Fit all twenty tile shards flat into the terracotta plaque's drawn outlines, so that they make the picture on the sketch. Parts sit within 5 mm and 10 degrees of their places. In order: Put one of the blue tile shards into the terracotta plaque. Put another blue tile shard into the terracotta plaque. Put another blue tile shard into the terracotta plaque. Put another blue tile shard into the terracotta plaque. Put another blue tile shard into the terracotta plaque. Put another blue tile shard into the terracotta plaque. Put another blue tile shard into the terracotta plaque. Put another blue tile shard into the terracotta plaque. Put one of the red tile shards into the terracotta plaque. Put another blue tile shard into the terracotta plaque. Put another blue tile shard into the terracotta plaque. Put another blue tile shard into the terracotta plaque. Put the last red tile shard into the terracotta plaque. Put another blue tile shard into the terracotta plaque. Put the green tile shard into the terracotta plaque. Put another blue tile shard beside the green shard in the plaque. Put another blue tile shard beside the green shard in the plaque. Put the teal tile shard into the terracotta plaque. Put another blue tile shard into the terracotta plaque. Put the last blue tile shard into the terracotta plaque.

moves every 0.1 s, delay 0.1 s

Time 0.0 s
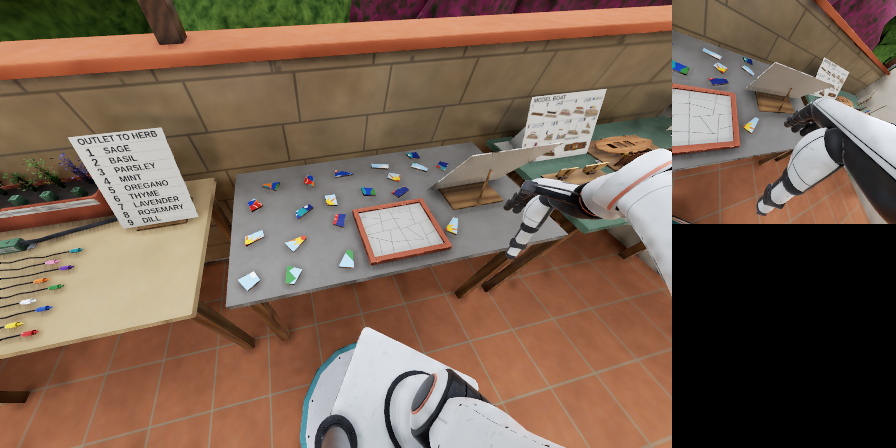C552 R613617339499600500543501590136t521485675i530648677m506649678r482650673l460647646e537531232

hold
Ri499500500m500498500
Ri497500500m500473498r500485502l500497502
Ri494500500m501437479r501441491l502469509
Ri493500499m502425446r502418458l509424494
Rm503449441r503434425l510416453
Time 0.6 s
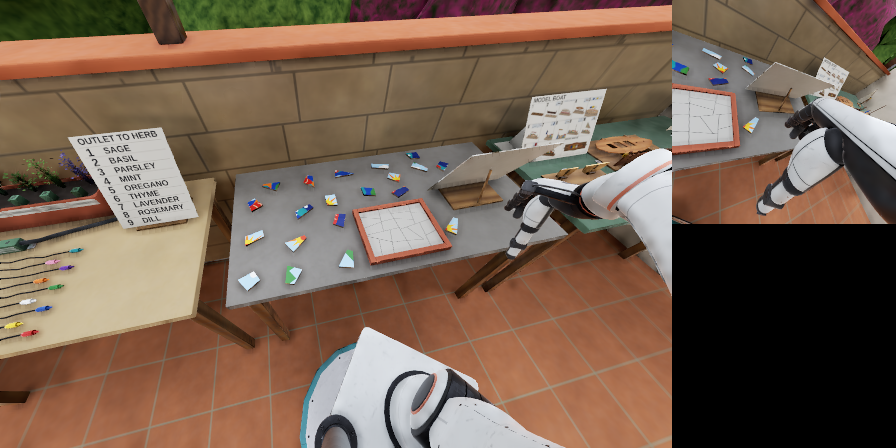C552 R613617339499600500543501590116t521484675i525648677m506596663r483602668l462622654e537531232

Rm502481461r502473443l505453435
R500500500r501495475l502490452
Rm500499492l500501485
Ri500501500m500500493r501501493l501500494
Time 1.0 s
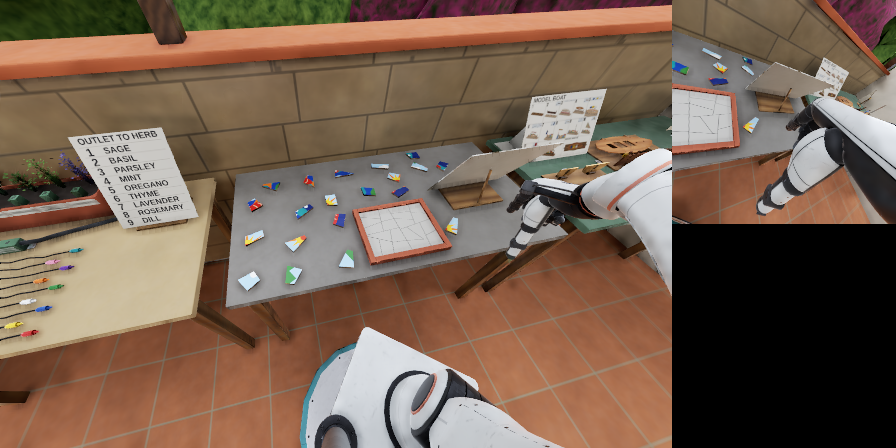C552 R613617339500600500543501590097t521484675i522643678m509562611r485556601l470555588e537531232

R498499503t500506501i500496500
R494500508t500511501i500490500
R487502519t500513501i500488500
R479503531t500513500i500489500
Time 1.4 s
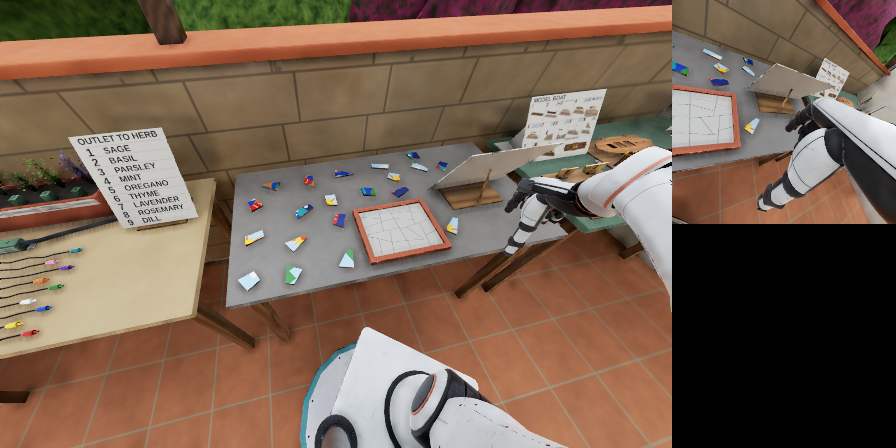C552 R610617344500600500543501590080t522496677i522633678m509562605r486557594l470555585e538531233

R473507541t500512500i500488500
R470510548t500512500i500489500
R469513552t500512500i500489500
R470515554t500511500i500488493
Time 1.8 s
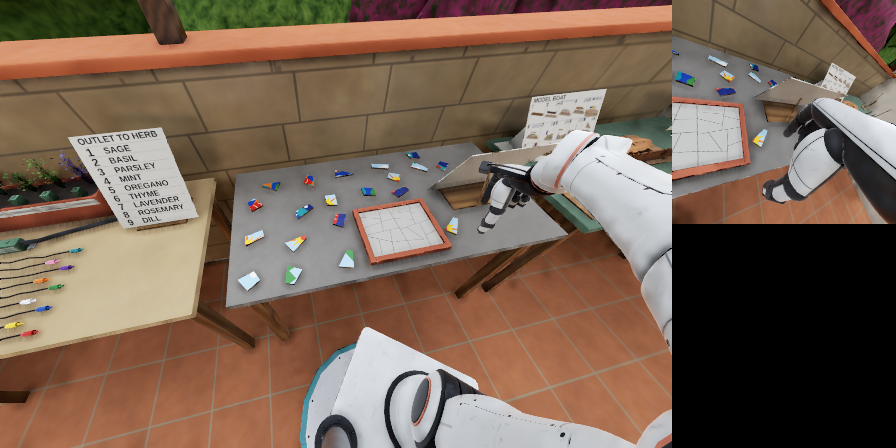C552 R600621361500600498543501590060t522510677i522619678m509562605r486557594l470555585e546529242

R472518554502500500500t500509498i500488487
R474519554t500509493i501489480
R475520555t500510485i500497491
R477521554t500507486i501497493
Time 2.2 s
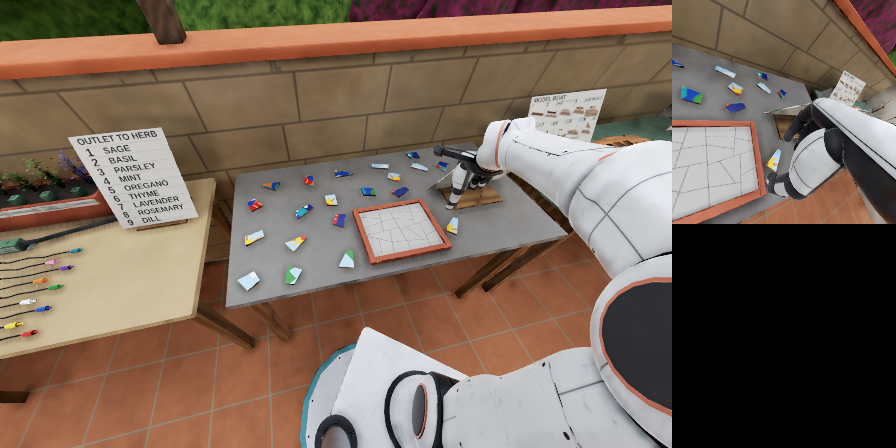C552 R588629384500600498543502590037t522524672i523602660m509562605r486557594l470555585e552531261

R479523554
R481525555t500503495i500499500
R484526554503500500500t500506498i500497500m500500498r499500498l500501498
R485526554t501501497i500500499m500500501r499500500l500501500
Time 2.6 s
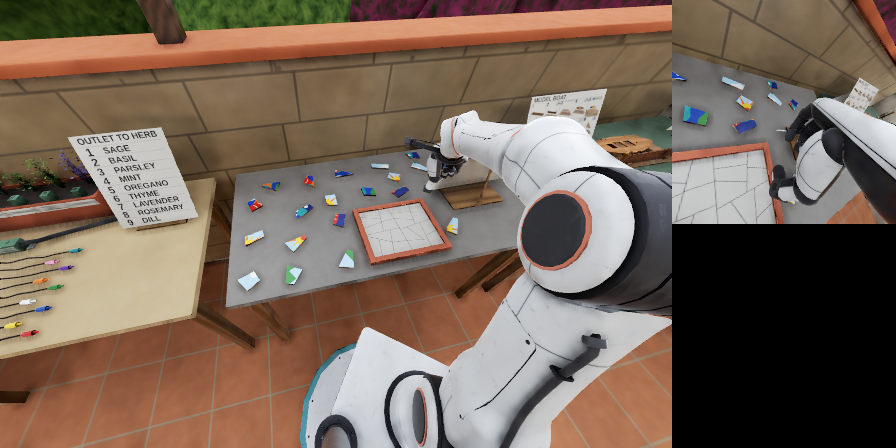C552 R578641411500600498543501590028t522532658i523600658m509562605r486557594l470556584e553540284

R487527554503499500500t500501501i500498499m500500501r500500499
R489528554502498500500t501499497i500502499r500500501l500499501
R491529553502497500500
R492530554503497500500
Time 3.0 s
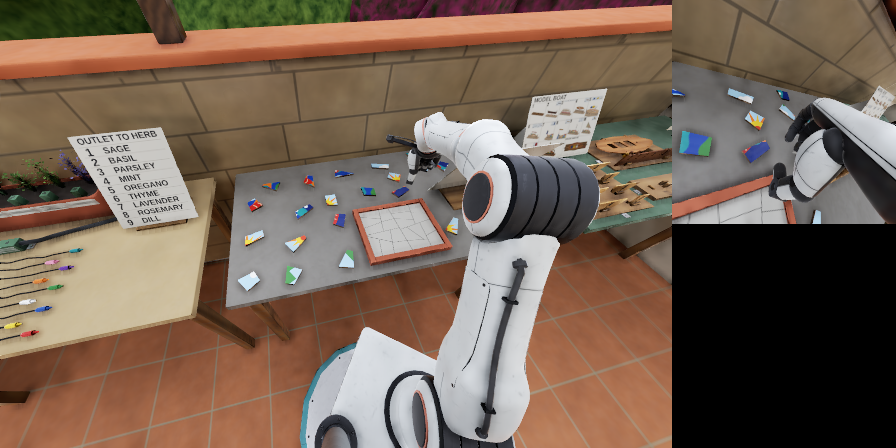C552 R572651432500600498541502591027t523532656i523600656m509562606r486557594l470555585e553555306

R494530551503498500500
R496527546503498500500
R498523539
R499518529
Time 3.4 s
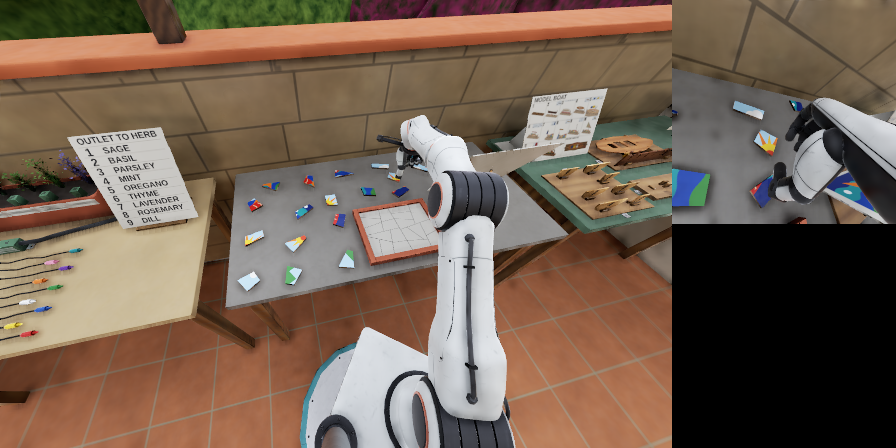C552 R569664453500600499538501593028t523532655i523601656m509562606r486557594l469555585e553578322

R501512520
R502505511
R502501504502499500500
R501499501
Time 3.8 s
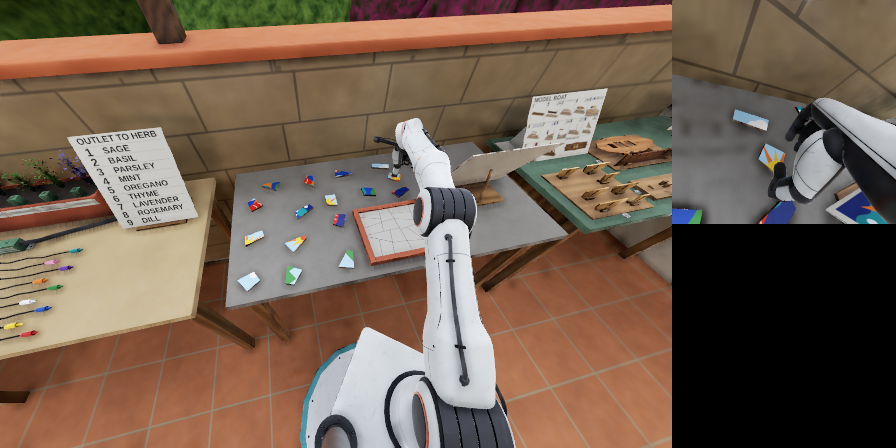C552 R569669461500600500537500593028t523532655i523601656m509562606r486557594l469555585e554588326

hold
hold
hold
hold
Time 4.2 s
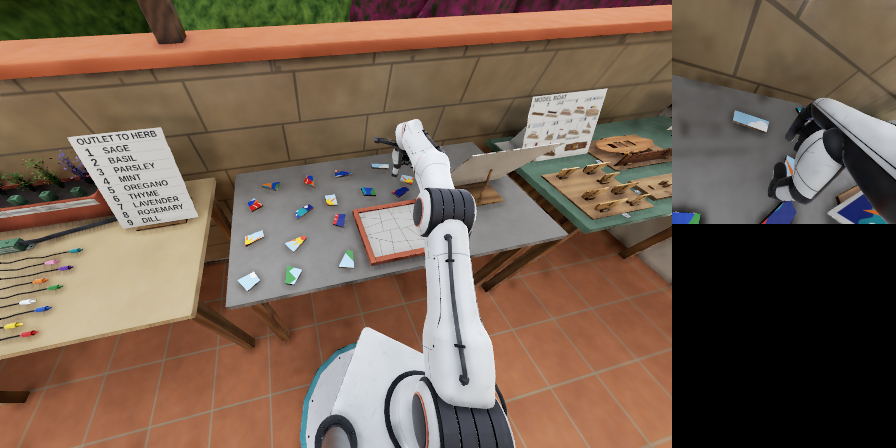C552 R569669462500600501537499593028t523532655i523601656m509562606r486557594l469555585e554588326

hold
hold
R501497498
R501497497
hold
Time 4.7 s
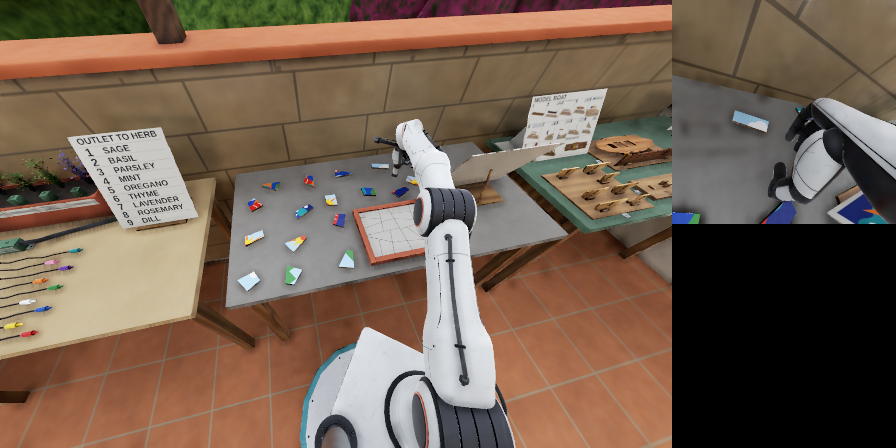C552 R569669462500600501537499593028t523532655i523601656m509562606r486557594l469555585e554587326

hold
hold
R507498497500501500500
R515497495500502500500
R528496491500503500500
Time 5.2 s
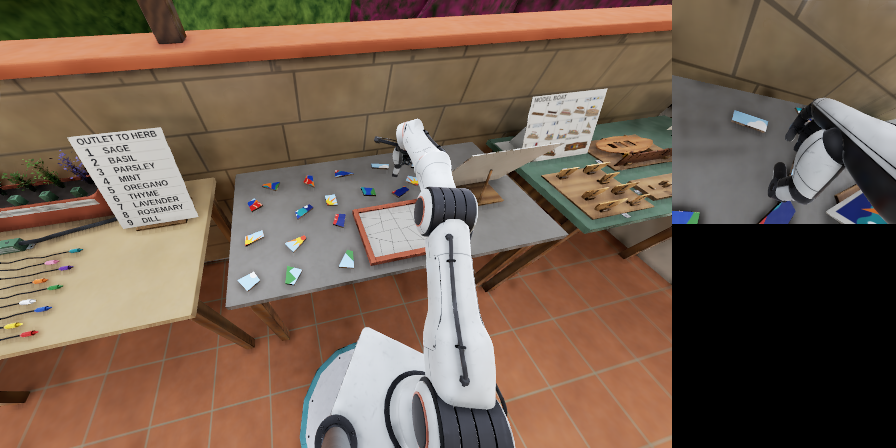C552 R571669461500600501538499593028t523532655i523601656m509562606r486557594l469555585e555586325

R537497489500504500500
R536499488500504500500
R529501490500503500500
R518500494500502499500
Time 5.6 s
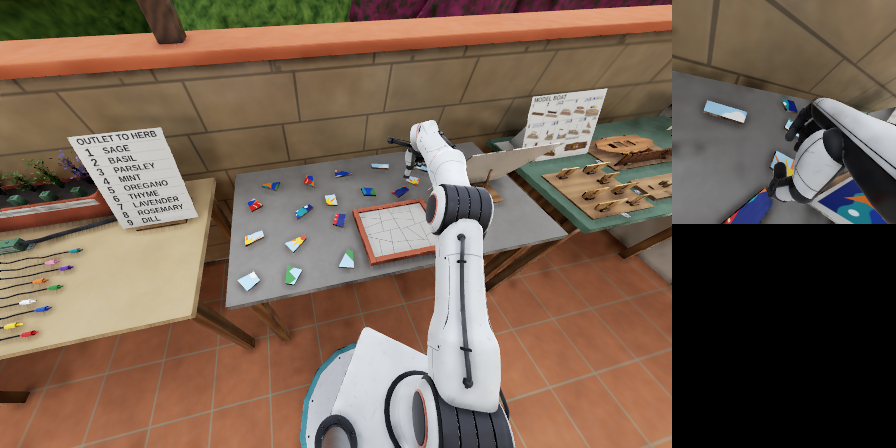C552 R585669457500600501543499590028t523532655i523601656m509562606r486557594l469555585e560583323

R510501496
R503500498500501500500
R501499498
hold
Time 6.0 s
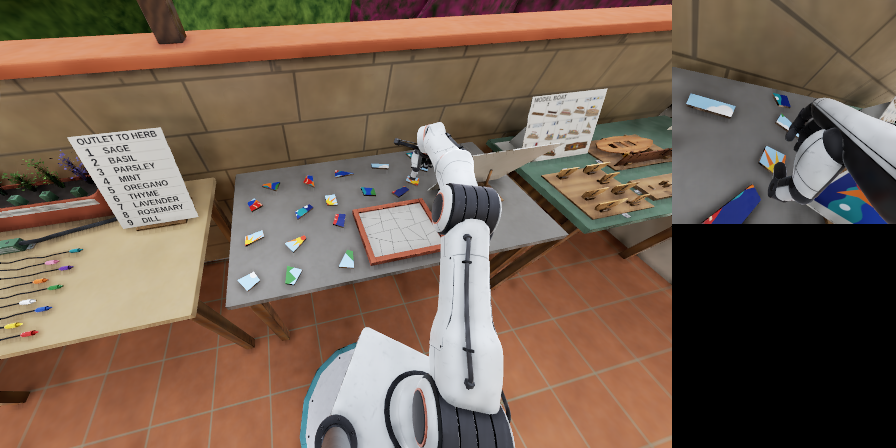C552 R589669456500600501544499590028t523532655i523601656m509562606r486557594l469555585e561583323

hold
R500499499
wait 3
R501504498
R502510498
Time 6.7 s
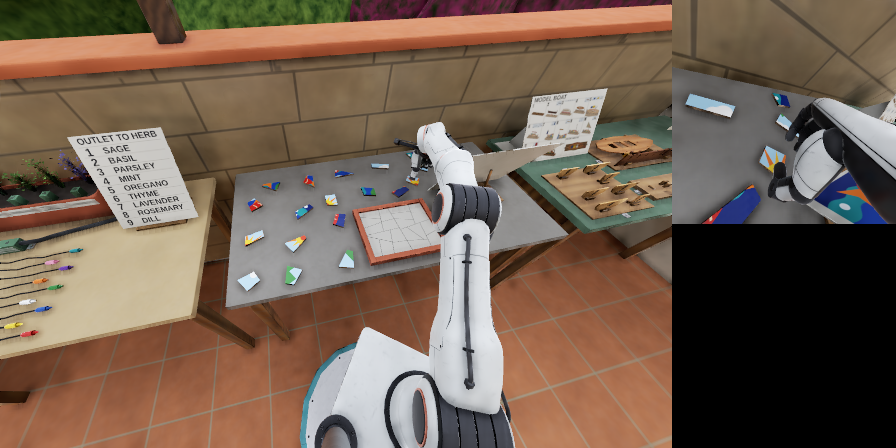C552 R589669456500600501544499590028t523532655i523601656m509562606r486557594l469555585e561583323

R502516498
R502518499501499500500
R501516499
R501513498
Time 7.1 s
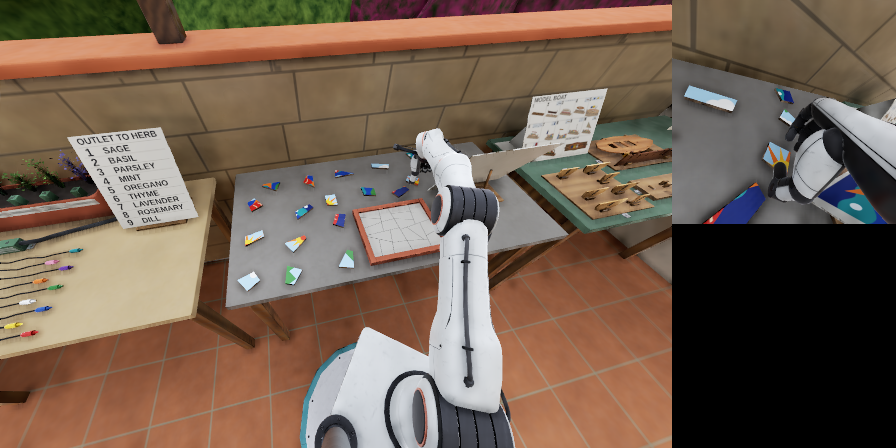C552 R589678456500600501544499590028t523532655i523601656m509562606r486557594l469555585e562586324

R500508498
R501505499
hold
hold
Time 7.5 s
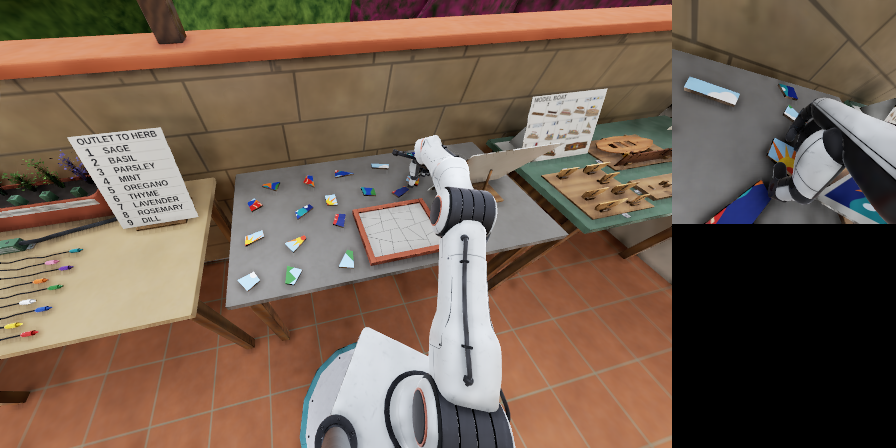C552 R589681456500600501544499590028t523532655i523601656m509562606r486557594l469555585e562587325

R500498499
hold
hold
R500501498
R500503498500501500500
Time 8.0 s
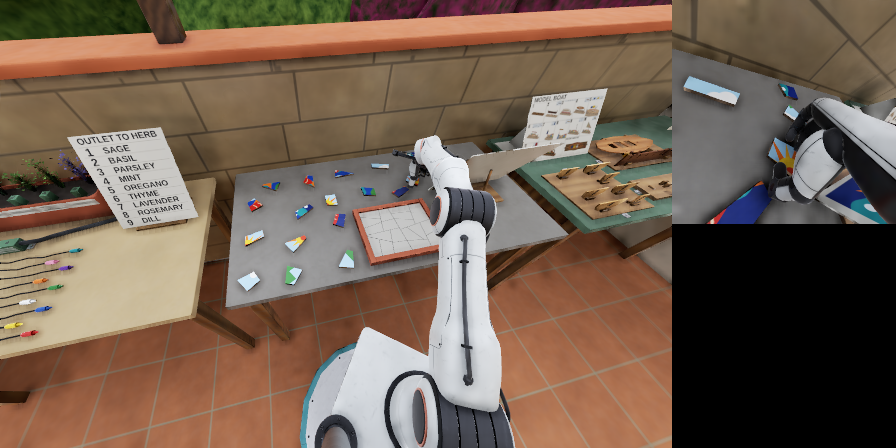C552 R589681456500600501544499590028t523532655i523601656m509562606r486557594l469555585e562587325

R500503499
R500502499
hold
hold
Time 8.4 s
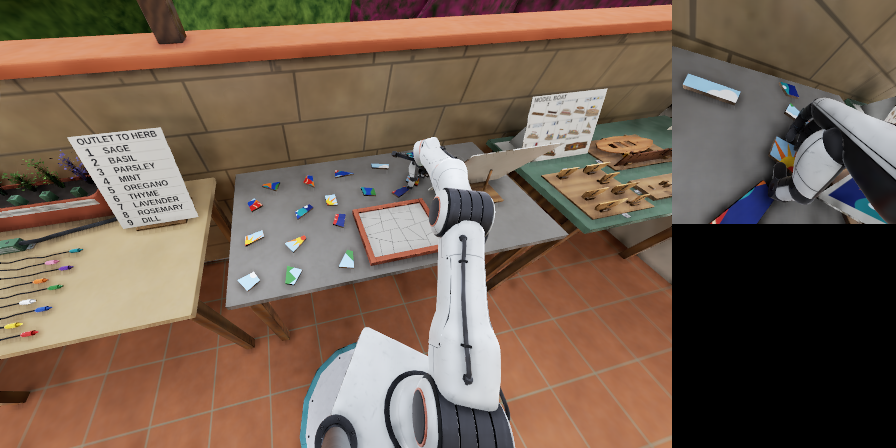C552 R589682456500600501544499590028t523532655i523601656m509562606r486557594l469555585e562588325

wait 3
Ri500499501
hold
R501501499
R501502498
R501502498
R501503498
Ri499501500
Rt500501500
hold
hold
Ri499501501
hold
hold
R501499498
R501496498i499502502
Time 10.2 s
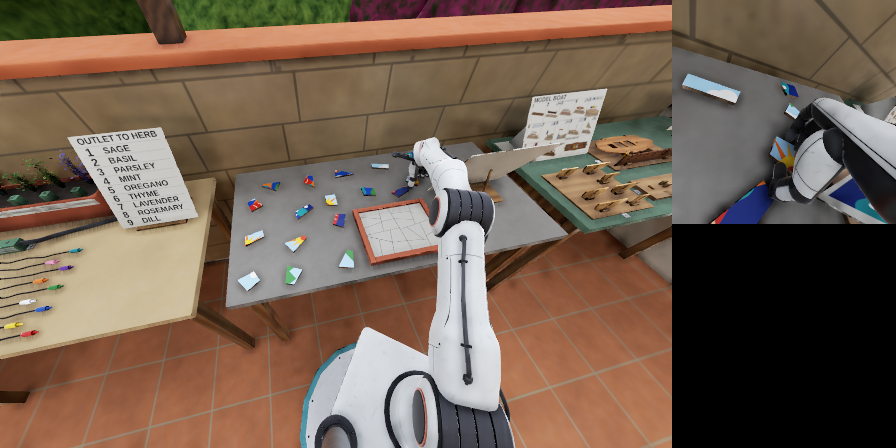C552 R589682456500600501544499590027t523532654i523600656m509562606r486557594l469555585e562588325

R501496498
R501496499500499500500
Ri500499499
hold
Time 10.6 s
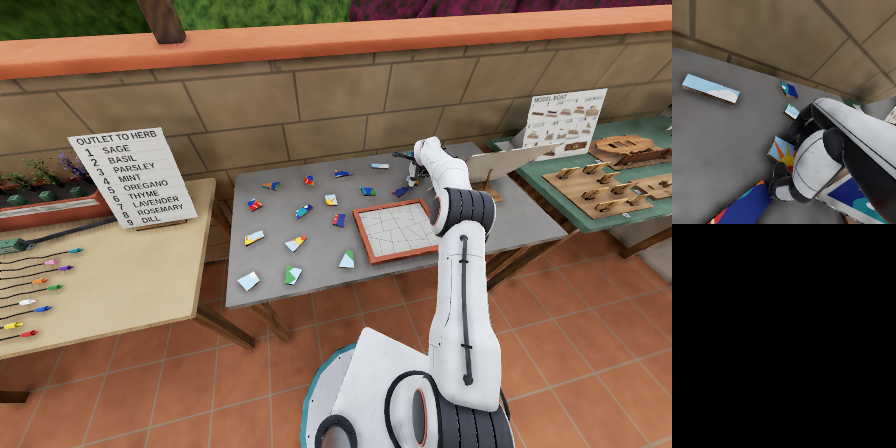C552 R590681456501600501544499590028t523533654i523602657m509562606r486557594l469555585e562587325

hold
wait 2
R500497498t501507500i501496500
hold
R500497499i501495500
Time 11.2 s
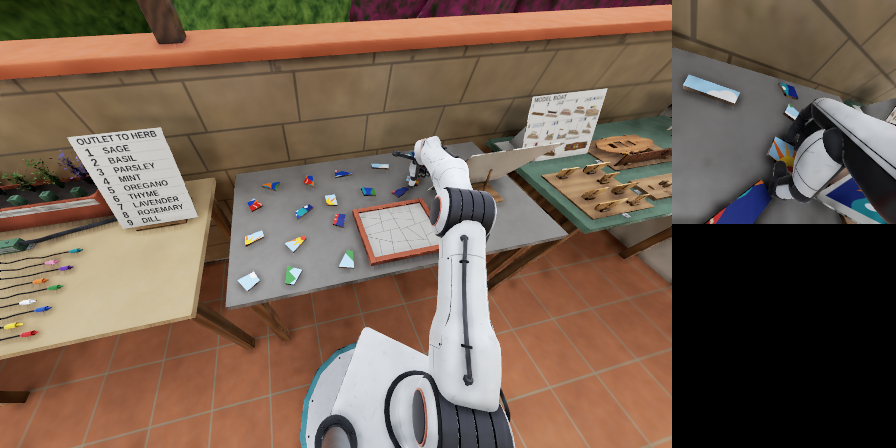C552 R589681456500600501544499590021t524537655i524598657m509562606r486557594l469555585e562587325

Rt500498500i500499499
Rt500503498i501494497m500500498r500500498l501501498
R500498499t500510496i501489495m500499495r500500496l501501496
R500497499t501514495i502487495r500500496
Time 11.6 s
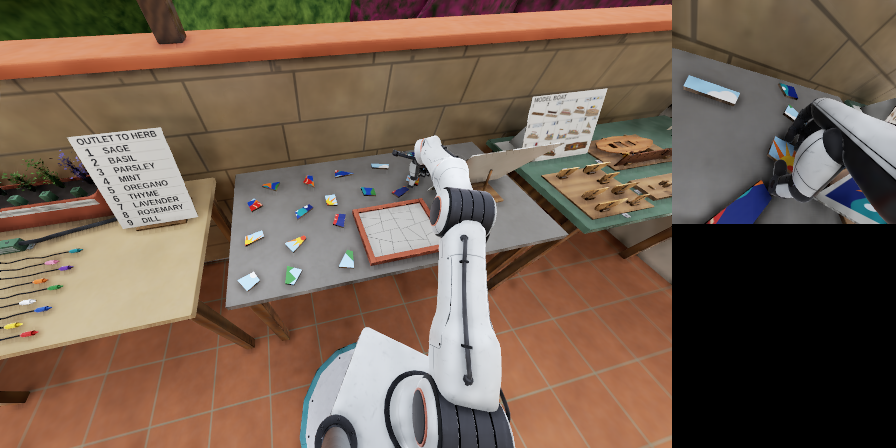C552 R589681456500600501544499590022t524536655i524597656m509562603r486557592l470556582e562587325

R501496499m500500495r500500496l501501496
R501495498t501515495i502486495m500500495r500500496l501501496
R501494498m500500496r500501496
R500491499m500500496r500501496l500501497
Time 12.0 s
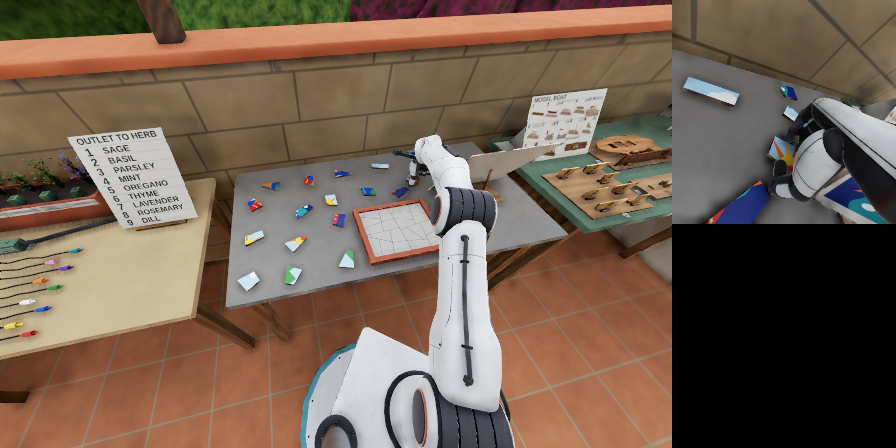C552 R590679456501600501544499590021t524536655i524597656m509561597r486557586l470557578e562586324

R499486497500501500500m500500496r500501496l500501497
R495476491500504500500m500500496r500501496l500501497
R489470482500508500500m500501496r500501496l500501497
R481473473500512500500
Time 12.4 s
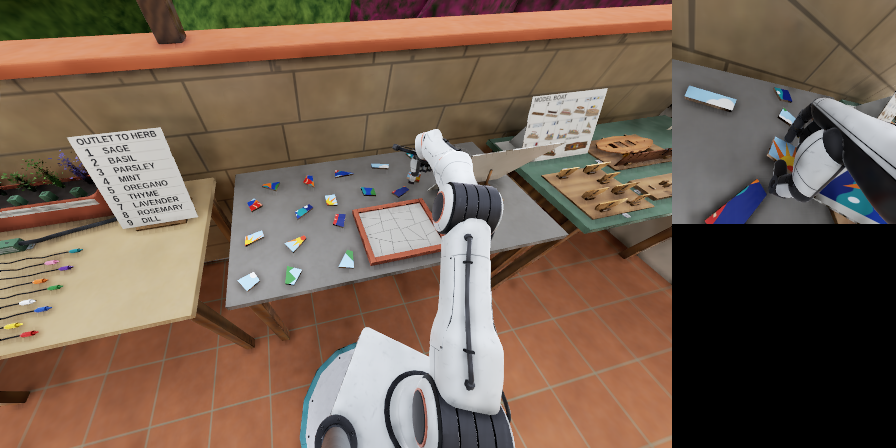C552 R586669451500600502551498586022t524537655i524597656m509562591r486559581l469559573e559578321

R475483465499516500500m500502498r499502498
R472493460499518500500
R470498457498519500500
R469501455498521500500
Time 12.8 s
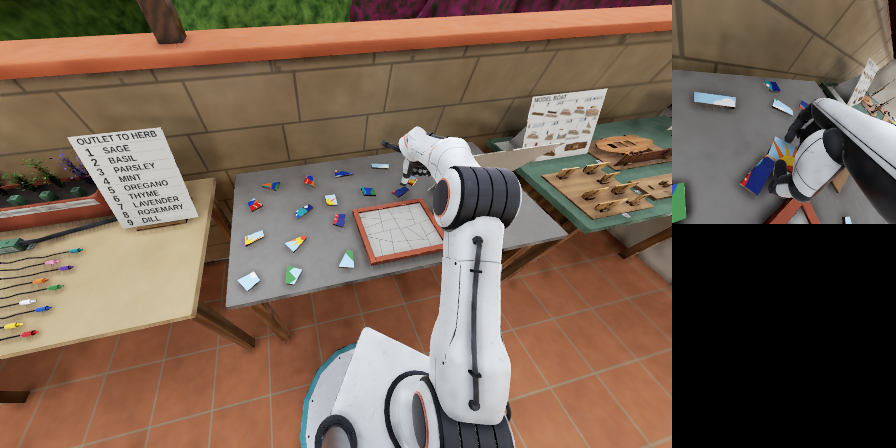C552 R576666436500600502570498571023t524537655i524597656m509564589r486560580l469559573e551562312

R467501453498522500500
R466501452498522500500
R467501452498522500500
R468503453497522500500
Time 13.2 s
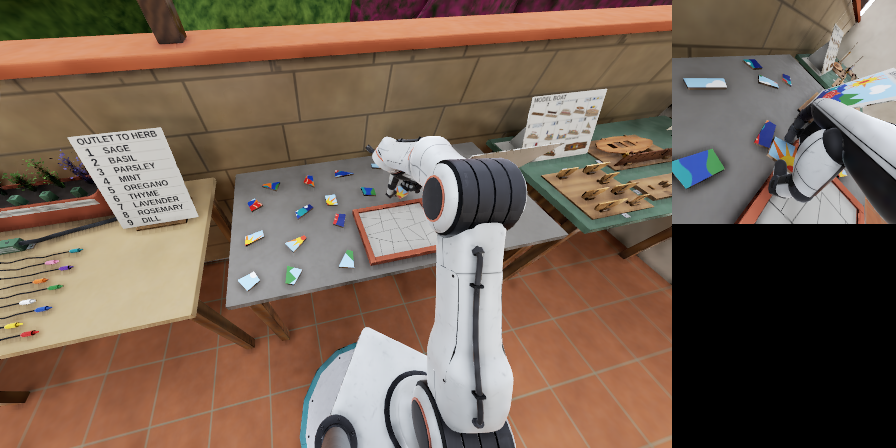C552 R562667416501600503589498545023t524537655i524597656m509564589r486560580l469559573e542554304

R469504456497520500500
R475506465498516500500
R483507474498512500500
R491508484497507501500
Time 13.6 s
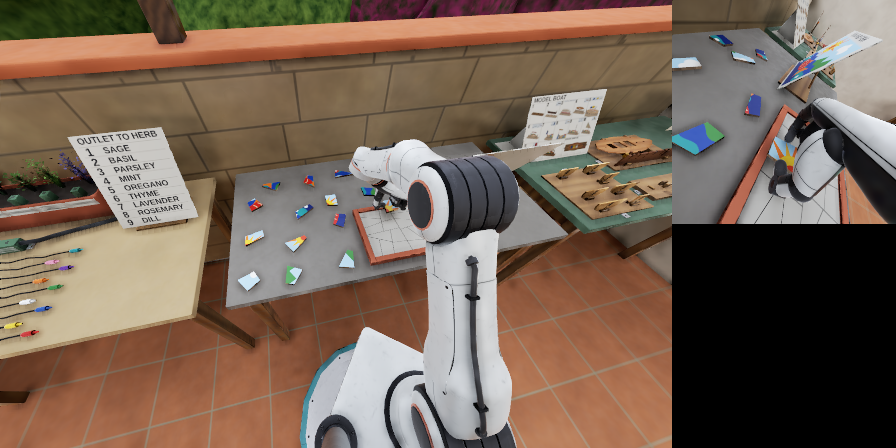C552 R551669400502600502598498520023t524536655i524597656m509564589r486560580l469559573e536551301

R496506493
R499503497
hold
hold
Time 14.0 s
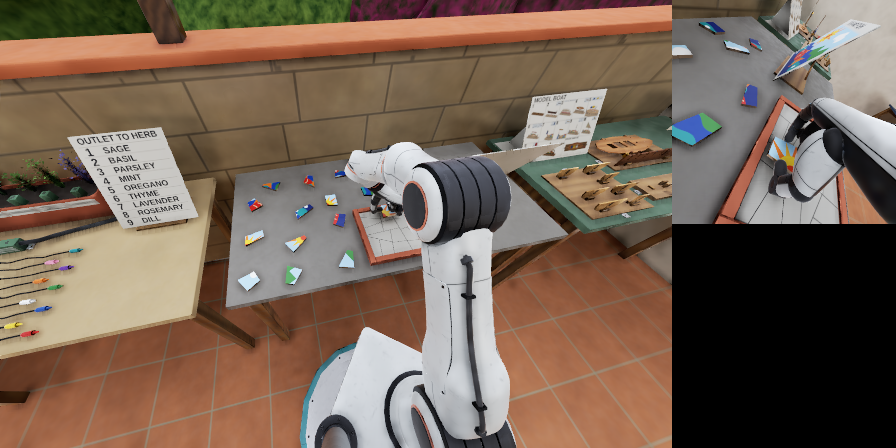C552 R550671399501600500598499519023t524537655i524597656m509564589r486560580l469559573e535552301

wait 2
R499501499501500500500
R498504499
R498508499501500500500
R500509499
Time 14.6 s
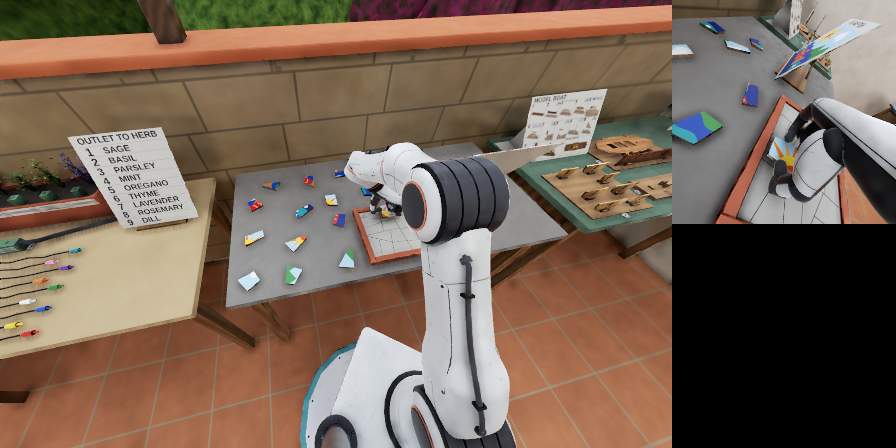C552 R549672400501600501598499519023t524537655i524597656m509564589r486560580l469559573e535553302

R500507498
R500504498
hold
R501499499
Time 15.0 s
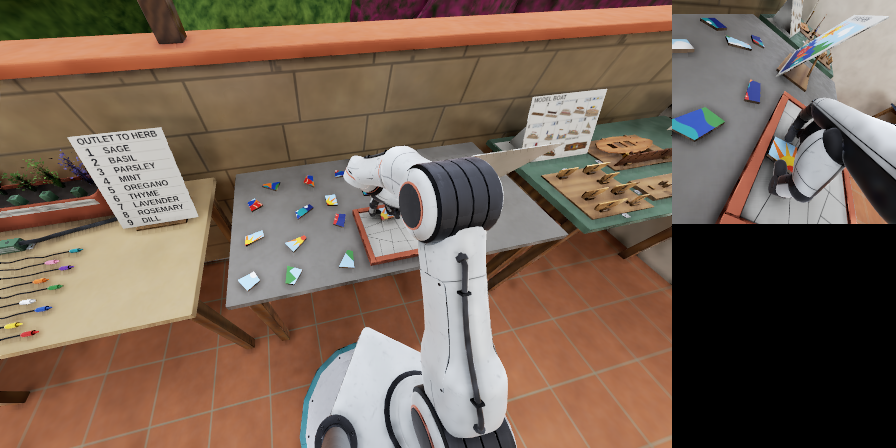C552 R549676399501600501598499519023t524537655i524597656m509564589r486560580l469559573e535554303

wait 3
Rt500508498i501493498
Rt500501500i500499500
Rt500499500i500501500
Rt500498500i500502500
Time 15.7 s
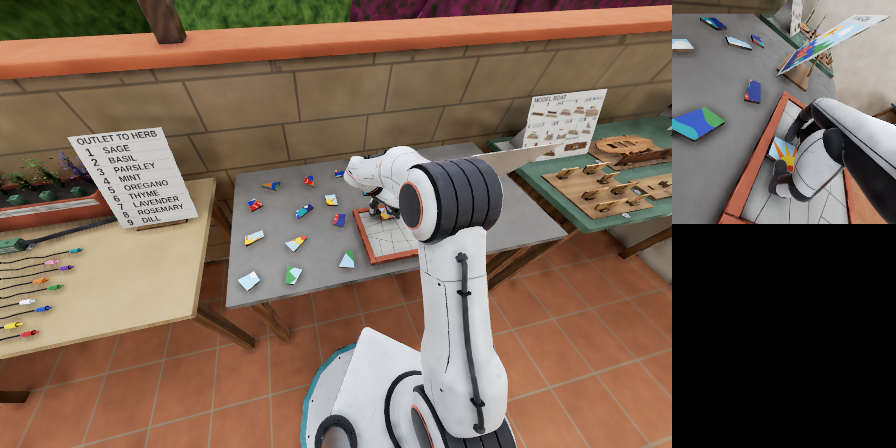C552 R549675400501600501598499519023t524536655i524597657m509564589r486560580l469559573e535554303

Rt500497500
Rm500498507r500500504l500499502
Rm500497510r500498505l501497508
Rm500498510r500498510l501498505
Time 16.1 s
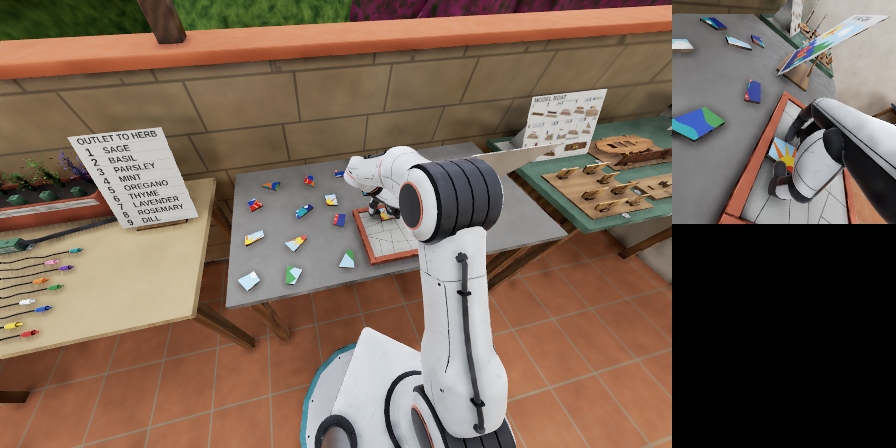C552 R549675400501600501598499519025t524534655i524599657m509561596r486559583l469557576e535554303

Rm500501508r500498507
Rm500501505r500501505l500500502
R500494499m500501503r500500503
R500486499m500500502r500500503l500500502
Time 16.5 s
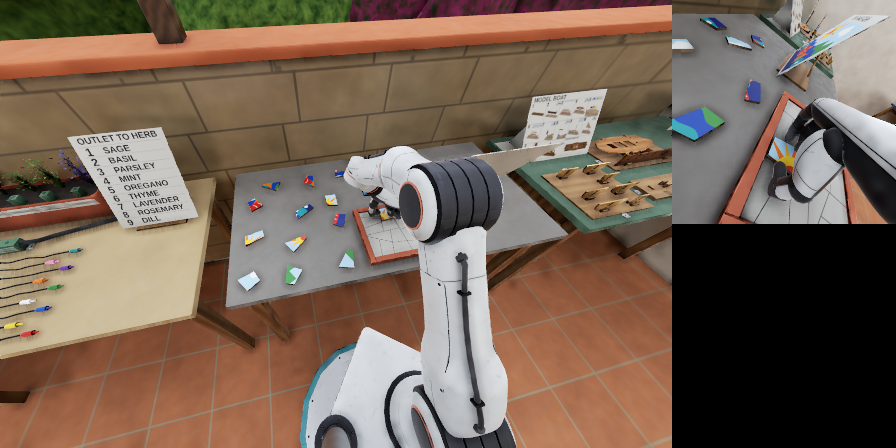C552 R549675399501600501598499519026t524533655i524599657m509562604r486558591l469556580e535553303

R500479499r500499502l501500502
R501476499l501500502
R501480499l501500502
Rl500500502
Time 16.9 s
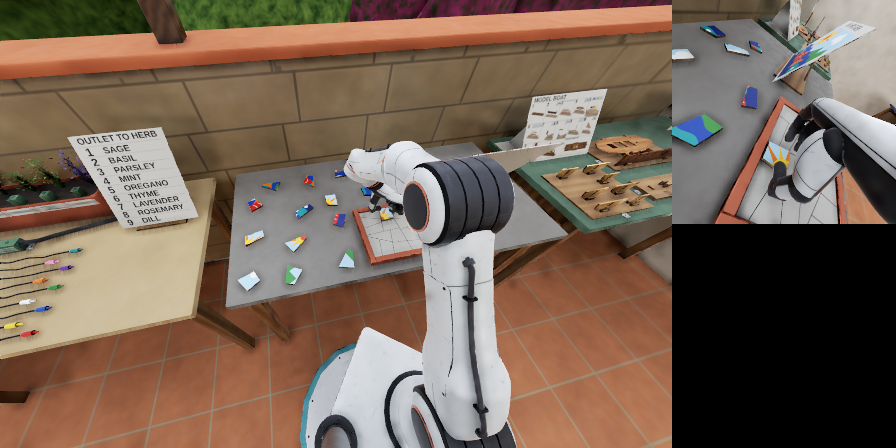C552 R549667400501600502598499519026t524533655i524599657m509562605r486557593l470556582e536550299

Rl500499502
R500499499
hold
Rl501500500
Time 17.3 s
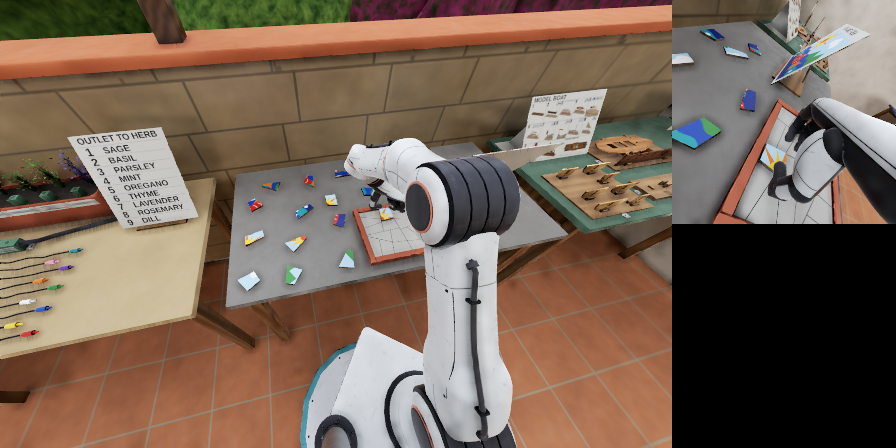C552 R549666400501600501598499519026t524533655i524599657m509562605r486557594l470555584e536550299

hold
hold
R494499501t500499500i500501500
R486499505
R472499511500501500500
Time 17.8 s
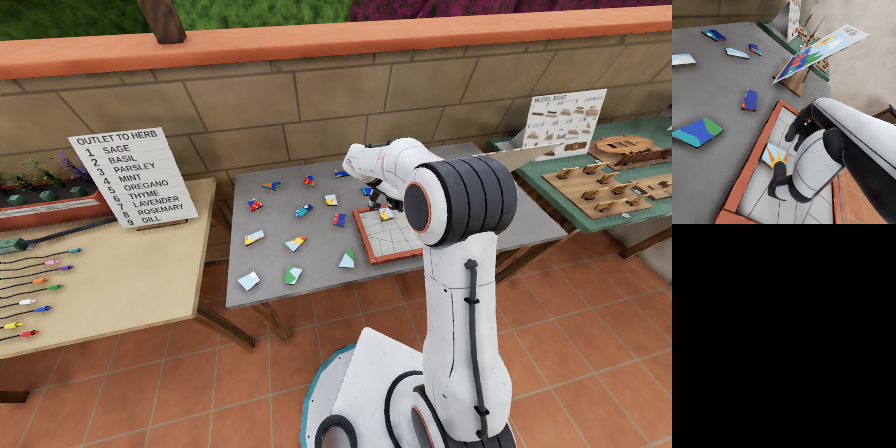C552 R545666402501600501598499519027t524533655i524600657m509562605r486557594l470555584e534551300

R460499516
R450499520
R444499523500500500500
R442500524500501500500
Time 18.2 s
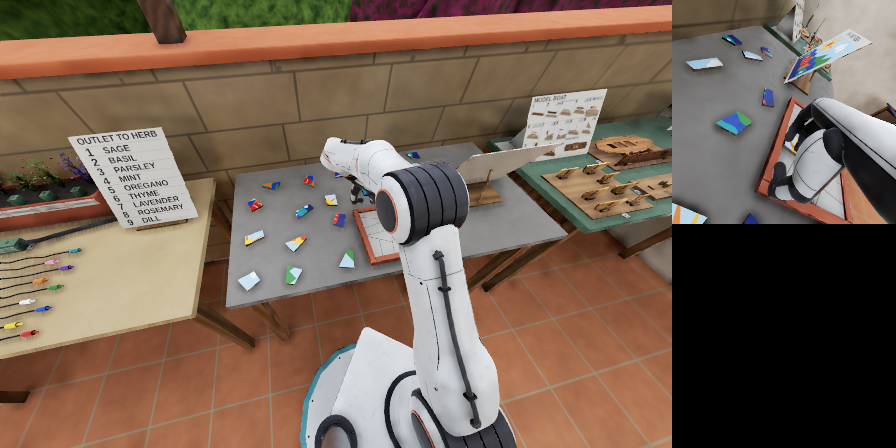C552 R522665411502600501598498518027t524533655i524600657m509562605r486557594l470555584e525562308

R444500523
R451501520500500501500
R459501517500500501500
R467502514
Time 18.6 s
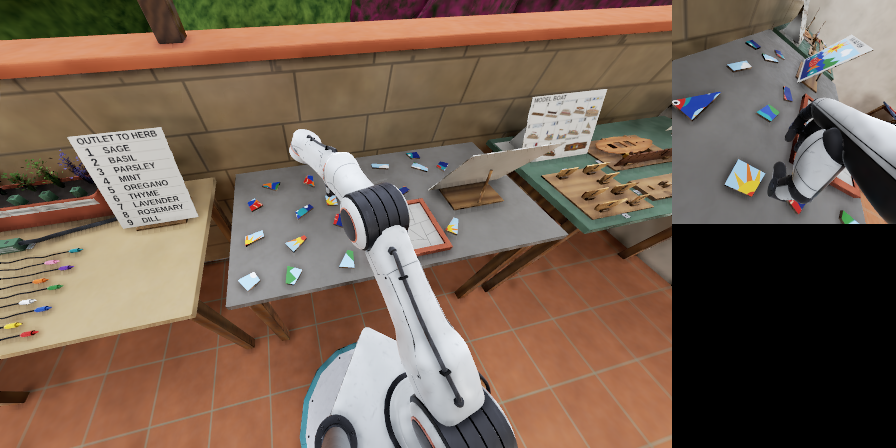C552 R502666419502600500599498516027t524533655i524600657m509562605r486557594l470555584e513581316

R474503511
R482504507
R491503504500500501500
R496502502
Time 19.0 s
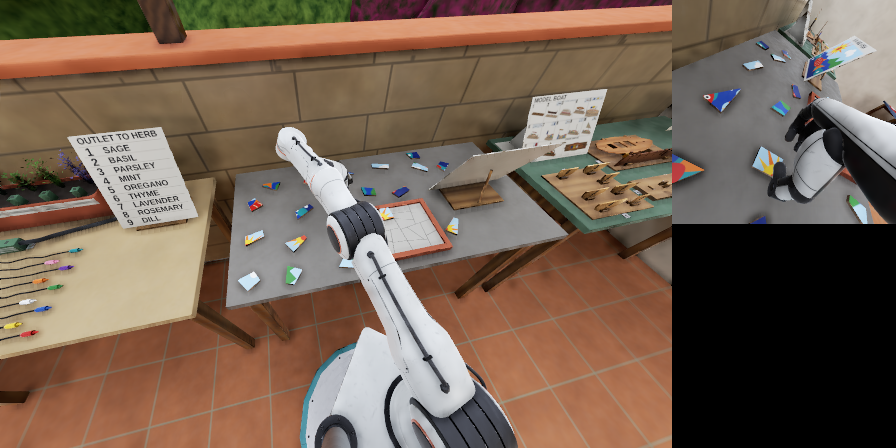C552 R495668422502600500599498516027t524533655i524600657m509562605r486557594l470555584e509595320

hold
R500500499
hold
hold
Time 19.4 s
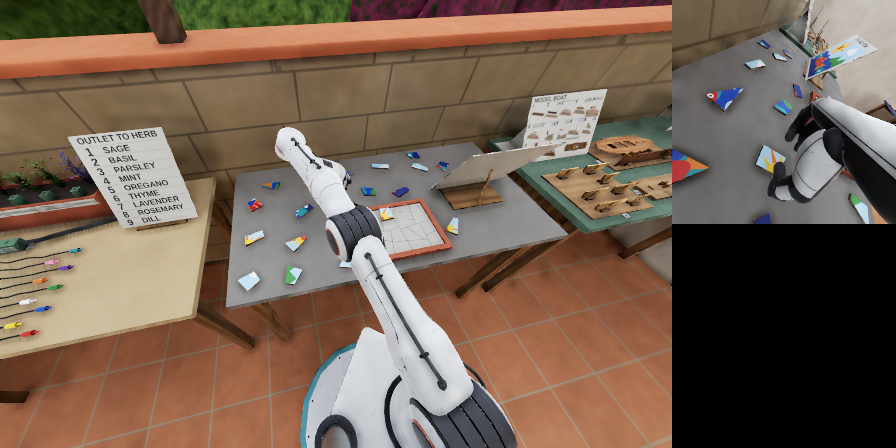C552 R495668423501600500599499516027t524533655i524600657m509562605r486557594l470555584e509597320

hold
R501503498
R500509498501500500500
R500515498
R499518498
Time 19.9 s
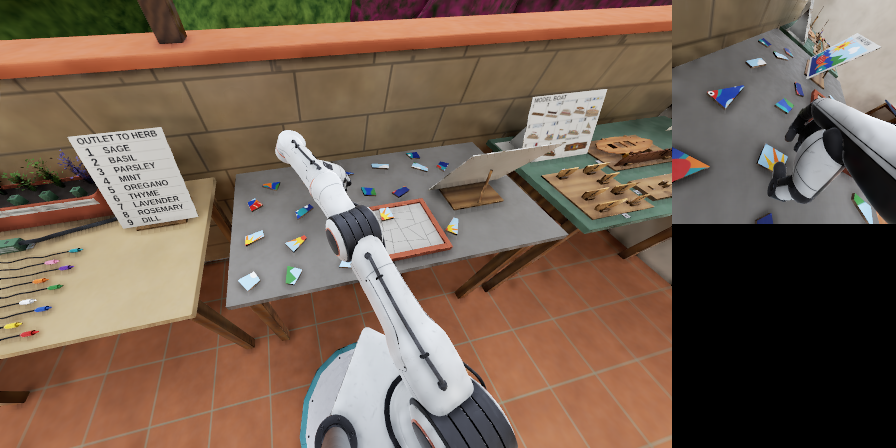C552 R495672423502600500599498516027t524533655i524600657m509562605r486557594l470555584e508597320

R500519498
R500516499501500501500
R501510499
R501505498
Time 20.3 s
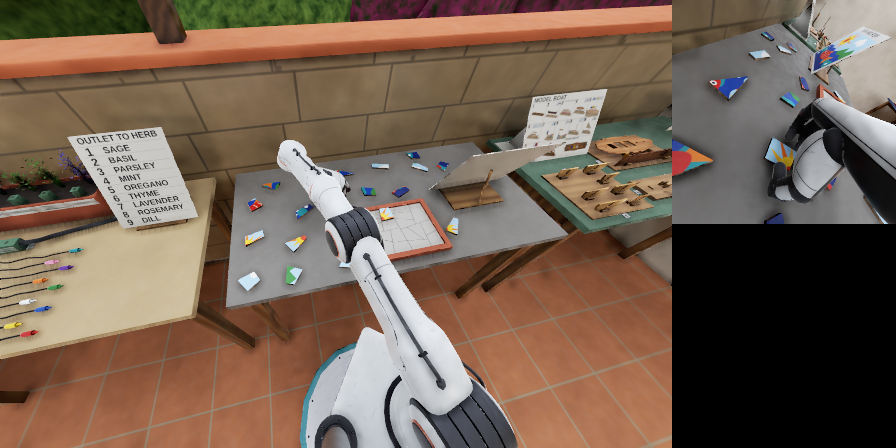C552 R494680422501600501599499516027t524533655i524600657m509562605r486557594l470555584e508599320

hold
R500499499
hold
hold
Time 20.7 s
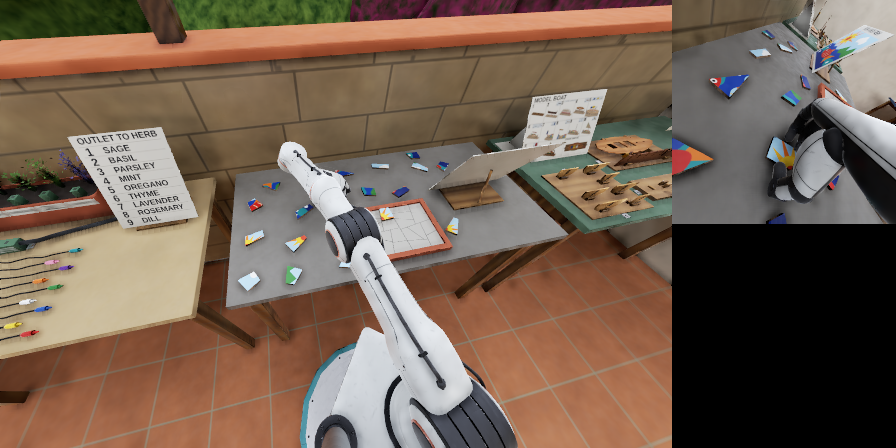C552 R494680422501600501599499516027t524533655i524600657m509562605r486557594l470555584e508599320

hold
Rt500505500i500497500
Rt500507500i500495500
Ri500495500
Rt500499500i501495500
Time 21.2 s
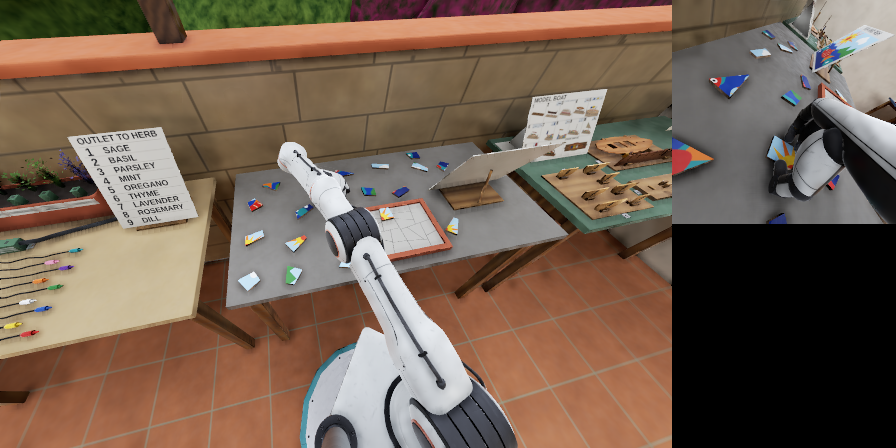C552 R494680422501600501599499516020t524538655i524597657m509562605r486557594l470555584e508599320

Rt500501498i501497498
Rt500507497i501492497m500500496r500500497l500501497
Rt501514495i502489495r500500496l501500496
Rt501515495i502487495m500500495r500500496l501501496
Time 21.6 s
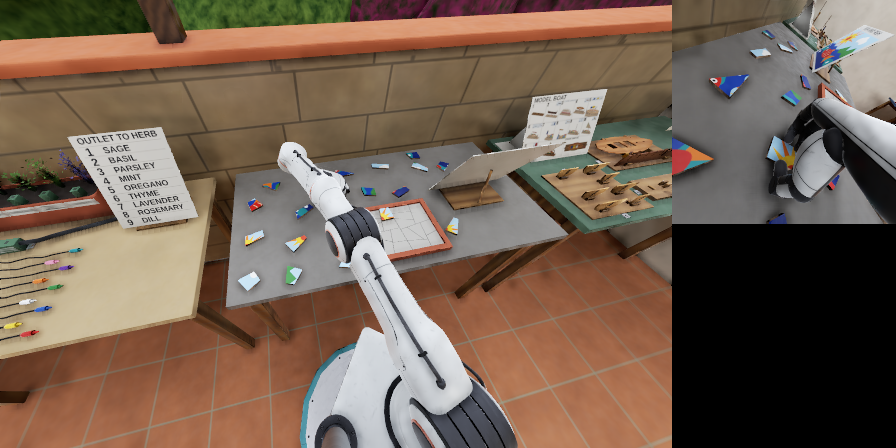C552 R494681422501600501599499516021t524537655i524595657m509562602r486557590l470556581e508599320

Rt502516495i503486495m500500495r500500496l501501496
Ri502486494r500500496
Rm500500496r500501496l500501497
Ri502485494m500500496r500501496l500501497
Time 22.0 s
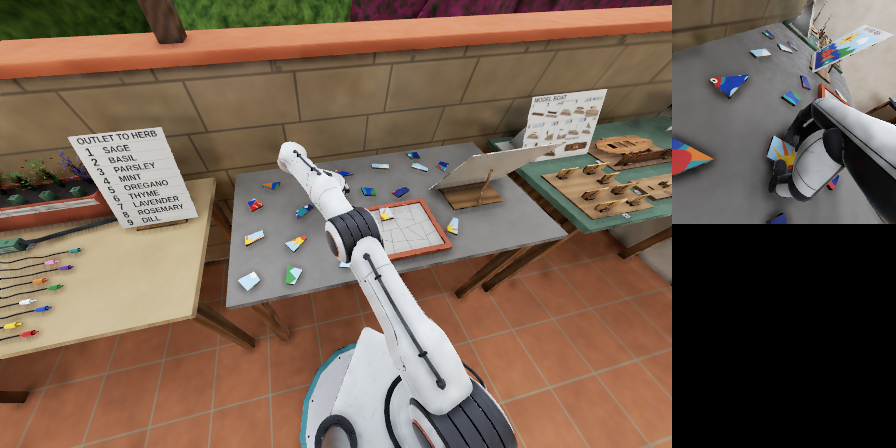C552 R494680422501600501599499516020t524537655i524595657m509562597r486557586l470557577e508599320

Rm500500496r500501496l500501497
R501498498m500500496r499501496l500501497
R501497498m500501496l500501497
R501496499r499502498
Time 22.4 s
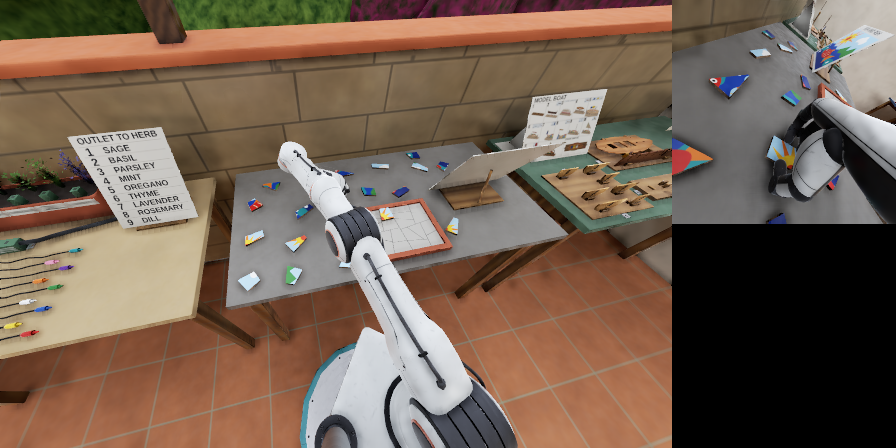C552 R494680422501600501599499516021t524537655i524595657m509562591r486558581l469559573e508598320

R500494499m500502498
R501490498
R502484497500501500500r500502499
R510475492500507500500
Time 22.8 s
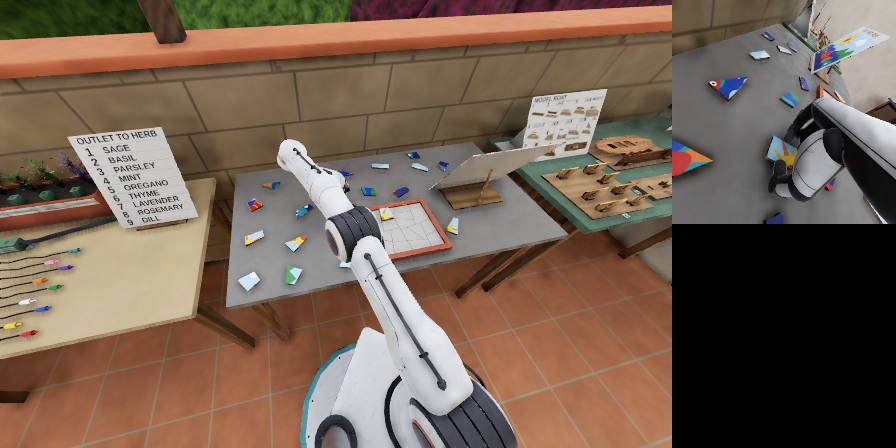C552 R495675422501600501599499515022t524537655i524595657m509564589r486561580l469559572e509596320

R520470486500515500500
R533475479499523500500
R541486473499529500500
R546495470499533500500
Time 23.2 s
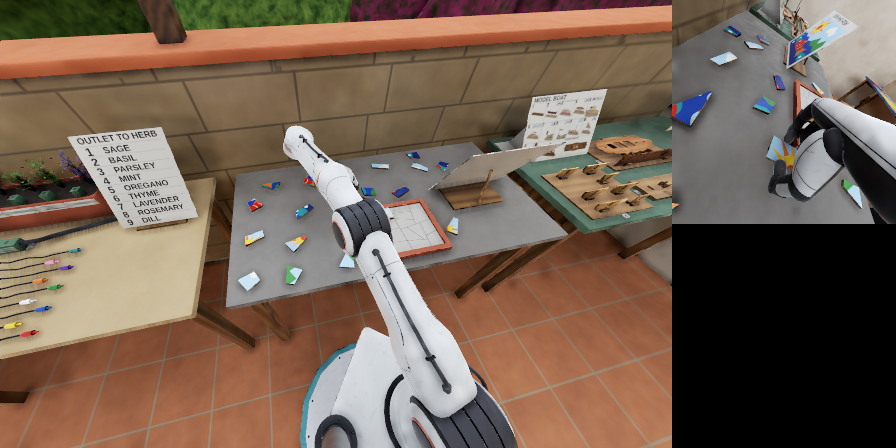C552 R507667415501600501599500484022t524537655i524595657m509564589r486561579l469559572e514589320

R547498469498534499500
R546500469498533500500
R545501469498533500500
R546500469498533500500
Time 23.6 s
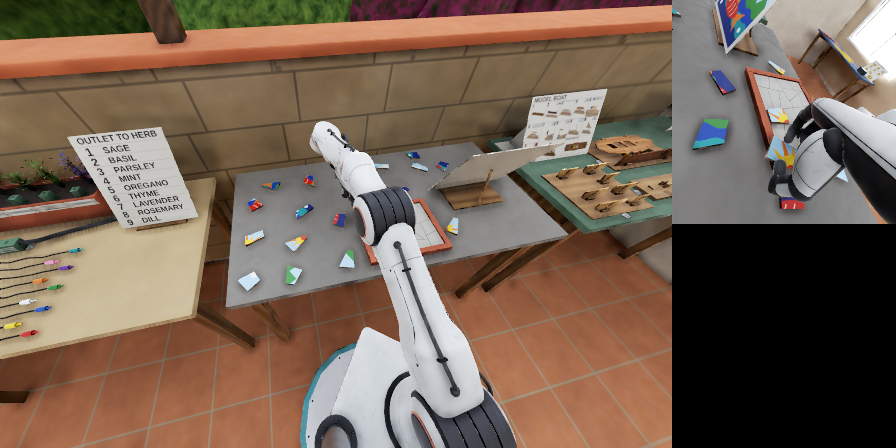C552 R526667403501600501579500439022t524537655i524595657m509564589r486561579l469559572e525581321

R546501469497533500500
R546501470498533500500
R542502472498531500500
R534504477498525500500
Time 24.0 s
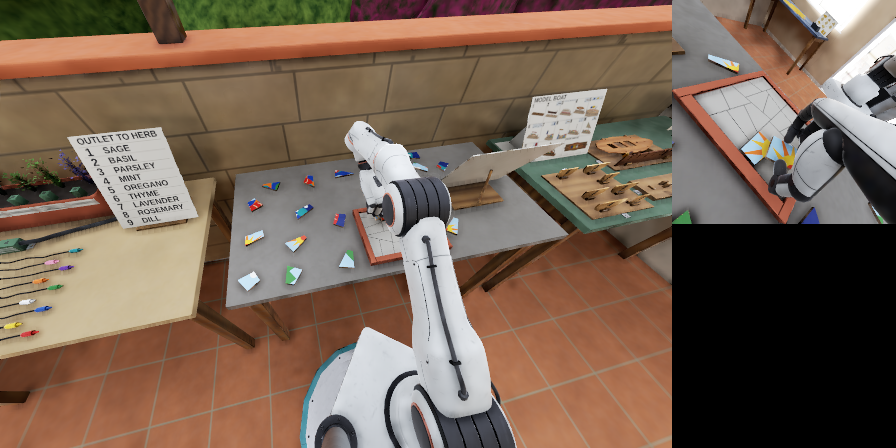C552 R547668390500600500537500407022t524537655i524595657m509564589r486561579l469559572e538575320

R524507483498518500500
R514506489499510500500
R507504494499504500500
R502502497
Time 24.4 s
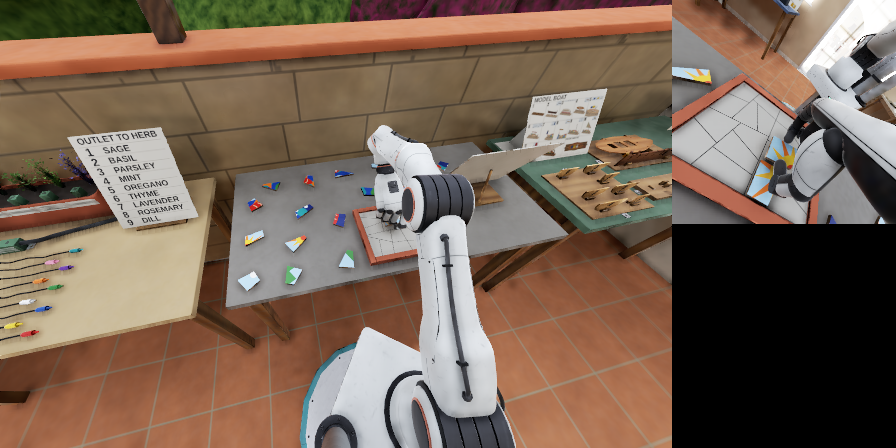C552 R552670386500600499525499403022t524537655i524595657m509564589r486561579l469559572e543574320

R501501498
hold
hold
hold
R500501499501501499500
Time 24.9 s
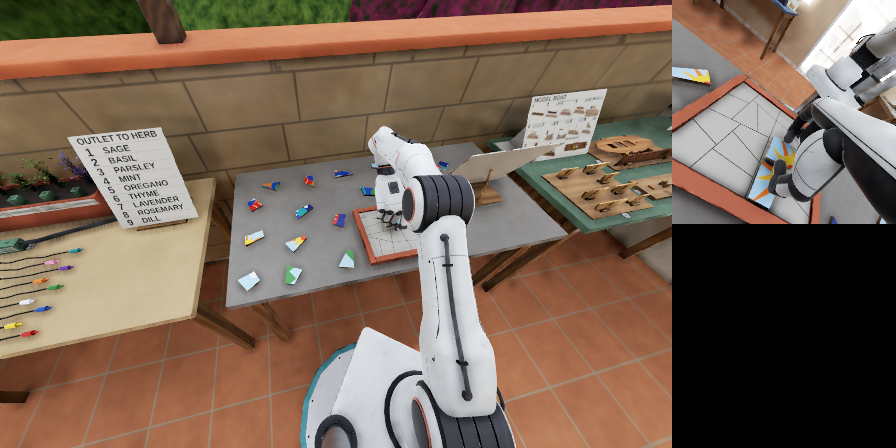C552 R552671386500600498525498403022t524537655i524595657m509564589r486561579l469559572e543574320

R499504499501502497500
R499507498
R500508498
R500506499
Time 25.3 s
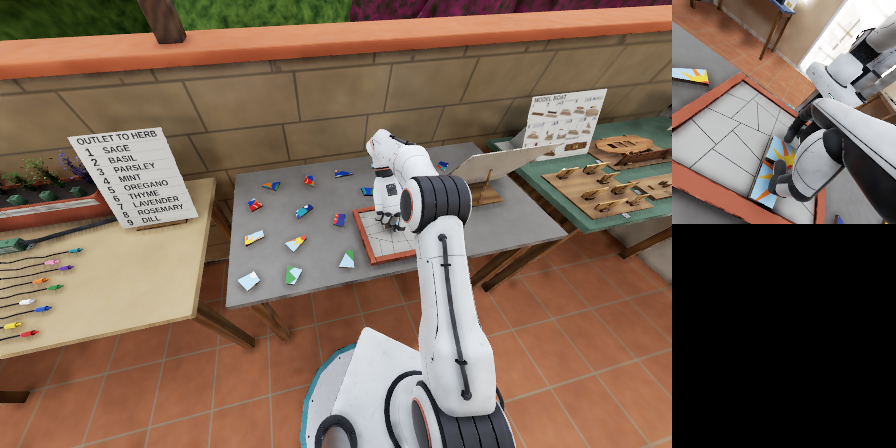C552 R552674386503600499523498403022t524537655i524595657m509564589r486561579l469559572e543575321

R500503499
hold
hold
hold
R501499499
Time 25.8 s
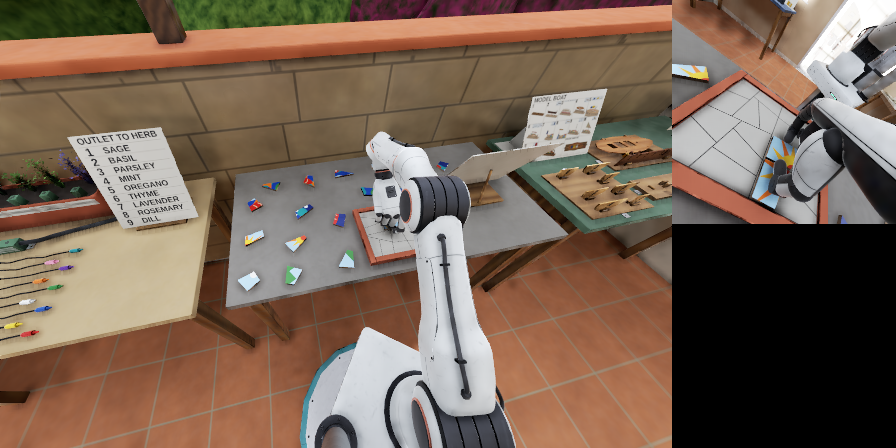C552 R552675386503600499523498403022t524537655i524595657m509564589r486561579l469559572e543575321

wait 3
Rt501508497i501493497
Rt501500500i500499500
Rt500499500i500501500
Rt499498500i500502500
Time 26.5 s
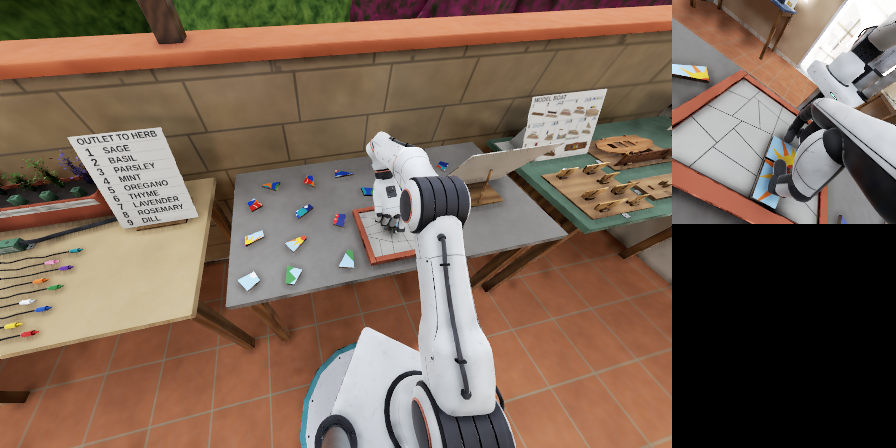C552 R552675386503600499523498403022t525536655i524595657m509564589r486561579l469559572e543575321

Rt499497500i500503500
Rt499499500m500498507r500497504l501498505
Ri499501500m500497510r500496506l500498505
Rm500498511r500499507l501498508
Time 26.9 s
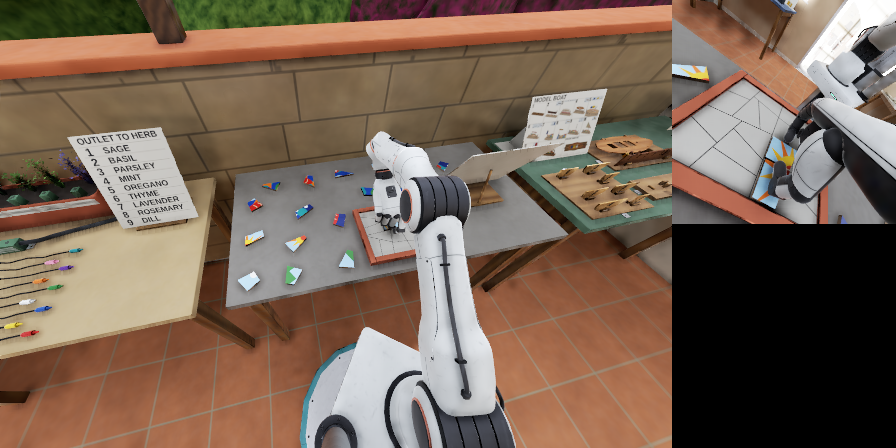C552 R552675386503600499523498403025t524534655i524598657m509562593r486559582l469558575e543575321

Rt500501499m500500508r500499505
Rm500501505l500500504
R500495499m500501503r500500503l500500502
R500487499m500500502r500500503l500500502
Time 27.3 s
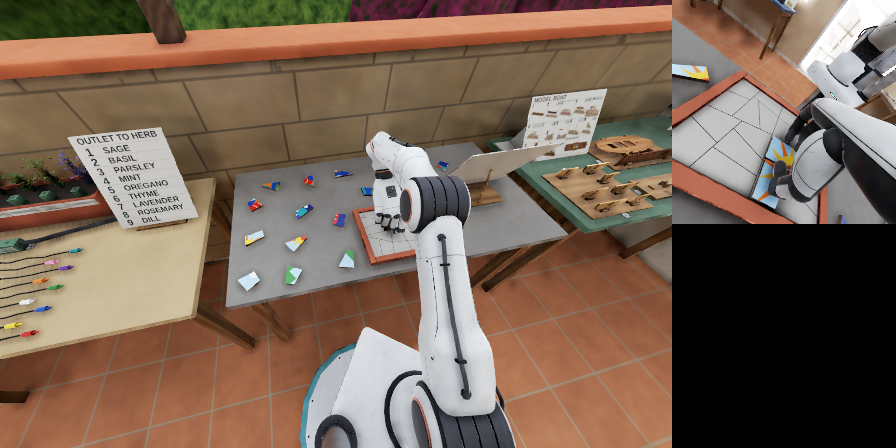C552 R552674386503600499523498403023t524535655i524598657m509562604r486557589l469556582e543575321

R500480499r500500503l501500502
R501478499r500500503
R500483498r500500502l501499501
R500492498
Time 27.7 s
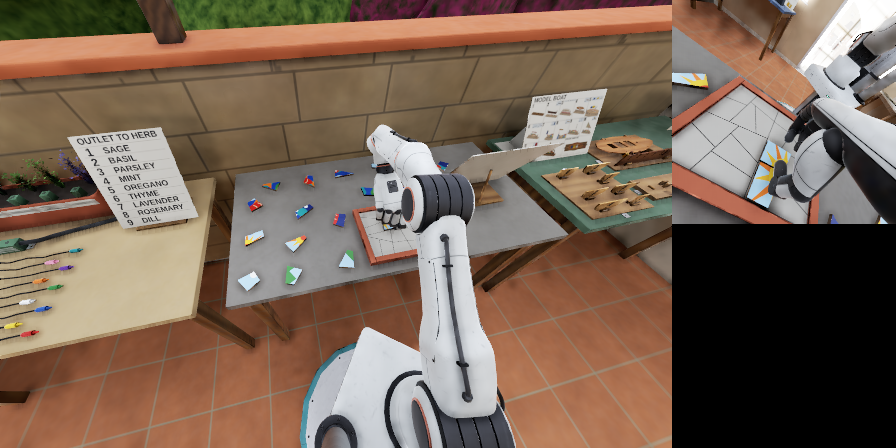C552 R552666386503600499523499403023t524536654i524598657m509562605r486557593l470556584e543572319

R500498499
hold
hold
hold
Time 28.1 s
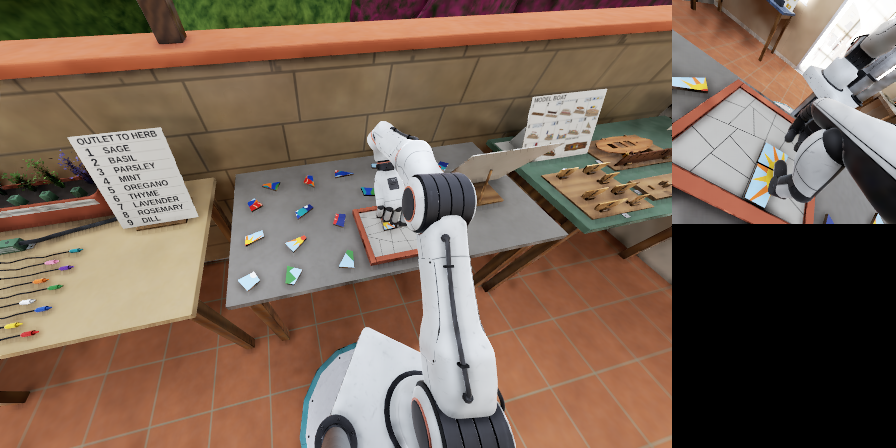C552 R552666386503600499523498403023t524536654i524598657m509562605r486557593l470555584e543572319

R495499499500497500500t500497500i500502499
R488499500501492499500
R476499503501484497500
R465499505502477497500
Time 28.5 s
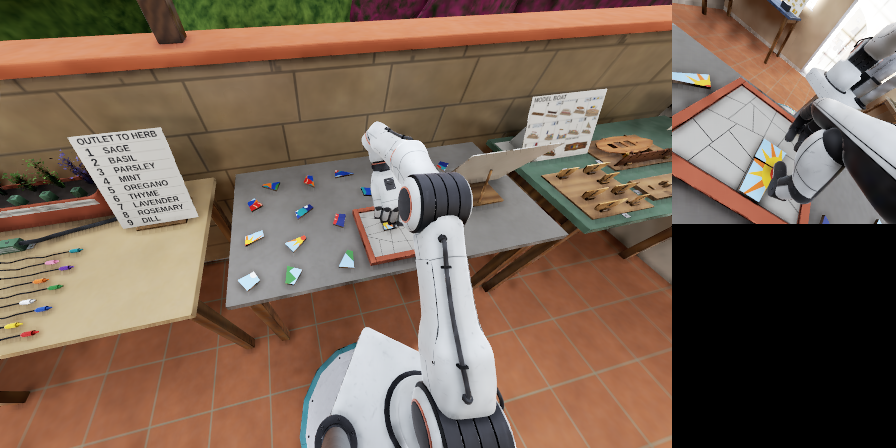C552 R546666387505600500535498407027t524533654i524600656m509562605r486557593l470555584e538572318

R455499506502471496500
R451498506503467496500
R448499506504466496500
R449499505505466497500
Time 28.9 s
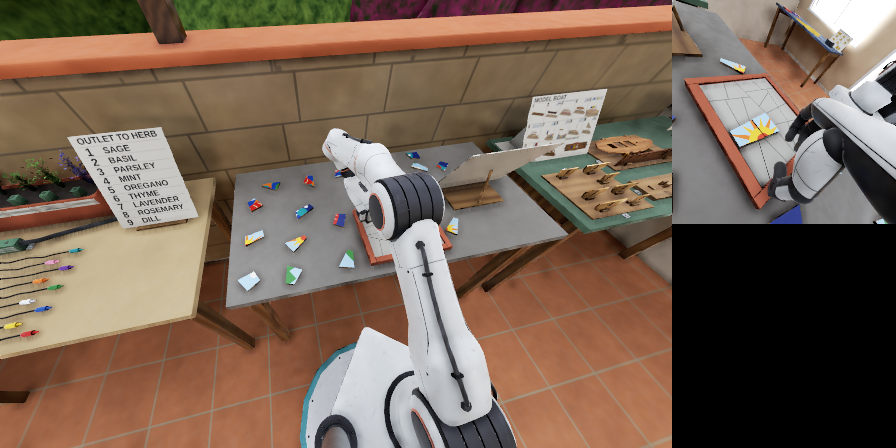C552 R526666391508599507574498433027t524533654i524600656m509562605r486557593l470555584e524568312

R450503505505466497500
R454508505505469498500
R465515504504477499500
R478517503503485500500
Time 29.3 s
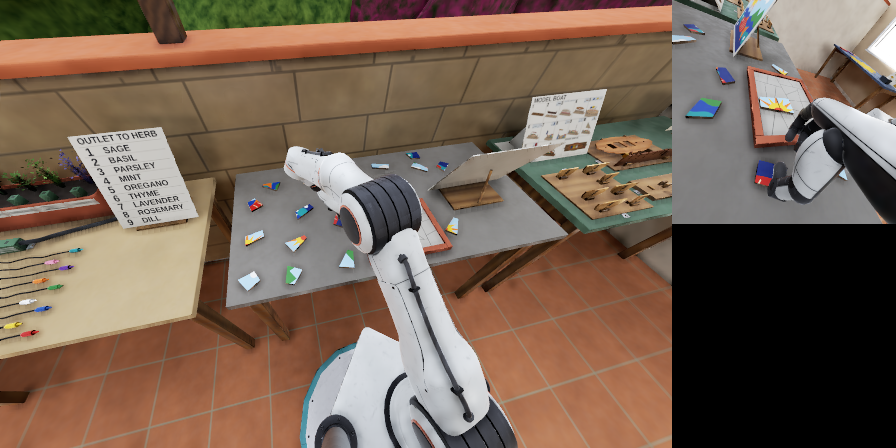C552 R507670394507598516596498472027t524533654i524600656m509562605r486557593l470555584e514565305

R489514501502492501500
R497508500501497501500
hold
hold
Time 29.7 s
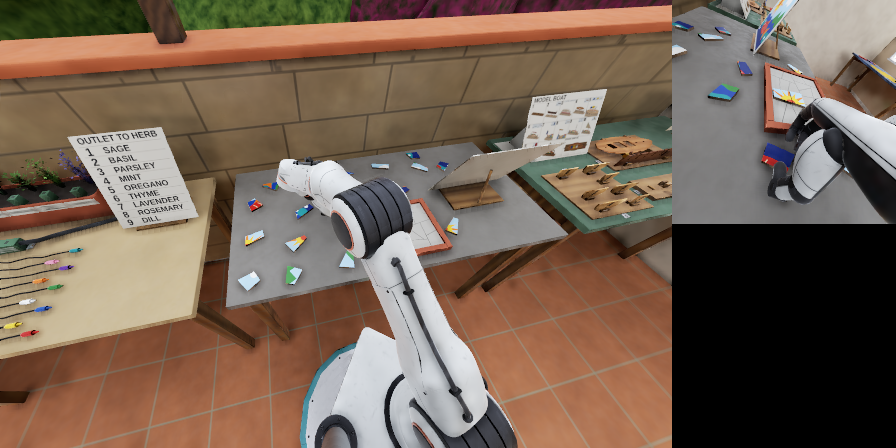C552 R503675394506598518598498479027t524533654i524600656m509562605r486557593l470555584e512565305

hold
hold
hold
R501504499501499500500
R501509499
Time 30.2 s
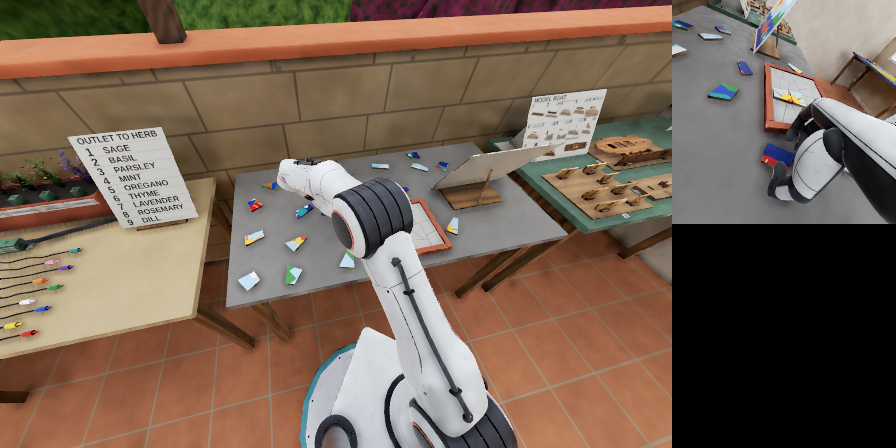C552 R503675395505598518598498480027t524533654i524600656m509562605r486557593l470555584e512565305

R501511499
R500510499
R500508499
R500505499
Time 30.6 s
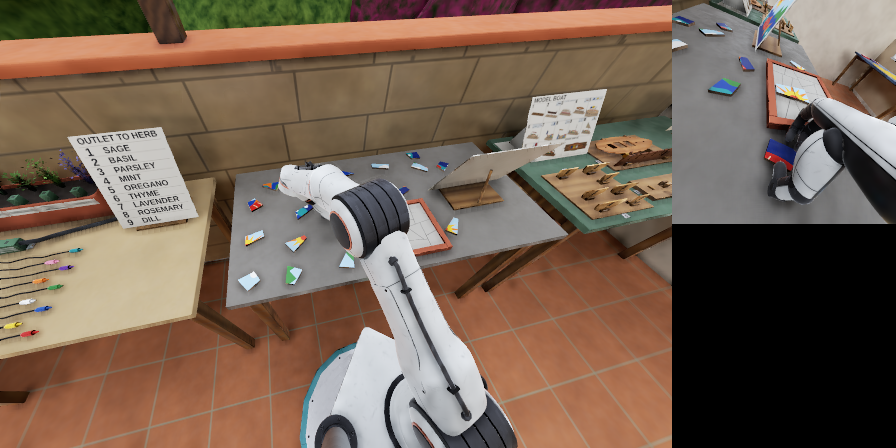C552 R503680395505598518598498480027t524533654i524600656m509562605r486557593l470555584e511567306

R501501499
hold
hold
Ri500500501
hold
Ri500501501
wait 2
Rt500507500i500495500
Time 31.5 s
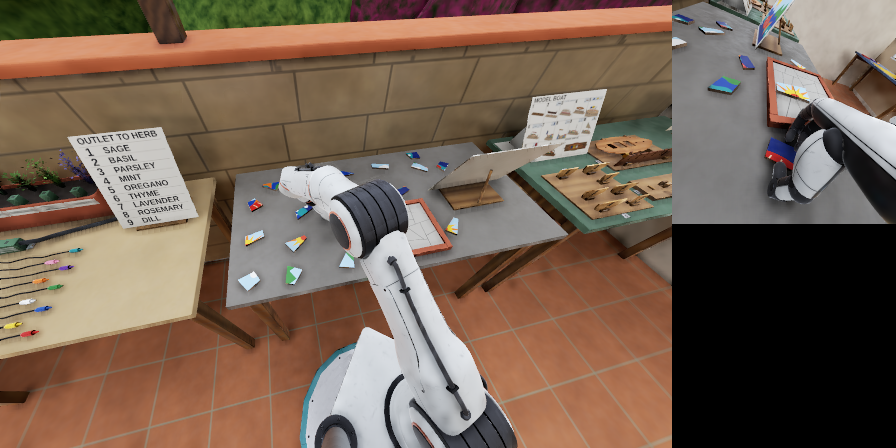C552 R504681395505598519598498480027t524533654i523600657m509562605r486557593l470555584e511567306

hold
Ri501494499
Rt500498500i501494500
Rt500502499i501495498m500500499r500500499l500500499
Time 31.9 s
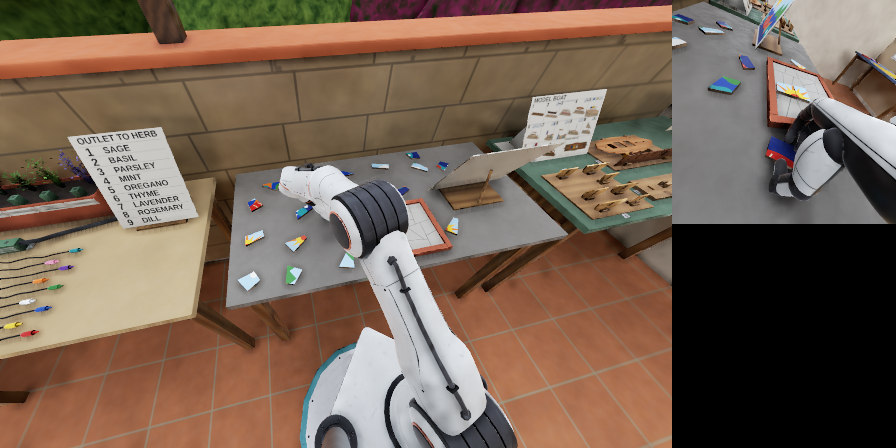C552 R504681395505598519598498480020t524537655i524595657m509562605r486557593l470555584e511567306

Rt501509497i502491496m500500495r500500496l500500496
Rt501515495i502488494r500500496l501501496
Rm500500495r500500496l501501496
Rt502516494i502486494m500500496r500500496l501501496
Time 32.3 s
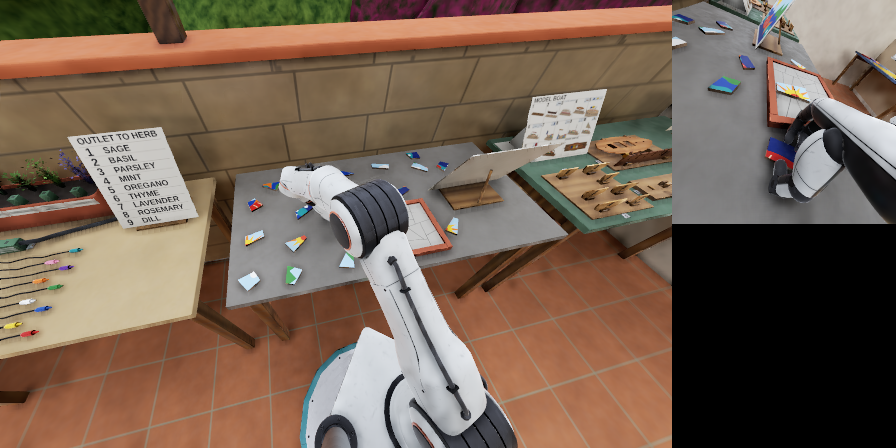C552 R504681395505598519598499480020t524537655i524594657m509562600r486557589l470556580e511567306

R500498499m500500496r500501496
Rm500500496r500501496l500501497
R500497499m500500496r500501496l500501497
R501497499m500500496r499501496l500501497
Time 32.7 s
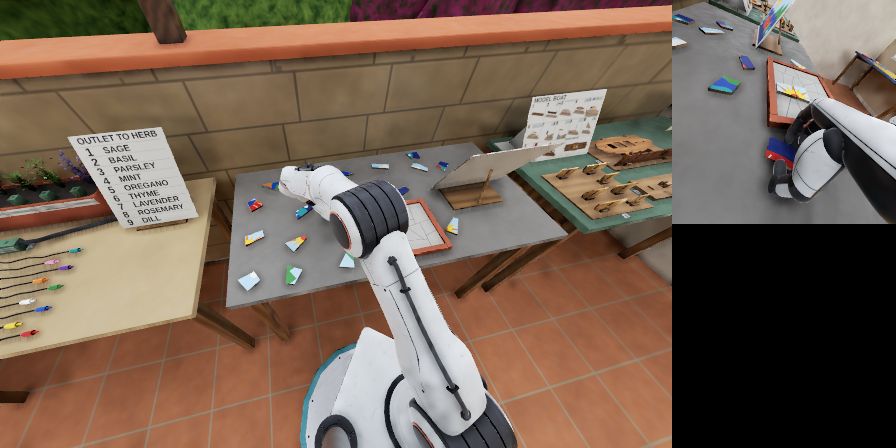C552 R503680394505598518598499480020t525537655i524594657m509562594r486558583l470558576e511567306

R501496499m500500496r499501497l500501497
R501493499
R501488499m500502498r500502498l500501499
R506480495500503500500
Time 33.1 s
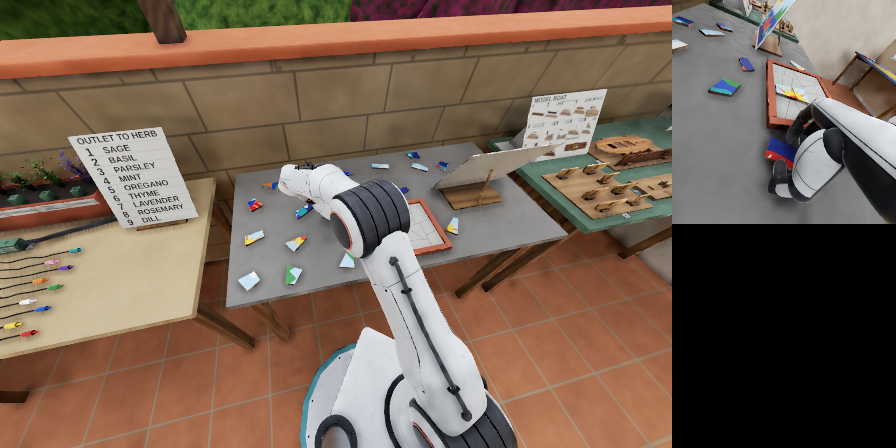C552 R504677395505598519598499480020t525537655i524594657m509563590r486559580l469559573e512566305

R515471490500509500500
R528471483500517500500
R541481475500525500500
R550492469499530500500
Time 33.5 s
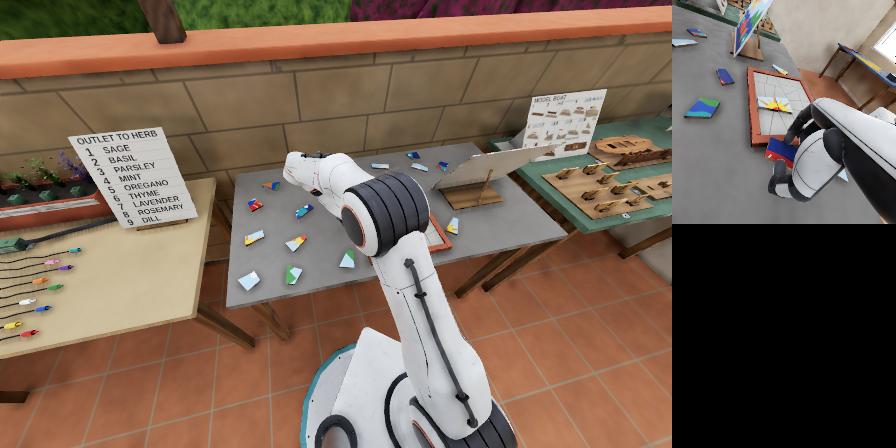C552 R518667386510598517588499452021t525537655i524594657m509564589r486560580l469559572e518559303

R553498468499532500500
R553500468499533500500
R553501468499533500500
R553501469499533500500
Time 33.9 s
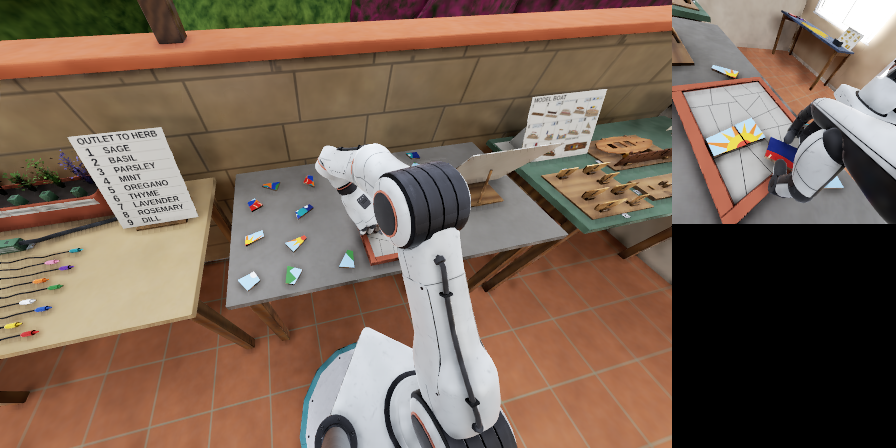C552 R538667374515598512561500420021t525537655i524594657m509564590r486560580l469559572e530555303

R552502469498532500500
R544504473498527499500
R534507479499521499500
R521507486499513500500
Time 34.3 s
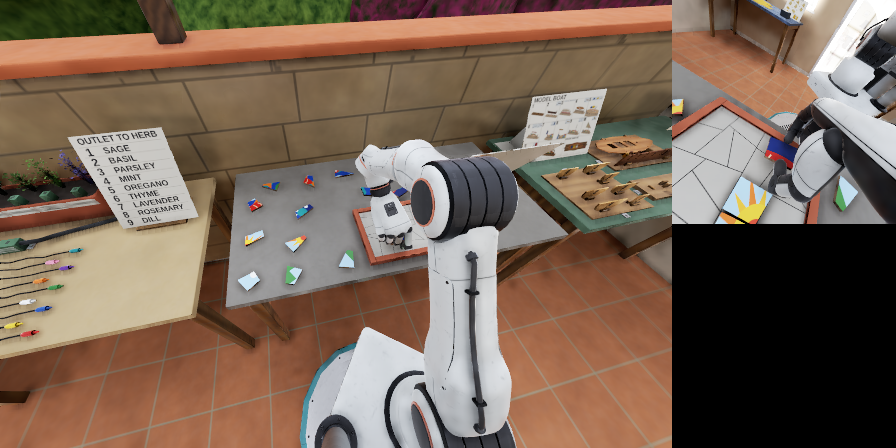C552 R557669362519598504522500402021t525537655i524594657m509564590r486560580l469559572e541553303

R511505493499506500500
R505503497499503499500
R502501498
R501500498500500500500
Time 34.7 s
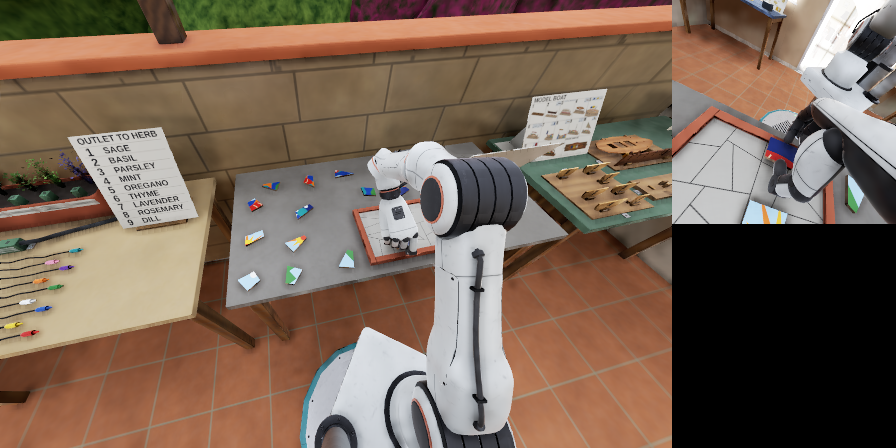C552 R559671361519598502518498402021t525537655i524594657m509564590r486560580l469559572e543554304

hold
hold
hold
R499501499500500499500
R499504500
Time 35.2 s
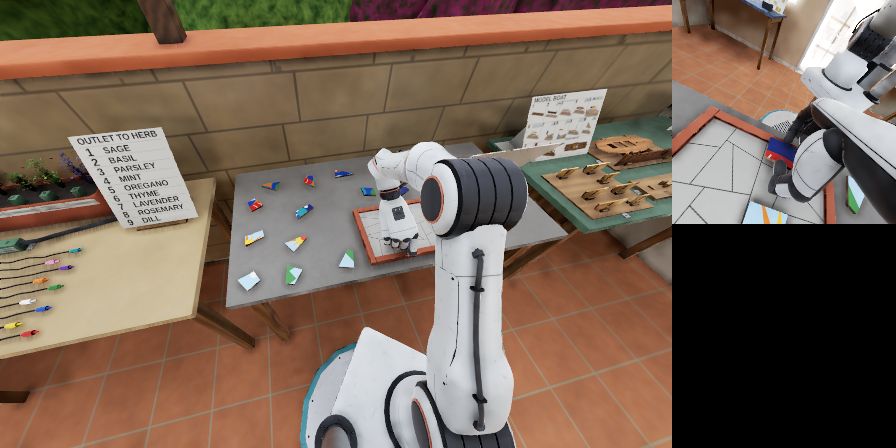C552 R559671361520598502518498402021t525537655i524594657m509564590r486560580l469559572e542554304

R499508500
R500509499501500500500
R500507498
R500503498
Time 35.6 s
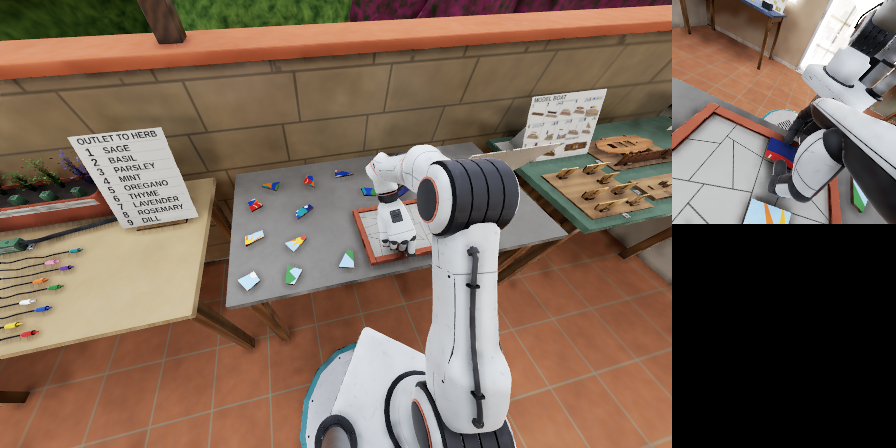C552 R559675361520598502518499402021t525537655i524594657m509564590r486560580l469559572e542555306

R500500499500500500500
hold
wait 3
Rt500508497i501493497
Rt500501500i500499500
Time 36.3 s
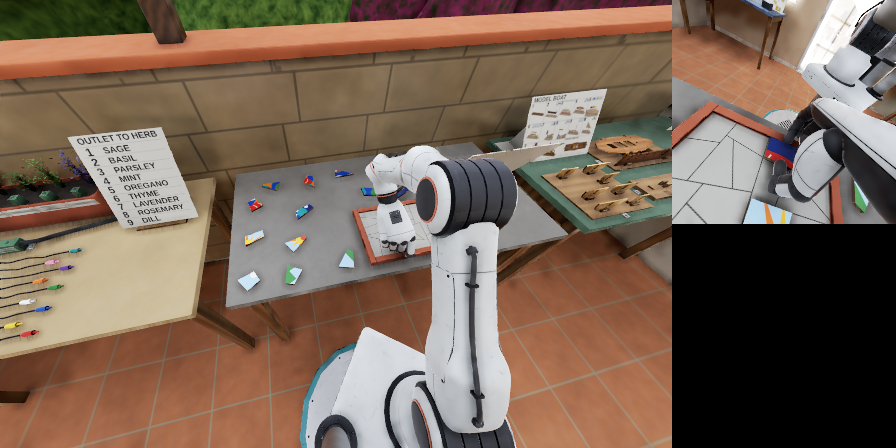C552 R559675361520598502518498402021t525537655i524594657m509564590r486560580l469559572e542556306

Rt500499500i500501500
Rt500498500i500502500
Rt500497500i500503500
Rt500499500i500503500m500498506r500497504l500500503
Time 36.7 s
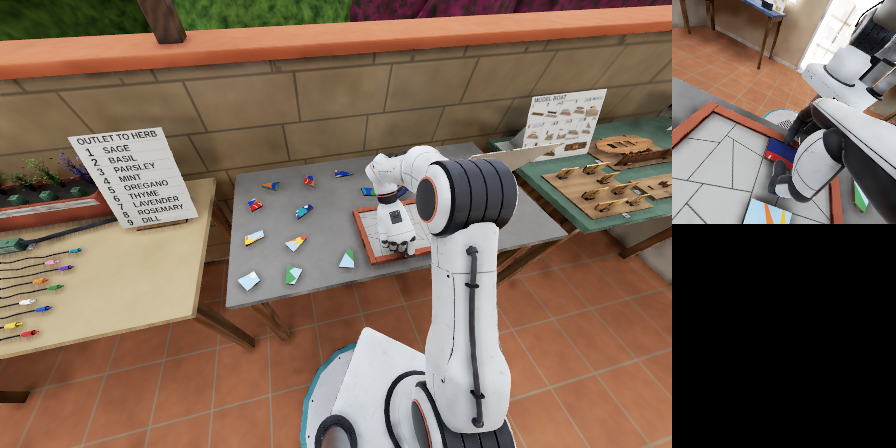C552 R559675361520598502518498402023t525535655i524595657m509564590r486560580l469559572e542556306

Rt499500500i499502500m500498510r500497509l500499505
Rt499501500m500498510r500500507l501498505
Rm500500508r500500504l501497507
Rm500500505r500500503
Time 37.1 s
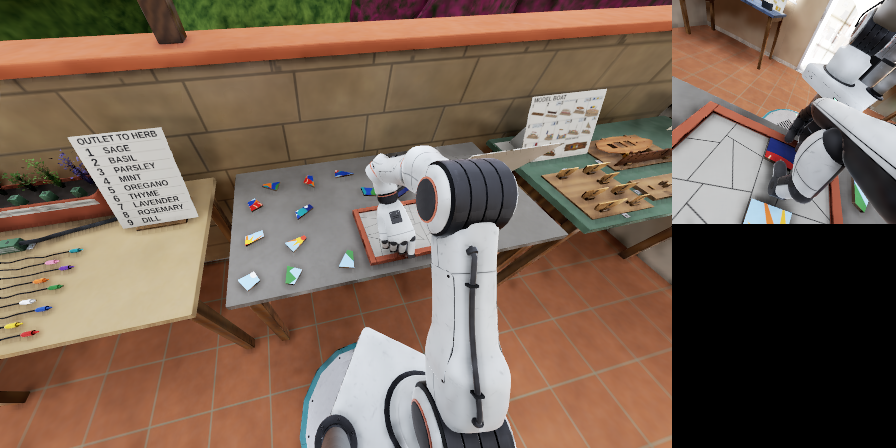C552 R559675361520598502518498402023t524535655i524598657m509561600r486558588l469557578e542556306

R501495499m500501503r500500503l501498504
R501487499m500500502r500500503l501500502
R500480499r500500503l501500502
R500478499m500500501
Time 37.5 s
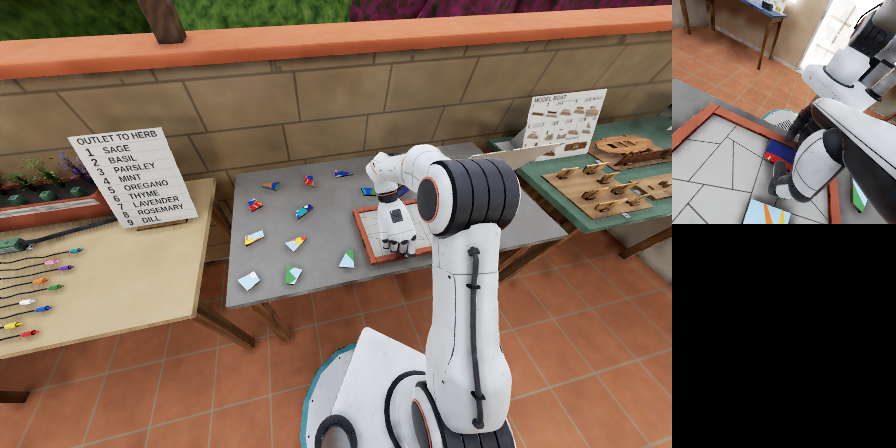C552 R559672361520598502518499402023t524535655i524598657m509562605r486558591l470555584e542554304

R500482499r500499502
hold
R500498499
hold
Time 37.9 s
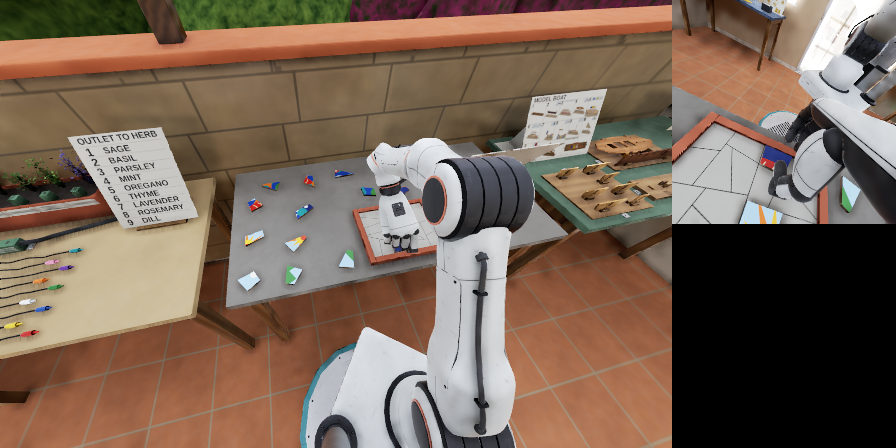C552 R559666361520598502518499402023t524535655i524598657m509562605r486557594l470555585e542552303

R501499499
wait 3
Rt500499501i499502502
Rt501492511i498512513
Rt500475520i497530520
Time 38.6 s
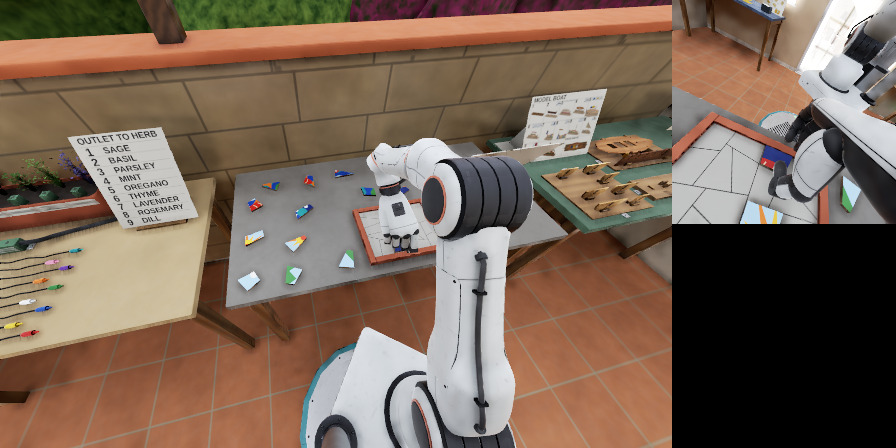C552 R559666361520598502518498402029t524532659i522603663m509562605r486557594l470555585e542552303

Rt499463519i499540515
Rt499462507i501532504
Rt498477499i501513499
Rt498489498i500506499
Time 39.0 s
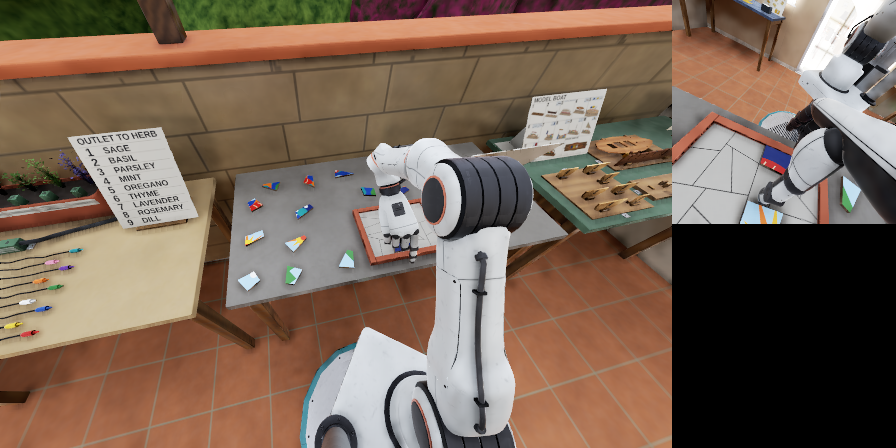C552 R559666361520598502518498402094t523488676i521645677m509562605r486557594l470555585e542552303

hold
hold
hold
R500498499t500503501i500497501
R496495499500498500500t500511501i500487502
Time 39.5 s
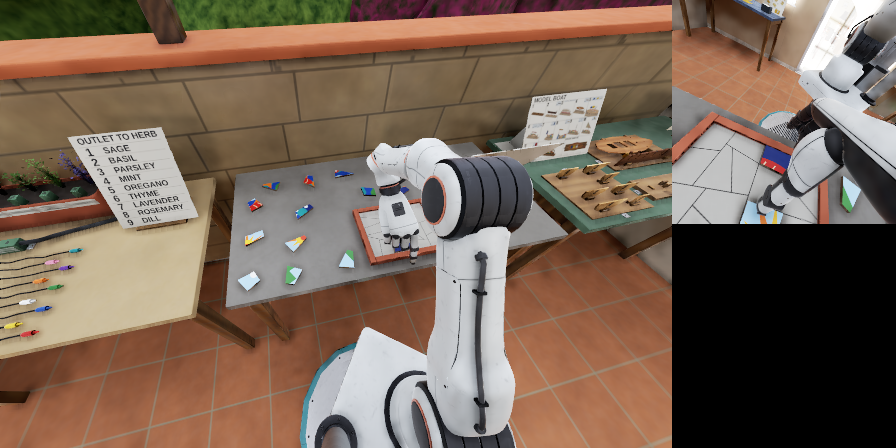C552 R559666361520598502518498402098t521485675i521648676m509562605r486557594l470555585e542552303

R490491499500494501500t500515501i500482502
R478489499500486501500t500512500i500485501
R466491500499478502500t500511500i500488500
R455494501499472502500t500512500i500489500
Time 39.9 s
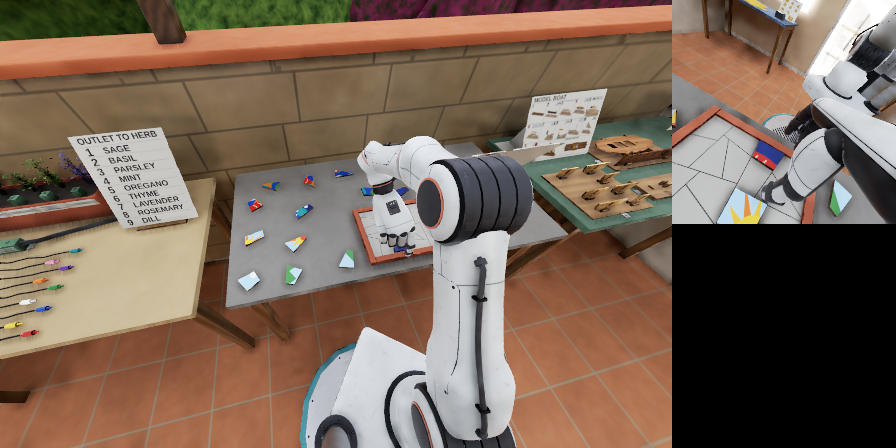C552 R549662362517598506538499407070t521503677i521627678m509562606r486557594l470555585e537549299

R451497501499469502500t500513500i500489500
R448499501498468503500t500511500i500488500
R448499502498467503500t500510500i500489500
R448499502498467503500t500510500i500495500
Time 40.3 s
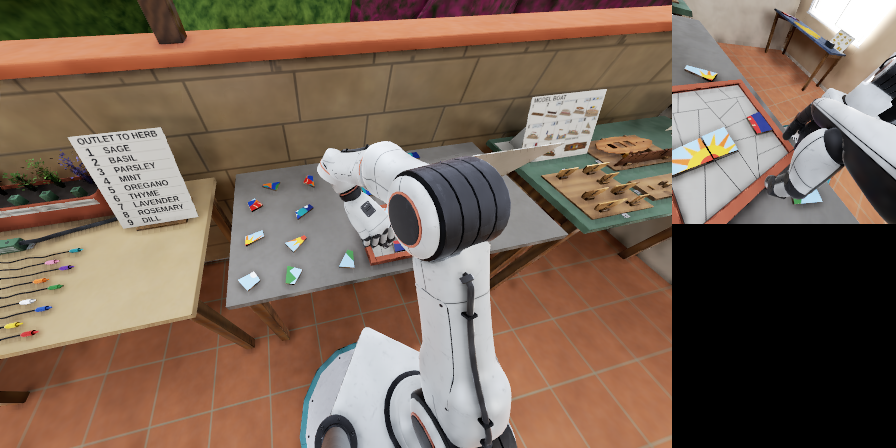C552 R527662363510599509577498436047t521518677i521611678m509562606r486557594l470555585e526547292

R448498502498468502500t500501500i500497500
R448499503497468502500t501508499i501489498m500500497r500501497l500500498
R448499503497468502500t500502500i500499500m499500500r499500500l500501500
R449499503497468502500t500507499i500496499m500500499r500500499l500500499
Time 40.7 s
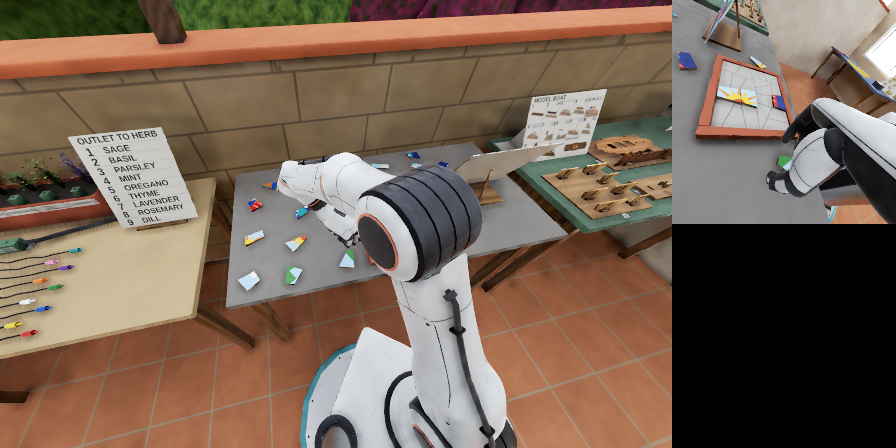C552 R504662365504600507598498480035t522526676i522603677m509562604r486557592l470556584e518547287

R448499503498467501500t499499501i499505501m500500502r500500501l500500501
R448499504498467501500t500498500r500500501
R448499504497468501500
R450502504498469500500
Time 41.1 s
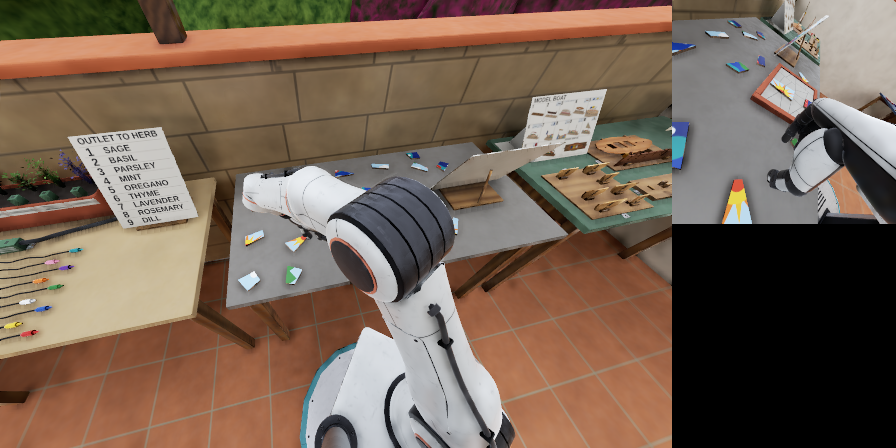C552 R478662367501600502594498535039t521524676i521608678m509562606r486557594l469556585e511548283

R453506503498470500500
R463512502499477501500
R476514502500485501500
R489512501500492501500
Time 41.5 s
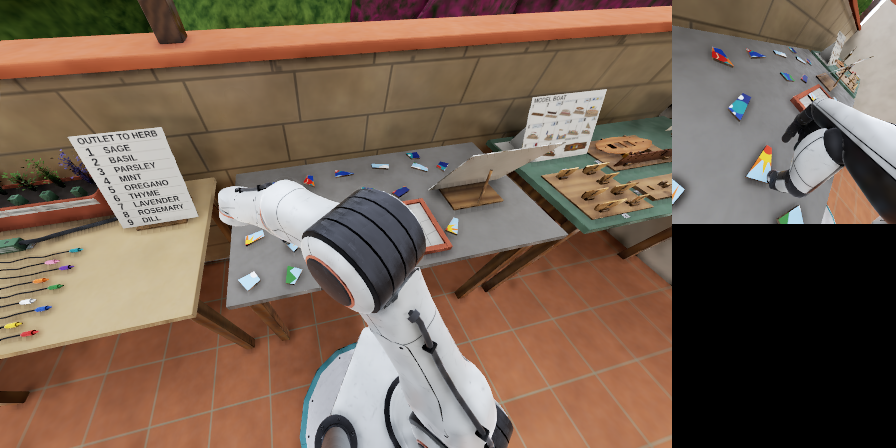C552 R464667367503600500579498561039t521524676i521608678m509562606r486557594l469556585e505551282

R497507501
hold
hold
hold
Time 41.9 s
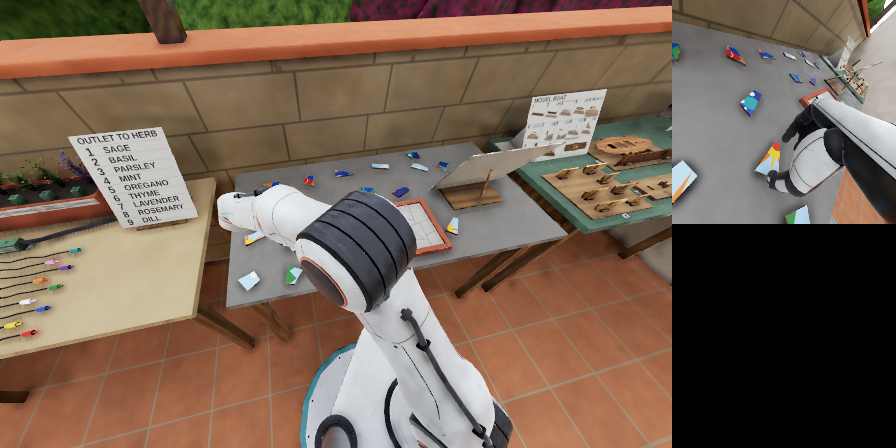C552 R463669367502600500578498563039t521524676i521608678m509562606r486557594l469556585e505551282

hold
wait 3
R501500500
hold
R501500500
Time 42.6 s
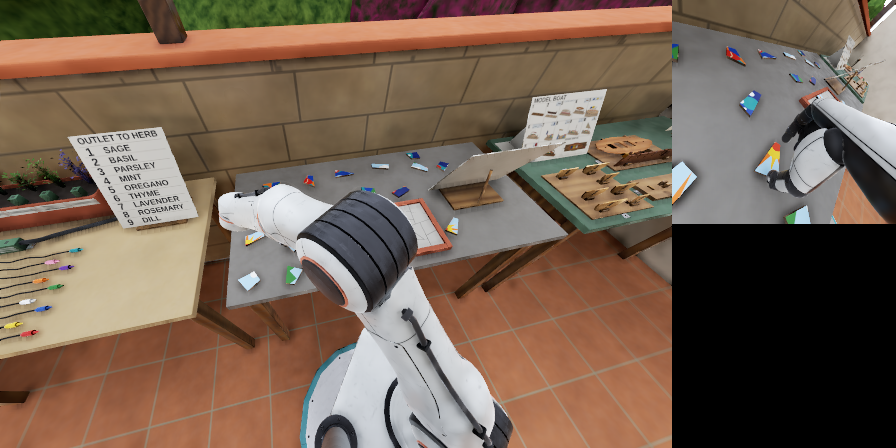C552 R463669368501600501578499563039t521524676i521608678m509562606r486557594l469556585e505551283

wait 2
R502504500
R502508501
R502511501
R501510500
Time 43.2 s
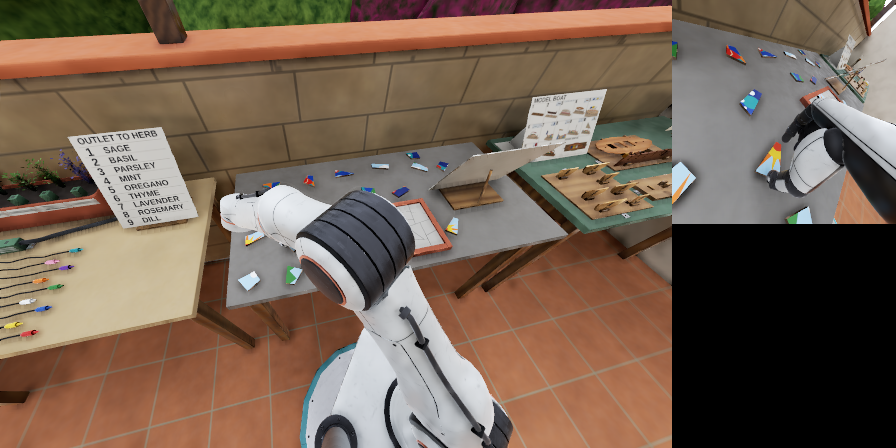C552 R463672368501600500578499563039t521524676i521608678m509562606r486557594l469556585e504552284

R501507499
R501504499
hold
hold
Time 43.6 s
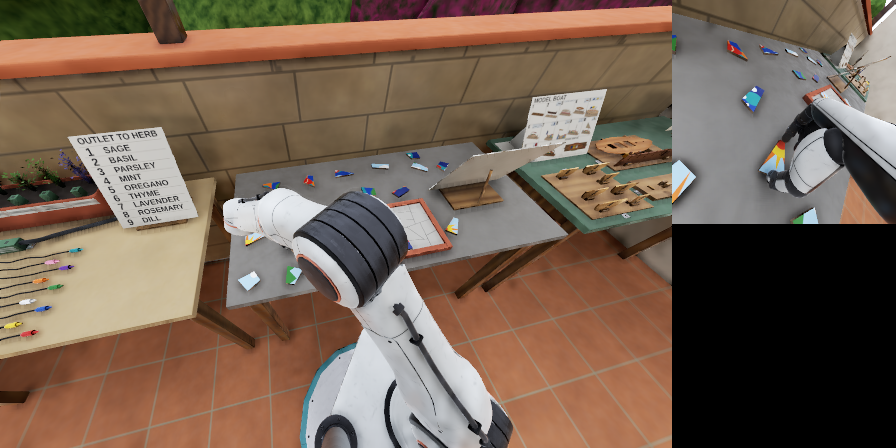C552 R463675368501600500578499563039t521524676i521608678m509562606r486557594l469556585e503553284

hold
hold
Rt500501501
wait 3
Rt500505500i500496500
Rt500507500i500494500
Ri500494500
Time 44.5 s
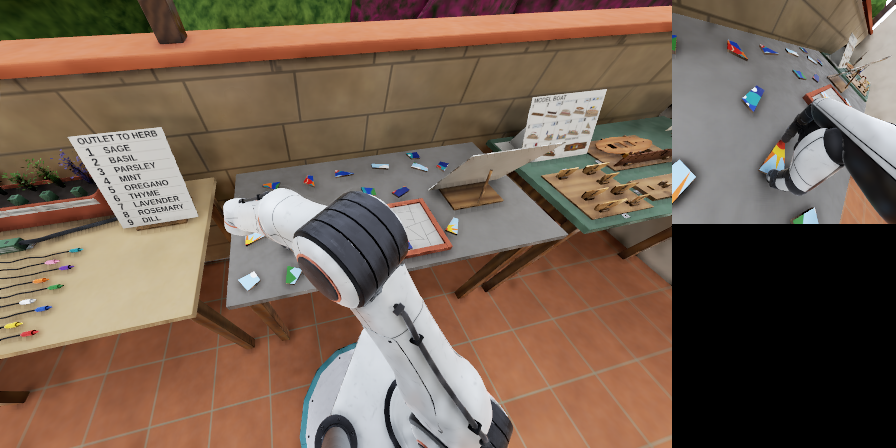C552 R463674368501600500578499563034t521528677i521605678m509562606r486557594l469556585e503553284

Rt500507499i500493499
Rt500507499i500493499
Ri500498500
Ri500499500
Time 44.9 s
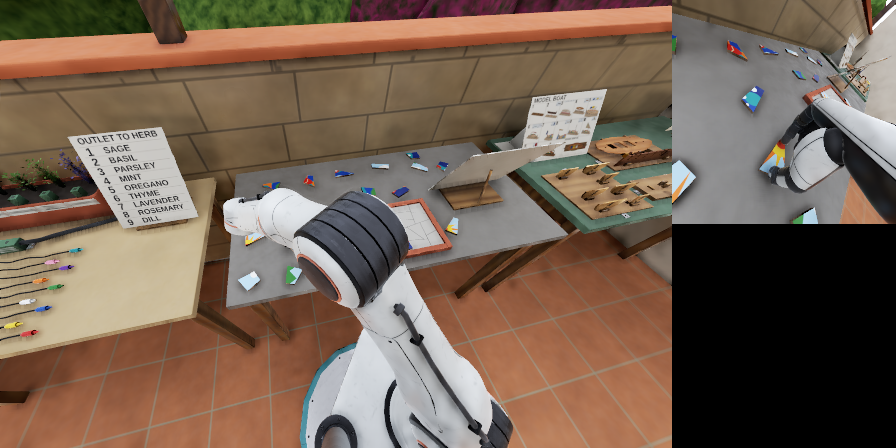C552 R463674368501600500578499563028t521533677i521603678m509562606r486557594l469556585e503553284

Ri501495499m500500499
Rt501512497i501486497m500500496r500501497l501500497
Rt502520495i503478495m500499495r500500496l501501496
Rt502523495i503476495m500500495r500500496
Rm500500495r500500496l501501496
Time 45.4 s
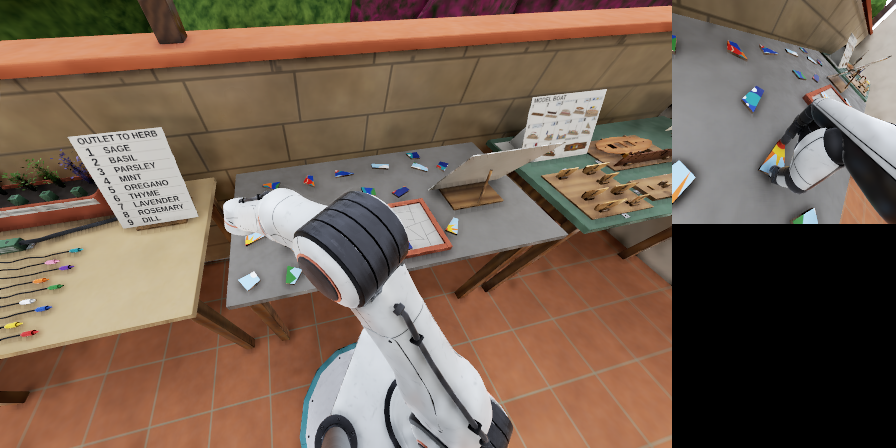C552 R463674368501600501578499563028t521533677i522603678m509561599r486557589l470557581e503553284

R500500499m500500496r500500496
R500499499i502476494m500500496r500501496l501501497
Rm500500496r500501496l500501497
R501497500m500500496r500501496l500501497
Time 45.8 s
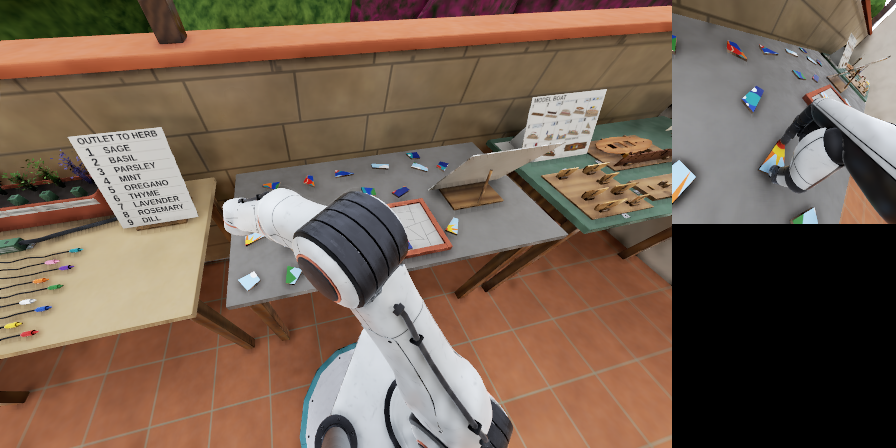C552 R463674368501600500578499563028t521533677i521603678m509561594r486558584l470558576e503553284

R501495500m500501496r500501496l500501497
R501491500
R503485500m500502498r499502498l500501498
R512477503500502501500
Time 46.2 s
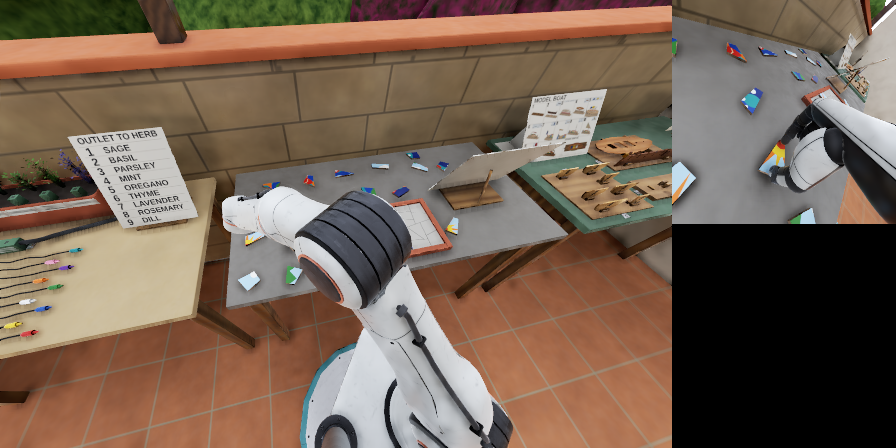C552 R464671368501600501578499563029t521533677i521602678m509563590r486559581l469559573e505551283

R524472506500505500500
R538476511500509500500m500501499r500502499
R549486515500511500500
R555495517500512500500
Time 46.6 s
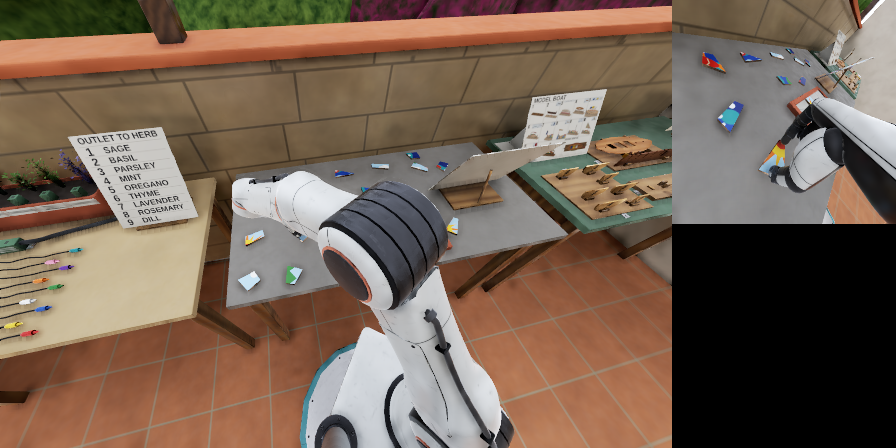C552 R479661373501600501585499553029t521533677i521602678m509564589r486561580l469560573e513547283

R556498517500513499500
R556500517500513499500
R556501516500513499500
R557501516500513499500
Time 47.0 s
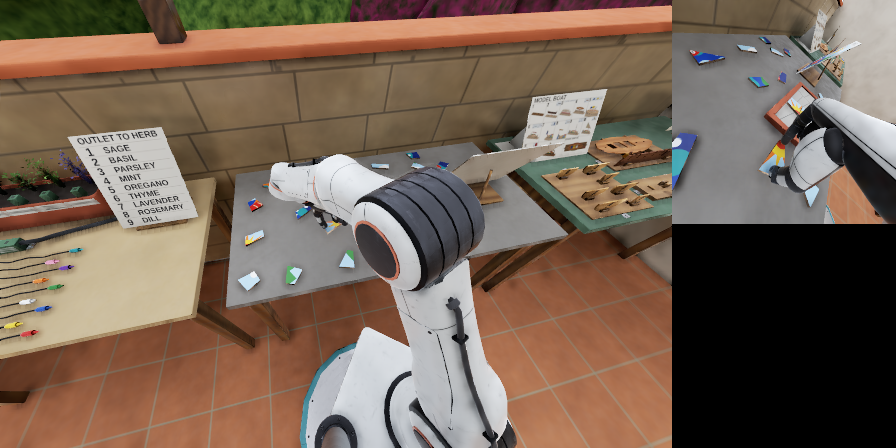C552 R503661381500600500593500536030t521533677i521602678m509564589r486561580l469560572e521546287

R556500516500513499500
R555501516501513499500
R552503515501512499500
R541505512500509499500
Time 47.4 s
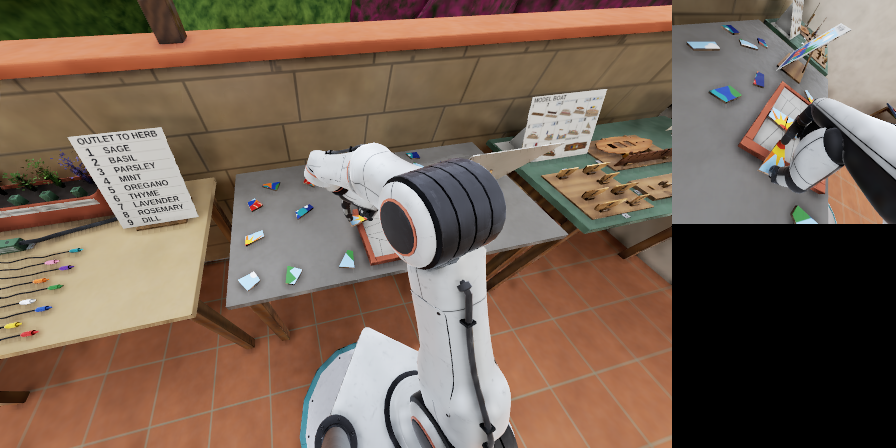C552 R526662388500600500598500517030t521533677i521602678m509564589r486561580l469560572e528547293

R529506509500506499500
R516505505501503498500
R507503501
R502501499501501499500
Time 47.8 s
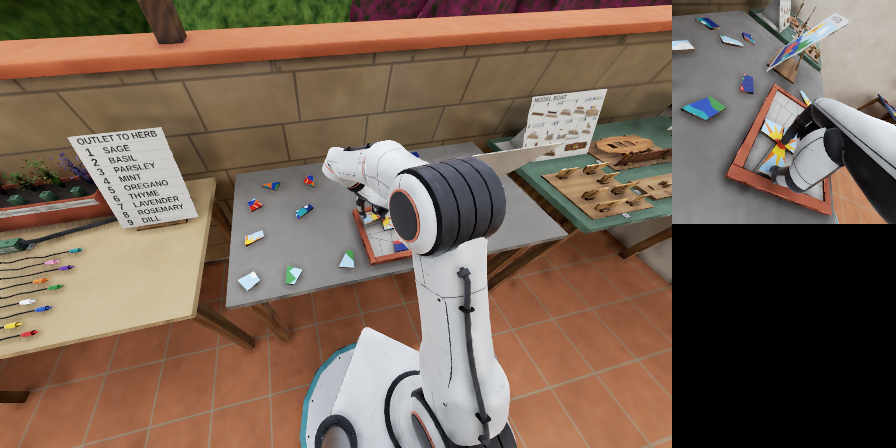C552 R535665391501600500599499512030t521533677i521602678m509564589r486561580l469560572e530549296

hold
hold
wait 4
R500499498
hold
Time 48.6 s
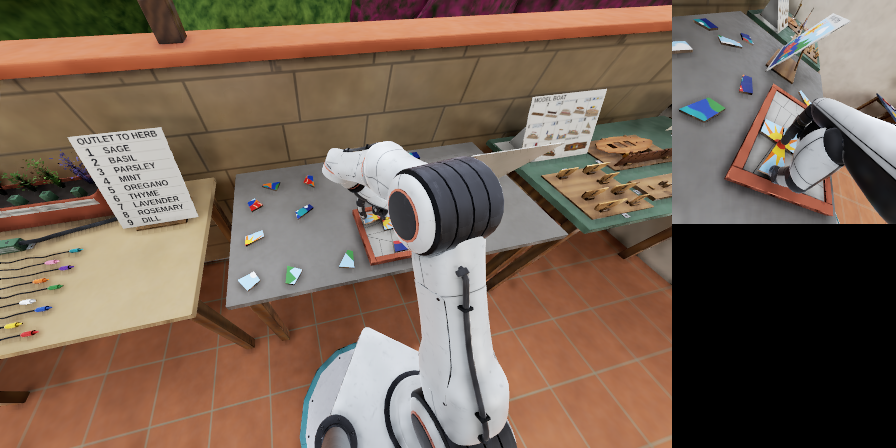C552 R535665391501600500599498511030t521533677i521602678m509564589r486561580l469560572e530549296

hold
hold
R500501498501500500500
R500503498502499501500
R500505498
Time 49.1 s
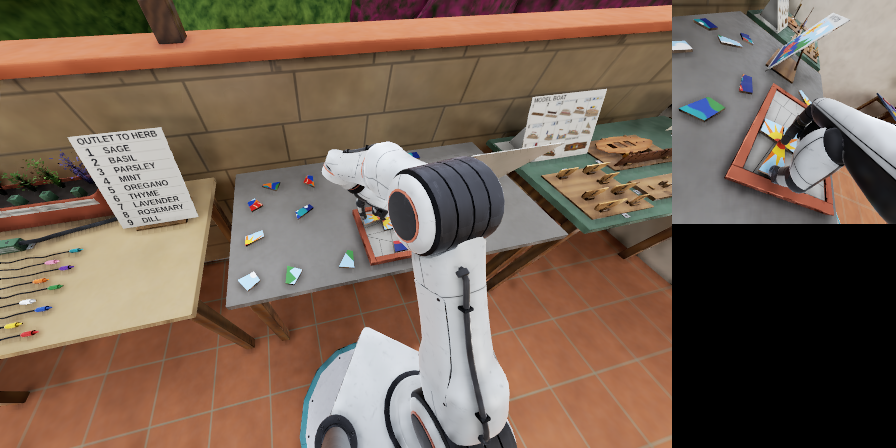C552 R535666390501600502599499512030t521533677i521602678m509564589r486561580l469560572e530549296

R500506498501500500500
R500505499
R500502499
R501500499
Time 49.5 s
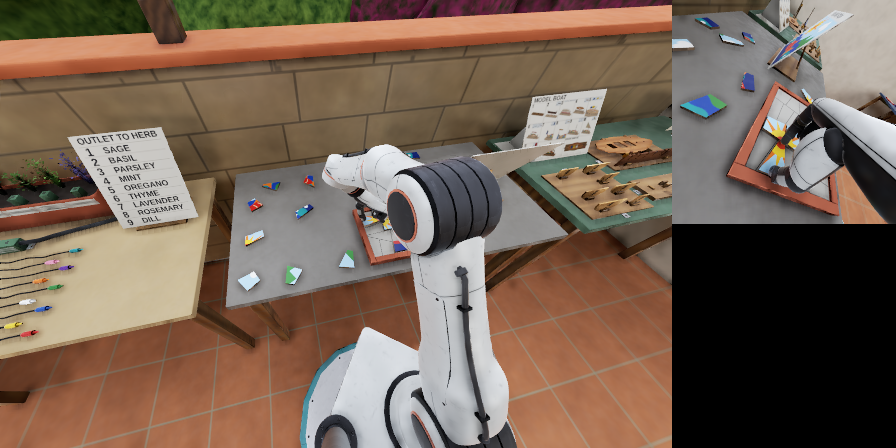C552 R534669390501600502599499512030t521533677i521602678m509564589r486561580l469560572e529550297

hold
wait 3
Rt502520495i503479495m500499501r500499500
Rt501510498i502488498m500498507r499500504l500500503
Rt500499499i500499499m500496512r500495508l502496507
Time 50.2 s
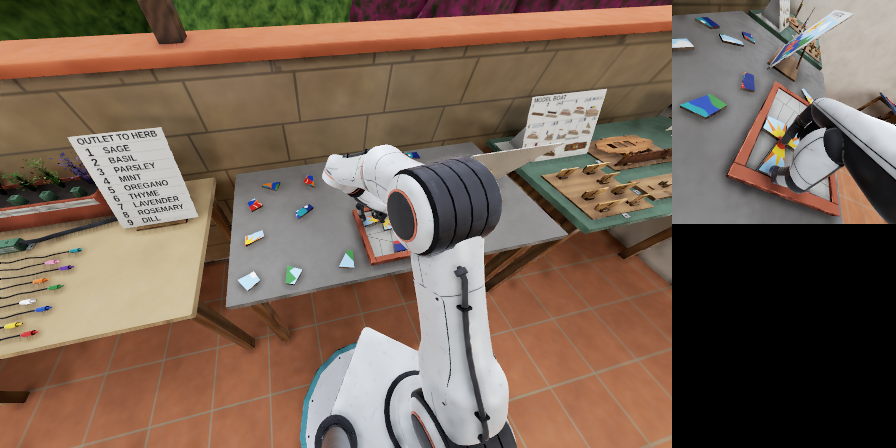C552 R535669390501600502599499512029t521532677i522602678m509562594r486560582l469559575e529550297

Rt500495500i499503500m500500510r500498507l501496510
Rm500500509
Ri500503500m500500503r500500503l500500505
Rm500500503r500500503
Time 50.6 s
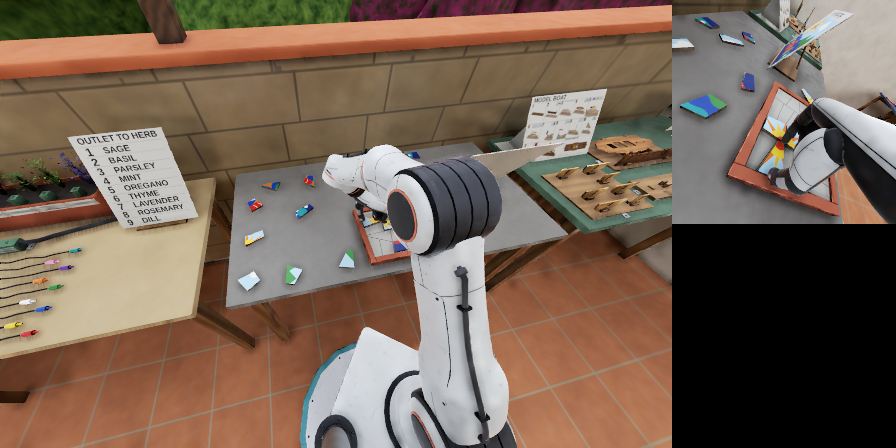C552 R535669390501600502599499512034t521528677i521606678m509561604r486558589l469555583e529550297

Ri500499500r500500503
R501497499r500500503
R501493499
R500490499r500499502
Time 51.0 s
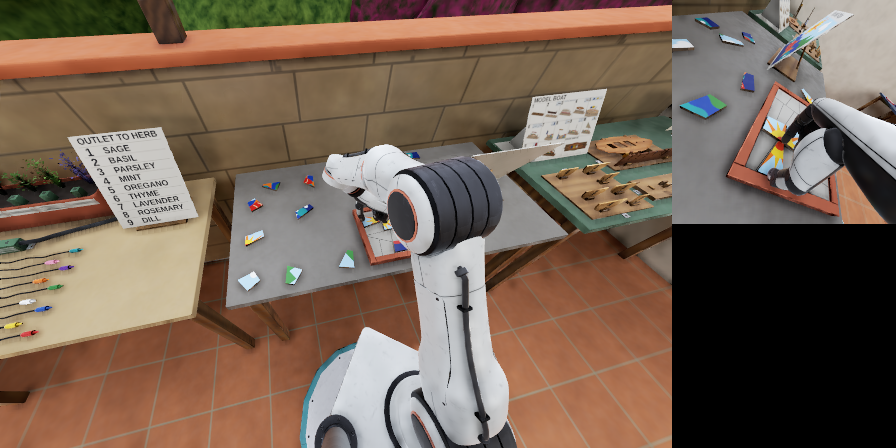C552 R535668390501600502599499512034t521528677i521605678m509562605r486558593l469556585e530549296

R500488499
R500490499
hold
hold
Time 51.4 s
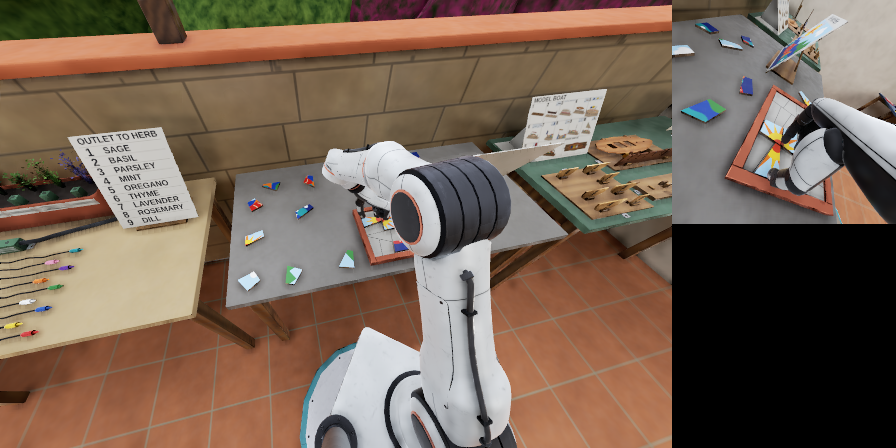C552 R534664391501600502599499512034t521528677i521605678m509562605r486557594l470556585e530548295

hold
hold
R501499498
hold
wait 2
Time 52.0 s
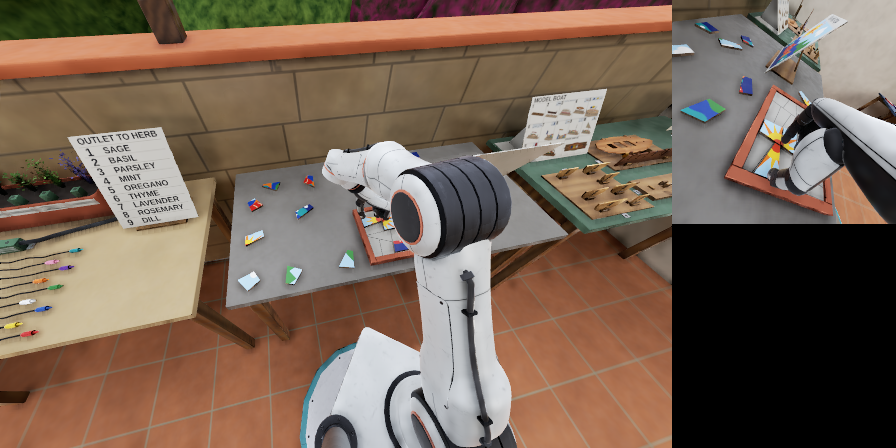C552 R535664390501600502599499512034t521528677i521605678m509562605r486557594l470556585e530548295

R498497496500497500500
R495494491500493500500
R491493483500486500500
R487494476500480500500
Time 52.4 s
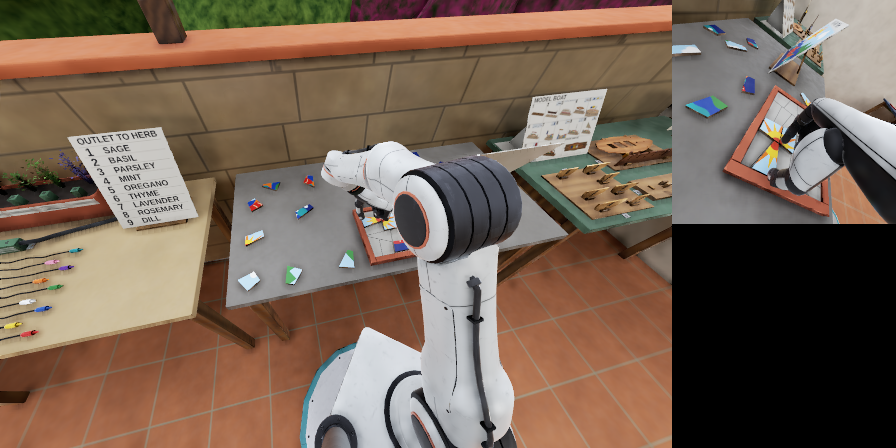C552 R532663387501600502597499523034t521528677i521605678m509562605r486557594l470556585e531544290

R483496470500475500500
R480497466499471500500
R479498464499470500500
R480499464500470500500
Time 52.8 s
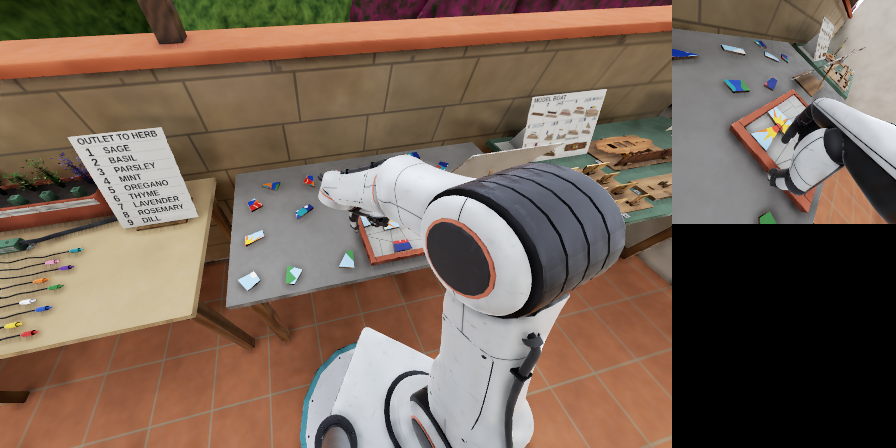C552 R524662373501600501579498561034t521528677i521605678m509562605r486557594l470556585e534535273

R480499465500470500500
R480500465499470500500
R481503466499471501500
R482508468499472501500
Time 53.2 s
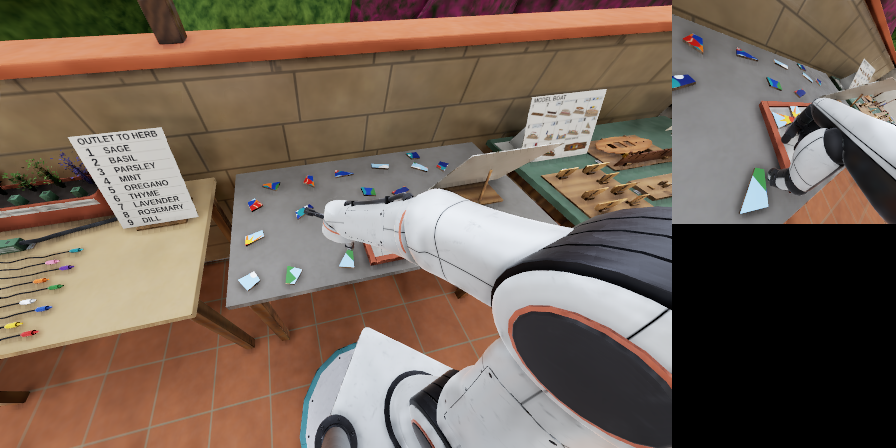C552 R515663358501600502544498590034t521528677i521605678m509562605r486557594l470556585e541531256

R486512475499478501500
R490514484499486501500
R495512492500493501500
R499507497500498501500
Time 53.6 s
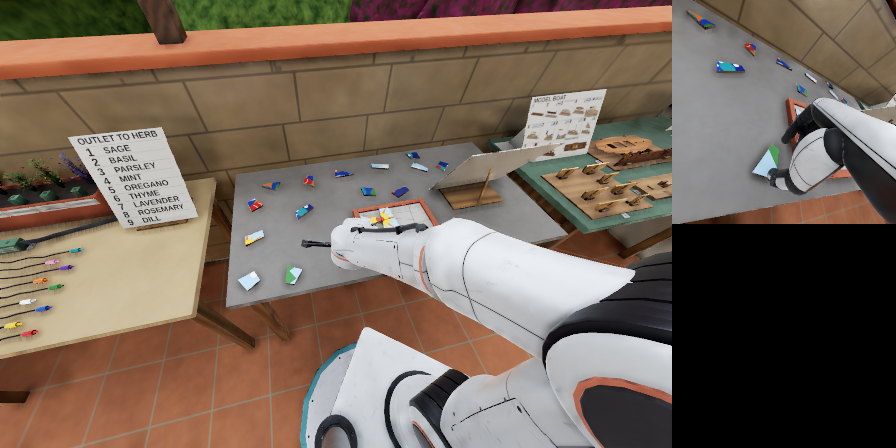C552 R510668350501600501521498598034t521528677i521605678m509562605r486557594l470556585e542530253

hold
hold
hold
hold
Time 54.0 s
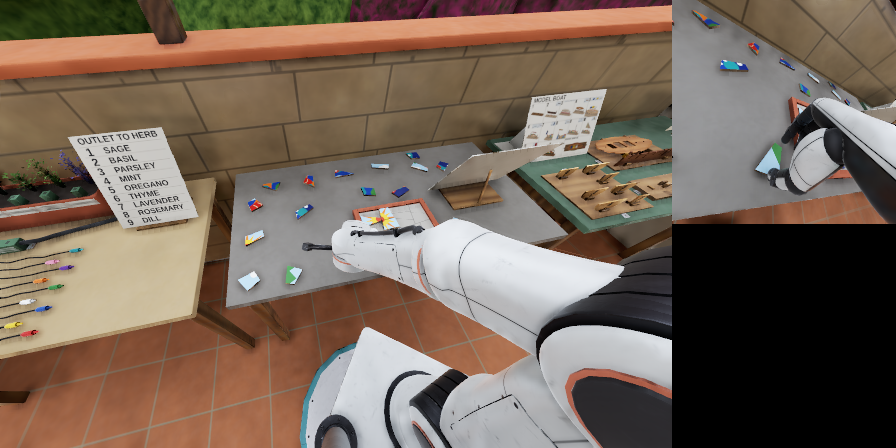C552 R510669350500600501521499598034t521528677i521605678m509562605r486557594l470556585e542530253

hold
hold
hold
R502500500
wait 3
R501504500
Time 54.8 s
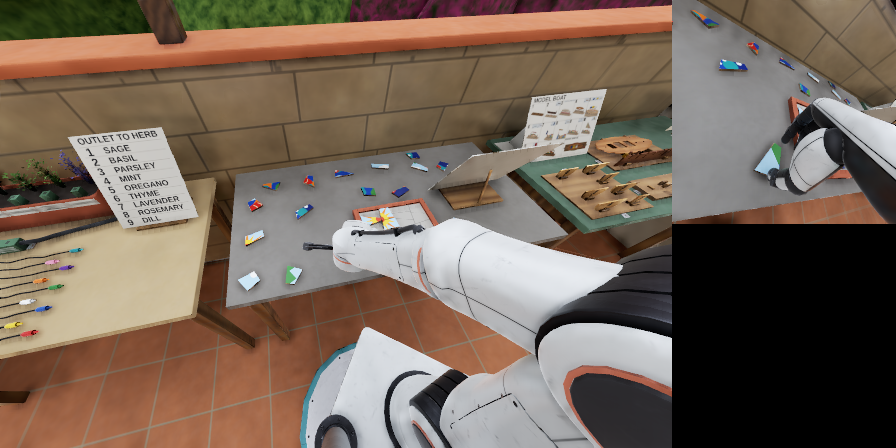C552 R510669350500600501521499598034t521528677i521605678m509562605r486557594l470556585e542530253

R501508501500499500500
R501510500
R500510500
R500508499
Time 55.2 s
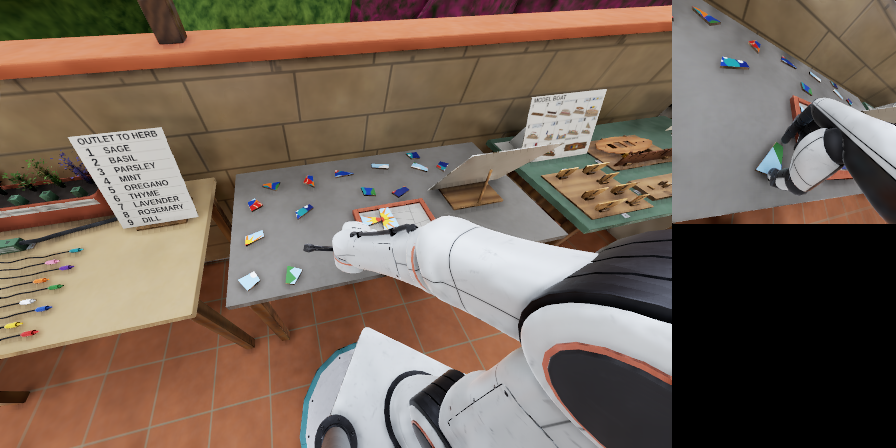C552 R510673351501600501520499598034t521528677i521605678m509562605r486557594l470556585e540531257

R501504500
hold
R501500499
hold
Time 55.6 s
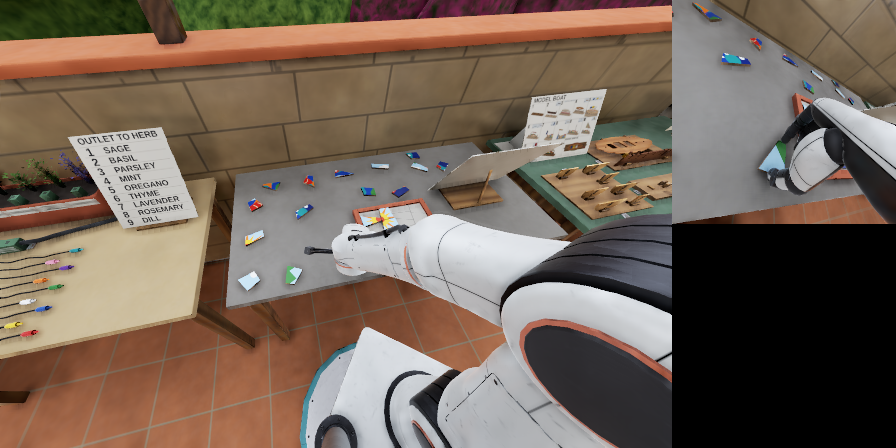C552 R510675351500600501520499598034t521528677i521605678m509562605r486557594l470556585e540531258

Rt500501500
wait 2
Rt500505500i500494500
hold
Rt500505500i500494500
Rt500506500i500493500
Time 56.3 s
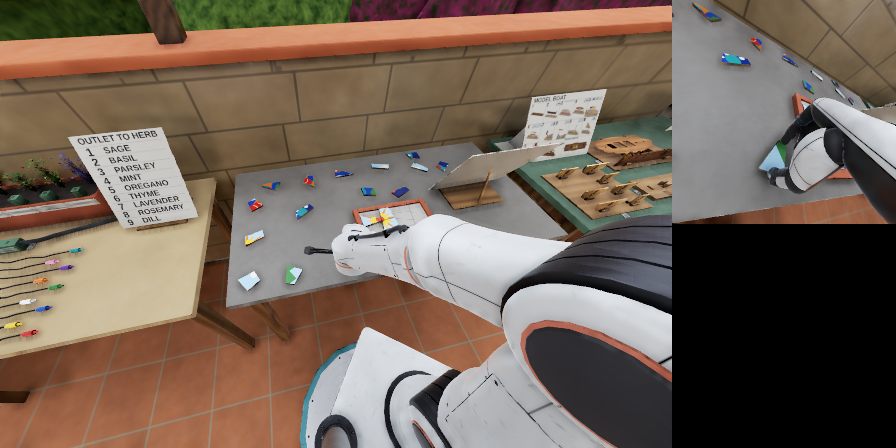C552 R510674351500600501520499598030t521530677i521601679m509562605r486557594l470556585e540531258

Rt500506500i500493500
Rt500506499i500493499
Rt500506499i500497499
Rt500501500i500498499
Rt501508499i501488498m500500499r500500498l501500499
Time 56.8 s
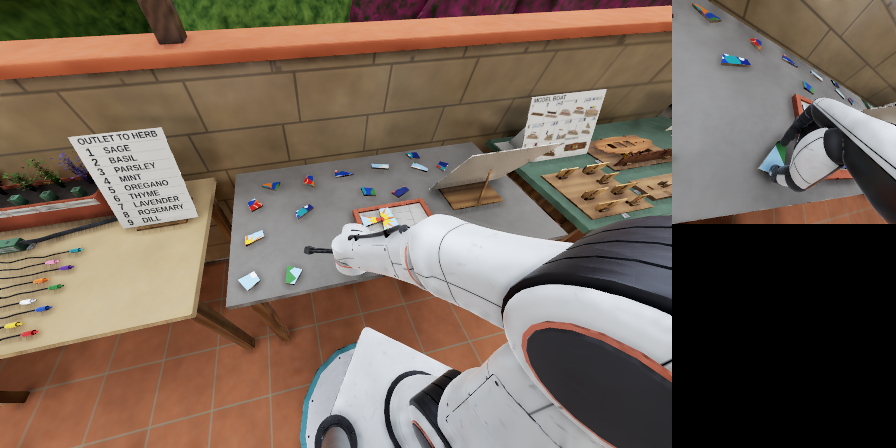C552 R510674351500600501520499598024t521534677i521598678m509562605r486557594l470556585e540531258

Rt501517496i502480495m500500495r500500496l501500496
Rt502524494i504474493r500500496
Rm500500495r500500496l501501496
Rm500500496r500500496l501501496
R501500499m500500496r500501496
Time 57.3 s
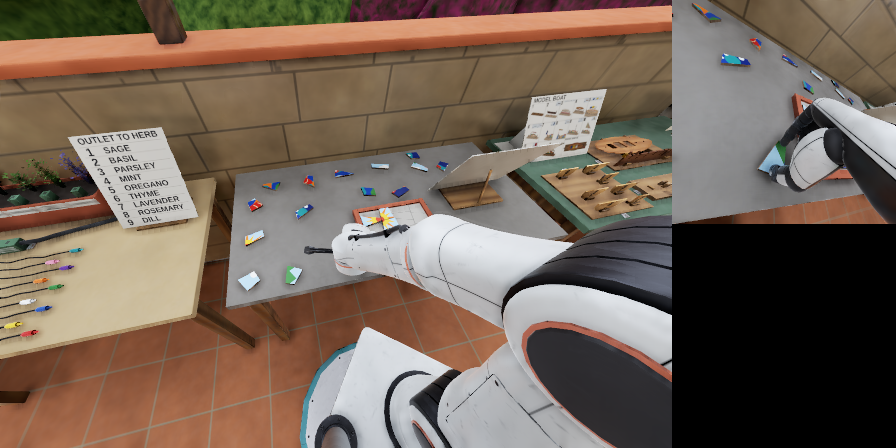C552 R510674351500600501521499598024t522534677i522598679m509562598r486557588l470557579e540531258

Rm500500496r500501496l500501497
R500499499m500500496r500501496l500501497
R500498499m500500496r499501496l500501497
R501497500m500500496r499501497l500501497
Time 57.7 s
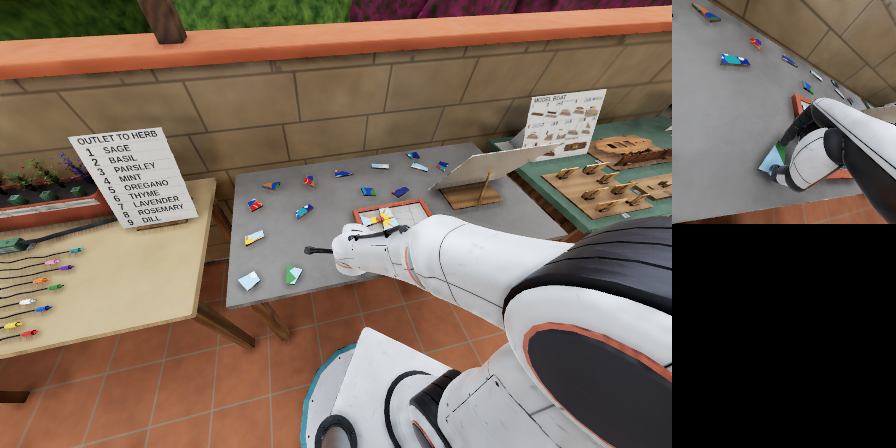C552 R510674351501600501521499598024t522534677i522597679m509562594r486558583l470558575e540531258

R501493500
R501489500m500502498r500502498l500501498
R506482503500503500500
R515473509500509500500
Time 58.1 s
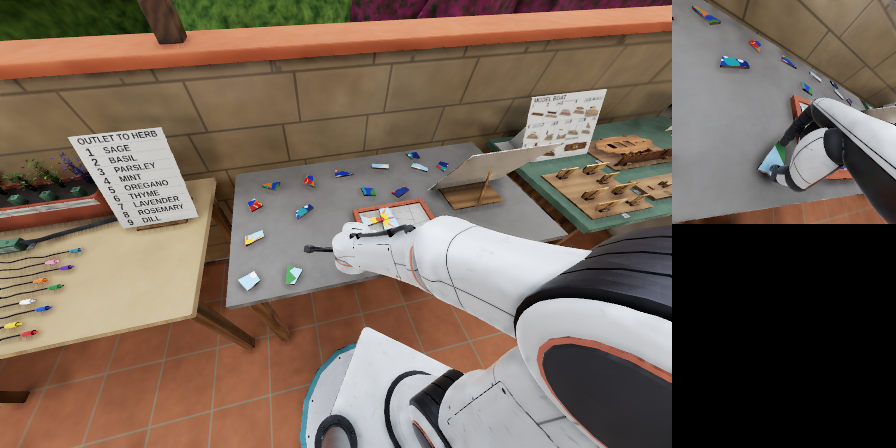C552 R511671351501600501521499598025t522534677i522597679m509563590r486559580l469559573e542530254

R529472518500517500500m500500499r499502499
R543481528500525500500
R553491534500530500500
R557497537500533499500
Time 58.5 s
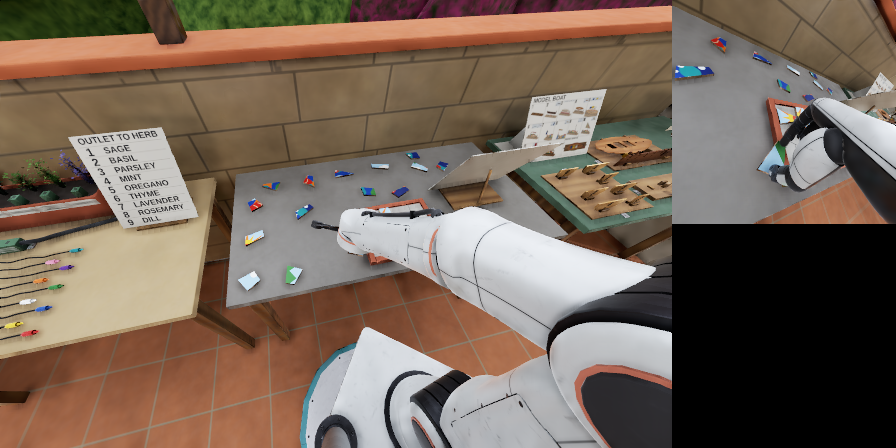C552 R525661361500600501549499587025t522534677i522597679m509564589r485561579l469559572e543530257

R557500536500533499500
R557501536500533498500
R557501536501533498500
R554502535501532498500
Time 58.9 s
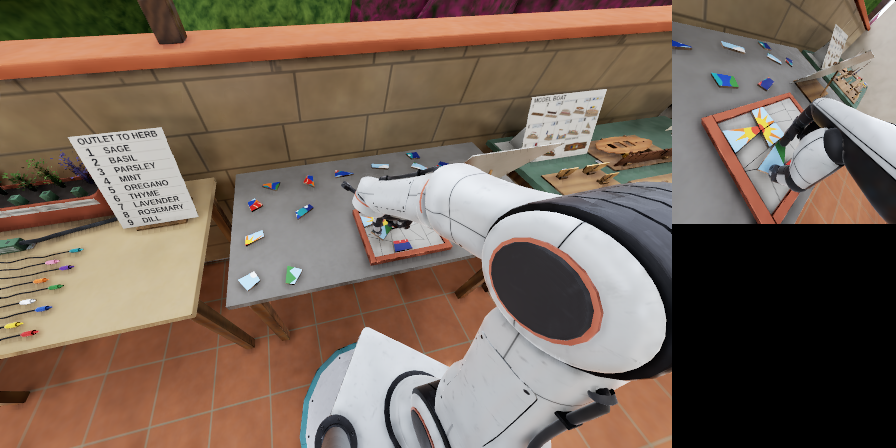C552 R549661376500600500584501554025t522534677i522597679m509564589r485561579l469559572e541536275

R547504530501528498500
R536506522501521498500
R524506514501513498500
R513506507501507498500
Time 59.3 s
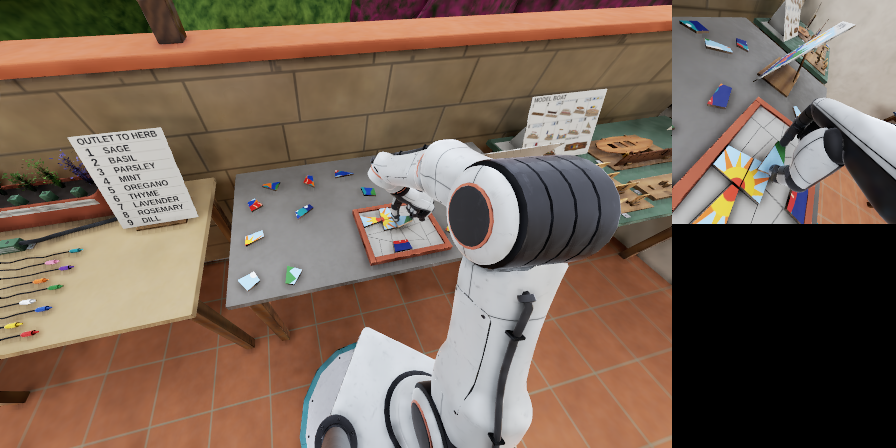C552 R567663388500600500598500520025t522534677i522597679m509564589r485561579l469559572e543543291

R505504502
hold
hold
hold
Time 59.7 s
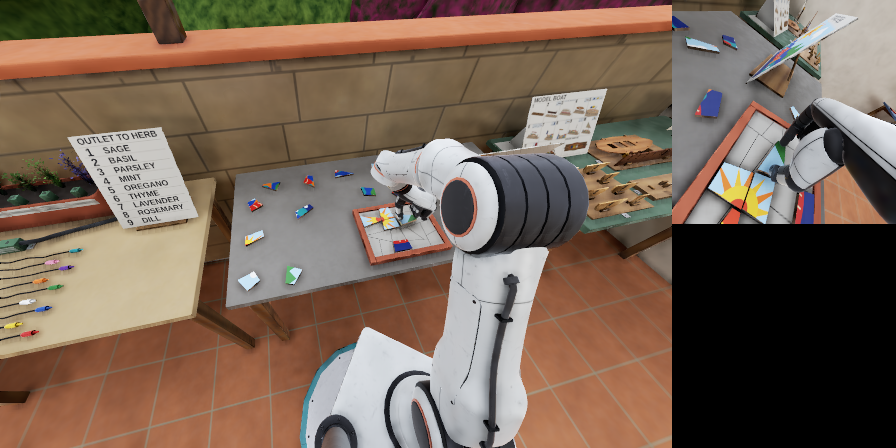C552 R569665389501600500599499516025t522534677i522597679m509564589r485561579l469559572e543544292

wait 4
R500498498
hold
hold
hold
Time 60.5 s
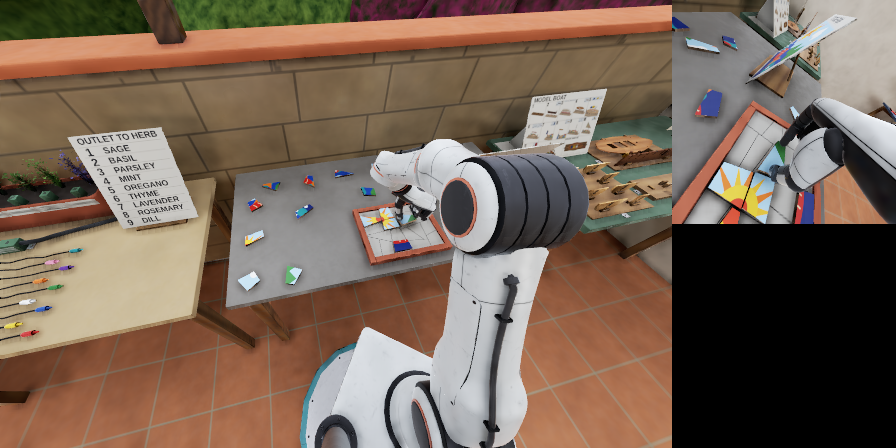C552 R569665389502600500599498516025t522534677i522597679m509564589r485561579l469559572e543544292

R501501498500502500500
R502503497
R501506498500501500500
R501507498
R501505499
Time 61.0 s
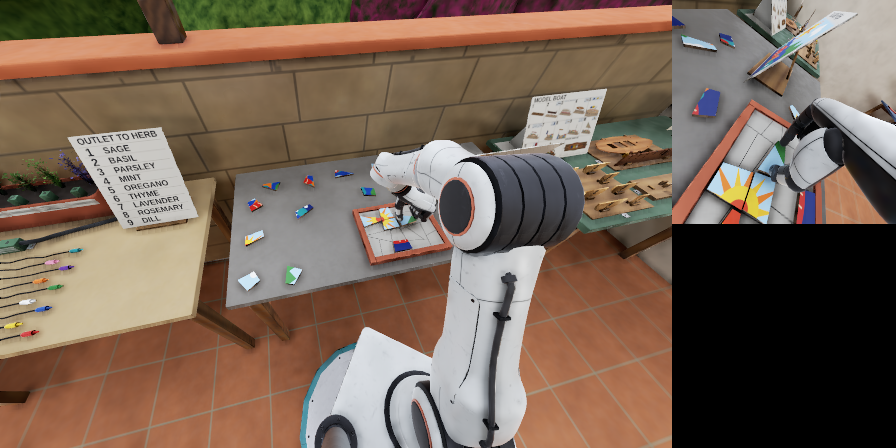C552 R569668389502600500599498514025t522534677i522597679m509564589r485561579l469559572e543545294

R501502499
hold
hold
hold
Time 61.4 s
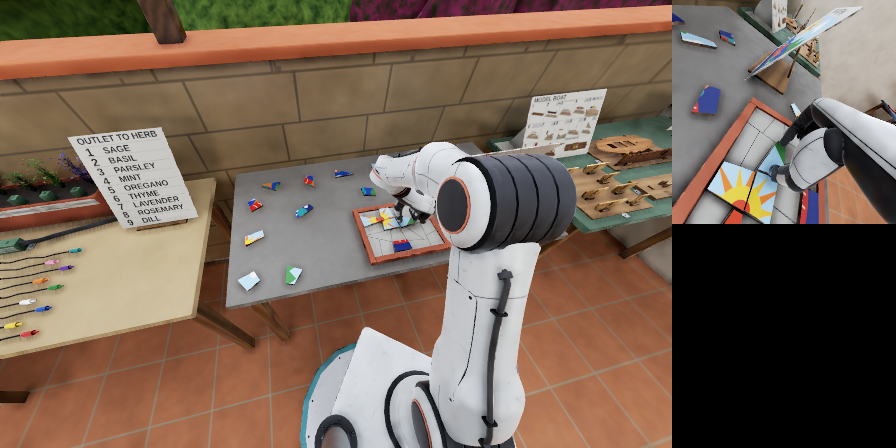C552 R569669389502600500599498514025t522534677i522597679m509564589r485561579l469559572e543546294

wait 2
Rt501522495i502477494m500500502r500500501l500500501
R500499498t501512497i501487496m500499507r500499502l501499502
Rt500502499i500499499m500497511r500497507l501497506
Rt500498500i500504500m500499508r500497512l501497510
Ri500504500m500500504l501498508
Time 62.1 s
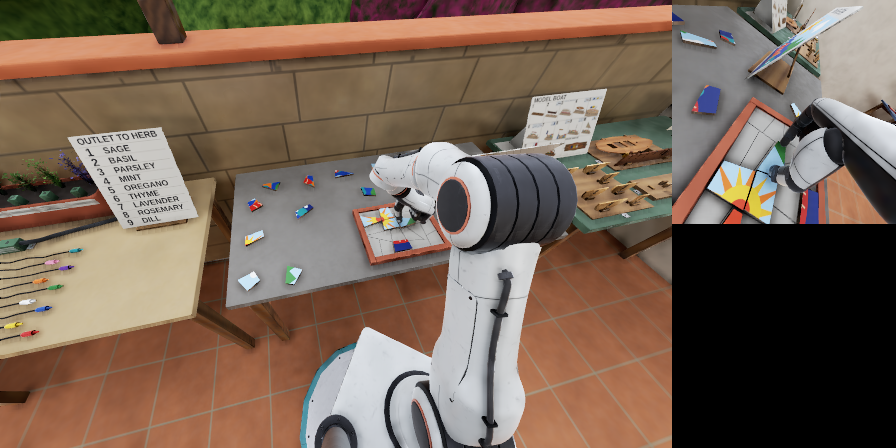C552 R569669389502600500599498514024t522534677i522598678m509561598r486558585l469557577e543546294

Rm500500503r500499506l501499505
Rm500500503
R500499499m500500503l501500501
Rm499500503
Rm499501503
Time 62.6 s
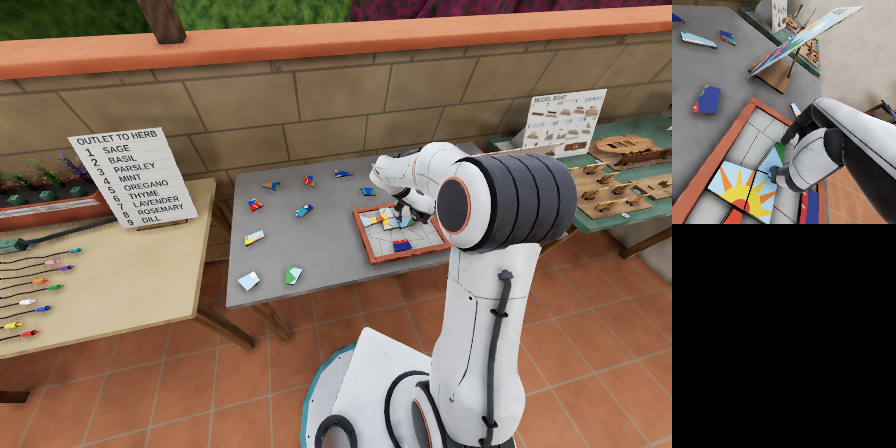C552 R569669389502600500599498514028t522532677i522601678m509561603r486557593l470555584e543546294

R501496499m500501502
R501493499
R500490499
R500488498
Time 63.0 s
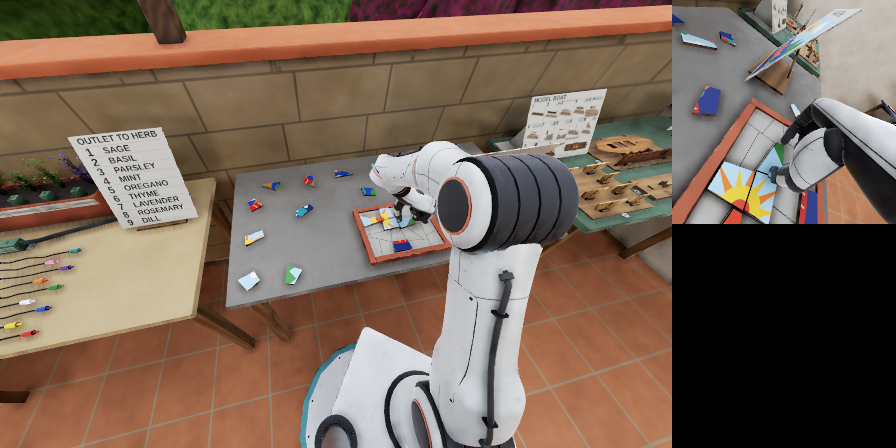C552 R569667389502600500599498514029t522532677i522602678m509562605r486557593l470555584e543545293

R500490498
hold
hold
hold
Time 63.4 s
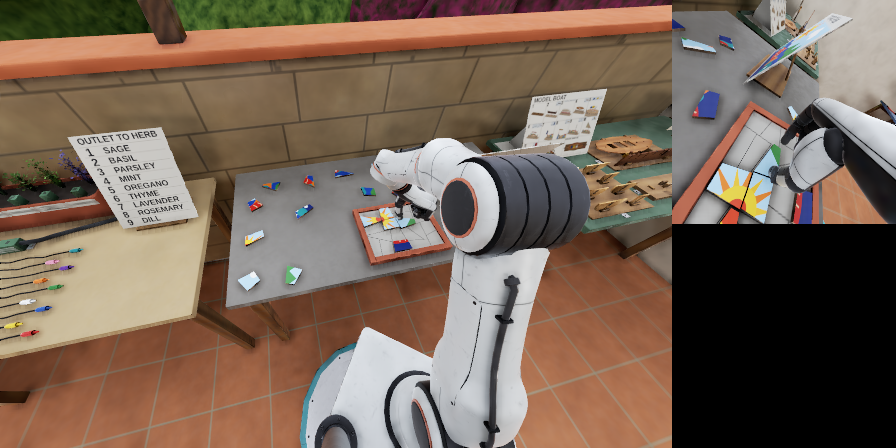C552 R569664389502600500599498514029t522532677i522602678m509562605r486557593l470555584e543544292

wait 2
Rt500499500i500502501
Rt500489501i499513502
Rt500472502i499529501
Rt500461499i500534499
Rt501470498i501529496
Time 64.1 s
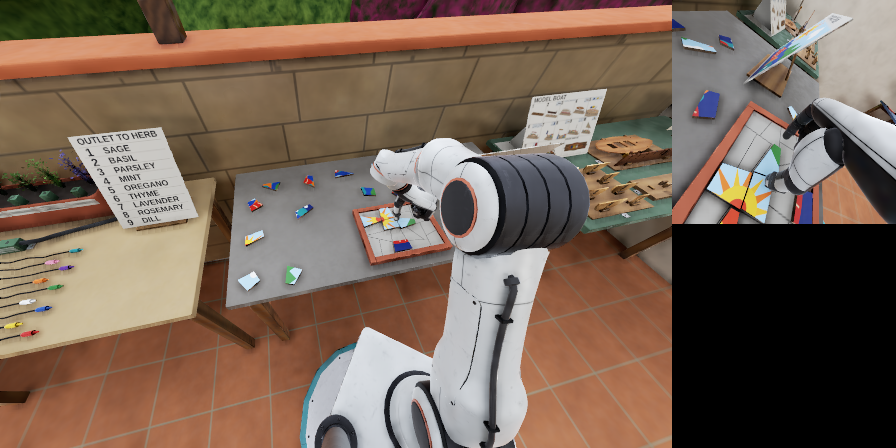C552 R569664389502600500599498514081t521497678i521637679m509562605r486557593l470555584e543544292

Rt500481496i501516496
hold
hold
hold
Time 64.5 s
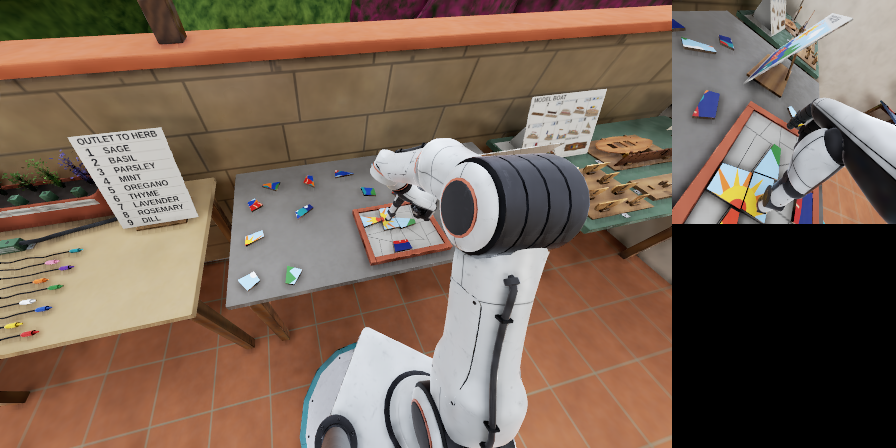C552 R569664389502600500599498514099t522485675i522648676m509562605r486557593l470555584e543544292

Rt500499500
Rt500502501i500498501
R497499498500499500500t500513502i500487502
R490499498500496500500t500517502i500481502
R476499497500491500500t500513500
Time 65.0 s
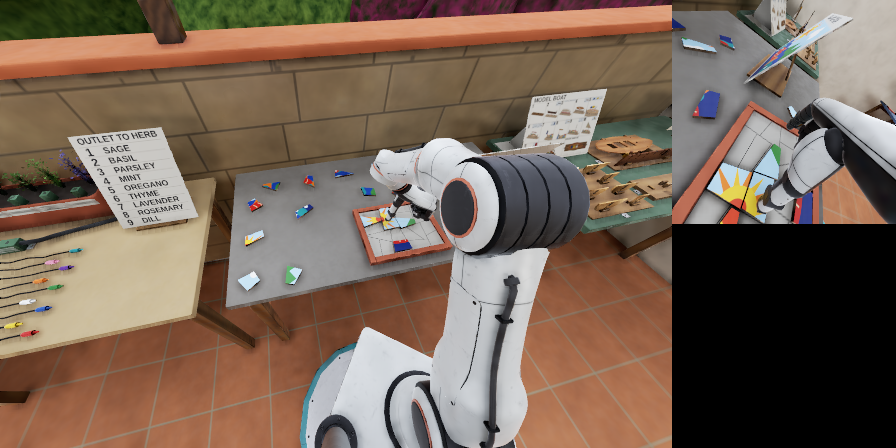C552 R567664389502600500599498517080t522497677i522634678m509562605r486557593l470555584e542544291

R462499495500485500500t500510500i500489500
R449500493501480500500t500511500i500488500
R440501492501477500500t500513500i500488500
R436501492500476500500t500510500i500488496
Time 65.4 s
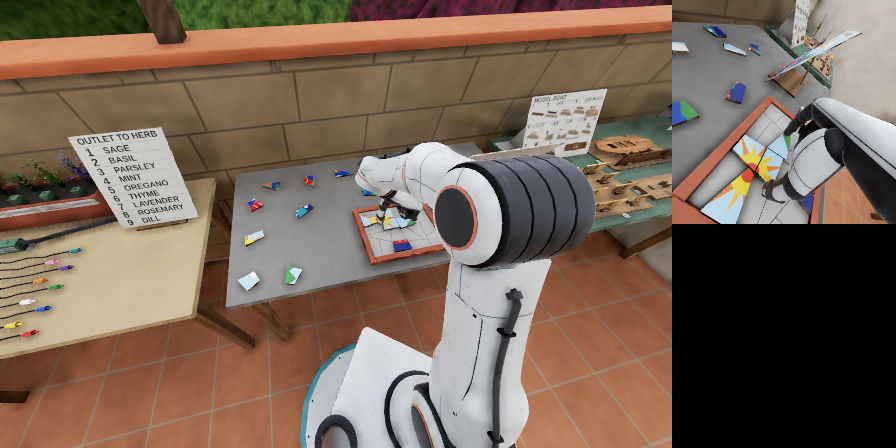C552 R549665387502600501592497539060t522509677i522620678m509562605r486557593l470555584e537541285

R435502492500475501500t500509499i500488488
R436503493500475501500t500508494i501488480
R436502493500475501500t500510486i502490484
R435503492500474501500t500508485i501497492
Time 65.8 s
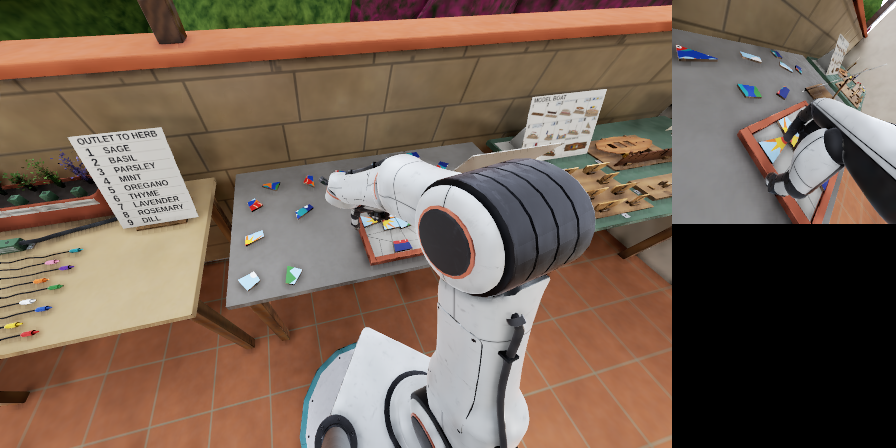C552 R521666384503600502571497570038t522523673i523602660m509562605r486557593l470555584e531539280

R436503492500475502500t500503491i501497498
R435504493500475502500t501506491i500497500
R435504493500475502500
R435504493500474502500
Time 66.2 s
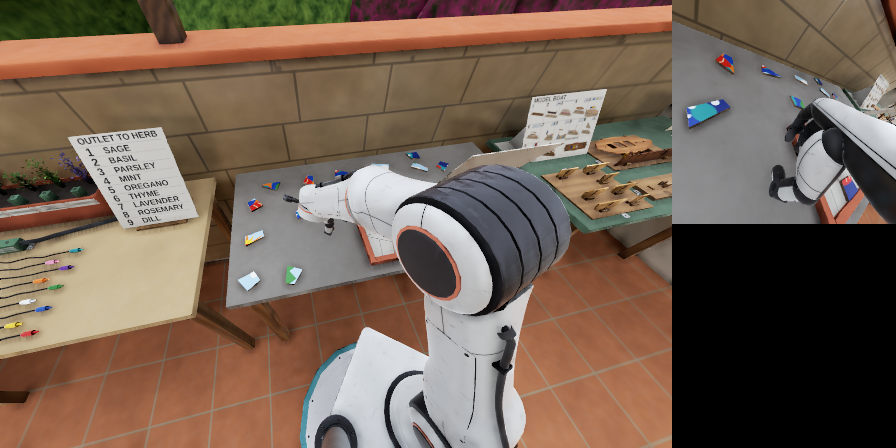C552 R489668381502600502535497594025t523533656i524597657m509562605r486557593l470555584e525540278

R435504493500474502500t501502499
R435505493500475502500t501502500
R436504494500475502500
R435504493500474502500t500502500
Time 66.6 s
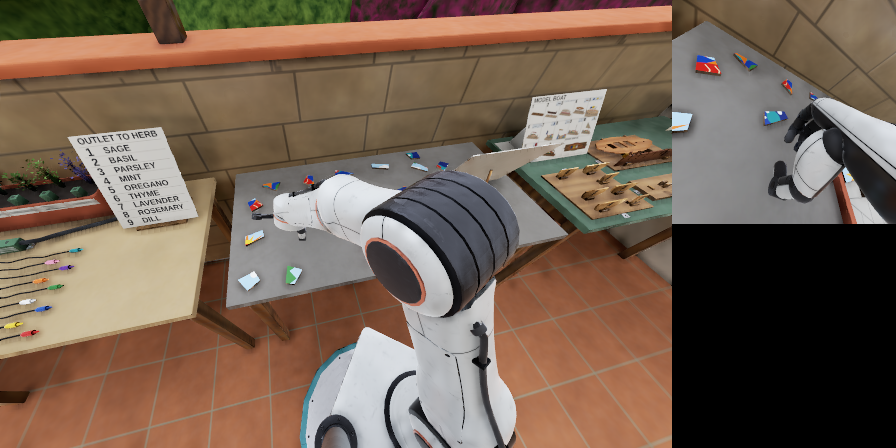C552 R464670378501600503502497600023t524535655i524597657m509562605r486557593l470555584e517543280

R436505493500475502500t500501500
R437505494501476502500
R439505495501476502500
R451503496500480503500
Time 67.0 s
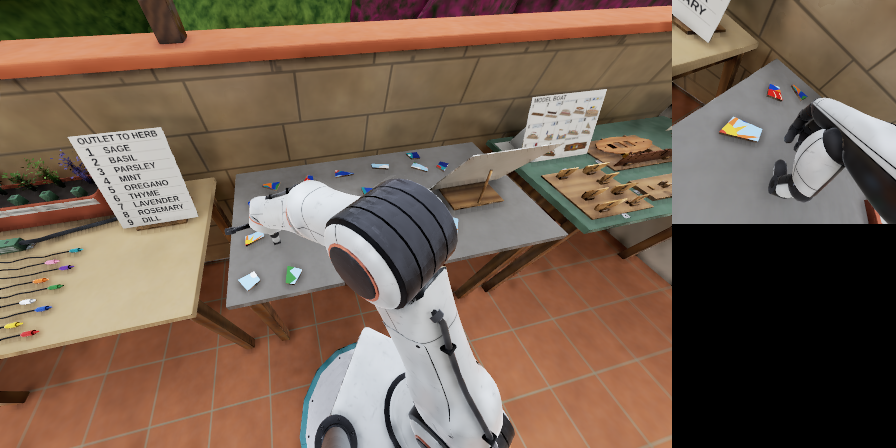C552 R436673375501600503466498594022t524536655i524597657m509562605r486557593l470555584e509549284

R466502498500487503500
R480500499500492502500
R490500500500496502500
R497499501500498502500
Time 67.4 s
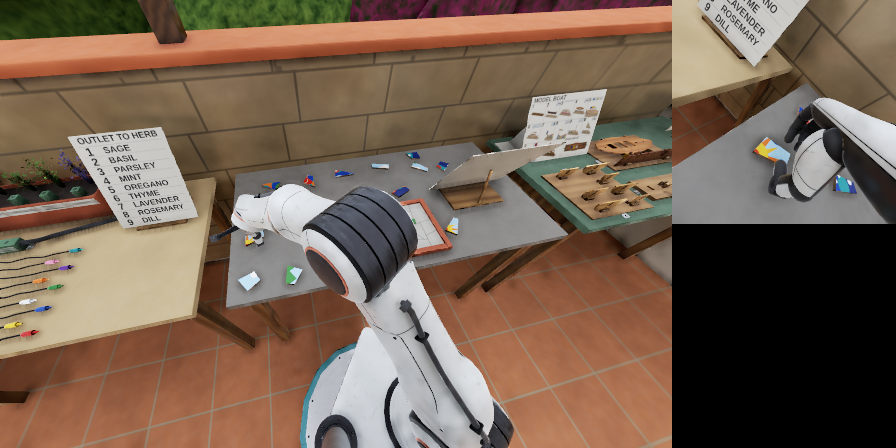C552 R422675373499600502449498586022t524536655i524597657m509562605r486557593l470555584e505553286

hold
hold
hold
hold
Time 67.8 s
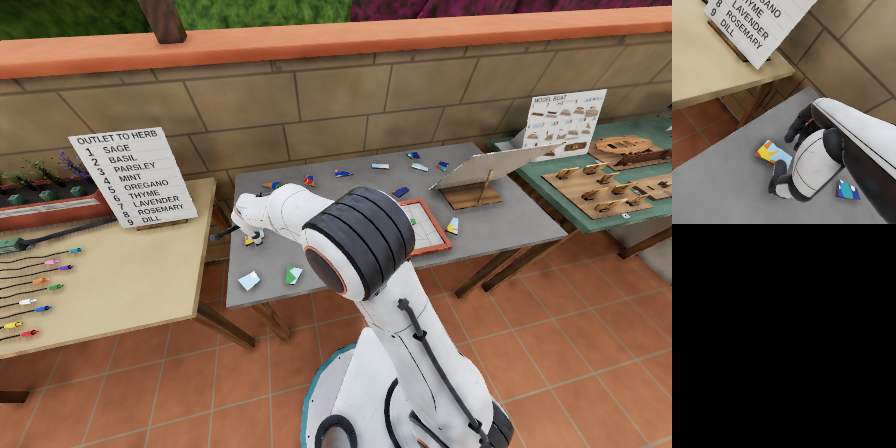C552 R422675374498600502448497585022t524536655i524597657m509562605r486557593l470555584e505553286

hold
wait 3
R500504500501500500500
R500508500
R500511499
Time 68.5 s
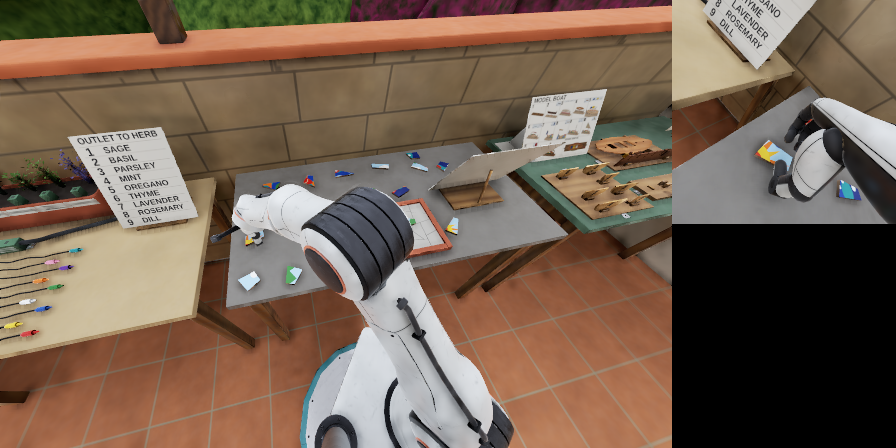C552 R421676374498600503448497585022t524536655i524597657m509562605r486557593l470555584e505554286

R501511499
R501508500
R501504500
hold
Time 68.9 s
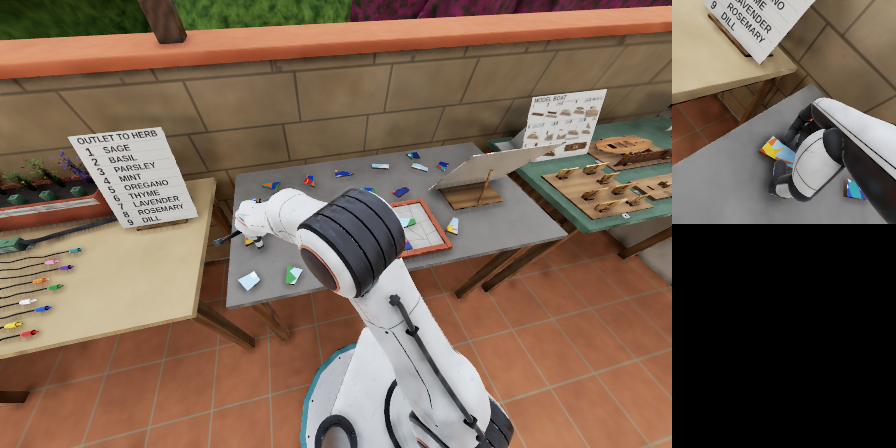C552 R421680374498600503448497585022t524536655i524597657m509562605r486557593l470555584e504555288

hold
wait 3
Rt501505500i501495500
hold
Rt500504500i500495500
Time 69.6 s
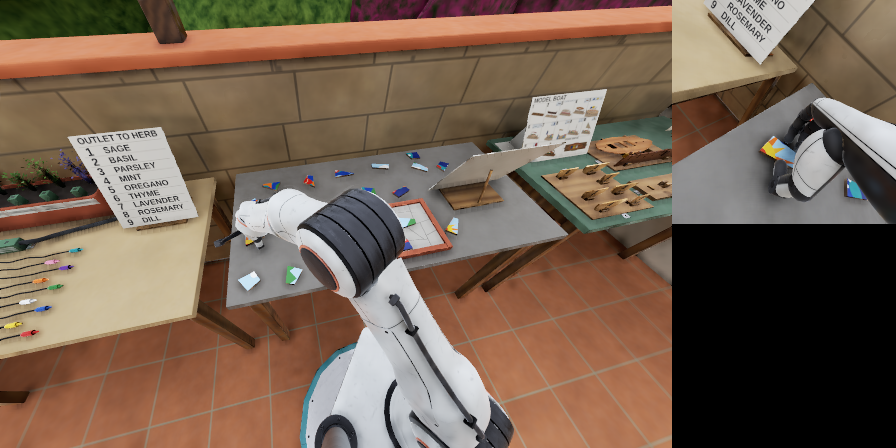C552 R422680374498600503448496585016t525540655i525593657m509562605r486557593l470555584e504555288

Rt500502500i500495500
Ri501495500
Rt500500499i501497499
Rt500506497i501493496m500500496r500501497l500501498
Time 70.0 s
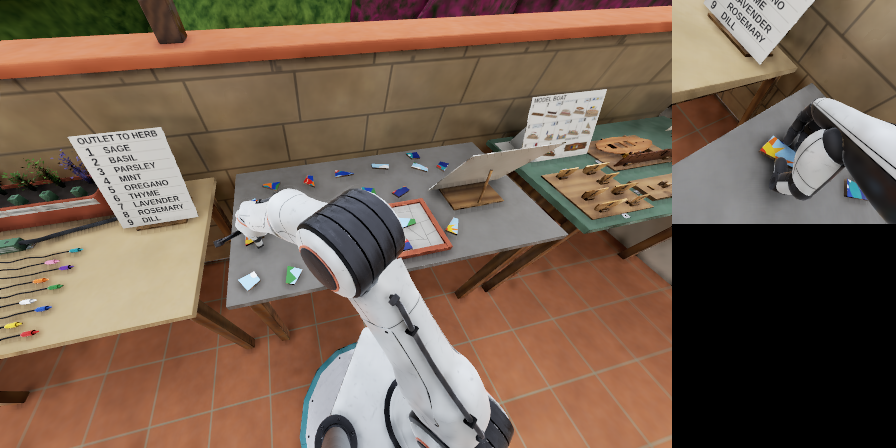C552 R422680374498600503448496585015t524540655i525590658m509562605r486557593l470555584e504555288

Rt501512495i502488494r500500496l501500496
Rt501514495i502487494m500500495r500500496l501501496
Rt502516494i503485493m500500495r500500496l501501496
R500498500r500501496l501501497
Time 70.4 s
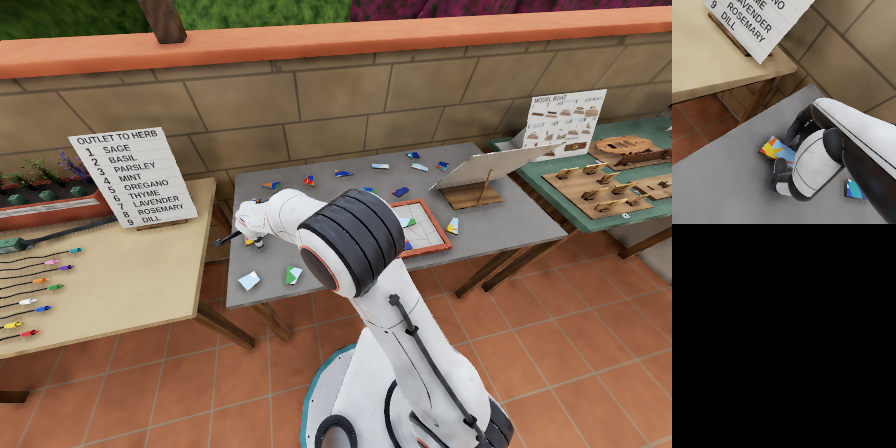C552 R422680374498600503448497585015t524540655i525590657m509562599r486557588l470557579e504555288

R500497500m500500496r500501496l500501497
R501497499m500500496r500501496l500501497
R501496499
R501493499m500500496r500501496l500501497
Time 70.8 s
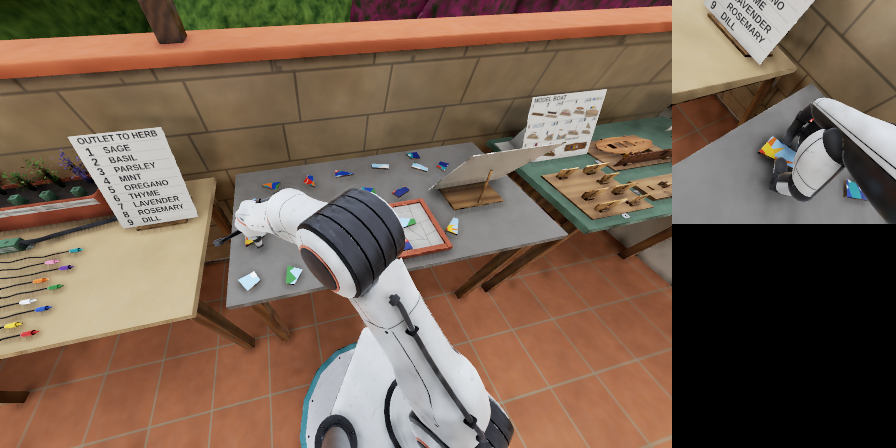C552 R422680374498600503448496585015t525540655i526590657m509562594r486558584l470558575e504555287

R501488500
R506480500500504500500m500501497r500501497l500501498
R514472500500511500500m500502498r499502498
R523473500500519500500
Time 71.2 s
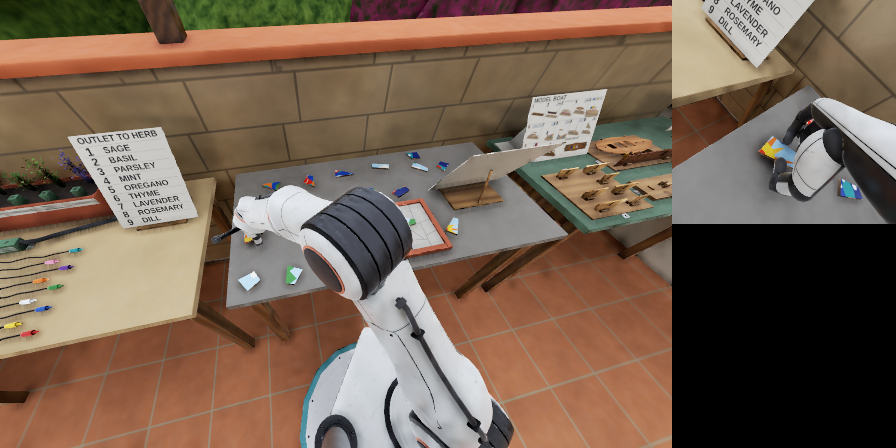C552 R423673374498600503452496588015t525540655i526590657m509563590r486559580l469559573e507551284

R532480501500526500500
R538490501500531499500
R540496502500534498500
R541499502500535498500
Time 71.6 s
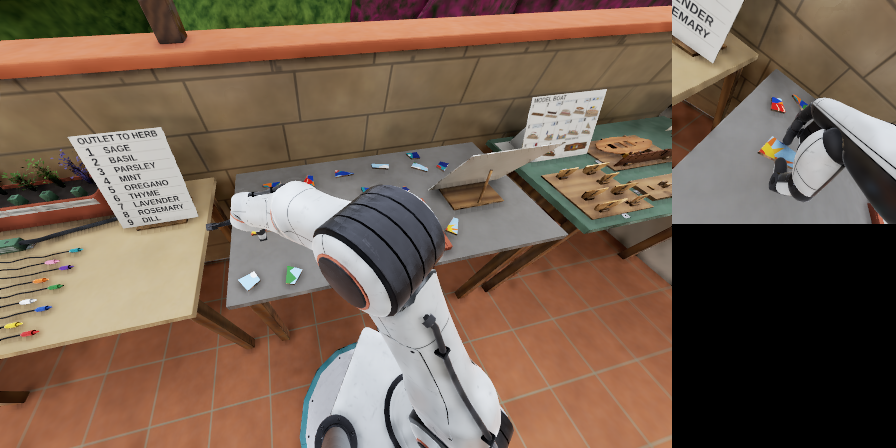C552 R437666375498600504491496599016t525540655i526590657m509564589r485560580l469559573e509547280

R540500502500534498500
R540500501500534498500
R541501501500534498500
R542501502499534498500
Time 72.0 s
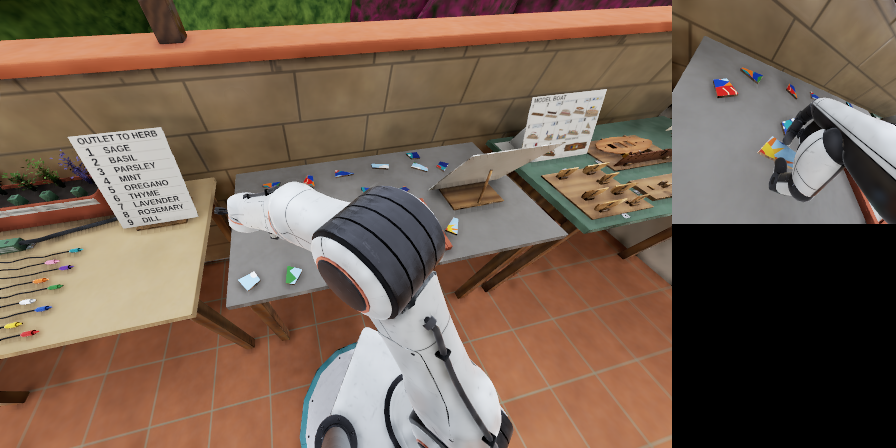C552 R455666376500600504541496591016t525540655i526590657m509564589r485560580l469559573e509548281

R541501502499534498500
R542501502499535498500
R541501502499534498500
R542501502499534499500
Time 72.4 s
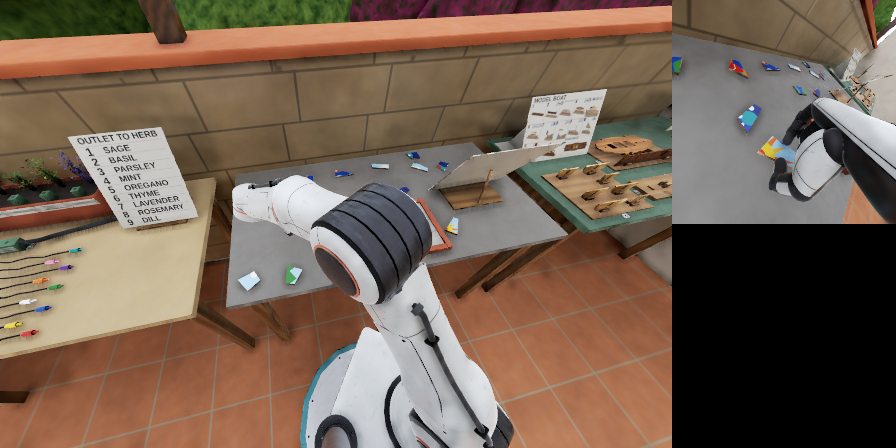C552 R473666377503600502581496559016t525540655i526590657m509564589r485560580l469559573e508552287

R541501502499534499500
R542500502499534498500
R542501502499534498500
R542501502499535499500
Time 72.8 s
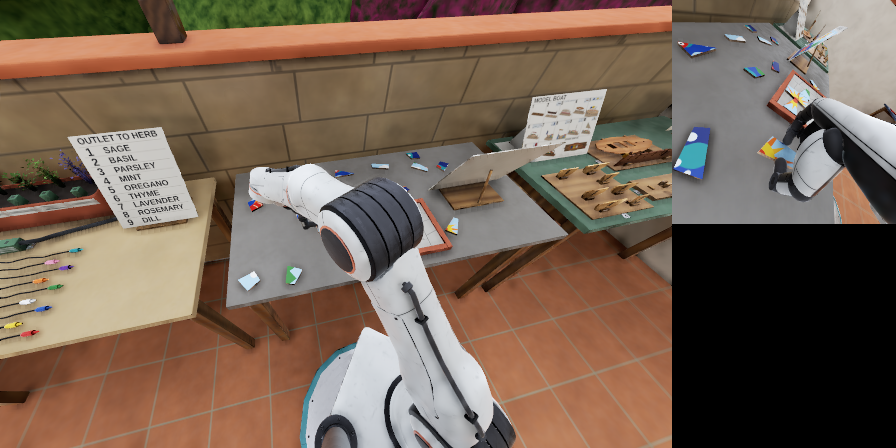C552 R492667378504600500600496505016t525540655i526590657m509564589r485560580l469559573e511557296

R542501502499535499500
R542501502499534499500
R542501502500534499500
R542500502500534500500
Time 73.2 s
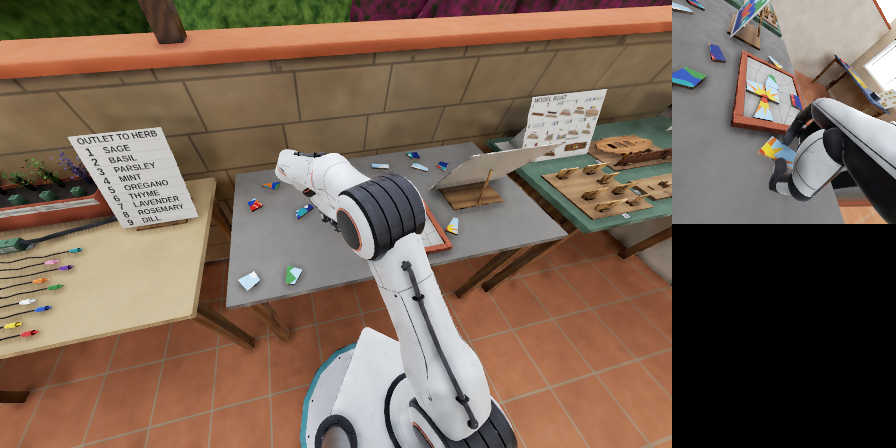C552 R510667379504600498589496455016t525540655i526590657m509564589r485560580l469559573e517562305

R542500501499534500500
R542501502499534500500
R540503501500533500500
R535504501500528500500
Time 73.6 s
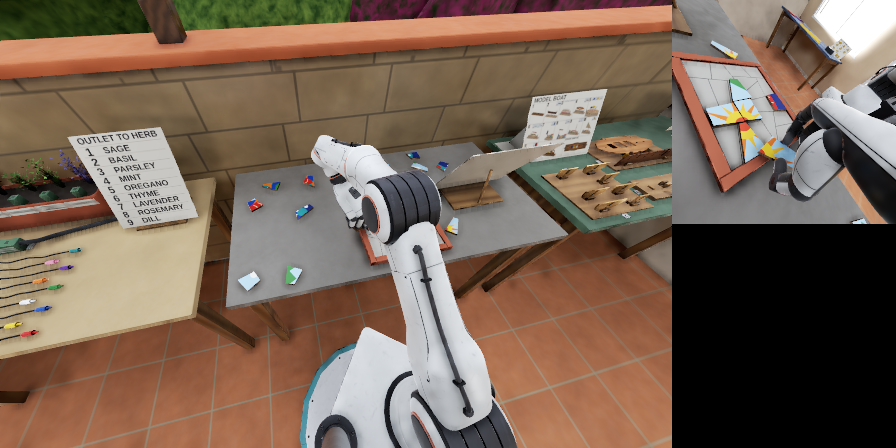C552 R525667380503600496560495420016t525540655i526590657m509564589r485560580l469559573e528568314

R527504500500521500500t502516493i501486494r500501499
R517505499499513500500
R509505499500506499500
R504503499500502499500
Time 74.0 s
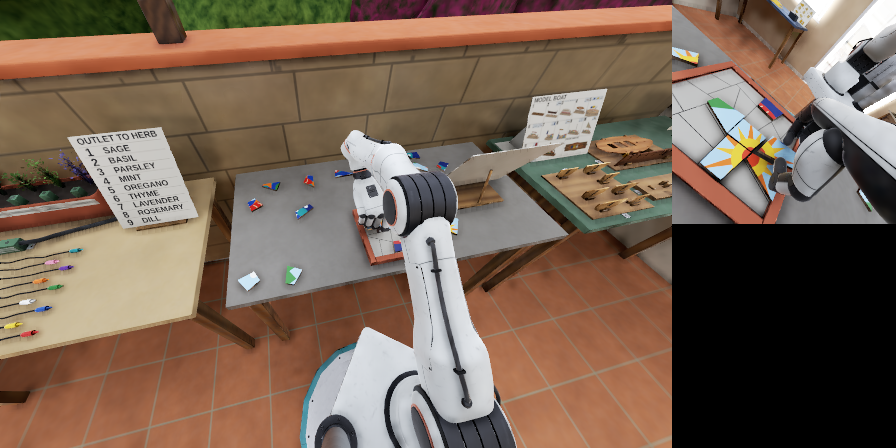C552 R535670380502600495536495407016t526540655i524590657m509564589r486561579l469559572e534571317

R502500499500501500500
R501499499
hold
hold
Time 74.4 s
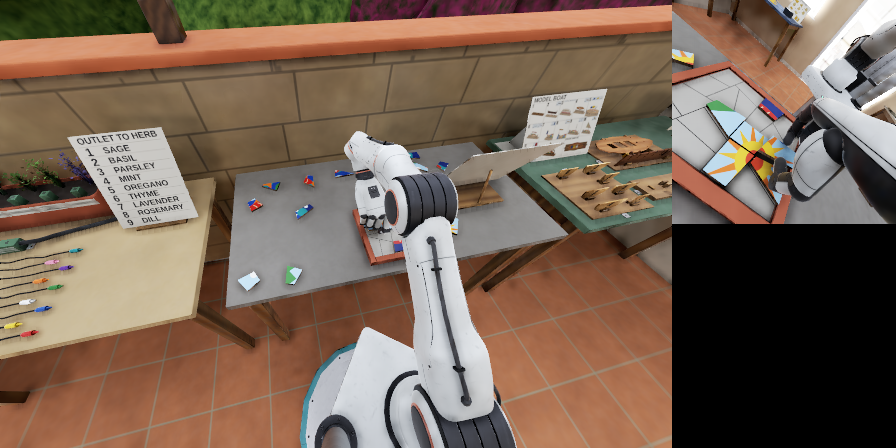C552 R536671381502600495534495406016t526540655i524590657m509564589r486561579l469559572e535572318

hold
R500501499501498499500
R500503498501497498500
R499506498
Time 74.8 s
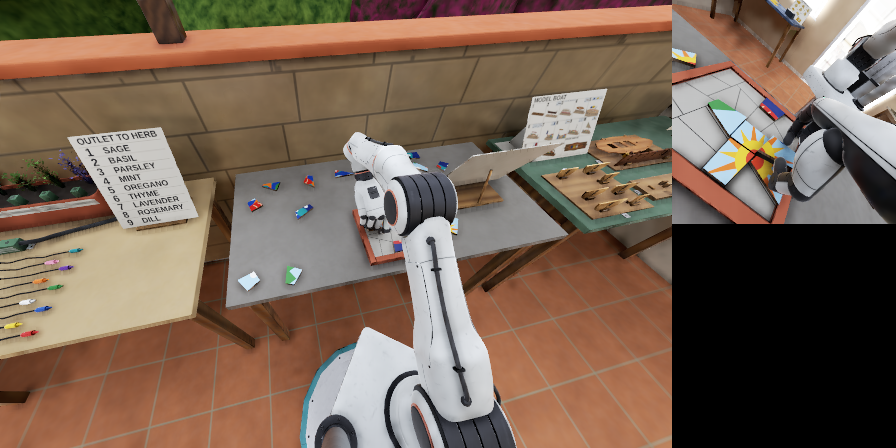C552 R536672380503600496536495407016t526540655i524590657m509564589r486561579l469559572e534571317

R500507498
R500506498
R501503499
hold
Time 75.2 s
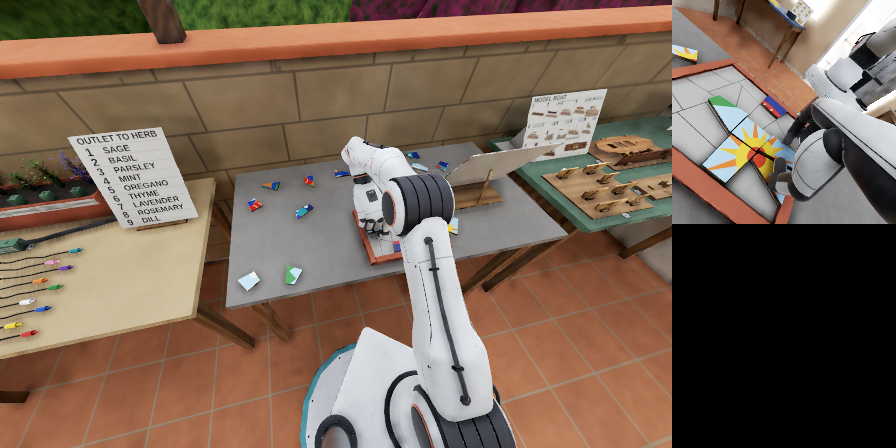C552 R536675380504600496537495407016t526540655i524590657m509564589r486561579l469559572e534572318

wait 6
R500499498
hold
hold
R500498499
hold
Rt500512496i502488495
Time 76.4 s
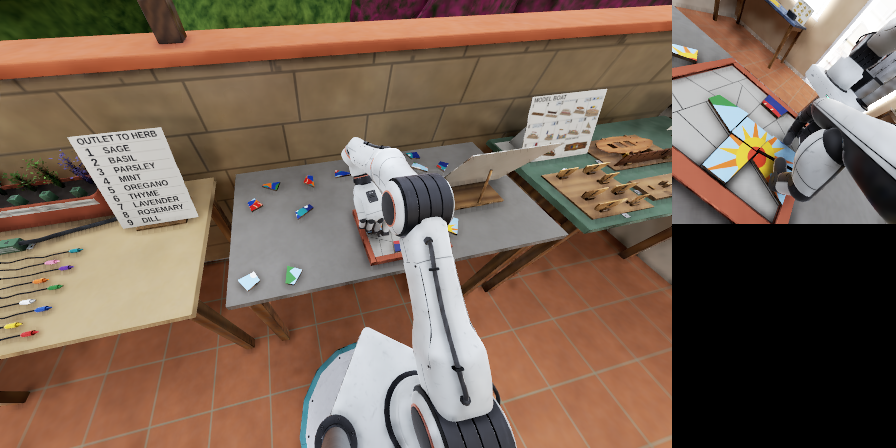C552 R536674380504600496537495407016t526540655i524590657m509564589r486561579l469559572e534572318

Rt500504499i501496499
Rt500499500i500501500
R500498498t500498500i500502500
R500497498t500497500i500503500
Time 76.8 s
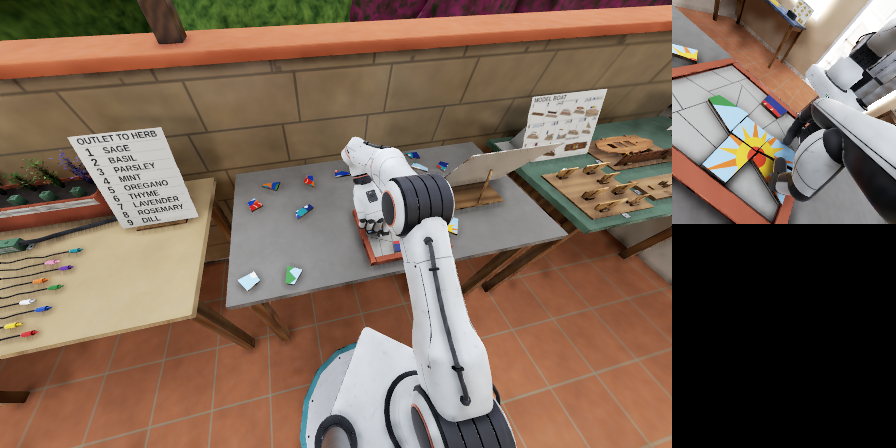C552 R536674380504600496537495407017t526540655i525591657m509564589r486561579l469559572e534572318

R500491499t499497500i499504500m500499505r500499502l501498503
R501484499t499500499i499503499m500499508r500499505l501497504
R501479499m500500508r500496507l501496505
R500480499i500500499m500500508r500498509l501499507
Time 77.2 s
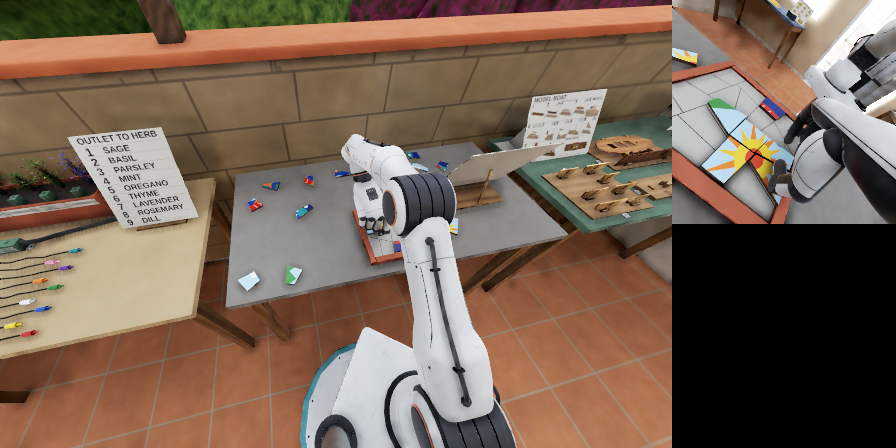C552 R536669380504600496537495407020t525538654i524595657m509563597r486558585l469556577e534570316

R500487499m500499507r500500506l501500505
R500495499500500500500m500499505r500501505l500501504
Rr500500503l500500503
Rm500500502
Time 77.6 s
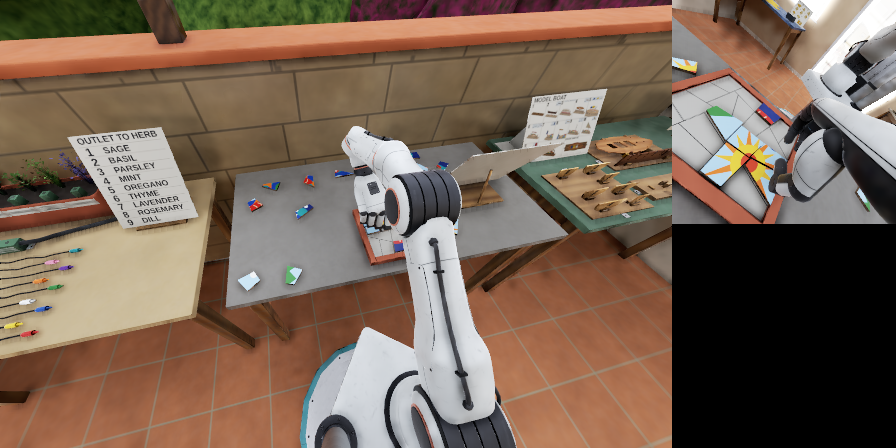C552 R536665380504600496537495407019t525538654i524595656m509562604r486558592l469556583e534569316

Rr500499501
hold
Rr500500501
hold
Ri500500501
Rt500497506i499506508
Rt500483518i497522519
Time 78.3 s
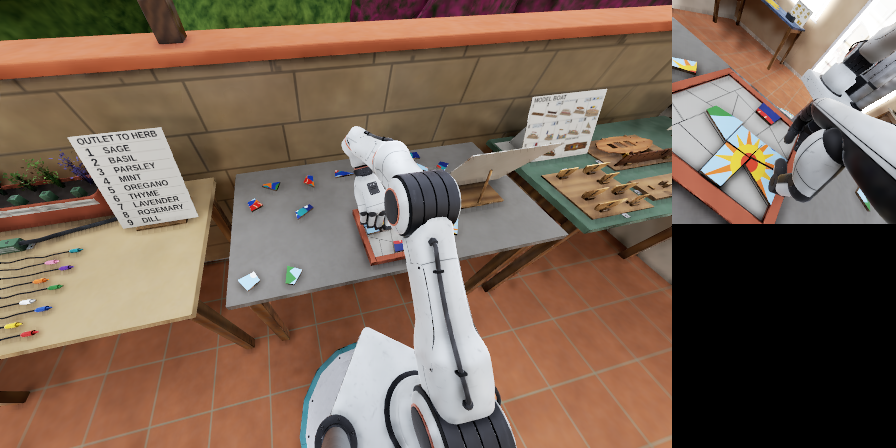C552 R536665380504600496537495407021t525538656i524597660m509562606r486557594l469556584e534569316

Rt499466522i497540519
Rt500456513i500538509
Rt498467502i501526499
Rt498484498
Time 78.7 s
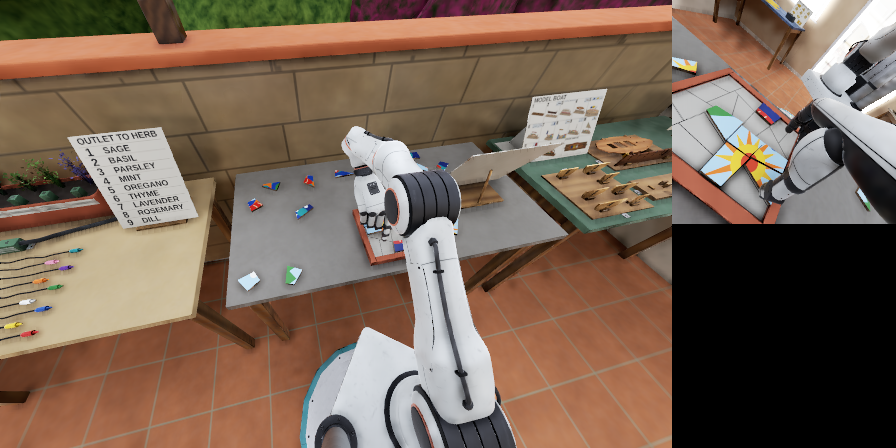C552 R536665380504600496537495407091t524491677i522644677m509562606r486557594l469556584e534569316

Rt498493498i500505499
hold
hold
R504494497500498500500t500502501i500497501
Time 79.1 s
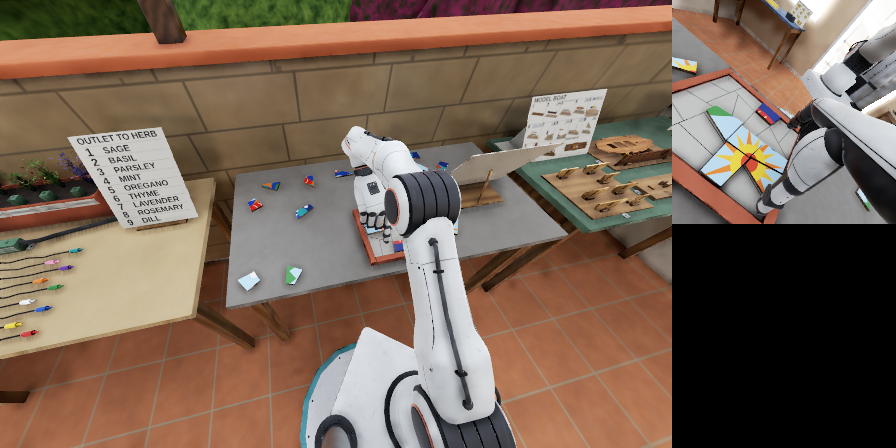C552 R536665380504600496537495407100t522484675i522648676m509562606r486557594l469556584e534569316

R509486496500495500500t500508502i500492502
R516473494501489501500t500512501i500489501
R522463493501485501500t500513501i500489501
R529455491501480501500i500488500
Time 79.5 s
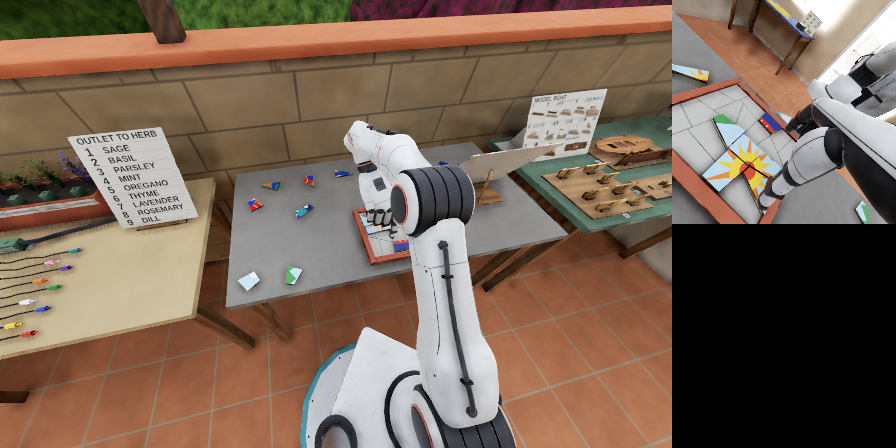C552 R542655379503600498550497414081t522496678i522636678m509562606r486557594l469556584e536560309

R535450489501476501500i500488500
R540450487500474500500t499503498i500489500
R543454487500472500500t499509499i499489500
R542463488500472500500t500511500i500495500
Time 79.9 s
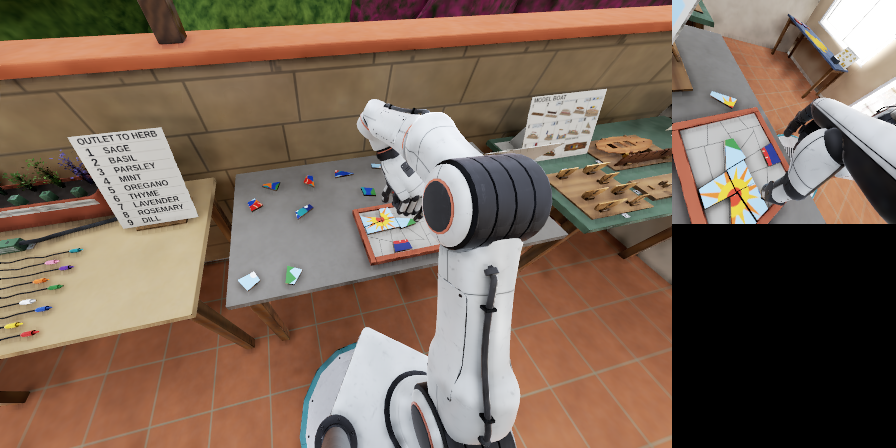C552 R558635374500600500580500440065t521505677i521620678m509562606r486557594l469556584e541543291

R539472488500475500500t500512500i500496500
R527485491499482499500t500503500i500496500m500500499r500500499
R515493494500490498500t501508500i501488499m500500496r500500497l501500498
Rt500502500i500499500m500499500r500499500l501500500
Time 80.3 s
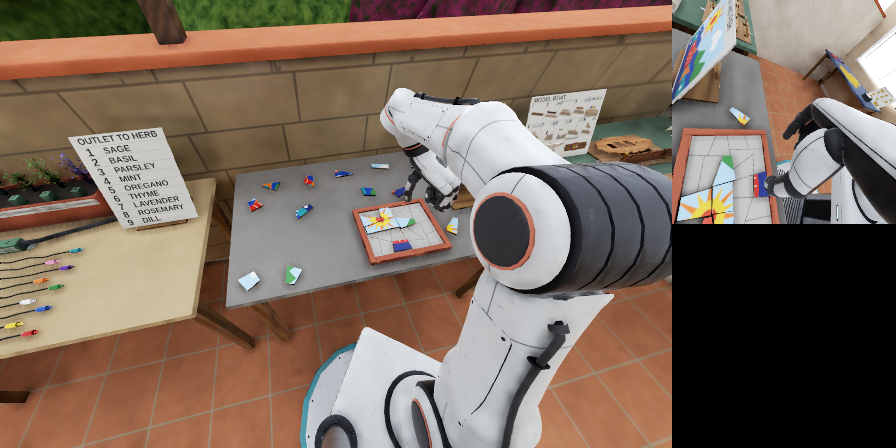C552 R570627371499600500594501465051t522515677i522612678m509562604r486557593l470556584e545537278

R502499499500500499500t500502500i500504500r500500501
hold
hold
hold
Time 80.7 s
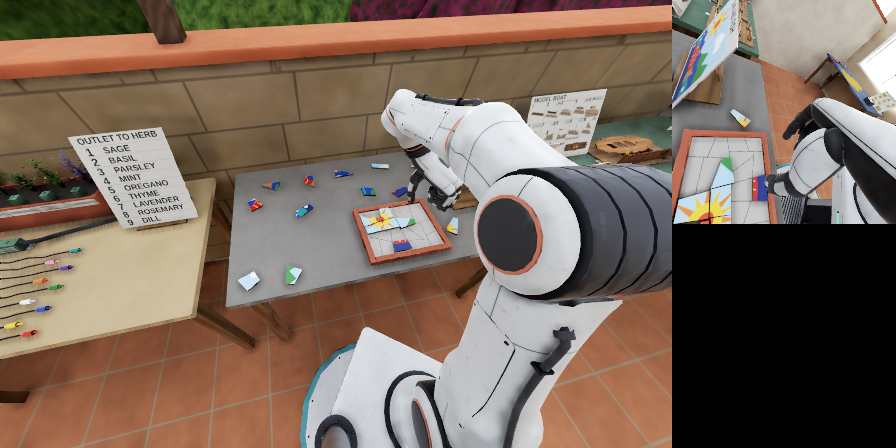C552 R570627371500600500594500465050t522517677i521616678m509561605r486557594l470556584e545537278

B502501507
B507504518
B512508531
B516511543
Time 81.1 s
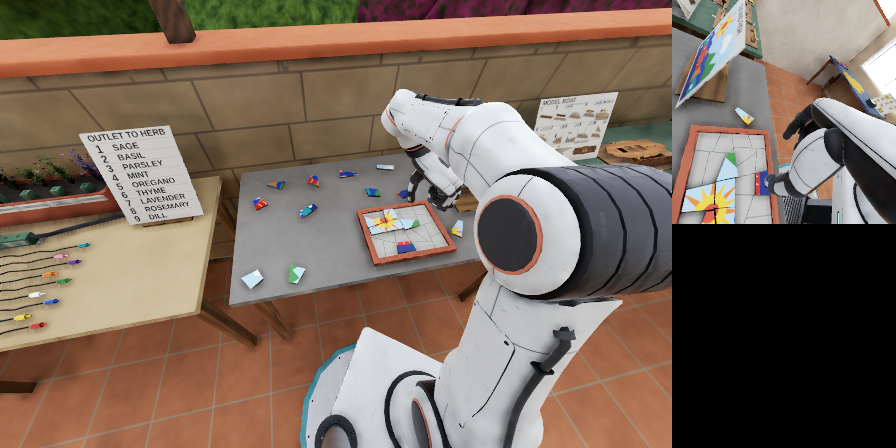C552 R570627371500600500594500465050t522517677i521616678m509561605r486557594l470556584e545537278

B520513553
B523515561
B525517569
B526518573
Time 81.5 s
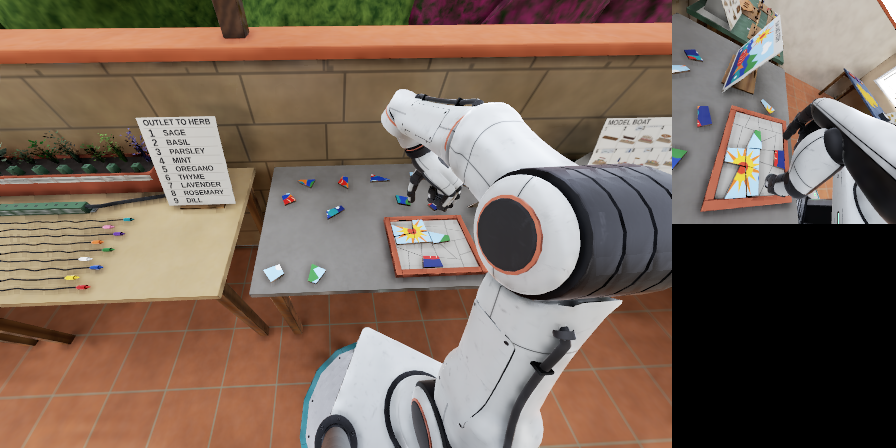C552 R570627371500600500594500465050t522517677i521616678m509561605r486557594l470556584e545537278

B527519576
B527519575
B526519573
B525517569
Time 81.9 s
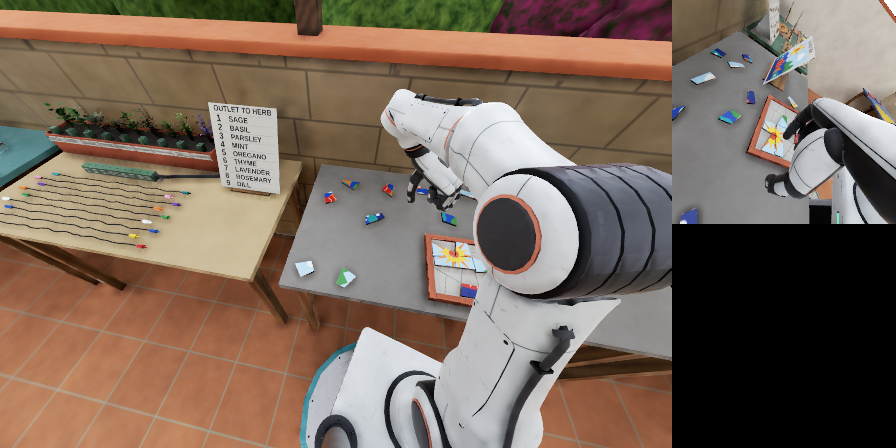C552 R570627371500600500593500465050t522517677i521616678m509561605r486557594l470556584e545537278

B522515562
B519513552
B515510542
B511507530
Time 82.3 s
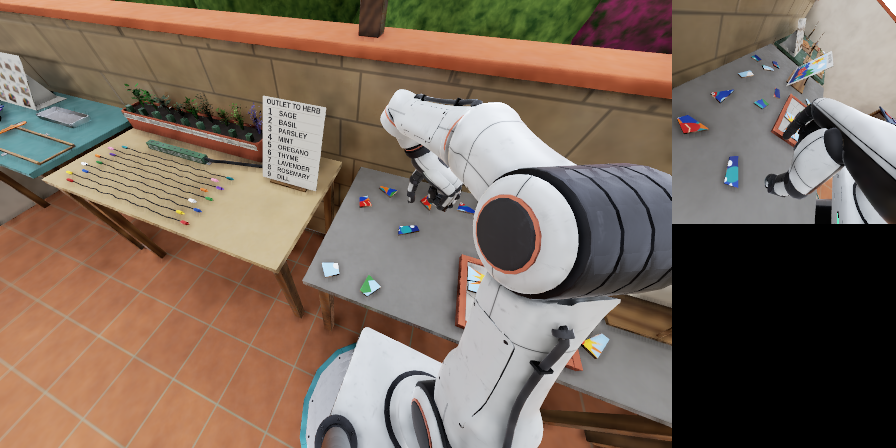C552 R570627371500600499593499464050t522517677i522616678m509561605r486557594l470556584e545537278

B506504518
hold
hold
hold
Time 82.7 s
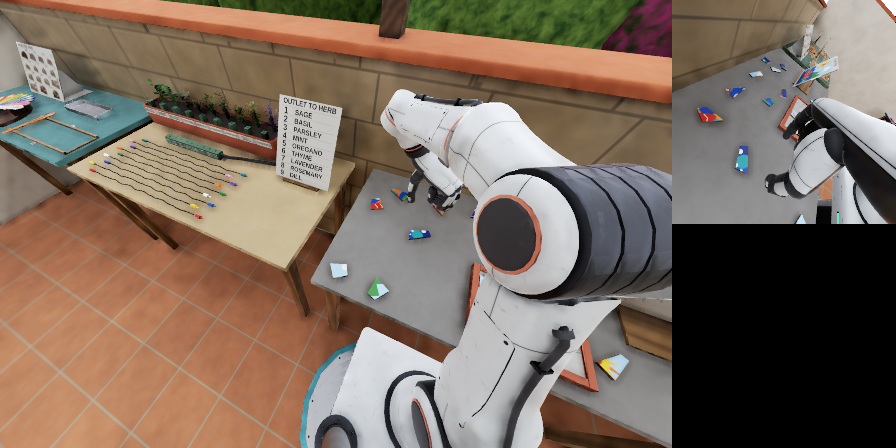C552 R570627371500600500593500465050t522517677i522616678m509561605r486557594l470556584e545537278

hold
hold
R501502499
R501508498e500509500
R500515498e500517499
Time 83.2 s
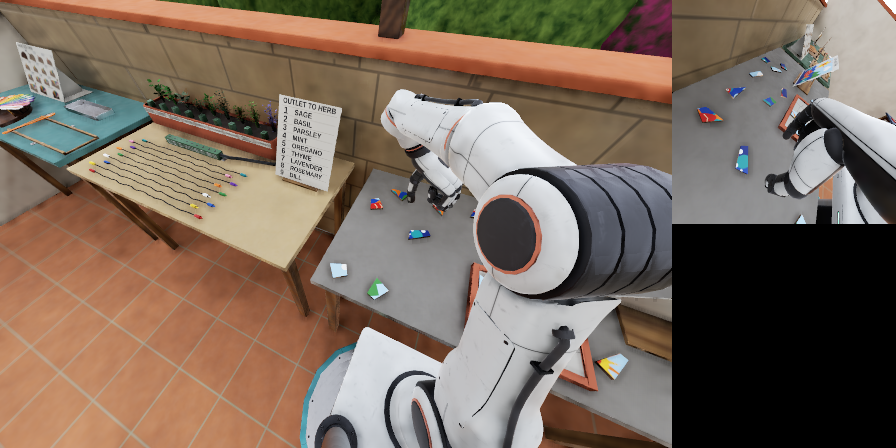C552 R570628371500600500594500465050t522517677i522616678m509561605r486557594l470556584e545538278

R500520498e500521500
R500524499e500521501
R501525499e500521502
R501522499e500520501
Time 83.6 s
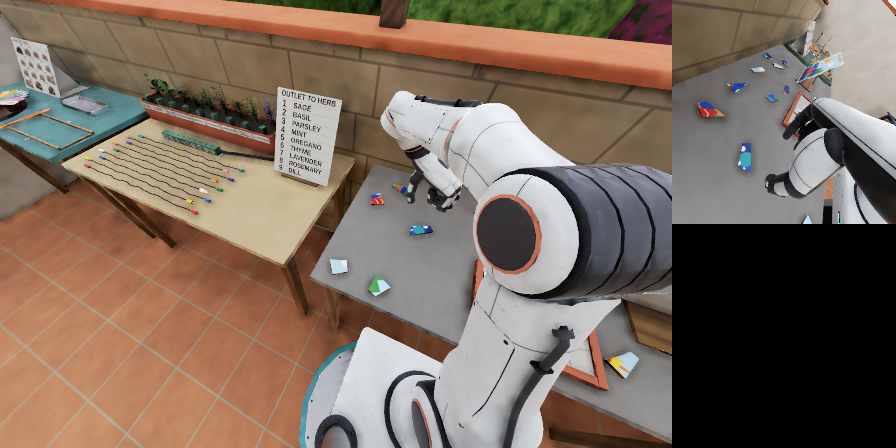C552 R570629371500600500593500465050t522517677i522616678m509561605r486557594l470556584e545537279

R501517499e500520500
R500518498e500520500
R500519498e500520500
R500519499e500520500
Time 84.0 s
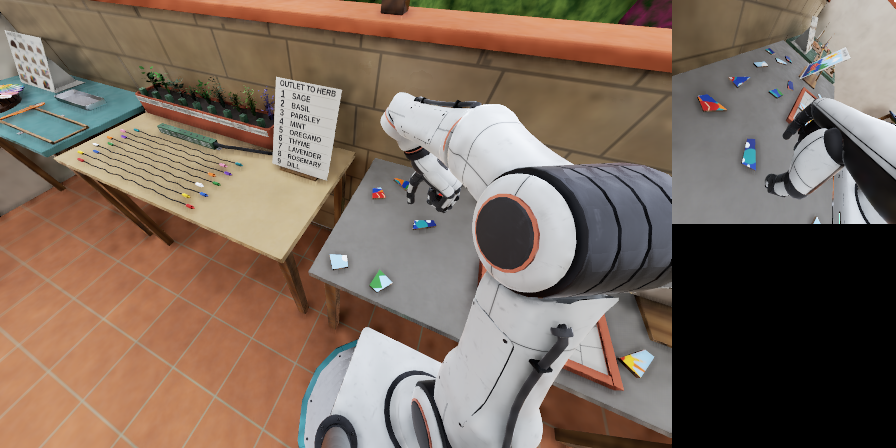C552 R570629371500600500593500464050t522517677i522616678m509561605r486557594l470556584e545538279

R501518499e500520500
R501519499e500520500
R501519499e500520500
R500516499e500520499
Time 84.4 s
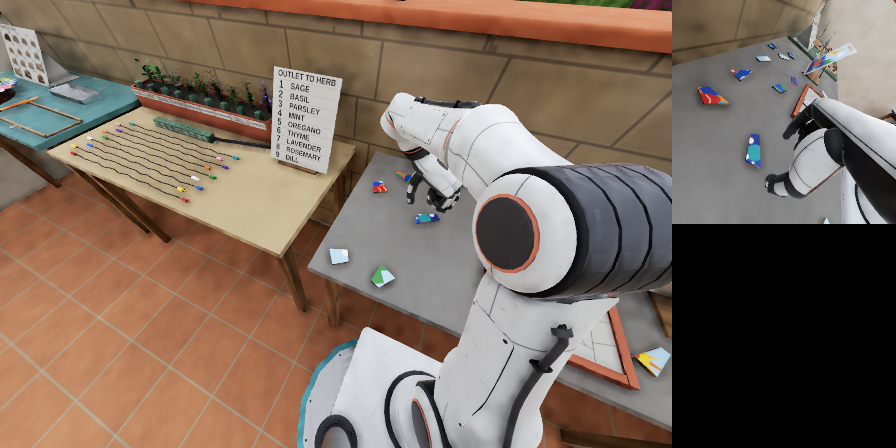C552 R570629371500600500594500465050t522517677i522616678m509561605r486557594l470556584e545538279

R500510499e500518498
hold
R501500499
hold
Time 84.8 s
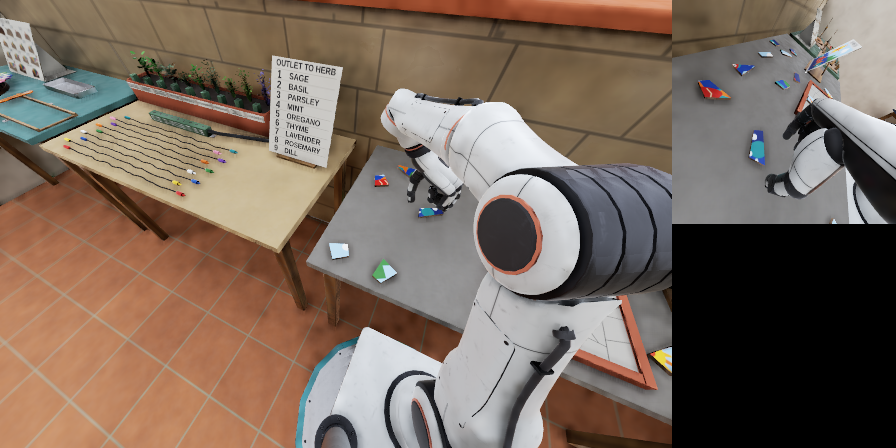C552 R570627371500600500594500465050t522517677i521616678m509561605r486557594l470556584e545536278

hold
hold
R506499501
R515499503500501500500
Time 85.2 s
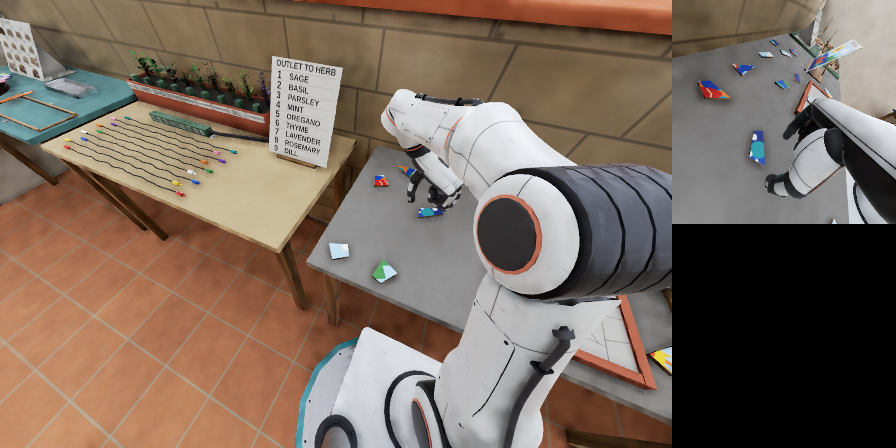C552 R571627371500600500594500465050t522517677i521616678m509561605r486557594l470556584e545537279

R528500508500503500500
R540500513500503500500
R550499516500504500500
R556499518500504499500
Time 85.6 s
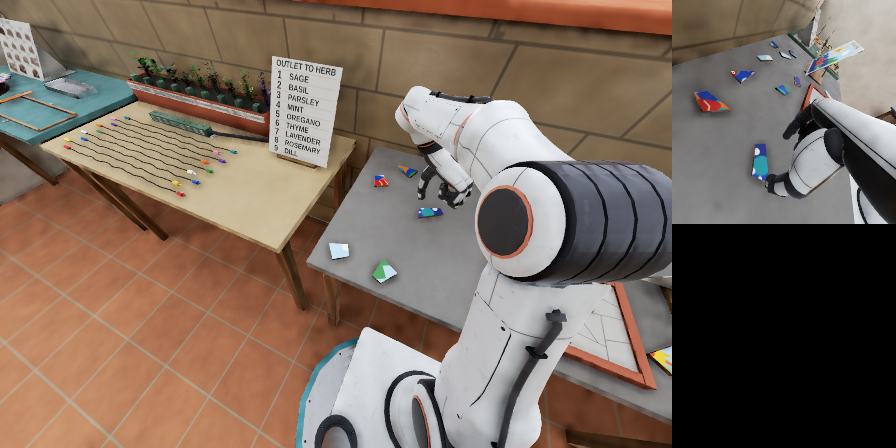C552 R587627377500600499592500460050t522517677i522616678m509561605r486557594l470556584e550540285

R559499519501504499500
R559499519501505499500
R559499519501505499500
R558500520501504499500
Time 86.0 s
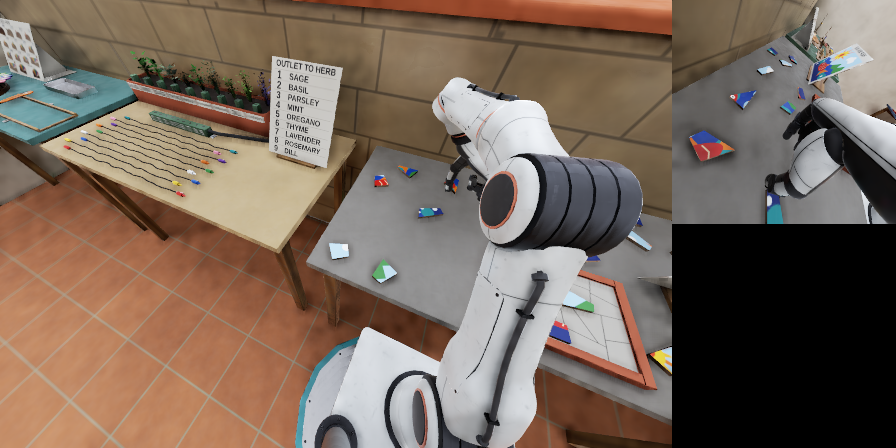C552 R610627385500600498589500454050t522517677i521616678m509561605r486557594l470556584e559549298

R558499519501504499500
R557500519501504498500
R550504517501504498500
R543509515501503499500
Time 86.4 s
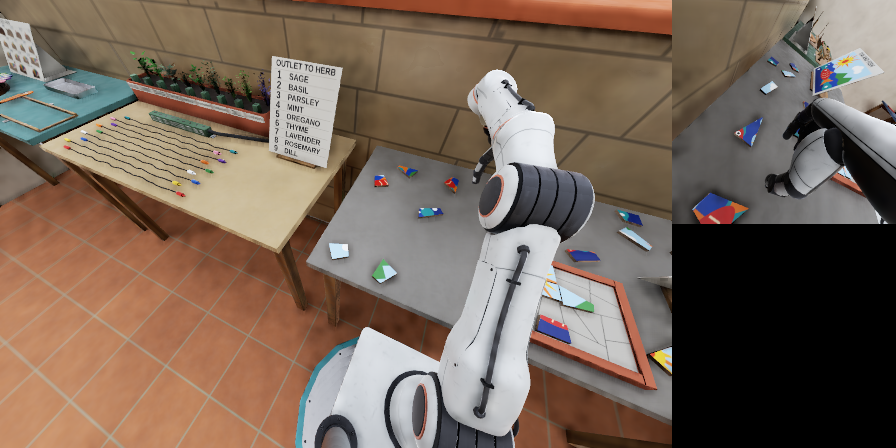C552 R634628393500600498586499448050t522517677i522616678m509561605r486557594l470556584e571566311

R534512512501502499500
R525516508501502499500
R515516505
R507511503
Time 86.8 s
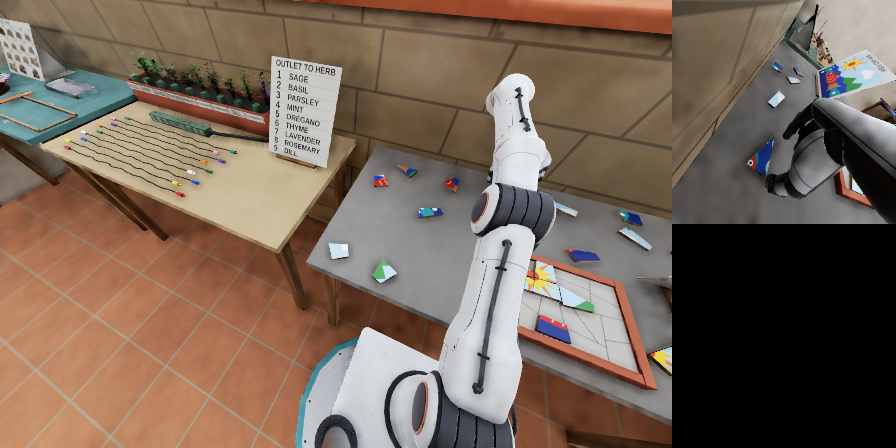C552 R648635398500600498584499445050t522517677i522616678m509561605r486557594l470556584e578581318

R502505501
R500501500501500499500
hold
hold
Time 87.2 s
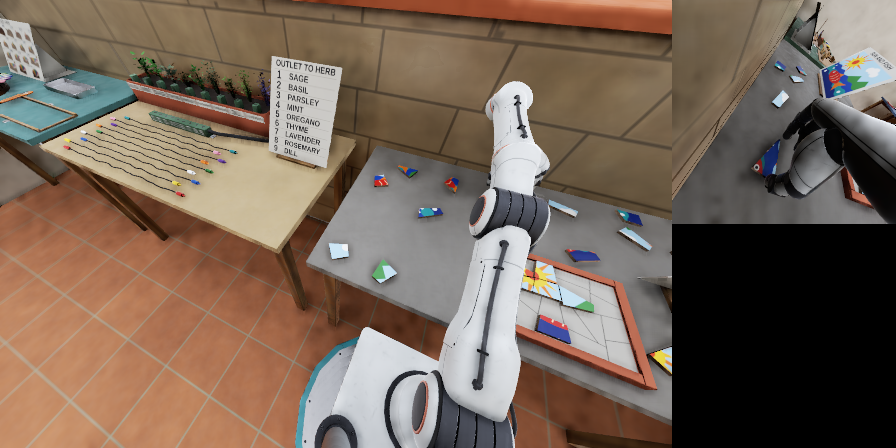C552 R649637399501600499584499445050t522517677i522616678m509561605r486557594l470556584e578581318

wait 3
R499499499
hold
R499499499
hold
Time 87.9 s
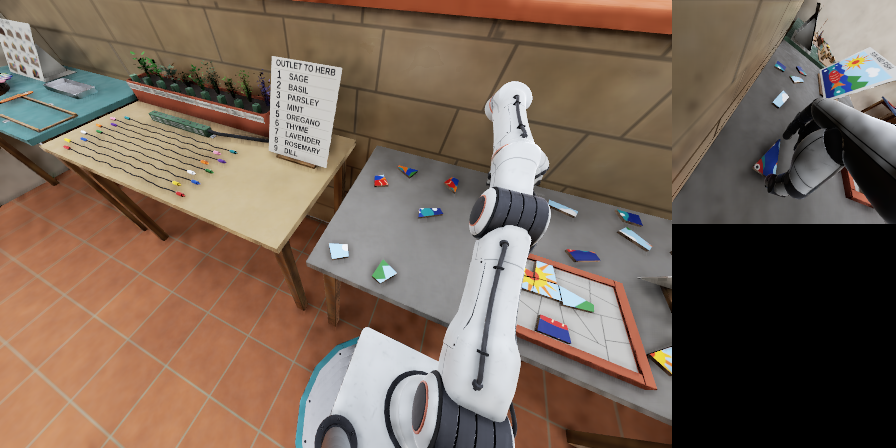C552 R648637399501600499584499445050t522517677i522616678m509561605r486557594l470556584e578581318

hold
R501502498
R503504497501501500500
R504507496
R504508496
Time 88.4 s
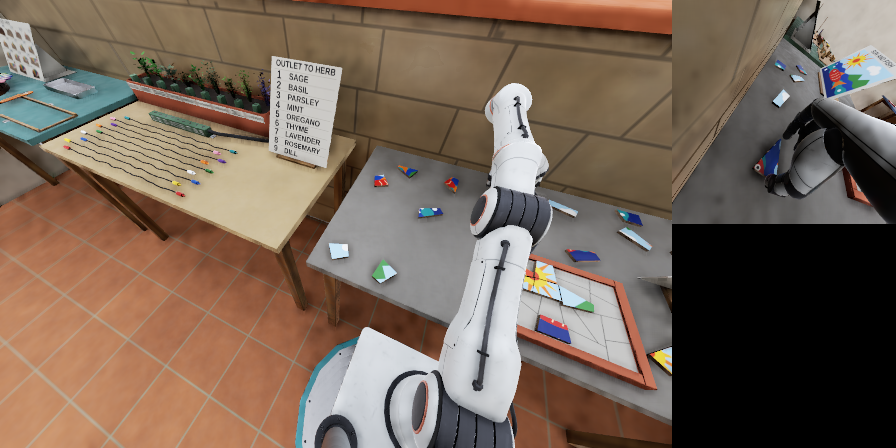C552 R650639398501600500583499445050t522517677i522616678m509561605r486557594l470556584e578580317

R502508497
R501507498
R500504498500501499500
R500502499
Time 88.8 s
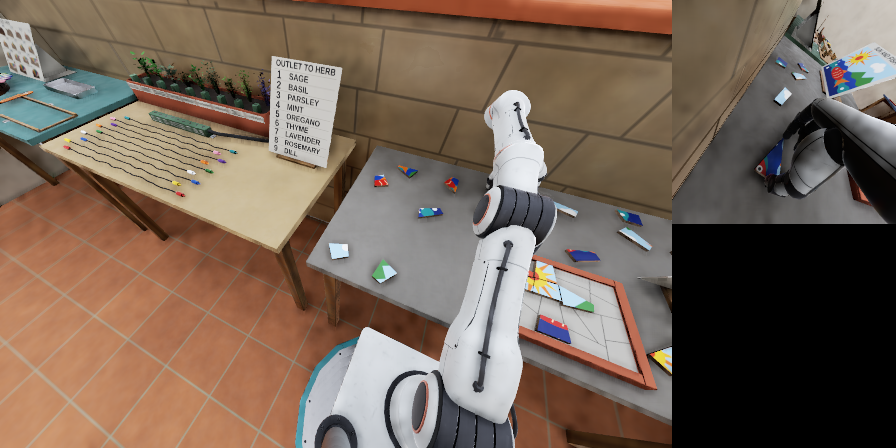C552 R650642397501600499583499444050t522517677i522616678m509561605r486557594l470556584e578579317

hold
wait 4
Rt500505500i500495500
hold
Rt500505500i500495500
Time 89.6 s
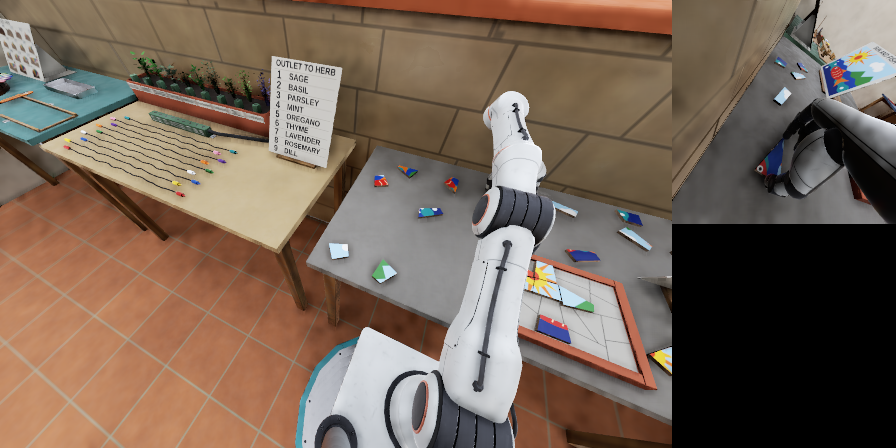C552 R650642398501600499583499444048t521518677i521614678m509561605r486557594l470556584e578580317

Rt500505500i500495500
Ri500495500
Rt500505500i500495500
Rt500505500i500500499
Rt500505500i500501500
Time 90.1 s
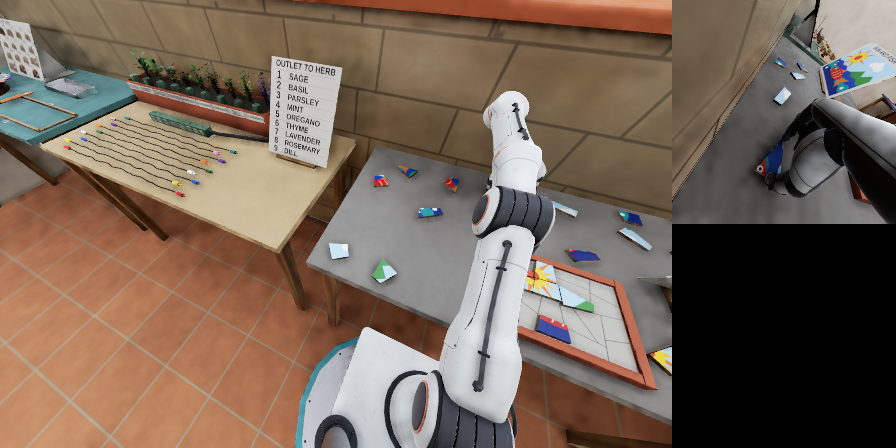C552 R650642398501600500583499444043t521521677i521610678m509561605r486557594l470556584e578580317

Rt500506500
hold
Rt500506500
Rt500506500
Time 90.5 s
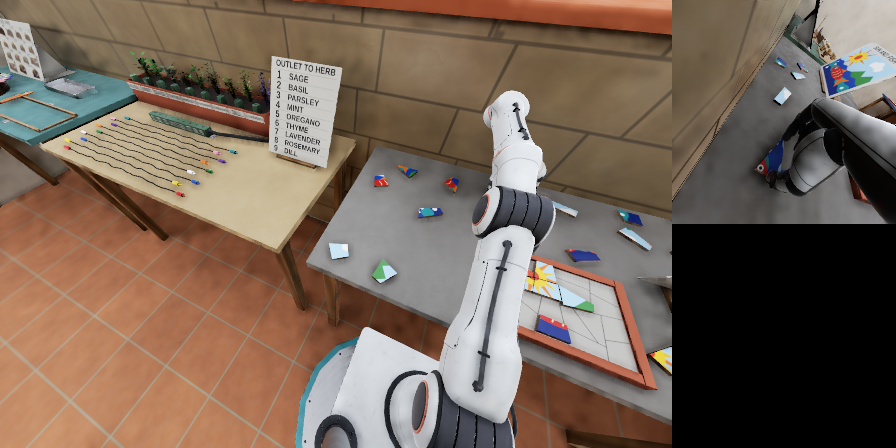C552 R650642398501600500583499444040t521525677i521612678m509561605r486557594l470556584e578580317

hold
Rt500506500
Rt501506499i501495500
Rt501514497i501486498m500500496r500500496l500500497
Rt502522495i502478496m500499495
Rt502525495i502476496m500500495r500500496l501501496
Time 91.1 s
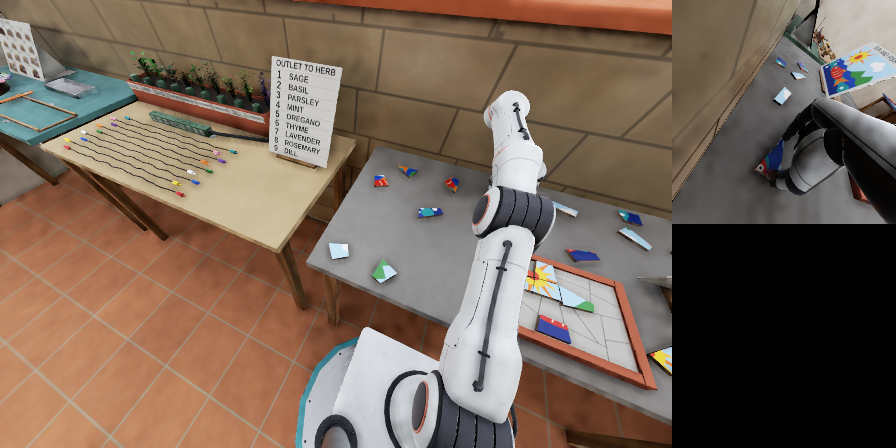C552 R650642398501600500583499444039t521526677i521611678m509561602r486557591l470556582e578580317

Rt502525495m500500495r500500496l501501496
R500500498m500500495r500500496
R500499498m500500496r500501496l500501497
Rm500500496r500501496l500501497
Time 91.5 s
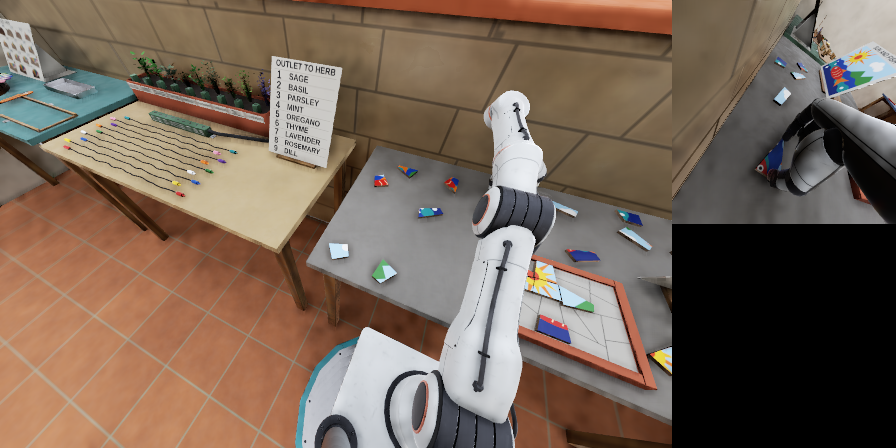C552 R650642398501600500583499444039t520526677i521611678m509561595r486558585l470558577e578580317

R500498499m500500496r499501496l500501497
R500496499
R500493499m500501497r499501497l500501497
R499487498500499500500
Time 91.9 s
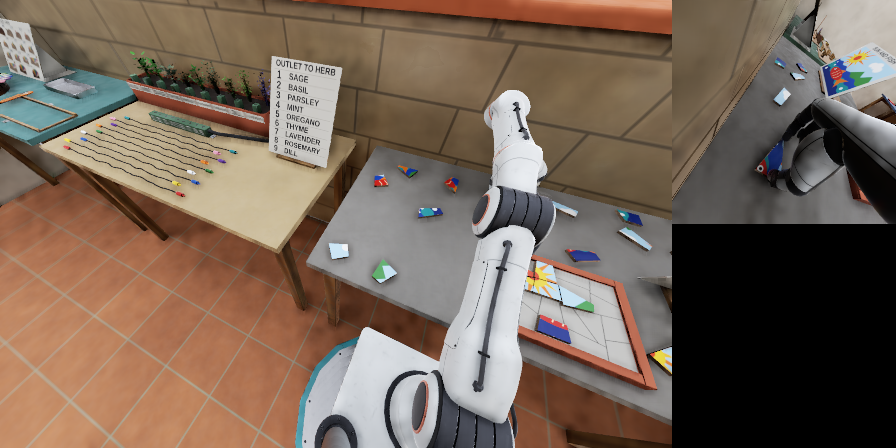C552 R650641398501600499583498444039t520526677i521611678m509561591r486558581l469559574e578580317

R498481495500496500500m500502498r500502498
R497476490500491500500
R496477485500486500500
R494482481501483500500
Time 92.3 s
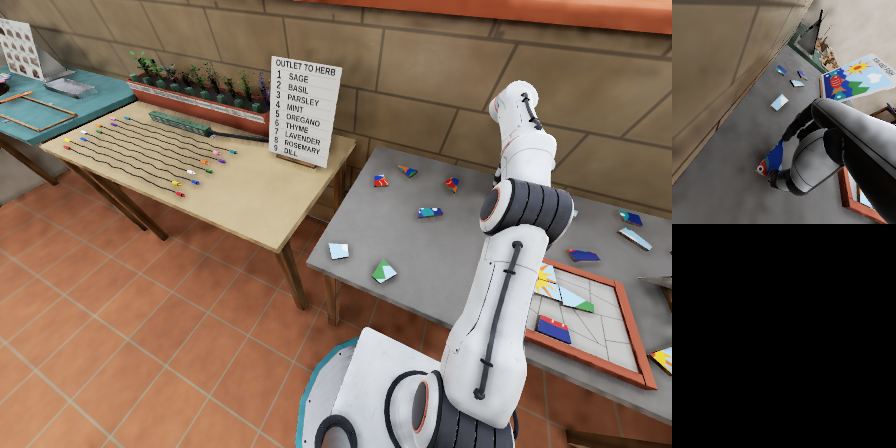C552 R649632394501600499589498455040t520526677i521611678m509563589r486560580l469559572e575566309

R493488480501483500500
R493491479500481500500
R492495476500477500500
R490497472500475500500
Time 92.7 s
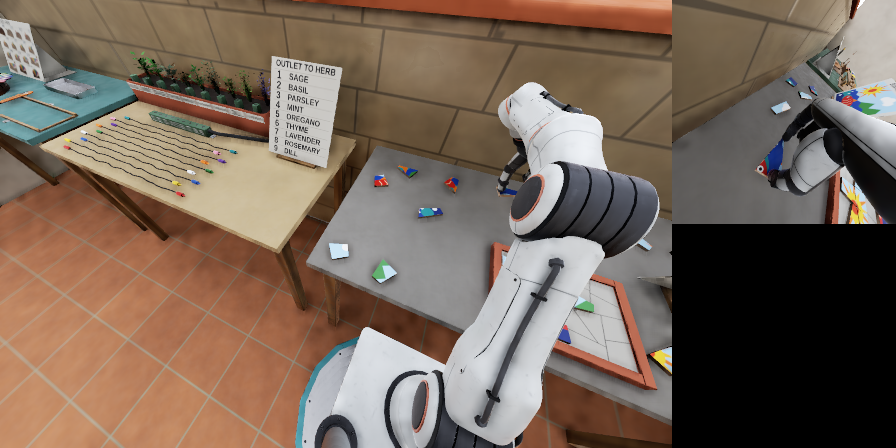C552 R645629384501600499599499489040t520526677i521611678m509563589r486560580l469559572e569548292

R489498468501471500500
R488498466501468500500
R488498464501467500500
R488499465500468501500
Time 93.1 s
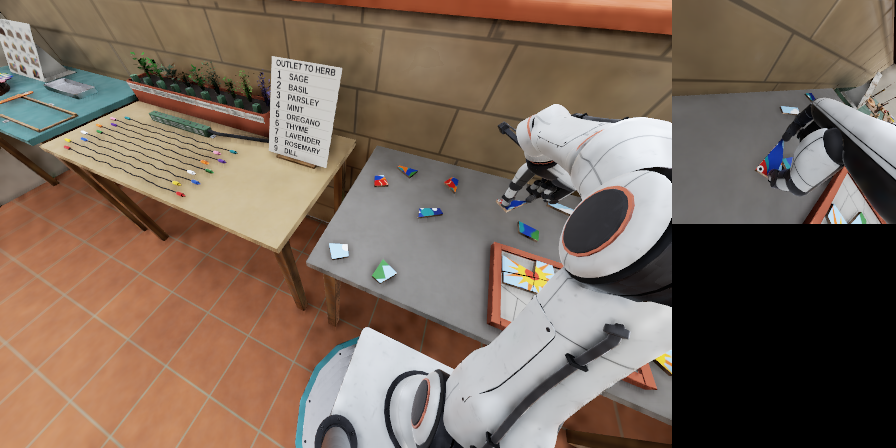C552 R641629371501600500595499531040t520526677i521611678m509563589r486560580l469559572e562535269

R490499469500471501500
R492499473500474501500
R493499476501478501500
R494499479501481501500
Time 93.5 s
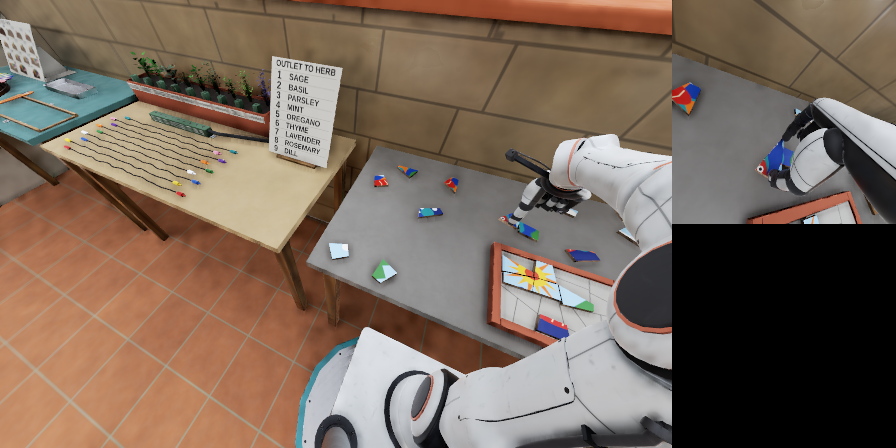C552 R637629360501600500575499566040t520526677i521611678m509563589r486560580l469559572e556531255

R495499481500483501500
R495499482500484501500
R495499483500483501500
R495499482500483501500
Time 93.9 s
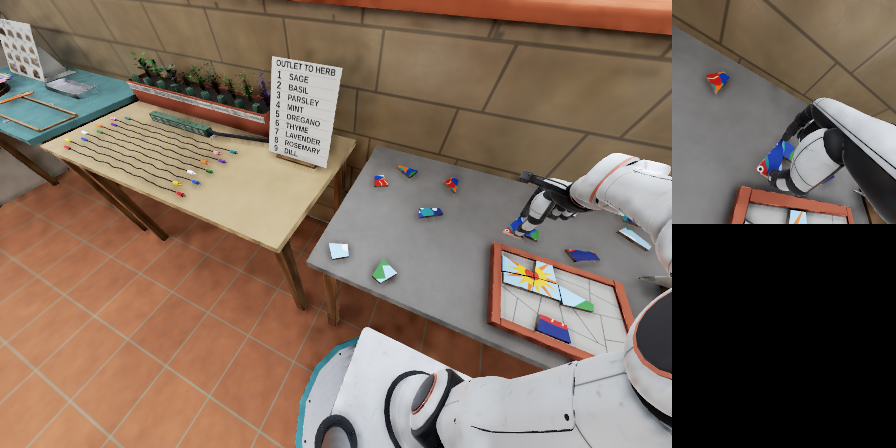C552 R634629352501600501556499583040t520526677i521611678m509563589r486560580l469559572e553530250

R494500482500483501500
R494499481500481501500
R493499479500479501500
R493499477500477502500
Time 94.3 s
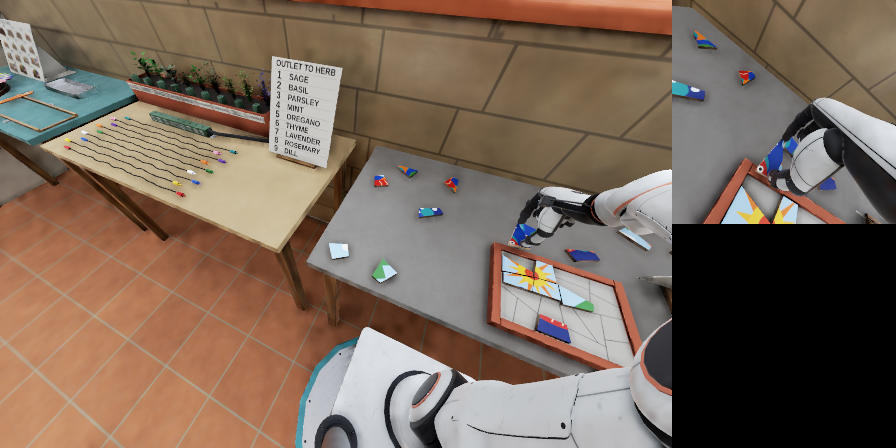C552 R632629343501600501530499595040t520526677i521611678m509563589r486560580l469559572e551530247

R492500475500475502500
R491499473499473501500
R490499470499470501500
R489499468499467502500
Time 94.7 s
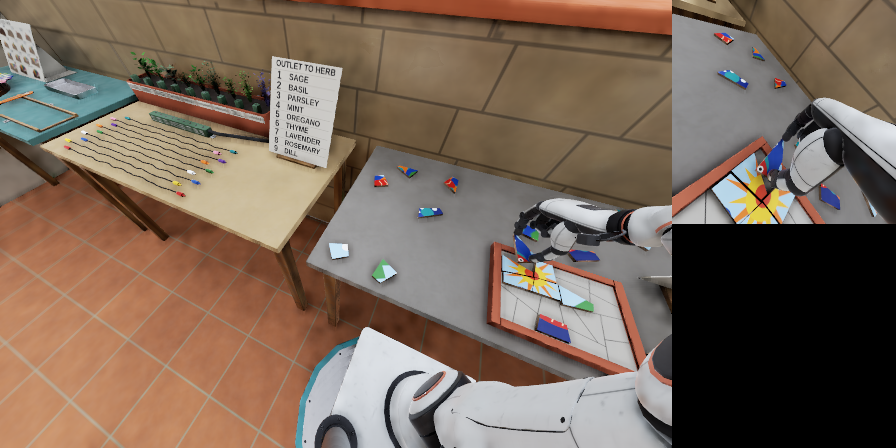C552 R627629330502600502484499599040t520526677i521611678m509563589r486560580l469559572e552530247

R489500466499466503500
R489500465498465503500
R489501465498465502500
R489502466498467502500
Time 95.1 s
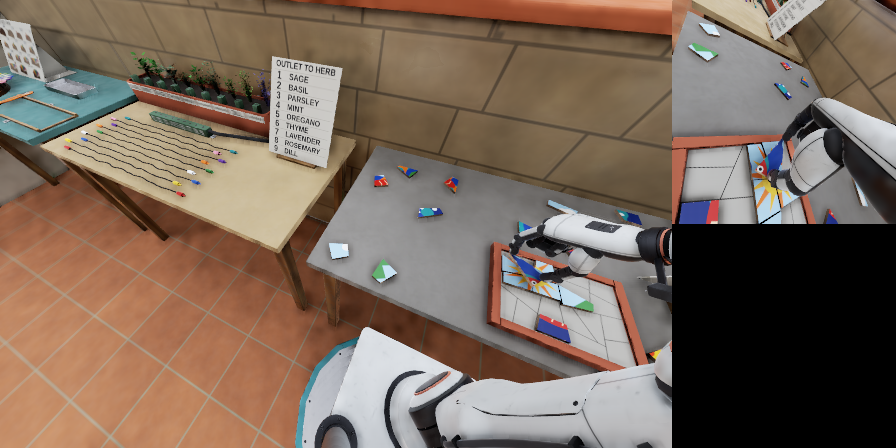C552 R622629316501600502442499581040t520526677i521611678m509563589r486560580l469559572e558530249

R490504471497471503500
R493505479497478503500
R496505487497486502500
R498504492498493502500
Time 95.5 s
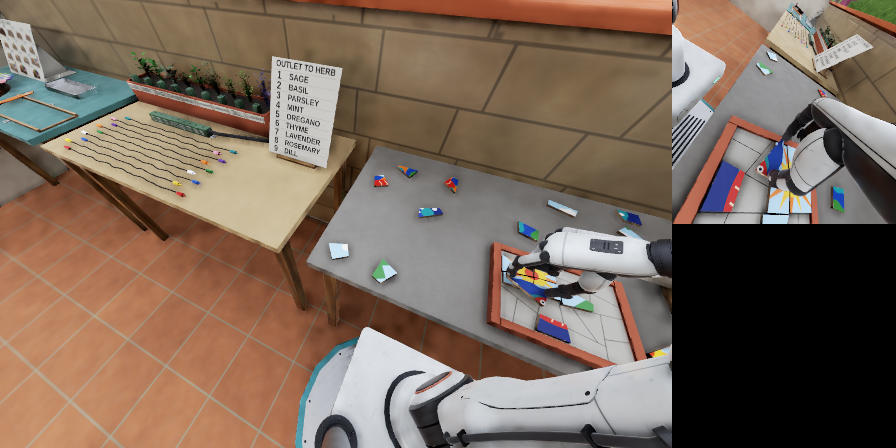C552 R619631306500600501418499558040t520526677i521611678m509563589r486560580l469559572e561531250

R499503497498497502500
hold
hold
hold
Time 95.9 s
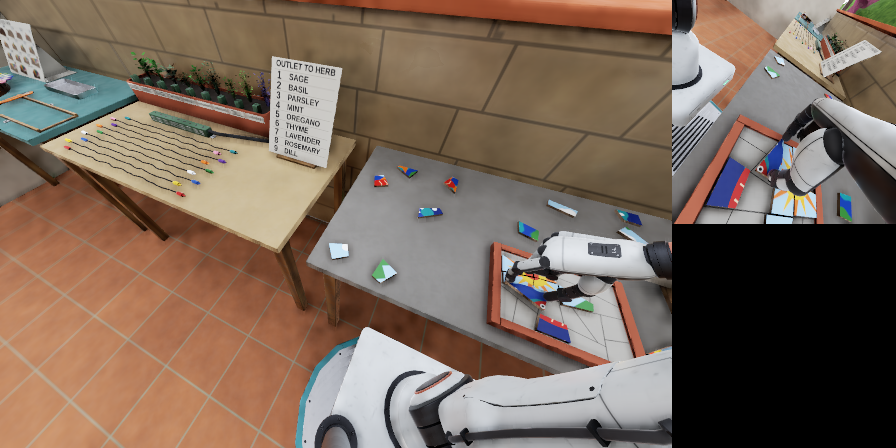C552 R619632306498600500417499555040t520526677i521611678m509563589r486560580l469559572e563531251

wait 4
R500499500
hold
hold
R500500500
R501502501497501501500
R502504501495503503500
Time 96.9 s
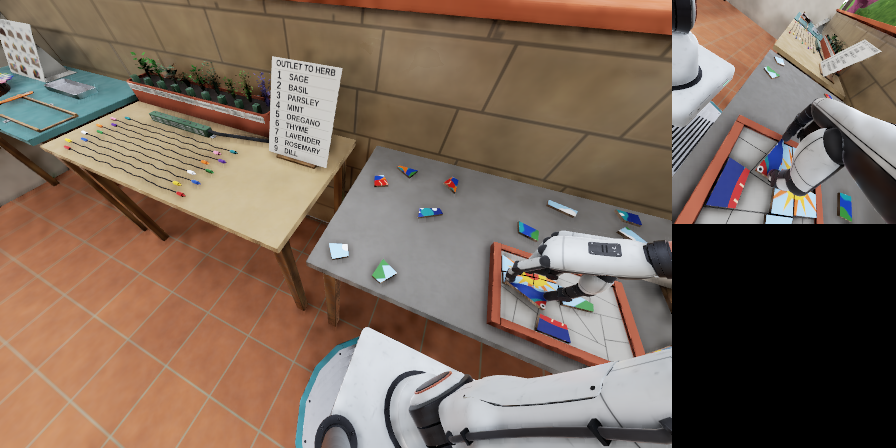C552 R619632306498600499417499556040t520526677i521611678m509563589r486560580l469559572e564531252

R502506500496502503500
R501508499
R500506500
R499503500
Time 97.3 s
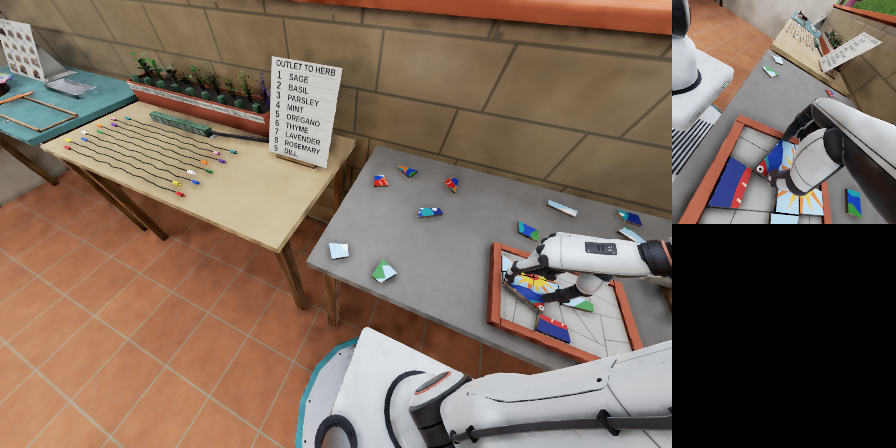C552 R619635306494600494418499557040t520526677i521611678m509563589r486560580l469559572e567532253

hold
hold
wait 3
Rt503522496i502479497m500500501r500501501l500500501
R499500500t502511498i501488498m500499507r500499505l501497503
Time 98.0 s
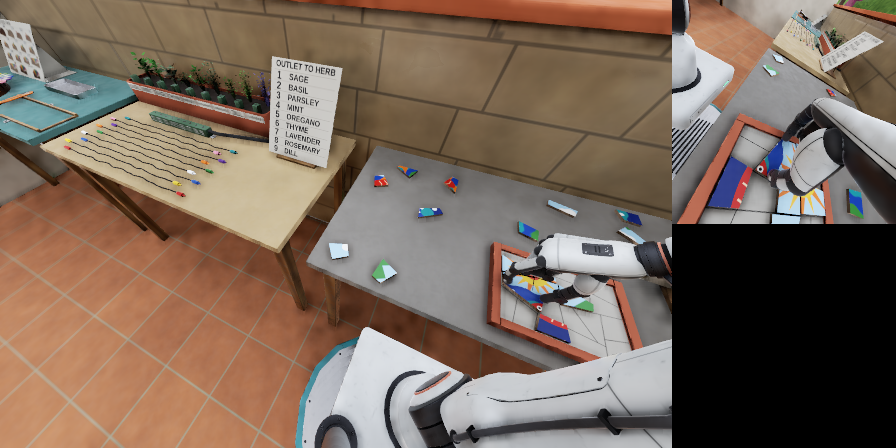C552 R619636306495600494418499557040t520526677i521611678m509563589r486560580l469559572e567532253

R499499500t502499500i501497500m500501510r500497511l501498506
R499498500t502494500i500501500m500499513r500499508l501498510
R499495500t501494500m500499509r500499504
R499492500r500500503l500499505
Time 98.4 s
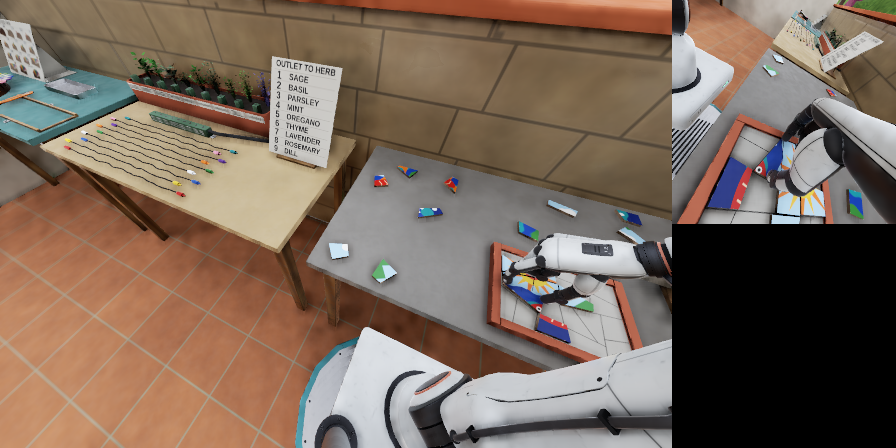C552 R619635306495600494418499557044t521521677i521611678m509562604r486558590l470556583e567532253

R500490500t500499500
R500490499r500500503
R500493499
Rl501500500
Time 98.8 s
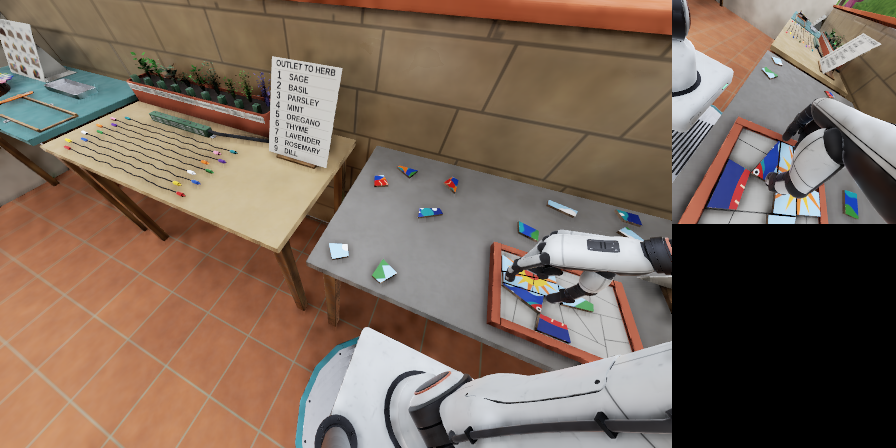C552 R619631306495600495418499557045t521520677i521612678m509562605r486557593l469555584e565532252

hold
hold
hold
R498497505t500501500
R495494513500501500500t500507500i500494500m500500499r500500499l500500499
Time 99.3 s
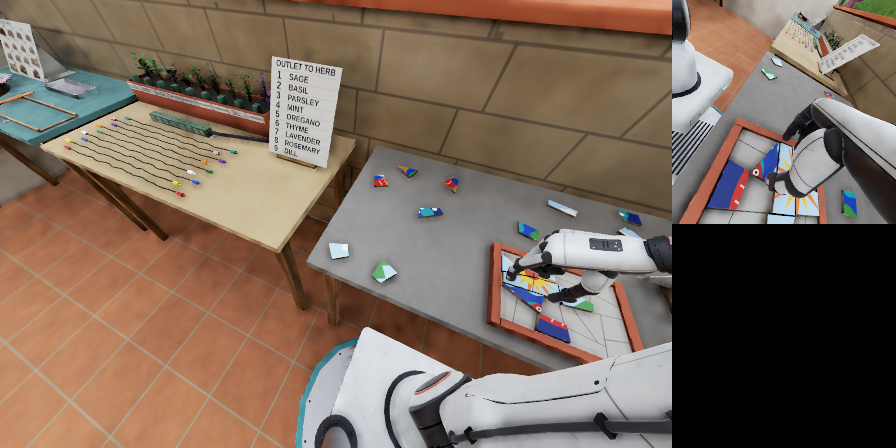C552 R619631307495600495418499557045t521520677i521612678m509562605r486557593l470555585e565532253

R489494526500502500500t500503500i500498500m500500501r500500501l500500501
R485495537500503501500t500505500i500496500m499500500r499500500l500501500
R481497547499504501500t500513498i501488498m500500497r500500497l500501497
R479498554499504501500t500504500i500496500m500500499r500500499l500500499
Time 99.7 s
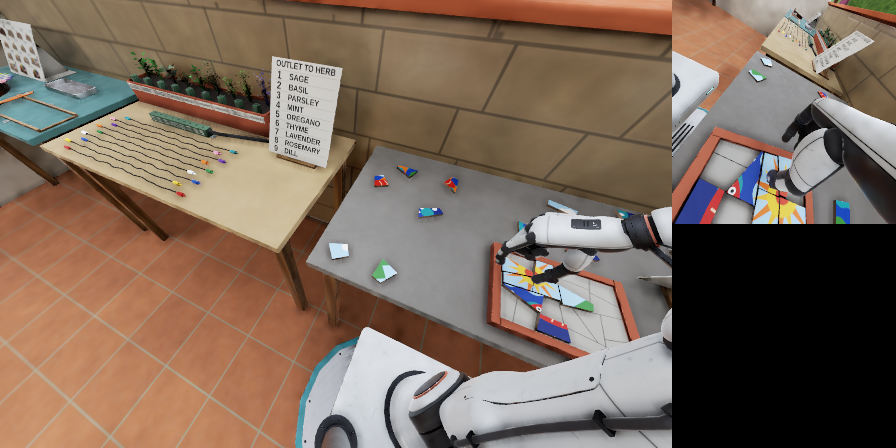C552 R613629322493600493421499561033t521529676i522604678m509562604r486557592l470556584e566532256

R477499556500504501500t500496500i500503500m500500502r500500501l501499501
R477499557501505500500
R477499557501505500500
R477499557501505501500r500500501
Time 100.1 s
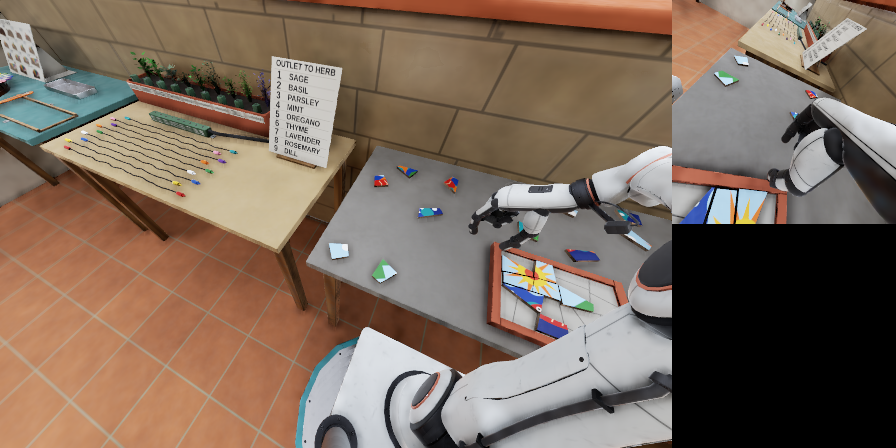C552 R603629347492599490425501566038t521526676i522607678m509562606r486557593l470555584e568534265

R478500556502505501500
R478499556502505501500
R477499556502505501500
R478499557502505501500
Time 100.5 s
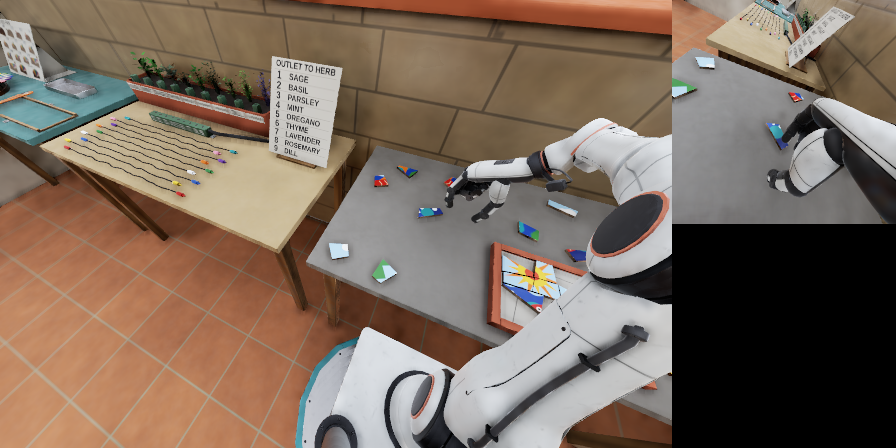C552 R593629371490599489430500571038t522525676i522607678m509562606r486557594l470555585e570539276

R478499557502505501500
R477499556502505501500
R478499555501505501500
R478499557501505501500
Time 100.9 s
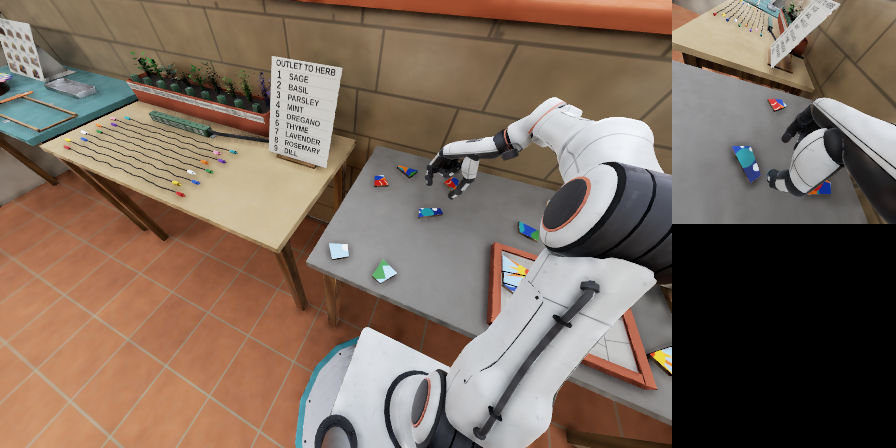C552 R583629396487598488435501576038t522525676i522607678m509562606r486557594l470555585e571547291

R478500557502505501500
R478501556502505501500
R479504554502505501500
R480508550502504501500
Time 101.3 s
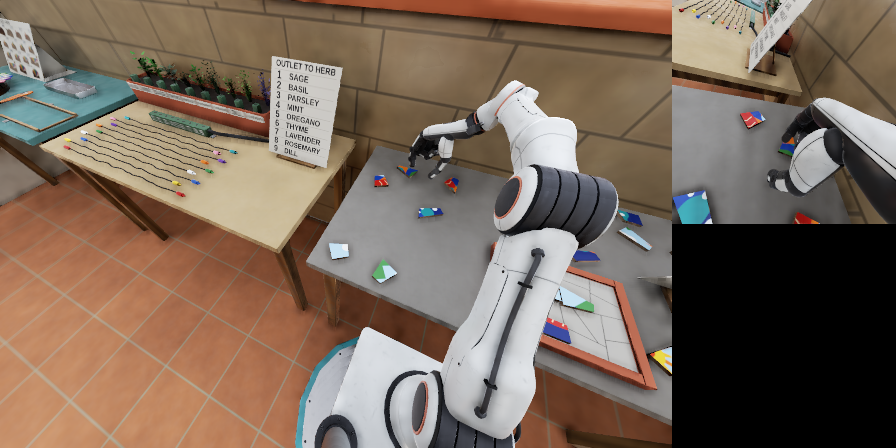C552 R574630420485598488440501580038t522525676i522607678m509562606r486557594l470555585e571562308

R485512538502503501500
R491514525502503501500
R496512513
R499507504
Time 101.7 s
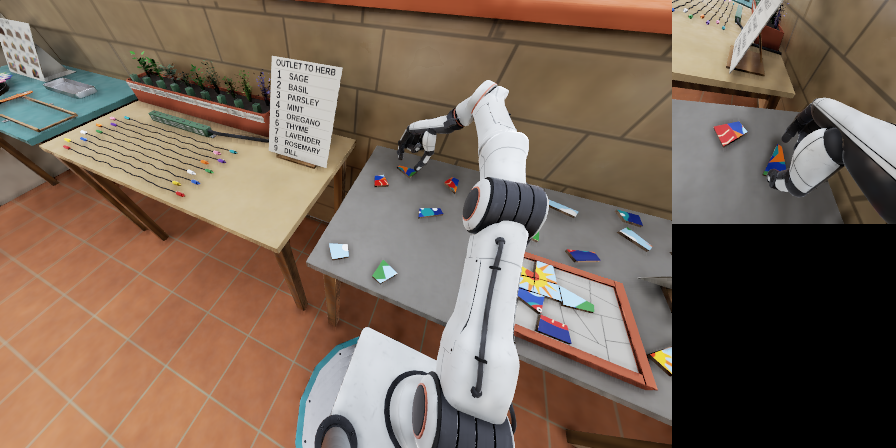C552 R568636432484598488442500582038t522525676i522607678m509562606r486557594l470555585e571575317

R501502500
hold
hold
R501499499
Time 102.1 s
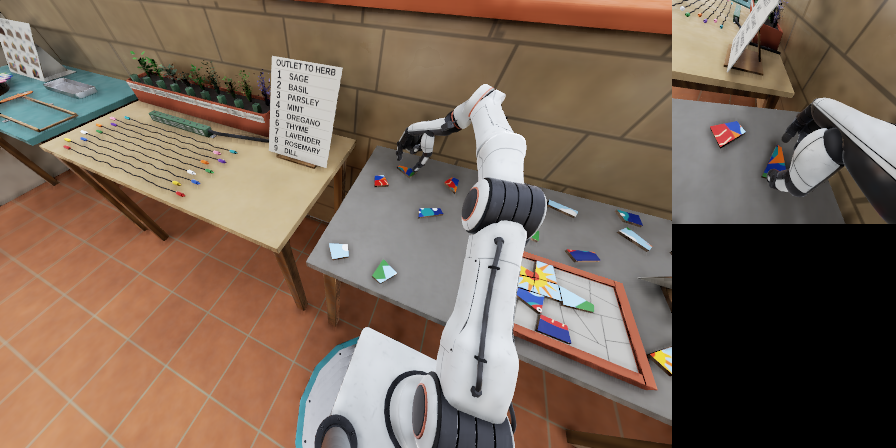C552 R568636433483598490443499582038t522525676i522607678m509562606r486557594l470555585e571574317

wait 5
R500498498
hold
R501499498
hold
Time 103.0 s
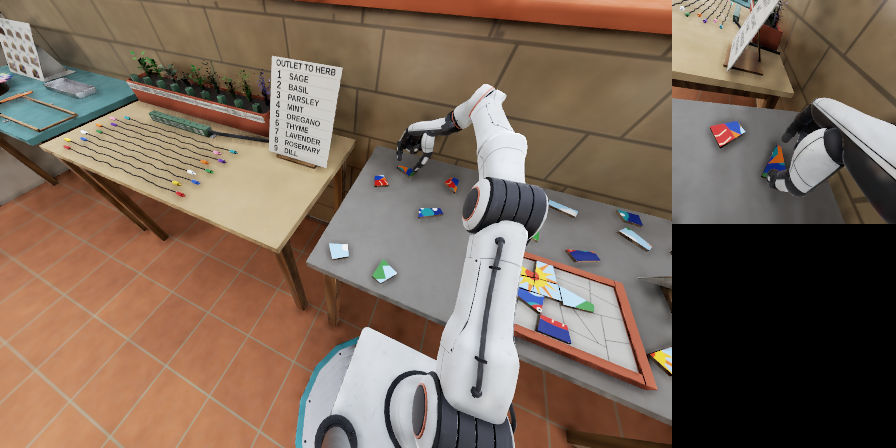C552 R568636433483598490443499582038t522525676i522607678m509562606r486557594l470555585e571574316

hold
R500503498
R500508498500501500500
R500510499
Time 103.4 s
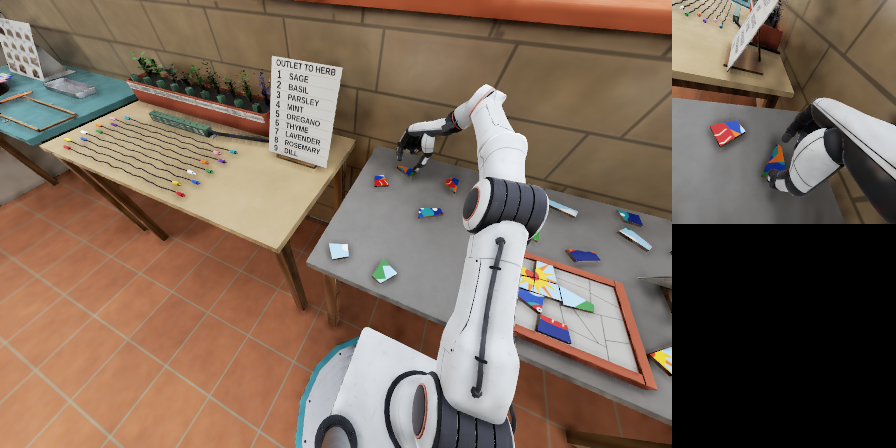C552 R569638432483598490443499582038t522525676i522607678m509562606r486557594l470555585e571573316

R500509499
R500508499
R501504499
hold
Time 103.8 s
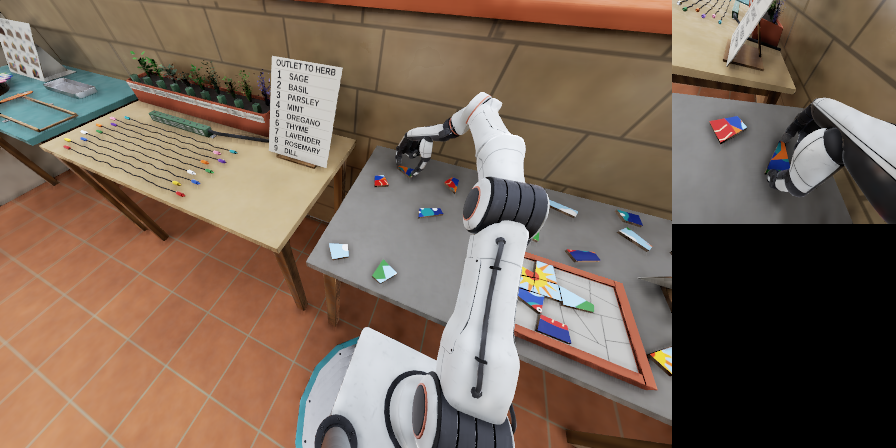C552 R569642433483598490443499582038t522525676i522607678m509562606r486557594l470555585e571574316

hold
R500499499
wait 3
Rt500505500i500496500
R500500498
Rt500505500
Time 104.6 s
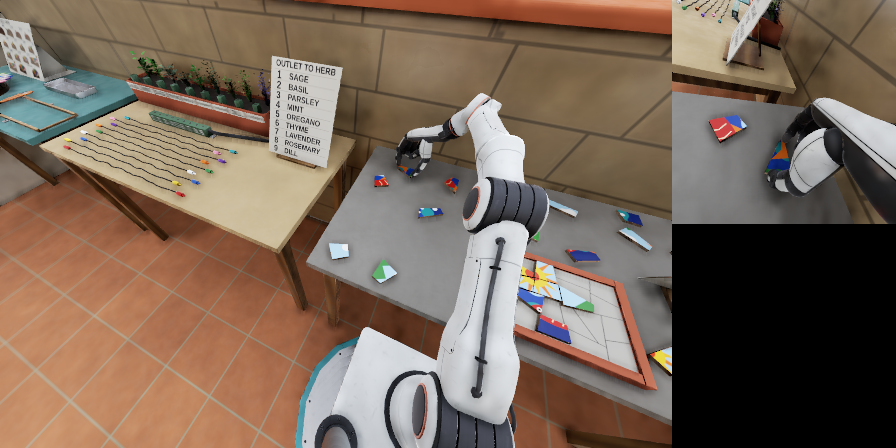C552 R569642433483598490444499583034t521528676i522605678m509562606r486557594l470555585e571573316

Rt500505500i500497500
Ri500497500
Rt500505500i499496500
Ri499501500
Rt500505500
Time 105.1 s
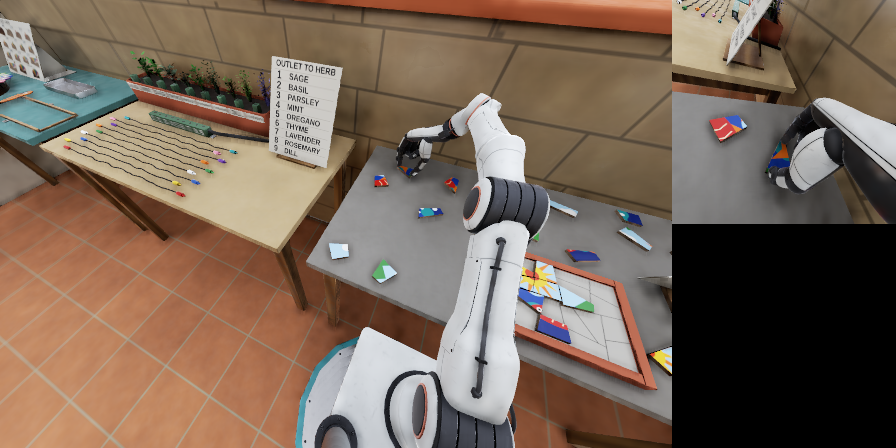C552 R569642432484598490444499583029t522533677i521604678m509562606r486557594l470555585e571573316

Rt500504500
Rt500504500
Rt499504500
Rt499504500
Rt499505500
Rt500501499i500499500
Rt500509498i501491499m500500498r500500498l500501498
Rt501517496i502483497m500499495r500500496l501500496
Rt502524494i503477495r500500496l501500496
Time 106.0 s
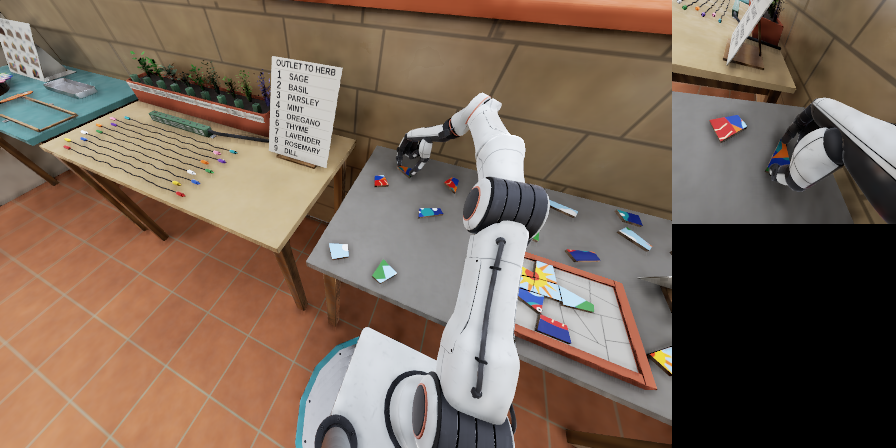C552 R569642432484598490444499583026t522536677i521604678m509562603r486557592l470556582e571573316

Rm500500495r500500496l501501496
Rm500500495r500500496l501501496
Rm500500496r500501496
Rm500500496r500501496l500501497
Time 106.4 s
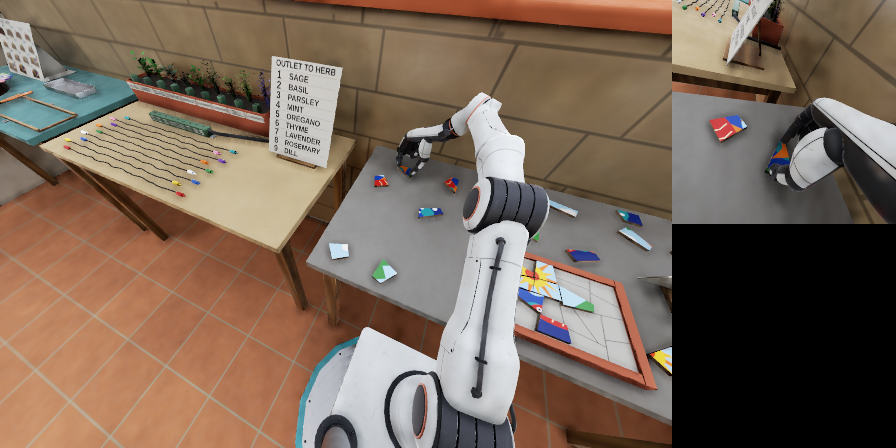C552 R569642432484598489444499583026t522536677i521604678m509561597r486557587l471556578e571573316

R500500499m500500496r500501496l500501497
Rm500500496r499501496l500501497
R500499499m500501496r499501497l500501497
R500498499
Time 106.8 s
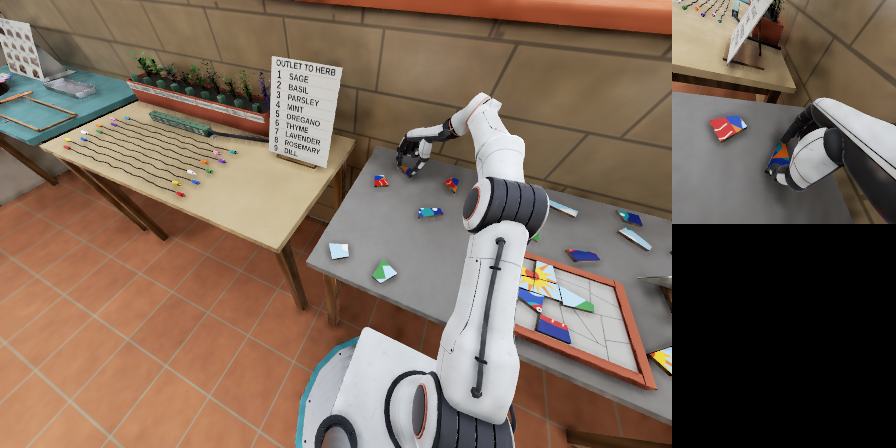C552 R569642432484598489444499583026t522536677i521604678m509561592r486558582l470558574e571573316

R500496499m500502498r500502498l500501499
R500492499
R501487499500501501500
R504479494500505500500
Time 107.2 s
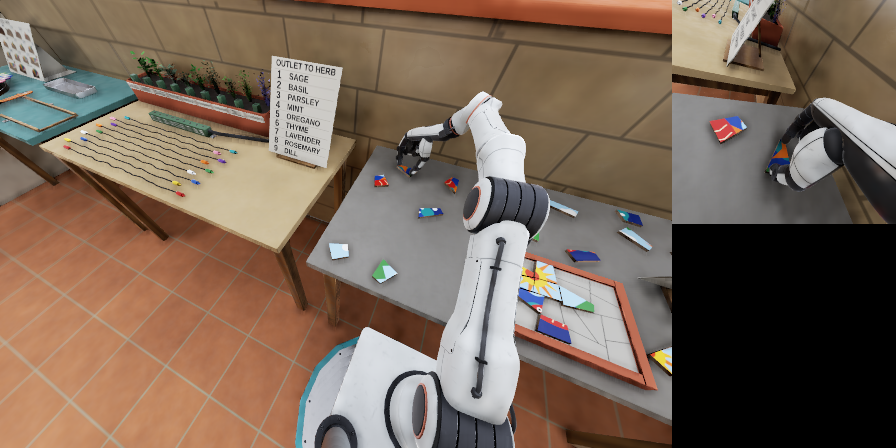C552 R569640432483598490444499583027t521536677i521604678m509564589r486560580l469559573e571573316

R509471485500511500500r499501499
R513471477501517500500
R515482472500520500500
R515491470500521500500
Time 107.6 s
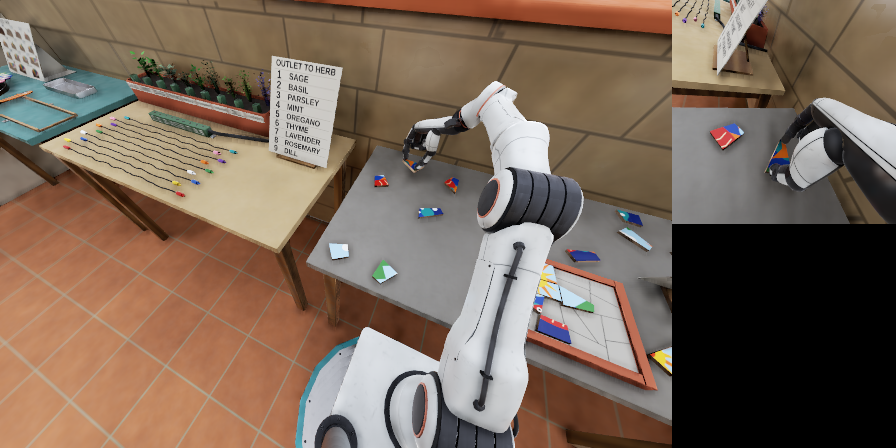C552 R574629424481598494465499594027t521536677i521604678m509564589r485560580l469559572e568555302

R517495468500524499500
R520496464500527499500
R521498460499529499500
R521499460499530499500
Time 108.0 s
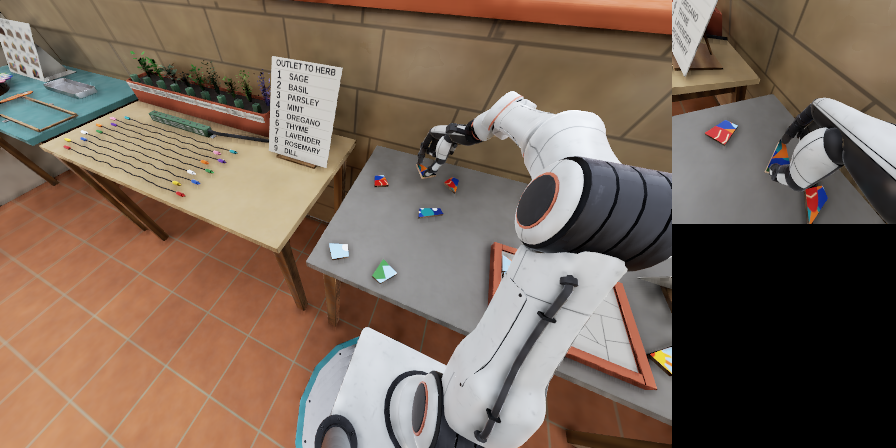C552 R581628412479598501499498600027t521536677i521604678m509564589r485560580l469559572e562540282

R520499461499529498500
R519499464499527498500
R517499468499524498500
R515499471498522499500
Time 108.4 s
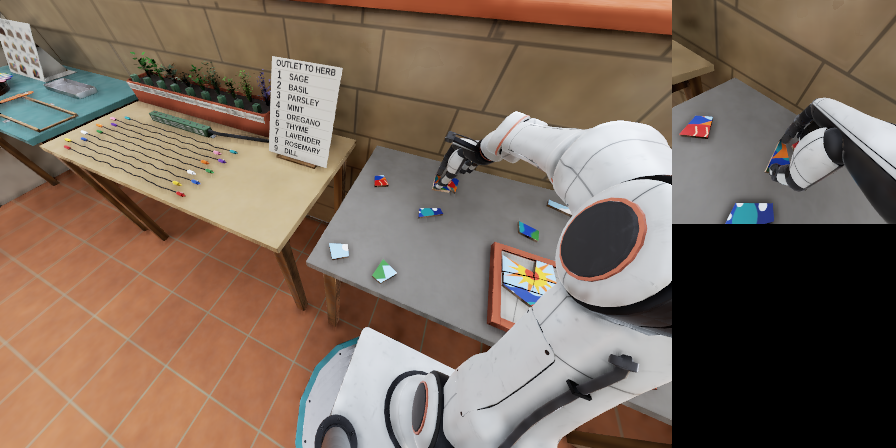C552 R590628395482598511545498589027t521536677i521604678m509564589r485560579l469559572e556532265

R515499472498521499500
R515499472498522498500
R515499472498522498500
R516499470498523499500
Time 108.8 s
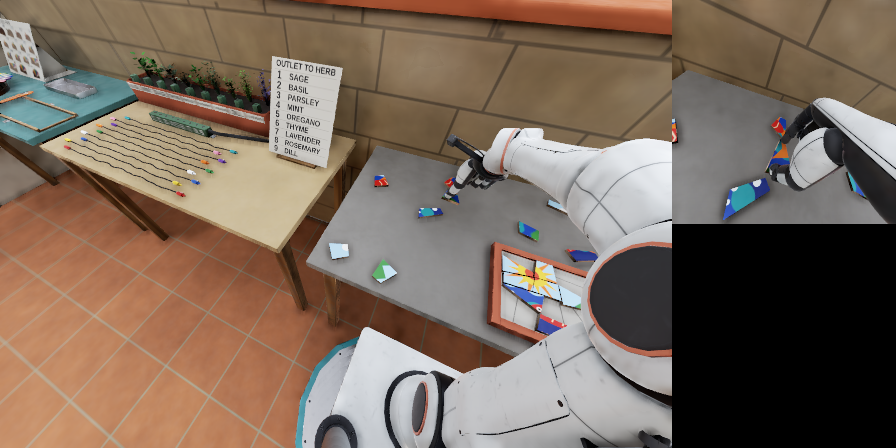C552 R596628384486598515569499572027t521536677i521604678m509564589r485560580l469559572e552530255

R518500467498526499500
R521499462498530498500
R523499459498533498500
R525499457498536499500
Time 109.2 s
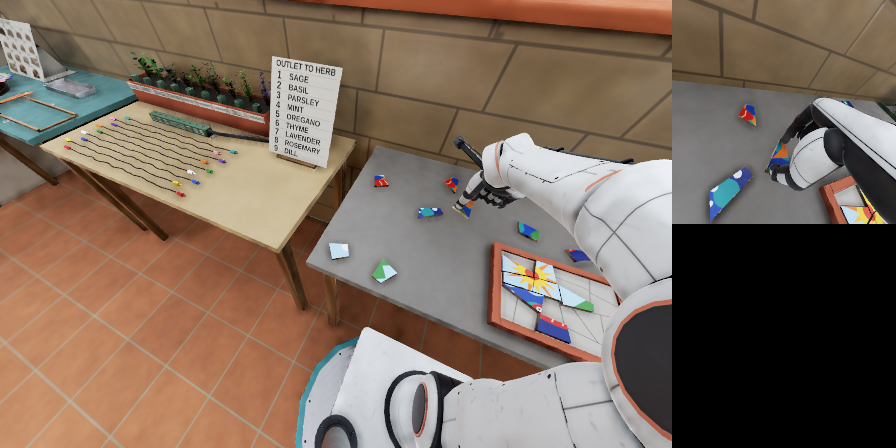C552 R605628369493598519592499538027t521536677i521604678m509564589r485560579l469559572e549529247

R525499456498536499500
R525499456498536499500
R524500456497536499500
R525500457497536499500
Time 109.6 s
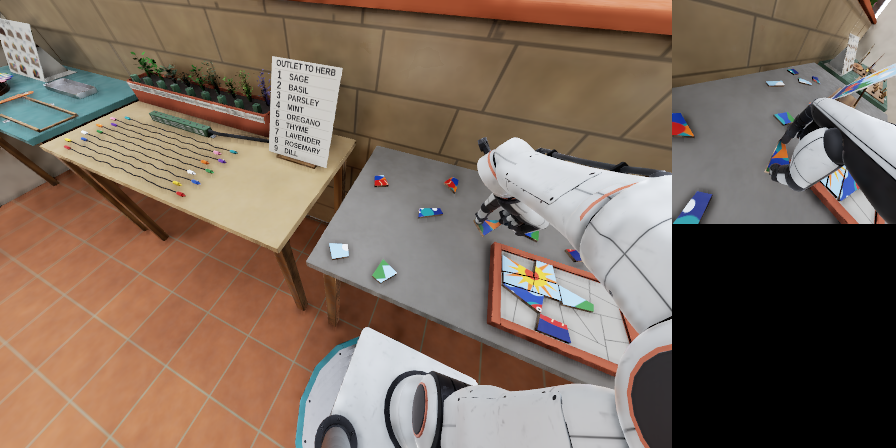C552 R616628350503598520599500486027t521536677i521604678m509564589r485560579l469559572e548529246

R525500457497536499500
R525500457497536500500
R525499457498537500500
R525500458498536500500
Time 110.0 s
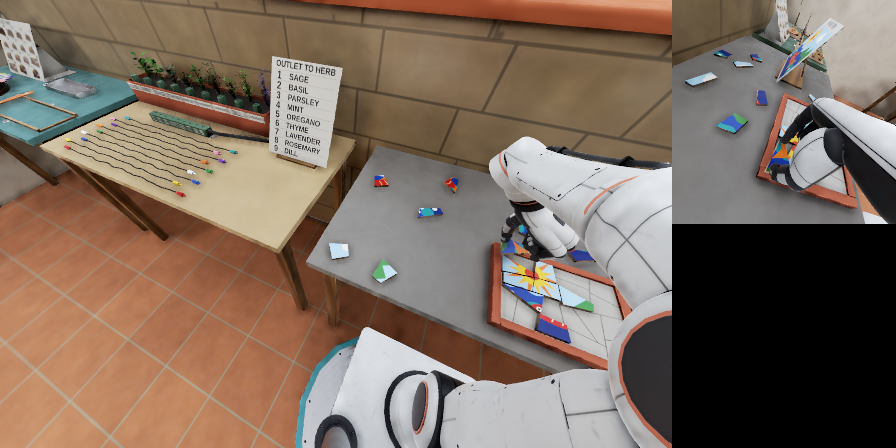C552 R627629331512598515578500437027t521536677i521604678m509564589r485560579l469559572e551530251

R525500457498536500500
R526500458498536500500
R526500457498537500500
R526500457498537500500
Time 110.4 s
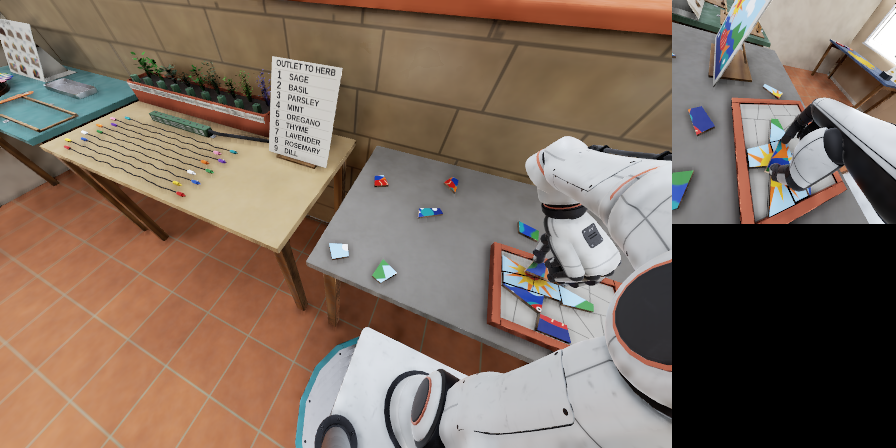C552 R638629312518598506534500406027t521536677i521604678m509564589r485560579l469559572e557531257

R526500458498536500500
R525501459498535500500
R524502462498533500500
R520504469498526500500
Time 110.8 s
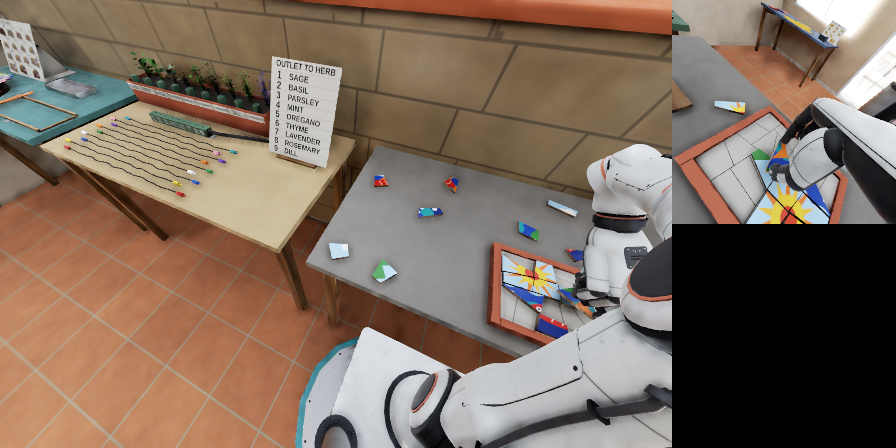C552 R648629293518598496481499402027t521536677i521604678m509564589r485560579l469559572e568534263

R514506478498518500500
R507506487499511499500
R503504494500505499500
R501501498
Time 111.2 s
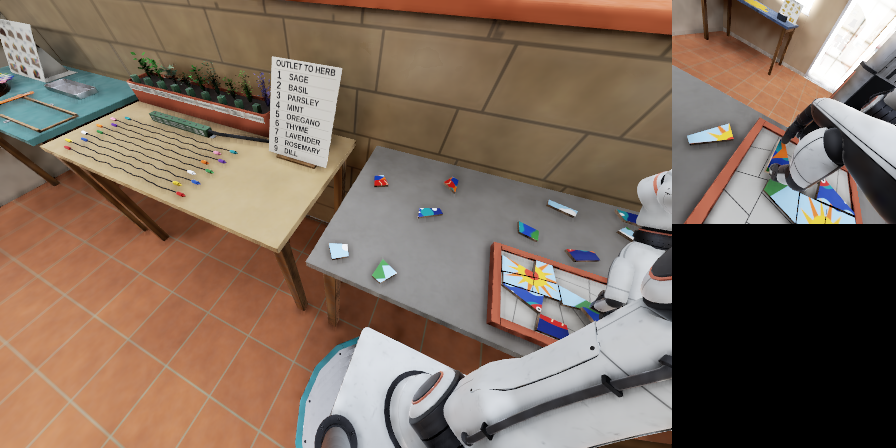C552 R653632284516598490458498409027t521536677i521604678m509564589r485560579l469559572e574536264

R500500499499500500500
hold
hold
hold
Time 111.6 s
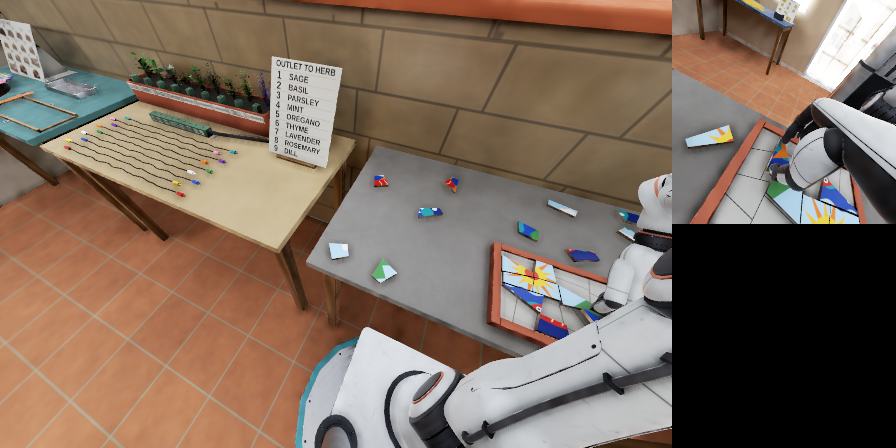C552 R653632284516598490458497409027t521536677i521604678m509564589r485560579l469559572e574536264

hold
hold
R499499501
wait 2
R500500500501500500500
R502500501502500503500
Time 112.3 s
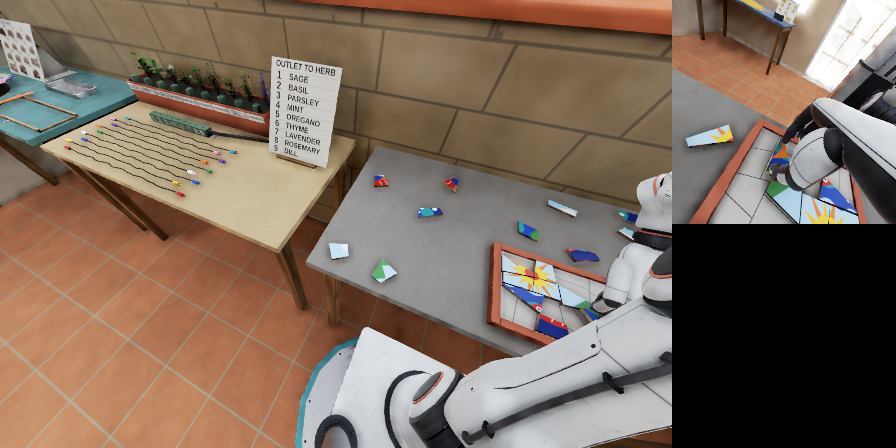C552 R653632284516598490458497409027t521536677i521604678m509564589r485560579l469559572e574536264

R503500501503499506500
R502503501503499506500
R501506501502500504500
R500506500
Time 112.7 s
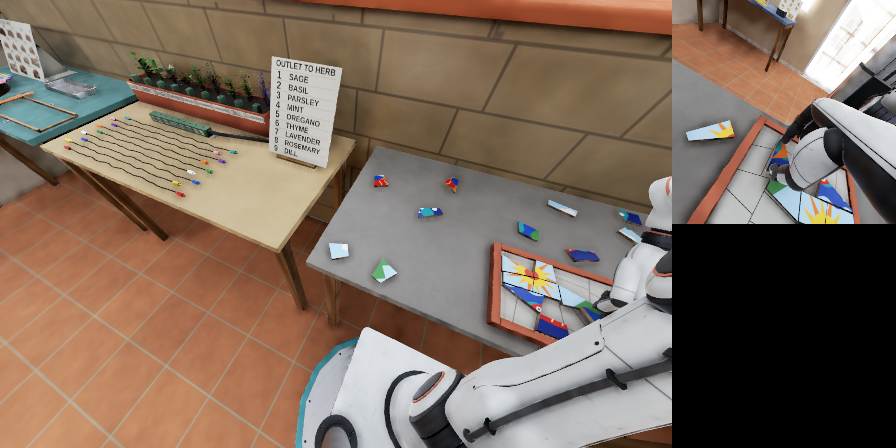C552 R654634285508599494458498409027t521536677i521604678m509564589r485560579l469559572e578538265

R500505500
R499503499
R499502499
hold
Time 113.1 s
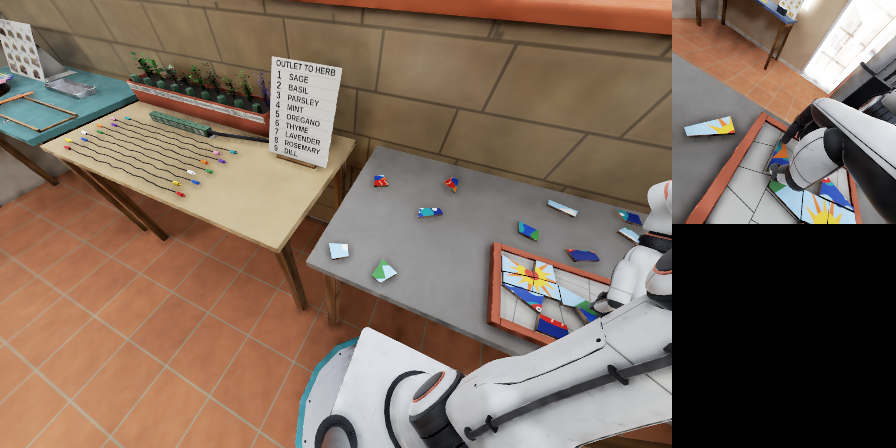C552 R654636285508599494458498409027t521536677i521604678m509564589r485560579l469559572e578538266

hold
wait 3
R499499499t501521495i502479496m500500501r500500501
R498499498t501510497i502487498m500499506r500499502l502497503
Rt500498499i500496499m500499508r500498507l501499506
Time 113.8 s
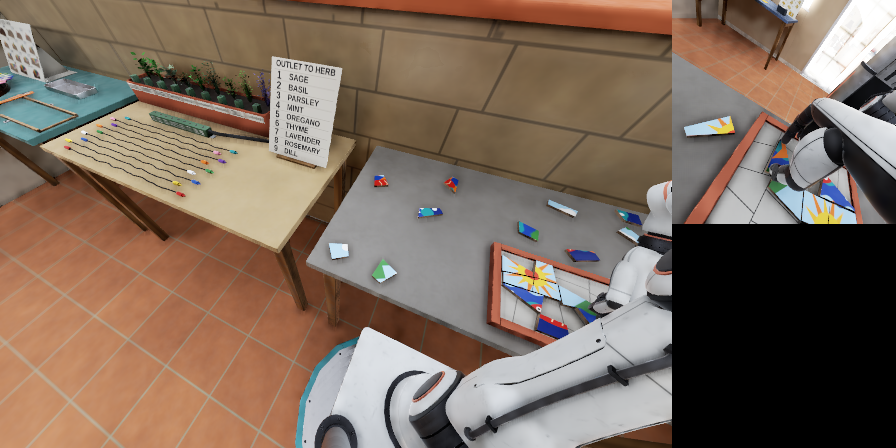C552 R654636285508599494459498409026t521536677i521604678m509563592r486560581l469558573e578538265

R499498499t500494500i500499500m500498512r500497512l501498507
R500495499t500494500m500499510
R500492499m500500503r500499506l500499502
R500490499t500499500m500501503l500500502
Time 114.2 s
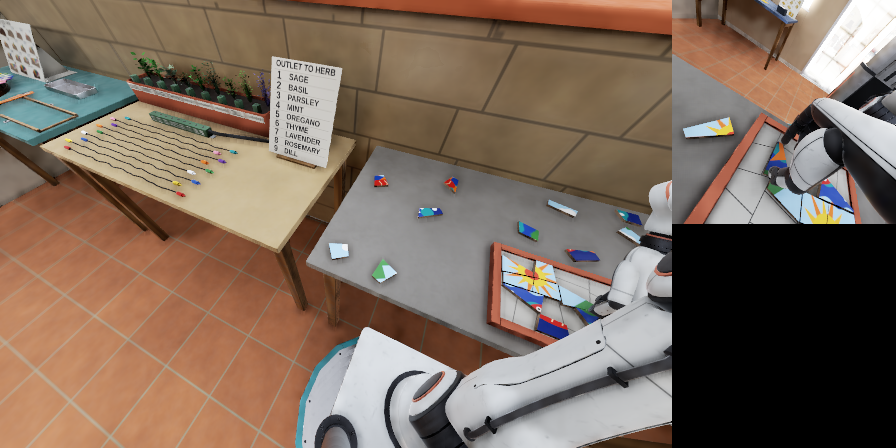C552 R654634285508599494459498409032t521529676i521603678m509562603r486557593l469556581e577538265

R499490500l500500502
R499493500m500500502l500500502
Rl500500502
Rl501500502
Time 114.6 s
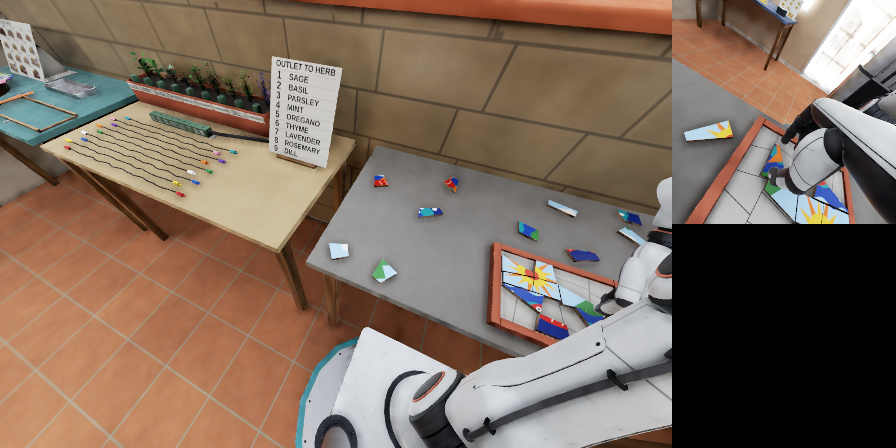C552 R654631285508599494459498409032t521529677i521603678m509562605r486557594l470556584e577537265

hold
Rl501499501
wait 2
R498497505500497500500t500501500i500499500
R495494512500493500500t501506499i501493499m500500499r500501499l500500499
R490494525500485500500t500502500i500498500m500501500r500501500l500501500
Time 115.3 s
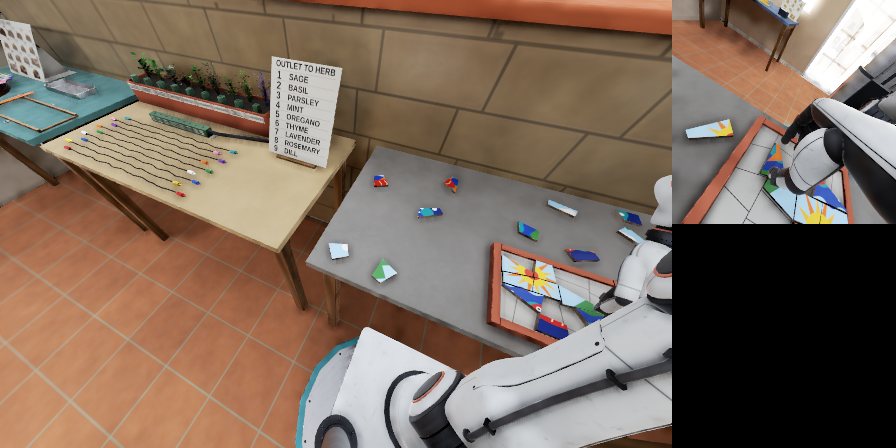C552 R653630288508599494463498407029t521531676i522601678m509561605r486557594l470555584e576537265

R487496537500479501500t500505499i500495499
R483497548500473501500t501512498i501488498m500500496r500501496l501501497
R481499555501469501500t500501500i500498500m499500500r500499500l500499500
R480500557501467501500t500505499i500495499m500500498r500500498l500500498
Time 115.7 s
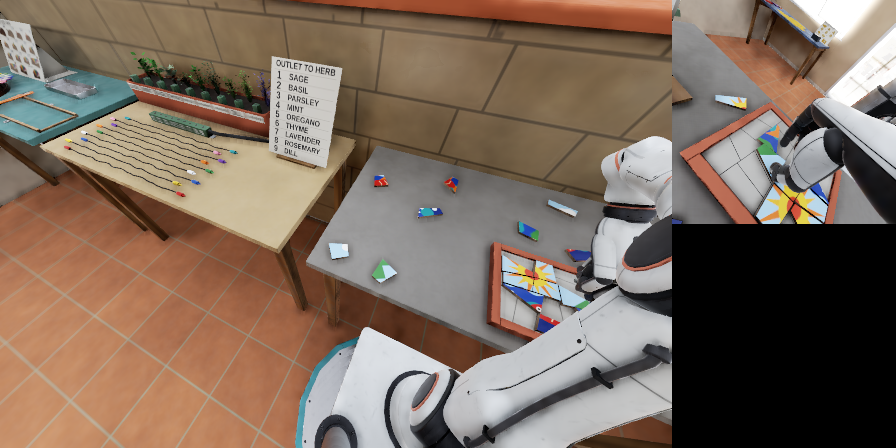C552 R646629308508600497502497400016t522540675i522593677m509562603r486557592l470556583e569536269

R480499557501467501500t499493501i499507501m500500503r500500502l500499502
R480499557501468501500
R481499558501467501500
R482499557501467502500t500498501
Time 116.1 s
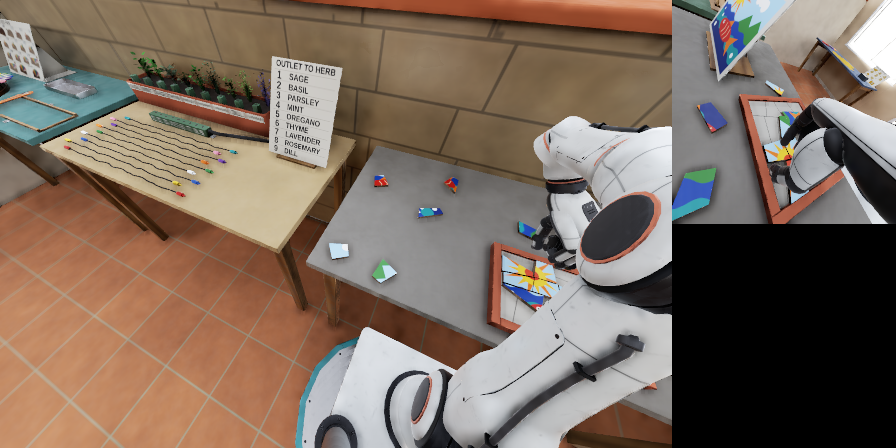C552 R638630333507600500549496413025t521534676i522599678m509562605r486557593l469555585e564536273

R481499557501467502500
R481499557501468501500
R481499558501467501500
R481499557502467501500
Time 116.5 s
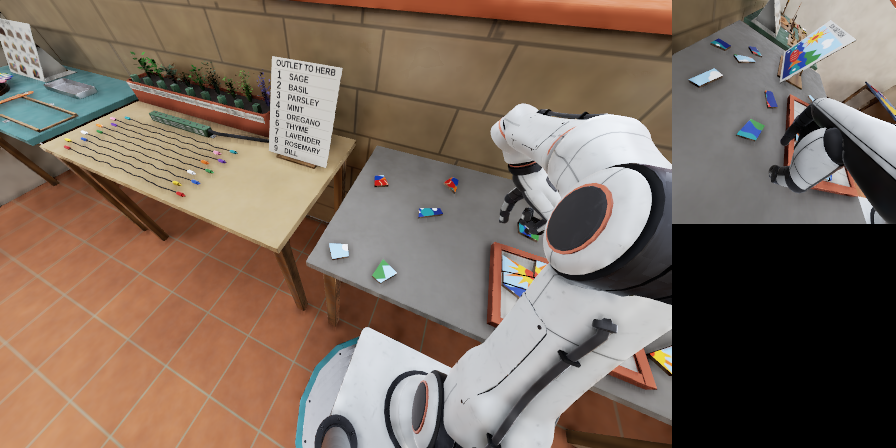C552 R629630358504600500585497447026t521533677i522599678m509562605r486557594l469555585e561538279

R481498558502467501500
R481498557501468501500
R482498558501467500500
R482499558502467500500
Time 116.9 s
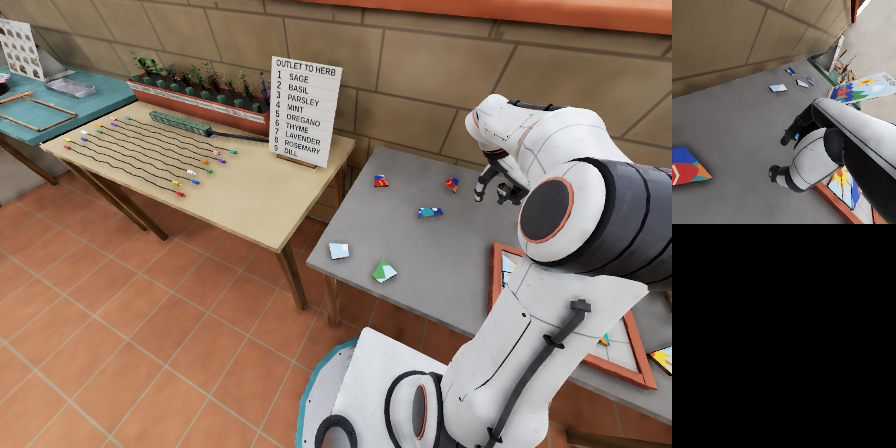C552 R621630384502600499600498494026t521533677i522599678m509562605r486557594l469555585e559540284

R482499557502468501500
R482502556502468501500
R484505551502471500500
R488510539502478500500
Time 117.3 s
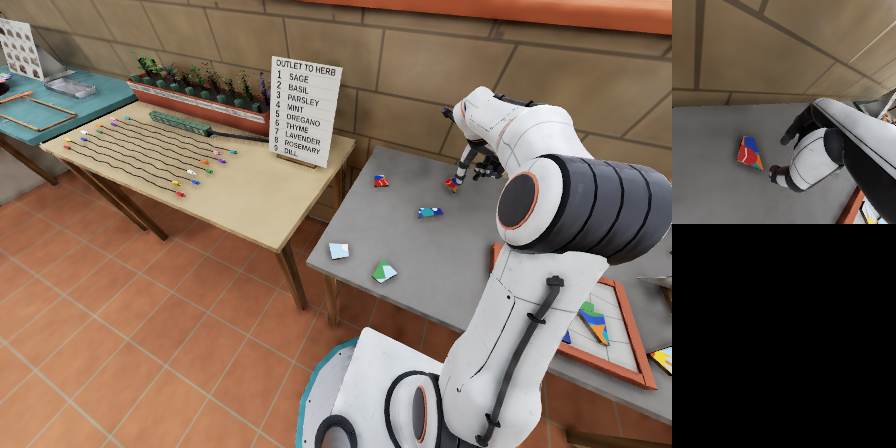C552 R612631408501600498592500540026t521533677i522599678m509562605r486557594l469555585e559545293

R493514524503486500500
R498512511503493500500
R501506503503497500500
R502502500
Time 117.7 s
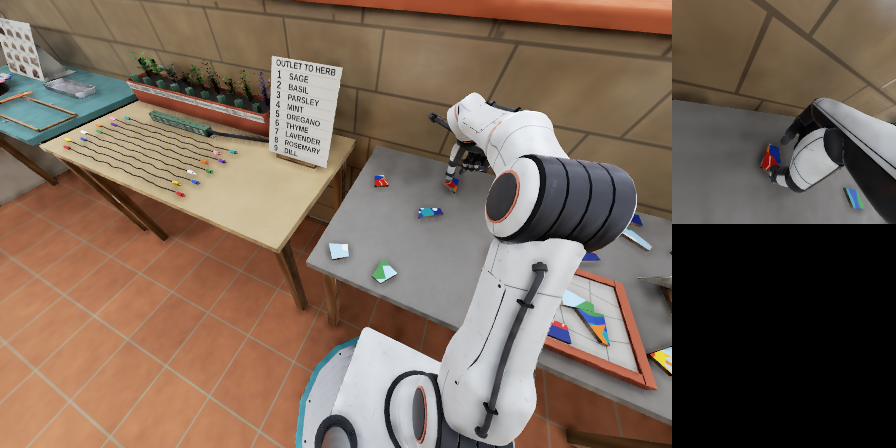C552 R610637415501600500585499552026t521533677i522599678m509562605r486557594l469555585e560548296

hold
hold
hold
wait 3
R500499498
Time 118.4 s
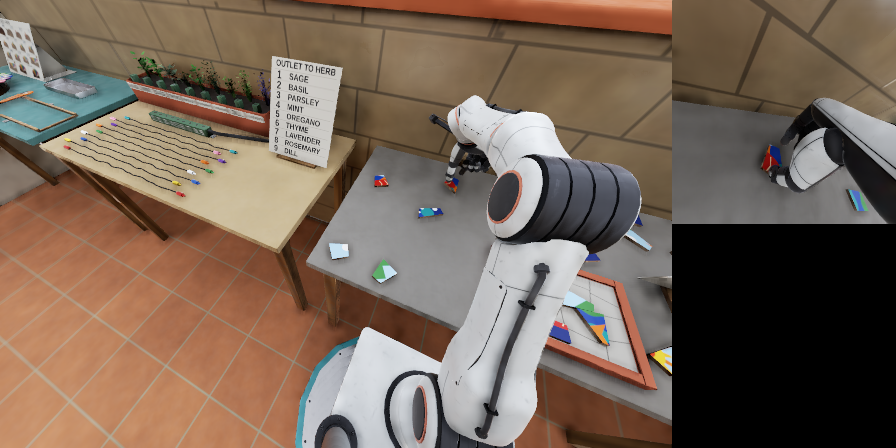C552 R610637415501600501585498552026t521533677i522599678m509562605r486557594l469555585e560547295

hold
hold
hold
R501503498
R501507498
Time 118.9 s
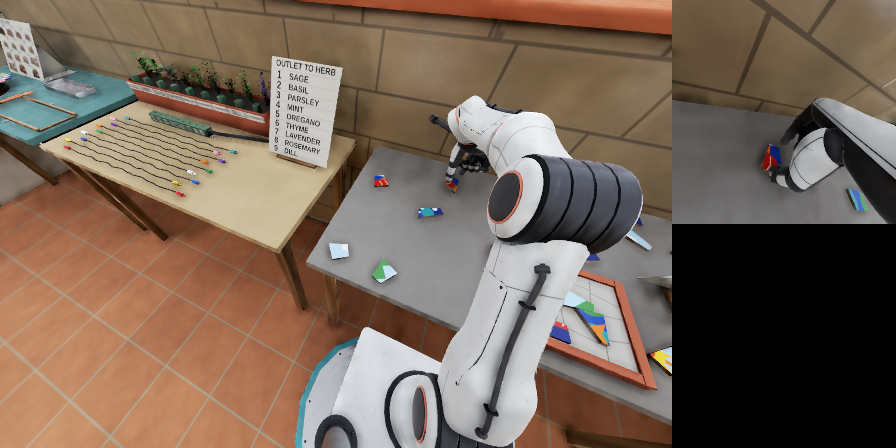C552 R610637415501600501585498552026t521533677i522599678m509562605r486557594l469555585e560547295

R501510499
R500510499
R500508498
R500504499
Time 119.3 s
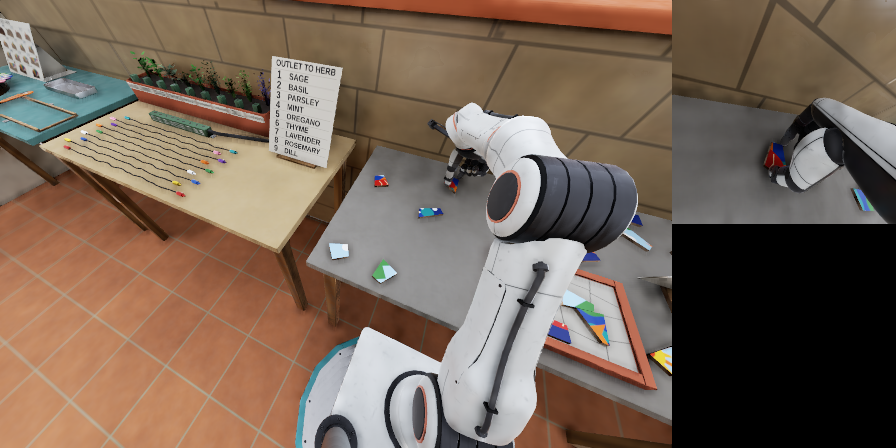C552 R610642415501600501585499552026t521533677i522599678m509562605r486557594l469555585e560548296

R500501499500500500500
R500499499
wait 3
Rt500506500i499497500
hold
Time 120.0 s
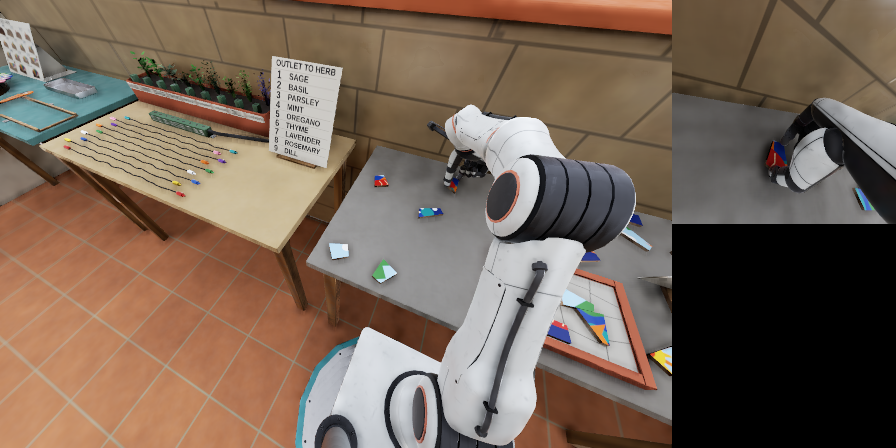C552 R610642415501600501585499552026t521533677i522599678m509562605r486557594l469555585e560548296

Rt500506500i500496500
Rt500505500i500496500
Rt500505500i501500500
Rt500506500
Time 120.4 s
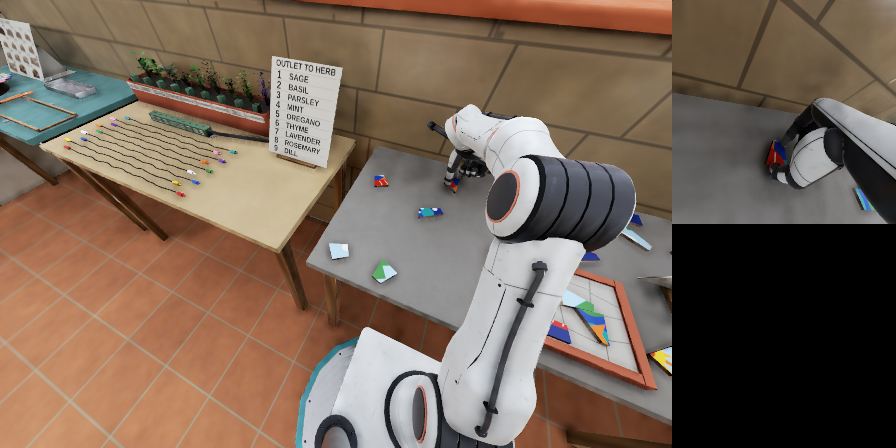C552 R610642415501600501585499552018t521540677i521598678m509562605r486557594l469555585e560548296

Rt500506500
Rt501504498i500496499
Rt501512496i501487497m500500497r500500497l501501497
Rt501513496i501486497m500499495r500500496l501501496
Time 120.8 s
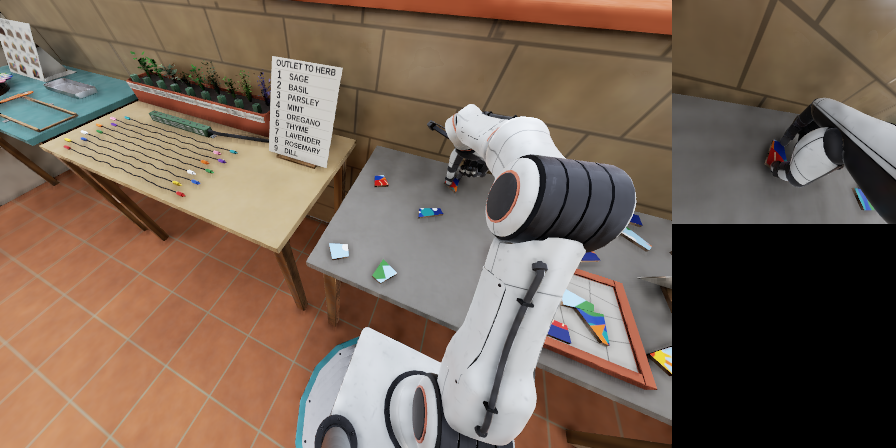C552 R610642415501600501585499552017t521541677i522597678m509562605r486557593l470555584e560548296

Rt501511497i501490498r500500496
Rt501504499i500497500m500500495r500500496l500501496
R501498499t501503500i500498500r500501496
Rt500504499i500497499m500501496l500501497
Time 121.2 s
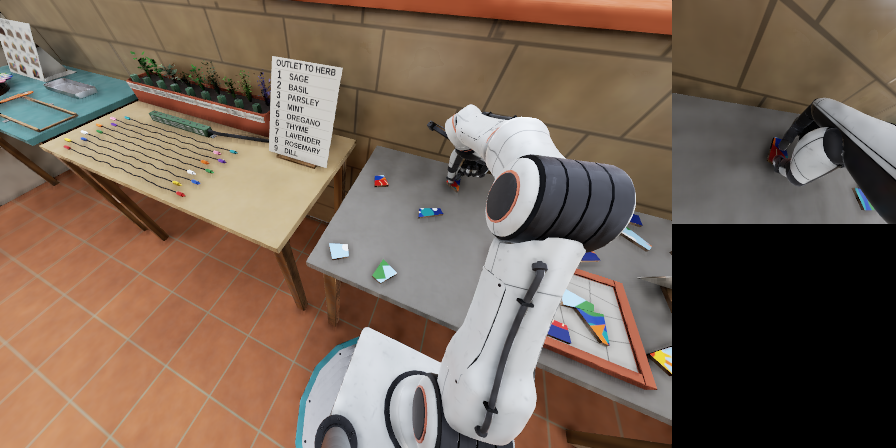C552 R610642415501600501585499552000t522553674i523586676m509562598r486557587l470557578e560548296

R500497499t500506499i500495499m500501497r500501497
R500496499t500506499i500495499m500501497r499501498l501501498
R500492499t499490503i498510503m500500502r500500501l501499501
Rt499493503i499506503m499499511r500499509l501498508
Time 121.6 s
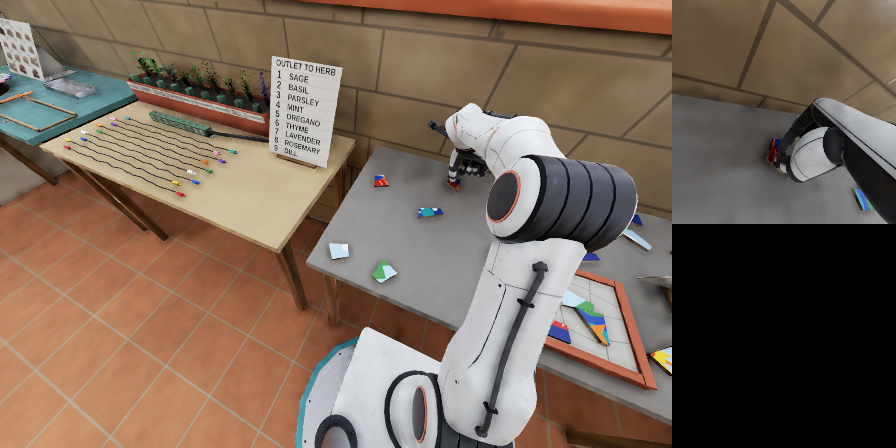C552 R610640415501600501585499552000t522556674i523584676m509562595r486558585l470558577e560548296

R500496499t499496503
Rt500502501i500497500
Rt500504500i500496500
Rt500505500i500496500
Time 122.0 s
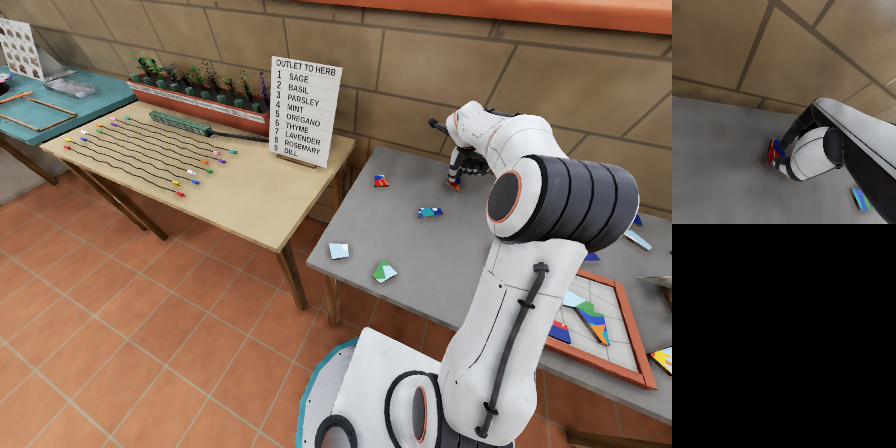C552 R610640415501600501585499552000t521553677i522586678m508561605r486557593l470556584e560548296

Ri500496500
Rt500504500i500496500
Rt500504500i500496500
Ri500496500
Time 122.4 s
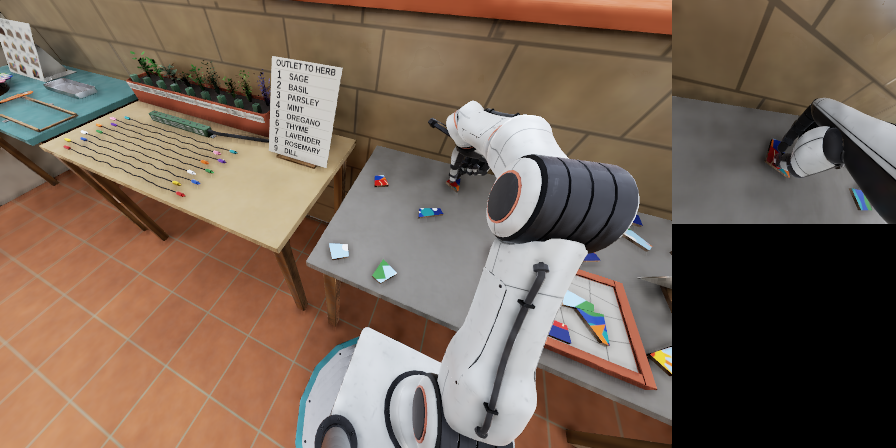C552 R610640415501600501585499552000t522559677i523580678m508561606r486557593l470556584e560548296

Rt500491500i500502500
R501496499t500485500i499509500
R502492500500499500500t500481500i499515500
R504491502500498500500t500482500i499517500
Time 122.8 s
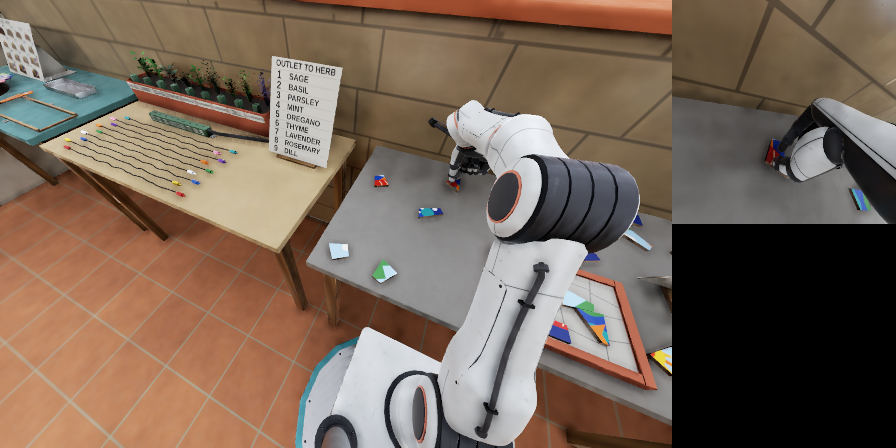C552 R611638415501600501585499553013t522542677i522591678m508562606r486557593l470556584e560548295

R506493503500497500500
R505496503i499506500
R503498501500498500500
R501499500
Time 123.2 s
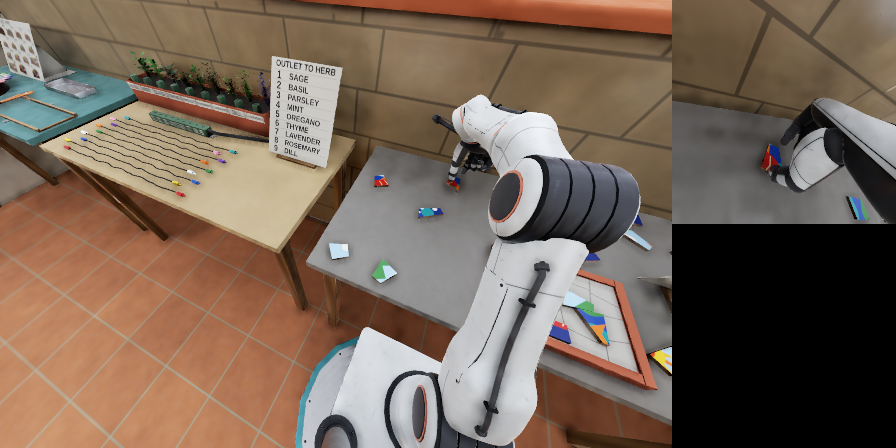C552 R613637416501600500583499555026t521533677i522599678m508562606r486557593l470556584e561548296

hold
hold
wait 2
R499504499501501500500
R499508499
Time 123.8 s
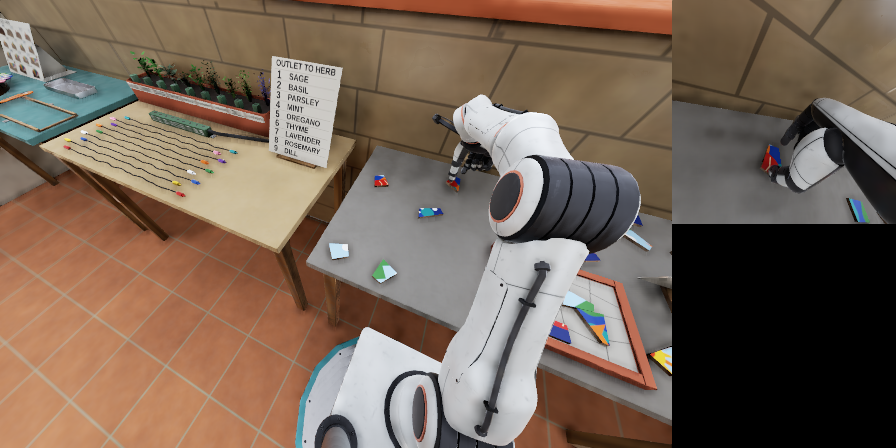C552 R613637417501600501583498555026t521533677i522599678m508562606r486557593l470556584e561548296

R499511499
R500510499
R500508499
R501504499
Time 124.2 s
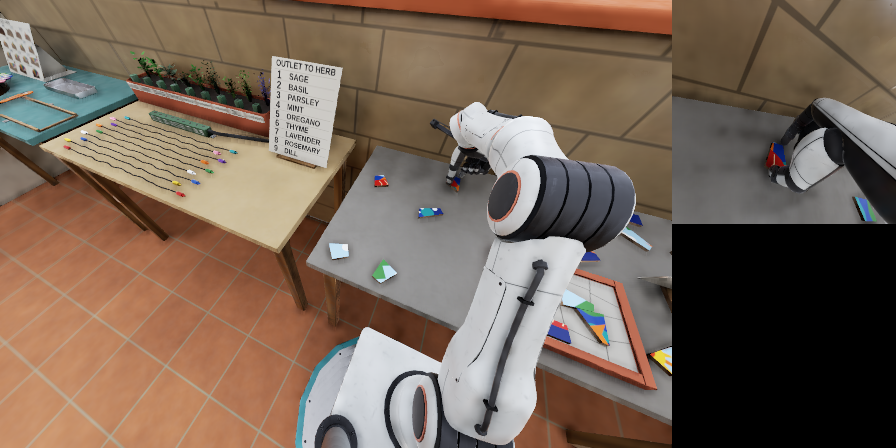C552 R612642417501600501584498555026t521533677i522599678m508562606r486557593l470556584e561549297

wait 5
R500501499t500507500i500496500
hold
Rt500507500i500495500
Rt500507500i500494500
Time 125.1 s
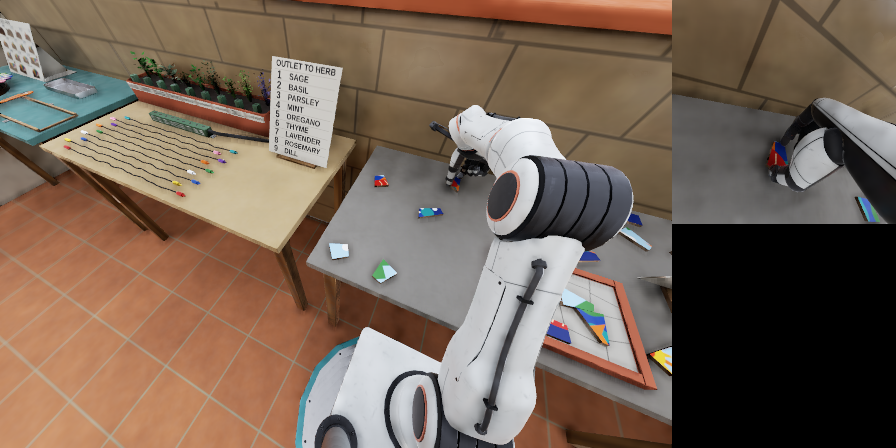C552 R612642417501600501584498555024t521535677i522598678m508561605r486557593l470556584e561549297

Rt500508499
R501501499t500509499i500493500
R501501498t500509499i499498499
R500500498
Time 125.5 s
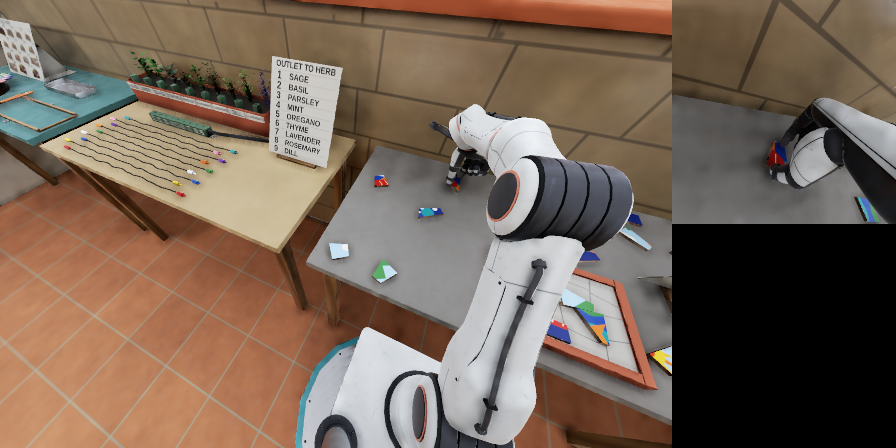C552 R613642417501600501584498555018t521539677i522595679m508561605r486557593l470556584e561549297

R500499498t500506498i500491498
R501497499t501513496i502482496m500500496r500500497l500500497
R501493499t502522493i504474493r500500496l501500496
R500489499t502525493i504473492m500500495r500500496
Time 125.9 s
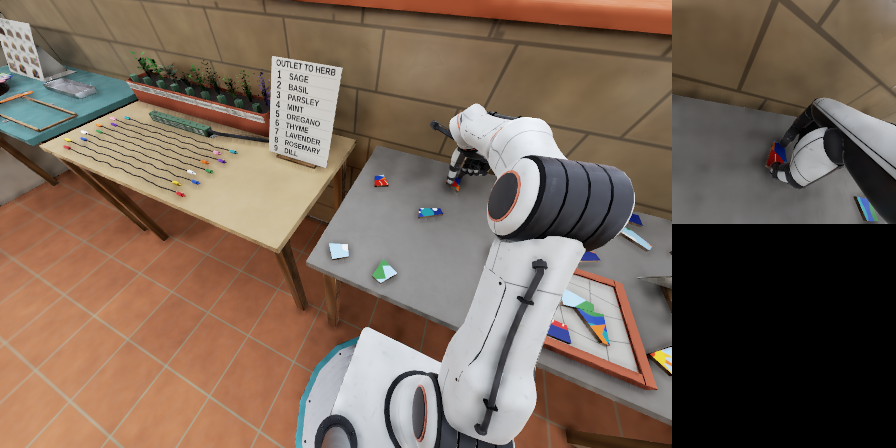C552 R613641416501600501584499555018t521538677i521594679m509562603r486557591l470556582e561549297

R499486499m500500495r500500496l501501496
R500486499r500500496
R500489499m500500496r500501496l500501497
R500494499m500500496r500501496l500501497
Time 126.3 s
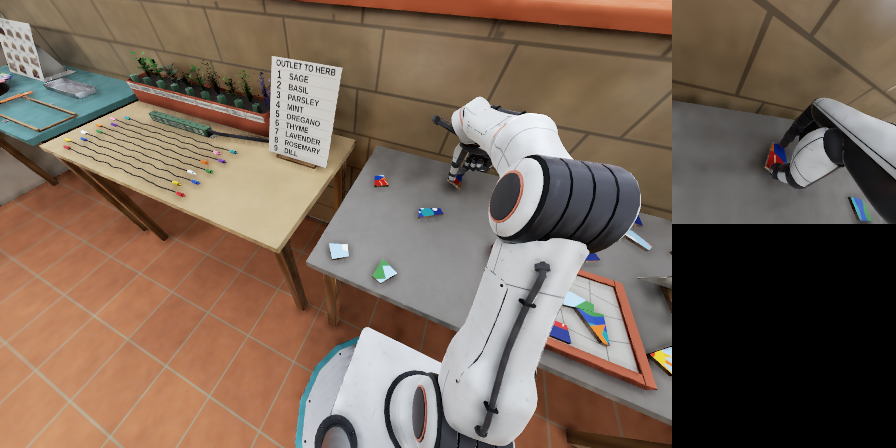C552 R613636417501600501583498555018t521538677i521593679m509562598r486557586l470557578e561548295

R500497499m500500496r499501496l500501497
Rm500500496r499501496l500501497
Rm500500496l500501497
Rm500501497r500502498l500501498
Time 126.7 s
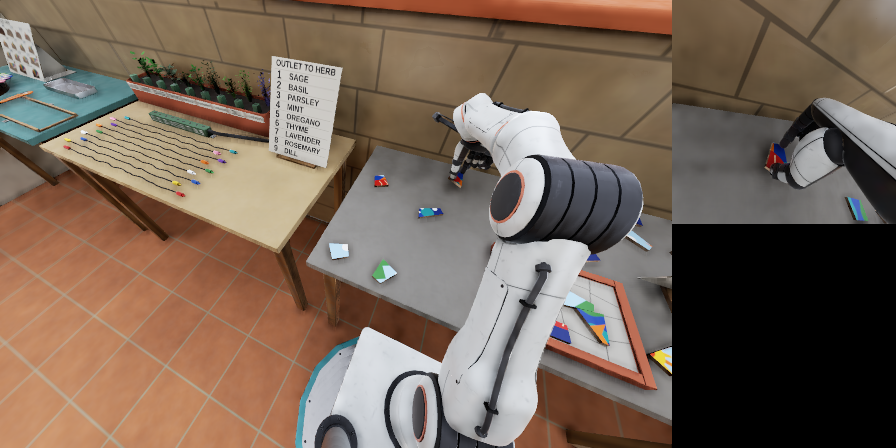C552 R612635417501600501584498555019t521538677i521593679m509562592r486558581l469558574e561548295

hold
Rm500502499r500502499
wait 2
R501494495
R503488488500499500500
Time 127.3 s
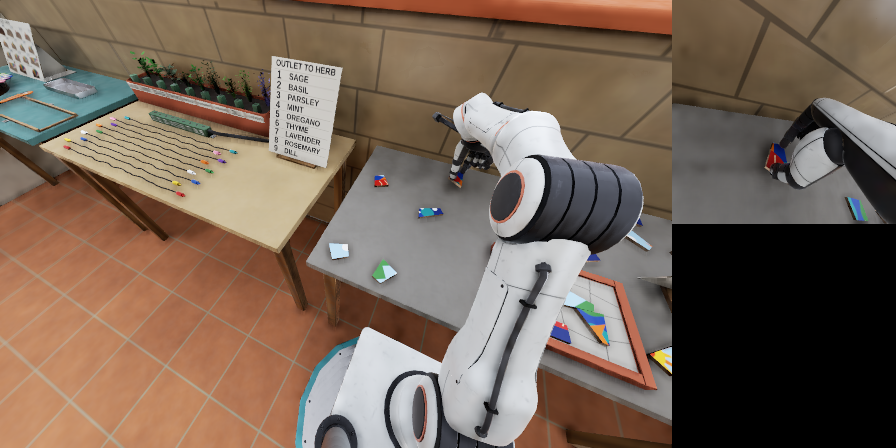C552 R612635416501600501584498555020t521538677i521593679m509564589r486561580l469559572e561547295

R506485473500497500500
R510486459500495501500
R514490446500494501500
R515495438500493500500
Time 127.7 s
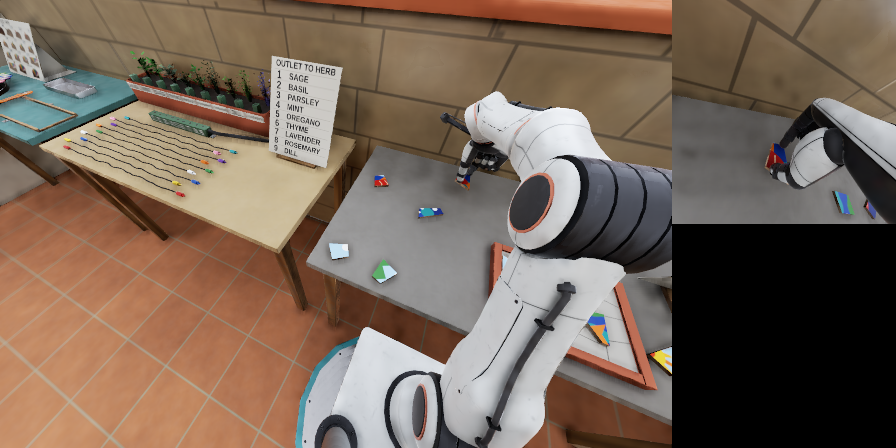C552 R616630403501600502580498560020t521538677i521593679m509564589r486561580l469559572e560538280

R515499435500493500500
R515499435499493501500
R515499436499493501500
R515499435499492500500
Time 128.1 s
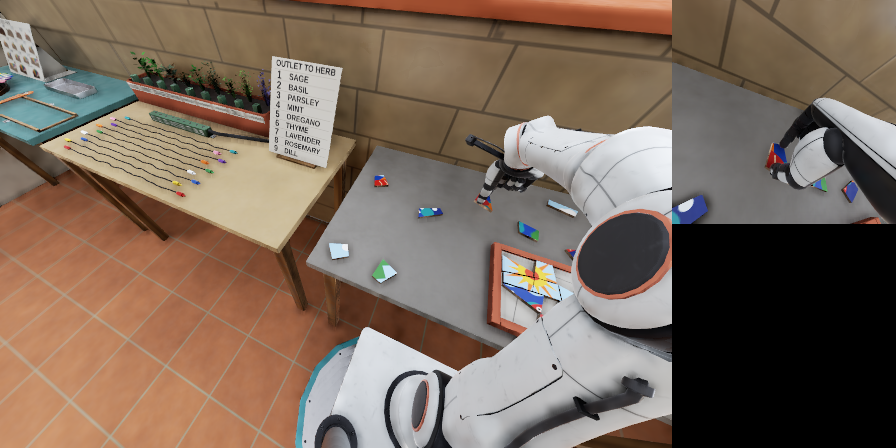C552 R622629376501600502573498568020t521538677i521593679m509564589r486561580l469559572e555531258

R515499436499493500500
R515499436499493501500
R515499439498493501500
R514499442498493501500
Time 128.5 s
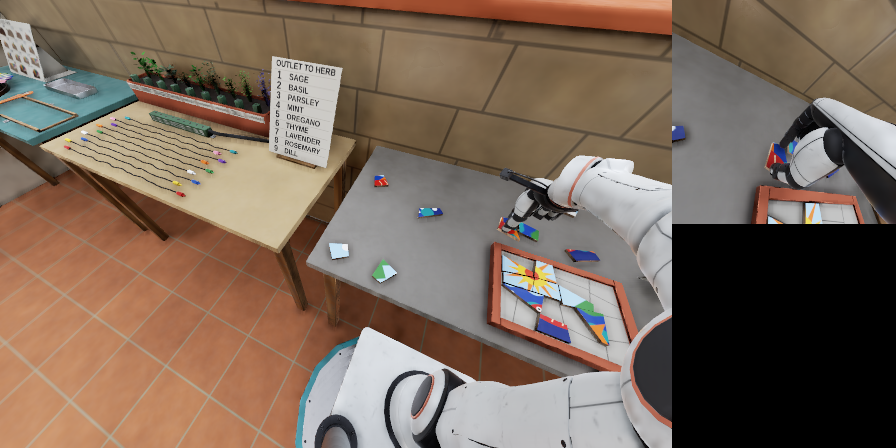C552 R629629345501600503564497577020t521538677i521593679m509564589r486561580l469559572e546529243

R513499444498493501500
R514499443499494501500
R515500440499493500500
R514500440498493500500
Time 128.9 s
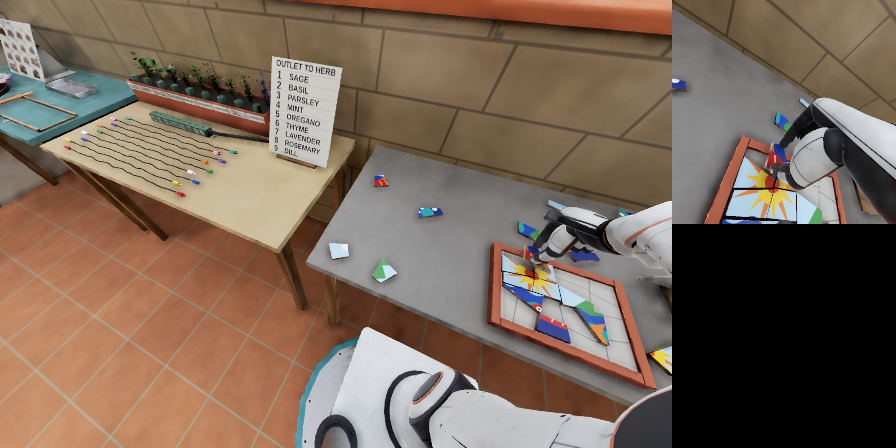C552 R635629323500600503557497582020t521538677i521593679m509564589r486561580l469559572e537530238

R514501439498493501500
R514502443498493501500
R512504453498494501500
R509505466498496501500
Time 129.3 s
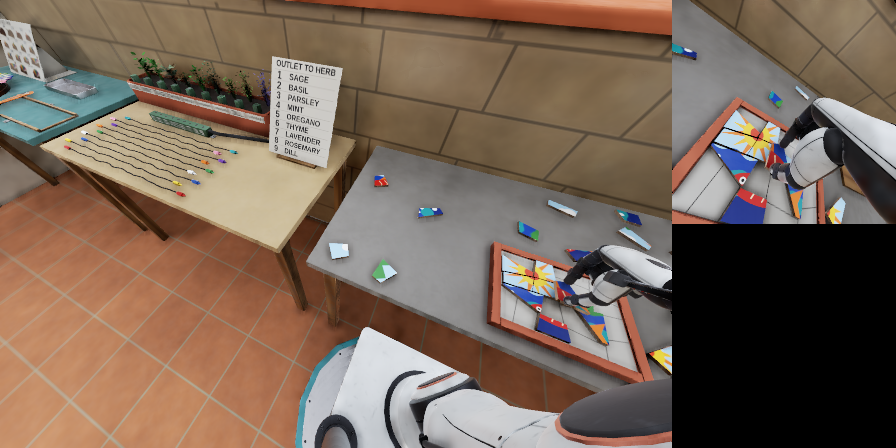C552 R640630298501600503548497588020t520538677i521593679m509564589r486561580l469559572e535530241

R505505481
R502505492498499502500
R501503498498499501500
hold
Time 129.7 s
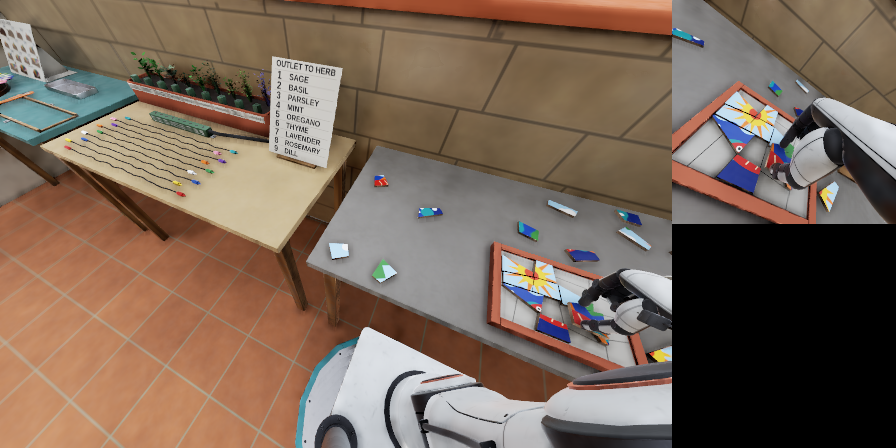C552 R642632290500600502546498589020t520538677i521593679m509564589r486561580l469559572e537530242

hold
R500499500
hold
hold
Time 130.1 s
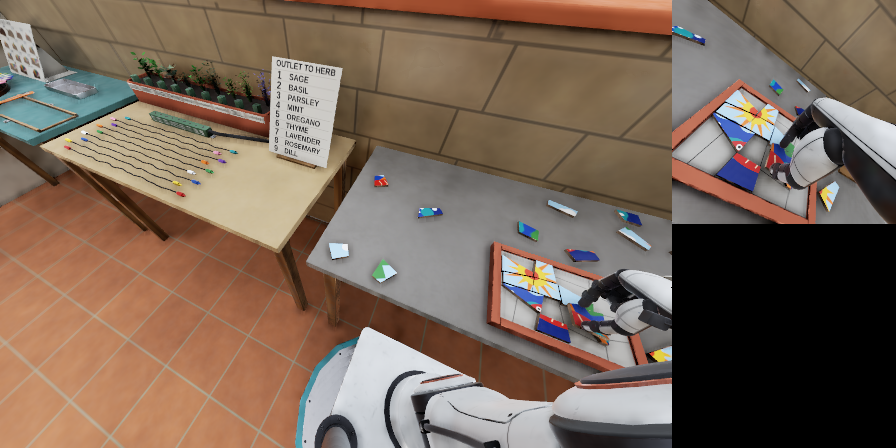C552 R642632290500600502545499589020t520538677i521593679m509564589r486561580l469559572e537530242

hold
hold
R500500501
hold
R500500500
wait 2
R500502500500500501500
R500505500501500502500
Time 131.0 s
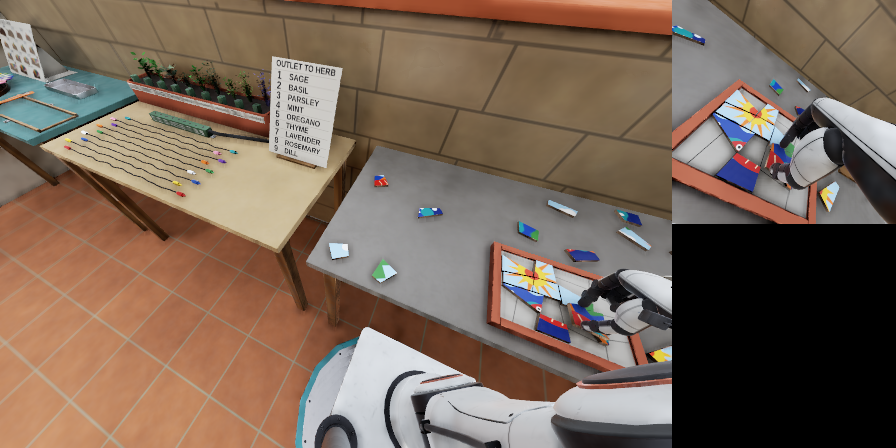C552 R642632291500600502545499589020t520538677i521593679m509564589r486561580l469559572e538530242

R500507500
R500508500
R500507500
R500504500
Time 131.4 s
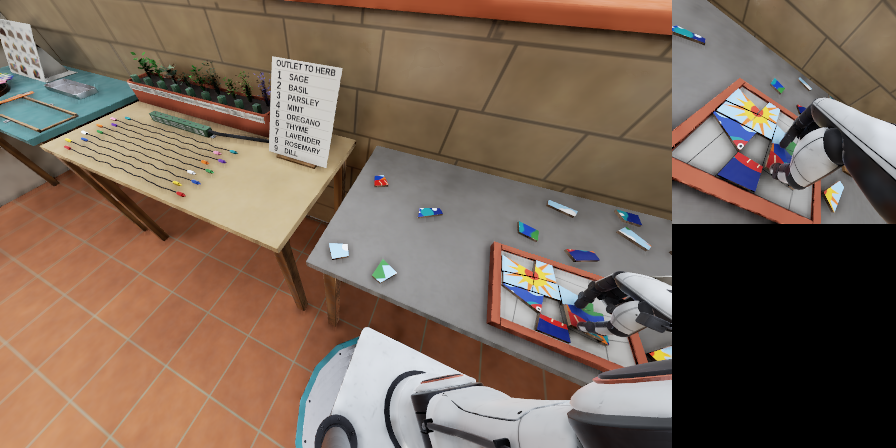C552 R642636291498600502545499589020t520538677i521593679m509564589r486561580l469559572e540530243

hold
hold
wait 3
R499499499t503524493i504477493m500500501r499500500l500500501
Rt502514496i502487496m500501505r500499502l501497503
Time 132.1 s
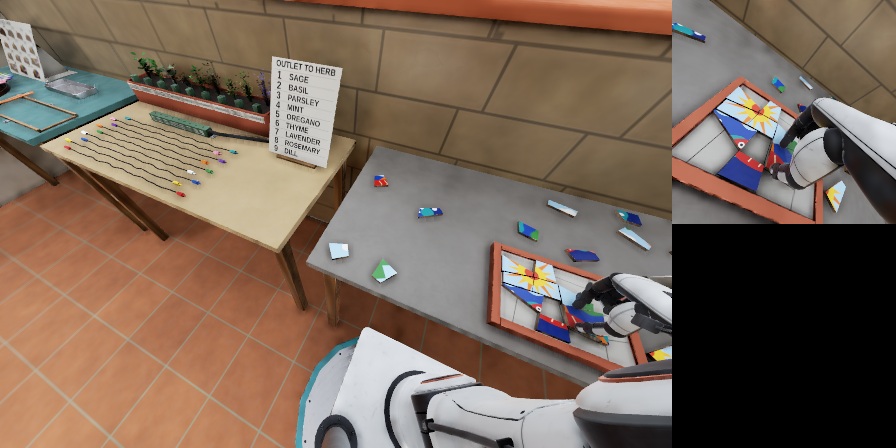C552 R642636290498600502545499589020t521538677i522593679m509564589r486561580l469559573e540530243

Rt501502499i500499499m500496510r500497509l501499506
R500498500t501498499i499503499m500498513r500497512l501498507
R500495500i499503500
R500492500r500500505
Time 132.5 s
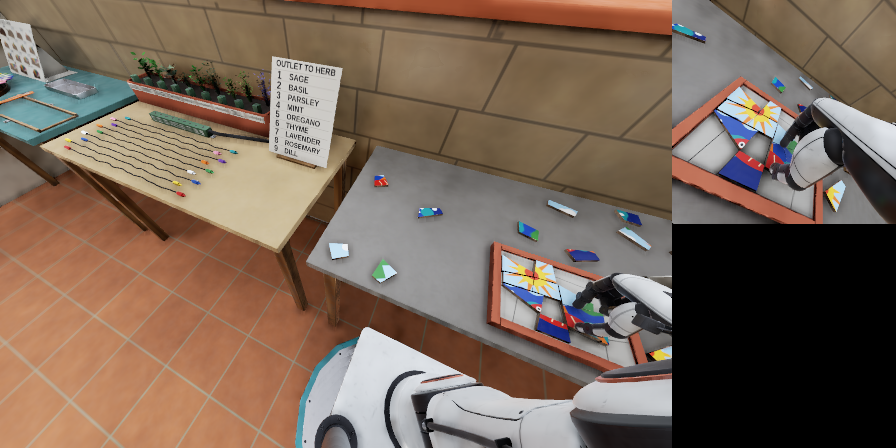C552 R642635290498600502545499589021t521537676i521597678m509562603r486557592l469556580e540530243

R500491500m500500503l500500502
R500491500l500500502
R500494500i500499500l500500503
Rl501500502
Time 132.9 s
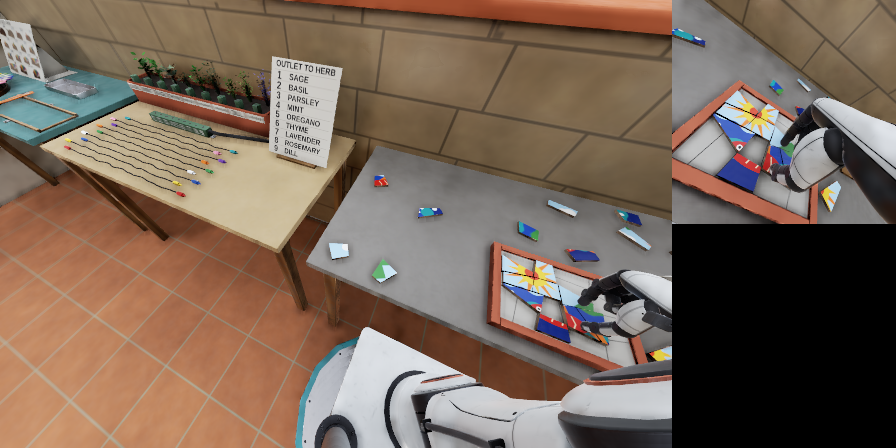C552 R642632290498600502545499589022t521536676i521598678m509561605r486557594l469556583e538530242

hold
Rl501499501
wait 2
Rt500498501i500502500
Rt499488503i499515502
Rt500471503i499533502
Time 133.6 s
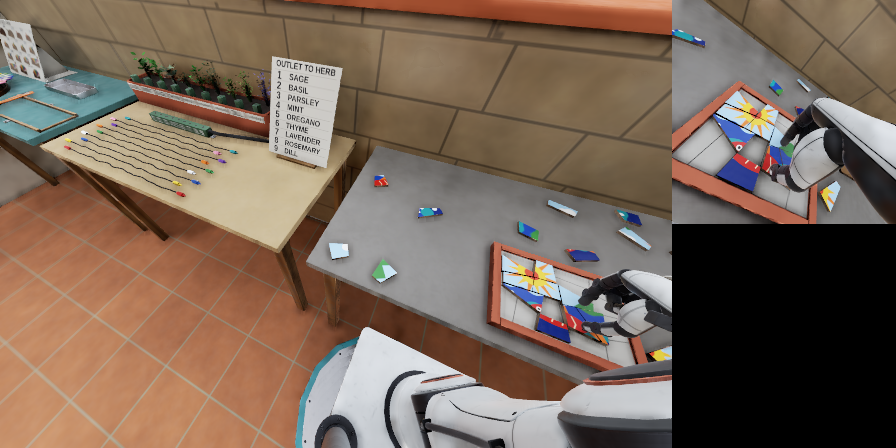C552 R642632290498600502545499589036t521527679i521609680m509562606r486557594l470555585e538530242

Rt500458499i500537499
Rt501466497i501531496
Rt500479496i501518496
hold
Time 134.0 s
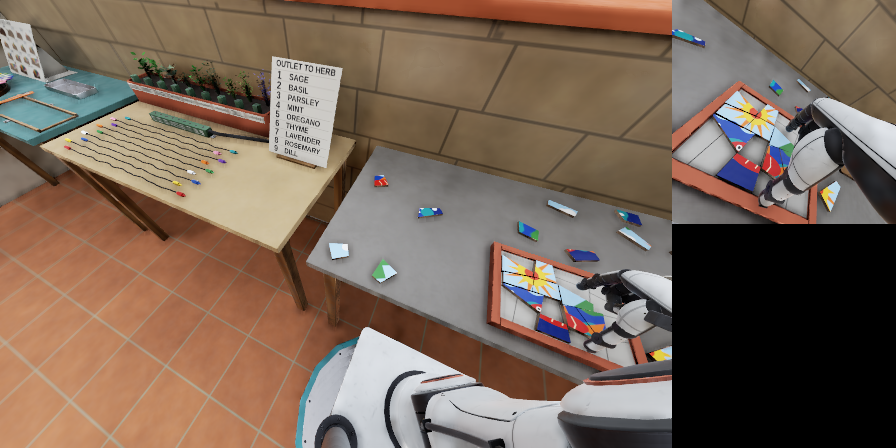C552 R642632290498600502545499589095t521488676i521646677m509562606r486557594l470555585e538530242

hold
hold
R503499499500498500500t500506501i500495501
R507499497500496500500t500511501i500489502
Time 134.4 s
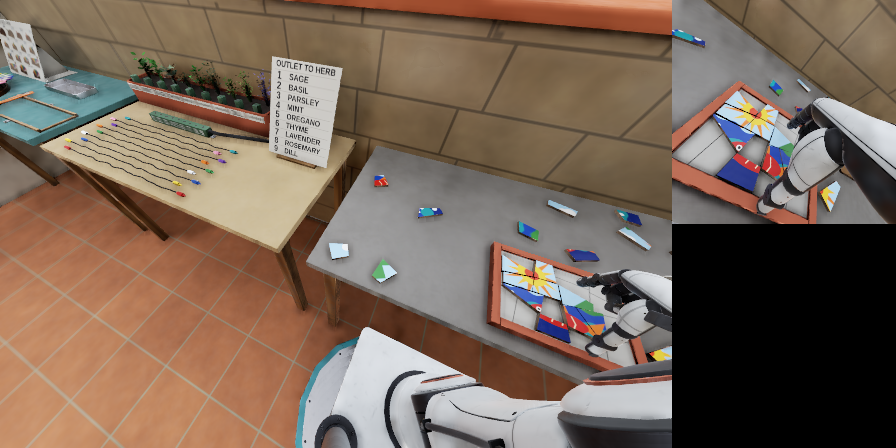C552 R643632290498600502544499590096t521487676i521646677m509562606r486557594l470555585e539530242

R515500493500492500500t500513501i500489501
R522501490500488499500t500512500i500488500
R529500488501485499500t500511500i500488500
R534500486501482500500t500511500i500488500
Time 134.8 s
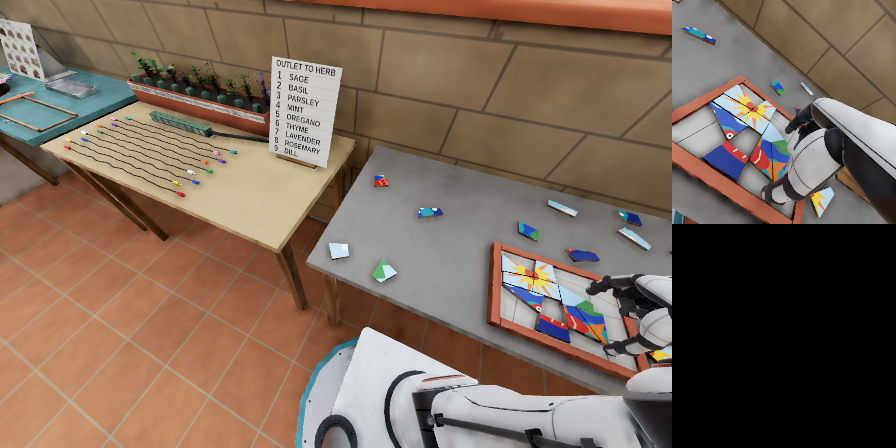C552 R652632286499600503528498596070t521504677i521629678m509562606r486557594l470555585e553530244

R536500485500481500500t500512500i500487500
R536501485500481500500t500511500i500488500
R536500485500481500500t500509499i500488492
R536501485500481500500t500508494i500488484
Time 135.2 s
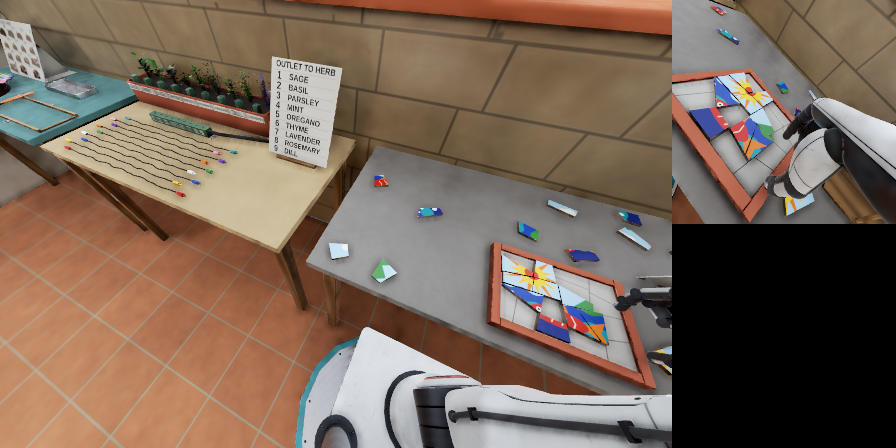C552 R668632280499600503499497600047t521518677i522611676m509562606r486557594l470555585e577535244

R536502485501481500500t500509487i502489481
R535505485501482500500t500508486i502490488
R532511486500483499500t500503493i501497495
R527517489500485499500t502505490i501498499
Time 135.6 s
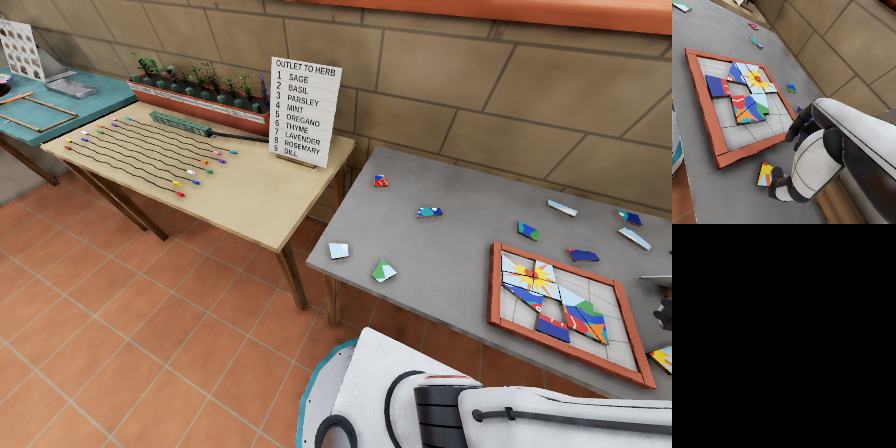C552 R683634274498600505471495596030t522528662i524598657m509562606r486557594l470555585e598546243

R518519493500490500500t502505493i501497500
R509517496499495500500t501504494i500497500
R503510498t501503499
R500504500
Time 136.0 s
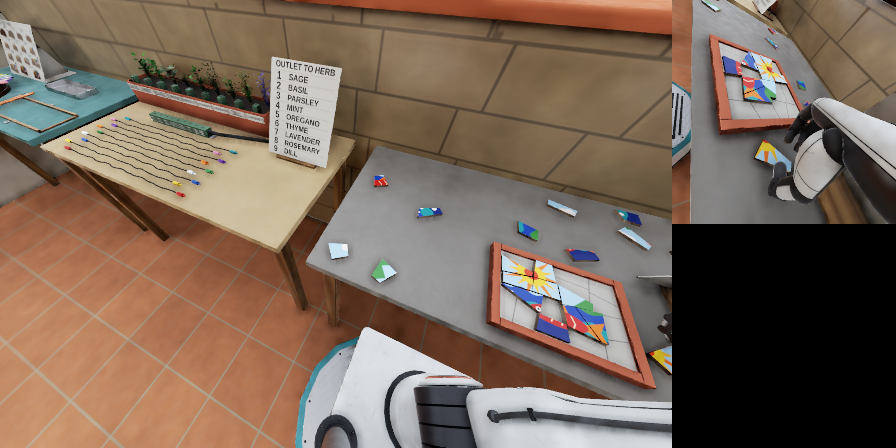C552 R688641271497600504462495592023t524534655i524595657m509562606r486557594l470555585e607553242

R499501500t500503500
Ri500498499
Rt500505498i501495498m500500497r500500497l500501498
Rt500501500i500499500m499500500r499500500l500501500
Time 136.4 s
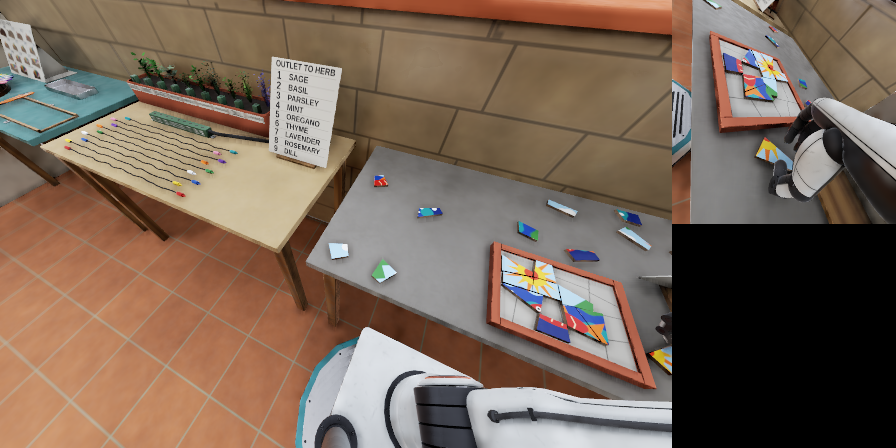C552 R688642271498600504462495592019t524537654i524593656m509562605r486557593l470555584e607553242

Rt500501500i499502501r500500501l500500501
Ri499503501
Ri500501500
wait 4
R498498500
hold
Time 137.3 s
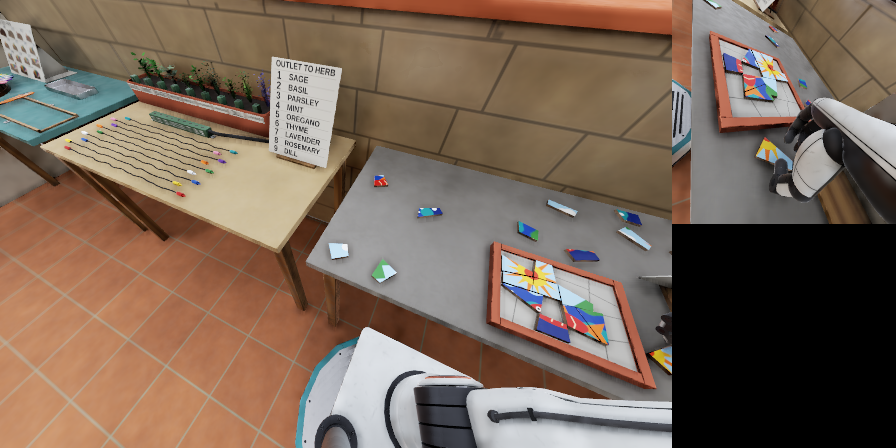C552 R688642271498600504462495592019t524538654i524595656m508561605r486557594l469555585e607553242

hold
hold
R499504500
R499509500501500501500
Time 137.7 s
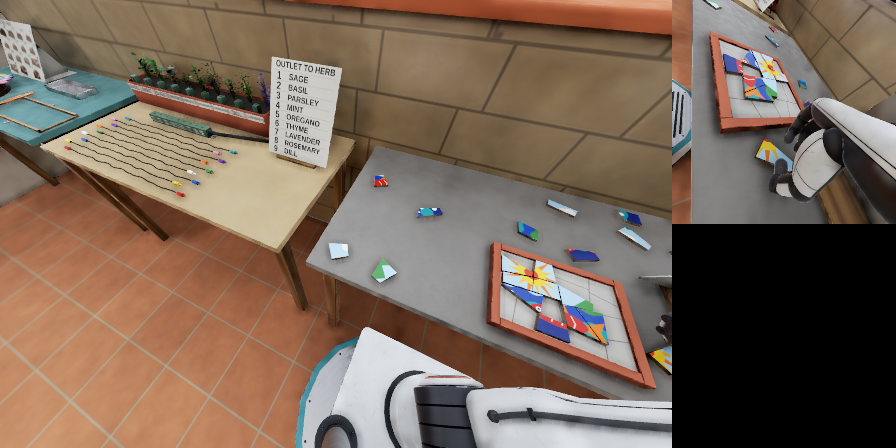C552 R688642271498600504462495592019t524538654i524595656m508561605r486557594l469555585e607553242

R498512500
R498511500
R499508500
R500504500
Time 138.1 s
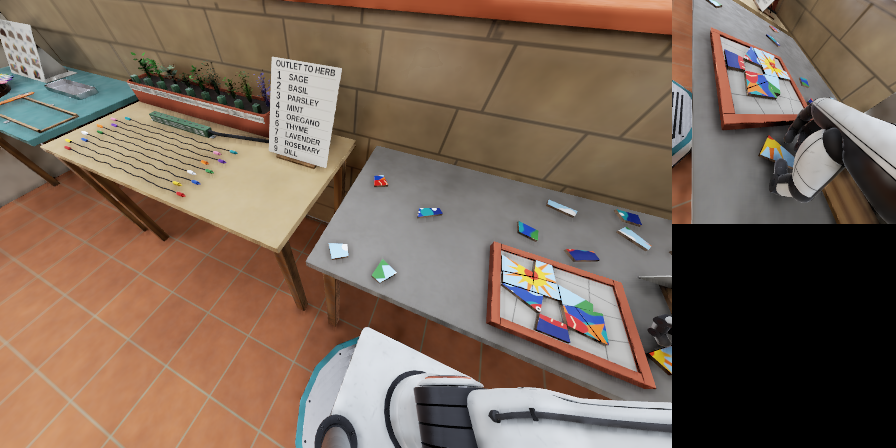C552 R688647271497600505462494592019t524538654i524595656m508561605r486557594l469555585e608554242

R499501500
hold
hold
hold
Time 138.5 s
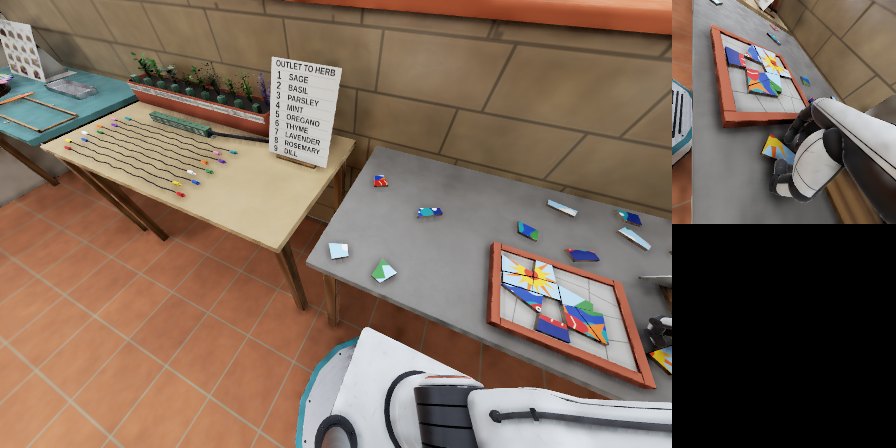C552 R688648271497600505462494592019t524538654i524595656m508561605r486557594l469555585e608554242

hold
Rt500505500i500495500
hold
Rt501504500i501495500
Ri501495500
Ri500495500
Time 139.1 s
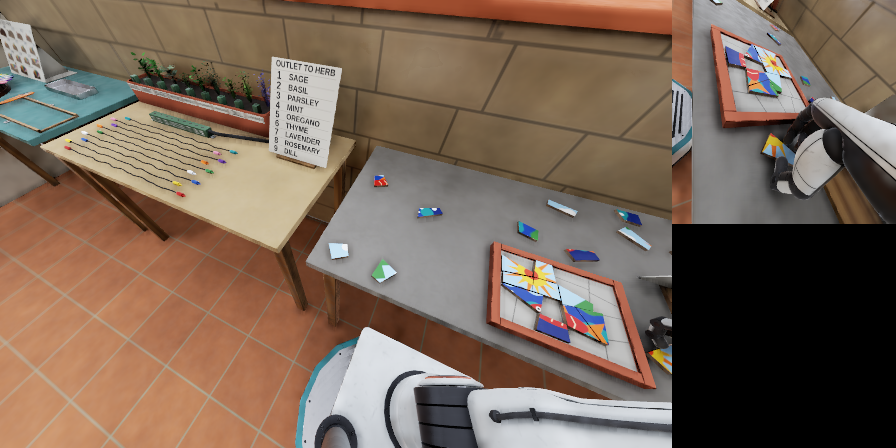C552 R688648271497600505462494592011t524543654i525590657m508561605r486557594l469555585e608554242

Rt500499500i500498499
Rt500505497i501493496m501501497r500500497l501501497
Rt501511495i502489494m501500495r500500496l501501496
Rt501513495i502487494m500500495r500500496
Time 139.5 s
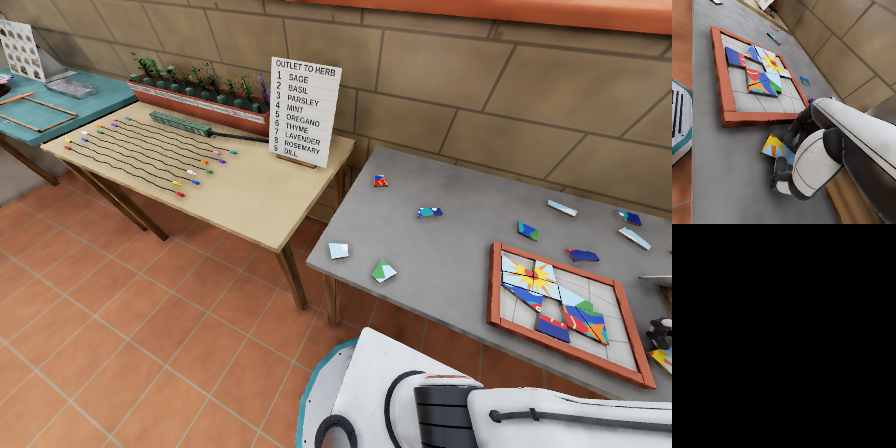C552 R688648271497600505462494592012t524542654i525589657m509562603r486557592l470556583e608554242

R499498500t502515495i503485494m500500495r500500496l501501496
Rm500500496r500500496
R499497500t501515494m500500496r500501496l501501497
R499497500t501514494i503485492m500500496r500501496l500501497
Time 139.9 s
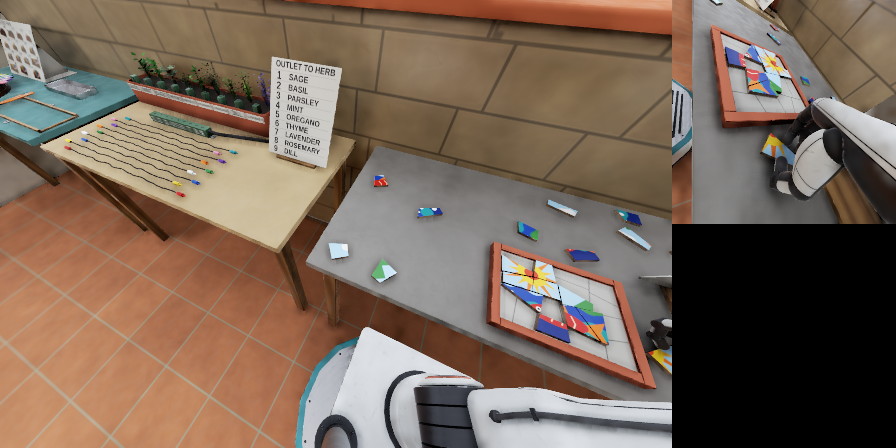C552 R688647271497600505462494592011t525543655i525589658m509562597r486557587l470557578e608554242

R499496500m500500496r500501496l500500497
R499493500m500500496r499501496l500501497
R499488500500501500500
R496481503500506500500i502485492m500502498r499501497l500501498
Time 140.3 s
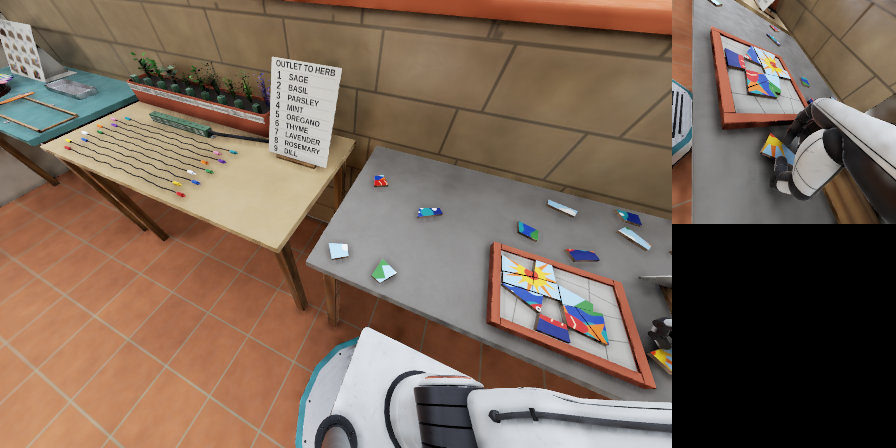C552 R688645271497600505462494592011t525543655i525589658m509562591r486558582l470559574e607553242

R492473508500515500500
R487473512500524499500m500502498r500502498
R483479515500531499500
R481488517500534499500
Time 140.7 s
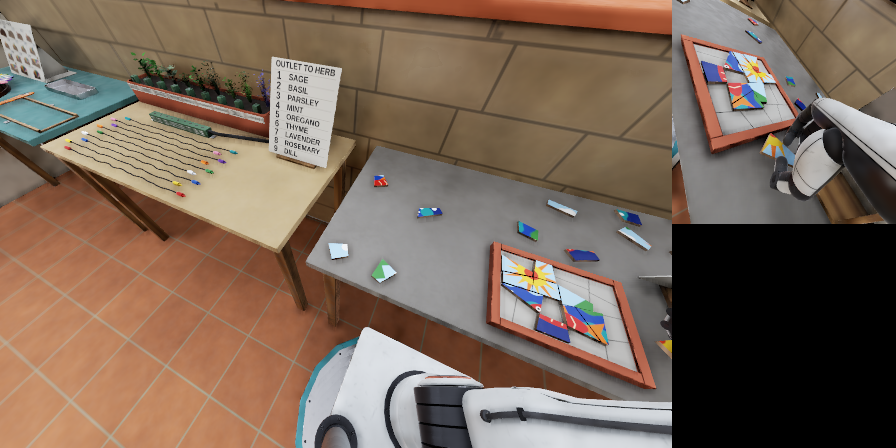C552 R684636275498600505488495599012t524543655i525589658m509564589r486560580l469559573e592542243

R481494518500535499500
R480497518500535499500
R480498517500534498500
R482499516500532498500
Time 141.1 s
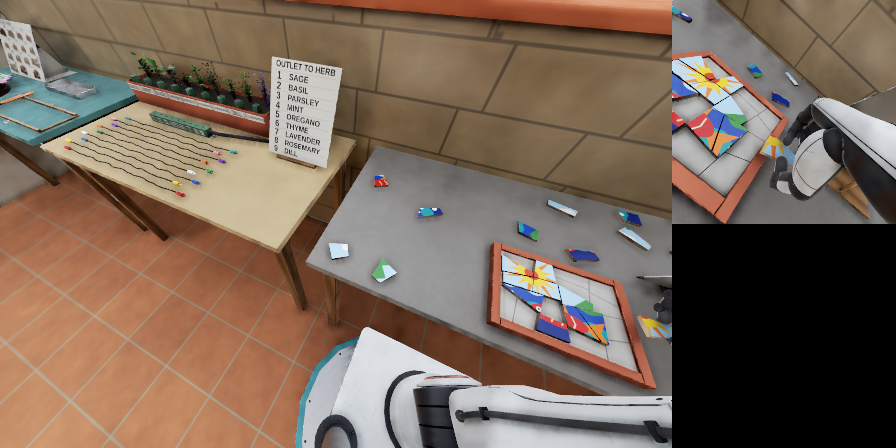C552 R677633283500600504540496592012t524543655i525589657m509564589r486560579l469559573e569532245

R483499515500529498500
R486499514500526499500
R487499512500523499500
R489500510499519499500
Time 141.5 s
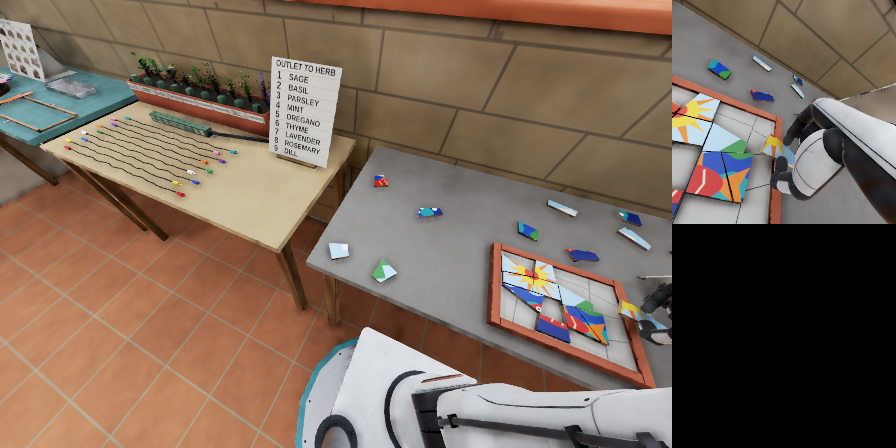C552 R670633289502600503575496566012t524543655i525589657m509564589r486560579l469559573e553530245

R490500509499517499500
R492499509500515499500
R492499508500513499500
R493500507499512499500
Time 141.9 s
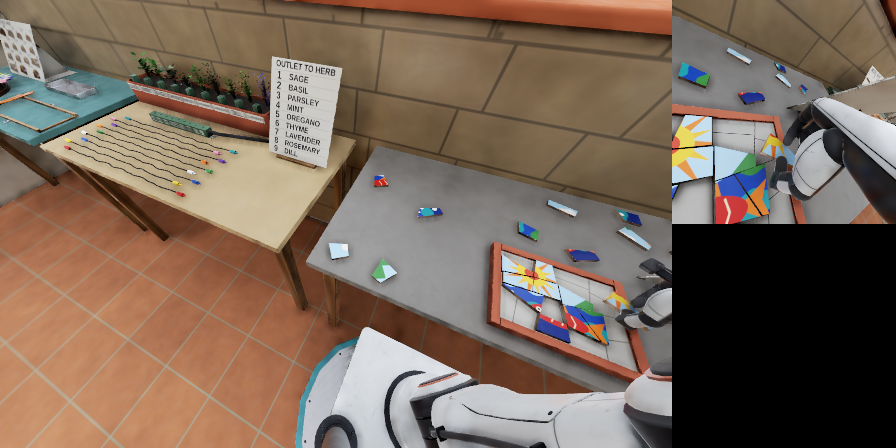C552 R667633292504600502589496546012t524543655i525589657m509564589r486560579l469559573e546529243

R493500507499512500500
R493500507500513500500
R493499507500514500500
R492499507500514500500
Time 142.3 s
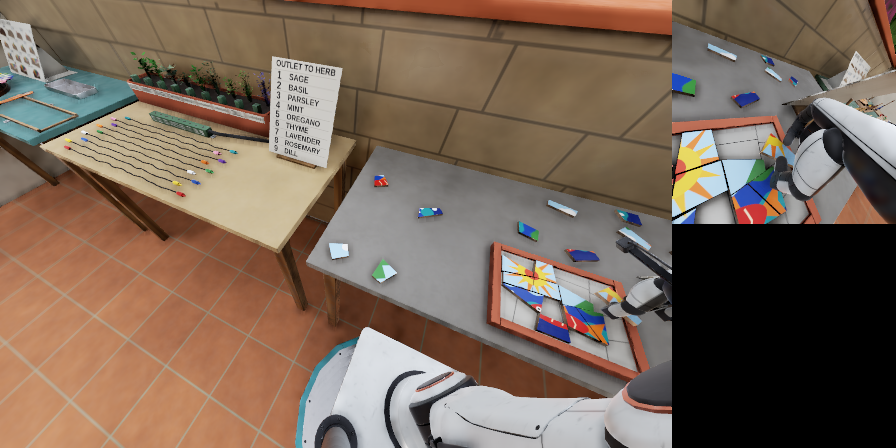C552 R663634296504600501597496525012t524543655i525589657m509564589r486560579l469559573e543529242

R492500508499516500500
R491501510499518500500
R489500512499523500500
R487500514500527500500
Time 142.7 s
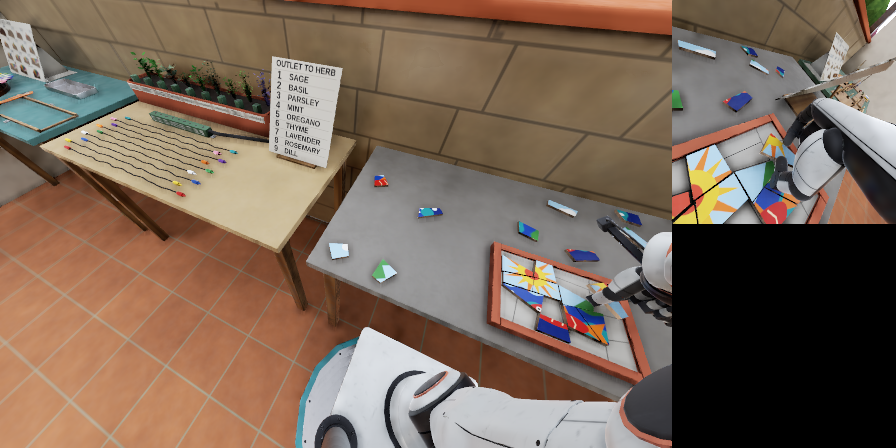C552 R660634299505600500600495502012t524543655i525589657m509564589r486560579l469559573e545529242

R485500516500531500500
R483501517499533501500
R482501519499534502500
R482502518499535502500
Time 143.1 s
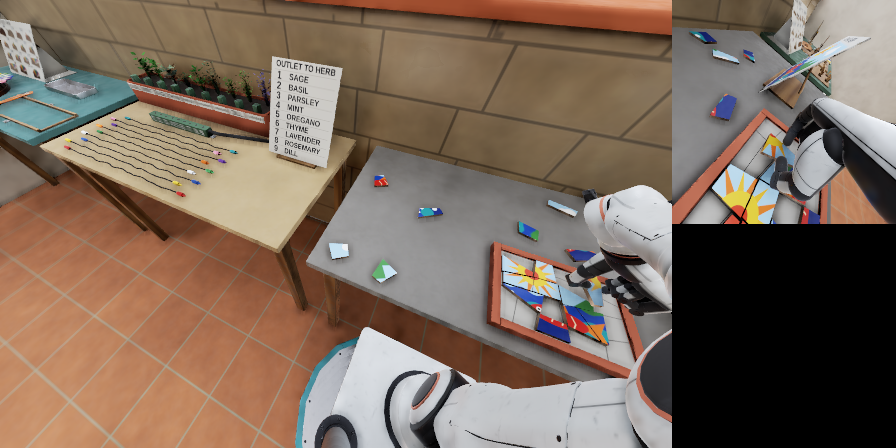C552 R653633306506600498589494456012t524543655i525589657m509564589r486560579l469559573e553530251

R482502518499535502500
R482502518500534502500
R482502518500534502500
R482502517500535503500
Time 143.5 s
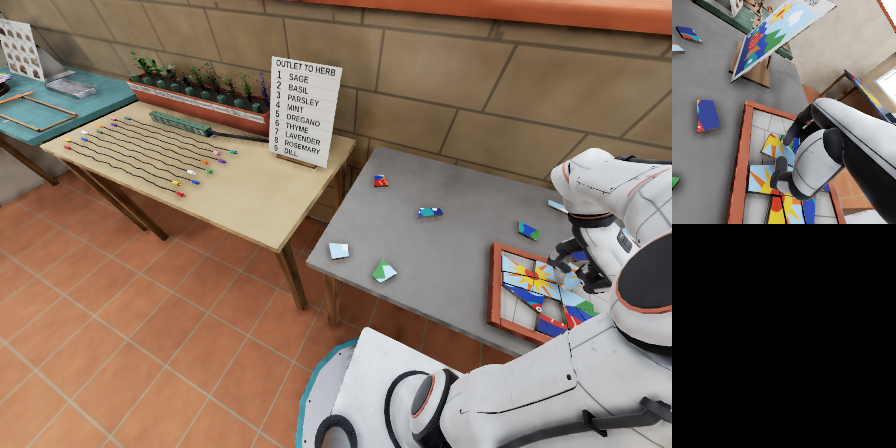C552 R645633314504600495549494413012t524543655i525589657m509564589r486560579l469559573e564534266

R482503517500535503500
R482502517500535502500
R482502517501535502500
R482503517501535502500
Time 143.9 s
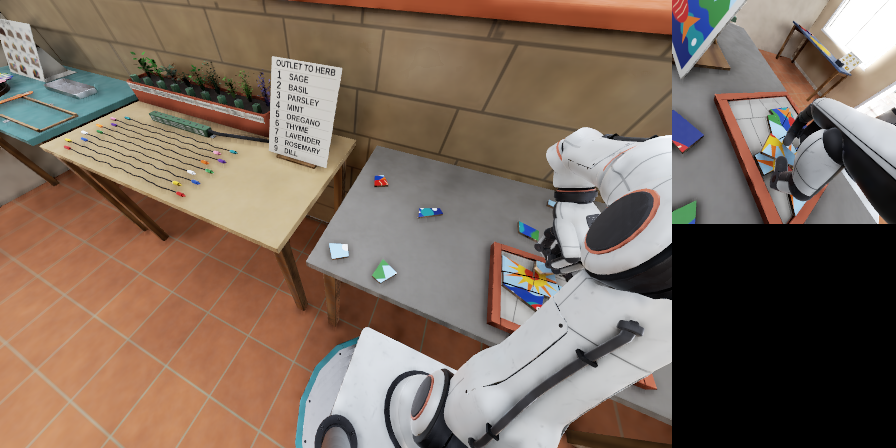C552 R637634321502600494499494400012t524543655i525589657m509564589r486560579l469559573e573541279

R483504517501534502500
R483505516501532502500
R486506512502526502500
R489506509502520502500
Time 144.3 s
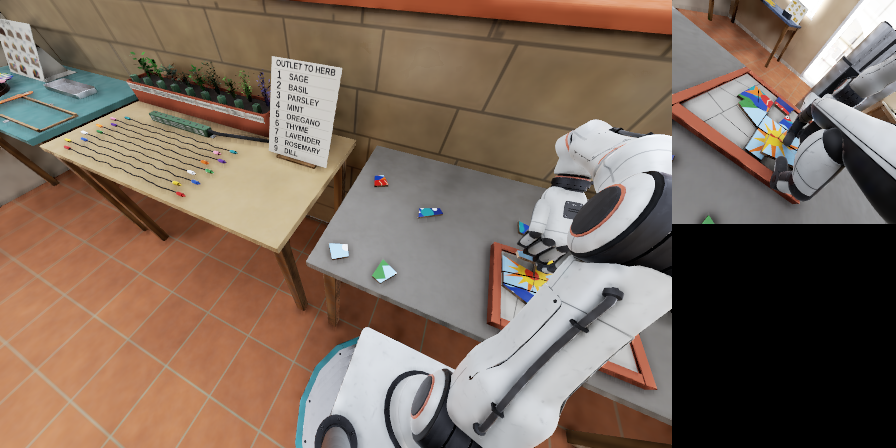C552 R631635328499600494457494410012t524543655i525589657m509564589r486560579l469559573e580547285

R493505505502512502500
R496504503502506502500
hold
hold
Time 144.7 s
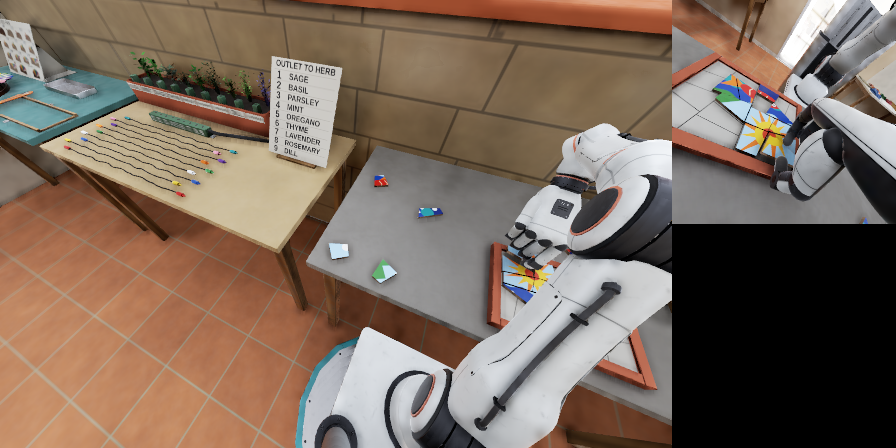C552 R628638330497600495444495418012t524543655i525589657m509564589r486560579l469559573e581548286

R500500499
hold
hold
hold
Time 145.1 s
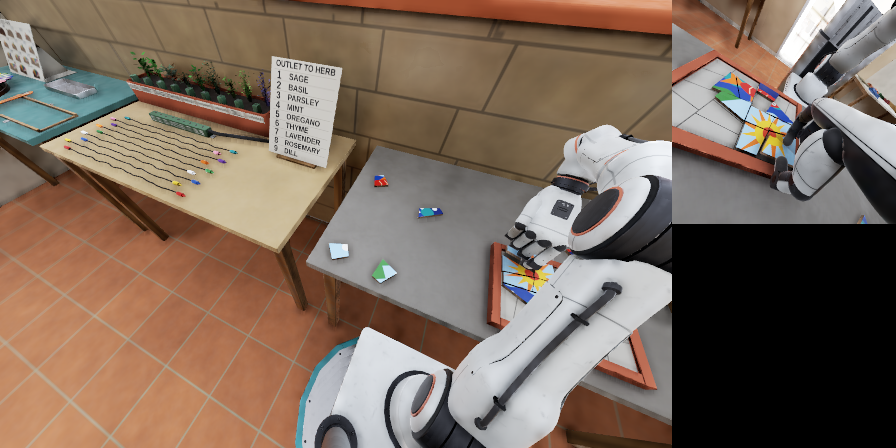C552 R628638330497600496444495417012t524543655i525589657m509564589r486560579l469559573e582548286

hold
hold
Rt500514495i503484492r500501500
R500499499
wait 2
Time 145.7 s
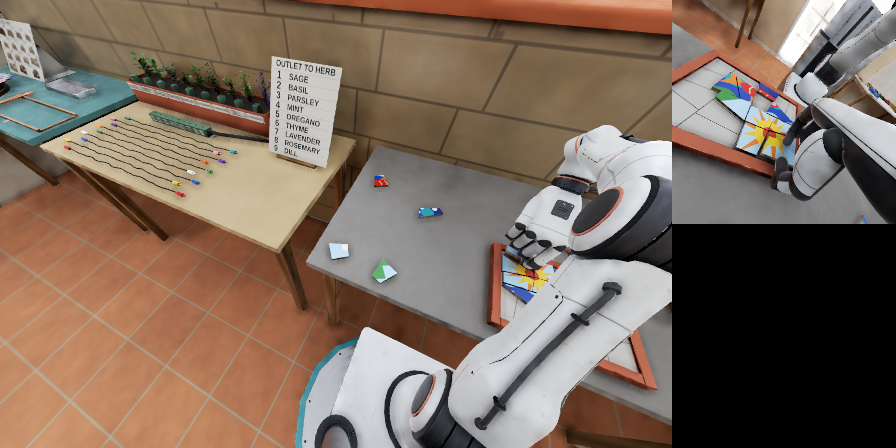C552 R629638330497600496444495417013t523542656i525588657m509564589r486561580l469559573e582548286

hold
R499502499500499500500
R499504498500498500500
R499507498
R500508499
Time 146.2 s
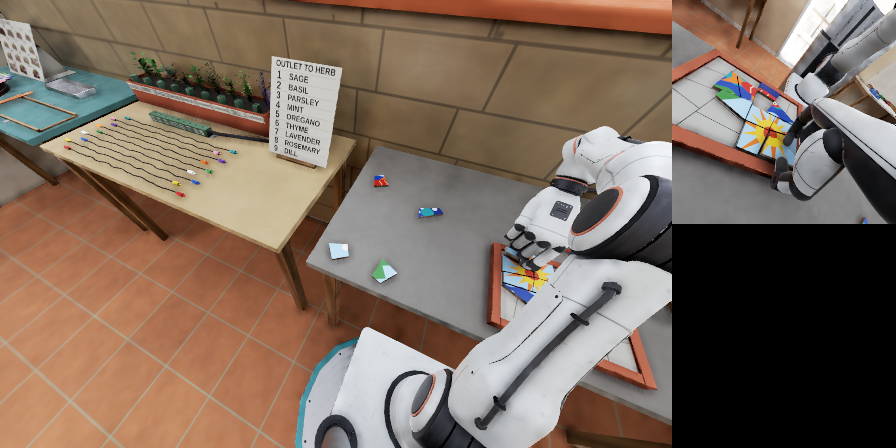C552 R628639330497600496445495416013t523542656i525588657m509564589r486561580l469559573e581548286

R500506499
R500503499
R499500499
hold
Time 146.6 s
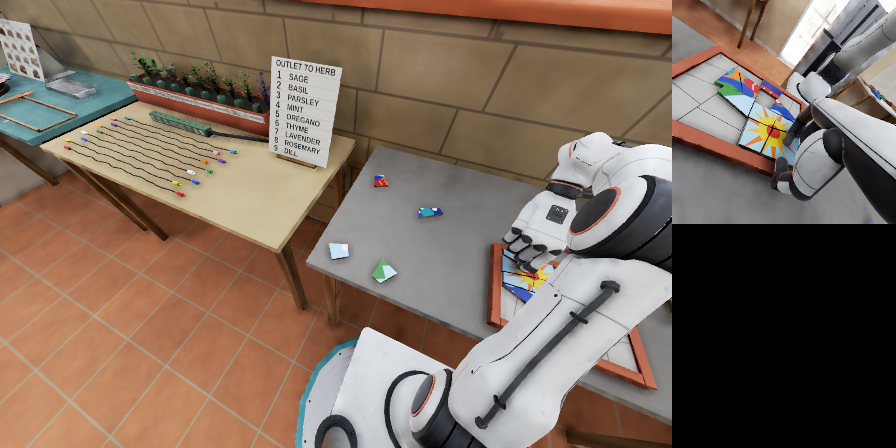C552 R628642329497600496445495416013t523542656i525588657m509564589r486561580l469559573e582549286

hold
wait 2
Rt501508497i502492496
Rt500501500i500499500
Rt500499500i500501500
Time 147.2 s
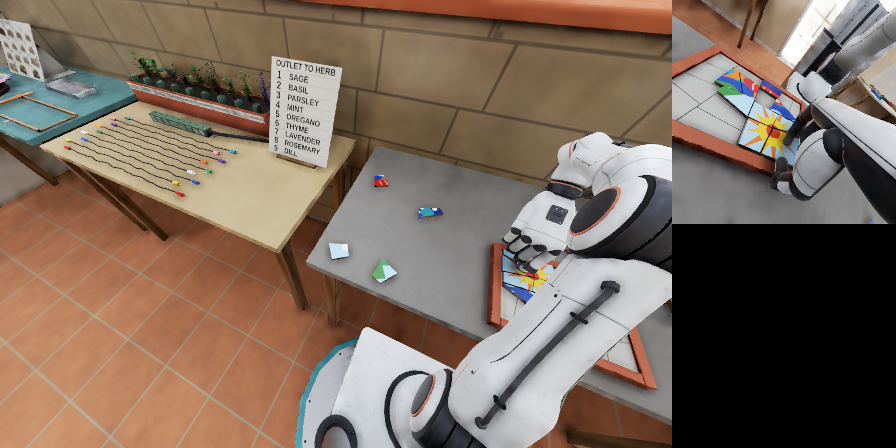C552 R628642330497600496445495416013t523542656i525588657m509564589r486561580l469559573e582549286

Rt500498500i500502500
Rt500497500i500503500
Ri499504500m500498507r500498506l501498505
Rt501500499i500503499m500499508r500498505l500498504
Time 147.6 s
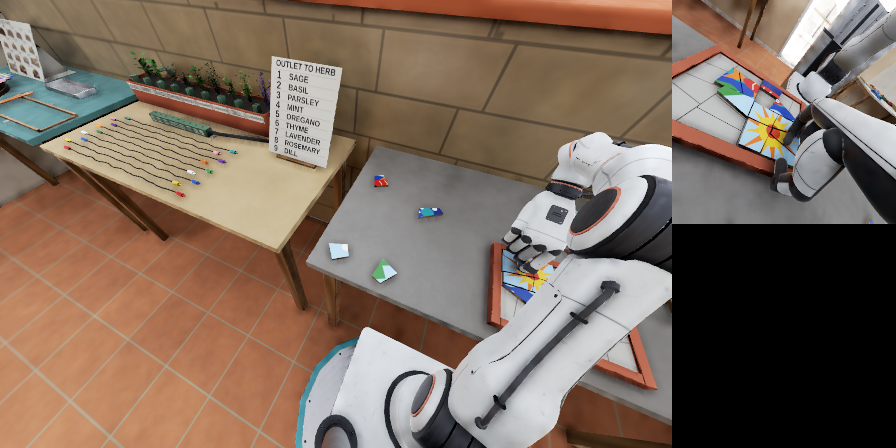C552 R628642330497600496445495416017t523540656i524592658m509563591r486560581l469558574e582549286

Ri500501499m500500508r500496506l501496505
Rm500500508r500498507l501498506
Rm500499507
Rm500499506r500501505l500501504
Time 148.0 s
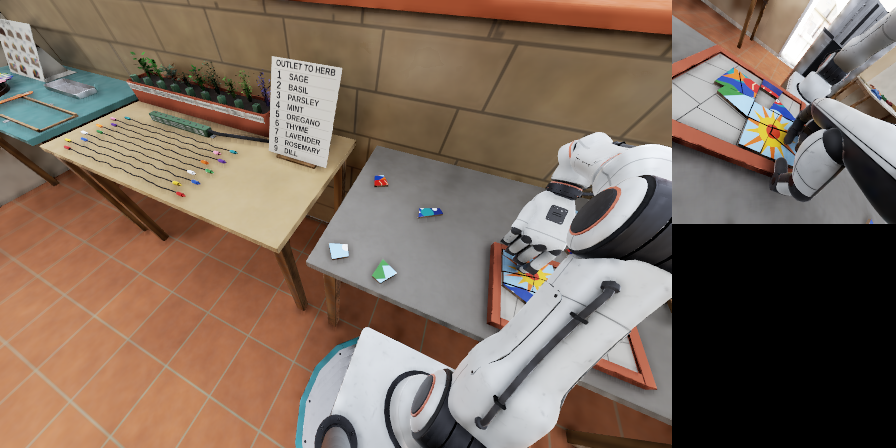C552 R628642330497600496445495416016t524540655i524593657m509562602r486557590l470555582e582549286

Rm500500503r500500503l500500502
R500497499l500500502
R500493499
R500490499
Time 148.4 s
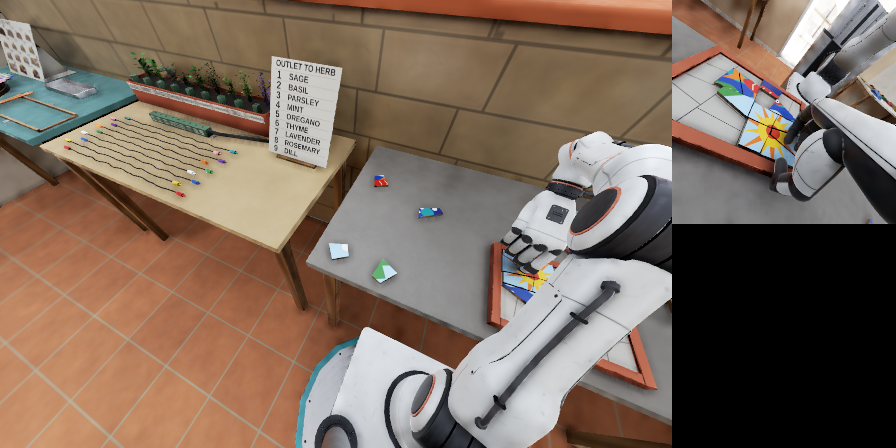C552 R628641329497600496445495416016t524540655i524593657m509562605r486557593l469555585e582548286

R499489500
R499492500
R500496499
hold
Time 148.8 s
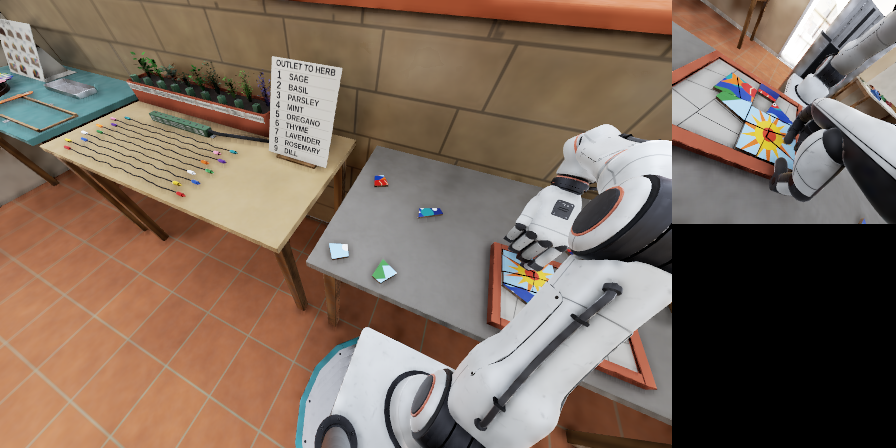C552 R628637330497600496445495416016t524540655i524593657m509562605r486557593l469555585e581548285

hold
hold
hold
R504496500500498500500t500496500i500503500
R511493501500496500500
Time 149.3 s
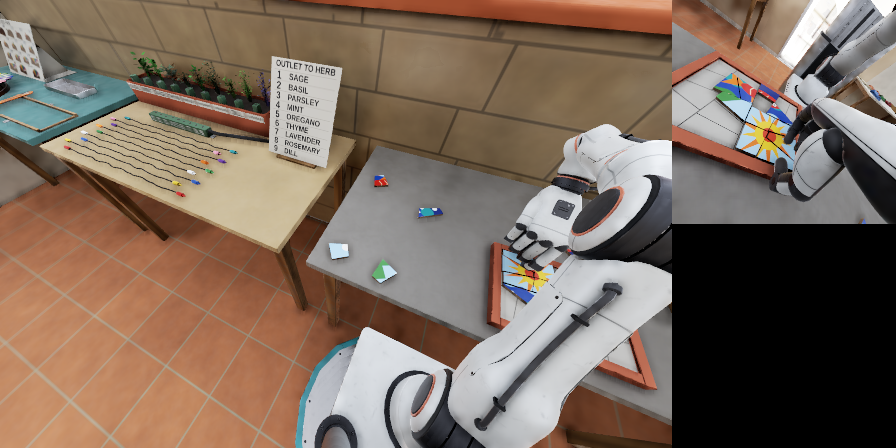C552 R629637330497600496446495416017t524539655i524594657m509562605r486557593l469555585e581548286

R525493502500493500500
R538495503500489499500
R548497504500486499500i499501500
R555498505500484499500
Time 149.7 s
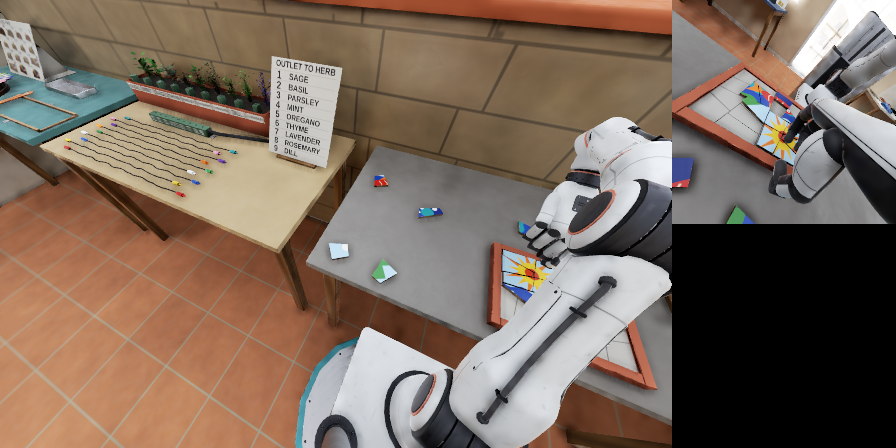C552 R644635331497600495460495409021t524536655i524596657m509562605r486557593l469555585e588554290

R558499505500483499500
R558500505500483498500
R556503505500483498500
R552507505500484498500
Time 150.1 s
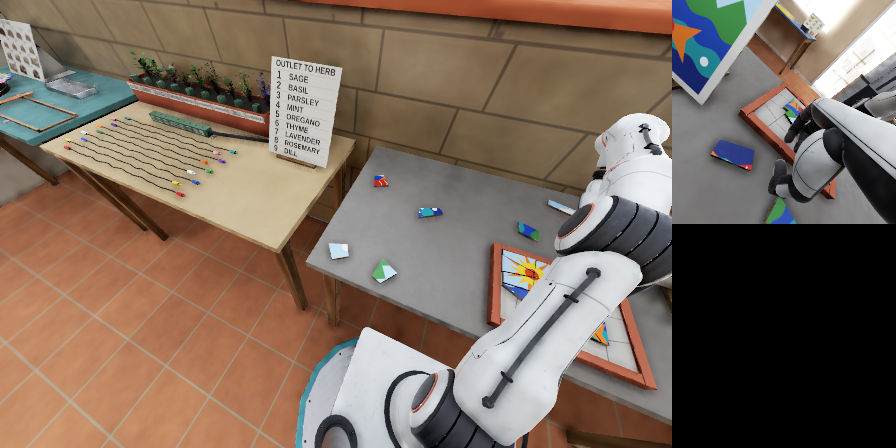C552 R669636333497600494484494402022t524536655i524597657m509562605r486557593l469555585e598569297

R540511505501488498500
R527513504501492497500
R514510503
R505505502
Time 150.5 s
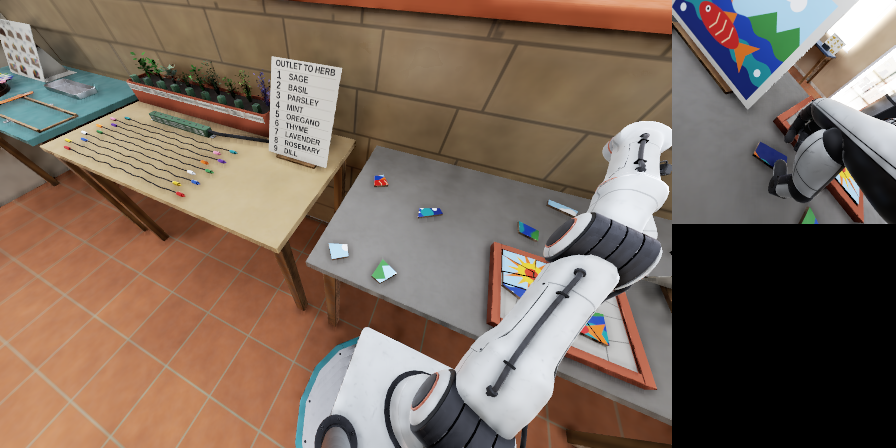C552 R681641335499600494496494400022t524536655i524597657m509562605r486557593l470555585e604579299

R501501501
hold
hold
hold
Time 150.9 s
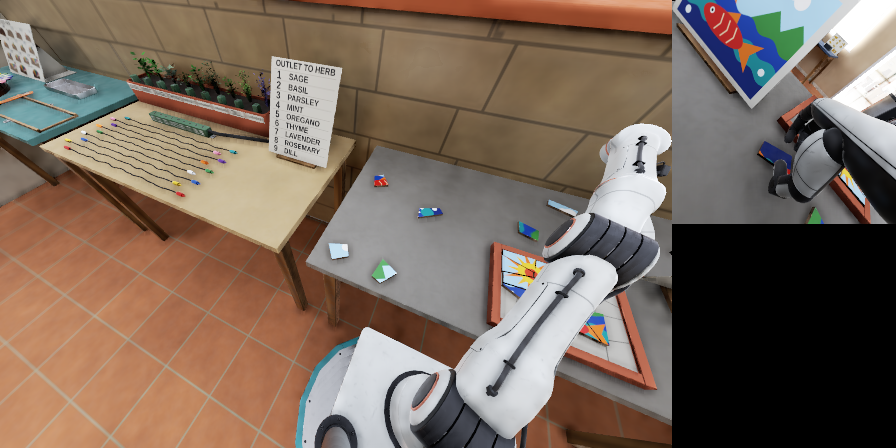C552 R682642335500600495496495400022t524536655i524597657m509562605r486557593l470555585e604579299

hold
R500503500501499500500
R500508500
R499511500
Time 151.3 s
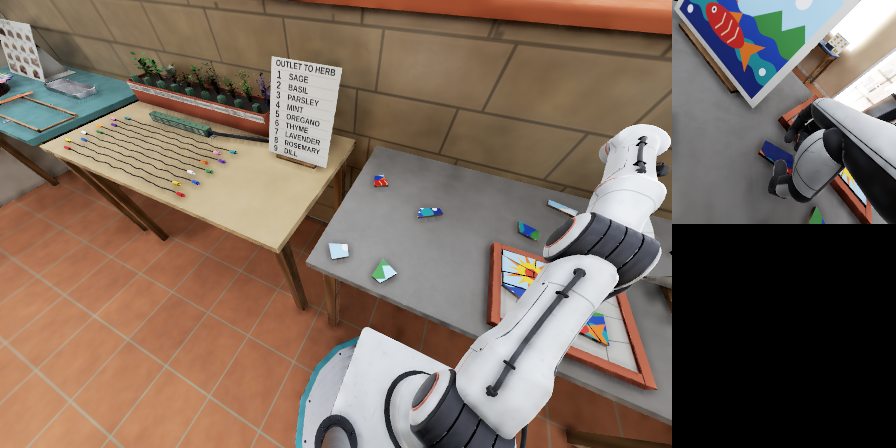C552 R682644335500600496497496400022t524536655i524597657m509562605r486557593l470555585e604579299

R499510500
R499507500
R499504499
hold
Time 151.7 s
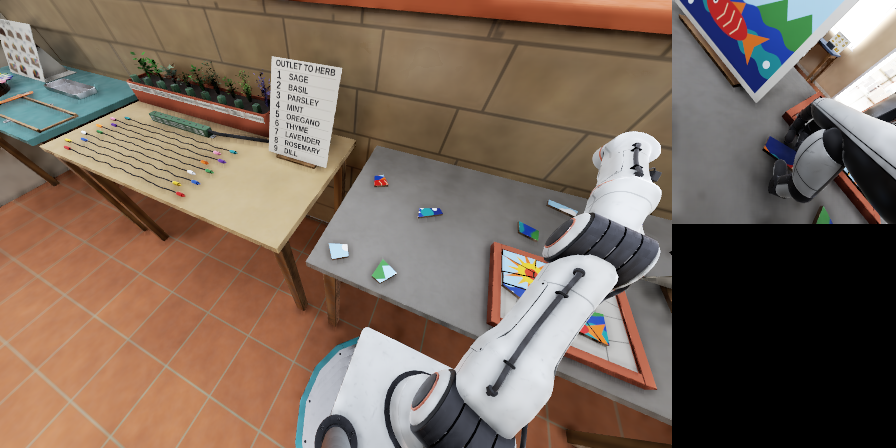C552 R682648335500600496497496400022t524536655i524597657m509562605r486557593l470555585e604579299

hold
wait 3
Rt500506500i500495500
hold
Ri501495500
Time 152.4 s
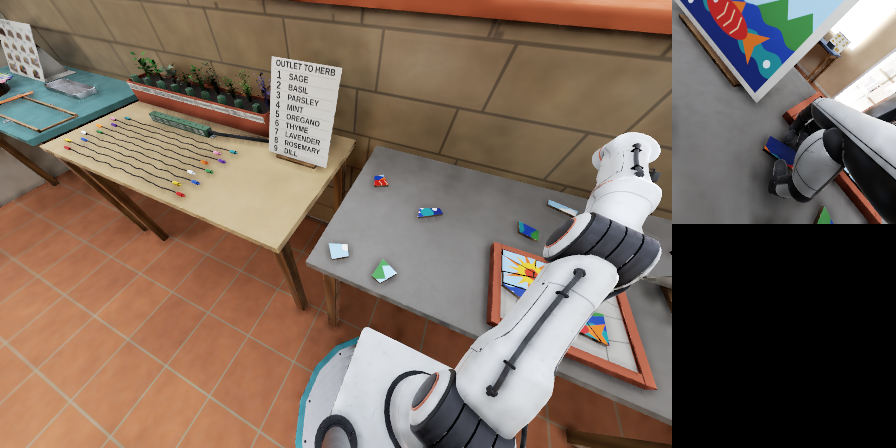C552 R682648335500600496497496400017t524540655i524594657m509562605r486557593l470555585e604579299

Ri501495500
Rt500498500i500499500
Rt500501498i500495497m500500499r500500499l501500499
Rt501507496i502490495m500499495r500500496l501501496
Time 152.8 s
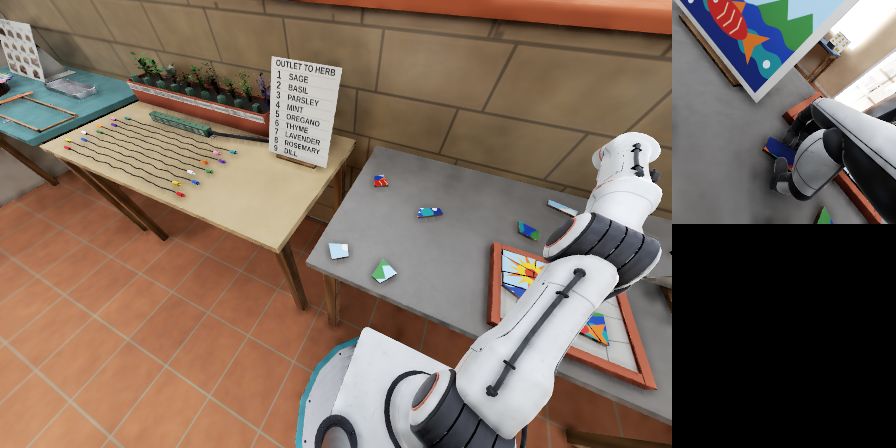C552 R682648335500600496497496400015t524540654i525590657m509562605r486557593l470555584e604579299

Rt502515495i503485494
Rm500500495r500500496l501501496
Rm500500495r500500496l501501497
R499498499t501515494m500500496r500500496l501501497
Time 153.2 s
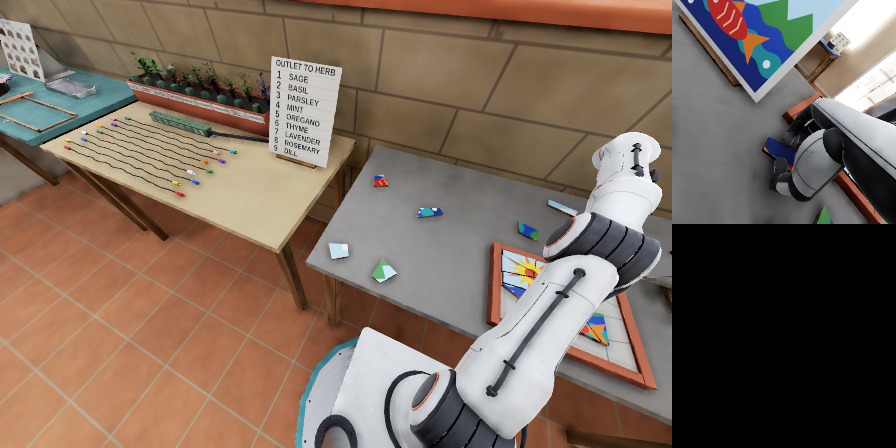C552 R682647335500600496497496400014t524540655i525590657m509562597r486557587l471557579e604579299

Ri502485493m500500496r500501496l500501497
R500497499m500500496r499501496l500500497
R500496500m500500496r499501496l500501497
R499493499m500501496l500501497
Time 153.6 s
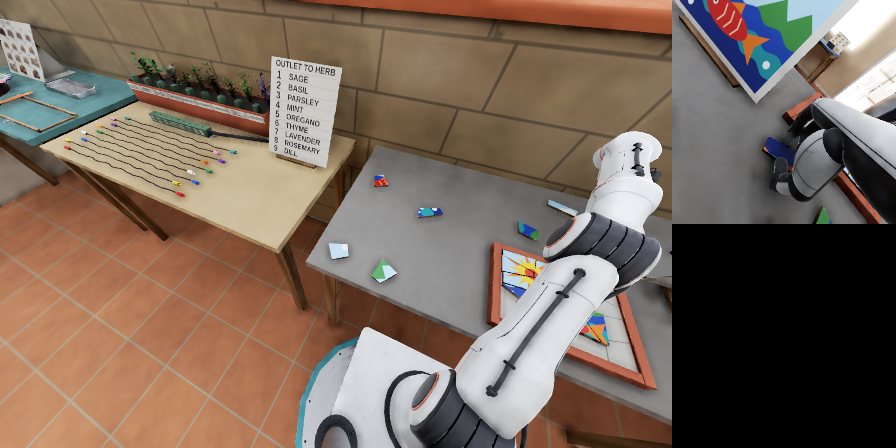C552 R682647335500600496497496400014t524540655i525590657m509562592r486558583l470558575e604579299

R498488499r500502498
R494479492500501500500m500502498r500502498l500501498
R487471481500504500500
R480472470500507500500r499502499
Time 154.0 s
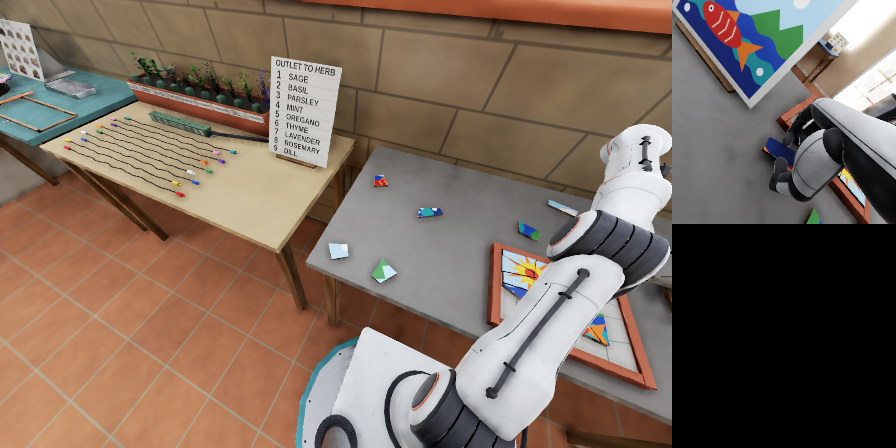C552 R679639332501600496494496400015t524540655i525590657m509564589r486559580l469559572e601572296

R474483462500508501500
R470492457499509501500
R466496451499511501500
R463499447499512501500
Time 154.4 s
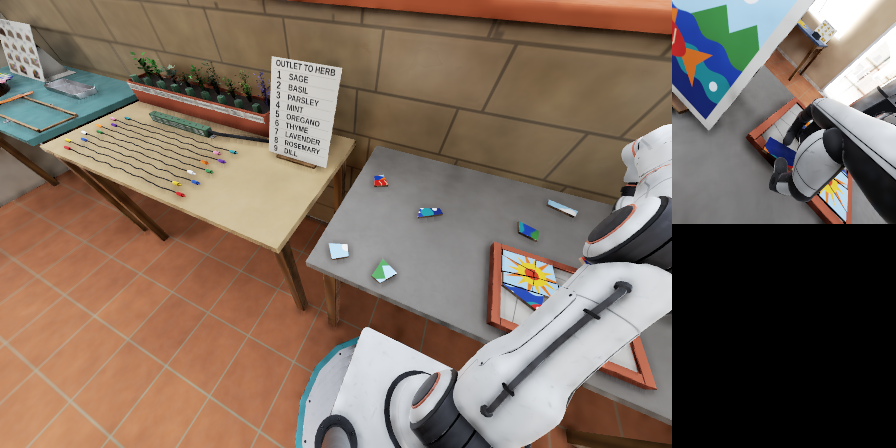C552 R667634314500600497481497402015t524540655i525590657m509564589r485561580l469559572e592552283

R461500443499512501500
R461500443499513502500
R462501444498513502500
R464503447498512502500
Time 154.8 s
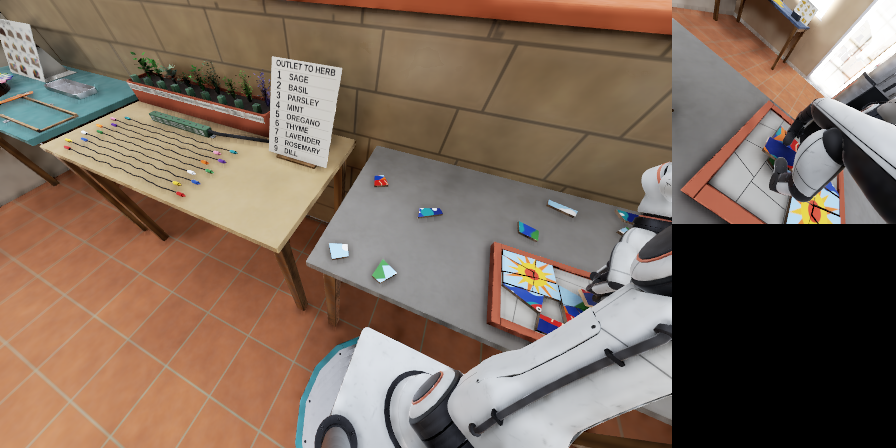C552 R649635288500600497462497408015t524540655i525590657m509564589r485561580l469559572e579539267

R470504458498510502500
R478506469498507502500
R487507482498504501500
R494505491499502501500
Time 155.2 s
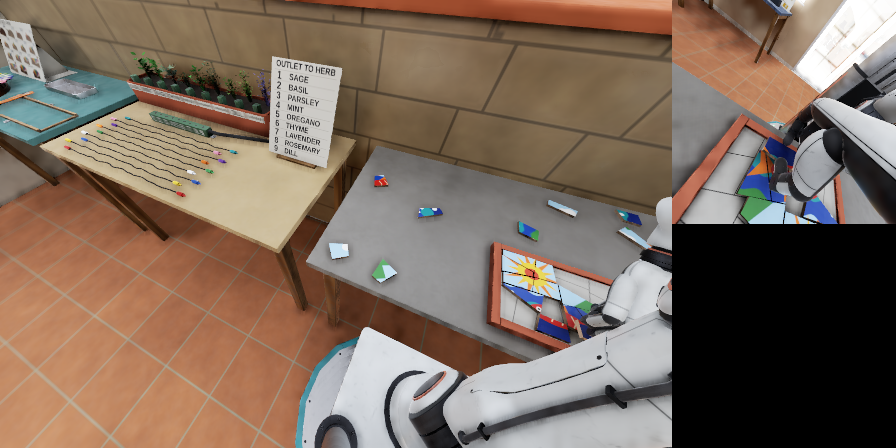C552 R642637277499600497454496411015t524540655i525590657m509564589r485561580l469559572e572535260

R498503497
hold
hold
hold
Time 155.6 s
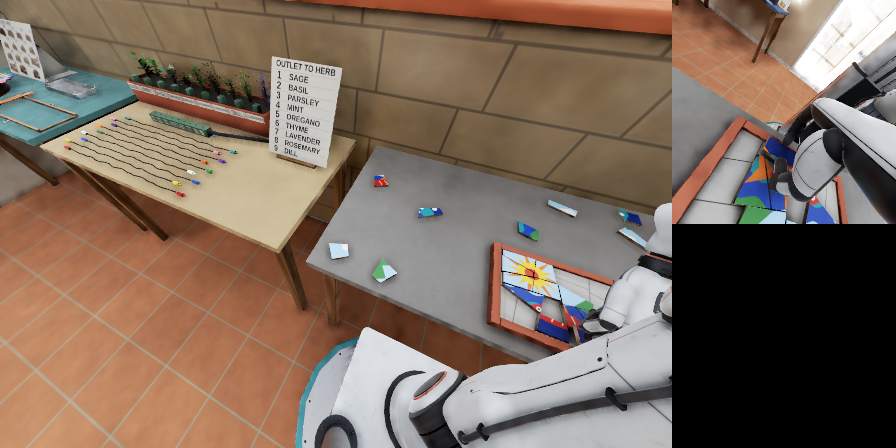C552 R641638276498600496454496411015t524540655i525590657m509564589r485561580l469559572e573535260

hold
R500502499500501500500
R499504499
R499507499
R499508500
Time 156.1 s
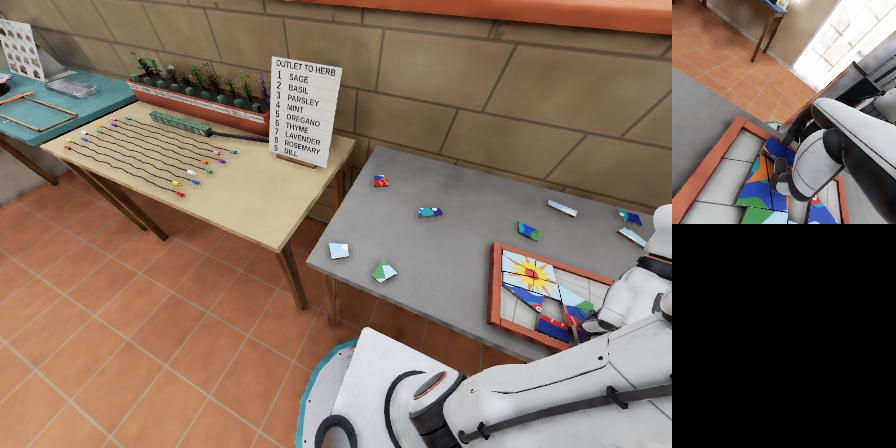C552 R641640276498600496453495412015t524540655i525590657m509564589r485561580l469559572e573535260

R500506500
R500502500
hold
hold
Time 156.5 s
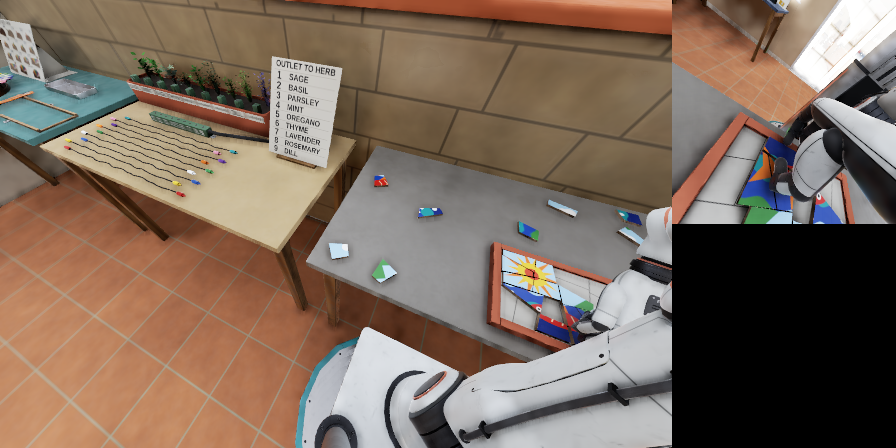C552 R641642276498600496453495412015t524540655i525590657m509564589r485561580l469559572e574535261

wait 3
R500500500t500508497i501492497
Rt499500500i500499500
Rt500499500i500501500
R499499499t500498500i500502500
Rt500497500i500504500m500500501r500500501l500500501
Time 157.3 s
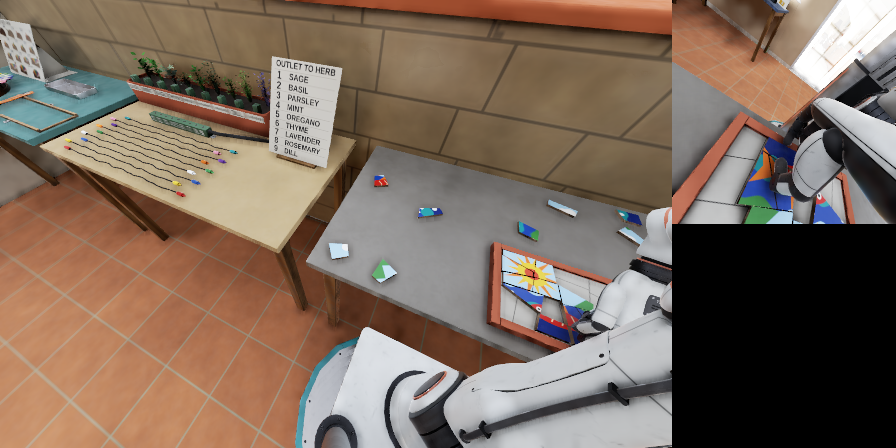C552 R641642276498600496453495412016t524540655i525590657m509564589r485561580l469559572e574535261

Rt500499500m500499507r500498506l500499502
Ri500502499m500497510r500498505l501497507
Rt500501500m500498511r500498509l501498504
Rm500500508l501498507
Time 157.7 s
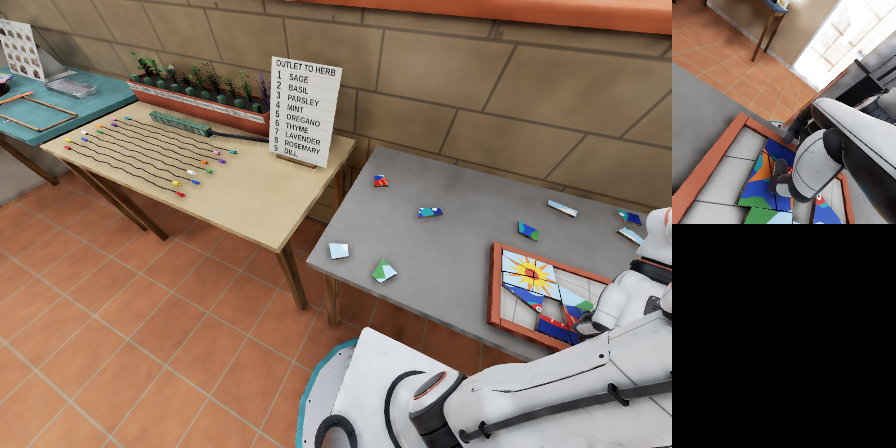C552 R641642276498600496453495412018t524538655i525594657m509562598r486559585l469557577e574535261

Rm500501505r500499506l501499506
R500497500r500500503l501499505
R500494500r500500502
R499491500m500500501
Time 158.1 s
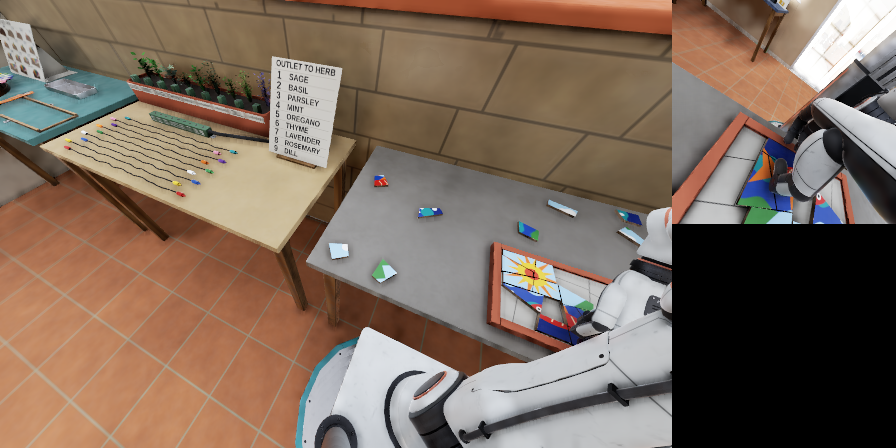C552 R641641276498600496453495412018t524539655i525594656m509562604r486558593l470555584e574535260

R499489499
R500491499
R500496500
hold
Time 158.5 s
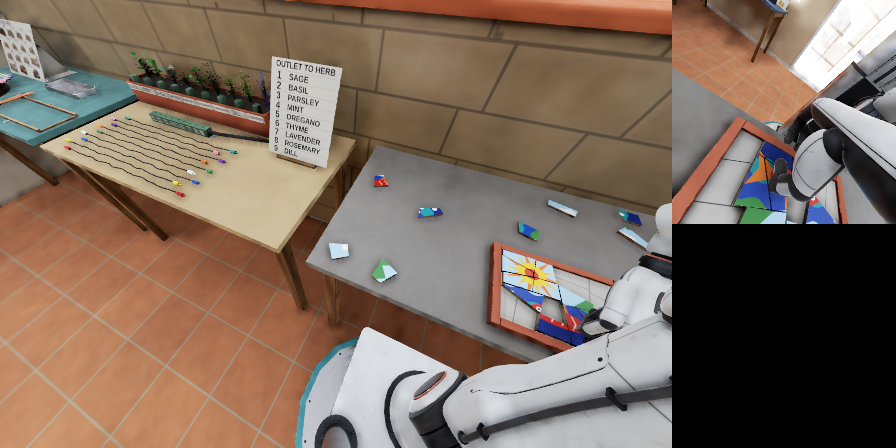C552 R641637276498600496453496412018t524539655i525594656m509562605r486557593l470555584e573535260

R499500500
hold
hold
R501496505500498500500t500499500i500501500
R504493512500494500500
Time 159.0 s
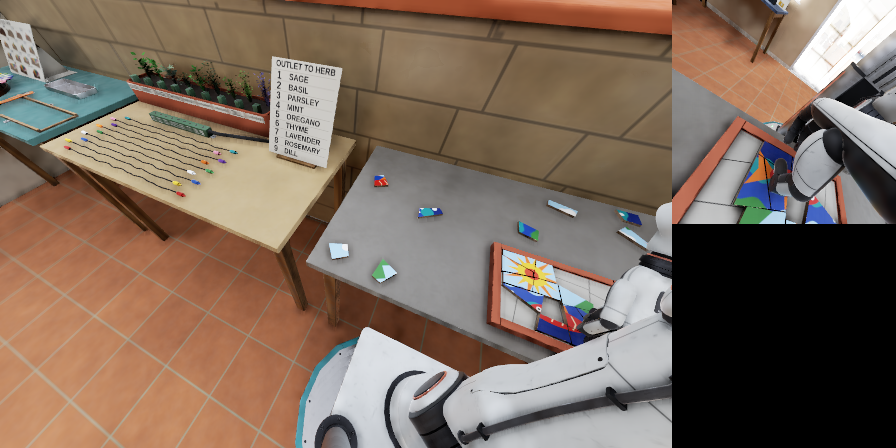C552 R641637277498600496454495411018t524539655i525594656m509562605r486557593l470555584e573535260

R508493525500487500500
R513495537500480500500
R519497547500474500500
R524498553500470500500
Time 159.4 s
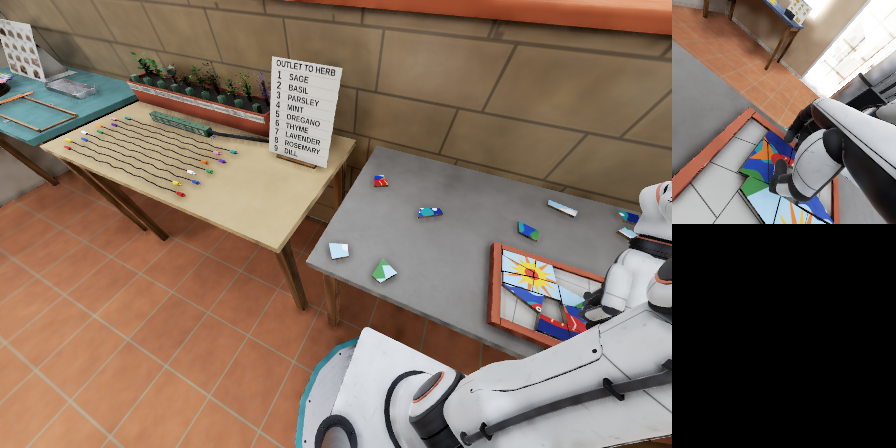C552 R646635289498600495475495403019t524538655i525595657m509562605r486558593l470555584e575537267

R527499553500468499500
R530500552501467499500
R533499549502467499500
R536499546502467499500
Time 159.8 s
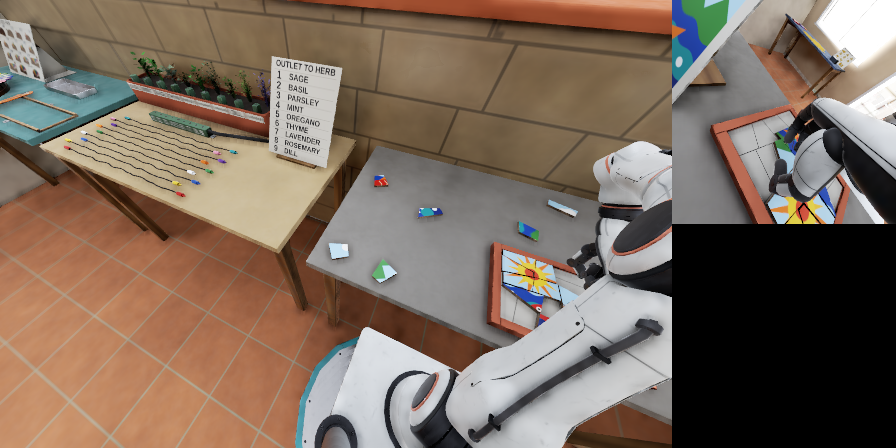C552 R658635312499600494523494403019t524538655i525595657m509562605r486557593l470555584e578542277

R539498542502466498500
R542498539502466498500
R545498535503466498500
R547499531503467498500
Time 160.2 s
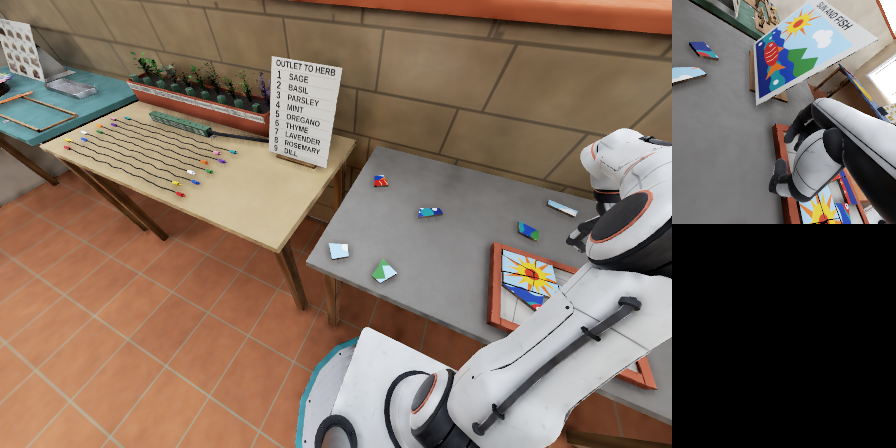C552 R678635332501600494572495431019t524538655i525595657m509562605r486557593l470555584e582546281

R550498527503467498500
R552498525503466498500
R555497521503467498500
R557497518503468498500
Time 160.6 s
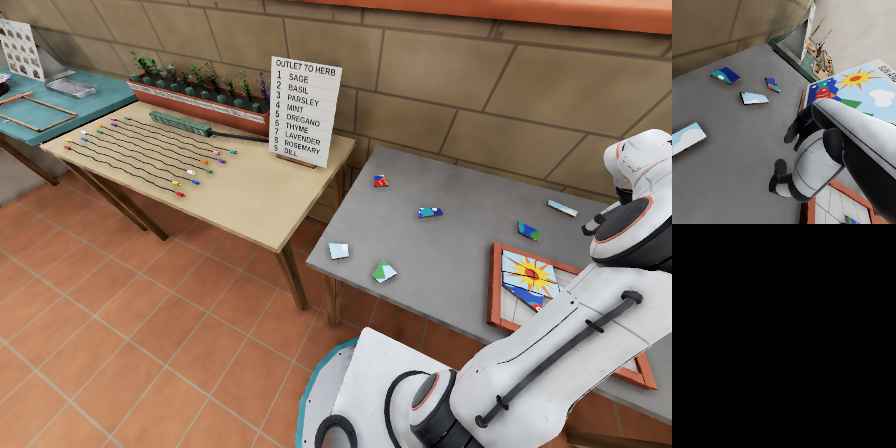C552 R697635343502600496595497468019t524538655i525595657m509562605r486557593l470555584e590551282

R555498513503470498500
R552498510503472497500
R548501506504476497500
R543505503504480497500
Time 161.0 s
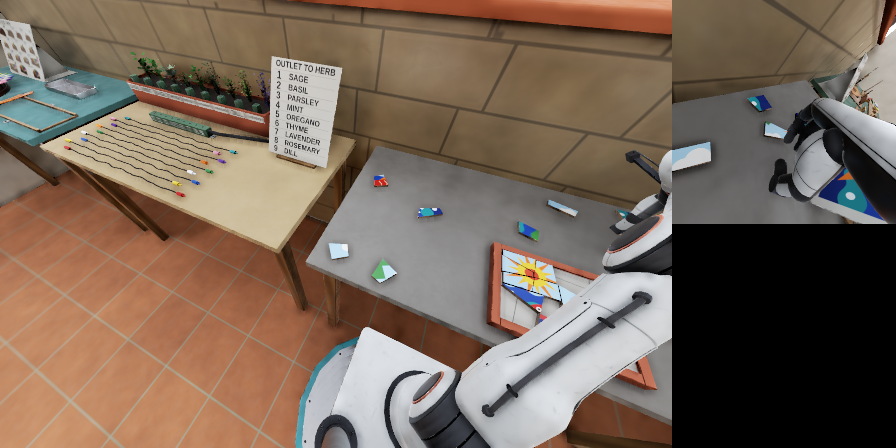C552 R722636350502600499599498516019t524538655i525595657m509562605r486557593l470555584e604562282

R534511501503485498500
R524513501503489498500
R513511500502494498500
R505506498
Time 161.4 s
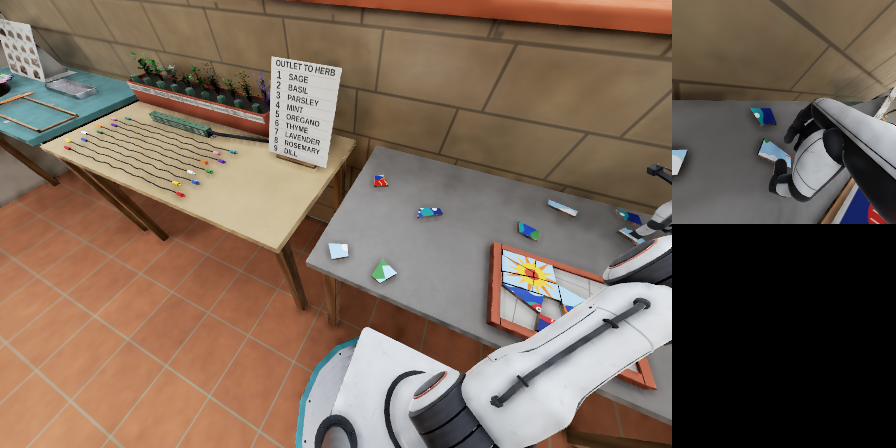C552 R733641351503600500594497533019t524538655i525595657m509562605r486557593l470555584e612572282

hold
R500499499
hold
hold
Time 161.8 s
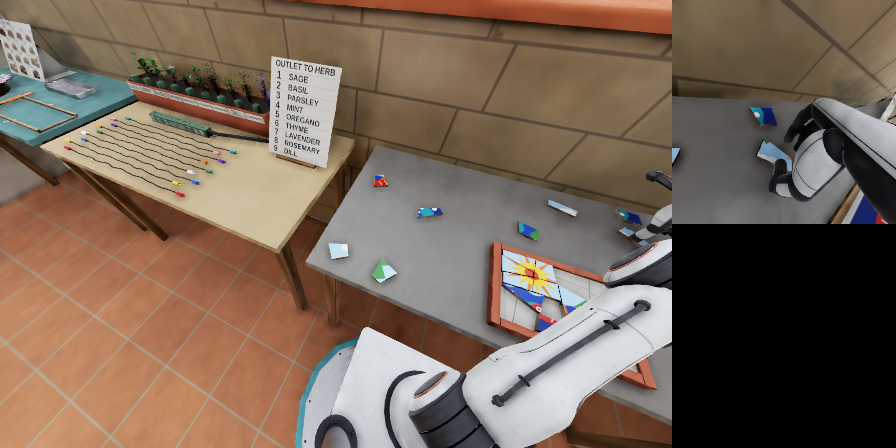C552 R734642351504600502594495533019t524538655i525595657m509562605r486557593l470555584e612572282

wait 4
R498498500
hold
hold
hold
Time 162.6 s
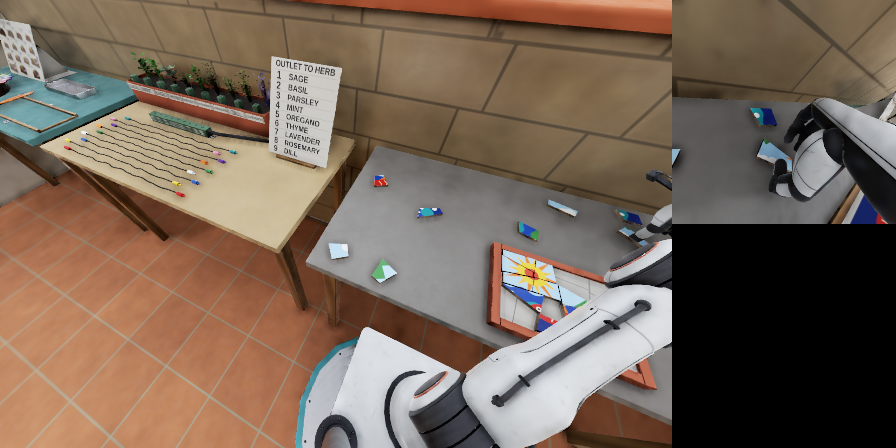C552 R734642351504600502594495533019t524538655i525595657m509562605r486557593l470555584e612572282

R499503500501499500500
R498508499
R498511499
R499509500
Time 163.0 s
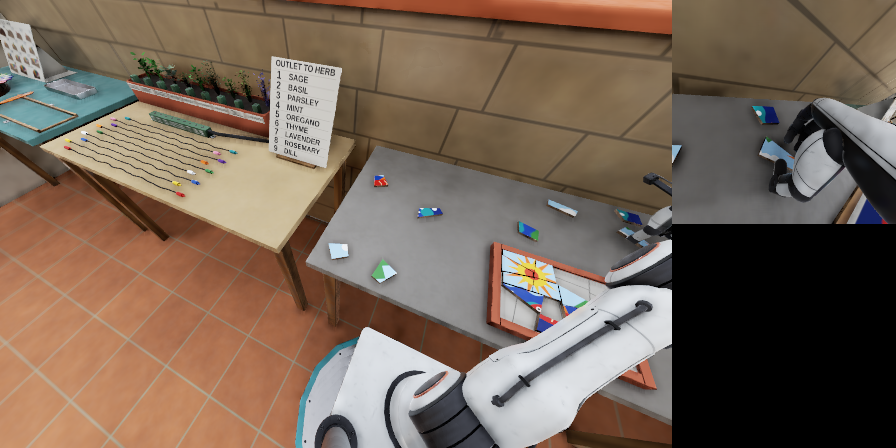C552 R733645351504600502594495534019t524538655i525595657m509562605r486557593l470555584e612572281

R499507500
R499504500
R499501499
hold
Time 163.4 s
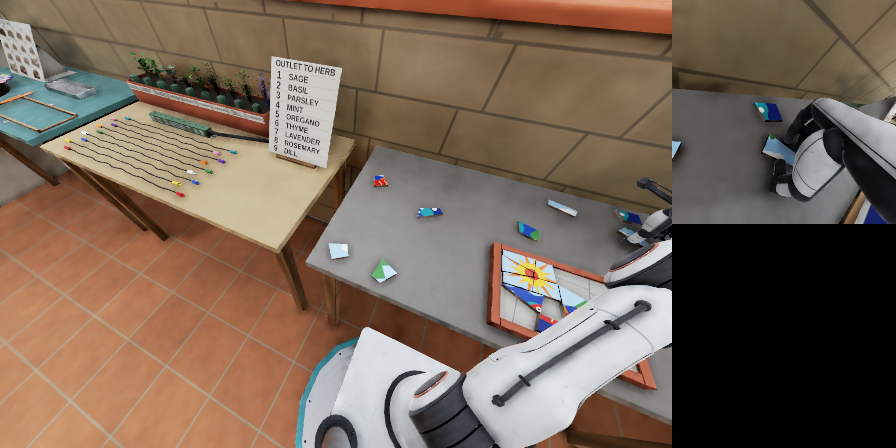C552 R733648351504600502594495534019t524538655i525595657m509562605r486557593l470555584e612572282

hold
R499498500
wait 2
Rt500504500i500497500
Rt500506500i500495500
Ri500495500
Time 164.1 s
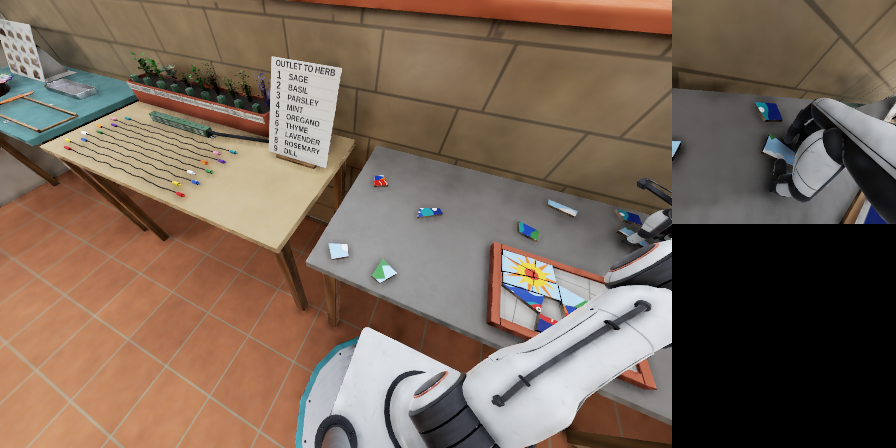C552 R733648351504600502594495534016t524540655i525593657m509562605r486557593l470555584e612572282

Ri500495500
Rt500496500i501495500
Rt500499499i500497499
Rt501506497i501494497m500500496r500500497l500501498
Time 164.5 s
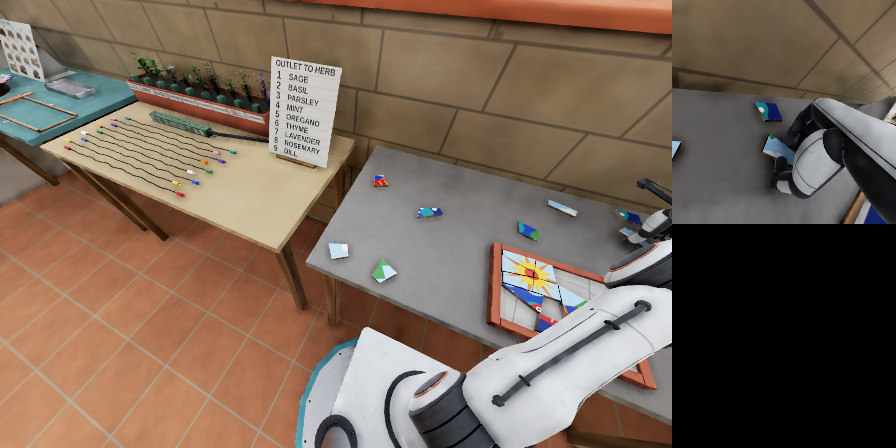C552 R734648351504600502594495534013t524541655i525588657m509562605r486557593l470555584e612572282

Rt501512495i502490494m500499495r500500496l501501496
Rt501513495i502488494m500500495r500500496
Rt502515494i503486493m500500495r500500496l501501496
R499497500m500500496r500501496l501501497
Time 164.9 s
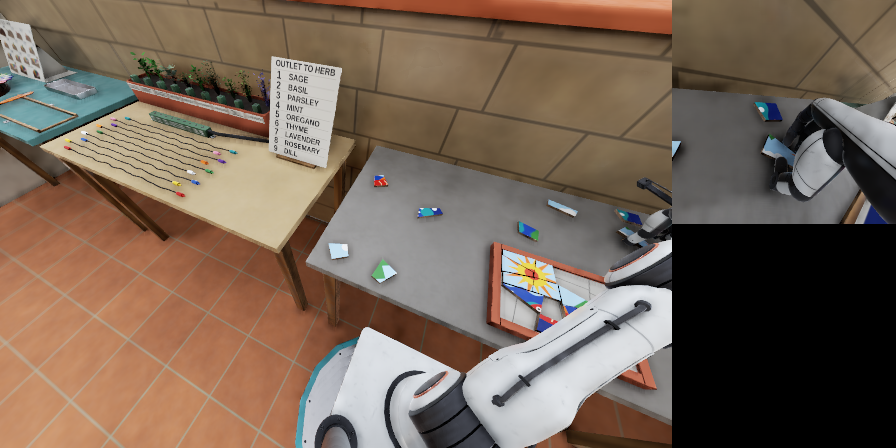C552 R733648351504600502594495534012t524541655i525588656m509562599r486557589l470556580e612572282

Rm500500496r500501496l500501497
R499496499t501515494m500500496r500501496l500501497
R499496499m500500496r500501496l500501497
R499494499m500500496r500501496l500501497
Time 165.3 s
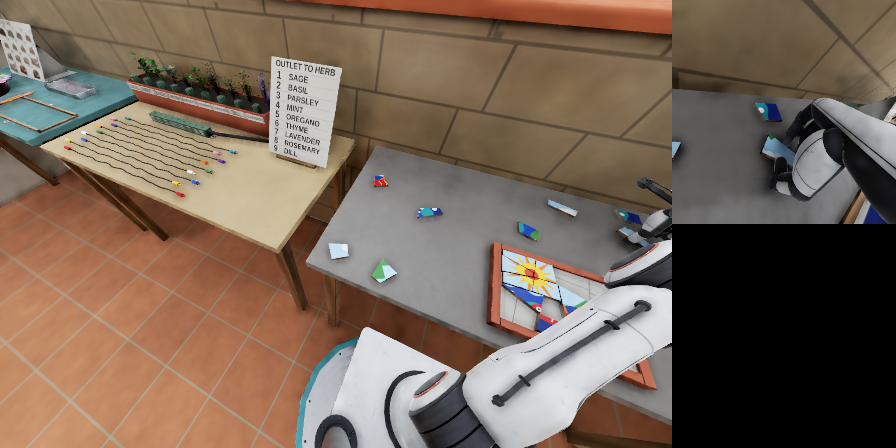C552 R734647351504600502594495534012t525541655i526588657m509562594r486558584l469558576e612572281

R498490500
R497484499500501500500m500502498r499502498l500501498
R491475495500507500500
R482471491500515500500
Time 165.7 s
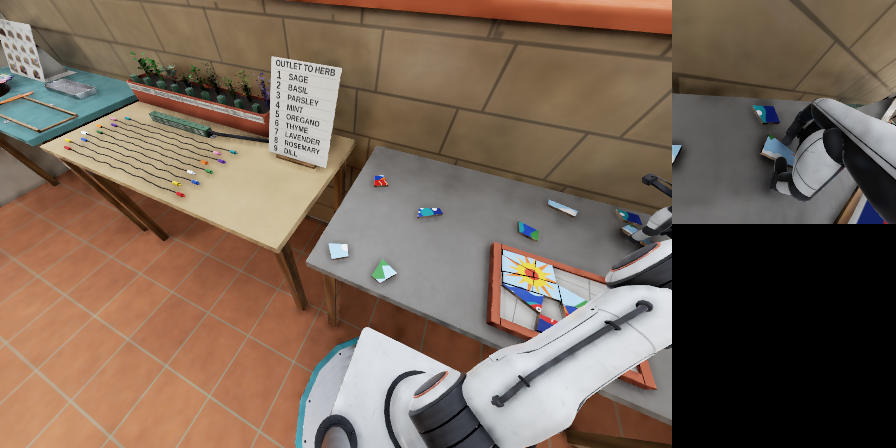C552 R733643350504600502595495532013t525541655i526588657m509563590r486560580l469559573e610569281

R474474488499522500500
R469484485499527500500
R465494483498530501500
R463498481498532501500
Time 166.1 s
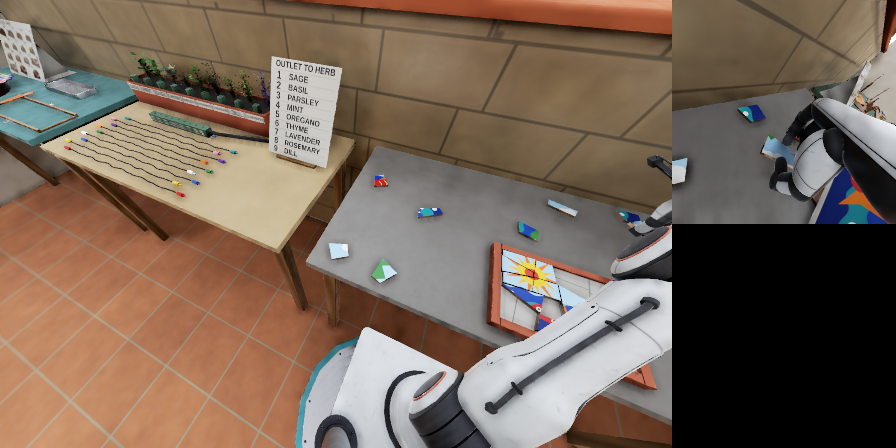C552 R720634344505600502600495491013t525541655i526588657m509564590r485561580l469560572e599557281

R462500481498534501500
R462499481498534501500
R462500481497534501500
R461501480497534502500
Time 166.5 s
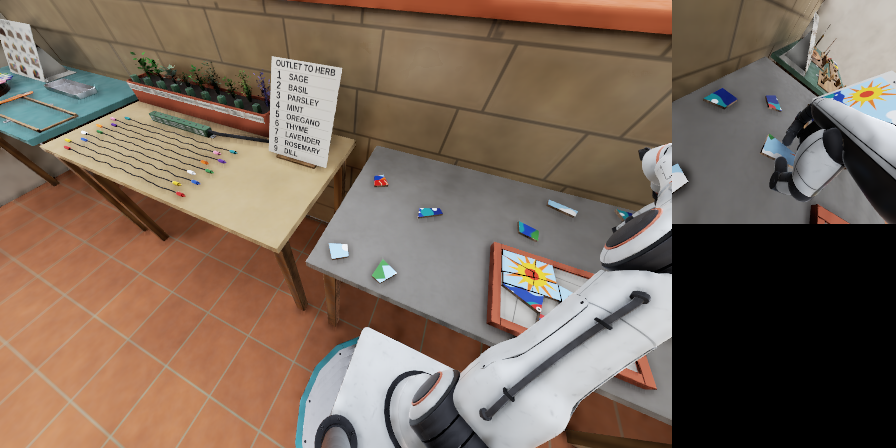C552 R706633337506600500586495450013t525541655i526588657m509564590r485561580l469560572e593553283

R461502480498534502500
R462501480498534502500
R462501481498535503500
R462502481498534503500
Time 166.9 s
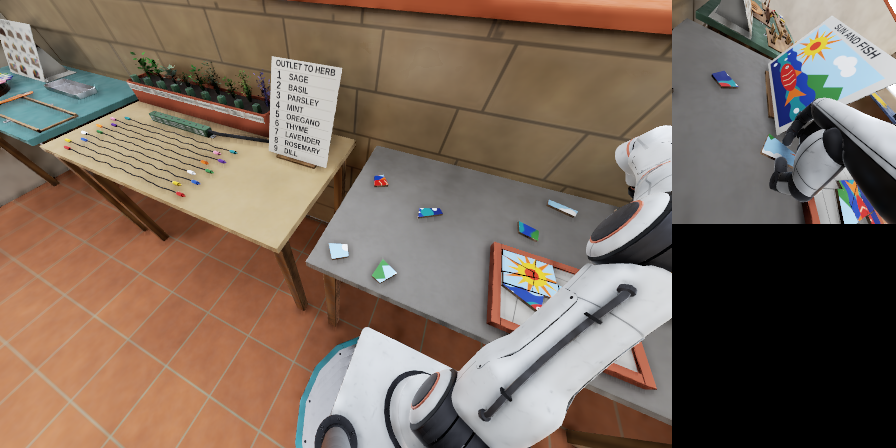C552 R690633328505600497550495414013t525541655i526588657m509564590r485561580l469560572e591554286

R462502480498534503500
R462501479499534503500
R463501479499535502500
R463501479499534502500
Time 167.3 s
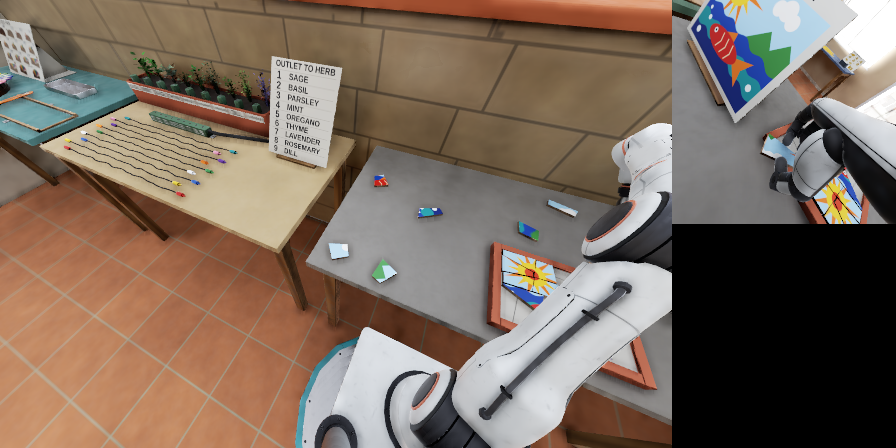C552 R674634320502600496502496400013t525541655i526588657m509564590r485561580l469560572e592554285

R463503480499533503500
R465504481499531503500
R471506484499526502500
R479506489499519502500
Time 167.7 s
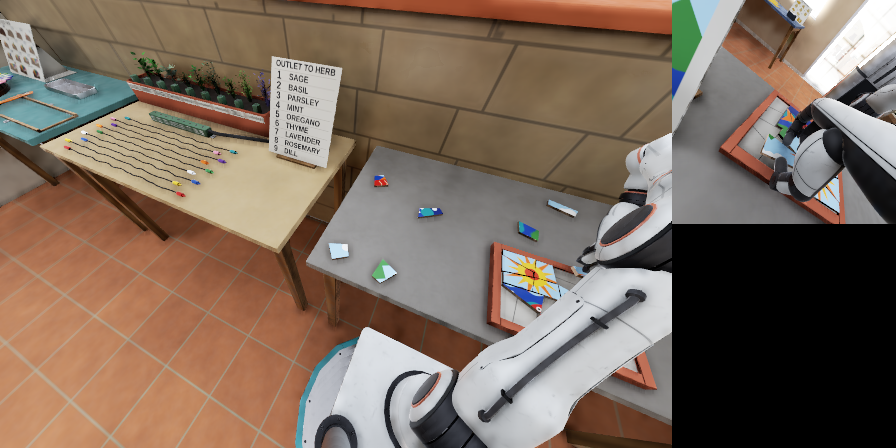C552 R659635312499600495456496411013t525542655i526588657m509564590r485561580l469560572e591551281

R487507493500511502500
R493506496500505502500
hold
R499500498500501501500
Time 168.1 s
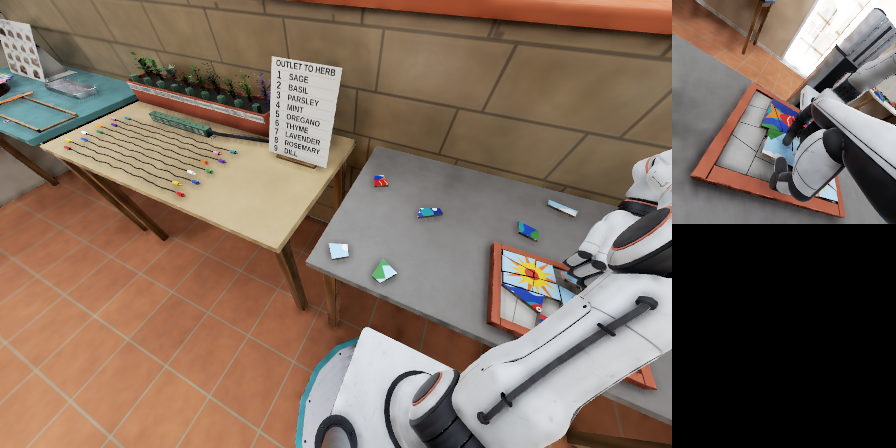C552 R654638309497600495443494418013t525542655i526588657m509564590r485561580l469560572e592551280

hold
hold
hold
hold
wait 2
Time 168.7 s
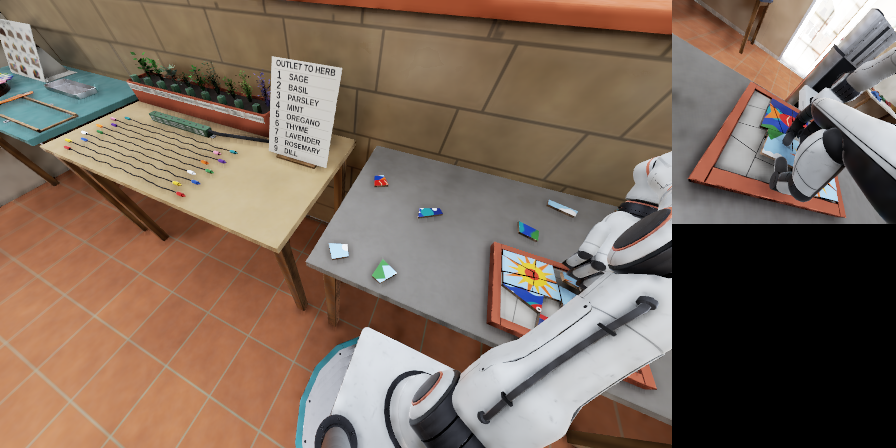C552 R654638309497600495443494418013t525541655i526588657m509564590r485561580l469560572e592551280

R500500499
hold
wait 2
R499501499
R499504499
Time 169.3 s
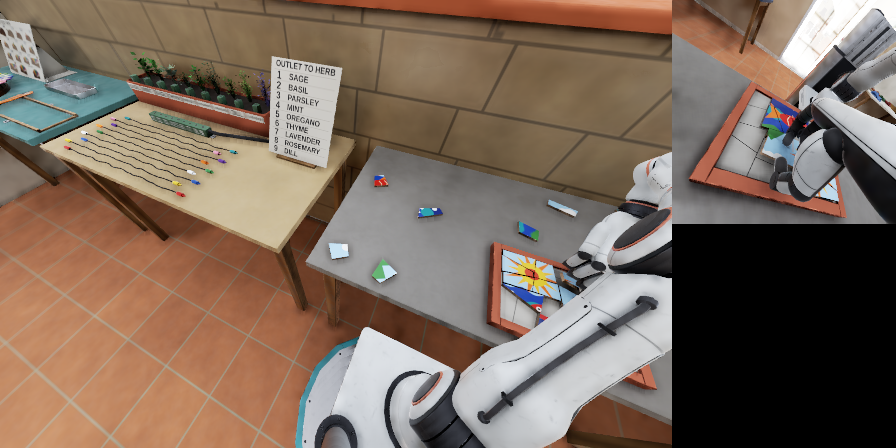C552 R654638309497600495443494418013t525541655i526588657m509564590r485561580l469560572e592551280

R499507499
R499508499500501500500
R499506499
R499503499
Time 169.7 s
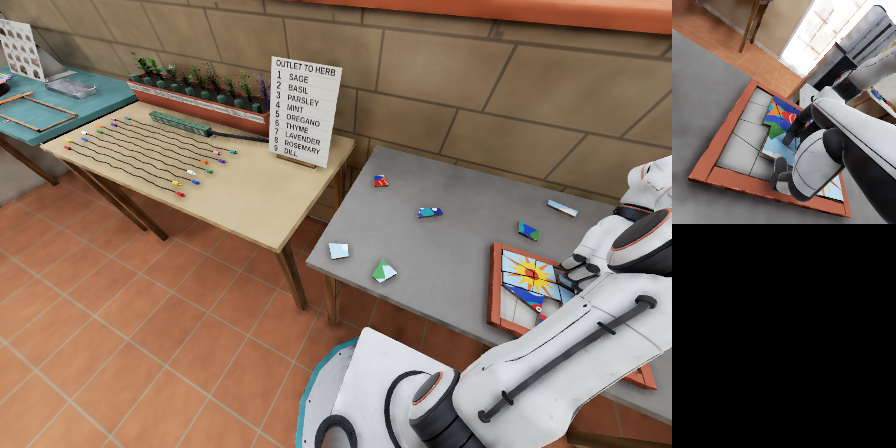C552 R654642309496600495442494419013t525541655i526588657m509564590r485561580l469560572e593552280

hold
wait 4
Rt501508497i501493497
R500498499t500501500i500499500
Rt500499500i500501500
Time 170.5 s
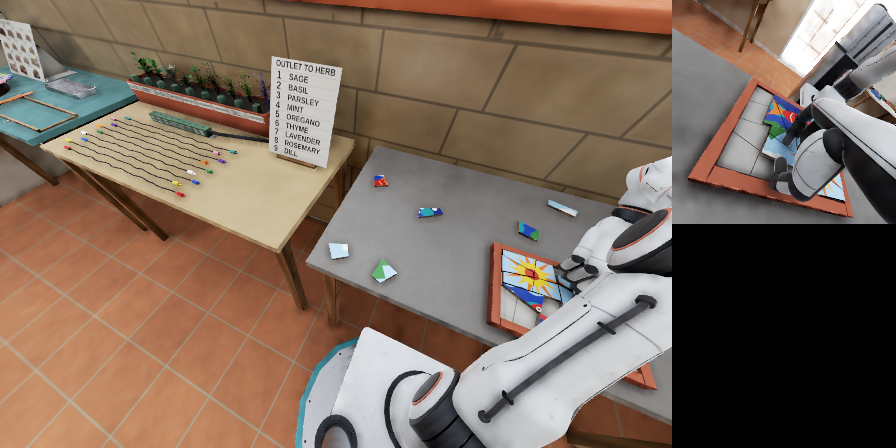C552 R654642309496600495442494419013t525541655i526588657m509564590r485561580l469560572e593552280

Rt500498500i500502500
Rt500497500i500503500
Rt500499500i499504500m500498507r500499502l501497504
Rt500501500m500498510r500497509l500498504
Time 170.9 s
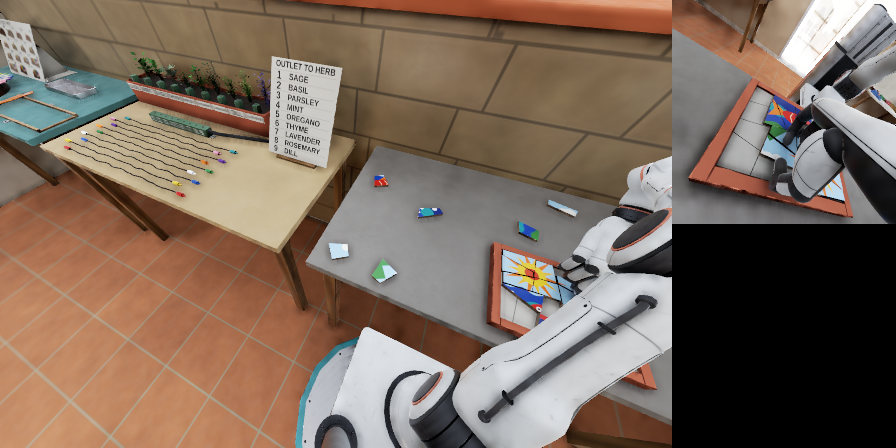C552 R654642309496600495442494419017t525539655i525591657m509563592r486560581l469559573e593552280

Ri499501500m500498510l501498507
Rm499500508r500499504
Rr500500503
R499497500m500501503r500500503l500500502
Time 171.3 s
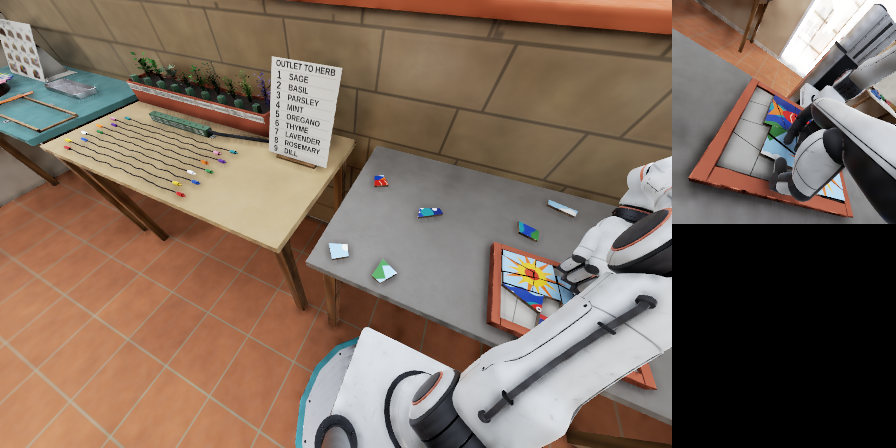C552 R654642309496600495442494419015t525541655i524593657m509561604r486558589l469557580e593552280

R499493500r500500503l500500502
R499490499r500500503l500500502
R499489499l501500502
R499491499
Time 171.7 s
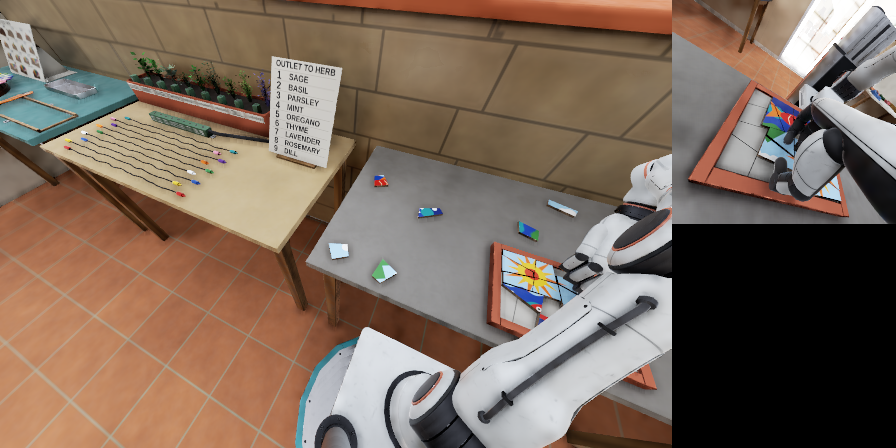C552 R654638309496600495442494419015t525541655i524593657m509562605r486558593l469556583e592551280

Rl501499501
Rl500499501
hold
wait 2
R495496503500498499500t499495500i499505500
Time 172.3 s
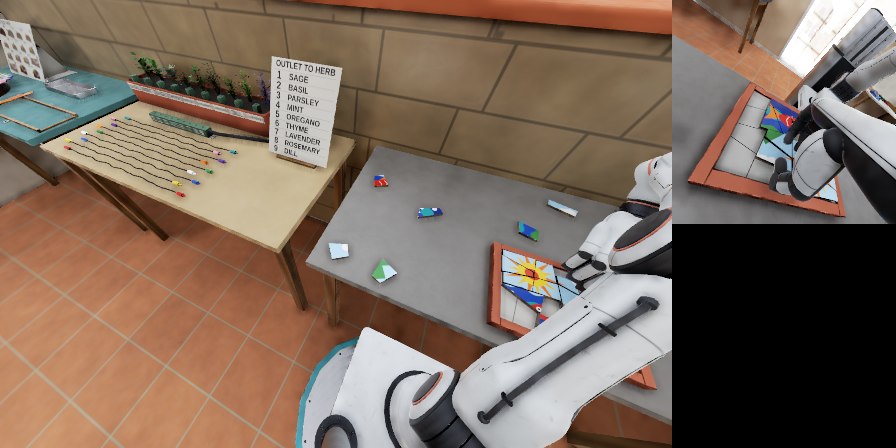C552 R654638309496600495442494419015t525541655i524593657m509562605r486558593l469555584e592551280

R490492509500494499500t499492500i499508500
R479491519500488500500t499493500
R469494529500483500500
R461497537500479500500
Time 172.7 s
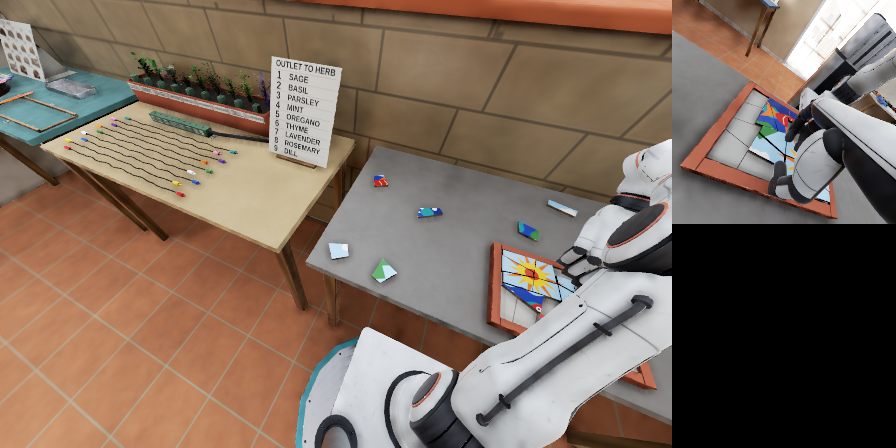C552 R647635315497600495453494412027t524533655i523600657m509562605r486558593l469555584e585548282

R456498542501476500500
R453499544501474500500
R453499543501474500500
R454499543501475500500
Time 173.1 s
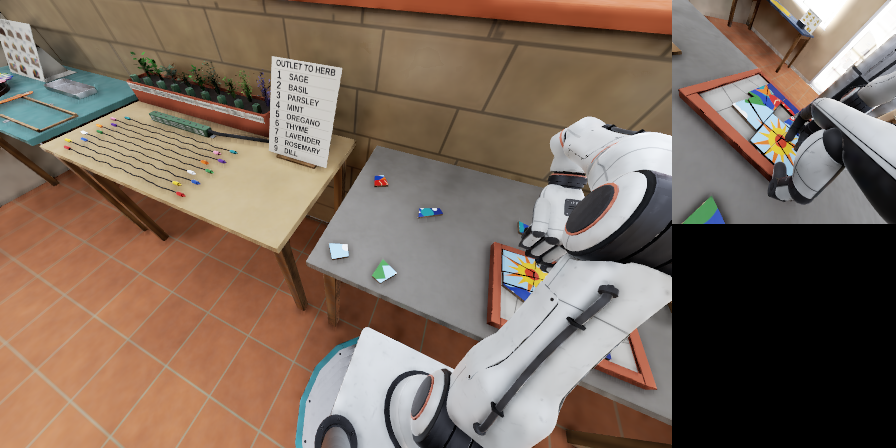C552 R626635336500600495494495400027t524533655i523601657m509562605r486558593l469555584e572545287

R455499543501475501500
R455499543501475501500
R454499543502474501500
R454499543502474501500
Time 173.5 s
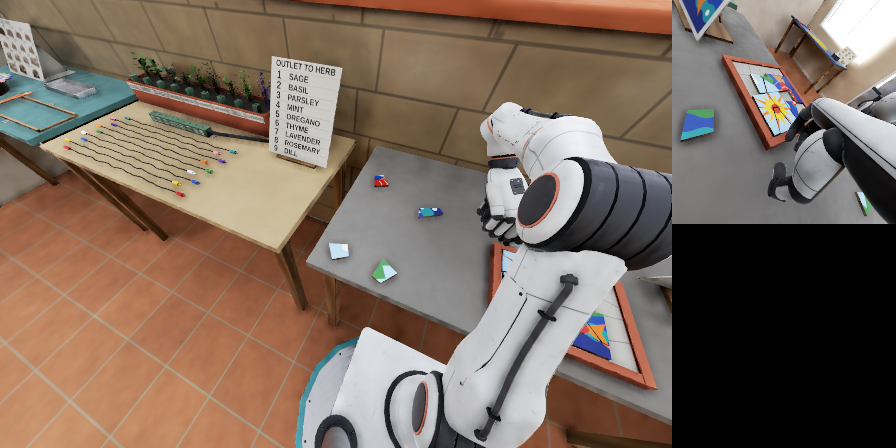C552 R609635353501600495527495404027t524533655i523601657m509562605r486558593l469555584e561545292

R455499543502475501500
R456499543502475500500
R456499542502475501500
R455499543502474501500
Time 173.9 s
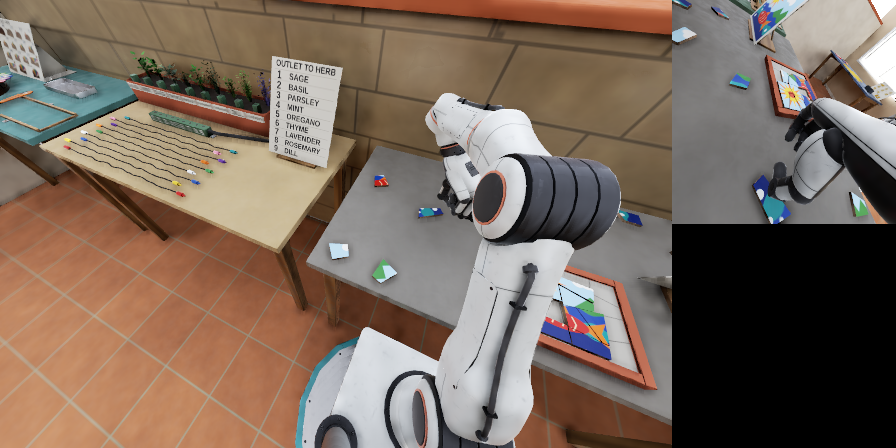C552 R589635372502600496562496422027t524533655i523601657m509562605r486558593l469555584e551548298

R456499543502474501500
R456499543502474501500
R457499543502475501500
R456498544503474501500
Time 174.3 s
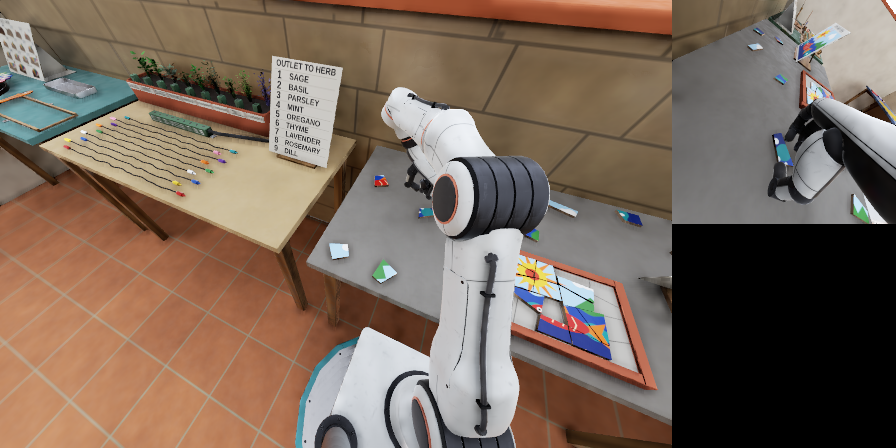C552 R569635391503600497588496452027t524533655i523601657m509562605r486558593l469555584e542554304

R456499544503474502500
R458502542502475502500
R462506539502477501500
R471511530503482501500
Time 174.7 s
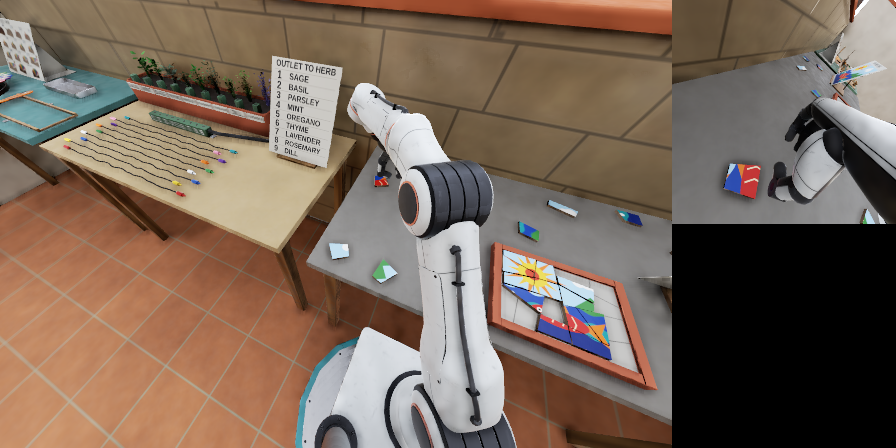C552 R550636410502600498599498488027t524533655i523601657m509562605r486558593l469555584e533561310

R482514520503488501500
R492511510502494502500
R499506503
hold
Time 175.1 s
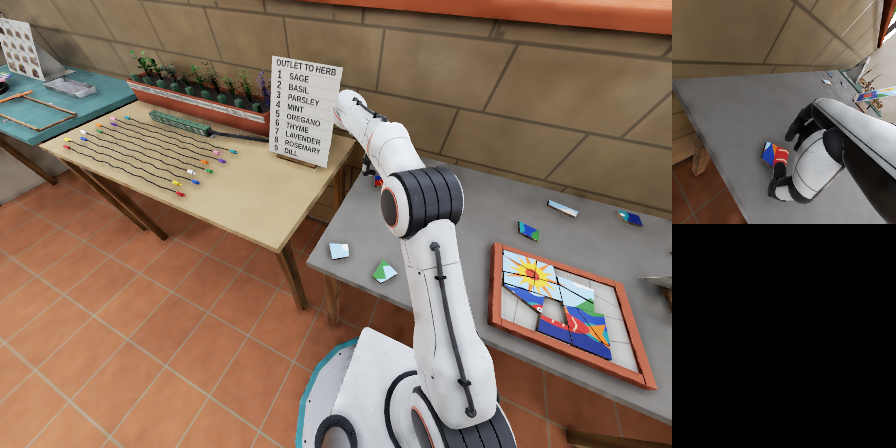C552 R542641418501600499600499503027t524533655i523601657m509562605r486558593l469555584e531564312

R502500499
R502499499501500500500
hold
hold
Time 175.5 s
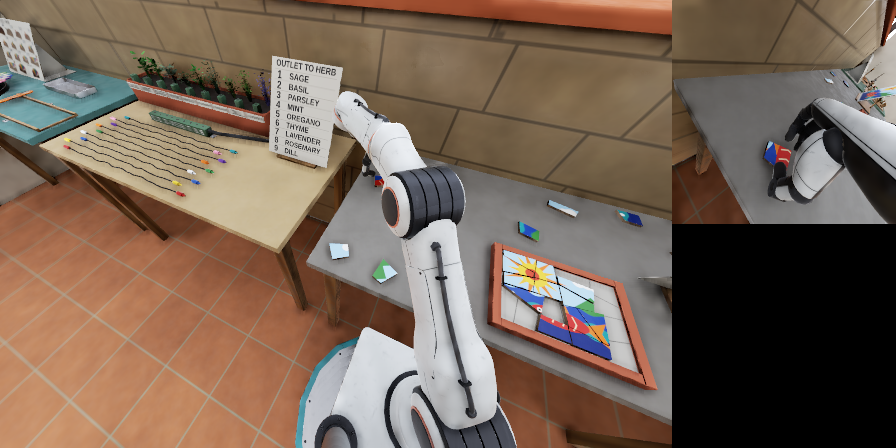C552 R542642418501600500600499503027t524533655i523601657m509562605r486558593l469555584e532563311

hold
hold
hold
R502498499
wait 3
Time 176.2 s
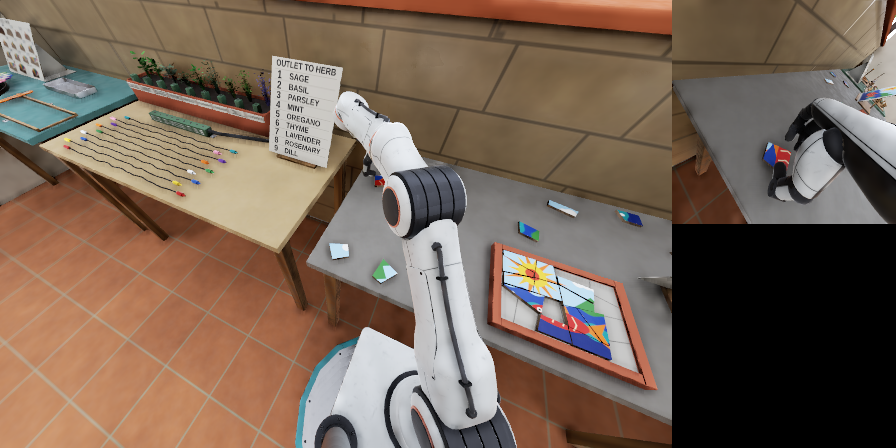C552 R543642418501600500600499503027t524533655i523601657m509562605r486558593l469555584e532563311

R500504499
R501509498
R501511498
R501510499
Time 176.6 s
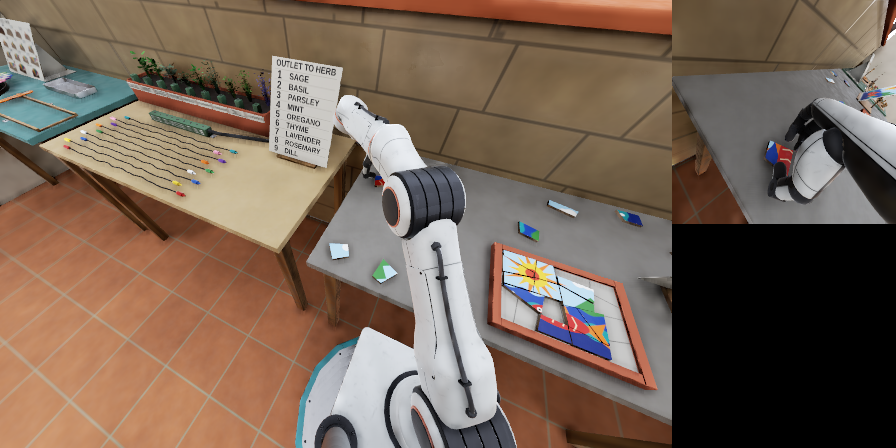C552 R543645417501600500600499503027t524533655i523601657m509562605r486558593l469555584e532564311

R500507499
R500505499
hold
hold
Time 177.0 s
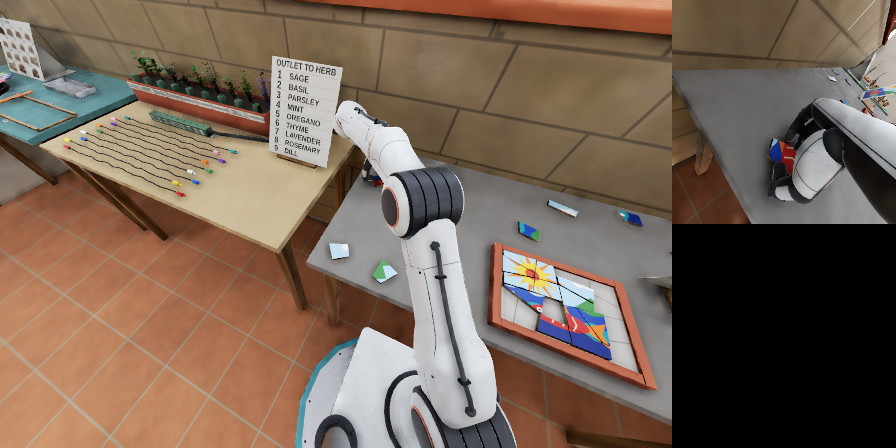C552 R543648418501600500600499503027t524533655i523601657m509562605r486558593l469555584e532564312

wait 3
Rt501508500i501496500
hold
Rt500502500i501494500
Rt500500499i500497499l501500500
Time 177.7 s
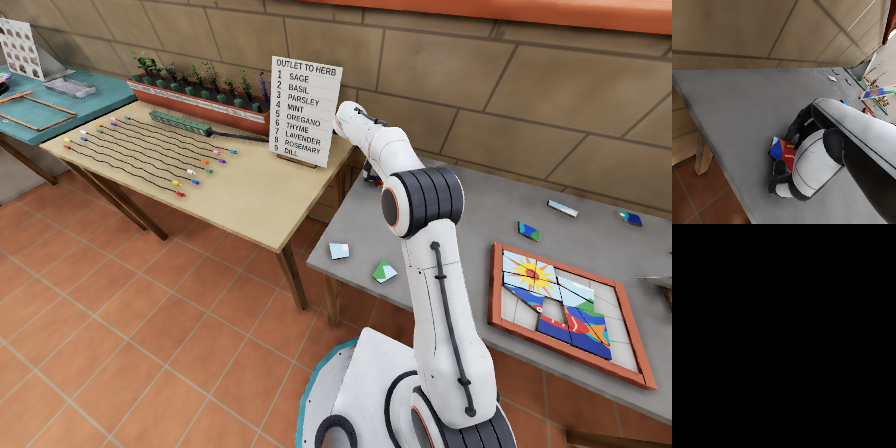C552 R543648418501600500600499503021t524537655i524598657m509562605r486558593l469555584e532564312

Rt500506497i501492497m500500497r500500497l501501498
Rt501513495i502489495m500499495r500500496l501501496
Rt501515495i502487494r500500496
R500498499t501516495i502486494m500500495r500500496l501501496
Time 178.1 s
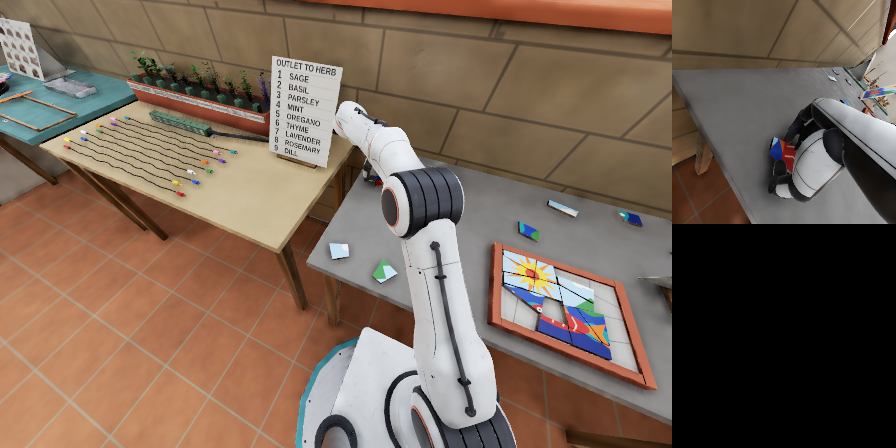C552 R543648418501600500600499503021t524536655i524597657m509561601r486558590l470556581e532564312

R500497499m500500496r500501496l501501497
R501497499m500500496r500501496l501501497
R501496499m500500496r500501496l500501497
R501496499m500500496r500501496l500501497
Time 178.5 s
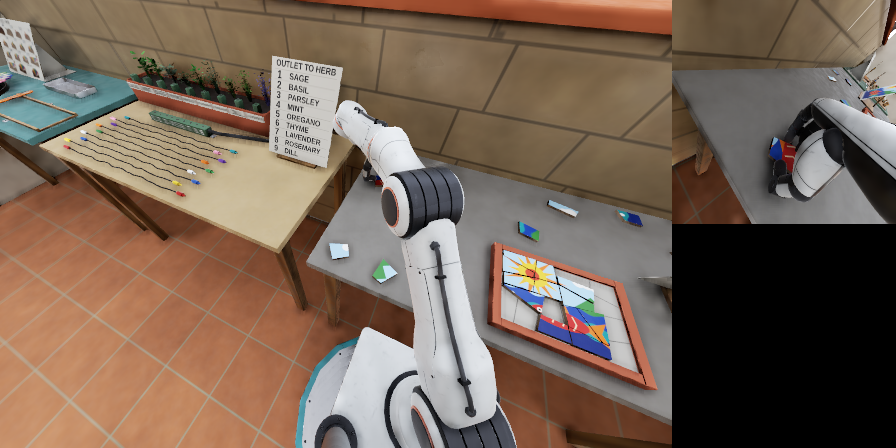C552 R543647418501600500600499503021t524536655i524597657m509562596r486558585l470558577e532564312

R500493499m500500496r500501496l500501497
R501488498m500501496l500501497
R505479492500501500500r499501497
R512470483500502500500m500502498r499502498
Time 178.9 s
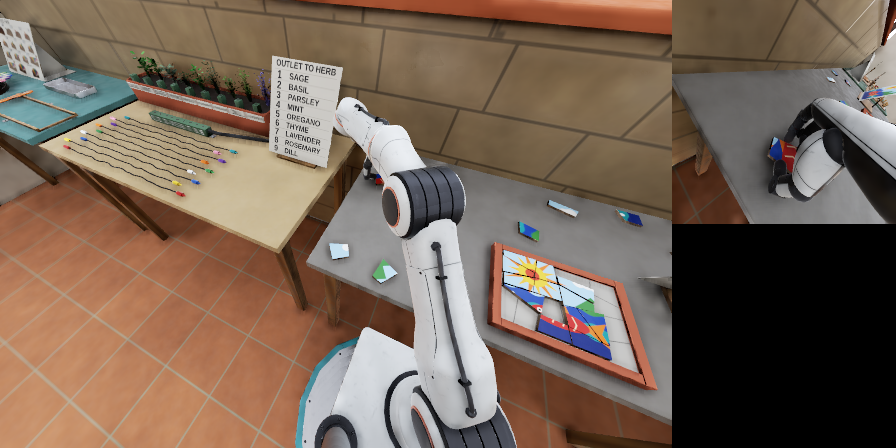C552 R543644417501600500600499503022t524536655i524596657m509562590r486559581l469559573e532562310

R522470471500503500500
R531480458500505500500
R536490450500507500500
R538496447499507499500
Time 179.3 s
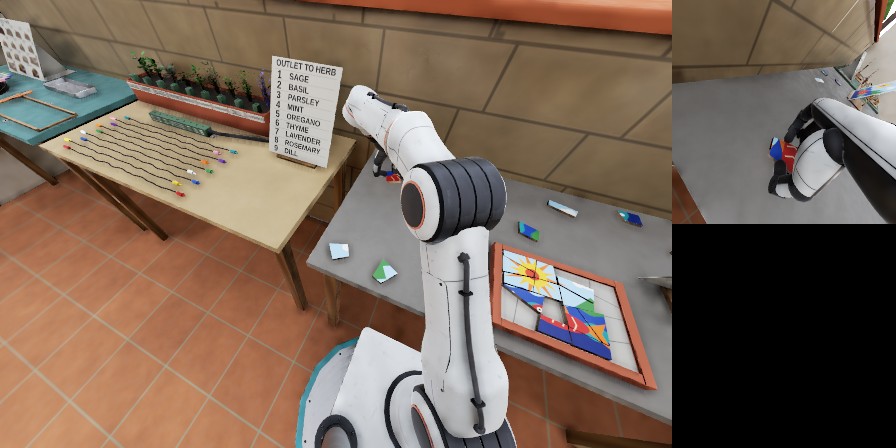C552 R554634403501600501600499497022t524536655i524596657m509564589r486561579l469559572e539547296

R538499448499507499500
R538500448499507500500
R539499447498507499500
R539499447498507499500
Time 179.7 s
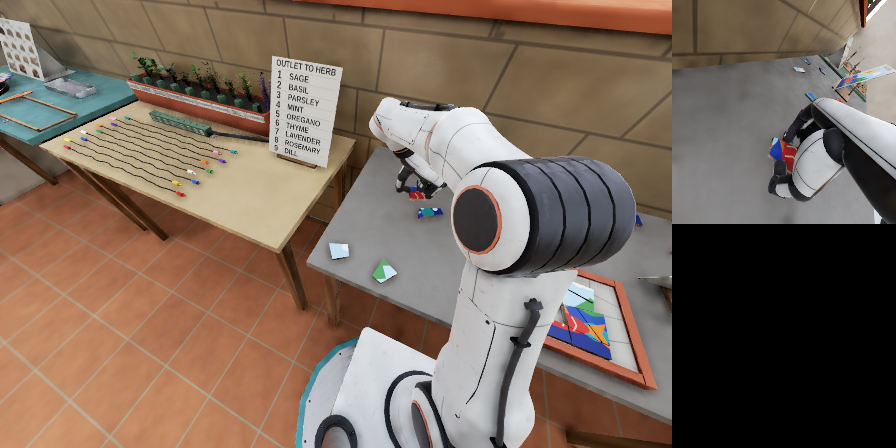C552 R572634378501600501599500486022t524536655i524597657m509564589r486561579l469559572e545537279

R538500448499507499500
R538500447499507499500
R539500447498507499500
R539499447498507499500
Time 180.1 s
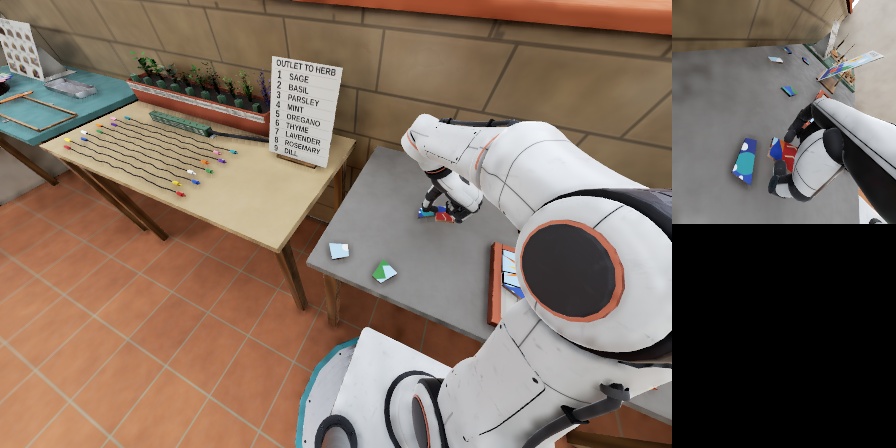C552 R586634358501600501597500478022t524536655i524596657m509564589r486561579l469559572e548531262

R539500447499507499500
R538500448499507499500
R538500448499507499500
R539499448498507499500
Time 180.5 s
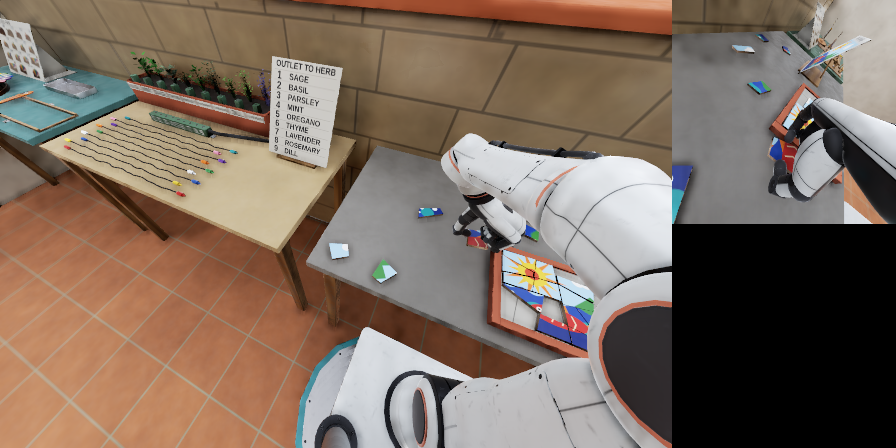C552 R603634336500600501595500468022t524536655i524596657m509564589r486561579l469559572e548529246

R539499447498507499500
R539500447499507498500
R538501449499507498500
R537502450498507498500
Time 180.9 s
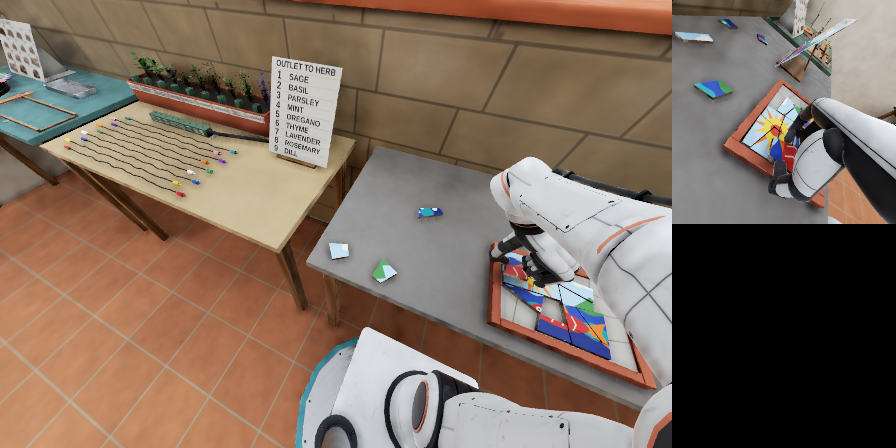C552 R620634313500600501591501459022t524536655i524597657m509564589r486561579l469559572e543530236

R532503457498506498500
R524505467499505498500
R516506479498504498500
R508506489
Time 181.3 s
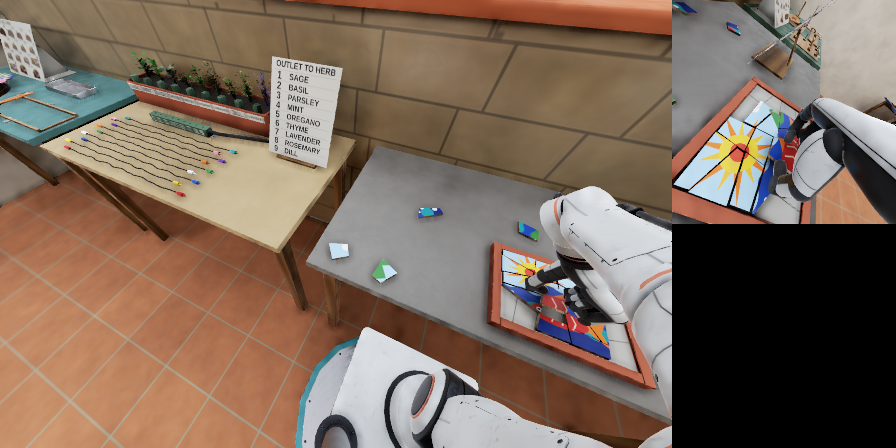C552 R632636297500600501588501452022t524536655i524597657m509564589r486561579l469559572e540530235

R504504497
R501501499
hold
R500499500
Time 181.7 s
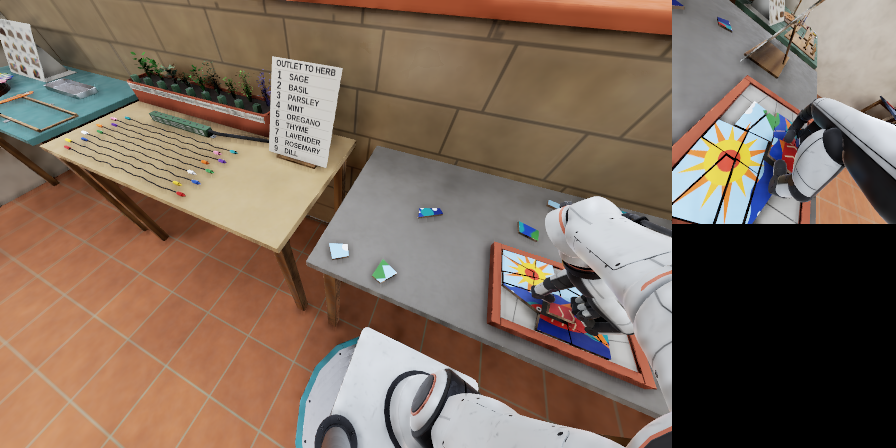C552 R633638295501600499587499451022t524536655i524596657m509564589r486561579l469559572e541530236

hold
hold
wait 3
R500500501
hold
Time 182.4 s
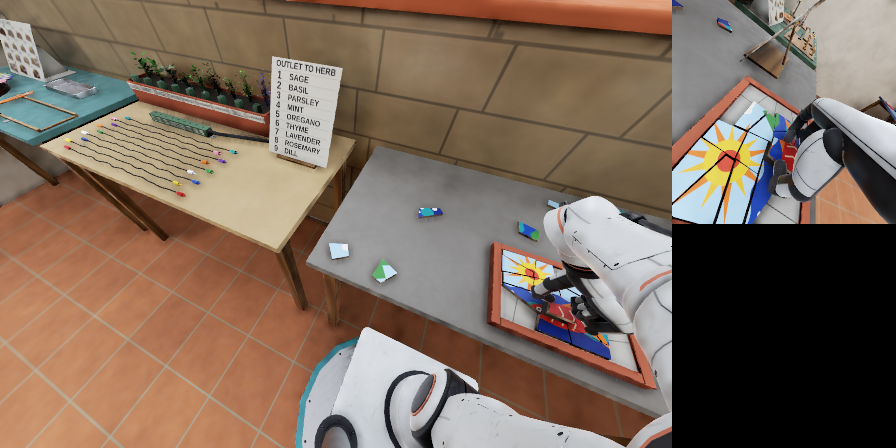C552 R633638295501600499587498451022t524536655i524597657m509564589r486561579l469559572e541530236

hold
R499500500
hold
hold
R500502500
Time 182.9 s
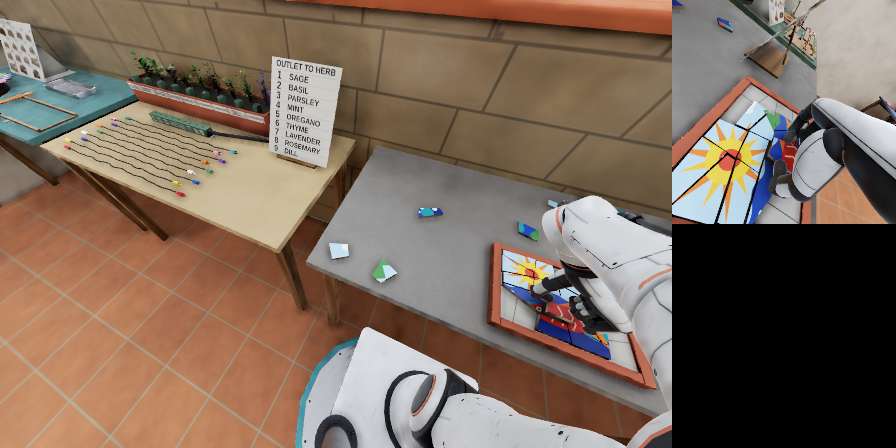C552 R633638295501600499587498451022t524536655i524596657m509564589r486561579l469559572e541530236

R499505500501501500500
R499507500
R499508500
R500507500
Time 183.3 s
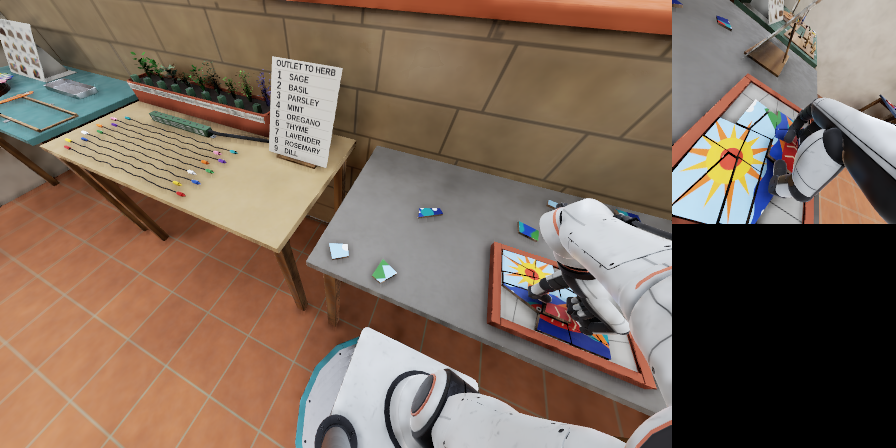C552 R633640295501600500587499450022t524536655i524597657m509564589r486561579l469559572e542530237

R500504500
hold
hold
hold
hold
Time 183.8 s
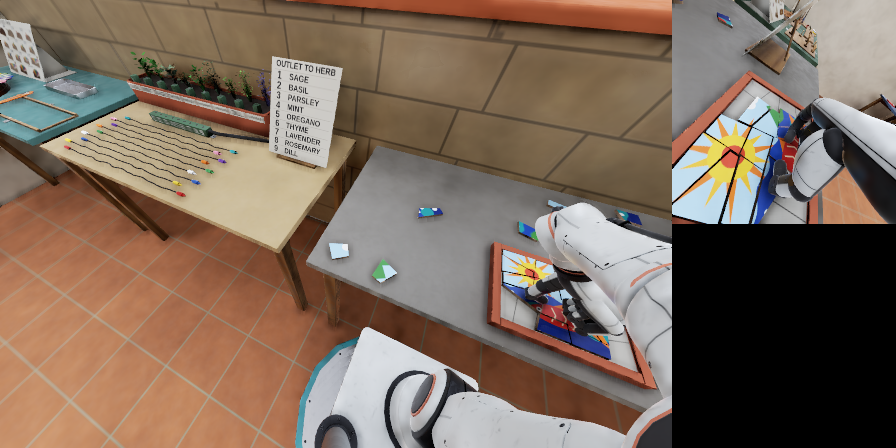C552 R633642296501600500587499450022t524536655i524597657m509564589r486561579l469559572e542530238

hold
Rt501508497i501493497
Rt499500500i500499500
Rt500499500i500501500
R500499500t500498500i500502500
Rt500498500i500503500
Rm500498507r500500504l501498505
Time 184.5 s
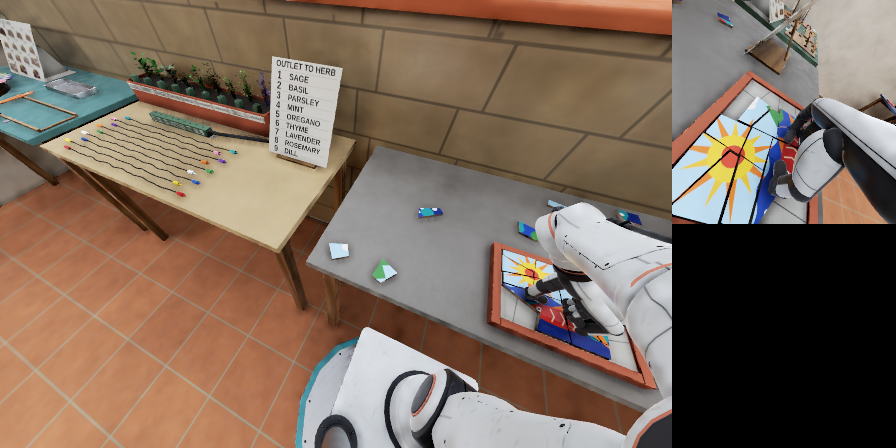C552 R633642296501600500587499450025t524535655i524598657m509564589r486561579l469559572e542530237

Rt500499499m500499508r500498505l500498504
Rm500500508r500497510l501497508
Rm500500508r500498507l500499505
Ri500499499m500499507r500501505l500500504
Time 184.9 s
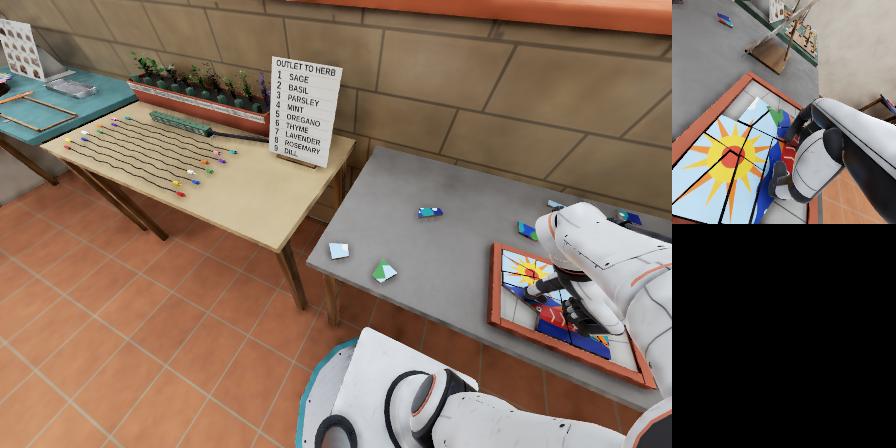C552 R633642296501600500587499450026t524534654i524599657m509563598r486558588l469556580e542530237

R500497500m500499505r500500503l501500502
R500494500m500500503r500500503l501499503
R500491500r500499502l501500502
R500490500l500500502
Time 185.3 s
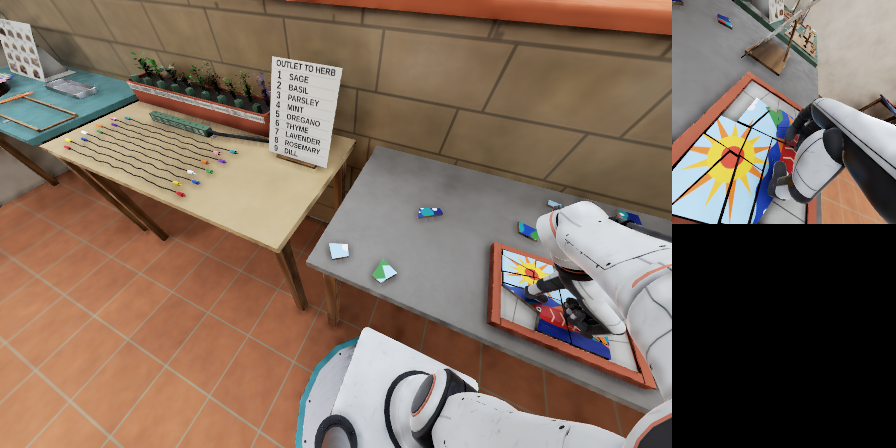C552 R633640296501600500587499450025t524534654i524599656m509562605r486558593l470556583e541530237

R500492499r500499501
R500496499
hold
hold
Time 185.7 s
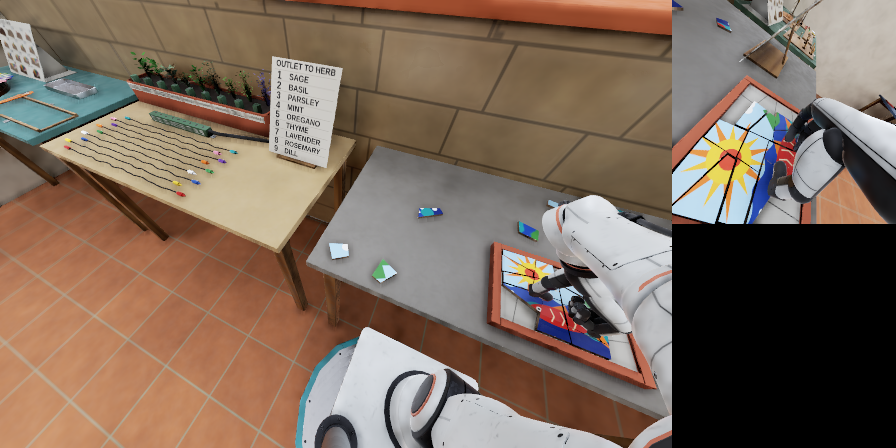C552 R633638296501600500587499450025t524534654i524599656m509562605r486557594l469556585e541530236

hold
hold
R503496504500498500500t500506500i500496500
R508493510499495500500
R516493521499491500500t500502500i500499500
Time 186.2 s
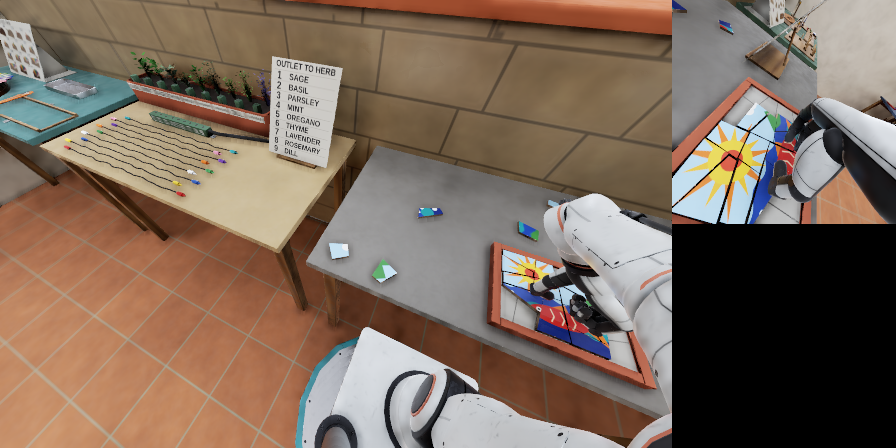C552 R634636298501600499588498453019t524538654i524596656m509562605r486557594l469556585e541530237

R523494532500486500500t500502499i500498499m500500499r500500499l501500499
R530497541500481500500t500499500i500498500m499500500r500501500l501500500
R534498547501479499500t500500499i500498500
R536499549501478499500t500506498i501493498m500500497r500501497l500500497
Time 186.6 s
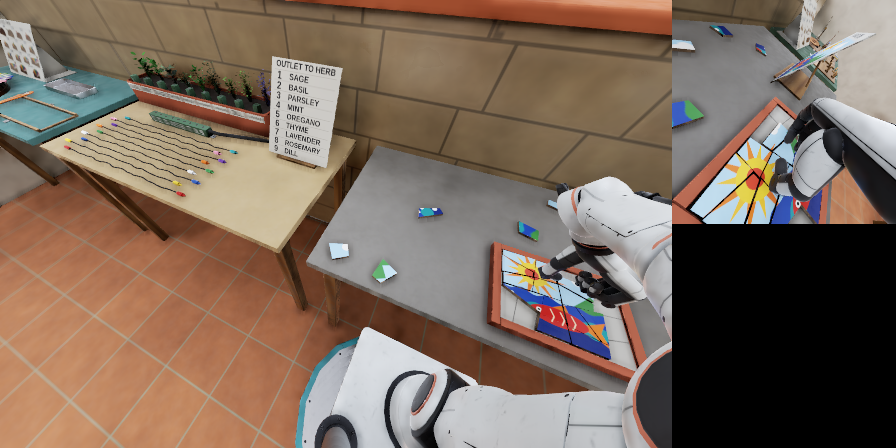C552 R648635317501600498598499482017t524539654i524594656m508562605r486558594l470556585e550529247

R536499549501477498500t500501500i500499500m501500500r500499500l500499500
R536499548502478498500t501505500i501495499m500500498r500500498l500500498
R536498548502478498500t500498502i499503502m500500502r500500502l500500502
R536498548502478498500t500498501
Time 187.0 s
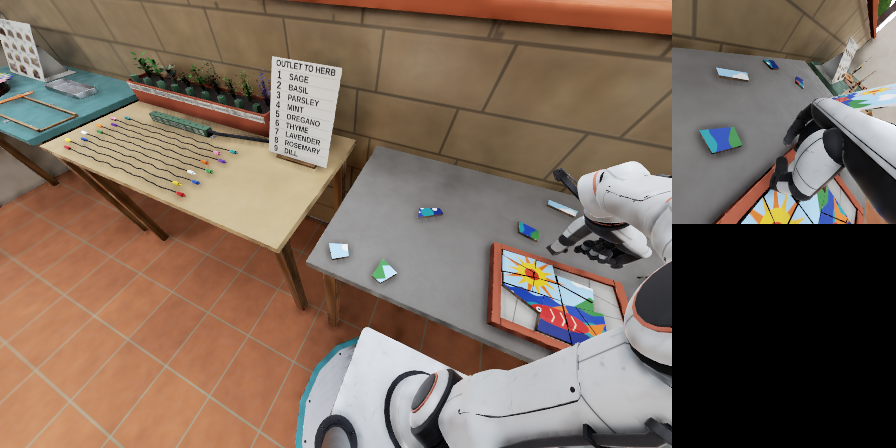C552 R664635339501600498599499516013t524542654i524592656m509562604r486557593l469556584e562532259

R535499548503478498500
R536499547503478498500
R536498546503479498500
R535498546503479498500
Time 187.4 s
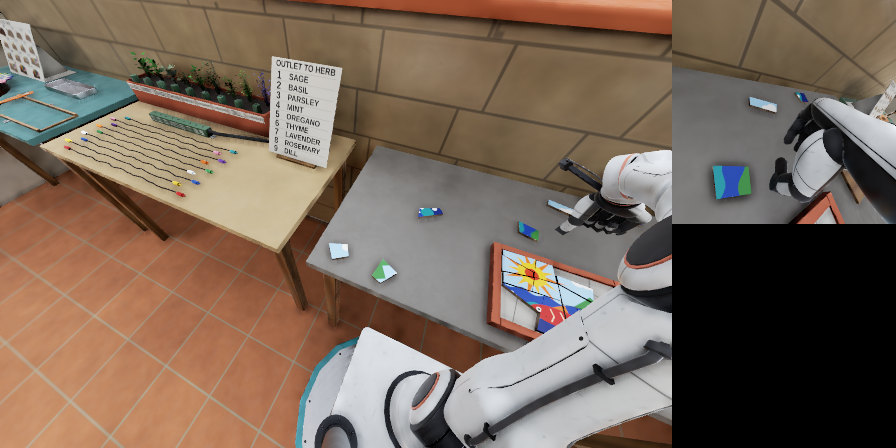C552 R677635357502600499590499543016t524540654i524594657m509562605r486557594l469556585e577539271

R534499544503479498500
R533502544503480498500
R531506541503482499500
R524511532503485499500
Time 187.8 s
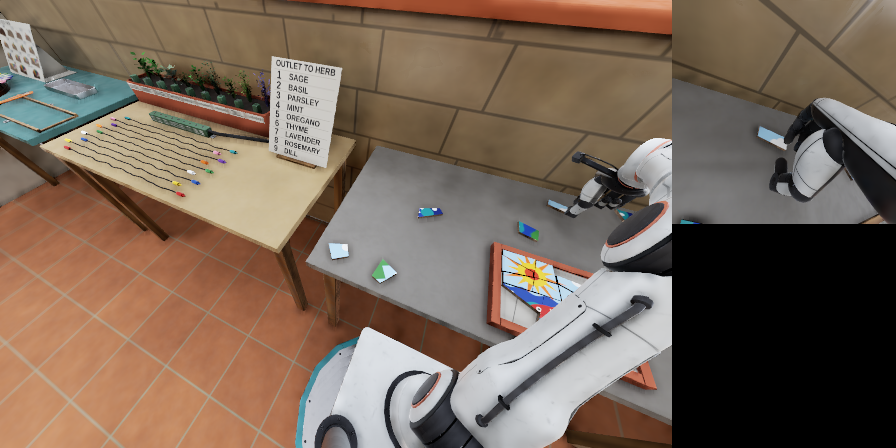C552 R691637376502600500573498568016t524540654i524594657m509562605r486557594l469556585e593553283

R515514520503490499500
R507511510
R503507504503499499500
hold
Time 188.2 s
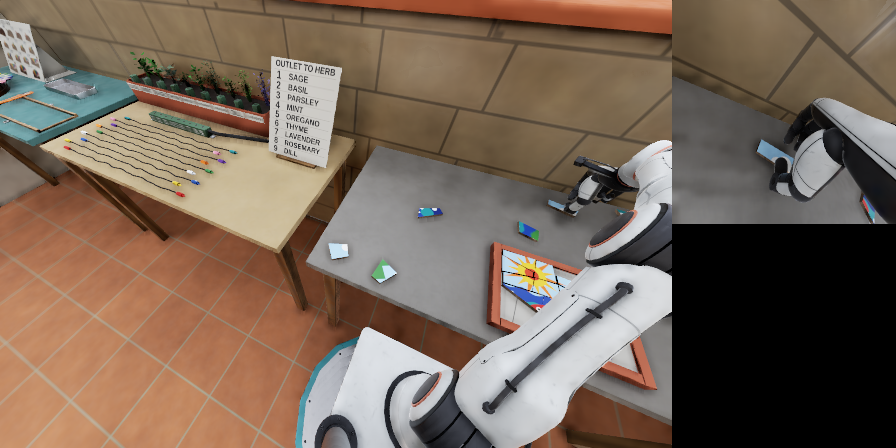C552 R696642382502600502566497575016t524540654i524594657m509562605r486557594l469556585e598560287

hold
hold
R499499499
hold
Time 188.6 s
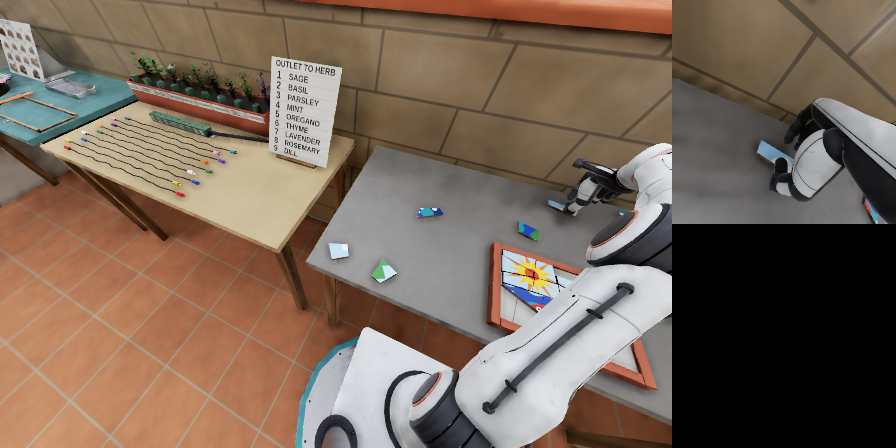C552 R696642383503600504566496575016t524540654i524594657m509562605r486557594l469556585e598560286

hold
hold
hold
R499499499
hold
R498498499
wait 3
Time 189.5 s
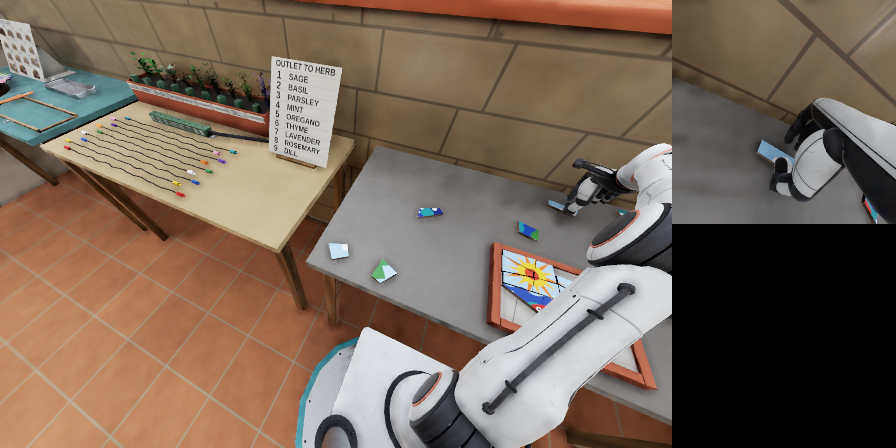C552 R696642382503600504566495575016t524540654i524594657m509562605r486557594l469556585e598559286

R500504499
R500509499
R500511499
R499510499
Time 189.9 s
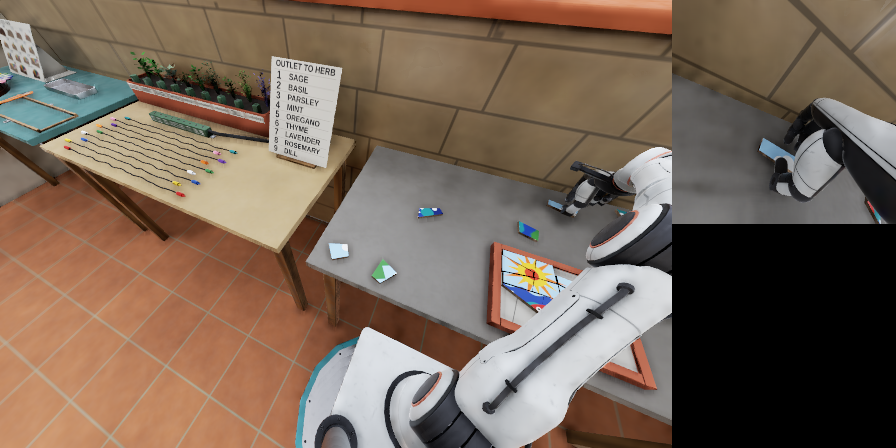C552 R696646382503600503566496575016t524540654i524594657m509562605r486557594l469556585e598560287

R499507499
R499504499
hold
hold
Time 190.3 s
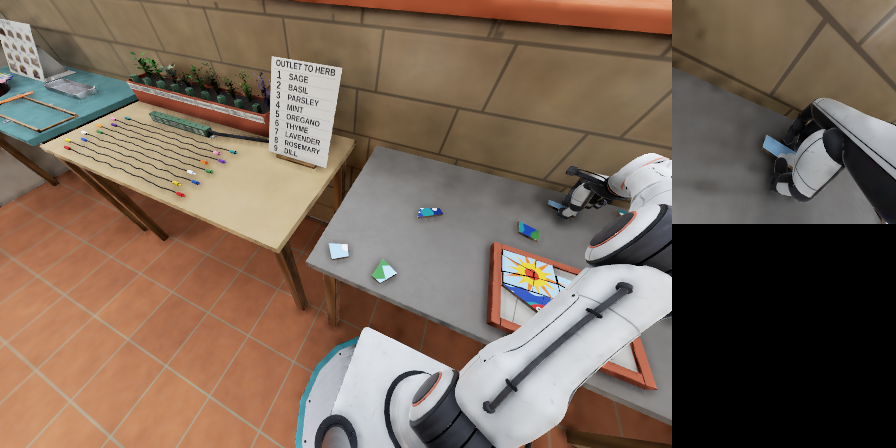C552 R696648382503600504566496575016t524540654i524594657m509562605r486557594l469556585e599561287

R499499500
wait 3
R500498499t500506500i501494499
hold
Ri501495500
Rt500498500i500499500
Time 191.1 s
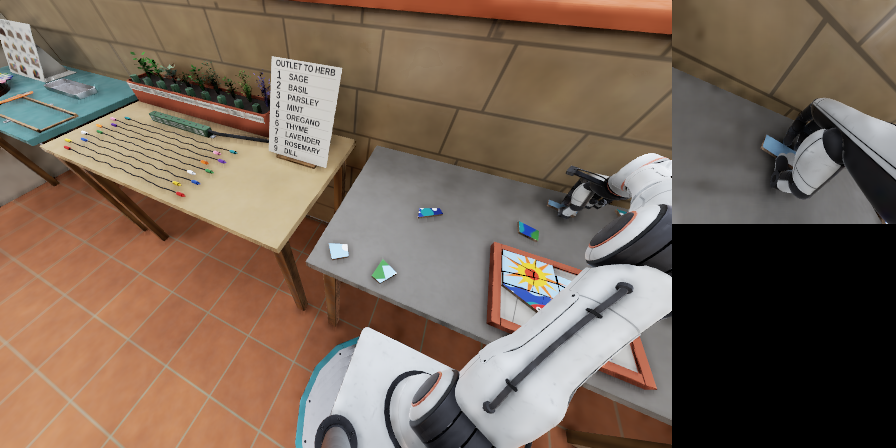C552 R696648382503600504566496575011t524544655i525589657m509562605r486557594l469556585e599561287

Rt501503498i501495498m500500498r500500498l501500498
Rt501508496i501490495m500500495r500500496l501501496
Rt501514494i502486493r500500496
Rm500500495r500500496l501501496
Rm500500496r500500496l501501497
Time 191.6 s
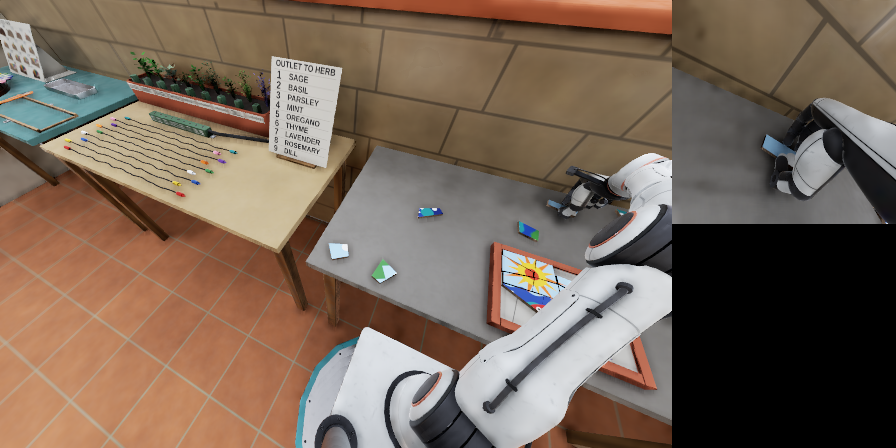C552 R696648382503600504566496575010t524544654i525589657m509562599r486557589l470557580e599561287

Ri503485493m500500496r500500496l501501497
R499498500m500500496r500501496l500501497
Rm500500496r500501496l500501497
R499497499m500500496r500501496l500501497
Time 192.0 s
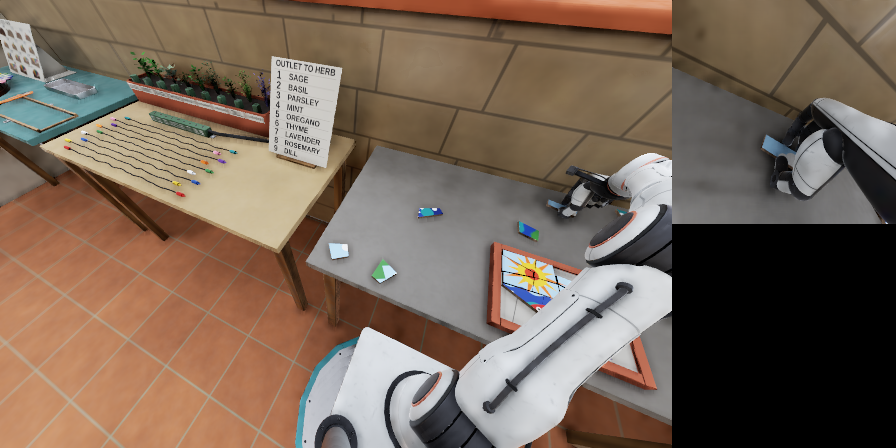C552 R696648382503600503566496575010t524543655i525588657m509562593r486558584l470558575e599561287

Rm500501496r499501496l500501497
R499496499
R499496500m500502498r499502498l500501498
R499493500
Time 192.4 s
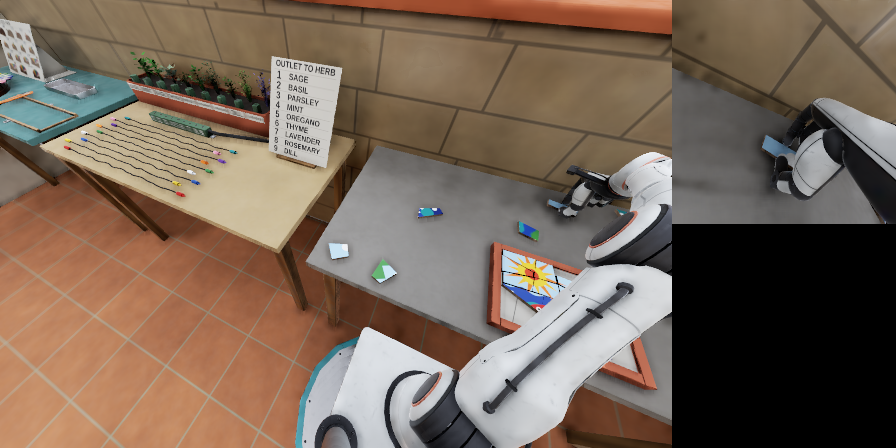C552 R696647382503600504566496575011t524543655i525588657m509564589r486560580l469560573e598560287

R499488499
R497480494500499500500
R492472484500498500500
R484472472500497500500
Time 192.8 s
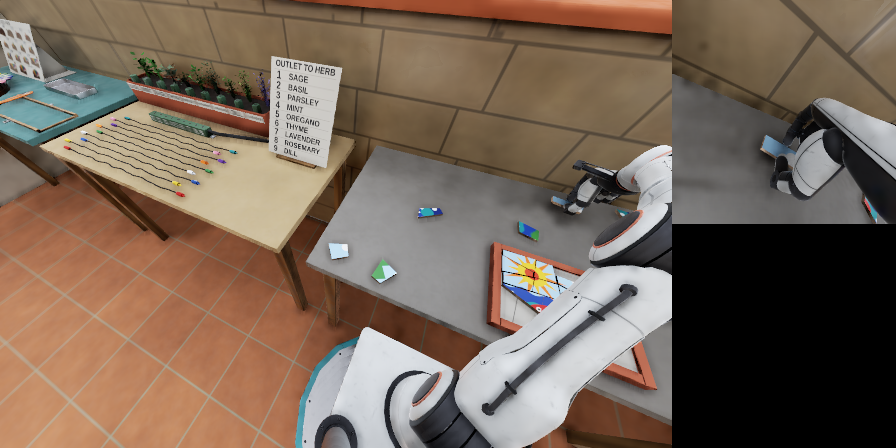C552 R693638378503600504565495576012t524543655i525588657m509564589r485560580l469560572e596556284

R477478460500496500500
R473489452500495501500
R471496447500494501500
R470500448499494501500
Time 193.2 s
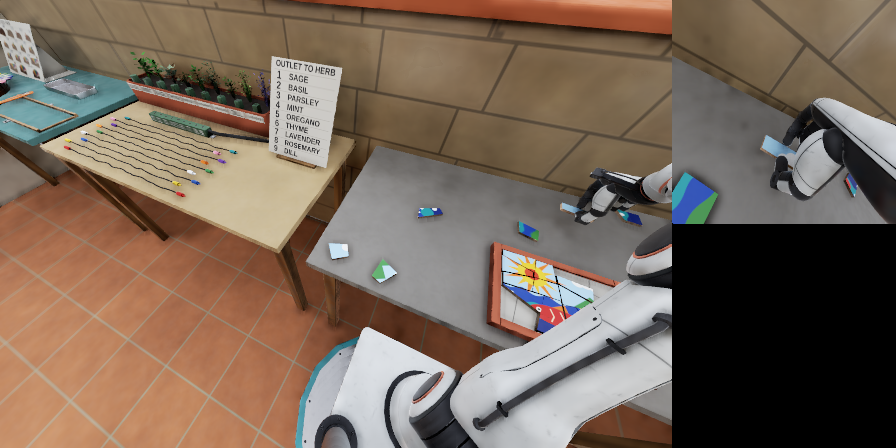C552 R683633360504600505560494580012t524543655i525588657m509564589r485560580l469560572e584542270

R470501449499494502500
R470502448499493502500
R471501447499493502500
R471502448499494502500
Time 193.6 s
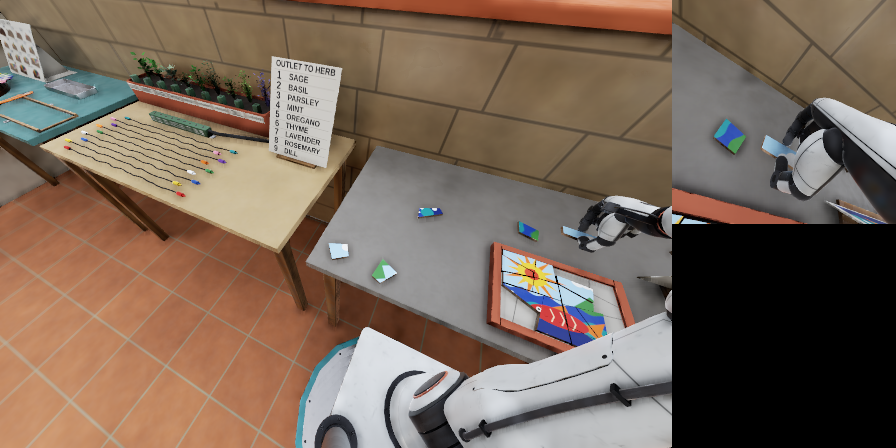C552 R671634338503600506552493585012t524543655i525588657m509564589r485560580l469560572e571534257

R472503450499494502500
R475505457498495502500
R481507467498496502500
R488507479
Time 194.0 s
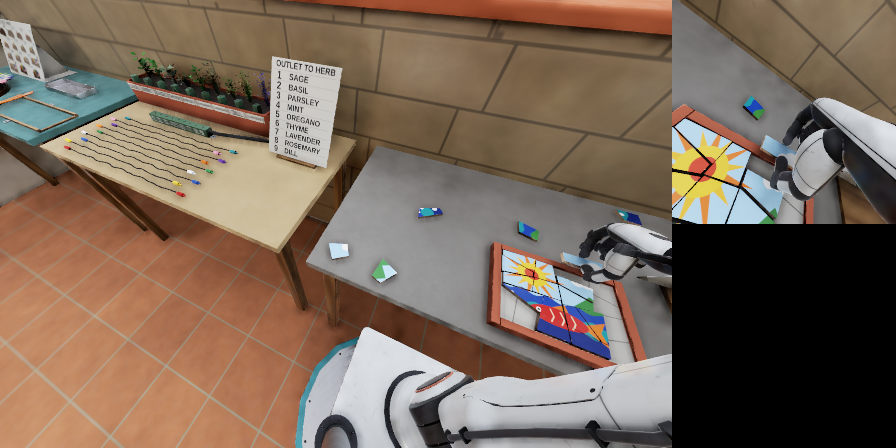C552 R661636320503600506546493589012t524543655i525588657m509564589r485560580l469560572e561531249

R494507489
R497504496499499501500
R499502499
hold
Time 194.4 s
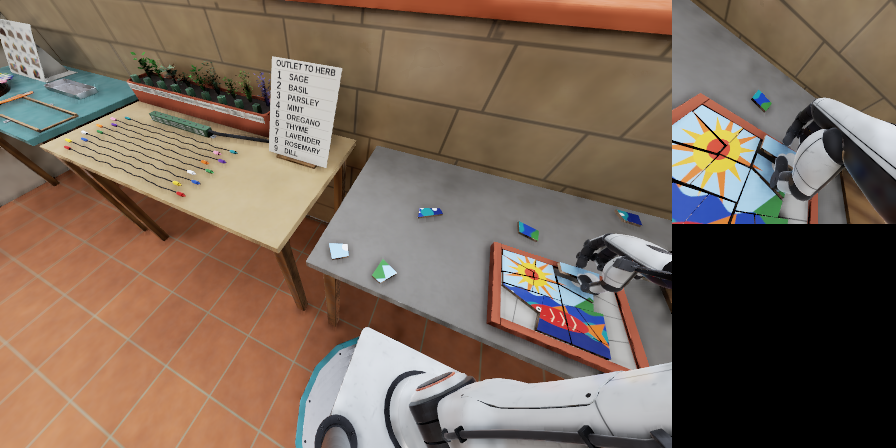C552 R659638317502600505545495589012t524543655i525588657m509564589r485560580l469560572e560531249

hold
Rt502515494i502486494r500501499
hold
hold
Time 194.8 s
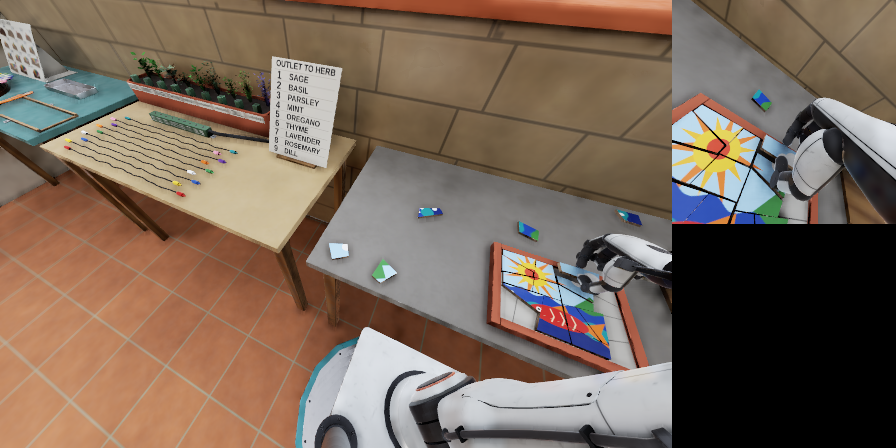C552 R659638317502600505545495589012t525543655i525588657m509564589r486561579l469560572e561531249

hold
R499502499500501500500
R499504499
R499507500500501500500
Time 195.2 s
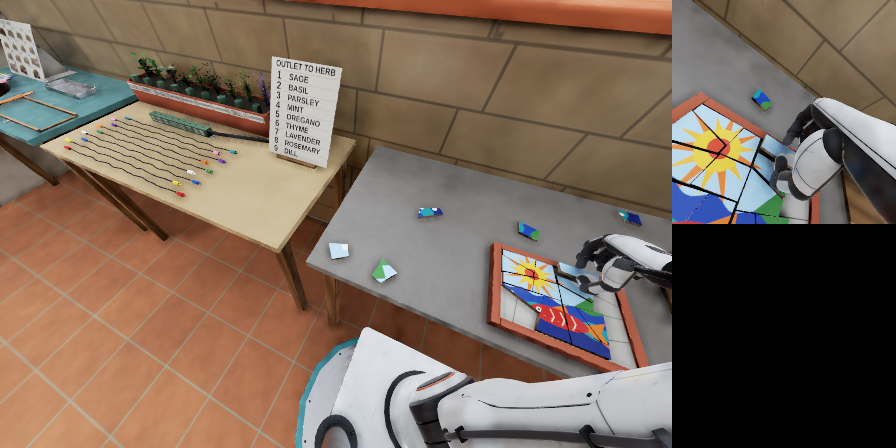C552 R659639317501600505546495589011t525543655i525588657m509564589r486561579l469560572e561531249

R500508500
R500507500
hold
R499501500
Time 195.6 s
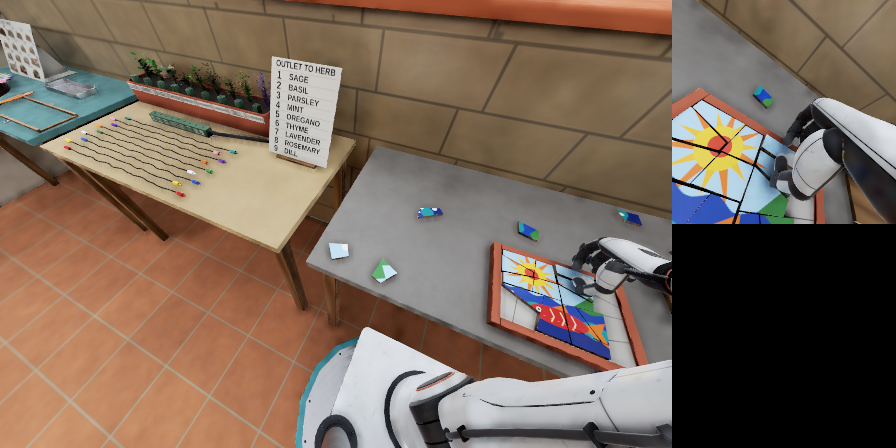C552 R659642317501600505546495589011t525543655i525588657m509564589r486561579l469560572e562531249

hold
hold
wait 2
R500499499500499500500
R500499499500498500500
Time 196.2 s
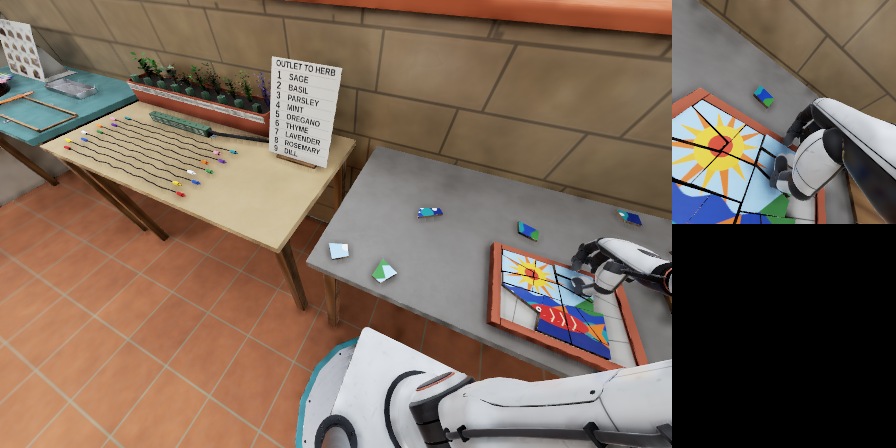C552 R659642317502600505546495589011t525543655i525588657m509564589r486561579l469560572e562531249

R500500499500498500500
hold
R500499499500499500500
Rt500515493
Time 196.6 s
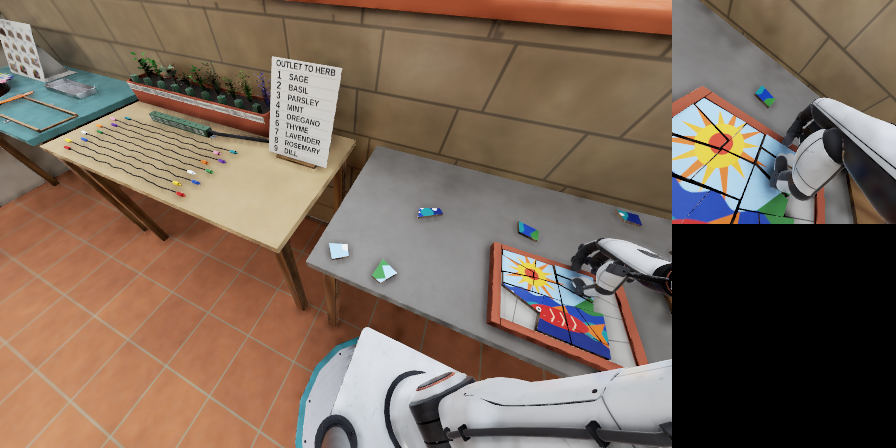C552 R659642316501600505544495590011t525543655i525588657m509564589r486561579l469560572e563531249

R500499500
hold
hold
hold
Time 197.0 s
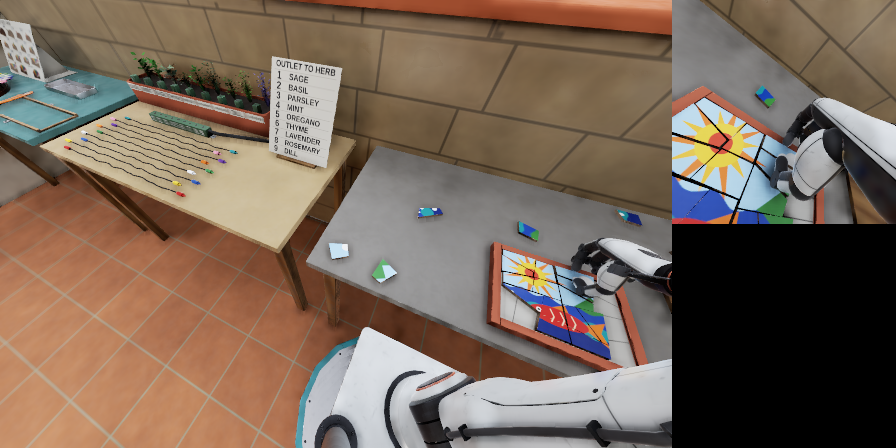C552 R659642316501600505543495590011t524544655i525588657m509564589r486561579l469560572e563531250

Rt500508497i501493497
Rt501500500i500499500
Rt500499500i500501500
Rt500498500i500502500
Rt500497500i500503500
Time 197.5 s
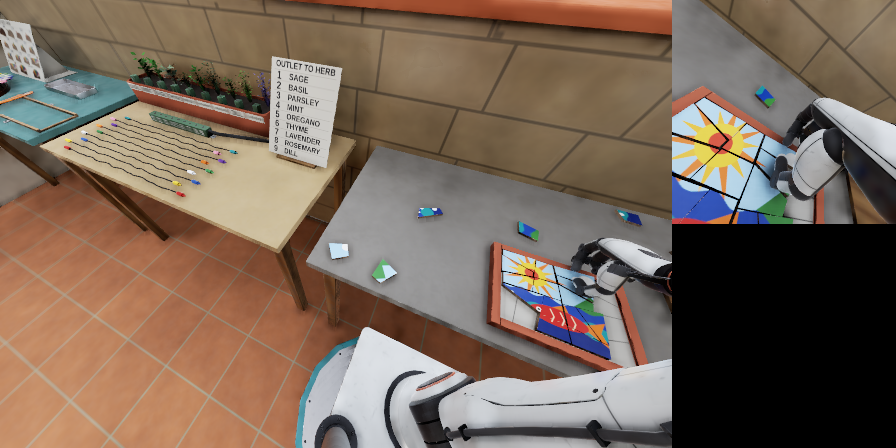C552 R659642317501600505543495590013t524543655i525589657m509564589r486561579l469560572e563531250

Rt500498500i500503500m500498507r500498506l501498505
Ri500502499m500499508r500498505l500498504
Rm500500508r500498509l501497507
Rt500501500m500500508l500500505
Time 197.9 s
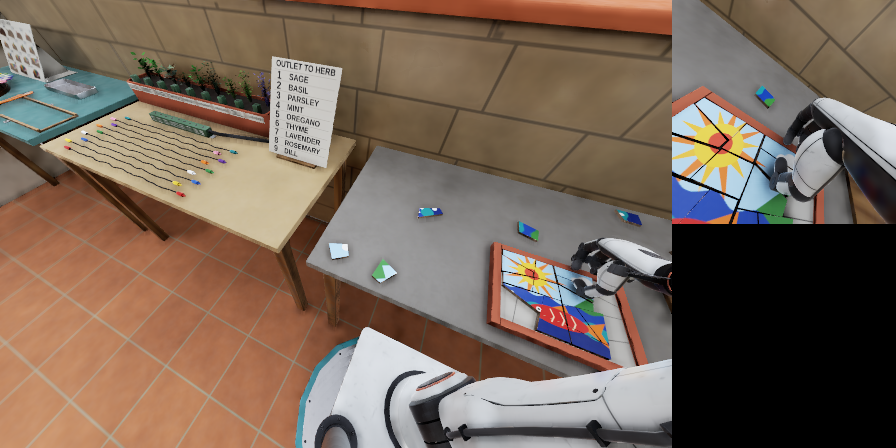C552 R659642317501600505543495590016t524541655i525592657m509563596r486559584l469558576e563531250

Rm500499507r500500505l500501504
R499497500m500499505r500500503l500500502
R499493500r500500503l500499502
R500490499i500499500
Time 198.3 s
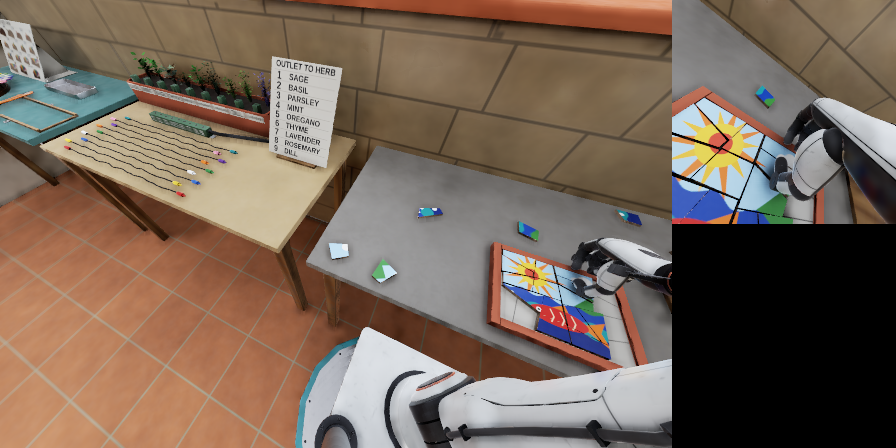C552 R659641317501600505544495590014t524541655i525593656m509562604r486558591l469557582e562531249

R500489499m500500501r500499502l501499502
R500491500
hold
hold
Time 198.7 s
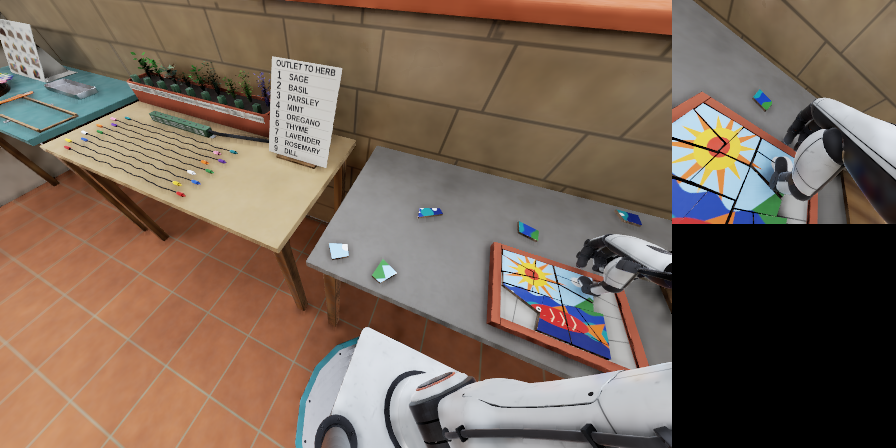C552 R659637317501600505543495590014t524541655i525592656m509562605r486557594l470556584e561531249

Rl501500501
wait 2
R495496501500502500500t499494500i499506500
R489493503500505500500t499490500i499509500
R479493506500509500500t499492500
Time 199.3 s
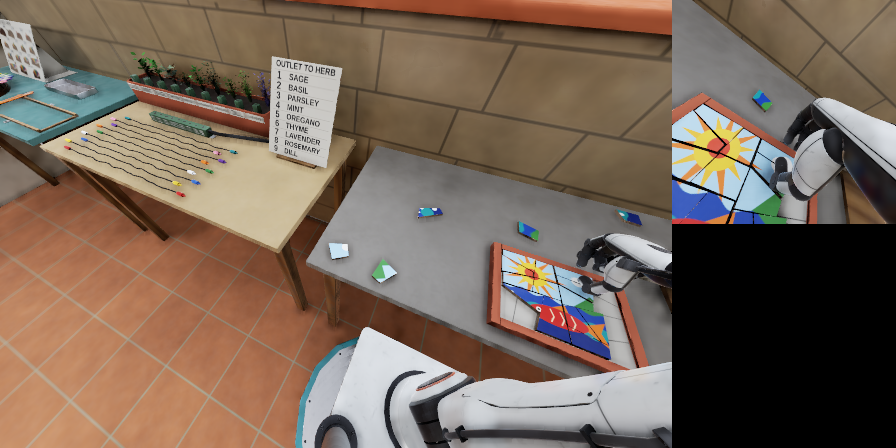C552 R658637317501600505545495589019t524538655i524596656m509562605r486557594l470556585e558530248

R471494509500512500500
R467496509499514499500
R467497509499514500500
R471498508500512500500
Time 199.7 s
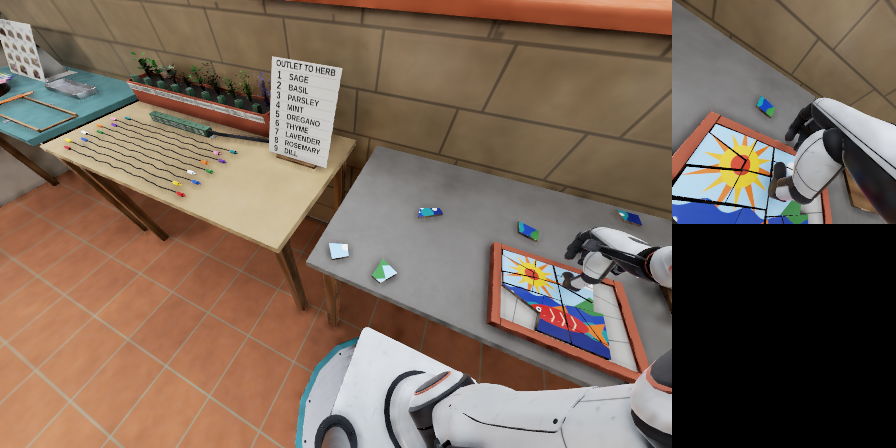C552 R646635320503600503562496579027t523532655i524601656m509562605r486557594l470556585e544529242

R474499506500511500500
R475499506500511501500
R477499506499510501500
R477499505499510501500
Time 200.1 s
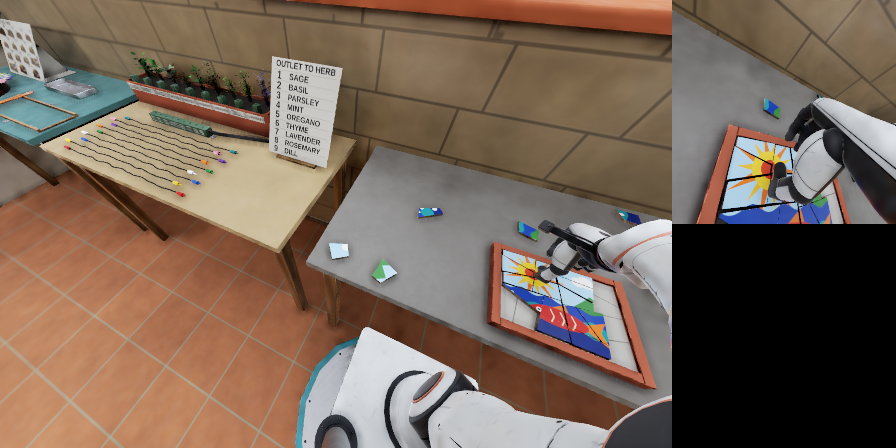C552 R635634323503600503574496567028t523532655i524601656m509562605r486557594l470556585e537530235

R476500504500511501500
R475500504500511501500
R472500505499512501500
R469499506499514501500
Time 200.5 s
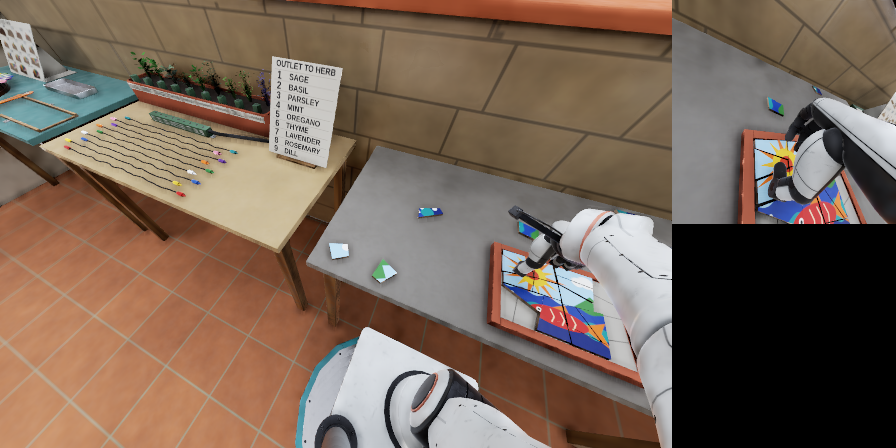C552 R624634325503600502584496554028t523532655i524601656m509562605r486557594l470556585e535532228

R463500505499517501500
R456500505500519501500
R452500505500521501500
R450501504499522502500
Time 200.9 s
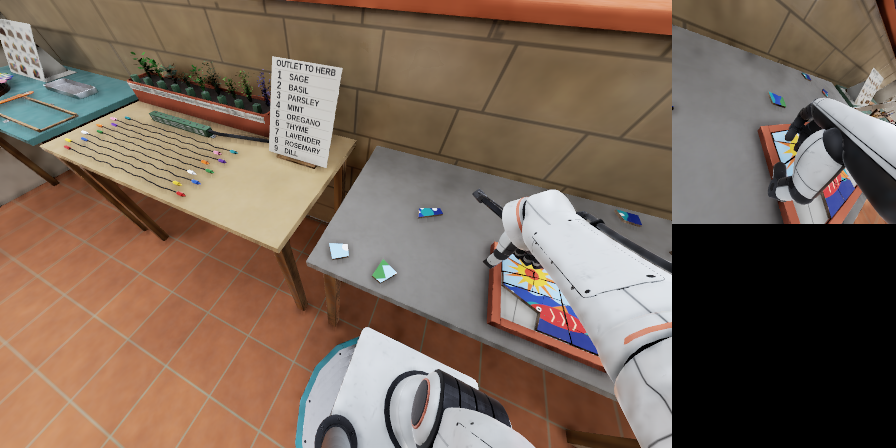C552 R604634327505600502597495525028t523532655i524601656m509562605r486557594l470556585e540532222

R448502503498522503500
R444502501498524503500
R441502500499525503500
R436502498499527504500
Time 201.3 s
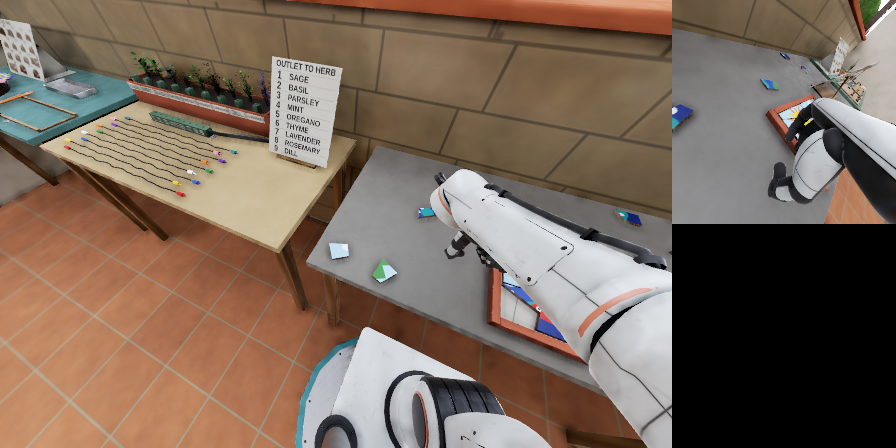C552 R584633328505600501600495494028t523532655i524601656m509562605r486557594l470556585e548530230

R434502495498529504500
R432502493498529504500
R433504491498529505500
R435506488499528505500
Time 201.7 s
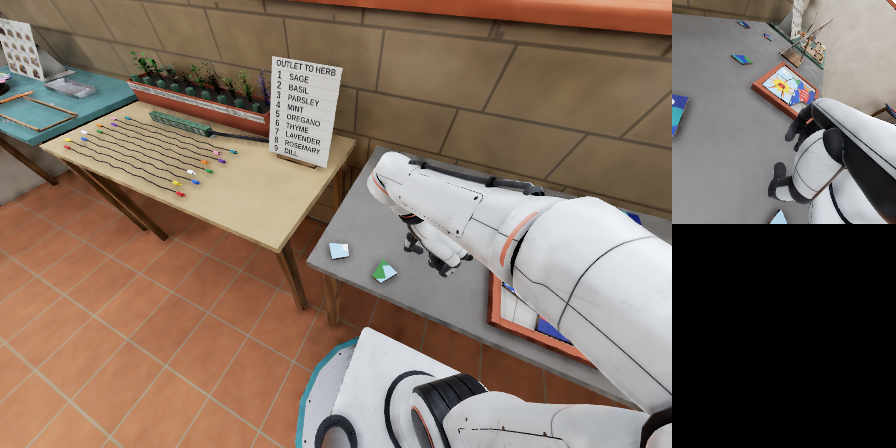C552 R556634326505600501588496453028t523532655i524601656m509562605r486557594l470556585e546529247

R443509488499525504500
R457514490498518504500
R473517493498511504500
R487513496499506504500
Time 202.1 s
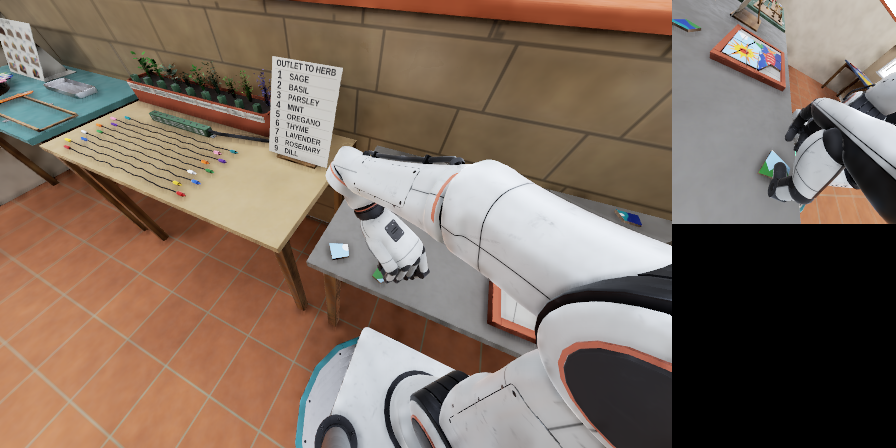C552 R534638321505600499569496428028t523532655i524601656m509562605r486557594l470556585e541531257

R496507498
R500503499
hold
hold
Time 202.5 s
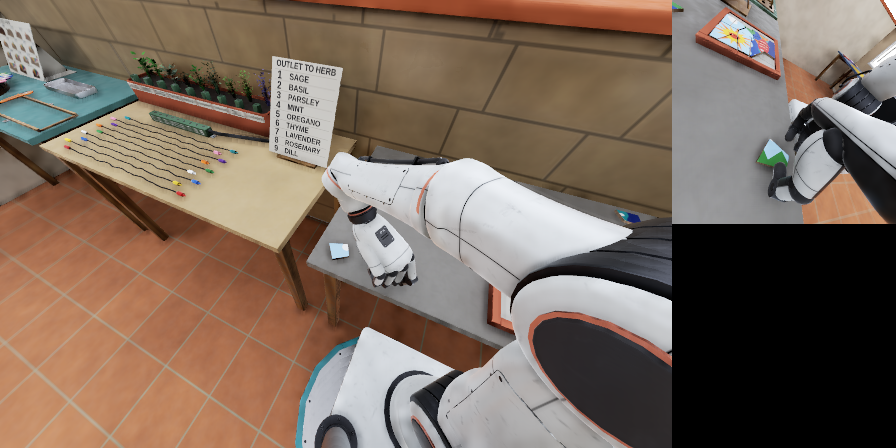C552 R532641321502600499566498425028t523532655i524601656m509562605r486557594l470556585e541531258

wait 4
R501500499
hold
hold
R501504500
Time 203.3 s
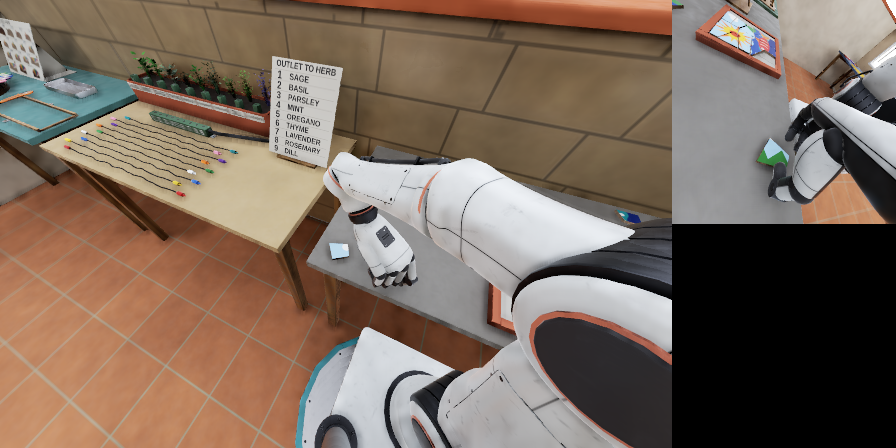C552 R532642320501600499566498425028t523532655i524601656m509562605r486557594l470556585e541531258

R502509500
R502512499
R501512499501500501500
R500509499
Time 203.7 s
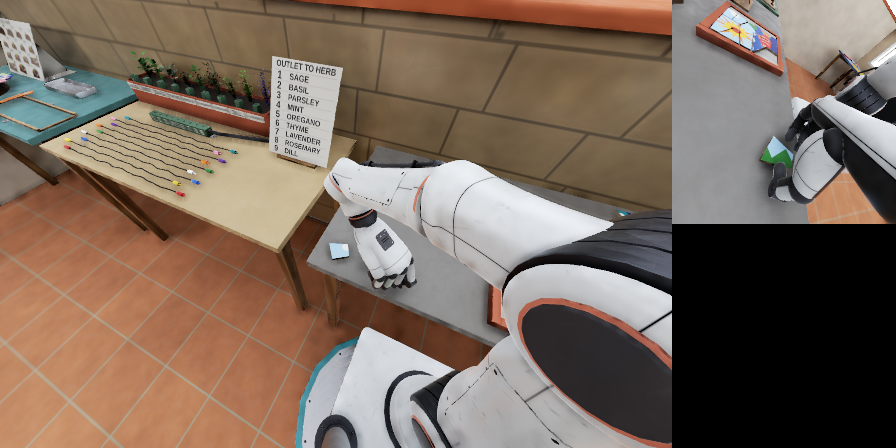C552 R532647320501600499566498425028t523532655i524601656m509562605r486557594l470556585e540531260

R501504500
R501501500
hold
hold
hold
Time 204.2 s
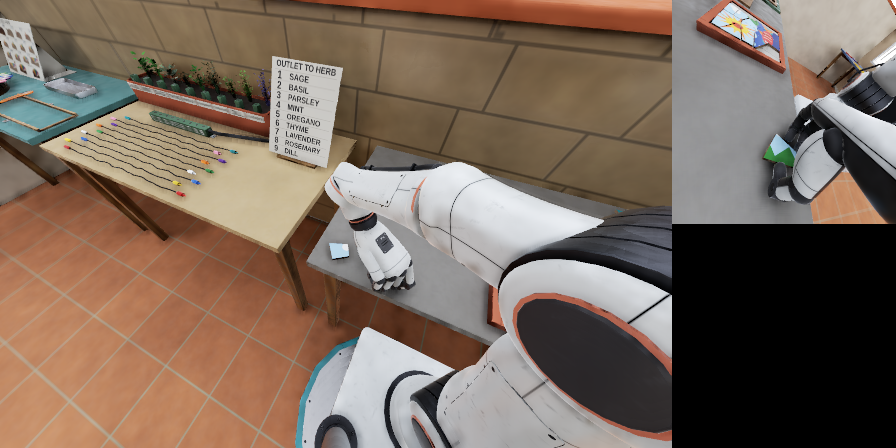C552 R532648321501600499566499425028t523532655i524601656m509562605r486557594l470556585e540531260

hold
Rt501508500i500495500
hold
Ri500495500
Rt500498499i500499499
Rt500501498i501496498m500500498r500500498l500500499
Rm500500496r500501496l500500497
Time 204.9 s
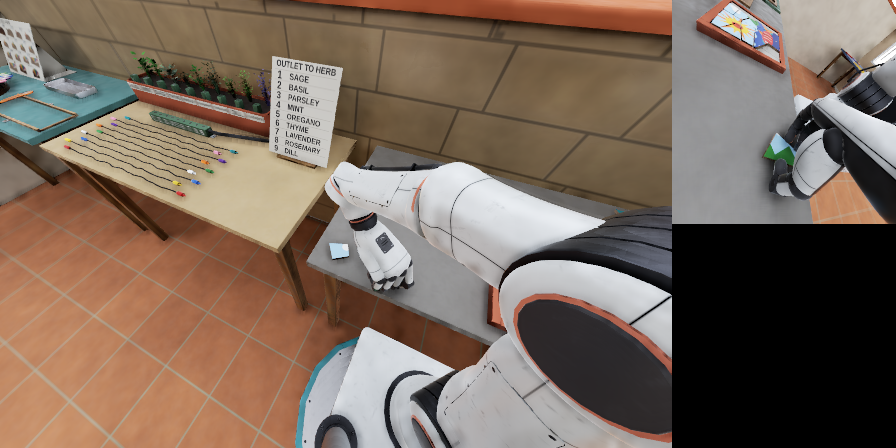C552 R532648321501600499566499425020t524537655i524596656m509562605r486557594l470556585e540531260

Rt500503499m500500496r500500496l500500496
R500499499t500504499i500497500m500500496r500501496l500500496
R500498499i500496499m500500496r500501496l500501497
R501498499t501505499i501495499m500500496l500501497
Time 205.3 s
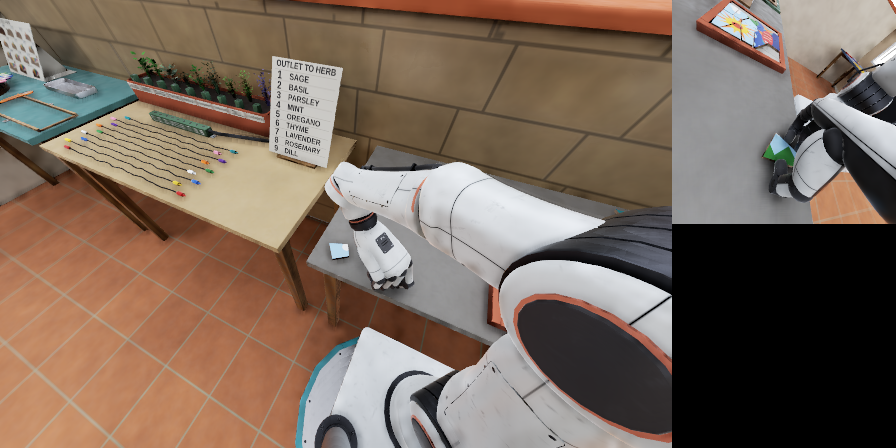C552 R532648321501600499566499425019t524538654i524595656m509562600r486558588l470556580e540531260

R501498500t501506498i501494498m500500496r500501497l501501497
R501497500t501507498m500501496r500501497
R501494499i501493498m500501497r499501497l500501498
R501491499t500508498m500501497r499501497l500501498
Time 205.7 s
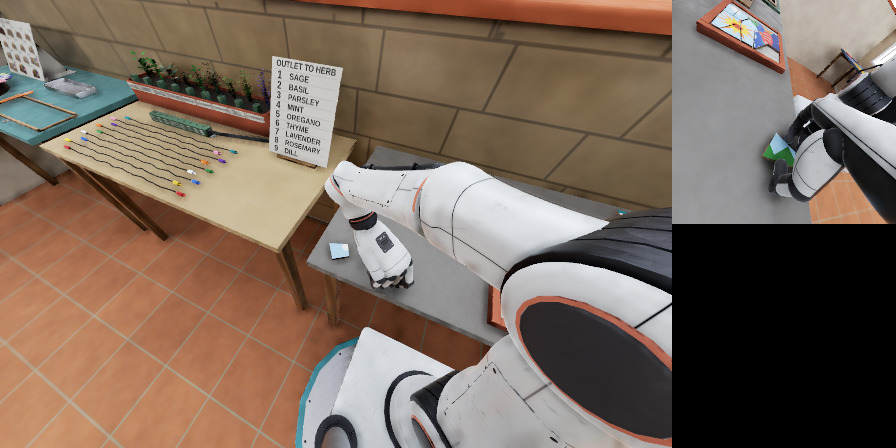C552 R532647321501600499566499425019t524538654i524595656m509562594r486559585l470558577e541531259

R501488500t500509497i501492497m500501497l500501498
R501487500i502491496r500501497l500501498
R501489499
R500493499t501509497i502490496m500500498r500502498l500500498
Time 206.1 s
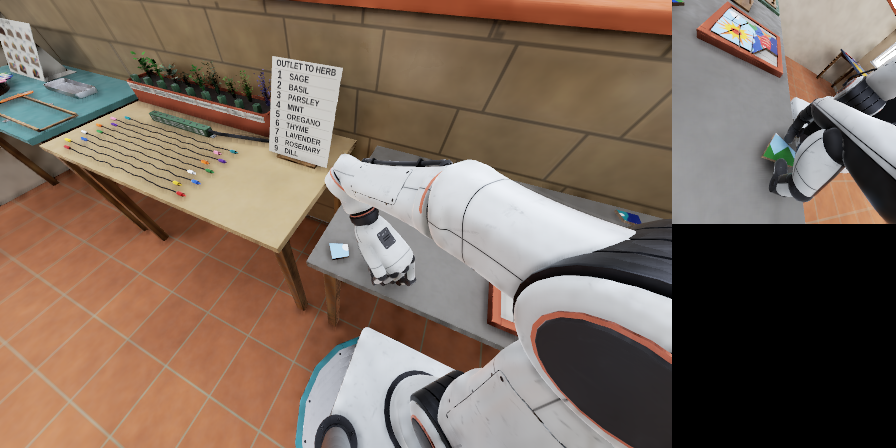C552 R532641321501600499566499425020t524538655i524595657m509564591r486560581l469559574e542531257

R500496500
hold
R501499499
hold
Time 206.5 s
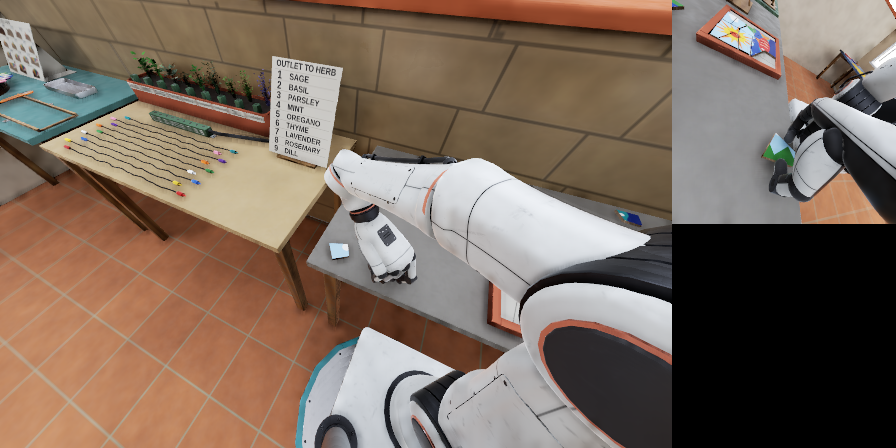C552 R532640321501600499566499425020t524538655i524595657m509564589r486561580l468559572e542531257

hold
hold
R505494501500499500500
R511488503500496500500
R525486508500491500500
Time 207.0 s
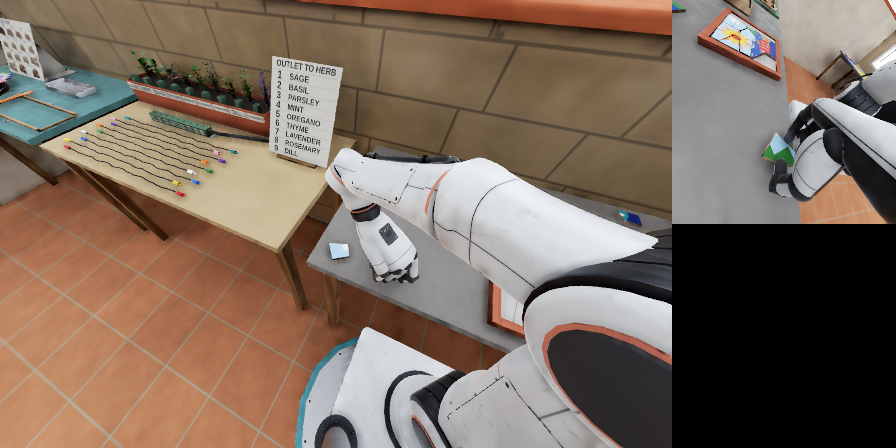C552 R534638321501600499568499427020t524538655i524595657m509564589r486561580l468559572e543530255

R540487512500486500500
R553492514500481499500
R562496514500477499500
R567499512500475499500
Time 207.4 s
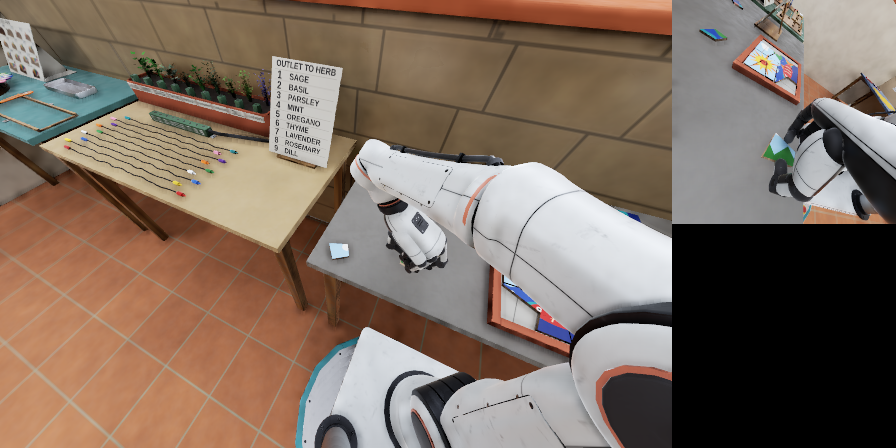C552 R559634328499600498588500452020t524538655i524595657m509564589r486561580l468559572e546529248

R567499508501475498500
R567499504501474498500
R568498501502474497500
R565498497502475497500
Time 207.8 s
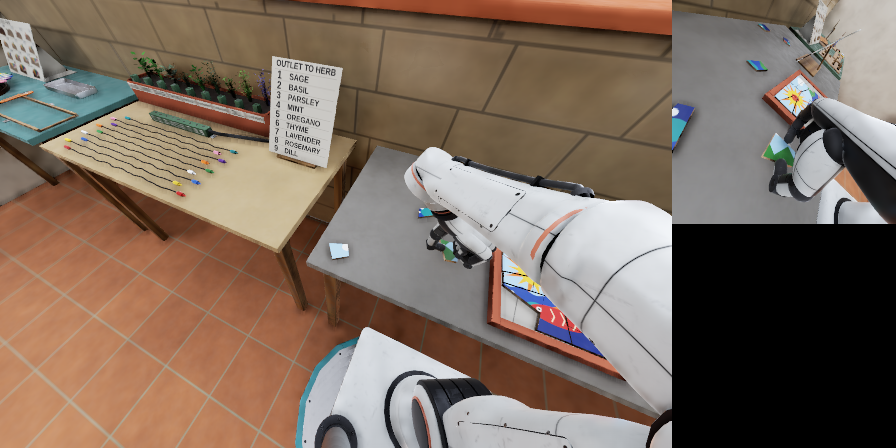C552 R585634330499600499599501485020t524538655i524595657m509564589r486561580l468559572e547530236

R562499494502476497500
R558499491502477497500
R553499488501479497500
R550499487501480497500
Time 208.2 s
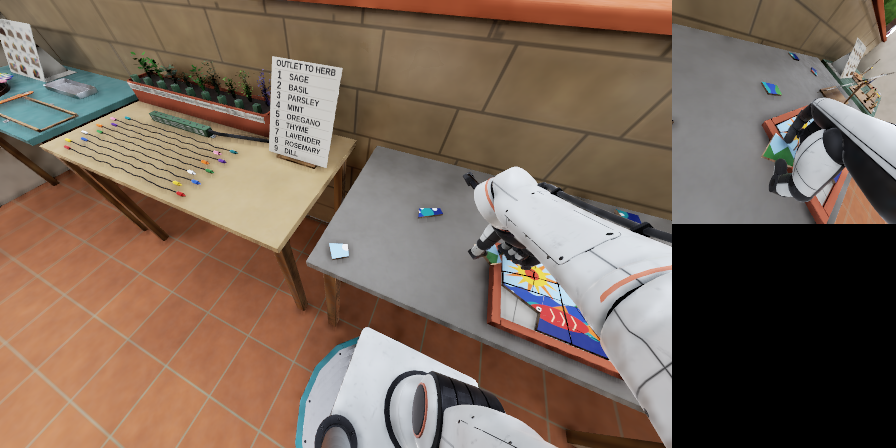C552 R610634327498600499598502520020t524538655i524595657m509564589r486561580l468559572e541531229

R547499486502481498500
R543499485502483498500
R537498485502485497500
R532498486501487497500
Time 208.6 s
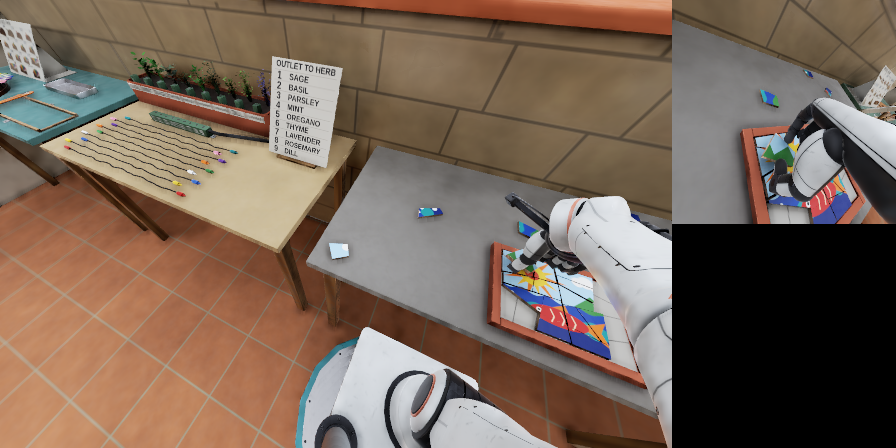C552 R628635322499600500589501546020t524538655i524595657m509564589r486561580l468559572e536531232

R529499486501489498500
R526500487501490499500
R525500487501491499500
R525499487501491498500
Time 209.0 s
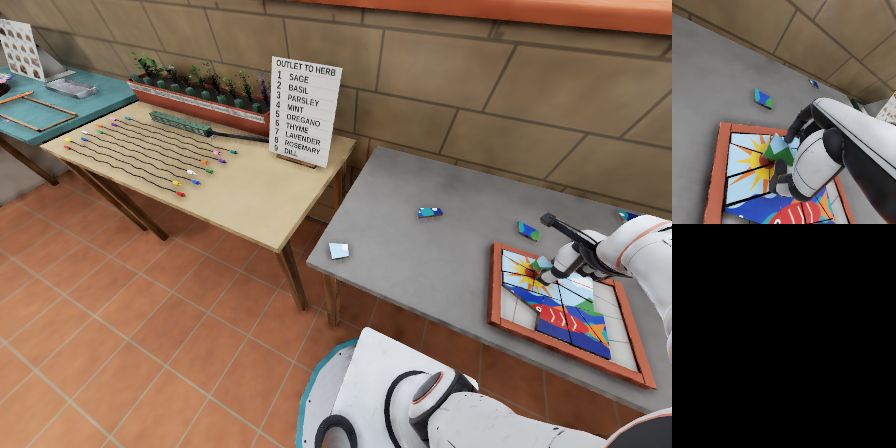C552 R641634316500600501579500561020t524538655i524595657m509564589r486561580l468559572e538530238

R524499486501490499500
R525499484500489499500
R528500482500488499500
R530501479500487499500
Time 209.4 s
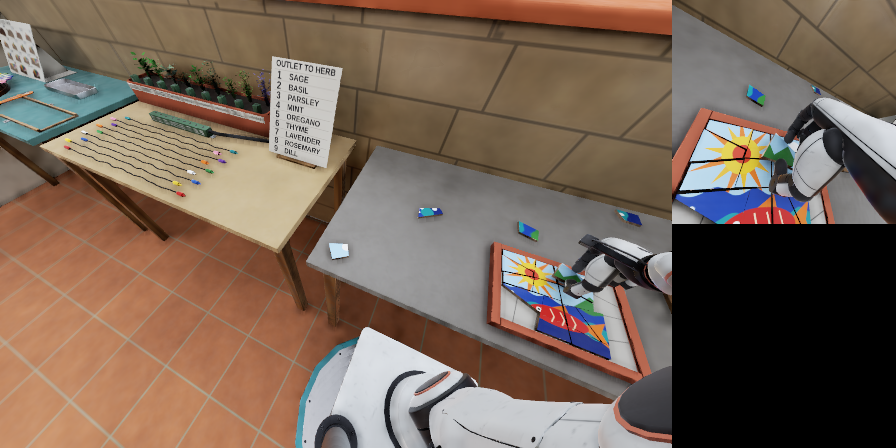C552 R651634310500600501569499573020t524538655i524595657m509564589r486561580l468559572e545529243

R533501476500486500500
R534502474500485500500
R530505476500487500500
R522507481500490500500
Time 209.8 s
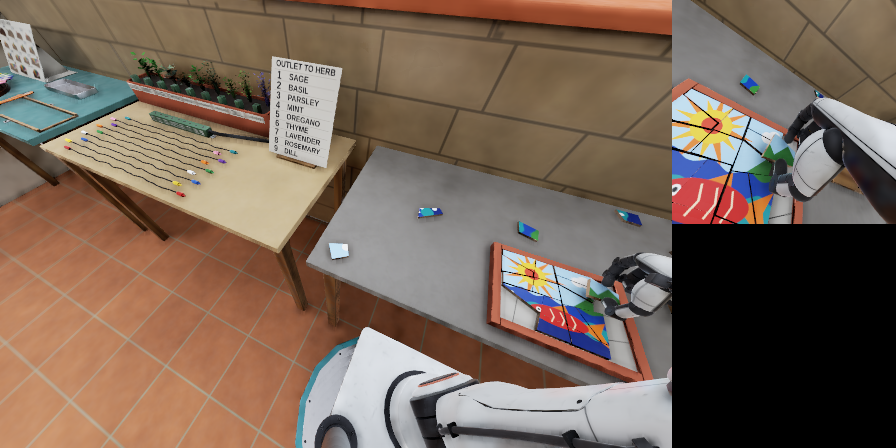C552 R666636298499600501550499587020t524538655i524595657m509564589r486561580l468559572e560530247

R512506489500494499500
R505504495
R501502498
R500500499499500500500
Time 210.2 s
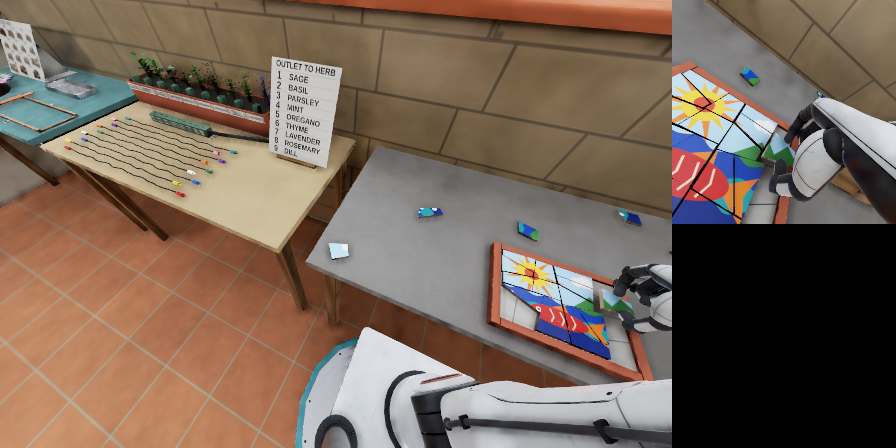C552 R669638296500600502547498588020t524538655i524595657m509564589r486561580l468559572e565531247

hold
hold
hold
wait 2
R498499501
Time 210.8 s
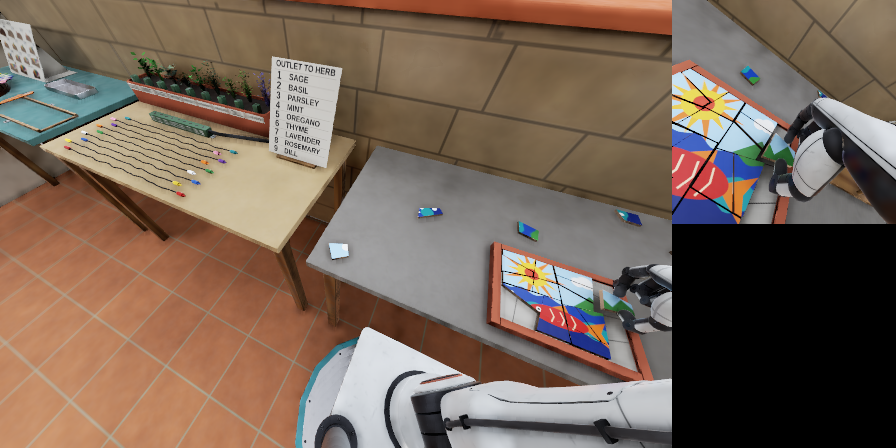C552 R669638296500600501547499588020t524538655i524595657m509564589r486561580l468559572e565531247

hold
hold
R499500500
R498502500500499499500
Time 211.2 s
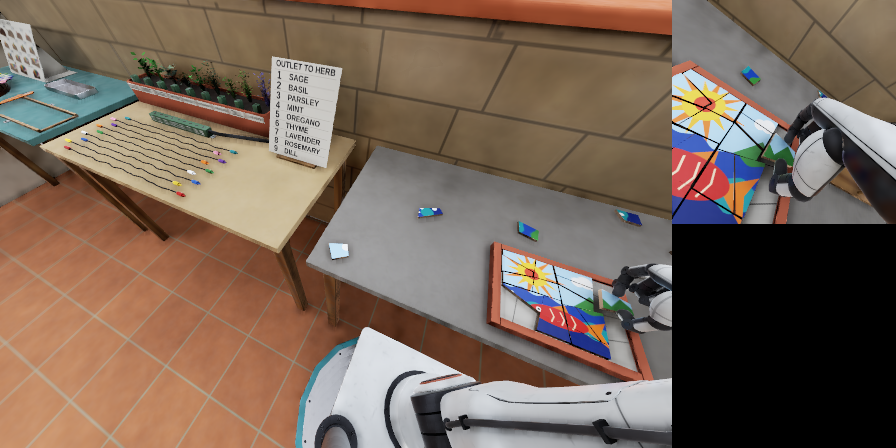C552 R668638296500600501547499588020t524538655i524595657m509564589r486561580l468559572e565531247

R498505500499499497500
R499508501
R499510501
R499509500
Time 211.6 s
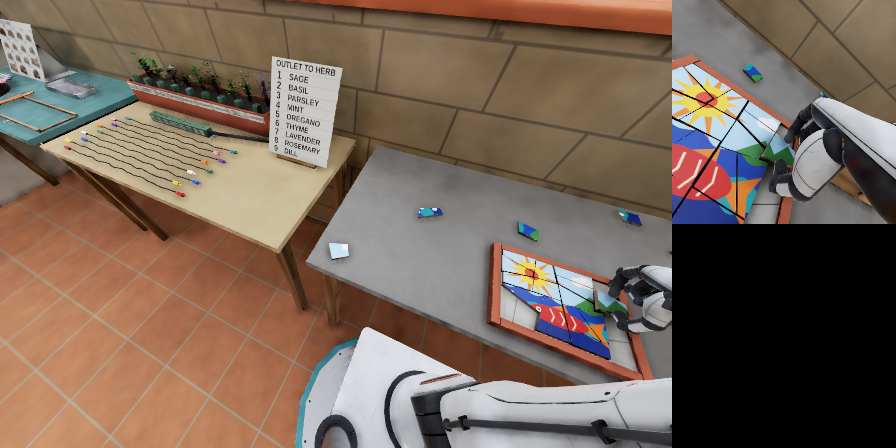C552 R668642297502600500546499589020t524538655i524595657m509564589r486561580l468559572e565531247

R499504499
R499502499
hold
hold
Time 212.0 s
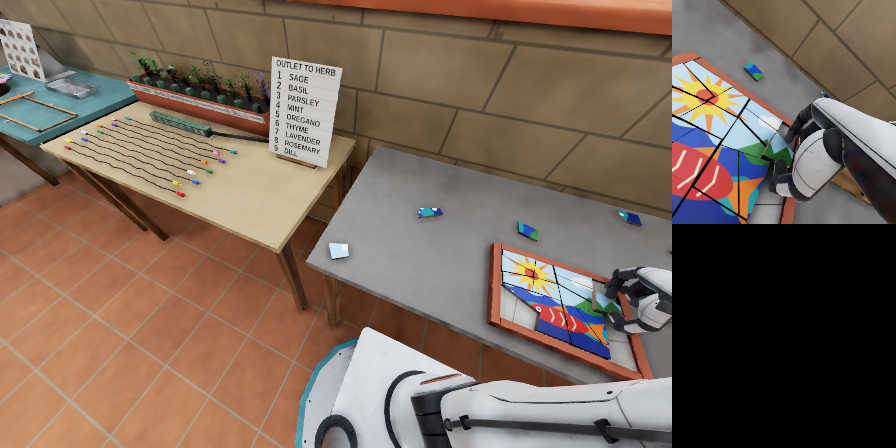C552 R668642297503600500546499589019t524538655i524594656m509564589r486561580l468559572e565531247

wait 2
R499500500
R499497500
R499495499
R500493499
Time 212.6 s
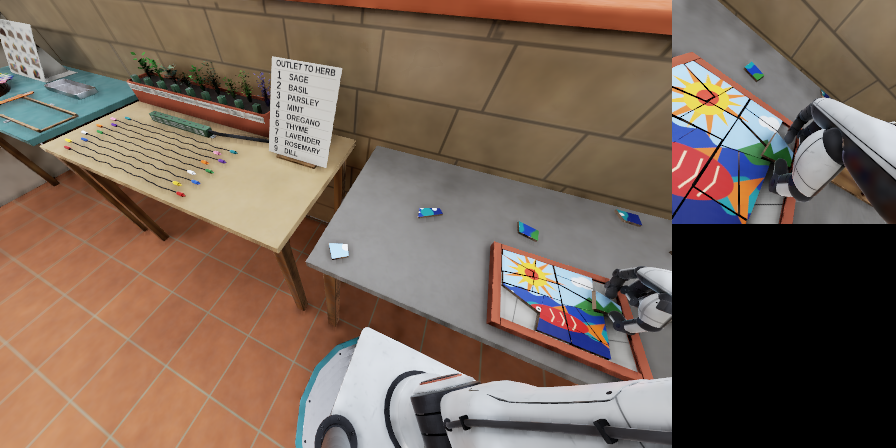C552 R668641296502600500546499589019t524538655i524594656m509564589r486561580l468559572e565531247

R500495500
hold
R499499500
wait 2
R500499500
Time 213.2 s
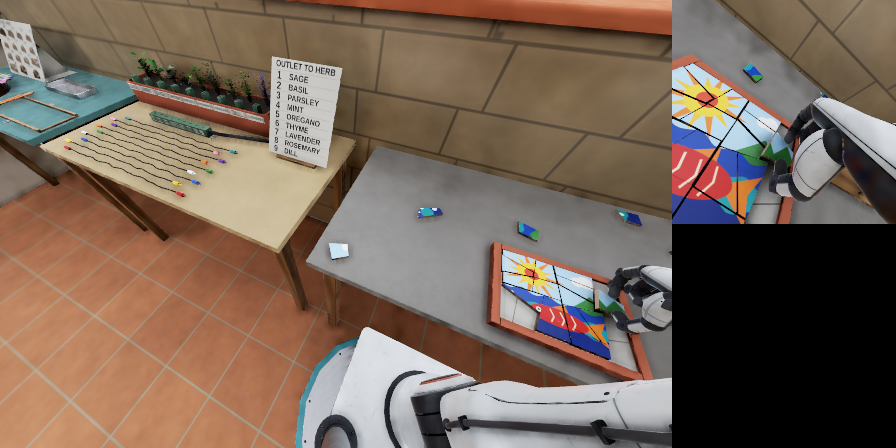C552 R668640296502600500546499589019t524538655i524594656m509564589r486561580l468559572e564531247

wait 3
R499498500499500498500
R500497500498499495500
R500496500497499493500
R500495500496499493500
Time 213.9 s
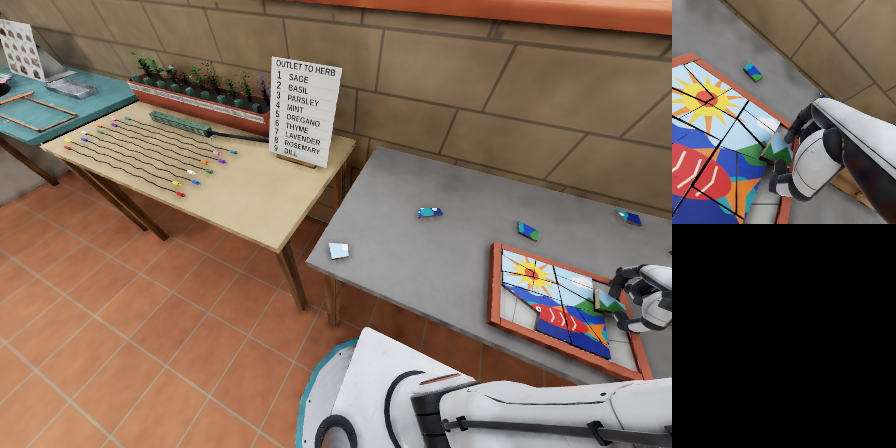C552 R668639296507600498545498589019t524538655i524594656m509564589r486561580l468559572e561531247

R500496500497499494500
R500497500498499496500
hold
R500499500499500499500
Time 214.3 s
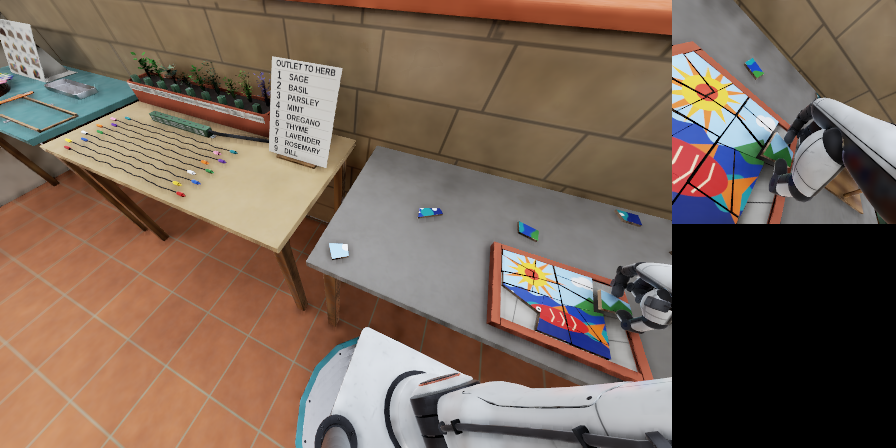C552 R669638296515599494544499590019t524538655i524594656m509564589r486561580l468559572e559530246

hold
hold
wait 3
R499502500500500499500
R499505500
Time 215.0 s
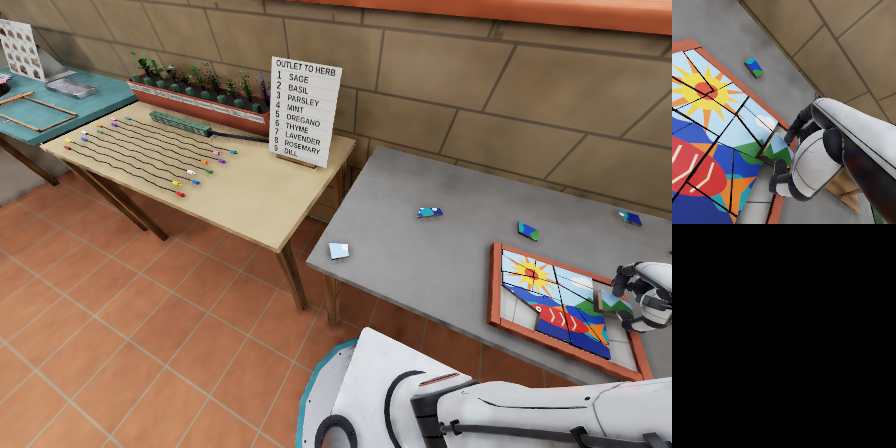C552 R669638296515599493544499590019t524538655i524594656m509564589r486561580l468559572e558530246

R499508500
R499510500
R499508500
R499504500
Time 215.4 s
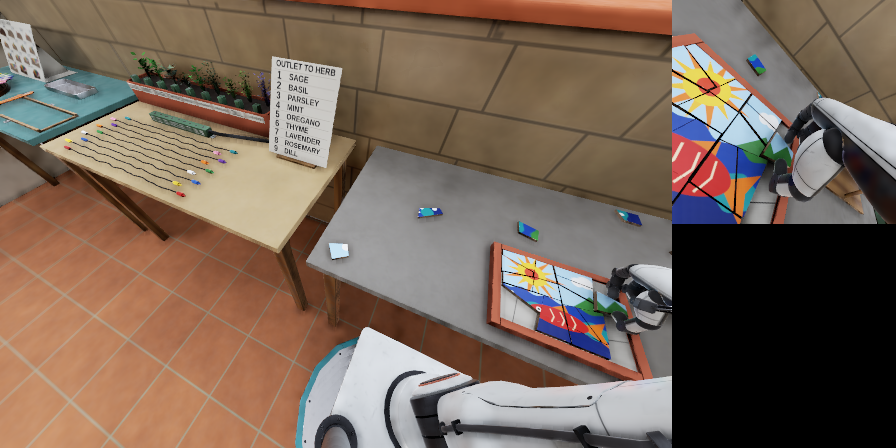C552 R669642296516599493544499590019t524538655i524594656m509564589r486561580l468559572e560530247

hold
hold
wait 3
Rt501505499i501495499
Rt501500500i500499500
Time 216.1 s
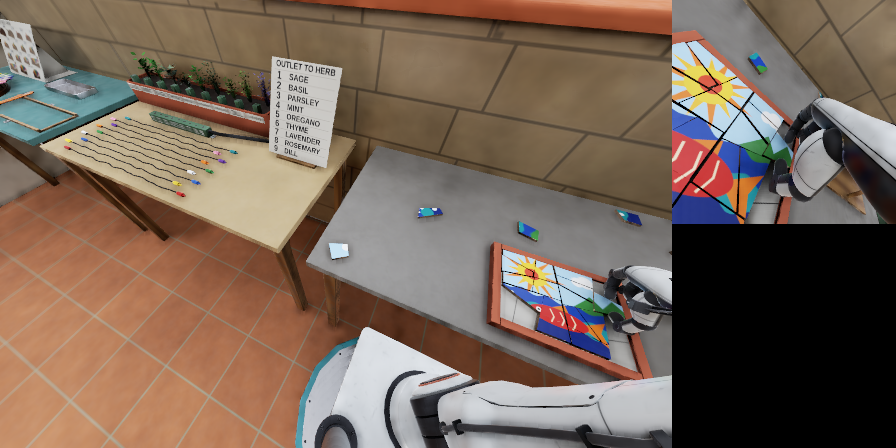C552 R669643296516598493544499590019t524538655i524594656m509564589r486561580l468559572e560530247

Rt500499500i500501500
Rt499498500i500502500
Ri500502500
Ri500502500m500499507r500497504l501498505
Rm500497510r500498505l501498504
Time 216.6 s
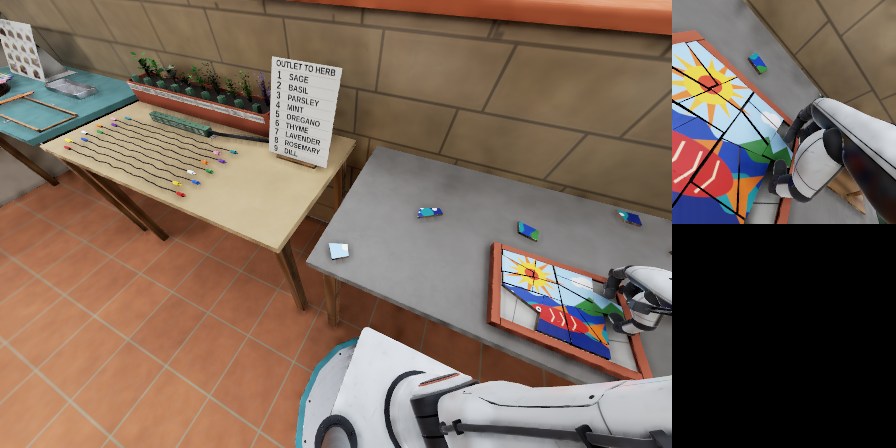C552 R669643296516598493544499590022t524536655i524596656m509563591r486560581l469558574e560530247

Rm500498510r500498509l501498508
Rm500500508r500499507
Rr500501505l500500504
R500497500m499501503r500500503l500500502
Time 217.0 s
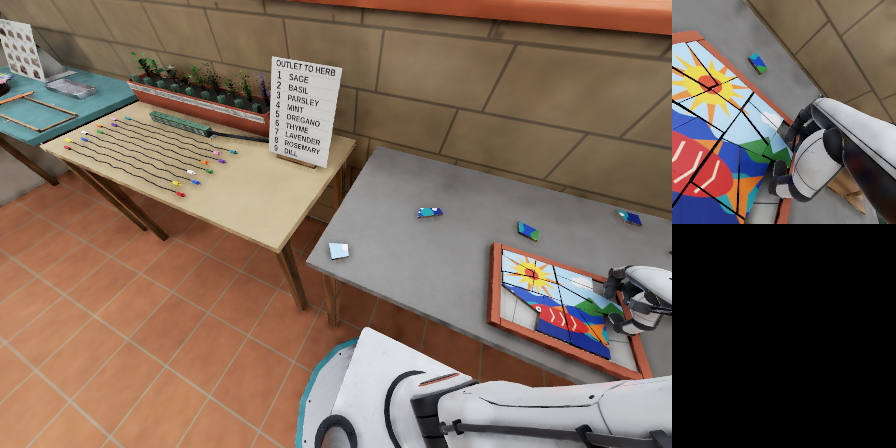C552 R669643296516598493544499590022t524536655i524597656m509561603r486558590l469556581e560530247

R500493500l501500502
R500489499m500500501r500499502l501500502
R500487499r500499502l501500502
R500489500i499500500m500500501l500499501
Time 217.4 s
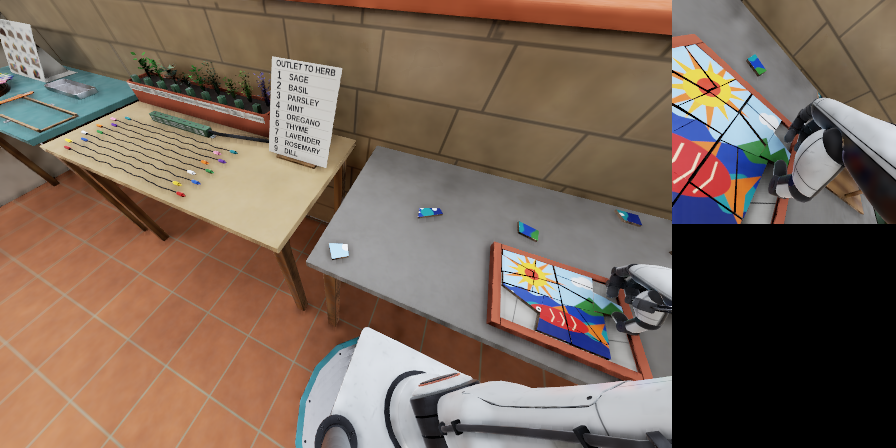C552 R669640296516598493544499590022t524536655i524597657m509562605r486558593l470556584e558530246

hold
hold
hold
hold
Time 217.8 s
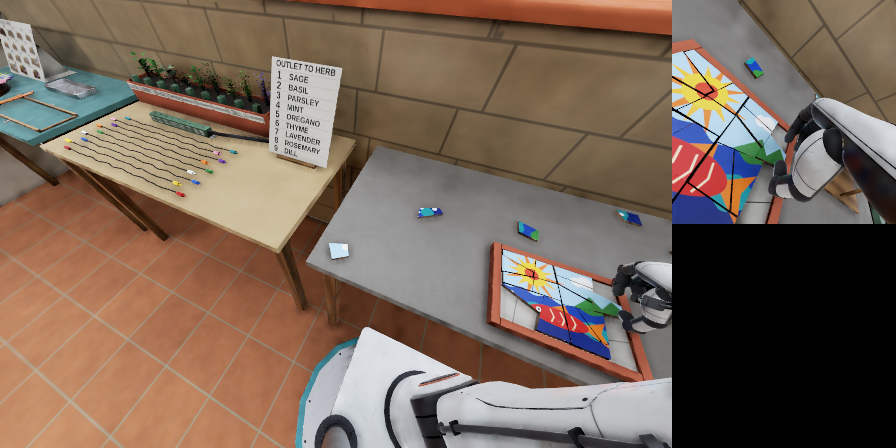C552 R669638296516598493544499590022t524536655i524597657m509562605r486557594l469555585e558530246

hold
R496496504t500496500i500504500
R491493511500499500500
R482492523500498500500
R474493533500497501500
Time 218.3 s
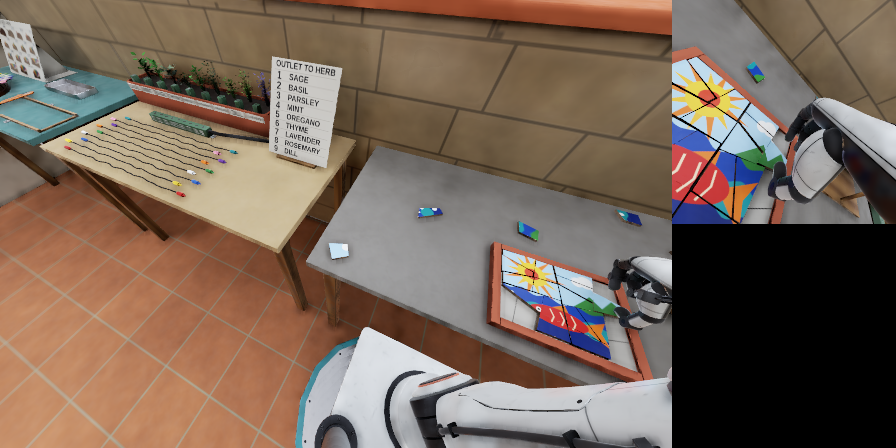C552 R665636301516599494543499590028t523532655i524601657m509562606r486557594l469555585e555530246

R465495542501496502500
R459498546501495502500
R455500546501495501500
R454499544502495502500
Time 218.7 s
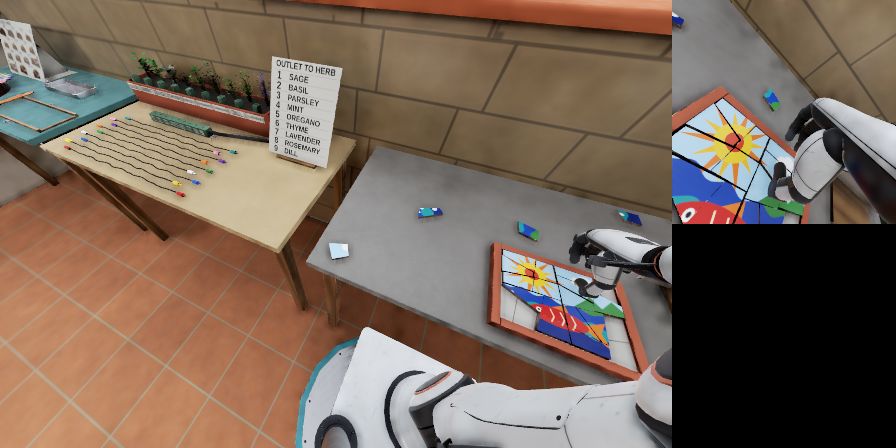C552 R646635323514599495536500593028t524532655i524601657m509562606r486557594l469555585e549529245

R451499542502495502500
R449499540502494502500
R447500537502494503500
R446499534501494503500
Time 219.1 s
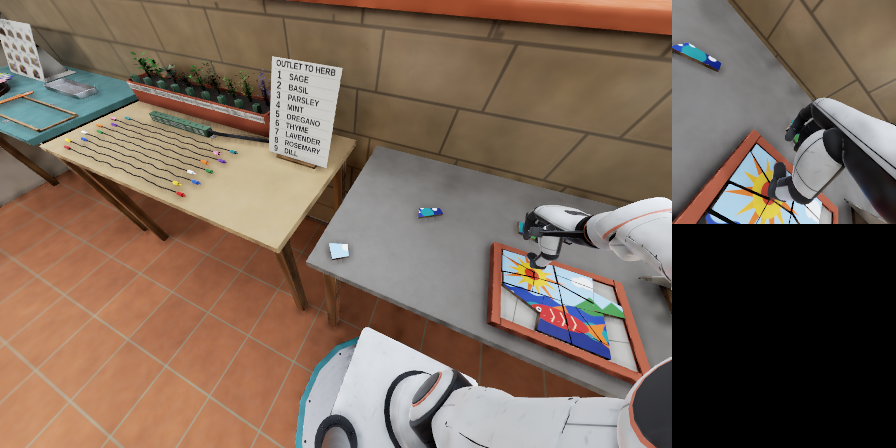C552 R626635338513599497529499596028t524532655i524601657m509562606r486557594l469555585e545529241

R444499530501494503500
R441499528502494503500
R440500522502494503500
R438500519501494504500
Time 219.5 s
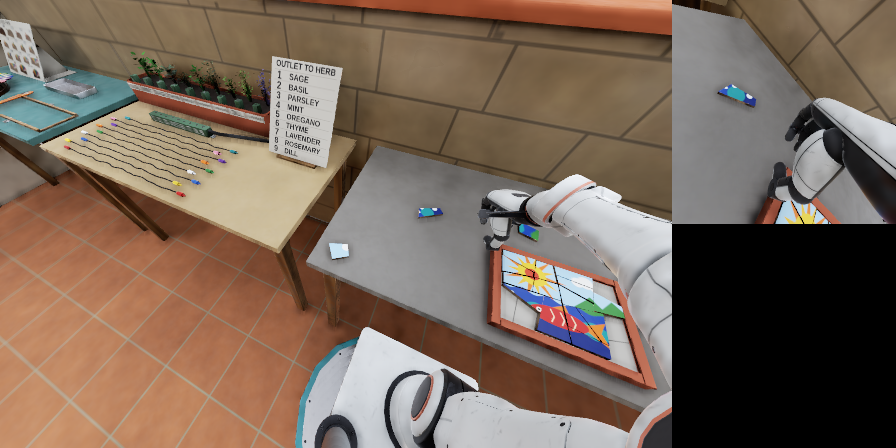C552 R601635350511599498521500598028t524532655i524601657m509562606r486557594l469555585e543530237

R436499515501494504500
R437499511501495504500
R436499506501495504500
R435500502501494504500
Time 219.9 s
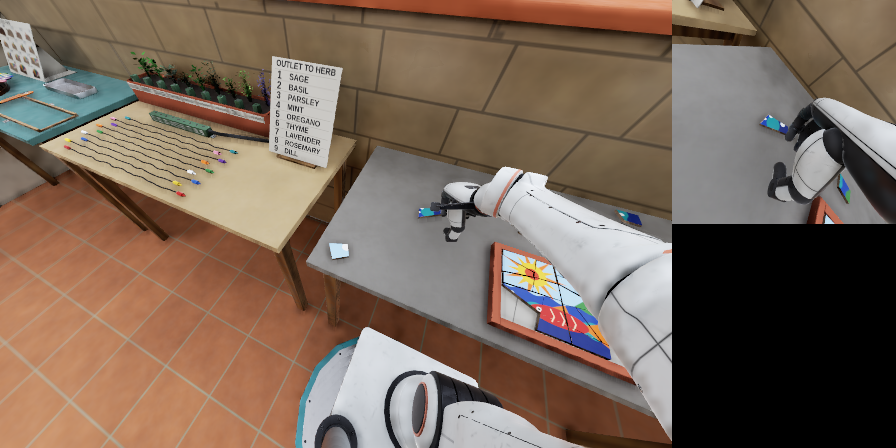C552 R574635355508600499513500599028t524532655i524601657m509562606r486557594l469555585e543530230

R435500498501494503500
R434500494500494504500
R435500491500494504500
R437500488500495504500
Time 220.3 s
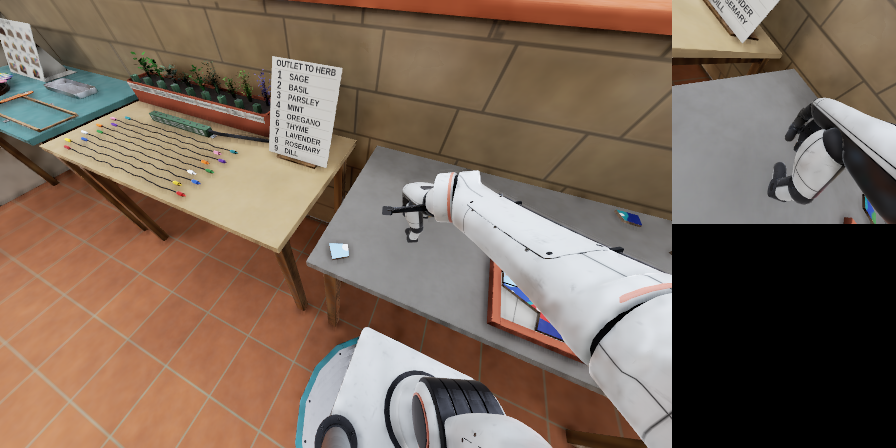C552 R546634353506600501505499600028t524532655i524601657m509562606r486557594l469555585e548532224

R437500484500495504500
R438501481499495504500
R440501480499495504500
R444501479499495504500
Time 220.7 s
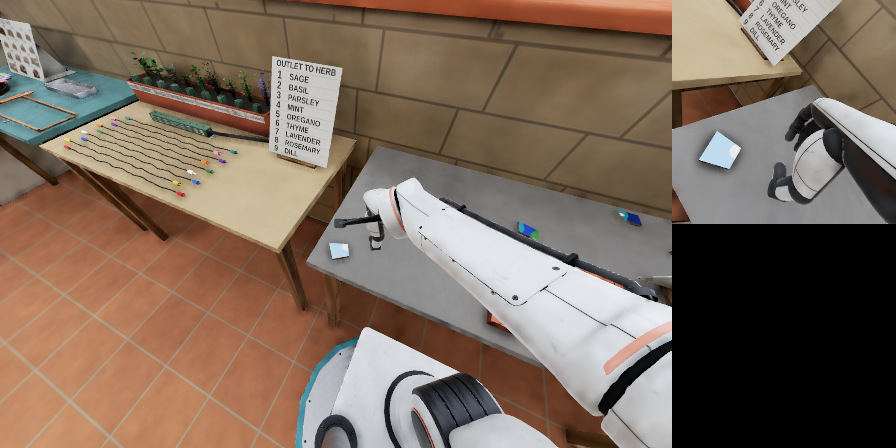C552 R519634346503600502498499600028t524532655i524601657m509562606r486557594l469555585e555532222

R455502481499496503500
R469502486499497503500
R482502491
R491502495
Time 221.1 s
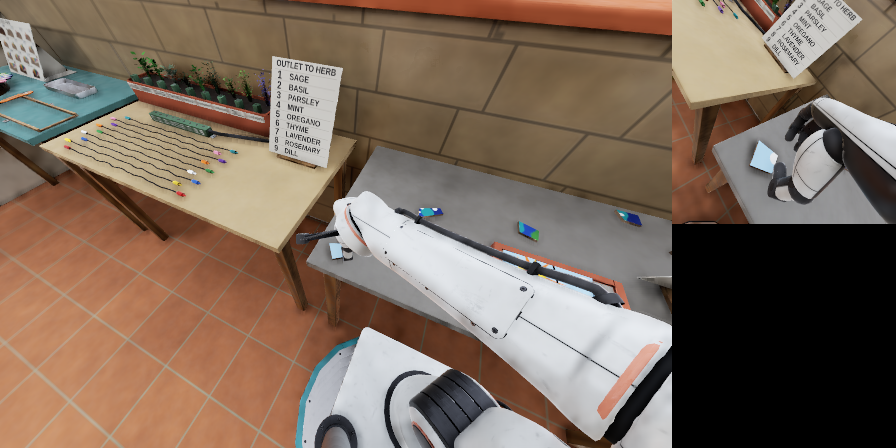C552 R504635340501600502494498600028t524532655i524601657m509562606r486557594l469555585e559532223

R497502498
hold
hold
hold
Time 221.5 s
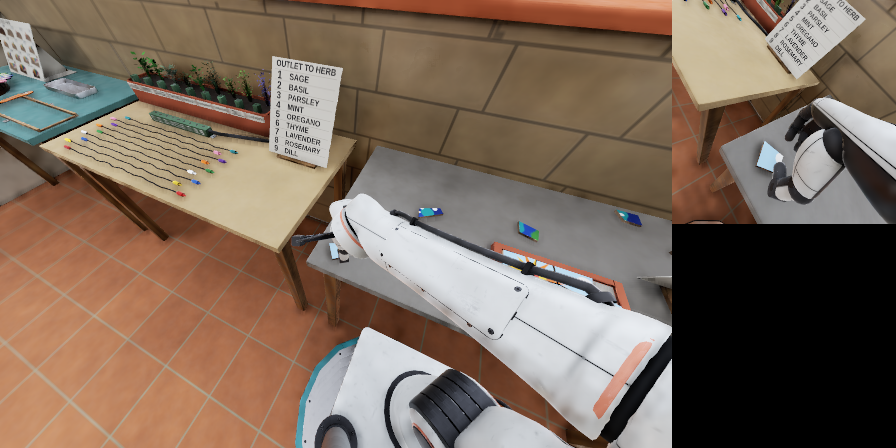C552 R503636340500600501494499600028t524532655i524601657m509562606r486557594l469555585e559532224

hold
hold
hold
R502499499
hold
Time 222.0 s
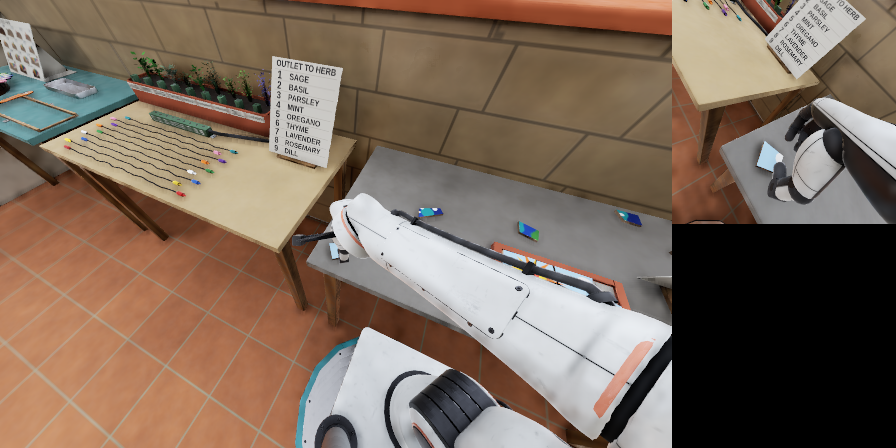C552 R503636339499600501494499600028t524532655i524601657m509562606r486557594l469555585e559532224

hold
hold
R501505500
R501510500
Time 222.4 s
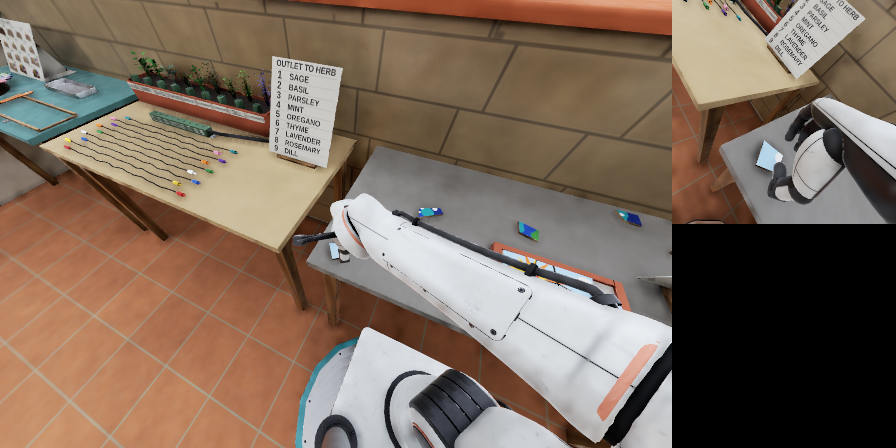C552 R503636339499600501494499600028t524532655i524601657m509562606r486557594l469555585e559532224

R502516499
R502519499
R501520500
R500518500
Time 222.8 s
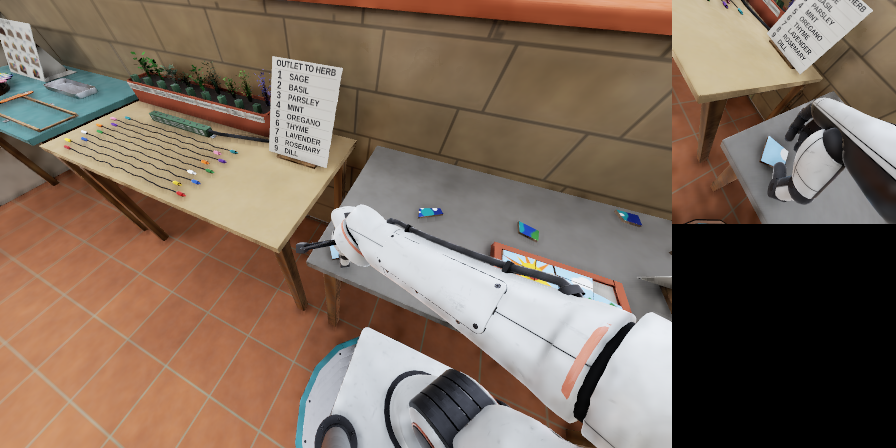C552 R503645339500600500494499600028t524532655i524601657m509562606r486557594l469555585e557531227

R501512500
R501506499
hold
hold
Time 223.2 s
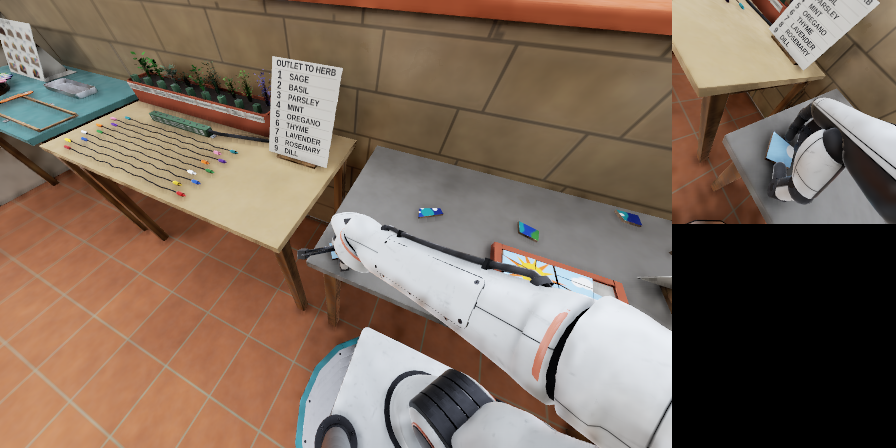C552 R503648339499600501494499600028t524532655i524601657m509562606r486557594l469555585e556531229

hold
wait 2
Rt501509500i500495500
hold
Ri500495500
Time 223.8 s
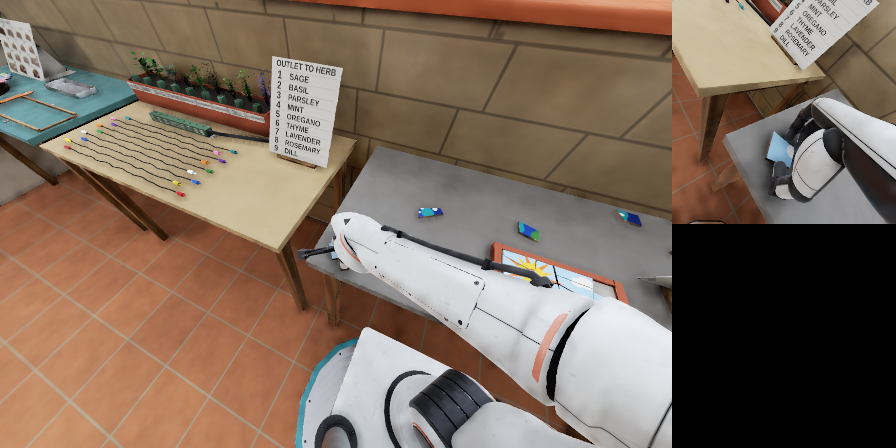C552 R503648339499600501494499600022t524537656i524598657m509562606r486557594l469555585e556531229

R501500500t500501498i501497498m500500499
Rt500502498i501496498m500500497r500500497l501501498
Rt500503498m500500496r500500496l501501497
Rt500504499m500500496l501501497
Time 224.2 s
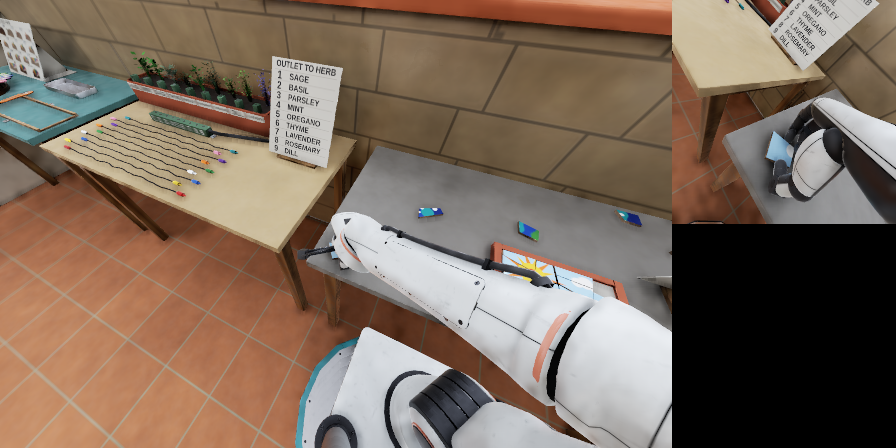C552 R503648339499600501494499600022t524537655i524597656m509562603r486557591l470556582e556531229

R501499499t500505498i500496499m500500497r500501497l500500497
Ri500495499m500500497r500501497l500500497
R500498500
R500497500t500507498i501493498m500500497r499501498l500501498
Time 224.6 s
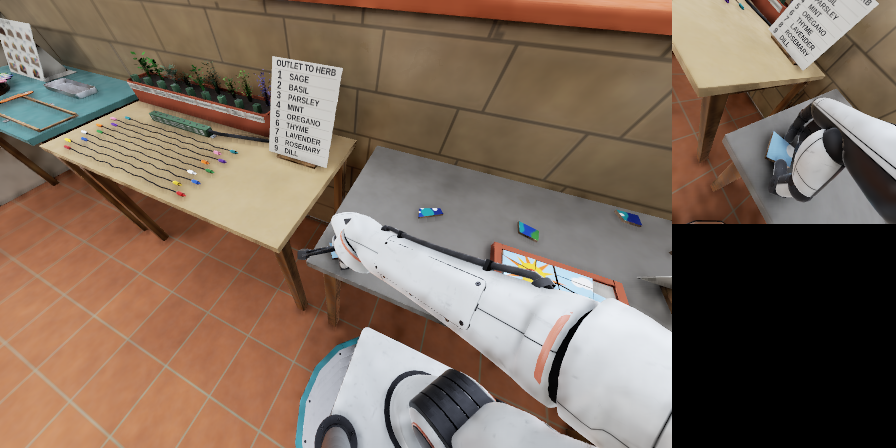C552 R503647339500600501494499600021t524537654i524598657m509562598r486558587l470556579e556531229

R501496500
R501493500t500508498i501492497m500500498r500501498
R501488500500501500500
R508479503500504500500t501509497i502490496m500501498r500501498l501500498
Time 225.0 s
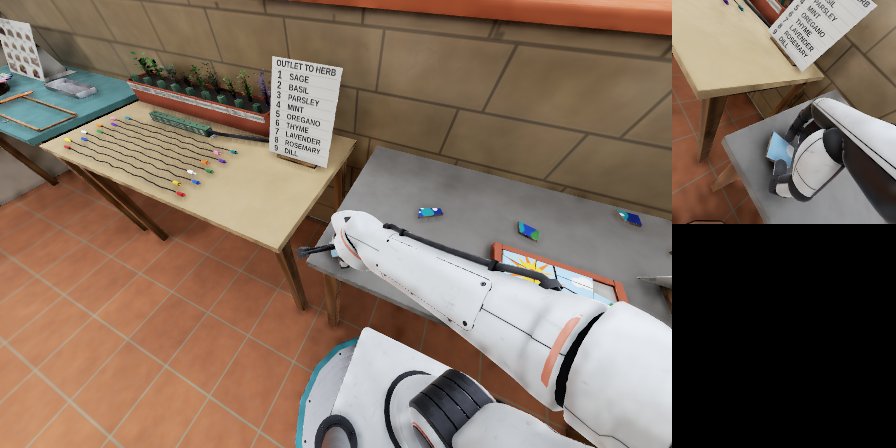C552 R504644339500600501495499600021t524537655i524598657m509562596r486559585l469557577e557531227

R519470509500510500500
R533471517499518500500t501510497i502489496m500501498r500501498l501501498
R549482523499527499500t501511497m500500498r500501498
R559493526499533499500
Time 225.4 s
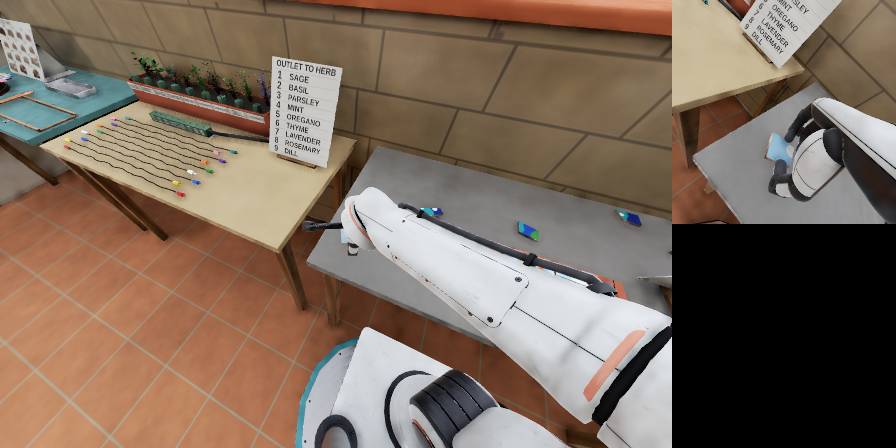C552 R520634347499600500526500596022t524537655i524597657m509563593r486560583l470558575e556532225

R563498525500535499500t501513495i502488495m500500498r499500498l500500499
R564500522500536498500
R564501519500537497500t501514495i503486495m500501498r500501498l500501499
R564501516500537497500
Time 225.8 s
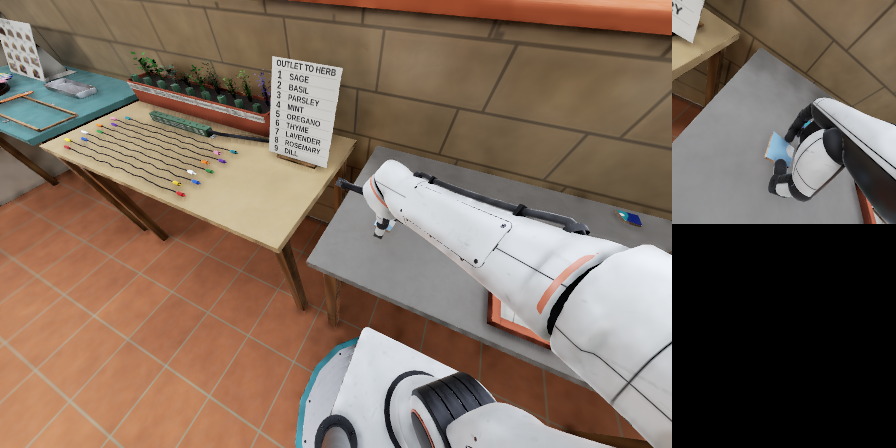C552 R544634356498600499567502574022t524537655i524597657m509563591r486560582l469559574e549530235

R563501512500537497500
R562500509500537497500t501515495i502485494m501500499r499501498l500500499
R561500506500537497500
R561501502500537497500
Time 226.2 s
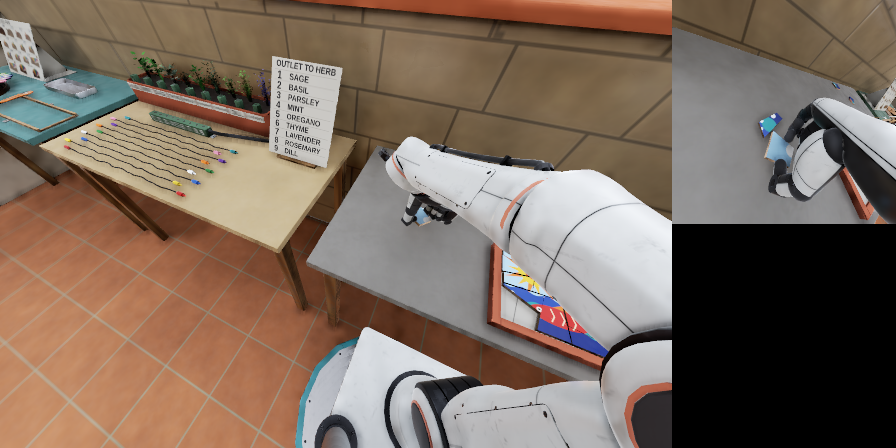C552 R570634360499600500596502527022t524538655i524597657m509564590r485561580l469559573e547530251

R560501498499537497500
R560501494499537498500
R560501491499537498500
R559501487499537498500
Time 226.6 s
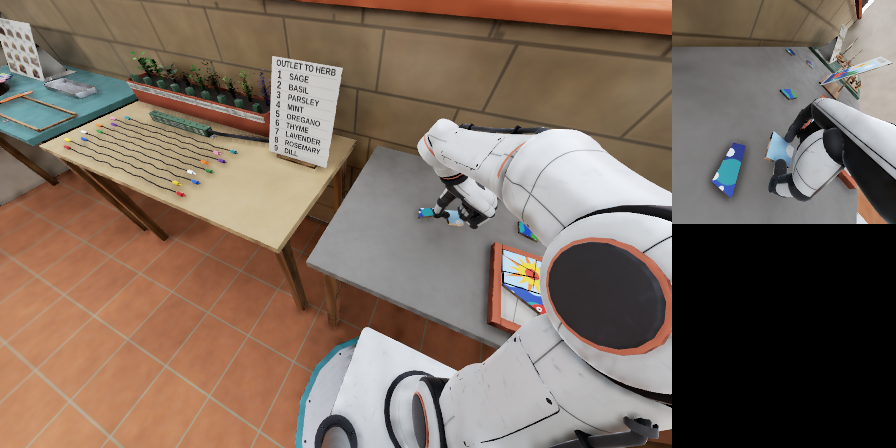C552 R595634358499600499596501473022t524538655i524597657m510564590r485561580l468559573e550533267

R558500484499537498500
R556500480499536498500
R556501477499536498500
R555501473499537499500
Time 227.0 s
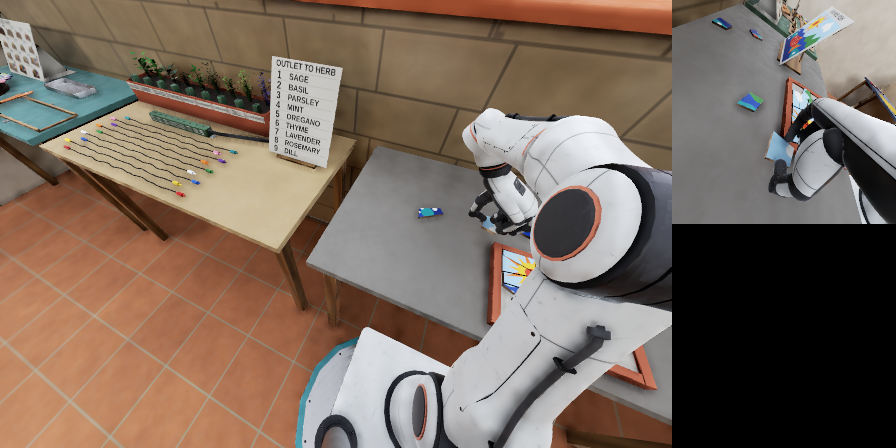C552 R620634350499600499568500426022t524538655i524597657m510564590r485561580l468559573e560538279

R555500470499537499500
R555500466499537499500
R552501463499536499500
R552501459499536499500
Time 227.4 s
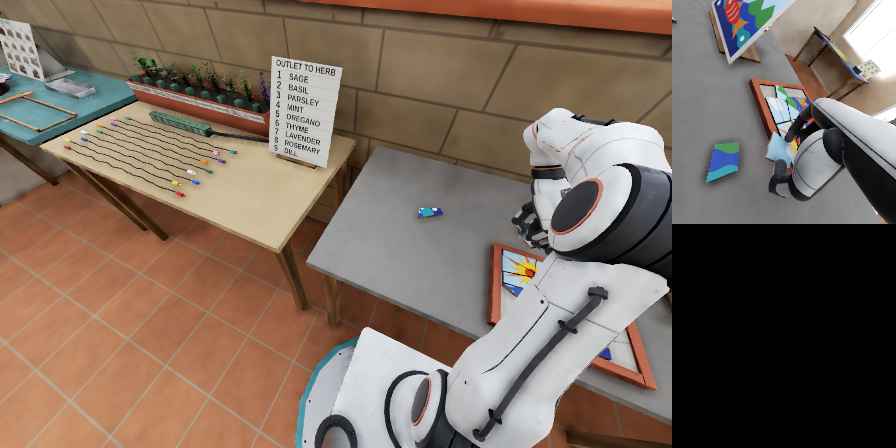C552 R643634337499600499518499402022t524538655i524597657m510564590r485561580l468559573e576545286

R551500456499536499500
R549501454499535500500
R546502454500532500500
R539504458500528499500
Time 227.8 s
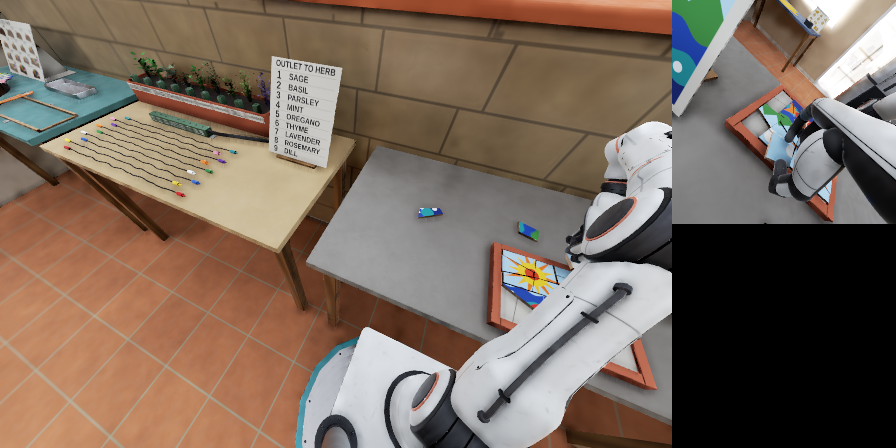C552 R664635318499600499466499406022t524538655i524597657m510564590r485561580l468559573e594555284

R527506468499521499500
R516506479499513499500
R508505489500506499500
R503503496
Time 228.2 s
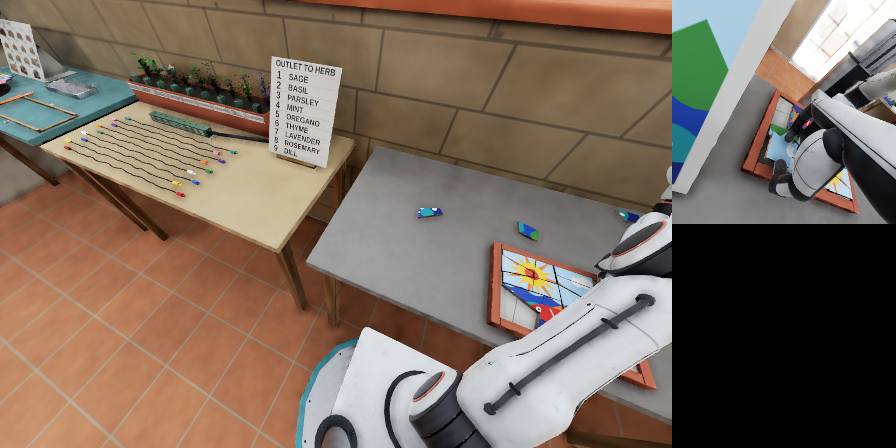C552 R672638308499600499446499416022t524538655i524597657m510564590r485561580l468559573e602560281

hold
hold
hold
hold
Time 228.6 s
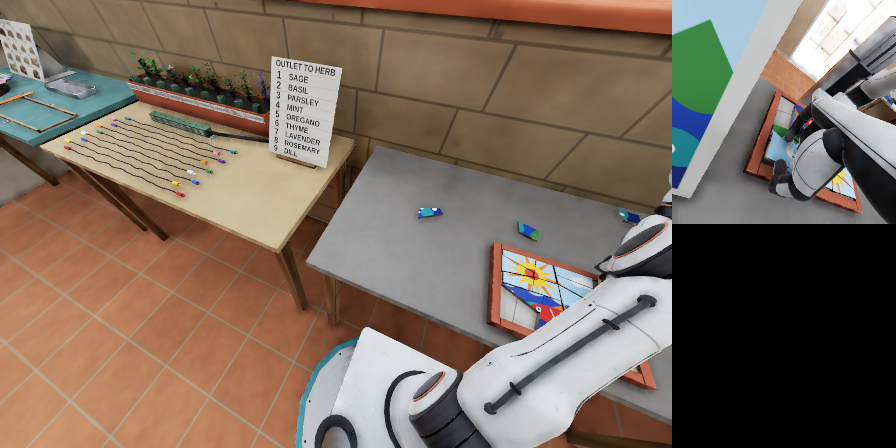C552 R673638308499600499446499416022t524538655i524597657m510564590r485561580l468559573e602560281

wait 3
R498499499
R497499499
hold
hold
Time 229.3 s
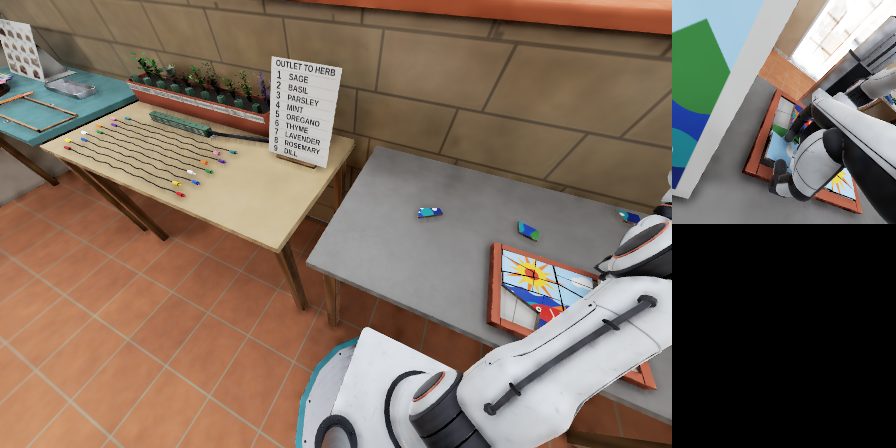C552 R672638308499600499446499416022t524538655i524597657m510564590r485561580l468559573e601559281

hold
R499501500
R499503501500499500500
R499506501
R499507500
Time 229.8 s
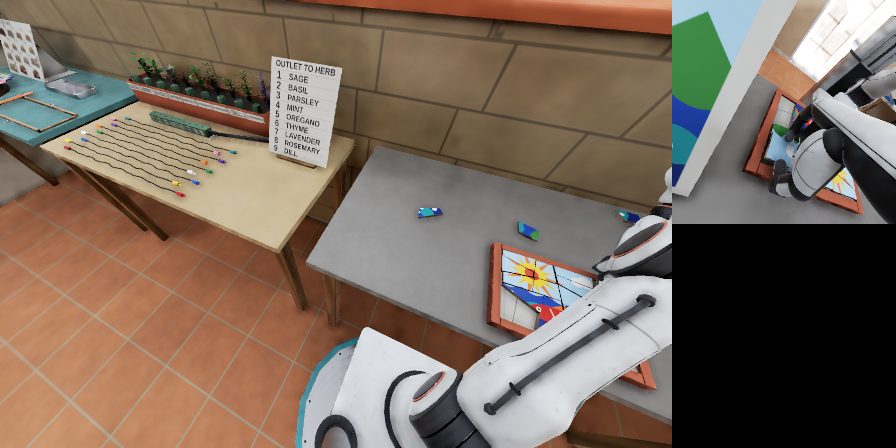C552 R672640308499600499447499415022t524538655i524597657m510564590r485561580l468559573e602560282

R500506500
R499503500
hold
hold
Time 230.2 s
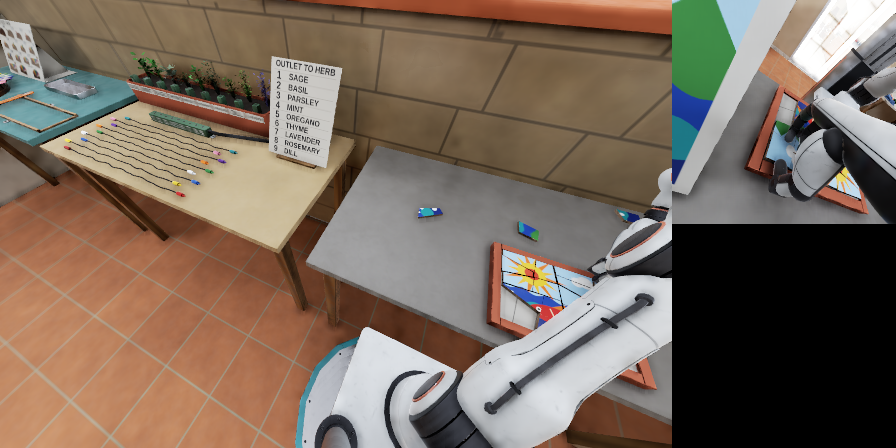C552 R672642308499600499447499415022t524538655i524597657m510564590r485561580l468559573e602560282

R500498499
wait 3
Rt500507497i501492497
Rt501500500i500499500
Rt500499500i500501500
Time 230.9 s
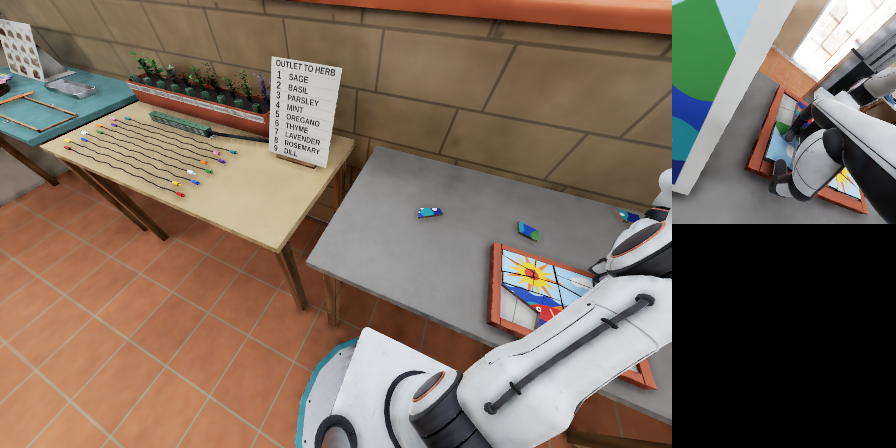C552 R672642308499600499447499415022t524537655i524597657m510564590r485561580l468559573e602560282

Rt500498500i500502500
hold
Rt499498500m500498507r501497504l501497504
Rm499498510r500498504l500498504
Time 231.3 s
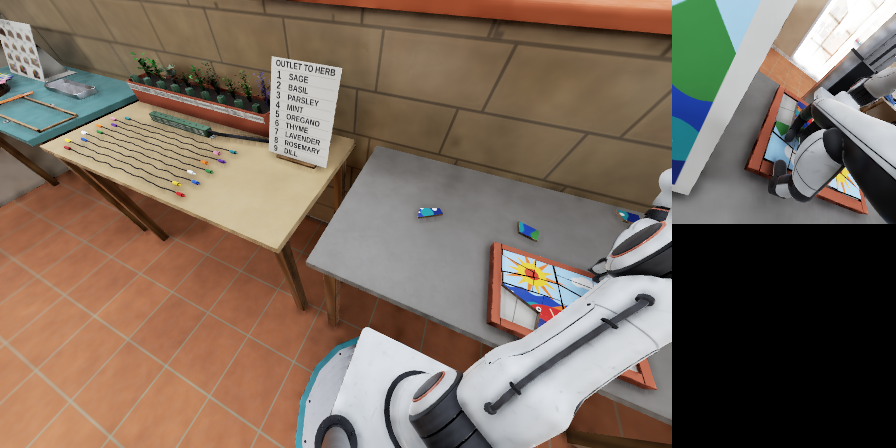C552 R672642308499600499447499415024t524536655i524599657m510564590r485561580l469559573e602560282

Rm499498510r500498509l501498508
R499497499m500500508r500499506
R499493499r500500503l501500504
R499490500m500501503r500500503l501500502
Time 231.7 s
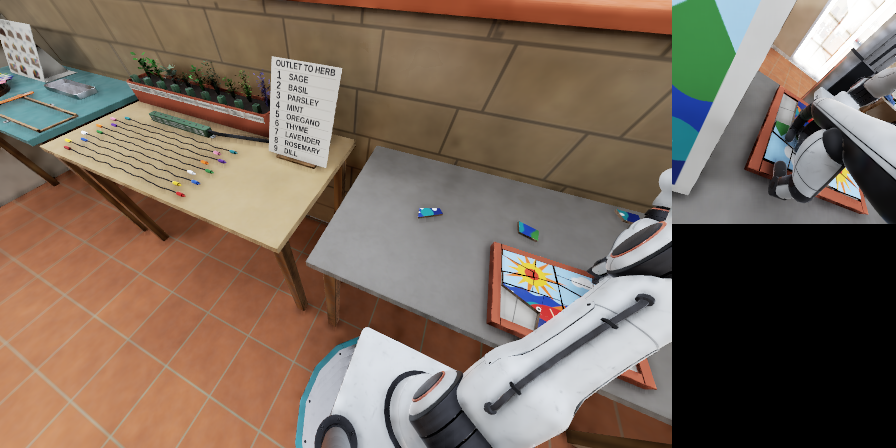C552 R672641308499600499447499415025t523534655i524599657m509562604r486558589l469556581e602560282

R499489500t500500499l501500502
R499491499r500500503
Rr500499502l500499502
Rr500499502
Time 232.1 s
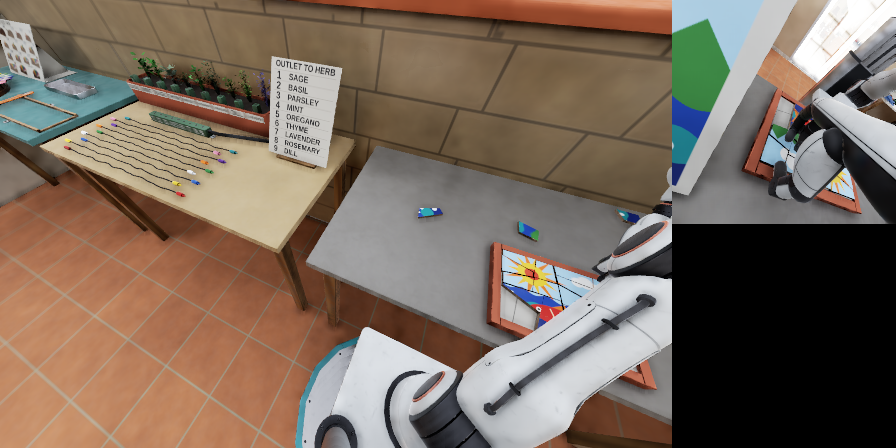C552 R672637308499600499447499415025t523535654i524599657m509562605r486558592l470556584e601559281

hold
hold
hold
R496495502500498500500t500498500i500501499
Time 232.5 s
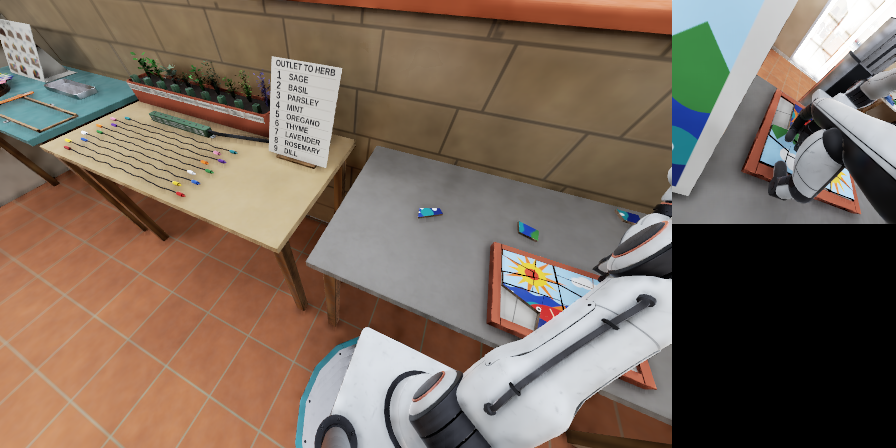C552 R672637308499600499447499415025t523535654i524599657m509562605r486557594l469555585e601559281

R492490505500495501500
R483488513501488502500
R474490521501480503500
R466493527501474504500
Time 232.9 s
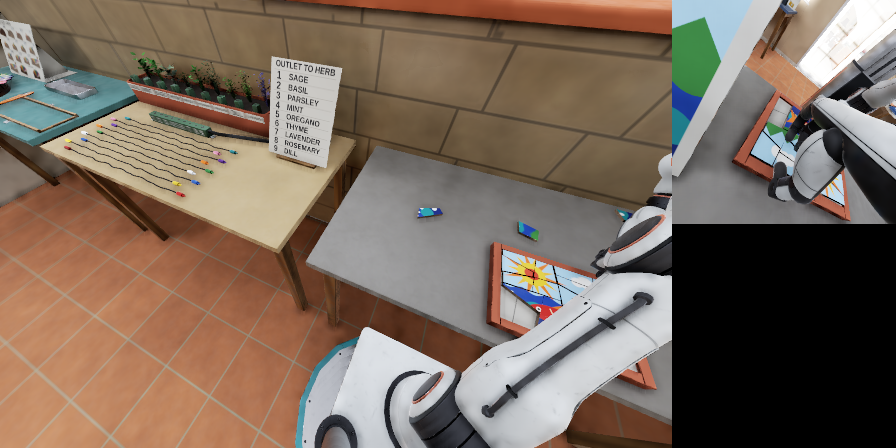C552 R665633314496600500463499407027t523533654i524600656m509562605r486557594l469555585e595555283

R463496531501472504500
R462498532501471504500
R461499532500471505500
R461499532500471505500
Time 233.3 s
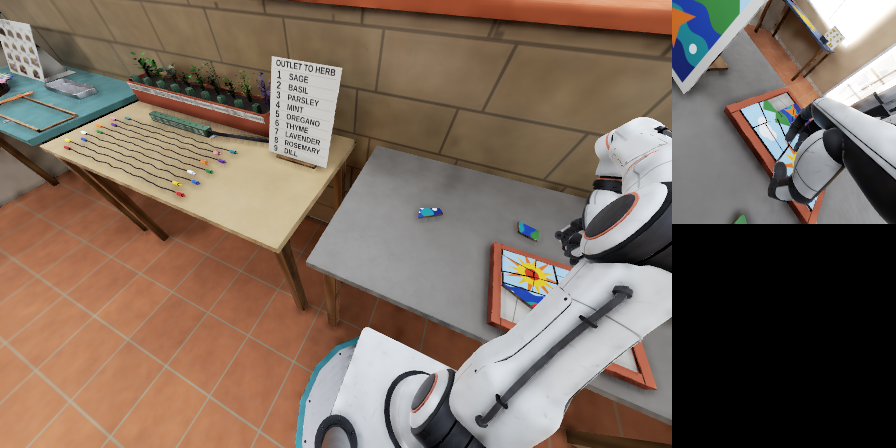C552 R649633327490599498507498400027t523533654i524600656m509562605r486557594l469555585e582548285

R461499533500471505500
R461499532499471505500
R462499532499471505500
R465499529499474504500
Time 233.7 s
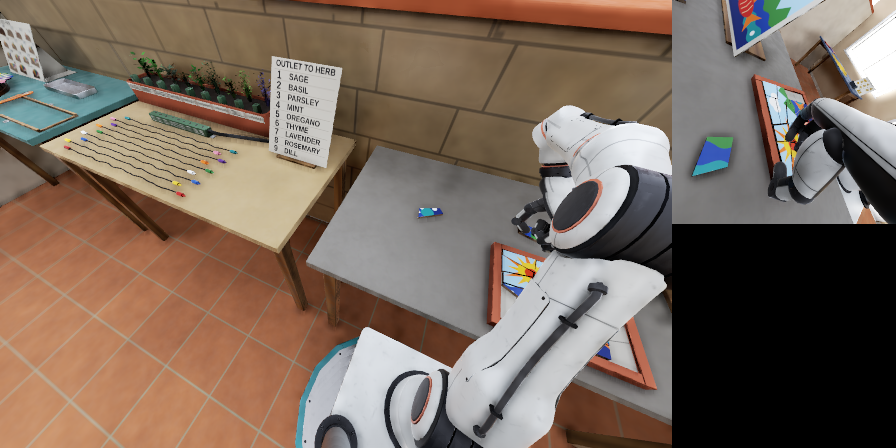C552 R632633341485598490550499413027t523533654i524600656m509562605r486557594l469555585e571544287

R470499525499478503500
R480499517499485502500
R489499508500492502500
R496499502501497501500
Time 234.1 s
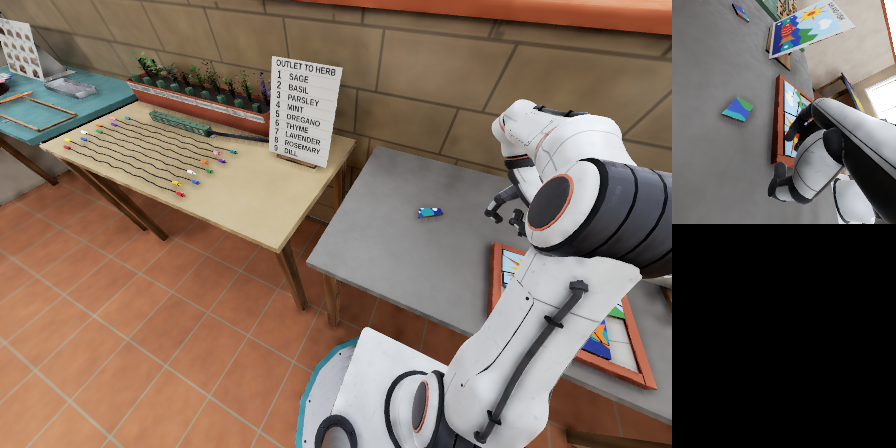C552 R622633349485597483570499428027t523533654i524600656m509562605r486557594l469555585e566544288

hold
hold
hold
hold
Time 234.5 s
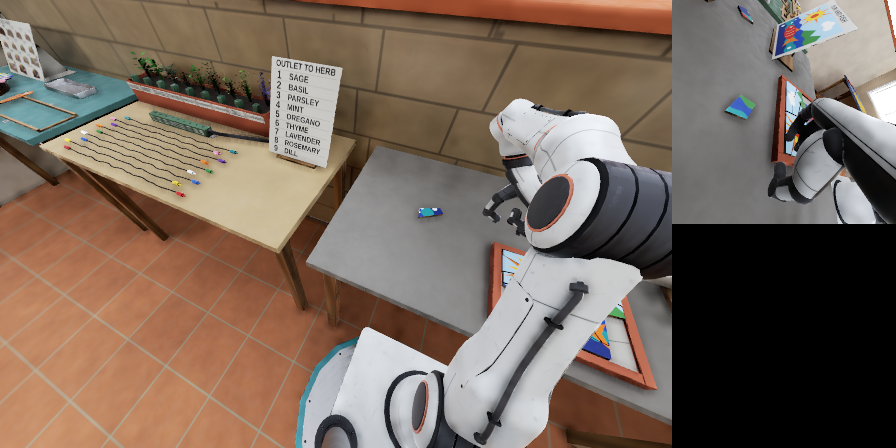C552 R622632349485598484570499429027t523533654i524600656m509562605r486557594l469555585e566543287

hold
R501500499
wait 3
R500497499
R500491499e500492500
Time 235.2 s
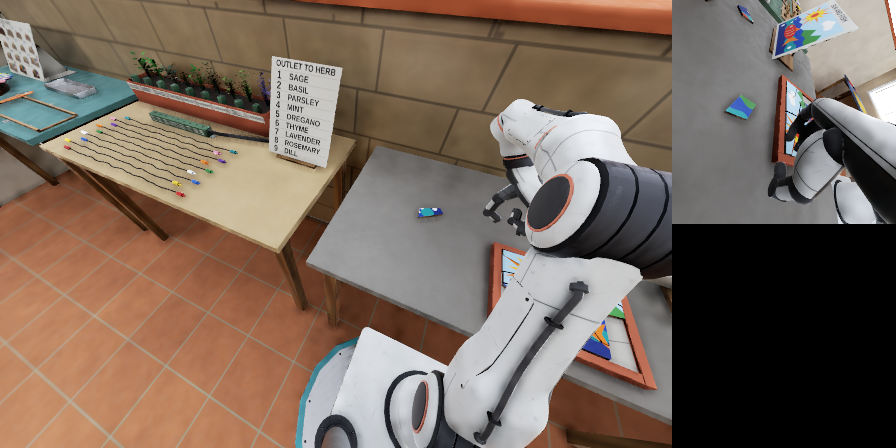C552 R622633349485598484570499429027t523533654i524600656m509562605r486557594l469555585e566543287

R500482499e500483500
R500476499e500478500
R500473499e500478500
R500475499e500479500
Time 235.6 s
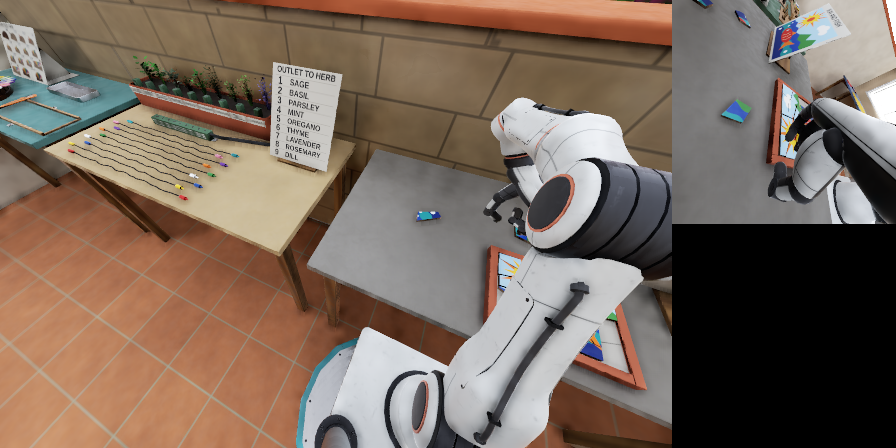C552 R623631349485598484570499428027t523533654i524600656m509562605r486557594l469555585e566543287

R500479499e500480500
R500482499e500481501
R500486499e501482502
Re501489502
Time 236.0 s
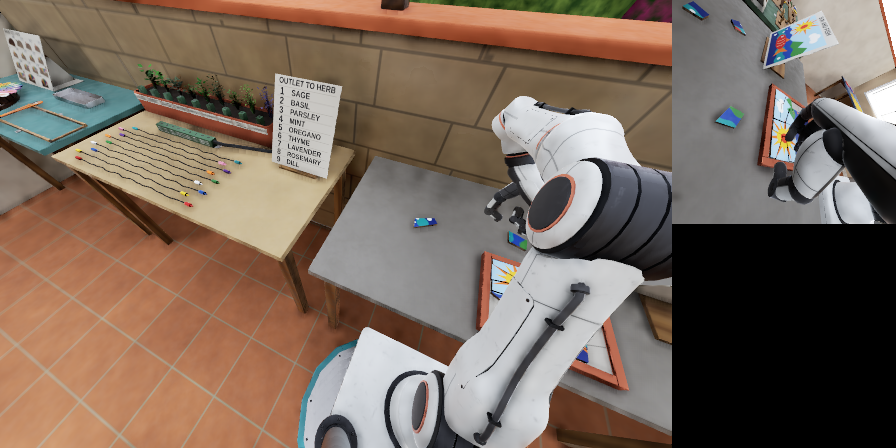C552 R623631349485598484570499429027t523533654i524600656m509562605r486557594l469555585e566542287

hold
hold
hold
hold
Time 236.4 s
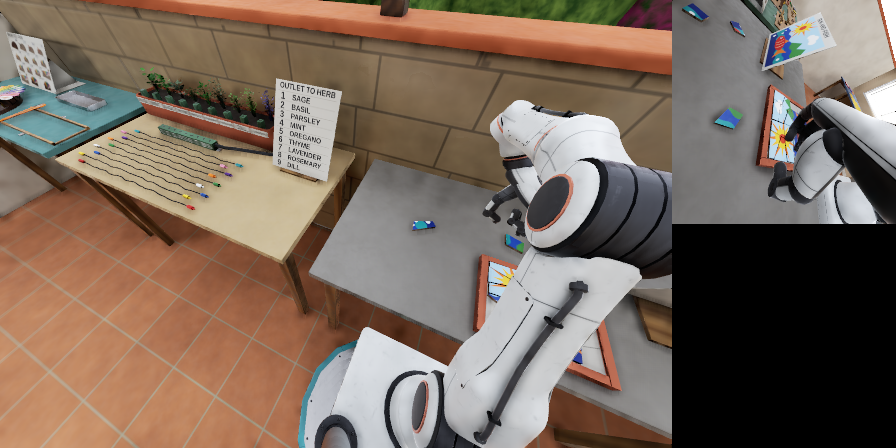C552 R623633349485598484570499429027t523533654i524600656m509562605r486557594l469555585e566543287

hold
B501495500
B501486500
B502477500
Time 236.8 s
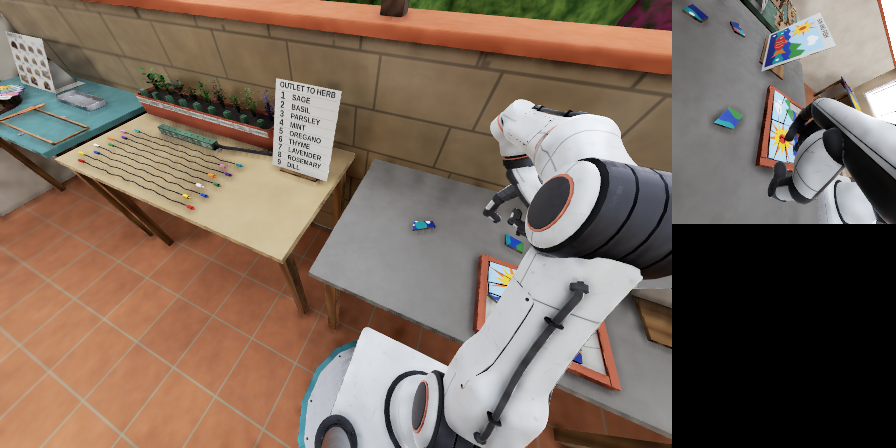C552 R623633349485598484570499429027t523533654i524600656m509562605r486557594l469555585e567543287

B503469500
B504461500
B505454500
B505447500
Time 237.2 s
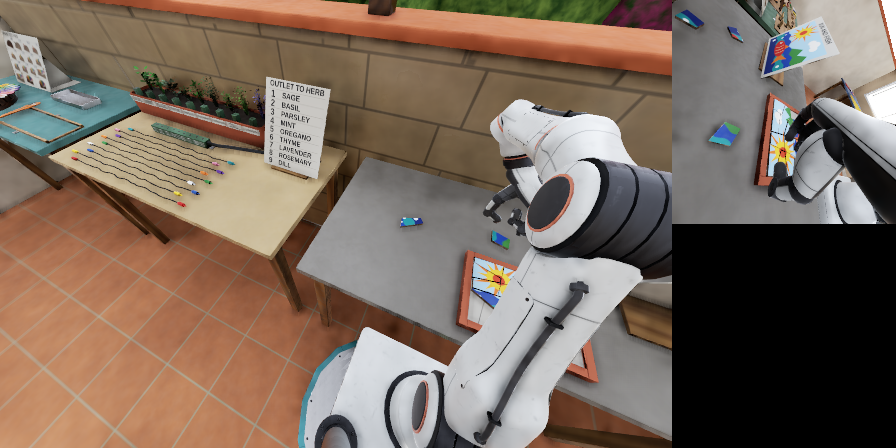C552 R623633349485598484570499429027t523533654i524600656m509562605r486557594l469555585e569543286

B506441500
B506438500
B507434500
B507432500
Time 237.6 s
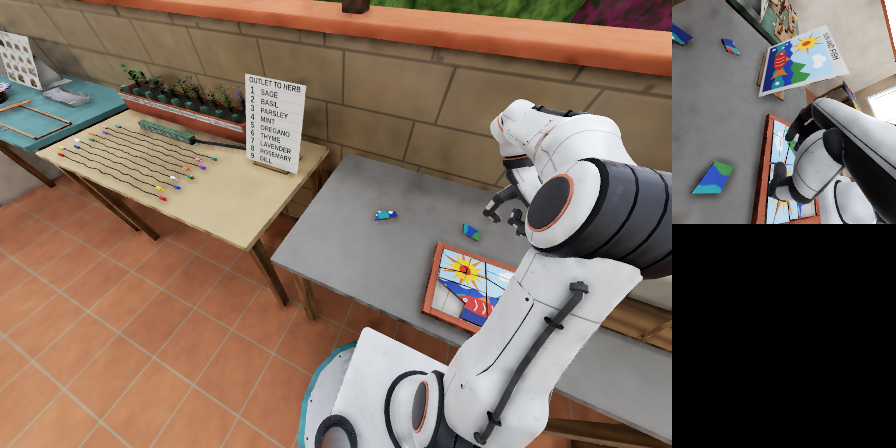C552 R623633349485598484570499429027t523533654i524600656m509562605r486557594l469555585e570543286

B507431501
B506431501
B506432500
B506436500
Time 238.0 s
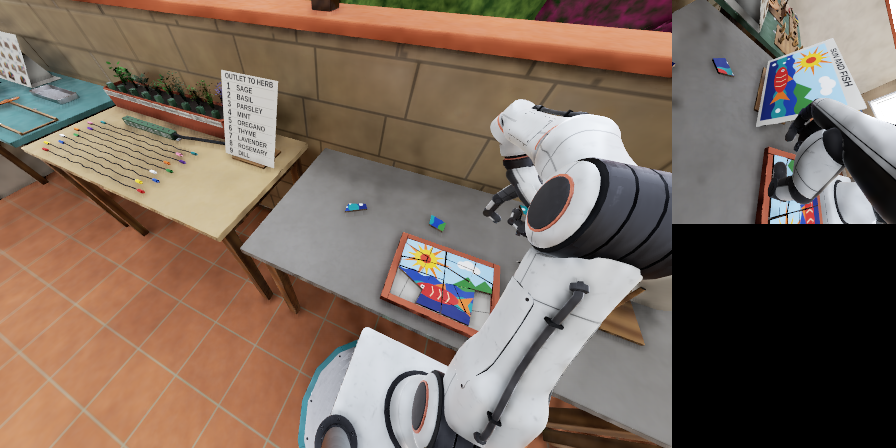C552 R622633349485598484570499429027t523533654i524600656m509562605r486557594l469555585e566543288

B506440500
B506445500
B505450500
B504457500
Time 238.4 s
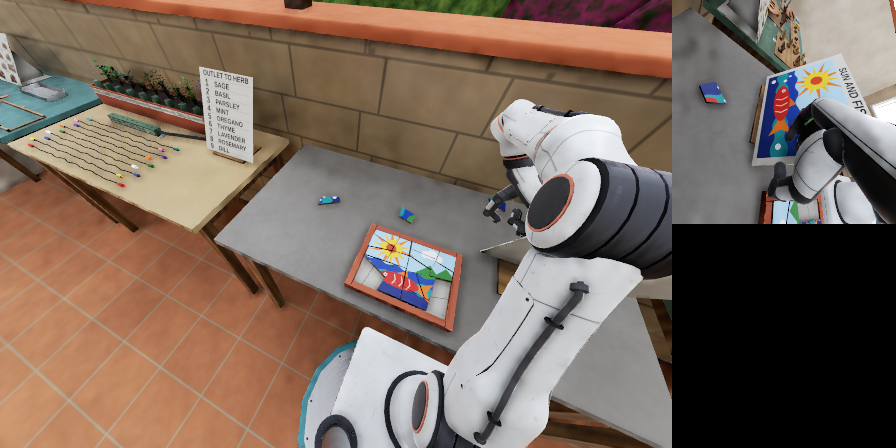C552 R622633349485598484570499429027t523533654i524600656m509562605r486557594l469555585e568543287

B503465500
B503473500
B502481500
B501491500
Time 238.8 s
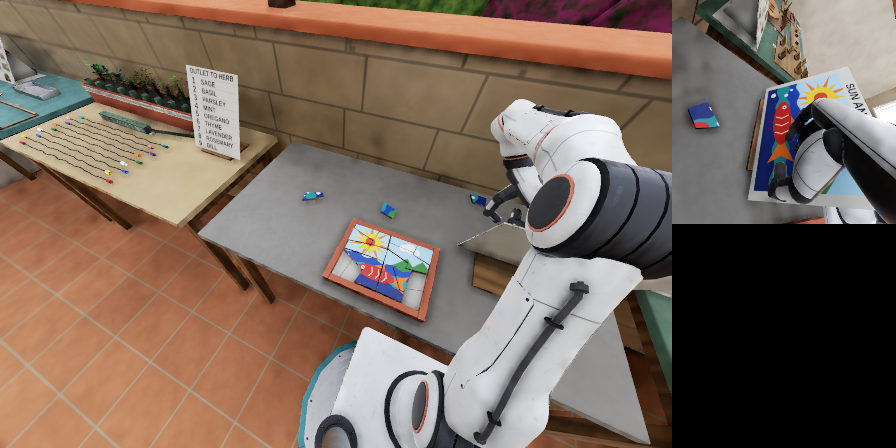C552 R622633349485598484570500429027t523533654i524600656m509562605r486557594l469555585e566543287

hold
hold
hold
hold
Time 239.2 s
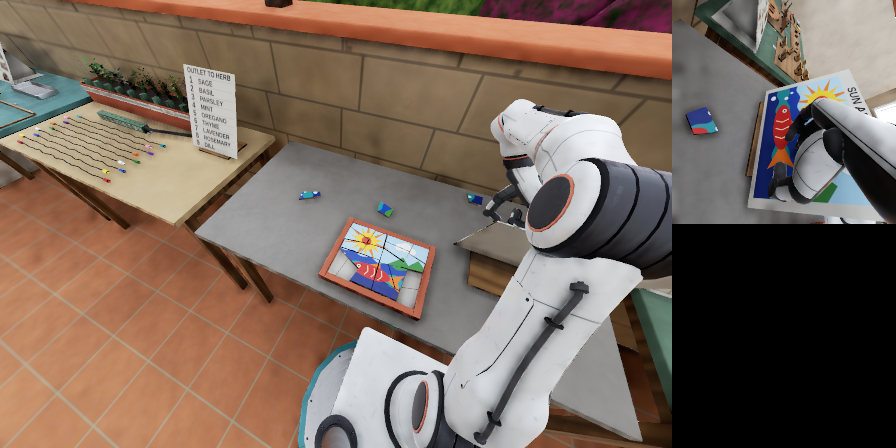C552 R623633349485598484570499429027t523533654i524600656m509562605r486557594l469555585e566543287

R495500502500503500500
R488500507500507500500
R477501514500513500500
R466503519500519500500
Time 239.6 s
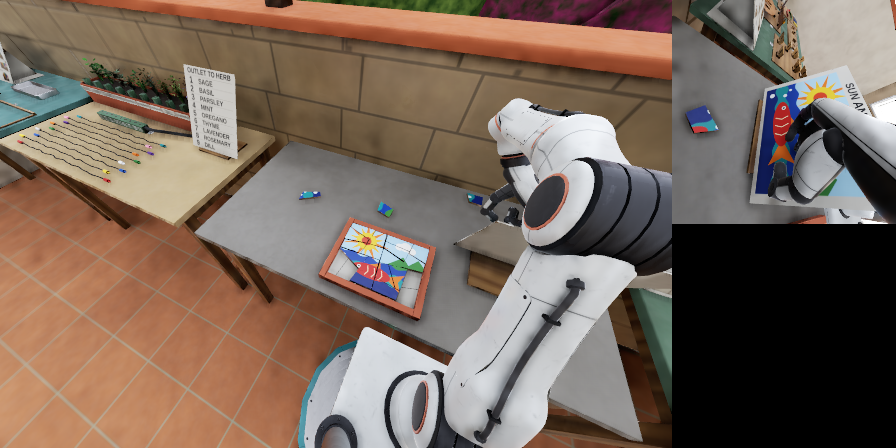C552 R619633352484598485564499423027t523533654i524600656m509562605r486557594l469555585e566546291

R458507524500524500500
R453510527500527501500
R451513529500528501500
R451514528500528501500
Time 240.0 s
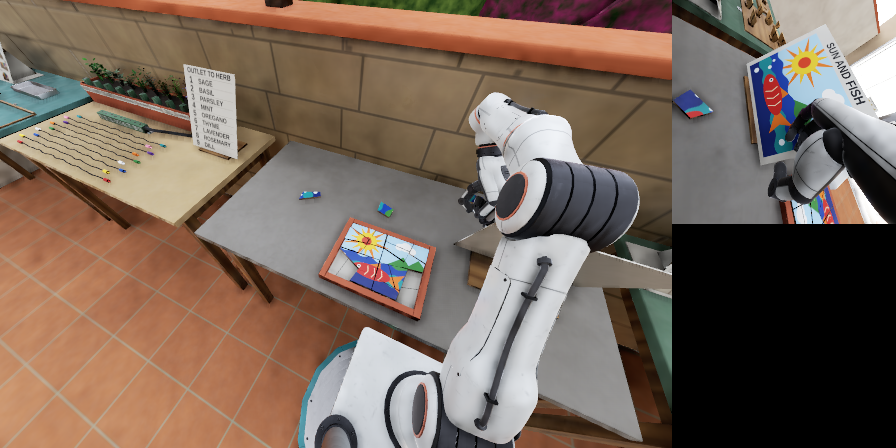C552 R600636363481598492532498405027t523533654i524600656m509562605r486557594l469555585e565555303

R451516528501528502500
R451517528501528502500
R454517526501527502500
R455517525502526502500
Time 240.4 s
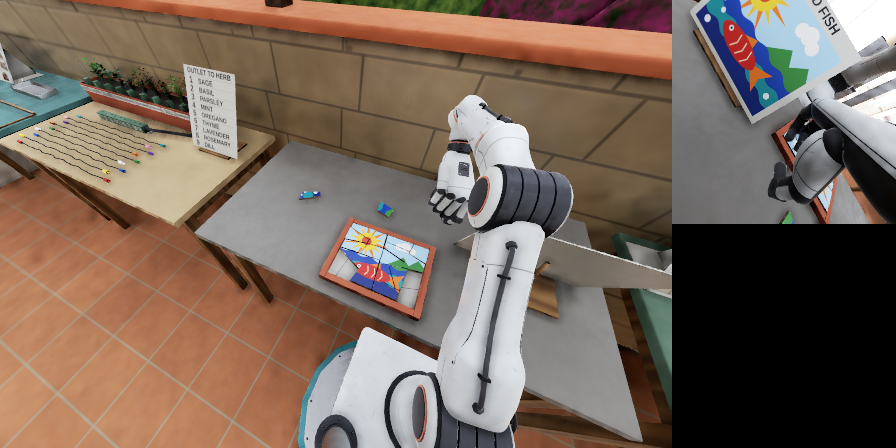C552 R579644376480598499490497401027t523533654i524600656m509562605r486557594l469555585e564564312

R457517525502525502500
R458517524502524502500
R459518524502524501500
R461518522503523501500
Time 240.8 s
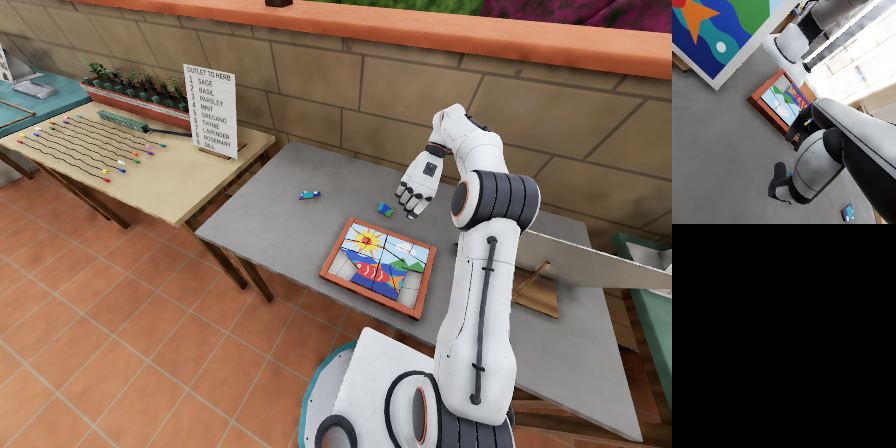C552 R558654388482598507451497413027t523533654i524600656m509562605r486557594l469555585e561570316

R468515518503518502500
R477510513503514502500
R487505508503509502500
R493502504
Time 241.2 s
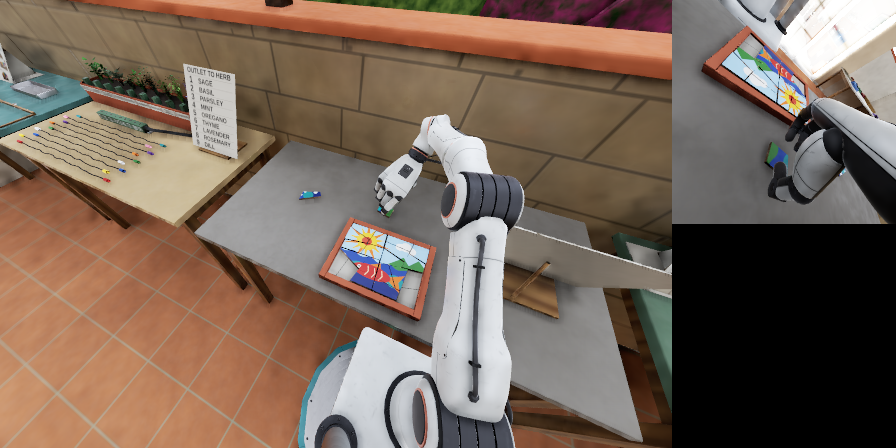C552 R547659395484598511433497426027t523533654i524600656m509562605r486557594l469555585e559570317

R498500501502501501500
hold
hold
hold
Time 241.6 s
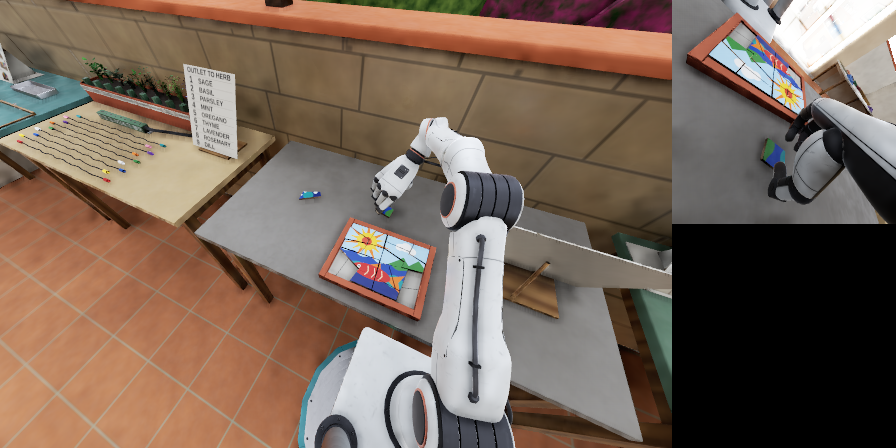C552 R546660396484598512432498427027t523533654i524600656m509562605r486557594l469555585e559570317

hold
R500503500501501500500
R500508500
R501511499501501501500
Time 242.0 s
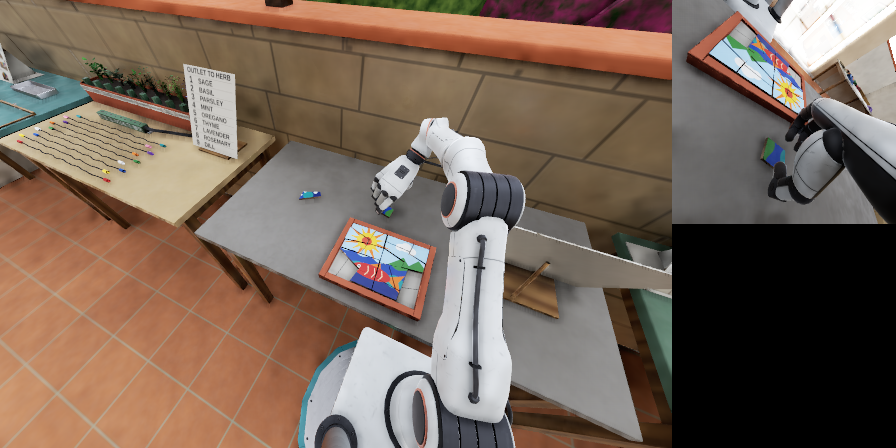C552 R546661396484598513432498427027t523533654i524600656m509562605r486557594l469555585e559570317

R501511499501500501500
R501508499
R500504499
R500501499
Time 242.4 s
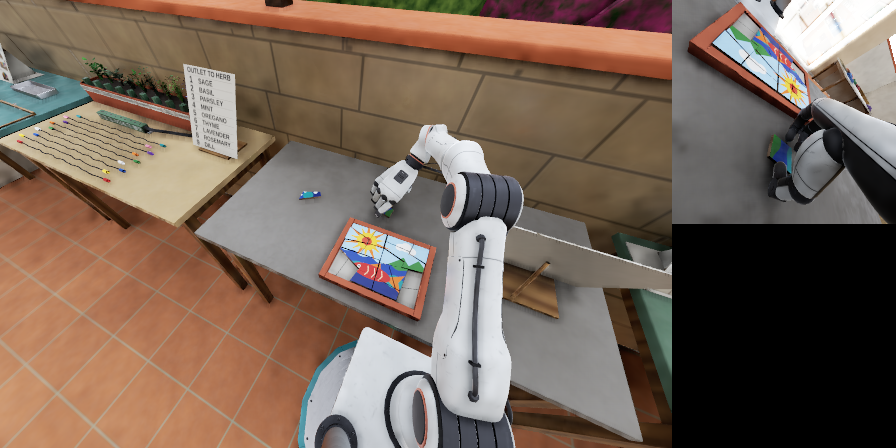C552 R546665396483598514432498427027t523533654i524600656m509562605r486557594l469555585e560571317

hold
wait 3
Rt501507500i500496500
hold
Ri501496500
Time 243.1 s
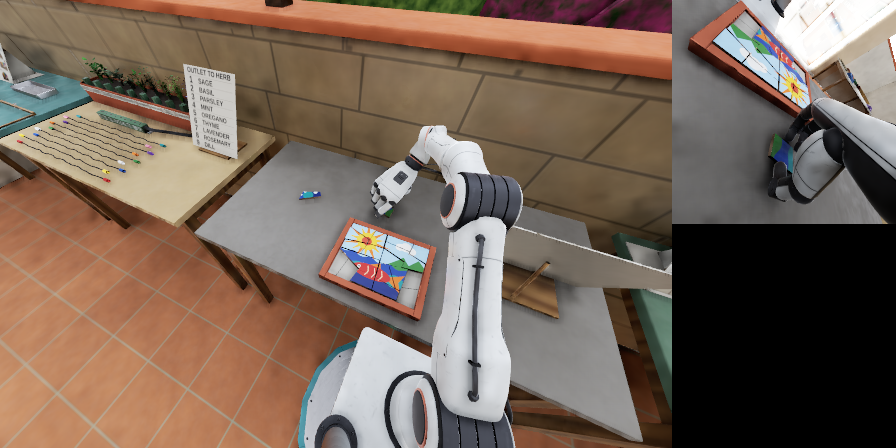C552 R546666396483598514432498427022t524536654i524598656m509562605r486557594l469555585e560571317

Rt500498500i500500501
Rt500503498i501495498m500500498r500500498l501501498
Rt500509497i501490496m500499495r500500496l501501496
Rt501511497i502489496r500500496
Rt501513496i502488495m500500495r500500496l501501496
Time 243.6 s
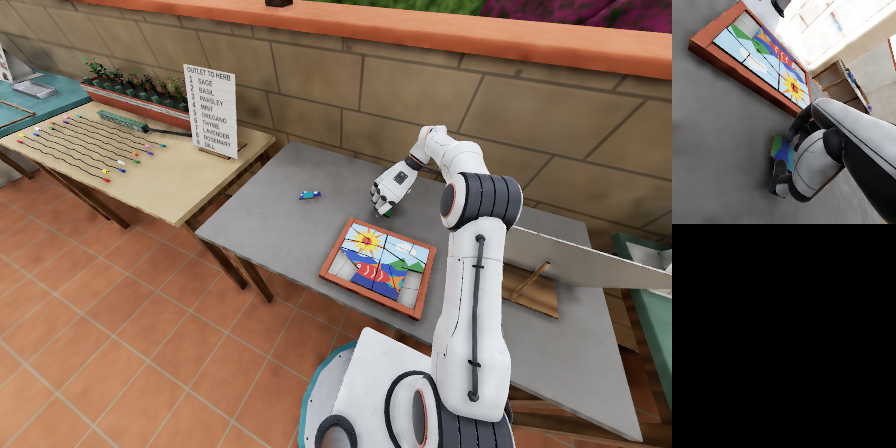C552 R546666396483598514432498427021t524537654i524597656m509562601r486557590l470556582e560571317

Ri502487495m500500496r500500496l501501496
R500498499t501514496i502486495m500500496r500501496
Rt501514495m500500496r500501496l500501497
R500497499t501515495m500500496r500501496l500501497
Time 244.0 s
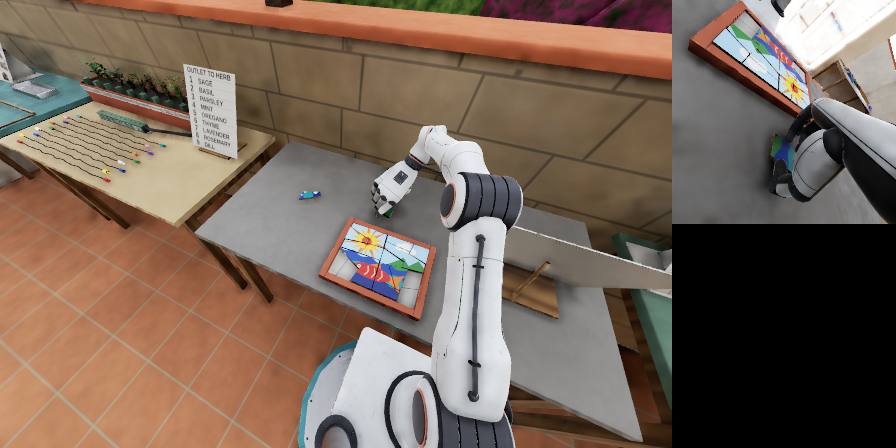C552 R546665396483598514432498427021t524537655i524597656m509562595r486558585l470557577e560571317

Rm500500496r500501496l500501497
R501496499m500501496l500501497
R501494498r499502498
R501490498m500502498r499502498
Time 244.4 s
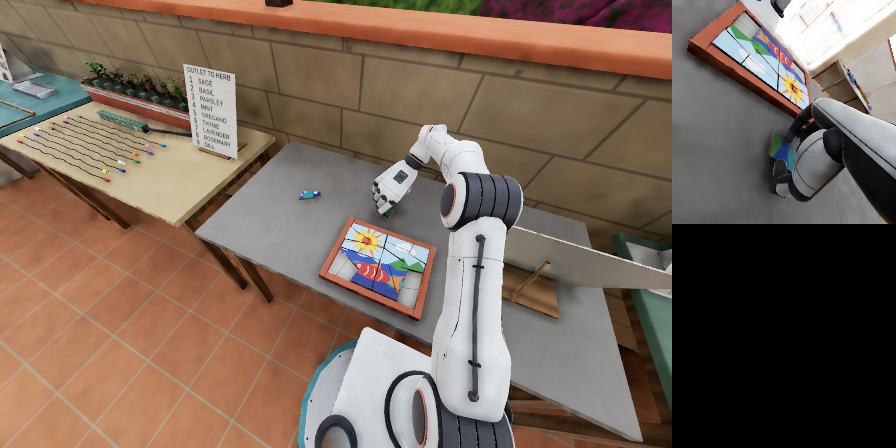C552 R546664396483598514432498427021t524537655i524597657m509562590r486559581l469559573e560571317

R500487499
R500486499
R500488499
R500492499
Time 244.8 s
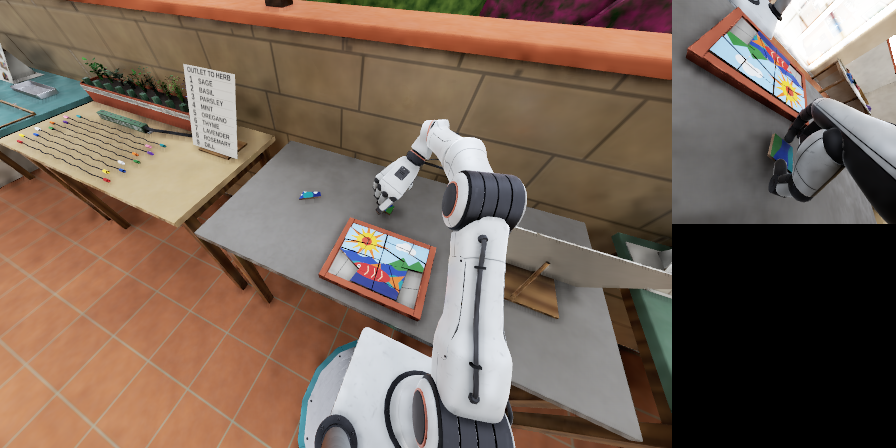C552 R546659396483598514432499427022t524537655i524597657m509564589r486560580l469559573e559569316

R500495499
hold
hold
hold
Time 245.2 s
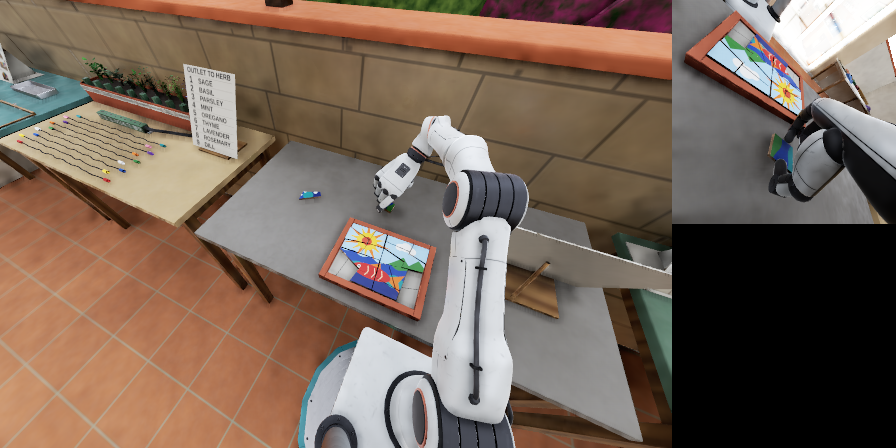C552 R546658396483598514432498427022t524537655i524597657m509564589r486560580l469559573e559569316

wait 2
R501494495500498500500
R502489490500494500500
R504486480500486500500
R505488470500478500500
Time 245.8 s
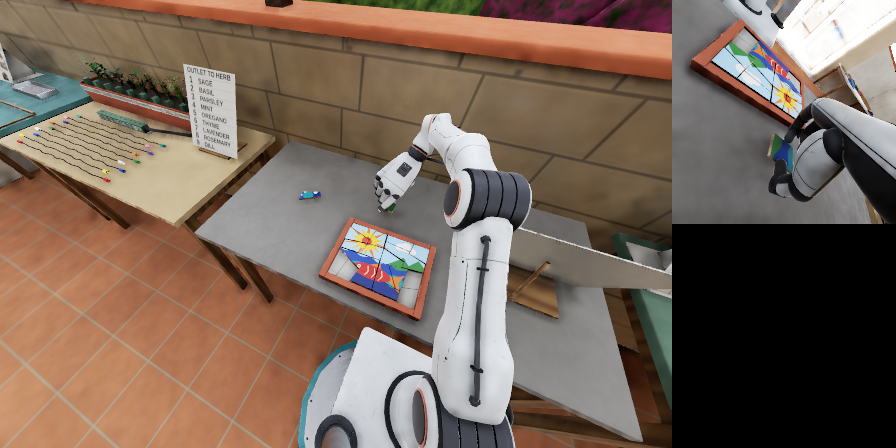C552 R547655392481597512440499420022t524537655i524597657m509564589r486560580l469559573e559566314

R506491462500473500500
R507495456499469499500
R507498454498467499500
R506500454498466499500
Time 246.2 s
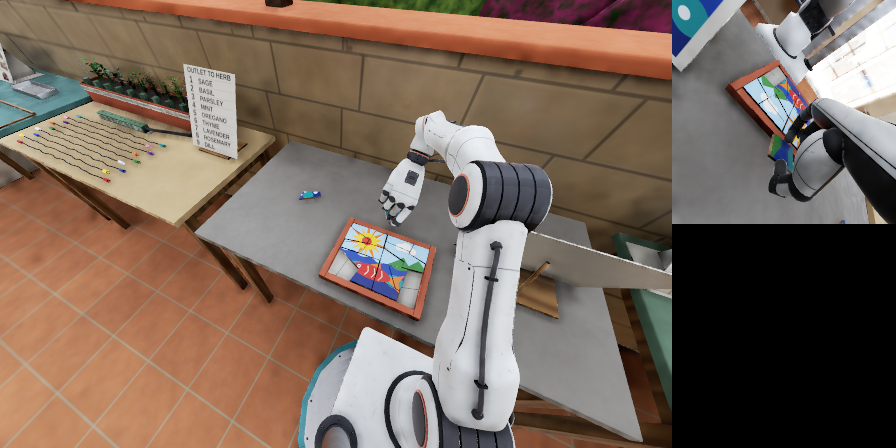C552 R549652374477597505480501402022t524537655i524597657m509564589r486560580l469559573e554556306

R507500454498467498500
R507499453497467498500
R507499454497467498500
R506499453498466498500
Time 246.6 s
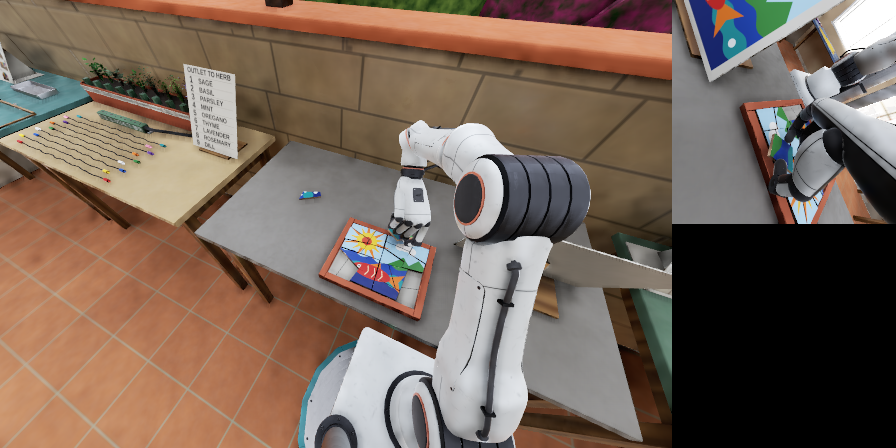C552 R552652354478597494530501404022t524537655i524597657m509564589r486560580l469559573e549545294

R506499453498466498500
R506499453498467499500
R505500455498468499500
R505501457499469498500
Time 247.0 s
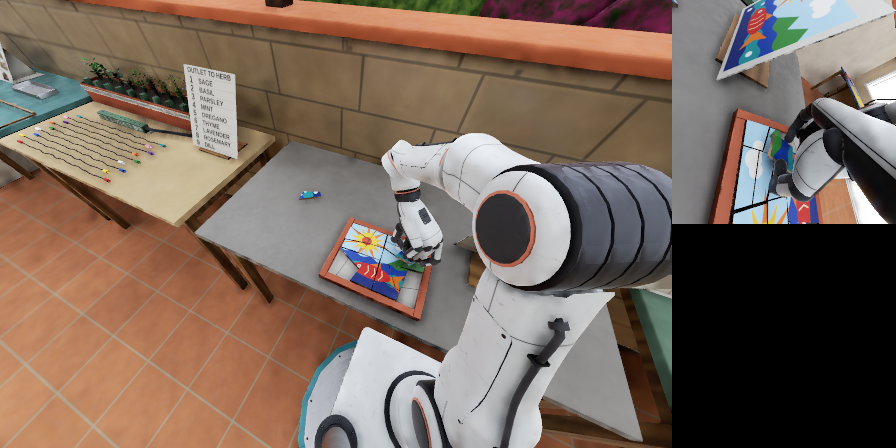C552 R555653334484598484572500430022t524537655i524597657m509564589r486560580l469559573e545535275

R504503465499475498500
R504505474499483499500
R503506485499490499500
R501504493499495499500
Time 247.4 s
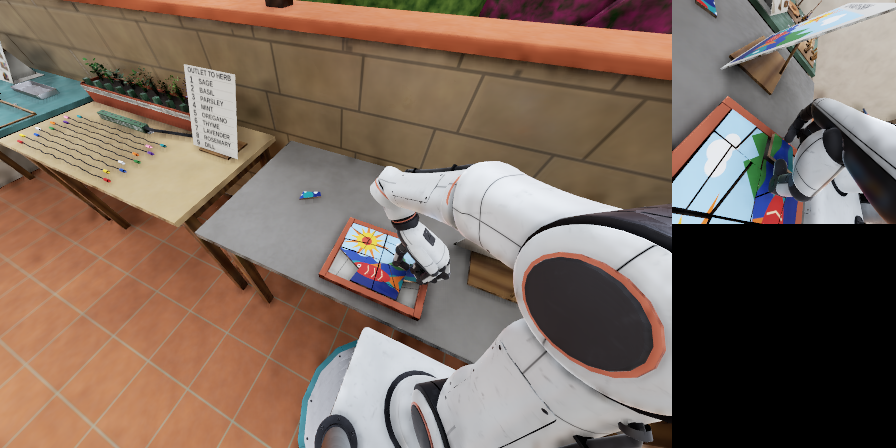C552 R557655322491598481588499453022t524537655i524597657m509564589r486560580l469559573e544531262

hold
hold
R501500499
R501500499
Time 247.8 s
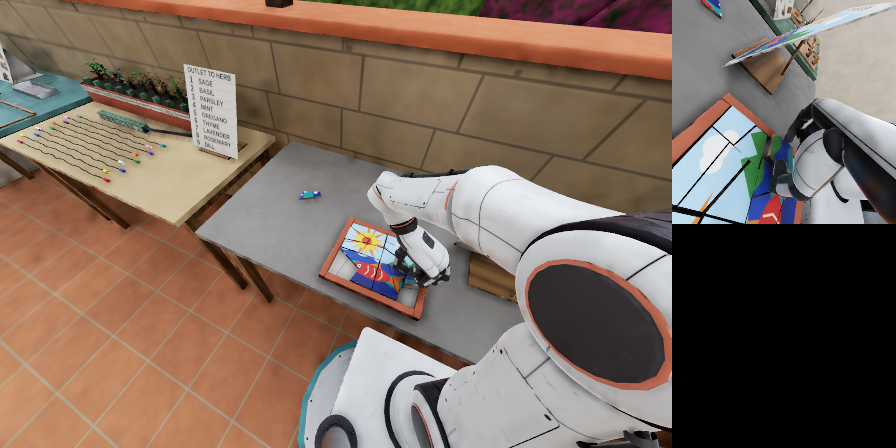C552 R557655321492598480589498455022t524537655i524597657m509564589r486560580l469559573e544531262

hold
hold
R500502500
R500505500
R501507500
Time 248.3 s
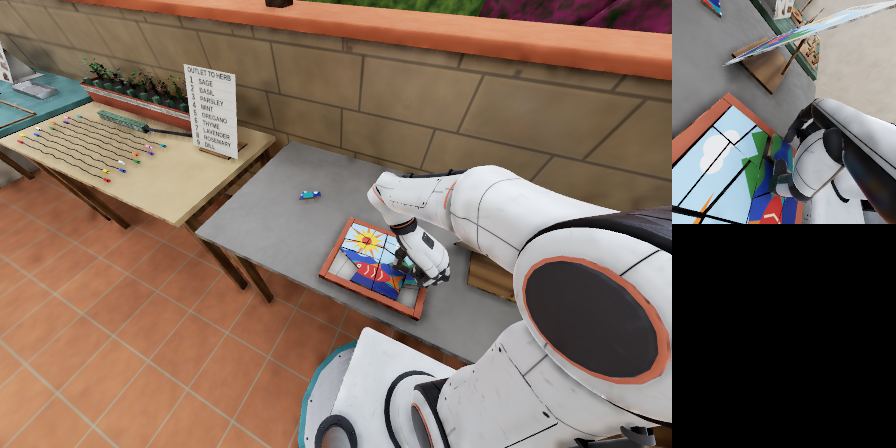C552 R557657322492598480589498454022t524537655i524597657m509564589r486560580l469559573e544532263

R501508499
R500506499
R500504499501500500500
hold
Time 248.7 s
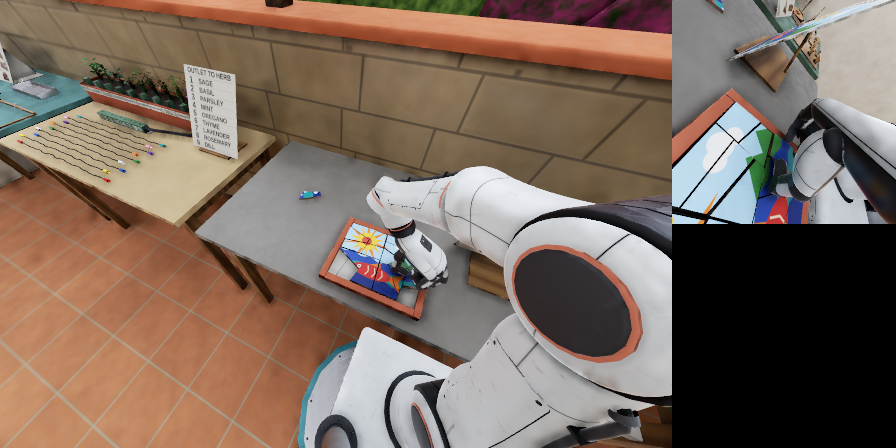C552 R557660322492598480589498454022t524537655i524597657m509564589r486560580l469559573e544532265

hold
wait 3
Rt500508497i501493497
R501499499t499500500i500499500
Rt500499500i500501500
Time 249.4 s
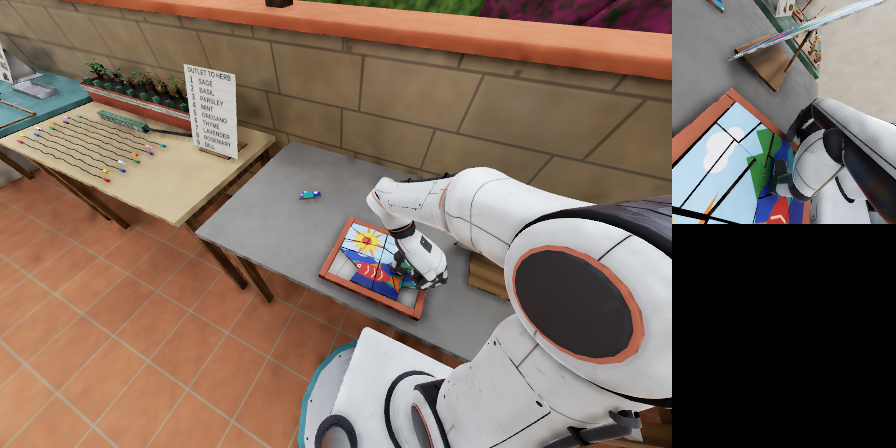C552 R557660322492598480589498455022t524537655i524597657m509564589r486560580l469559573e544532265

Rt500498500i500502500
Rt500497500m500500501r500500501l500500501
Rm500499507r500497504l501498505
Rm500497510r500498508l500498504
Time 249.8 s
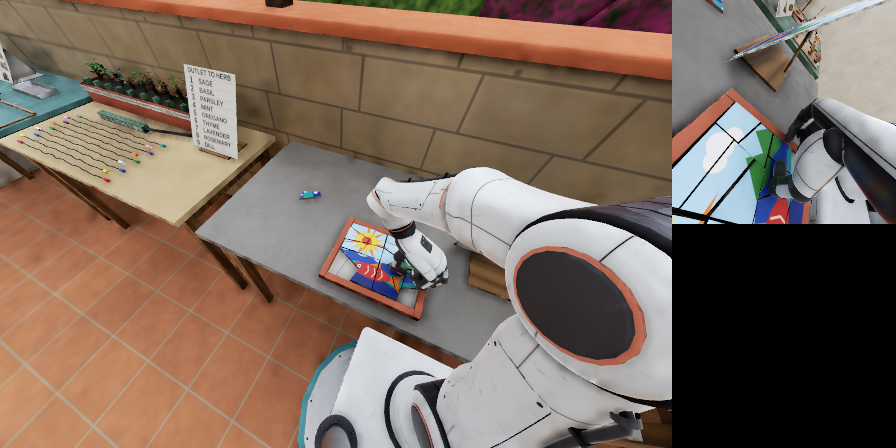C552 R557660322492598480589498455025t524535655i524599657m509563594r486558583l469557576e544532265

Rm500498511r500499506l501498508
Rm500500508r500500503
R501499500m500501505r500500503l501499506
R501497500r500500503l500500503
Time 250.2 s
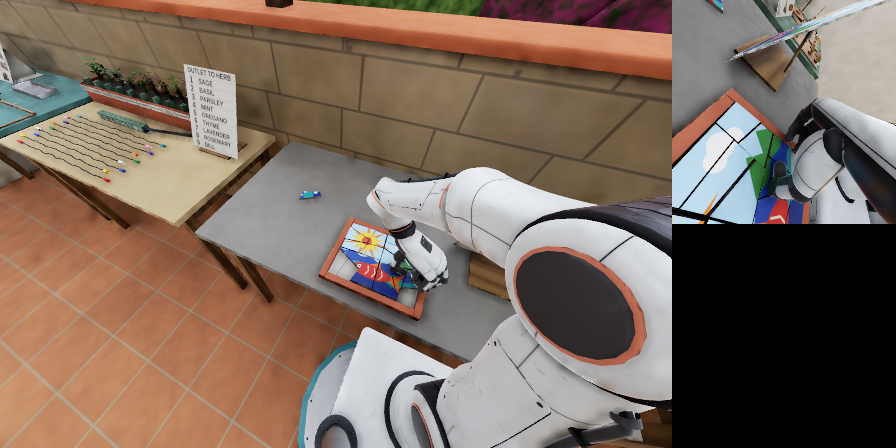C552 R557660322492598480589498455025t524534655i524599657m509562604r486558589l470556583e544532265

R501493499m500500501r500500503l501500502
R500491499m500500501r500500503
R500490499
R501492500r500500502
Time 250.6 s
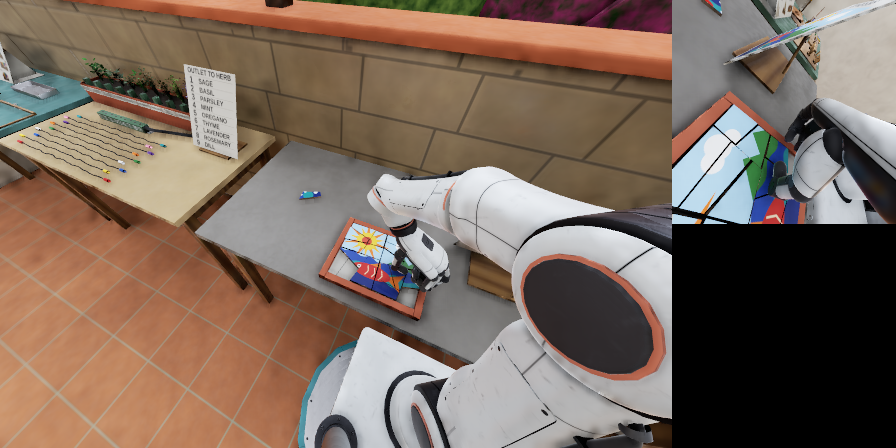C552 R557656321492598480589499454025t524534655i524599657m509562605r486557593l470556585e544531262

R501495500
hold
hold
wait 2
R497497503500497500500t500502499i500499499
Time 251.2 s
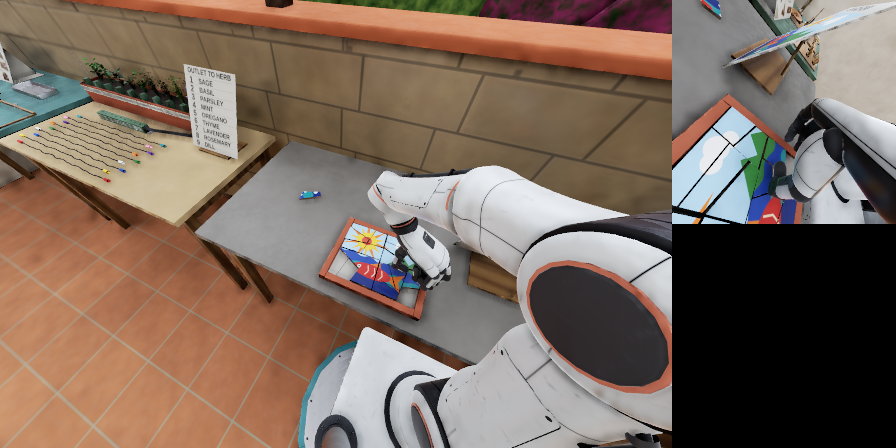C552 R557655322492598480589498455025t524534655i524599657m509562605r486557594l470556585e544531262

R491494509501493500500t500506498i500495498m500500498r500500499l500500499
R481494520501487500500t500503500i500498500m500499500r500499500l500499500
R472495531502480499500t500503500i500498500l500500499
R464497540502474499500t501507498i501493498m500500497r500501496l500501497
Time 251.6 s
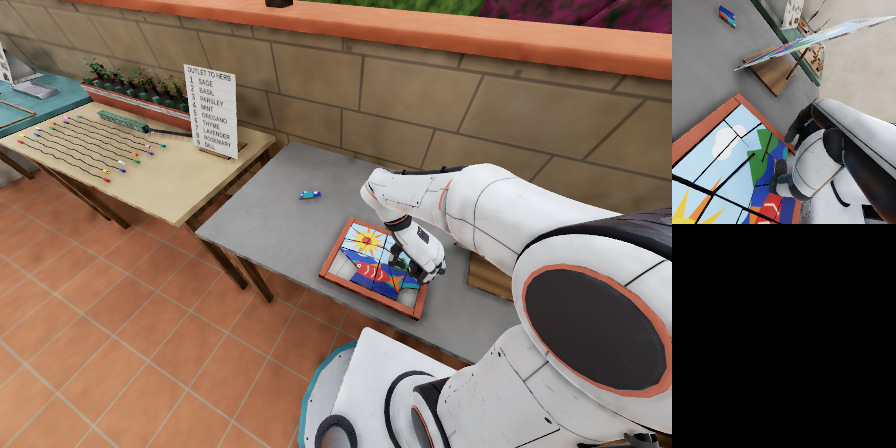C552 R551653328495598480595498468019t524538654i524596656m509561605r486557593l470555585e541532264

R459499544503471500500t500499500i500499500m500501500r500501500l501500500
R458500545504470500500t501503499i501496499m500500498r500500499l501500499
R458499545504470501500t500496502i500503502m500500503r500500503l500500502
R458499546504469502500
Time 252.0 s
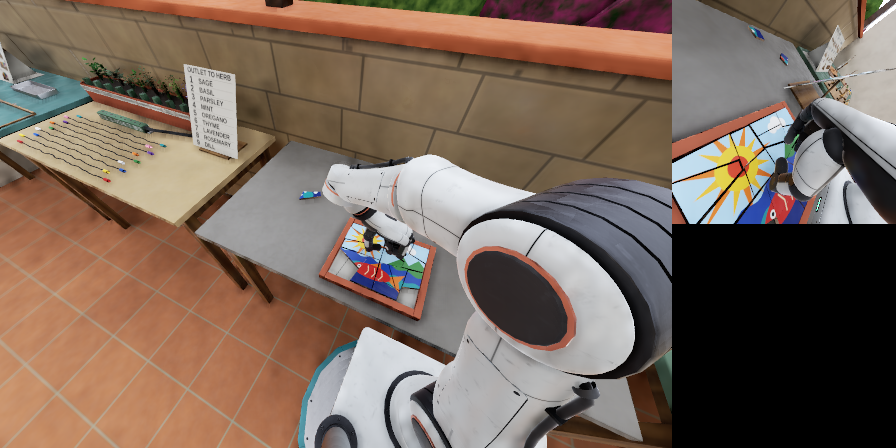C552 R534653348505598483599497511014t524541653i525592655m509562603r486557592l470556583e534535271

R459499546505469502500i499503501
R459499546505469503500t500499500
R459498546505469503500
R459498545505469503500
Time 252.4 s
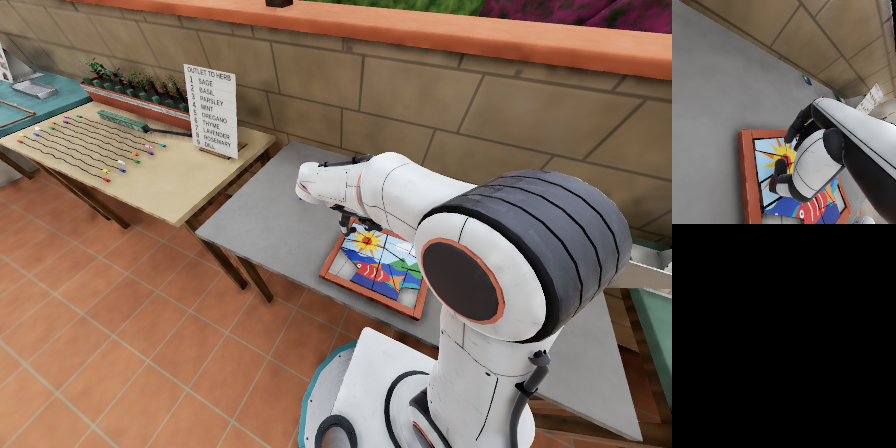C552 R514653371510599491581498559019t524538655i524595656m509562606r486557594l469556585e529537275

R459498546505469504500
R460499545504470504500
R460498546504469505500
R461498546504469505500
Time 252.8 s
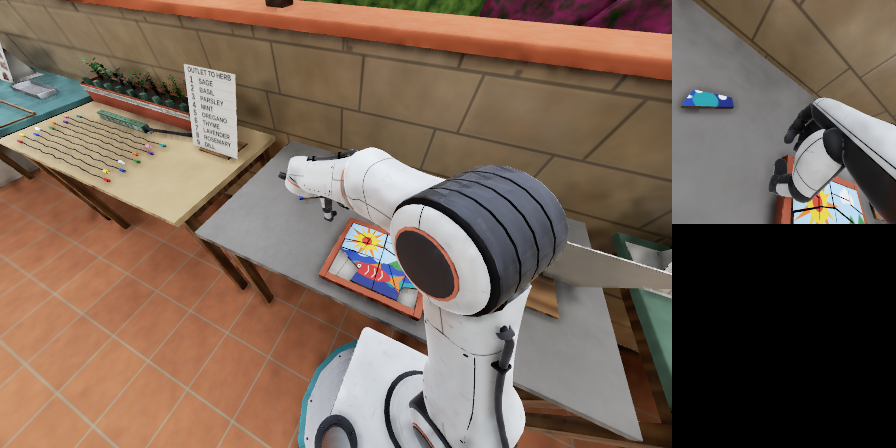C552 R498653389509600497550498586019t524538655i524595656m509562606r486557594l469556585e526541281

R461498546504469505500
R463501544503471505500
R467505541503474506500
R477510531503481505500
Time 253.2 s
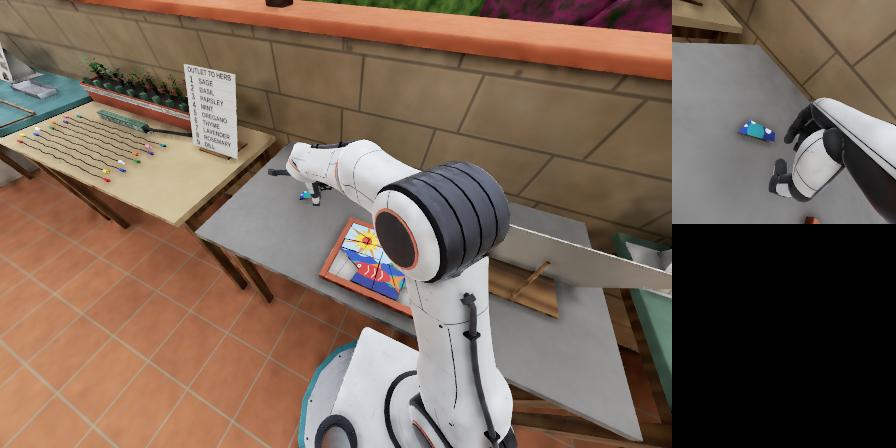C552 R480654408504600501508499600019t524538655i524595656m509562606r486558594l469556585e523548292

R486513521503487504500
R493510510
R499506503502498502500
R501502500
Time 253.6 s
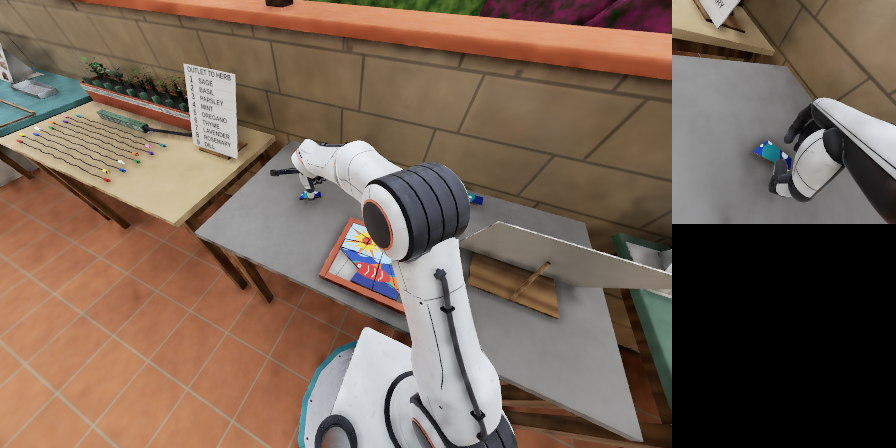C552 R474659416500600503491497600019t524538655i524595656m509562606r486558594l469556585e522552297

hold
hold
hold
hold
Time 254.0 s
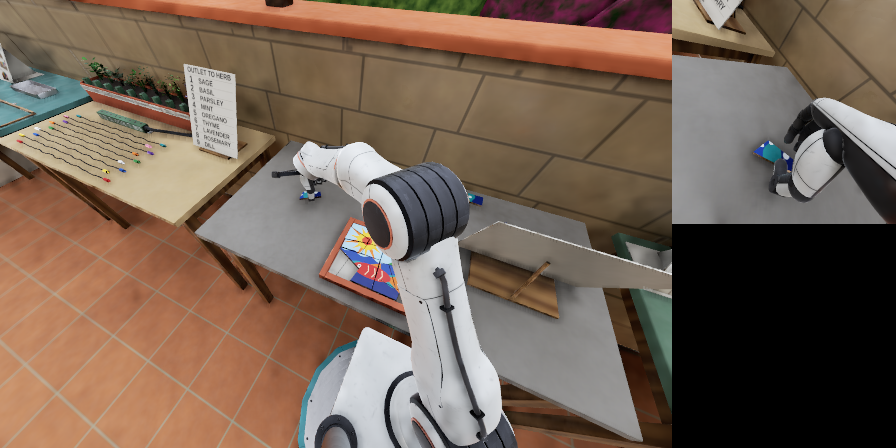C552 R474660416500600504491496600019t524538655i524595656m509562606r486558594l469556585e522552297

hold
R501503499501501501500
R501508499501502501500
R501510499
R500509499
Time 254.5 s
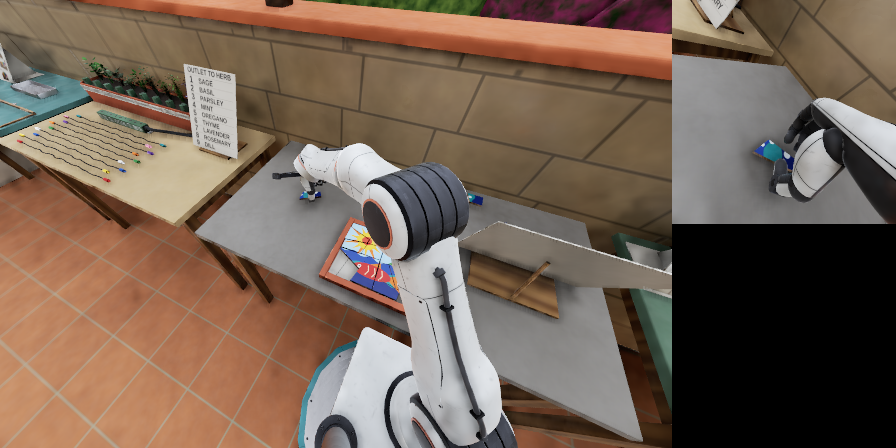C552 R474663416499600504493495600019t524538655i524595656m509562606r486558594l469556585e522553297

R501507499
R501504499
R501501499
hold
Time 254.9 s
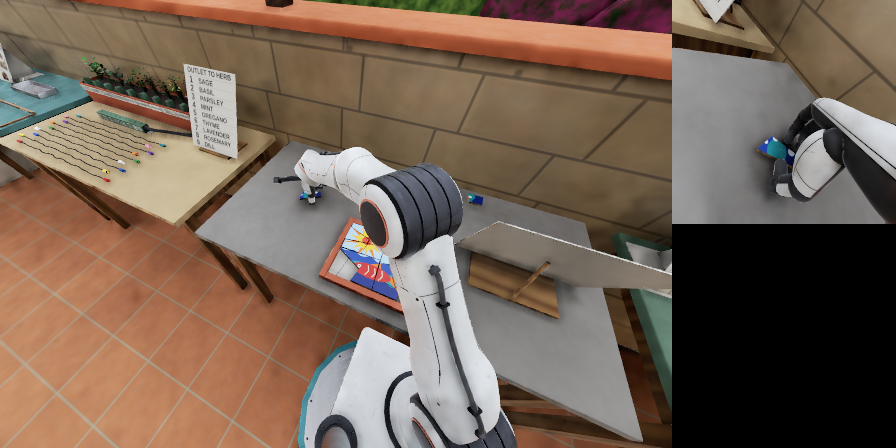C552 R474666416499600505493495600019t524538655i524595656m509562606r486558594l469556585e522553298

hold
R500499499
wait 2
Rt500506500i500495500
hold
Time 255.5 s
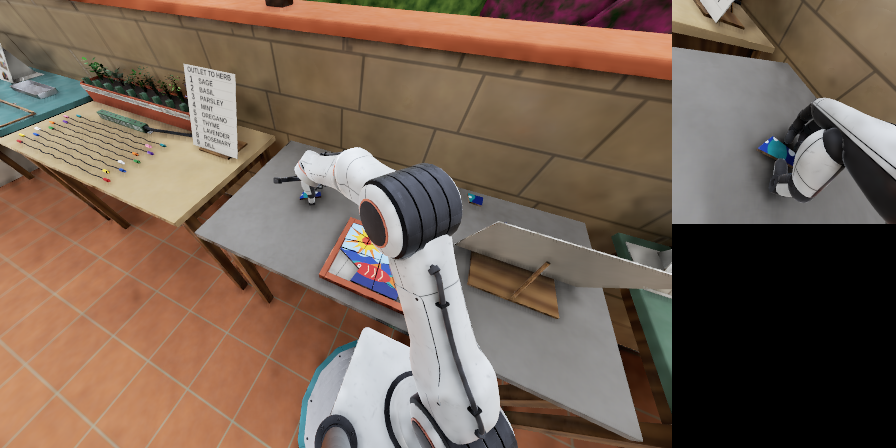C552 R474666416499600505493495600017t524540655i524594657m509562606r486558594l469556585e521554298

Ri500495500
Ri501495500
Ri501495500
Rt500499499i500497498m500500499r500500499
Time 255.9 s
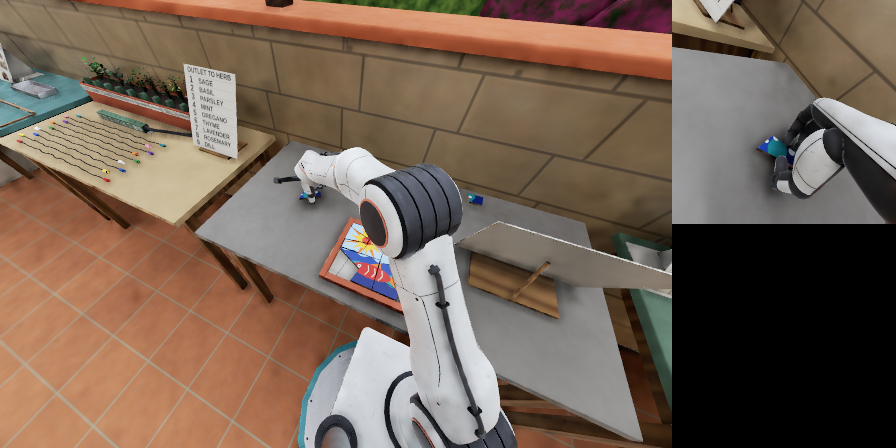C552 R474666416499600505493495600011t524543655i525589657m509562606r486558594l469556585e521554298

Rt501506497i501493496m500500496r500500496l501500497
Rt502512495i502489494m500499495
Rt501513494i502488494m500500495r500500496l501501496
R500498499t502515494i503486494m500500495r500500496l501501496
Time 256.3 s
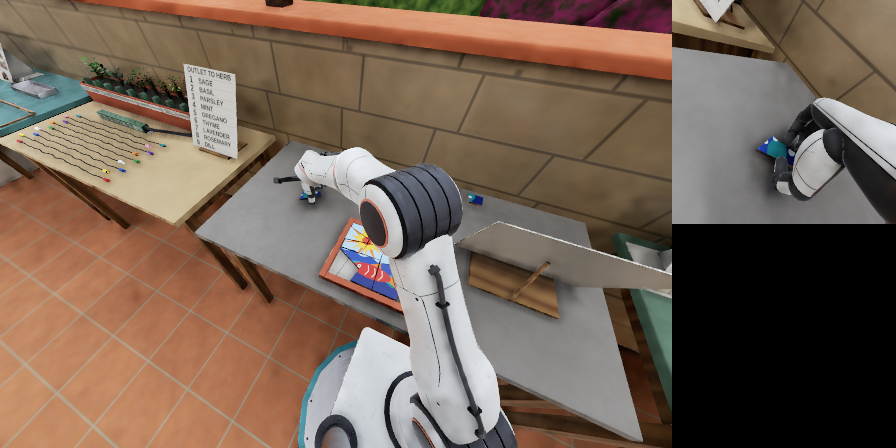C552 R474666416499600505493495600012t524542654i525588656m509561600r486557589l470557580e521554298

R500497499m500500496r500500496
Ri502486494m500500496r500501496l500501497
R501496499m500500496r500501496l500501497
R501495499m500500496r499501496l500501497
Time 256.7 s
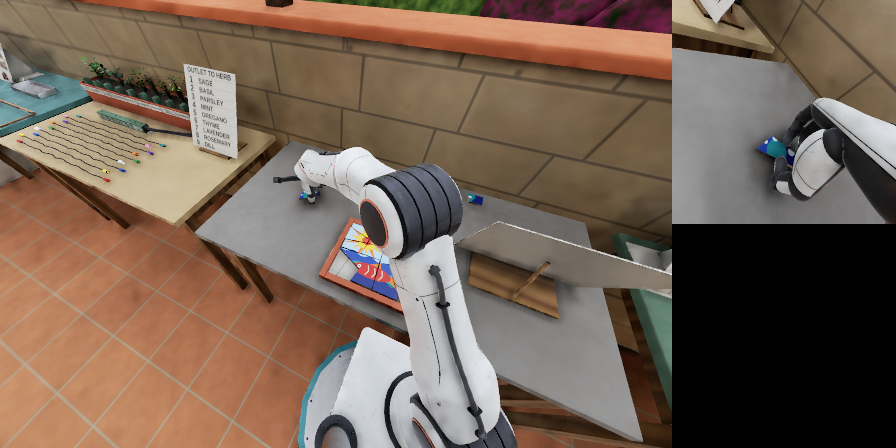C552 R474665416499600505493495600011t525542655i525588657m509561595r486558585l470558577e522553298

R501492499m500500496r499501496l500501497
R501487499500501500500
R502479493500505500500m500502498r500502498l500501498
R505471483500512500500
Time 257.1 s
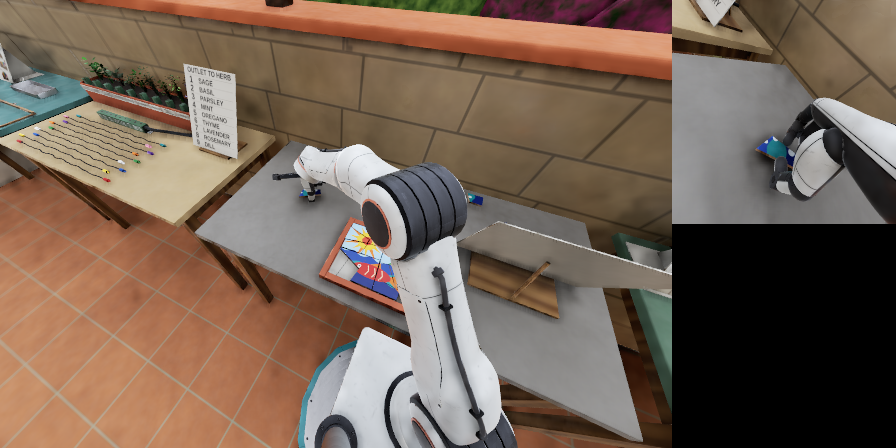C552 R474660415499600505496495600012t525542655i525588657m509562590r486559581l469559573e522551296

R509471471500521500500
R512480461500529499500m500501499r499501499
R514491455499533499500
R514497454499535499500
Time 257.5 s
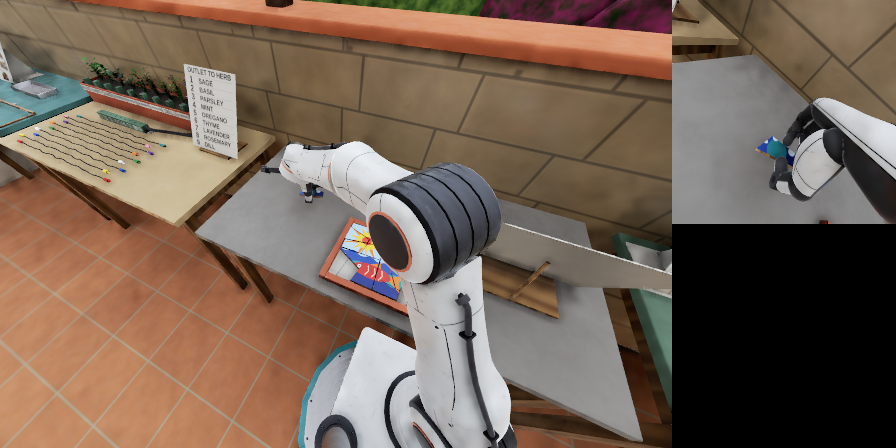C552 R479651401500600505535495594013t525542655i525588657m509564589r485561580l469560573e522544285

R515500453499536498500
R515501452498536498500
R515501452498536498500
R515500453497536499500
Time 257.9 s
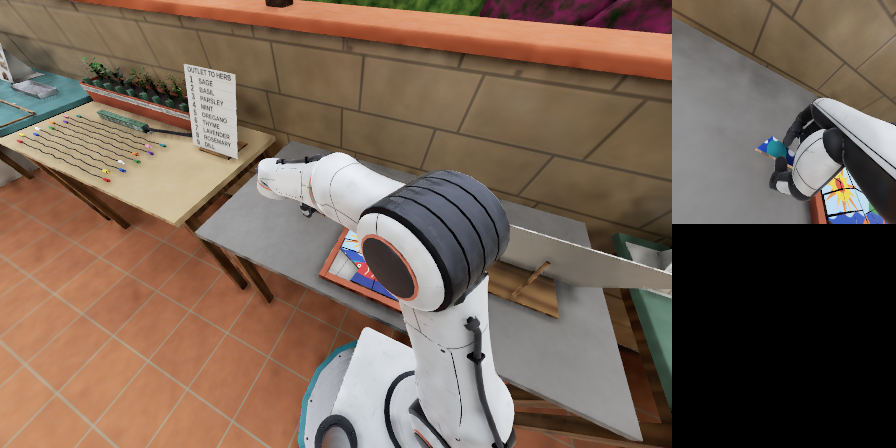C552 R486651380503600505578495562013t525542655i525588657m509564589r485561580l469560573e519542280

R515501452497536499500
R516501452497536499500
R516501452497536499500
R515501453497536499500
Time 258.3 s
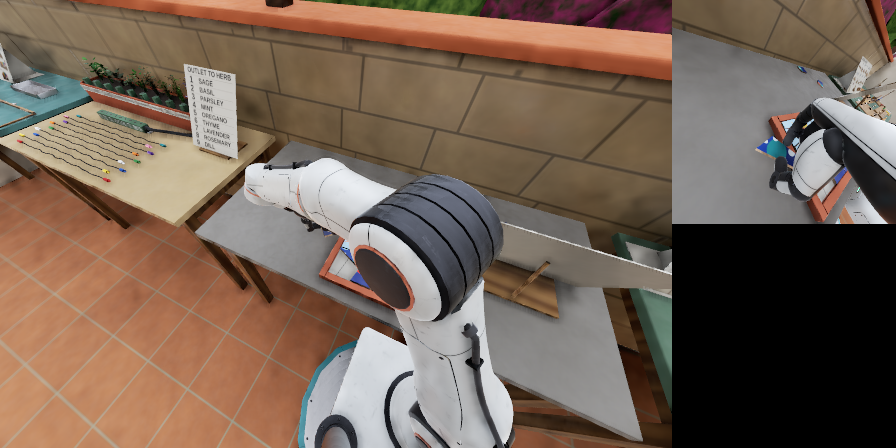C552 R493652360504600503599496513013t525542655i525588657m509564589r485561580l469560573e518542278

R515502453498536499500
R516503455498534499500
R514504461497530500500
R511506470497523500500
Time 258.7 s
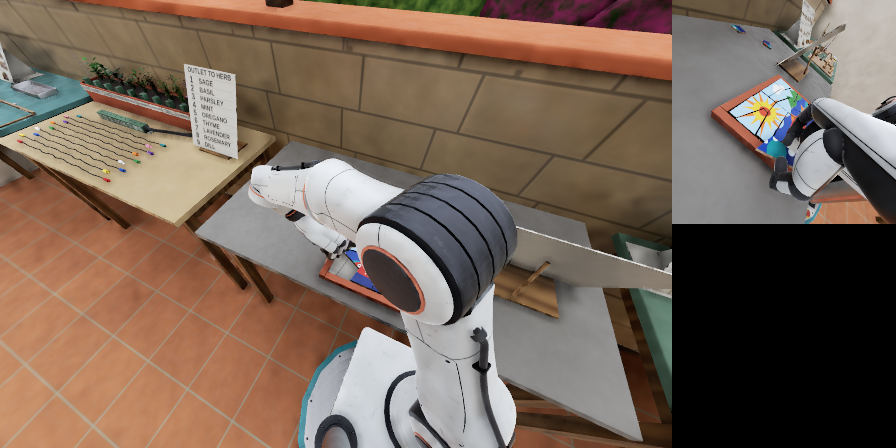C552 R499653340504600499592496460013t525542655i525588657m509564589r485561580l469560573e520541277

R507507480498515500500
R504506488499509500500
R502504495499504500500
hold
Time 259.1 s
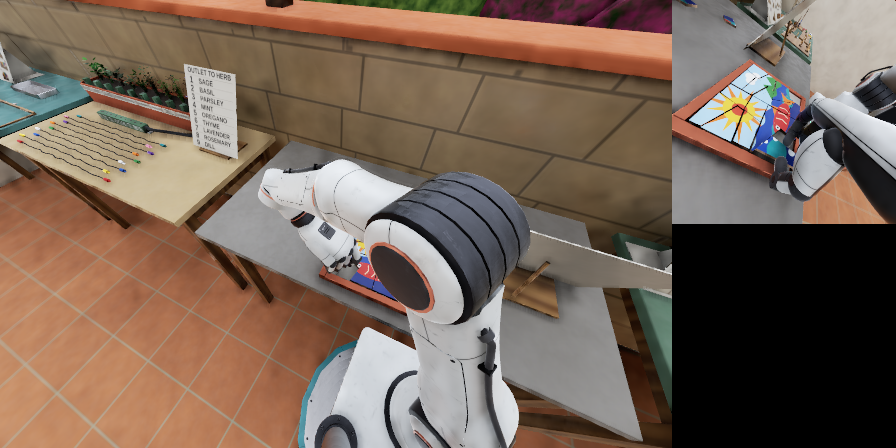C552 R501656336505600498587495450013t525542655i525588657m509564589r485561580l469560573e521541278

hold
R501499499499500500500
hold
hold
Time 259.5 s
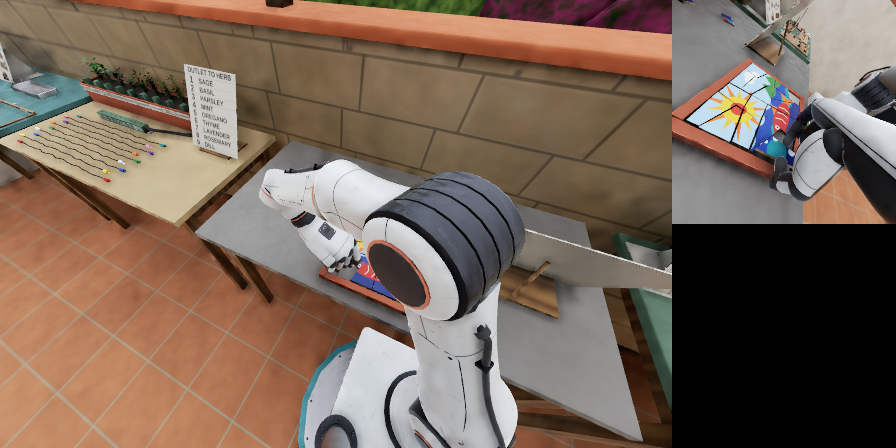C552 R501656336505600497587494450013t525542655i525588657m509564589r485561580l469560573e521541278

hold
hold
R501499500
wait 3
R501502499502498499500
R500505499503497499500
R500508499502498499500
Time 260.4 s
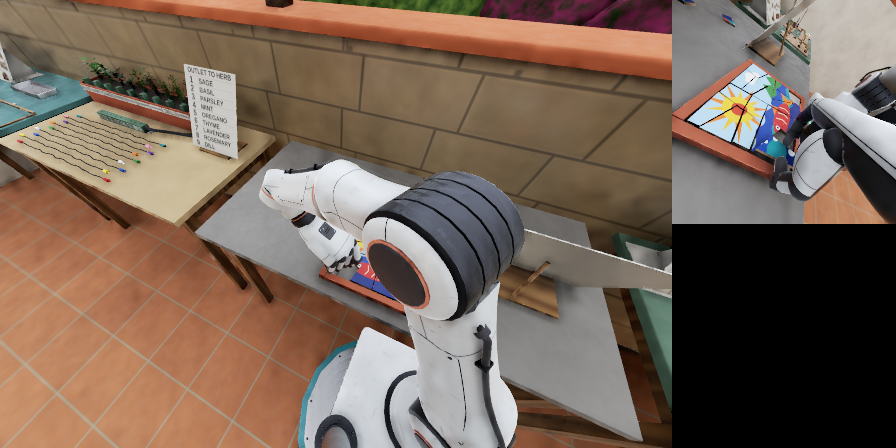C552 R501657336506600499587494452013t525542655i525588657m509564589r485561580l469560573e520541278

R501509500
R501507500
R501504499
hold
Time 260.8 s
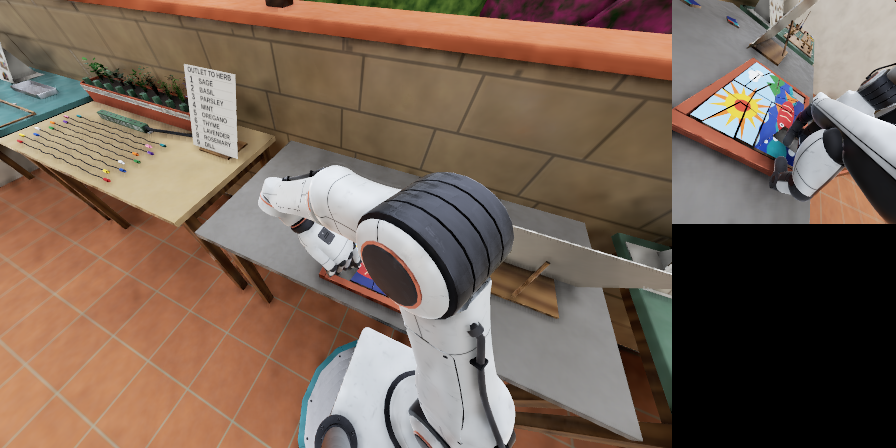C552 R501660336507600500588494453013t525542655i525588657m509564589r485561580l469560573e519542279

hold
hold
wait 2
Rt500508497i501493497
Rt499500500i500499500
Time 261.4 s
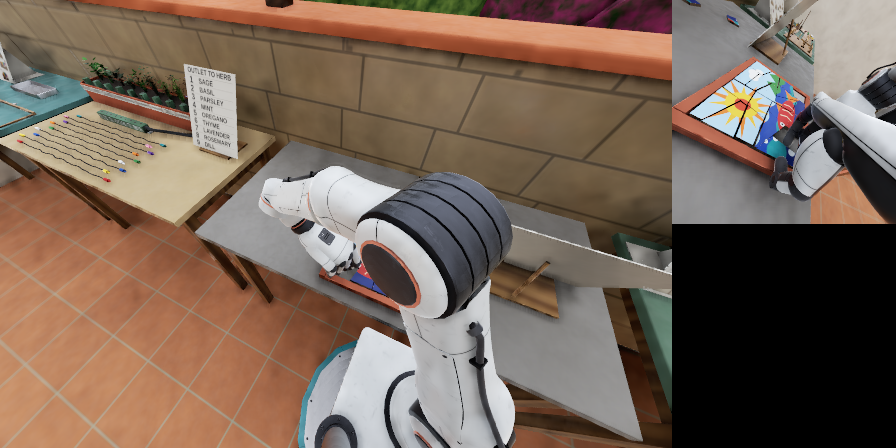C552 R501660336506600500588494453013t525542655i525588657m509564589r485561580l469560573e519542279

Rt500499500i500501500
Rt500498500i500502500
Rt500497500i499503500
Rt500499500i499504500m500498507r500498505l500500503
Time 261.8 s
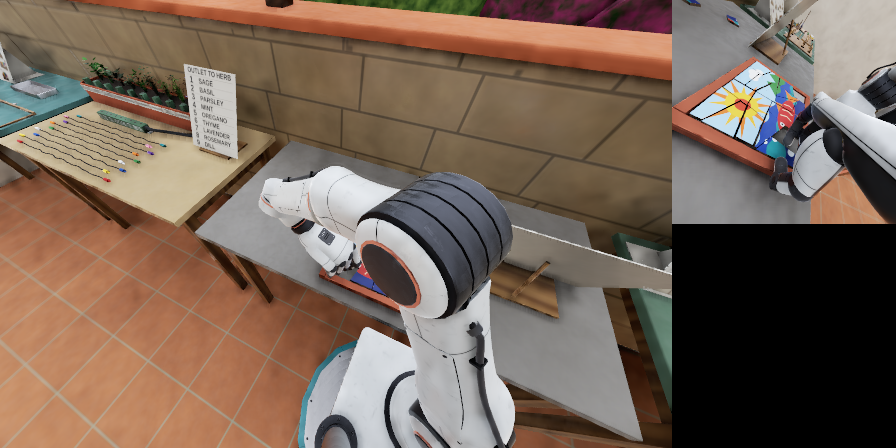C552 R501660336506600500588494453016t525540655i524590657m509564589r485561580l469560573e519542279

Rm500497510l501497507
Rm500498510r501496506l501498504
Rm500500508r500499508l501498506
Rm500501506l501498505
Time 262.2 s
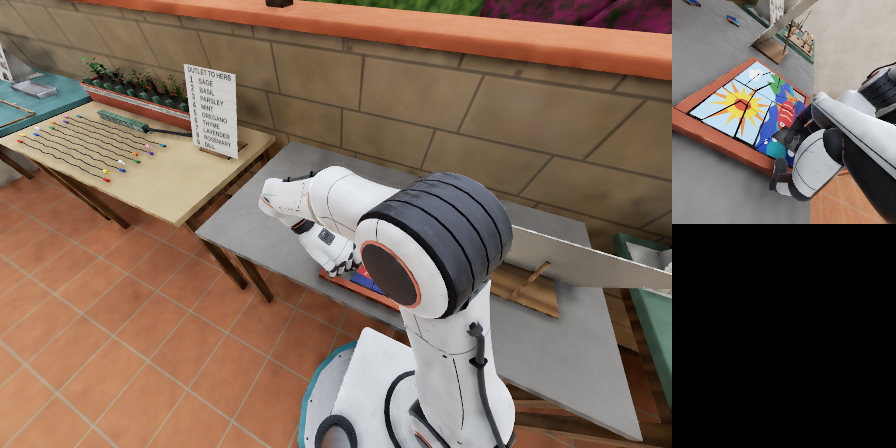C552 R501660336506600500588494453016t525540655i524593657m509561601r486557588l469557579e519542279

R501497500r500501505
R501493500r500500503l500500502
R501489499l500500502
R501488499
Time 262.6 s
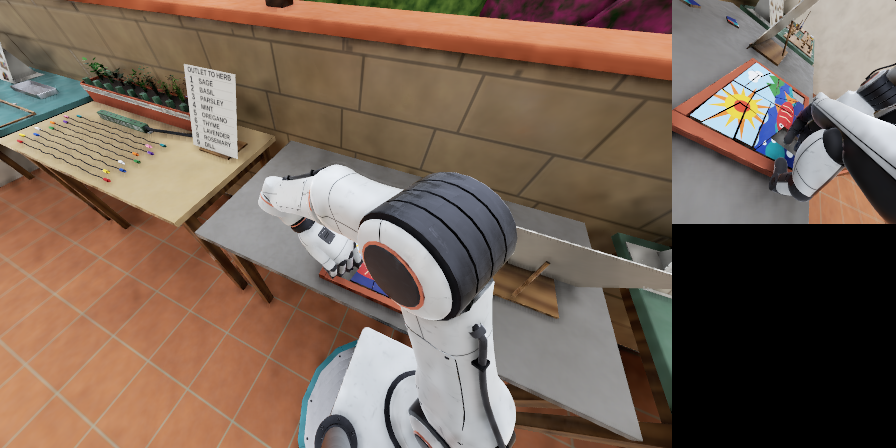C552 R501658336506600500588494453016t525540655i524593657m509562605r486557594l469556584e520541278

R500490499
R500495500l501500500
hold
hold
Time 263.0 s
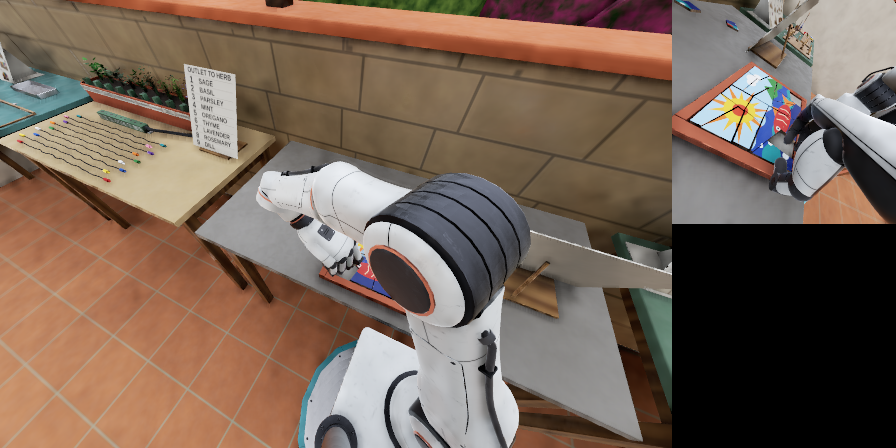C552 R501655336506600500588494453016t525540655i524593657m509562605r486557594l470555585e521541277

hold
hold
R506496502500498500500t499495500i499505499
R513493505500496500500t499492500i499507499
R525492512500492501500
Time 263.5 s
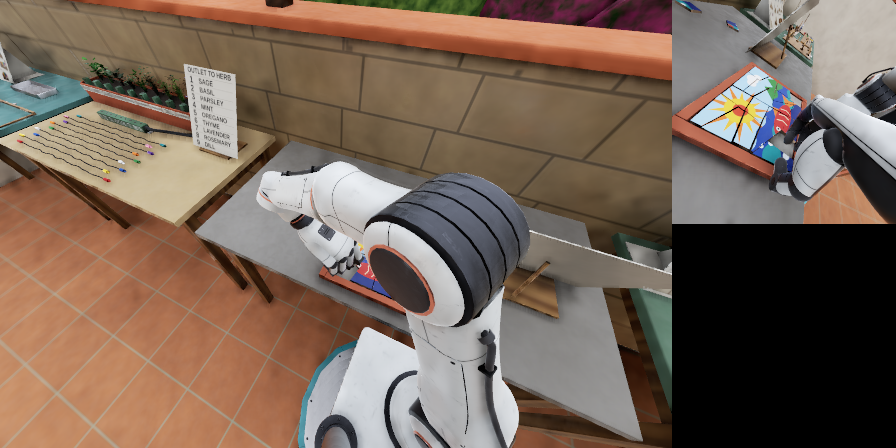C552 R503654337506600500589494454021t524537655i524596656m509562605r486557594l470555585e522540276

R537493519500488501500
R547496524500485500500i500501500
R554498528501483500500
R557498529501482500500
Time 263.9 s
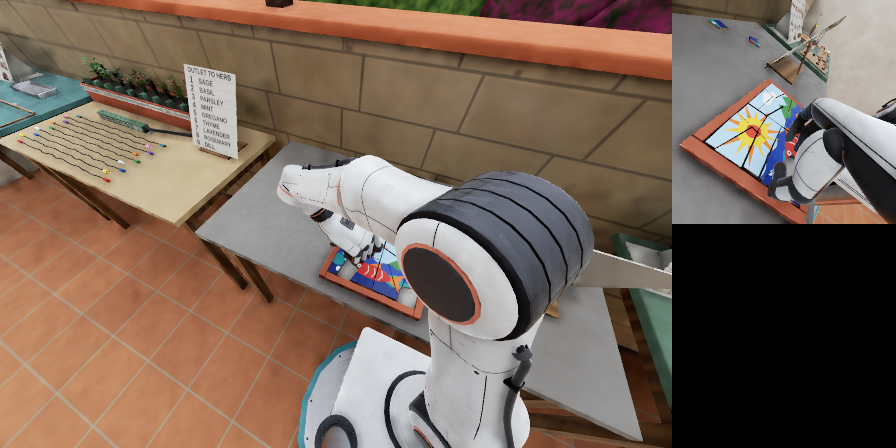C552 R519653346504600500596496472028t524532655i523600656m509562605r486557594l470555585e530536273

R557498529501482499500
R556499529501483499500
R556499529501483499500
R557498528501482499500
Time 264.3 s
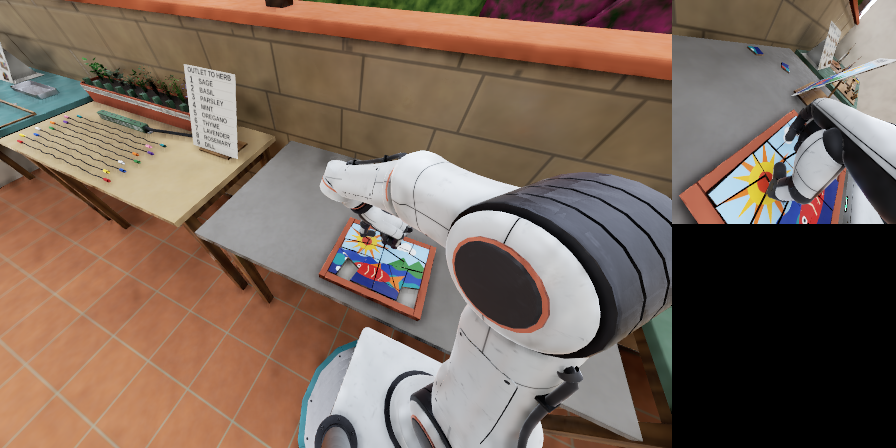C552 R543653359502600500600498499028t524532655i523601656m509562605r486557594l470555585e539534271

R557498529502482499500
R556498529502482499500
R556499529502482499500
R556498528502482499500
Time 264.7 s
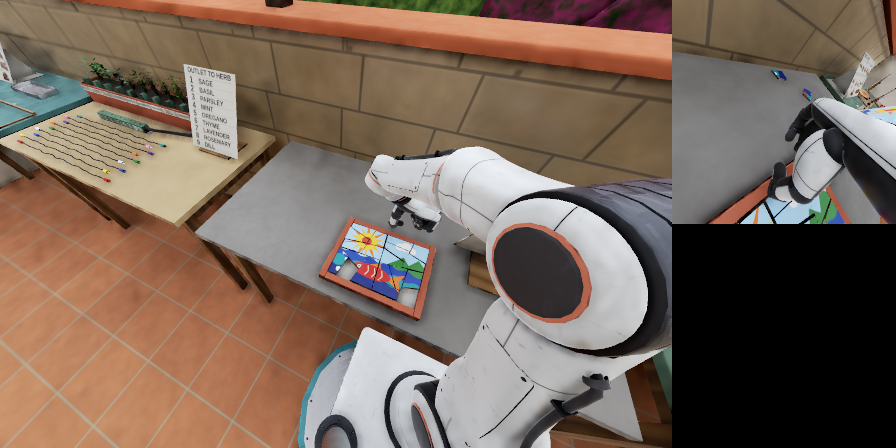C552 R567652372501600500597499526028t524532655i523601656m509562605r486557594l470555585e545534270

R557499528502482499500
R557499529502483499500
R557498529502483499500
R557498529502482499500
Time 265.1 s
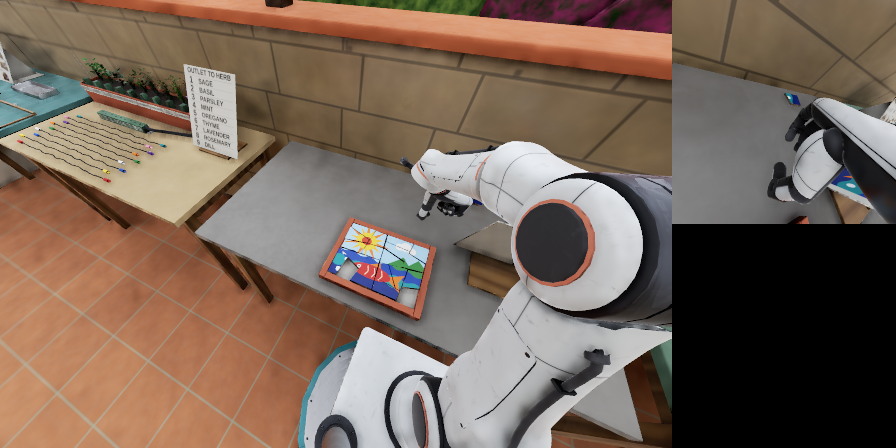C552 R595653386500600500584500554028t524532655i523601656m509562605r486557594l470555585e553536276

R556498528502483499500
R553498527502484499500
R548498524502485499500
R544498522502487499500
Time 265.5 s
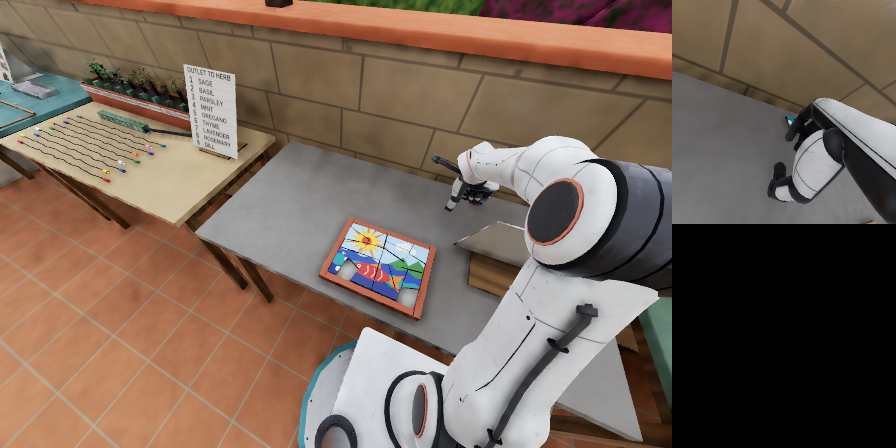C552 R614653397499600499570501572028t524532655i523601656m509562605r486557594l470555585e564541284

R541499520502488499500
R540503520502488499500
R538507519502489500500
R530512515502491500500
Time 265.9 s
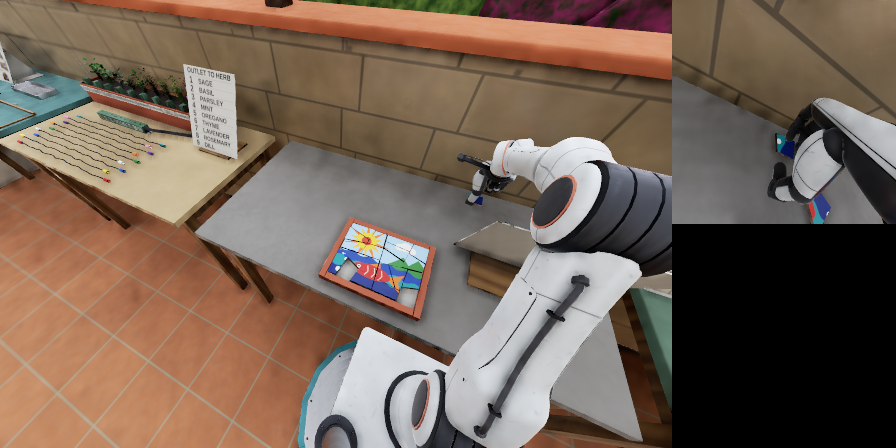C552 R633655407499600499553501585028t524532655i523601656m509562605r486557594l470555585e574550293

R520514510502494499500
R511512506502497499500
R504507503
R500503500501500500500
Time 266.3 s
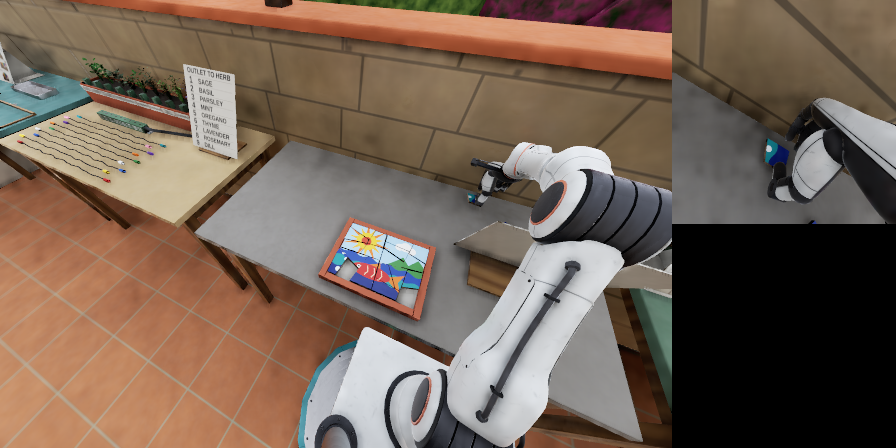C552 R639660410500600500548500588028t524532655i523601656m509562605r486557594l470555585e579555296

R499500499
hold
hold
hold
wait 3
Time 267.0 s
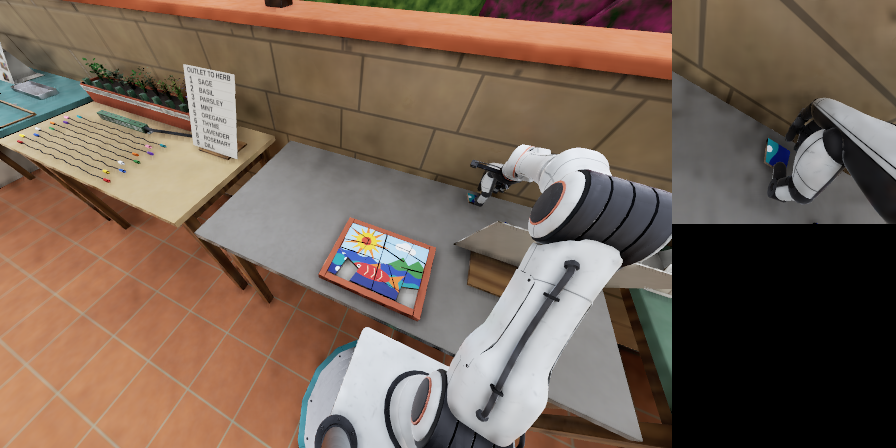C552 R639660410499600500548500588028t524532655i523601656m509562605r486557594l470555585e579555296

R499499499
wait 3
R500503500
R500508500501500499500
R500511499
R500510499
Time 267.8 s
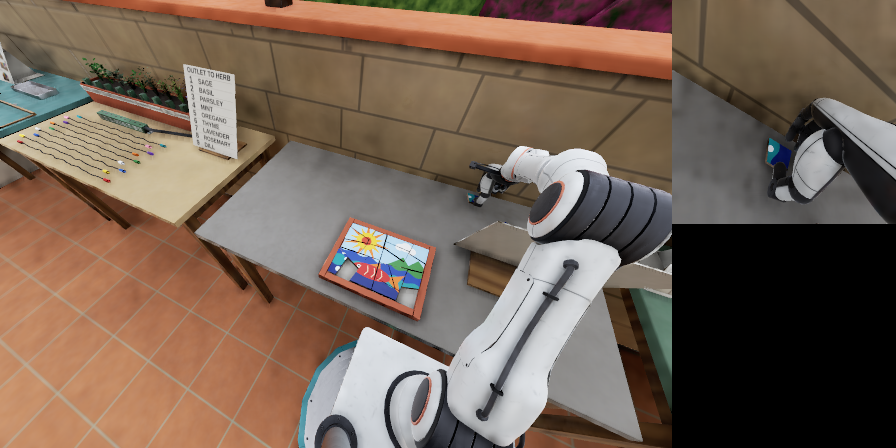C552 R639663410500600501548499588028t524532655i523601656m509562605r486557594l470555585e579555297

R500508499
R500505499
hold
hold
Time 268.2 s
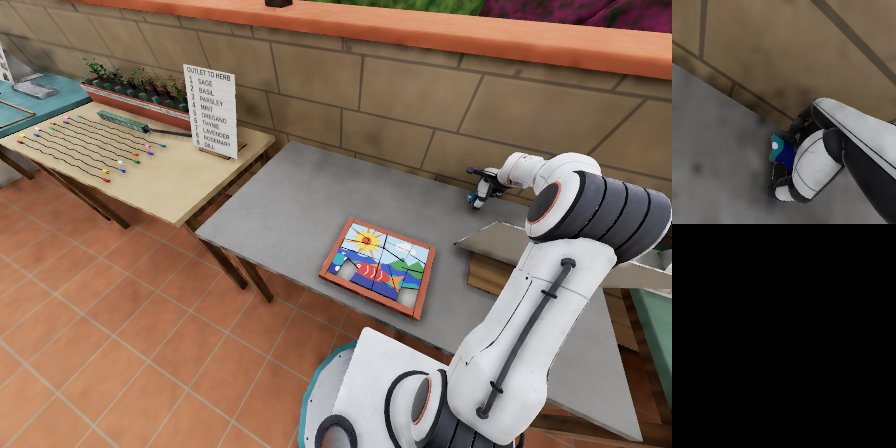C552 R639666410500600501548499588028t524532655i523601656m509562605r486557594l470555585e580556298

hold
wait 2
Rt501508500i501495500
hold
Ri500495500
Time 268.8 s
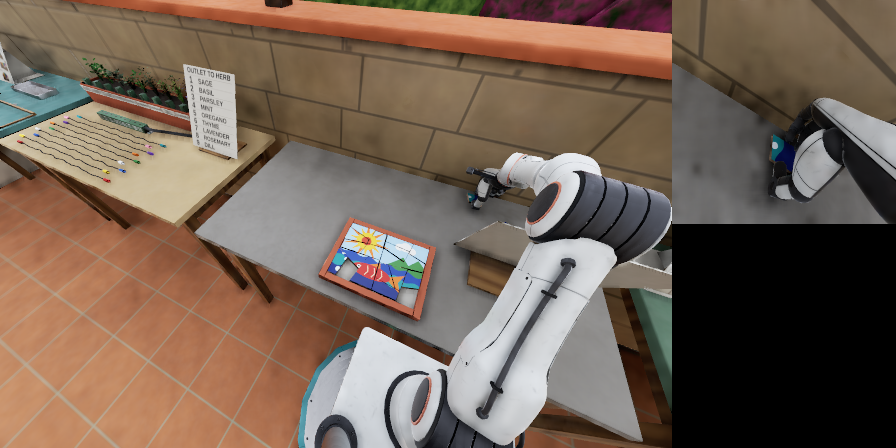C552 R639666410500600501548499588023t524536655i524598657m509562605r486557594l470555585e580556298

Rt500501499i500497499
Rt500507497i501492497m500500497r500500496l500501497
Rt500513495i502487495m500499495l501500496
Rt501515494i503486494m500500495r500500496l501501496
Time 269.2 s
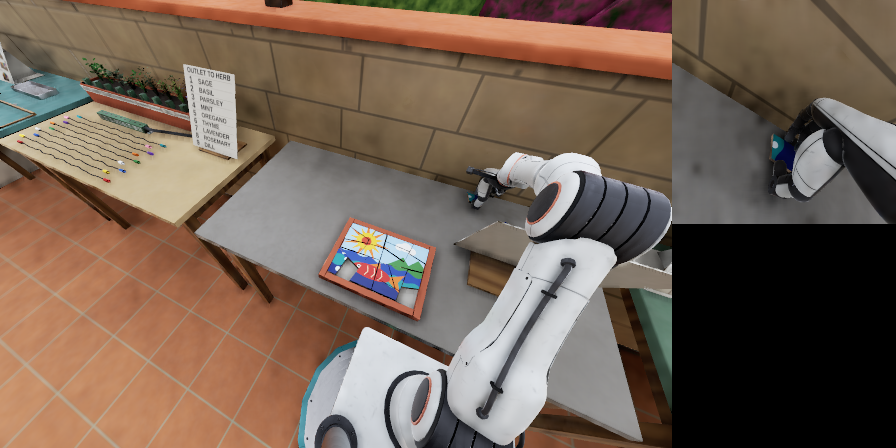C552 R639666410500600501548499588023t524536655i524598657m509562602r486557591l470556582e580556298

R500498499i503485494m500500495r500500496l501501496
Rm500500496r500500496
R500497499t501515495m500500496r500501496l500501497
R500496499m500500496r500501496l500501497
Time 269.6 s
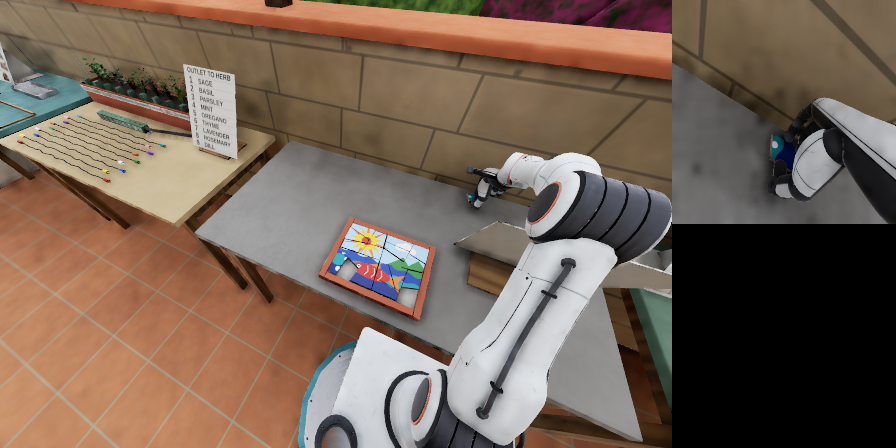C552 R639665410500600501548499588023t524536655i524598657m509562595r486558585l470558577e580556298

R499496499m500500496r500501496l500501497
R499494499m500500496r500501496l500501497
R500492499
R495483498500502500500m500502498r499502498l500501498
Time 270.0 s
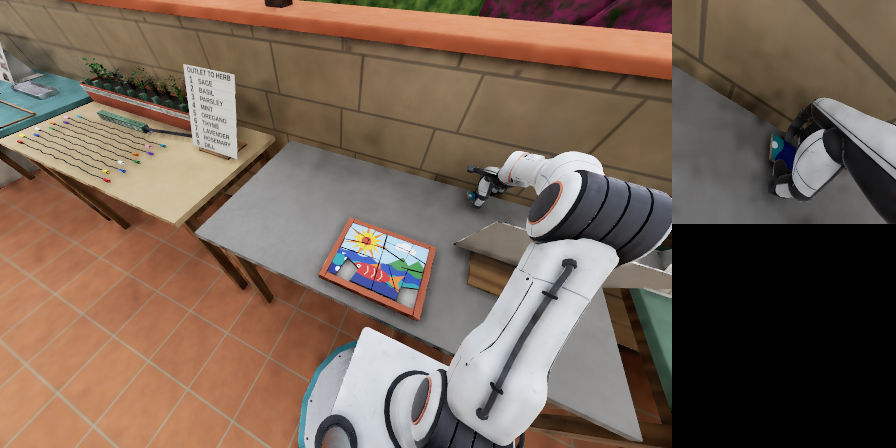C552 R639663410500600501548499587023t524536655i524598657m509562591r486559581l469559573e579555297

R485472495500505500500
R474468491500508500500
R465476486499510500500m500500499r500502499
R459488483499512500500
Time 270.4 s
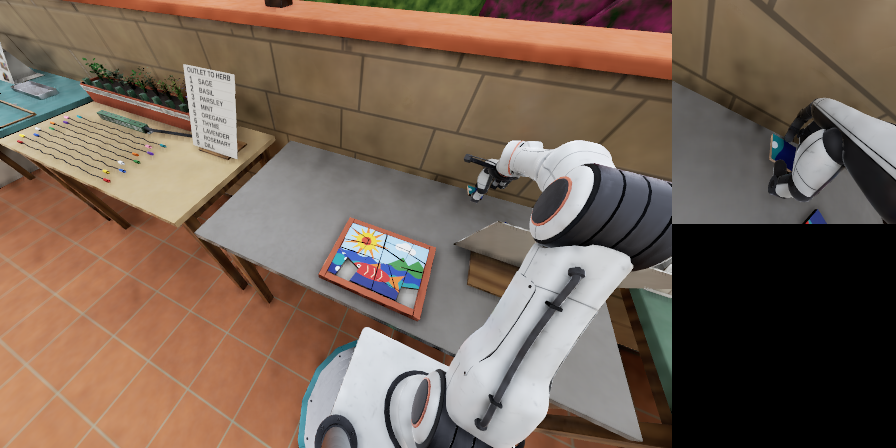C552 R629652407500600502558498582024t524536655i524598657m509564590r485560580l469559572e571547291

R458495482499513500500
R456499479499514500500
R454500475498516500500
R451500471498518500500
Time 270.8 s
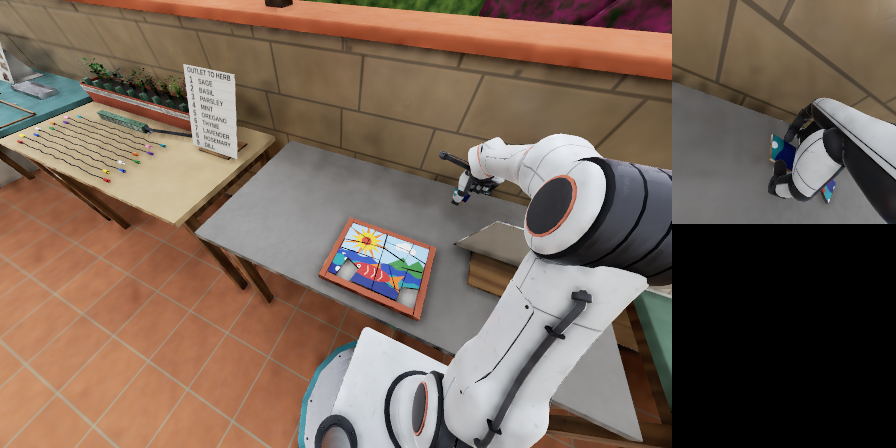C552 R610651397501600502574498567023t524536655i524598657m509564589r486561580l469559572e560540283

R448500466499519500500
R447501461499520501500
R450501458498521501500
R452501455497521501500
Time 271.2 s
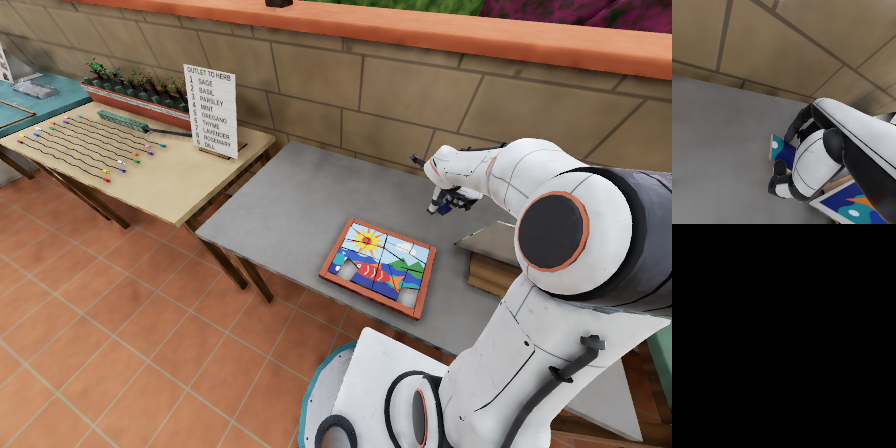C552 R589651382502600503591498542023t524536655i524598657m509564589r486561580l469559572e550535273

R454501451498521501500
R458501448498521501500
R462501445497522502500
R466501444497521502500
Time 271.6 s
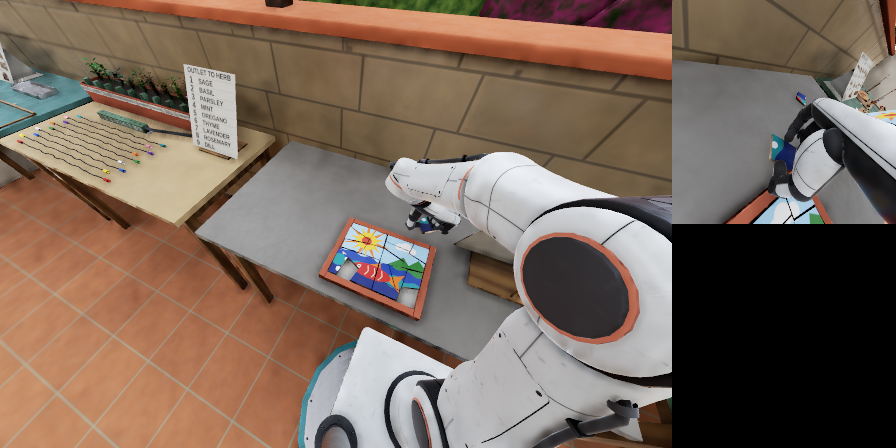C552 R570651360502600502599498511023t524536655i524598657m509564589r486561580l469559572e545532264

R468501442498521502500
R472502440498521502500
R475502438497520501500
R479502439497519501500
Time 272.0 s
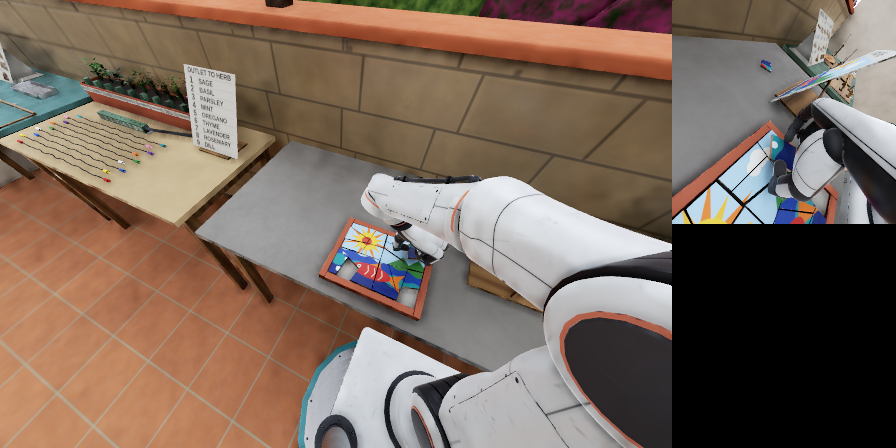C552 R558652335503600502598498480023t524536655i524598657m509564589r486561580l469559572e545530253

R482502438497519502500
R487504445498517502500
R491507459498512502500
R495508474497508501500
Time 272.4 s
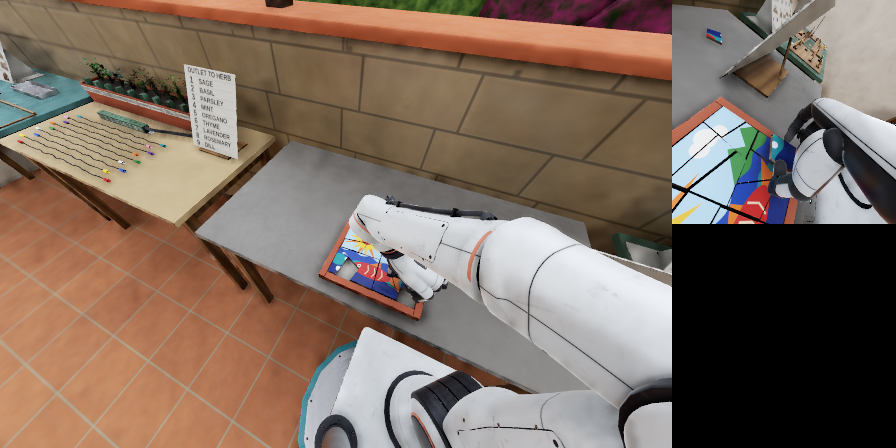C552 R552654313502600502591499458023t524536655i524598657m509564589r486561580l469559572e548529243

R498506486
R500504494498502501500
hold
R501500499
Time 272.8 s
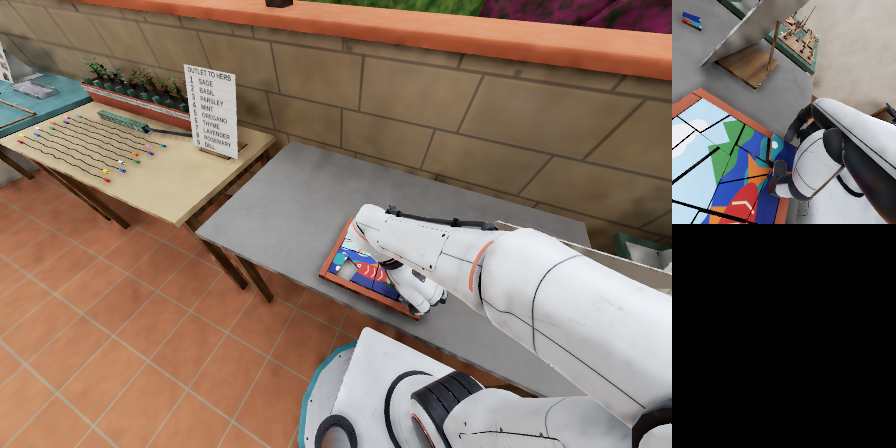C552 R551656309501600500589499454023t524536655i524598657m509564589r486561580l469559572e548529243

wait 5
R501500500
hold
hold
hold
R500503500
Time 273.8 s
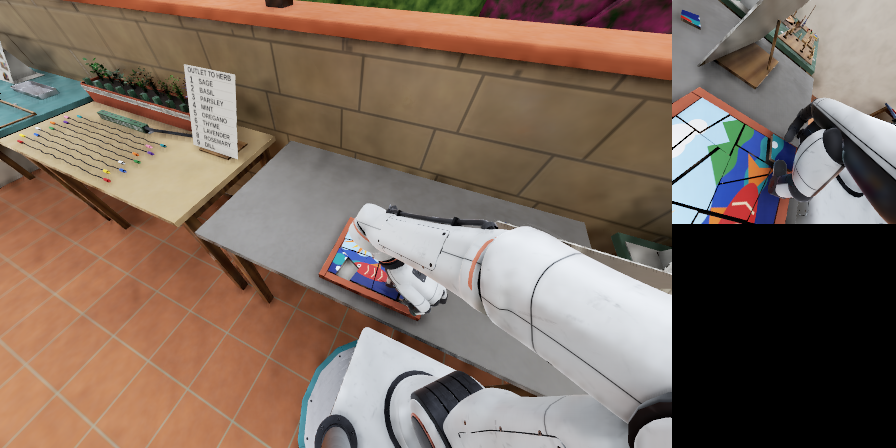C552 R551656309501600499589499454023t524536655i524598657m509564589r486561580l469559572e548529243

R500506501
R500508500
R500509500
R500507499
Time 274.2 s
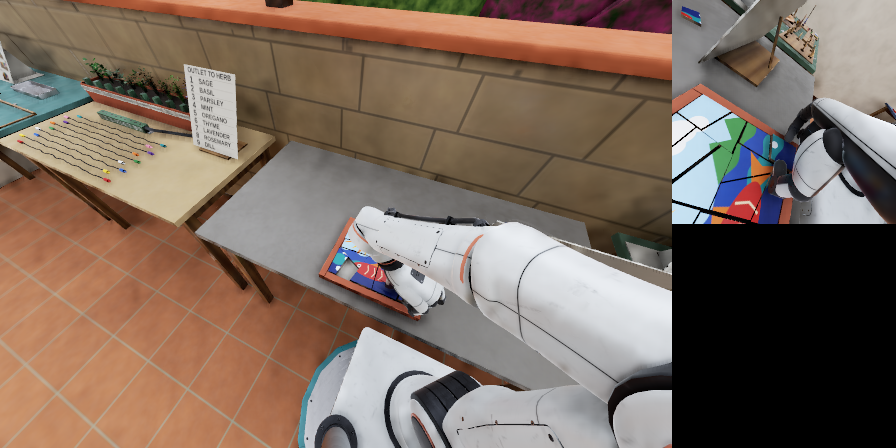C552 R551660309501600499589498454023t524536655i524598657m509564589r486561580l469559572e546529246

R501503500
R501500500
hold
hold
hold
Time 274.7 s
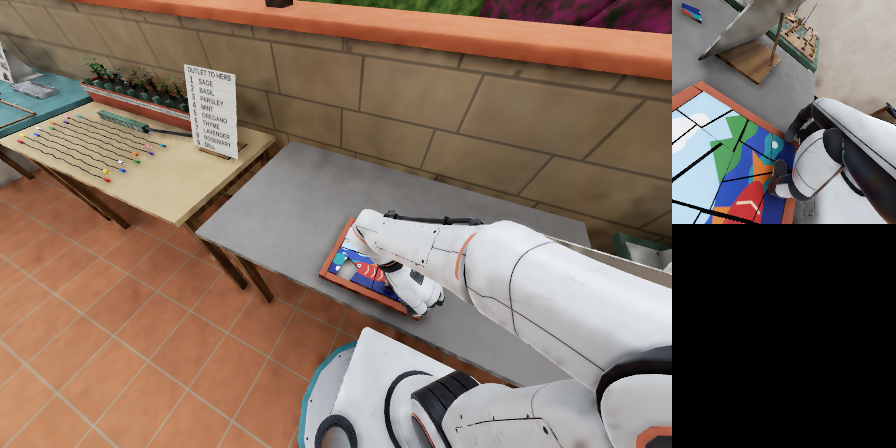C552 R551660309501600499589499454023t524536655i524598657m509564589r486561580l469559572e546529247

hold
Rt501508497i501492497
Rt500501500i500499500
Rt500499500i500501500
Rt500498500i500502500
Rt500497500i500502500
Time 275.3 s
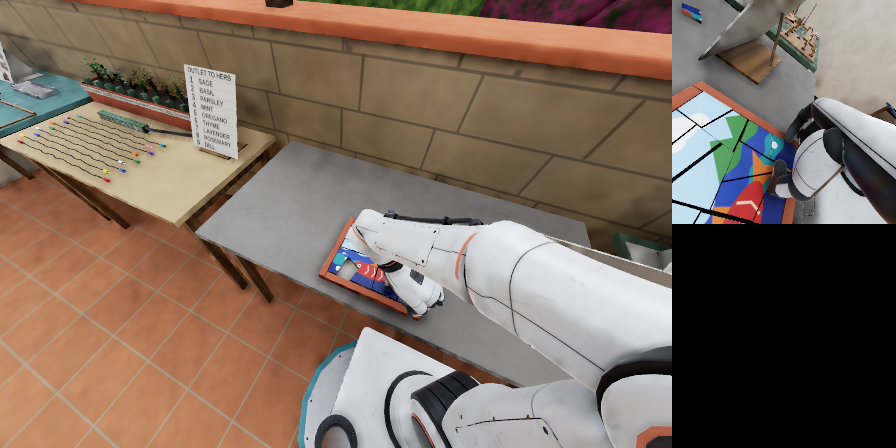C552 R551660309501600499589499454025t524535655i524599657m509564589r486561580l469559572e546529247

hold
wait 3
R501499499
R501497499t499499500
R501494500m500499505r500498503l501498503
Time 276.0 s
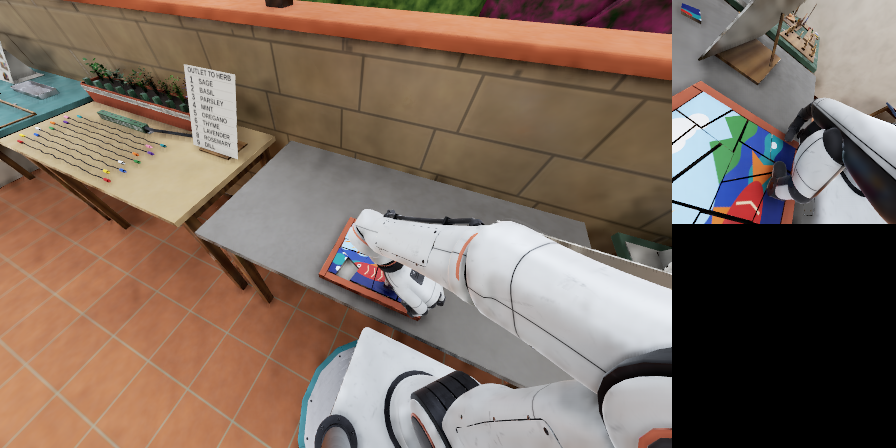C552 R551659309501600499589499454028t524533655i524600657m509563589r486561580l469559572e546529246

R500491500i499500500m500499508r501496505l500498505
R500490500m500499508r501497509l501496505
R501492499m500500509r500499507l501498506
R501496499m500500508r499500506l501500505
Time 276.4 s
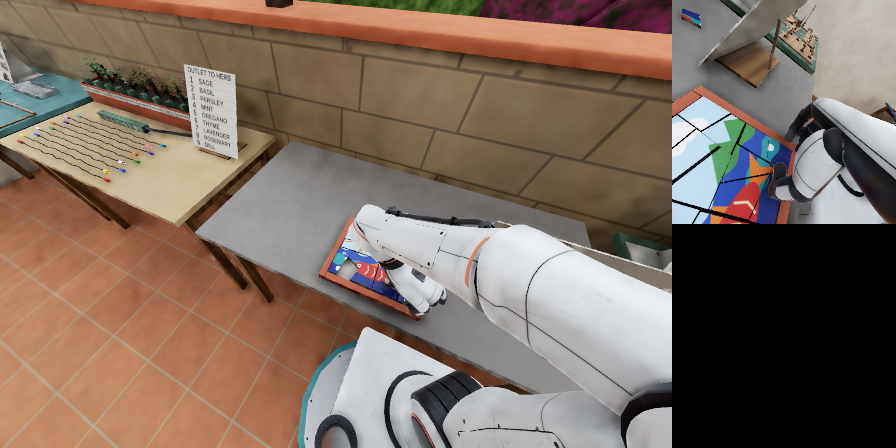C552 R551656309501600499589499454027t523533655i523600657m509562599r487558589l470555579e547529243

Rl501500505
Rt500501499r500500503
Rm500500501l500500502
Rr500500502
Rl500500501
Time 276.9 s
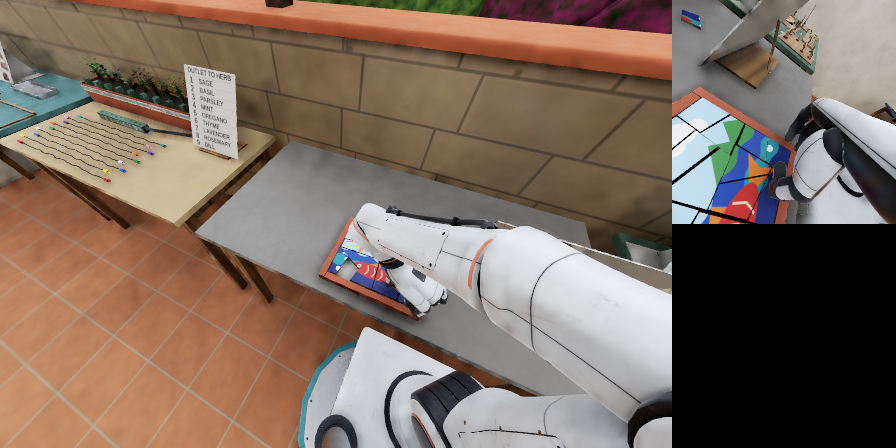C552 R551656309501600499589499454026t523533654i523600657m509562605r486557594l470555585e548529243

hold
hold
R501496506500498500500t500499500
R503492514500495500500
R506492528500489500500
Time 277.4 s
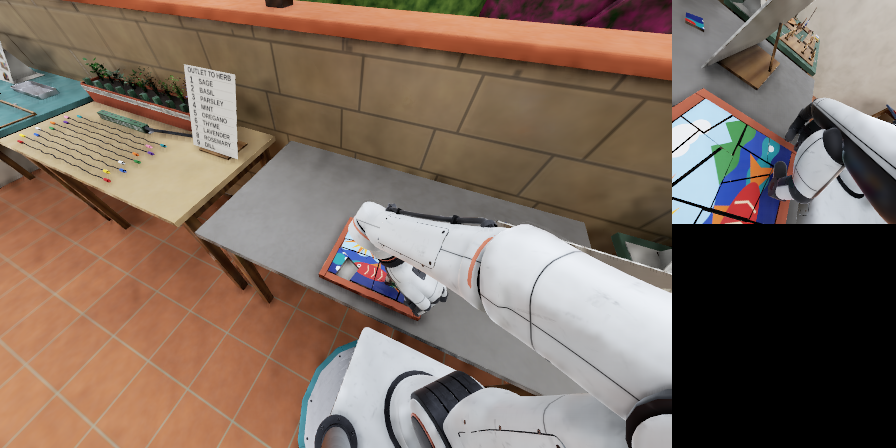C552 R552654312501600499591498458027t523533654i523600657m509562605r486557594l470555585e547529244

R509494543500483500500
R513496554500478500500
R518498561501474500500
R523499562502471500500
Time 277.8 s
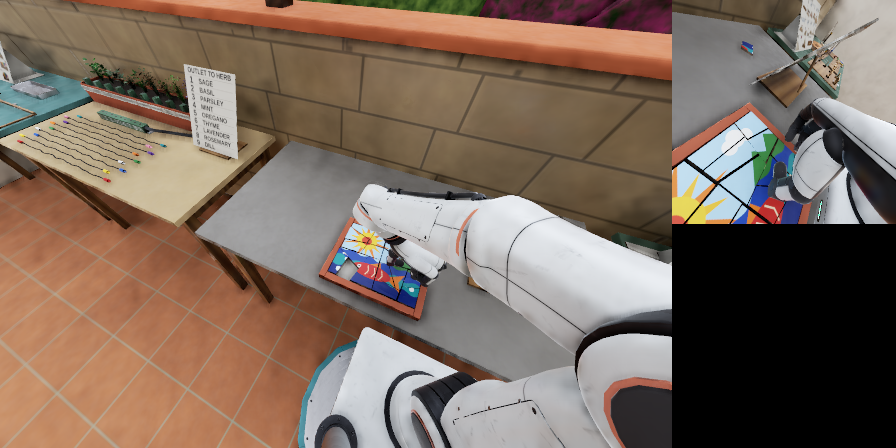C552 R557653334501600498599499488027t523533654i523600657m509562605r486557594l470555585e545530252

R527498561502469499500
R532498558502468499500
R537498555503466500500
R544498549503465500500
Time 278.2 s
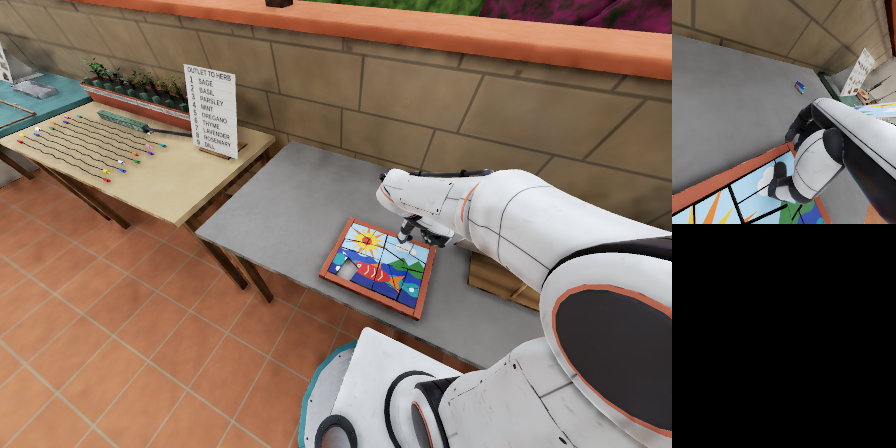C552 R570653360500600497594501535027t523533654i523600657m509562605r486557594l470555585e546531259

R548497542503465499500
R544498531504470499500
R539497522504475500500
R534497514503480500500
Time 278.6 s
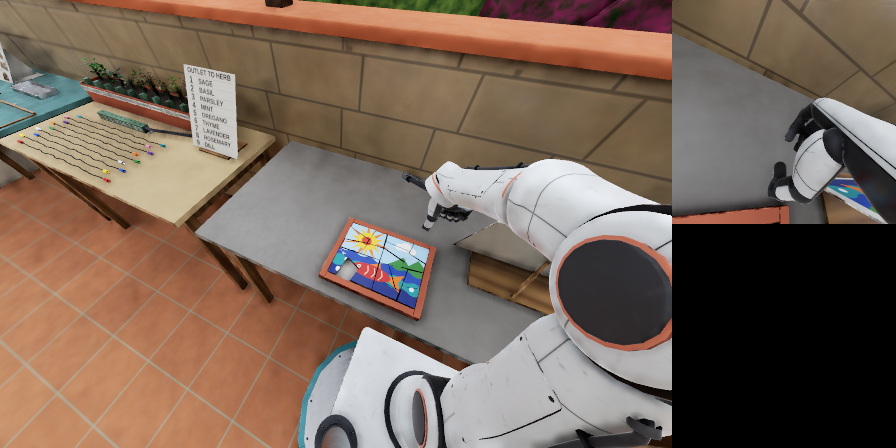C552 R588653375499600498567502574027t523533654i523600657m509562605r486558594l470555585e552532263

R530497510503484499500
R525497507503487499500
R523498505503489499500
R521498503502490500500
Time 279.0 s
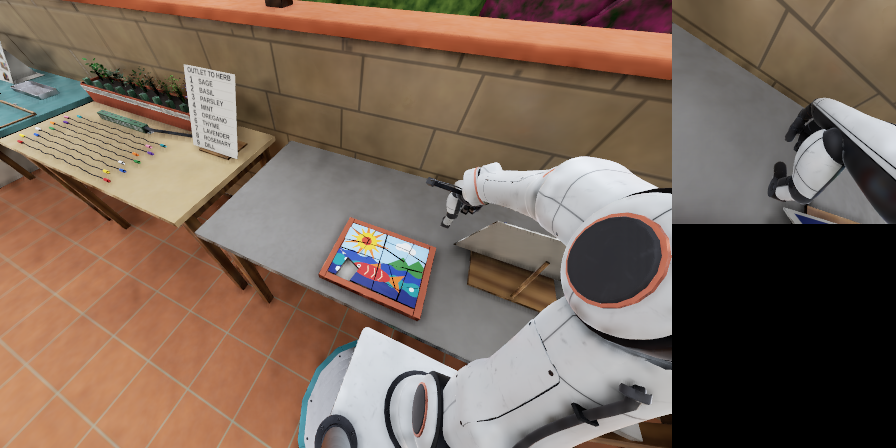C552 R599653379500600500550500587027t523533654i523600657m509562605r486558594l470555585e556533266

R519498503501491500500
R518499502501491500500
R518499501501491500500
R521499500501491500500
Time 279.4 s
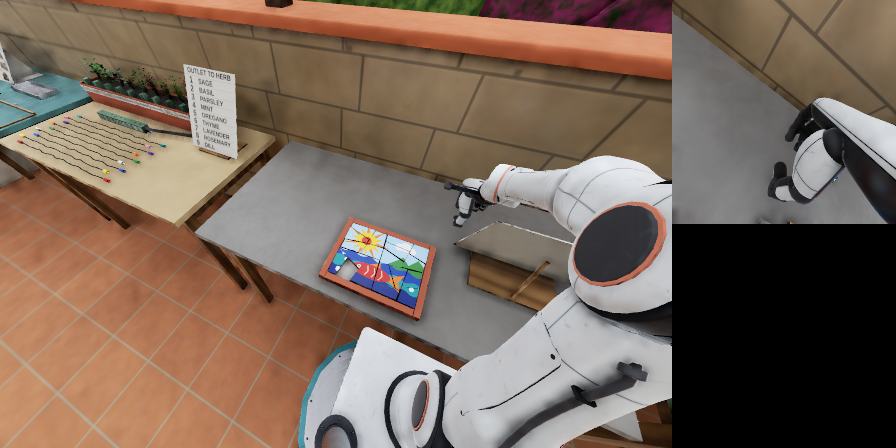C552 R608653380500600500535500593027t523533654i523600657m509562605r486558594l470555585e560534269

R523499501501489500500
R526500500500487500500
R530499499501486500500
R537499497501484500500
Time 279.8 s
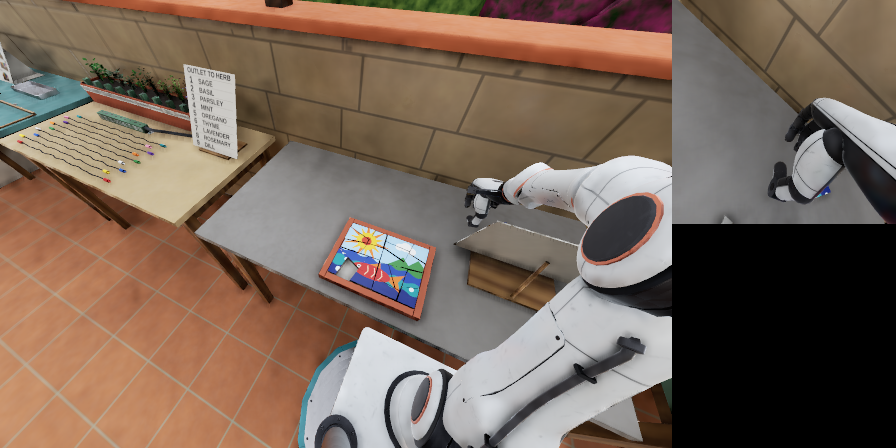C552 R621653381500600500516500599027t523533654i523600657m509562605r486558594l470555585e567537273

R546499494501480501500
R553501491500477501500
R558505487500477500500
R552510486500480500500
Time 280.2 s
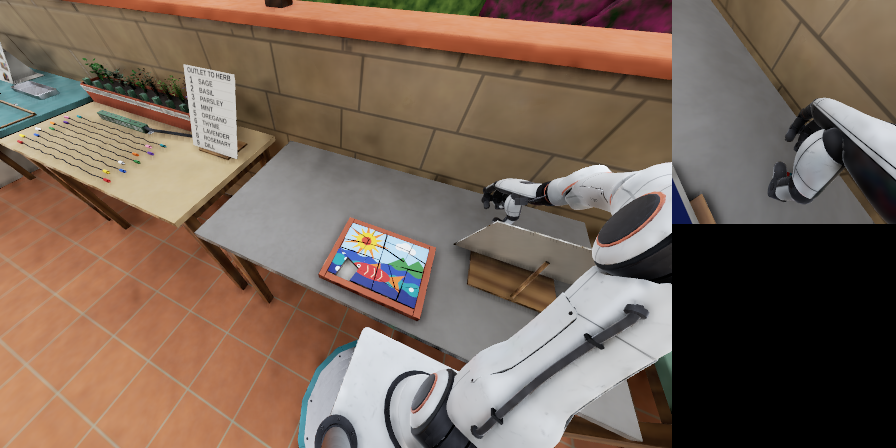C552 R641653378500600500486500599027t523533654i523600657m509562605r486558594l470555585e584546279

R537514488500486501500
R522515493500492501500
R510512496500496500500
R502506498
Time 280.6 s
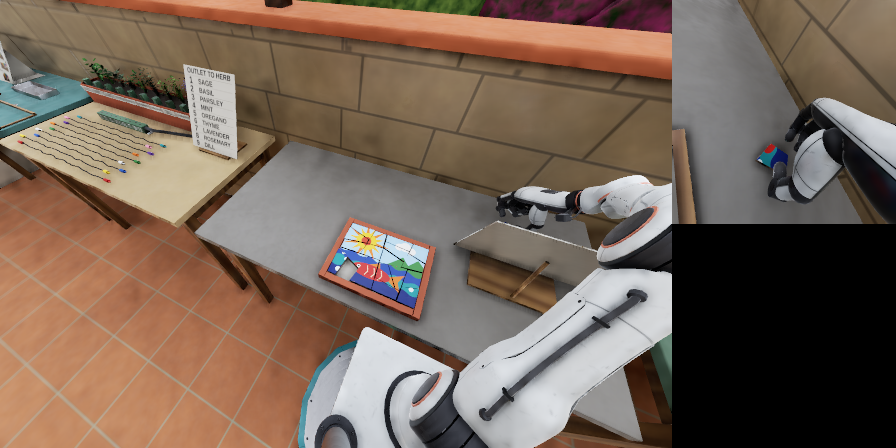C552 R652660374498600500471499596027t523533654i523600657m509562605r486558594l470555585e594555283

hold
hold
hold
hold
hold
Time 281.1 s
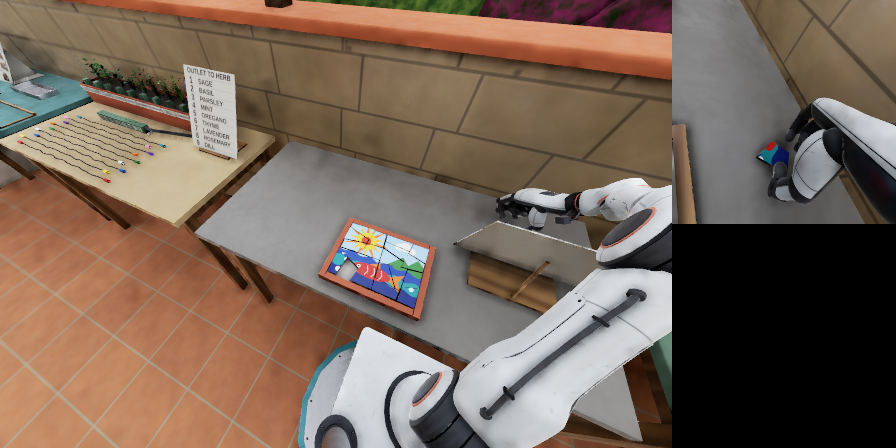C552 R652660374498600500471499596027t523533654i523600657m509562605r486558594l470555585e595555283

hold
hold
R499499499
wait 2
R499503499
R499508499501501499500
R499511499
R500510499
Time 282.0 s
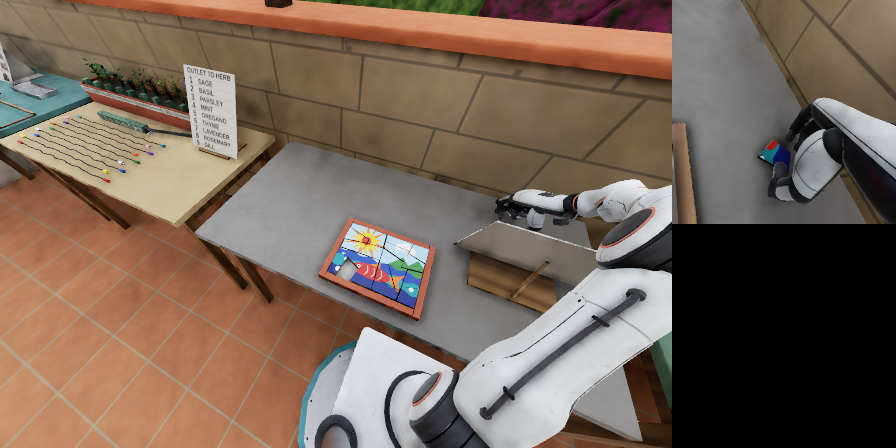C552 R652663374499600501472499596027t523533654i523600657m509562605r486558594l470555585e595555283

R500507499
R499505499
hold
hold
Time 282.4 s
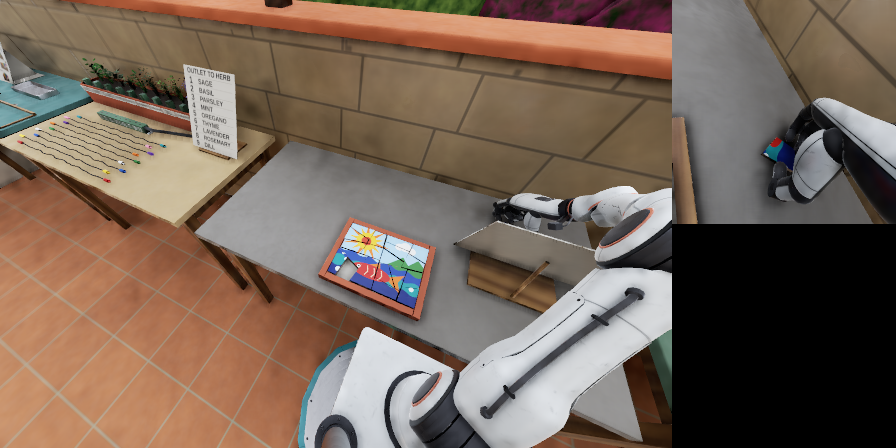C552 R652666374499600501472499596027t523533654i523600657m509562605r486558594l470555585e595556284

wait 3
Rt501507500i501494499
hold
Ri501495500
Rt499498500i500499500
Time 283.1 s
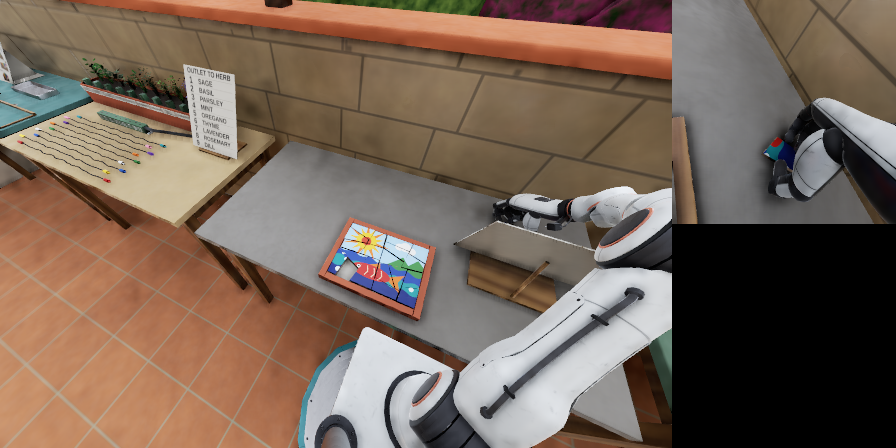C552 R652666374499600501472499596020t524537655i524596656m509562605r486558594l470555585e595556284

Rt500503498i501495498m500500498r500500498l500500498
Rt500509497i501490496m500499495r500500496l501500496
Rt501514496i502487495r500500496l501501496
Rm500500495r500500496l501501496
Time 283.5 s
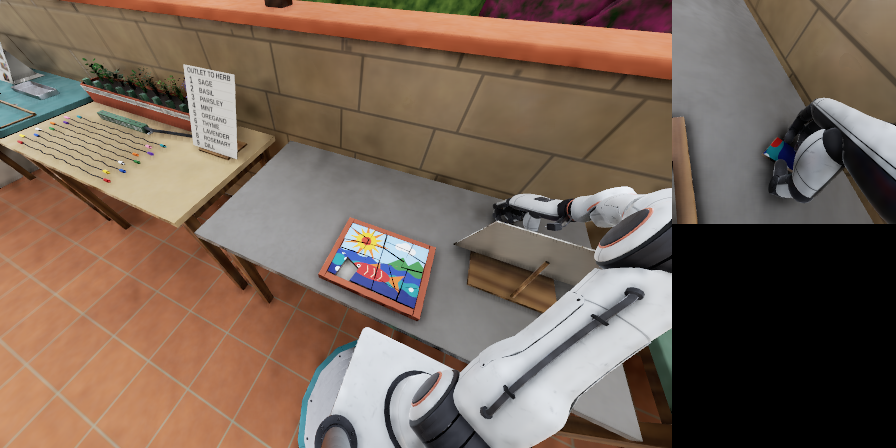C552 R652666374499600501472499596020t524537654i524595656m509562601r486557591l470556582e595556284

Rt502515495i503485494m500500495r500500496l501501496
R500498500m500500496r500500496
Rt501515495m500500496r500501496l500501497
R499498499m500500496r500501496l500501497
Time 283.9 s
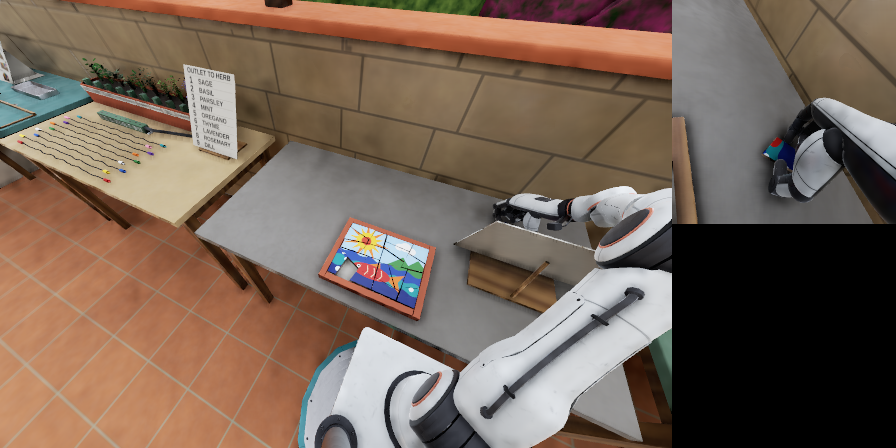C552 R652665374499600501472499596020t524537655i525595657m509562596r486557586l470557577e595556284

R499497499m500500496r500501496l500501497
R500495499m500501497r499501496l500501497
R500494499
R500492499m500502498r499502498l500501499
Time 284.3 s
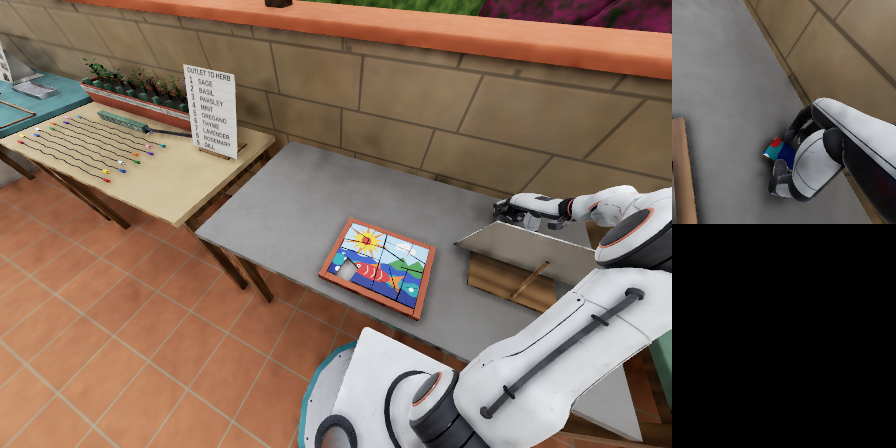C552 R652664374499600501472499596020t524537655i525595657m509562591r486559581l469558573e595555283

R494483502500502500500
R485470507500506500500
R469467513500511500500
R454477519499517500500
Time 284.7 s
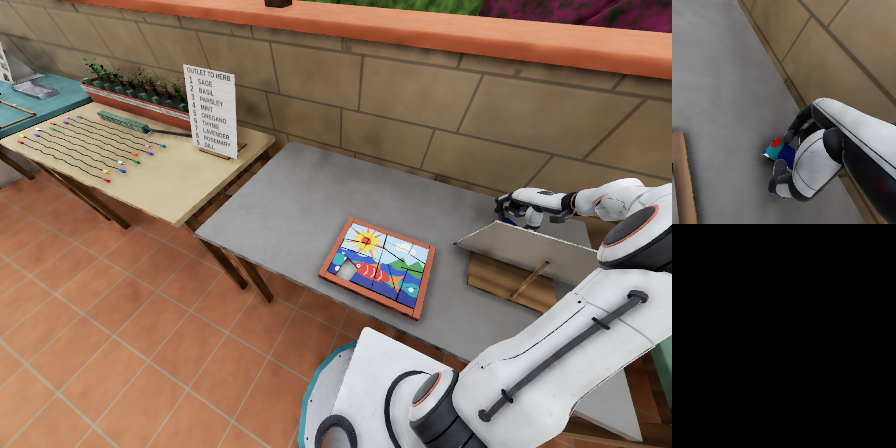C552 R648656376499600501478498598021t524537655i525595657m509564589r485560580l469559572e587549281

R445488521499521500500
R444495520500522499500
R450498515501520499500
R457499511500517499500
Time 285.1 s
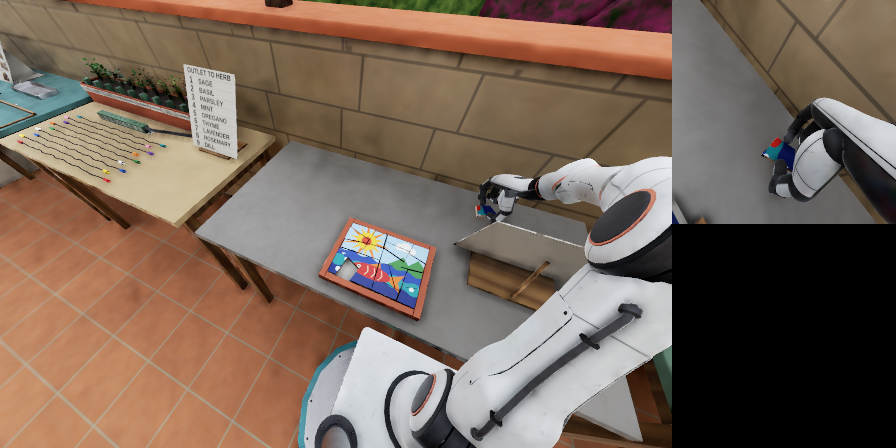C552 R625651385499600500509500600021t524537655i525595657m509564589r485560580l469559572e571539277

R465499508500514499500
R470499506500512500500
R473499504500511500500
R475498503500510500500
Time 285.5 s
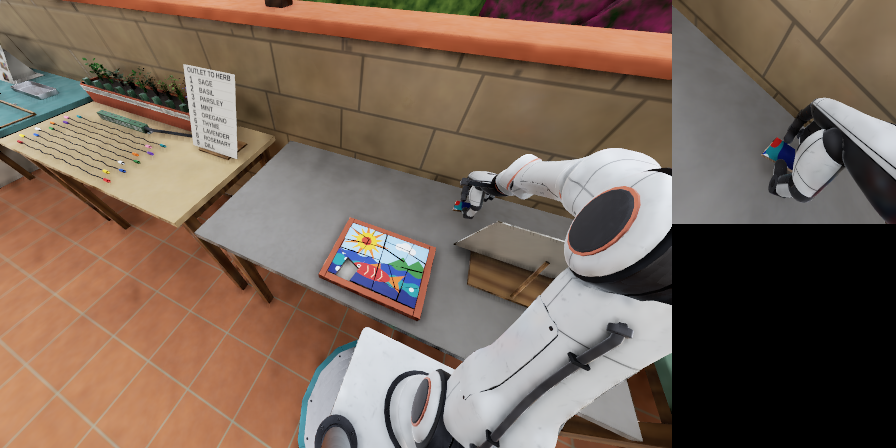C552 R611651388500600500530500595021t524537655i525595657m509564589r485560580l469559572e563536274

R477499502500510500500
R478499501500510500500
R478499501500509500500
R477500500500510500500
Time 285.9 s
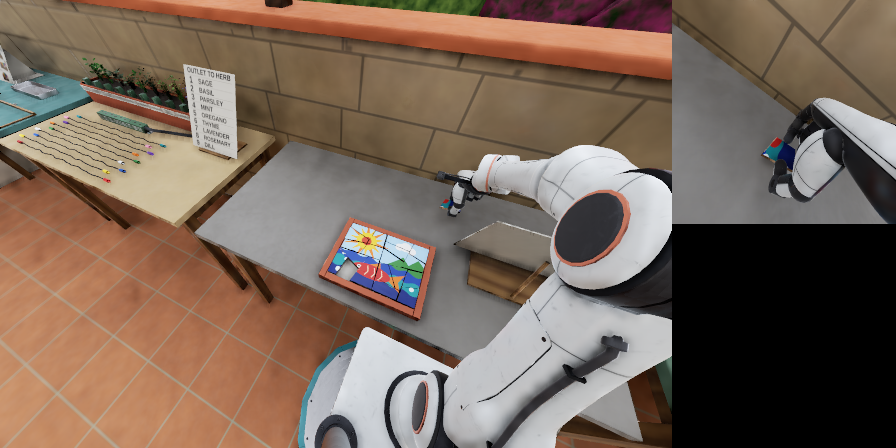C552 R601651389500600501544499590021t524537655i525595657m509564589r485560580l469559572e558535273

R475499499500511500500
R471499499500513500500
R465500497500516500500
R458500495499520500500
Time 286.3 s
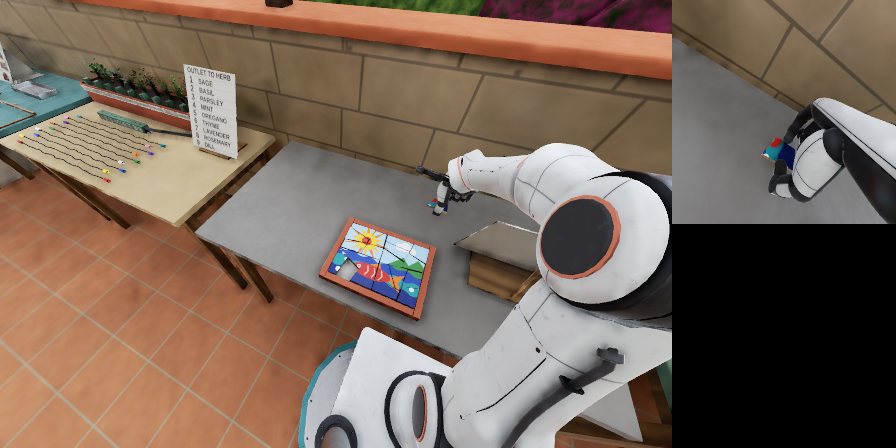C552 R589652389500600501560499580021t524537655i525595657m509564589r485560580l469559572e553534272

R452499491499523500500
R444500486500527500500
R440500480499530500500
R439501474498531500500
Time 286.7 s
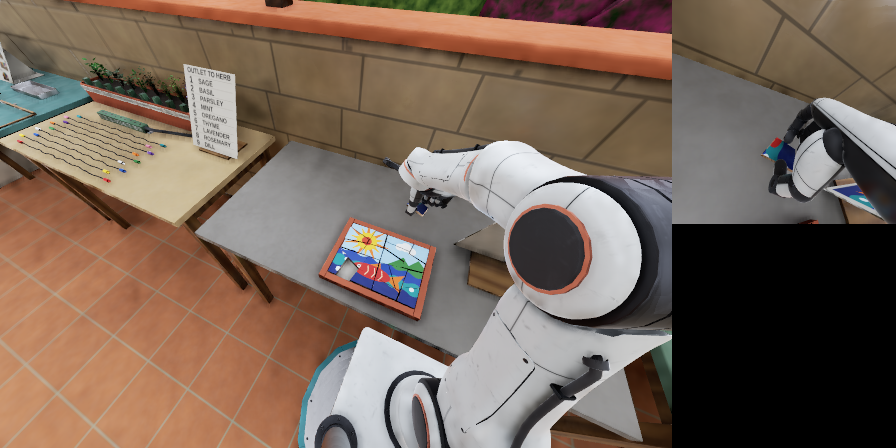C552 R567651385501600502585498552021t524537655i525595657m509564589r485560580l469559572e544535273

R441501469498530501500
R445502464498529502500
R447502460498529502500
R450502456497528502500
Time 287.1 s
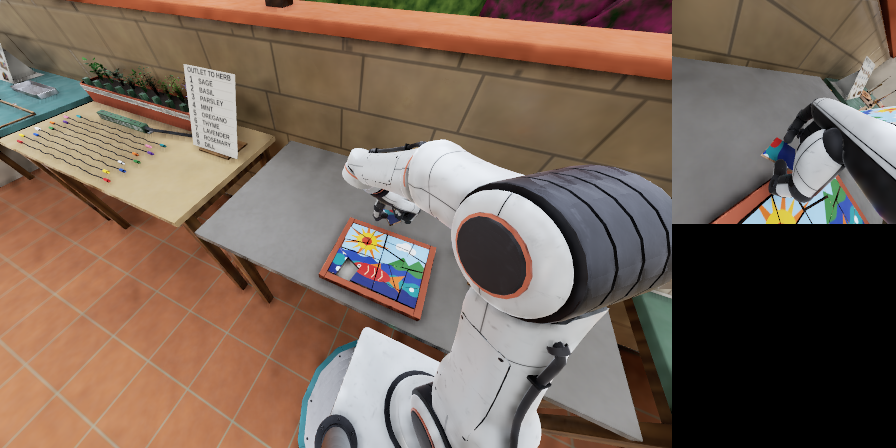C552 R540651369502600503600497504021t524537655i525595657m509564589r485560580l469559572e536537276

R452501452497527502500
R456502450497526502500t502516494i502486495r500501499
R458502448498526502500
R462503447498525502500
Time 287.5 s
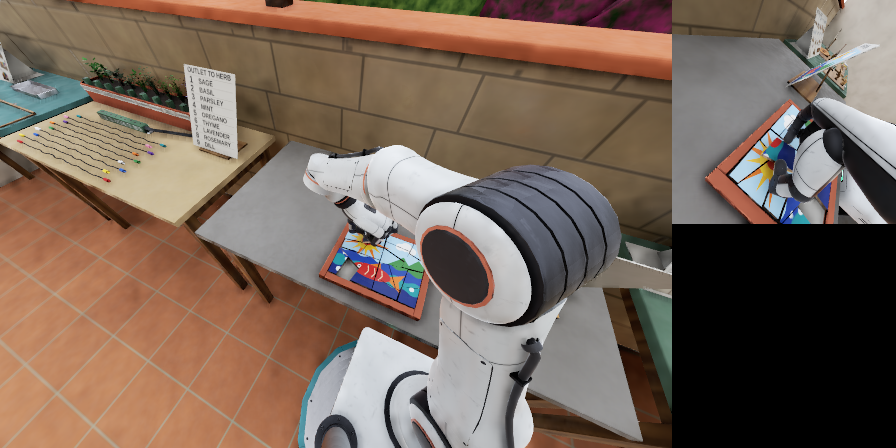C552 R523652351503600502595498470021t524537655i525595657m509564589r486561580l469559572e530537275

R467503450497522503500
R475505460497516503500
R483507472497511502500
R492507484498506502500
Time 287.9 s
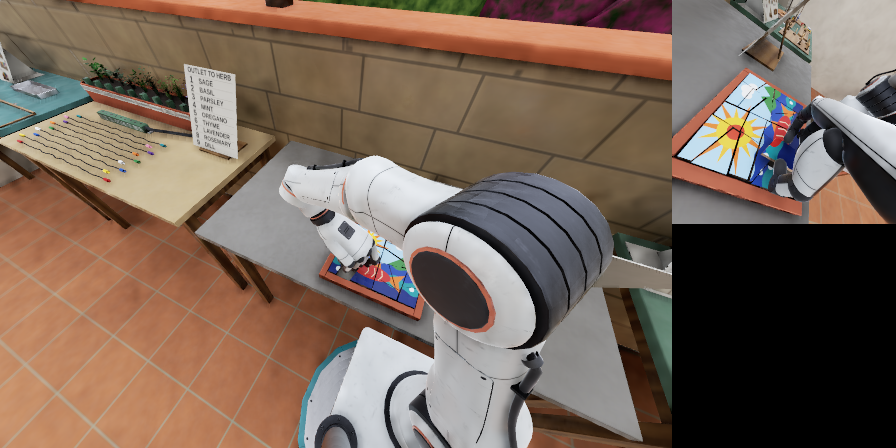C552 R510654332503600501582498443021t525538655i525595657m509564589r486561579l469559572e527537273

R497505492498503502500
R499502496
hold
hold
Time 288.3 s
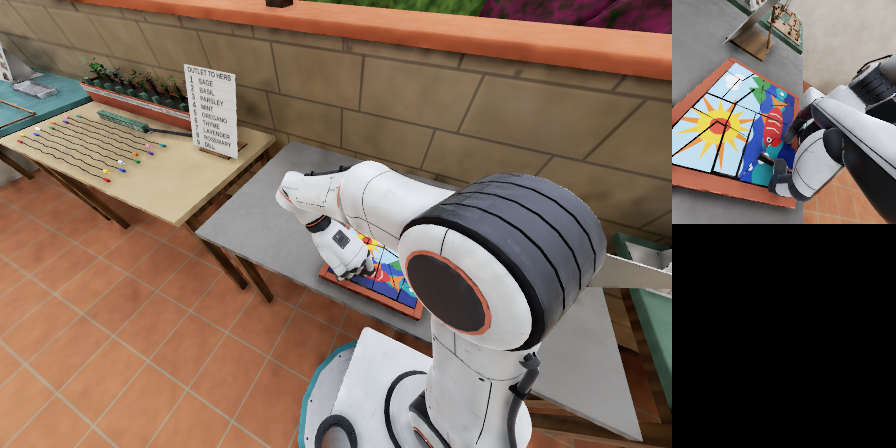C552 R509656330502600500580498441021t525538655i525595657m509564589r486561579l469559572e527537273

hold
hold
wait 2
R501500500
R502500500
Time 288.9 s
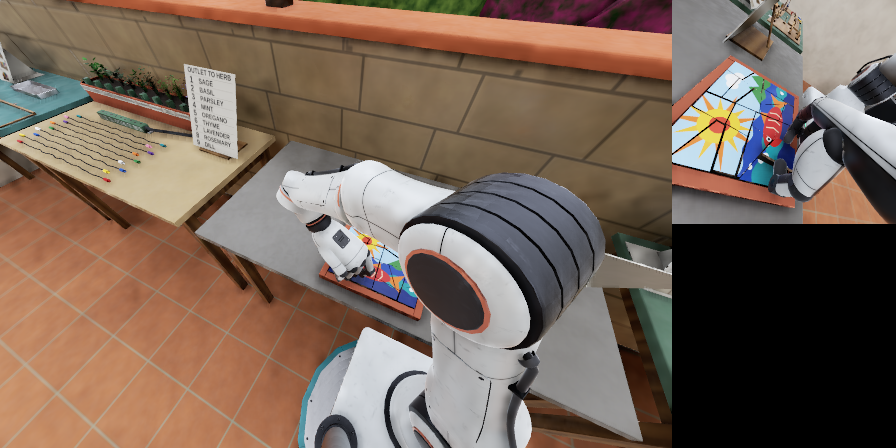C552 R509656330501600499580498441021t525538655i525595657m509564589r486561579l469559572e527537273

hold
R501499499
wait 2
R500501499
R500503499499499501500
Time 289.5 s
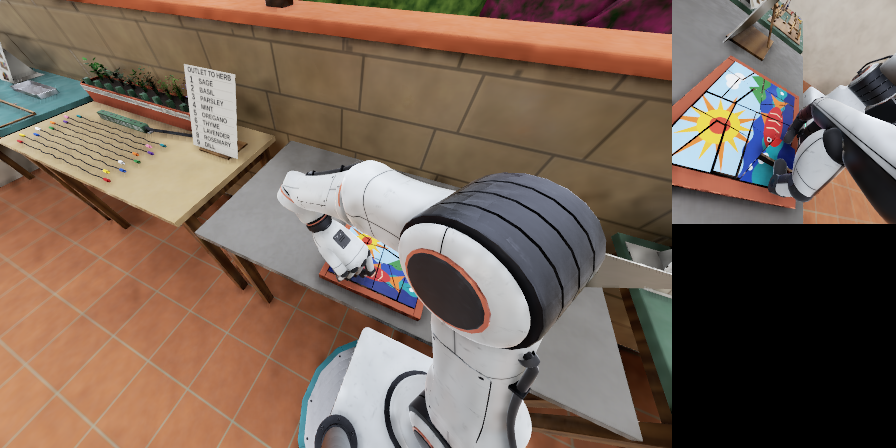C552 R509656330501600499580499441021t525538655i525595657m509564589r486561579l469559572e527537273

R500506499
R501508499
R501507499
R501504499
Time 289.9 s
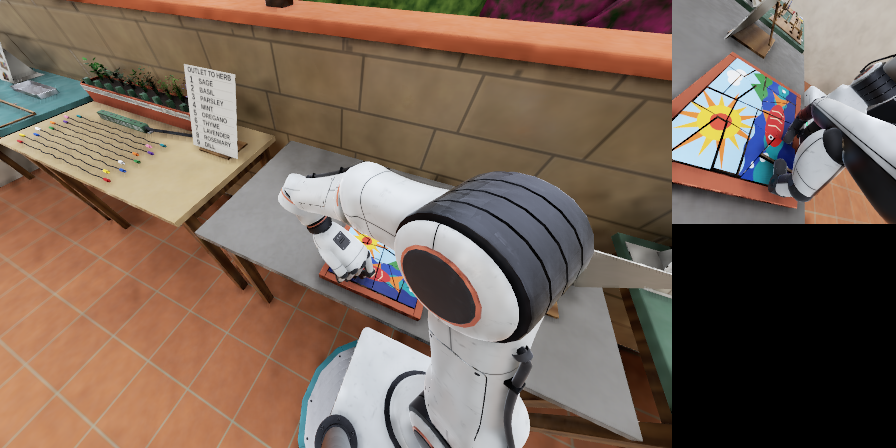C552 R509659329501600498581498441021t525538655i525595657m509564589r486561579l469559572e526538274

hold
hold
hold
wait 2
R500500500t501510497i501490496
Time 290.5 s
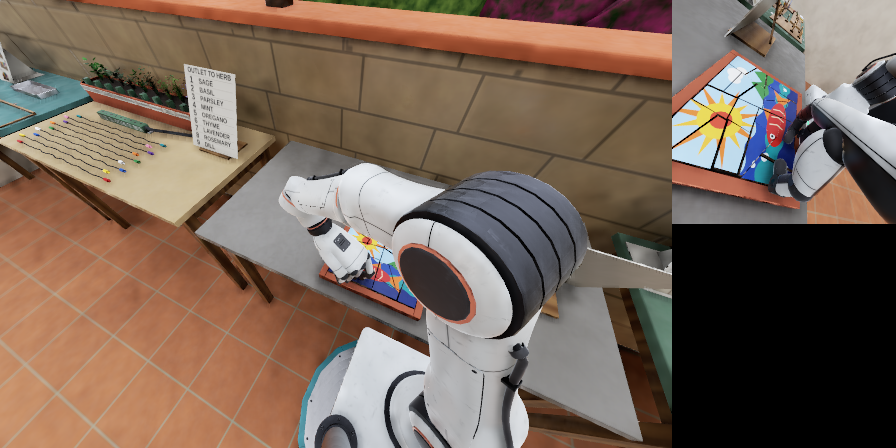C552 R509660329501600498581499441021t525538655i525595657m509564589r486561579l469559572e526538275

Rt500502499i500498499
Rt500499500i500501500
R501499499t499498500i500502500
Rt500497500i500503500
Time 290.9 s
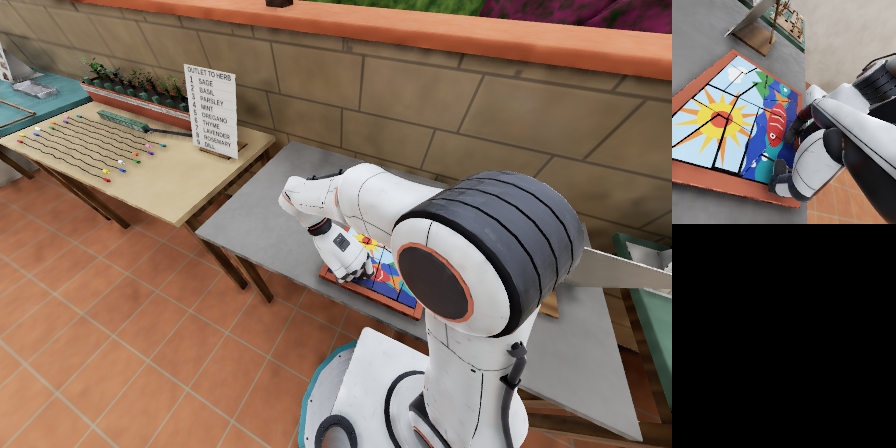C552 R509660329501600498581499441022t525537655i525596657m509564589r486561579l469559572e526538275

Rt500498500m500499506r500500504l501498504
Rt499499500m500499508r500498505l500498504
Ri499500499m500500508r500497509l501497508
Rm500499508r500498507
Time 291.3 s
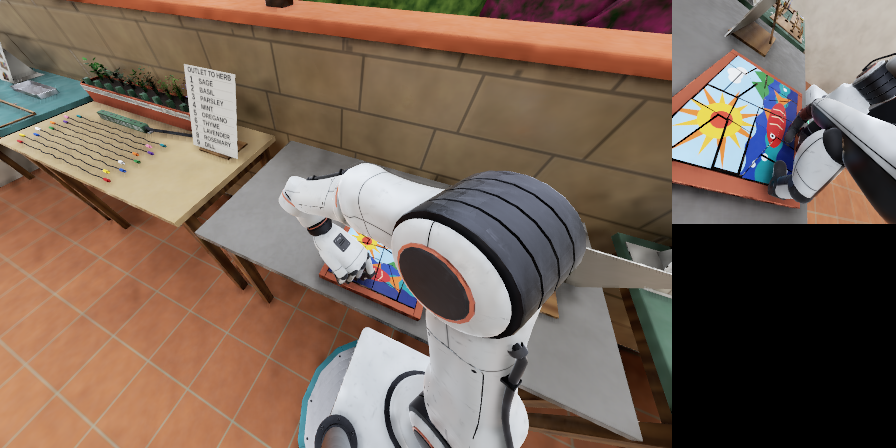C552 R509660329501600499581499441025t524535655i524598657m509563597r486558586l469557578e526538275

Rm500499507r500499506l500500504
R501498499m500499505l500500503
R501494499r500500503
R500491499l501500502
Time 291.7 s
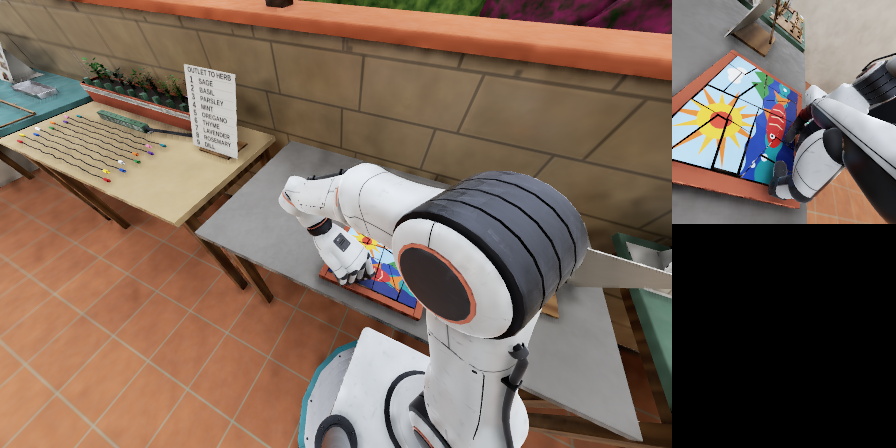C552 R509659329501600498581499441024t523535655i524598656m509562605r486557592l469556583e527538274

R500490500m499500501r500500502
R501490500l501500501
hold
R501498499
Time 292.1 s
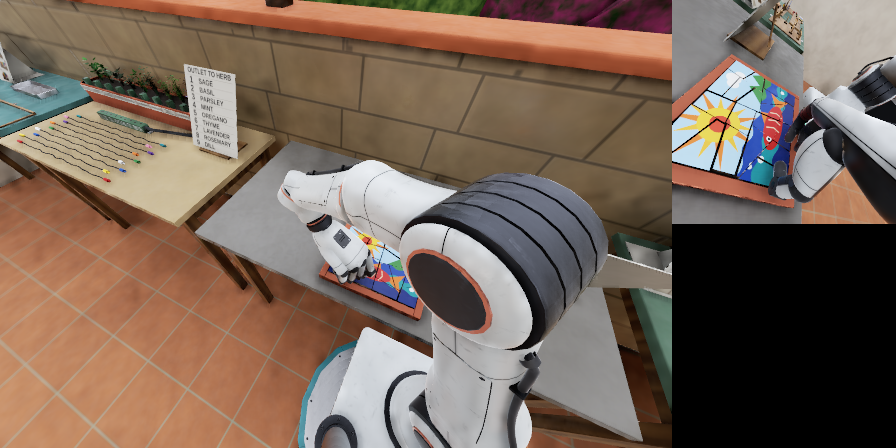C552 R509655330500600499581499441024t523535655i524598656m508562605r486557594l470556584e528537273

hold
hold
hold
R500494499500501500500t500497500i500504500
R501486499501503500500t496492509i498509510
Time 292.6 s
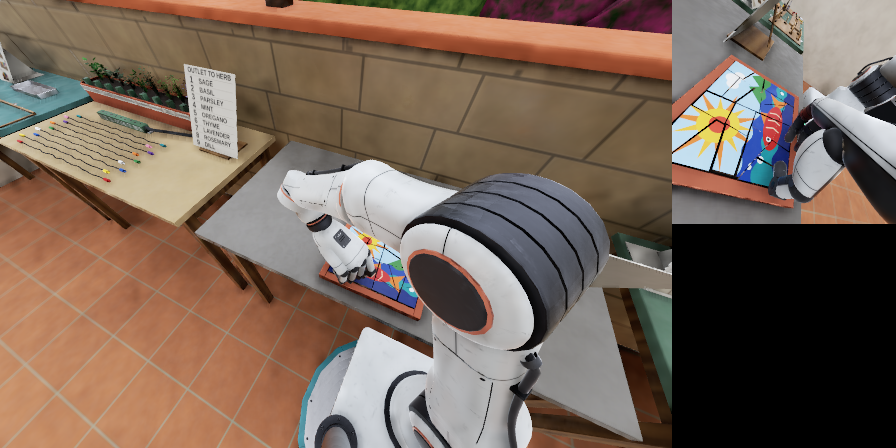C552 R509654329501600499580499440027t523533656i523601657m508562605r486557594l470556585e528537272

R501475498501506500500t497493509
R501465497500509500500
R501457497500513500500t500499503
R502455496500515500500i500500501
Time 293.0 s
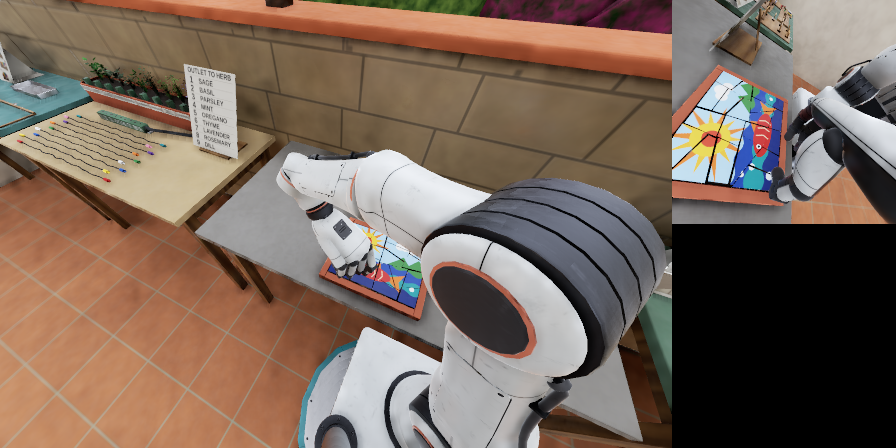C552 R509640328500600500572500431036t521527665i522607666m508562605r486557594l470556585e532534268

R502464496500515500500
R501475497500513499500t501499500
R500487498500509499500
R501495499500505499500t500499500
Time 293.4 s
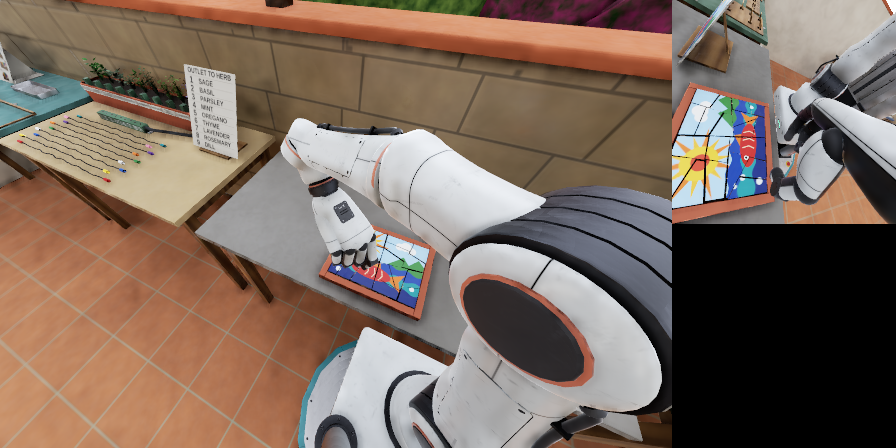C552 R509628327501600500558500418037t522526666i522607667m508562605r486557594l470556585e535533266

R501499499
hold
hold
hold
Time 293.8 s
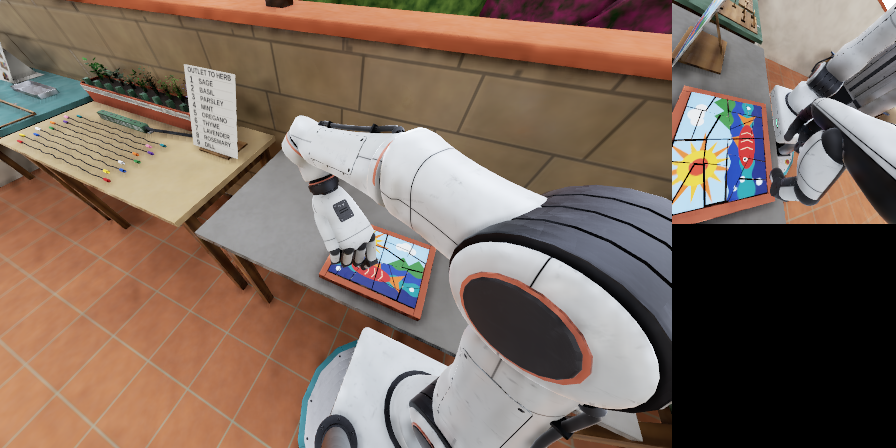C552 R509628327501600500556499417037t521526666i522607667m508562605r486557594l470556585e534533266

hold
hold
hold
hold
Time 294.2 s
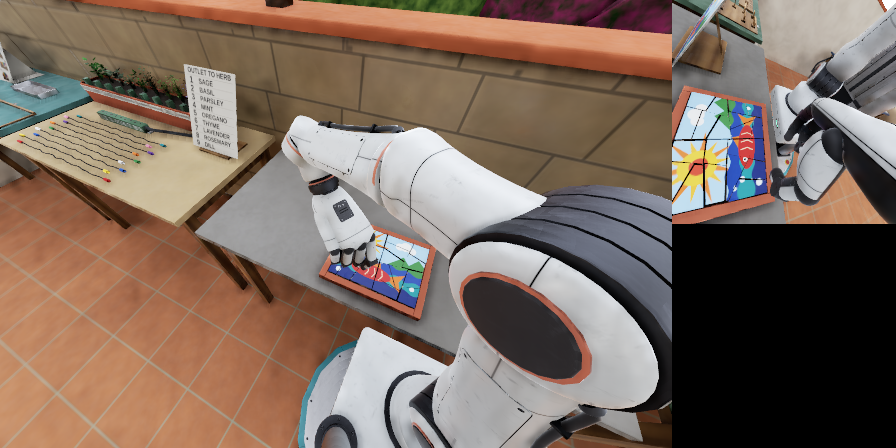C552 R509628327501600500557499417037t521526666i522607667m508562605r486557594l470556585e534533266

hold
hold
hold
hold
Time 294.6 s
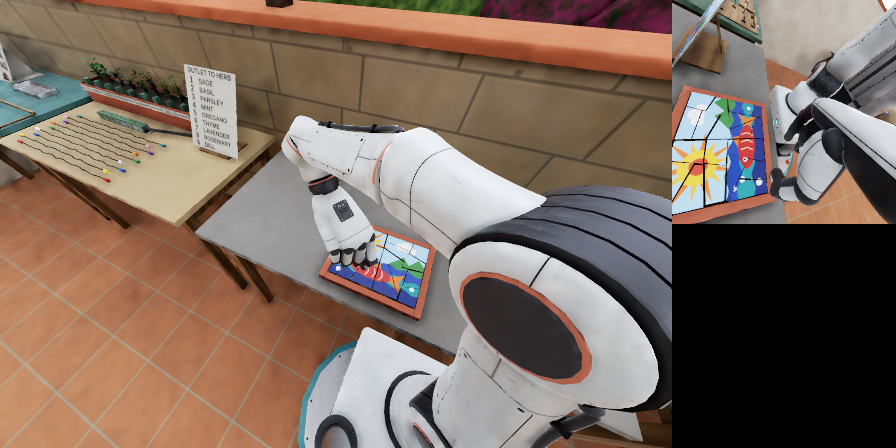C552 R509628327501600500557499418037t521526666i522607667m508562605r486557594l470556585e534533266

done
